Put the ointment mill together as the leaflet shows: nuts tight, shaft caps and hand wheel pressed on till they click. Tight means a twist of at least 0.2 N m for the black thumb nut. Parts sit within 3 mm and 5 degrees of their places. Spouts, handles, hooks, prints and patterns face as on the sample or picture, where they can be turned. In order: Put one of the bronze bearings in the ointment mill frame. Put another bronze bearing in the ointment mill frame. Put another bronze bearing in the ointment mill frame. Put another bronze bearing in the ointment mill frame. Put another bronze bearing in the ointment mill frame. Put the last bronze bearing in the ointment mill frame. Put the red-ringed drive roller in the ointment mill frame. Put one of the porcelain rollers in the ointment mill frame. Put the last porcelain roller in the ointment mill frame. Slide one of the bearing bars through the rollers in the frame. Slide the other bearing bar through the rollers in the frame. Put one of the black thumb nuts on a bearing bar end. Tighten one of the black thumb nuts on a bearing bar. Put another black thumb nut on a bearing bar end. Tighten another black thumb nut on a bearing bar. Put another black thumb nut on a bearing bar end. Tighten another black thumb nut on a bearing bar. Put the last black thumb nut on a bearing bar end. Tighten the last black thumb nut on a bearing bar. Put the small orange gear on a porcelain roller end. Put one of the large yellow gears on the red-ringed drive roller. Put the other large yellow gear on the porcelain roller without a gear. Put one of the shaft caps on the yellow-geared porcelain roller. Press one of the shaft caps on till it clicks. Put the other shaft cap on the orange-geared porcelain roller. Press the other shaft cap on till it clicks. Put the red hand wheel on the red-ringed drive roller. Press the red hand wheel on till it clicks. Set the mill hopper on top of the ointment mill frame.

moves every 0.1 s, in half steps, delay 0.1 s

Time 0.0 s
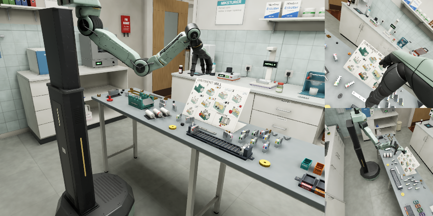C520 R556556563500600500568500574115t519487648i527625649m505626650r484626645e472549558

hold
Rm500498500
Ri497500500m500477498r500488501
Ri495500500m501448482r500451492
Ri493500499m502435455r502429465
Rm502452449r503438437
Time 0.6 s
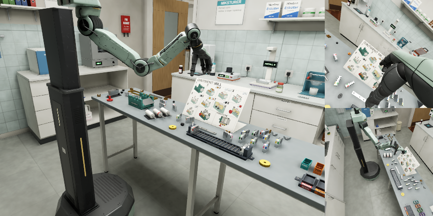C520 R556556563500600500568500574100t519487648i524625649m506587641r483594644e472549558

Rm502478463r503470443
Rm501495485
Rm501498492r500500491
Ri499500500m500500494r500500498
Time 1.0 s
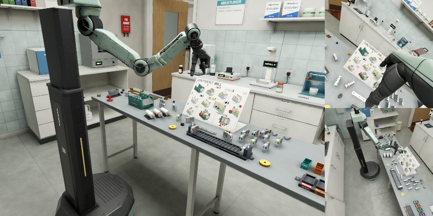C520 R556556563500600500568500574081t520487647i520621650m508553595r486548581e472549558

R498502506t500503501i500497500
R496508514t500507501i500494500m500500498
R492516528500502502500t500510501i500491500
R489524544t500511501i500491500
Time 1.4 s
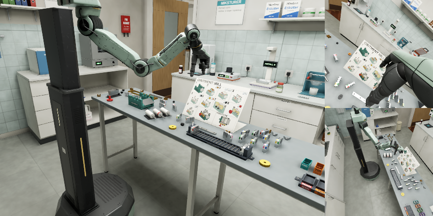C520 R555558565500600500568500573073t520492649i520615650m508553590r486548580e472550559

R483532560500502502500t500511500i500490500
R479540574500504502500t500511500i500489500
R475546584500504502500t500510500i500489500
R473548588498504502500t500510500i500489500
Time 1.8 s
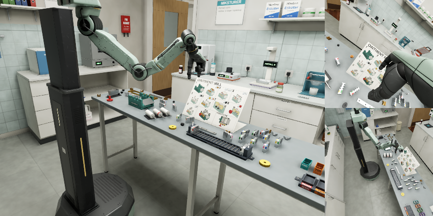C520 R551565579498600500570501571053t520506649i520602650m508553590r486548580e468558566

R473548588498504502500t500510500i500489500
R473548588500504502500t500509500i500489500
R473548588500504502500t500509500i500489500
R473548588500504502500t500510500i500495500
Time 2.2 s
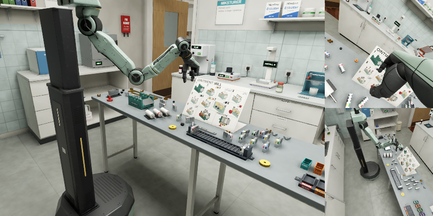C520 R545576599497600499572503569035t520517649i520589650m508552590r486548580e461568577

R471548588500504502500t500510500i500496500
R471548588502504502500t500503499i501493499
R469548588502504502500t501517496i503479495m500500497r500501497
R469548588500504502500t500501500i500499500m499500500r500501500
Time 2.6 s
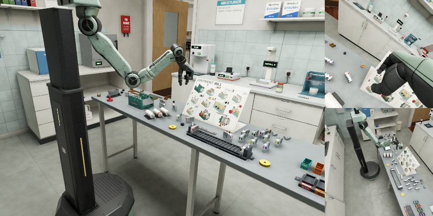C520 R538588621495600499574504567018t520528648i521577649m508552589r486548579e450576589

R469546588500504500500t500502500i500501500m500500501
R469546588500504500500t499495502i498512503m500500502r500500502
R467546588500504500500i499506501
R467546586500504500500
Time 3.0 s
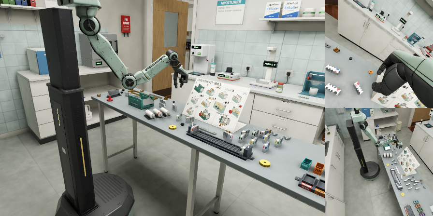C520 R531598640494600499577505564019t519529649i520582650m508552590r486549580e442581597

R467544584500504500500
R467544582502504500500
R471540574502504500500
R475532560
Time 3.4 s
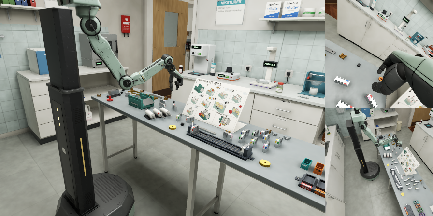C520 R525607656493600499578506562020t519529649i520583650m508552590r486549580e437583602

R483522544500502500500
R488514528
R494506516
R496504506
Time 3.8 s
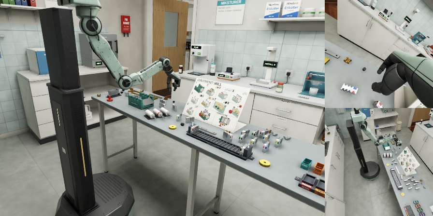C520 R521612665494600499579506561020t519529649i520583650m508552590r486549580e433584606

hold
hold
hold
B502500500
B507500500
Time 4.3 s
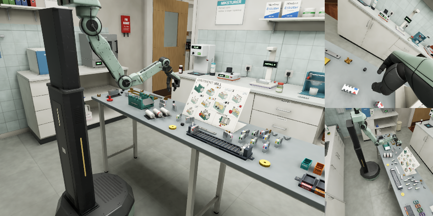C520 R521612665494600499579506561020t519529649i520583650m508552590r486549580e433584606

B509500500
hold
hold
hold
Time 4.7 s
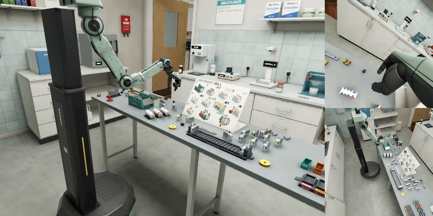C520 R523612668493600499579506561020t519529649i520583650m508552590r486549580e435584608

hold
hold
hold
hold
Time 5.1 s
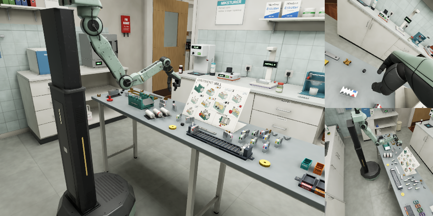C520 R523611667494600499579506561020t519529649i520583650m508552590r486549580e435584608

hold
hold
R496502508
R494510520
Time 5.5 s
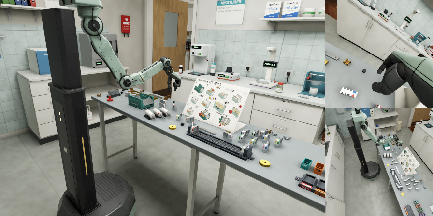C520 R523612667494600499579506561020t519529649i520583650m508552590r486549580e435584608

R489516536500500498500
R481522548500498496500
R475528564
R471532576502498496500
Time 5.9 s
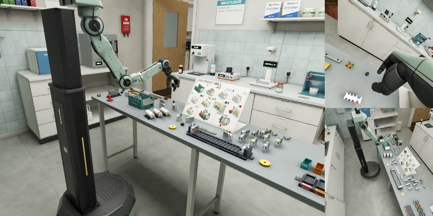C520 R521615674495600499579505561020t519529649i520583650m508552590r486549580e433584610

R469534582502498494500
R469536580502498494500
R473530570502498496500
R479524554502498496500
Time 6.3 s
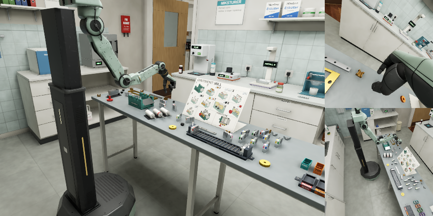C520 R514623692498600499578502563020t519529649i520583650m508552590r486549580e430583616

R487516536
R490510524
hold
R498500504
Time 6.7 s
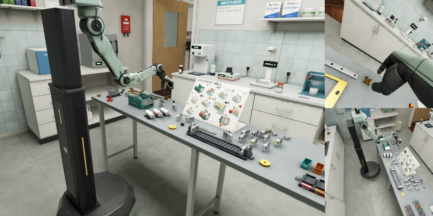C520 R511627701500600500578501563020t519529649i520583650m508552590r486549580e429583620

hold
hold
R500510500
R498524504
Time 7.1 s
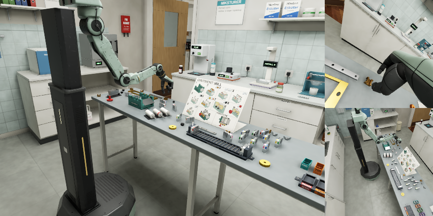C520 R511627701500600500577500563020t519529649i520583650m508552590r486549580e429583620

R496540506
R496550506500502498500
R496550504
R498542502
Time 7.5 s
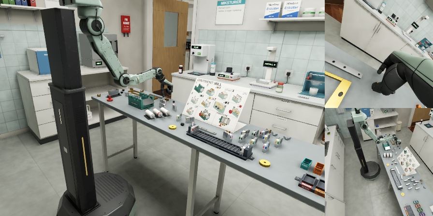C520 R510637703500600500578500563020t519529649i520583650m508552590r486549580e428583620

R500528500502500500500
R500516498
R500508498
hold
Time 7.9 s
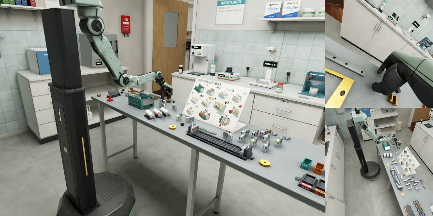C520 R510642703500600500578499563020t519529649i520583650m508552590r486549580e428583620

hold
R494496508500498500500
R486490516500494500500
R474480528500490500500
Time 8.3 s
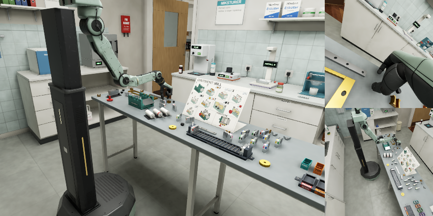C520 R509641704500600501577499564020t519529649i520583650m508552590r486549580e427583620

R465474541500486500500
R453466555500480500500
R443458563500478500500
R437456569500476500500
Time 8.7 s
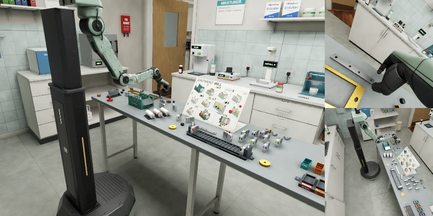C520 R499633715501600501567499574020t519529649i520583650m508552590r486549580e426582624

R435458573500474502500
R433464575500472502500
R431472575500472502500
R429482573500474502500
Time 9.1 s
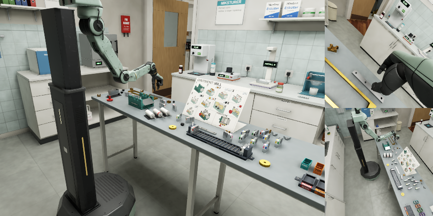C520 R486626730500600500553500585020t519529649i520583650m508552590r486549580e425579630

R427488575500472500500
R427498575502472500500
R425504577502472502500
R427506573500474500500
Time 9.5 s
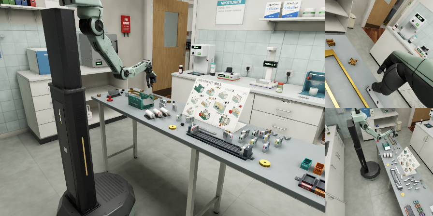C520 R467625748500600500531500595020t519529649i520583650m508552590r486549580e423573642

R431508569500474500500
R441508559502478500500
R453506547502484500500
R466504530502488500500
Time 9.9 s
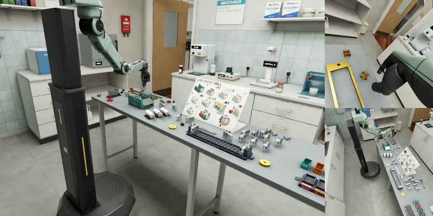C520 R455626760501600499517501599020t519529649i520583650m508552590r486549580e421567650

R478500518502492500500
R492500508
hold
hold
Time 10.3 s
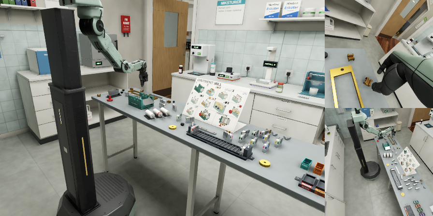C520 R451627764501600500512500599020t519529649i520583650m508552590r486549580e420564654

hold
R498510500
R494522500500500502500
R492538500
R492550500
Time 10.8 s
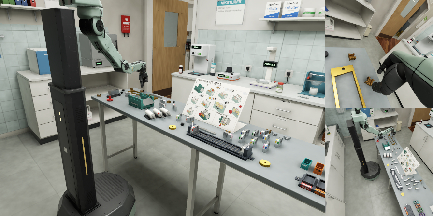C520 R450630764500600500512500599020t519529649i520583650m508552590r486549580e420564654

R494552500
R496542500
R498528500
R500516500
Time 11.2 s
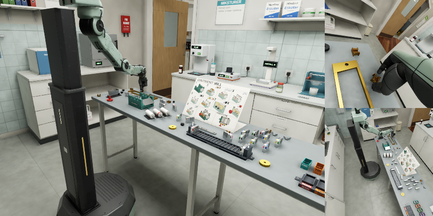C520 R449641764500600500512500599020t519529649i520583650m508552590r486549580e420562656

hold
R500502500
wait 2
Rt500504500i500498500
Rt500507500i500494500
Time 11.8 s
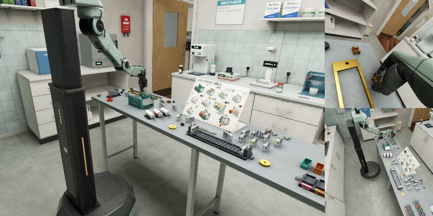C520 R449642764500600500512500599020t519529649i520583650m508552590r486549580e420561656

Rt500507500
Rt500506500i500494500
Rt500505500i501494500
Rt500505500i501494500
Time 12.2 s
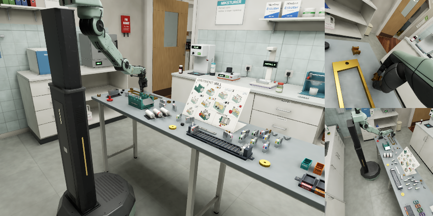C520 R449642764500600500512500599009t519536649i521577650m508552590r486549580e420561656

Rt500502499i500498499
Rt501508497i501492497m500500498r500500498
Rt501516495i502485495m500499496r500500496
Rt502520494i503481494
Rm500500496r500500496
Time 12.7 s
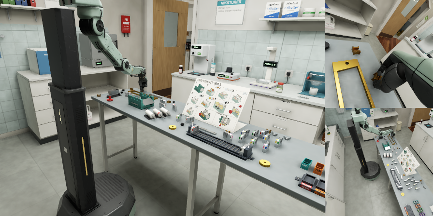C520 R449642764500600500512500599006t519538648i521574650m508552587r486549577e420561656

Ri503483494m500500496r500500497
Rt502513496i502489496m500500496r500500497
Rt501508498i501494499m500500496r500501497
Rt501506498i500497499m500501498
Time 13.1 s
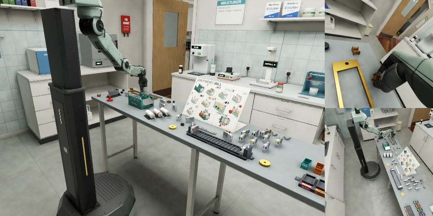C520 R449641764500600500512500599004t519539649i521572649m508552583r486549574e420561656

R498498500
R500494500m500500502r500500501
R500484500i501494499
R500470500t501507498i501493498m500500501
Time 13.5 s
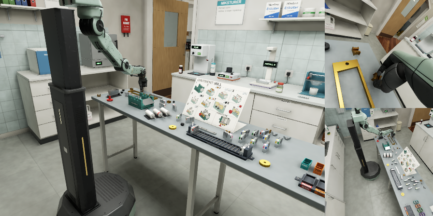C520 R449641764500600500512500599005t519539648i521574650m508553581r486550572e420562656

R502456498t501508498i501491498
R504448492t501509498m500500499r500500499
R506448478498504502500t502510497i502490497m500500499
R509452464496508502500
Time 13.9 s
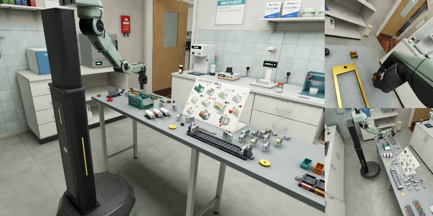C520 R450631763500600500512500599005t519539648i521573650m508553582r486550573e419566652

R517462446494512502500t502512497i502488496m500501498r500500499
R523472430494516504500
R527482416494518504500t502514496i502487496m500500497r500501498
R529490408492520502500t502515495i502486495m500500498r500501498
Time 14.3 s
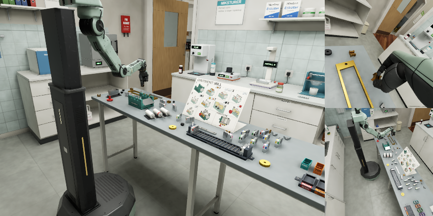C520 R453623750498600498522503597005t520540648i521573650m508554580r486550572e418575641

R529494402492522504500
R527492402492522504500t502517495i502484495m500500498r500501498
R527492402492522502500
R525492402490522502500
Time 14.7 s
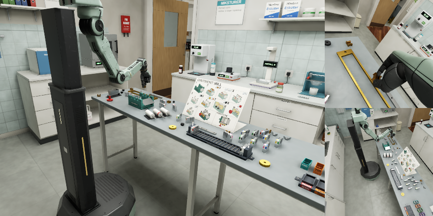C520 R458621731495600494536507593004t520540648i521573650m508553578r486551569e416582630

R525490400490522504500i503483494m500501499r500500499
R527488400490522504500
R523490402490522502500
R517492404492522502500
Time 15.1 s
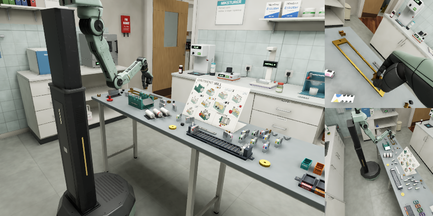C520 R464619709491599490551513585004t520540648i521573650m508554576r486551568e414588619

R509494404492522502500
R501496408492520502500
R493500422492518504500
R491502438494514504500
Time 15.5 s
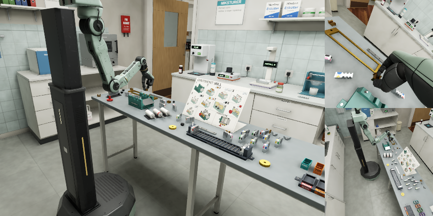C520 R465617689488599487563517575004t520540648i521572650m508554576r486551568e409592608

R491502460496508502500
R492504474496506502500
R496502488
hold
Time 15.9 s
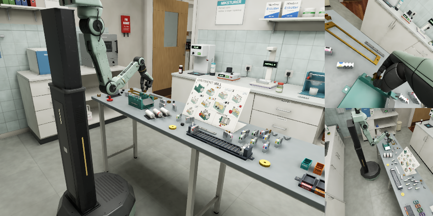C520 R463618678485598486569521569004t520540648i521572650m508554576r486551568e406594602

hold
R500500500
hold
R498502498502504494500
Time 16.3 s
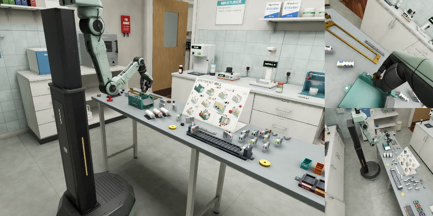C520 R463618678485598485569521569004t520540648i521572650m508554576r486551568e406594602

R498506496504508490500
R498508496502506494500
R498508498
R500506502
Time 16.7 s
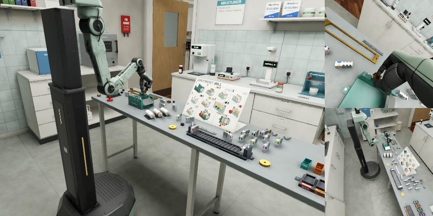C520 R463619677489599487572517567004t520540648i521572650m508554576r486551568e403594600

R500504500
hold
R496500496
R496500496
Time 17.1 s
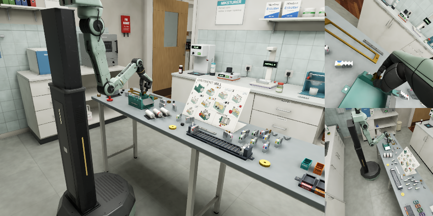C520 R463620677489599487572517567004t520540648i521572650m508554576r486551568e403594599

R498500496502500498500
R498502498504500494500
R496502496508500492500
R496504494512500490500
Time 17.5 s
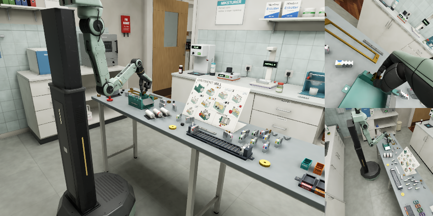C520 R462621677491599489573514567004t520540648i521572650m508554576r486551568e400595596

R496504494514500488500
R496506496514500486500
R496506496514500486500
R498504496510500490500
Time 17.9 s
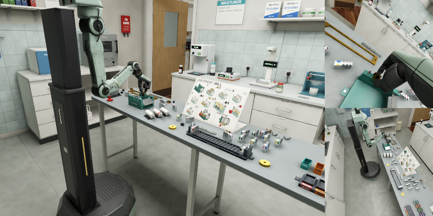C520 R462621676500600498573502568004t520540648i521572650m508554576r486551568e396596589

hold
R500500500
hold
hold
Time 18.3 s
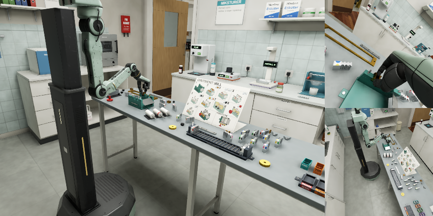C520 R461622676504600502573495568004t520540648i522572650m508554576r486551568e393596586

R500502500
R500506500
R500510500
R500514500
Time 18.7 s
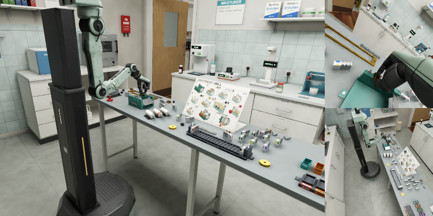C520 R462623676504600502573495568004t520540648i522572650m508554576r486551568e393596585

R500512500
R500508500
hold
hold
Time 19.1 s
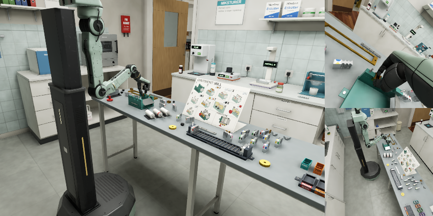C520 R462625676504600502573495568004t520540648i522572650m508554576r486551568e392596585

Rt501509498i501492498
Rt500499500i500499500
Ri500501500
hold
Rt500499500i500501500
hold
Rt500495500i499505500m500500501r500500501
Rt500490500i498510500m500501504r500498505
Rt500489500i498512499m500498508r500499506
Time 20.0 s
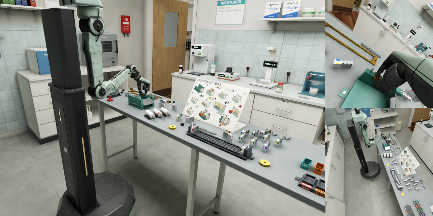C520 R462625676504600502573495568009t520537649i521576650m508554577r486551568e392596585

Rt500494500i499506500m500496507r500499506
Rt500499500i500501500m499499507r500499506
Ri500498500m499500506r500499505
R500498500i500498500r500499504
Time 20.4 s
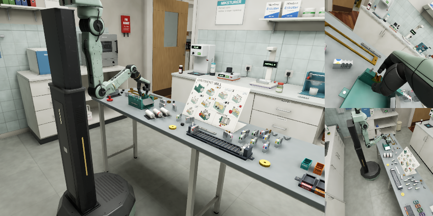C520 R462625676504600502573495568022t520528649i520586650m508551585r486550575e392596585

R500496500
R500488500
R500478500r500500501
R506468502
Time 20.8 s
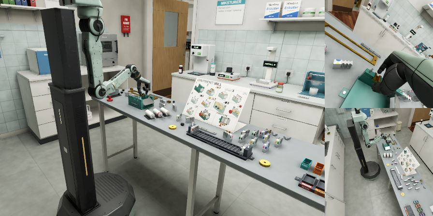C520 R462623676504600502573495568021t520528649i520584650m508552589r486549579e393596585

R514462504500502502500
R528462506498502502500
R544466505498502502500
R560478507498504502500
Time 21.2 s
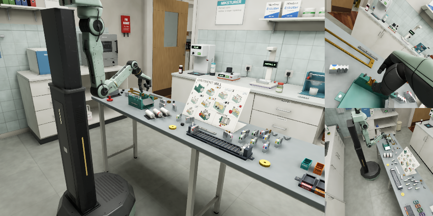C520 R466616677503600502574496567021t520528649i520584650m508552589r486549580e398595592

R578494509498506502500
R588508509498506502500
R592518505498506500500
R592526503500506500500
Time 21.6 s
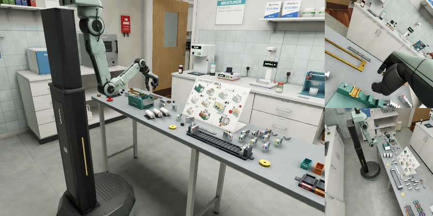C520 R483615679501600500577499564021t520528649i520584650m508552589r486549580e409593601

R592530501500508500500
R592530499500508498500
R588528501500506498500
R578526501500506498500
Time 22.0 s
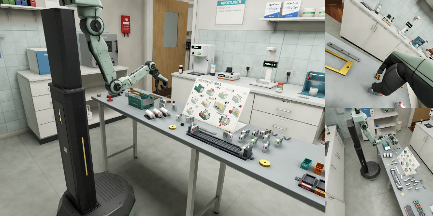C520 R503621679500600500580500560021t520528649i520584650m508552589r486549580e420590606

R566522499
R550516499500504498500
R532510500
R516506500
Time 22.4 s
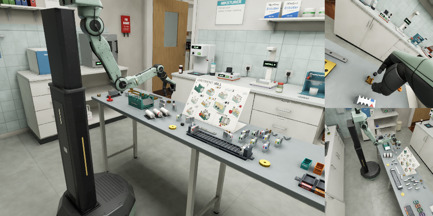C520 R517626679500600499582500558021t520528649i520584650m508552589r486549580e427587609

R506502500
hold
hold
R498510504t500502500i500498500
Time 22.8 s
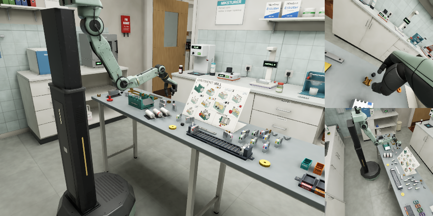C520 R518626679501600499582500557021t520528649i520584650m508552589r486549580e427587609

R496524508502500502500t500506499i501494499m500500499r500500498
R496540508t500502500i500498500m500500501r500499500
R496550508t500499500i500501500
R496550506i499502500r500500501
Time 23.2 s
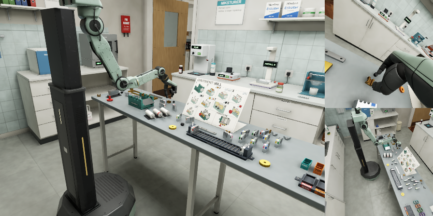C520 R518631680500600500582500557015t520532648i521581650m508552589r486549579e427587609

R496544504
R498530502
R500518500
hold
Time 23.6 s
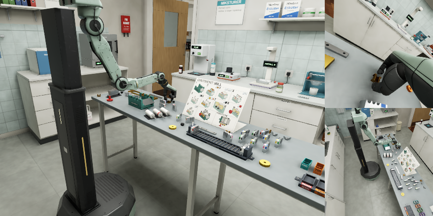C520 R517641681500600500582500557019t520529649i520583650m508552590r486548580e426587609

hold
hold
Rt500504500i500498500
Rt500505500i500497500
Rt500505500
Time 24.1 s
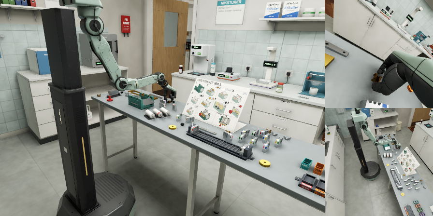C520 R517641681500600500582500557016t520532649i520582650m508552590r486548580e426587609

Rt500504500i501496500
Rt500504500
Ri500496500
Rt500504500i500497500
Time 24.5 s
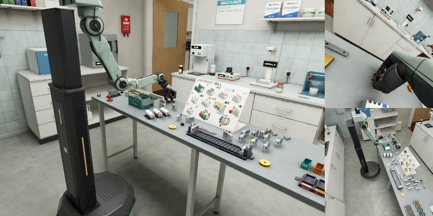C520 R517641681500600500582500557010t520536649i521578650m508552590r486548580e426587609

Rt500504500i500497500
Ri500496500
Rt500502499i500498499
Rt500509497i501491497m500500497r500500498
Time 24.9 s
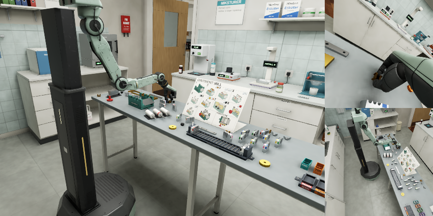C520 R517641681500600500582500557007t520539649i521576650m508552590r486548580e426587609

Rt501516495i502485495m500499496r500500496
Rt502518494i503483495
Rm500500496r500500496
Rt502517494m500500496r500500497
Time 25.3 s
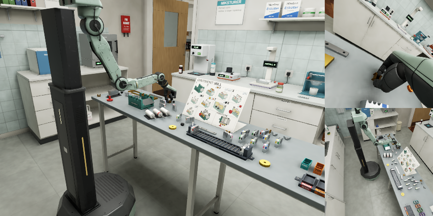C520 R517641681500600500582500557003t520541648i521574649m508551586r486549576e426587609

Rm500500496r500500497
R500500500t502516495m500500496r500501497
R500496500
R500488500m500500496r500501497
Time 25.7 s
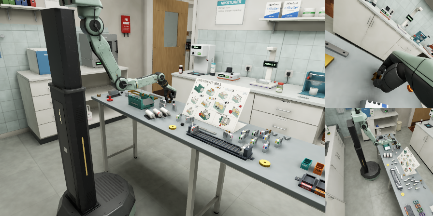C520 R517641681500600500582500557003t520541648i522574649m508552581r486549572e426587609

R500474500
R496460500m500501497r500501497
R492448500
R482444498498498502500
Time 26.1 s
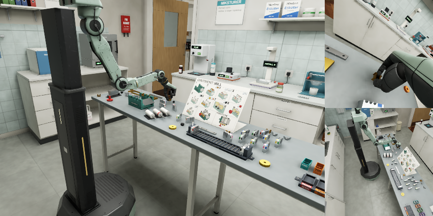C520 R516633681500600501582500557003t520541648i522574649m508553577r486550569e425587609

R468444494496496504500m500502498r500501499
R448450491494494506500
R428458489494492508500
R414468485492490510500
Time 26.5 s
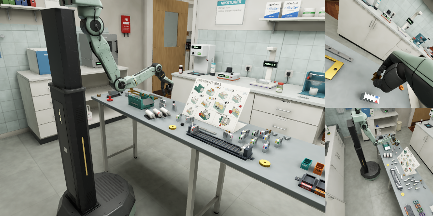C520 R508623679497600498580503560004t520541648i522574649m508554575r486551568e423588608

R402476483490490512500
R398482484490490512500
R400490483490488512500
R412494483492490512500
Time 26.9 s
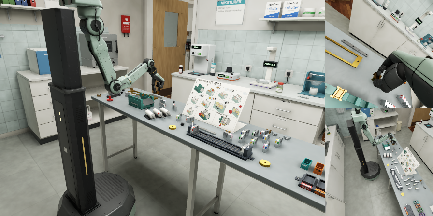C520 R483618675490599490574514566004t520541648i522574649m508555575r486551568e413592604

R426496485494492510500
R444500489494494508500
R464502491496496506500
R480502494
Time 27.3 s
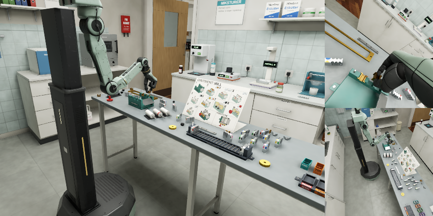C520 R471618672486598486570520569004t520541648i522574649m508555575r486551568e407594601

R492502498498498502500
hold
hold
R496502496504506496500
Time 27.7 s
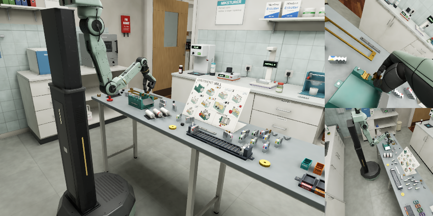C520 R470618672485598485569521569004t520541648i522574649m508555575r486551568e407594600

R494504492506510492500t503516495
R496506492504508492500
R498508498
R500508500
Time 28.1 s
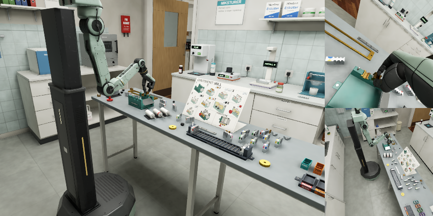C520 R469619671489599489574516566004t520541648i522574649m508555575r486551568e403595597

R500506500
hold
R496500498
R496500496
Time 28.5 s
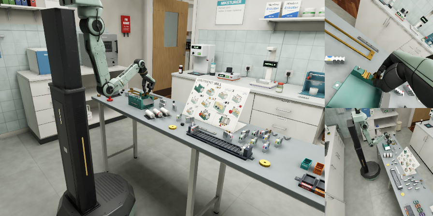C520 R469620671489599489574516566004t520541648i522574649m508555575r486551568e403595597

R498500496
R498502498504500496500
R496502496508500492500
R494502494512500490500
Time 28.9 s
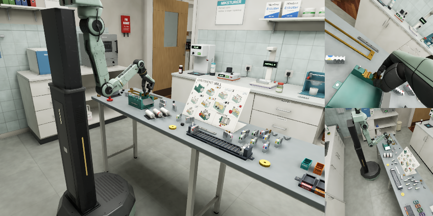C520 R468621670492599492574512566004t520542648i522574649m508555575r486551568e400595594

R494504494514500488500
R496506496516500486500
R496506496514500486500
R496504496510500490500
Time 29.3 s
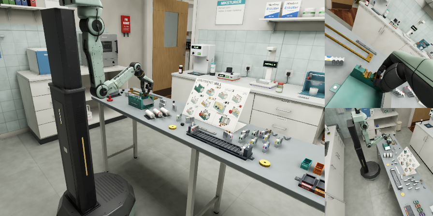C520 R468622670502600502574497567004t520542648i522574649m508555575r486551568e393596586

R498500500504500496500
R500500500
hold
R500500500
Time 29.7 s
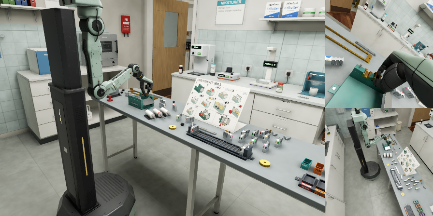C520 R468622670504600504574495567004t520542648i522574649m508555575r486551568e392596584

R500502500
R500506500
R500510500
R500512500
R500512500
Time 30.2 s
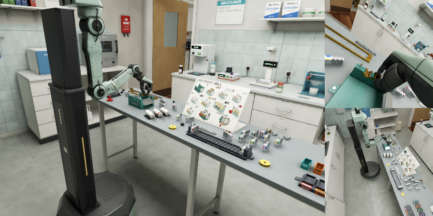C520 R468623670503600504574495567004t521542648i522574649m508555575r486551568e391596584

R500508500
R500504500
hold
hold
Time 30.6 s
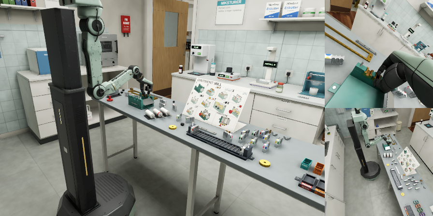C520 R468625670504600504574495567004t521542648i522574649m508555575r486551568e391596583

Rt502508498i501492498
Rt499500500i500499500
Rt500499500i500501500
hold
Rt500499500i500501500
hold
Rt500495500i499505500m500500501r500500501
Rt500488500i499509500m500499506r500498505
Ri498510500m500497509r500499506
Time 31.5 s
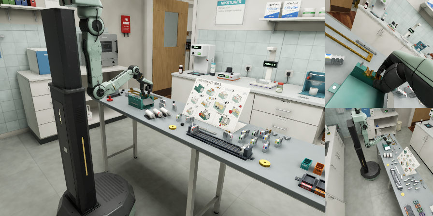C520 R468625670503600504574495567011t520537648i521579650m508554576r486551568e391596583

Rt500493500i499504500m500498509r500499506
Ri499499500m500499508r500499506
Rt499500500m500500503r500499505
R500498500m500500503r500499504
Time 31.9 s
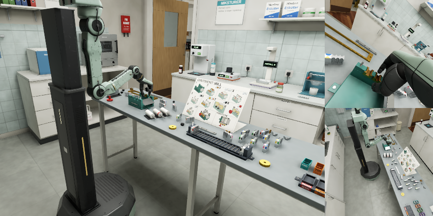C520 R468625670503600504574495567022t520528648i520585650m508552586r486550575e391596583

R500494500m500501502
R500486500
R500476502m500501502r500500501
R492466504500498500500
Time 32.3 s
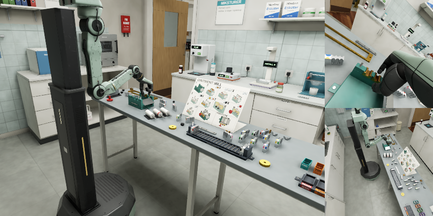C520 R468623669503600504574495567021t519528648i520584650m508552589r486549579e392596584

R482458508500496500500
R468458514500492500500
R452460523500486500500
R434468529500482502500
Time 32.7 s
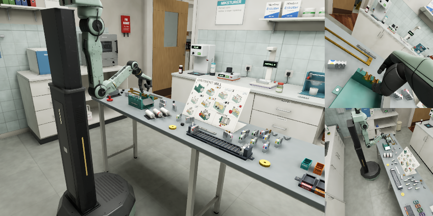C520 R462614672504600504571494570021t519528648i520584650m508553590r486549580e393596585

R417478535498478502500
R407490539498476502500
R405498539500476502500
R403504539500474502500
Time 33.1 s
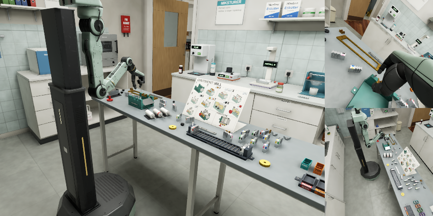C520 R447610679503600504560495580021t519528648i520584650m508553590r486549580e392596585

R403506539498472502500
R403510539498474504500
R403514541500474504500
R403516541500472502500
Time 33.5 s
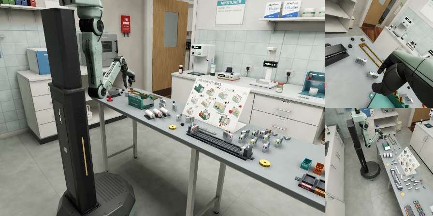C520 R423612688502600503542497591021t519528648i520584650m508553590r486549580e392596585

R403516539498472502500
R401514537498474504500
R401514539500474504500
R403516539500474502500
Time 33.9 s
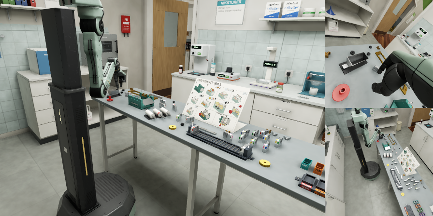C520 R401615697501600502523498597021t519528648i520584650m508553590r486549580e393596589

R403516539500474502500
R403516539500474502500
R403520539500474502500
R405524539500474502500
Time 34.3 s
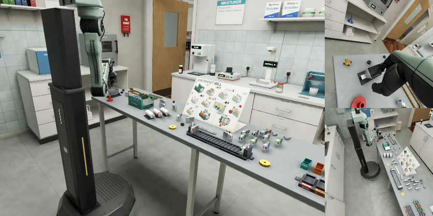C520 R379618705500600501503499600021t519528648i520584650m508553590r486549580e391595597

R409526539500476502500
R421526535500478502500
R434522529500482502500
R450518523500486502500
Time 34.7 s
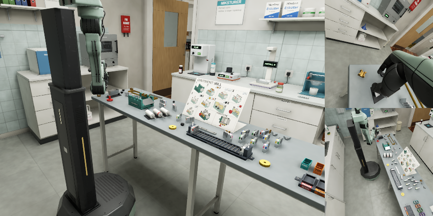C520 R362623712500600500487500599021t519528648i520584650m508553590r486549580e388594603

R468514514500490500500
R482508508
hold
hold
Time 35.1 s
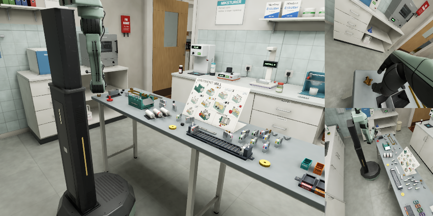C520 R354626716500600500480500598021t519528648i520584650m508553590r486549580e386593608

hold
hold
R498510502i500499500
R496524502t500502500i500497500
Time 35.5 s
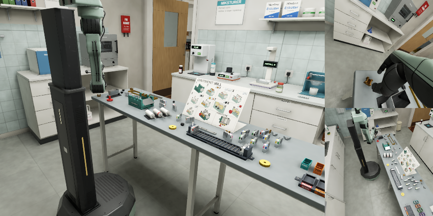C520 R354626716500600500480500598021t519528648i520584650m508553590r486549580e386593608

R494540502t501507499i501492498m500500497r500500498
R494550500t500499500i500499500m499500500r500499500
R496550500t500499500i500502500
R498544500502502502500m500500502r500500501
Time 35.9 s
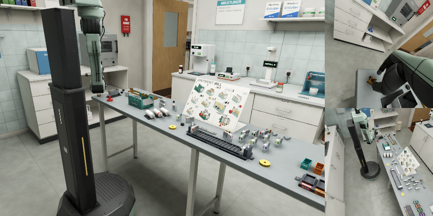C520 R353636716500600499480501598016t520531648i520580649m508552588r486548579e386594606

R500530500
R500518498500500500500
R500506500
hold
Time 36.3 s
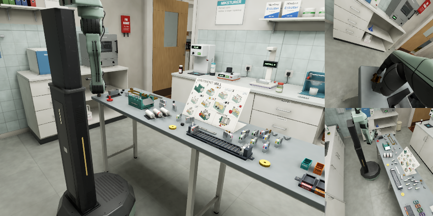C520 R353642716500600500481500598019t519529648i520583650m508553590r486548580e387594605

hold
Rt500501500i500499500
Rt500504500i500496500
R498500500
Ri500496500
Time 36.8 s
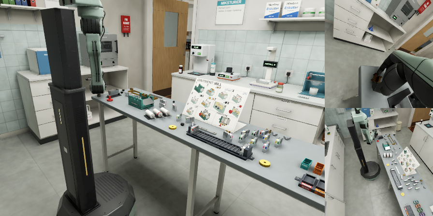C520 R353641716500600500481500598016t519531648i520581650m508553590r486548580e387594605

R500500500t500503500i500496500
Ri500496500
Rt500503500i500496500
Rt500503500i501496500
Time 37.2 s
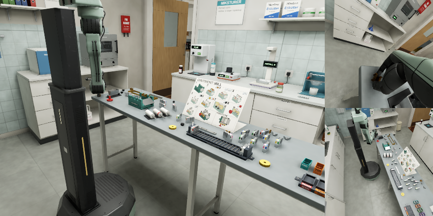C520 R352641716500600500481500598010t520535648i521576650m508553590r486548580e387594605

Ri501496500
Rt500498500i501496500
Rt500503499i500497499m500500499
Rt501511498i501490497m500500496r500500497
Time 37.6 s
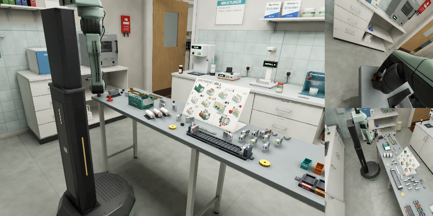C520 R352641716500600500481500598009t519534648i522572650m508553590r486548580e387594605

Rt502519495i502485494r500500496
Rt502519494i503484494m500500496
Rt502519494i503483494m500500496r500500497
Rm500500496r500500497
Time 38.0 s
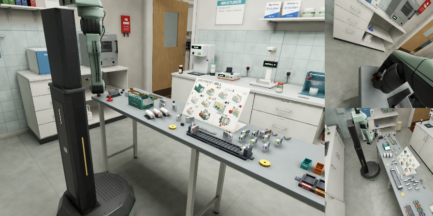C520 R353641716500600500481500598005t520538648i522571649m508553585r486548576e387594605

Rm500500496r500500497
Rt502517495m500500496r500501497
Rm500500496r500501497
R500498500
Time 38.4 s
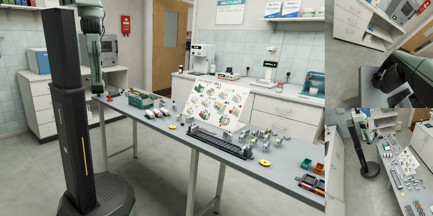C520 R353641716500600500481500598005t520538648i522571649m508553580r486549572e387594605

R500492500m500500497r500501497
R500480500
R500466500m500501498r500501498
R504450500500502500500
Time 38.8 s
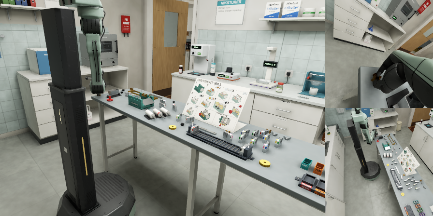C520 R353638716500600500481500598005t520538648i522571649m508553577r486550569e387594605

R512440498m500501499r500501499
R530436492498506500500
R548436485496512500500
R570442479494516500500
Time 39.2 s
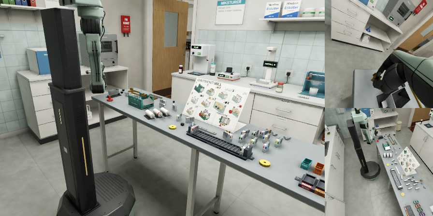C520 R357625715499600500484500599005t520538648i522571649m508554576r486551568e387593606

R588450475492520502500
R602462469492524502500
R611472464492524500500
R615478462492526500500
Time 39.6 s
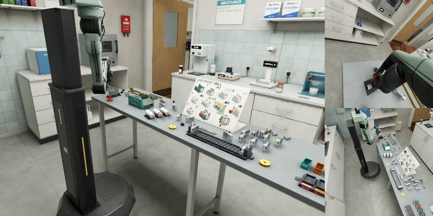C520 R380615708497600495502505600005t520538648i522571649m508554576r486551568e391594604

R617484460494526500500
R617488460494526500500
R617490458494526500500
R617488456494526498500
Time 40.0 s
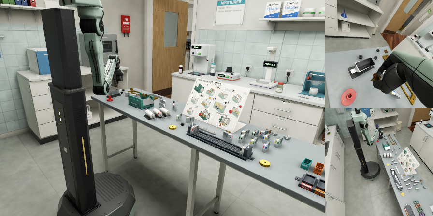C520 R402612700494600492519509598005t520538648i522571649m508554576r486551568e394595600

R615488456494526498500
R615488456494526498500
R615488456494526500500
R615490454494526500500
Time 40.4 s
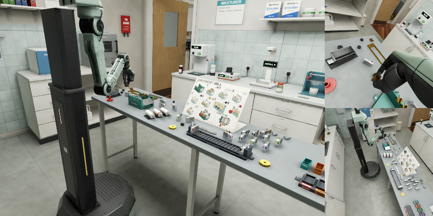C520 R427609690492599490538513592005t520538648i522571649m508554576r486551568e397595599

R615496452494526500500
R613506448492526500500
R611514446492526498500
R605524446494524498500
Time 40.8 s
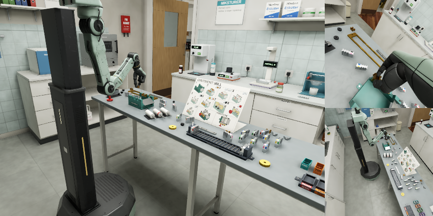C520 R451609679488599487554517582005t520538648i522571649m508554576r486551568e403594601

R597530445496522500500
R581530449496518500500
R563528459496514500500
R544522471496510498500
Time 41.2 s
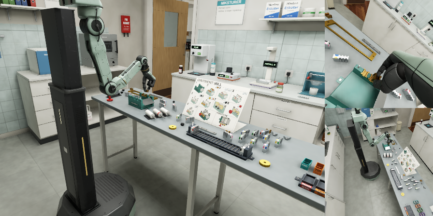C520 R472616667485598486567520572005t520538648i522571649m508554576r486551568e408594599

R528514482496506498500
R514508490498504498500
hold
hold
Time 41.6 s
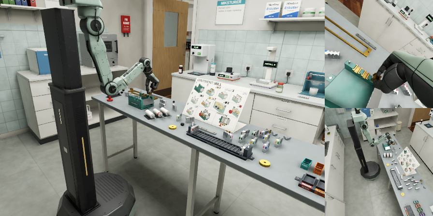C520 R476618665485598486569521569005t520538648i522571649m508554576r486551568e408594599

hold
R500502500504506494500
R500506500508510488500
R498508500506508490500
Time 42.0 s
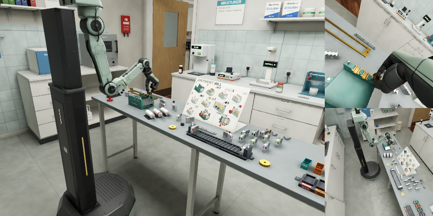C520 R476619665489599489573516567005t520538648i522571649m508554576r486551568e405594596

R498510500
R500508500t503518495i502485495
hold
R500502498
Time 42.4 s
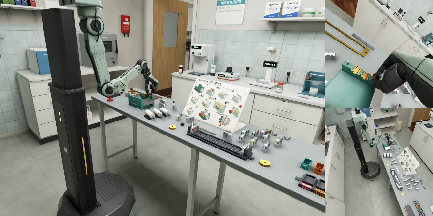C520 R476620665490599490574514566005t520539648i521571650m508554576r486551568e404595595

R496500496
hold
R498500498
R498502498504500496500
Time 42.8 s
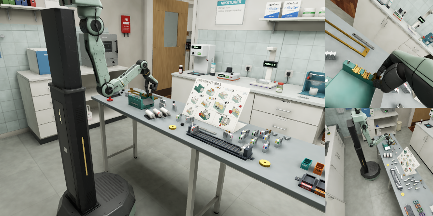C520 R475620664490599490574514566005t520539648i521572650m508554576r486551568e403595595

R496502496508500492500
R494502496512500490500
R494506496514500488500
R494508496514500486500
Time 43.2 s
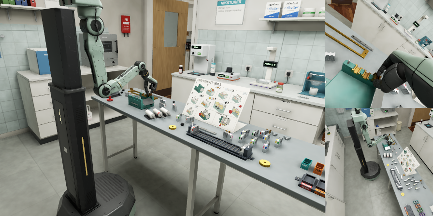C520 R475620664497600497574505567004t520540648i521572650m508554576r486551568e399595591

R494510496514500486500
R496510498
R498510500502500496500
hold
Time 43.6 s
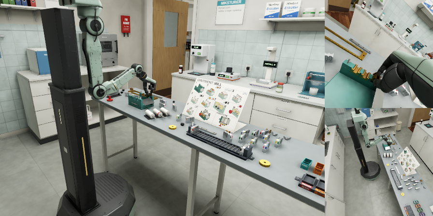C520 R475621663505600504574494566004t520540648i521572650m508554576r486551568e392596585

R498508502500500500500
hold
R500506504498500504500
R500504506494500506500
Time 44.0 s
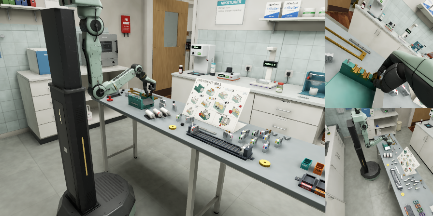C520 R475621663505600504575493566004t520540648i521572650m508554576r486551568e392596584

R502498506490500508500
R504492508488500512500
R506488510486500514500
R506486508486500514500
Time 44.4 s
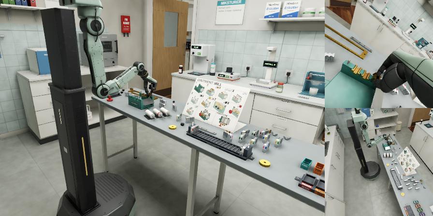C520 R475620664497600497575504566004t521540648i521572650m508554576r486551568e397596589

R506488504488500510500
R504490502492498506500t501515495i503483494
hold
R500498500500500502500
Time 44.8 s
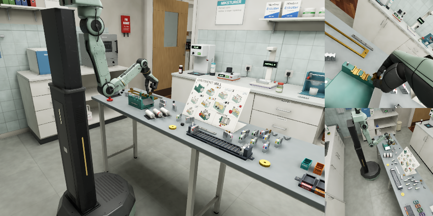C520 R476618665491599490574514566004t521540648i521572650m508554576r486551568e405595596

hold
hold
R496502502492496488500
R494506502486494480500
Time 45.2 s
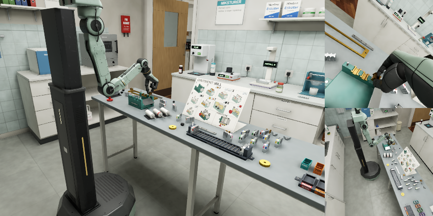C520 R476618665491599489574514566004t520540648i521572650m508554576r486551568e405595596

R494510500490496486500
R498510500496498494500
R500508500
hold
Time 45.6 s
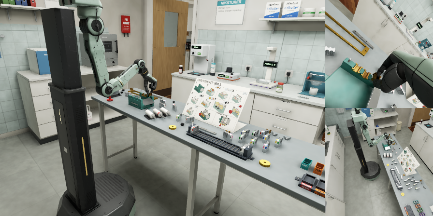C520 R476620665501598482573512568004t520540648i521572650m508554576r486551568e402595595

R498502498
R496500498
R496500496
R498500496502500500500
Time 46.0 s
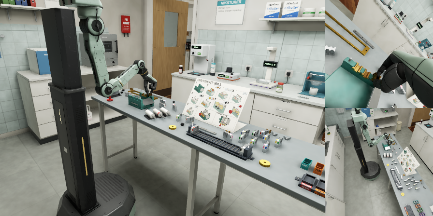C520 R475620664501598483573512568004t520540648i521572650m508554576r486551568e401595594

R498502496504500496500
R496502496508500492500
R494502496512500490500
R494504496514500488500
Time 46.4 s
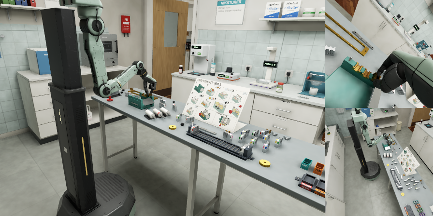C520 R475621664504599487573506568004t520540648i521572650m508554576r486551568e399595592

R494506496514500486500
R496508496514500486500
R498504496510500490500
hold
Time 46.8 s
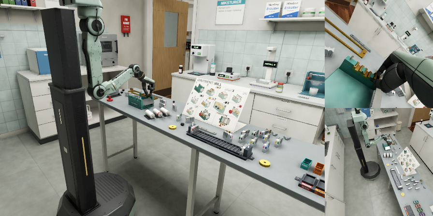C520 R474622663514599497573492568004t520540648i521572650m508554576r486551568e391596584

hold
hold
R500504500
R500506500
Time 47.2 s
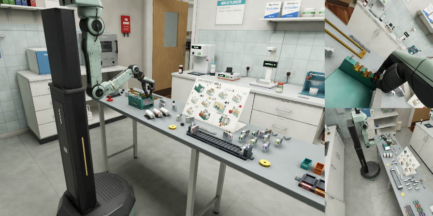C520 R474622663515599498573490568004t520540648i522571650m508554576r486551568e390596583

R500510500
R500512502
R500512502
R500508500
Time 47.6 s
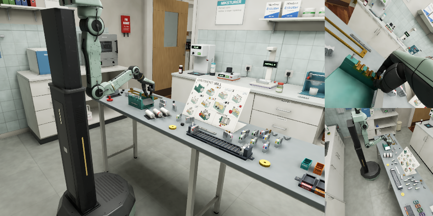C520 R474624664515599498573491568004t520540648i522571650m508554576r486551568e390596582

hold
hold
hold
R500504500t501508498i501491498
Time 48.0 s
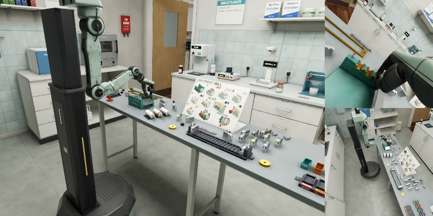C520 R474625664515599498573490568004t520540648i522572650m508554576r486551568e389596582

Rt500499500i500499500
Ri500501500
Rt500499500
Rt500499500i500500499
Ri500501500
Rt500495500i499505500m500500501r500500501
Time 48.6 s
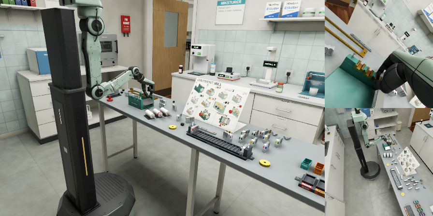C520 R474625664515599498573490568008t520538648i521574650m508554576r486551568e389596582

Rt501490500i499510500m500501504r500498505
Rt500489500i498511499m500498508r500499506
Rt500494501i499506500m500496507r500499506
Rt500499500m500499507r500499506
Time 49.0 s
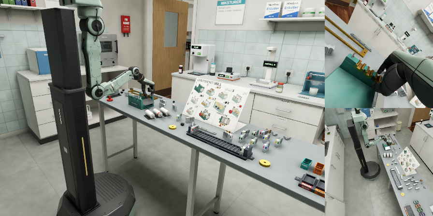C520 R474625663515599498573491568023t520527648i520585650m508552583r486550574e389596582

Rt500501500i500499500m499502504r500499505
R500496500t500501500m499502504r500499504
R500494500i500499500
R502488500
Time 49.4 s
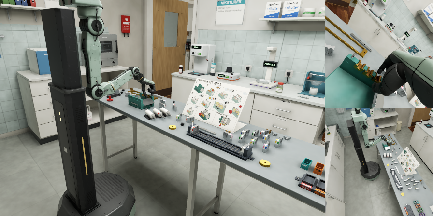C520 R474625663515599498573490568022t520528648i520585650m508553587r486549579e389596582

R502478500m500500502r500500501
R506468498500502500500
R514460496500506502500
R530460494500510504500m500500501
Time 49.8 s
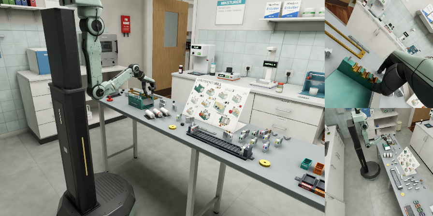C520 R475619663515599498574490567022t520528649i520585650m508553589r486549580e391596583

R548462489500516504500
R564472483498522504500
R580484479500528506500
R592496475502530506500
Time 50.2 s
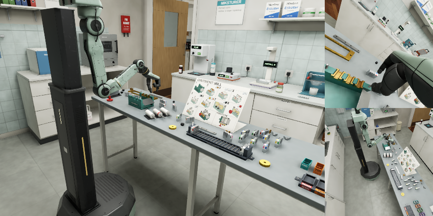C520 R489612659510599496584494553021t520528649i520585650m508553590r486549580e401595593

R596506473502532504500
R596512473502532504500
R596518473502532504500
R594520473502532502500
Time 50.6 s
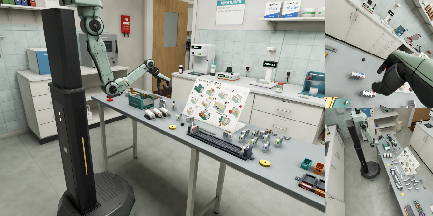C520 R510615653504600496595497532021t520528649i520585650m508553590r486549580e414593599

R592520475502530500500
R582518477502526500500
R566516479502522500500
R550512483502516500500
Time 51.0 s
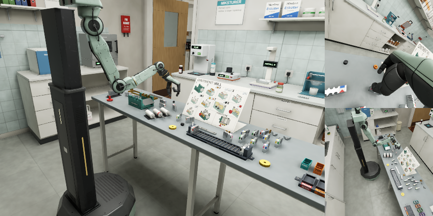C520 R528619648502600497599499512021t520528649i520585650m508553590r486549580e425589603

R532508490502510498500
R518504496500506498500
hold
hold
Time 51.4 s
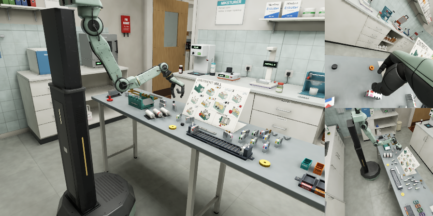C520 R533620647501600498600499507021t520528649i520585650m508553590r486549580e428587604

R498502500
hold
hold
B499500500
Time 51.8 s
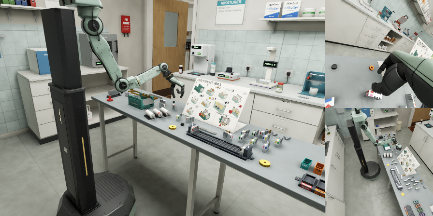C520 R532620647502600498600498507021t520528649i520585650m508553590r486549580e428588604

B492500499
B480500497
B473500496
B477500497
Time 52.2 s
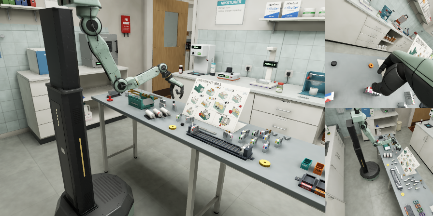C520 R528620641502600497600499506021t520528649i520585650m508553590r486549580e424588598

B488500498
B498500502
B501500507
B501500513
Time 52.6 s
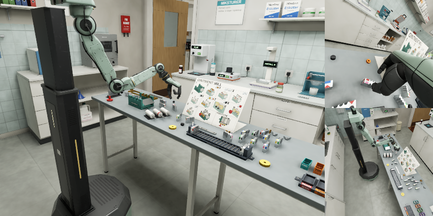C520 R526620639502600498600498507021t520528649i520585650m508553590r486549580e421588596

B500500517
B500500522
R498498500 B500500527
B500500531
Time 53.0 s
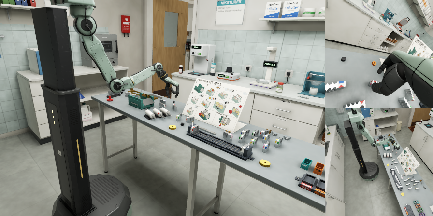C520 R520619649502600498599498513021t520528649i520585650m508553590r486549580e419588599

R502504506500500500500 B500500535
B500500539
B500500543
B500500547
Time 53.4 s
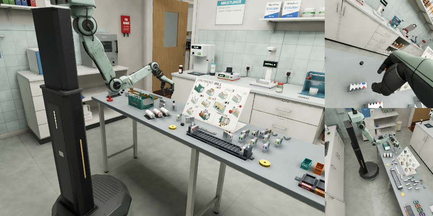C520 R509620666502600498597498525021t520528649i520585650m508553590r486549580e415588605

B500500551
B500500554
B500500557
R498498500 B500500560
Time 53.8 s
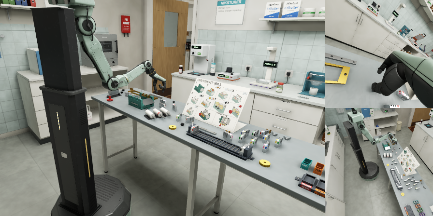C520 R493620685503600498592498538021t520528649i520585650m508553590r486549580e409588609

B500500562
B500500564
B500500566
B500500568
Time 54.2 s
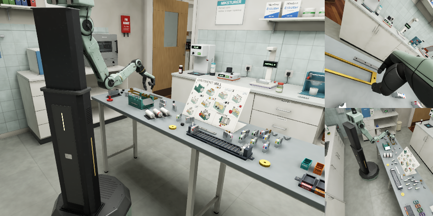C520 R467620706503600499583498555021t520528649i520585650m508553590r486549580e400588616

B500500569
B500500570
B500500570
B500500570
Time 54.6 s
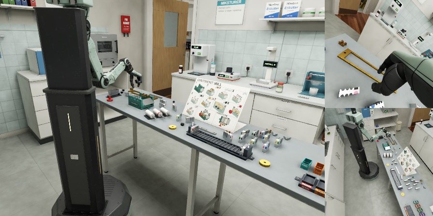C520 R431620724503600500568498573021t520528649i520585650m508553590r486549580e385588621

B500500570
B500500569
B500500569
B500500568
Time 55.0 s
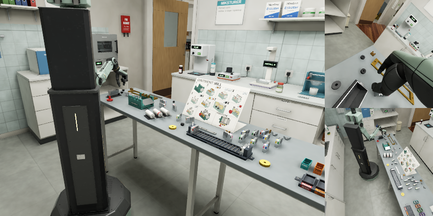C520 R395620733503600500551498586021t520528649i520585650m508553590r486549580e372588623

B500500566
B500500564
B500500562
B500500559
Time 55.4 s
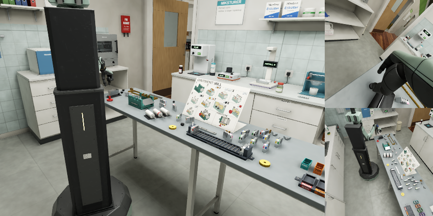C520 R361620734503600501533498594021t520528649i520585650m508553590r486549580e360588622

B500500556
B500500553
B500500551
B500500547
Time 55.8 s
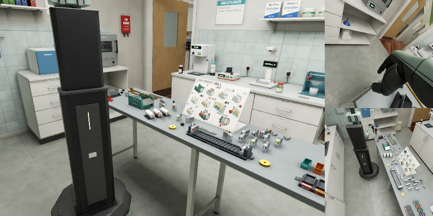C520 R336620731503600501519498598021t520528649i520585650m508553590r486549580e353588620

B500500543
R502500500 B500500538
B500500534
B500500530
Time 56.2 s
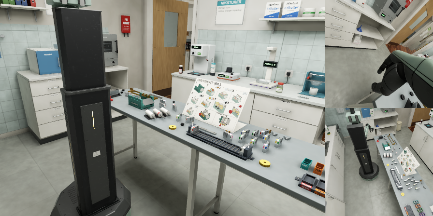C520 R313620724503600502505498600021t520528649i520585650m508553590r486549580e344588616

B500500526
B500500521
B500500516
R502500502 B500500511
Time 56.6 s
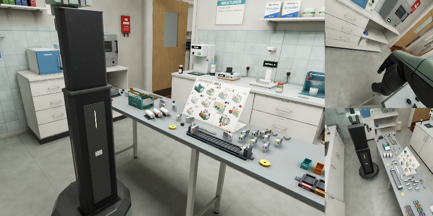C520 R302620720502600502498498600021t520528649i520585650m508553590r486549580e341588614

B500500506
B498500502
B488500499
R502498498 B474500497
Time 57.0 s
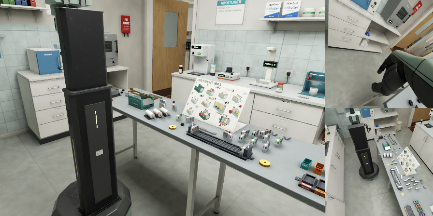C520 R302620719503600502497498600021t520528649i520585650m508553590r486549580e342587612

B465500496
B465500496
B474500497
B488500498
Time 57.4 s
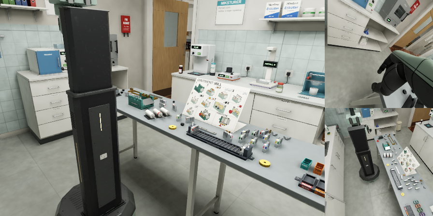C520 R315619708502600502498498600021t520528649i520585650m508553590r486549580e352588603

B501500494
B508500486
B512500476
B515500467
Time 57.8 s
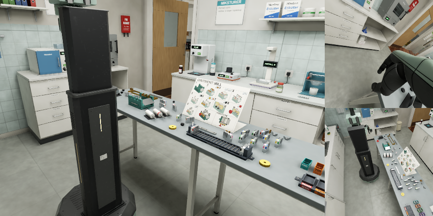C520 R317620712503600502501498600021t520528649i520585650m508553590r486549580e353588604

R506498500 B519499458
B522499451
B525499446
B528499442
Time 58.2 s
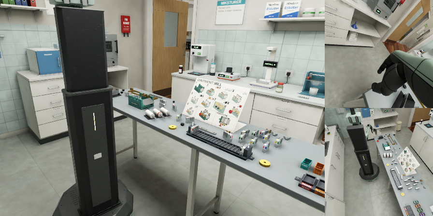C520 R337620728503600502516498599021t520528649i520585650m508553590r486549580e355588617

B529498437
B529498435
B529498437
B528498441
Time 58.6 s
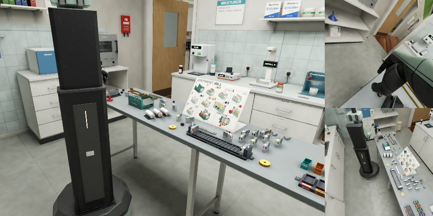C520 R361620742503600501533498594021t520528649i520585650m508553590r486549580e359588627

R500500500 B527498444
B525499448
B522499455
B517499461
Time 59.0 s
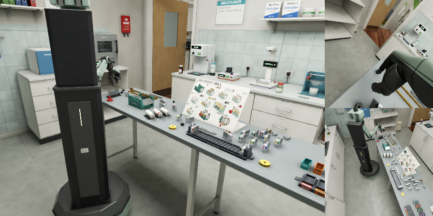C520 R386620752503600500548498588021t520528649i520585650m508553590r486549580e365588640

R498498498 B514499469
B510499479
B505500489
R496500500
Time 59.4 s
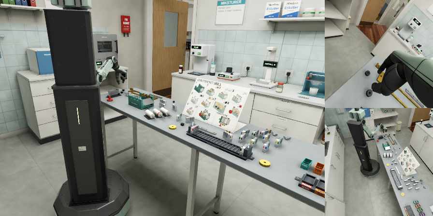C520 R399620756503600500556498583021t520528649i520585650m508553590r486549580e369588646

hold
hold
hold
hold
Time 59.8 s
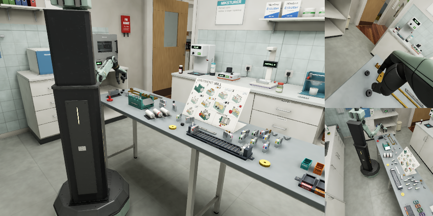C520 R399620755503600500556498583021t520528649i520585650m508553590r486549580e369588646

R506502506500502500500t500501500i500498500
R512504512t500504499i500496499m500500499r500500499
R522506524500506500500t500501500i500499500m500499500r500499500
R535508535500508502500m500500501
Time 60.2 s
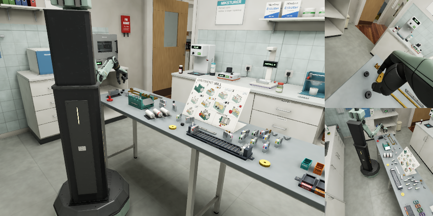C520 R400621757503600500557498582018t520530648i520582650m508553589r486549579e370587648

R545512545500510502500m500500501
R553516553500512502500
R555514557500514502500r500501500
R555512555502514502500
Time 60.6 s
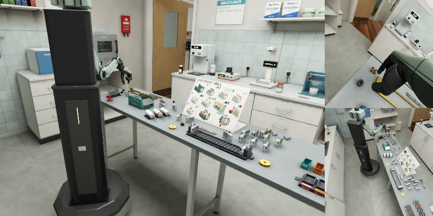C520 R411624768501600499564500577020t520529649i520584650m508552590r486548580e374581657

R549512545502510500500
R539510537502508500500
R526506526502506500500
R516502516502504500500
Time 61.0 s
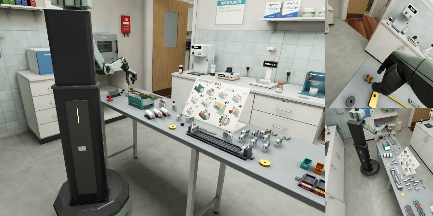C520 R420626777500600499569501572020t520529649i520584650m508552590r486549580e379573669

R506502508
hold
hold
hold
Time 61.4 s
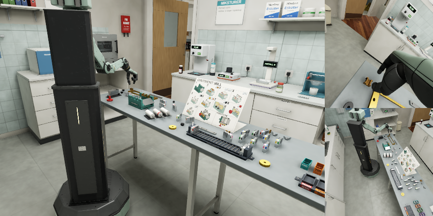C520 R422627779500600500570500571020t520529649i520584650m508552590r486549580e380571671

R498510500
R496522502500502498500
R494538504
R492548506
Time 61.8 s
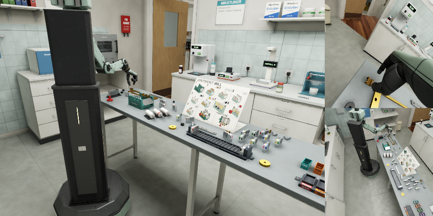C520 R421631779500600500571500571020t520529649i520584650m508552590r486549580e380570672

R494550504
R498542502
R500528500
R500516500
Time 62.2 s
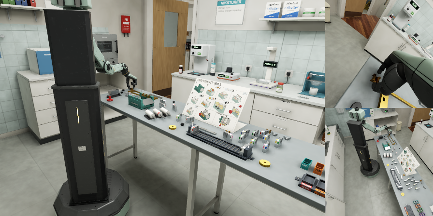C520 R420641780500600500571500571020t520529649i520584650m508552590r486549580e380569673

hold
hold
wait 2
Rt500503500i500496500
Rt500505500i501495500
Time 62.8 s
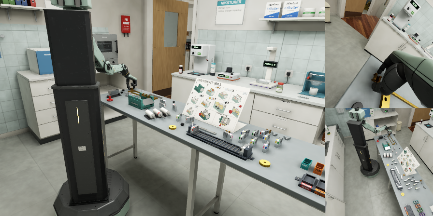C520 R420641780501600500571500571020t520529649i520584650m508552590r486549580e380569673

hold
Rt500504500i501495500
Rt500504500i500495500
Ri500495500
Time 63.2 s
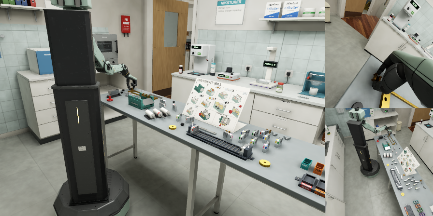C520 R420641780500600500571500571011t520535649i521578650m508552590r486549580e380569673

Rt499504500i500495500
Rt499501500i500497500
Rt500505499i500495499m500500499r500500499
Rt501510497i501490497m500500496r500500496
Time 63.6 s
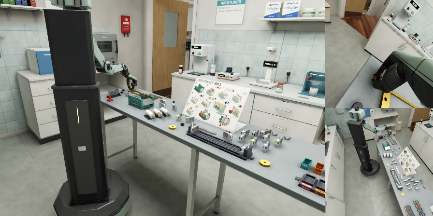C520 R420641780501600500571500571008t519536649i521574651m508552590r486549580e380569673

Rt502514496i502487496
Ri502487495m500500496r500500496
Rt502515496i503485495m500500496r500500497
Rm500500496r500500497
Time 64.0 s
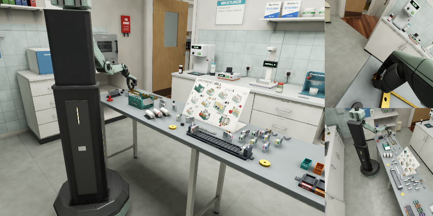C520 R420641780501600500571500571005t520538648i521572650m508552586r486549575e380569673

Rt501516496m500500496r500501497
Rt502516495m500500496r500501497
R500500500i502485495m500500496r500501497
R500496500t502516495m500500496r500501497
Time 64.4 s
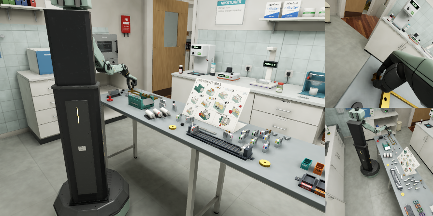C520 R420641780501600500571500571004t520539649i522572650m508553581r486550572e380569673

R500488500
R500476500t502516495i502484495m500501497r500501497
R500462498r500501498
R502450494
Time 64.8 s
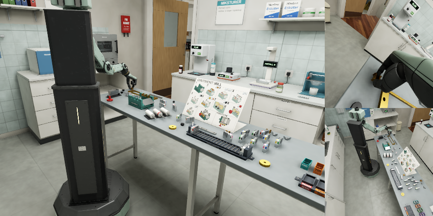C520 R420638780500600500571500571004t520539648i522572650m508553576r486551568e380570672

R506446482t502518494i502482493
R509448466498500502500
R513454448496500504500
R519462428i503483494
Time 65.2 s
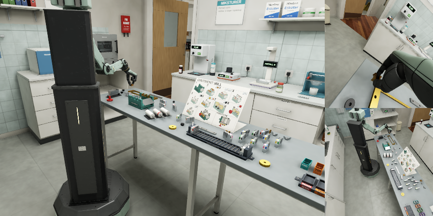C520 R422626774500600500571500571004t520539648i521571650m508554576r486551567e380575666

R523472410496500504500
R526478396494500504500
R528482390494500504500
R528486388494500504500
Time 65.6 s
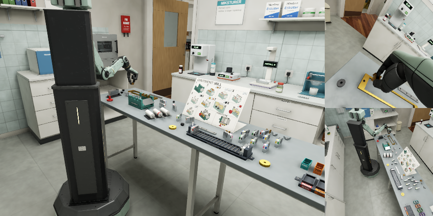C520 R426620757498600498571503571004t520539648i521571650m508554576r486551567e380582655

R528486388494500504500
R526486388494500504500
R526488386494500504500
R526488386494500504500
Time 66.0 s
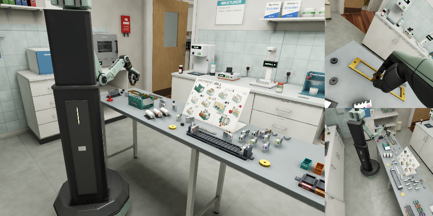C520 R432617732495600495570507571004t520540648i521571650m508554576r486551567e379589640

R526486386
R526484386494500502500
R526484388494500504500
R526486388
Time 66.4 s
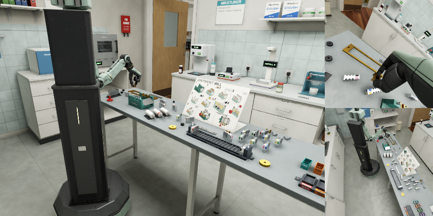C520 R437614707493600493570510571004t520540648i521571650m508554576r486551567e377593626

R524490388496500502500
R520496388494500502500
R512506390492500504500
R506518394492500504500
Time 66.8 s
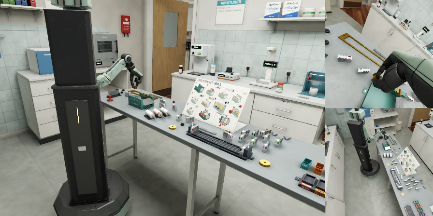C520 R442611683491599491570513570004t520540648i521571650m508554576r486551567e373595616

R499524406494500506500
R495524422494500506500
R493520442494502504500
R493516462496502504500
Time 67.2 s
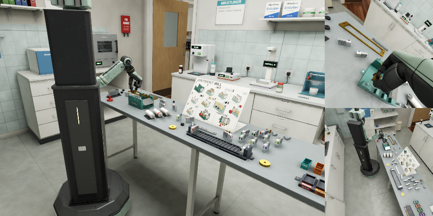C520 R442616661487598487569518570004t520540648i521571650m508554576r486551567e365596608

R496510478
hold
hold
hold
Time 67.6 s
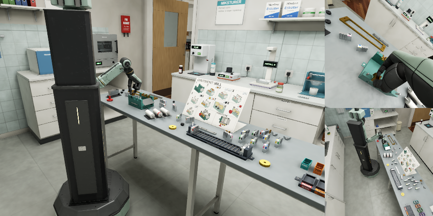C520 R441618656486598486569520569004t520540648i521571650m508554576r486551567e363596607

R502502500502504494500
R502504498504506488500
R500508498502504490500
R498508498
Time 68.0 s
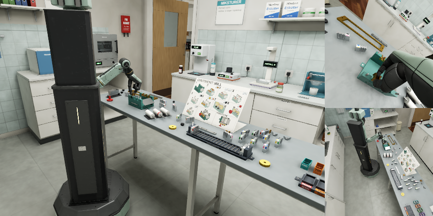C520 R442619656490599488572515568004t520540648i521571650m508554576r486551567e359596605

R500508500t503518494
hold
R500502498
R496500496
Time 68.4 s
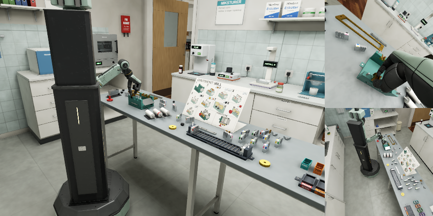C520 R442620656491599488572515567004t521540648i521571650m508554576r486551567e359596605

R496500496
R498502496502500500500
R498502496506500496500
R496502496508500492500t501517495
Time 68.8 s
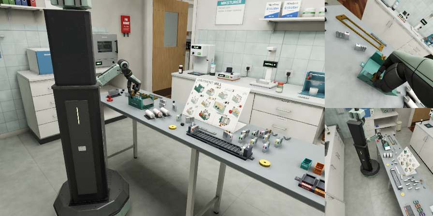C520 R441620656491599488572514567004t521540648i522571650m508554576r486551567e358596605

R494502494510500488500
R496504494512500486500
R496506494514500486500
R496508494516500486500
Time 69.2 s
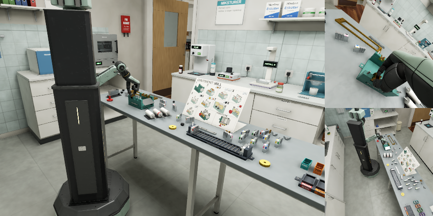C520 R441621655501600497573502568004t520540648i522571650m508554576r486551567e347595600

hold
hold
R500500500
hold
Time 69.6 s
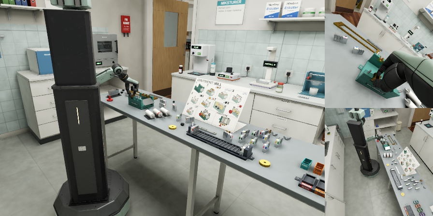C520 R440622655506600503573494568004t520540648i522571650m508554576r486551567e343594599

hold
R500502500
R500506500
R500512500
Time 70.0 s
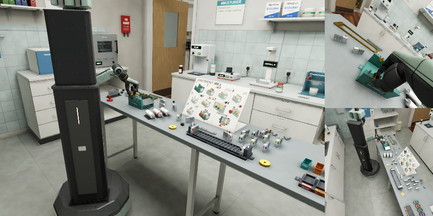C520 R440622655506600503573494568004t520540648i522571650m508554576r486551567e343594599

R500514500
R500510500
R500508500
hold
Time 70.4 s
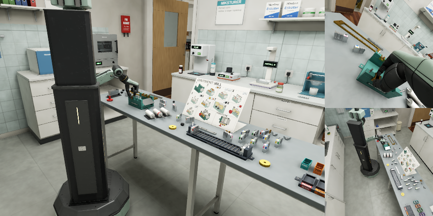C520 R440625655506600503573494568004t520540648i522571650m508554576r486551567e342594599

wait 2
Rt500509497i501491497
Rt500501500i500500501
Rt500499500i500501500
hold
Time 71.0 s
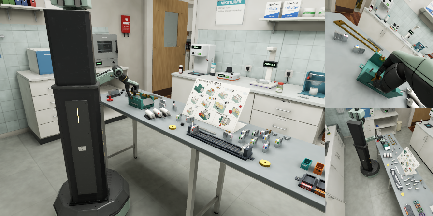C520 R440625655506600503573494568007t520538649i521573650m508554576r486551567e342594598

Rt500499500i500500499
Ri500501500
Rt500495500i499505500m500500501r500500501
Rt500491500i499510500m500500502r500498506
Rt500489499i498512499m500499509r500499506
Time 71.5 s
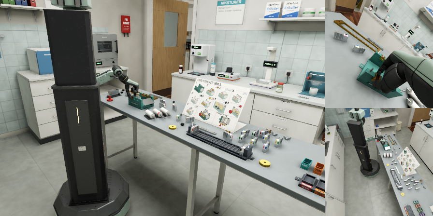C520 R440625655506600503573494568011t520535649i521576650m508554576r486551568e342594598

Rt500494500i499507500m500499506r500499506
Rt500499500i500501500m500500507r500499506
Rm500500506r500499505
R500498500i500498500m500500506r500499504
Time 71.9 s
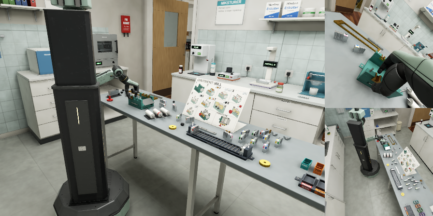C520 R440625655506600503573494568022t520528649i520585650m508553584r486549576e342594598

R500496500
R500488500m500500502
R500480500r500500501
R504470500
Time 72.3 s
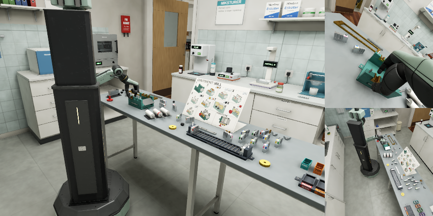C520 R440623655506600503573494568021t520529649i520584650m508552589r486549579e342594599

R512460500500500498500
R524456500498498496500
R538456499496498496500
R556462499494498496500
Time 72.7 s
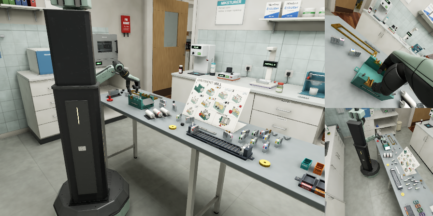C520 R445614655508600501572493569021t520528649i520584650m508552589r486549580e350595602

R572470501492496494500
R580476501490496494500
R582480501490496492500
R578484501492496492500
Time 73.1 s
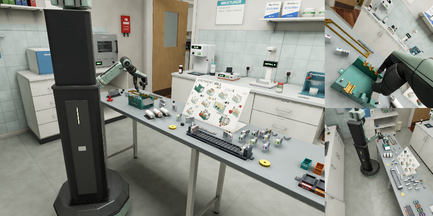C520 R463608655513599495570495571021t520528649i520584650m508552589r486549580e367596608

R564488499492496494500
R548490499494498494500
R530492502498498496500
R516494502
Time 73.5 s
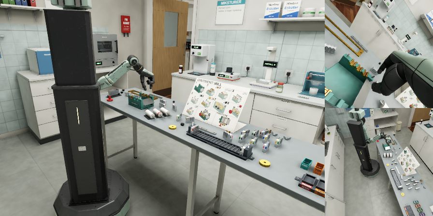C520 R474606655516598491568496573021t520528649i520584650m508552589r486549580e378595612

R506498500498500498500
hold
hold
B500500501
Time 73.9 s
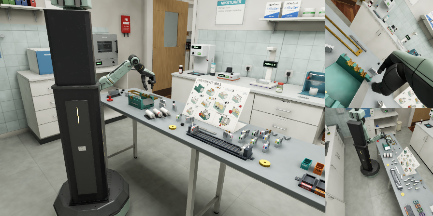C520 R475606655517598490568496573021t520528649i520584650m508552589r486549580e378594612

B498500505
B494500514
B489500524
B485500534
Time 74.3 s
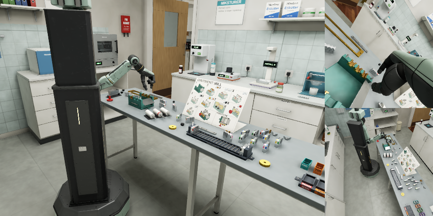C520 R473606656517598491566496575021t520528649i520584650m508552589r486549580e378594611

R498498498 B481499542
B478499550
B476499555
R500500500 B474499559
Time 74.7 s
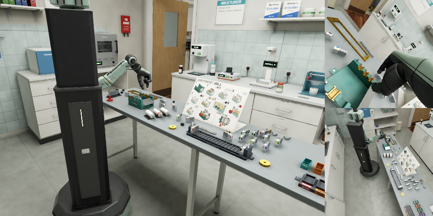C520 R465605661518598493555496583021t520528649i520584650m508552589r486549580e377594605

B473498563
R500500500 B472498564
B472498563
B473498560
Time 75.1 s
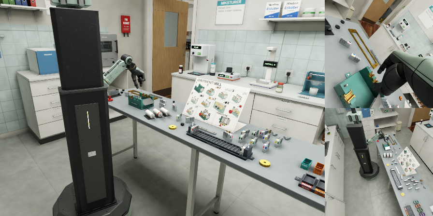C520 R450605668519598497536496593021t520528649i520584650m508552589r486549580e376594593

B474498557
B476499552
B479499546
B483499540
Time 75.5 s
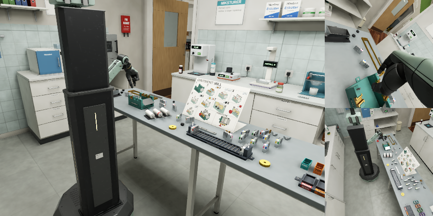C520 R438605670519598500521496598021t520528649i520584650m508552589r486549580e378594584

B486499531
R500500502 B490499521
R502500500 B495500512
B497500504
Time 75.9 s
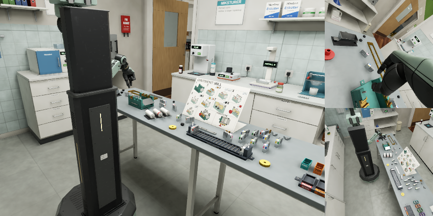C520 R433605671519598502514496599021t520528649i520584650m508552589r486549580e379594581

B494500500
B487500499
B480500500
B472500500
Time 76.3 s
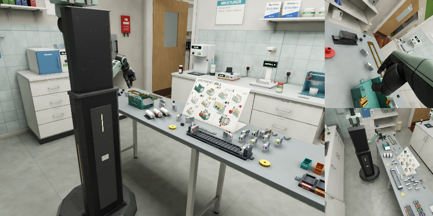C520 R435606669520598501513496599021t520528649i520584650m508552589r486549580e381594579

B465500499
R502500498 B459500499
B454500499
B450500500
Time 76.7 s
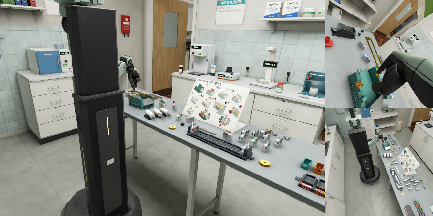C520 R447606657519598502513496599021t520528649i520584650m508552589r486549580e391594568

B446500500
B442500500
B439500500
B438500500
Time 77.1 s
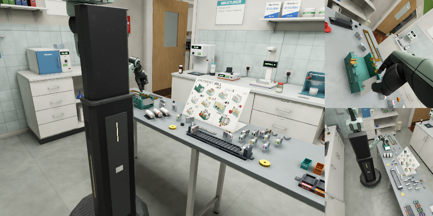C520 R464606640519598502513496599021t520528649i520584650m508552589r486549580e408594551

B437500500
B438500501
B438500501
B440500500
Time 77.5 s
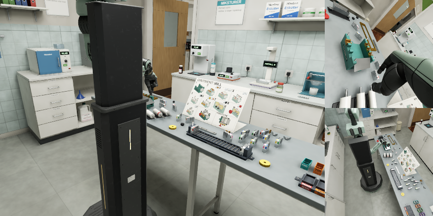C520 R486606618519598502513496599021t520528649i520584650m508552589r486549580e432594527

B443500500
B447500500
B451500500
B456500500
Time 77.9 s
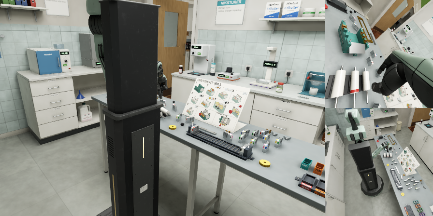C520 R501606602519598502513495599021t520528649i520584650m508552589r486549580e445594514

B462500500
B468500500
R498500502500500500500 B475500500
B482500501
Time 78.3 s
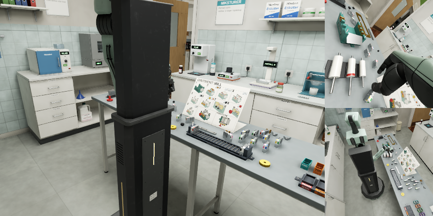C520 R513606591519598502513495599021t520528649i520584650m508552589r486549580e457594502

B489500501
B495500500
B500500494
B501500485
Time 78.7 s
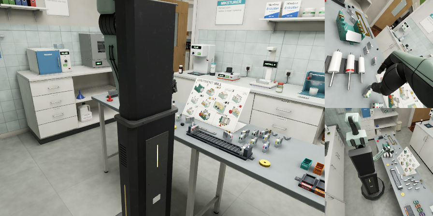C520 R516606588519598502513495599021t520528649i520584650m508552589r486549580e461594498

B500500475
B500500465
R504500498 B501500456
B501500449
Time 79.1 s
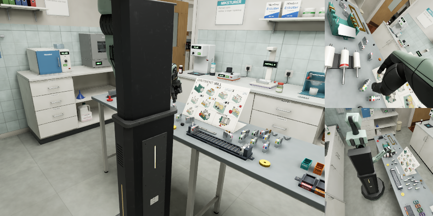C520 R528606582519598500524495597021t520528649i520584650m508552589r486549580e464594498

R500500500 B501500444
B501500440
B500500437
B500500437
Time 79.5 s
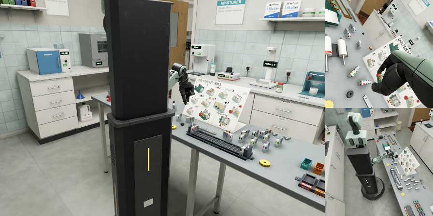C520 R547606570519598496541496591021t520528649i520584650m508552589r486549580e469594498

B501499438
R500500500 B501500440
B501500444
B500500450
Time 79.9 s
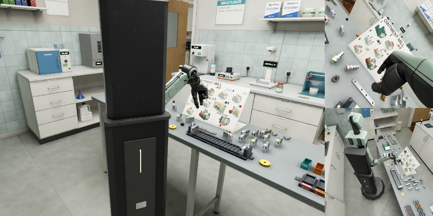C520 R564606553518598493557496582021t520528649i520584650m508552589r486549580e474594497

B500500457
B500500466
B501500475
R498500502 B501500485
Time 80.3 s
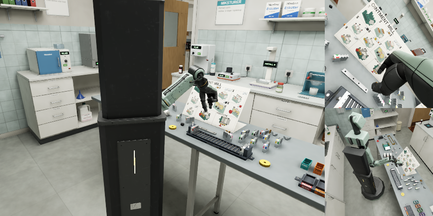C520 R572606542517598491565495576021t520528649i520584650m508552589r486549580e477594496

R498500504
hold
hold
hold
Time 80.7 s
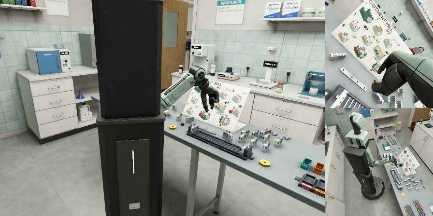C520 R573606541517598491566495575021t520528649i520584650m508552589r486549580e477594496

R508506500t499503500i500497500
R518512498498500498500t500504499i501496499r500500499
R530520496496498498500t500501500i500499500r500499500
R544528493494496496500t500501500i500499500
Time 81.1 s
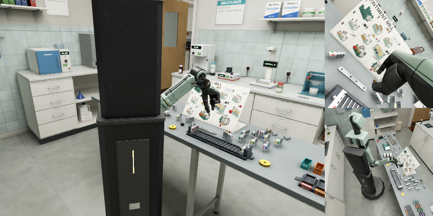C520 R576608541518598490566496575016t520532648i521581649m508552589r486549579e479594497

R560540491492496494500t500507499i500493499m500500498r500500499
R572548489492496492500t500499500i499500500m500500501r500501500
R576550489490496492500t500503500i500497500m499500500
R574548489490496492500t500497501i500503501m500500501r500500501
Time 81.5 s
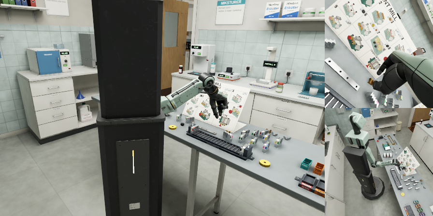C520 R589617539521596485563498577013t520534648i520579649m508552589r486549579e484593498

R564542491492496492500
R550534493494498494500i500502500
R534522496496498494500
R522514498
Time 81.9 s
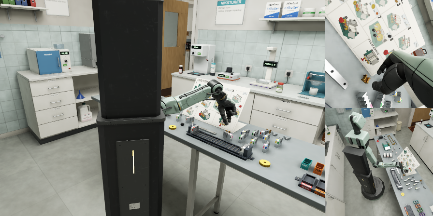C520 R602625537525595480562500579015t520532649i521581650m508552589r486549580e492591499

hold
hold
hold
R500500500
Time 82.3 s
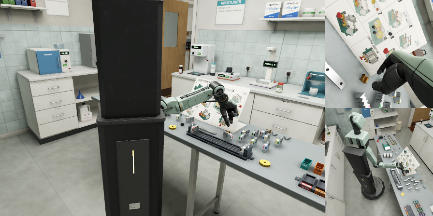C520 R604626537527594479561500579016t520532649i521581650m508552589r486549580e493590499

R500502500
R498510502
R496522504
R494538504498502500500
R492550506
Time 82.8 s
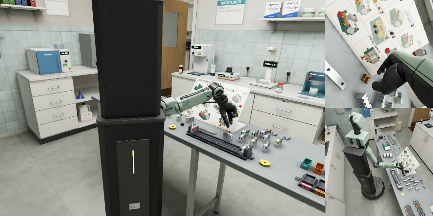C520 R604629537527594479561500579016t520532649i521581650m508552589r486549580e493590499

R494550504
R496542502
R498530500
R498518500
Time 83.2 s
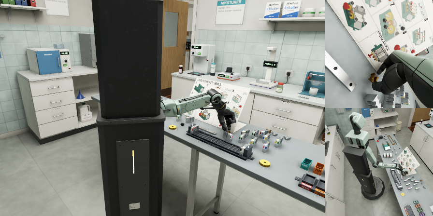C520 R603639538526594478562501578016t520532649i521581650m508552589r486549580e490591499

hold
R500500500
hold
hold
Rt500504500i500497500
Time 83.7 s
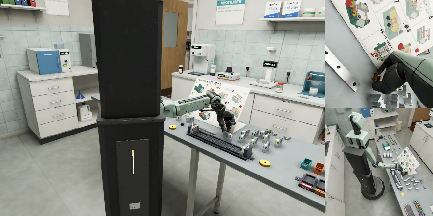C520 R603642538527594478562500578016t520532649i521581650m508552589r486549580e490591499

Rt500506500i500496500
hold
Rt500505500i500496500
Rt500504500i501496500
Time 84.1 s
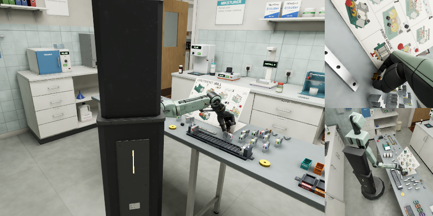C520 R603642538527594478562500578008t520538649i521577650m508552589r486549580e490591499

Rt500505500i501496500
Rt500504499i500496499
Rt501511496i501490497m500500497r500500497
Rt502517494i503483494m500500496r500500496
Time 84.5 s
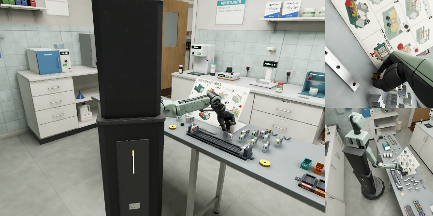C520 R603641538527594478562500578006t520539649i521576650m508552589r486549580e490591499

Rt502518494i503483494
Rt502518494i503482494m500500496r500500497
Rm500500496r500500497
R500502500m500500496r500500497
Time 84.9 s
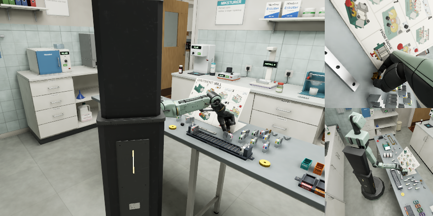C520 R603641538527594478562500578003t520541648i521574649m508552584r486549575e490591499

Rm500500496r500501497
R500500500m500500496r500501497
R500496500
R500488500m500500497r500501497
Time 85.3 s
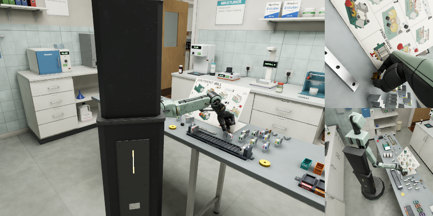C520 R603641538527594478562500578003t520541648i521574649m509553579r486550571e490591499

R500476500
R498462502m500501498r500501497
R496450504
R486446512
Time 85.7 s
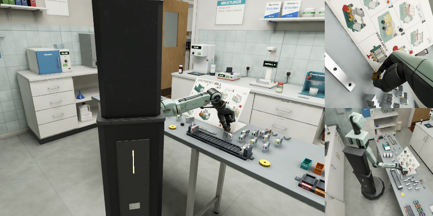C520 R602633538527594478562500578004t520541648i521573649m509553576r486551568e491591499

R474448522
R457456537498502502500
R441466551496502504500
R429478563496500506500
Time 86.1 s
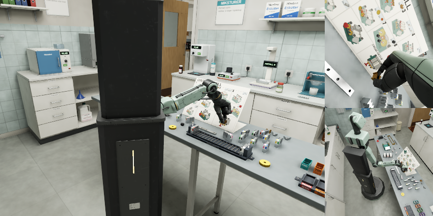C520 R593624546526594477563502578004t520541648i521573649m509554576r486551568e487592501

R419486569496502506500
R411490573496502506500
R409492575496502506500
R409494573496502506500
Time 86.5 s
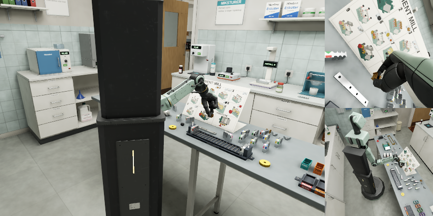C520 R574621561522594474564507577004t520541648i521573649m509554576r486551567e480593504

R409494573494502504500
R409494575494502504500
R409494575496502506500
R409494573496502504500
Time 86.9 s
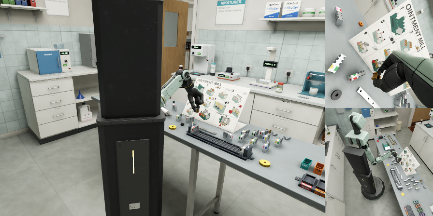C520 R554620578519593470565512575004t520541648i521573649m509554576r486551567e476593508

R411492573498502504500
R409490573498502504500
R409488571
R409488571498502502500
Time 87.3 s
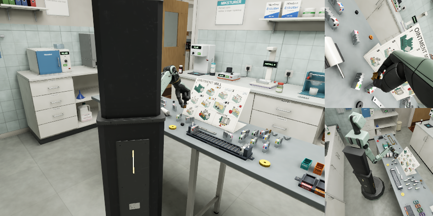C520 R534618593517593467566514574004t520541648i521573649m509554576r486551567e473592516

R409486571
R407484571498502504500
R407482569
R409482569498502504500
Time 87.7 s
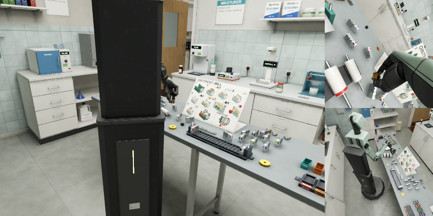C520 R513615609515593465567516573004t520541648i521573649m509554576r486551567e469589527

R409484569498502504500
R407484569496504502500
R407486569
R405490569498502502500
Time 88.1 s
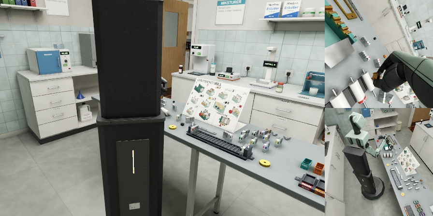C520 R495612622514592463568519571004t520541648i521573649m509554576r486551567e465584538

R405496567498502502500
R405502565498502502500
R403508561
R403514557500502502500
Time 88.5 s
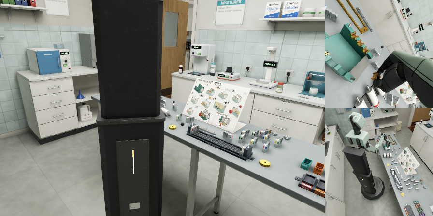C520 R471612638513591460569521569004t520541648i521573649m509554576r486551567e455573555

R405520553502502502500
R415522545
R429520535
R448516525504500504500
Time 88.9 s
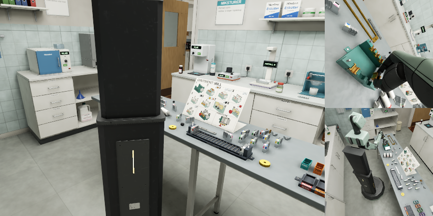C520 R452616648512591460570521569004t520541648i521573649m509554576r486551567e445563564

R466510514
R482506508
R494502504
R500500500
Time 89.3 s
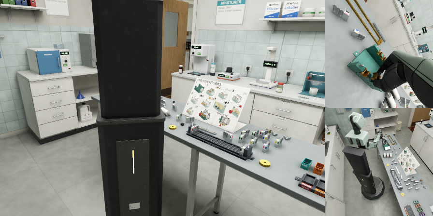C520 R447618651511592461569521569004t520541648i521573649m509554576r486551567e443561565

hold
hold
R500500496504502496500t503518494i502484495r500501500
R500502492508502492500
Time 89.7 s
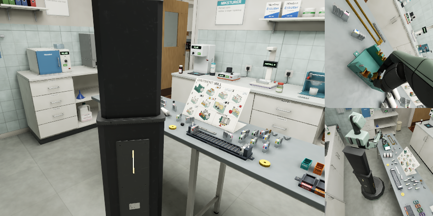C520 R447618651511592462570520569004t520541648i521573649m509554576r486551567e443561565

R500506494506502494500
R500508498
R500508500
hold
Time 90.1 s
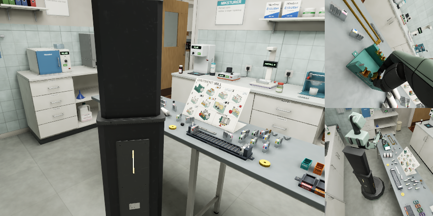C520 R448620650513593465571516568003t521541648i521574650m509553576r486552567e442564563

R498502498
R496500496
R496500496
R498500498500500498500
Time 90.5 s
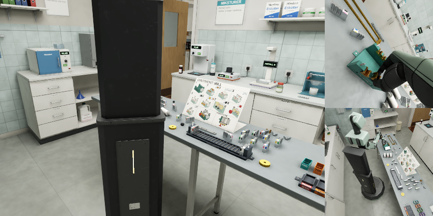C520 R447620649513593465571516569003t521541648i521574650m509553576r486552567e442564563

R498500496504500494500
R496502496508500492500
R496504494510500490500
R496504494512500488500
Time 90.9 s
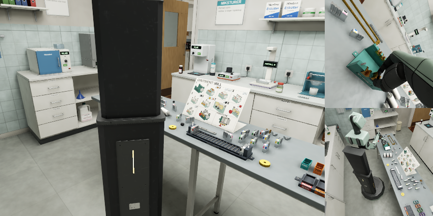C520 R447621649518593469572510569003t521541648i521574650m509553576r486552567e441565561

R496506494514500486500
R496508496514500486500
R498506496510500490500
Rt502517495
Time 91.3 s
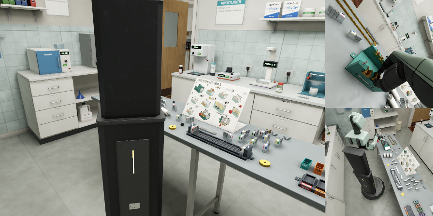C520 R446622649527594478572496570003t521541648i521574650m509553576r486552567e439569556

hold
hold
R502502500
R502506500
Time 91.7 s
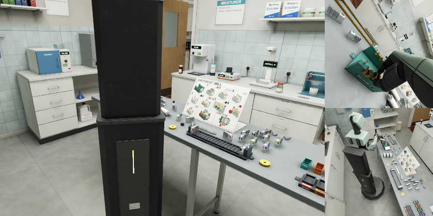C520 R446622649528594479572494569003t521541648i521574650m509553576r486552567e439570555

R500510500
R500514500
R502512500
R502506500
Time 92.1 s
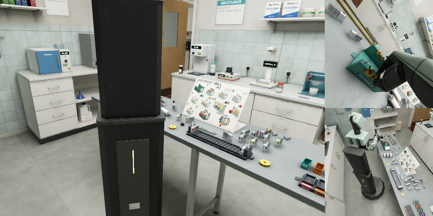C520 R446625649528594479572494569003t521541648i521574650m509553576r486552567e439570555

hold
R500502500
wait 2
Rt500509497i501491497
Rt501500500i500499500
Rt500499500i500501500
hold
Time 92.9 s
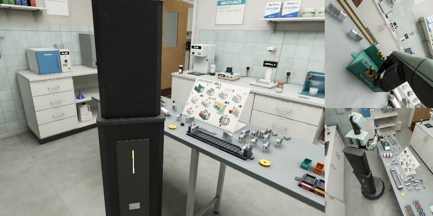C520 R446625649528594479572494569007t520539649i521576650m509553576r486552567e439570555

Rt500499500i500501500
hold
Rt500495500i499505500m500500501r500500501
Rt500488500i499510500m500498504r500498505
Rt500488500i499512500m500499509r500497508
Rt499493500i499505500m499501508r500497508
Ri500499500m499500508r500499506
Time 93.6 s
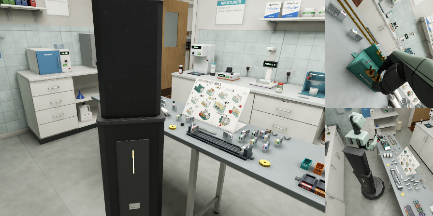C520 R446625649528594479572494569022t520528649i520586650m509552582r486549574e439570555

R500500500t499501500m500500505r500500504
R500498500t500501500r500500503
R500494500m500500502
R500486500
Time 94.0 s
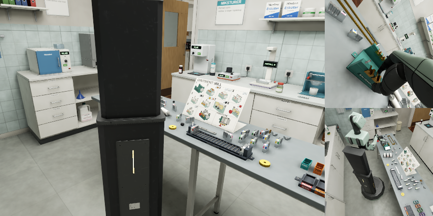C520 R446625649528594479572494569021t519528649i520584650m508552588r486548579e439570555

R502474498
R508464496500502500500
R520458490500506500500
R534458482498508500500
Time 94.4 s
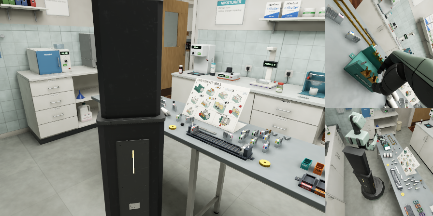C520 R447620648528594479572494569021t519528649i520584650m508552589r486548579e439570555

R550460471498512500500
R565466463498516500500
R581476455498518500500
R589488449498520500500
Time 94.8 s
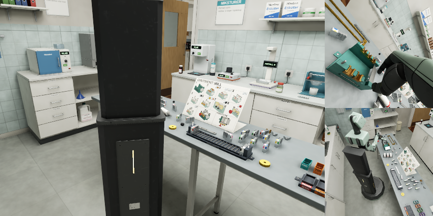C520 R457611642525594476578495562021t519528649i520584650m508552589r486548579e444573552

R593496445498522500500
R593500445498522498500
R593502447498522498500
R593504447498522498500
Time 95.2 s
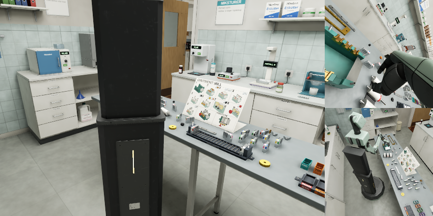C520 R477610630521594472587496549021t519528649i520584650m508552589r486548579e453579546

R595506445498522498500
R595506445500522498500
R593506445500522498500
R591506445498522498500
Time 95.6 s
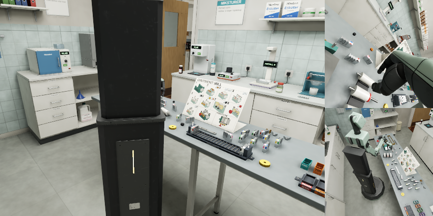C520 R500611617515594469595495532021t519528649i520584650m508552589r486548579e463584539

R591506443498522498500
R593504443500522498500
R593504443500522498500
R591504445500520498500
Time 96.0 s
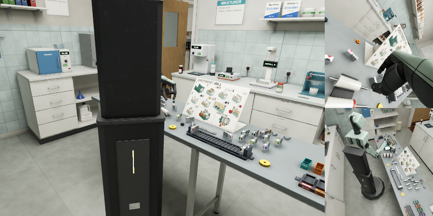C520 R521612604510594466599495516021t519528649i520584650m508552589r486548579e470586534

R589506447500520498500
R579504451500518498500
R565504459498514498500
R548502469498510498500
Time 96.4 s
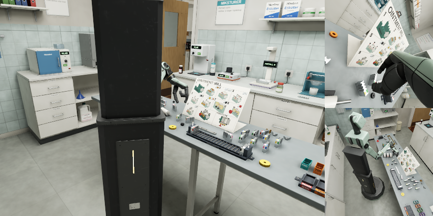C520 R539613593505594465600495501021t519528649i520584650m508552589r486548579e477586531

R532500480500508498500
R518500490
hold
R500500500
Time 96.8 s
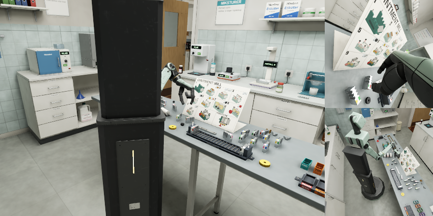C520 R545613589504594465600495496021t519528649i520584650m508552589r486548579e479586531

R498500500500500500500
hold
B500500502
B500500508
B500500519
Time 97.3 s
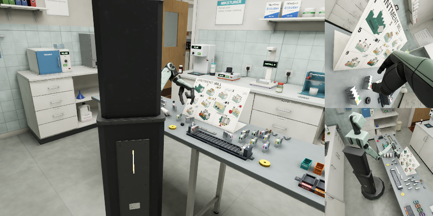C520 R545613589504594465600495497021t519528649i520584650m508552589r486548579e479586531

B500500530
R496500502 B500500539
B499500546
B499500553
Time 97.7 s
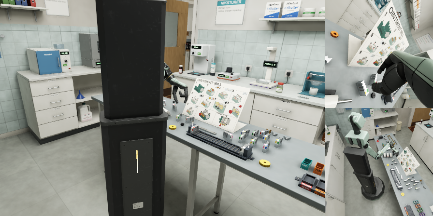C520 R530613598508594466599495509021t519528649i520584650m508552589r486548579e471586532

B500500557
R498498500 B500500561
B499500563
B499500563
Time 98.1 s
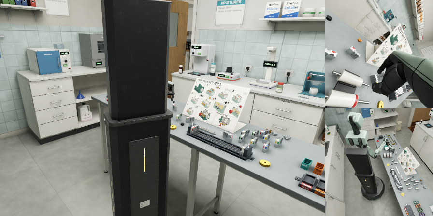C520 R505613607514594468596495527021t519528649i520584650m508552589r486548579e460586532

B500500562
B500500559
B499500554
B499500547
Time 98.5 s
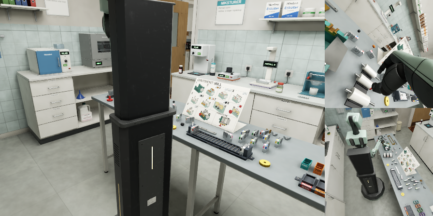C520 R483613612519594470591494542021t519528649i520584650m508552589r486548579e451586531

B500500540
R502500500 B500500532
R502500500 B500500522
R502500500 B500500512
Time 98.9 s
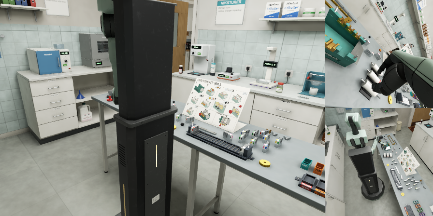C520 R466613613523594473585494553021t519528649i520584650m508552589r486548579e443586528

R504500500 B498500504
B492500500
B483500499
B474500499
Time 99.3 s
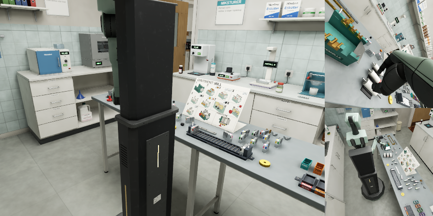C520 R467614612523593473585494553021t519528649i520584650m508552589r486548579e444586527

B466500500
B458500500
B452500500
B447500500
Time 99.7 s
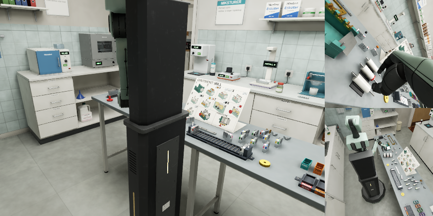C520 R480613598523593473585495553021t519528649i520584650m508552589r486548579e458586513

B443500500
B440500500
B439500500
B440500500
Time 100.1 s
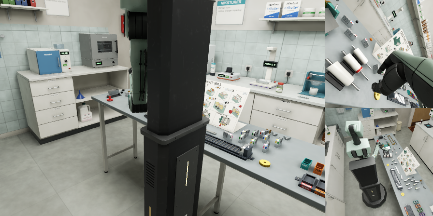C520 R497613582523594473585495553021t519528649i520584650m508552589r486548579e472586500

B443500500
B446500500
B451500500
B457500500
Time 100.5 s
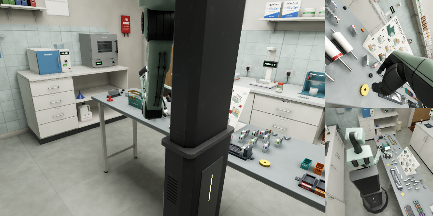C520 R514613564523594473585495553021t519528649i520584650m508552589r486548579e490586481

B465500500
B473500500
B481500500
B490500499
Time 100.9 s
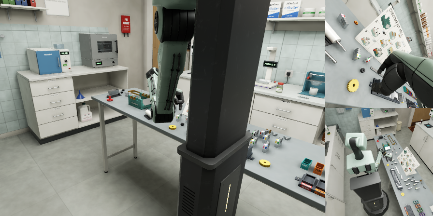C520 R525613554523594473585495553021t519528649i520584650m508552589r486548579e501586470

B499500497
B505500490
B510500480
B514500469
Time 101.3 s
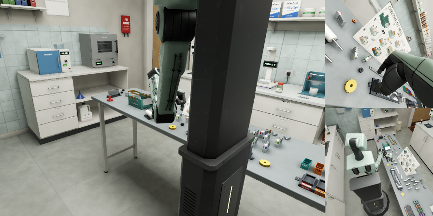C520 R528613555522594473586494551021t519528649i520584650m508552589r486548579e503586470

R502500500 B517499460
B520499453
R502500500 B524499448
B526499443
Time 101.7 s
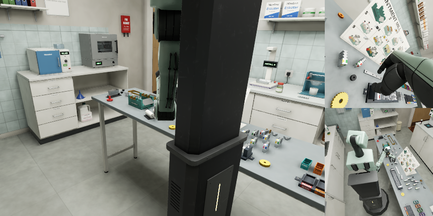C520 R540613558519594470591495540021t519528649i520584650m508552589r486548579e505586477

R500502502 B527498438
B528498436
B529498437
B528498439
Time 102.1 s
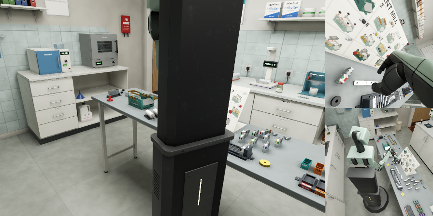C520 R560613562513594467597495522021t519528649i520584650m508552589r486548579e510586488

B526498442
B524499447
B522499453
B519499458
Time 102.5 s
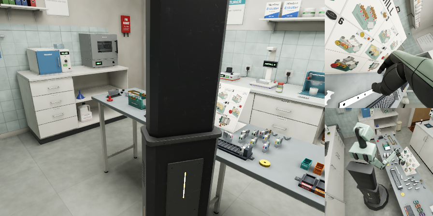C520 R581613563506594465600495503021t519528649i520584650m508552589r486548579e518586501

B515499466
B510499476
R498498498 B506500486
R496498498
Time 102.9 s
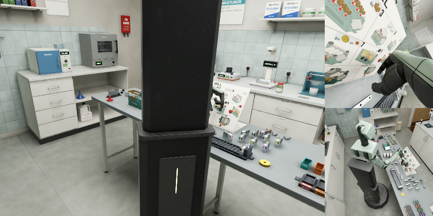C520 R589613561503594465600495495021t519528649i520584650m508552589r486548579e522586505

hold
hold
hold
R508500494500498500500
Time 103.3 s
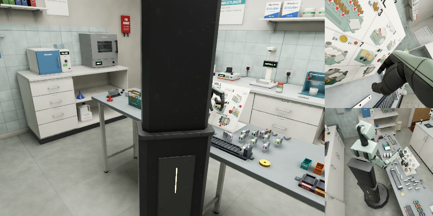C520 R589613561503594465600495495021t519528649i520584650m508552589r486548579e522586505

R518498484502496502500t500503500i500498500
R532494472504492502500t501507499i501493499m500501498r500500498
R543492459506488502500t500502500i500498500m500501500r500500501
R559492447508486502500t500498500i500501500r500500501
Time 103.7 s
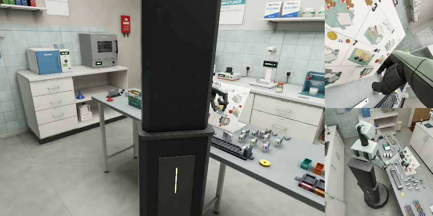C520 R595612556504595468600496501014t520533648i521580650m508553588r486548579e523588500

R571492439510482504500m500500502
R581492439512478504500
R587496445512476504500
R593504459510474504500
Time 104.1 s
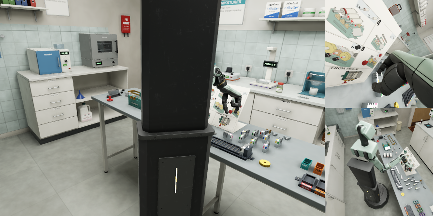C520 R613611543505597476599499516020t520529649i520583650m508553590r486548580e527590490

R596512471510470506500
R600518487510468506500
R602524499510466506500
R604528506512466506500
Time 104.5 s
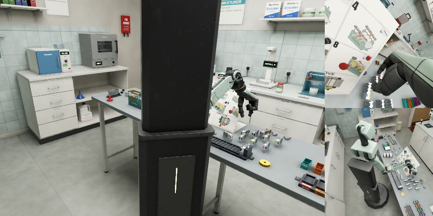C520 R632614540504598483593502536020t520529649i520583650m508553590r486548580e535588488

R602528511512468506500
R594526511510470506500
R586526511510470504500
R576524511510474504500
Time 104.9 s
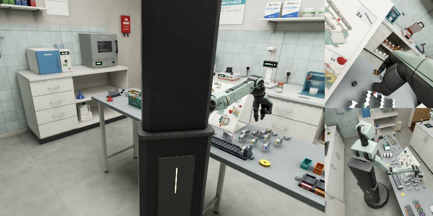C520 R653620542501600491581504558020t520529649i520583650m508553590r486548580e552580489

R568520509510476502500
R560518509508478502500
R550516507508482500500
R538512507506488500500
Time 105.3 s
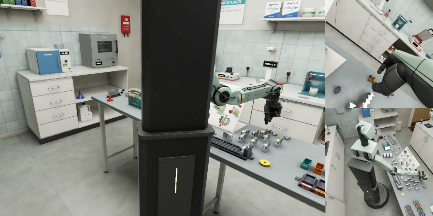C520 R668625543500600497570502571020t520529649i520583650m508553590r486548580e568569489

R524508506504492500500
R514502504
R504500502502498498500
hold
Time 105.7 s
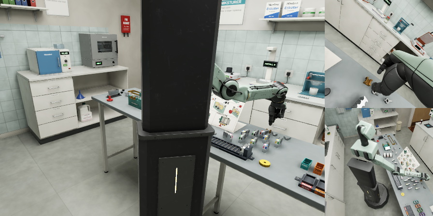C520 R673626544500600500566500575020t520529649i520583650m508553590r486548580e576561490

R498500500500500500500
hold
R498504502
R496514504
R492528504500498500500
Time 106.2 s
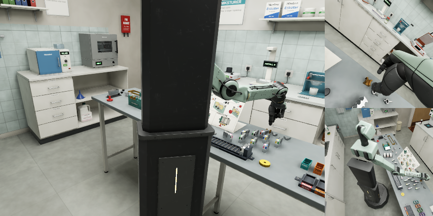C520 R673627544500600500566500575020t520529649i520583650m508553590r486548580e576561490

R490542506
R492550504500498500500
R496548502
R498538500500500500500
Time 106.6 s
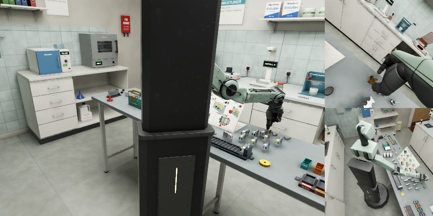C520 R671635545500600500565500576020t520529649i520583650m508553590r486548580e576561491

R500524500
R500512500
R500504500
hold
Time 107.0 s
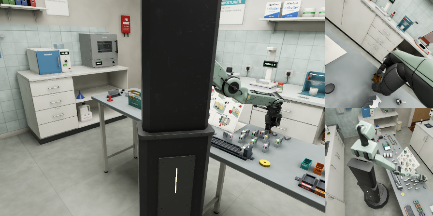C520 R671641546500600500565500576020t520529649i520583650m508553590r486548580e578558491

hold
Rt500503500i500498500
Rt500505500i500496500
Rt500505500i500496500
Rt500505500i500496500
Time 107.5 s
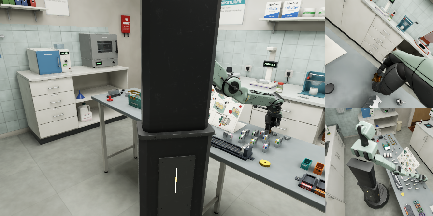C520 R671641546500600500565500576016t520532649i520581650m508553590r486548580e578558491

Rt500504500i500496500
Ri500496500
Rt499504500i500495500
Rt500504500i501495500
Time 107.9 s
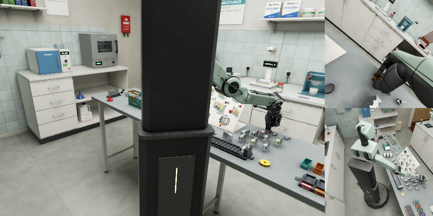C520 R671641546500600500565500576009t520536649i521576650m508553590r486548580e578558491

Rt500499500i500499500
Rt501505498i501495498m500500499r500500499
Rt501511496i502489496m500499496r500500496
Rt502518495i503484495
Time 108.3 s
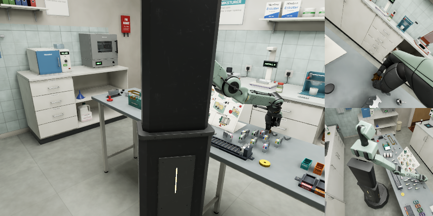C520 R671641546500600500565500576008t520537649i521575650m508553590r486548580e578558491

Rm500500496r500500496
Ri502485495m500500496r500500497
Ri502485495m500500496r500500497
Rt502516495i502484495m500500496r500500497
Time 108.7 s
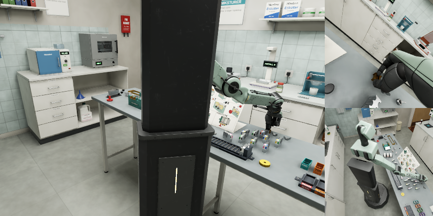C520 R671641545500600500565500576004t520540648i522573650m508552585r486548575e578558491

Rm500500496r500501497
R500496500m500500496r500501497
R500490500m500500496r500501497
R500478500
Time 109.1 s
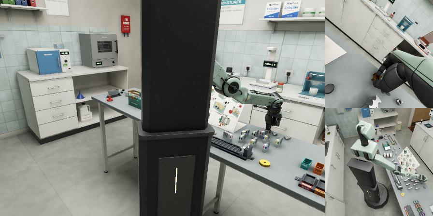C520 R671641545500600500565500576004t520540648i521572650m508552579r486549571e578558491

R498464502m500501498r500501498
R498450504
R496440514500500502500
R490436528500498506500m500501499r500502499
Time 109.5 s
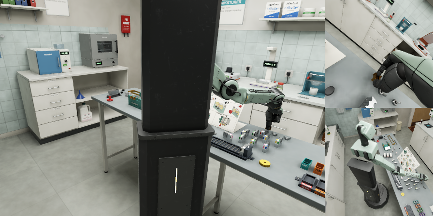C520 R671634546500600500565500576004t520540648i521572650m508553577r486550569e575561491

R485438546500498508500
R479440566500498510500
R469444580500498512500
R461450591500498512500
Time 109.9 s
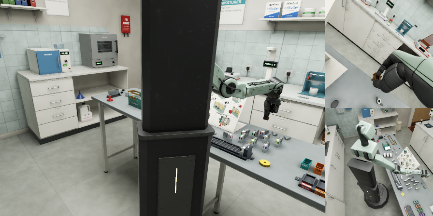C520 R667620556494600500564503577005t520540648i521572650m508554576r486552568e576559495

R455456597500500512500
R451460599498500512500
R445464599498500510500
R441468599498500506500
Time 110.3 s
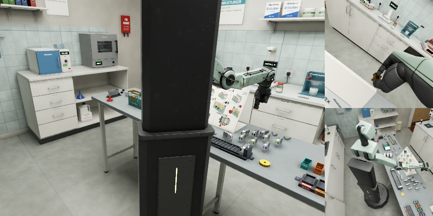C520 R657611576485599499563510577005t520540648i521572650m508554576r486552568e576551507

R437474595498502506500
R435476595498502504500
R433480595498502502500
R429482595498504500500
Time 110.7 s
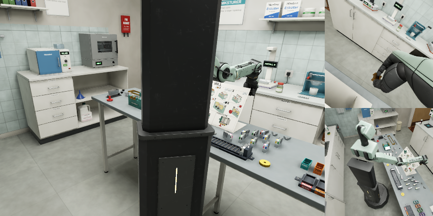C520 R642604600481598497563514576005t520540648i521572650m508554576r486552568e570545522

R427486593498504498500
R425490591500504498500
R423490589500504498500
R423490587502504496500
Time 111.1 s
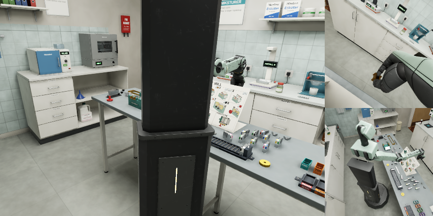C520 R626602621481598497566515574005t520540648i521572650m508554576r486552568e562540534

R421490585502504496500
R419494579502504496500
R425492573504504496500
R435496557504504498500t503517494
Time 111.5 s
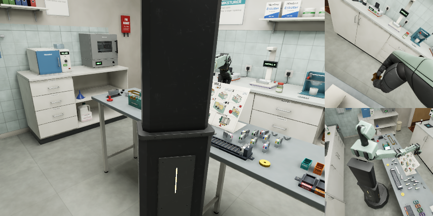C520 R611600637484599498568513572005t520540648i521572650m508554576r486552568e555536542

R451494543
R466496528
R480496518502500500500
R492498506
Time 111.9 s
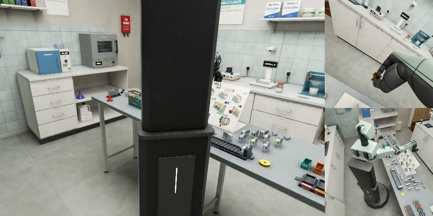C520 R599599647485599499570511571004t521540648i521573650m508554576r486552568e549532548

hold
hold
R500498500
R496498502
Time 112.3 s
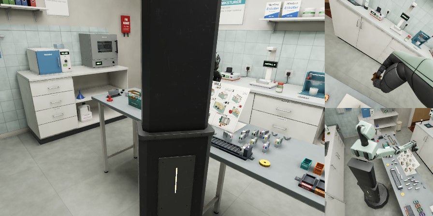C520 R598599648485599500570511571004t521540648i521573650m508554576r486552568e548532548

R488498508
R474498514
R456496523500502500500
R438498531
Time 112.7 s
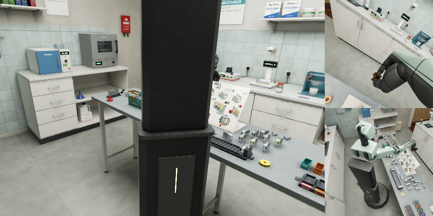C520 R593599651485599500570511571004t521540648i521573650m508554576r486552568e545531550

R421498537498500500500
R409498539
R401496535498500500500
R396498528496502500500
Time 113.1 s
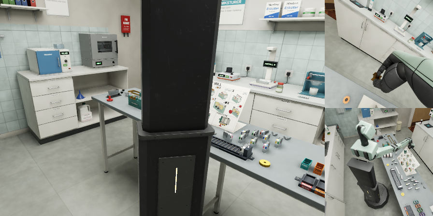C520 R574599659485599499570512570004t521540648i521573650m508554576r486552568e536530555

R392502522494500502500
R394504516492500502500
R394506508490500500500t502515495i502484494
R392508502490500500500
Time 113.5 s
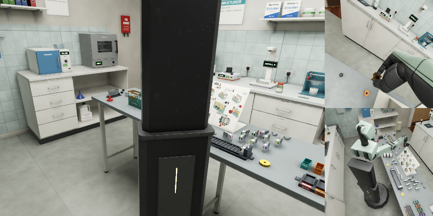C520 R550600663484599493571516569004t521540648i521572650m508554576r486552568e523529558

R392510496492500500500
R392510490492500498500
R394512486492500498500
R394512484492500500500
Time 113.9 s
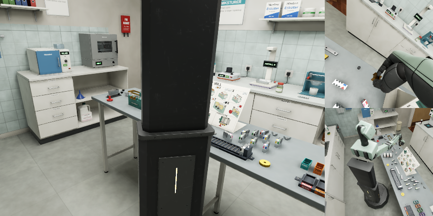C520 R529602661485598488571519568004t521540648i521572649m508554576r486552568e513533558

R394514480492500498500
R394516478494500498500
R396518478496500500500
R396520476496498500500
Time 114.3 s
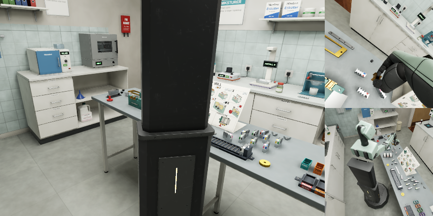C520 R503606656486598484571521567004t521540648i521572649m508554576r486552568e498539556

R396520476
R398522476
R398522476
R398524476502498502500
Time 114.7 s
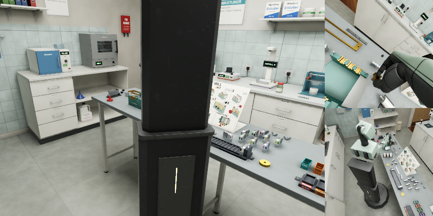C520 R480611650487598483571521567004t521540648i521572649m508554576r486552568e486543552

R402526473
R410522475502498504500
R424516481502496504500
R442516485502498502500
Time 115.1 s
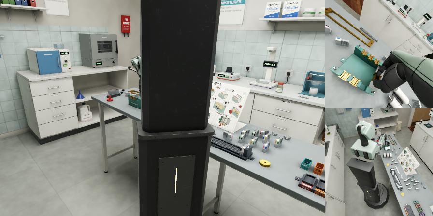C520 R460616645486598484569521569004t521540648i521572649m508554576r486552568e477545548

R460512489502498502500
R478506494
R492502498
hold
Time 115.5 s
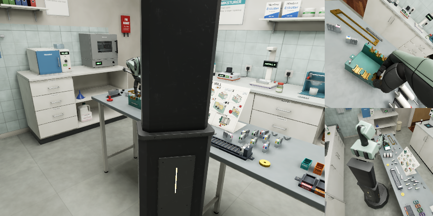C520 R454617644485598485568521570004t521540648i521572649m508554576r486552568e474546547

hold
R502504496506504496500
R502508494510506492500
R500510494
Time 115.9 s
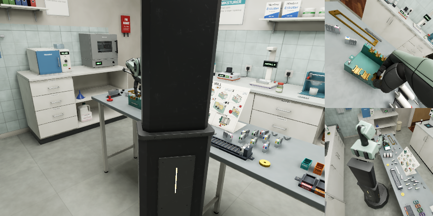C520 R455618643487598488570518569004t521540648i521572649m508554576r486552568e474547546

R500508498
R500506500
R500504500
R498500498
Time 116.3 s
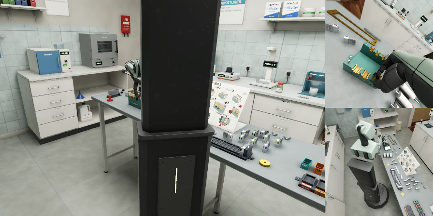C520 R455620643488599489571516569004t521540648i521572649m508554576r486552568e473549545

R496500496
hold
R498500498502500498500
R498500496506500496500
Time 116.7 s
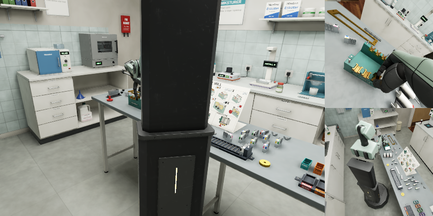C520 R454620643489599490571515569004t521540648i521572649m508554576r486552568e473550544

R496502496508500492500
R496504496510500490500
R496504496514500488500
R496506494516500486500
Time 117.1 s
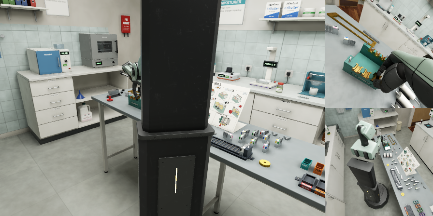C520 R454621642496600498572504570004t521540648i521572649m508554576r486552568e471554540

R496506494514500486500
R498502498508500490500
hold
R500500500
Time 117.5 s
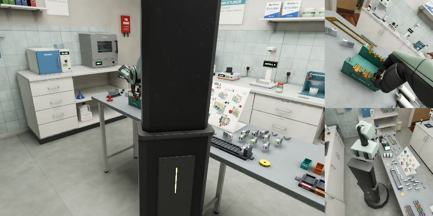C520 R453622642503600504572495570004t521540648i521572649m508554576r486552568e469557537

hold
R500500500
R500502500
R500506500
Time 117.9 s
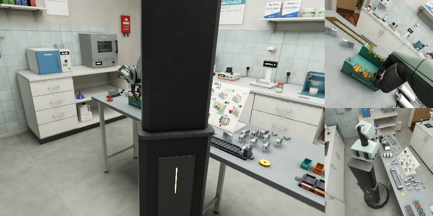C520 R453622642503600504572495570004t521540648i521572649m508554576r486552568e469556538

R502510500
R502512500
R500510500
R500508500
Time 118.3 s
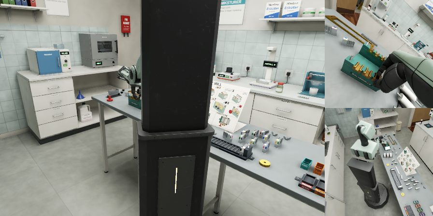C520 R454625642503600504572495570004t521540648i521572649m508554576r486552568e469556538

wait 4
Rt500508498i501492498
Rt500501500i500500501
Rt500499500i500501500
hold
Rt500499500i500500499
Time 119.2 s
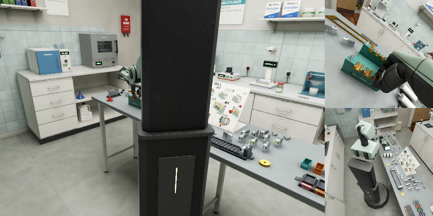C520 R454625642503600504572495570007t521538648i521573650m508554576r486552568e469556538

R500502500i500501500
Rt500495500i499505500m500500501r500500501
Rt500490500i499510500m500500502r500498505
Rt499490500i498510500m500498508r500499506
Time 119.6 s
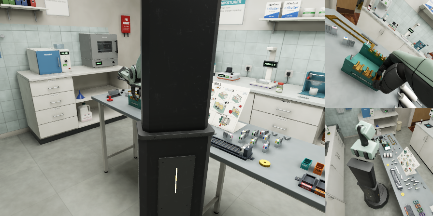C520 R454625642503600504572495570011t520535648i521577650m508554576r486552568e469556538

Rt499495500i499506500m500499505r500499506
Ri500501500m500498509r500499506
Rm500498505r500498505
R500498500m500498505r500498504
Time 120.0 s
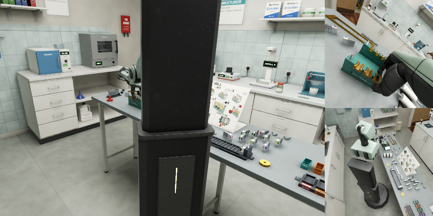C520 R454625642503600504572495570021t520528648i520585650m508552584r486550576e469556538

R500494500m500500503
R500486500
R500476500r500500501
R504468498500498502500m499501501
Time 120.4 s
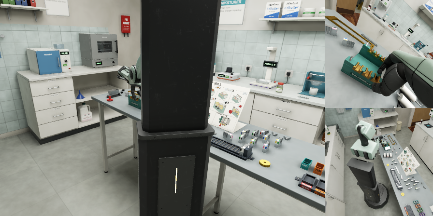C520 R453622642503600504572495570020t520528648i520584650m508551588r486548579e469556538

R510462494500494502500m499501501
R520462490498490502500
R528464484498484504500m500501501
R536472477498476506500
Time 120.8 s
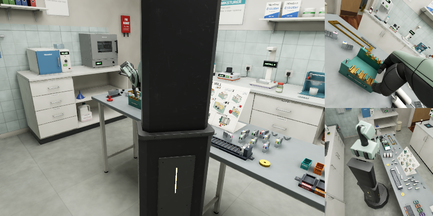C520 R456615640501600504567496574021t520528648i520584650m508552589r486549580e472561535

R546480471498470508500
R552488469498468510500
R554492469498466510500
R550496471498464510500
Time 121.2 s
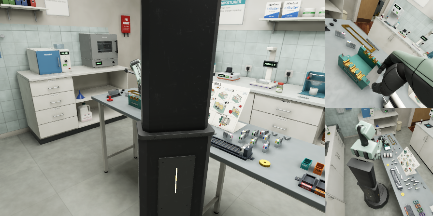C520 R466611634494600503549501587021t520528648i520584650m508552590r486549580e482573526

R548502471498466510500
R544506471498466510500
R542508471498466512500
R542512471498466512500
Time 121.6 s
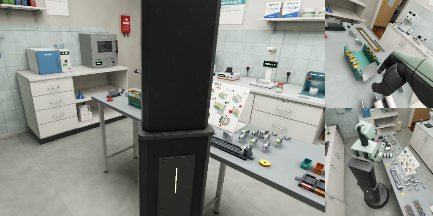C520 R476611628486599499524504597021t520528648i520584650m508552590r486549580e493580518

R542514469498464512500
R540516469498464512500
R540516469500466510500
R542516469500466510500
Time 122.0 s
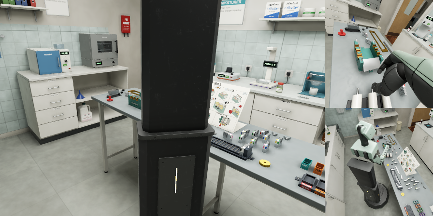C520 R484614621479598494497506600021t520528648i520584650m508552590r486549580e502584513

R542514469500466512500
R542514469500466512500
R540514471500468512500
R536512473500472510500
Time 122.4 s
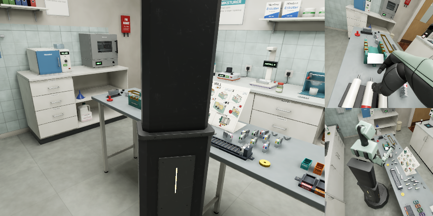C520 R493617614473596488471503596021t520528648i520584650m508552590r486549580e509585510

R530510478500476508500
R522508484502480506500
R514504490500488504500
R508502494500494502500
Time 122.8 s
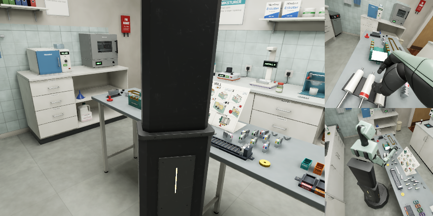C520 R499619609470594484454500589021t520528648i520584650m508552590r486549580e515584511

hold
hold
hold
R492504498t500495500i499505500
R486512492t500492500i499508500
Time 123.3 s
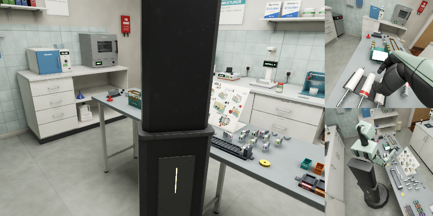C520 R499619609470594484453500588021t520528648i520584650m508552590r486549580e515584511

R478524488498498500500t500489500i499511500
R474536486t500488500i500511500
R482546490t500488500i500511500
R492548496t500488500i500511500
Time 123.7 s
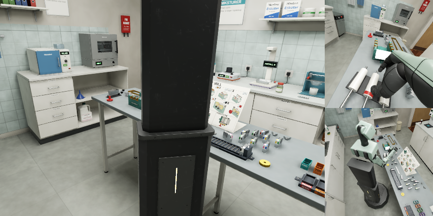C520 R494626606470594483452501588040t519516648i519597650m508552590r486549580e513586508

R496542498t500489500i500511500
R498534498t500489500i500511500
R500524500t500489500i500511500
R500516500t500490500i500510500
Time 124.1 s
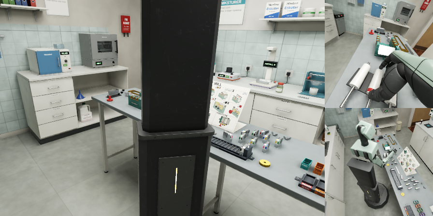C520 R494634606470594483452500588061t520502648i519611650m508552590r486549580e512586507

R500506500i500506500
Ri500502500
hold
hold
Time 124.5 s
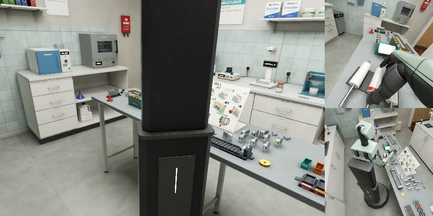C520 R494635606470594483453500588072t520494648i519618650m508552590r486549580e512586507

Rt500505500i500497500
Rt500506500i500495500
Rt500506500i500495500
Rt500507500i500495500
R500502500t500507500i500495500
Rt500507500i500495500
Rt500503500i500495500
Rt500501500i500494500
Rt500508501i501493501m500500499
Rt500520500i501483501m500500496r500500497
Rt501532499i502473500r500500496
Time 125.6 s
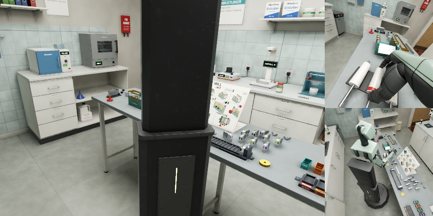C520 R494635606470594483453500588061t520502648i519610650m508552590r486549580e512586507

Rt501533498i502470499m500500496
Rt501533498i502470499m500500496r500500497
Rm500500496r500500497
Rm500500496r500500497
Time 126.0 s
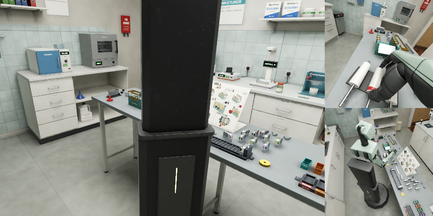C520 R494635606470594483453500588057t520504649i519609650m508553584r486549575e512586507

Ri502470499m500500496r500501497
Rm500500496r500501497
hold
Rm500501497r500501497
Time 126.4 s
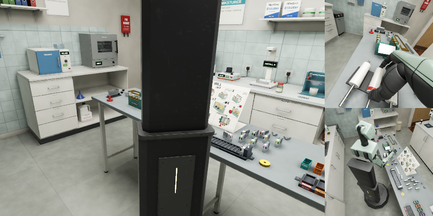C520 R494635606470594483453500588057t520504649i519609650m508553579r486549572e512586507

hold
R500502500
R500498500m500501499r500501498
R500490500
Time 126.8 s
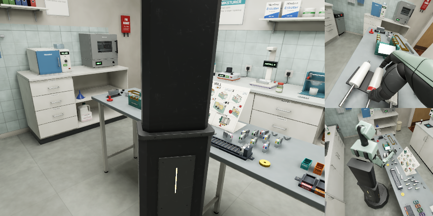C520 R494635606470594483453500588058t519505649i519609650m508554576r486551569e512586507

R500478502
R500460502
R498448502
R494438506500504500500
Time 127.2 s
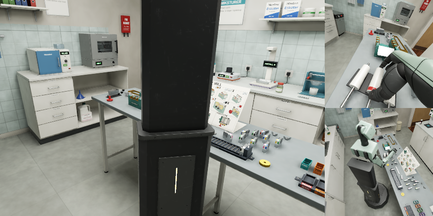C520 R494629606470594483453500588058t519505649i519609650m508554576r486551567e512586507

R490436516500510500500
R484438526500516502500
R477442536502522504500
R469448546504530506500
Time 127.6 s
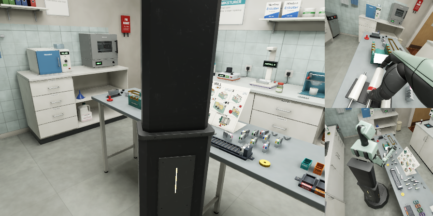C520 R490615612467594488464499593058t519505649i519609650m508554576r486551567e511585510

R463456553504536506500
R461462557504540506500
R459466559504540506500
R459474561504540506500t504532498i503469499
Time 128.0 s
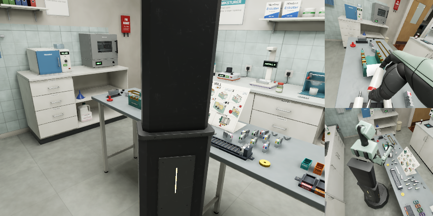C520 R483607623461592499488496599058t519505649i519609650m508554576r486551567e508584512

R459482561502540506500
R457490561500542508500
R455496561500542508500
R453506561500540506500
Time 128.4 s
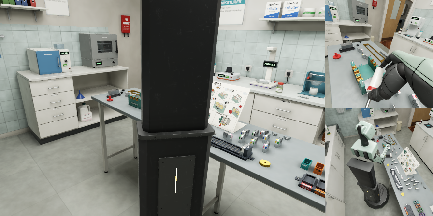C520 R473604637458590511519497598058t520505649i519609650m508554576r486551567e501581517

R453512561500538506500
R455518561500538506500
R457522559502538506500
R459522555504536504500
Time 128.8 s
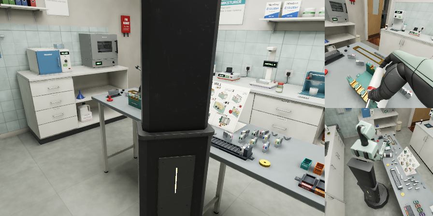C520 R462608653458588524549499587058t520505649i519609650m508554576r486551567e491574527

R461522549504532504500
R465520543502528504500
R471516534502522504500t501531497
R478512524502516502500
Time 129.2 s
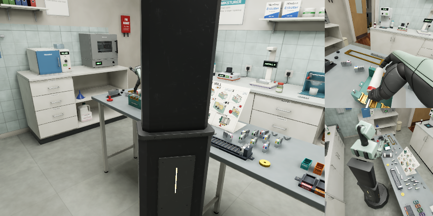C520 R454612662461586533565500576058t520505649i519609650m508554576r486551567e484567533

R488508514502510500500
R494502506502506500500
hold
hold
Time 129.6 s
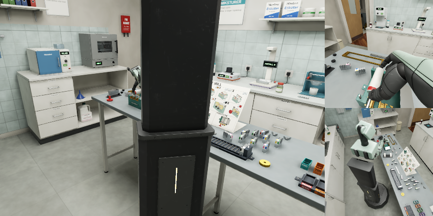C520 R452614665463585537570500571058t519505649i519610650m508554576r486551567e480561538

hold
hold
R502500498
R502502498498500500500
R502506498
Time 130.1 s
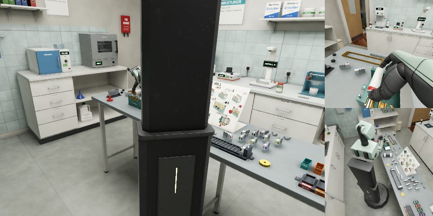C520 R452615665463586536570500571058t519505649i519610650m508554576r486551567e480561538

R500508498500502502500
R500512498
R500512498500500500500
R500512498
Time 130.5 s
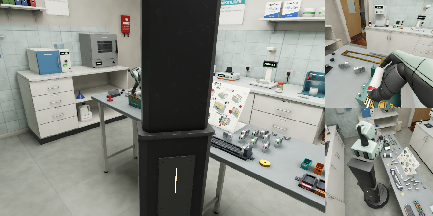C520 R452617665463585536571501571058t519505649i519610650m508554576r486551567e480561538

R500512498
R500512498t503531498
R500510500
R500508500
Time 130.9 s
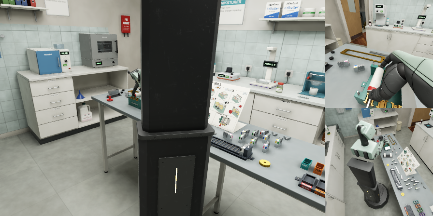C520 R452621664463585536571501571058t519505649i519609650m508554576r486551567e480560538

R502506500
hold
hold
R500500498
hold
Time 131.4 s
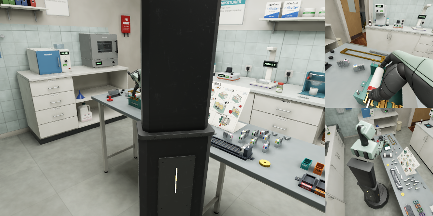C520 R452622665463585537571500571058t520505649i520609650m508554576r486551567e480560539

Rt502524499i501476500
R500502500t500508500i500492500
Rt500499500i500501500
hold
Rt500499500
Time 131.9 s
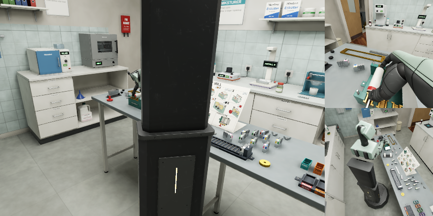C520 R452622665463585536571500571061t520503649i519612650m508554576r486551567e480560539

R500500500i500500501
Rt500498500i500502500
Rt500492500i500507500m500499504r500499503
Rt500490500i501510499m500498508r500497507
Rt500494500i500506500m500498509r500497508
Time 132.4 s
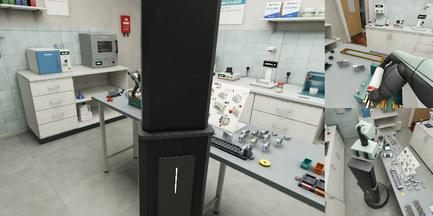C520 R452622664463585536571500571065t520500649i519614650m508554577r486551568e480560539

Rm500499508r500498508
Rt500501500i500498500m500500506r500500506
Ri500498500
R500496500
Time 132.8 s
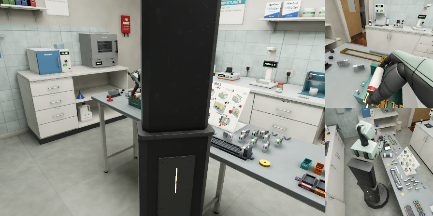C520 R452622665463585536571501571073t520494649i520620650m508552587r487548578e480560539

R500492500i500499500
R500482498
R502472498i500499500
R508464496498496500500
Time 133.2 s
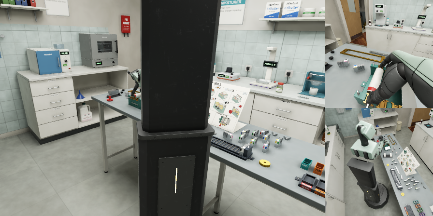C520 R452620664463585536571500571072t520494649i520618650m508552589r486548579e480561538

R516462492498492498500
R528464486498488496500
R538468479498482496500
R552480473498476496500m500500501
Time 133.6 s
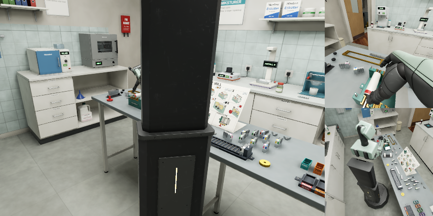C520 R456611662462587533565500576072t520494649i520618650m508552589r486548579e485566534

R560488467498470496500
R565494463498468494500
R567496461500466494500
R567500459498466496500
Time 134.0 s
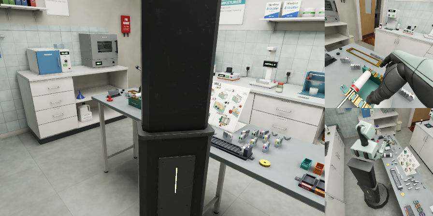C520 R470608654460589523547498588072t520494648i520618650m508552590r486548579e495574527

R567500457498466496500
R565502455500464494500
R563506455500464494500
R559510455498464494500
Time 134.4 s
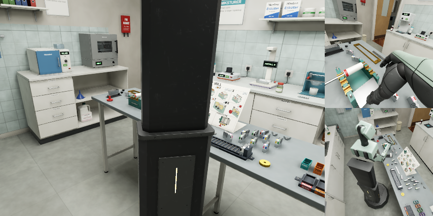C520 R484609644459590512522497598072t520494648i520618650m508552590r486548579e505578522

R557514455496464494500
R553518453496464496500
R551520453498464496500
R549522453498464496500
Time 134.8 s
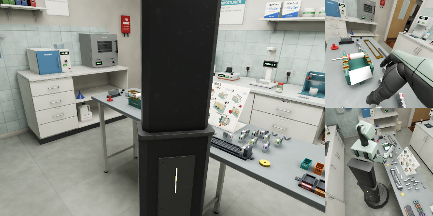C520 R495611634461592501498498600072t520494648i520618650m508552590r486548579e511579520

R547520455498464496500
R545520455498464496500
R543520457498466496500
R537516463498472496500
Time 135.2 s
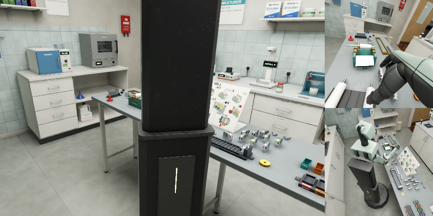C520 R506616624465593491471499596072t520494648i520618650m508552590r486548579e518579519

R530512470498478496500
R522510478498484498500
R514506488500490500500
R506502494
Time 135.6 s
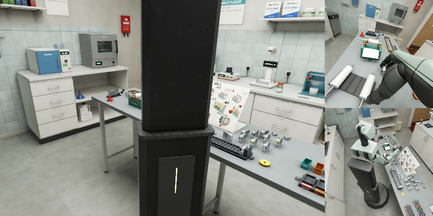C520 R513619616469594484454500589072t520494648i520618650m508552590r486548579e522578520

hold
hold
R492506498
R484512494500500498500
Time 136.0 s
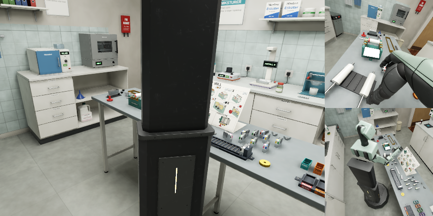C520 R513619616469594484453500588072t520494648i520618650m508552590r486548579e522578519

R478524490
R474536486498498498500
R480544490
R490546496500500500500
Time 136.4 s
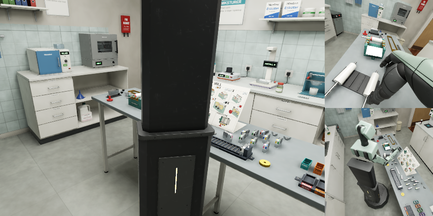C520 R509624614471594483453501588072t520494648i520618650m508552590r486548579e519580517

R496544498
R498536498
R500524500
R500514500
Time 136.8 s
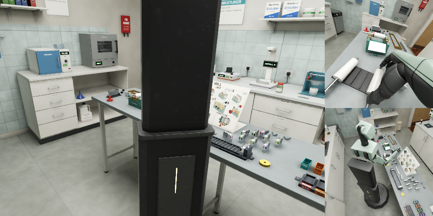C520 R507634613470594483452501588072t520494648i520618650m508552590r486548579e519581516

hold
hold
R502502500t500503500i500497500
Rt500506500i500494500
hold
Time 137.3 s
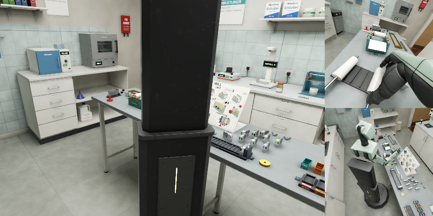C520 R508635613470594483453501588070t520496649i520617650m508552590r486548579e519581516

Rt500506500i500493500
Rt500506500i500493500
Rt500506500i500493500
Rt500501500i500492500
Rt500507501i500491501m500500499
Rt500519501i501481501m500500497r500500497
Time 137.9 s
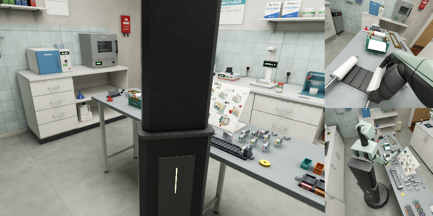C520 R508635613470594484453500588060t520501648i520609649m508552590r486548579e519581516

Rt501530499i502471499m500499496
Rt501532498i502469498m500500496r500500496
Ri502469498m500500496r500500497
Rm500500496r500500497
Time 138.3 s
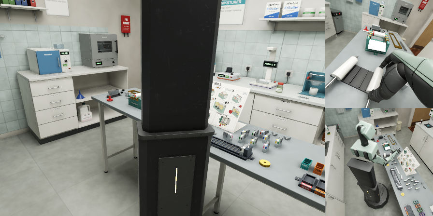C520 R508635613470594484453500588057t520504649i519608650m508552585r486548575e519581516

Ri503468498m500500496r500500497
Rm500500496r500501497
hold
Rm500500496r500501497
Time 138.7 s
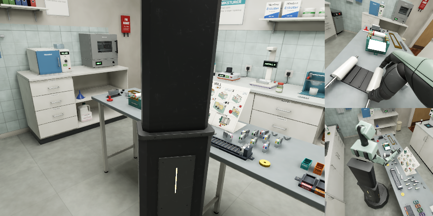C520 R508635613470594484453500588057t520504649i520608650m508552580r486549572e519581516

hold
Rm500501497r500501497
R498500500
R498494500
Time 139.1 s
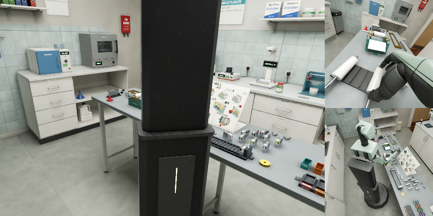C520 R508635613470594484453501588058t519504649i520608650m508553577r486550568e519581516

R500482500m500501499r500501499
R500466500
R498450502500502500500
R496440504500504500500
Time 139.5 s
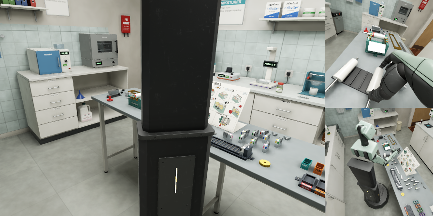C520 R508629613471594483453501588058t519504649i520608650m508554576r486551568e518581516

R490438510500508500500
R482440516500516500500
R470448524498524500500
R460456533498530500500
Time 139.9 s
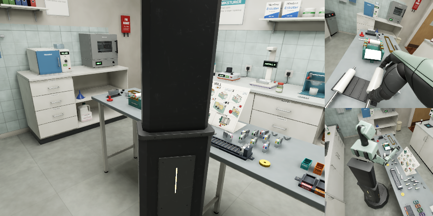C520 R505618616469594486462501592058t519504649i520608650m508554576r486551568e517581516

R455464539500538500500
R453470541502542500500
R451472543502542498500
R449474543502544498500
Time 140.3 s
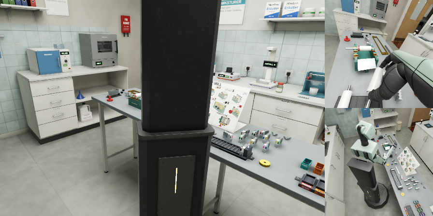C520 R493610626467594496494502600058t519504649i520608650m508554576r486551568e509581517

R445478547502544500500
R443482549500544502500
R439486553500544502500
R437494555498544500500
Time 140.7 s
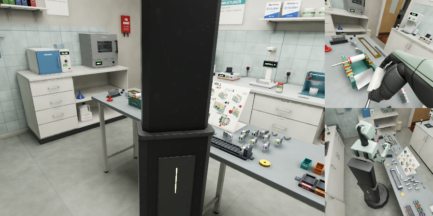C520 R483606636467594506523502597058t519504649i520608650m508554576r486551568e503580520

R435500557498542500500t503531498
R435508557500540500500
R439516555500538498500
R445522551502536498500
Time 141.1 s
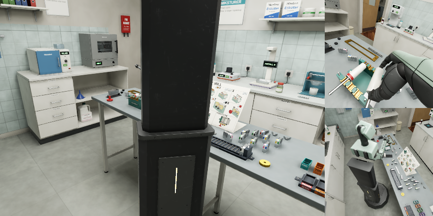C520 R468608649470594514552504585058t520504649i520608650m508554576r486551568e492572529

R455522543504530498500
R464520531504524498500
R476514518504516498500
R488510510502508500500
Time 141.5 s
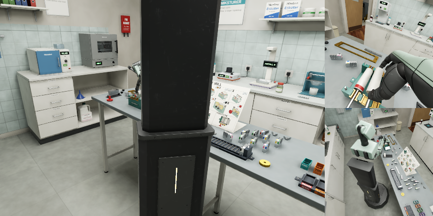C520 R459613658475594523569501572058t520504649i520608650m508554576r486551568e480561538

R496504504500504500500
hold
R500498498
hold
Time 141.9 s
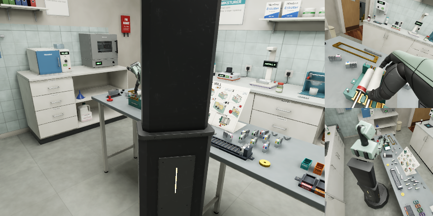C520 R458614659476594523570501571058t520504649i520608650m508554576r486551568e479559539

hold
R502500498
R502502498
R502506498502500500500
R502510498
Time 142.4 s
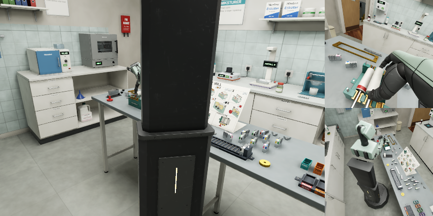C520 R458614659476594523570501571058t520504649i520608650m508554576r486551568e479560539

R502512498
R500510498
R500512498
R500514500
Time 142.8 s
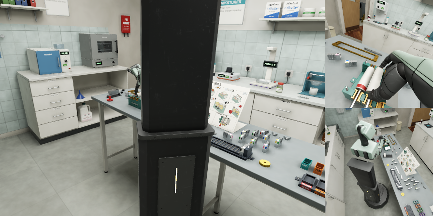C520 R458618659476594524570500571058t520504649i520608650m508554576r486551568e480560538

R502512500
R502512500
R500510498
R500504500
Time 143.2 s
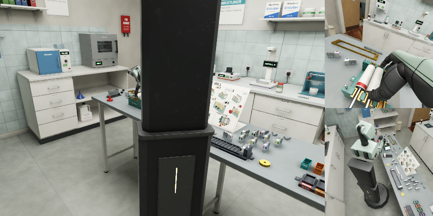C520 R458621659476594524570500571058t520504649i520608650m508554576r486551568e480560539

hold
R500500498
R500500498
hold
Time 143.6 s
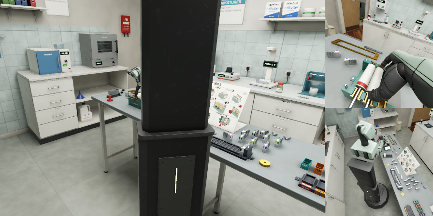C520 R458621659476594524570500571058t520504649i520608650m508554576r486551568e480560539

R500502500t501523500i501476500
Rt500508500i500492500
Rt500499500i500501500
hold
Ri500501500
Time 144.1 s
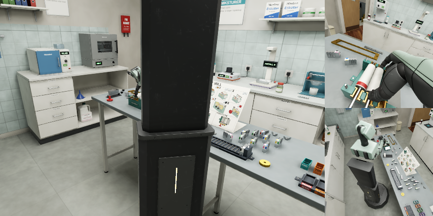C520 R458622659476594524570500571061t520502649i519610649m508554576r486551568e480559539

Rt500500501
Rt500498500i500503500
Rt500494500i501507500m500499504r500499503
Rt499491499i500508500m500499507r500498507
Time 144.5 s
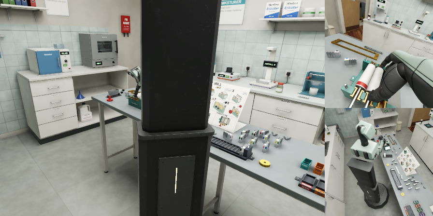C520 R458622659476594524570500571063t520501649i519611649m508554576r486551568e480560539

R500500500t499491499i500505500m500501508r500498509
Rt499493499i500501500m500500507r500498508
Rm500500506r500499505
Rt500501500m500499505r500500503
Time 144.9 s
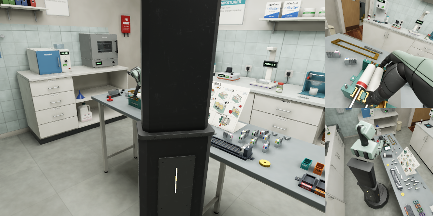C520 R458622659476594524570500571077t520490648i520619649m508553585r487548577e480560539

Rt500504501
Rt500504501r500500501
R500496500m500500501
R500492500t500503500
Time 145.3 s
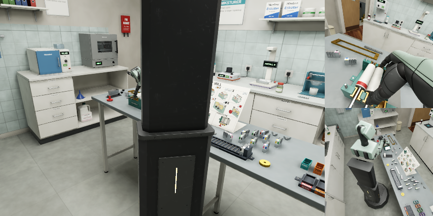C520 R458622659476594524570500571074t519492648i520618649m508553589r486549579e480560539

R500482500
R500472498t500501500
R504464494500496500500
R508462488498492500500t500499500
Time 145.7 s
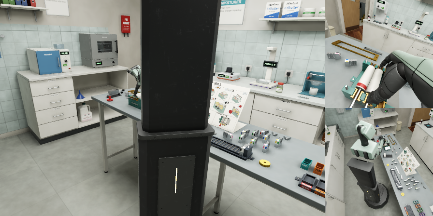C520 R458617658476594524570500571071t520495649i520618649m508553589r487548580e480561538

R514464478498486500500
R518468468498480498500
R525478458498474498500
R529486450500470500500
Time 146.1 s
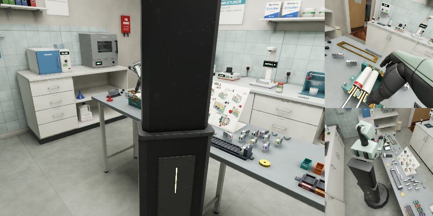C520 R461610654474594520563500578072t520495649i520618649m508553589r487548580e483567533

R531494444500466500500
R533496444500464500500
R533498444500464500500
R531502444500464500500
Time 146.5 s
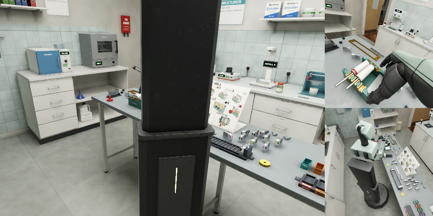C520 R468608640470595513539499592072t520495649i520618649m508553589r487548580e494579520

R529506444500464500500
R527508446498466500500
R527512448498466500500
R525516450498464502500
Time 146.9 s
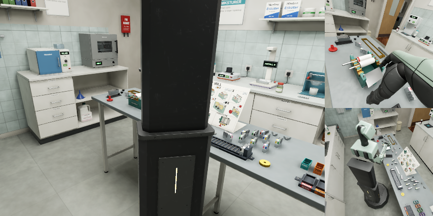C520 R474609627468595505513499599072t520495649i520618649m508553589r487548580e500584512

R523520452498464502500
R523522452498466502500
R521522452496466502500
R521522454498466502500
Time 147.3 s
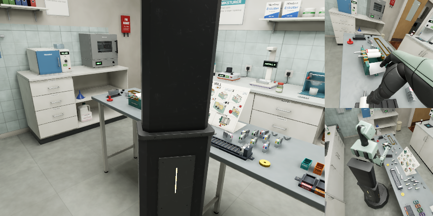C520 R479613616467594496487500599072t520495649i520618649m508553589r487548580e505587507

R521522456498466502500
R519522456498468502500
R517520462498472500500
R514516468500478500500
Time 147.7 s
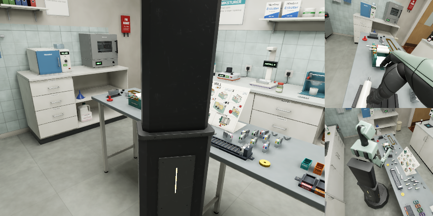C520 R484617606468594488463500593072t520495649i520618649m508553589r487548580e508588504

R510510478500484500500
R506506486498490500500
hold
hold
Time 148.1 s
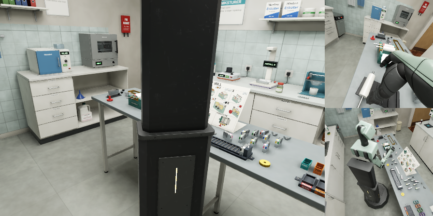C520 R486620601470594484453500588072t520495649i520618649m508553589r487548580e509588503

R500500500500500500500
hold
Ri500500501
R494504496
R486512494
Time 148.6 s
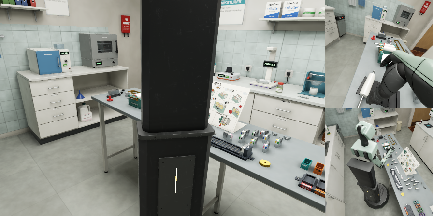C520 R486620601470594484453500588072t520495649i520619650m508553589r487548580e509588503

R478522490i500499500
R474534486
R482544488
R490546494
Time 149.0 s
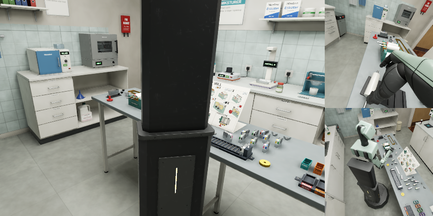C520 R481626599470594484453500588072t520495649i520618650m508553589r487548580e507589500

R496542498
R500536500
R500524500
R500514500
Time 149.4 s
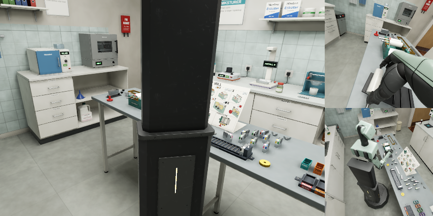C520 R480634598470594484453500588072t520494649i520618650m508553589r487548580e507590498

R500506500
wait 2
Rt500504500i500497500
Rt500505500i500495500
Rt500506500
Rt500506500i500495500
Rt500506500i500495500
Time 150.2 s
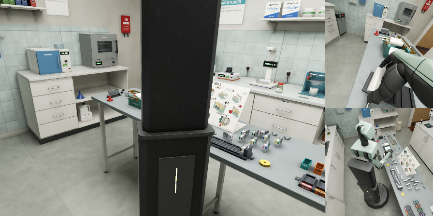C520 R480635598470594484453500588064t520499648i520612650m508553589r487548580e507590498

Rt500507500i500495500
Rt500507500i500495500
Rt500502500i500499500
Rt500512501i500489501m500500499r500500499
Rt500523500i501478500m500500496r500500496
Rt501532499i502469499
Rm500500496r500500496
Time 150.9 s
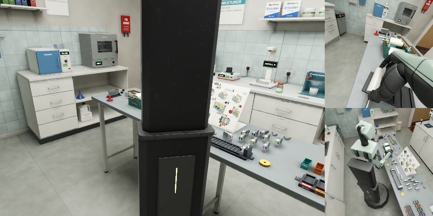C520 R480635598470594484453500588059t520503648i519609650m508553588r487548578e507590498

Rt501532498i502469498m500500496r500500497
Rm500500496r500500497
Rm500500496r500501497
Rm500500496r500501497
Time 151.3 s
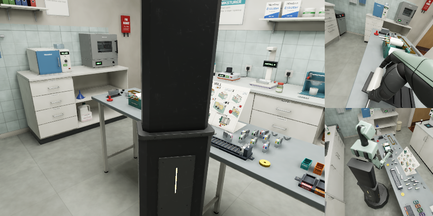C520 R480635598470594484453500588058t519504649i519609650m508553582r487549573e507590498

hold
Rm500500497r500501497
Rm500501497r500501497
hold
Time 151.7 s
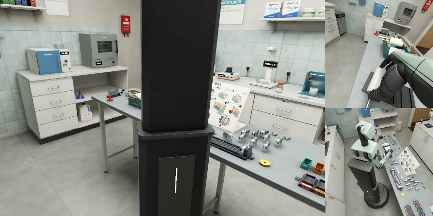C520 R480635598470594484453500588058t519504649i519609650m508553578r486550570e507590498

R500500500r500501498
R500498500
R500488500
R500476500
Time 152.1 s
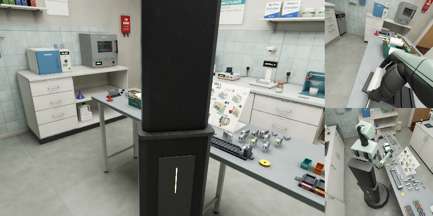C520 R480634598470594484453500588058t519504649i519609650m508554576r486551567e507590498

R500460502
R500446502
R498440506500506502500
R498440514498512500500
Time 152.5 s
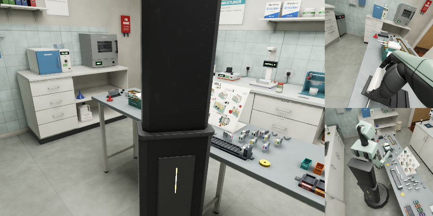C520 R480626599470594484453500588058t519504649i519609650m508554576r486551567e507590499

R496446522498518500500
R494454532500524500500
R493462540500530500500
R489470548498538500500
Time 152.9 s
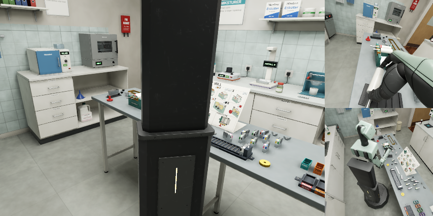C520 R479615605468594489468500595058t519504649i519609650m508554576r486551567e506589502

R489476552498542500500
R487478554500542498500
R487480554500542498500
R485482556500542500500
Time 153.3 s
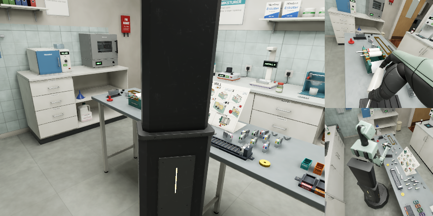C520 R476610618466594499503503600058t519504649i519609650m508554576r486551567e502586508

R481482560502542500500
R475486564502542500500
R471490568500542500500
R469494570500542500500
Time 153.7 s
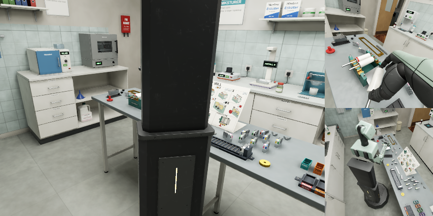C520 R472607631466594508530503595058t519504649i519609650m508554576r486551567e498583514

R469500568502542500500
R471510564504540498500
R479518554504536496500
R487520544502530496500
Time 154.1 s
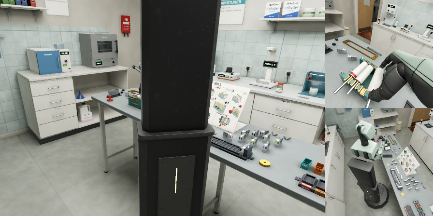C520 R465609648472594520560502580058t519504649i519609650m508554576r486551567e487573527

R492520530502522498500
R496516518502516498500
R500512506
hold
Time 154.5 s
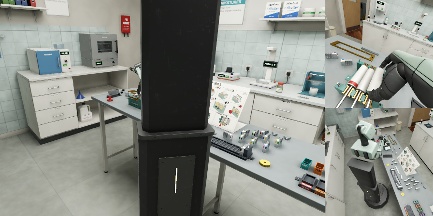C520 R464613653475594524570500572058t519504649i519609650m508554576r486551567e484568532

R502500498500502500500
hold
hold
R502500500
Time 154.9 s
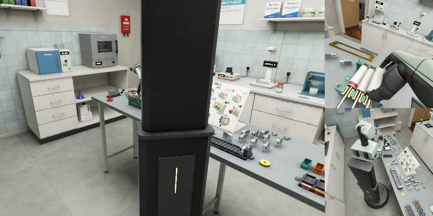C520 R464614653476594524570500571058t519504649i519609650m508554576r486551567e484568532

R502502498
R502506498500502500500
R500510498
R500512498
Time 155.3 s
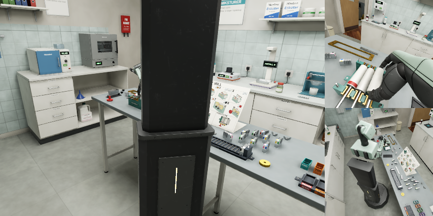C520 R464615652476594524571500571058t519504649i519609650m508554576r486551567e484568532

R500512500
R500512500
R502512500
R502512498
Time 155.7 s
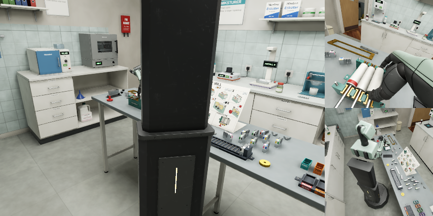C520 R464618653476594524571500571058t519504649i519609650m508554576r486551567e484568532

R500512498
R500508498
R500506498
hold
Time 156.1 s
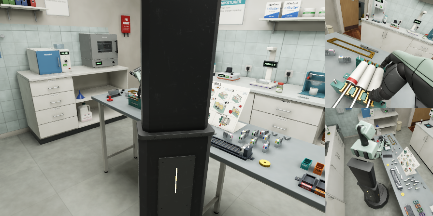C520 R464621652476594524571500571058t519504649i519609650m508554576r486551567e484568531

hold
R500500500t502524499i503476500
Rt501508501i501492501
Rt500499500i500501500
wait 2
Rt500499500i500501500
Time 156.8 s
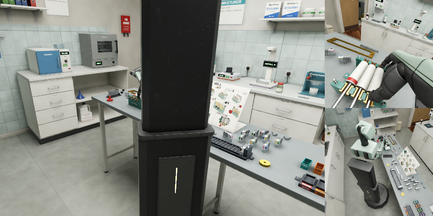C520 R464621652476594524571500571062t519502649i519611650m508554576r486551567e484568532

Rt500498500i500503500
Rt500493500i500506500m500499504r500499504
Rt500493500i500507500m500499508r500498507
Rt501495500i501504500m500498509r500498509
Rm500500507r500498507
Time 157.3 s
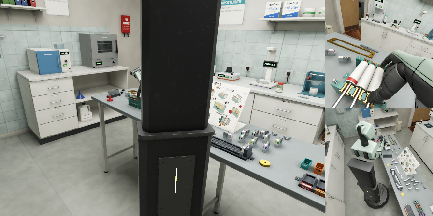C520 R464621652476594524571500571072t519495649i519618650m508553582r487549572e484568532

Rm500500505r500499505
Rm500500504r500500503
Rr500500502
hold
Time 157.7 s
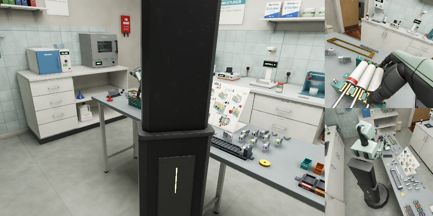C520 R464621652476594524571500571072t520494649i520618650m508552588r487548578e484568532

R502498500
R502494500
R500488500
R500480500
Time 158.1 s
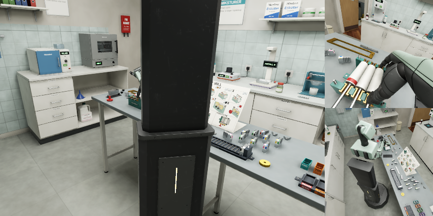C520 R465620652476594524571500570072t520494649i520618650m508552589r487548579e484568532

R500470500
R500464500
R500464500
R500468500
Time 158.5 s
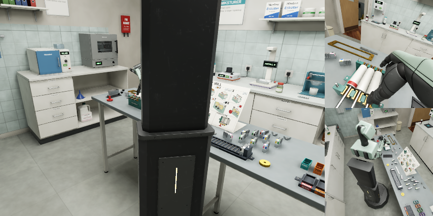C520 R465613652476594524571500570072t520494649i520618650m508552589r487548579e484568532

R500474500
R500482500
hold
hold
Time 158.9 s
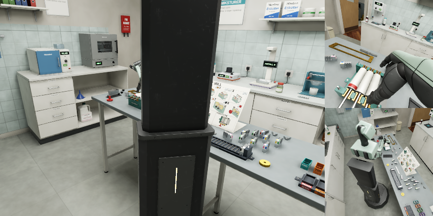C520 R465609652476594524571500571072t520494649i520618650m508552589r487548579e484568532

R500500500
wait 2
Ri500501500
Rt500497500i500503500
Rt500495499i500505499
Rt500494499i500505499
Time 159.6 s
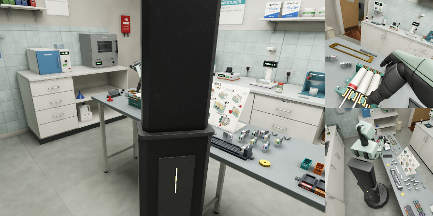C520 R465609652476594524571500571075t520492649i520621650m508552589r487548579e484568532

Rt500495499
hold
Rt500499500
hold
R498500498t500502501i500499501
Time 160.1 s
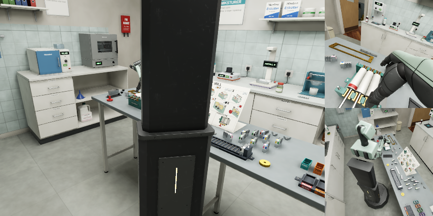C520 R465609652476594524571500571083t519487647i520625648m508552589r487548579e484568532

R494500494500496500500t500505501i500496501
R490500490500490498500t500508501i500492501
R482502482500480496500t500510501i500491501
R472502472502472494500t500511500i500492499
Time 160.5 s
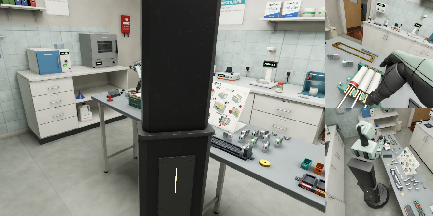C520 R462609650476594522565499576069t520495649i520613652m508552589r487548579e484570530

R461500461502464494500t500511500
R455502453502456492500t500511500
R453502449502452492500t500509499i500498499
R453502447502450492500t500510493i500494500
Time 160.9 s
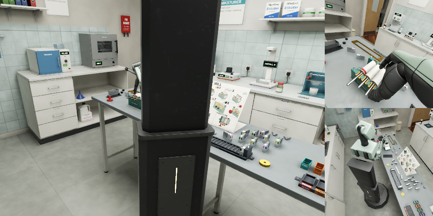C520 R454609642476595517542495591055t520507649i520609650m508552589r487548579e485575524

R453502445504450492500t501511486i500490496
R453502445504450494500t502510483i500489490
R453502443504448496500i501490485
R453504443506448496500t501506492i502491484
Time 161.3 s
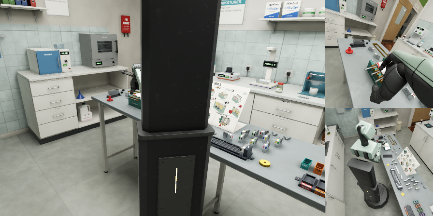C520 R442610627476597510500490599033t522521632i520595640m508552589r487548579e487582513

R453504443506450496500t500507497i502491490
R451504445504450496500t500510498i501490495
R451504445504448496500t500509499i501490499
R453504443506448498500t501505500i501495500
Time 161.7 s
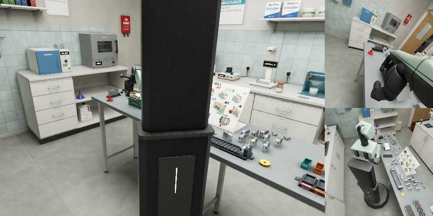C520 R432611615478597506462486591018t522531629i523583630m508552589r487548579e488585508

R453504443506450498500t501503500i501496500
R453504443506450498500t500499500i500498500
R453504445508448498500t499500500
R453504445508448498500t500497500
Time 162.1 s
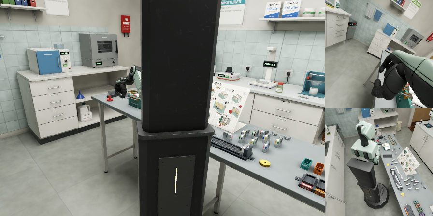C520 R423611603478598504434482573014t522533629i523579630m508552589r487548579e488586506

R453504443506450498500t501503499i501495499m500500499r500500499
R455502443508450498500t500501500i500499500m500501500r500500501
R455502445508450498500t500503499i500498499r500501500
R455504443508450498500t500501501i500502501m500500501r500500501
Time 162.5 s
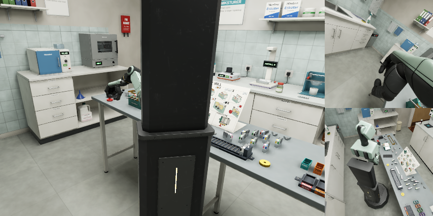C520 R413612591479598503411480541012t523534628i524577630m508552589r487548579e486586505

R455504443508450498500
R455504443508448498500
R455502443508448498500
R457502443508450498500
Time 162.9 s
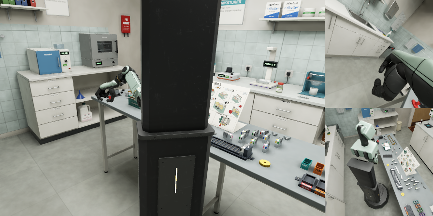C520 R402613577480598503402480498011t523535629i524578631m508552590r487548580e481584507

R457502443506450498500
R457504443506450498500
R457504443506450500500
R457502443508450500500
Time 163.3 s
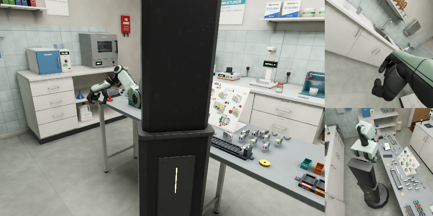C520 R394613565481598502408483465011t523535629i524578631m508552590r487548580e476582509

R459502443508450500500
R459502443506450502500
R457502445506450502500
R457502445508450502500
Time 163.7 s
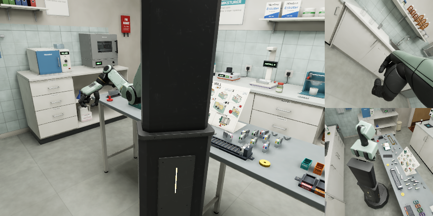C520 R383614551479598500432486428011t523535629i524578631m508552590r487548580e466576511

R457502443510450502500
R457502443510450502500
R459502443508450502500
R459502443508452502500
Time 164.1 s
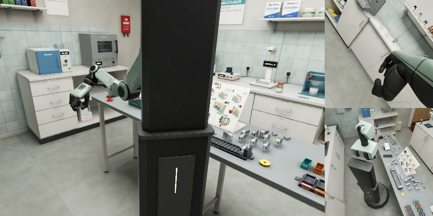C520 R375615540478598500460491409011t523535629i524578631m508552590r487548580e457572511

R461502443510452504500
R463500447510454504500
R469500452506462502500
R477498462506470500500
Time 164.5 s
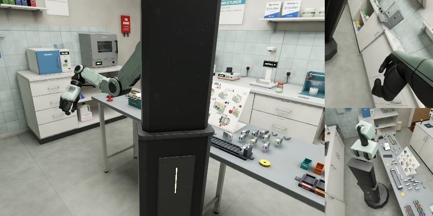C520 R366615528476597498495497400011t523535629i524578631m508552590r487548580e446566509

R486500474504478500500
R490500484502486502500
R496500492
R500498498500498500500
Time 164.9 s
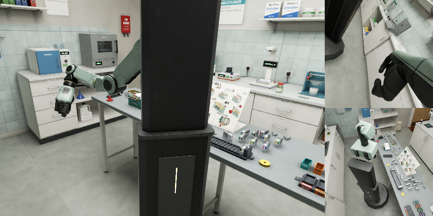C520 R363615522476597498510500400011t523535629i524578631m508552590r487548580e440563506

hold
hold
B500500501
B498500505
B494500514
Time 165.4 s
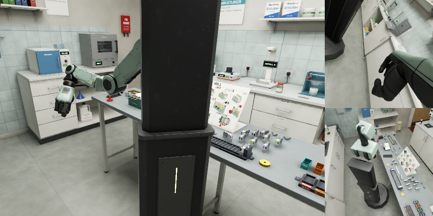C520 R363615522476597497511500401011t523535629i524578631m508552590r487548580e440562506

B489500525
R498498494 B484500535
B480499543
B477499551
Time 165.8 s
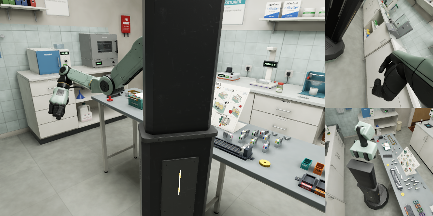C520 R359615509476597495517499401011t523535629i524578631m508552590r487548580e437562498

B475499556
R502500498 B473498560
B471498564
B470498564
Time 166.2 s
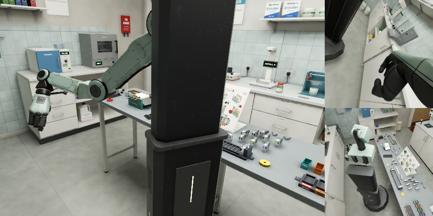C520 R353615467478597491535500406011t523535629i524578631m508552590r487548580e431563468

B471498563
B472498561
B473498557
B476499551
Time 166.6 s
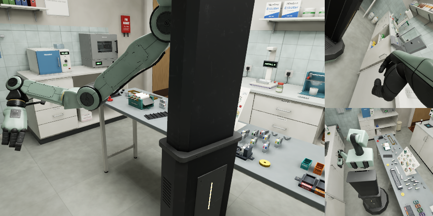C520 R355615424480597487553500415011t523535629i524578631m508552590r487548580e432563441

B479499544
R500500504 B482499537
B486499529
B491499519
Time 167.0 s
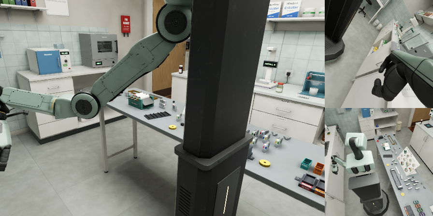C520 R362615396481597485563500422011t523535629i524578631m508552590r487548580e435563425

R498500504 B496500509
R498500506 B497500502
B494500499
B487500499
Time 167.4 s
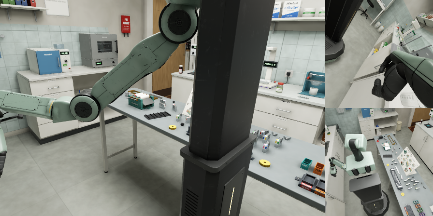C520 R363615391482597484565500424011t523535629i524578631m508552590r487548580e435562422

B480500499
B473500500
B467500500
B462500500
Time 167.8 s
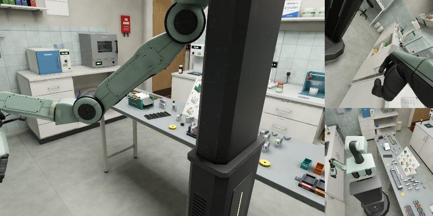C520 R370615385482597484565500424011t523535629i524578631m508552590r487548580e444562414

B457500500
B453500500
B449500500
B445500500
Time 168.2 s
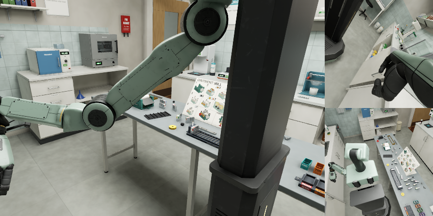C520 R382615373482597484565500424011t523535629i524578631m508552590r487548580e454562403

B441500500
B439500500
B438500500
B436500500
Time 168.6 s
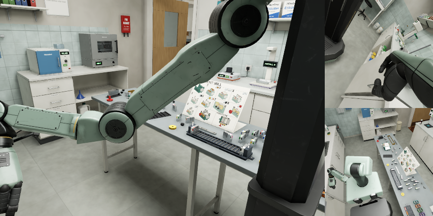C520 R402615352482597484565500424011t523535629i524578631m508552590r487548580e477562381

B435500500
B436500500
B438500500
B439500501
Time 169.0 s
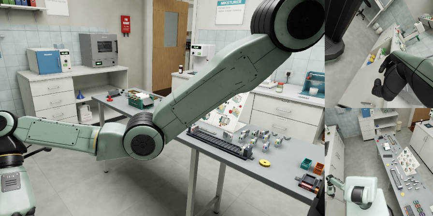C520 R420615334482597484565500424011t523535629i524578631m508552590r487548580e492562365

B441500501
B444500500
B447500500
B451500500
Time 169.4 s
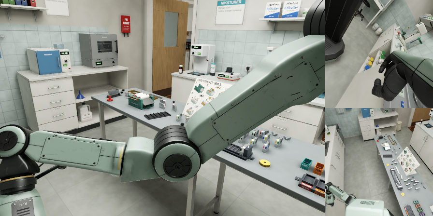C520 R439615316482597484565500424011t523535629i524578631m508552590r487548580e511562347

B456500500
B461500500
B466500500
B472500500
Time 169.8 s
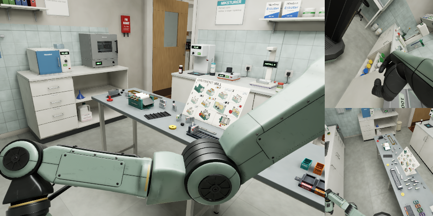C520 R453615302482597484565500424011t523535629i524578631m508552590r487548580e525562333

B478500500
B485500500
B491500500
hold
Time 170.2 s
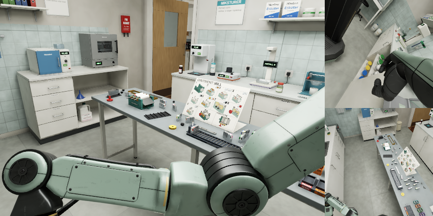C520 R460615294482597484565500424011t523535629i524578631m508552590r487548580e532563325

B502500497
B506500490
B509500483
B512499476
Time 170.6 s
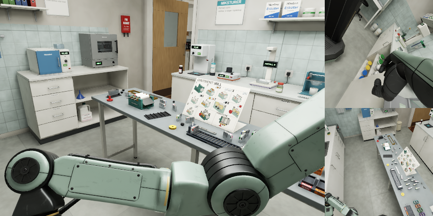C520 R459615298482597485564500423011t523535629i524578631m508552590r487548580e531562329

B515499470
R500500504 B518499466
B521499461
B523499455
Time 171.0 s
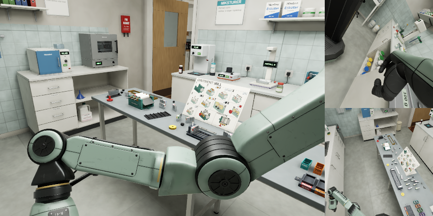C520 R454615316480597486557500418011t523535629i524578631m508552590r487548580e529562340

B526499450
R500500502 B528498446
B530498442
B531498441
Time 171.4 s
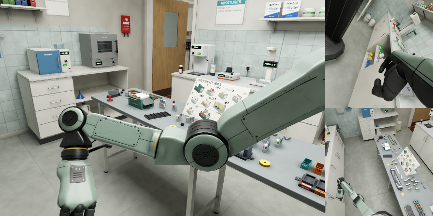C520 R449615350479597489544500410011t523535629i524578631m508552590r487548580e527562362

B532498438
B533498435
R502498502 B534498434
B535497432
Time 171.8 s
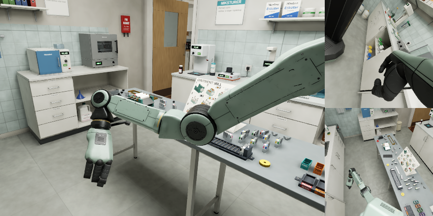C520 R452615399477597494523500403011t523535629i524578631m508552590r487548580e531562398

R502500502500502500500 B535497431
B535497434
B534498436
R500498498 B533498437
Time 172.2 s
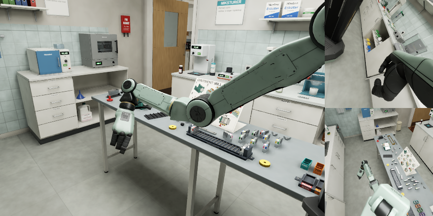C520 R465615446476597499502500400011t523535629i524578631m508552590r487548580e541563427

B531498438
B530498440
B529498444
B527498449
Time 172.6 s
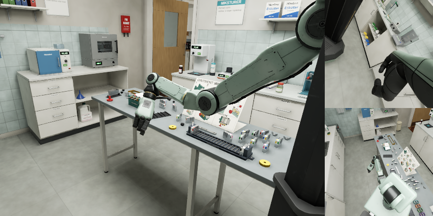C520 R481615480476597503485500401011t523535629i524578631m508552590r487548580e552562445

B524498453
B521498459
R498498496 B519499463
B516499469
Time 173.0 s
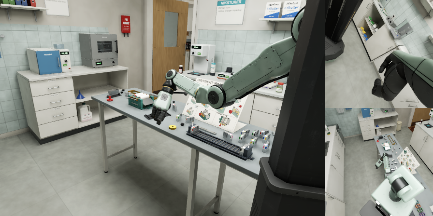C520 R502615510477597507469499405011t523535629i524578631m508552590r487548580e568562465

B513499474
B510499479
B507499485
R498500496 B504499491
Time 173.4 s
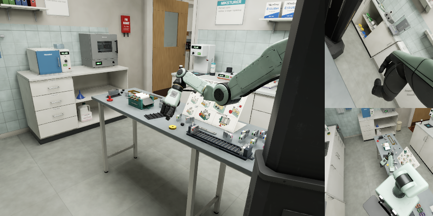C520 R512615521478597508463499407011t523535629i524578631m508552590r487548580e573562471

hold
hold
R500498500500498500500
hold
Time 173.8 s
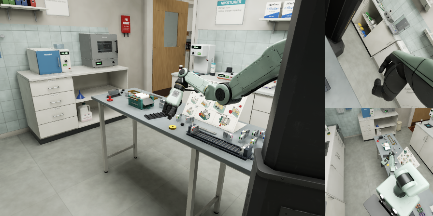C520 R514615522478597509462500408011t523535629i524578631m508552590r487548580e575562472

hold
hold
hold
hold
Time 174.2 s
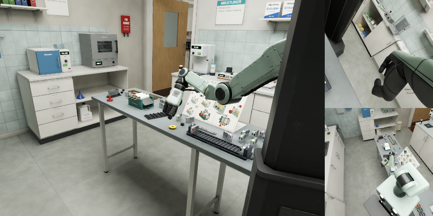C520 R514615523478597509462499407011t523535629i524578631m508552590r487548580e575562473

R508500506500502500500 B500500500
R520502514500504500500
R536504523498508500500
R550504531498510502500
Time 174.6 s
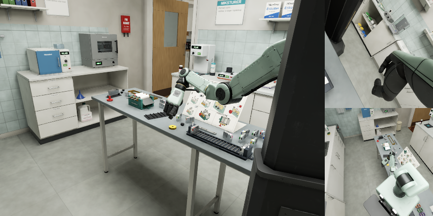C520 R516615524478597509461500408011t523535629i524578631m508552590r487548580e576562473

R565506541498512502500
R577508549498516500500
R587510553500518500500
R591514553500518500500
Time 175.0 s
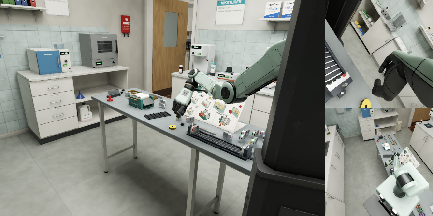C520 R532617535478597510450497413011t523535629i524578631m508552590r487548580e586562478

R591520549500518500500
R589526543500518498500
R585538535502518498500
R576544529504518498500
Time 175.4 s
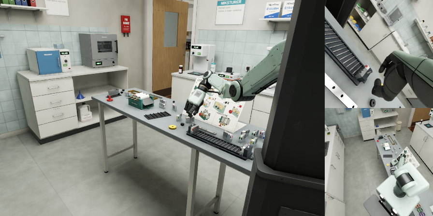C520 R552622545479597512439497421011t523535629i524578631m508552590r487548580e597561481

R564542521504516498500
R550536515502512498500
R534528509502508498500
R522518506502506498500
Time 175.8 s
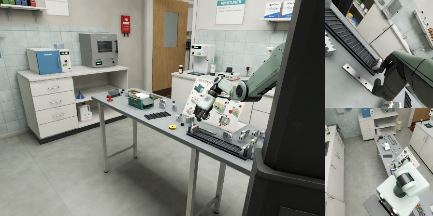C520 R565630549481597516431498427011t523535629i524578631m508552590r487548580e602562482

R510510502
hold
hold
hold
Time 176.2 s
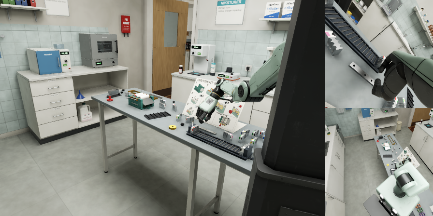C520 R568633550483597517429499429011t523535629i524578631m508552590r487548580e603562481

R500500500
R502504500
R504514498
R504530496
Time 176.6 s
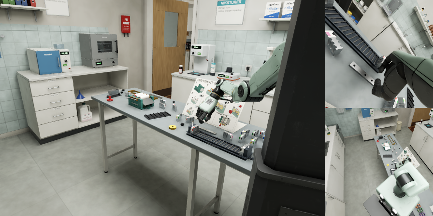C520 R568634550483597517429500429011t523535629i524578631m508552590r487548580e604562481

R506546494
R506550494
R502546496502500500500
R500536500
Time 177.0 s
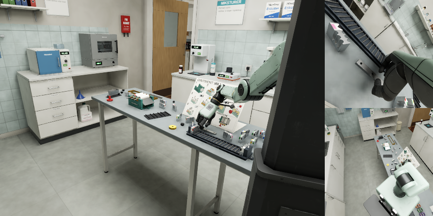C520 R569644549483597517429500429011t523535629i524578631m508552590r487548580e604560483

R500522500
R500510500
hold
R502508498500500498500t499499500i499501501
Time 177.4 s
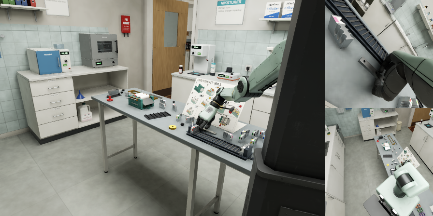C520 R569647549482597518429500429011t522535629i524578630m508552590r487548580e604557485

Rt500499499
hold
Rt500504500i500498501
Ri500496501
hold
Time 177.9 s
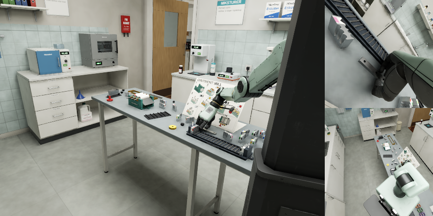C520 R569647549483597517429500429011t522535628i523577630m508552590r487548580e604558485

Rt500503500i500496501
Rt500497500i500496501
hold
Rt500500499i500499500r500500499
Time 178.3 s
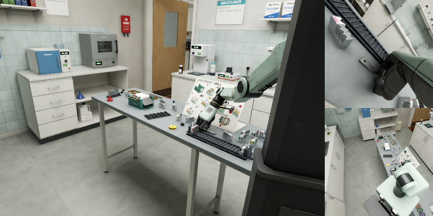C520 R569647549483597517429500429006t522537629i524573629m508552590r487548580e603558485

Rt501508497i501495498m500500497r500500497
Rt502514494i502491495m500499496r500500496
Rt502513494i502489495
Rt501513495i502488495m500500496r500500496
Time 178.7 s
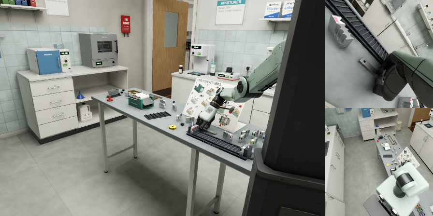C520 R569647549483597517429500429004t522539628i524572629m508552587r487548577e603558485

Rm500500496
Rm500500496r500500497
Rm500500496r500501497
R500504500m500500496r500501497
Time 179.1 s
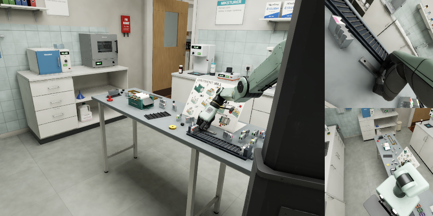C520 R569647549483597517429500429003t522539628i524572629m508551582r487548573e604558485

R500500500
R500492500m500501497r500501497
R500478500
R500462500500502500500t501508496i502491496m500501498r500501498
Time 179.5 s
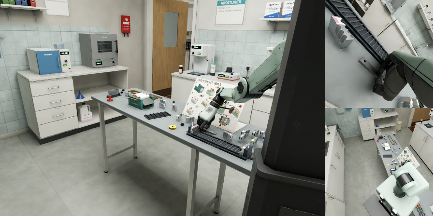C520 R569646549483597517429501429004t522539628i524571630m508552578r487550570e604560483

R502450498t501504498i501495498m500501498r500501498
R508444496498506498500t501505497i501494497m500501498r500502499
R514446492496512496500t501507497i501493496m500501499
R524454486494518496500t501509496i502492495
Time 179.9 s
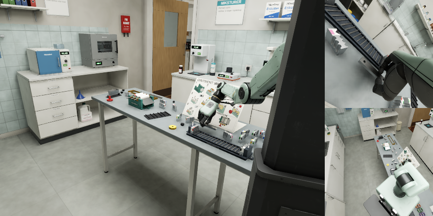C520 R570635548485597517427501432005t522539628i524571630m508554575r487551567e605566477

R532464480492526494500t501510496i502490495
R540472473492532492500t501511495i502489494
R544480467490538490500t501513494i502488493
R545486465490540490500
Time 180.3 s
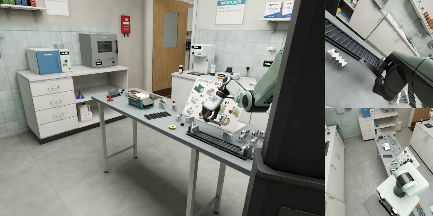C520 R576628544492599515416501446005t522539628i525571630m508554575r487552568e608573471

R545488463490540492500t501515494i502486493
R545488461490540492500i502486493
R543488459490540490500
R545488459492540490500
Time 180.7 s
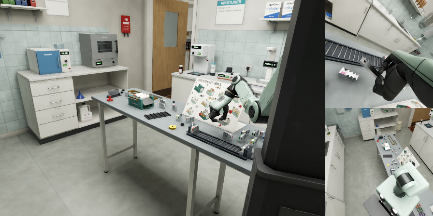C520 R588625535504600507403505478004t522539629i524571631m508554575r487552568e612582457

R543490459494540490500
R545492459494540490500
R545492459494540492500
R545492461494542492500
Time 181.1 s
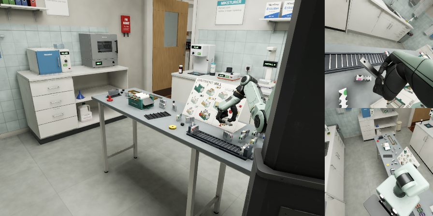C520 R597623526511599501401511504004t522540629i524571631m508554575r487552568e614587448

R543494461494542490500
R545494461494540490500
R545494461494540492500
R543494461496540492500
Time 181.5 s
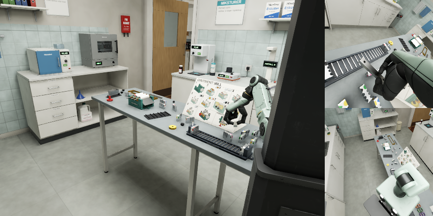C520 R609621516516598492409518538004t522540629i524571631m508554575r487552568e616592435

R545496463496542490500
R545496463496542490500
R545496463496540490500
R545496461496540490500
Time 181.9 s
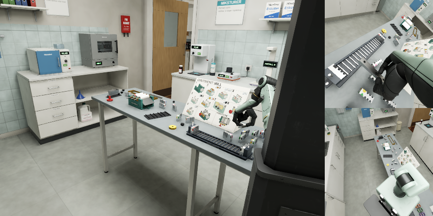C520 R618621509518597484425524561004t522540629i524571631m508554575r487552568e615593427

R545496461496540490500
R545496463496540490500
R543496463496540492500
R538498467496536492500
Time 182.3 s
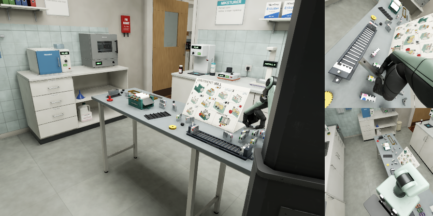C520 R628620500518595476449530580004t522540629i524571631m508554575r487552568e615595419

R532498472496528492500
R524498480498522494500t502514493i503485491
R516498486498514496500
R508498492498508498500
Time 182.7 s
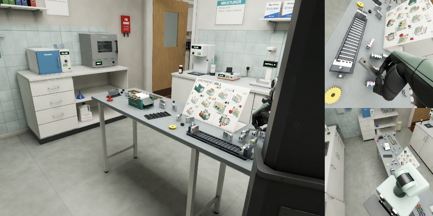C520 R635620493516594470472534590004t522540629i524571631m508554575r487552568e613596414

hold
hold
hold
R504498496500504498500
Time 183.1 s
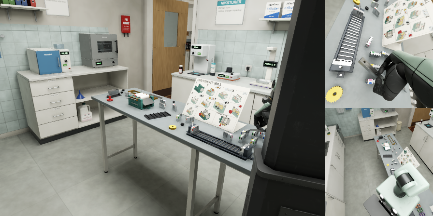C520 R636620493516594469474535590004t522540629i524571631m508554575r487552568e613596414

R510498492500508498500
R518498484500516498500
R526496478498522496500
R532496470498530494500
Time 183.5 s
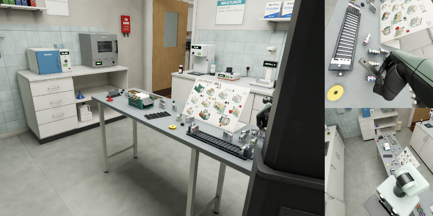C520 R639619490514593467483535592004t522540629i524571631m508554575r487552568e613596412

R537496463498536492500
R543496459498540492500
R543496459498542492500
R543496457498542492500
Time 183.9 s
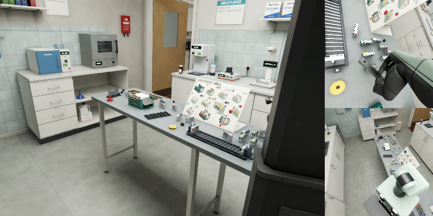C520 R649619480508592462515537592004t522540629i524571631m508554575r487552568e611596407

R545496457496542490500
R545496457496542490500
R545494457498542490500
R545494457498542490500
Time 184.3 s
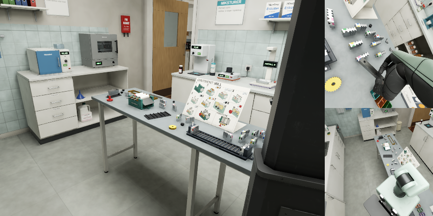C520 R658618471501591459545536581004t522540629i524571631m508554575r487552568e609596404

R545496457498542490500
R545496455500540490500
R545496455500540490500t502513494
R545496455498542488500
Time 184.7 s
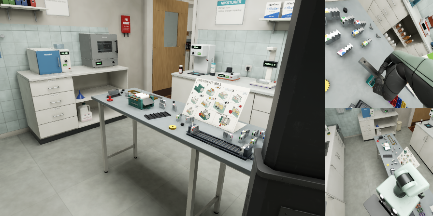C520 R667617462494591460568533565004t522540629i524571631m508554575r487552568e608596403

R545496455498542488500
R545496457498542488500
R547496457500542488500
R547498455500540488500
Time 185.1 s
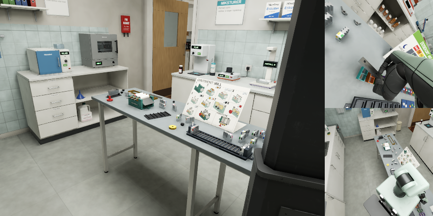C520 R678617451488592463589526536004t522539629i524571631m508554575r487552568e608596403

R545498455498540488500
R545496455498542488500
R545496457500542488500
R545498457500540488500
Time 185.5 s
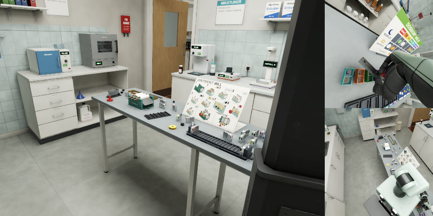C520 R687617442484593467598519506004t522539629i524571631m508554575r487552568e609596405

R545498457500540488500
R543496457500542488500
R543496457500542488500
R543496457500540488500
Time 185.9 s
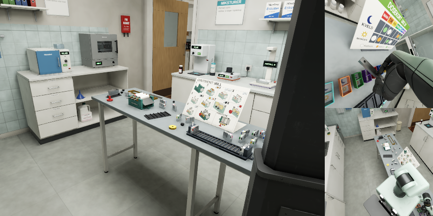C520 R697616432482595473596511475004t522539629i524571631m508554575r487552568e613596408

R541496455500540488500
R539494457500540488500
R537496459500538490500
R531496464500532490500
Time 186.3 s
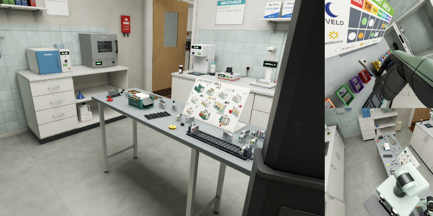C520 R706616423482596479585504447004t522539629i524571631m508554575r487552568e619595411

R526496472500526492500
R518496480498518494500
R510496488498510496500
R504498494500506498500
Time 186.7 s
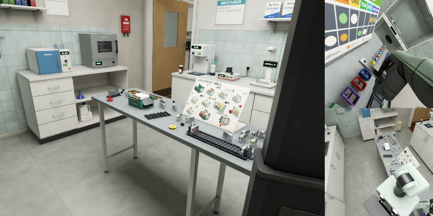C520 R710616418484597481577501436004t522539629i524571631m508554575r487552568e622595412

R500498498500502498500
hold
hold
hold
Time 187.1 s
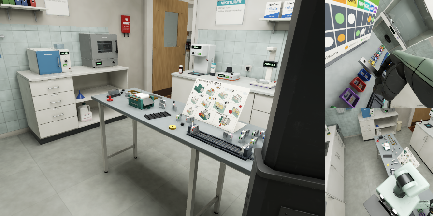C520 R710615418484597482576500435004t522539629i524571631m508554575r487552568e623595412

B498500503
B496500509
R500498500 B492500516
B489500522
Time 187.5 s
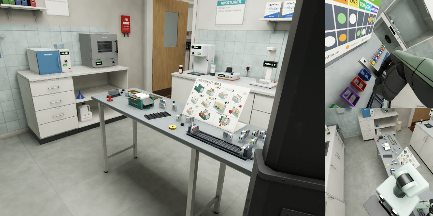C520 R709616419485597481577500437004t522539629i524571631m508554575r487552568e622595410

Rt501513494i503485490 B486500528
B483499534
B480499540
R498498500 B478499544
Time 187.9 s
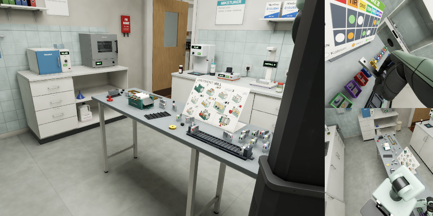C520 R704615422487597480583500444004t522539629i524571630m508554575r487552568e618595407

B476499548
B474499552
R500498500 B472498556
B470498561
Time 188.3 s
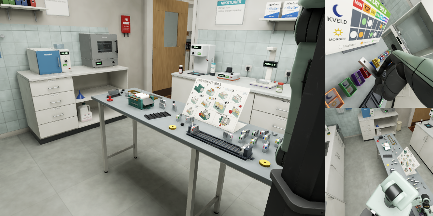C520 R695615426490597478590500457004t522539629i524571630m508554575r487552568e613595398

B469498562
B467498564
B466498567
B466498568
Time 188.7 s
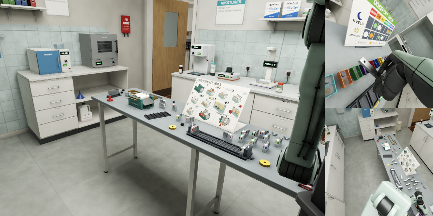C520 R680615430495597476598500478004t522539629i524571630m508554575r487552568e606595383

R500498500 B467498568
B467498568
B467498567
B467498566
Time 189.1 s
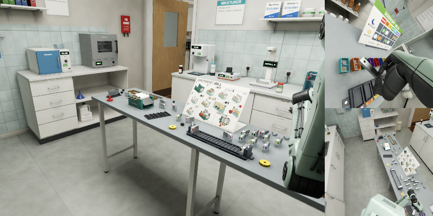C520 R668615430499597476600500496004t522539629i524571630m508554575r487552568e604595373

B468498563
B469498561
B471498558
B473498554
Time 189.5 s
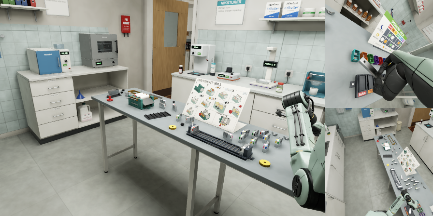C520 R655615428504597476599500516004t522539629i524571630m508554575r487552568e604595359

B475498549
B478498544
B480499539
B483499533
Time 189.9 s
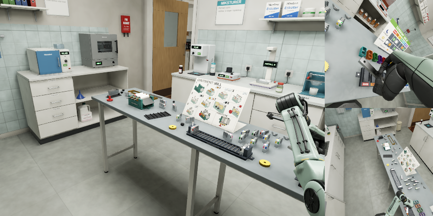C520 R645615425508597477595500531004t522539629i524571630m508554575r487552568e606595347

R502500500 B486499529
B489499524
B491499518
B494499512
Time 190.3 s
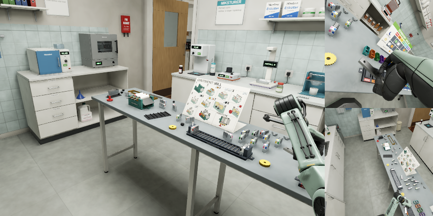C520 R641615422510597478592500538004t522539629i524571630m508554575r487552568e608595341

hold
B502499502
B506499501
B511499502
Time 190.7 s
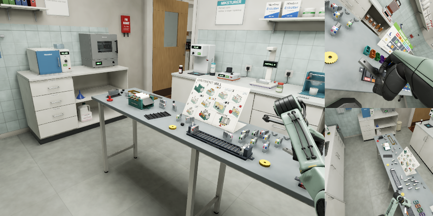C520 R641615423509597478592500539004t522539629i524571630m508554575r487552568e607595342

B516499503
B520499505
B524499505
B528500506
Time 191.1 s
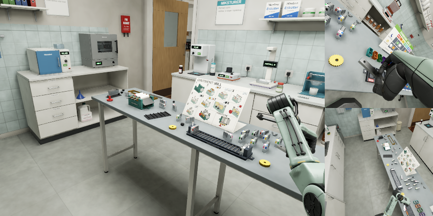C520 R636615427509597478592500538004t522539629i524571630m508554575r487552568e603595346

B532500507
B536500506
B541500505
B544500506
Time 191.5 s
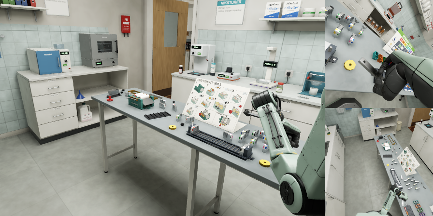C520 R624615439509597478592500538004t522539629i524571630m508554575r487552568e590595359

B547501506
B550501506
R500498500 B554501504
B556501503
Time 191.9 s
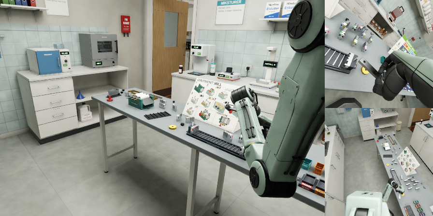C520 R610615453510597478592500539004t522539629i524571630m508554575r487552568e579595370

B558501502
B560501502
B562501501
B564501500
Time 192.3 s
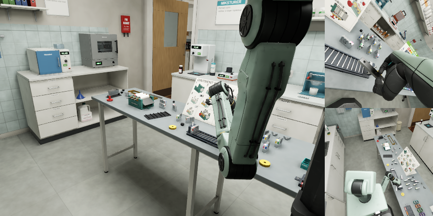C520 R591615471510597478592500539004t522539629i524571630m508554575r487552568e560595388

B565501499
B566501499
B566501499
B566501498
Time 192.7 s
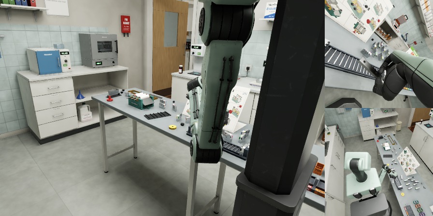C520 R570615492510597478592500539004t522539629i524571630m508554575r487552568e540595408

B567500498
B566500498
B565500499
B564500500
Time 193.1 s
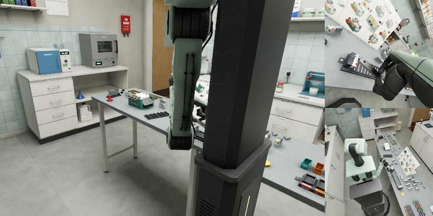C520 R549615512510597478592500539004t522539629i524571630m508554575r487552568e519595428

B563500500
B562500500
B560500500
B557500500
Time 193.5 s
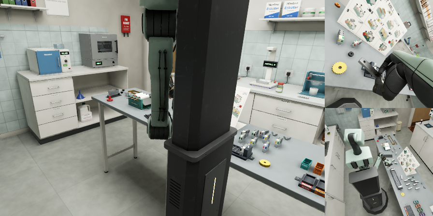C520 R527615533510597478592500539004t522539629i524571630m508554575r487552568e494595452

B554500500
B552500499
B549500499
B546500500
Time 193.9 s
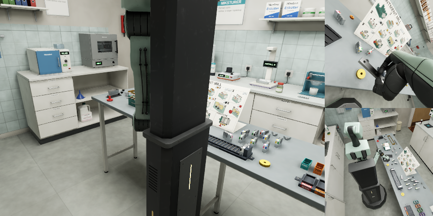C520 R510615549510597478592500539004t522539629i524571630m508554575r487552568e478595468

B542500500
B538500500
B534500500
B531500500
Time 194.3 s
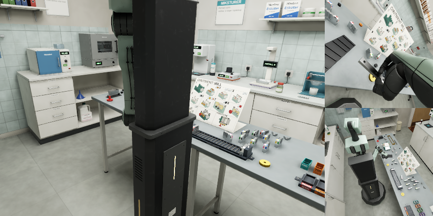C520 R498615561510597478592500539004t522539629i524571630m508554575r487552568e465595480

B527500500
B522500500
B518500500
B513500500
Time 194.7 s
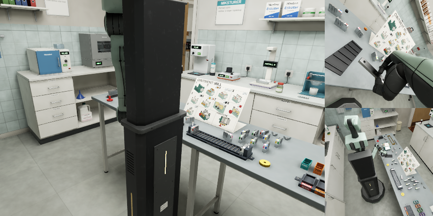C520 R491615569510597478592500539004t522539629i524571630m508554575r487552568e458595487

B508500500
B504500500
hold
hold
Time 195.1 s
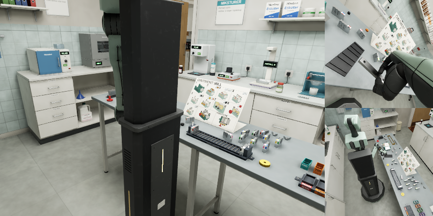C520 R489615570510597478592500539004t522539629i524571630m508554575r487552568e456595489

R496498508t500513495i503484489
R488498520500498500500
R479496538500494500500
R471496552500492500500t502513494i495487491
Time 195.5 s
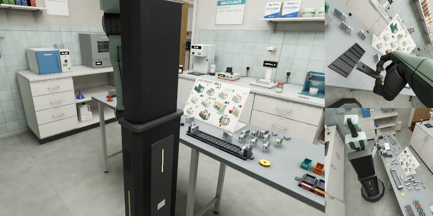C520 R487615575510597478591500541003t519539630i534568629m508554575r487552568e456594493

R463494569500490500500t505514494
R455494581500488500500
R449492589502486502500
R447492593502486502500
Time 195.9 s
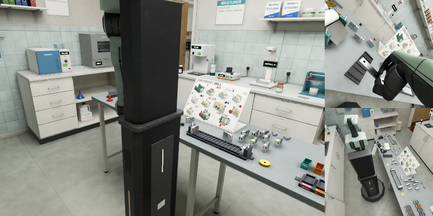C520 R477614592512597479587500549005t522538631i524569629m508554575r487552568e453591506

R447492593502488502500
R447492593502486500500
R449494593502486500500
R449498593500486502500
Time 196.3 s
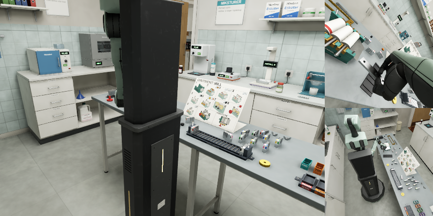C520 R467613610514597480583500556005t522538631i524569629m508554575r487552568e450586519

R449500595500486502500
R449500595502486500500
R451502593502486500500
R455504587502486502500t502515492
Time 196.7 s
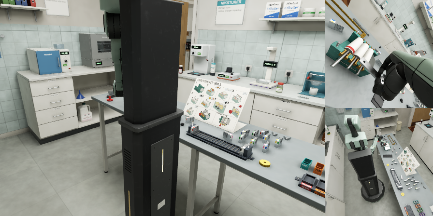C520 R457614630516597480577500564005t522538631i524569629m508554575r487552568e444576535

R463504575502488502500
R471502560502490502500
R481500540
R488500524504496502500
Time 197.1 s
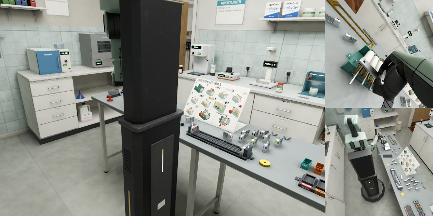C520 R449615646517597481571501570005t522538630i524570629m508554575r487552568e440564547

R494500512
hold
hold
hold
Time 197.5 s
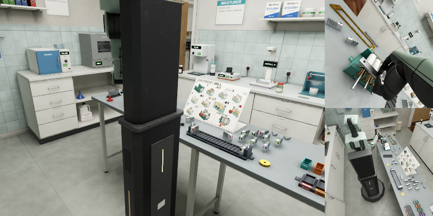C520 R448615648517597483570500571005t522538630i524570629m508554575r487552568e439562550

R500502500500498502500
R500506500500496504500
R500510502500492506500
R502510502500492508500i503487492
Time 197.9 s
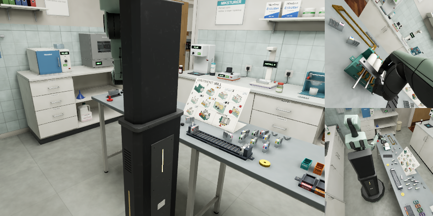C520 R448617648515597483568502573005t522538630i525570629m508554575r487552568e440563549

R502508502498494508500
R502506502498494506500
hold
hold
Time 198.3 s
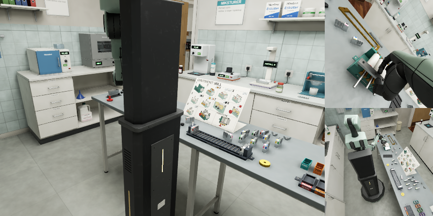C520 R448618649512598482565506576004t522538630i527570630m508554575r487552568e441563549

R498498498
hold
hold
hold
R500498500504506496500
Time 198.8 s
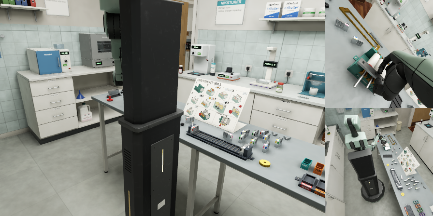C520 R448618649512598483565506576004t522538630i527570630m508554575r487552568e441564548

R500498500506510492500
R498498498506510490500
R500498498504510490500
R500500498502506494500
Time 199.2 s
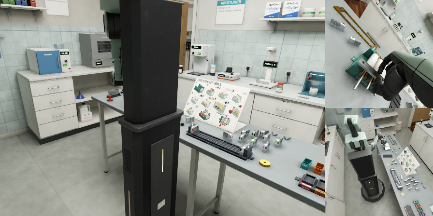C520 R448618649515598485569500572004t522538630i527570630m508554575r487552568e440563548

R500498500
hold
hold
R500500500500502500500
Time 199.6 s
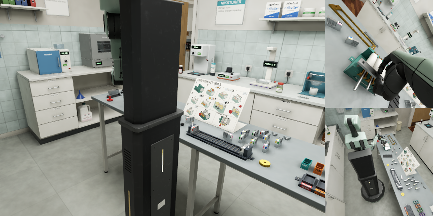C520 R448618649517597486571498570004t522538630i527570630m508554575r487552568e439563548

R500504500t503515492i500487492
R500506500
R500504498
R500504498t502516492i502488493
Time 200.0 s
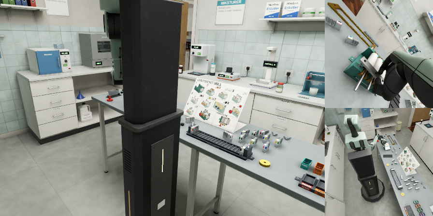C520 R448619649517597486572498570005t523538630i524570629m508554575r487552568e439563549

R500508500
hold
hold
R500502500
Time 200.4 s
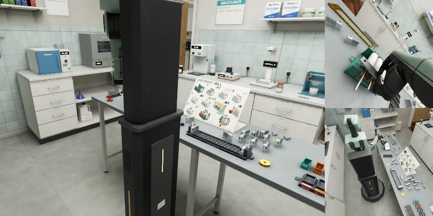C520 R448619649517597486572497570005t523538630i524570629m508554575r487552568e439562549

R500498500498498500500
R500498502494488504500
R500500502492478508500
R502502500494482506500
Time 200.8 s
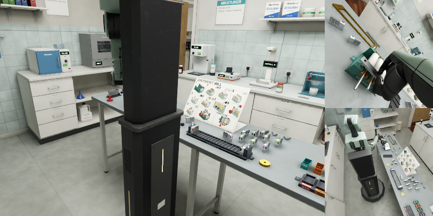C520 R448619649516597484567501574005t523538630i524570629m508554575r487552568e439563549

hold
R500502500
R498504500
R498504500
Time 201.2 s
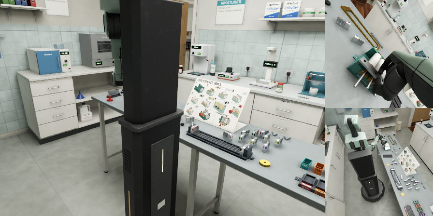C520 R448620649515597483563504578005t523538630i524570629m508554575r487552568e441564548

R500504500
R500502500
R500502500
R500502500
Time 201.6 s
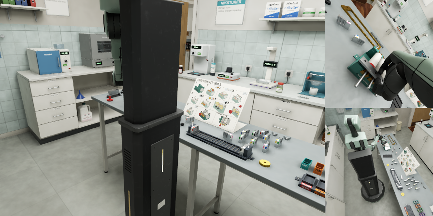C520 R448622649515597483563504578005t523538630i524570629m508554575r487552568e441564548

hold
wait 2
R500500498500500502500
R500500496502500504500
hold
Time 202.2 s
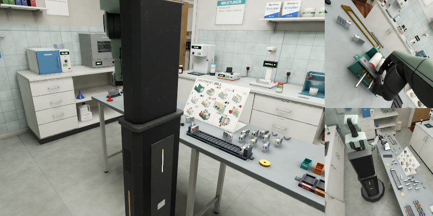C520 R448622649515597483563504578005t523538630i524570629m508554575r487552568e441564548

R500498500500500500500
hold
hold
Rt501513494i502491496
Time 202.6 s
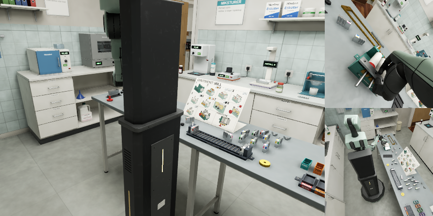C520 R448622649514598483563504578005t523538630i524570629m508554575r487552568e441565547

Rt500504498i500497499
Rt500499500i500501500
hold
Rt500498500i500502500m500500501r500500501
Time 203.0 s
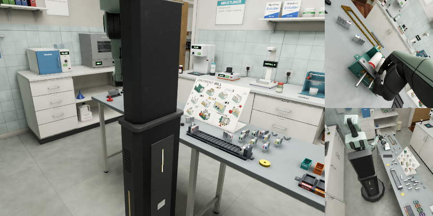C520 R448622649514598483563504578004t523539629i524570629m508554575r487552568e441564548

Rt499496500i499506501m500499506r500498505
Rt499493499i498509500m500498509r500499506
Rt499493500i498510500m500498509r500499506
Rt500496499i499507500m500500507r500499506
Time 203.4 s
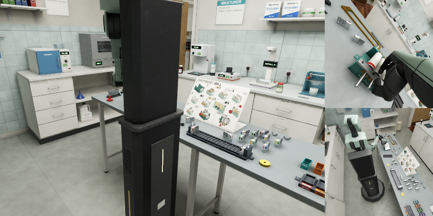C520 R448622649514598483563504578011t523534629i524575630m508553581r487550572e441564548

Rm500501505r500498505
Rr500498505
R500498500m500500502
R500494500
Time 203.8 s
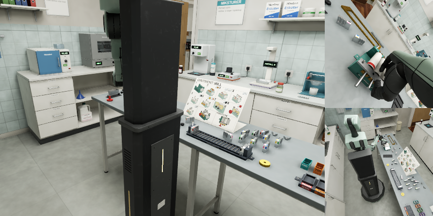C520 R448622649514598483563504578018t523530629i523582630m508553588r487549578e441564548

R500488500m500500501
R500480498
R500472498
R500464500
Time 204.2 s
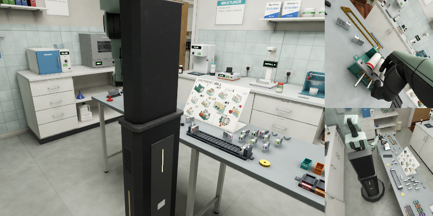C520 R448619649514598484563504578018t523531628i523582630m508553589r487548580e441565547

R500464500
R500466500
R500474500
R500482500
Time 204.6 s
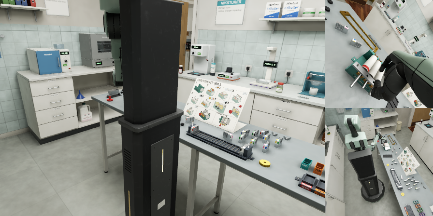C520 R448611649514598484563504578018t523530628i523582630m508553590r487548580e441564548

hold
hold
hold
Rt500499502i500501503
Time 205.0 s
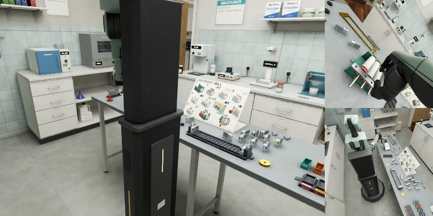C520 R448610649514598483563504578018t523530628i523582630m508553590r487548580e441564548

Rt500493510i498510512
Rt501478519i497526519
Rt501466518i497534515
Rt500466509i499528506
Rt497479501
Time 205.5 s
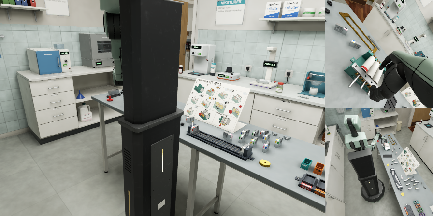C520 R448610649514598483563504578051t523510647i519608649m508553590r487548580e441564548

Rt496490499i500507499
Rt497495499i500504499
hold
hold
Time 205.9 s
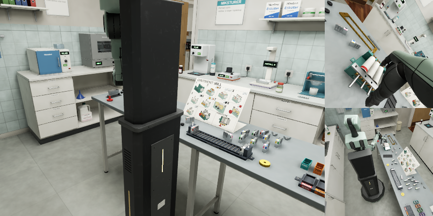C520 R448610649514598483563504578083t519487647i519625648m508553590r487548580e441564548

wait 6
R506498494500504500500t500507502i500492502
R514496490502506500500t500511502i500488502
R524492482502512502500t500513501i500486501
R534490472502518502500t500511500i500488500
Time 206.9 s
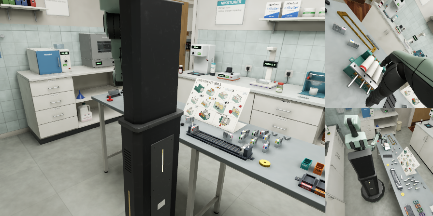C520 R450609647513598484566504575070t520495649i519615650m508553590r487548580e442565547

R547486463504522502500t500508499i500490500
R555486455504526502500t500509500i500490500
R559484453504530502500t500510500i500489500
R563482451504532502500t500511500i500489500
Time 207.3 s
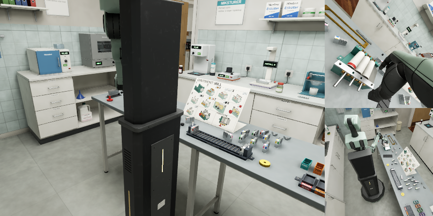C520 R460606639508599485578503563052t520506649i519602650m508553590r487548580e447571542

R563482451504530502500t500510500i500495500
R559484453504528502500t500510500i500495500
R549488459502524502500t500501500i500496500
R540488467502520502500t500507499i501487499m500500497r500500498
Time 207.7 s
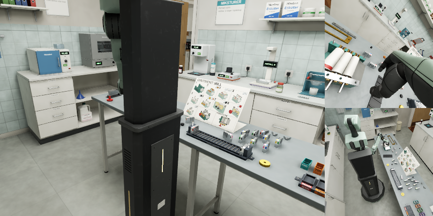C520 R473603628503599488590502544035t520519649i519593650m508553590r487548580e452575537

R526492478502514502500t500500499i500498500m500499500r500501500
R518494486500510500500m500500501r500500501
R508498492t500500501m500500502r500500501
Rt500501501
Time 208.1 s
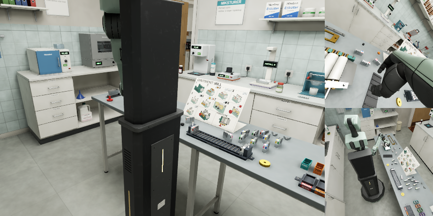C520 R479601624501599489594503535032t520520648i520589650m508552589r487549580e454576536

hold
Rt500501500
hold
B504500500
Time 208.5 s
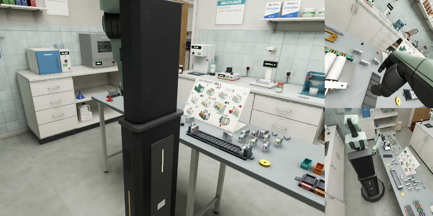C520 R479601624501599489594503535031t520521649i520590650m508552590r487548580e454576536

B511500500
B520500499
B527500499
B534500499
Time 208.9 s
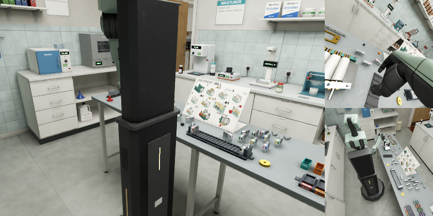C520 R475601628501599489594503535031t520521649i520590650m508552590r487548580e451576539

B540500499
B546500498
B551500498
B556500498
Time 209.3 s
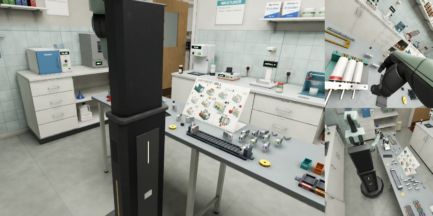C520 R460601643501599489594503535031t520521649i520590650m508552590r487548580e434576555

B559500498
B561500498
B562500498
B562500498
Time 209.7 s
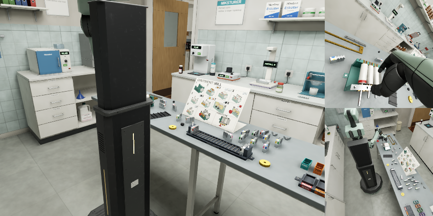C520 R444601659501599489594503534031t520521649i520590650m508552590r487548580e421576569

B561500498
B559500498
B556500498
B553500498
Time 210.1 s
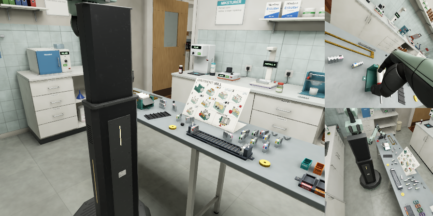C520 R424601680501599489594503534031t520521649i520590650m508552590r487548580e398576593

B548500498
B543500498
B536500499
B529500499
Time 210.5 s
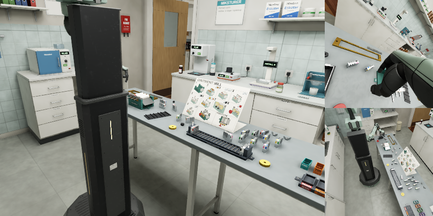C520 R411601694501599489594503533031t520521649i520590650m508552590r487548580e385576607

B522500500
B515500500
B507500500
B504500497
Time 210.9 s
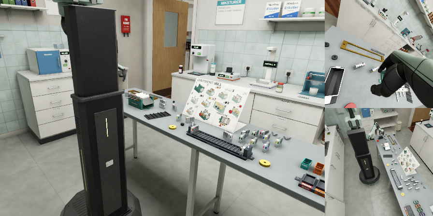C520 R407601699501599488594503533031t520521649i520590650m508552590r487548580e380576611

B510500490
B520499480
R498502506 B529499471
B537499464
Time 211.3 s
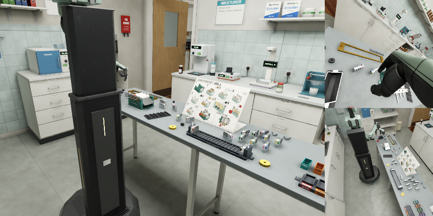C520 R411601703500599489596503528031t520521649i520590650m508552590r487548580e379576618

R498502504 B545498457
B550498450
B554497447
R502502500 B558497444
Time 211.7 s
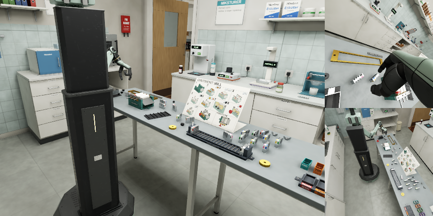C520 R419601714499599489599503515031t520521649i520590650m508552590r487548580e377576631

B560497442
B560497442
B560496441
B557497444
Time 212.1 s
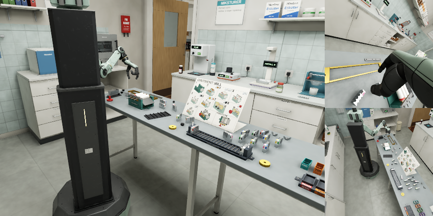C520 R437601728497599489600503495031t520521649i520590650m508552590r487548580e379576658

B553497449
B549497453
B543498459
R500498500 B535498468
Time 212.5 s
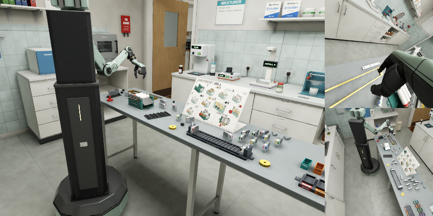C520 R449601736495599490598503481031t520521649i520590650m508552590r487548580e382576672

B527499474
R500498496 B518499483
R498498498 B509499492
hold
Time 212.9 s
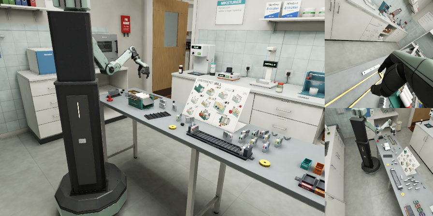C520 R456601740494599490597503475031t520521649i520590650m508552590r487548580e385576683

R498498496
hold
hold
hold
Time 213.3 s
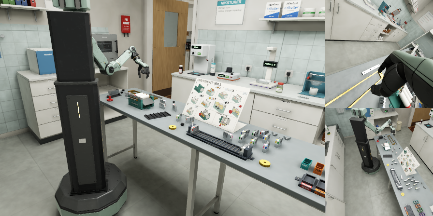C520 R456601740495599490597503475031t520521649i520590650m508552590r487548580e385576683

hold
hold
R500500498 B500500500
R504504496500502500500
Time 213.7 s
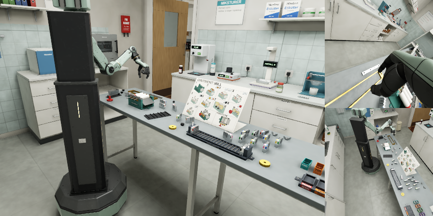C520 R456601740495599490597503475031t520521649i520590650m508552590r487548580e385576682

R512510492500506500500
R520520486502512498500
R528528478504518496500
R538536469504524496500
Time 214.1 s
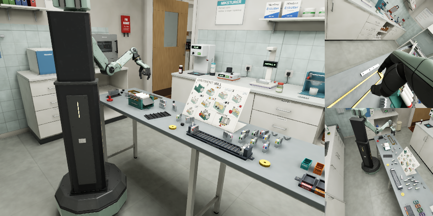C520 R460605737495600492594502466031t520521649i520590650m508552590r487548580e386576681

R545542465504526496500
R549548463504528496500
R549550461504530496500
R547548461504530494500
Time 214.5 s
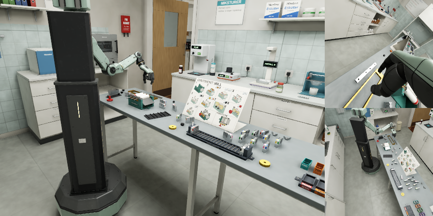C520 R471616729496600496585501447031t520521649i520590650m508552590r487548580e391575679

R545544463506528494500
R540536467504524496500
R532530474504520496500
R522522482502514496500
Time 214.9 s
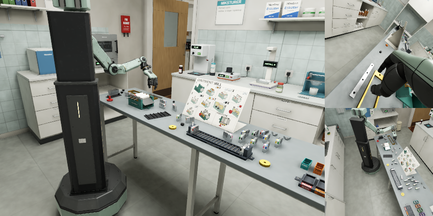C520 R480624722499600500573501432031t520521649i520590650m508552590r487548580e396574678

R514512490502508498500
R506504496
hold
hold
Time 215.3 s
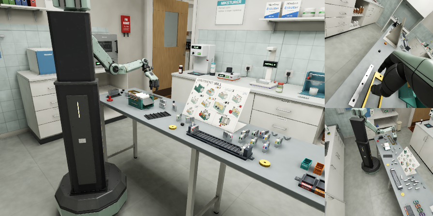C520 R482626721500600501571501429031t520521649i520590650m508552590r487548580e397573678

hold
R500510502
R504522504
R506538506498500498500
R506548506
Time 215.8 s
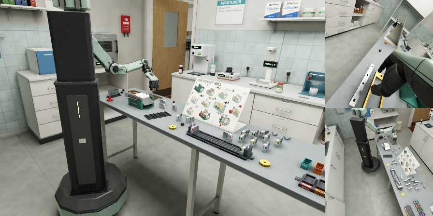C520 R482628721500600500571501429031t520521649i520590650m508552590r487548580e397573678

R504550504
R502542502
R500528500
R500516500
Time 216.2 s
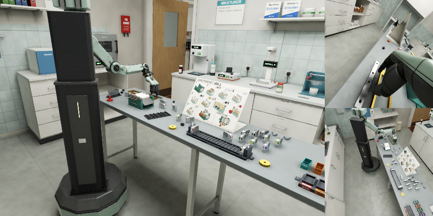C520 R483640722500600499571499429031t520521649i520590650m508552590r487548580e399571680

R500508500
hold
hold
R502500504
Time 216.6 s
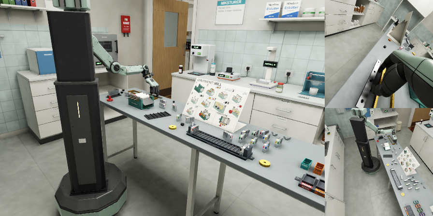C520 R483641722500600499571499429031t519522649i520590650m508552590r487548580e399571680

R506500508
R512500512
R516498516
R518498520502500500500
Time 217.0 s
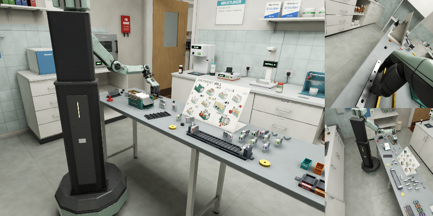C520 R485641724500600499571499429031t519522649i519590650m508552590r487548580e401567683

R520500520
R518500518
R516498518i500501500
R512500514
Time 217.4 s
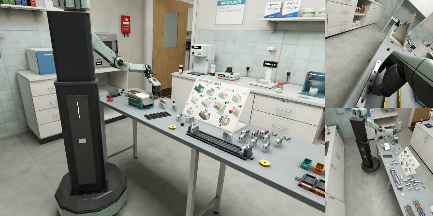C520 R489641728500600500571500429031t519522649i519590650m508552590r487548580e405561686

R508500508
hold
hold
R500500500
hold
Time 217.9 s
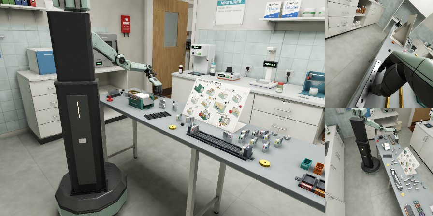C520 R490641729500600500571500429031t519522649i520591650m508552590r487548580e408556689

Ri500499500
hold
R500494500
R500486500
R498478500
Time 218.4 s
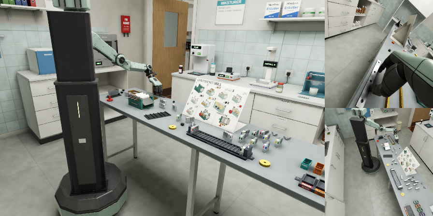C520 R490640729500600500571500429031t519522649i520590650m508552590r487548580e408557689

R498468500
R500458500
R500454498
R500456498
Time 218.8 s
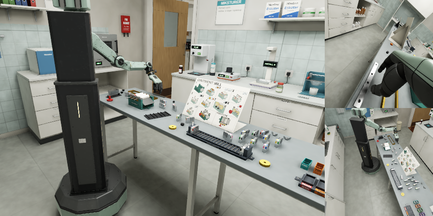C520 R490632729500600500571500429031t519522649i520590650m508552590r487548580e406561687

R500464500
R500474500
R500484500
R500492500
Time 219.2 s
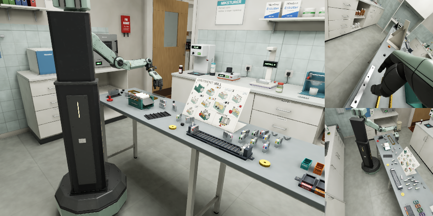C520 R490625729500600500571500429031t519522649i520590650m508552590r487548580e405562686

hold
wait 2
Rt500499500i500502500
Rt500492501i499510501
Rt500480501i499523501
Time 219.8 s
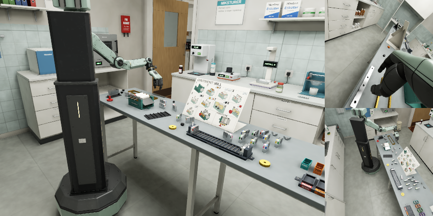C520 R490625729500600500571500429031t519521649i520591650m508552590r487548580e405561686

Rt500473500i500526500
Rt501478499i501523497
Rt500483497i501513497
hold
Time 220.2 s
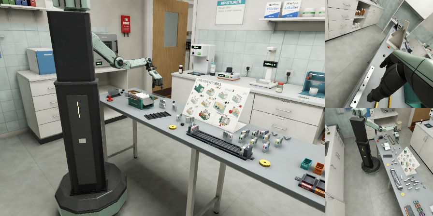C520 R490625729500600500571500429071t519496650i519618650m508552590r487548580e405561686

hold
hold
hold
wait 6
R500500500500496502500t500509502i500492502
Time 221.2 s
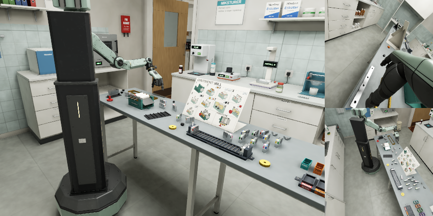C520 R490625729500600500571500429083t519487647i519625648m508552590r487548580e405561686

R502500500500492502500t500512502i500488502
R504500502500486500500t500514501i500486501
R506498502500480500500t500512500i500488500
R506496502500474502500t500509500i500490500
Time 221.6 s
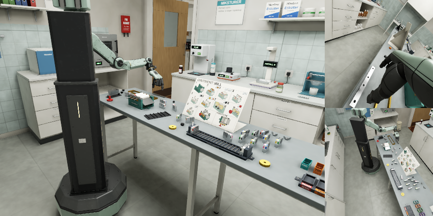C520 R491625730500600500576500435062t519500649i520611650m508552590r487548580e404564684

R508498502500470502500t500509499i500490496
R508500502502466502500t500509496i500490491
R508498502502464500500t501511488i501490485
R508500502500464500500t502511483i502491484
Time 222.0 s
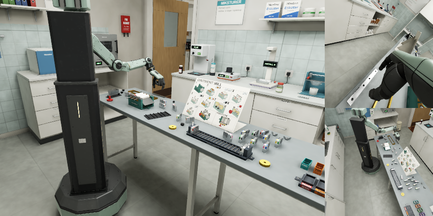C520 R492624730498600500588502452046t519511648i520598646m508552590r487548580e403567681

R508500502500466500500t502508484i502491489
R506502500502466502500t502507490i502491495
R504504498502464502500t501508496i501492499
R506504498502464500500t500509499
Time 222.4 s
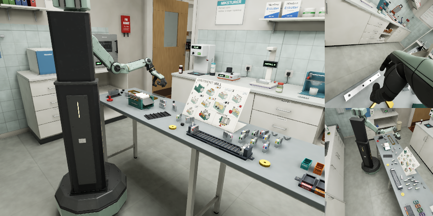C520 R494625730497600500597503478028t522523630i522586631m508552590r487548580e401572676

R504504498502466500500t499499500i500499499
R502506500502466502500t500502499i501495498m500500497r500500497
R502506500502464500500t500499500i500499500m499500500r500499500
R502508500502464500500t501503500m500500501r500500501
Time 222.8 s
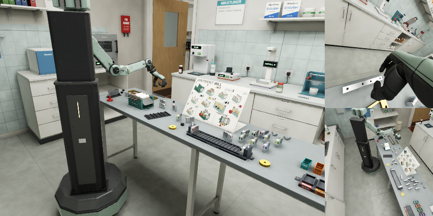C520 R495626730496600499600504508019t522528629i523580629m508552588r487549578e400575669

R502510500502466500500t500501500i500499501m500500501r500500501
R500510500502466498500t501507498i501494498m500500498r500501498
R498512500502464498500t500502500i500501500m500501500r500501500
R498514500502464498500m500500501r500500501
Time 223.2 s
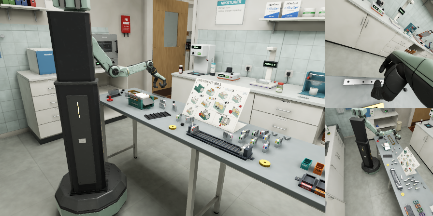C520 R495628730497600499595503532016t522531628i523578630m508552589r487548579e400577666

R498514500502466498500
R500514500502466498500
R500512500502468498500
R500510498502472498500
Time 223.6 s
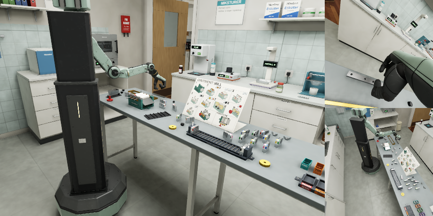C520 R495631730499600500583501556016t522532629i523581630m508552590r487548580e401577663

R500508498502478500500
R500504500502484500500
R500502500500490498500
hold
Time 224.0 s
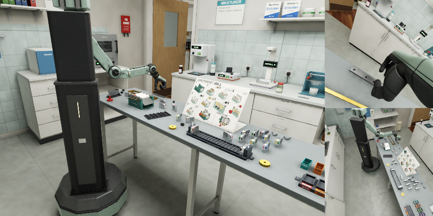C520 R495633730500600501571500570016t522532629i523581630m508552590r487548580e403577662

hold
hold
R498510502
R496524504
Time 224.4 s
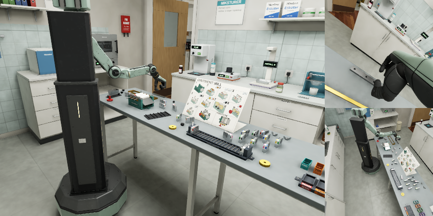C520 R495634730500600500571499571016t522532629i523581630m508552590r487548580e403577662

R494540508500500502500
R494550508500502502500
R494550506
R496544502
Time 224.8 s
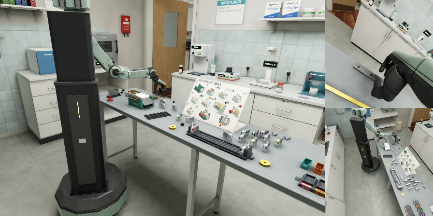C520 R494644732499600500571501570016t522532629i523581630m508552590r487548580e403576663

R498528500
R500516500
hold
hold
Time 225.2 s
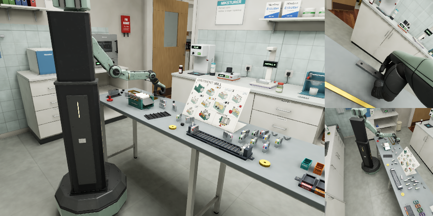C520 R494647732500600500571500570016t522532629i523580630m508552590r487548580e404576663

Rt500502500i500499501
Rt500505500i500496501
hold
R498506498i500496501
Rt500502500i500496501
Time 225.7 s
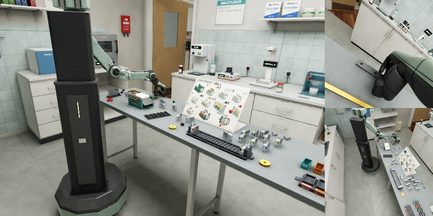C520 R494647732500600501571500570010t522536629i523577630m508552590r487548580e404576663

Rt500497500i500496501
Ri501496501
Ri501496501
Ri500496501
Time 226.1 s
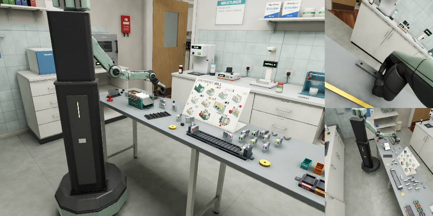C520 R494647732500600501571500570009t522534628i524573630m508552590r487548580e404576663

Ri500496501
Rt500503499i500499499m500500499r500500499
Rt501508497i501495497m500500497r500500497
Rt501514495i502491494m500500496r500500496
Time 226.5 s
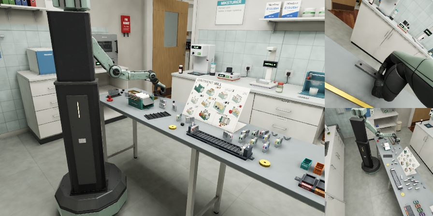C520 R494647732500600501571500570007t522534628i525569630m508552589r487548580e404576663

Ri502489494m500500496
Rt501513495i502487494m500500496r500500496
Rm500500496
Rm500500496r500500497
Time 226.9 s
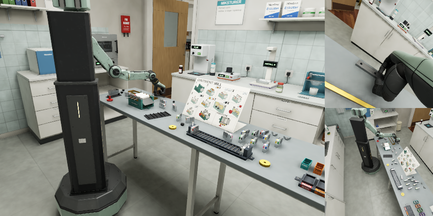C520 R494647732500600501571500570005t523537628i524569630m508552584r487549575e404576663

Rm500500496r500501497
hold
R500502498m500500496r500501497
R500496498
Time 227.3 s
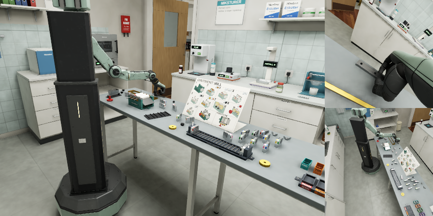C520 R494647732500600501571500570005t523537628i524569630m508553580r487549572e404576663

R500484500i503486493m500501497r500501497
R500470500
R498454496
R496442490m500501499r500501499
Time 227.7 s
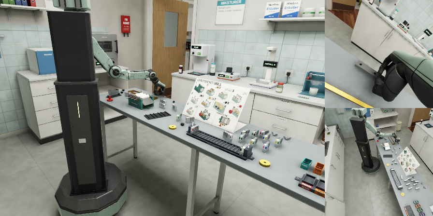C520 R494643732499600500571500570005t522537628i526569631m508553576r487551568e403577662

R492438480
R488440466
R479446446498498502500
R473452432
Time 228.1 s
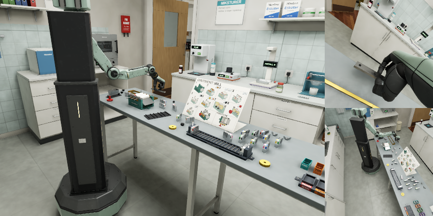C520 R492631726500600500571500570005t522538628i526569631m508554576r487551568e398581658

R467460418498500504500
R463466411
R463468407
R461472407498498504500
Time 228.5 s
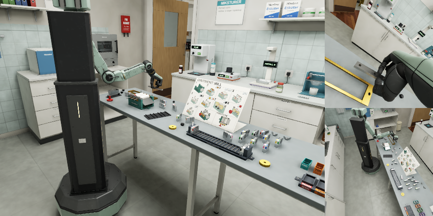C520 R485623711499600500571501570005t522538628i526569631m508554576r487551568e392586650

R461474405
R463478405
R463484407500500500500
R463490411
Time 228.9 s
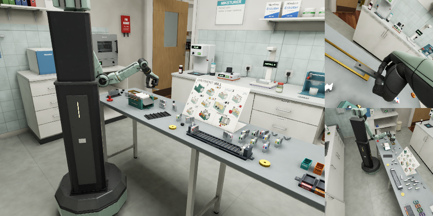C520 R476617688498600500570501571005t522538628i526569631m508554576r487551568e381591639

R467496422500500500500
R475498438
R483500456498500500500
R490500472
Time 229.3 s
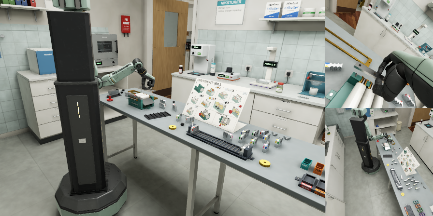C520 R470616672499600501571500571005t522538628i526569631m508554576r487551568e374593635

R494500488500500500500
hold
hold
Rt503512494i501486491
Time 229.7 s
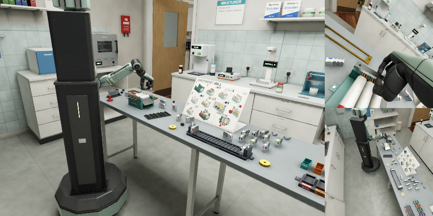C520 R469616670500600500571500571005t522538628i526569631m508554576r487551568e373594634

hold
R500502500502504498500
R500506500504506496500
R500510500504508494500
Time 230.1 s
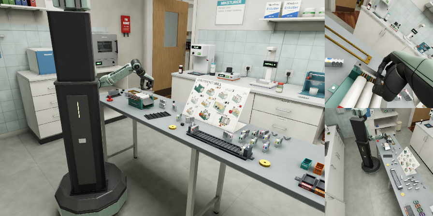C520 R469617670501600502572498569005t523538628i527569631m508554576r487551568e371594634

R500510500506512492500
R500510500506510492500
R500506498504508494500
R500502498502504496500
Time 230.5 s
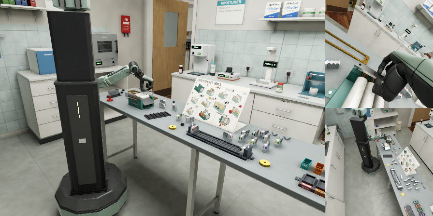C520 R469619670506600505577492563005t523538628i527569631m508554576r487551568e366595633

hold
hold
hold
R500500500498498500500
hold
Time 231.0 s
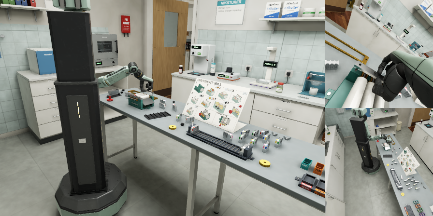C520 R469619670507600505577491563005t523538628i527569631m508554576r487551568e365595633

R500498500498498500500
hold
hold
R500500500500498498500
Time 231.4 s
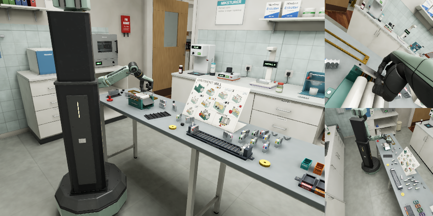C520 R469619670507600504576492564005t523538628i527569631m508554576r487551568e366595633

R500504500
R498506500
R498506500
R500506500
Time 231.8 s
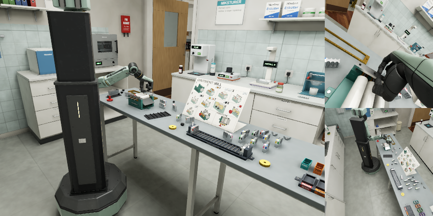C520 R469621670508600504575491565005t523538628i527569631m508554576r487551568e365595633

R500504500t503512495
hold
R498500500
hold
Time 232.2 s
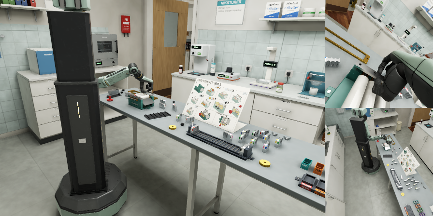C520 R469621670508600504575491565005t524537628i527569631m508554576r487551568e365595633

hold
R500502500500498502500
R500504500498498502500
R500504500
R500504500498500502500
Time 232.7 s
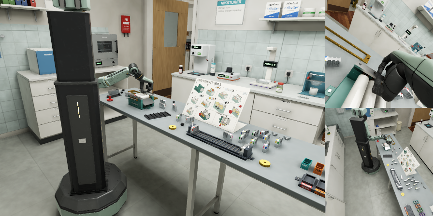C520 R469622670507600503575492566005t524537629i527569631m508554576r487551568e365595633

hold
R500500498
hold
hold
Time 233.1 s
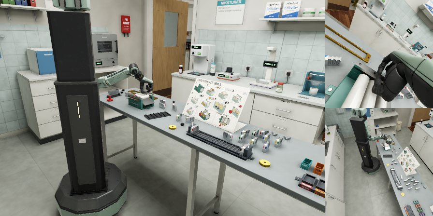C520 R469623670506600503575494566005t524537628i527569631m508554576r487551568e366595633

hold
Rt502509497i500488493
Rt501503499i500496498
Rt500499500i501500500
R500502500i501501500
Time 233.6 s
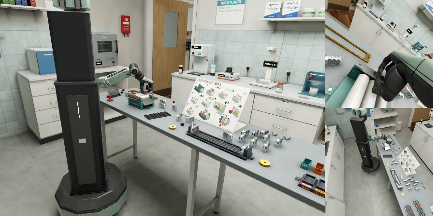C520 R469623670506600503575494566005t524537629i527569631m508554576r487551568e366595633

Rt500499500
Rt500498500i499500499
Rt500496501i500503500
Rt500491502i499509500m500499504r500499503
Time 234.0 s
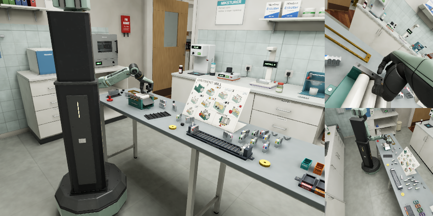C520 R469623670506600503575494566007t524536628i527570631m508554576r487551568e366595633

Rt499488502i497512500m500498508r500498507
Rt498488502i497509500m500498509r500497508
R498502500t498492500i497504500m500499509r500498508
Rt498495500i498501500m500500506r500499505
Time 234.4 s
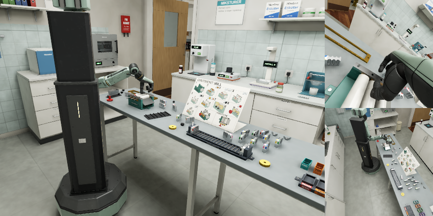C520 R469623670506600503575494566021t523527629i525581631m508552583r487549574e366595633

Rr500500504
Rt499499501m500501502
Rt500500501
Rt500501501m500500501
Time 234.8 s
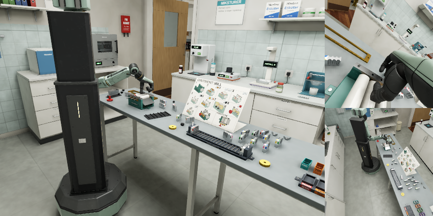C520 R469623670506600503575494566024t522524628i523582631m508553589r487548580e366595633

Rt500502500
hold
Rt500502500
hold
Rt500502501
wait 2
R502500500
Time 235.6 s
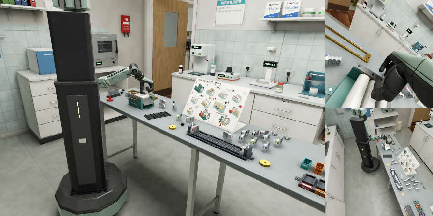C520 R469623670506600503575494566020t522528629i523582631m508552590r487548580e366595633

R502496500t501500500
R500490500
R500480500
R500470500t500501500
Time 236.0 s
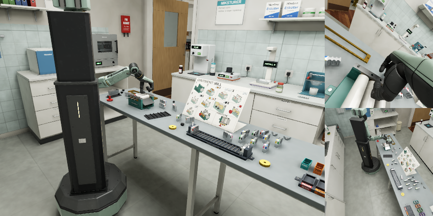C520 R469621670506600503575494566020t522528629i523582631m508552590r487548580e366595633

R500464500t500502500
R500464500t500502500
R500466500
R500474500
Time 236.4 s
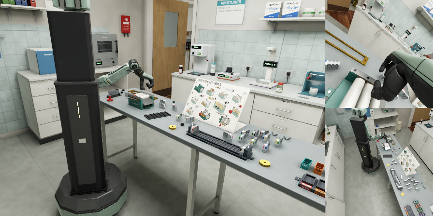C520 R469613670506600503575493566018t523530629i523582631m508552590r487548580e369594634

R500482500
R500492500
hold
hold
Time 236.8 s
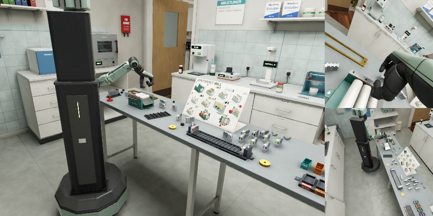C520 R469611670506600503575494566018t523530629i523582631m508552590r487548580e370594634

Rt500500501i500502502m500500501
Rt500493510i500510512m499501514
Rt500478519i501526519m498517541
Rt501466518i505536516m499544555
Rt498465509i506527507m501569544
Rt497479501i507513500m502551520
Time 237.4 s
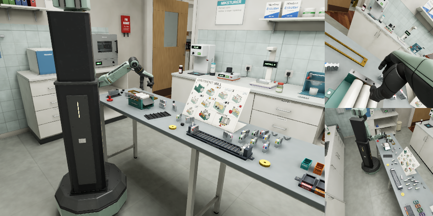C520 R469611670506600503575494566074t523503649i525615651m506578640r487548580e370594634

Rt497490498i504506498m502531502
Rt498496499m501513499
Ri501504499m500508500
hold
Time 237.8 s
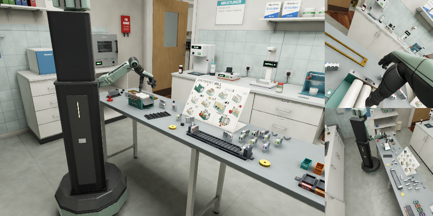C520 R469611670506600503575494566115t520487648i530624649m508624649r487548580e370594634

hold
hold
R494498508t500503501i500493501m500496500
R486498516t500507501i500490501m500493500
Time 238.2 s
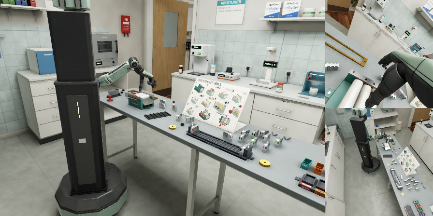C520 R469611670506600503575494566115t519487647i531625649m508626650r487548580e370594634

R474498530498502502500t500510501i500488500m500490500
R465496543498502504500t500511500i500489500m500489500
R453496555498502504500t500510500i500490500m500489500
R443498565498504504500t500510500i500489500m500489500
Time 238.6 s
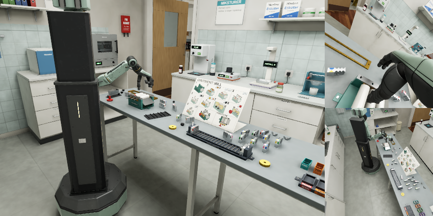C520 R461610679504600501576496565091t519500649i531609650m508612650r487548580e366595635

R437502571498504504500t500511500i500489500m500489500
R437504573498504504500t500512500i500489500m500489500
R435508575498504504500t500512500i500489500m500489500
R437512573500504504500t500511500i500489500m500489500
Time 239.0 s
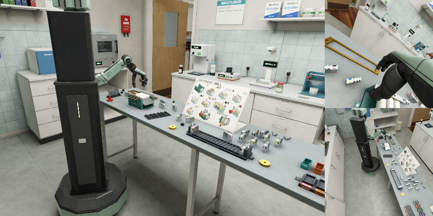C520 R449611693502600499578499562068t519512649i531597650m508600650r487548580e362595636

R435516573502504502500t500510500i500490500m500488500
R435518571502504502500t500509500i500495500m500490500
R435518571500504502500t500508500i500497500m500495500
R435518571500504502500t500503500m500497500
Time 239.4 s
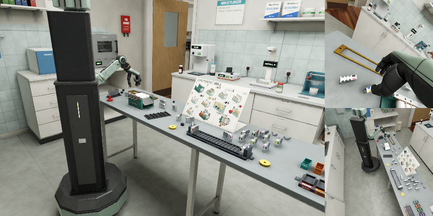C520 R435614709500600499580501560044t519524649i531586650m508587650r487548580e357596636

R435518573500504504500t500499500m501500500
R435516571t501504499i500496499m500496499r500500499
R435518571502504502500t500501500i500499500m500499500r500501500
R435520569502504500500t500505500i500498500m500498500r500500499
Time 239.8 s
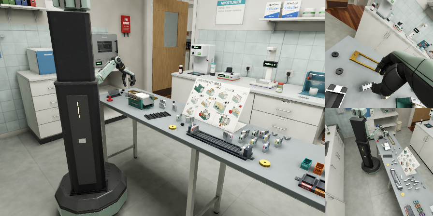C520 R420618725499600498582502557038t520527648i531583649m508584649r487548579e356596638

R437524567502504500500t500500501i500502501m500501501r500500501
R441526563502504500500i500501500
R451524553m500501500
R461522543502502500500t500499500
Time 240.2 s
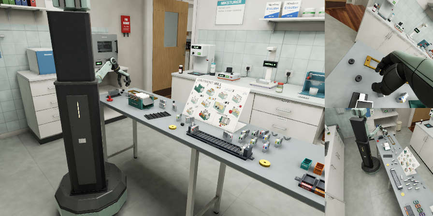C520 R406624740500600499584501554038t519528649i531584650m508584650r487548580e356595644

R472516528
R482508516
R490504508502500500500
hold
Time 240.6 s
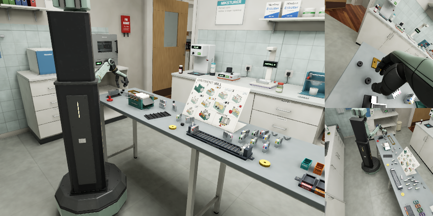C520 R401626745500600500585500553038t519527649i531585650m508585650r487548580e356595646

hold
hold
R500510502
R500522504
R498538506
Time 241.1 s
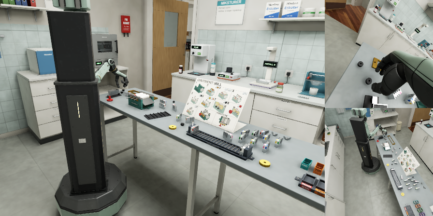C520 R401627745500600500585500553038t519527649i531585650m508585650r487548580e356595646

R496550508
R496552506
R498544502
R500528500
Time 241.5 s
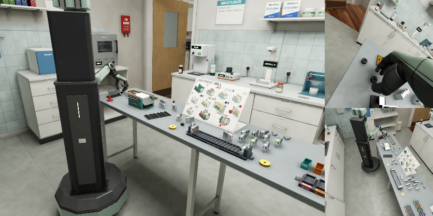C520 R401638746500600500585500553038t519527649i531585650m508585650r487548580e355595644

R500516500
hold
hold
R500500500
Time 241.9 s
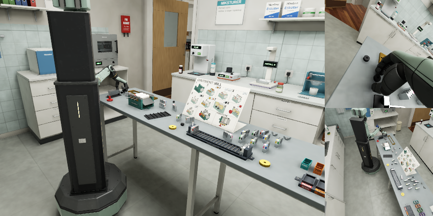C520 R401642746500600500585500553038t519527649i531585650m508585650r487548580e355595644

hold
Rt500503500i500499500m500498500
Rt500507500i500496500m500495500
hold
Rt500506500i500496500m500495500
Rt500505500i500496500m500495500
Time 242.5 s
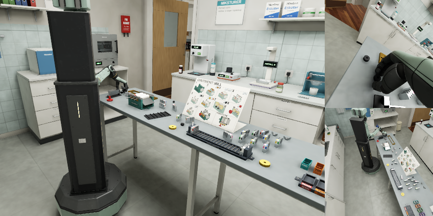C520 R401642746500600500585500553027t520534649i531581650m508580650r487548580e355595644

Rt500505500i500496500m500495500
Rt500505500i500496500m500495500
Rt500503500i500496500m500495500
Rt500500499i500496500m500500499
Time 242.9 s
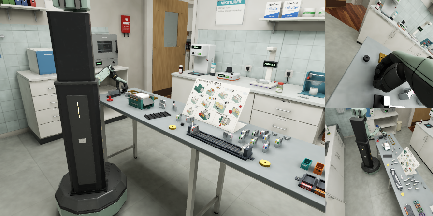C520 R401642746500600500585500553019t520538650i531576650m508575650r487548580e355595644

Ri500495500m500501499
Rt500504499i499500500m500498499
Rt501514497i499497499m500493499r500500498
Rt502522494i499494497m499490497r500500496
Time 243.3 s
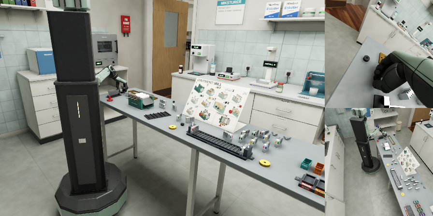C520 R401642746500600500585500553018t520538649i530575650m508575650r487548580e355595644

Rt501518495
Rt501518494i499491497m499490496r500500496
Ri498490497r500500497
Rt502518494r500500497
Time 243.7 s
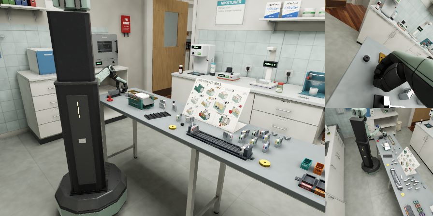C520 R401642746500600500585500553015t520541648i531575650m507574650r487549575e355595644

Rm500490496r500500497
Rt502519494i498490497r500501497
R500496500r500501497
R500490500t502520494i498489497m500490496r500501497
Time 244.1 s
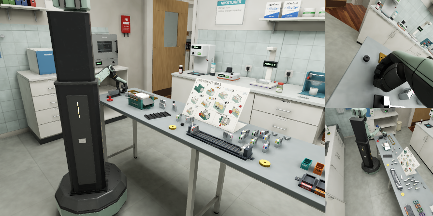C520 R401642746500600500585500553015t520540649i531575650m508574650r487549572e355595644

R500480500t502521493r500501497
R500470498m500489496
R502456496500498500500m500489495r500501498
R508448492t502522492i498488496m500488495r500502499
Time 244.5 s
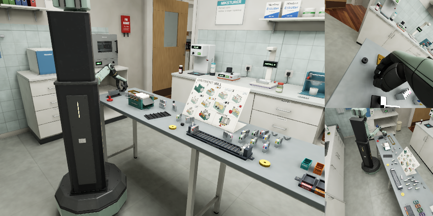C520 R401635746500600500584500554015t520540649i531575650m508574650r487550568e355595644

R520444482498494502500
R532448468498488502500t502524492
R543456453498482502500t502524491i498487496m499487494
R555466439498478502500
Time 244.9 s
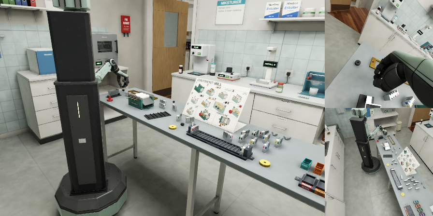C520 R407624739499600499579502561014t520541649i531574650m508573650r487552567e356595643

R563476429498474502500
R565482425498474502500
R565484425498474500500
R565484427498474500500
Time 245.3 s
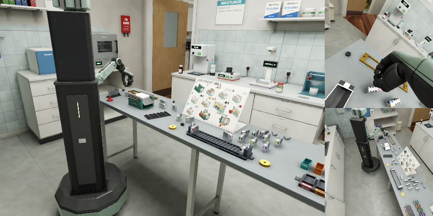C520 R419620725497600498568503574014t520541649i532574650m508573650r487552567e357596638

R563486427498474500500
R563486427498474500500
R563486425500474500500
R565488423500474498500
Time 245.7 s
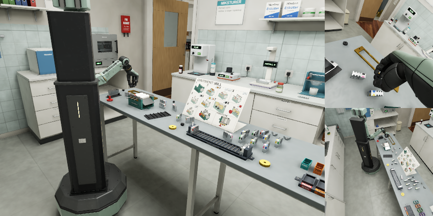C520 R433616709498600498551503586014t520541649i532574650m508573650r487552567e359595637

R565490421500474498500
R565492421500472500500
R559494429500474500500
R549496439502480498500
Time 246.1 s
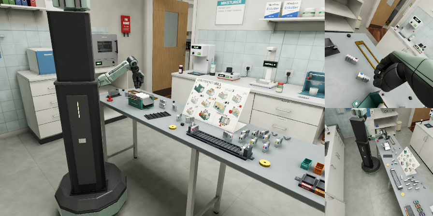C520 R447614692499600499532501595014t520541649i532574650m508573650r487552567e369594638

R537496453502486498500
R524498470500490498500
R514500482
R504500494498498500500
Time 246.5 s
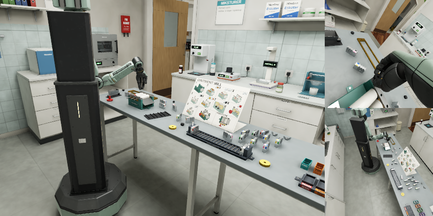C520 R455613683500600501522499597014t520541649i532574650m508573650r487552567e377593636

hold
R500500500
hold
R500500500502500500500
R498502498504500500500
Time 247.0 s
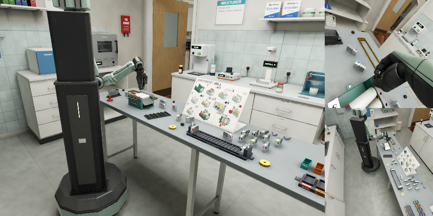C520 R455614682500600500522500598014t520541649i532574650m508573650r487552567e377593637

R498504498504500500500
R500506498t503523492i497487495
R500506500
R500506500
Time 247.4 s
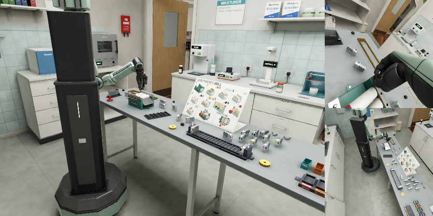C520 R455615682500600502522498598014t520541649i531574650m508573650r487552567e376593636

R500508500
R500508500
R500506500500502500500
R500506500500508500500
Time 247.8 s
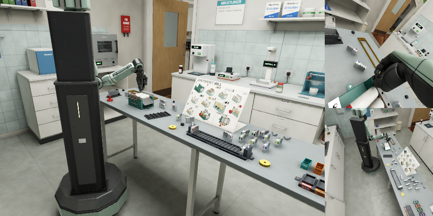C520 R455616682500600502522498598014t520540649i531574650m508573649r487552567e376593636

R498506500500514500500
R498506500502520500500
R498502500502520500500
R498502500500512500500
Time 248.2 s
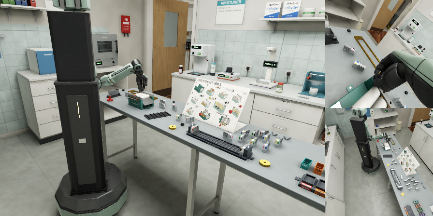C520 R455617682500600503533497594014t520540649i531574649m508573649r487552567e371594635

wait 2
Rt502513496i498493498m500493497
Rt500501500i500499500m500499500
Rt500499500i500501500m500501500
hold
Rt500500499i500501500m500501500
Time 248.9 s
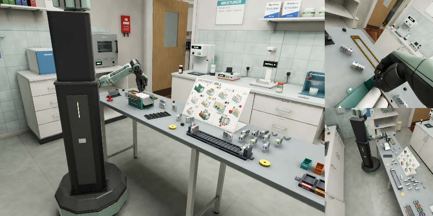C520 R455617682500600503537497593018t519538649i531575650m508575650r487552567e371594635

Rt500499500i500501500m500501500
Rt500496500i500505500m500504500
Rt500491500i500509500m500508500r500498505
Rt500493500i499508500m501509500r500496508
Ri499503500m501505500r500497508
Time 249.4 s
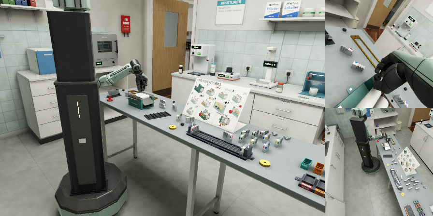C520 R455618682500600503537497593033t519531649i531584650m508582650r487550572e371594635

Ri500499500m501500500r500499506
Ri500497500m500498500r500500505
R504498494498492500500
R508498480496476498500
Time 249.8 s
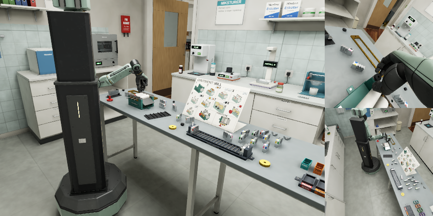C520 R455618682500600502534498594033t519530649i531582650m508582650r487549579e372594635

R516498476494472498500
R530500484
R530500504498496502500i499493499
R516500532i499492499
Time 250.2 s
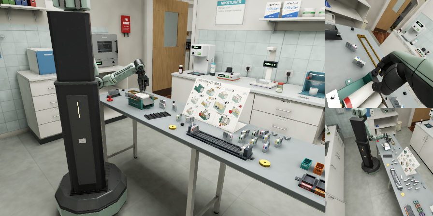C520 R459617679501600500522500598035t519530649i531587651m508582650r487549579e378592636

R489500548i499494499
R451500541i500499500
R434500513i500501500
R440500479t507506499
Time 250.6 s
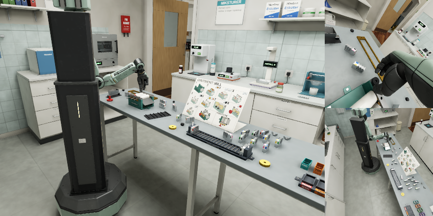C520 R455617686500600499522501598038t514524649i531580650m508582650r487549579e377592638

R469500462t505506499i500502500
R507500466t501502500
R534500478
R546500483
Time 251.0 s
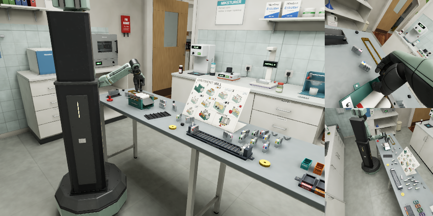C520 R451617680500600500521500598035t520531649i531582650m509589651r487549579e372594635

R546502485m498492498
R544500487i500499500m499491498
R536500503i499494499
R518502534i498491499m500500501
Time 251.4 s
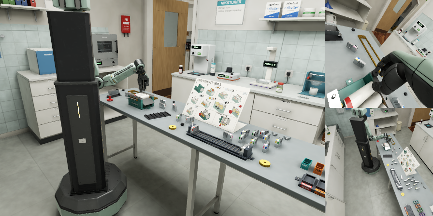C520 R460617679500600500522500598033t520531649i531585650m508580649r487549579e380592636

R489500550i499493499m500502501
R453500541i500499500
R434500511i500502500
R438500479
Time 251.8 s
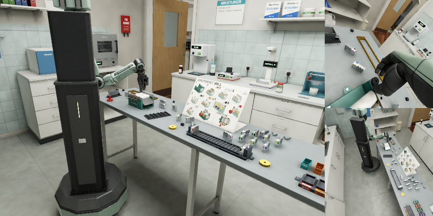C520 R453617686500600499522501598036t516526649i531580650m508582650r487549579e374593637

R467498462t505506499
R507500466t501501500
R536502477
R548502483
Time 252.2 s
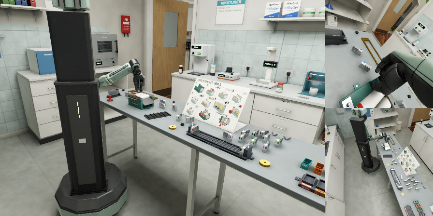C520 R451617680500600500521500598035t520531649i530582650m509588651r487549579e372594635

R546502485m499492498
R542500487m499492498
R534500504i499494500m500497499
R518500534i499491499m501500500
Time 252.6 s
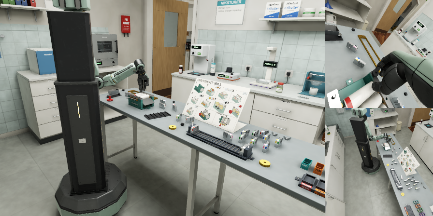C520 R460617679500600500522500598033t520530649i531585650m508580650r487549579e380592636

R491500548i499493499m500501500
R453500539i500499500
R434500511i500502500m500501500
R440500479
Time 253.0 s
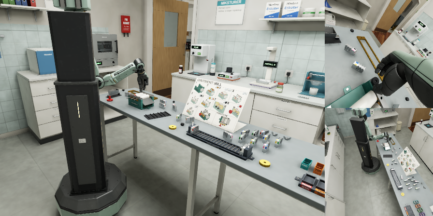C520 R453617686500600499522501598036t517526649i530580650m508581650r487549579e374593637

R469500462t504506499
R507500466t501501499
R534500478
R546500485t499499500
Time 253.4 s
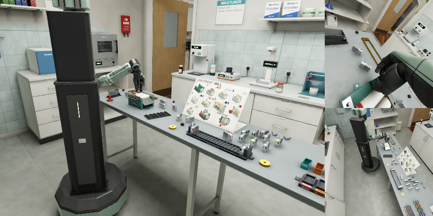C520 R451617680500600500521500598035t520531648i531582650m510589651r487549579e372594635

R548502485m498492498
R544500487m498491498
R534500504i499494499m499496499
R518502534i499491499m500500501
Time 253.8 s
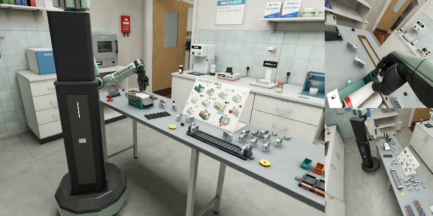C520 R460617679500600500522500598033t519530648i531585650m507580649r487549579e380592636

R507500544i499494499
R498500528i500499500
Ri500501500
hold
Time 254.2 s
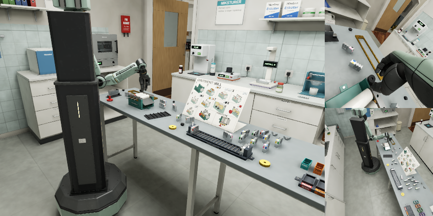C520 R460617686500600499522501598032t519530649i531580649m508581650r487549579e381591638

Rt501501500i500501500
R486500504
R454500513
R434500505
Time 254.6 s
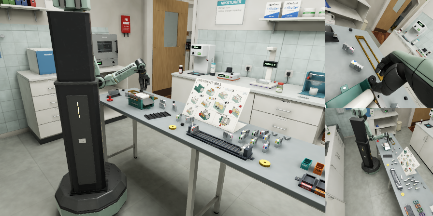C520 R459617686500600500522500598034t515529649i531581650m508581650r487549579e380592638

R438500479t507505500
R467500464t505506500
R505500466t501501500
R534502478
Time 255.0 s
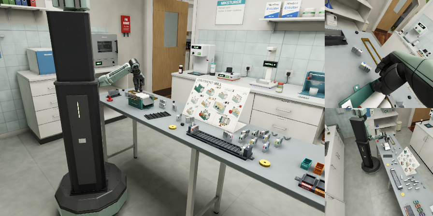C520 R448617681501600500522500598032t520531649i531581650m508582651r487549579e370594635

R546502483t499499500m500497499
R546502485m499492497
R544500489m499492497
R536500503
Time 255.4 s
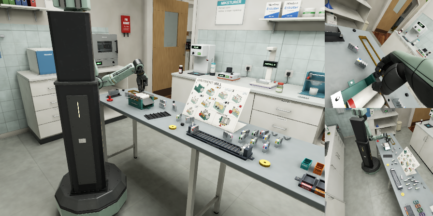C520 R457617679500600500521500598035t520531649i532588650m508582650r487549579e376593635

R518500532i498492499m500500501
R491500548i499494500
R453500541i500499500m500501501
R434500513i500501500m500501500
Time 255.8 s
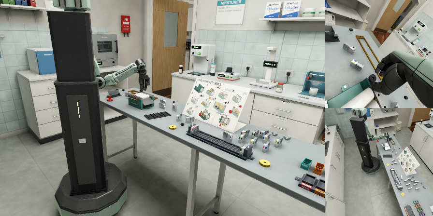C520 R458617686500600499522501598033t517528649i530580650m508581650r487549579e380592637

R438500479t506506500
R467500462t504506499
R507500466t501502500
R534502478
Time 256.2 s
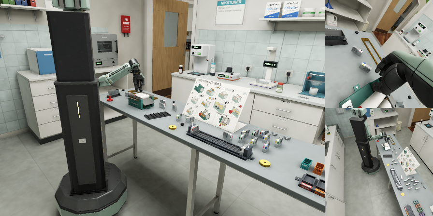C520 R449617681500600500522500598033t520531649i530581650m508585651r487549579e370594635

R546500483t500499500
R548502485m499492498
R544500487m499491498
R534500504m500496499
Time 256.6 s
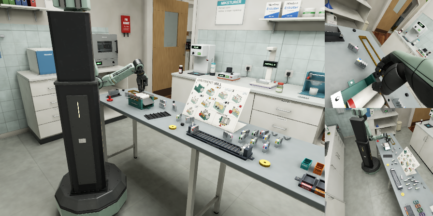C520 R457617679500600500521500598035t520531649i532588651m508582650r487549579e376593636

R518500534i499492499m501500500
R491500548i500494499m500502500
R453500539i500499500
R434500511i500501500
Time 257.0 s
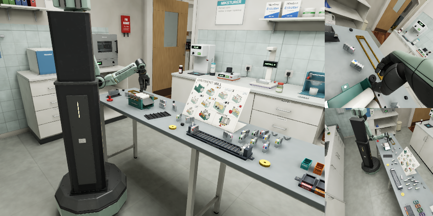C520 R457617686500600499522501598036t514525649i531580650m508582649r487549579e377592637

R440500479t506506500
R469500462
R507500466t500502500
R534500478
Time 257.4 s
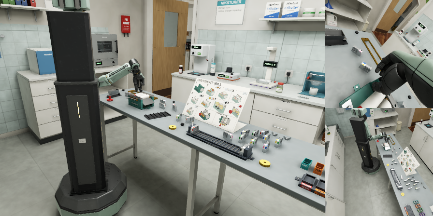C520 R449617681500600500522500598033t520531649i531582650m508585650r487549579e370594635

R546500485t499500500
R548502485m499491499
R544500487t500499500m500491498
R536498503m500495499
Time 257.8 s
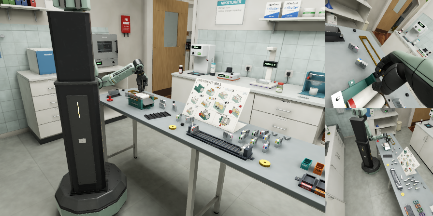C520 R458617679500600500521500598035t519531649i532589651m508581650r487549579e378592636

R522500534i498491499m501500500
R493500548i498492499m500502501
R453500539i500498500
R434500511i500501500
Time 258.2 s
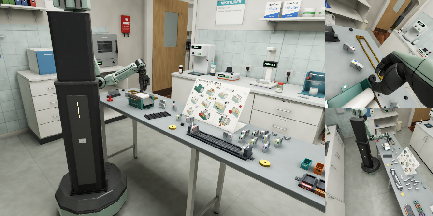C520 R457617686500600499522501598035t513527649i530579650m508581650r487549579e377592637

R438500479t507504500
R465498463t506506500
R507500466t501502500i500501500
R536502477
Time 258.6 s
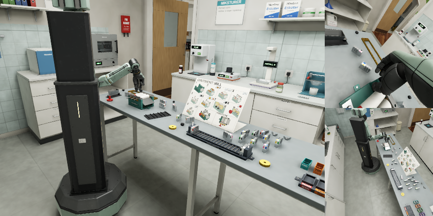C520 R448617681501600500522500598032t520531649i530581650m508583651r487549579e370594635

R546502485m499497499
R540502493m498492498
R518502510m498491497
R504502518i499497500m499493498
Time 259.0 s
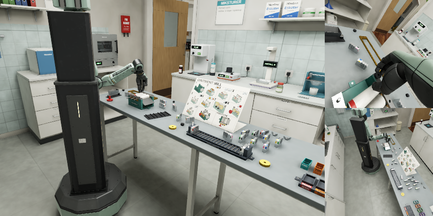C520 R455618680500600500521500598034t520531649i531584650m508583650r487549579e375593636

R496502516m500498499
R496502510m501501501
R498500504m501503501
hold
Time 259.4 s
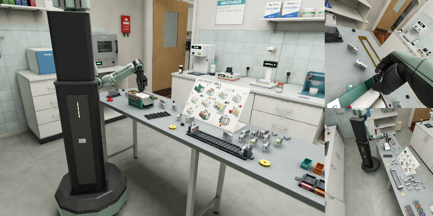C520 R455618683500600500522500598031t520531649i530581650m508581650r487549579e376593636

hold
Rt500502500i500498500m500498500
Rt500505500i500494500m500495500
Rt500506500m500495500
Rt500505500i500494500m500495500
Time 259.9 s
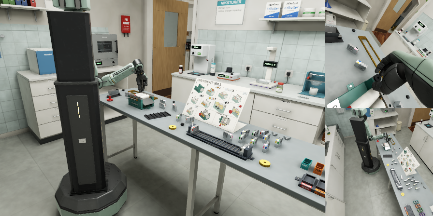C520 R455618683500600500522500598028t520533649i530579650m508580650r487549579e375593636

Rt499500500i500494500m500495500
Rt500499500i500494500m500495500
Ri500499500m500498500
Rt501515496i499494497m499495497r500500499
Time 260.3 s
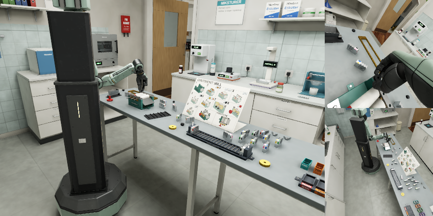C520 R455618683500600500522500598020t520535649i531573651m508574650r487549579e376593636

Rt503530490i498488495m499489494r500500496
Rt504541483i497482493m499483492
R500500500500502498500t504538484i497482493r500500496
R500498502500512498500i497481493m499483492r500500497
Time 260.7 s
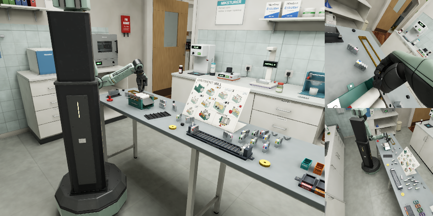C520 R455618683500600500522500598015t520538648i531572650m508573649r487549576e375593636

R502498502500526500500r500500497
R502500502500542500500r500500497
R500500500500556500500i497483493r500501497
R502498500500562498500
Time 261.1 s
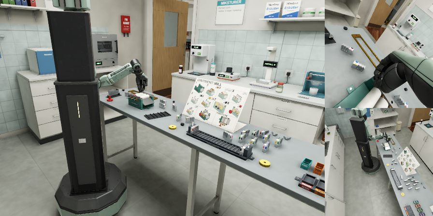C520 R455618683500600499545501589014t517539648i531569649m508574649r487549572e368595635

R502498500500564498500m499481491r500501497
R502498500500564498500t511536484r500501497
R504498500500562498500
R504498500500552498500
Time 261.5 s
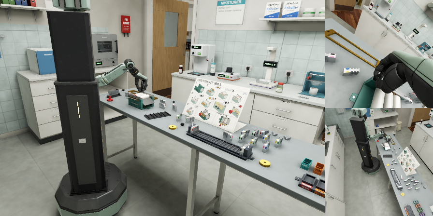C520 R454618683500600500581500559012t513540647i532568649m507574649r487550569e359596634

R504498498500538498500t515536485r500501499
R504498498500520500500
R504498498500508500500
Rt517536484
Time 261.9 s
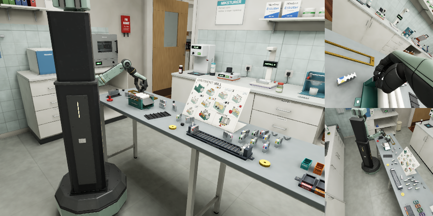C520 R455618683500600500592500539011t512540647i532567649m507574649r487551567e357596634

hold
Rt518536484i495486494
R504498498500510500500
R504498498500522500500t519536484
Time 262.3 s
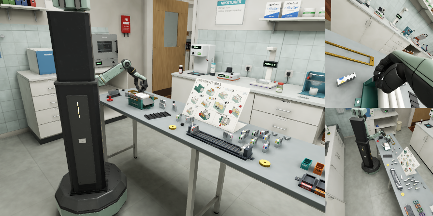C520 R455618683501600500593499537012t513540647i531568649m507574649r487551567e357596634

R504498498500536500500
R502498496500546500500
R502498496498542500500t520537483m499481490
R502498496498532502500
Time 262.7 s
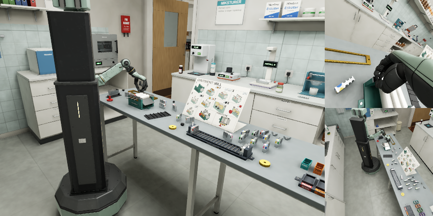C520 R455618684501600501599499515012t513540647i531568649m507574650r487551567e357596634

R502498496500518502500
R502498494500508500500t521537483i497484493m501480490
hold
hold
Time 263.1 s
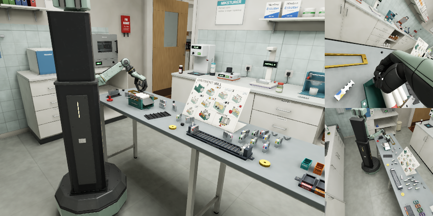C520 R455618684501600501600499502012t513540647i531568649m506574649r487551567e358596635

R502498498498516502500
R502498498498532502500t521537483i495483493
R502498498500536500500
R502498498500534500500
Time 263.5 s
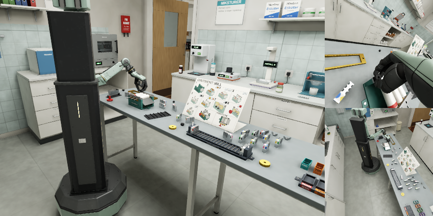C520 R455618683500600500600500491012t515540648i533567649m509574649r487551567e359595637

R502498498500524500500
hold
hold
Rt516529489i495487494m498483492
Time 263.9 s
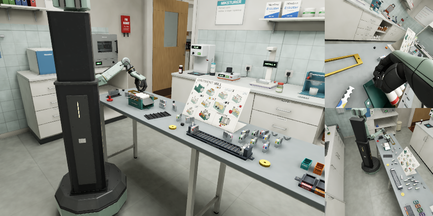C520 R455618684501600500597499476012t515540648i533567649m509575650r487551567e361595638

Rt506510498i498496499m499494498
Rt500499500i500501500m501500500
R500498496m501500500
Rt502500500i500502500m500501500
Rt502500500
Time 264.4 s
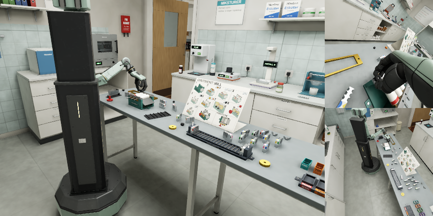C520 R455618684501600500597499475016t512537648i533568649m510576650r487551567e361595639

Rt502498500i500503500m500503500
Rt504494500i500510500m500506500r500499503
Rt506490500i500516500m500509500r500497507
Ri500517500m499507500r500497508
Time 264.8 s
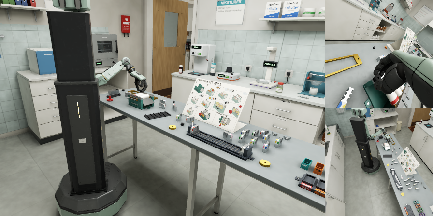C520 R455618683501600500597499474022t514535648i533572649m509579650r487551568e361595639

Rt503496501i498508501m499503500r500498508
Ri498501501m499500500r500500506
Ri498497501m500498500
R500496500t500501500
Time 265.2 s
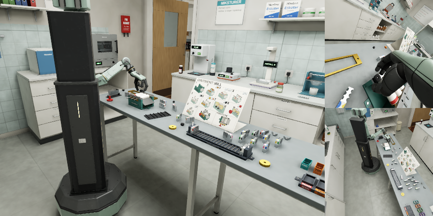C520 R455618683501600500597499474039t519527649i531586650m508585650r487548578e361595639

R500492500
R500482500
R498472502
R492466512500496502500
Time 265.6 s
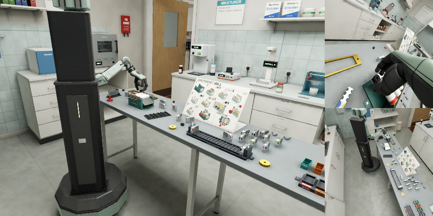C520 R455616683501600500597499475037t519528649i531584650m509584650r487549579e362595639

R484466522500490502500
R477472538498486500500
R469482552500480500500
R457498569500474500500
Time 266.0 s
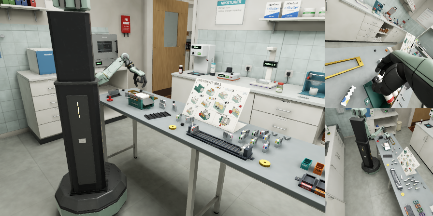C520 R452609688501600500598499481037t519528649i531584650m509584650r487549579e364595642

R449510581500470502500
R447518585500468502500
R447522587500466500500
R445524587502466502500
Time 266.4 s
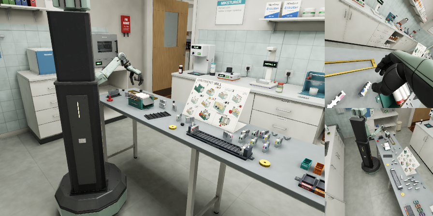C520 R440611707500600499600500506037t519528649i531584650m509584650r487549579e361595644

R443526587502468502500
R445524589502468502500
R445524589502466502500
R445524587502466500500
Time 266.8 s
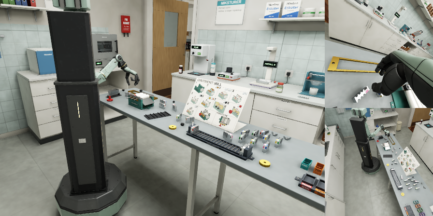C520 R428616727500600499595500530037t519528649i531584650m509584650r487549579e361594647

R443524587502468500500
R443524587502468502500
R445524587502468502500
R445524587502468500500
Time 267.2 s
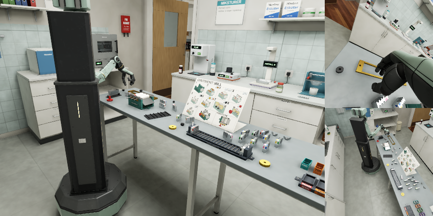C520 R417621743500600498587501550037t519528649i531584650m509584650r487549579e360594651

R449522581502470500500
R457518569502474500500
R465514555502480500500
R475510538504486502500
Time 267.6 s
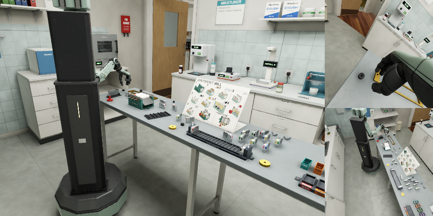C520 R405626762501600498572500569037t519528649i531584650m509584650r487549579e361591660

R486506522504492502500
R494502510502496500500
R498500504
hold
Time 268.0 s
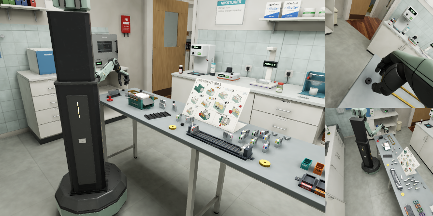C520 R402627766501600500568500573037t519528649i531584650m509584650r487549579e361591661

hold
R498510502t500499500i500501500m500501500
R496522504500500502500
R494538504
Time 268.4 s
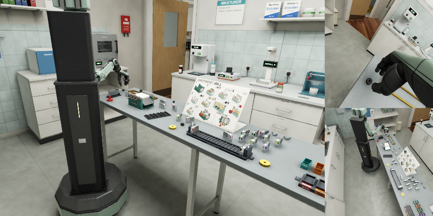C520 R401630767500600500568500573038t519528649i531585650m509584650r487549579e360591661

R494548506
R496550504
R498542502
R500528500
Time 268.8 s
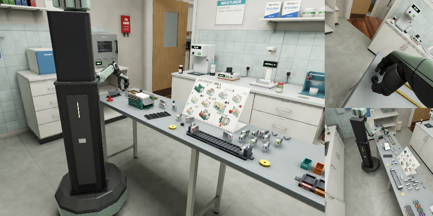C520 R400640768500600500568501573039t519527649i531585650m509585650r487549579e360591660

R500516498
R500508498
R500502500
hold
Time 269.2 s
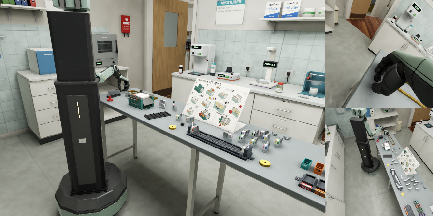C520 R400642768500600500568500573038t519527649i531585650m509585650r487549579e360592660

hold
Rt500504500i500495500m500496500
Rt500506500i500493500m500494500
hold
Rt500505500i500493500m500494500
Rt500505500i500493500m500494500
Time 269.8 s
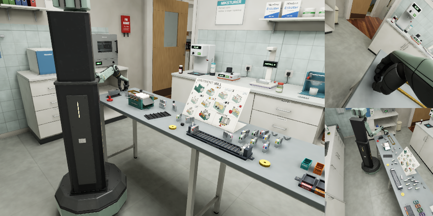C520 R400642768500600500568500573028t519532649i531579650m509580650r487549579e360592660

Ri500493500m500494500
Rt500504500i500493500m500494500
Rt500500499i500493499m500499499
Rt501506498i499496498m499497498
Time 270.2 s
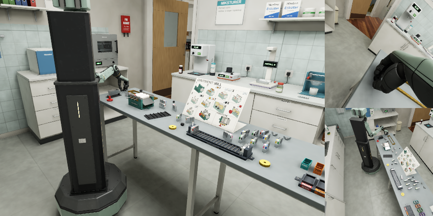C520 R400642768500600500568500573018t519535649i531571651m509573651r487549579e360592660

Rt502517495i498493497m499493496r500500497
Rt503525493i498491496m499490496r500500496
R502500500t502519495i498492497m500492497
Rr500500497
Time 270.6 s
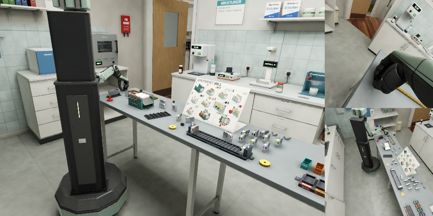C520 R400642768500600500568500573015t519537648i531570650m508572649r487549576e360592660

R500500500i498491497r500500497
Rr500500497
Rt502518495i498490497m499491497r500501497
R500498500t502519494r500501497
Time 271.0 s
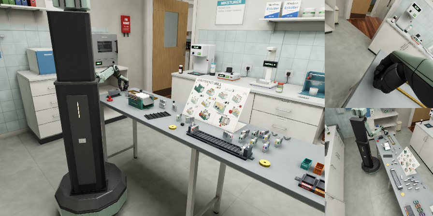C520 R400642768500600500568500573015t519537648i531571650m508572649r487549573e360592660

R500494500m499491496r500501497
R500486500t502520494i498489496m500491496r500501497
R500476500
R502466498m500490496r500501498
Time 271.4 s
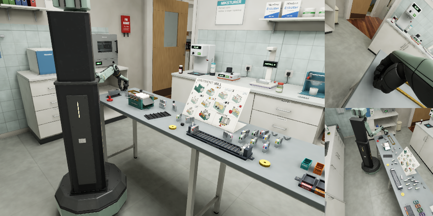C520 R400640768500600500568500573015t519538648i530571650m508572650r487550569e360592660

R504454496t502521493r500502499
R510446490500498502500t502522493i498489496
R520444478498496502500t502523492i498488495m499489495
R535450461498494500500t502524492
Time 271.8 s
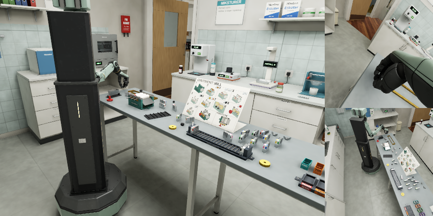C520 R402629766499600500567500574015t519537648i531571650m508572650r487552568e361591660

R547456445498492502500
R557464431498490502500t503524492i498488496
R567474421496488502500
R571478415496488502500
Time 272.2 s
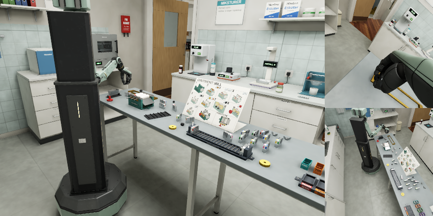C520 R411621755499600499563502578014t518538648i531570650m507572650r487552568e363592655

R571480413498488500500
R571478413498488500500
R571478413496490500500
R571478415496490500500
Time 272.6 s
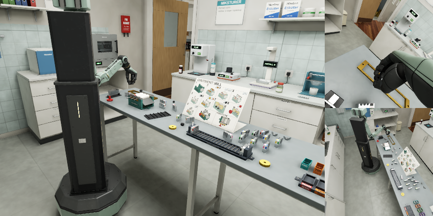C520 R429615734498600498554503584014t519538648i531570650m507572650r487552568e367593648

R571478415498488500500
R571476413498488500500
R571478411498488500500
R569482411498488500500
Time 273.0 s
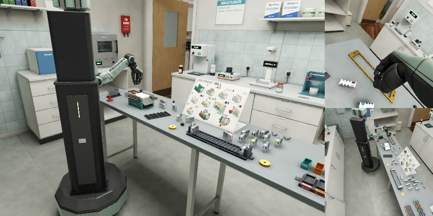C520 R442611717498600497548504588014t519538648i531570650m507572650r487552568e372593646

R565488409498488500500
R563494407498488500500
R561500405498488500500
R561504403500488500500
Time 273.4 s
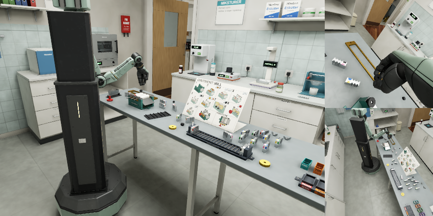C520 R457608696498600497539504592014t519538648i531570650m507572650r487552568e380591642

R559510403500488500500
R559514405500488500500
R555516407502488500500
R549514415502490500500
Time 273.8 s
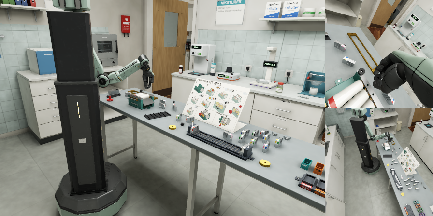C520 R470610675498600497530503595014t519538648i531570650m507572650r487552568e390588636

R541512431502492498500
R531508450502494498500
R519506466500496498500
R510502482
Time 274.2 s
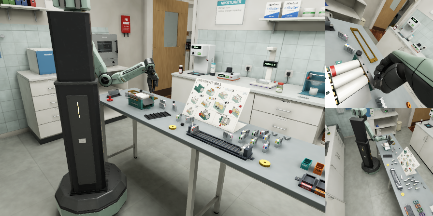C520 R480613659499600500523500597014t519538648i531570650m507572650r487552568e398585630

R502502494
R500500500
R500500500
hold
R498502500502498498500
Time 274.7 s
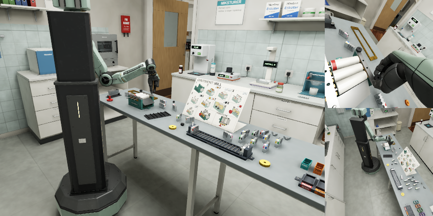C520 R481613657500600500522500597014t519538648i531570650m507572650r487552568e398585630

R496504502504498496500
R496506502504500496500
R498506502
R500506500
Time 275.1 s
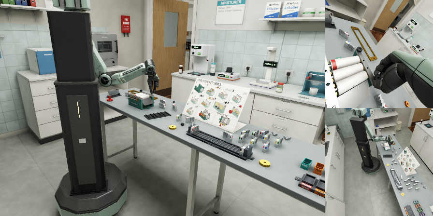C520 R480614658502600502522498598014t519538648i531570650m507572650r487552568e397585629

R500506500t504524492i497487495m500488494
R500506500
R500508500
R500508500500504500500
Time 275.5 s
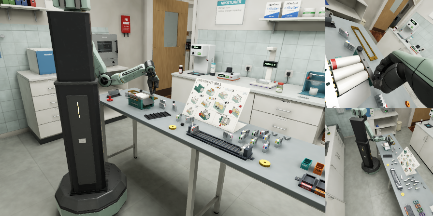C520 R481616658502600502522498598014t519538648i531570650m508572649r487552568e396586629

R500506500500508500500
R498506500500514500500
R498506500500522498500
R500502500500520498500
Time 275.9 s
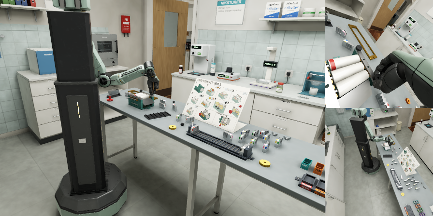C520 R480618658502600502530498595014t519538648i531570650m508572649r487552568e393587630

hold
R500502500
hold
hold
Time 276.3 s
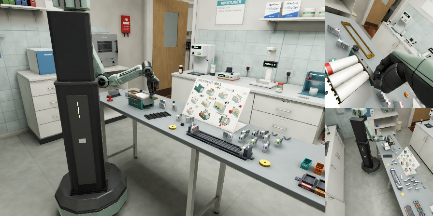C520 R480618658503600502536498593014t519538648i531570650m508572649r487552568e391588630

Rt501512497i499493498m500494498
Rt500499500i500499500m500499500
Ri500501500m500501500
hold
Rt500500499i500501500m500501500
Rt500499500i500501500m500501500
Rt500495500i499506500m500505500r500500501
Rt501492500i500511499m500509499r500498505
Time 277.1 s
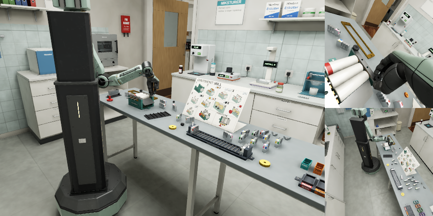C520 R480618658503600502536497593020t519535648i531573650m508574650r487552568e391588630

Rt501494500i499511499m500509500r500499506
Rt501499500i500505500m500504500r500499506
Rr500499506
Rr500498505
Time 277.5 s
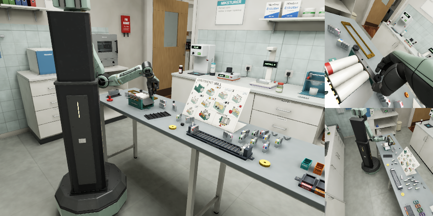C520 R480618658503600502536497593035t519529648i530583650m508583649r487551574e391588630

R504498492498492502500i500499500r500498504
R510496474496476504500
R520496470496472504500
R530498482r500500501
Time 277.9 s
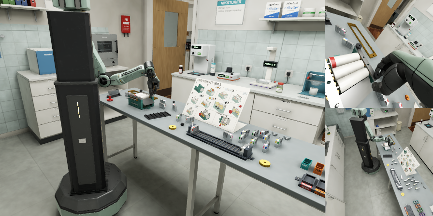C520 R482617654501600500525499597035t520530648i531586651m508582649r487548579e395586629

R528500506i499493499
R515500538i499491499
R483498550500500500500i500496499
R447498539i500499500
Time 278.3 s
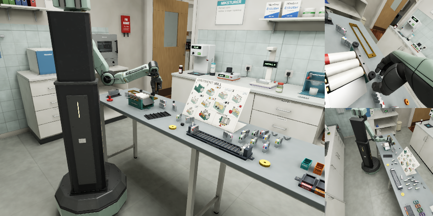C520 R485617660500600500522500598032t519530648i531580650m508582649r487549580e401584631

R434502507i500502500
R442502477t507507500
R473500462
R509500466t501502500
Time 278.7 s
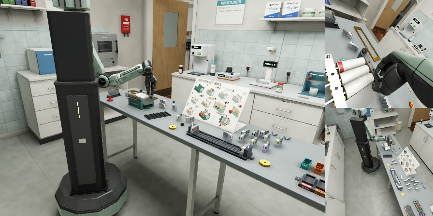C520 R474617657501600500522500598032t520531649i531582650m508582649r487549580e391588630

R534502478t499500500
R546502483
R546502485m499492499
R542498489m500492499
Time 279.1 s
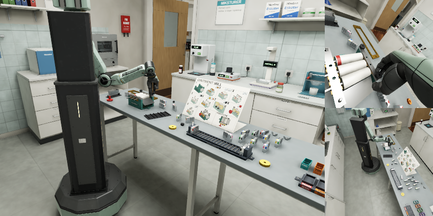C520 R482617654500600500521500598035t519531649i532587650m508583650r487549580e398585628

R532500506i499493499m500498500
R517500536i499492499
R487500550i499495499m500502500
R449498539i500499500
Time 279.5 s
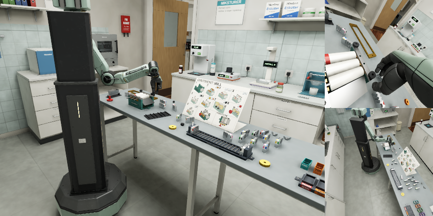C520 R486617658500600500522500598031t519531649i531581650m508581650r487549580e402583629

R434500509i500501500
R440500477t508506500
R471500460
R509502466t501501500
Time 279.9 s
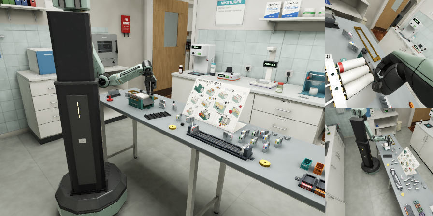C520 R474617657501600500522500598032t520531649i531581650m508582650r487549580e391588630

R536502477
R548500483m499497500
R548502485m499492499
R542500489m499492498
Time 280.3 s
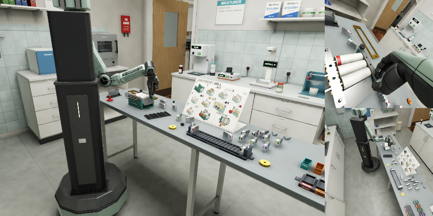C520 R482617654500600500521500598035t520531649i532587650m508583650r487549580e398585628

R532500506m500498500
R517500536i498492499
R487500548
R449500539i500499500m500501500
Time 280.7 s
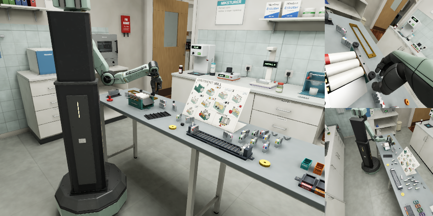C520 R485617659500600500522500598031t520531649i530580649m508581650r487549580e401584630

R434500509i501501501
R440500477t507506500
R471500460t504506499i500501500
R509502466t501502500
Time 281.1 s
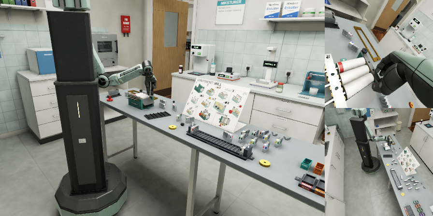C520 R474617657501600500522500598032t520531649i531581650m508582650r487549580e391588630

R536500477
R546500483t499499500
R548502485m499492498
R544500487m499492498
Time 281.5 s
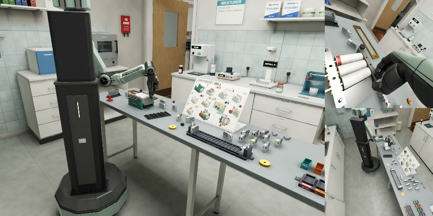C520 R482617654500600500521500598035t519531649i532587651m508583650r487549580e398585628

R532500506i499494499m500497499
R517500536i499492499m500501500
R505500546
R498498526i500499500
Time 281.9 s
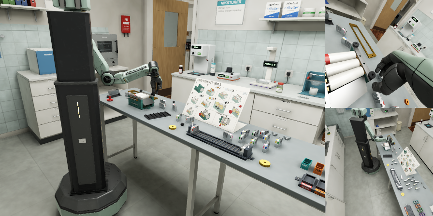C520 R486617659500600500522500598031t519531649i531580650m508581650r487549580e402583630

Ri500501500
R500500498
Rt501500500
R482500504
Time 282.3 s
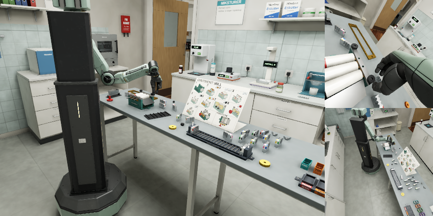C520 R486617660500600500522500598032t519531649i531581650m508582650r487549580e402583631

R448500513
R434500503
R440500479t506506500
R471500462
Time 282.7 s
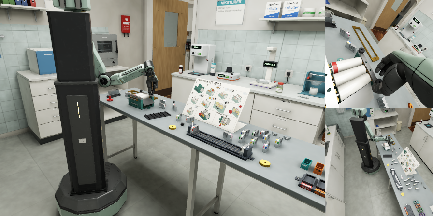C520 R475617659501600500522500598033t519529649i531581650m508582650r487549580e392588630

R509502466t501501500
R536502477
R546502483t500499500
R546502487m499492498
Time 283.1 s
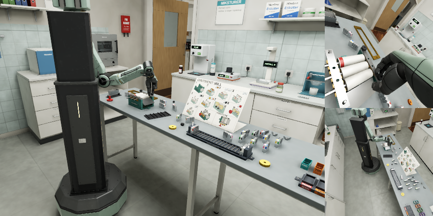C520 R479617654500600500521500598036t520531649i531583650m509588651r487549580e396586629

R544500489m499491498
R534500505m500497500
R517500536i498492499m500500501
R485500550
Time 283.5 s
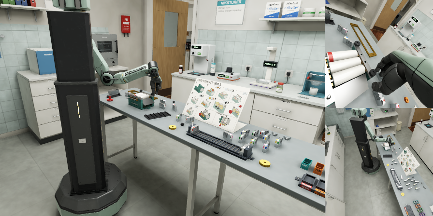C520 R486617657500600500522500598032t520530649i531582650m508580650r487549580e402583629

R449498539i500499500
R434500509i500501500m500501500
R440500477t506506499
R473500460t503506499i500501500
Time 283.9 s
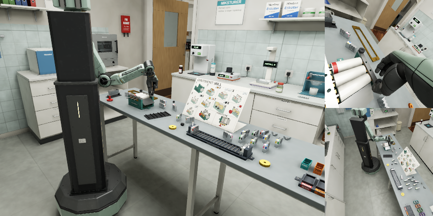C520 R476617660501600500522500598034t519528649i530581650m508581650r487549580e394587631

R511502466t500502500
R536502479
R546500483
R546500485m499492498
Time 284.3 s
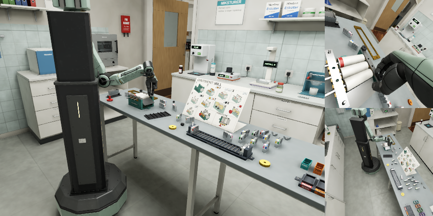C520 R480617655500600500521500598035t520531649i531583650m509587651r487549580e396586629

R542500487m499492498
R532500506i499494499m500498499
R517500536i499492499m500501500
R487500550
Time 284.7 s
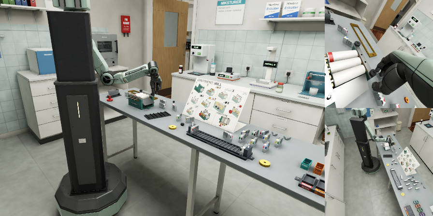C520 R486617655500600500522500598031t519531649i531583650m508580649r487549580e401583628

R449500539i500499500
R434500507i500501500
R440500477t507506499
R473500462t505505499
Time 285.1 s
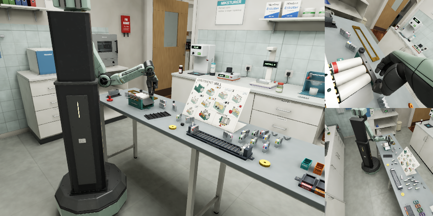C520 R476617660501600500522500598033t518529649i531581650m508581650r487549580e394587631

R511500466t501501500
R536500477
R546502483
R546502485m499492498
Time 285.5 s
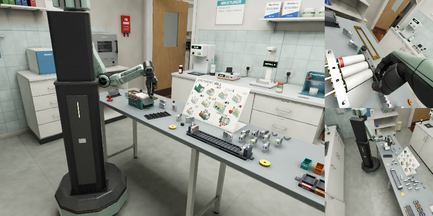C520 R480617655500600500521500598035t520531649i531583650m508587651r487549580e396586629

R542500487m499492498
R534500505m500498500
R521500536i498491499m500501500
R487500548
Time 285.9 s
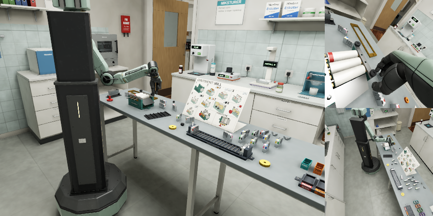C520 R486617657500600500522500598031t520531649i531582650m508580650r487549580e402583629

R449498539i500499500m500501500
R432498509i500501500
R440500477
R471502462t505505499
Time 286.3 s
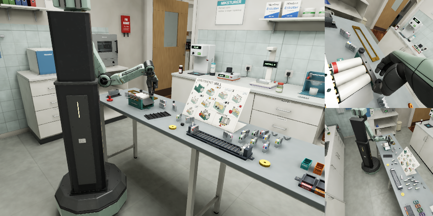C520 R476617660501600500522500598034t518529649i531581650m508582649r487549580e394587631

R511502466t501501500
R536500477
R546500483
R538500493m499492498
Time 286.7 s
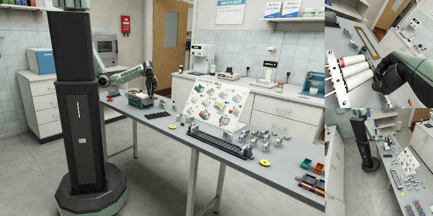C520 R479617655500600500521500598035t520531649i531582650m509587651r487549580e396586629

R516502512m499492498
R500502520m500494499
R496502516m500499500
R496502508m500502501
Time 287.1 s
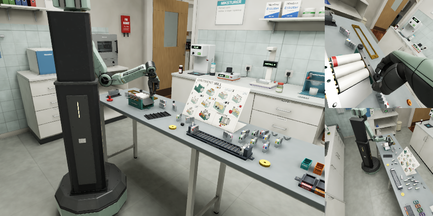C520 R481618657500600500522500598031t520531649i531582650m508579649r487549580e397585629

hold
R500500500
hold
hold
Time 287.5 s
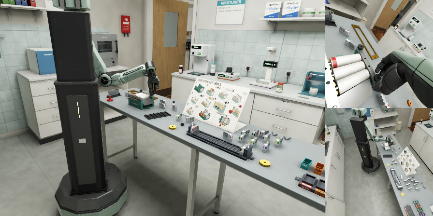C520 R481618657500600500522500598032t520531649i531582650m508581650r487549580e397585630

Rt500504500i500497500m500496500
Rt500506500i500496500m500495500
Ri500496500m500495500
Rt500505500i500496500m500495500
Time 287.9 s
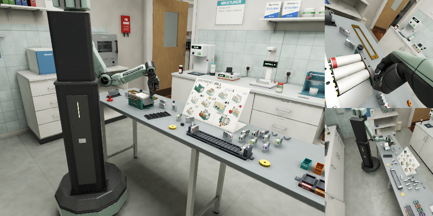C520 R481618658500600500522500598025t520534649i531579650m508578650r487549580e397585630

Rt500500499i500496500m500495500
Ri500496500m500494499
Ri500495500m500499499
Ri500495500
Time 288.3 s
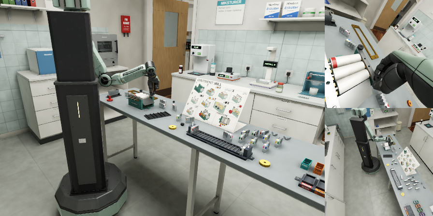C520 R481618658500600500522500598020t520534648i531573650m508573650r487549580e397585630

Ri500495500m500501500
Rt500507499i499497499m500496499
Rt502521494i498491496m500489496r500500497
Rt502528491i498488495m499486494r500500496
R500500500500508500500t502526491
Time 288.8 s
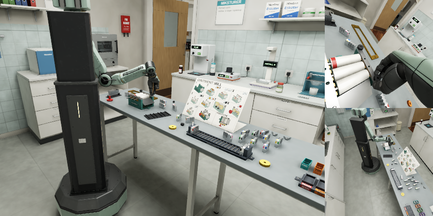C520 R481618658500600500522500598017t520536648i530571650m508572649r487549578e397585630

R500498500500520500500t502526491i498487495m499487494r500500497
R500498500500534500500t502528490i497486495m500486494r500500497
R500500500500550500500t503529490i497485495r500500497
R500500500500560500500i497486495r500500497
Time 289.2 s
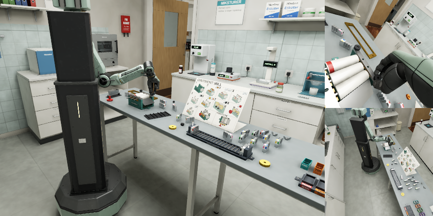C520 R481618658500600500536500593015t519537648i531570649m508572649r487549575e393587630

R500498498500564498500t506526491i498489496r500501497
R502498498500564498500t509525492i498490496r500501497
R502500498500564500500t510527491i498489496m498484493r500501497
R500498498500556500500t511530489i497488495m498483492r500501497
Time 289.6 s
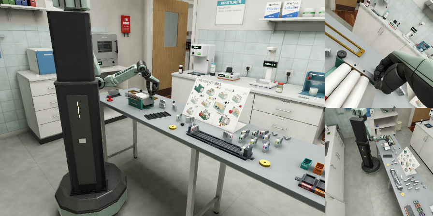C520 R480618658500600500578500562014t515538648i531569649m509573650r487550570e379592633

R500498498500542498500t512534487i496486494m498481491
R502498500498528498500t513534485i496484493m499480490r500502499
R502498498t514534485
Rt515535485r500501499
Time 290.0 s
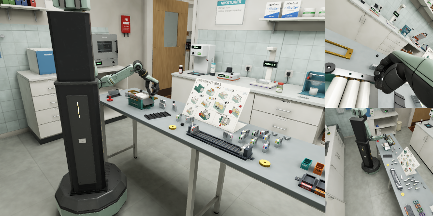C520 R480618658501600500592500539013t513539647i531568649m509573650r487551568e375593634

hold
Rt516535485m497479489
R502498498500508500500
R502498498500522500500
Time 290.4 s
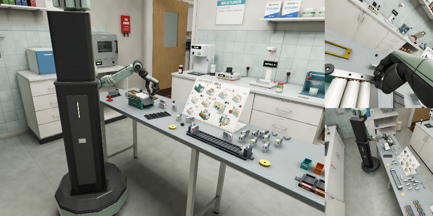C520 R480618658501600500593499536012t514539647i531568649m506572649r487552567e374593634

R502498498500532500500t517535485m501481491
R502498498500536500500
R502498498500528500500
R500498500500514500500t519535485i495484493m498480490
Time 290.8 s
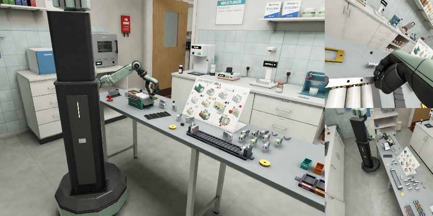C520 R481618658501600500599499515012t514539647i532568649m510572650r487552567e373594635

hold
hold
Rt520536484
Rt511519494i498491496m499489495
Rt499500500i501500500m500499500
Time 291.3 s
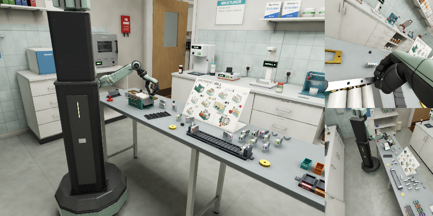C520 R480618658501600500599499514013t514539647i531569649m508572650r487552567e372594635

Rt499500500m501500500
Rt500499500i499501500m501501500
Ri499501500
Rt501500500i499502500m500501500
R500500498t502496500i499506500m500505500r500500501
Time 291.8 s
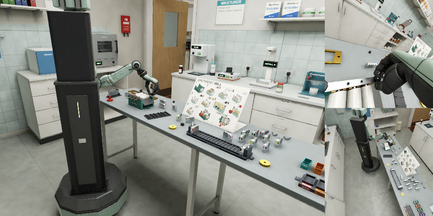C520 R481618658501600500599499513017t513536648i532571649m509574650r487552567e373594635

Rt504492500i500511500m499509499r500498506
Rt506490500i500515499m499510499r500496508
Rt504495501i499509500m500506500r500497508
Ri499503501r500499507
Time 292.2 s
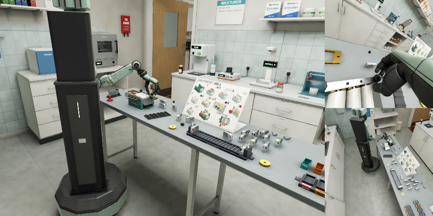C520 R481618658501600500599499513039t518527648i531585649m508584650r487548575e373594635

Rt501501501
R500498500m500499500
R500496500i500499500r500500501
R500488500r500500501
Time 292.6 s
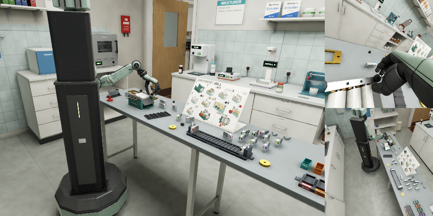C520 R481618658501600500599499513037t519528649i530584650m509584650r487548579e373594635

R498478500
R498466498500502502500
R498454496500504502500
R498444490500508502500
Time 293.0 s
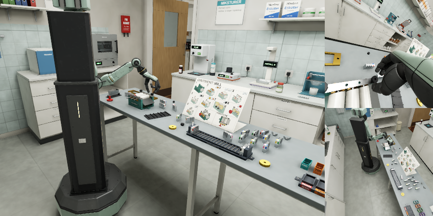C520 R480610657500600500599500512037t519528649i530584650m509584650r487548580e376593636

R496436484500514502500
R494440482500516502500
R492448482500516502500
R492462482500514504500
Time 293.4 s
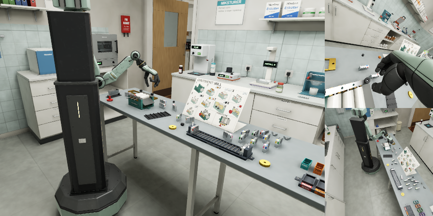C520 R479599654499600500600501502037t519528649i530584650m509584650r487548580e380592636

R496474488500510502500
R498486492500506502500
hold
hold
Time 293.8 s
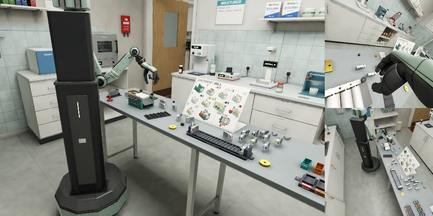C520 R478594652498600501600502495037t519528649i530584650m509584650r487548580e383591637

hold
B498500502
B491500509
B482500520
R500498496 B473499530
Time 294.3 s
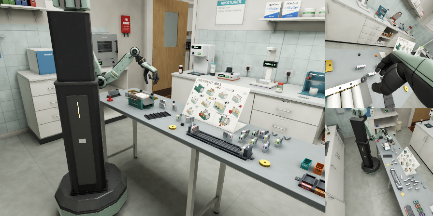C520 R478594652498600500600502497037t519528649i530584650m509584650r487548580e384591634

R500498496 B465499539
B457498545
B451498552
B446497557
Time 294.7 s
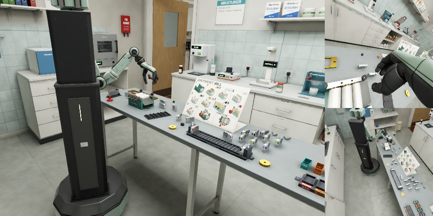C520 R476594651498600500600502508037t519528649i530584650m509584650r487548580e384591624

B443497561
R500500500 B441497563
B441496563
B443496562
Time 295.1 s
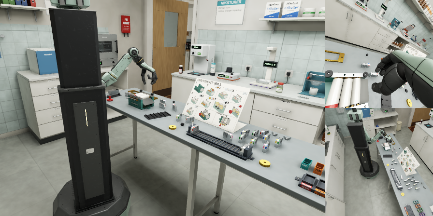C520 R473594648498600500596502528037t519528649i530584650m509584650r487548580e390591601

B446497557
B450497551
B455498547
R500500500 B462498540
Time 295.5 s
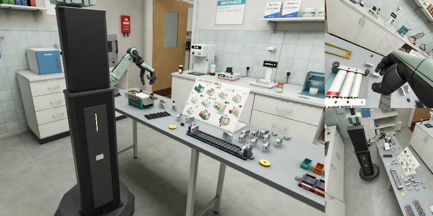C520 R471594646498600500589502545037t519528649i530584650m509584650r487548580e397591585

B471498532
B480499522
R498502504 B489499510
R500500502 B495499503
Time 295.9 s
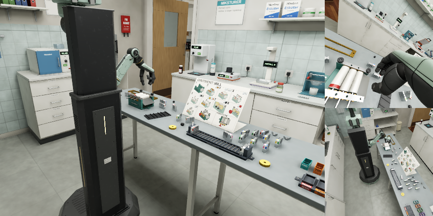C520 R471594644498600499585502552037t519528649i530584650m509584650r487548580e401591579

B493499501
B484499501
B474499500
R506500494 B466499497
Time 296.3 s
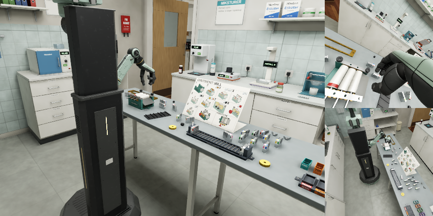C520 R472594643498600499585502553037t519528649i531584650m509584650r487548580e403591577

B459500496
B453500495
B448500496
B444500497
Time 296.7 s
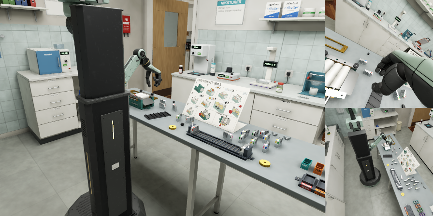C520 R487594628498600499585502553037t519528649i531584650m509584650r487548580e420591560

B441500497
B439500497
B439500498
B441500498
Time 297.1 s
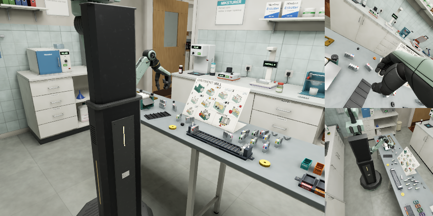C520 R503594612498600499585502553037t519528649i531584650m509584650r487548580e434591546

B445501498
B449501497
B454501499
B460501500
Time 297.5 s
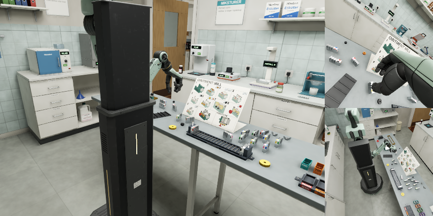C520 R523594592497600499585502552037t519528649i531584650m509584650r487548580e455591525

B468501501
B477500501
B486500502
B494500501
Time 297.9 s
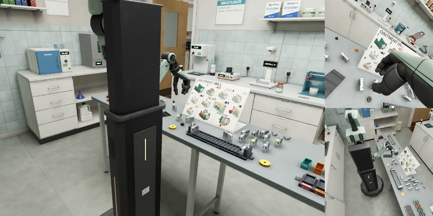C520 R532594583497600500585503552037t519528649i531584650m509584650r487548580e463591517

hold
hold
hold
hold
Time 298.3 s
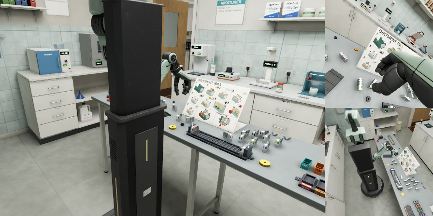C520 R532594583498600499585502552037t519528649i531584650m509584650r487548580e463591517

hold
R500508494500504500500t500499500i500501500m500501500
R502518488500508500500
R504532480500514500500
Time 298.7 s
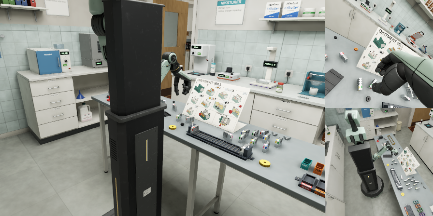C520 R533595582498600499586502551037t519528649i531584650m509584650r487548580e462591517

R504546470500522500500
R505562462500528498500
R507572454500534498500
R507578450500536498500
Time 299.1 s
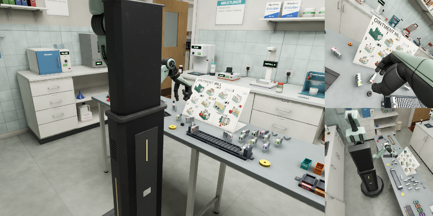C520 R534605576498600500593502538038t519527649i531585650m509585650r487548580e456593511

R507578450500534496500
R507568456500530496500
R505554466500524498500
R502538476498516498500
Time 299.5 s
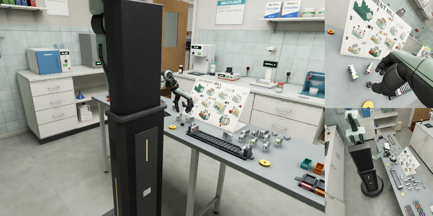C520 R535622565499600501599501511039t519527649i531585650m509585650r487548580e447595502

R502522486498510498500
R500510494
R500502498
R500500500500500500500
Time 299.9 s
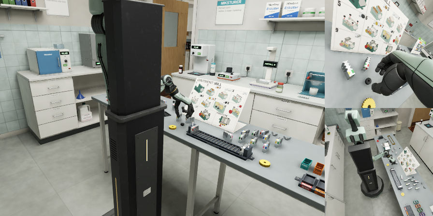C520 R536627562500600500600500504039t519527649i531585650m509585650r487548580e445596500

hold
R500502502
R500510504
R500520506
R500538508
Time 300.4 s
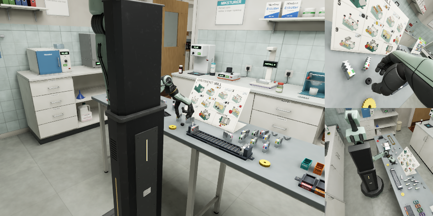C520 R536628562500600500600500504039t519527649i531585650m509585650r487548580e446596500

R500550510
R498550506
R500542502
R500528500
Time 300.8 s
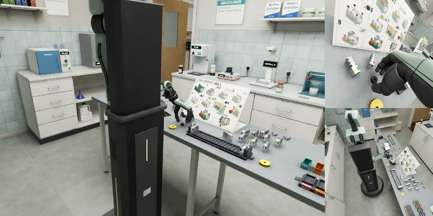C520 R536639564500600500600500504039t519527649i531585650m509585650r487548580e445596500

R500516500
R500508500
hold
hold
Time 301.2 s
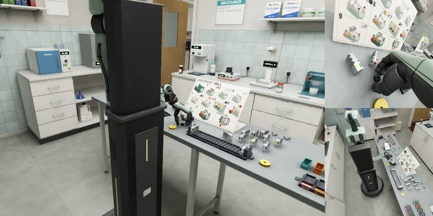C520 R536642564500600500600500504039t519527649i531585650m509585650r487548580e444596499

Rt500503500i500497500m500498500
Rt500506500i500494500m500495500
Rm500495500
Rt500506500i500494500m500495500
Rt500505500i500494500m500495500
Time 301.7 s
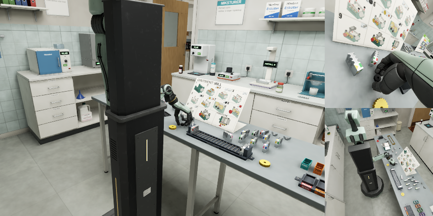C520 R536642564500600500600500504027t519533649i531579650m509580650r487548580e444596499

Rt500505500i500494500m500495500
Rt500505500i500494500m500494500
Rt500505500i500494500m500494500
Rt500503499i500498499m500499499
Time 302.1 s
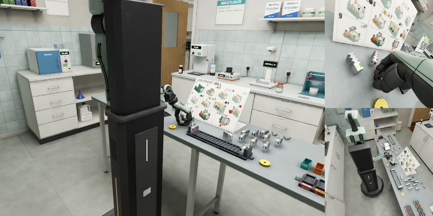C520 R536642564500600500600500504019t519536649i531573651m509575650r487548580e444596499

Rt501512497i499495498m499496498r500500498
Rt502522492i498491496m499492495r500500496
Rt503527490i498487495m499488494
Rt503525491m499488495r500500496
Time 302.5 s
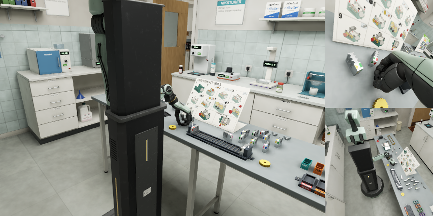C520 R536642564500600500600500504015t519539648i531572650m508574649r487548576e444596499

Ri498486495r500500497
Rr500500497
Rr500501497
hold
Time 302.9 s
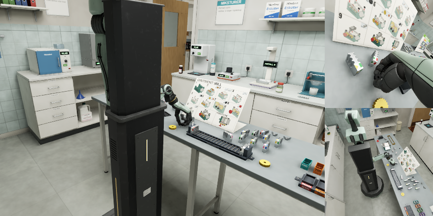C520 R536642564500600500600500504014t519540648i532572650m507572649r487549573e444596499

R500496500r500501497
R500490500
R500480500r500501497
R498470500
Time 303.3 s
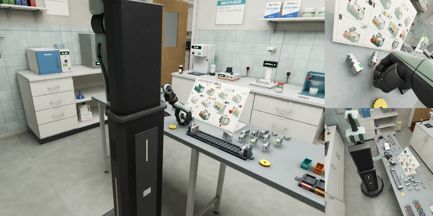C520 R536640564500600500600500504014t519540648i532572650m507572649r487550570e444596499

R496456502
R494446506500496500500r500501499
R486446514500488502500
R476450526500482502500
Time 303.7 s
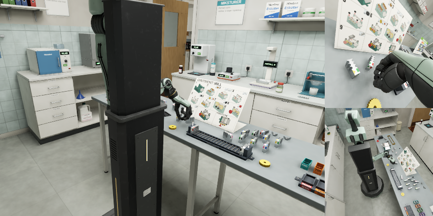C520 R534629566500600500600500508014t519540648i532572650m507572649r487551568e445596501

R467458538500474502500
R457468547500468502500
R447476555500462502500
R441480561500458502500
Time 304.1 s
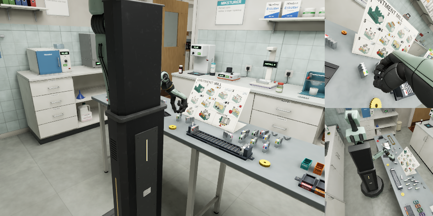C520 R527622574499600500596501527014t519540648i532572650m507572649r487551568e446595502

R439480565502456504500
R439480565502456504500i496486495
R439482565502456502500
R439482567502456502500
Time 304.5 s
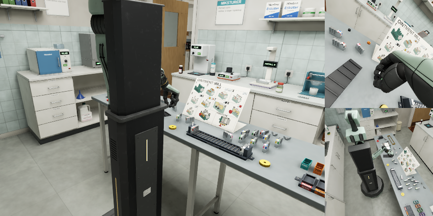C520 R511617590498600499580502561014t519539648i531572650m507572649r487551568e446595504

R439482565502456502500
R439482563502456502500
R439484563502456502500
R437486563502456502500
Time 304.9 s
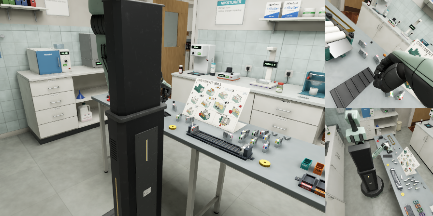C520 R498613604498600499555502583014t519539648i530572650m507572649r487551568e448594510

R437486563502456502500
R437486561502458502500
R435484561502456502500
R433484563502456502500
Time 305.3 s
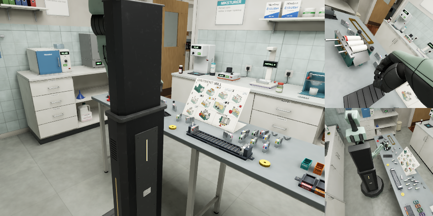C520 R485610615498600499529502596014t519539648i530572650m507572649r487551568e450593516

R433484565504456502500
R431484565504456502500
R429482565504458502500
R429484567504458502500
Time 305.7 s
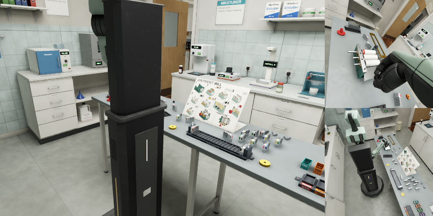C520 R470607629498600500496500600014t519539648i530572650m507572649r487551568e451590527

R429488569504456500500
R429494569502456500500
R429502567502456500500
R431510565502458500500
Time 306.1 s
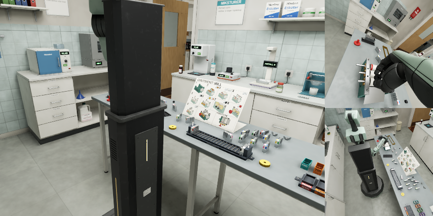C520 R453605646499600500459499591014t519539648i530572650m507572649r487551568e451583544

R433518561502458500500
R437524557502460500500
R449526547500466500500
R459524535500474500500
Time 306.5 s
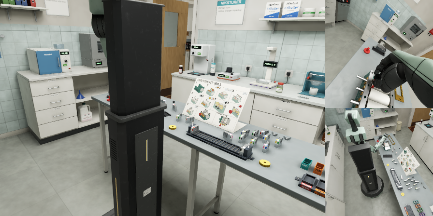C520 R439610658500600500434500575014t519539648i530572650m507573649r487551568e450574557

R470518524502482500500i498484494m501490496
R482512514502488500500
R492506506
hold
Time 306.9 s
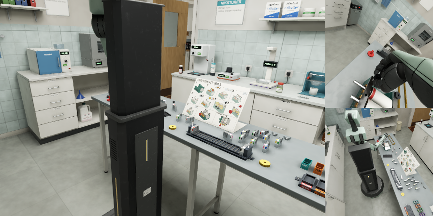C520 R435613662500600500427500568014t519539648i532572650m508573650r487551568e449571561

R500500500500500500500
hold
R500500498
R500506496502500500500
R500510494504500502500
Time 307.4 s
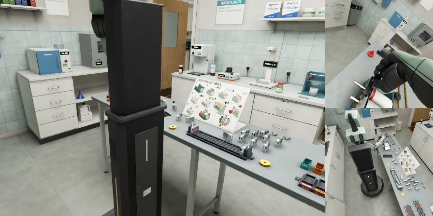C520 R434613662500600500427500568014t519539648i532572650m508573650r487551568e449571561

R500510494
R500508498
R500508500
R500506500
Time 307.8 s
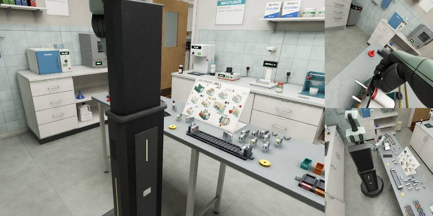C520 R434615661499600502427498568014t519539648i532571650m508573650r487551568e449573559

R500508500
R500510500
R500514500500506500500
R500516500500512500500
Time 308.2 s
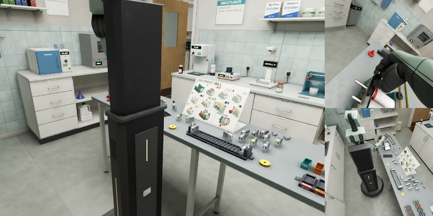C520 R434615661499600503427497569014t518539648i532571650m509573649r487551568e449573559

R500518498498518500500
R500518500498522500500
R500518500498516498500t506525491i496486495m499490496
hold
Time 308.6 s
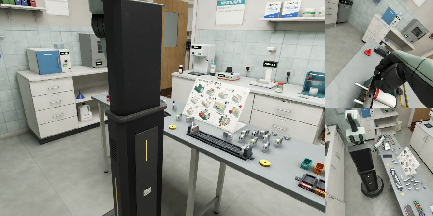C520 R434616661499600503438497578014t517539648i531570649m508573649r487551568e447576555

hold
R500518500498500500500
hold
hold
R500516500498498498500
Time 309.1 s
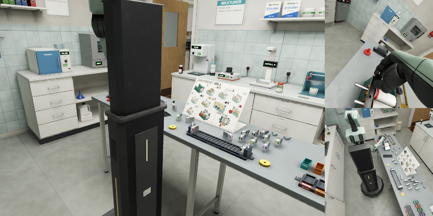C520 R434616661499600503438497578014t517539648i530571649m508572649r487551568e447576555

R500514500t507525492
R500512500498494500500
R502506500498492500500
R502502500498490500500
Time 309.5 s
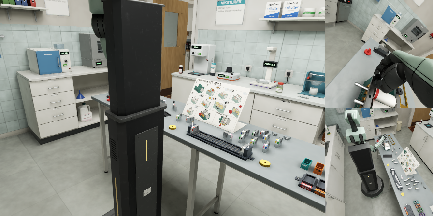C520 R434615661499600503435497576014t519538648i530571650m508572649r487551568e448575556

R500498498498488500500
R500494498498488500500
R500490500500490500500
R500490500500492500500
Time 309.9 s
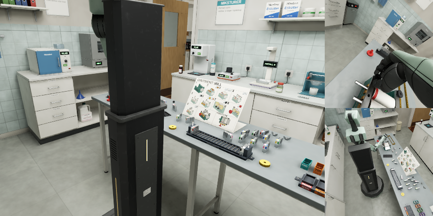C520 R434615661499600502430498571014t520539649i530572650m508572649r487551568e448574558

R500494500
R500498500500498500500
hold
hold
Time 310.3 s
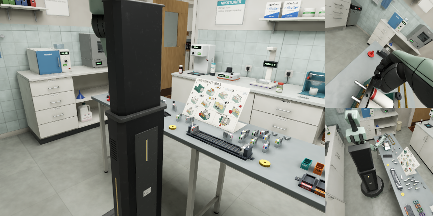C520 R434614661499600502427498568014t520539649i530572650m508572649r487551568e449573559

R498502500496500500500t503525491m500492497
R498504502494500500500
R498506504
R500508502
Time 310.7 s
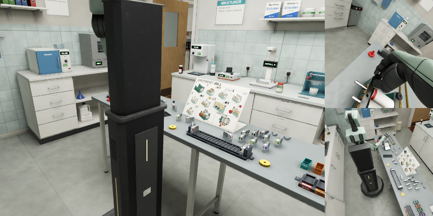C520 R434614661499600500427499568014t520539648i530572650m508572649r487551568e449572560

R500506500
R500506498
R500506500
R500508500
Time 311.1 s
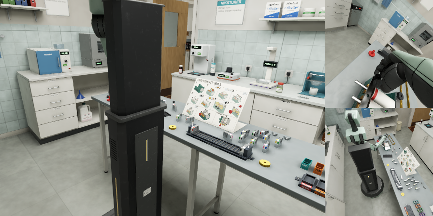C520 R434615661499600500427500568014t519539648i530572650m508573649r487551568e449571560

R500510500500506500500
R500508498500512500500
R500504498500518500500
R500502498500522500500
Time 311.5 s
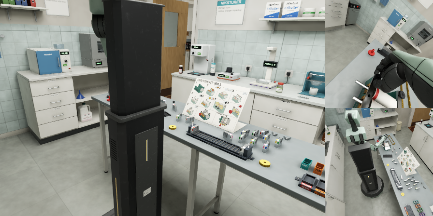C520 R434617661499600499430500571014t519539648i530572650m508573650r487551568e448573559

R500502498500516500500
hold
hold
Rt503519494i498488496m500493497
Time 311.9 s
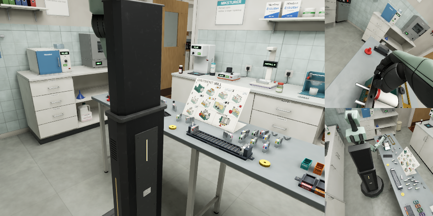C520 R434618661499600500438499579014t519539648i530572650m508573650r487551568e447575557

Rt501506498i499496499m500497499
Rt500499500i500501500m500501500
hold
Rt500499500i500501500m500501500
Rm500501500
Rt500497500i499503500m500503500
Rt501494500i499508499m500507500r500499503
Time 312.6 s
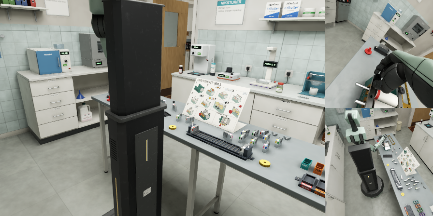C520 R434618661499600500438499579019t518537648i531574650m508575650r487551568e447575557

Rt501494500i499510499m500509500r500498507
Ri500507499r500497508
Ri501502500m500501500r500498508
Ri501499500
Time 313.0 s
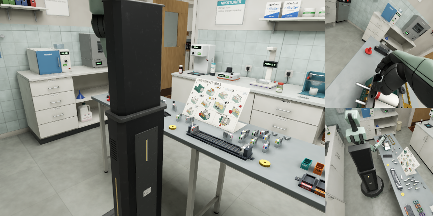C520 R434618661499600499438500578033t519531648i530583649m508584650r487549574e447575556

R502500500500496500500r500500503
R516498496502482498500r500500502
R530496496502472496500
R532498510500480496500
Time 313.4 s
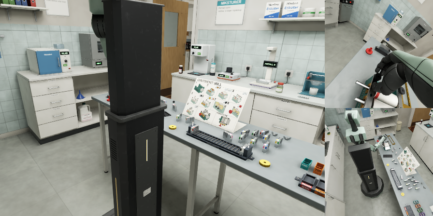C520 R435618661499600500433499575033t519531648i531583649m508582650r487548579e448574557

R524500524500492498500i499495500
R494500530i498491499
R462500527i499492499
R444498495i500497500
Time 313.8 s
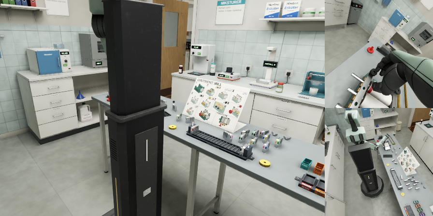C520 R439618665501600500427500568033t519530648i531583650m508582650r487548580e450569563

R445500457i500501500
R473502438
R503500442t506506500
R528500474t502502500
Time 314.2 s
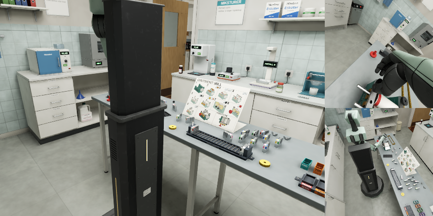C520 R430618659501600501427500568034t518529649i530581650m508582650r487548580e446574557

R536500507
R536500527t499500500
R540502533m500494499
R538502531m500492498
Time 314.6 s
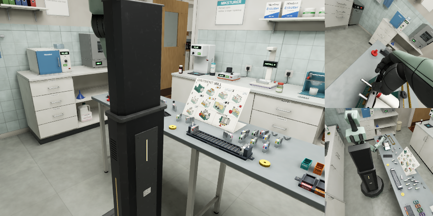C520 R436617659501600501426500567035t520531649i531582650m508587651r487548580e449573559

R530500532m500493499
R498502532i499492499m500499500
R462500527i499492499m500501500
R442498495i500497500m500502500
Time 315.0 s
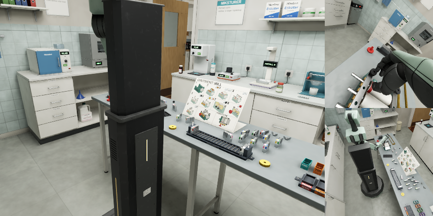C520 R439618665500600500427500568032t519530649i531583650m508580649r487548580e451569563

R443500457i500501500
R473500438t503502500
R505500442t506506499
R530500476t502502500
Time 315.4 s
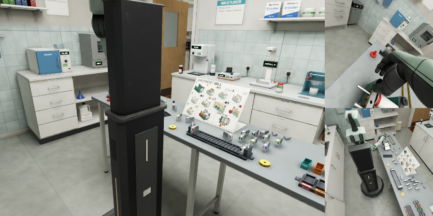C520 R430617657501600501427500568033t519530649i531581650m508581649r487548580e446576555

R536502507
R536502527
R540502533
R538500531m498492498
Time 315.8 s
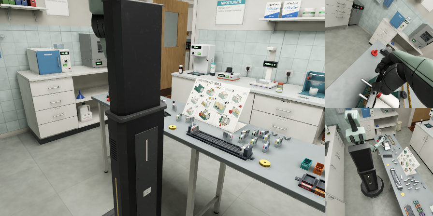C520 R436618659501600501426500568035t520531649i531582650m509587651r487548580e449573559

R530498532i499497500m499493499
R498500532i498492499m500499500
R462500527i499492499
R442500495i500497500
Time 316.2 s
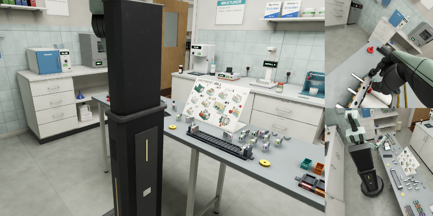C520 R439618665500600500427500568032t520531649i531583650m508580649r487548580e451569563

R445500459i500501500m500501500
R473500438
R505500442t505506499
R528500474
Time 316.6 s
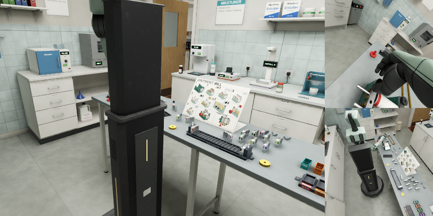C520 R430617659501600501427500568034t519529649i531581650m508581650r487548580e446574557

R536502507
R536502527
R540502533t500499500
R538500531m499492498
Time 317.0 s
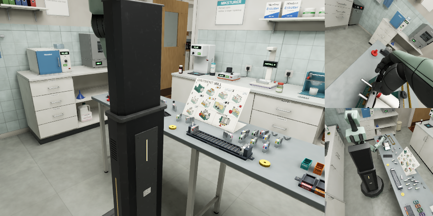C520 R436617659501600501426500568034t520531648i531582650m509587651r487548580e449573559

R530498532m499493499
R498498532i499492499m500498500
R466500530i499492499m500501500
R466500520i500497499
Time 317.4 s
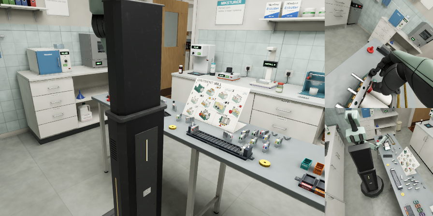C520 R438617666500600500427500568031t520530648i531582650m508580650r487548580e450567565

Ri500501500
R496498500
hold
R496500494
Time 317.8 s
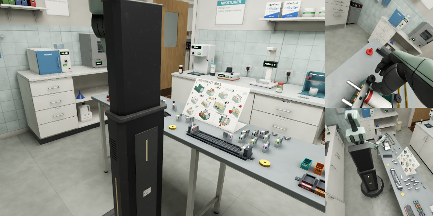C520 R435617667501600500427501568033t519530648i531582650m508581649r487548580e449567565

R476500474
R457500453
R473500438t504503500
R503500442t505507500
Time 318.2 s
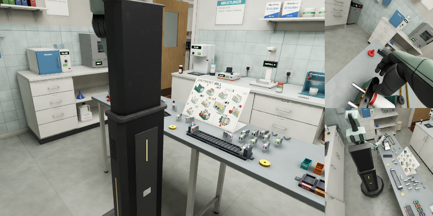C520 R430617661501600501427500568036t518527649i531582650m508581649r487548580e446574557

R530500474t501503500
R538502507t500501500
R538502527t499499500
R540502533m499495499
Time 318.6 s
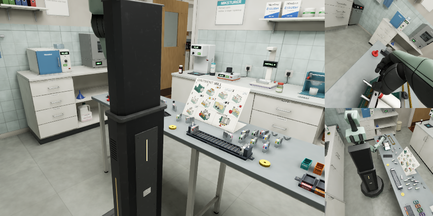C520 R434617657500600501426500567035t520531648i531582650m509588651r487548580e448574557

R536500531m499492498
R528500532i499496500m500493499
R496502532i498492499m500499500
R462500527i499492499
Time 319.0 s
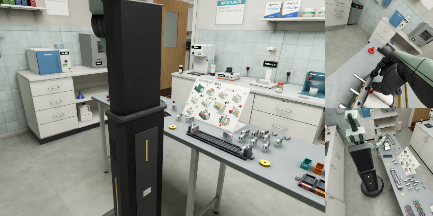C520 R440617664501600500427500568033t519530649i531585651m508580649r487548580e451569563

R442500495i500497499
R445500457i500501500m500501500
R473500438t503502500
R503500442t506506500
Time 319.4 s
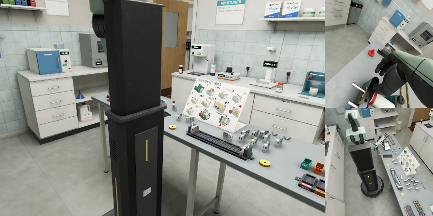C520 R431618662501600500427501568036t515525649i531580650m508581650r487548580e447572560

R528500474
R536502507t500501500
R536502527
R540502533
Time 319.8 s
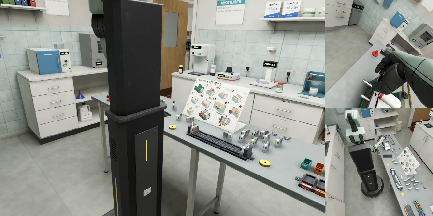C520 R433617656501600501426500568034t520531649i530581650m509586650r487548580e448576555

R538500531m499492499
R530498532m499493499
R498500532i499492499m500498500
R462500527i499492499m500501500
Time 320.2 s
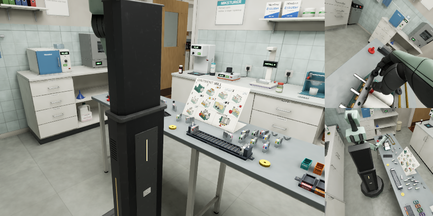C520 R439617663501600500426500568034t520531649i531587651m508580650r487548580e451570562

R442500495i500497499
R445500459i500501500
R473500438m500501500
R503500442t506506499
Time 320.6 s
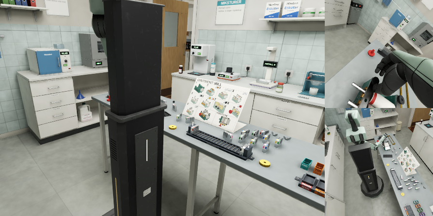C520 R431618662501600500427501568036t514525649i531580649m508581650r487548580e447572560

R528500474t502502500
R536502507
R536502527
R540502533m499495499
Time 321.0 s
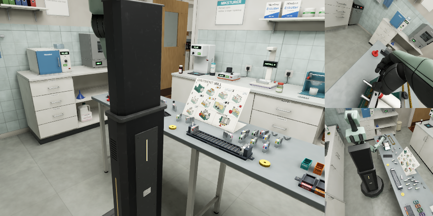C520 R434617657501600501426500568035t520531649i531582650m509588651r487548580e448574557

R538500531m499492498
R528498532m499493499
R498498532i498492499m500498500
R464500527i499492499m500501500
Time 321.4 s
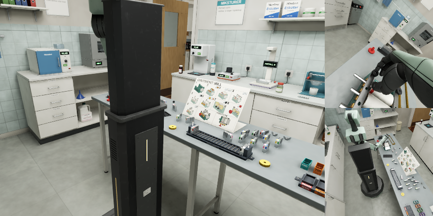C520 R439617663501600500426500568034t520531649i532587651m508581649r487548580e451570562

R442500495i500497499
R443500459i501500500
R471500438i500501500
R505500442t505506499
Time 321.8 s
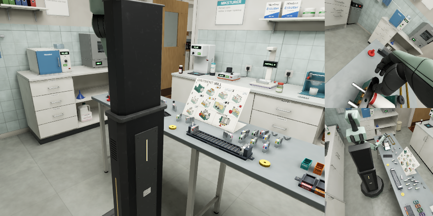C520 R431618662501600500427501568037t515525649i531580650m508581650r487548580e447572560

R530500474
R536502509i500501500
R536502527t500499500
R536502531
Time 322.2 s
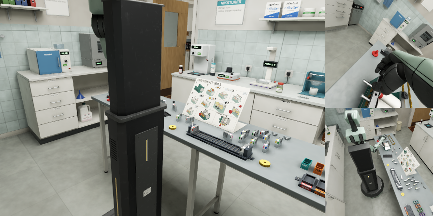C520 R434617657501600501426500568034t520531648i531581650m509587651r487548580e448574557

R516502524m499492498
R492502514m499493499
R484502506i499497500m500497500
R486502502m500501500
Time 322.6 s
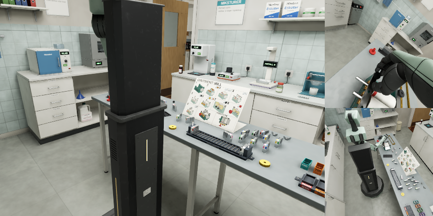C520 R436618661501600500427500568032t520530648i531583650m508581649r487548580e449572560

hold
R496500500m500502500
hold
hold
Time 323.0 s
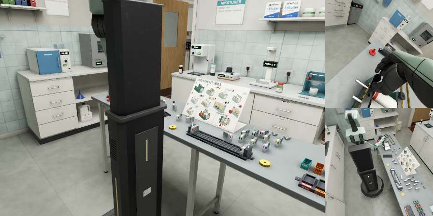C520 R434618661501600500427500568032t520530648i531581650m508582649r487548580e448572560

Rt500501500i500497500m500499500
Rt500504500i500494500m500496500
hold
Rt500504500i500494500m500496500
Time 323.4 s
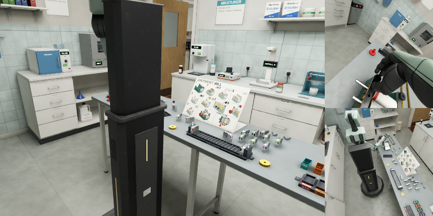C520 R434618661501600500427500568026t520533649i531577650m508579650r487548580e448572560

R502500500t499504500i500494500m500496500
Rt499504500i500494500m500496500
Ri500498499m500496500
Rt500499500i500499499m500495500
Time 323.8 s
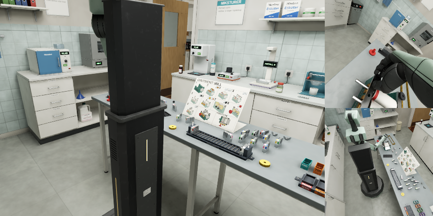C520 R434618661501600500427500568019t520535649i531573651m508575650r487548580e448572560

Rt500507498i499494498m500498499
Rt502521493i498486496m500492496r500501497
Rt504535486i497480493m499486492r500500496
Rt503532488i497482494
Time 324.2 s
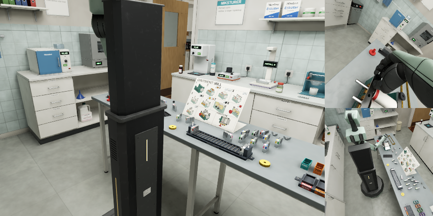C520 R434618661501600500427500568015t520538648i531571650m508573649r487549577e448572560

R500500500500502500500t503535486i496481493m499485493r500500497
R500498500500514500500t503536485i495480492m500484493r500500497
R500500500500528500500r500500497
R500500500500544500500r500500497
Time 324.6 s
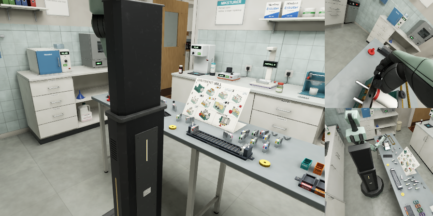C520 R434618661501600500432500573015t519538648i531570650m508573649r487548574e448573559

R502500500500556500500r500501497
R502500500502562500500
R504500500502564498500t510536485i497483493m498482491r500501497
R504500502500562498500
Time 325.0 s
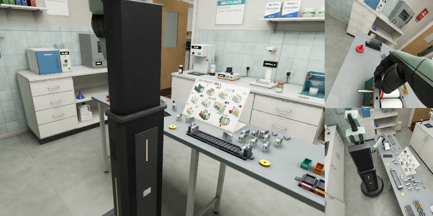C520 R433618661500600500468500595013t512539647i530568650m509575650r487549571e443579551

R506500502500560498500t515535485m498480490r500501498
R506498500500552500500
R506498500500538500500t516535485m498481491r500502499
R506498500500520498500
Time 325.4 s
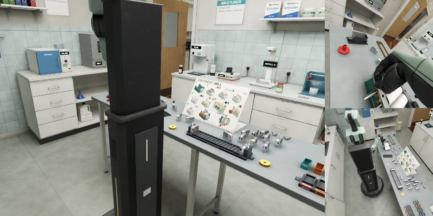C520 R433618662500600500511500599013t512539647i530568650m509575649r487551568e438581547

hold
Rt517535485
hold
R506498500500504498500
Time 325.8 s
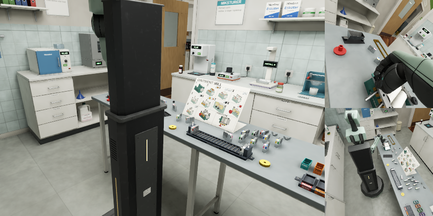C520 R433618661500600501513499599013t514539647i531568650m507574649r487552568e437582547

R506498500500516500500
R502498500500528500500t513536484i496481492m500483492
R502498500498534498500
R502498500498532498500
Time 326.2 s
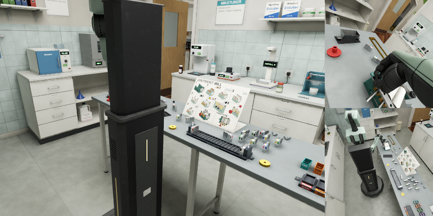C520 R434618662501600501530499595014t520539648i530570650m508573649r487552568e435581547

R500498498500520500500
hold
hold
R500498498500516500500
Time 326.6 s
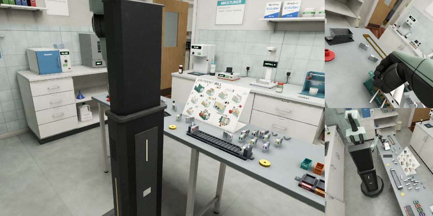C520 R434618662500600501538499592014t520539648i530570650m508573649r487552568e434581548

R500498498500530500500t509535484
R500498498498534498500
R500498498498534498500
R502498498500522500500
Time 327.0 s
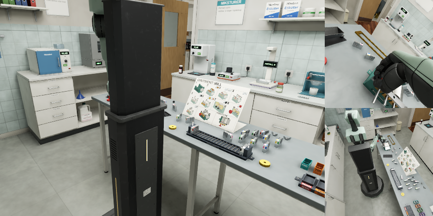C520 R433618662501600500559499581014t519539648i530570650m508574649r487552568e431579551

hold
hold
R502498498498516500500
R502498498498530500500
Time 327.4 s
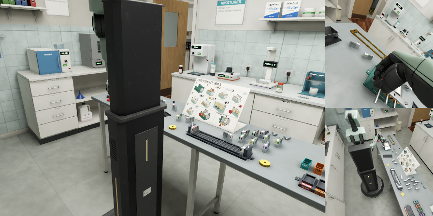C520 R433618662501600501564499576014t518539648i530570650m508574649r487552568e430578552

R502498498500536500500
R504498498500534500500t513535485m498481491
R504498496498522500500
R504498496
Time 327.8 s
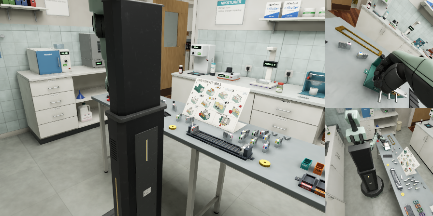C520 R433618662501600501579499561013t517540647i530569650m506574649r487552568e428575556

hold
hold
R504498496500516500500
R504498496500530500500
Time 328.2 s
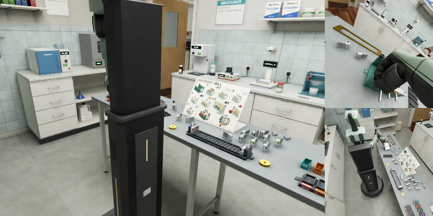C520 R433618662500600501580499560013t517540647i530569650m506573649r487552568e428575556

R504498496498536500500
R504498496498536500500
R504498494498524498500t516535485i497481492m501483491
R504498494
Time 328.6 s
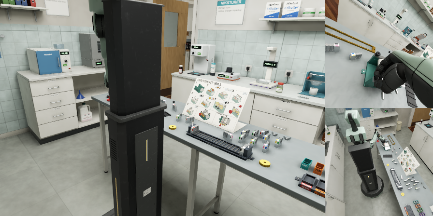C520 R433618662501600501592499539013t515540647i530569650m506573649r487552568e425570561

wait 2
Rt513527490i496486495m500486494
Rt504509497i498495498m500495498
Rt500499500i500501500m500501500
hold
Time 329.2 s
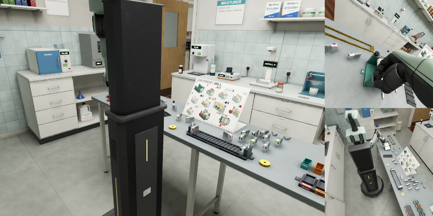C520 R433618662501600500592499538014t515538647i532569650m507574649r487552568e425569562

Rt501500500i500501500m500501500
Rt501500500i500501500
Rt501498500i499503500m500503500
Rt502494500i500509499m500507500r500499503
Rt503490500i500515499m501510500r500499506
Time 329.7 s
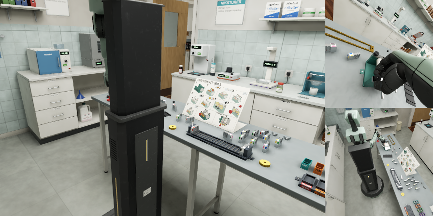C520 R434618662502600500593498537022t516535648i532574650m507578649r487551568e425569562

Rt503493501i499515499r500499506
Ri498507500m501503500r500499507
R496500500t501500501i498500501r500499506
Rm500499500r500498505
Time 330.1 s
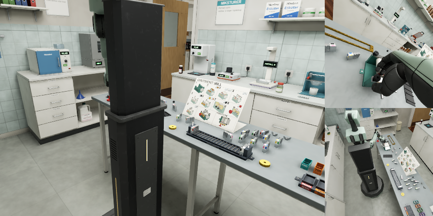C520 R434618661501600500593499537039t519528649i531587649m508585650r487550576e425569562

R498498500
R500492500i500499500
R502482500
R502472500500498502500
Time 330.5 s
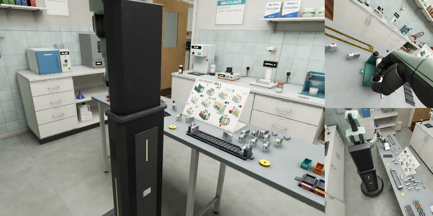C520 R434616661501600500593499537037t519528649i530584650m508584649r487548579e424569562

R500466502500496502500
R498464504500494500500
R498466506498488500500
R498472510496482502500
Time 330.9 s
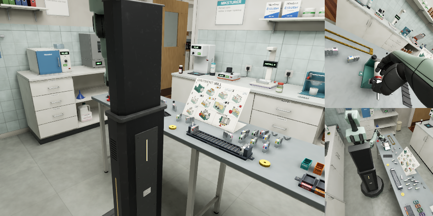C520 R433609662501600500591499541037t519528649i530584650m508584649r487548579e425568563

R498482514496476504500
R496492516496470504500
R496500516496466504500
R496502516496466504500
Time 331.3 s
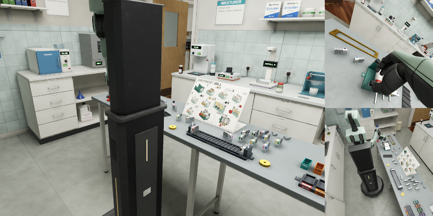C520 R433606665499600497581503558037t519528649i530584650m508584649r487548579e426568564

R494502516496466502500
R494500518498466502500
R496500518498468504500
R496500516498468504500
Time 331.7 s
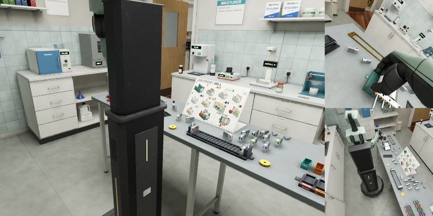C520 R431607669498600493563507577037t519528649i530584650m508584649r487548579e429568564

R496500514498466502500
R496500514500466502500
R494500514500468502500
R494500514500468502500
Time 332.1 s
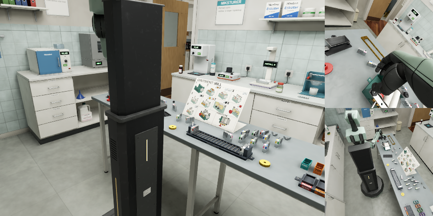C520 R430607672498600491541509591037t519528649i530584650m508584649r487548579e432568565

R496500512500474502500
R498500510500480502500
R496500506500484502500
R498500502500490502500
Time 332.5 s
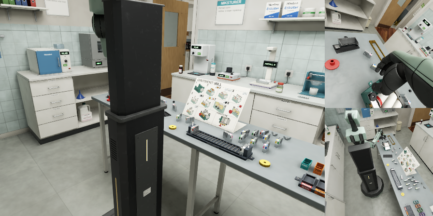C520 R429607675499600490522510597037t519528649i530584650m508584649r487548579e434566566

hold
hold
R498500500
B505500499
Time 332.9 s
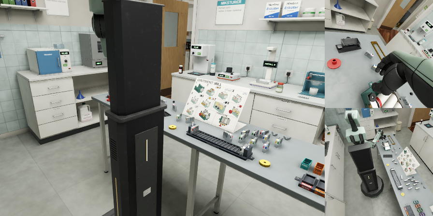C520 R429607675499600490521510597037t519528649i530584650m508584649r487548579e434566566

B514500499
B525500500
B534500500
B542500500
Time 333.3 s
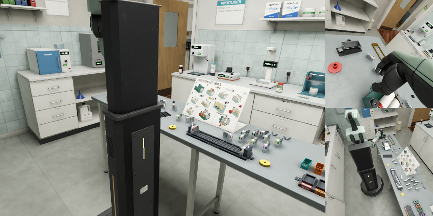C520 R425606680498600491521510597037t519528649i530584650m508584649r487548579e430566570

B548500500
B553500500
B557500500
B559500500
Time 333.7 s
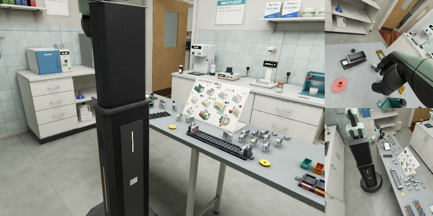C520 R409607696498600490521510597037t519528649i530584650m508584649r487548579e416566585

B559500501
B557500501
B553500500
B548500500
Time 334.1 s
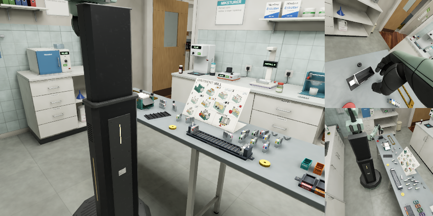C520 R390607714499599490521510597037t519528649i530584650m508584649r487548579e398566603

B542500500
B534500500
B525500500
B515500500
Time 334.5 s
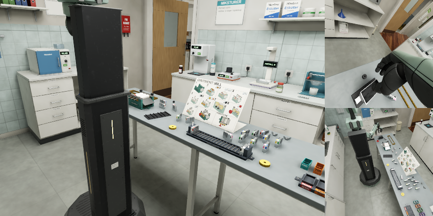C520 R378607726499599490521510597037t519528649i530584650m508584649r487548579e384566617

hold
hold
hold
hold
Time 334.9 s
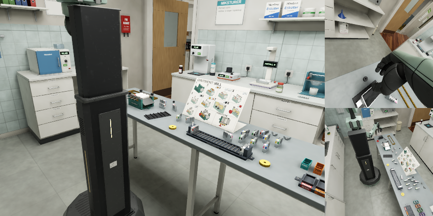C520 R377607727499600490521510597037t519528649i530584650m508584649r487548579e382566619

hold
hold
hold
hold
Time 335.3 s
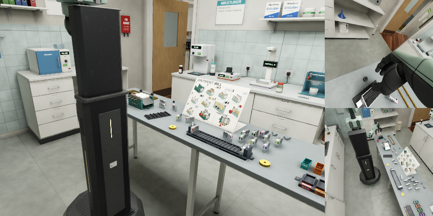C520 R377607728499600490521510597037t519528649i530584650m508584649r487548579e382566619

R502506500502498500500t500501500i500498500m500499501
R500516504502494500500t501504499m500499500
R500528508504490500500t501508498i500496499m500497499r500500498
R502538512506486500500t500501500i501500500m500499500r500500501
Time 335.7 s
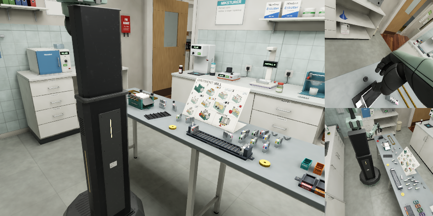C520 R377610729499600492517508598032t520532648i530582650m508583650r487548579e382567619

R504550512506482500500i500501500r500500501
R506554514508480500500t499496501
R504552512510482500500t500498500
R504546510508484502500
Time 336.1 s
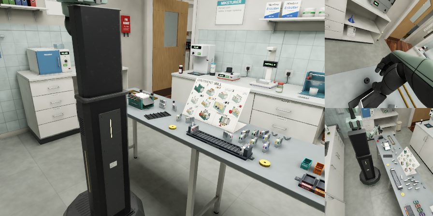C520 R378621732500600497503503600034t519530649i530583650m508583650r487548580e385568617

R502532506506488500500
R502518504504492500500
R500510502
hold
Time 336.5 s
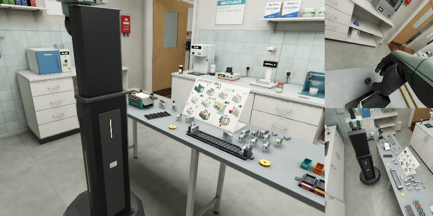C520 R378627733500600500496500600034t519530648i530583650m508583650r487548580e386568617

hold
hold
R496510498
R492522498
R490540500502500500500
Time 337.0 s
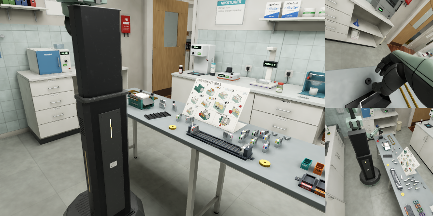C520 R378628733500600500496500600034t519530648i530583650m508583650r487548580e386569617

R490550502
R492550500
R496542500
R500530500
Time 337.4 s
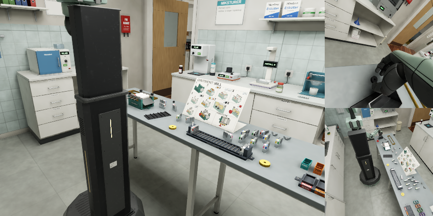C520 R376637733500600500496500600034t519530648i530583650m508583650r487548580e385568618

R500516500
hold
hold
R500500500
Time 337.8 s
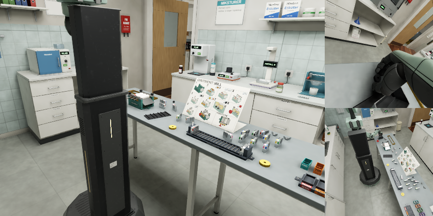C520 R376642733500600501496499600034t519530648i530583650m508583650r487548580e385567619

hold
Rt500501500i500498500m500498500
Rt500504500i500495500m500495500
Rm500495500
Rt500504500i500495500m500495500
Rt500504500i500495500m500495500
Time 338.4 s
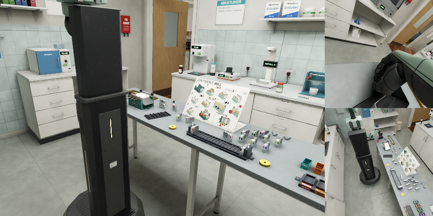C520 R376642733500600501496499600026t520533648i530578650m508578650r487548580e385567619

Ri500495500m500495500
Rt500503500i500495500m500495500
Rt500499500i500497500m500499500
Rt501509498i500496499m500496498r500500498
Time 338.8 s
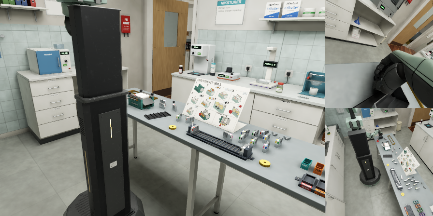C520 R376642733500600501496499600020t520535649i531574650m508574650r487548580e385567619

Rt502519494i499493497m500492496r500500496
Rt503526491i498489495m500489494
Rt502524492i498489496r500500496
Rt502524492i498487496m499488495r500500497
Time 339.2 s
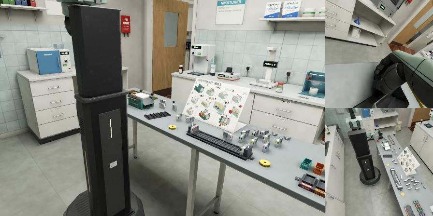C520 R376642733500600501496499600016t520538648i531573650m508573649r487548576e385567619

Rr500500497
Rr500500497
R500496500r500501497
R500490500
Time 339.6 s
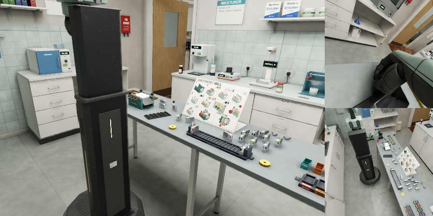C520 R376642733500600501496499600016t520538648i531573650m508572649r487548573e385567619

R500480498r500501497
R502470498
R502456498
R506444494r500501498
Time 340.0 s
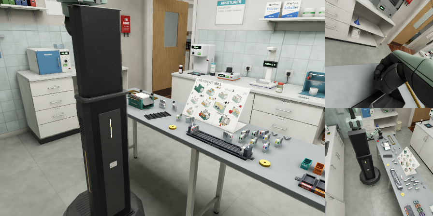C520 R376636733500600501496499600016t520538648i531573650m508572649r487550569e385569617

R516436482500498502500
R526432468498494502500
R541440451498492502500m500489496r499501499
R555450439498492504500
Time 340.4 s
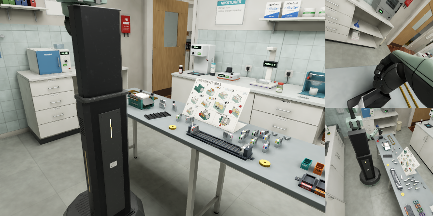C520 R380622728499600501493499600016t520538648i531573650m508572649r487551568e388574611

R567464427496492504500
R575472419496492504500
R579482415496492504500
R583486413496490502500
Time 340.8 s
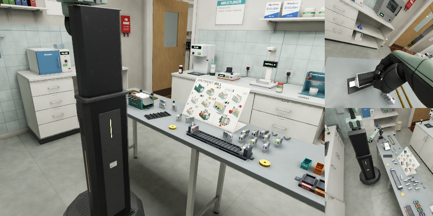C520 R393615714496600500489499599016t520538648i531573650m508572650r486551567e394580602

R583484413496492502500
R581482413496494502500
R581480413496494500500
R579478411498494500500
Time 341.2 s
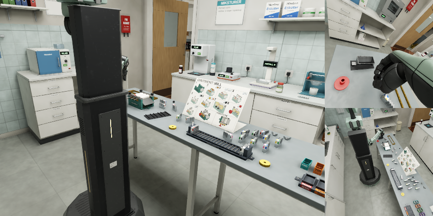C520 R411611695495600499483500599016t520538648i531573650m508572650r486551567e400586590

R577480409498494500500
R577482409498494500500
R577490407498494498500
R575498405498494498500
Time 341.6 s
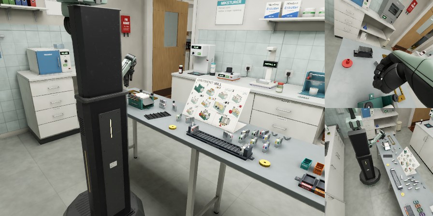C520 R430606673495600499478500598016t520538648i531573650m508572650r486551567e406589578

R575506407500494498500
R575514407500494498500
R573520409498494496500
R569524415498496496500
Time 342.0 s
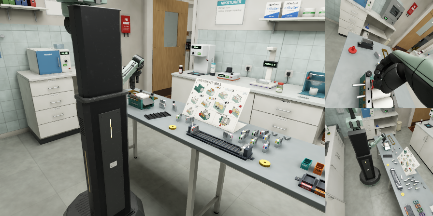C520 R444607655497600500474499597016t520538648i531573650m508572650r486551567e408591571

R559524429500496496500
R547520443
R533516460498498498500
R522510474498498498500
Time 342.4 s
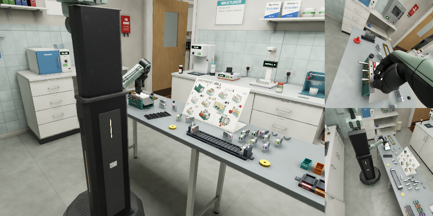C520 R456612639499600501472499596016t520538648i531573650m508572650r486551567e409592564

hold
hold
R500500500
hold
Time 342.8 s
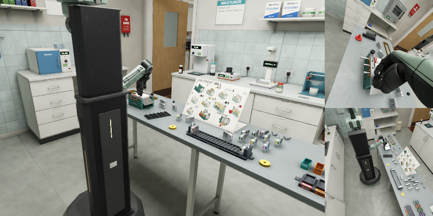C520 R459613636499600500471500596016t520538648i531573650m508572650r486551567e410592564

hold
R502504498504500500500
R502508498506500502500
R502508498
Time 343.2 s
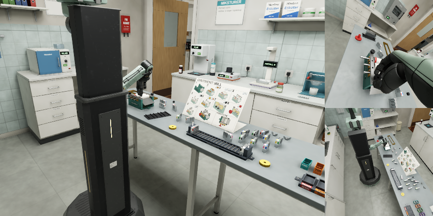C520 R460614636499600502471497596016t520538648i531573650m508572650r486551567e409592563

R500506500502500500500
R500506502
R500508500
R500508500
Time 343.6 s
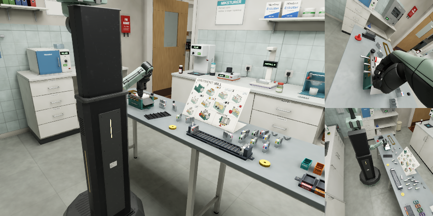C520 R460615636499600503471497596016t520538648i531573650m508572650r486551567e409592562

R500508500
R500510500500504500500
R500508498500512500500
R498504498500518500500
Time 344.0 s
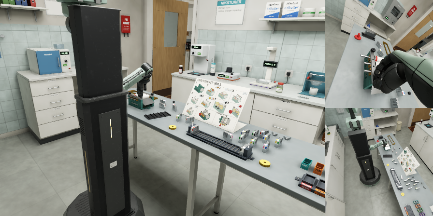C520 R460617636499600503473497596016t520538648i531573650m508572650r486551567e408593562

R500502498500522500500
R500502498500516500500
hold
hold
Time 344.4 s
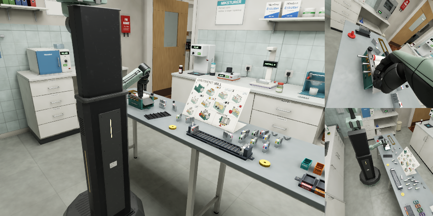C520 R460617636499600504485496599016t520538648i531573650m508573650r486551567e404594559

Rt501517495i498490497m499491496
Rt500506499i499497499m500497499
Rt500499500i500501500m500501500
hold
Rt500499500i500501500m500501500
hold
Rt500497500i500502500m500503500
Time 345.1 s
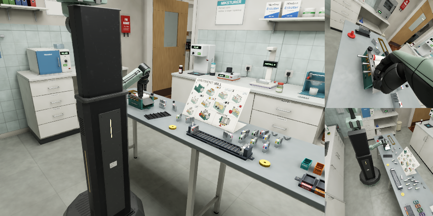C520 R460617636499600503485496599021t520536648i531576650m508575651r486551567e404594559

Rt500493500i500507499m500508499r500499504
Ri499508499m500509499r500499506
Rt500497500i499505499m500505499r500499508
R502500500500496500500i500501500m500501500r501499507
R512498490496482498500m500498500r501499506
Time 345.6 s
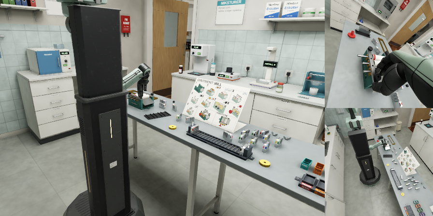C520 R460618636499600503485497599034t520530648i531583649m508583650r486550574e404594560

R526498482494472498500r501499504
R532498494496480498500m500499500
R532500510i498494499r500499501
R510500530498498500500i498491499
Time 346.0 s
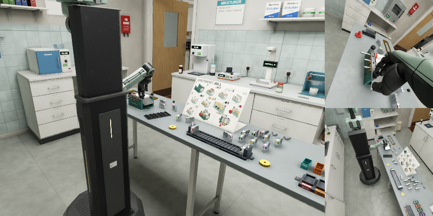C520 R464617634500600501471499596036t520530648i532588650m508582650r487549579e412592564

R479500540i498492499
R448500523i500498500
R432500491i500501500
R449500461
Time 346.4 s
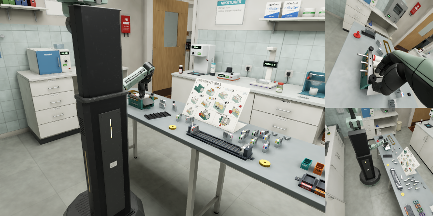C520 R461617640500600500470500595033t517529648i530580649m508582650r487548579e410592565

R477500446t506507500
R511500464t502503500
R534500490t500501500
R546500505
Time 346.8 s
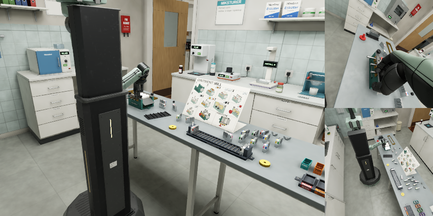C520 R455617631500600501470499595033t520531649i531581650m509586651r487548579e405593560

R550502511t499499500m499493498
R546502511m499490498
R538500513i499496500m499493498
R512500530i498492499m500499500
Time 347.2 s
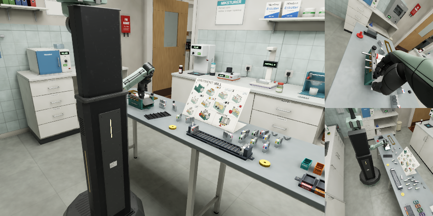C520 R463617634500600500469500595035t520531649i532588650m508582649r487548579e411592563

R481500542i499492499m500502500
R448500523i500497500
R432500491i500501500
R449500461
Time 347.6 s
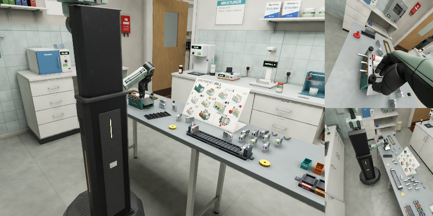C520 R459617639500600500470500595036t514526649i531580650m508582649r487548579e407593563

R477500446t506507500
R513500464t502503500
R536500489
R546500505m500498500
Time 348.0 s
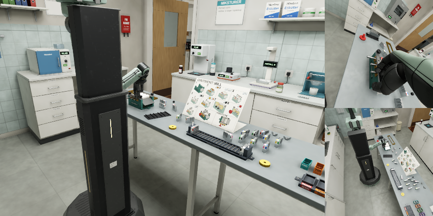C520 R455617631500600501470500595033t520531649i530582650m508584650r487548579e404594559

R550502511m499492499
R546500511t500499500m499490498
R538500513i499495500m499493499
R512500530i499491499m500499500
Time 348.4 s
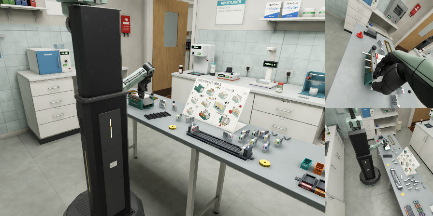C520 R463617634500600500469500595035t520531649i532589651m508582650r487548579e411592563

R481500542i499491499m500502501
R448500525i500497499
R432500491i500501500
R449500459t502503500
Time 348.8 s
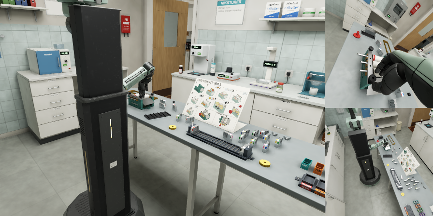C520 R461617640500600500470500595033t517528649i531579650m508581650r487548579e410592565

R477500446t505507499
R511500464
R536500489t500501500
R546500505m500498499
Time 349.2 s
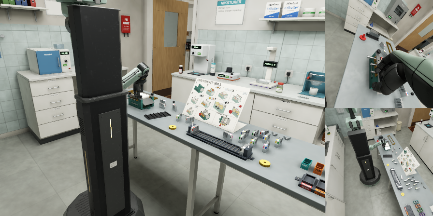C520 R455617631500600501470499595033t520531648i531581650m509586651r487548579e405593560

R550502511m499493498
R546502511m499490497
R538500513m499492498
R512500530i498492499m500499500
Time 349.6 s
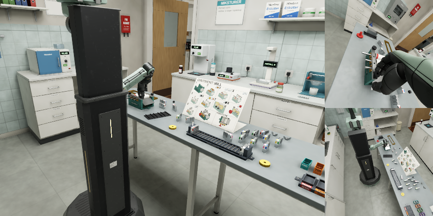C520 R464617634500600500470500595035t519531649i532589651m508581649r487548579e412591564

R487500544i498492499
R482500532m500503501
R492500512i500501500
Rm500501500
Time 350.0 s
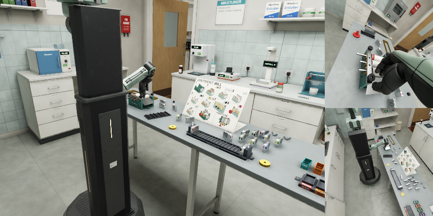C520 R463617641500600500470500595031t519531649i530580650m508581650r487548579e412591566

hold
R496500498
R466500491
R440500479
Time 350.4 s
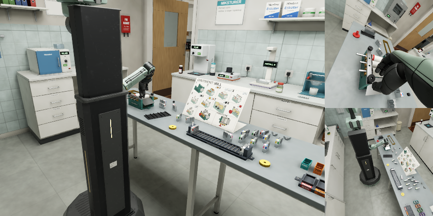C520 R462617641500600500470500595032t518531649i530582650m508582650r487548579e410592565

R447500459
R475500448t507506499
R511500464t502502500
R536500489
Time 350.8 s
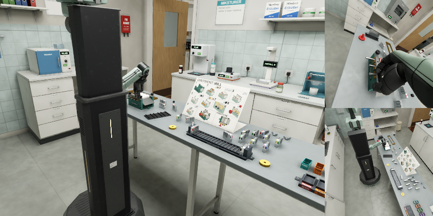C520 R454617632501600500470500595032t520531649i530582650m508582650r487548579e404594559

R546500505
R550502511m499493499
R546502511m499490498
R538500515i499495499m499492498
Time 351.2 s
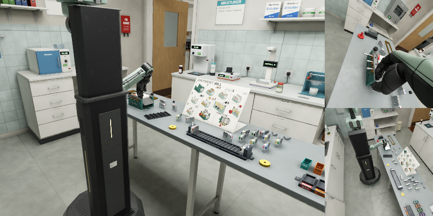C520 R461617633500600500469500595036t520531649i532586651m508586651r487548579e409592562

R512500530i498491499m500499500
R481500542i499491499
R448500523i500497500
R432500491i500501500m500501500
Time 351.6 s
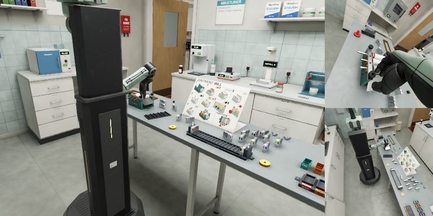C520 R463617640500600500470500595030t520531649i530580650m508581650r487548579e410592565

R449498461m500501500
R477500448t505506499i500502500
R511500464
R534500490
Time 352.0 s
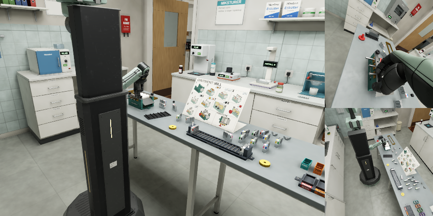C520 R454617632501600500470500595032t520531649i530581650m508582650r487548579e404594559

R546500505t500499500
R550502511m499493498
R546500511m499490497
R538500513m499493498
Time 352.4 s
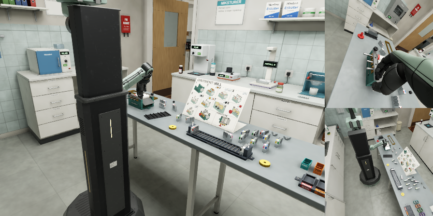C520 R462617634500600500469500595036t520531649i532588651m508583650r487548579e411592563

R512500530i498492499m500499500
R481500542i499492499m500502501
R448500523i500497500
R432500491i501500500
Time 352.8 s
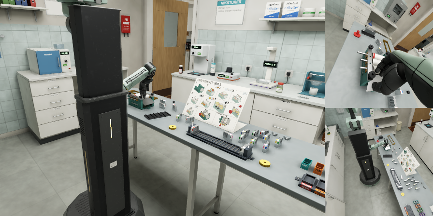C520 R464617639500600500470500595031t520530649i530581650m508580650r487548579e412591566

R449500461
R479500446t505507500i500501500
R513500464t501503500
R536500489t500501500
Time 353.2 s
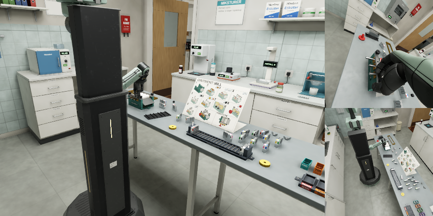C520 R454617633501600500470500595033t519530649i531581650m508582650r487548579e404594559

R546500505
R548502511m499492498
R544500511m499490497
R538500513m499493498
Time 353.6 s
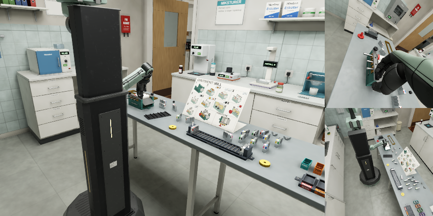C520 R461617633500600500469500595036t520531649i532585651m508586651r487548579e409592562

R514500530i498492499m500499500
R485500542i498491498m500501501
R450500525i499497499m500502501
R432500491i500501500
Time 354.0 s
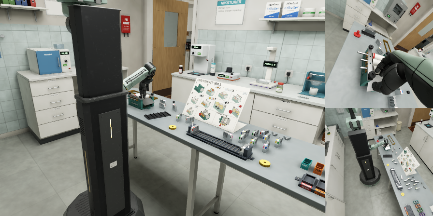C520 R463617640500600500470500595030t520531649i530580650m508580650r487548579e410592565

R447500459m500501500
R473500444t512505500
R509500464
R534502490t501501500
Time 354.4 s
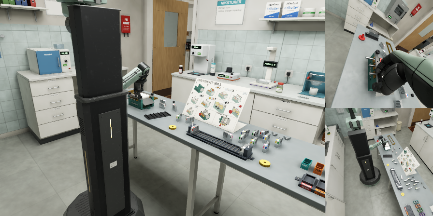C520 R454617632501600500470500595032t520530649i531581650m508582650r487548579e404594559

R546502505t499500500
R548500511m498494499
R526502516m498490498
R500504518m499491498
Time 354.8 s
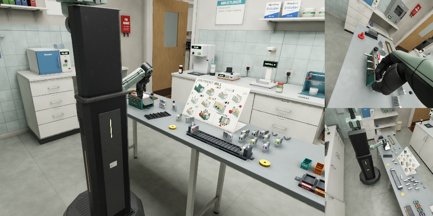C520 R460617633500600500469500595036t520531649i531584650m509587651r487548579e409593562

R490502516i499496499m500497499
R490500510m500501500
Ri500499500
Rm500502500
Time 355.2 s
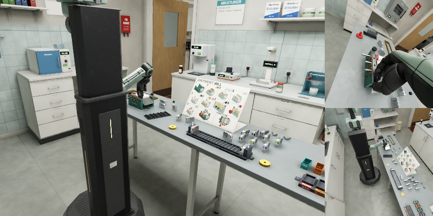C520 R460618636500600500470500595031t520531649i531581650m508580650r487548579e408592563

Ri500501500
hold
Rt500501500i500499500m500499500
Rt500505500i500496500m500496500
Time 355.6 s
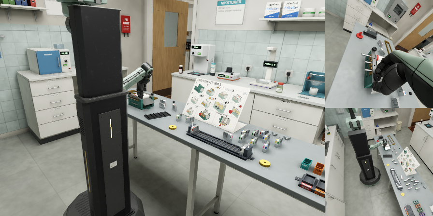C520 R460618636500600500470500595032t520531649i531582650m508581649r487548579e408592563

hold
Rt500504500i500496500m500496500
Rt500504500i500496500m500496500
Ri500496500m500496500
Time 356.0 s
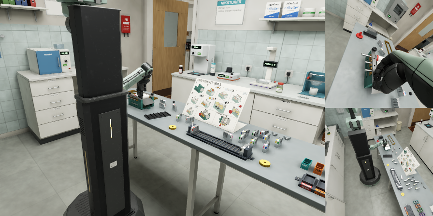C520 R460618636500600500470500595023t520535649i531578650m508577649r487548579e408592563

Rt500504500i500496500m500496500
Rt500499500i500495500m501500500
Rt500507498i499497499m500497499
Rt502522493i498491497m500491496r500501497
Rt504534487i497486494m499485493r500500496
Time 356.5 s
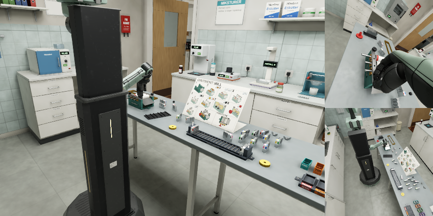C520 R460618636500600500470500595017t520538648i530573650m508574649r487548579e408592563

Rt503527490i498489496m499489495
R498500500500502500500i498487495m499488495r500500497
R498500502500514500500t502526490r500500497
R500500502500528500500t503530488i498485495m500486494r500500497
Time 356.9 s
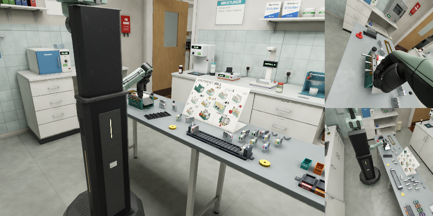C520 R460618636500600500474500597015t519539648i530573649m507573649r487549574e407593562

R500500500500544500500t504534486i498484494m500485493r500501497
R500500502500558500500t506536484i497483493m499484492r500501497
R500500502500562498500i497483494m499483492r500501497
R502500500500564498500t510536484i497485494r500501497
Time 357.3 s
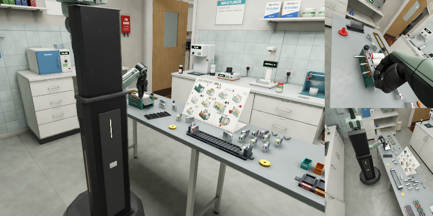C520 R459618636500600500513500599013t513540647i531571649m508573649r487550570e398595557

R504498502502564498500t513536485m499482492
R504498502502562498500
R504498500500550500500t515536484m498481491r499502499
R504498500500536500500
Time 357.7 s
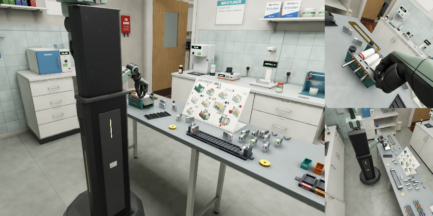C520 R459618636500600500554500584012t512541647i532570649m508574649r487551568e392596552

R504498500500522498500t517536485
hold
Rt519536484
R506498500
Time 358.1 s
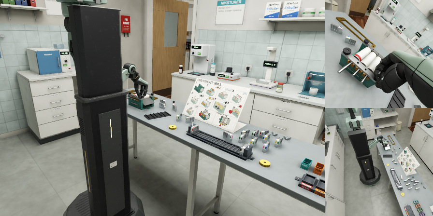C520 R459618636500600500561499579012t512541647i532570648m507574649r486552568e390596551

R506498500500504500500
R506498500500516500500t520536484
R506498500500530500500
R504498500500536500500t521537483i495485494
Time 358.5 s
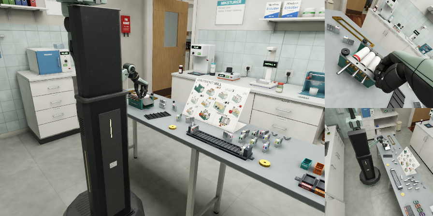C520 R459618636500600501569500573012t512541647i532570649m507574649r486552568e390596551

R504498500500534500500
R506498500500522500500
Rt522537483
hold
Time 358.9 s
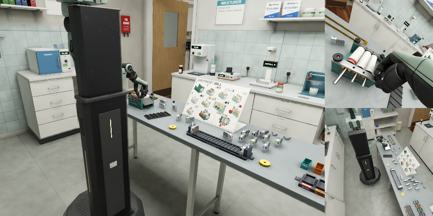C520 R459618636500600501579499562013t512540647i531571649m507574649r486552568e390596551

R506498498498504500500t524538482
hold
hold
Rt517529489i497487495m500485493
Rt507510498i499496499m500495498
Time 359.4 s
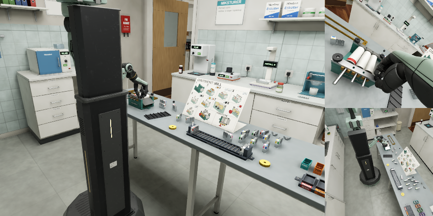C520 R459618636500600501579500562013t513540648i531571649m508574649r486552568e390596552

Rt500499500i500501500m499500500
Rm499501500
R502500498t501500500i499501500
Rt500500499m500502500
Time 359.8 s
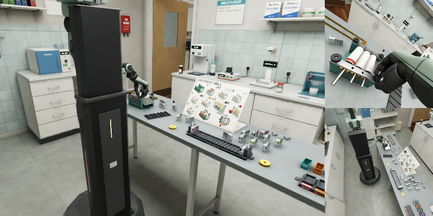C520 R460618636500600500580500561017t512537648i532573650m507574649r486552568e390596552

Rt500499499i500502499m500504500
Rt503493500i500507500m500507500r500498503
R500500500t506489500i500513500m501510500r501497507
Rt506492501i499510501m501507500r501497508
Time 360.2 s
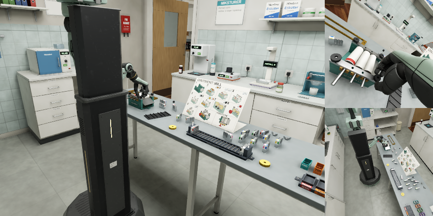C520 R459618636500600500580500560030t515532648i531580649m507581649r486550570e390596552

Ri500504501m501503501r501498508
Rt502500501i500499500m500499500
Rm500499500r500500503
R500498500r500500502
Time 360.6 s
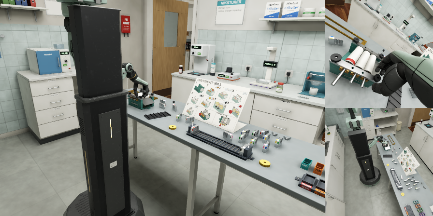C520 R459618636500600500580500560037t519528649i531584650m508584650r487548578e390596552

R500494500
R500484500
R500476500
R502470504
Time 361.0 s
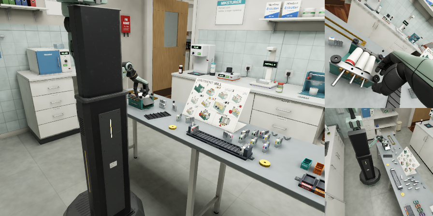C520 R459615636500600500580500560037t519528649i531583650m508584650r487548580e391596553

R508464510500502500500
R516464522500504500500
R524470534500504502500
R535482547498506502500
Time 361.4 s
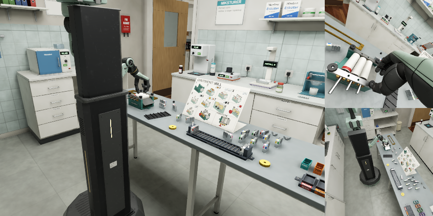C520 R463608641500600500581500559037t519528649i531583650m508584650r487548580e397595560

R541490553500508500500
R537496551500508500500
R531500544500508500500
R522502530
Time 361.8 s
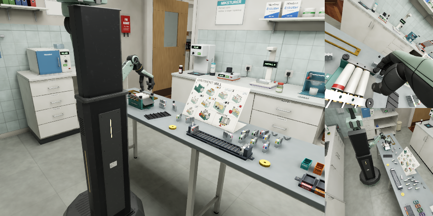C520 R471607652499600499584501554037t519528649i531583650m508584650r487548580e404592572

R514502518502502500500
R506500508
hold
hold
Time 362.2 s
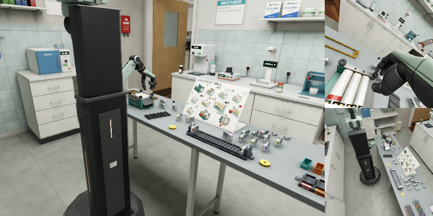C520 R473607654499600500585501553037t519528649i531583650m508584650r487548580e406591573

hold
R500500500
B502500495
B507500486
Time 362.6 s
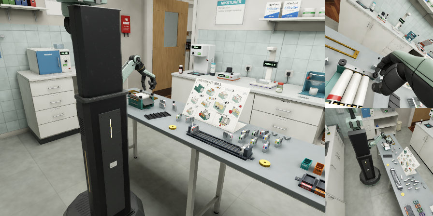C520 R473607654499600500585501552037t519528649i531583650m508584650r487548580e406591574

B512500475
B516500466
R500500502 B519499457
B523499450
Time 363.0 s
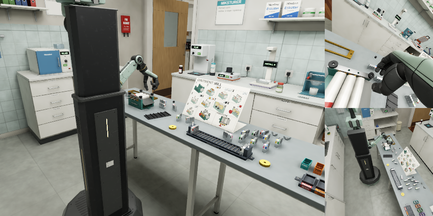C520 R479607652499600500589501546037t519528649i531583650m508584650r487548580e405591576

R502500498 B526499445
B527498441
B529498437
R500500500500502500500 B530498438
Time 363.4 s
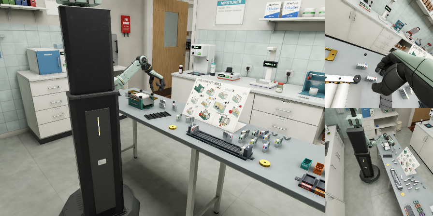C520 R491607645499600501596501529037t519528649i531583650m508584650r487548580e405591583

B529498439
B528498440
B526498444
B524499449
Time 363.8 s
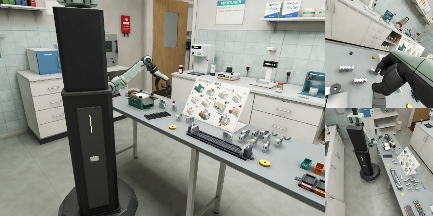C520 R502607636499600501600501510037t519528649i531583650m508584650r487548580e407591592

R500500500 B521499457
B517499464
B513499471
B508499481
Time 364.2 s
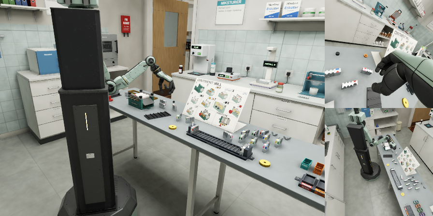C520 R509607629499600501600501497037t519528649i531583650m508584650r487548580e409591597

R500500500 B504500492
R498500500500498500500
hold
hold
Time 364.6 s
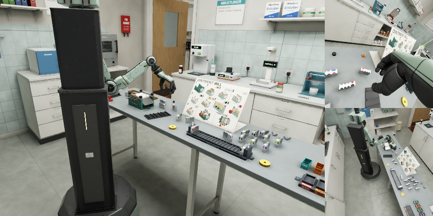C520 R510607628499600501600501496037t519528649i531583650m508584650r487548580e409591599

hold
R508504504t500501500m500499500
R516508510500502500500t500504499
R528512518500504500500t500501500
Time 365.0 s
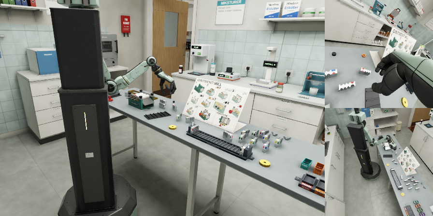C520 R511608628499600501600501496036t519528649i531583650m508584650r487548580e409591599

R542518525500504500500
R556526533498506500500
R569530539498508498500
R573534543500508498500
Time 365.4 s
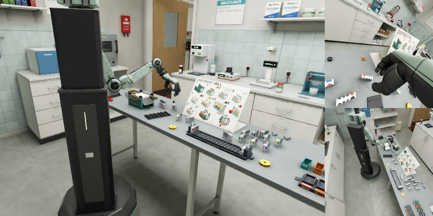C520 R523613635498600500600502491035t519529649i531583650m508583650r487548580e419586604

R575534543500508498500
R575534543500510498500
R575532543500510496500
R571532539500508496500
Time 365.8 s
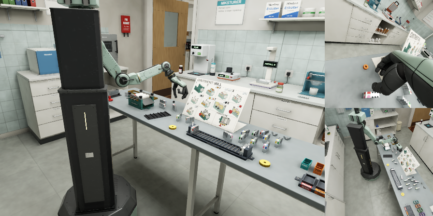C520 R538620644498600500599502484035t519529649i531583650m508583650r487548580e429580609

R564528533500506496500
R554522525500506496500
R542518517502506498500
R528512510502504498500
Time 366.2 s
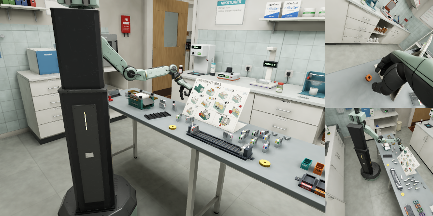C520 R552627651499600499598501479035t519529649i531583650m508583650r487548580e443567617

R518506506
hold
R502500500
hold
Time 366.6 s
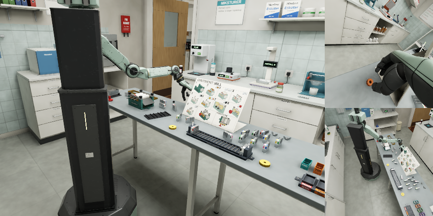C520 R554628651500600500598500478035t519529649i531583650m508583650r487548580e446565618

hold
R500510500500502500500
R500524500
R500538500
R500548500
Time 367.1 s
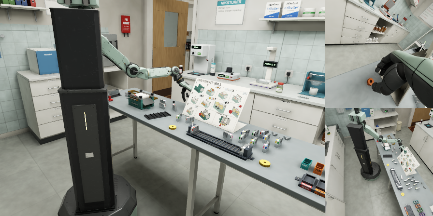C520 R554630651500600500597500478035t519529649i531583650m508583650r487548580e446565618

R500548500
R500542500
R500530500
R500516500
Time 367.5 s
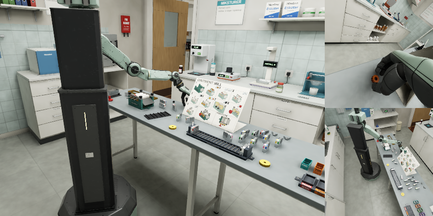C520 R554641651499600500597500478035t519529649i531583650m508583650r487548580e448562620

hold
hold
R498504500t501500500
hold
Rt501502500i500499500m500499500
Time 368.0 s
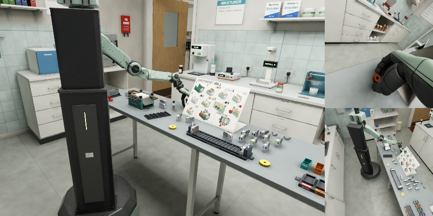C520 R555642651500600500597500478035t519529649i531583650m508583650r487548580e449561620

Rt501505500i500496500m500495500
hold
Rt501505500i500496500m500495500
Rt500505500i500496500m500495500
Rt500505500i500496500m500495500
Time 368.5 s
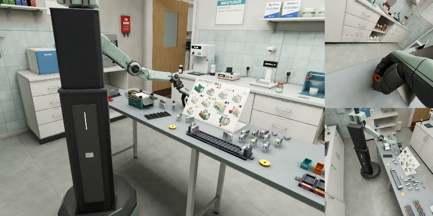C520 R554642652500600500597500478026t519533649i531578650m508577650r487548580e449561620

Rt500506500i500496500m500495500
Rt500506499i500496500m500495500
Rt500502499i500496500m501500500
R500506498i500496500
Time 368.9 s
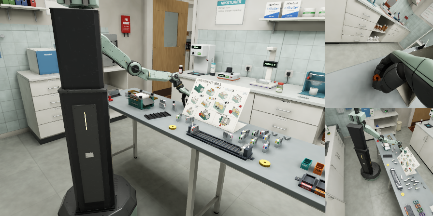C520 R555642652500600500597500478020t519535649i531574650m508573650r487548580e449561620

Ri500495500m500501499
Rt500505499i499500500m499497499
Rt501511498i499498499m499494498r500501497
Rt502516496i499496498m500492498r500500496
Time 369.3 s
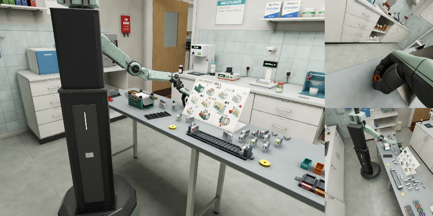C520 R555642651500600500597500478019t519534649i531572650m508573650r487548579e449561620

Rt502517496i499494498
Rr500500497
Rt501515496r500500497
Rm499493497r500500497
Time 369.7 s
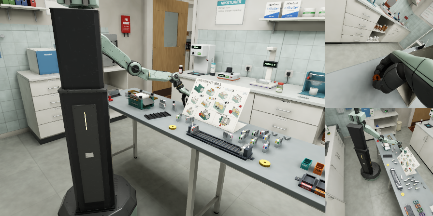C520 R555642651500600500597500478017t520536649i531572650m508573650r487549574e449561620

Rr500500497
R498500500r500501497
R498494500
R498482500t500514496r500501497
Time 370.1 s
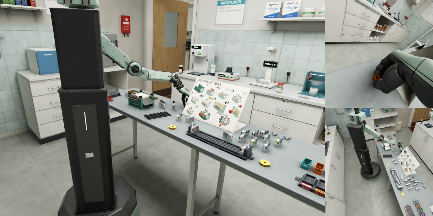C520 R554642651500600500597500478017t520537649i531572650m508572650r487549571e449562620

R498468500
R496456498502502500500
R492448498504504500500t500512497i499495498m500494498r499501498
R482448498508508502500t500510498m500495498
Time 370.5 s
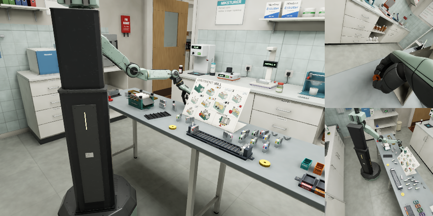C520 R554634651500600501597500476017t520537649i531572650m508572650r487550569e446565618

R472450496512512504500t500512497m500494497r499502499
R456462493520516506500t500513496i499494498m500493497
R444474489526522508500t500515496r500501500
R432486481528526510500
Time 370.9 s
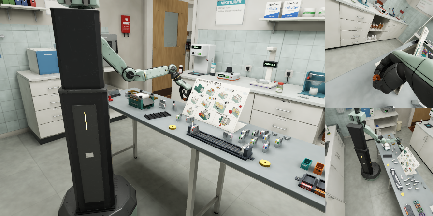C520 R546625651498599513594506467017t519536649i531572649m508572650r486552567e440571615

R426492477530528510500t500514496
R424496473532530510500
R424496469532530510500
R425498465532530510500
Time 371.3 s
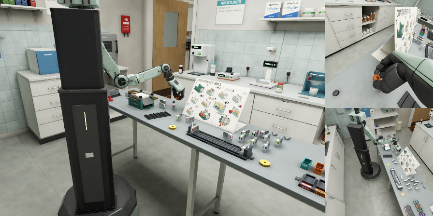C520 R530622647498593536584521451017t519537649i531572649m508572650r486552567e427582608

R427498463532532512500
R429496461532532512500
R431494459532530510500
R433494459532530510500
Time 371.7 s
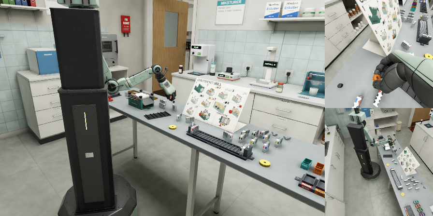C520 R513620638505580560567541439017t519537649i531572649m508572650r486552567e408591597

R433492461532530510500
R433490463532530510500
R433492463532530510500
R431494463532530510500
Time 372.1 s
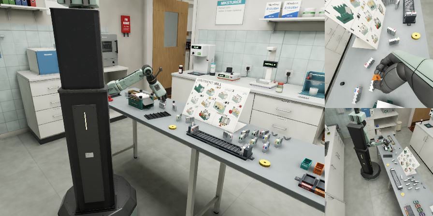C520 R499617631516564575550560438017t519537649i531572649m508572650r486552567e392595591

R430494467532530508500
R426496469530530508500
R420498473530530510500
R418500479532530510500
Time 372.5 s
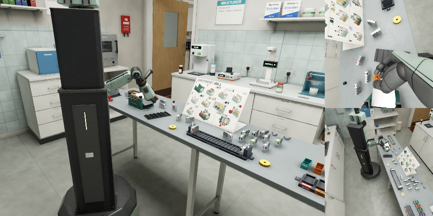C520 R485615625530549582534575443017t519537649i531572649m508572650r486552567e376596588

R416502483532528510500
R414502489532528510500
R414504495530528510500
R418506503532528512500t500511497i499495499
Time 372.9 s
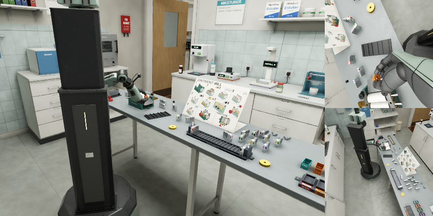C520 R467615622546532583516589457017t519537649i531572649m508572650r486552567e352592588

R422508511534526513500t500510498i499496499m500494498
R428512519534522513500t500509498
R432516527534520515500
R438522531536518517500
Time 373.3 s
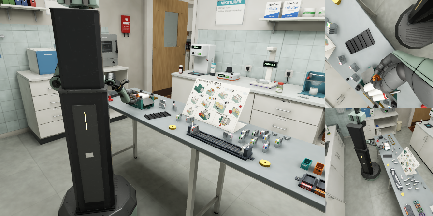C520 R451616625559516579501598480018t519536649i531573650m508573650r486552567e330583588

R445526535536516517500
R453532537534514519500t500511497m500494497
R459536535532510520500t500513497i499495499m500493497
R466534530528508518500t500514496i499494498
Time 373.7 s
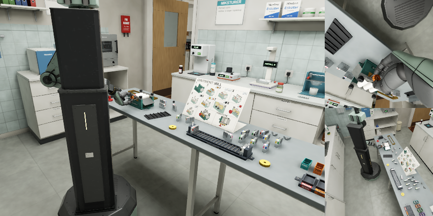C520 R438623633568504573484598510017t519536649i531573650m508572650r486552567e318575580

R474530524522506514500
R482522516516504510500m499492497
R490514510510502508500t500512497i499495499m499493497
R496506506t500509498i499496499m500494498
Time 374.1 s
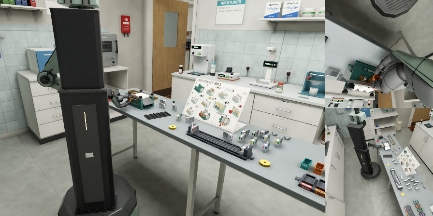C520 R434628636571500570476594524017t519536649i531572650m508572650r486552567e317574576

hold
R500500500
hold
hold
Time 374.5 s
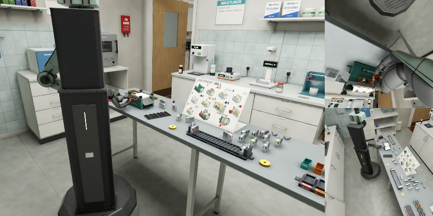C520 R434628637571500571476594524018t519536649i530572650m509573650r486552567e317574575

R502498504
R506498506
R510496508
R510496508
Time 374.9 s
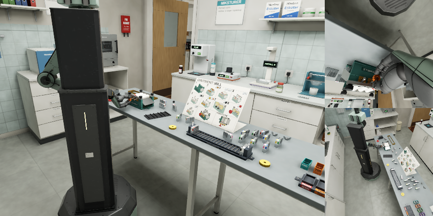C520 R435627638571500571476594524018t519536649i530572650m509573650r486552567e318575574

R510498510
R510498510
R508500508
R508500508
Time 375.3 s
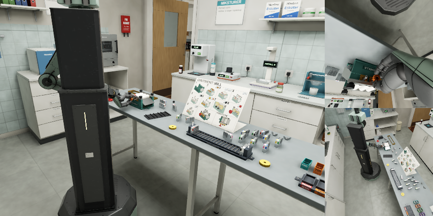C520 R437627640571500571476594524018t519536649i530572650m509573650r486552567e321576571

R506500508
R506500504
hold
hold
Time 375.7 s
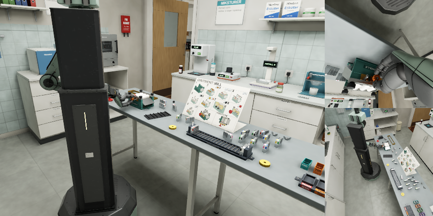C520 R439627641571500571476594524018t519536649i530572650m509573650r486552567e323577569

hold
R502500504
R506500506
R508500508502498500500
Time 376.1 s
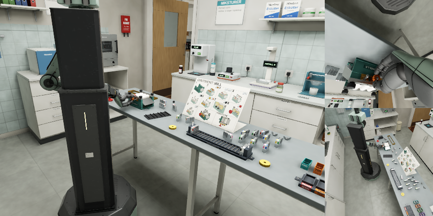C520 R439627641571500571476594524018t519536649i530572650m509573650r486552567e324578568

R510500510
R510500510
R506500508500498498500
hold
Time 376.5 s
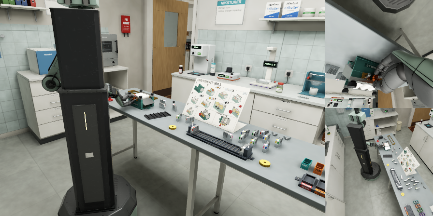C520 R441627643570499571476594525018t519536649i530572650m509573650r486552567e327579568

R500500500500500500500
R500500500
hold
Rt500507498i500498499m499495498
Rt500502499i500499499m500498499
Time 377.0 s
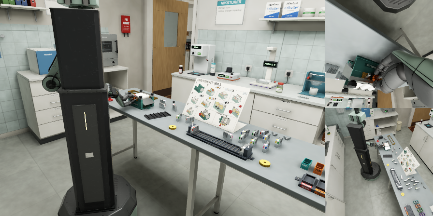C520 R441627644570499572476594524018t519536649i530572650m509573650r486552567e327579568

Rt500499500i500501500m500501500
hold
Ri500501500m500501500
Rt500499500i500501500m500501500
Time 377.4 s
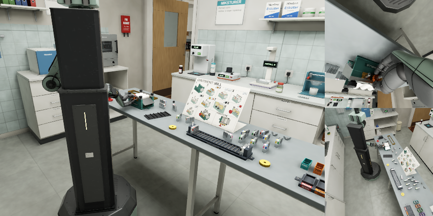C520 R441627644570499572476594524021t519534649i531574650m508574650r486552567e327579568

Rt500497500i500503500m500503500
Rt500493499i500509500m500509499r500498503
Rt500495500m500509500r501497507
Rt500498500m500506500r501497508
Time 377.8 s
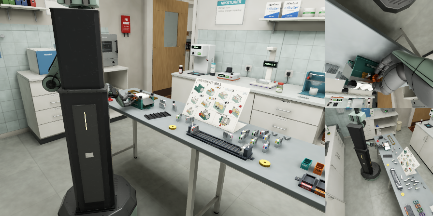C520 R441627644570499572476594524031t519530649i531579650m508579650r486551569e327579568

Rr500498508
R498500498r500500506
R494500494
R488500486r500500502
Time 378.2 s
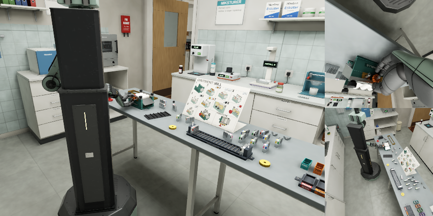C520 R441627643570499572476594524035t519529649i531583650m508583650r487549579e326579569

R482500478
R482496468496500498500
R485492462490498498500
R497486456484496498500
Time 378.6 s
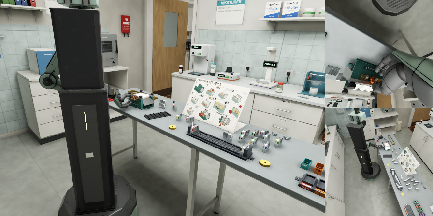C520 R437626637570500572477595522035t519529649i531583650m508583650r487548580e321576574

R511482452478494496500
R531476446470492494500i500499500
R547470443464490495500
R557468439460488497500
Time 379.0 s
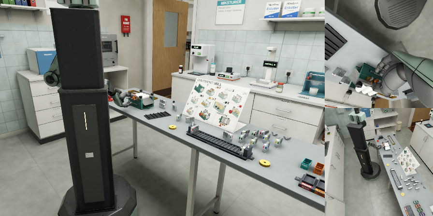C520 R442622625565515575479598499035t519529649i531582650m508583650r487548580e322579593

R561468437458488499500
R563470435458486501500
R563472437458484503500
R567478437458484505500
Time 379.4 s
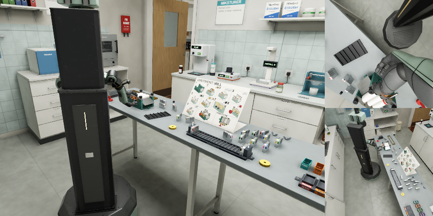C520 R453617613558535574481594471035t519529649i531582650m508583650r487548580e336586594

R571484437458484505500
R575490437458484505500
R577498439458486505500
R581502437458484505500
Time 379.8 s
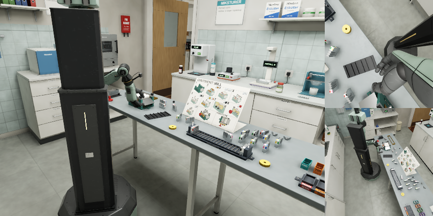C520 R469615597546561564484577438035t519529649i531582650m508583650r487548580e367595589

R581506437458484507500
R581510439458484509500
R581512439458484511500
R579514439460484513500
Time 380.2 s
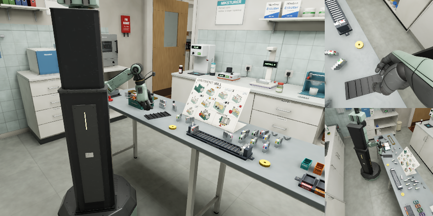C520 R484618584535579551489557419035t519529649i531582650m508583650r487548580e384596588

R579514441460484515500
R579514441460484517500
R579516441462486519500
R577518441462486519500
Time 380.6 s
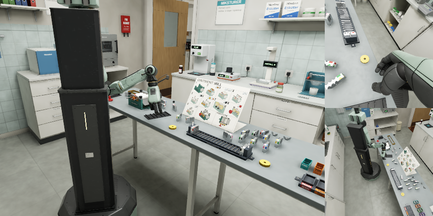C520 R500622570519594530494531405035t519529649i531582650m508583650r487548580e404593587

R573518443464486519500
R563516451470488514500
R549514461474490510500
R536510475480492508500
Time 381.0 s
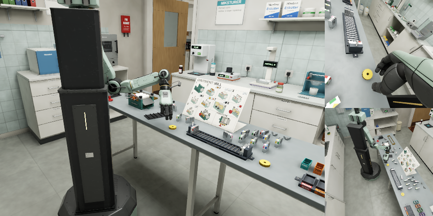C520 R514627556502600507502507400035t519529649i531582650m508583650r487548580e424586586

R524506486488496504500
R512502494494498500500
R504500498496498500500
hold
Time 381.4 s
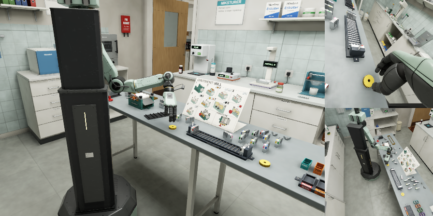C520 R517628553500600501504501400035t519529649i531582650m508583650r487548580e427584586

hold
hold
hold
R502510500t500497500i500504500m500503500
R506522500t500494500i500507500m500506500
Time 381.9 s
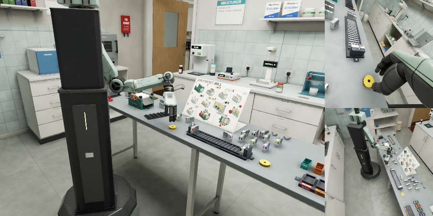C520 R517628553500600500504500400035t519529649i531582650m508583650r487548580e427584586

R508536502t500491500i500510500m500509500
R510546502500502498500t501492500
R506548500m500505500
R502540500
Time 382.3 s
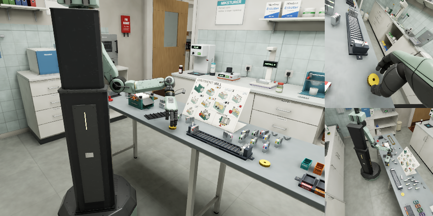C520 R519637554500600500503500400053t519520649i531592650m509592650r487548580e428584587

R500528500i500501500
R500516500
hold
hold
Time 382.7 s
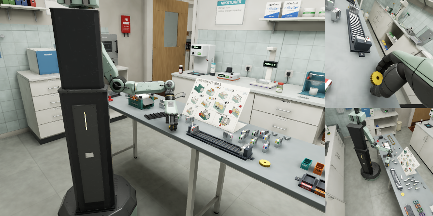C520 R519642553500600500503500400056t520519649i531593650m508593650r487548580e428583587

Rt500503500i500499500m500498500
Rt500506500i500495500m500495500
R498504500
Ri500495500m500495500
Rt500505500i500495500m500495500
Rm500495500
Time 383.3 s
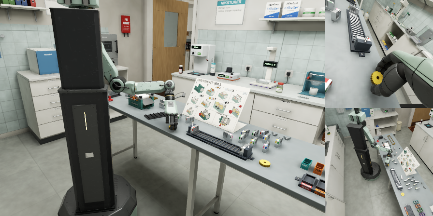C520 R519642554501600501503501400047t520522649i531588650m508588650r487548580e428584587

Rt500505500i500496500m500495500
Rt500506499i500496500m500495500
Rt500502499i500496500m500495500
Ri500501500m499500500
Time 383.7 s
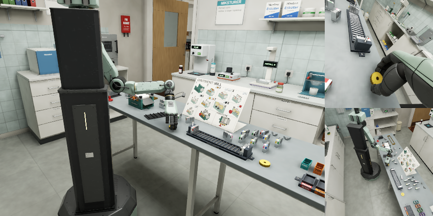C520 R519642554501600501503501400040t520524649i531583650m508583650r487548580e428584586

Rt500508499i500499499m500498499r500500499
Rt501514498i499497499m500497499r500500497
Rt501517497i499494499m500494498r500500496
hold
Ri499493499m500493498r500500496
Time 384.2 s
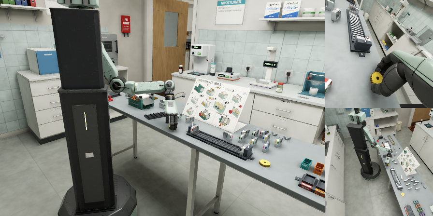C520 R519642554501600500503500400038t520526648i531583650m508583650r487548576e428584587

hold
R498502500r500500497
R498500500r500501497
R498494500
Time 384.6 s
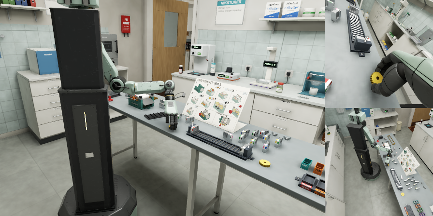C520 R519642554501600500503500400038t520526648i531583650m508583650r487548573e428584587

R498482500r500501497
R500468500
R498456502502500500500r500501497
R494448506504500498500
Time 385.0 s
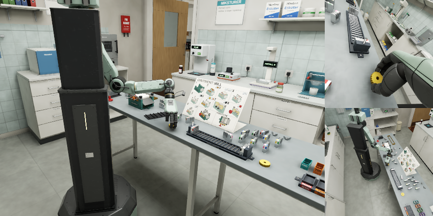C520 R519638554501600500503500400038t520526648i531583650m508583650r487549570e427584587

R484446516508504496500
R472448526514506492500t500514498r500502499
R459458539520508488500
R445470549526512484500
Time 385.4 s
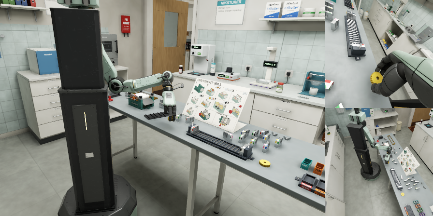C520 R516627557505600506501506400038t520526648i531583650m508583650r486551568e424585587

R433480559532514482500
R423486563536514481500
R419490563536516481500
R417492563538518483500
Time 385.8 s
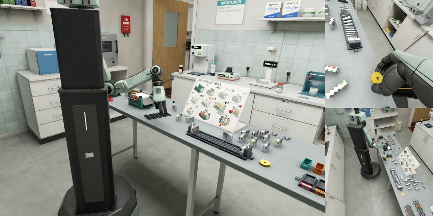C520 R503621570520594527494528404038t520526649i531583650m508583650r486552567e409591587

R419492561538518485500
R421492559538518487500
R423492559540518491500
R427492557540518495500
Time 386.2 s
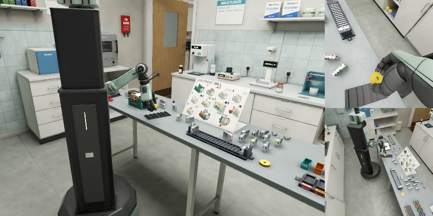C520 R484618586538579548486557419038t520526649i531583650m508583650r486552567e384596588

R427494557540518499500
R427496557542518501500
R425500557542518503500
R423504559542516505500
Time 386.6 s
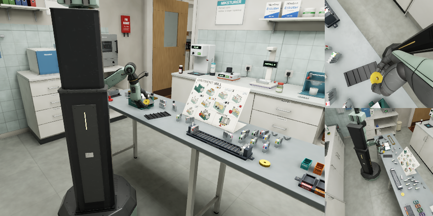C520 R470616598546564562478576438038t520526649i531583650m508583650r486552567e370596589

R419512559542516507500
R417518559542516509500
R415522559540518509500
R415528559540518509500
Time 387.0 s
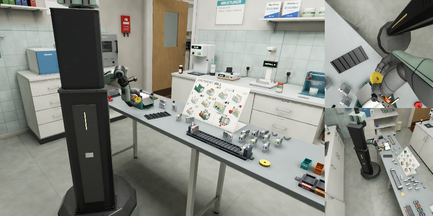C520 R451618612553544573466590471038t520526649i531583650m508583650r486552567e343589592

R419530559542518509500
R425530559542518509500
R435528557540518509500
R443526553540516509500
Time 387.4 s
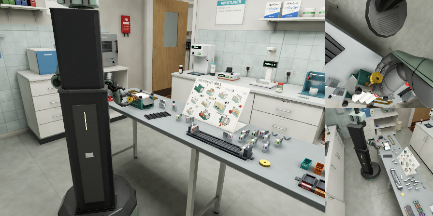C520 R436622624560527575459591500038t520526649i531583650m508583650r486552567e327581595

R453522549540514509500
R465518545538512507500
R477514536532510508500
R484510528528508506500
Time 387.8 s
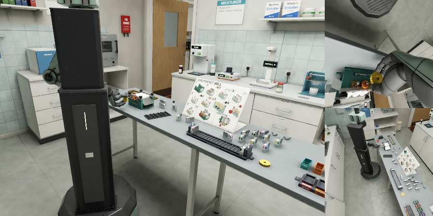C520 R427626635567509573455584530038t520526649i531583650m508583650r486552567e316574594

R490506518520506504500
R494504510512504504500
hold
hold
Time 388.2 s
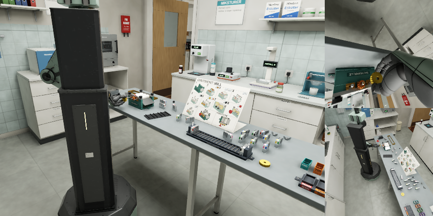C520 R424627639571501571455577545038t520526649i531583650m508583650r486552567e314573592

hold
R502500504
R504502508
R506502510498500502500
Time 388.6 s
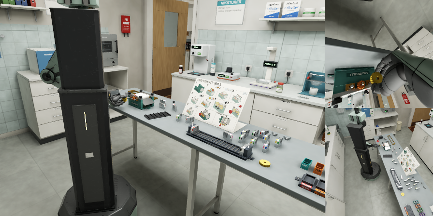C520 R425627640571501571454576545038t520526649i531583650m508583650r486552567e315573588

R508500512
R510500512
R510500512
R508500512
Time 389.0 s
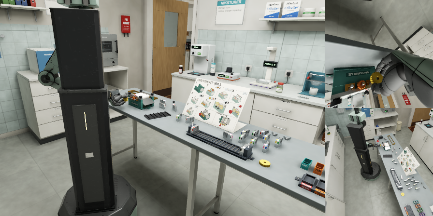C520 R427627642571502570454576545038t520526649i531583650m508583650r486552567e317574579

R508500510
R508500508
hold
R502500502
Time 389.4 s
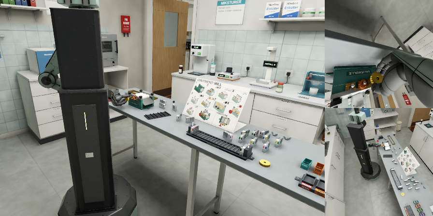C520 R428627644571502570454576545038t520526649i531583650m508583650r486552567e319575575

hold
hold
hold
R504500504
R508500508
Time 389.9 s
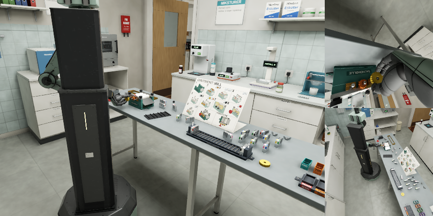C520 R428627644571502570454576545038t520526649i531583650m508583650r486552567e319576575

R512500512
R514500514500502500500
R514500514
R512500514
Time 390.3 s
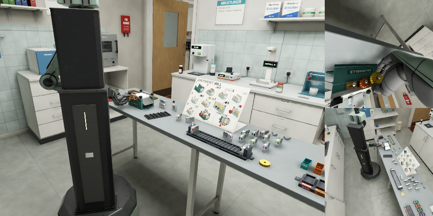C520 R431627647572502570454576545038t520526649i531583650m508583650r486552567e324578569

R512500512
R512500512
R510500510
R508500506
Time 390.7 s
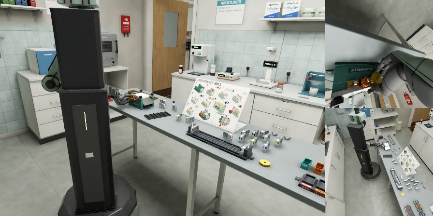C520 R434627649572502570454576545038t520526649i531583650m508583650r486552567e327579568

hold
hold
hold
Rt500507499i500496499m500496499
Rt499500500i500499500m500499500
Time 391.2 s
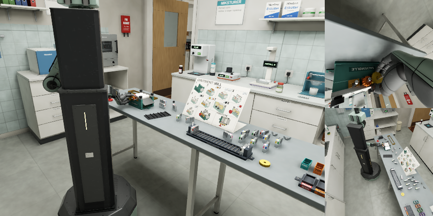C520 R435627650572502570454576545038t519526649i531583650m508583650r486552567e328580567

Rt500499500i500501500m500501500
hold
Rt501500500i500502500m500501500
Rt500499500m500501500
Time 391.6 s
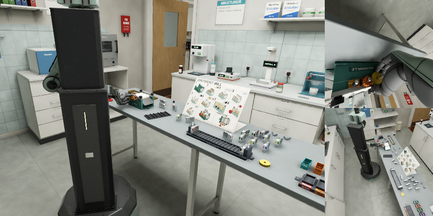C520 R435627650572502570454576545041t519524649i531584650m508584650r486552567e328580567

Rt500495500i500506500m500506500r500500501
Rt500493500i500508500m500510500r500498505
Rt500496500m500507500r500499506
Rr500499506
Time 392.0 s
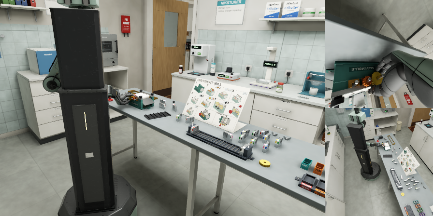C520 R435627650572502570454576545053t519519649i531591650m508592650r487551570e328580567

Rt500501500r500499506
Rr500499505
Rr500498505
R496500496
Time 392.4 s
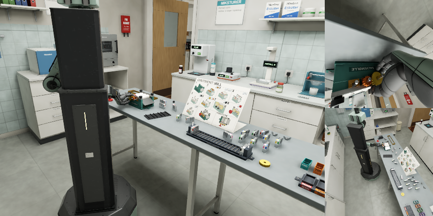C520 R435627650572502570454576545055t519519649i531593650m508593650r487549578e328580567

R490500490
R482498482
R476498474
R470500466498500500500
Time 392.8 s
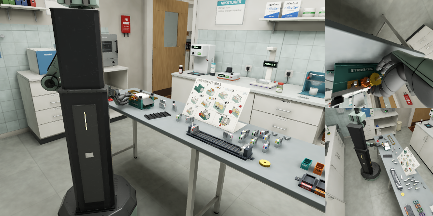C520 R431627646572502570454576545055t519519649i531593650m508593650r487548579e323577571

R471498464496498500500
R480494466494496498500
R488492468492494496500
R496486468486492496500
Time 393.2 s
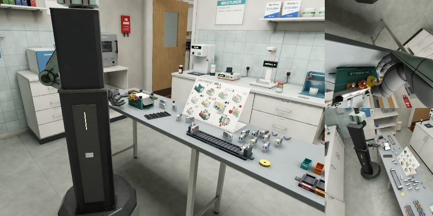C520 R426626640570504571454578541055t519519649i531593650m508593650r487548579e316574583

R507478462480488494500
R521474458474484492500
R531470456470482490500
R535466455470482490500
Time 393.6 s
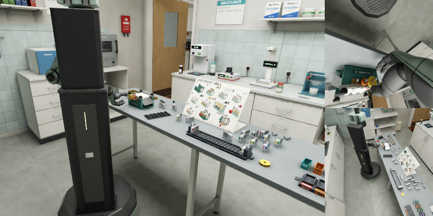C520 R428622632563513576455586523055t519519649i531593650m508593650r487548579e318575600

R535466455472482490500
R531470462476484492500
R528476470478486494500
R522482478484490494500
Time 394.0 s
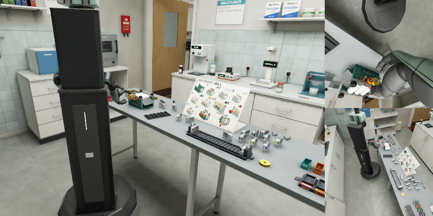C520 R434616623554525580458591500055t519519649i531593650m508593650r487548579e329582601

R516488486490494496500
R508494492494496498500
hold
hold
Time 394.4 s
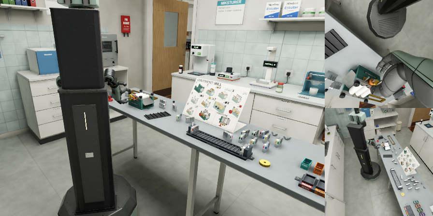C520 R437614620551529581461592491055t519519649i531593650m508593650r487548579e335585599

hold
B499500504
B495500511
B490500521
B486500531
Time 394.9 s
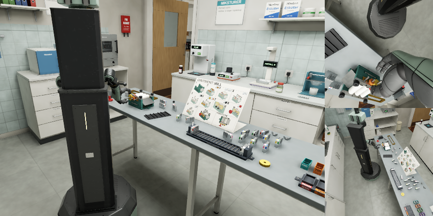C520 R436614620549529582461592491055t519519649i531593650m508593650r487548579e334585596

B482499541
R500500500 B479499549
B476499553
R500500500 B474499558
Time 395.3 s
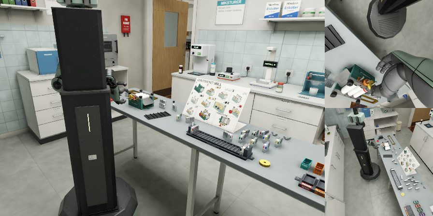C520 R430614618538529588463592486055t519519649i531593650m508593650r487548579e333585580

B472498562
B471498564
B471498562
B472498561
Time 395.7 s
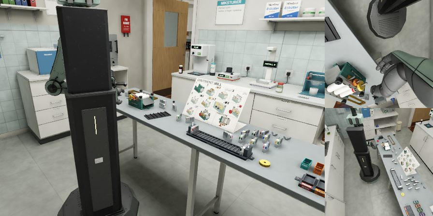C520 R423614614521529593466592479055t519519649i531593650m508593650r487548579e335585558

B473498558
B475499553
B478499547
B482499541
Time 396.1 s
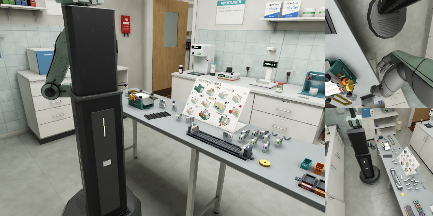C520 R419614610506529595470592474055t519519649i531593650m508593650r487548579e339585543

B486499533
B490499523
B494500513
B496500504
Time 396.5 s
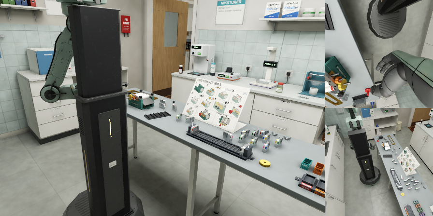C520 R415614607496529596473592471055t519519649i531593650m508593650r487548579e344585532

B493500500
B485500499
B476500499
B467500499
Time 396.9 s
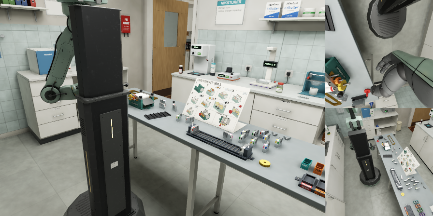C520 R417614606496529595473592470055t519519649i531593650m508593650r487548579e346585529

B460500499
B454500499
B448500500
B444500500
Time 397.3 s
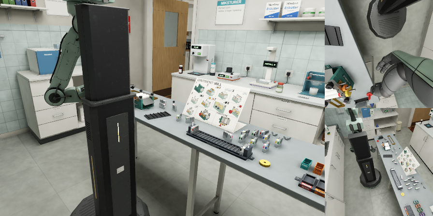C520 R432614591496529596473592471055t519519649i531593650m508593650r487548579e362585513

B441500500
B440500500
B440500500
R500500500 B441500500
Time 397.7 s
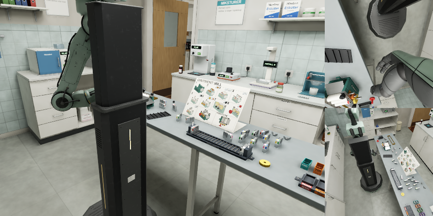C520 R450614573495529596473592471055t519519649i531593650m508593650r487548579e381585495

B443500500
B447500500
B453500500
B459500500
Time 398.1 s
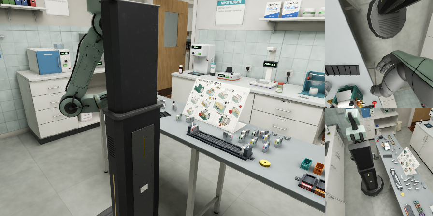C520 R468614555495529596473592471055t519519649i531593650m508593650r487548579e398585478

B466500500
B474500500
B483500500
B492500500
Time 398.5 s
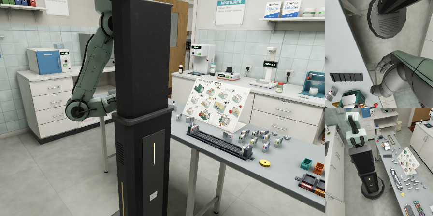C520 R477614546495529596473592471055t519519649i531593650m508593650r487548579e405585471

B498500497
B501500489
B501500479
R502500500 B500500469
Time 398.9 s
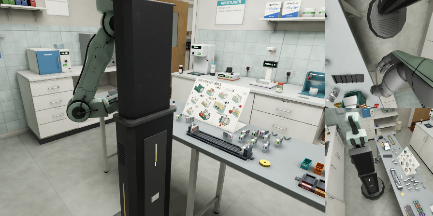C520 R479614545497529596472592471055t519519649i531593650m508593650r487548579e406585471

B500500460
B500500452
B500500446
B500500442
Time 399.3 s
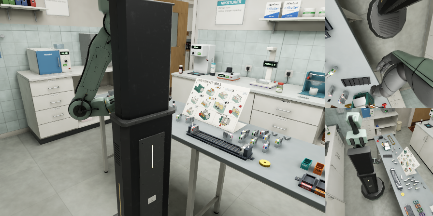C520 R489614542510529595468592475055t519519649i531593650m508593650r487548579e407585480

B501500438
B501500436
R502500500 B500500437
B500500439
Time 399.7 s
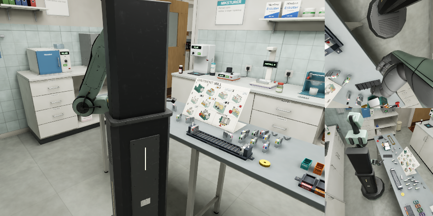C520 R502614536528529591464592482055t519519649i531593650m508593650r487548579e409585491

B500500442
B500500447
B500500454
B501500461
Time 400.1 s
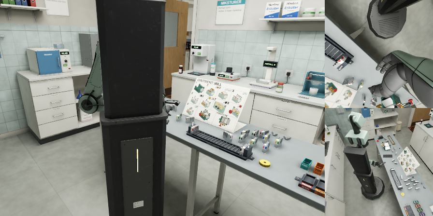C520 R511614529542529586462592487055t519519649i531593650m508593650r487548579e412585498

B501500470
B500500480
R498498500 B500500490
R498498500
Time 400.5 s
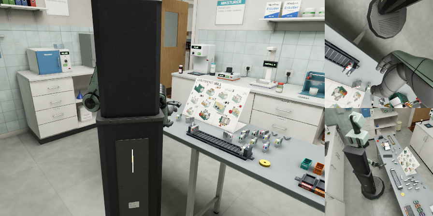C520 R517614525550529582461592491055t519519649i531593650m508593650r487548579e415585503

hold
hold
hold
hold
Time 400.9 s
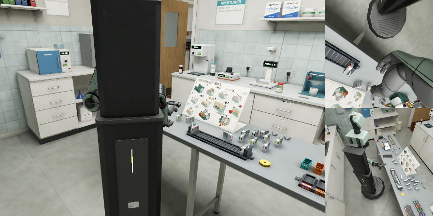C520 R517614525550529581461592491055t519519649i531593650m508593650r487548579e415585503

R506500496496500500500
R514500492492498498500
R526500486488496496500
R540500479484496494500
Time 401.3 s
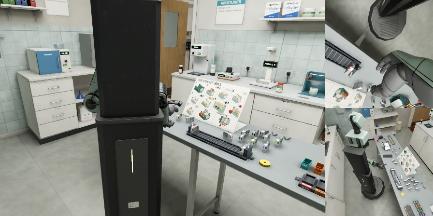C520 R520614523549533581462592486055t519519649i531593650m508593650r487548579e418587501

R556500471476496492500
R567500465472494490500
R577500461470492490500
R583500459468492492500
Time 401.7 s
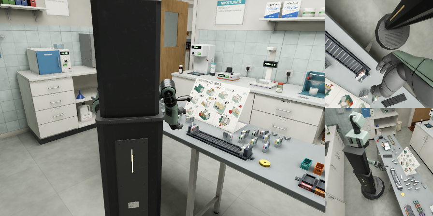C520 R534614515548545575470589466055t519519649i531593650m508593650r487548579e433592496

R587500457470492492500
R591502455470492492500
R589502455470492494500
R589502455472490496500
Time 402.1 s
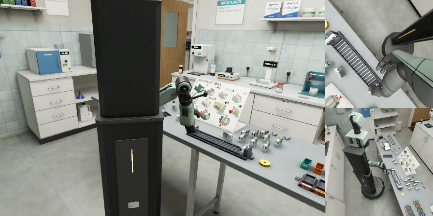C520 R553615505546559567477580445055t519519649i531593650m508593650r487548579e454596493

R589502453472490498500
R589504451470490500500
R587502451468490502500
R587500451468490504500
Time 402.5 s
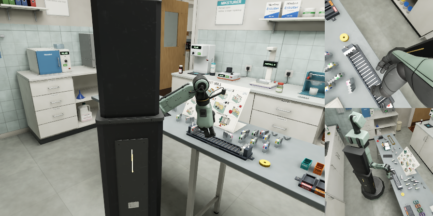C520 R573616494540572556483566427055t519519649i531593650m508593650r487548579e475595491

R589500455468490506500
R589500457466490508500
R589498457468492512500
R587498457470492514500
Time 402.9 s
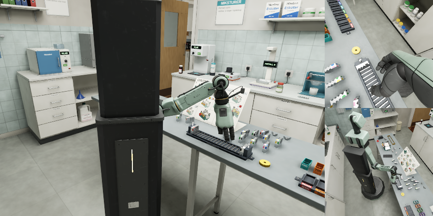C520 R592617483530586540485546412055t519519649i531593650m508593650r487548579e497589491

R585502457470490516500
R581506457470490516500
R575512457470488516500
R567518455472488514500
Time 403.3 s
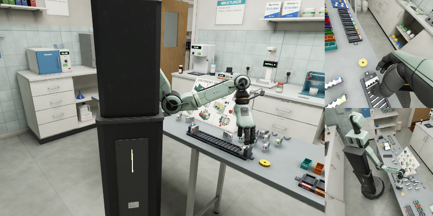C520 R610618473515596522489524404055t519519649i531593650m508593650r487548579e517578492

R559526455474486514500
R551530457476484512500
R541530461478484510500
R530530470482486506500
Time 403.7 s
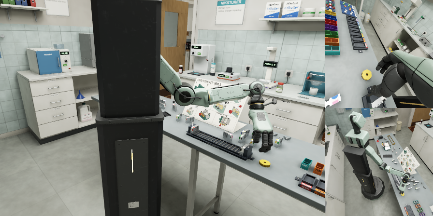C520 R621624463502600506498506400055t519519649i531593650m508593650r487548579e529568491

R518524480488490504500
R510516486494494502500
R504510492
R500504498498498500500
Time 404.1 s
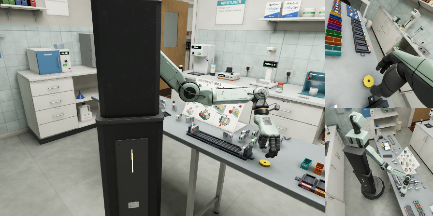C520 R624627460500600501504501400055t519519649i531593650m508593650r487548579e532565491

hold
hold
R502512500
R504524498500502498500
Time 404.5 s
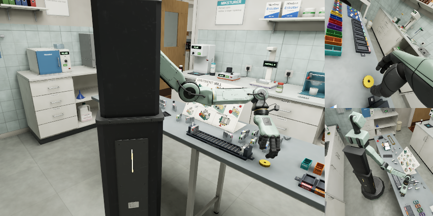C520 R624628460500600500504500400055t519519649i531593650m508593650r487548579e532565491

R506538498
R506550500
R504550500
R502542500
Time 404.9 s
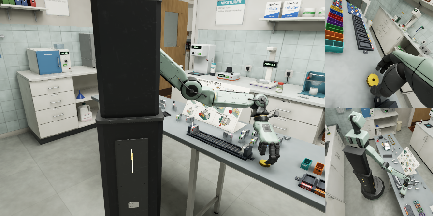C520 R625637459500600500504500400055t519519649i531593650m508593650r487548579e535563491

R502528500
R500516500
R500506500
hold
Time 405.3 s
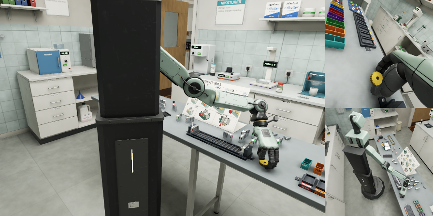C520 R625642459501600500504500400055t519519649i531593650m508593650r487548579e538559491

hold
Rt501504500i500496500m500496500
Rt501506500i500495500m500495500
Ri500495500m500495500
R496506500i500494500m500495500
Rt501506500i500495500m500495500
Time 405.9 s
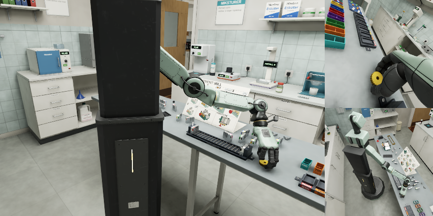C520 R626642460501600500504500400048t519521649i531588650m508588650r487548579e537560491

Ri500494500m500495500
Rt500506500i500494500m500495500
Rt500507499i500494500m500495500
Rt500503499i500499500m500499500
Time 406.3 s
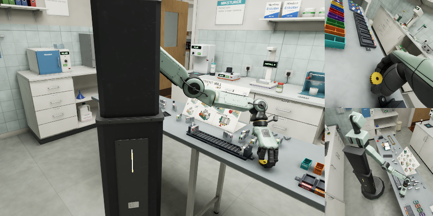C520 R625642460501600501504501400041t519522649i531582650m508583650r487548579e537560491

Rt501509498i499498499m500498499r500500499
R498506500t501514497i499496498m500497498r500500497
Rt502518497i499493498m499494498r500500496
hold
Rr500500497
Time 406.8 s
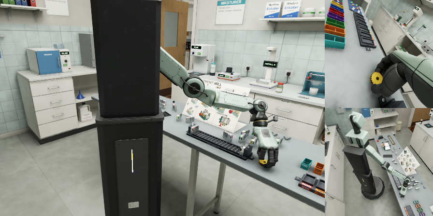C520 R625642460501600500504500400038t519524648i531581650m508582649r487548576e537560491

Rm500494498r500500497
hold
R498504500r500501497
R498500500
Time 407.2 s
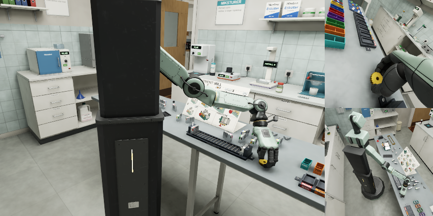C520 R625642460501600500504500400038t519524649i531581650m508582649r487548573e537560491

R498490498r500501497
R498478498
R498464502t500511499i499495499m500496499r500501497
R498452504
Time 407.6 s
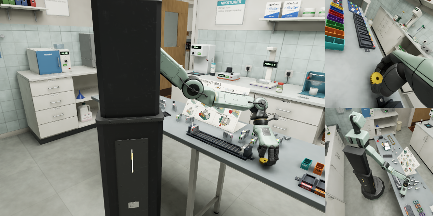C520 R625638460500600500504500400038t519525649i531581650m508582650r487550569e535562491

R496442510496496502500t500511498i499494499m500495499r500501498
R494440520492490504500t501513498m500494498r500502499
R491444534488484506500t501515497i499493498
R485448546484478508500i499492498m500493497
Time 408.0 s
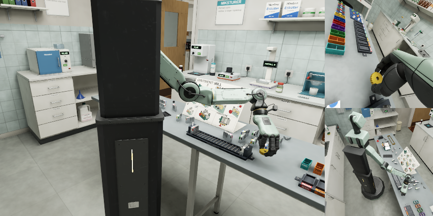C520 R624626463499600496509496400038t519525649i531582650m508583650r486551568e532565493

R477456558480474510500
R473460568476472510500t502515497
R467466572474470512500
R459470575474468512500
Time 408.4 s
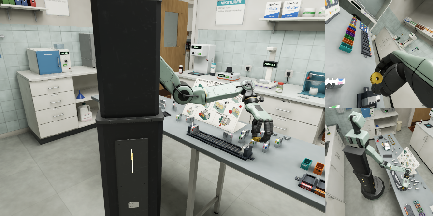C520 R618615477494597477532480407038t519525649i531581650m509582649r487552567e523573503

R453474575472468512500
R447476573472470510500
R443482573472470510500
R441486571472470510500
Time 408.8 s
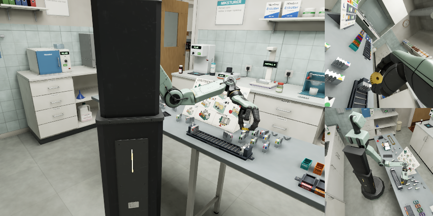C520 R609610490494591459552467421038t519525649i531581650m509582649r486552567e513579509

R437490569472470510500
R435492565472470510500
R435496563470470510500
R435498561470470510500
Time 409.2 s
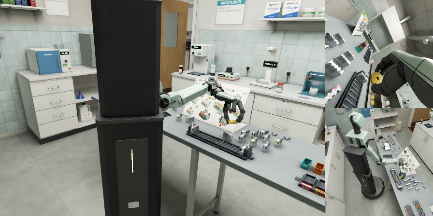C520 R593607505501578437572456447038t519525649i531581650m509582649r486552567e494588513

R433500561472470510500
R433502559472470510500
R433504555472470510500
R433504555472470510500
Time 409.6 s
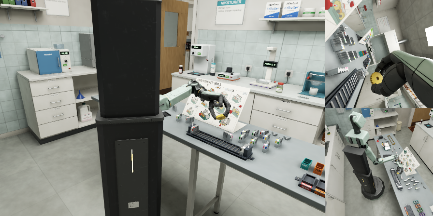C520 R579606518512563424585453475038t519525649i531581650m509582649r486552567e480592510

R433504555472470510500
R433506553472470510500
R433506553474470510500
R431506553472470510500
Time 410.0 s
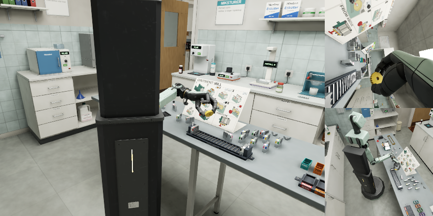C520 R567606528525549417590456501038t519525649i531581650m509582649r486552567e471594506

R431506553472470510500
R435506551474472508500
R441504547476474508500
R451504539480478508500
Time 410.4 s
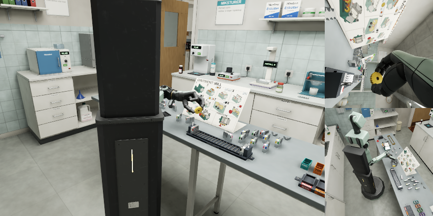C520 R551606540543533416588467533038t519525649i531581650m509582649r486552567e462596499

R462504529484484506500
R474504518490490504500
R486502512494496502500t501513498i499494499m499495499
Rt501511498
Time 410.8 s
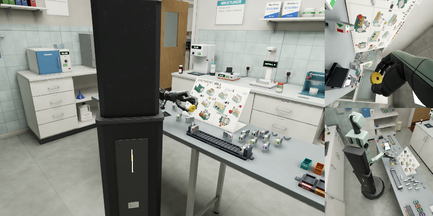C520 R545607545550527418586472543038t519525649i531581650m509582649r486552567e461596497

hold
hold
hold
R492500506498496500500
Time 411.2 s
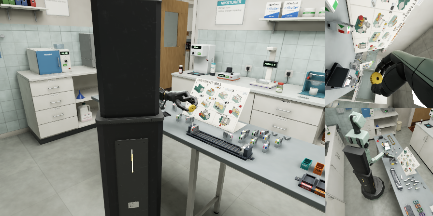C520 R545607545549527417586473543038t519525649i531581650m508582650r486552567e461596497

R482502512494492502500
R470502520490488504500
R458502531484484504500
R445502541478478504500
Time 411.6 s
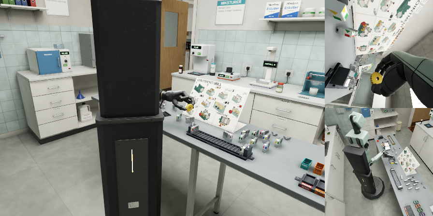C520 R541607549555523420583477550038t519525649i531581650m508582650r486552567e460596496

R433504549474474506500
R425504553472470506500t501513498i499493498m500494498
R423504555472470506500t501514497
R423504555472470506500t501515497i499492498m500493498
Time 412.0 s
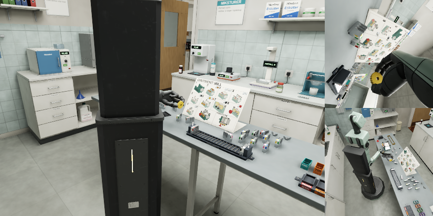C520 R524607562572509431569494572038t519525649i531581650m508582650r486552567e459596493

R423504555472468506500
R425504555472468504500
R425504553472468504500
R425506551472468504500
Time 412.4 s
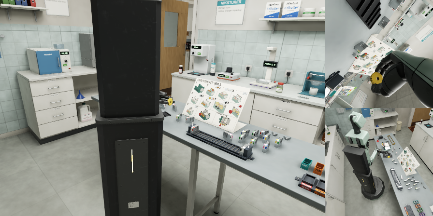C520 R508607575587499450549514586038t519525649i531581650m508582650r486552567e459596493

R427508551472468502500
R429508551472468500500
R429510551472468500500
R431512549472466500500
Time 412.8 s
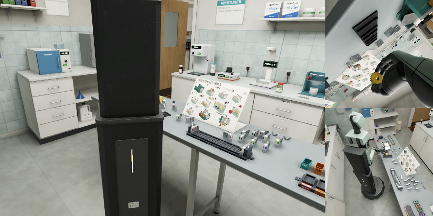C520 R492609587596491474527533590038t519525649i531581650m508582650r486552567e458596495

R433514547472466500500
R435514547472468498500
R435516547472468496500
R437518545470468496500
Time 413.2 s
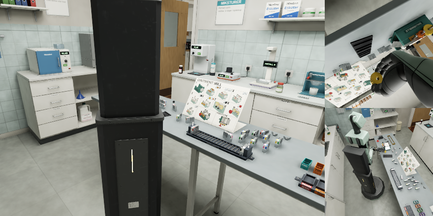C520 R479612597599487498509549586038t519525649i531581650m508582650r486552567e457596497

R439518545470468496500
R443520545470468496500
R443522545470468496500
R445522543470470496500
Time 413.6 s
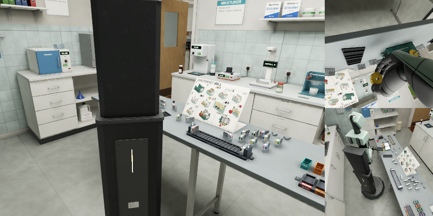C520 R466616608596486525491568573038t519525649i531581650m508582650r486552567e455595500

R449522543470470494500
R451524545470470494500
R451524545470470494500
R453522545472470494500
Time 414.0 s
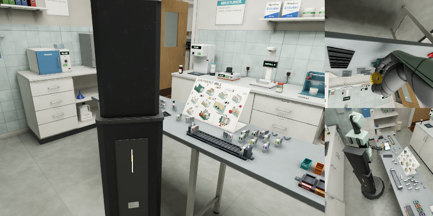C520 R453621618587490548481583552038t519525649i531581650m508582650r486552567e452595505

R457522543474470494500
R465518537476474494500
R472514528482480496500
R480508520488486498500
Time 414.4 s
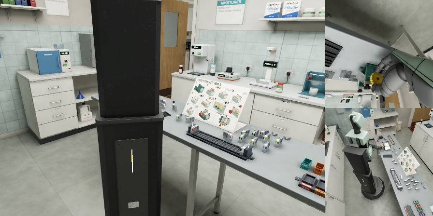C520 R444626628575497566477592531038t519525649i531581650m508582650r486552567e449594510

R488506512492490500500
R494502506t501512498i499493498m500494498
R498500502t501510499i499494499m500495499
R500500500500500500500
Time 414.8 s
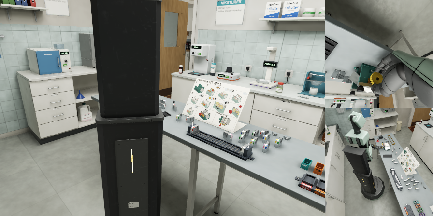C520 R441627631571500570475594525038t519524649i531581650m508582650r486552567e448593512

hold
Rm500495498
R502500502
R506500504498500500500
R508500506498498500500
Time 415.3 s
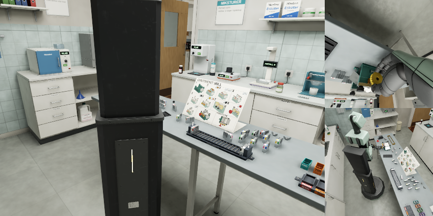C520 R442628631571500570476594524038t519524649i531581650m508582650r486552567e448593512

R510500508
R510500508
R508498508
R508498510
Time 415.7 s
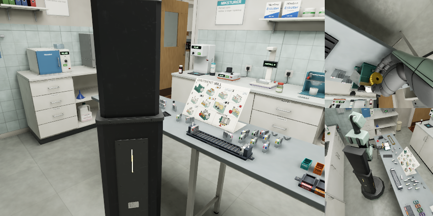C520 R444628633571501571475594524038t519524649i531581650m508582649r486552567e448593513

R508500510
R506500506
R504500504
hold
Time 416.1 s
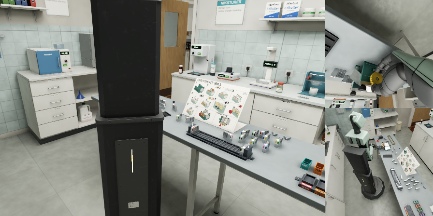C520 R445628634571501571475594524038t519524649i531581650m508582649r486552567e448593514

hold
R500500500
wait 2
R502500500500502500500
R504500502500504500500
R508500506
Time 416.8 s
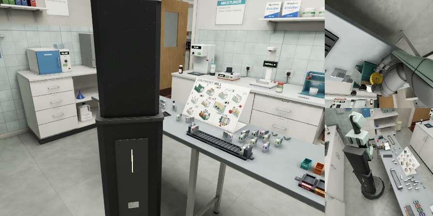C520 R446628635572501570476594524038t519524649i531581650m508582649r486552567e448593514

R510500510
R510500512
R508500510
hold
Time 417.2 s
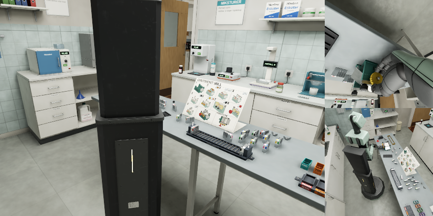C520 R448628637572501570476594524039t519524649i531581650m508582649r486552567e448592516

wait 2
Rt500506499i500497499m500498499
Rt499500500i500499500m500499500
Rt500499500i500501500m500501500
hold
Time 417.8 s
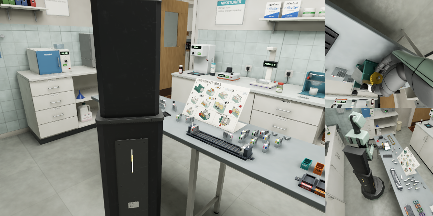C520 R448628637572501570476594524040t519523649i531581650m508582649r486552567e448592516

Rt501499500i500501500m500501500
Ri500502500m500501500
Rt500495500i500506500m500505500r500500501
Rt500494500i500510500m500509500r500498505
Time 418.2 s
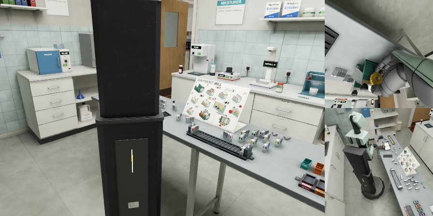C520 R448628637572501570476594524043t519522649i531583650m508584650r486552567e448592516

Rt500496500r500499506
Rt501500500r500499506
Rt500502500r500499506
Rr500498505
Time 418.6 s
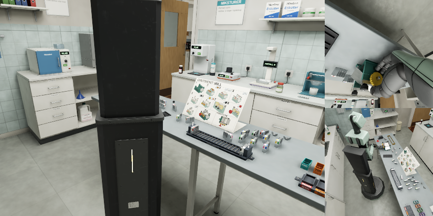C520 R448628637572501570476594524056t519518649i531593650m508593650r487551574e448592516

Rr500498505
R498500498
R494500492
R488500488
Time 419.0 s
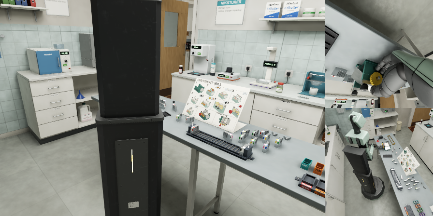C520 R448628637572501570476594524055t519519649i531593650m508593650r487548579e448592516

R484500482
R478498476
R474498474
R476500476
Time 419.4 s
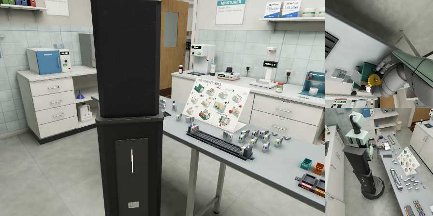C520 R444628633572501570476594524055t519519649i531593650m508593650r487548580e448593514

R480500480
R486500486
R490500492
hold
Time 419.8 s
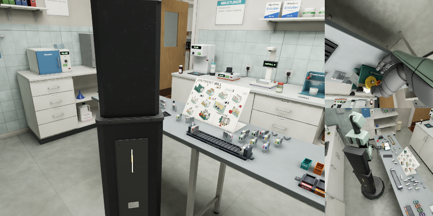C520 R439628628572501570476594524055t519519649i531593650m508593650r487548580e447593512

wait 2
Ri499502500m500499500
Rt500493501i497510502m499489496
Rt500482501i494521501m498470476
Rt500473499i491527498m499462453
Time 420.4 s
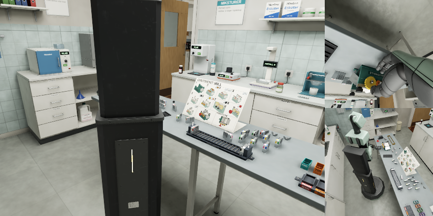C520 R439628628572501570476594524056t519518649i530596651m508590649r487548580e447593512

Rt501475497i493522496m501474453
Ri495512497m501489468
Rm501499485
Rm500499492
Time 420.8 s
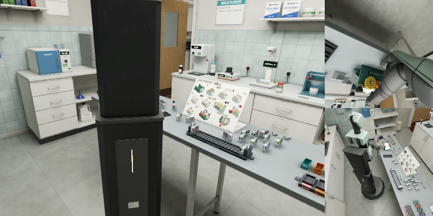C520 R439628628572501570476594524080t520489648i521624649m508553598r487548580e447593512

hold
hold
hold
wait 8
R510496494502504504500t499508502i499492502
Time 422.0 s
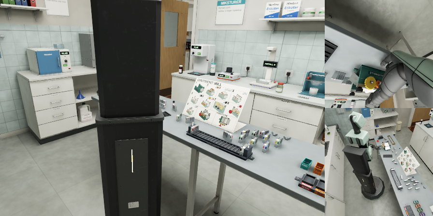C520 R439628628572501570476594524083t520487647i520625648m508552590r487548580e447593512

R522490488504506506500t499511502i499489502
R538484479506510510500t500514501i500487501
R554476471510514514500t500512500i500489500
R571468461514520520500t500510500i500490500
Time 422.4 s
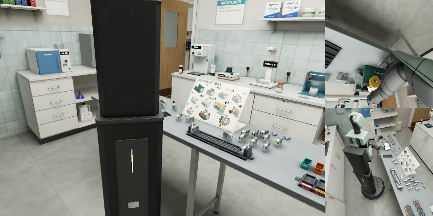C520 R445625625576503565471591529063t519500649i520612650m508552590r487548580e452595506

R585460455516524522500t500509500i500490500
R593456455518526524500t500510500i500489500
R597454457520528524500t500511500i500490500
R601454461520530526500t500510500i500490500
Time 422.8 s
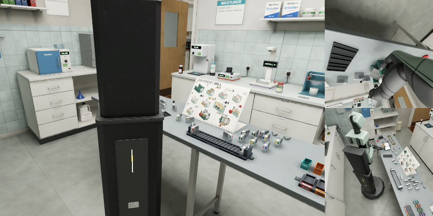C520 R465616614585510552462581546045t519511649i520599650m508552590r487548580e459596495

R603456464520530526500t500509500i500489500
R606456470520530524500t500509500i500489500
R606456474522530522500t500509500i501489500
R608456476522530522500t500510500i500494500
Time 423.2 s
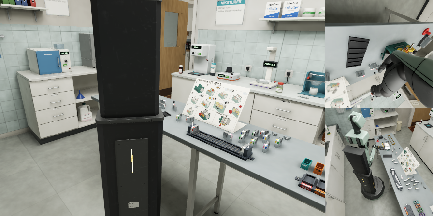C520 R485608607591520537460566563030t519521649i520588650m508552590r487548580e460596489

R610458478522530520500t500499500
R610458480522532520500t501504499i501493499m500500498r500500499
R612458480522532520500t500501500i500498500m500501500r500499500
R614458478522530518500t500502500r500500501
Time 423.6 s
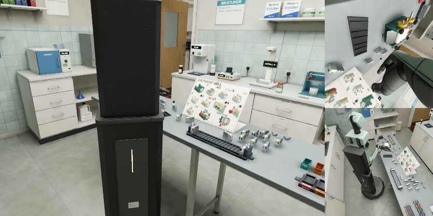C520 R509599601593531520467547582021t519527649i520582650m508552589r487548580e459596489

R614460478522528518500t500505499i500496499m500501500r500500499
R612458476524528518500t500503500i500501500m500500501r500501500
R612458474524528518500i500501500
R612460472522528518500
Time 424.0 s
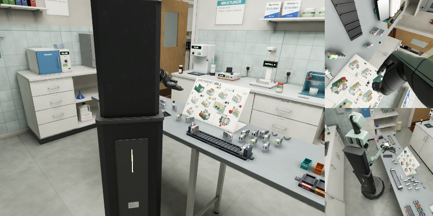C520 R537590595590544505483525595014t520532648i521578650m508553589r487549579e463596499

R614460470522526520500
R614460470524526520500
R614462468526526520500
R616464468526524522500
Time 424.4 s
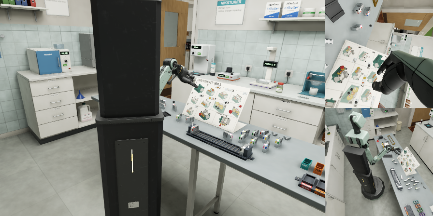C520 R559582589583556497498508600015t520532649i521580650m508553590r487549580e471594506

R616466468524524522500
R616470468524526522500
R616474468526526524500
R617478464526524524500
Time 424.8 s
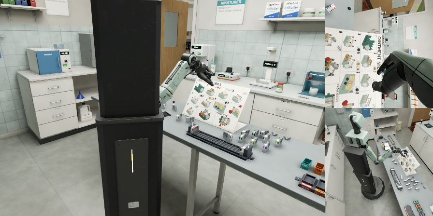C520 R584576581571570495517490598015t520532649i521580650m508553590r487549580e488589514

R617484462524524524500
R615492458524526526500
R613500456524526526500
R609512454522526524500
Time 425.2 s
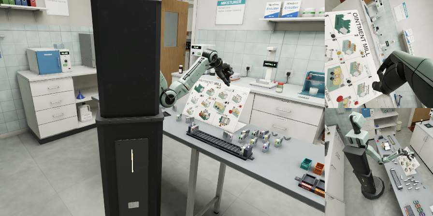C520 R613573572553585498541476588015t520532649i521580650m508553590r487549580e512578515

R603524452520528524500
R593542449518528526500
R583558449514526526500
R567576451512524524500
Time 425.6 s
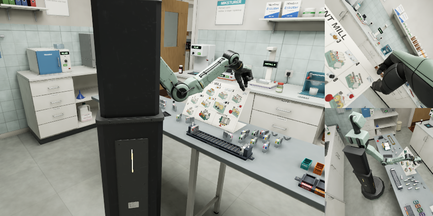C520 R634580561534594503563475573015t520532649i521580650m508553590r487549580e526569511

R553590455508524524500
R533602460504520524500
R517608464500516522500
R502612468498514518500
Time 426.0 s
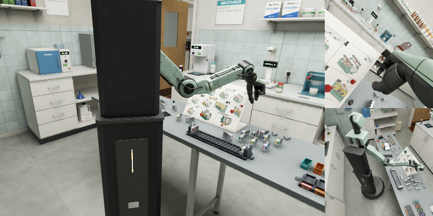C520 R644600551515599504578485561015t520532649i521580650m508553590r487549580e532564508

R492608474496512516500
R484596480496508514500
R484576486496504512500
R488552490496502508500
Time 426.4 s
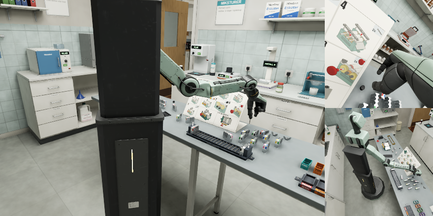C520 R642620545504600502584495555015t520532649i521580650m508553590r487549580e533563507

R492532494498502504500
R494514498
R496504500
hold
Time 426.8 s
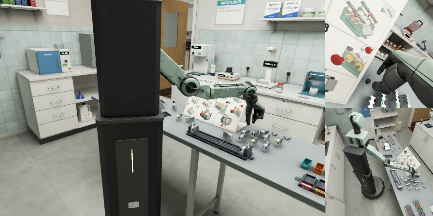C520 R640628544500600501585500553015t520532649i521580650m508553590r487549580e533563507

hold
R498510504
R496522506
R494536508498500502500
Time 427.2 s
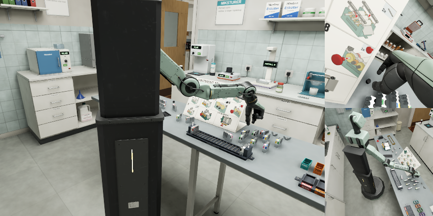C520 R640629544500600500585500553015t520532649i521580650m508553590r487549580e533563507

R496546510
R498546506
R498540502
R498528500500500498500
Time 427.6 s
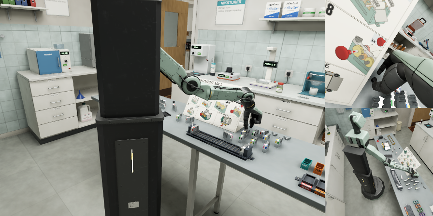C520 R639639546499600499585501553015t520532649i521580650m508553590r487549580e535560508

R500514500
hold
R500502500
hold
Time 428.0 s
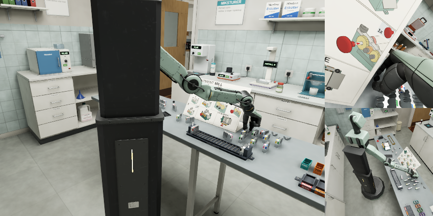C520 R639642546500600500585500553015t520532649i521580650m508553590r487549580e536560508

hold
Rt500502500i500499500
Rt500505500i500496500
hold
Rt500505500i500495500
Rt499504500i500495500
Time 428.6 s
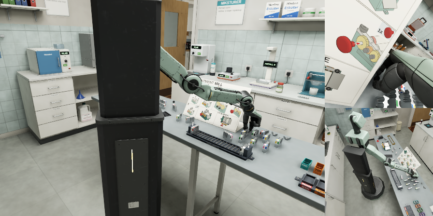C520 R639642546500600500585500553009t520537649i521577650m508553590r487549580e536560508

Rt500504500i501495500
Rt500504500i501494500
Rt500501500i500498500
Rt501509497i502490497m500500498r500500498
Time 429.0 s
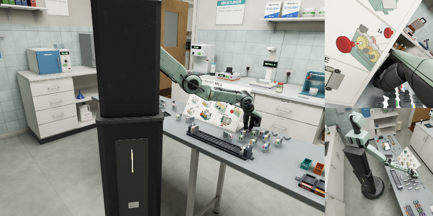C520 R639642546500600500585500553005t519540649i521574651m508553590r487549580e536560508

Rt502519494i503481493m500499496r500500496
Rt503525491i505475490
Rm500500496r500500496
Rt503525490i503476490m500500496r500500497
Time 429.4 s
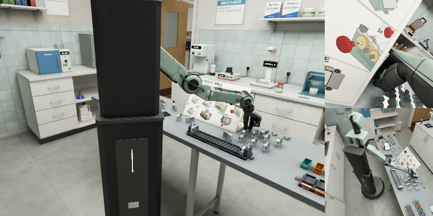C520 R639642546500600500585500553001t518542648i525571650m508552586r487549576e536560508

Rm500500496r500500497
Rt507524491m500500496r500501497
R500496500
R500492500i504477491m500500496r500501497
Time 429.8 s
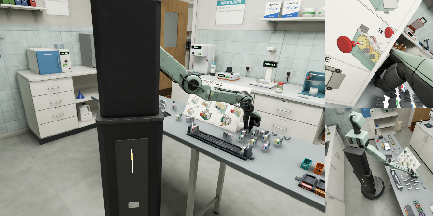C520 R639642546500600500585501553001t517541648i521571650m508552582r487549572e536560508

R500480500t506519494i503484494r500501497
R500466500t504512497i501491497m500500496r500501497
R496454498m500501497r500501497
R492446492498496500500r500501498
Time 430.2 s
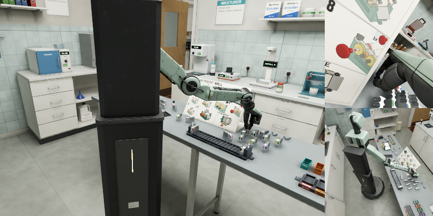C520 R639635546500600499585500553003t521541649i521572650m508553577r487551568e533563508

R484440482494492498500t502513496i502487496m500502499
R470440472490486498500t501515495i502485495m500501499
R454446467488482496500t502518494i503482494
R443454463484478494500t502521492i504479492
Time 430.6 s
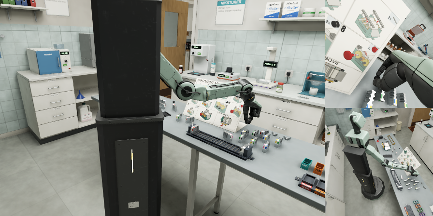C520 R633622540503600493579502561003t521541648i521572650m508554576r487552567e526571505

R430464467478472494500t502524491i504476491
R418472473474468494500t502525491i504475491
R410480487472466496500t503524491i504475490
R408484501470466496500
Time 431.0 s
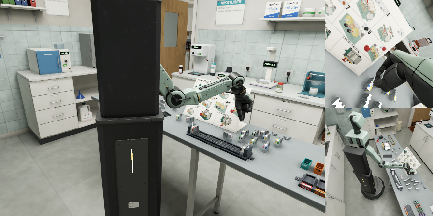C520 R616615534512597477564510576002t519542648i521572650m508554575r487552567e513580503

R410490517470468494500
R410494529468468494500
R413498537468468496500
R413500543468470496500
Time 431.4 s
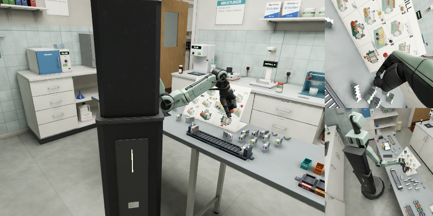C520 R597613538525588461545526586002t520542648i521572650m508554575r487552567e499587506

R415504547468470494500
R417504551468468492500
R417504553468470492500
R417504553468470492500
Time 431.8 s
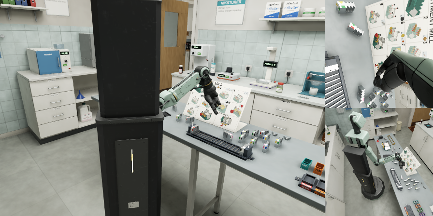C520 R579613548541575448527544585002t520542648i521572650m508554575r487552567e487591510

R419506553468470492500
R419506551468470492500
R421504549470472492500t504523492i504477491
R423504547472472492500t503515495i502484495
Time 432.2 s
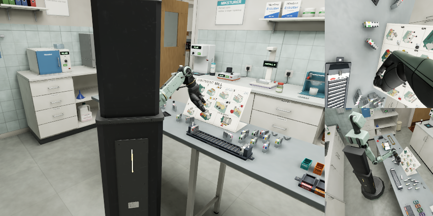C520 R562613559558558443512563577002t520542648i521572650m508554575r487552567e477593512

R433504541476474492500t503513496i502487496
R446504533482480494500t502511497i502489497
R462504523486486496500
R476502514490492498500
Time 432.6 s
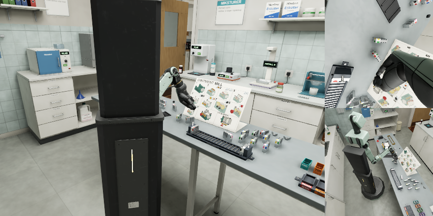C520 R550613567570546445504574568003t520541649i521573650m508554575r487552567e471593512

R488502508496496500500
hold
hold
hold
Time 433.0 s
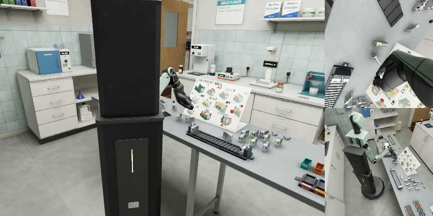C520 R549614568571545446503575566003t520541649i522573651m508554575r487552567e471593512

R494500502498498500500
R486500508494494498500
R474500514490490496500
R462502521488486496500
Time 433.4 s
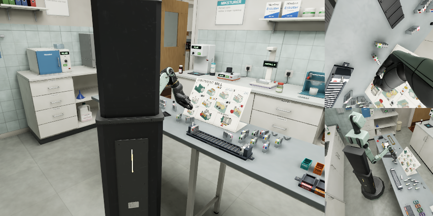C520 R546613570574542447501577563003t520541649i522573651m508554575r487552567e470593512

R448504527484482496500
R438504533480478494500
R435504535476476494500
R433502535476476494500
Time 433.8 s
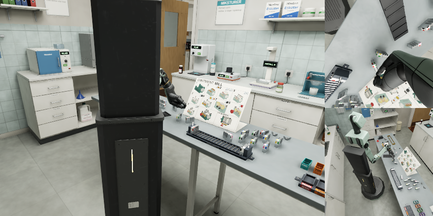C520 R533614577583531454495586551003t520541649i522573651m508554575r487552567e466594513

R431502535476474494500i502487495
R431504535476474494500t501511497i501488496
R431502535478476494500
R431502535478476494500t502514496i502487496
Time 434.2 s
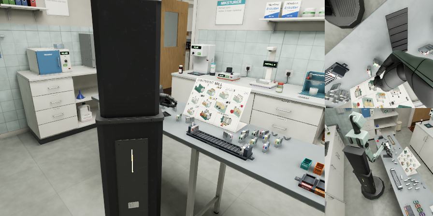C520 R518614585592520467492594533003t520541649i521572650m508554575r487552567e462593516

R431502535476474494500t502512497i502489497
R429502535476474494500t502514496i502486496
R428500533478476494500t501511497i501489497
R430500533478476494500t502512496i502487496
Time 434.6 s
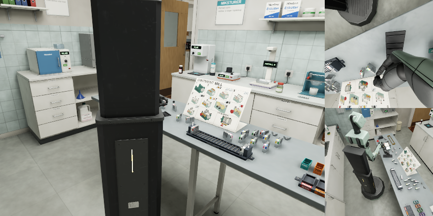C520 R505614593598511481492598516003t520541649i521572650m508554575r487552567e458592519

R430500533478474492500t501512496
R430502533478474492500t502515495i503484495
R432502533478474492500t502517494i503482493
R432504533478474492500t502514495i502484494
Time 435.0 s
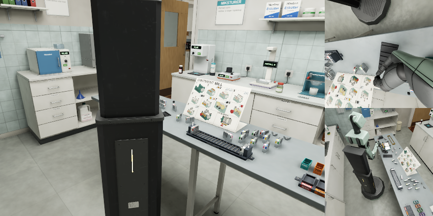C520 R489614601600504500496600498003t520542648i522572650m508554575r487552567e453591523

R434504533478474492500t502517494i502482493
R436504533478474490500t503520493i503481493
R438506533480474490500t503523492i504479492
R438508533480474490500t503525491i504477491
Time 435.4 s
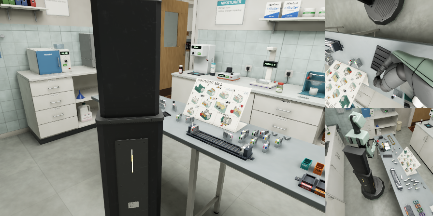C520 R473615610598497522507598479002t520541648i522571650m508554575r487552567e445588529

R441512535480474490500
R445514535480472490500i503476491
R448514533480472492500
R448518531478472492500
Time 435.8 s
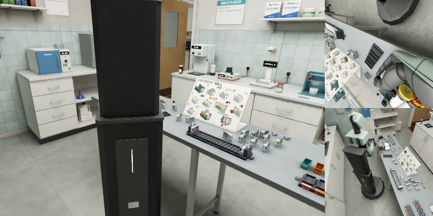C520 R460617618591495542520592467002t520542648i521571650m508554575r487552567e439585533

R450520533480474490500
R452522531480474490500
R454522531480474490500
R460524527480474492500
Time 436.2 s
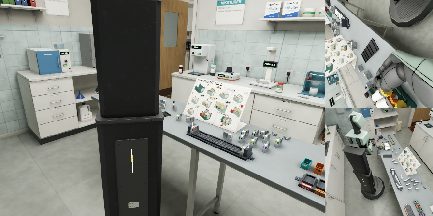C520 R450622625582496557533585459002t520542648i521571650m508554575r487552567e434583536

R466520522482478494500
R474516516486482494500
R480512512492488496500
R488508508494492498500t503521493i504479492
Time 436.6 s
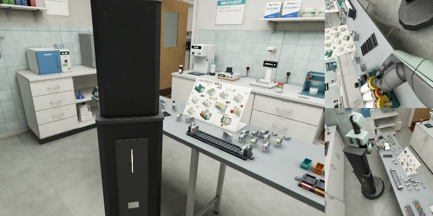C520 R442626630572499570544578455002t520542648i521571650m508554575r487552567e429580538

Rt502514496i502486495
R500500500t502510497i502489496
Rt502511497
hold
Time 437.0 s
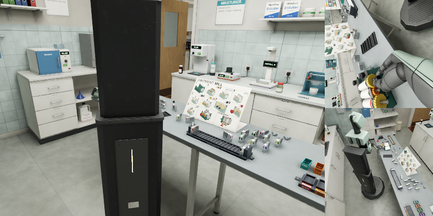C520 R442627631570500571545577455003t520541649i521572650m508554575r487552567e429580539

hold
R504502500502500498500
R508502502502498496500
R510500504502498496500
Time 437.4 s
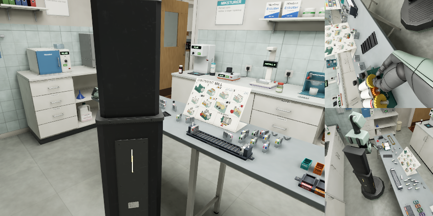C520 R442627631570499571546577456003t520541649i522571650m508554575r487552567e429580538

R510500504504498498500
R510502506
R508500508
R508498508
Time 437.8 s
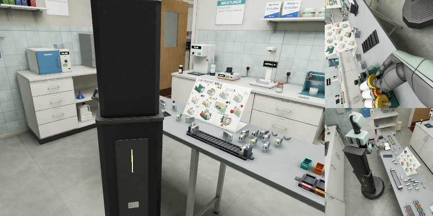C520 R444627632569496572548577458003t520541649i522571650m508554575r487552567e430580538

R508500508
R506500506
R506500504
hold
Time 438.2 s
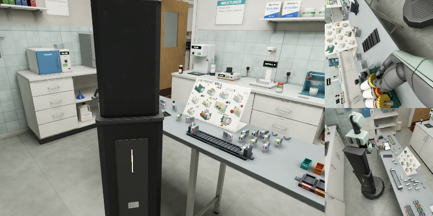C520 R446627634569496572548577458003t520541649i522571650m508554575r487552567e431580539

hold
R500500502
hold
Ri501490497
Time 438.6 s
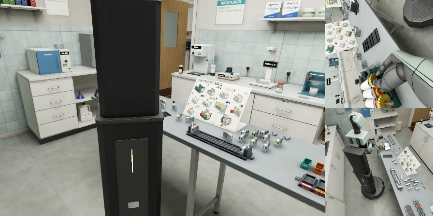C520 R446627634569496572548577458003t520541649i522571650m508554575r487552567e431580539

Rt502509498i501492498
Rt500503499i500497499
Rt500499500i501500500
Ri500500499
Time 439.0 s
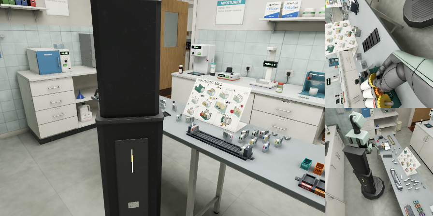C520 R446627634569497572548577458005t520540649i521573650m508554575r487552567e431580539

Rt500499500i500501500
Rt500499500
Rt500497500i500503500
Rt500496500i499504500
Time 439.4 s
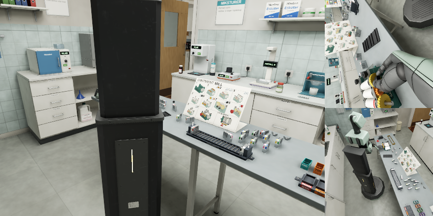C520 R446627634569497572548577458007t520538649i521574650m508554575r487552567e431580539

Ri499503500m500500501r500499501
Rm500499506r500498506
R498500498m500499505
R492502494m500499509r500499506
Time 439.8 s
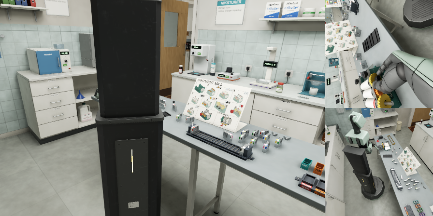C520 R446627634569497572548577458011t520535649i521577650m508553578r487550570e431580540

R486504492m500500505r500499507
R482504488m500501505r500499506
R484500484m500500503
R490500490m500500503r500500502
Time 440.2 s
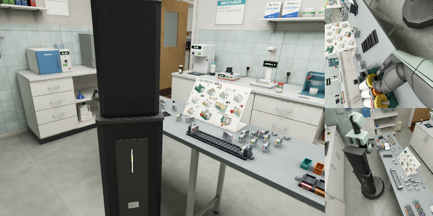C520 R442627631569497572548577458011t520535649i521577650m508553586r487549579e429580538

R498500496m500500503
hold
Rm500500502
Rt500502500i500498500
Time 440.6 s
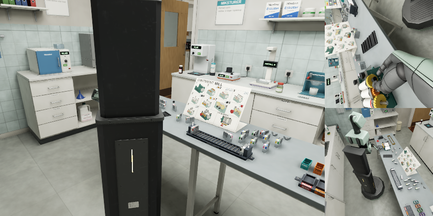C520 R442627631569497572548577458011t520535649i521577650m508553589r487549580e429580538

R498498500496502502500t500505500i501495500
R498498500494502504500t500505500
R500498500496502504500t500505500i501495500
Rt499505500i500495500
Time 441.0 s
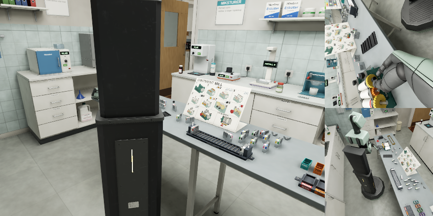C520 R442627631570500571546577455005t520539649i521573650m508553589r487549580e429580538

R500500502t500505500i500495500
R502500502t500505500i501495500
R504500504t500505500i501495500
R506500506t500505500i501495500
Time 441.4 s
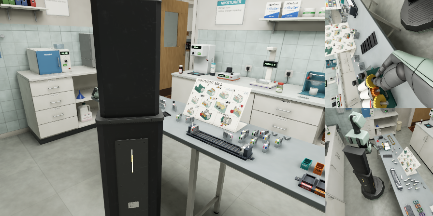C520 R442627631570500571546577455000t520545649i522567650m508553589r487549580e429579539

R506500508t500505500i500496500
R508500508t501511496i502489496m500500499r500500499
R510498510t503527489i505473488m500500496r500500497
R512498512t505540479i508460478r500500496
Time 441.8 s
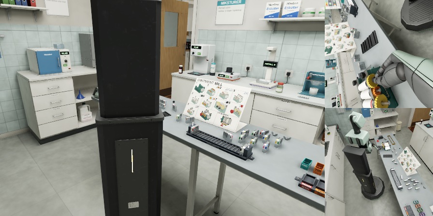C520 R444627633570500571546577455000t519550648i523563650m508553588r487549579e430579540

R514498516t506544475i509456473m500500496
R518500520m500500496r500500497
R522498522m500500496r500500497
R524498524m500500496r500500497
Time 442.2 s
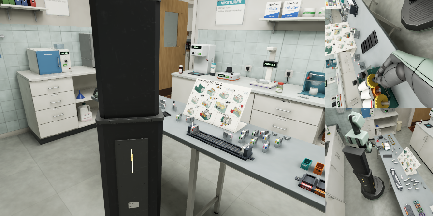C520 R444627633570500571546577455000t519550648i523562650m508553583r487549575e430579540

Rm500500496r500501497
R524498526r500501497
Rm500500497r500501497
Rm500501497r500501497
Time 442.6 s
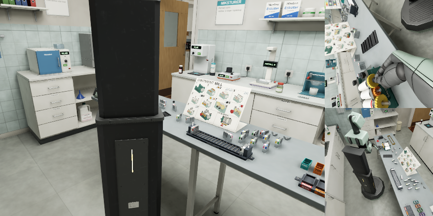C520 R444627633570500571546577455000t518550648i523562650m508553579r487550570e430579540

hold
Rm500501498r500501498
R524498524r500501498
R520498520
R512500512
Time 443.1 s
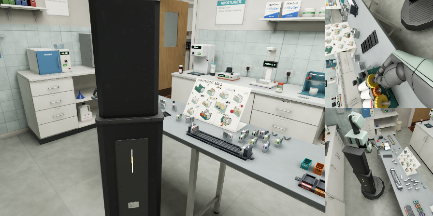C520 R444627633570500571546577455000t518550648i523562650m508554576r487551567e430579540

R506500506
R502498502
R498498498
R496500496
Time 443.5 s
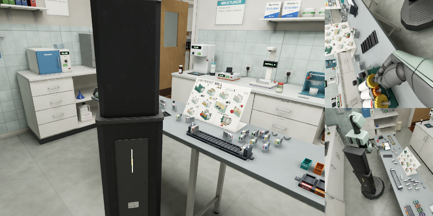C520 R444627633571500571545577454000t518551648i523562650m508554576r487551567e430579540

R496500496
Rt507537481i508462479r500501500
Rt506531486i506469484m500501498r500502498
Rt504524490i504475489
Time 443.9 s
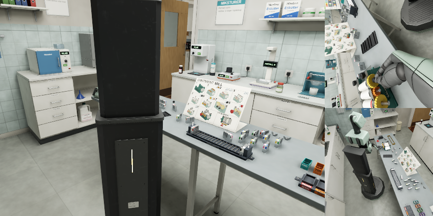C520 R443627632571500571545577455000t518551648i523562650m508554576r487552567e429579539

Rt504523491i504477490r500500499
R502500500m500499501r500499501
Rt504523491m500499503r500499502
Rt504522491i503478490m500499504r500499503
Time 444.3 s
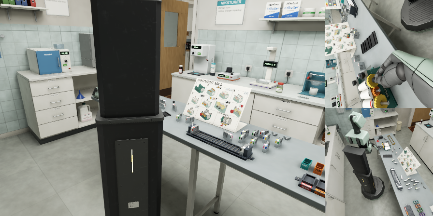C520 R443627632570500571546577455000t518550648i523562650m508554575r487552566e429579539

Rm500499504r500499503
Rt504523490i504476489m500499503r500499503
Ri504477490m500500499r499500500
Rt503516493i503484493m500500497r500501497
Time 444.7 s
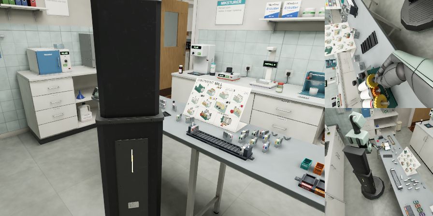C520 R443627632570500571546577455000t518550648i522562650m508553579r487551570e429579539

Rt503511495i503489496r500501497
Rt502505497i502495498m500499501r500499501
Rt500492499i499508500m500500507r500497507
Rt500483500i498519501m500501510r500498507
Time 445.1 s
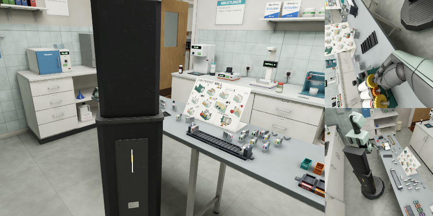C520 R443627632570500571546577455000t519548647i524563650m508553578r486550570e429579539

Rt500482501i498519501m500501509r500499507
Rt500487501i497513501m500500507r500500507
Rt500496501i498504500r500499506
Ri499500499
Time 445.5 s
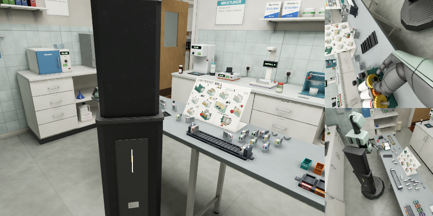C520 R443627632570500571546577455017t519531648i521581651m508553589r486549579e430579539

hold
R498500498i499499500
R494500496t500501500
R488500488
R482498480
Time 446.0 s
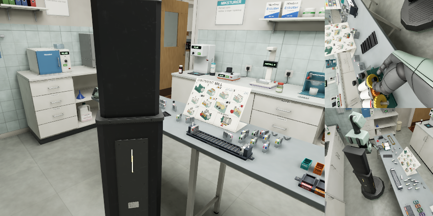C520 R442627631570500571546577455016t519532649i520581651m508553589r486548580e429579539

R480496474502504502500
R484492472506508506500
R492486476510512510500
R502480482512516514500t500501500
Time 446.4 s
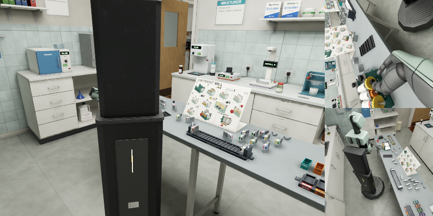C520 R438626625573500568541579455015t519533649i520580651m508553589r486548580e429581535

R518474490516522518500
R532470498518526520500
R538466503520528522500
R540464503520528524500
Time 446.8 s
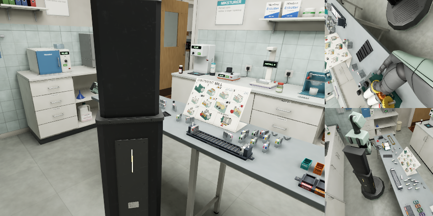C520 R443620623583504555522589461014t519533649i520580651m508553589r486548580e432582536

R540464505520528526500
R540462507520528526500
R542462509520526526500
R542464511520526526500
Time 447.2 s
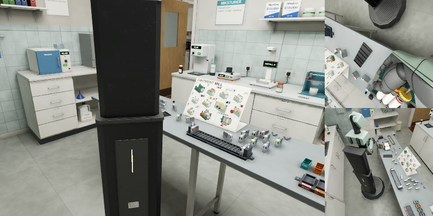C520 R451613624591512540499596471014t519534649i520580651m508553589r486548580e436582538

R542468515520526526500
R544470519520528526500
R546474521518528526500
R546478525518528526500
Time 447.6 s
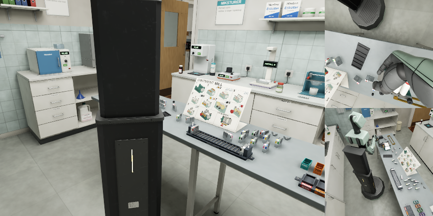C520 R461607626593526524476596489014t519534649i520580651m508553589r486548580e442581542

R546482529518528526500
R548486531518528526500
R551490535516528526500
R553496535516530526500
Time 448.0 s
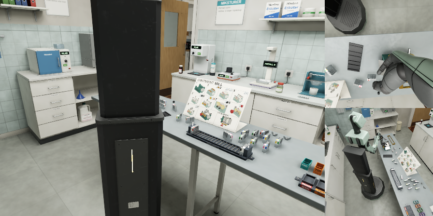C520 R472603632589545507455588512014t519534649i520580651m508553589r486548580e450577551

R553498535516530526500
R553500535514528526500
R553502535514528526500
R552506533516530528500
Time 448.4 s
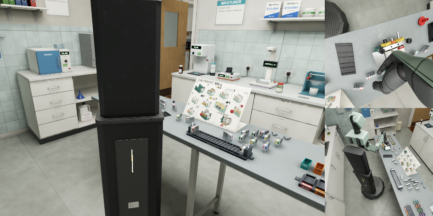C520 R482604639580559495445577531014t519534649i520580651m508553589r486548580e457573556

R550512533516530526500
R548514533516530526500
R546520531516528524500
R542524529516528522500
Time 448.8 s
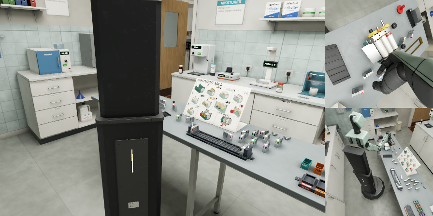C520 R492607646564575485441561553014t519534649i520580651m508553589r486548580e467569561

R534524525514524518500
R526520522512520516500
R516516514510514510500
R510512508506508506500
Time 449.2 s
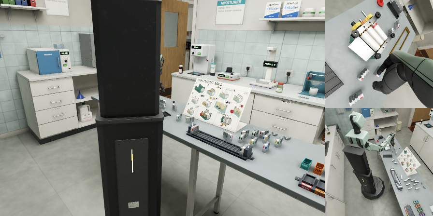C520 R500612652548586482445546570014t519534649i520580651m508553589r486548580e475566562

R504508504504504504500
hold
hold
hold
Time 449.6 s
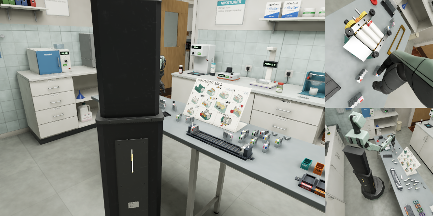C520 R501614653546587483446543573014t519534649i520580651m508553589r486548580e476567562

B503500500
B514500500
B528500500
B538500499
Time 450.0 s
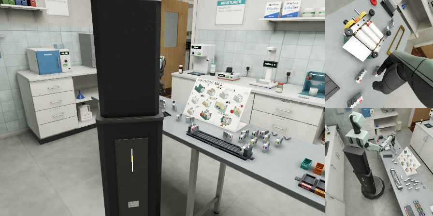C520 R501613656546587483446542573014t519534649i520580651m508553589r486548580e475567568

B542500499
B539500500
B528500500
R502494492500500500500 B512500500
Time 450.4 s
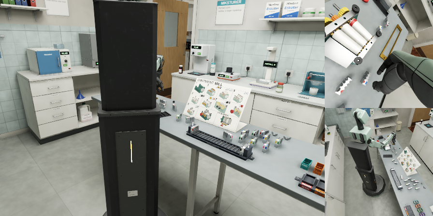C520 R497614673546587482446543573014t519534649i520580651m508553589r486548580e472567581

R502492490
hold
hold
hold
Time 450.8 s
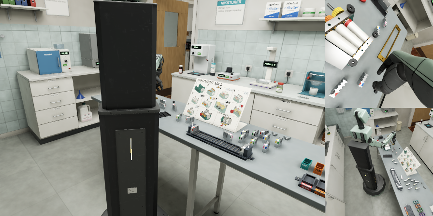C520 R497613674546587483446543573014t519534649i520580651m508553589r486548580e472567584

hold
hold
hold
R506500498502502502500i500501500
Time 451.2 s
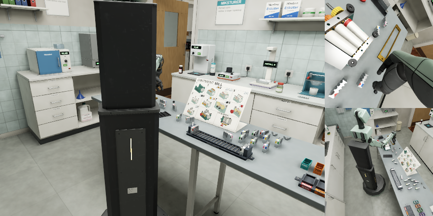C520 R497614675546587482446543573014t519534649i520580651m508553589r486548580e471567584

R510504504502506504500t500498500i500502500
R518508508504510506500
R528510510508514508500
R536512507510518512500
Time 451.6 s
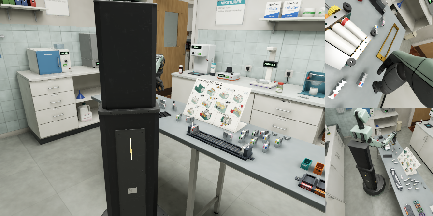C520 R499614676543589482449540576016t519532649i520582651m508553589r486548580e473566584

R542514507512522516500
R548516511514524516500
R550518513514526516500
R548516513514526516500
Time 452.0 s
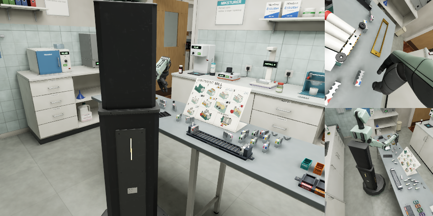C520 R509618678528595485460526588017t519532649i520582651m508553589r486548580e481565583

R548516511514524516500
R548516509514524516500
R548516509514526516500
R546516509514526514500
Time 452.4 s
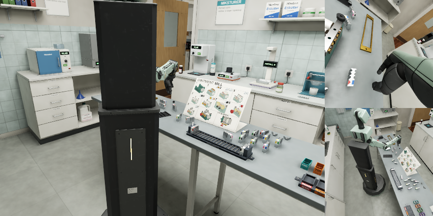C520 R518622681515598489473515595017t519532649i520582651m508553589r486548580e486564582

R542516509514524514500
R536514507512520512500
R530510506510516508500
R520506504506512506500
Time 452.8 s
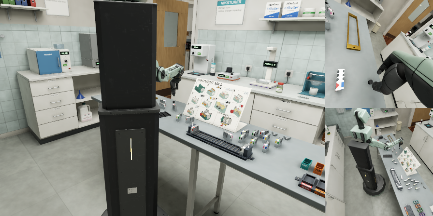C520 R527626683503600498491503600017t519532649i520582651m508553589r486548580e492563580

R512504502504508504500
hold
hold
R500500500
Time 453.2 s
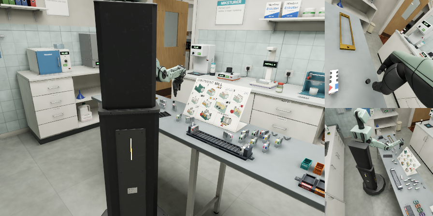C520 R530627684500600500496500600017t519532649i520582651m508553589r486548580e493563579

hold
R500502500
R496510500
R492522500
R490538502
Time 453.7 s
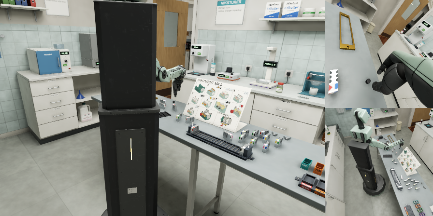C520 R529628684500600500496500600017t519532649i520582651m508553589r486548580e493563579

R492550502
R494552502
R496544500
R498530500
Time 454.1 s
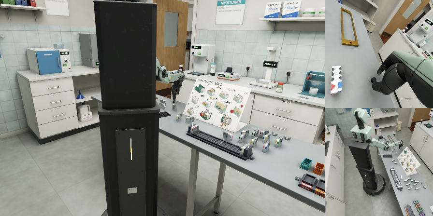C520 R528639684500600500496500600017t519532649i520582651m508553589r486548580e493561582

R500518500
R500506500
hold
Ri500500499
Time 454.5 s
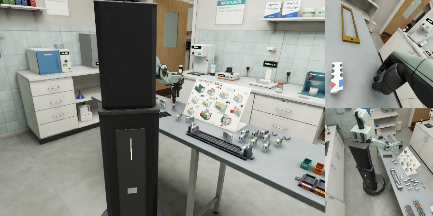C520 R527642684500600500496500600017t519532649i520582651m508553589r486548580e493560582

hold
Rt500502500i500496500
Rt500505500
hold
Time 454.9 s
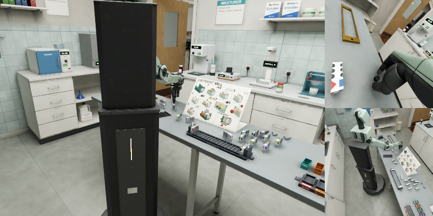C520 R527642684500600500496500600014t519533649i520581651m508553589r486548580e493560582

Rt501505500i501493500
Rt500504500i501493500
Rt500504500i501492499
Rt500504500i501492499
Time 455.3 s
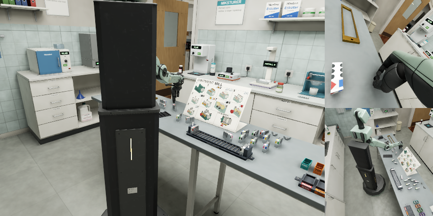C520 R528642684500600501496499600006t519539649i521574651m508553589r486548580e493560582

Rt500501500i500496499
Rt501508497i502489497m500499499r500500498
Rt502518494i503481493m500499496r500500496
Rt503526490i505474489
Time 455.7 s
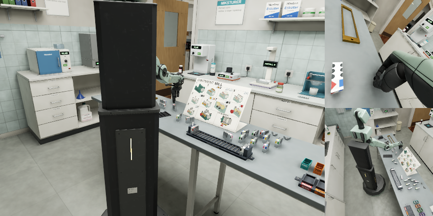C520 R527642684500600500496500600004t519539649i521572650m508553589r486548579e493560582

Rm500500496r500500496
Ri504476490m500500496r500500497
Ri501476490m500500496r500500497
Rt507524492m500500496r500501497
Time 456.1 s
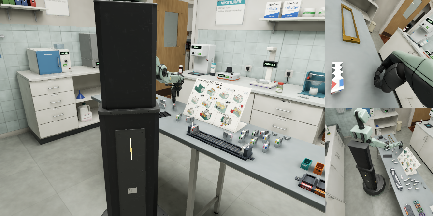C520 R527642684500600500496500600001t516541648i524570650m508552583r486548574e493560582

R500498500
R500492500t507524491i504477491m500500496r500501497
R500480502
R500466502t505525491m500500497r500501497
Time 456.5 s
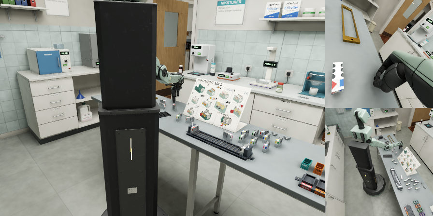C520 R528640684500600500496500600002t520540648i521570650m509552578r486549571e493561581

R496454498500498498500m500501498r500501497
R492446496500496496500
R482444492500494492500m500501499r500502498
R472446486500492488500
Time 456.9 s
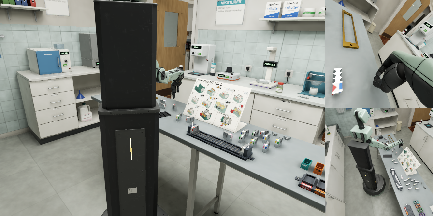C520 R526629683504600501494500600003t520540648i521571650m509553576r486551568e490566578

R460452479502488482500
R450458473504484478500
R440466467504482474500
R435472463504480472500
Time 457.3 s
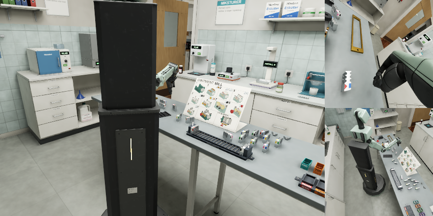C520 R518620679517598504484499599003t520540648i521571650m509554576r486552567e483574571

R431476459504480470500
R423476455504478466500
R417476453503476464500
R415476451505474464500
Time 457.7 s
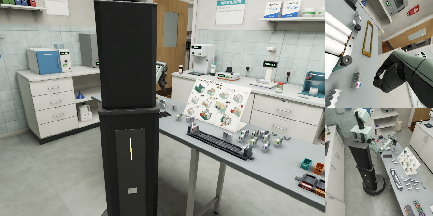C520 R503614670539591512469501595003t520540648i521571650m509554576r486552567e471584559

R417478451505474464500
R417482449503476464500
R415484449501476462500
R413490447501476462500
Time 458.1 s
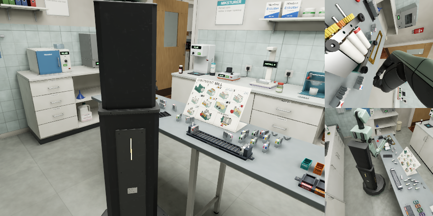C520 R486608659559577525453508588003t520540648i521571650m509554576r486552567e460591544

R411496445503476462500
R411502443505476462500
R411508443505476464500
R415514445503476464500
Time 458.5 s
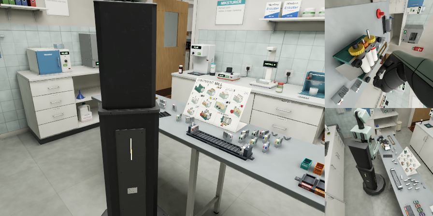C520 R467606648573556539442521579003t520540648i521571650m509554576r486552567e454595526

R419522449503474464500t502525491
R425528455505474464500
R431536463505474464500
R440542473503476464500
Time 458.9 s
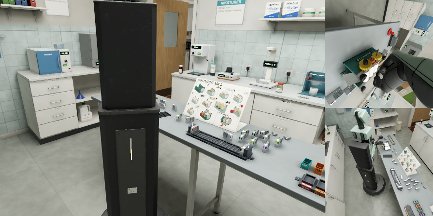C520 R449610637576533556435535568003t519540648i521571650m509554576r486552567e456596511

R448548483501478464500
R458554495497482464500
R466552502498484466500
R474546506496488470500
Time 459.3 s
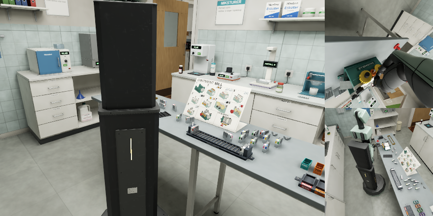C520 R438620635573511567438553558003t519541648i521571650m509554576r486552567e459596508

R484538508496492476500
R492526508498494484500
R496516506498496490500
R498506502
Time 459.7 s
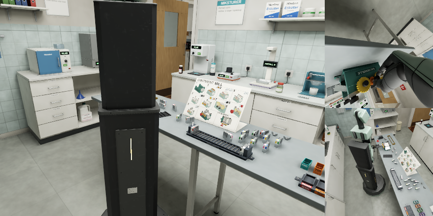C520 R435627637570501571445564554003t519541648i521571650m509554576r486552567e458596511

hold
hold
R502502502500508500500
R504502506502514498500
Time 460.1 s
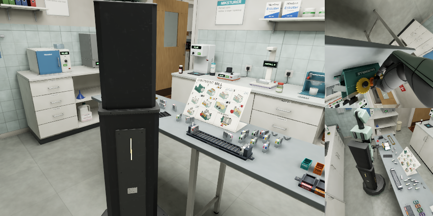C520 R435627637570500571446565554003t519541648i521571650m509554576r486552567e457596511

R504500510504514496500
R504498512504512496500
R506500510
R508500508500502500500
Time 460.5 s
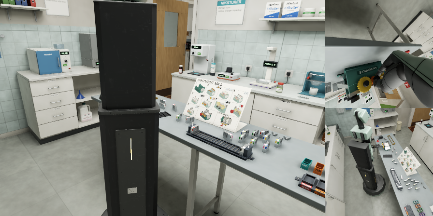C520 R436627639577497564453564560003t519541648i521571650m509554576r486552567e454596516

R510500508
R508500508
R506500506
R504500504
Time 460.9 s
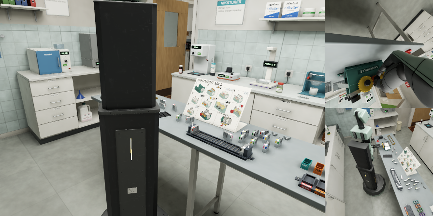C520 R438627640577497564453565560003t519541648i521571650m509554576r486552567e453596517

Rt504525491
R502500502
hold
hold
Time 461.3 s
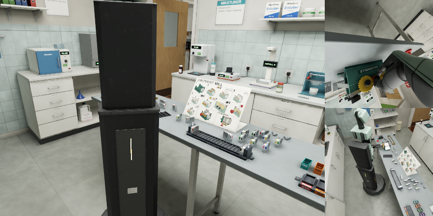C520 R439627641577497564453565560003t519541648i521571650m509554576r486552567e453596517

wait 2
Rt504519494i503482494
Rt501506498i501494498
Rt500499500i500501500
hold
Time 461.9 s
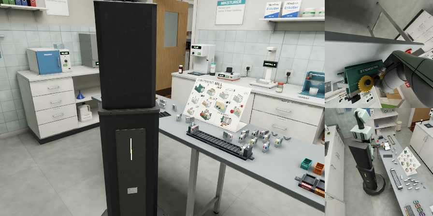C520 R439627641577497564453564560003t520540648i521571650m509554576r486552567e453596517

Rt500499500
Ri500501500
Rt500498500i500503500
Rt500496500i499504500
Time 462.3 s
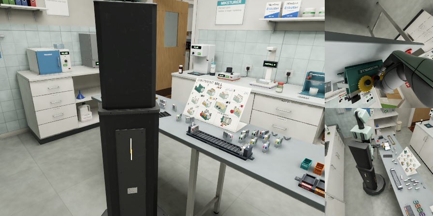C520 R439627641577497564453565560006t519538648i521573650m509554576r486552567e453596517

hold
Rt500499500m500498503r500498504
R498498498m500500505r500498506
R494498494m500497507r500499506
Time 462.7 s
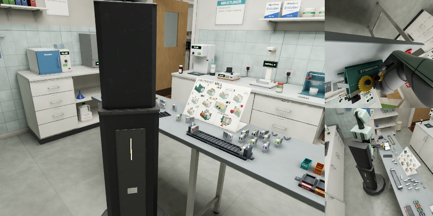C520 R439627641577497564453565560012t519534648i521577650m509553577r486552568e453596517

R490498490m499500508r500499507
R486498486r500499506
R484500484m499502504r500498505
R490500490m500500503r500499503
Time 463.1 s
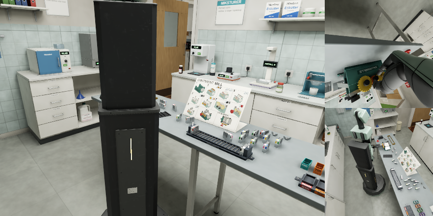C520 R436627639577497564453564560010t519535648i520577650m508552586r486549577e454596516

Rm500500503
Rr500500501
hold
R500502500500498500500t500501501i500497500
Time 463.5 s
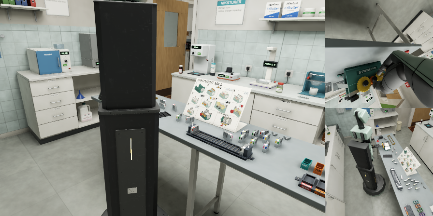C520 R435627638577497564453565560010t519535648i520577650m508552589r486548579e454596517

R500500496498490502500t500504501i501494500
R502498494496482504500t500505500i501494500
R502498496498486504500t500506500i501493500
R502500500t500506500i500494500
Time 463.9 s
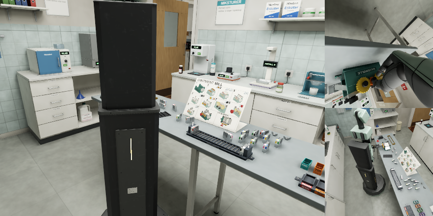C520 R435627637571500570446564555003t519540649i521571651m508552589r486548580e457596512

R500500502t500505500i500494500
R502500504t500506500i501493500
R504500504t500506499
R506500504t500506500
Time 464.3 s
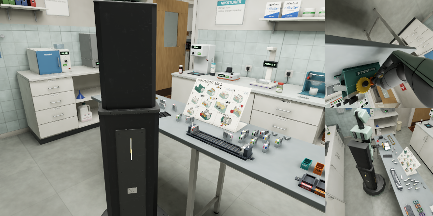C520 R435627638571500571446564554000t519546649i522564651m508552589r486548580e457596512

R508500506t501510496i502489496m500500499r500500499
R508500510t502516494i503482494m500500496r500500496
R510500512t502518493i503480493
R512500512t502520493i503479492m500500496r500500496
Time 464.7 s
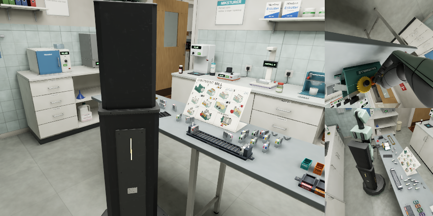C520 R437627639571500571446564554000t519548648i522561650m508552586r486548576e456596512

R514498514t502517494i503484494m500500496r500500497
R518498516t501506499i500497499r500501498
R520500518t500506499m500500501r500501500
R524500522t501508498i500494498r500500502
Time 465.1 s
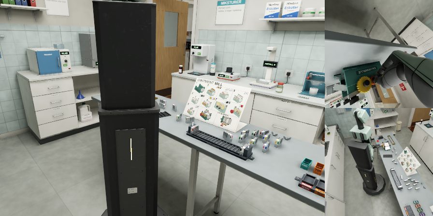C520 R437627639571500571446564554000t518548649i523561650m508552583r486549574e456596512

Rt502507498i501495498
R524498524t502508498i501494498m500500501
Rt502509497i501492497
Rt501504499i500497499m500500501r500500501
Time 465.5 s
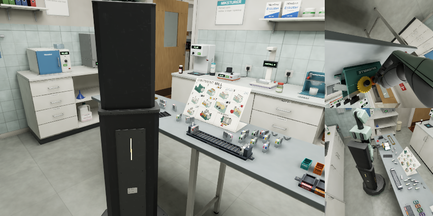C520 R437627639571500571446564554000t518549649i523561650m508552585r486549576e456596512

Ri500498499m500500502
Rt502507499i501495499r500500502
R522498524t502508498i501493498m500500501r500500501
R516498518t503515495i503486495m500500499r500500499
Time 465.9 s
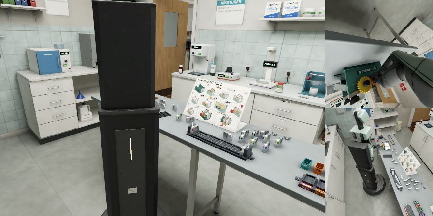C520 R437627639571499571446564554000t518549649i523562650m508552587r486549577e456596513

R510498512t503520493i503481492m500500498r500500498
R506498506t503518494i503482493m500500497r500501497
R502500500t505534484i506464481m500500497r500501497
R498500498t505535483i506463480m500500496r500501497
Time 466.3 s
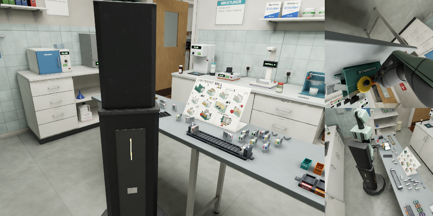C520 R437627639571500570446564555000t519550649i524562651m508552584r486549575e456596512

R496500496t505535482i506462479m500500496r500501497
R496500496t506534483r500501497
Rt504513495i502486495m500501499r500500499
R498500498t504515495i502484494m500501501r500499501
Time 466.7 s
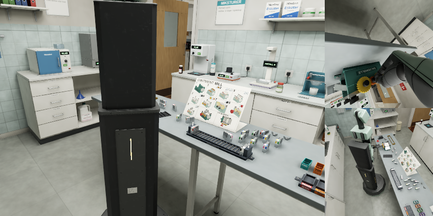C520 R436627639571500570446564555000t517551648i523561650m508552580r486551571e456596512

Rt504514495i502485494m500500502r500499502
Rt503510497i501490497m500500502r500499502
R502500502t502501500i500501500m500499504r500499503
Rm500500505r500499504
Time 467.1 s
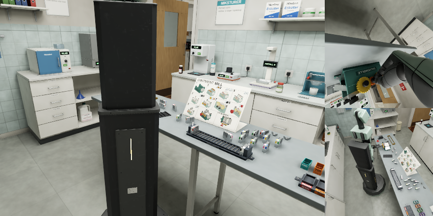C520 R436627638571500570446564554000t517548649i523560650m508553582r486549573e457596512

R502500500m500500505r500500505
Ri500502501m500500504r500500504
hold
Rm500500502
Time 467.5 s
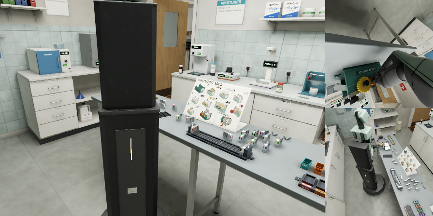C520 R436627638571500570446564554000t517547649i523562650m508552588r486549578e457596512

Rt502504499i500499500m500500501
Rt502503499i500499500
Rt502504499i500498499
Rt502504499i501496499m500500499r500500499
Rt501503499i500499499m500500498
Rt501502499i500501500m500500499
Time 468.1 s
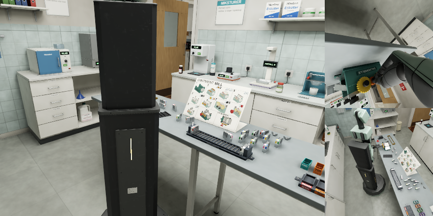C520 R436627638571500570446564554000t518548649i523562650m508552588r486549578e457596512

Rt501503499r500500501
Rt501502499i500502500m500500501
hold
Rm500500501
Rt502504499i500502500
hold
Rt501504499
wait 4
Rt501503499
hold
hold
Rm500500499
Rt501504499r500500499
hold
hold
hold
Rt501503499
hold
hold
hold
Rt501504499m500500499
Rr500500499
hold
hold
hold
Rt501503499
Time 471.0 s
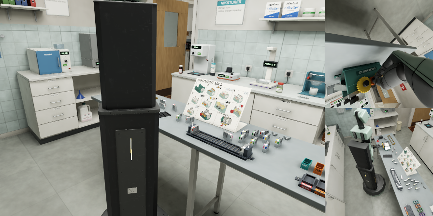C520 R436627638571500570446564554000t518546648i524561650m508552587r486549577e457596512

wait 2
Ri501503501
Rt501500499i500506501
Rt501492500i499515502m500500501r500500501
Rt501486500i498519501m500500502r500500502
Rt500487500i497522501
Rt500492500i498514499r500500502
Ri499503498r500500501
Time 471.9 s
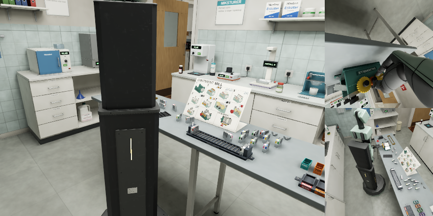C520 R436627638571500570446564554014t519533648i522580652m508552589r486549579e457596512

Rt501500500
Ri499498499
Rt500501500i499500500
R498500498t500501500
hold
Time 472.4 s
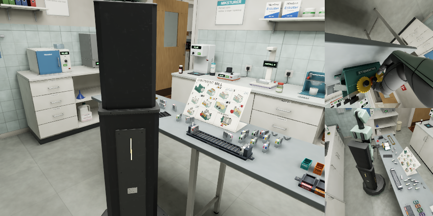C520 R436627638571500570446564554015t519532648i521580650m508552589r486549580e457596512

R500500500
R504500506
R510500510t500501500
R512500512
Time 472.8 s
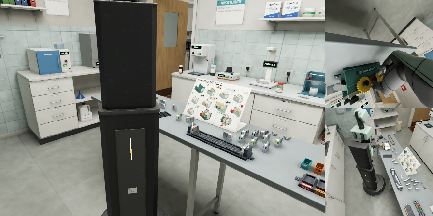C520 R437627639571500570446564554014t519533648i521581650m508552589r486549580e456596512

R512500512
R508498508
R504498504
hold
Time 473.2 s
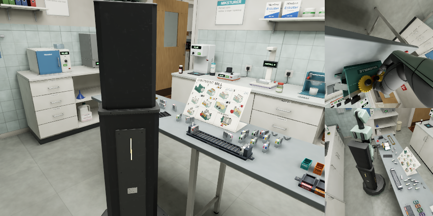C520 R439627641571500570446564554014t519534648i521581650m508552589r486549580e456596513

hold
Rt500499500
Rt500503500i500497500
Ri500496500
hold
Rt500503500i500496500
Ri500496500
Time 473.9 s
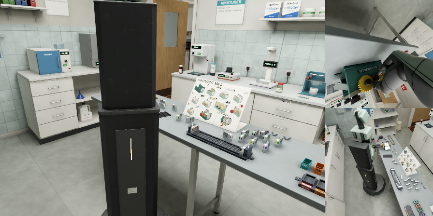C520 R439627641571500570446564554009t519537648i521577650m508552589r486549580e456596513

Rt500503500i501496500
Rt500503500i501496500
Rt500500501i501495500
Rt500501500i500497499
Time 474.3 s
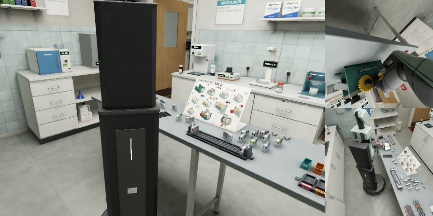C520 R439627641571500570446564554005t520539648i521573651m508552589r486549580e456596513

Rt501509497i501491496m500500498r500500497
Rt502516495i503484494m500500496r500500496
Rt502518494i503482494
R498500498m500500496r500500497
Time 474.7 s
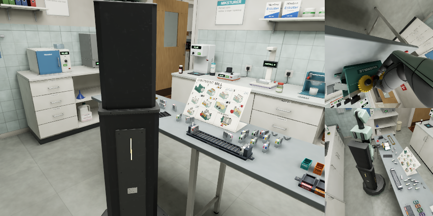C520 R439627641571500570446564554003t520540648i522571650m508552587r486549577e456596513

Ri502482494m500500496r500500497
R498500498m500500496r500500497
R498500498m500500496r500501497
Rm500500496r500501497
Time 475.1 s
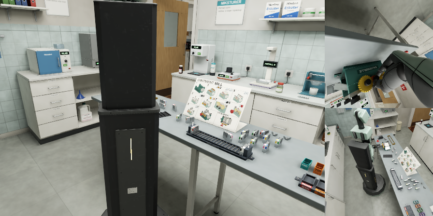C520 R439627641571500570446564554003t520540648i521571650m508553582r486549574e456596513

hold
Rm500500497r500501497
hold
Rt502515495i503485495m500501498r500501498
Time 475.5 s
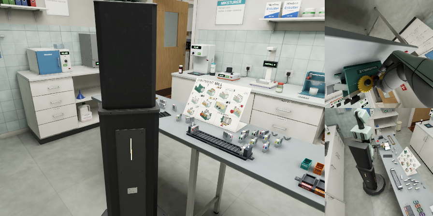C520 R439627641571500571446564554003t520540648i521571650m508553578r486550570e456596513

Rt501506498i501494498m500501500r500500501
Rt500499500i499500500m500500501r500499502
Ri499501500
Rt500499500m500499501
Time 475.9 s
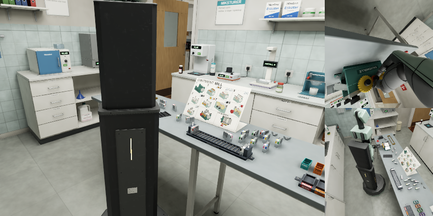C520 R439627641571500571446564554005t519538648i521572650m508553578r486550570e456596513

Ri500501500
Rt500498500i500502500
Rt500495500i499506499m500500502r500500502
Ri499506499m500501505r500499505
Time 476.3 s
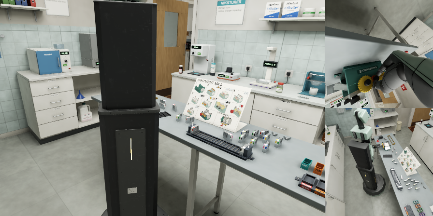C520 R438627641571500570446564554007t519537648i521574650m508553578r486549571e456596513

Rt500497500i499504500m500500505r500499506
Rm500500503r500499506
R498500498t500501500m500500503r500500504
R496500494
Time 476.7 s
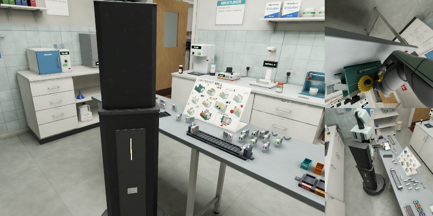C520 R438627641571500570446564554014t519533648i520579650m508552583r487548578e456596513

R488500488m500500503
R482500480m500500503r500500501
R470500468500498500500
R461500455500496498500m500500503
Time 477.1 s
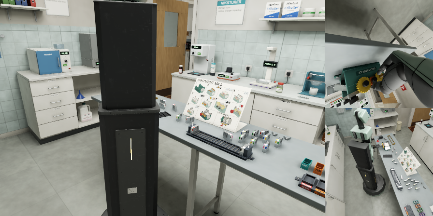C520 R434627636570500571446564554013t519534648i520579650m508552587r486548580e457596511

R453500443500494498500
R445500433500492500500
R443502425500488498500
R443502419500486498500
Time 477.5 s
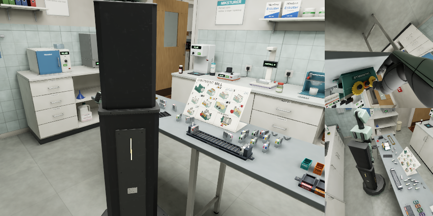C520 R422627622565499576443565550013t519534648i520579650m508552589r486548580e462595508

R445502415500484498500
R447500413500480498500
R453500413500476500500
R459500417500476502500
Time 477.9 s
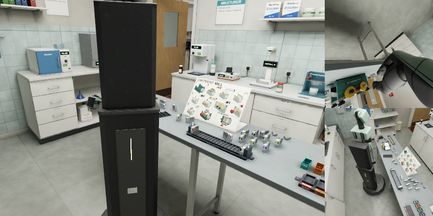C520 R410627603553499585436565541013t519534648i520579650m508552589r486548580e472594506

R467500426500478502500
R473498440500480502500
R483500458498484500500
R492500472498490500500
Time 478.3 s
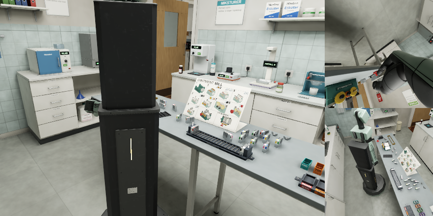C520 R404627590540500592430565530013t519534648i520579650m508552589r486548580e481592507

R496500486
hold
hold
hold
B494500500
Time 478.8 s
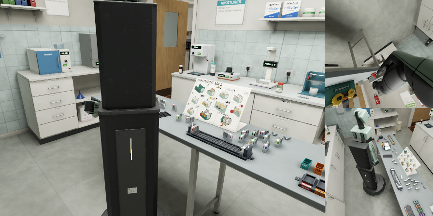C520 R403627588538500592430565529013t519534648i520579650m508552589r486548580e482592508

B481500500
B467500500
R502496490502498500500 B458500499
B457500499
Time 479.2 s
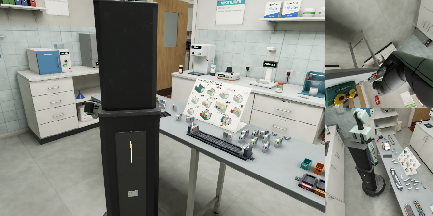C520 R405627579538500592430565529013t519534648i520579650m508552589r486548580e485592496

R500498498 B464500499
B476500500
hold
B499500506
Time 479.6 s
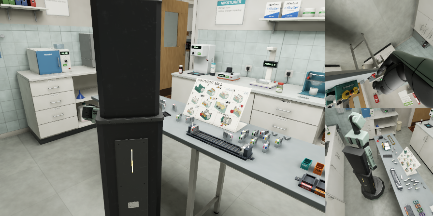C520 R408627564537499593429565529013t519534648i520579650m508552589r486548580e487592484

B501500515
B500500526
B500500536
B500500544
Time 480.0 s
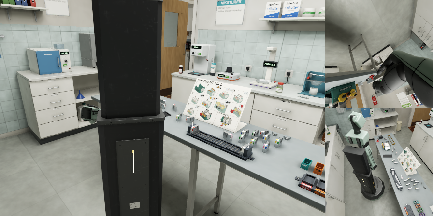C520 R402627562532500595428565525013t519534648i520579650m508552589r486548580e486592486

R498500500 B500500550
B500500555
B500500560
R500500498 B500500563
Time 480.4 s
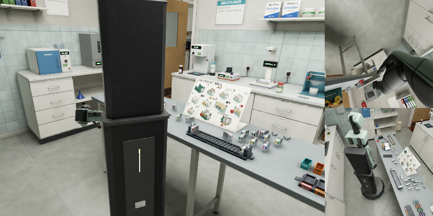C520 R389627551517500599425565513013t519534648i520579650m508552589r486548580e483592490

B500500564
B500500562
B500500560
B500500556
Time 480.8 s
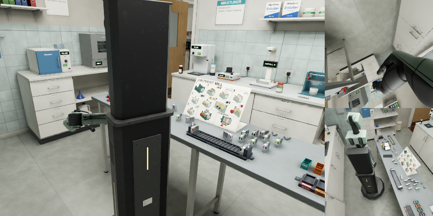C520 R375627535498500600424565499013t519534648i520579650m508552589r486548580e479592493

B500500550
B500500543
B500500535
R500500502 B500500526
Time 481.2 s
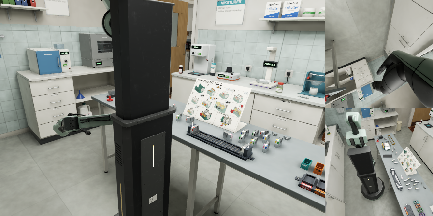C520 R367627521483500599425565487013t519534648i520579650m508552589r486548580e476592495

B500500516
hold
B506500501
B516500499
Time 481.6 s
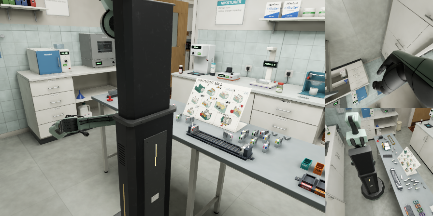C520 R364627517479500598425565484013t519534648i520579650m508552589r486548580e475592496

R498502504 B527500499
B536500500
B545500500
B551500500
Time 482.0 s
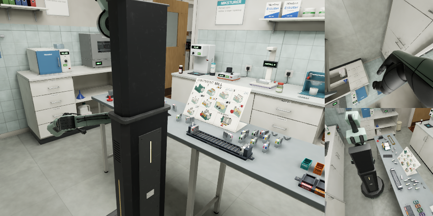C520 R357627525479500598425565484013t519534648i520579650m508552589r486548580e468592503

B556500499
B557500499
B557500500
B554500500
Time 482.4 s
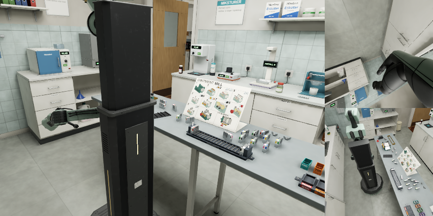C520 R338627545479500598425565484013t519534648i520579650m508552589r486548580e447592524

B550500500
B543500500
R502498498 B534500500
B524500499
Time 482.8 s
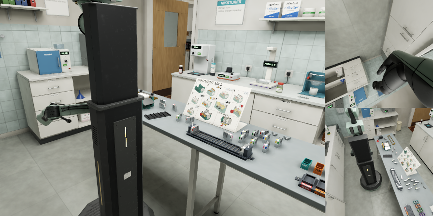C520 R325627558479500598426565484013t519534648i520579650m508552589r486548580e436592536

B514500500
hold
hold
hold
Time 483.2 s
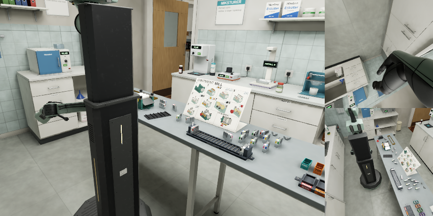C520 R320627563479500598425565484013t519534648i520579650m508552589r486548580e431592541

hold
hold
R500502506500504504500t500498500i500501500
R502500510500508508500
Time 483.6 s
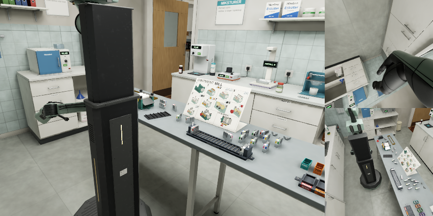C520 R320627563480500598425565485013t519534648i520579650m508552589r486548580e431592541

R504500516500514514500
R504500524500518522500
R504502532498524530500
R507502538498528534500
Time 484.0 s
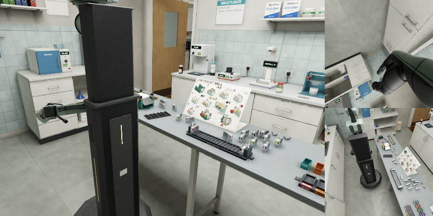C520 R321627567489498599418556492015t519532648i520580650m508552589r486548580e429592539

R509500540501530538500
R509498540501530542500
R511498542501528544500
R513498544501526544500
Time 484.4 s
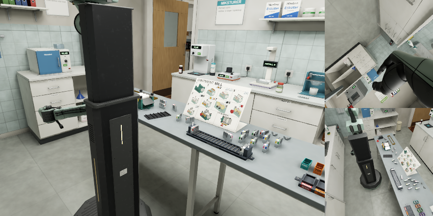C520 R324627575512499599405530512015t519532648i520580650m508552589r486548580e425594536

R515496544501526544500
R517496544503526544500
R519496546503524546500
R523496548503522546500
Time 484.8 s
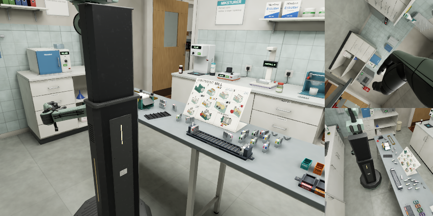C520 R328627585531506595405497532015t519532648i520580650m508552589r486548580e420595533

R525496550501522546500
R527498550501522546500
R529498552503522546500
R531498552503522548500
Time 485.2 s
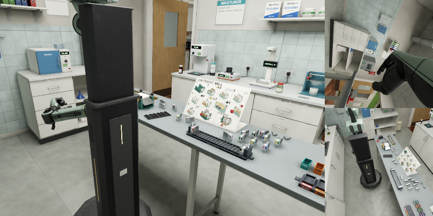C520 R335626597544520587422461549015t519532648i520580650m508552589r486548580e416595530

R533496552503520548500
R535496551503520548500
R537496553503518548500
R537496553503518548500
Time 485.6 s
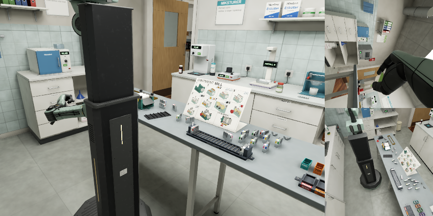C520 R341626607547534581445439557015t519532648i520580650m508552589r486548580e414595529

R539496553503518548500
R539496553505518548500
R539494551505516548500
R541494551503516548500
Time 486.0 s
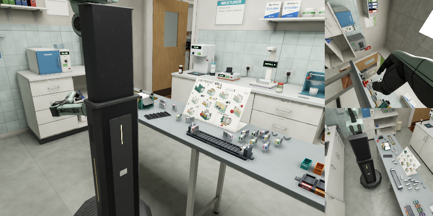C520 R350626620542550576484422561015t519532648i520580650m508552589r486548580e413596527

R543494551503516550500
R543494549505514550500
R543494549505514550500
R545494549505514550500
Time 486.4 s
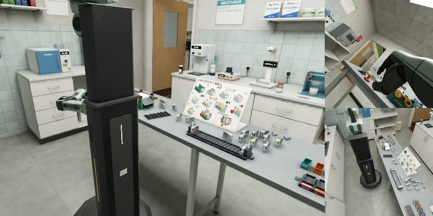C520 R359625632528562573521422558015t519532648i520580650m508552589r486548580e412595526

R545496547505514550500
R547498547505514550500
R547498545505514550500
R549498545507514550500
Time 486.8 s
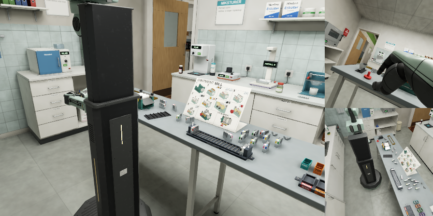C520 R367625641513567573551432553015t519532648i520580650m508552589r486548580e411595525

R549500543507514550500
R547502541507512550500
R547502539509512548500
R549502539509512548500
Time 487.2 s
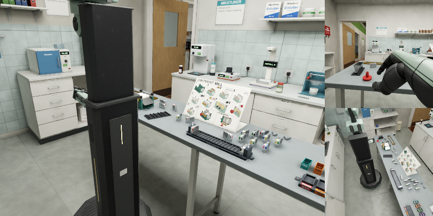C520 R379625652493564576581459542015t519532648i520580650m508552589r486548580e409596523

R547502537509510548500
R544502533511510546500
R538500525509510540500
R530498520506508532500
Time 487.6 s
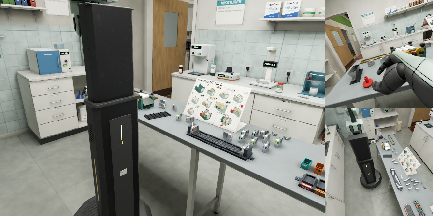C520 R387625660480555581593484534015t519532648i520580650m508552589r486548580e408596523

R520498516506504522500
R512500510504502512500
R506500504502502506500
hold
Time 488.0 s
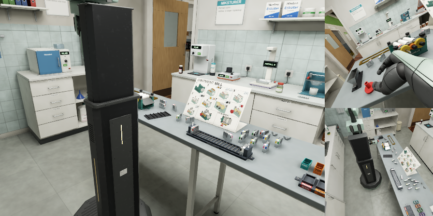C520 R392625663474547584595500530015t519532648i520580650m508552589r486548580e407596523

hold
R496500508
R494502520
R489506536
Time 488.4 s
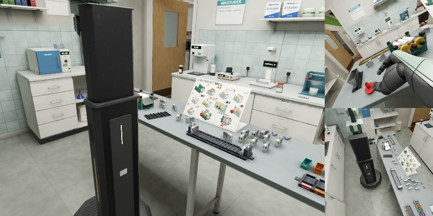C520 R392625664474547584595500530015t519532648i520580650m508552589r486548580e407596524

R485508546
R483506554
R483508556
R485514552
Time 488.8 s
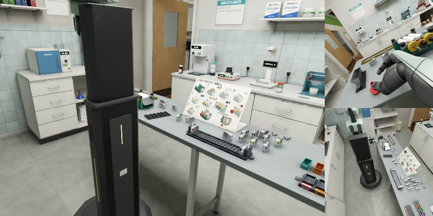C520 R388626675474547584595500530015t519532648i520580650m508552589r486548580e402596537

R487520542
R492532528
R496542514
R498542504
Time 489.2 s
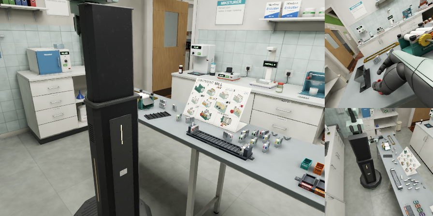C520 R386631683474547584595500530015t519532648i520580650m508552589r486548580e400595544

R500534500
R500524498
R500514498
R500506500
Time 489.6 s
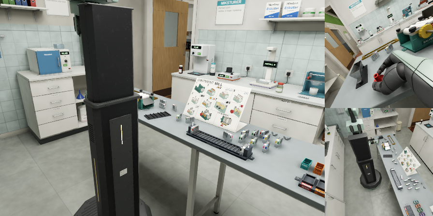C520 R386639684474547584595500530015t519532648i520580650m508552589r486548580e399595546

R500502500
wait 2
Rt500503500i500496500
Rt500505500i500494500
hold
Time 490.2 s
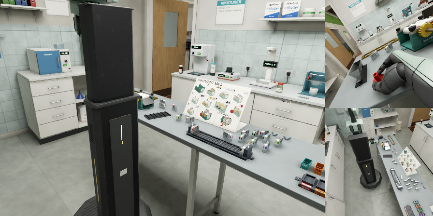C520 R386640684474547584595500530015t519532648i520579650m508552589r486548580e399595546

Rt500504500i501494500
Rt500503500i501494500
Rt500503500i501494500
Rt500499500i500498499
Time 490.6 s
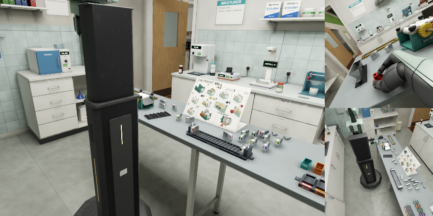C520 R386640684474547584595500530006t519537648i521572651m508552589r486548580e399595546

Rt501512496i502487495m500500499r500500498
Rt503525491i505475489m500500496r500500496
Rt504535486i506468485
Rm500500496r500500496
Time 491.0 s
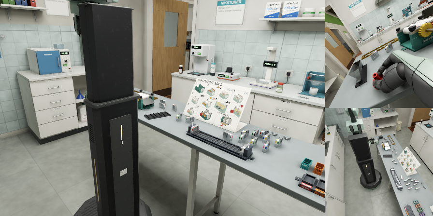C520 R386640684474547584595500530003t519539648i524569650m508553588r486548578e399595546

Rt505532487i500468484m500500496r500500497
Rt507531487m500500496r500500497
Ri505468484m500500496r500501497
R500500500
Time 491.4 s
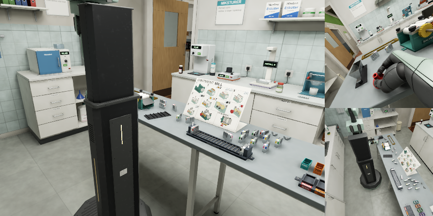C520 R386639684474547584595500530002t518540648i522569650m508553582r487549573e399595546

R500496500m500500496r500501497
R500486500
R500474500t508532487m500500497r500501497
R502462498m500501498
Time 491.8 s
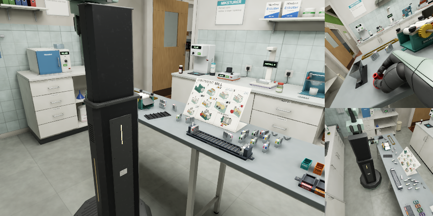C520 R386638684474547584595500530002t518540648i522569650m508553578r486550570e400595545

R504450496498502498500
R514442486496506498500m500501499r500501499
R524440474494508496500
R539444459492512494500
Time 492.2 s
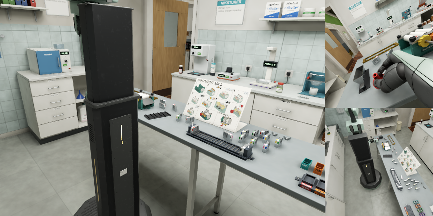C520 R388626681477549584596500527003t519540648i522569650m508554576r486551568e401595541

R553450447488516492500
R565458433484520490500
R571464425480522488500
R577468421478524488500
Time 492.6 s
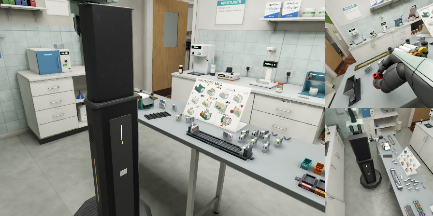C520 R401616668490559580599496515003t519540648i522569650m508554576r486551568e404596533

R579468419476526488500
R579470421476526488500
R581474423474526488500
R583476423474526490500
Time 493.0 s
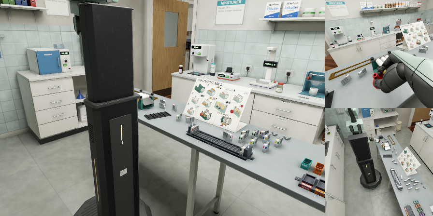C520 R419610650509573568599489499003t519540648i522569650m508554576r486551568e405596528

R585478423474528490500
R585482423474528488500
R587486425474528488500
R587488425472528488500t508532487i506468485
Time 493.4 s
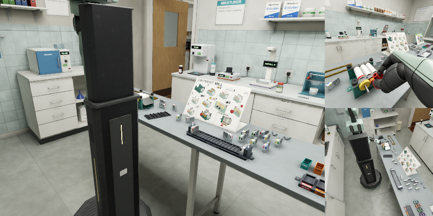C520 R438606632525583549597481483003t519540648i522569650m508554576r486551568e405596525

R587490425472528488500
R589492425472528488500
R589494425472528488500
R589492425472528488500
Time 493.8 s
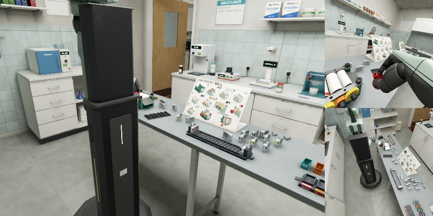C520 R457605615539589525590469470003t521540648i522569650m508554576r486551568e404596525

R589492425472528488500
R589492427472528488500
R591492427472528488500
R589492427472528490500
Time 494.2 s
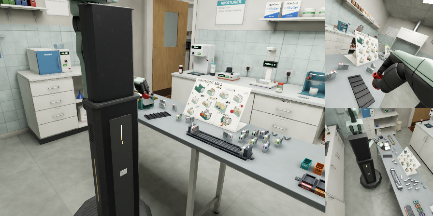C520 R474603599546589502582458462003t521540648i522569650m508554576r486551568e404596527

R587492429472528490500
R577494435474524490500
R565496445478520492500
R549494459484516492500
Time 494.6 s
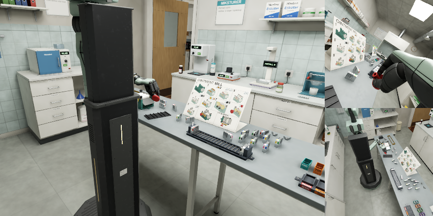C520 R494602581548583473571445456003t521540648i522569650m508554576r486551568e406596534

R534496472488510494500
R518498484492506496500
hold
hold
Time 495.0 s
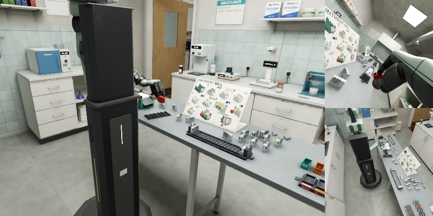C520 R500601576548580464567440456003t521540648i522569650m508554576r486551568e407596535

Rt504532487
R502500500
B501500500
B505500500
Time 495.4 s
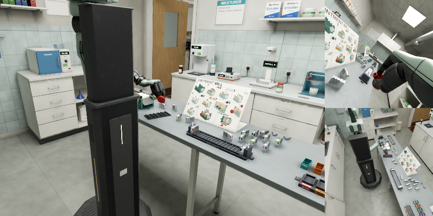C520 R501601576549579463566439456003t521540648i522569650m508554576r486551568e407596535

B511500500
B518500500
B524500500
B530500500
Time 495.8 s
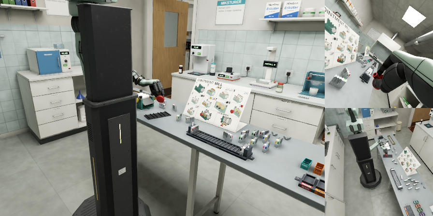C520 R497601580549579464566439456003t521540648i522569650m508554576r486551568e402596540

B534500500
B539500500
B544500500
B549500500
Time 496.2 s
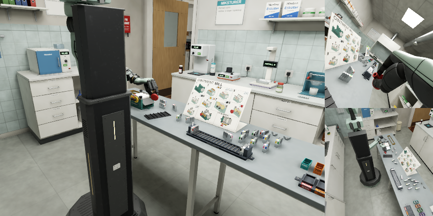C520 R486601591549579463566439456003t521540648i522569650m508554576r486551568e390596552

B552500500
B556500500
B559500500
B561500500
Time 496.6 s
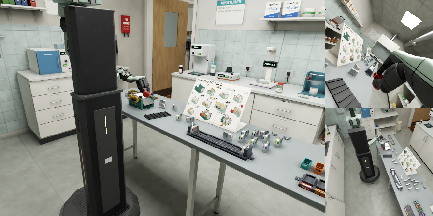C520 R469601608549579463566439456003t521540648i522569650m508554576r486551568e373596570

Rt503532486 B562500500
B563500500
B565500500
B565500501
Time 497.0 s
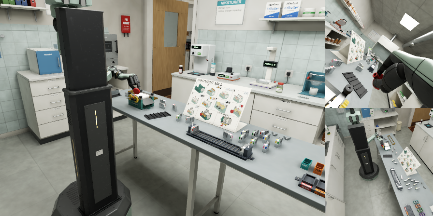C520 R452601625549579463566439456003t520540648i521569650m508554576r486551568e358596584

B564500501
B563500500
B562500500
B559500500
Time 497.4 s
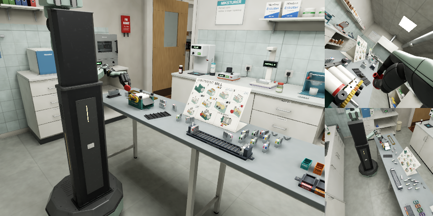C520 R432601645549579463566439456002t519540648i521570650m508554576r486551568e338596604

B557500500
B553500500
B550500500
B545500500
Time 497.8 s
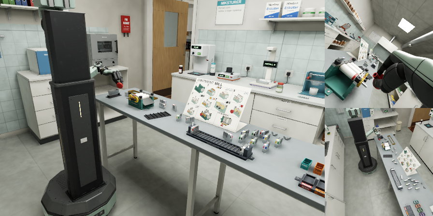C520 R412601665549579463566439456002t519540648i521570650m508554576r486551568e317596626

B541500500
B536500500
B531500500
B526500500
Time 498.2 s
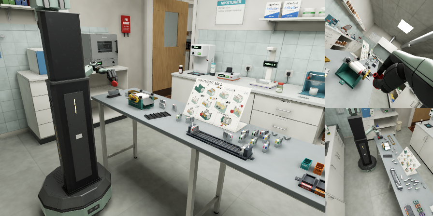C520 R399601677549579463566439456002t519540648i521570650m508554576r486551568e305596638

B520500500
B514500500
B507500500
Rt506531487
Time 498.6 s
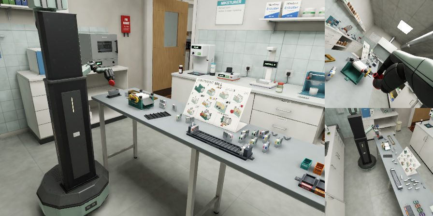C520 R394601683549579463566439456002t519540648i521570650m508554576r486551568e301596642

hold
hold
hold
hold
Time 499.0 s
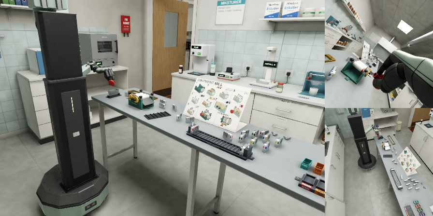C520 R394601683549579463566439456003t520540648i521570650m508554576r486551568e300596642

R504504494498502500500
R512510486496506502500
R522516476494510504500
R529522466492512504500
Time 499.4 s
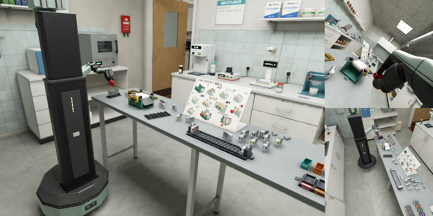C520 R395602681548579461566439456003t520540648i521570650m508554576r486551568e301596643

R539530453490516506500
R545536443488520508500
R551540439486522508500
R553542437484524508500
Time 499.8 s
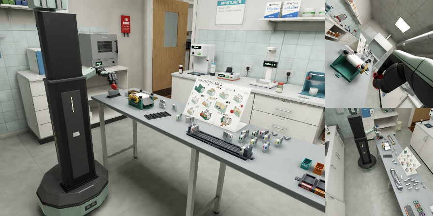C520 R403608671538578450563439452003t520540648i521570650m508554576r486551568e304595646

R553542435484524508500
R551540435486522508500
R551538435486520508500
R551536439488520508500
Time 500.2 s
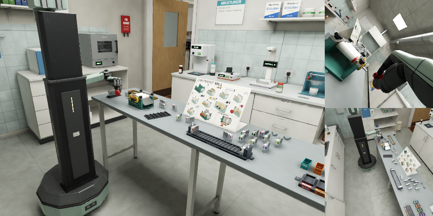C520 R414617656523573436558437449003t520540648i521570650m508554576r486551568e313594651

R543532449490516506500
R535526459492512506500
R526518474494508504500
R516508484496506502500
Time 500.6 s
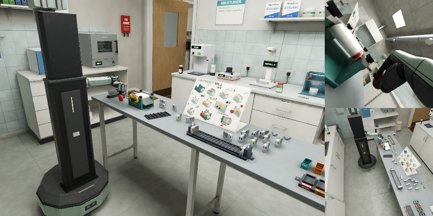C520 R423625644510569428555436446003t520540648i521570650m508554576r486551568e324591654

R506504492
hold
R500500500
hold
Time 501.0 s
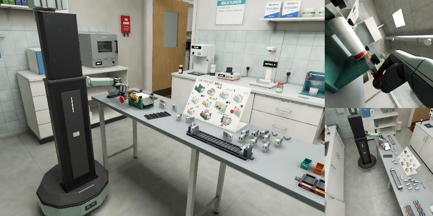C520 R425626642507568427554436446003t520540648i521570650m508554576r486551568e328590655

hold
R502498502
R504498504498498500500
R508498506
R508500506
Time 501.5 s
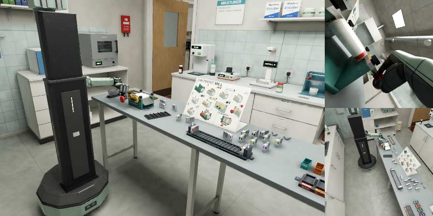C520 R426626642508567426555435447003t520540648i521570650m508554576r486551568e328589656

R508500506500500502500
R508500508
R508498508
R506500508
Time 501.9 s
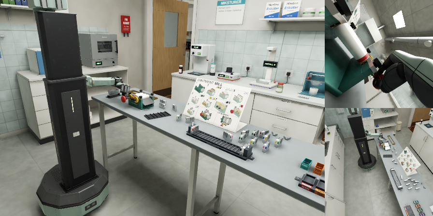C520 R428626644507567426555436447003t520540648i521570650m508554576r486551568e331588657

R504500506
R504500504
hold
hold
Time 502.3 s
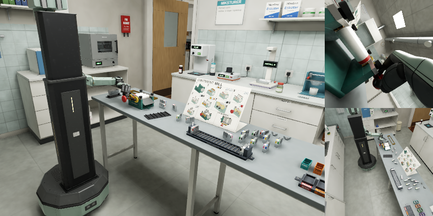C520 R429626645507567426555436447003t520540648i521570650m508554576r486551568e332588658

hold
R502498502
R504498504500498500500
R506500508
R506500508500498498500
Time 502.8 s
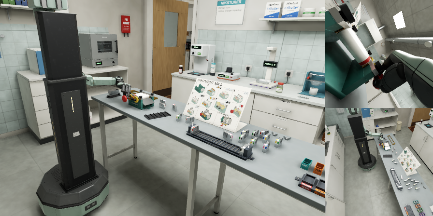C520 R430626646508567426556436448003t520540648i521570650m508554576r486551568e332588659

R506500508
R504500506500498500500
hold
hold
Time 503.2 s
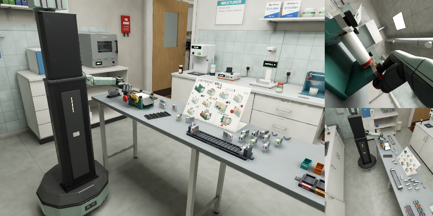C520 R431626647509567426556435448003t520540648i521570650m508554576r486551568e333587659

hold
Rt502516495i503483494
Rt499500500i500499500
Rt500499500i500501500
hold
Rt501500499i500500499
Rt500499500i500501500
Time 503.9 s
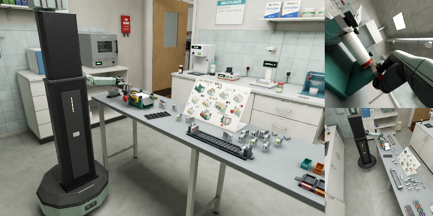C520 R431626647509567426556435448006t520538648i521572650m508554576r486551568e333587659

Rt500496500i499505500m500500501r500500501
Rt500494501i499507500m500501504r500498505
Rm500500506r500499506
Rt500498501i500503500m499499509r500499506
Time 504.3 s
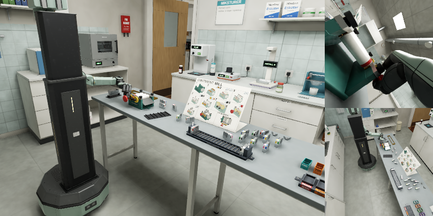C520 R431626647509567426556435448011t520535648i521576650m508554577r486551569e333587659

R498498500r500499506
R498496502i500499500m500500504r500499506
R496492508m500500503r500499504
R492482514
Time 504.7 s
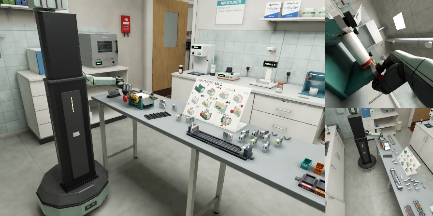C520 R430625647509567426556435448015t520532649i521579650m508553586r487549577e333587659

R486476520502500500500t500501500m500500502
R482472524506500498500m500500502r500500501
R476470524512500496500
R470472522516498494500
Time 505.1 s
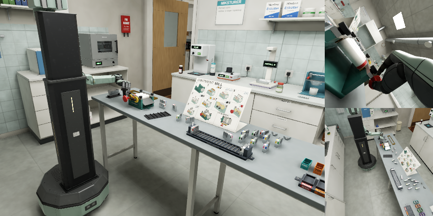C520 R427620652510569429556437446013t520533649i521578650m508553589r486549580e329588659

R466480518522496492500
R464488513526496490500
R462494511530496490500
R462498509532496490500
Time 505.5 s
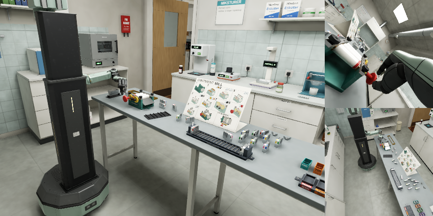C520 R421616656516579440554442439013t520534649i521578650m508553589r486549580e323591656

R462500507532496490500
R462502507532494490500
R462504507534494490500
R462502507534496490500
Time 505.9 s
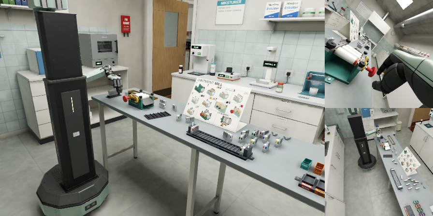C520 R412617660526590465552456427013t520534649i521578650m508553589r486549580e309595647

R460502507532496490500
R460504507532494490500
R462504507534494492500
R460502507534494492500
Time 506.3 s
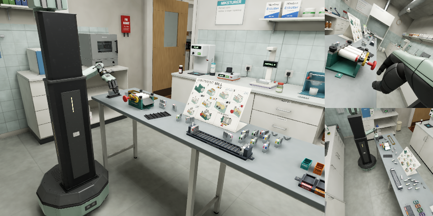C520 R404618662535593490552472420013t520534649i521578650m508553589r486549580e298596638

R460502507534494490500
R460504507534496492500
R460504507534496492500
R460502509534494492500
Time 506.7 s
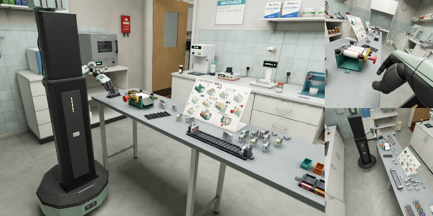C520 R395618665541590516554490416013t520534649i521578650m508553589r486549580e285595628

R460502509534494492500
R460504509534494492500
R460504509534494492500
R460504509532496492500
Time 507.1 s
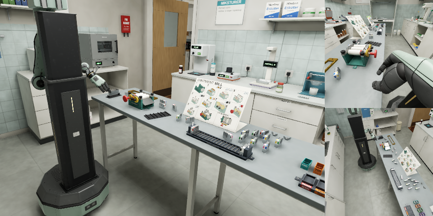C520 R388618668545581537557505418013t520534649i521578650m508553589r486549580e274591620

R464502509530496494500
R470502508526496496500
R478502504518498496500
R486502502512500498500
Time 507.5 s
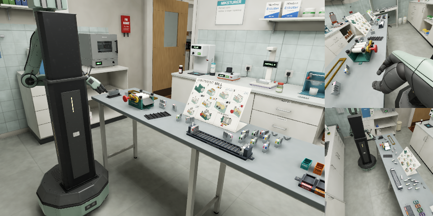C520 R379618671548568556560521423013t520534649i521578650m508553589r486549580e260585611

R492500502
R496500502502498500500
hold
hold
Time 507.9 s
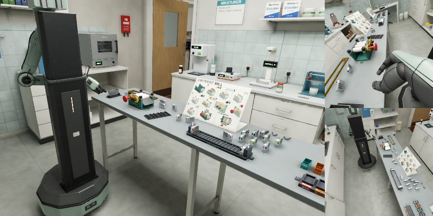C520 R378618671548565559561524424013t520534649i521578650m508553589r486549580e259584610

hold
B497500500
B490500500
R502500498 B480500500
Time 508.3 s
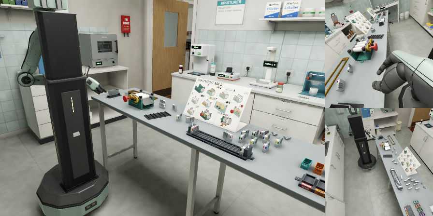C520 R379618670548565559561524424013t520534649i521578650m508553589r486549580e260584609

B469500500
B459500500
B452500500
B447500500
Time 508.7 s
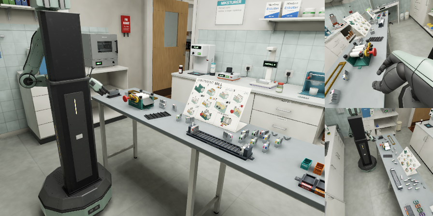C520 R389618660548565559561524424013t520534649i521578650m508553589r486549580e268584601

B444500500
B443500500
B444500500
B447500500
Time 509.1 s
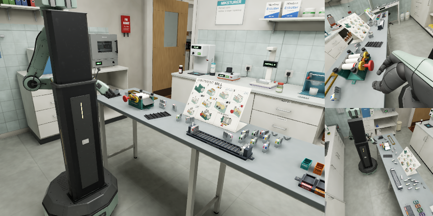C520 R406618643548565559561524424013t520534649i521578650m508553589r486549580e285584584

B452500500
B459500500
B468500500
B478500500
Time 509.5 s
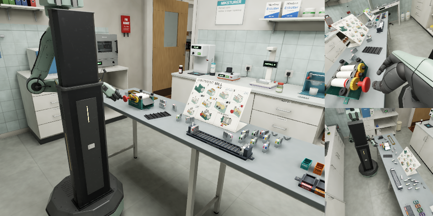C520 R421618628548565559561524425013t520534649i521578650m508553589r486549580e300584569

B489500500
hold
hold
hold
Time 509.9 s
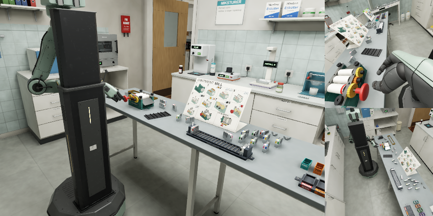C520 R423618626548565559561524425013t520534649i521578650m508553589r486549580e304584565

hold
hold
hold
hold
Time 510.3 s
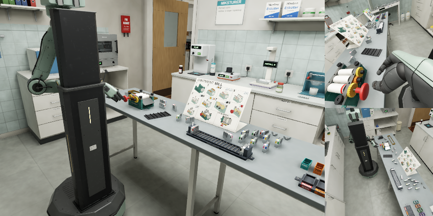C520 R424618625548565559561524425013t520534649i521578650m508553589r486549580e304584565

Rt499501500i500499500
R500502502504500500500t499505500i500496500
R500504504508502500500t499506500i500495500
R498508508514504500500t500506500i501494500
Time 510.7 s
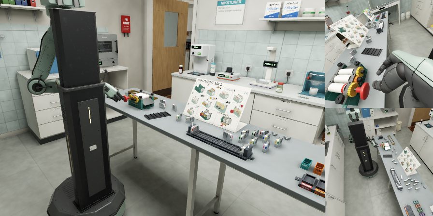C520 R423619626548563561560526425008t519537649i521575650m508553589r486549580e304584565

R498512512518504500500t500506500i501494500
R496516514526504500500t501505499i501495499r500500499
R494518518532506500500t501515495i502485495m500500498r500500497
R494518518534506498500t500502499i500498499m500500501r500499500
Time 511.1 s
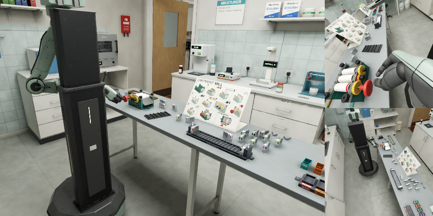C520 R423621630551551570558540429000t520545648i522567649m508553589r486549579e301583565

R492520518534506498500t500509497i501491497m500500498r500500499
R492520516534506500500t501509497i501492497m500500496r500500496
R490520514534506500500t501509497i501492497m500500496r500500496
R492516512528504500500t500495502i499506502m500500503r500500502
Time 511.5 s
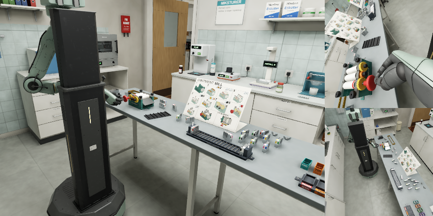C520 R422625633555533577555555437000t520549647i523563648m508553586r486549576e299581564

R492512510522502500500t500497501i499504501m500499504r500500504
R494508506516502500500t500498501i499503501m500499500r500501501
R496506504510502500500t500497501i500502501m500500501r500500502
Rr500500501
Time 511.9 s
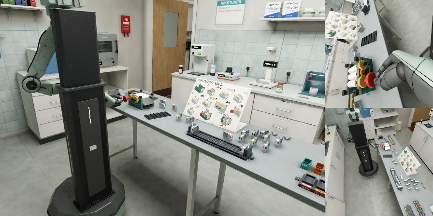C520 R421626635557521580554564445000t520546648i522567649m508552588r486549578e297580563

R500502502
hold
hold
R504500502500498500500t500502500i500499500
R508502506t500505500i500496500
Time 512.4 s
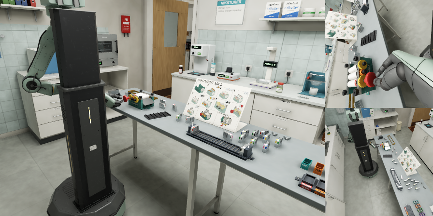C520 R420627636557520580554564446000t520544649i522569650m508553589r487548580e298581564

R510502508
R510500510t500505500i500495500
R508500510t500504499i501496499
R508500508t502518493i503482493m500500497r500500498
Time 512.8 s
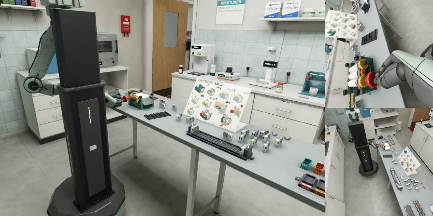C520 R422627637556520580555564446000t520548649i522565650m508553589r487549580e299582565

R508500508t503525490i505475489m500499496r500500496
R508500510t502516494i503484494
R510500510t501507498i502493498m500500496r500500496
R510500508t501501499i501498499m500500496r500500497
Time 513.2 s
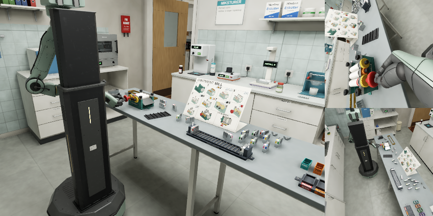C520 R424627640556520580555564446000t519550648i522563650m508552586r487549576e303583565

R510500510t500501499m500500496r500500497
R514498516i500499499m500500497r500501497
R518498520m500501498
R520496524t501511496i501493497m500501500r500501500
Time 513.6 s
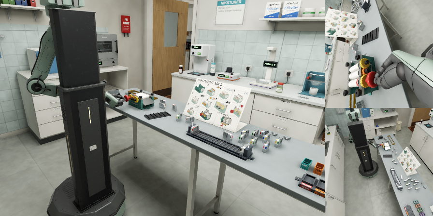C520 R425627640556520580554564446000t519547648i523562649m508552581r487549572e304584565

R522498526t503528488i504476489
R524498528t506542478i508462478m500500499r500501500
R524496530t507544476i509461476m500501497r500501497
R524494532m500500496
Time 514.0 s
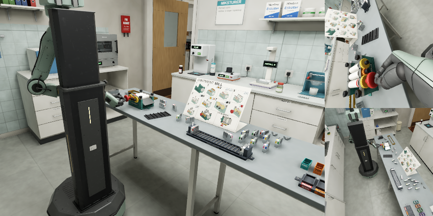C520 R426628639557521580553564445000t517549648i523559648m508553581r486550572e305584566

Rm500501497r500501497
Rt509544476i508463476m500500498r500501498
hold
Rm500500499
hold
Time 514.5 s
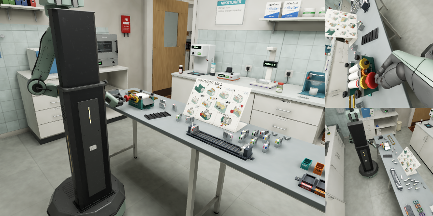C520 R426628639557521579553564445000t516550648i523559648m508554576r486552568e305585566

R516494524t509540478i508466479m500501498r500501498
R510494518t507533483i506472484m500501497r500501497
R502494508t506526488i505479489m500501497
R496494502t505518492i504486494m500501497r500501497
R496496500t503509495i503493497m500501497
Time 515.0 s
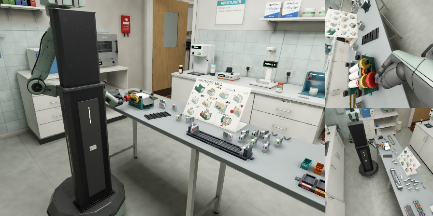C520 R425627640557520580554564446000t516550647i523561649m508555574r486552565e303584565

R498498498t502501498i501500500m500501497
Rt500497500i496503501m500499502r500500502
Ri498503501m500498506r500499504
Rt501499500r500498505
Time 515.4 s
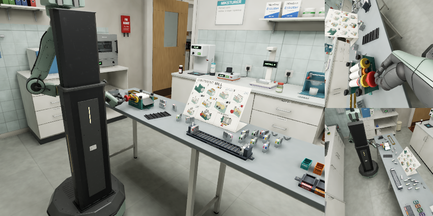C520 R425627639556520580555564446000t517549646i525564650m508555572r487552565e302583565

Rt501491502i499508502m500499507r500498506
Rt500475502i497524502m500498509r500499506
Rt500467501i496533501m500499511r500500508
Rt501473500i498531499m500499509r500499507
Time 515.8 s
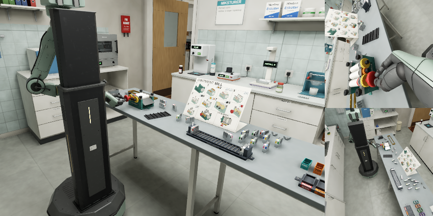C520 R424627639556520580555564446012t518534649i523577652m508552582r487550572e302583565

Ri498516498m500501505r500499506
Rt501495500i499504499r500498503
R498500500t500499500
Rt500501500i499498500
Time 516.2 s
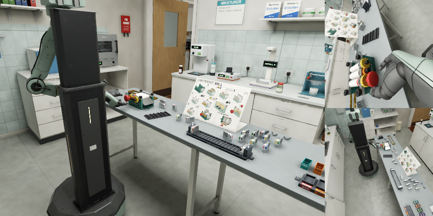C520 R425627639556520580555564446044t519513648i520599650m508553589r487548579e302583565

R502500502
R506500506
R510500510
R512500512t501501500i500499499
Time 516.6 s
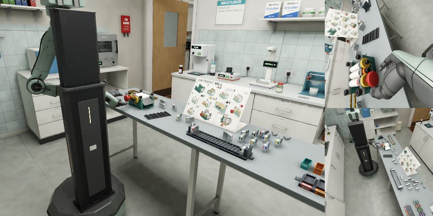C520 R425627640556520580554564446042t519514648i520598650m508553589r487548579e304584566

R512500514
R512500514i500499500
hold
hold
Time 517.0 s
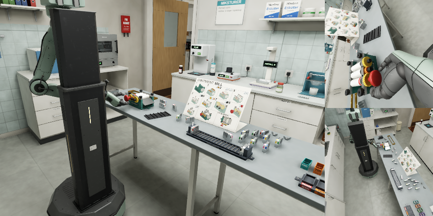C520 R428627643556520580555564446041t520515648i520597650m508553589r487548579e306585566

hold
Rt500502501i500498500
Rt500505501i500495500
hold
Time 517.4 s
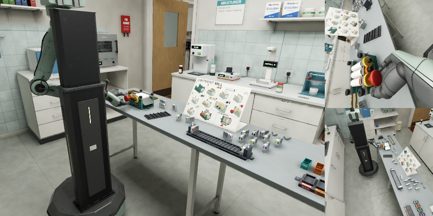C520 R428627643556520580555564446039t520516649i520596650m508553589r487548579e307586567

Rt500504500i500495500
Rt500504500i500494500
Rt500504500i500494500
Rt500504500i500499500
Rt500503499i500495499
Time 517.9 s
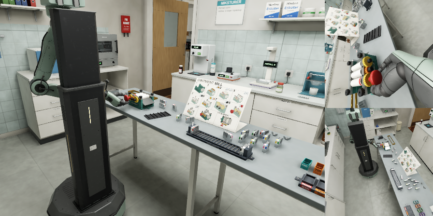C520 R428627643556520580555564446031t519521649i519590650m508553589r487548579e307586567

Rt501511498i501488498m500500497r500501497
Rt501517497i502481496m500499496r500500496
Rt502519497i503480496
Rt501520496i503479495m500500496r500500497
R498498498m500500496r500500497
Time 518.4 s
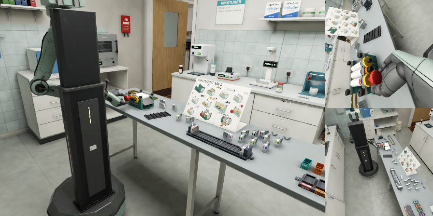C520 R428627643556520580554564446028t519523649i519588650m508552586r487548576e307586567

Rm500500496r500500497
R498500498t502519496m500500496r500501497
Ri503479496m500500496r500501497
hold
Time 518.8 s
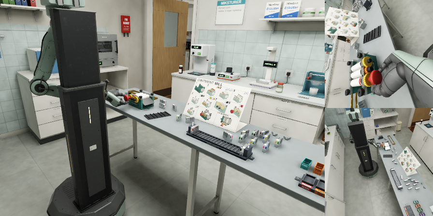C520 R428627643556520580555564446028t519523649i519588650m508552580r487549572e306585566

R500498498m500501497r500501497
hold
hold
Rt501514498i502484497m500501499r500501499
Rt501505499i501495499m500500501r500500501
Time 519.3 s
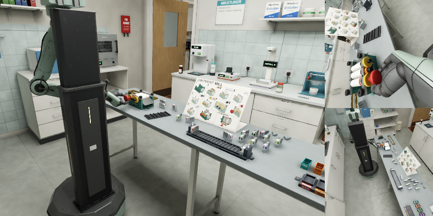C520 R428627643556520580555564446031t519522648i519590650m508553578r487550569e306585566

Rt500499500i500501500
Rm500499501
Rt500499500
Rt500499500i501500500
Rt500497500i500502500
Rt500494500i500507500m500500503r500499503
Ri500508500m500500507r500499506
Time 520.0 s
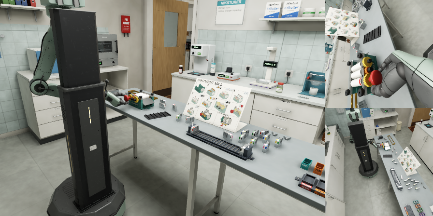C520 R428627642556520580555564446033t519520649i519591650m508553578r487550570e306585566

Ri500505500m500499508r500499507
Ri500501500m500500507r500499506
Rm500500505r500499504
Ri500499500r500500503
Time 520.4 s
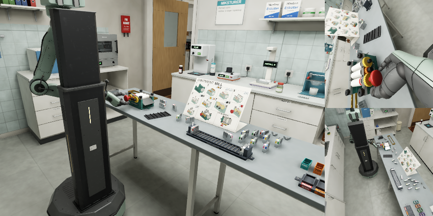C520 R428627642556520580555564446041t519515649i519598650m508552587r487548577e306585566

R496500498m500500502
R494500494
R488500486
R480500480
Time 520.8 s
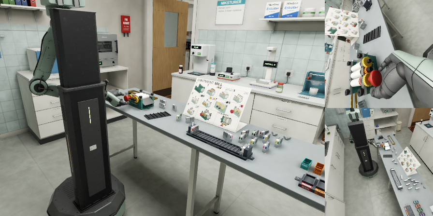C520 R427627642556520580555564446041t519515648i519597650m508552589r487549580e304584566

R476500478
R478500478
R482502480
R488500486
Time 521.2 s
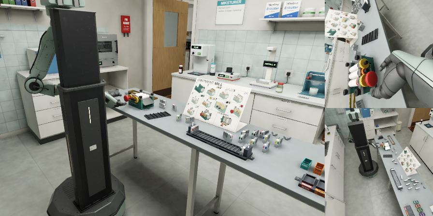C520 R422627637556520580554564446041t519515648i519597650m508552589r487549580e300582564

R494500492
hold
hold
hold
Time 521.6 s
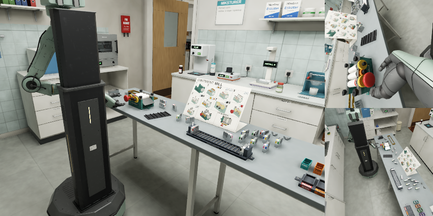C520 R421627635556520580555564446041t519515648i519597650m508552589r487549580e297580564

Ri501501500m500500501
Rt500494501i502508501m499501514
Rt500484501i506518501m498516539
Rt501476500i509524500m499551556
Rt501478498i507516499m501567545
Ri506511498m502552521
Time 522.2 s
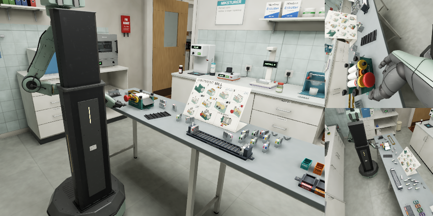C520 R421627635556520580555564446085t519496649i527618651m506580640r487549580e297581564

Rm501530503
Rm500512499
Rm500507500
hold
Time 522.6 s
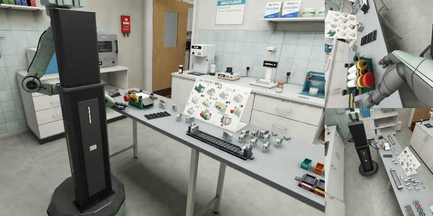C520 R421627635556520580555564446115t520487648i531625649m508623650r487549580e297581564

R496498502498498500500t500504501i500497501m500496500
R490496502496494500500t500507502i500499500m500498500
R480496506492490500500t500513503i500496501m500495500r500500498
R468494510488484500500t499501500i500499500m500499500r500499500
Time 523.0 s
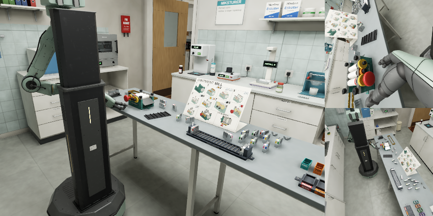C520 R419627636554522582556563446112t520492649i530622650m508623650r487549580e296580563

R460488515482478498500t499503501i500501500m500498501
R452484519478472496500t500495499i501506498m500499500r500500501
R450484525476468496500
R452484531474466496500t500497499i500502499m500500499
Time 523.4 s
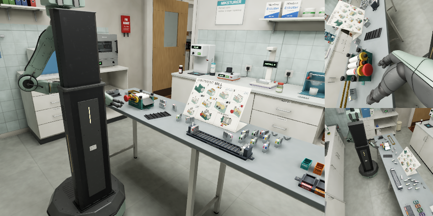C520 R409625639539534586566554448108t519494649i531621650m508621650r487548579e295576556

R459486535474466494500i500499500
R467486538476464492500
R473486544476464492500
R477486548476464490500
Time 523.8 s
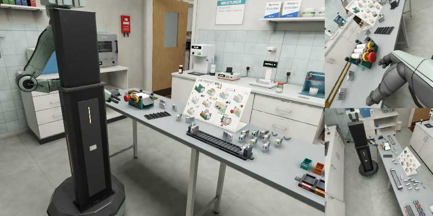C520 R401622646521547586579543457110t519492649i531621650m508621649r487548580e299576551

R481488550476464490500
R487488554476464488500
R491490556476466488500
R493492558476466488500
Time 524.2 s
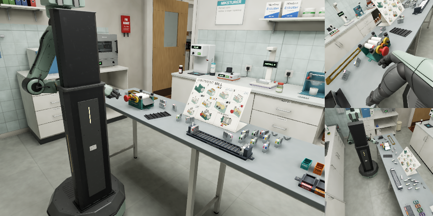C520 R395620658502564577593527475111t519491649i531621650m508621649r487548580e313583552

R497492558476466486500
R499492558474466484500
R499494558474468484500
R499494558476468486500
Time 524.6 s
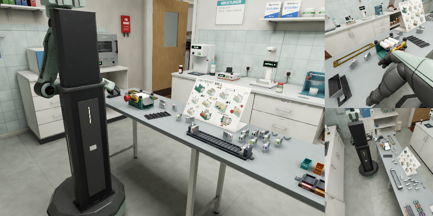C520 R394619670492578562599514496111t519491649i531621650m508621649r487548580e326590562

R499494558476468484500
R497494558474470484500
R495496558474470484500
R495496558474470482500
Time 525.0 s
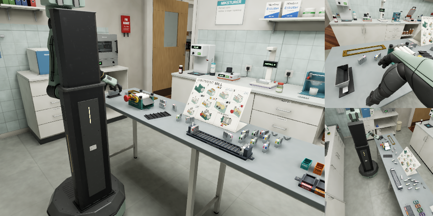C520 R393618682489590543598504518111t519491649i531621650m508621649r487548580e336594576

R493496558474470482500
R489494558474470482500
R487494560474470482500
R487496560474470482500
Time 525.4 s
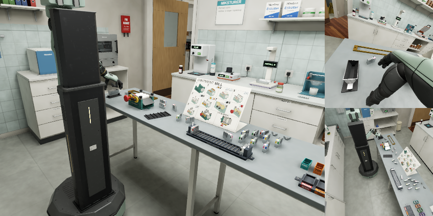C520 R392618694495598521592496540111t519491649i531621650m508621649r487548580e343596592

R487496560474470482500
R487496560474470482500
R487496560474472484500
R487496556474472484500
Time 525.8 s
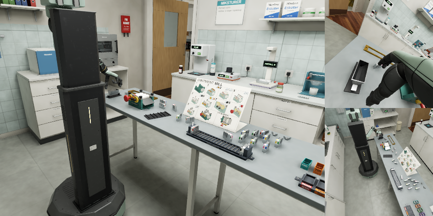C520 R389617707506600501579495561111t519491649i531621650m508621649r487548580e347594609

R489498550478474486500
R493498542482480488500
R494496530486486490500
R496496520492490494500
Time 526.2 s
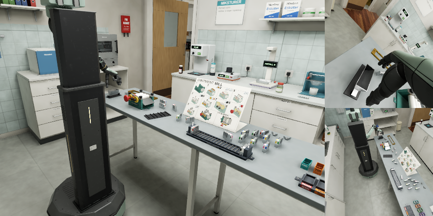C520 R388617716516598487568499573111t519491649i531621650m508621649r487548580e348592619

R496498512496494498500
hold
hold
hold
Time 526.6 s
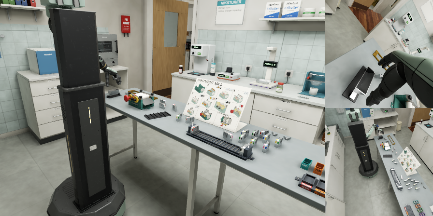C520 R387616718520597483564500577111t519491649i531621650m508621649r487548580e348591623

R500512500
R498526504
R496542506
R494554506
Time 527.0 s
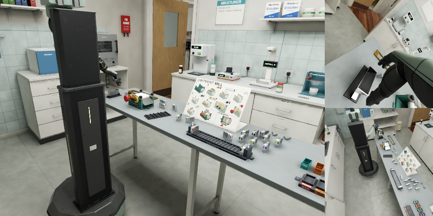C520 R387622719519597483564500576111t519491649i531621650m508621649r487548580e348591622

R496554504
R498546502
R500532500
R500518498
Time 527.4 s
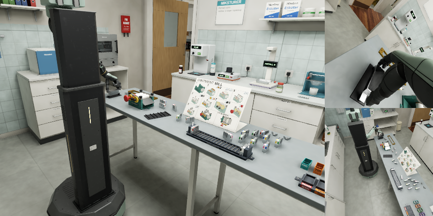C520 R386632720519597483564500576111t519491649i531621650m508621649r487548580e347592620

R500506498
R500502500
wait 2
Rt500502500i500499500m500497500
Rt500506500i500495500m500494500
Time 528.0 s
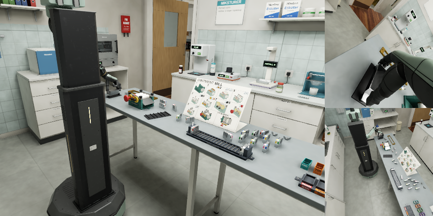C520 R387633720519597483564500576110t519491649i531621650m508621649r487548580e347592620

hold
R498500500500500498500t500505500i500496500m500494501
Rt500505500i500496500m500494501
R500500500t500505500i500496500
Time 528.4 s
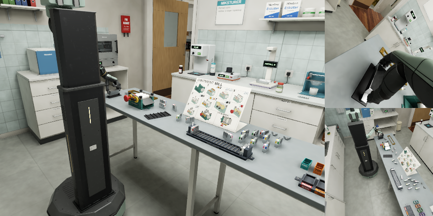C520 R386633720520597483565500576098t519498649i531616650m508614650r487548580e347592620

Rt500501500i500496500m501500500
Ri500496500
Rt500508501i500498500m500497499r500500499
Rt500517501i500495500m500493499r500500497
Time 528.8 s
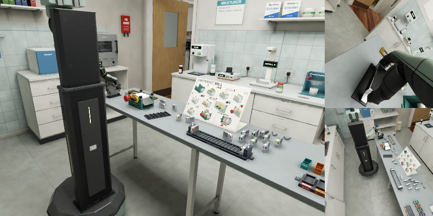C520 R387633720520597483564500576095t520498648i531612650m509613650r487548580e347592619

Rt501524501i499492501m500490500r500500496
Rt501522501
Ri499490501m500489500r500500497
Rt501521500r500500497
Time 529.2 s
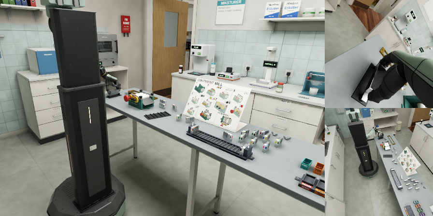C520 R386633720520597483564500576092t520502649i531613650m508613650r487549575e347592620

Ri499489501r500500497
R500496500r500501497
R500490500r500501497
R500480500
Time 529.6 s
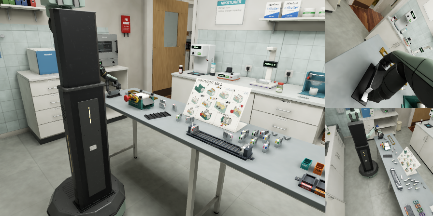C520 R387632720520597483564500576092t520502649i531612650m508612650r487549572e347592620

R500470500r500501497
R500456498
R504446496
R514444488t500521500r500501498
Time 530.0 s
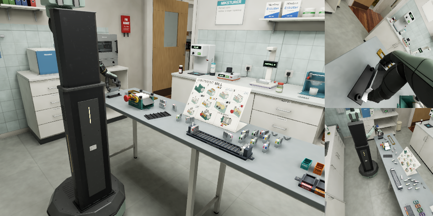C520 R387625720520597484564499577092t520502649i531612650m508612650r487550569e347592621

R528446478498502500500
R543454465
R553462455498502500500
R565472445498504500500
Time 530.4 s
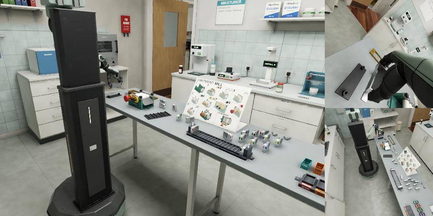C520 R395613712520597483565500576092t520502649i531612650m508612650r487551567e350592620

R575480439498504500500
R579484435
R579484435498504500500
R579486433
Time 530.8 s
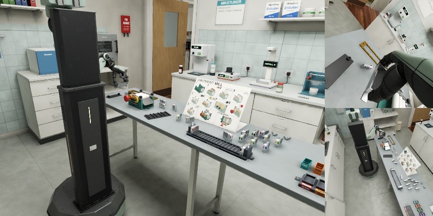C520 R410609700519597482567501575092t520502649i531612650m508612650r487551567e353593616

R577486433498504498500
R577486433
R577486435500504498500
R577486433
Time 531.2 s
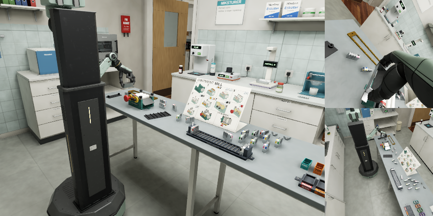C520 R428606685519596481568501573092t520502649i531612650m508612650r487551567e356593611

R575488433
R573496437500502498500
R569504441
R557510451500502498500
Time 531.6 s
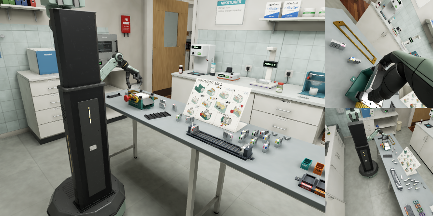C520 R446605670519596481570500572092t520502649i531612650m508612650r487551567e362593608

R545514461502502500500
R530514474
R518512484
R508508494
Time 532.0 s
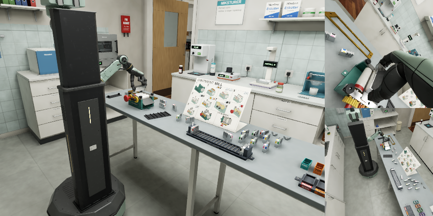C520 R453608663518597482570500571092t520502649i531612650m508612650r487551567e363593606

hold
hold
R498498500
hold
hold
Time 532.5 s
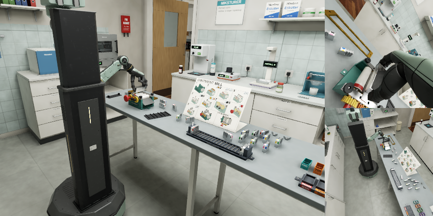C520 R454609663519597482570500571092t520502649i531612650m508612650r487551567e363593606

R500502500
R500504500
R500506498
R500508498500500498500
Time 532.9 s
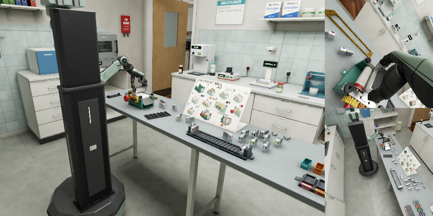C520 R454609663519597482570500571092t520502649i531612650m508612650r487551567e363593605

R498510500
R498508500
R500508498
R500508498
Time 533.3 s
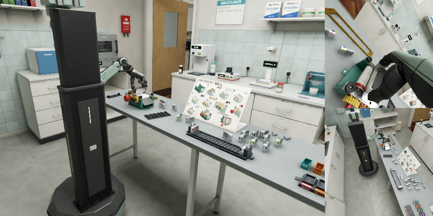C520 R454612663519596482570499571092t520502649i531612650m508612650r487551567e361593604

R500508500
R500506500
R498504500
R498504500
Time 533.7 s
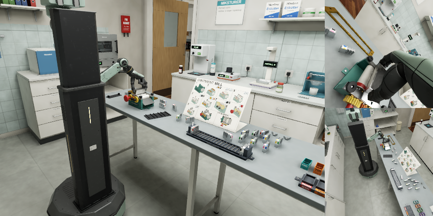C520 R454613663519596482570499571092t520502649i531612650m508612650r487551567e361594604

R500502500
hold
R500498500
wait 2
R500500500
R500502500500500498500
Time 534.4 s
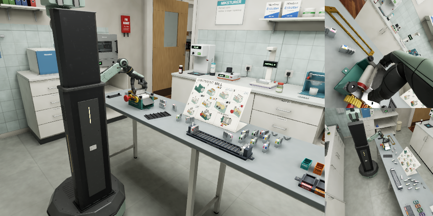C520 R454614663519596482570499571092t520502649i531612650m508612650r487551567e361594604

R500504500
R500504500498498498500
hold
hold
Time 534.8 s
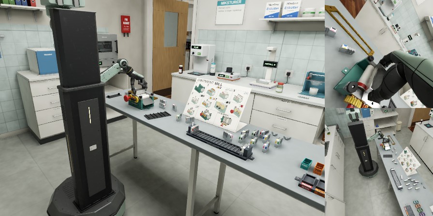C520 R454614663521596481570499572092t519502649i531612650m508612650r487551567e360594604

Rt501515501i500492501m500491500
R500502500t500505500i500497500m500497500
Rt500499500i500501500m500501500
hold
Ri500501500m500501500
Rt501500500i500501500m500501500
Rt500498500i500503500m500503500
Rt500492500i500507500m500507500r500499504
Rt500491500m500508500r500497507
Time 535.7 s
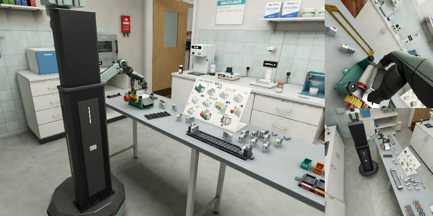C520 R454614663521596481570499572099t519498649i531616650m509616650r487551567e360594604

Ri500504500m500505500r500497508
Rt500499500r500499507
Rr500500506
hold
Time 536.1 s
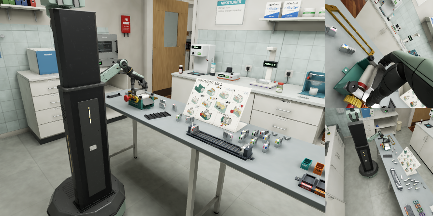C520 R454614663521596481570499572112t519490648i531622650m509622650r487548576e360594604

hold
Rr500500501
R500496500
R500492500
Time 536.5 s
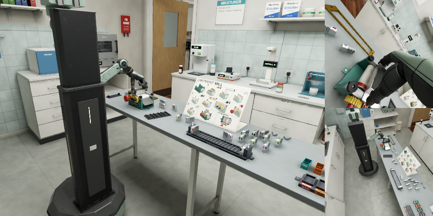C520 R454614663521596481570499572112t519491649i531621650m509622650r487548579e360594604

R500482500
R498470498
R494458494
R486448490
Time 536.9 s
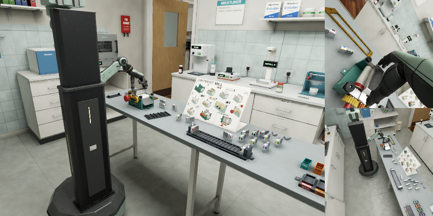C520 R453609663521596481570499572112t519491649i531621650m509622650r487548580e361594605

R476440484
R466436479
R456438473
R452442469
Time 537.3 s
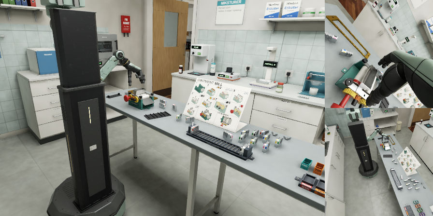C520 R447596659521596482569498572112t519491649i531621650m509622650r487548580e362593605

R456452471
R462462477
R474474482
R484484490
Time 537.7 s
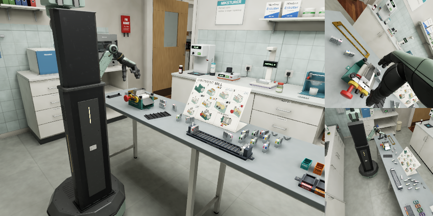C520 R438586653522596482569498572112t519491649i531621650m509622650r487548580e361594605

R492492496
hold
hold
hold
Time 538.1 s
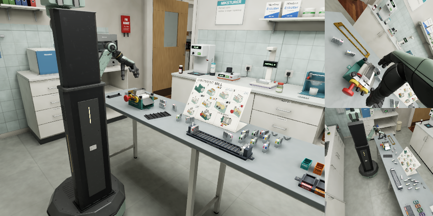C520 R437584652521596481570499572112t519491649i531621650m509622650r487548580e362593605

hold
hold
hold
hold
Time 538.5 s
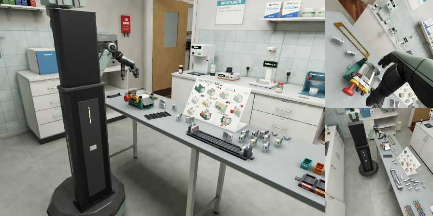C520 R437585652521596481570499572112t519491649i531621650m509622650r487548580e362593605

hold
hold
hold
hold
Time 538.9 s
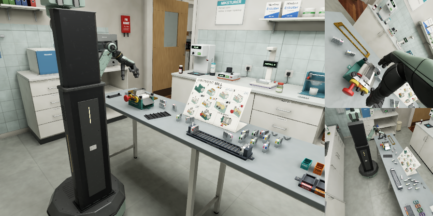C520 R437585652521596481570499572112t519491649i531621650m509622650r487548580e362593605

done
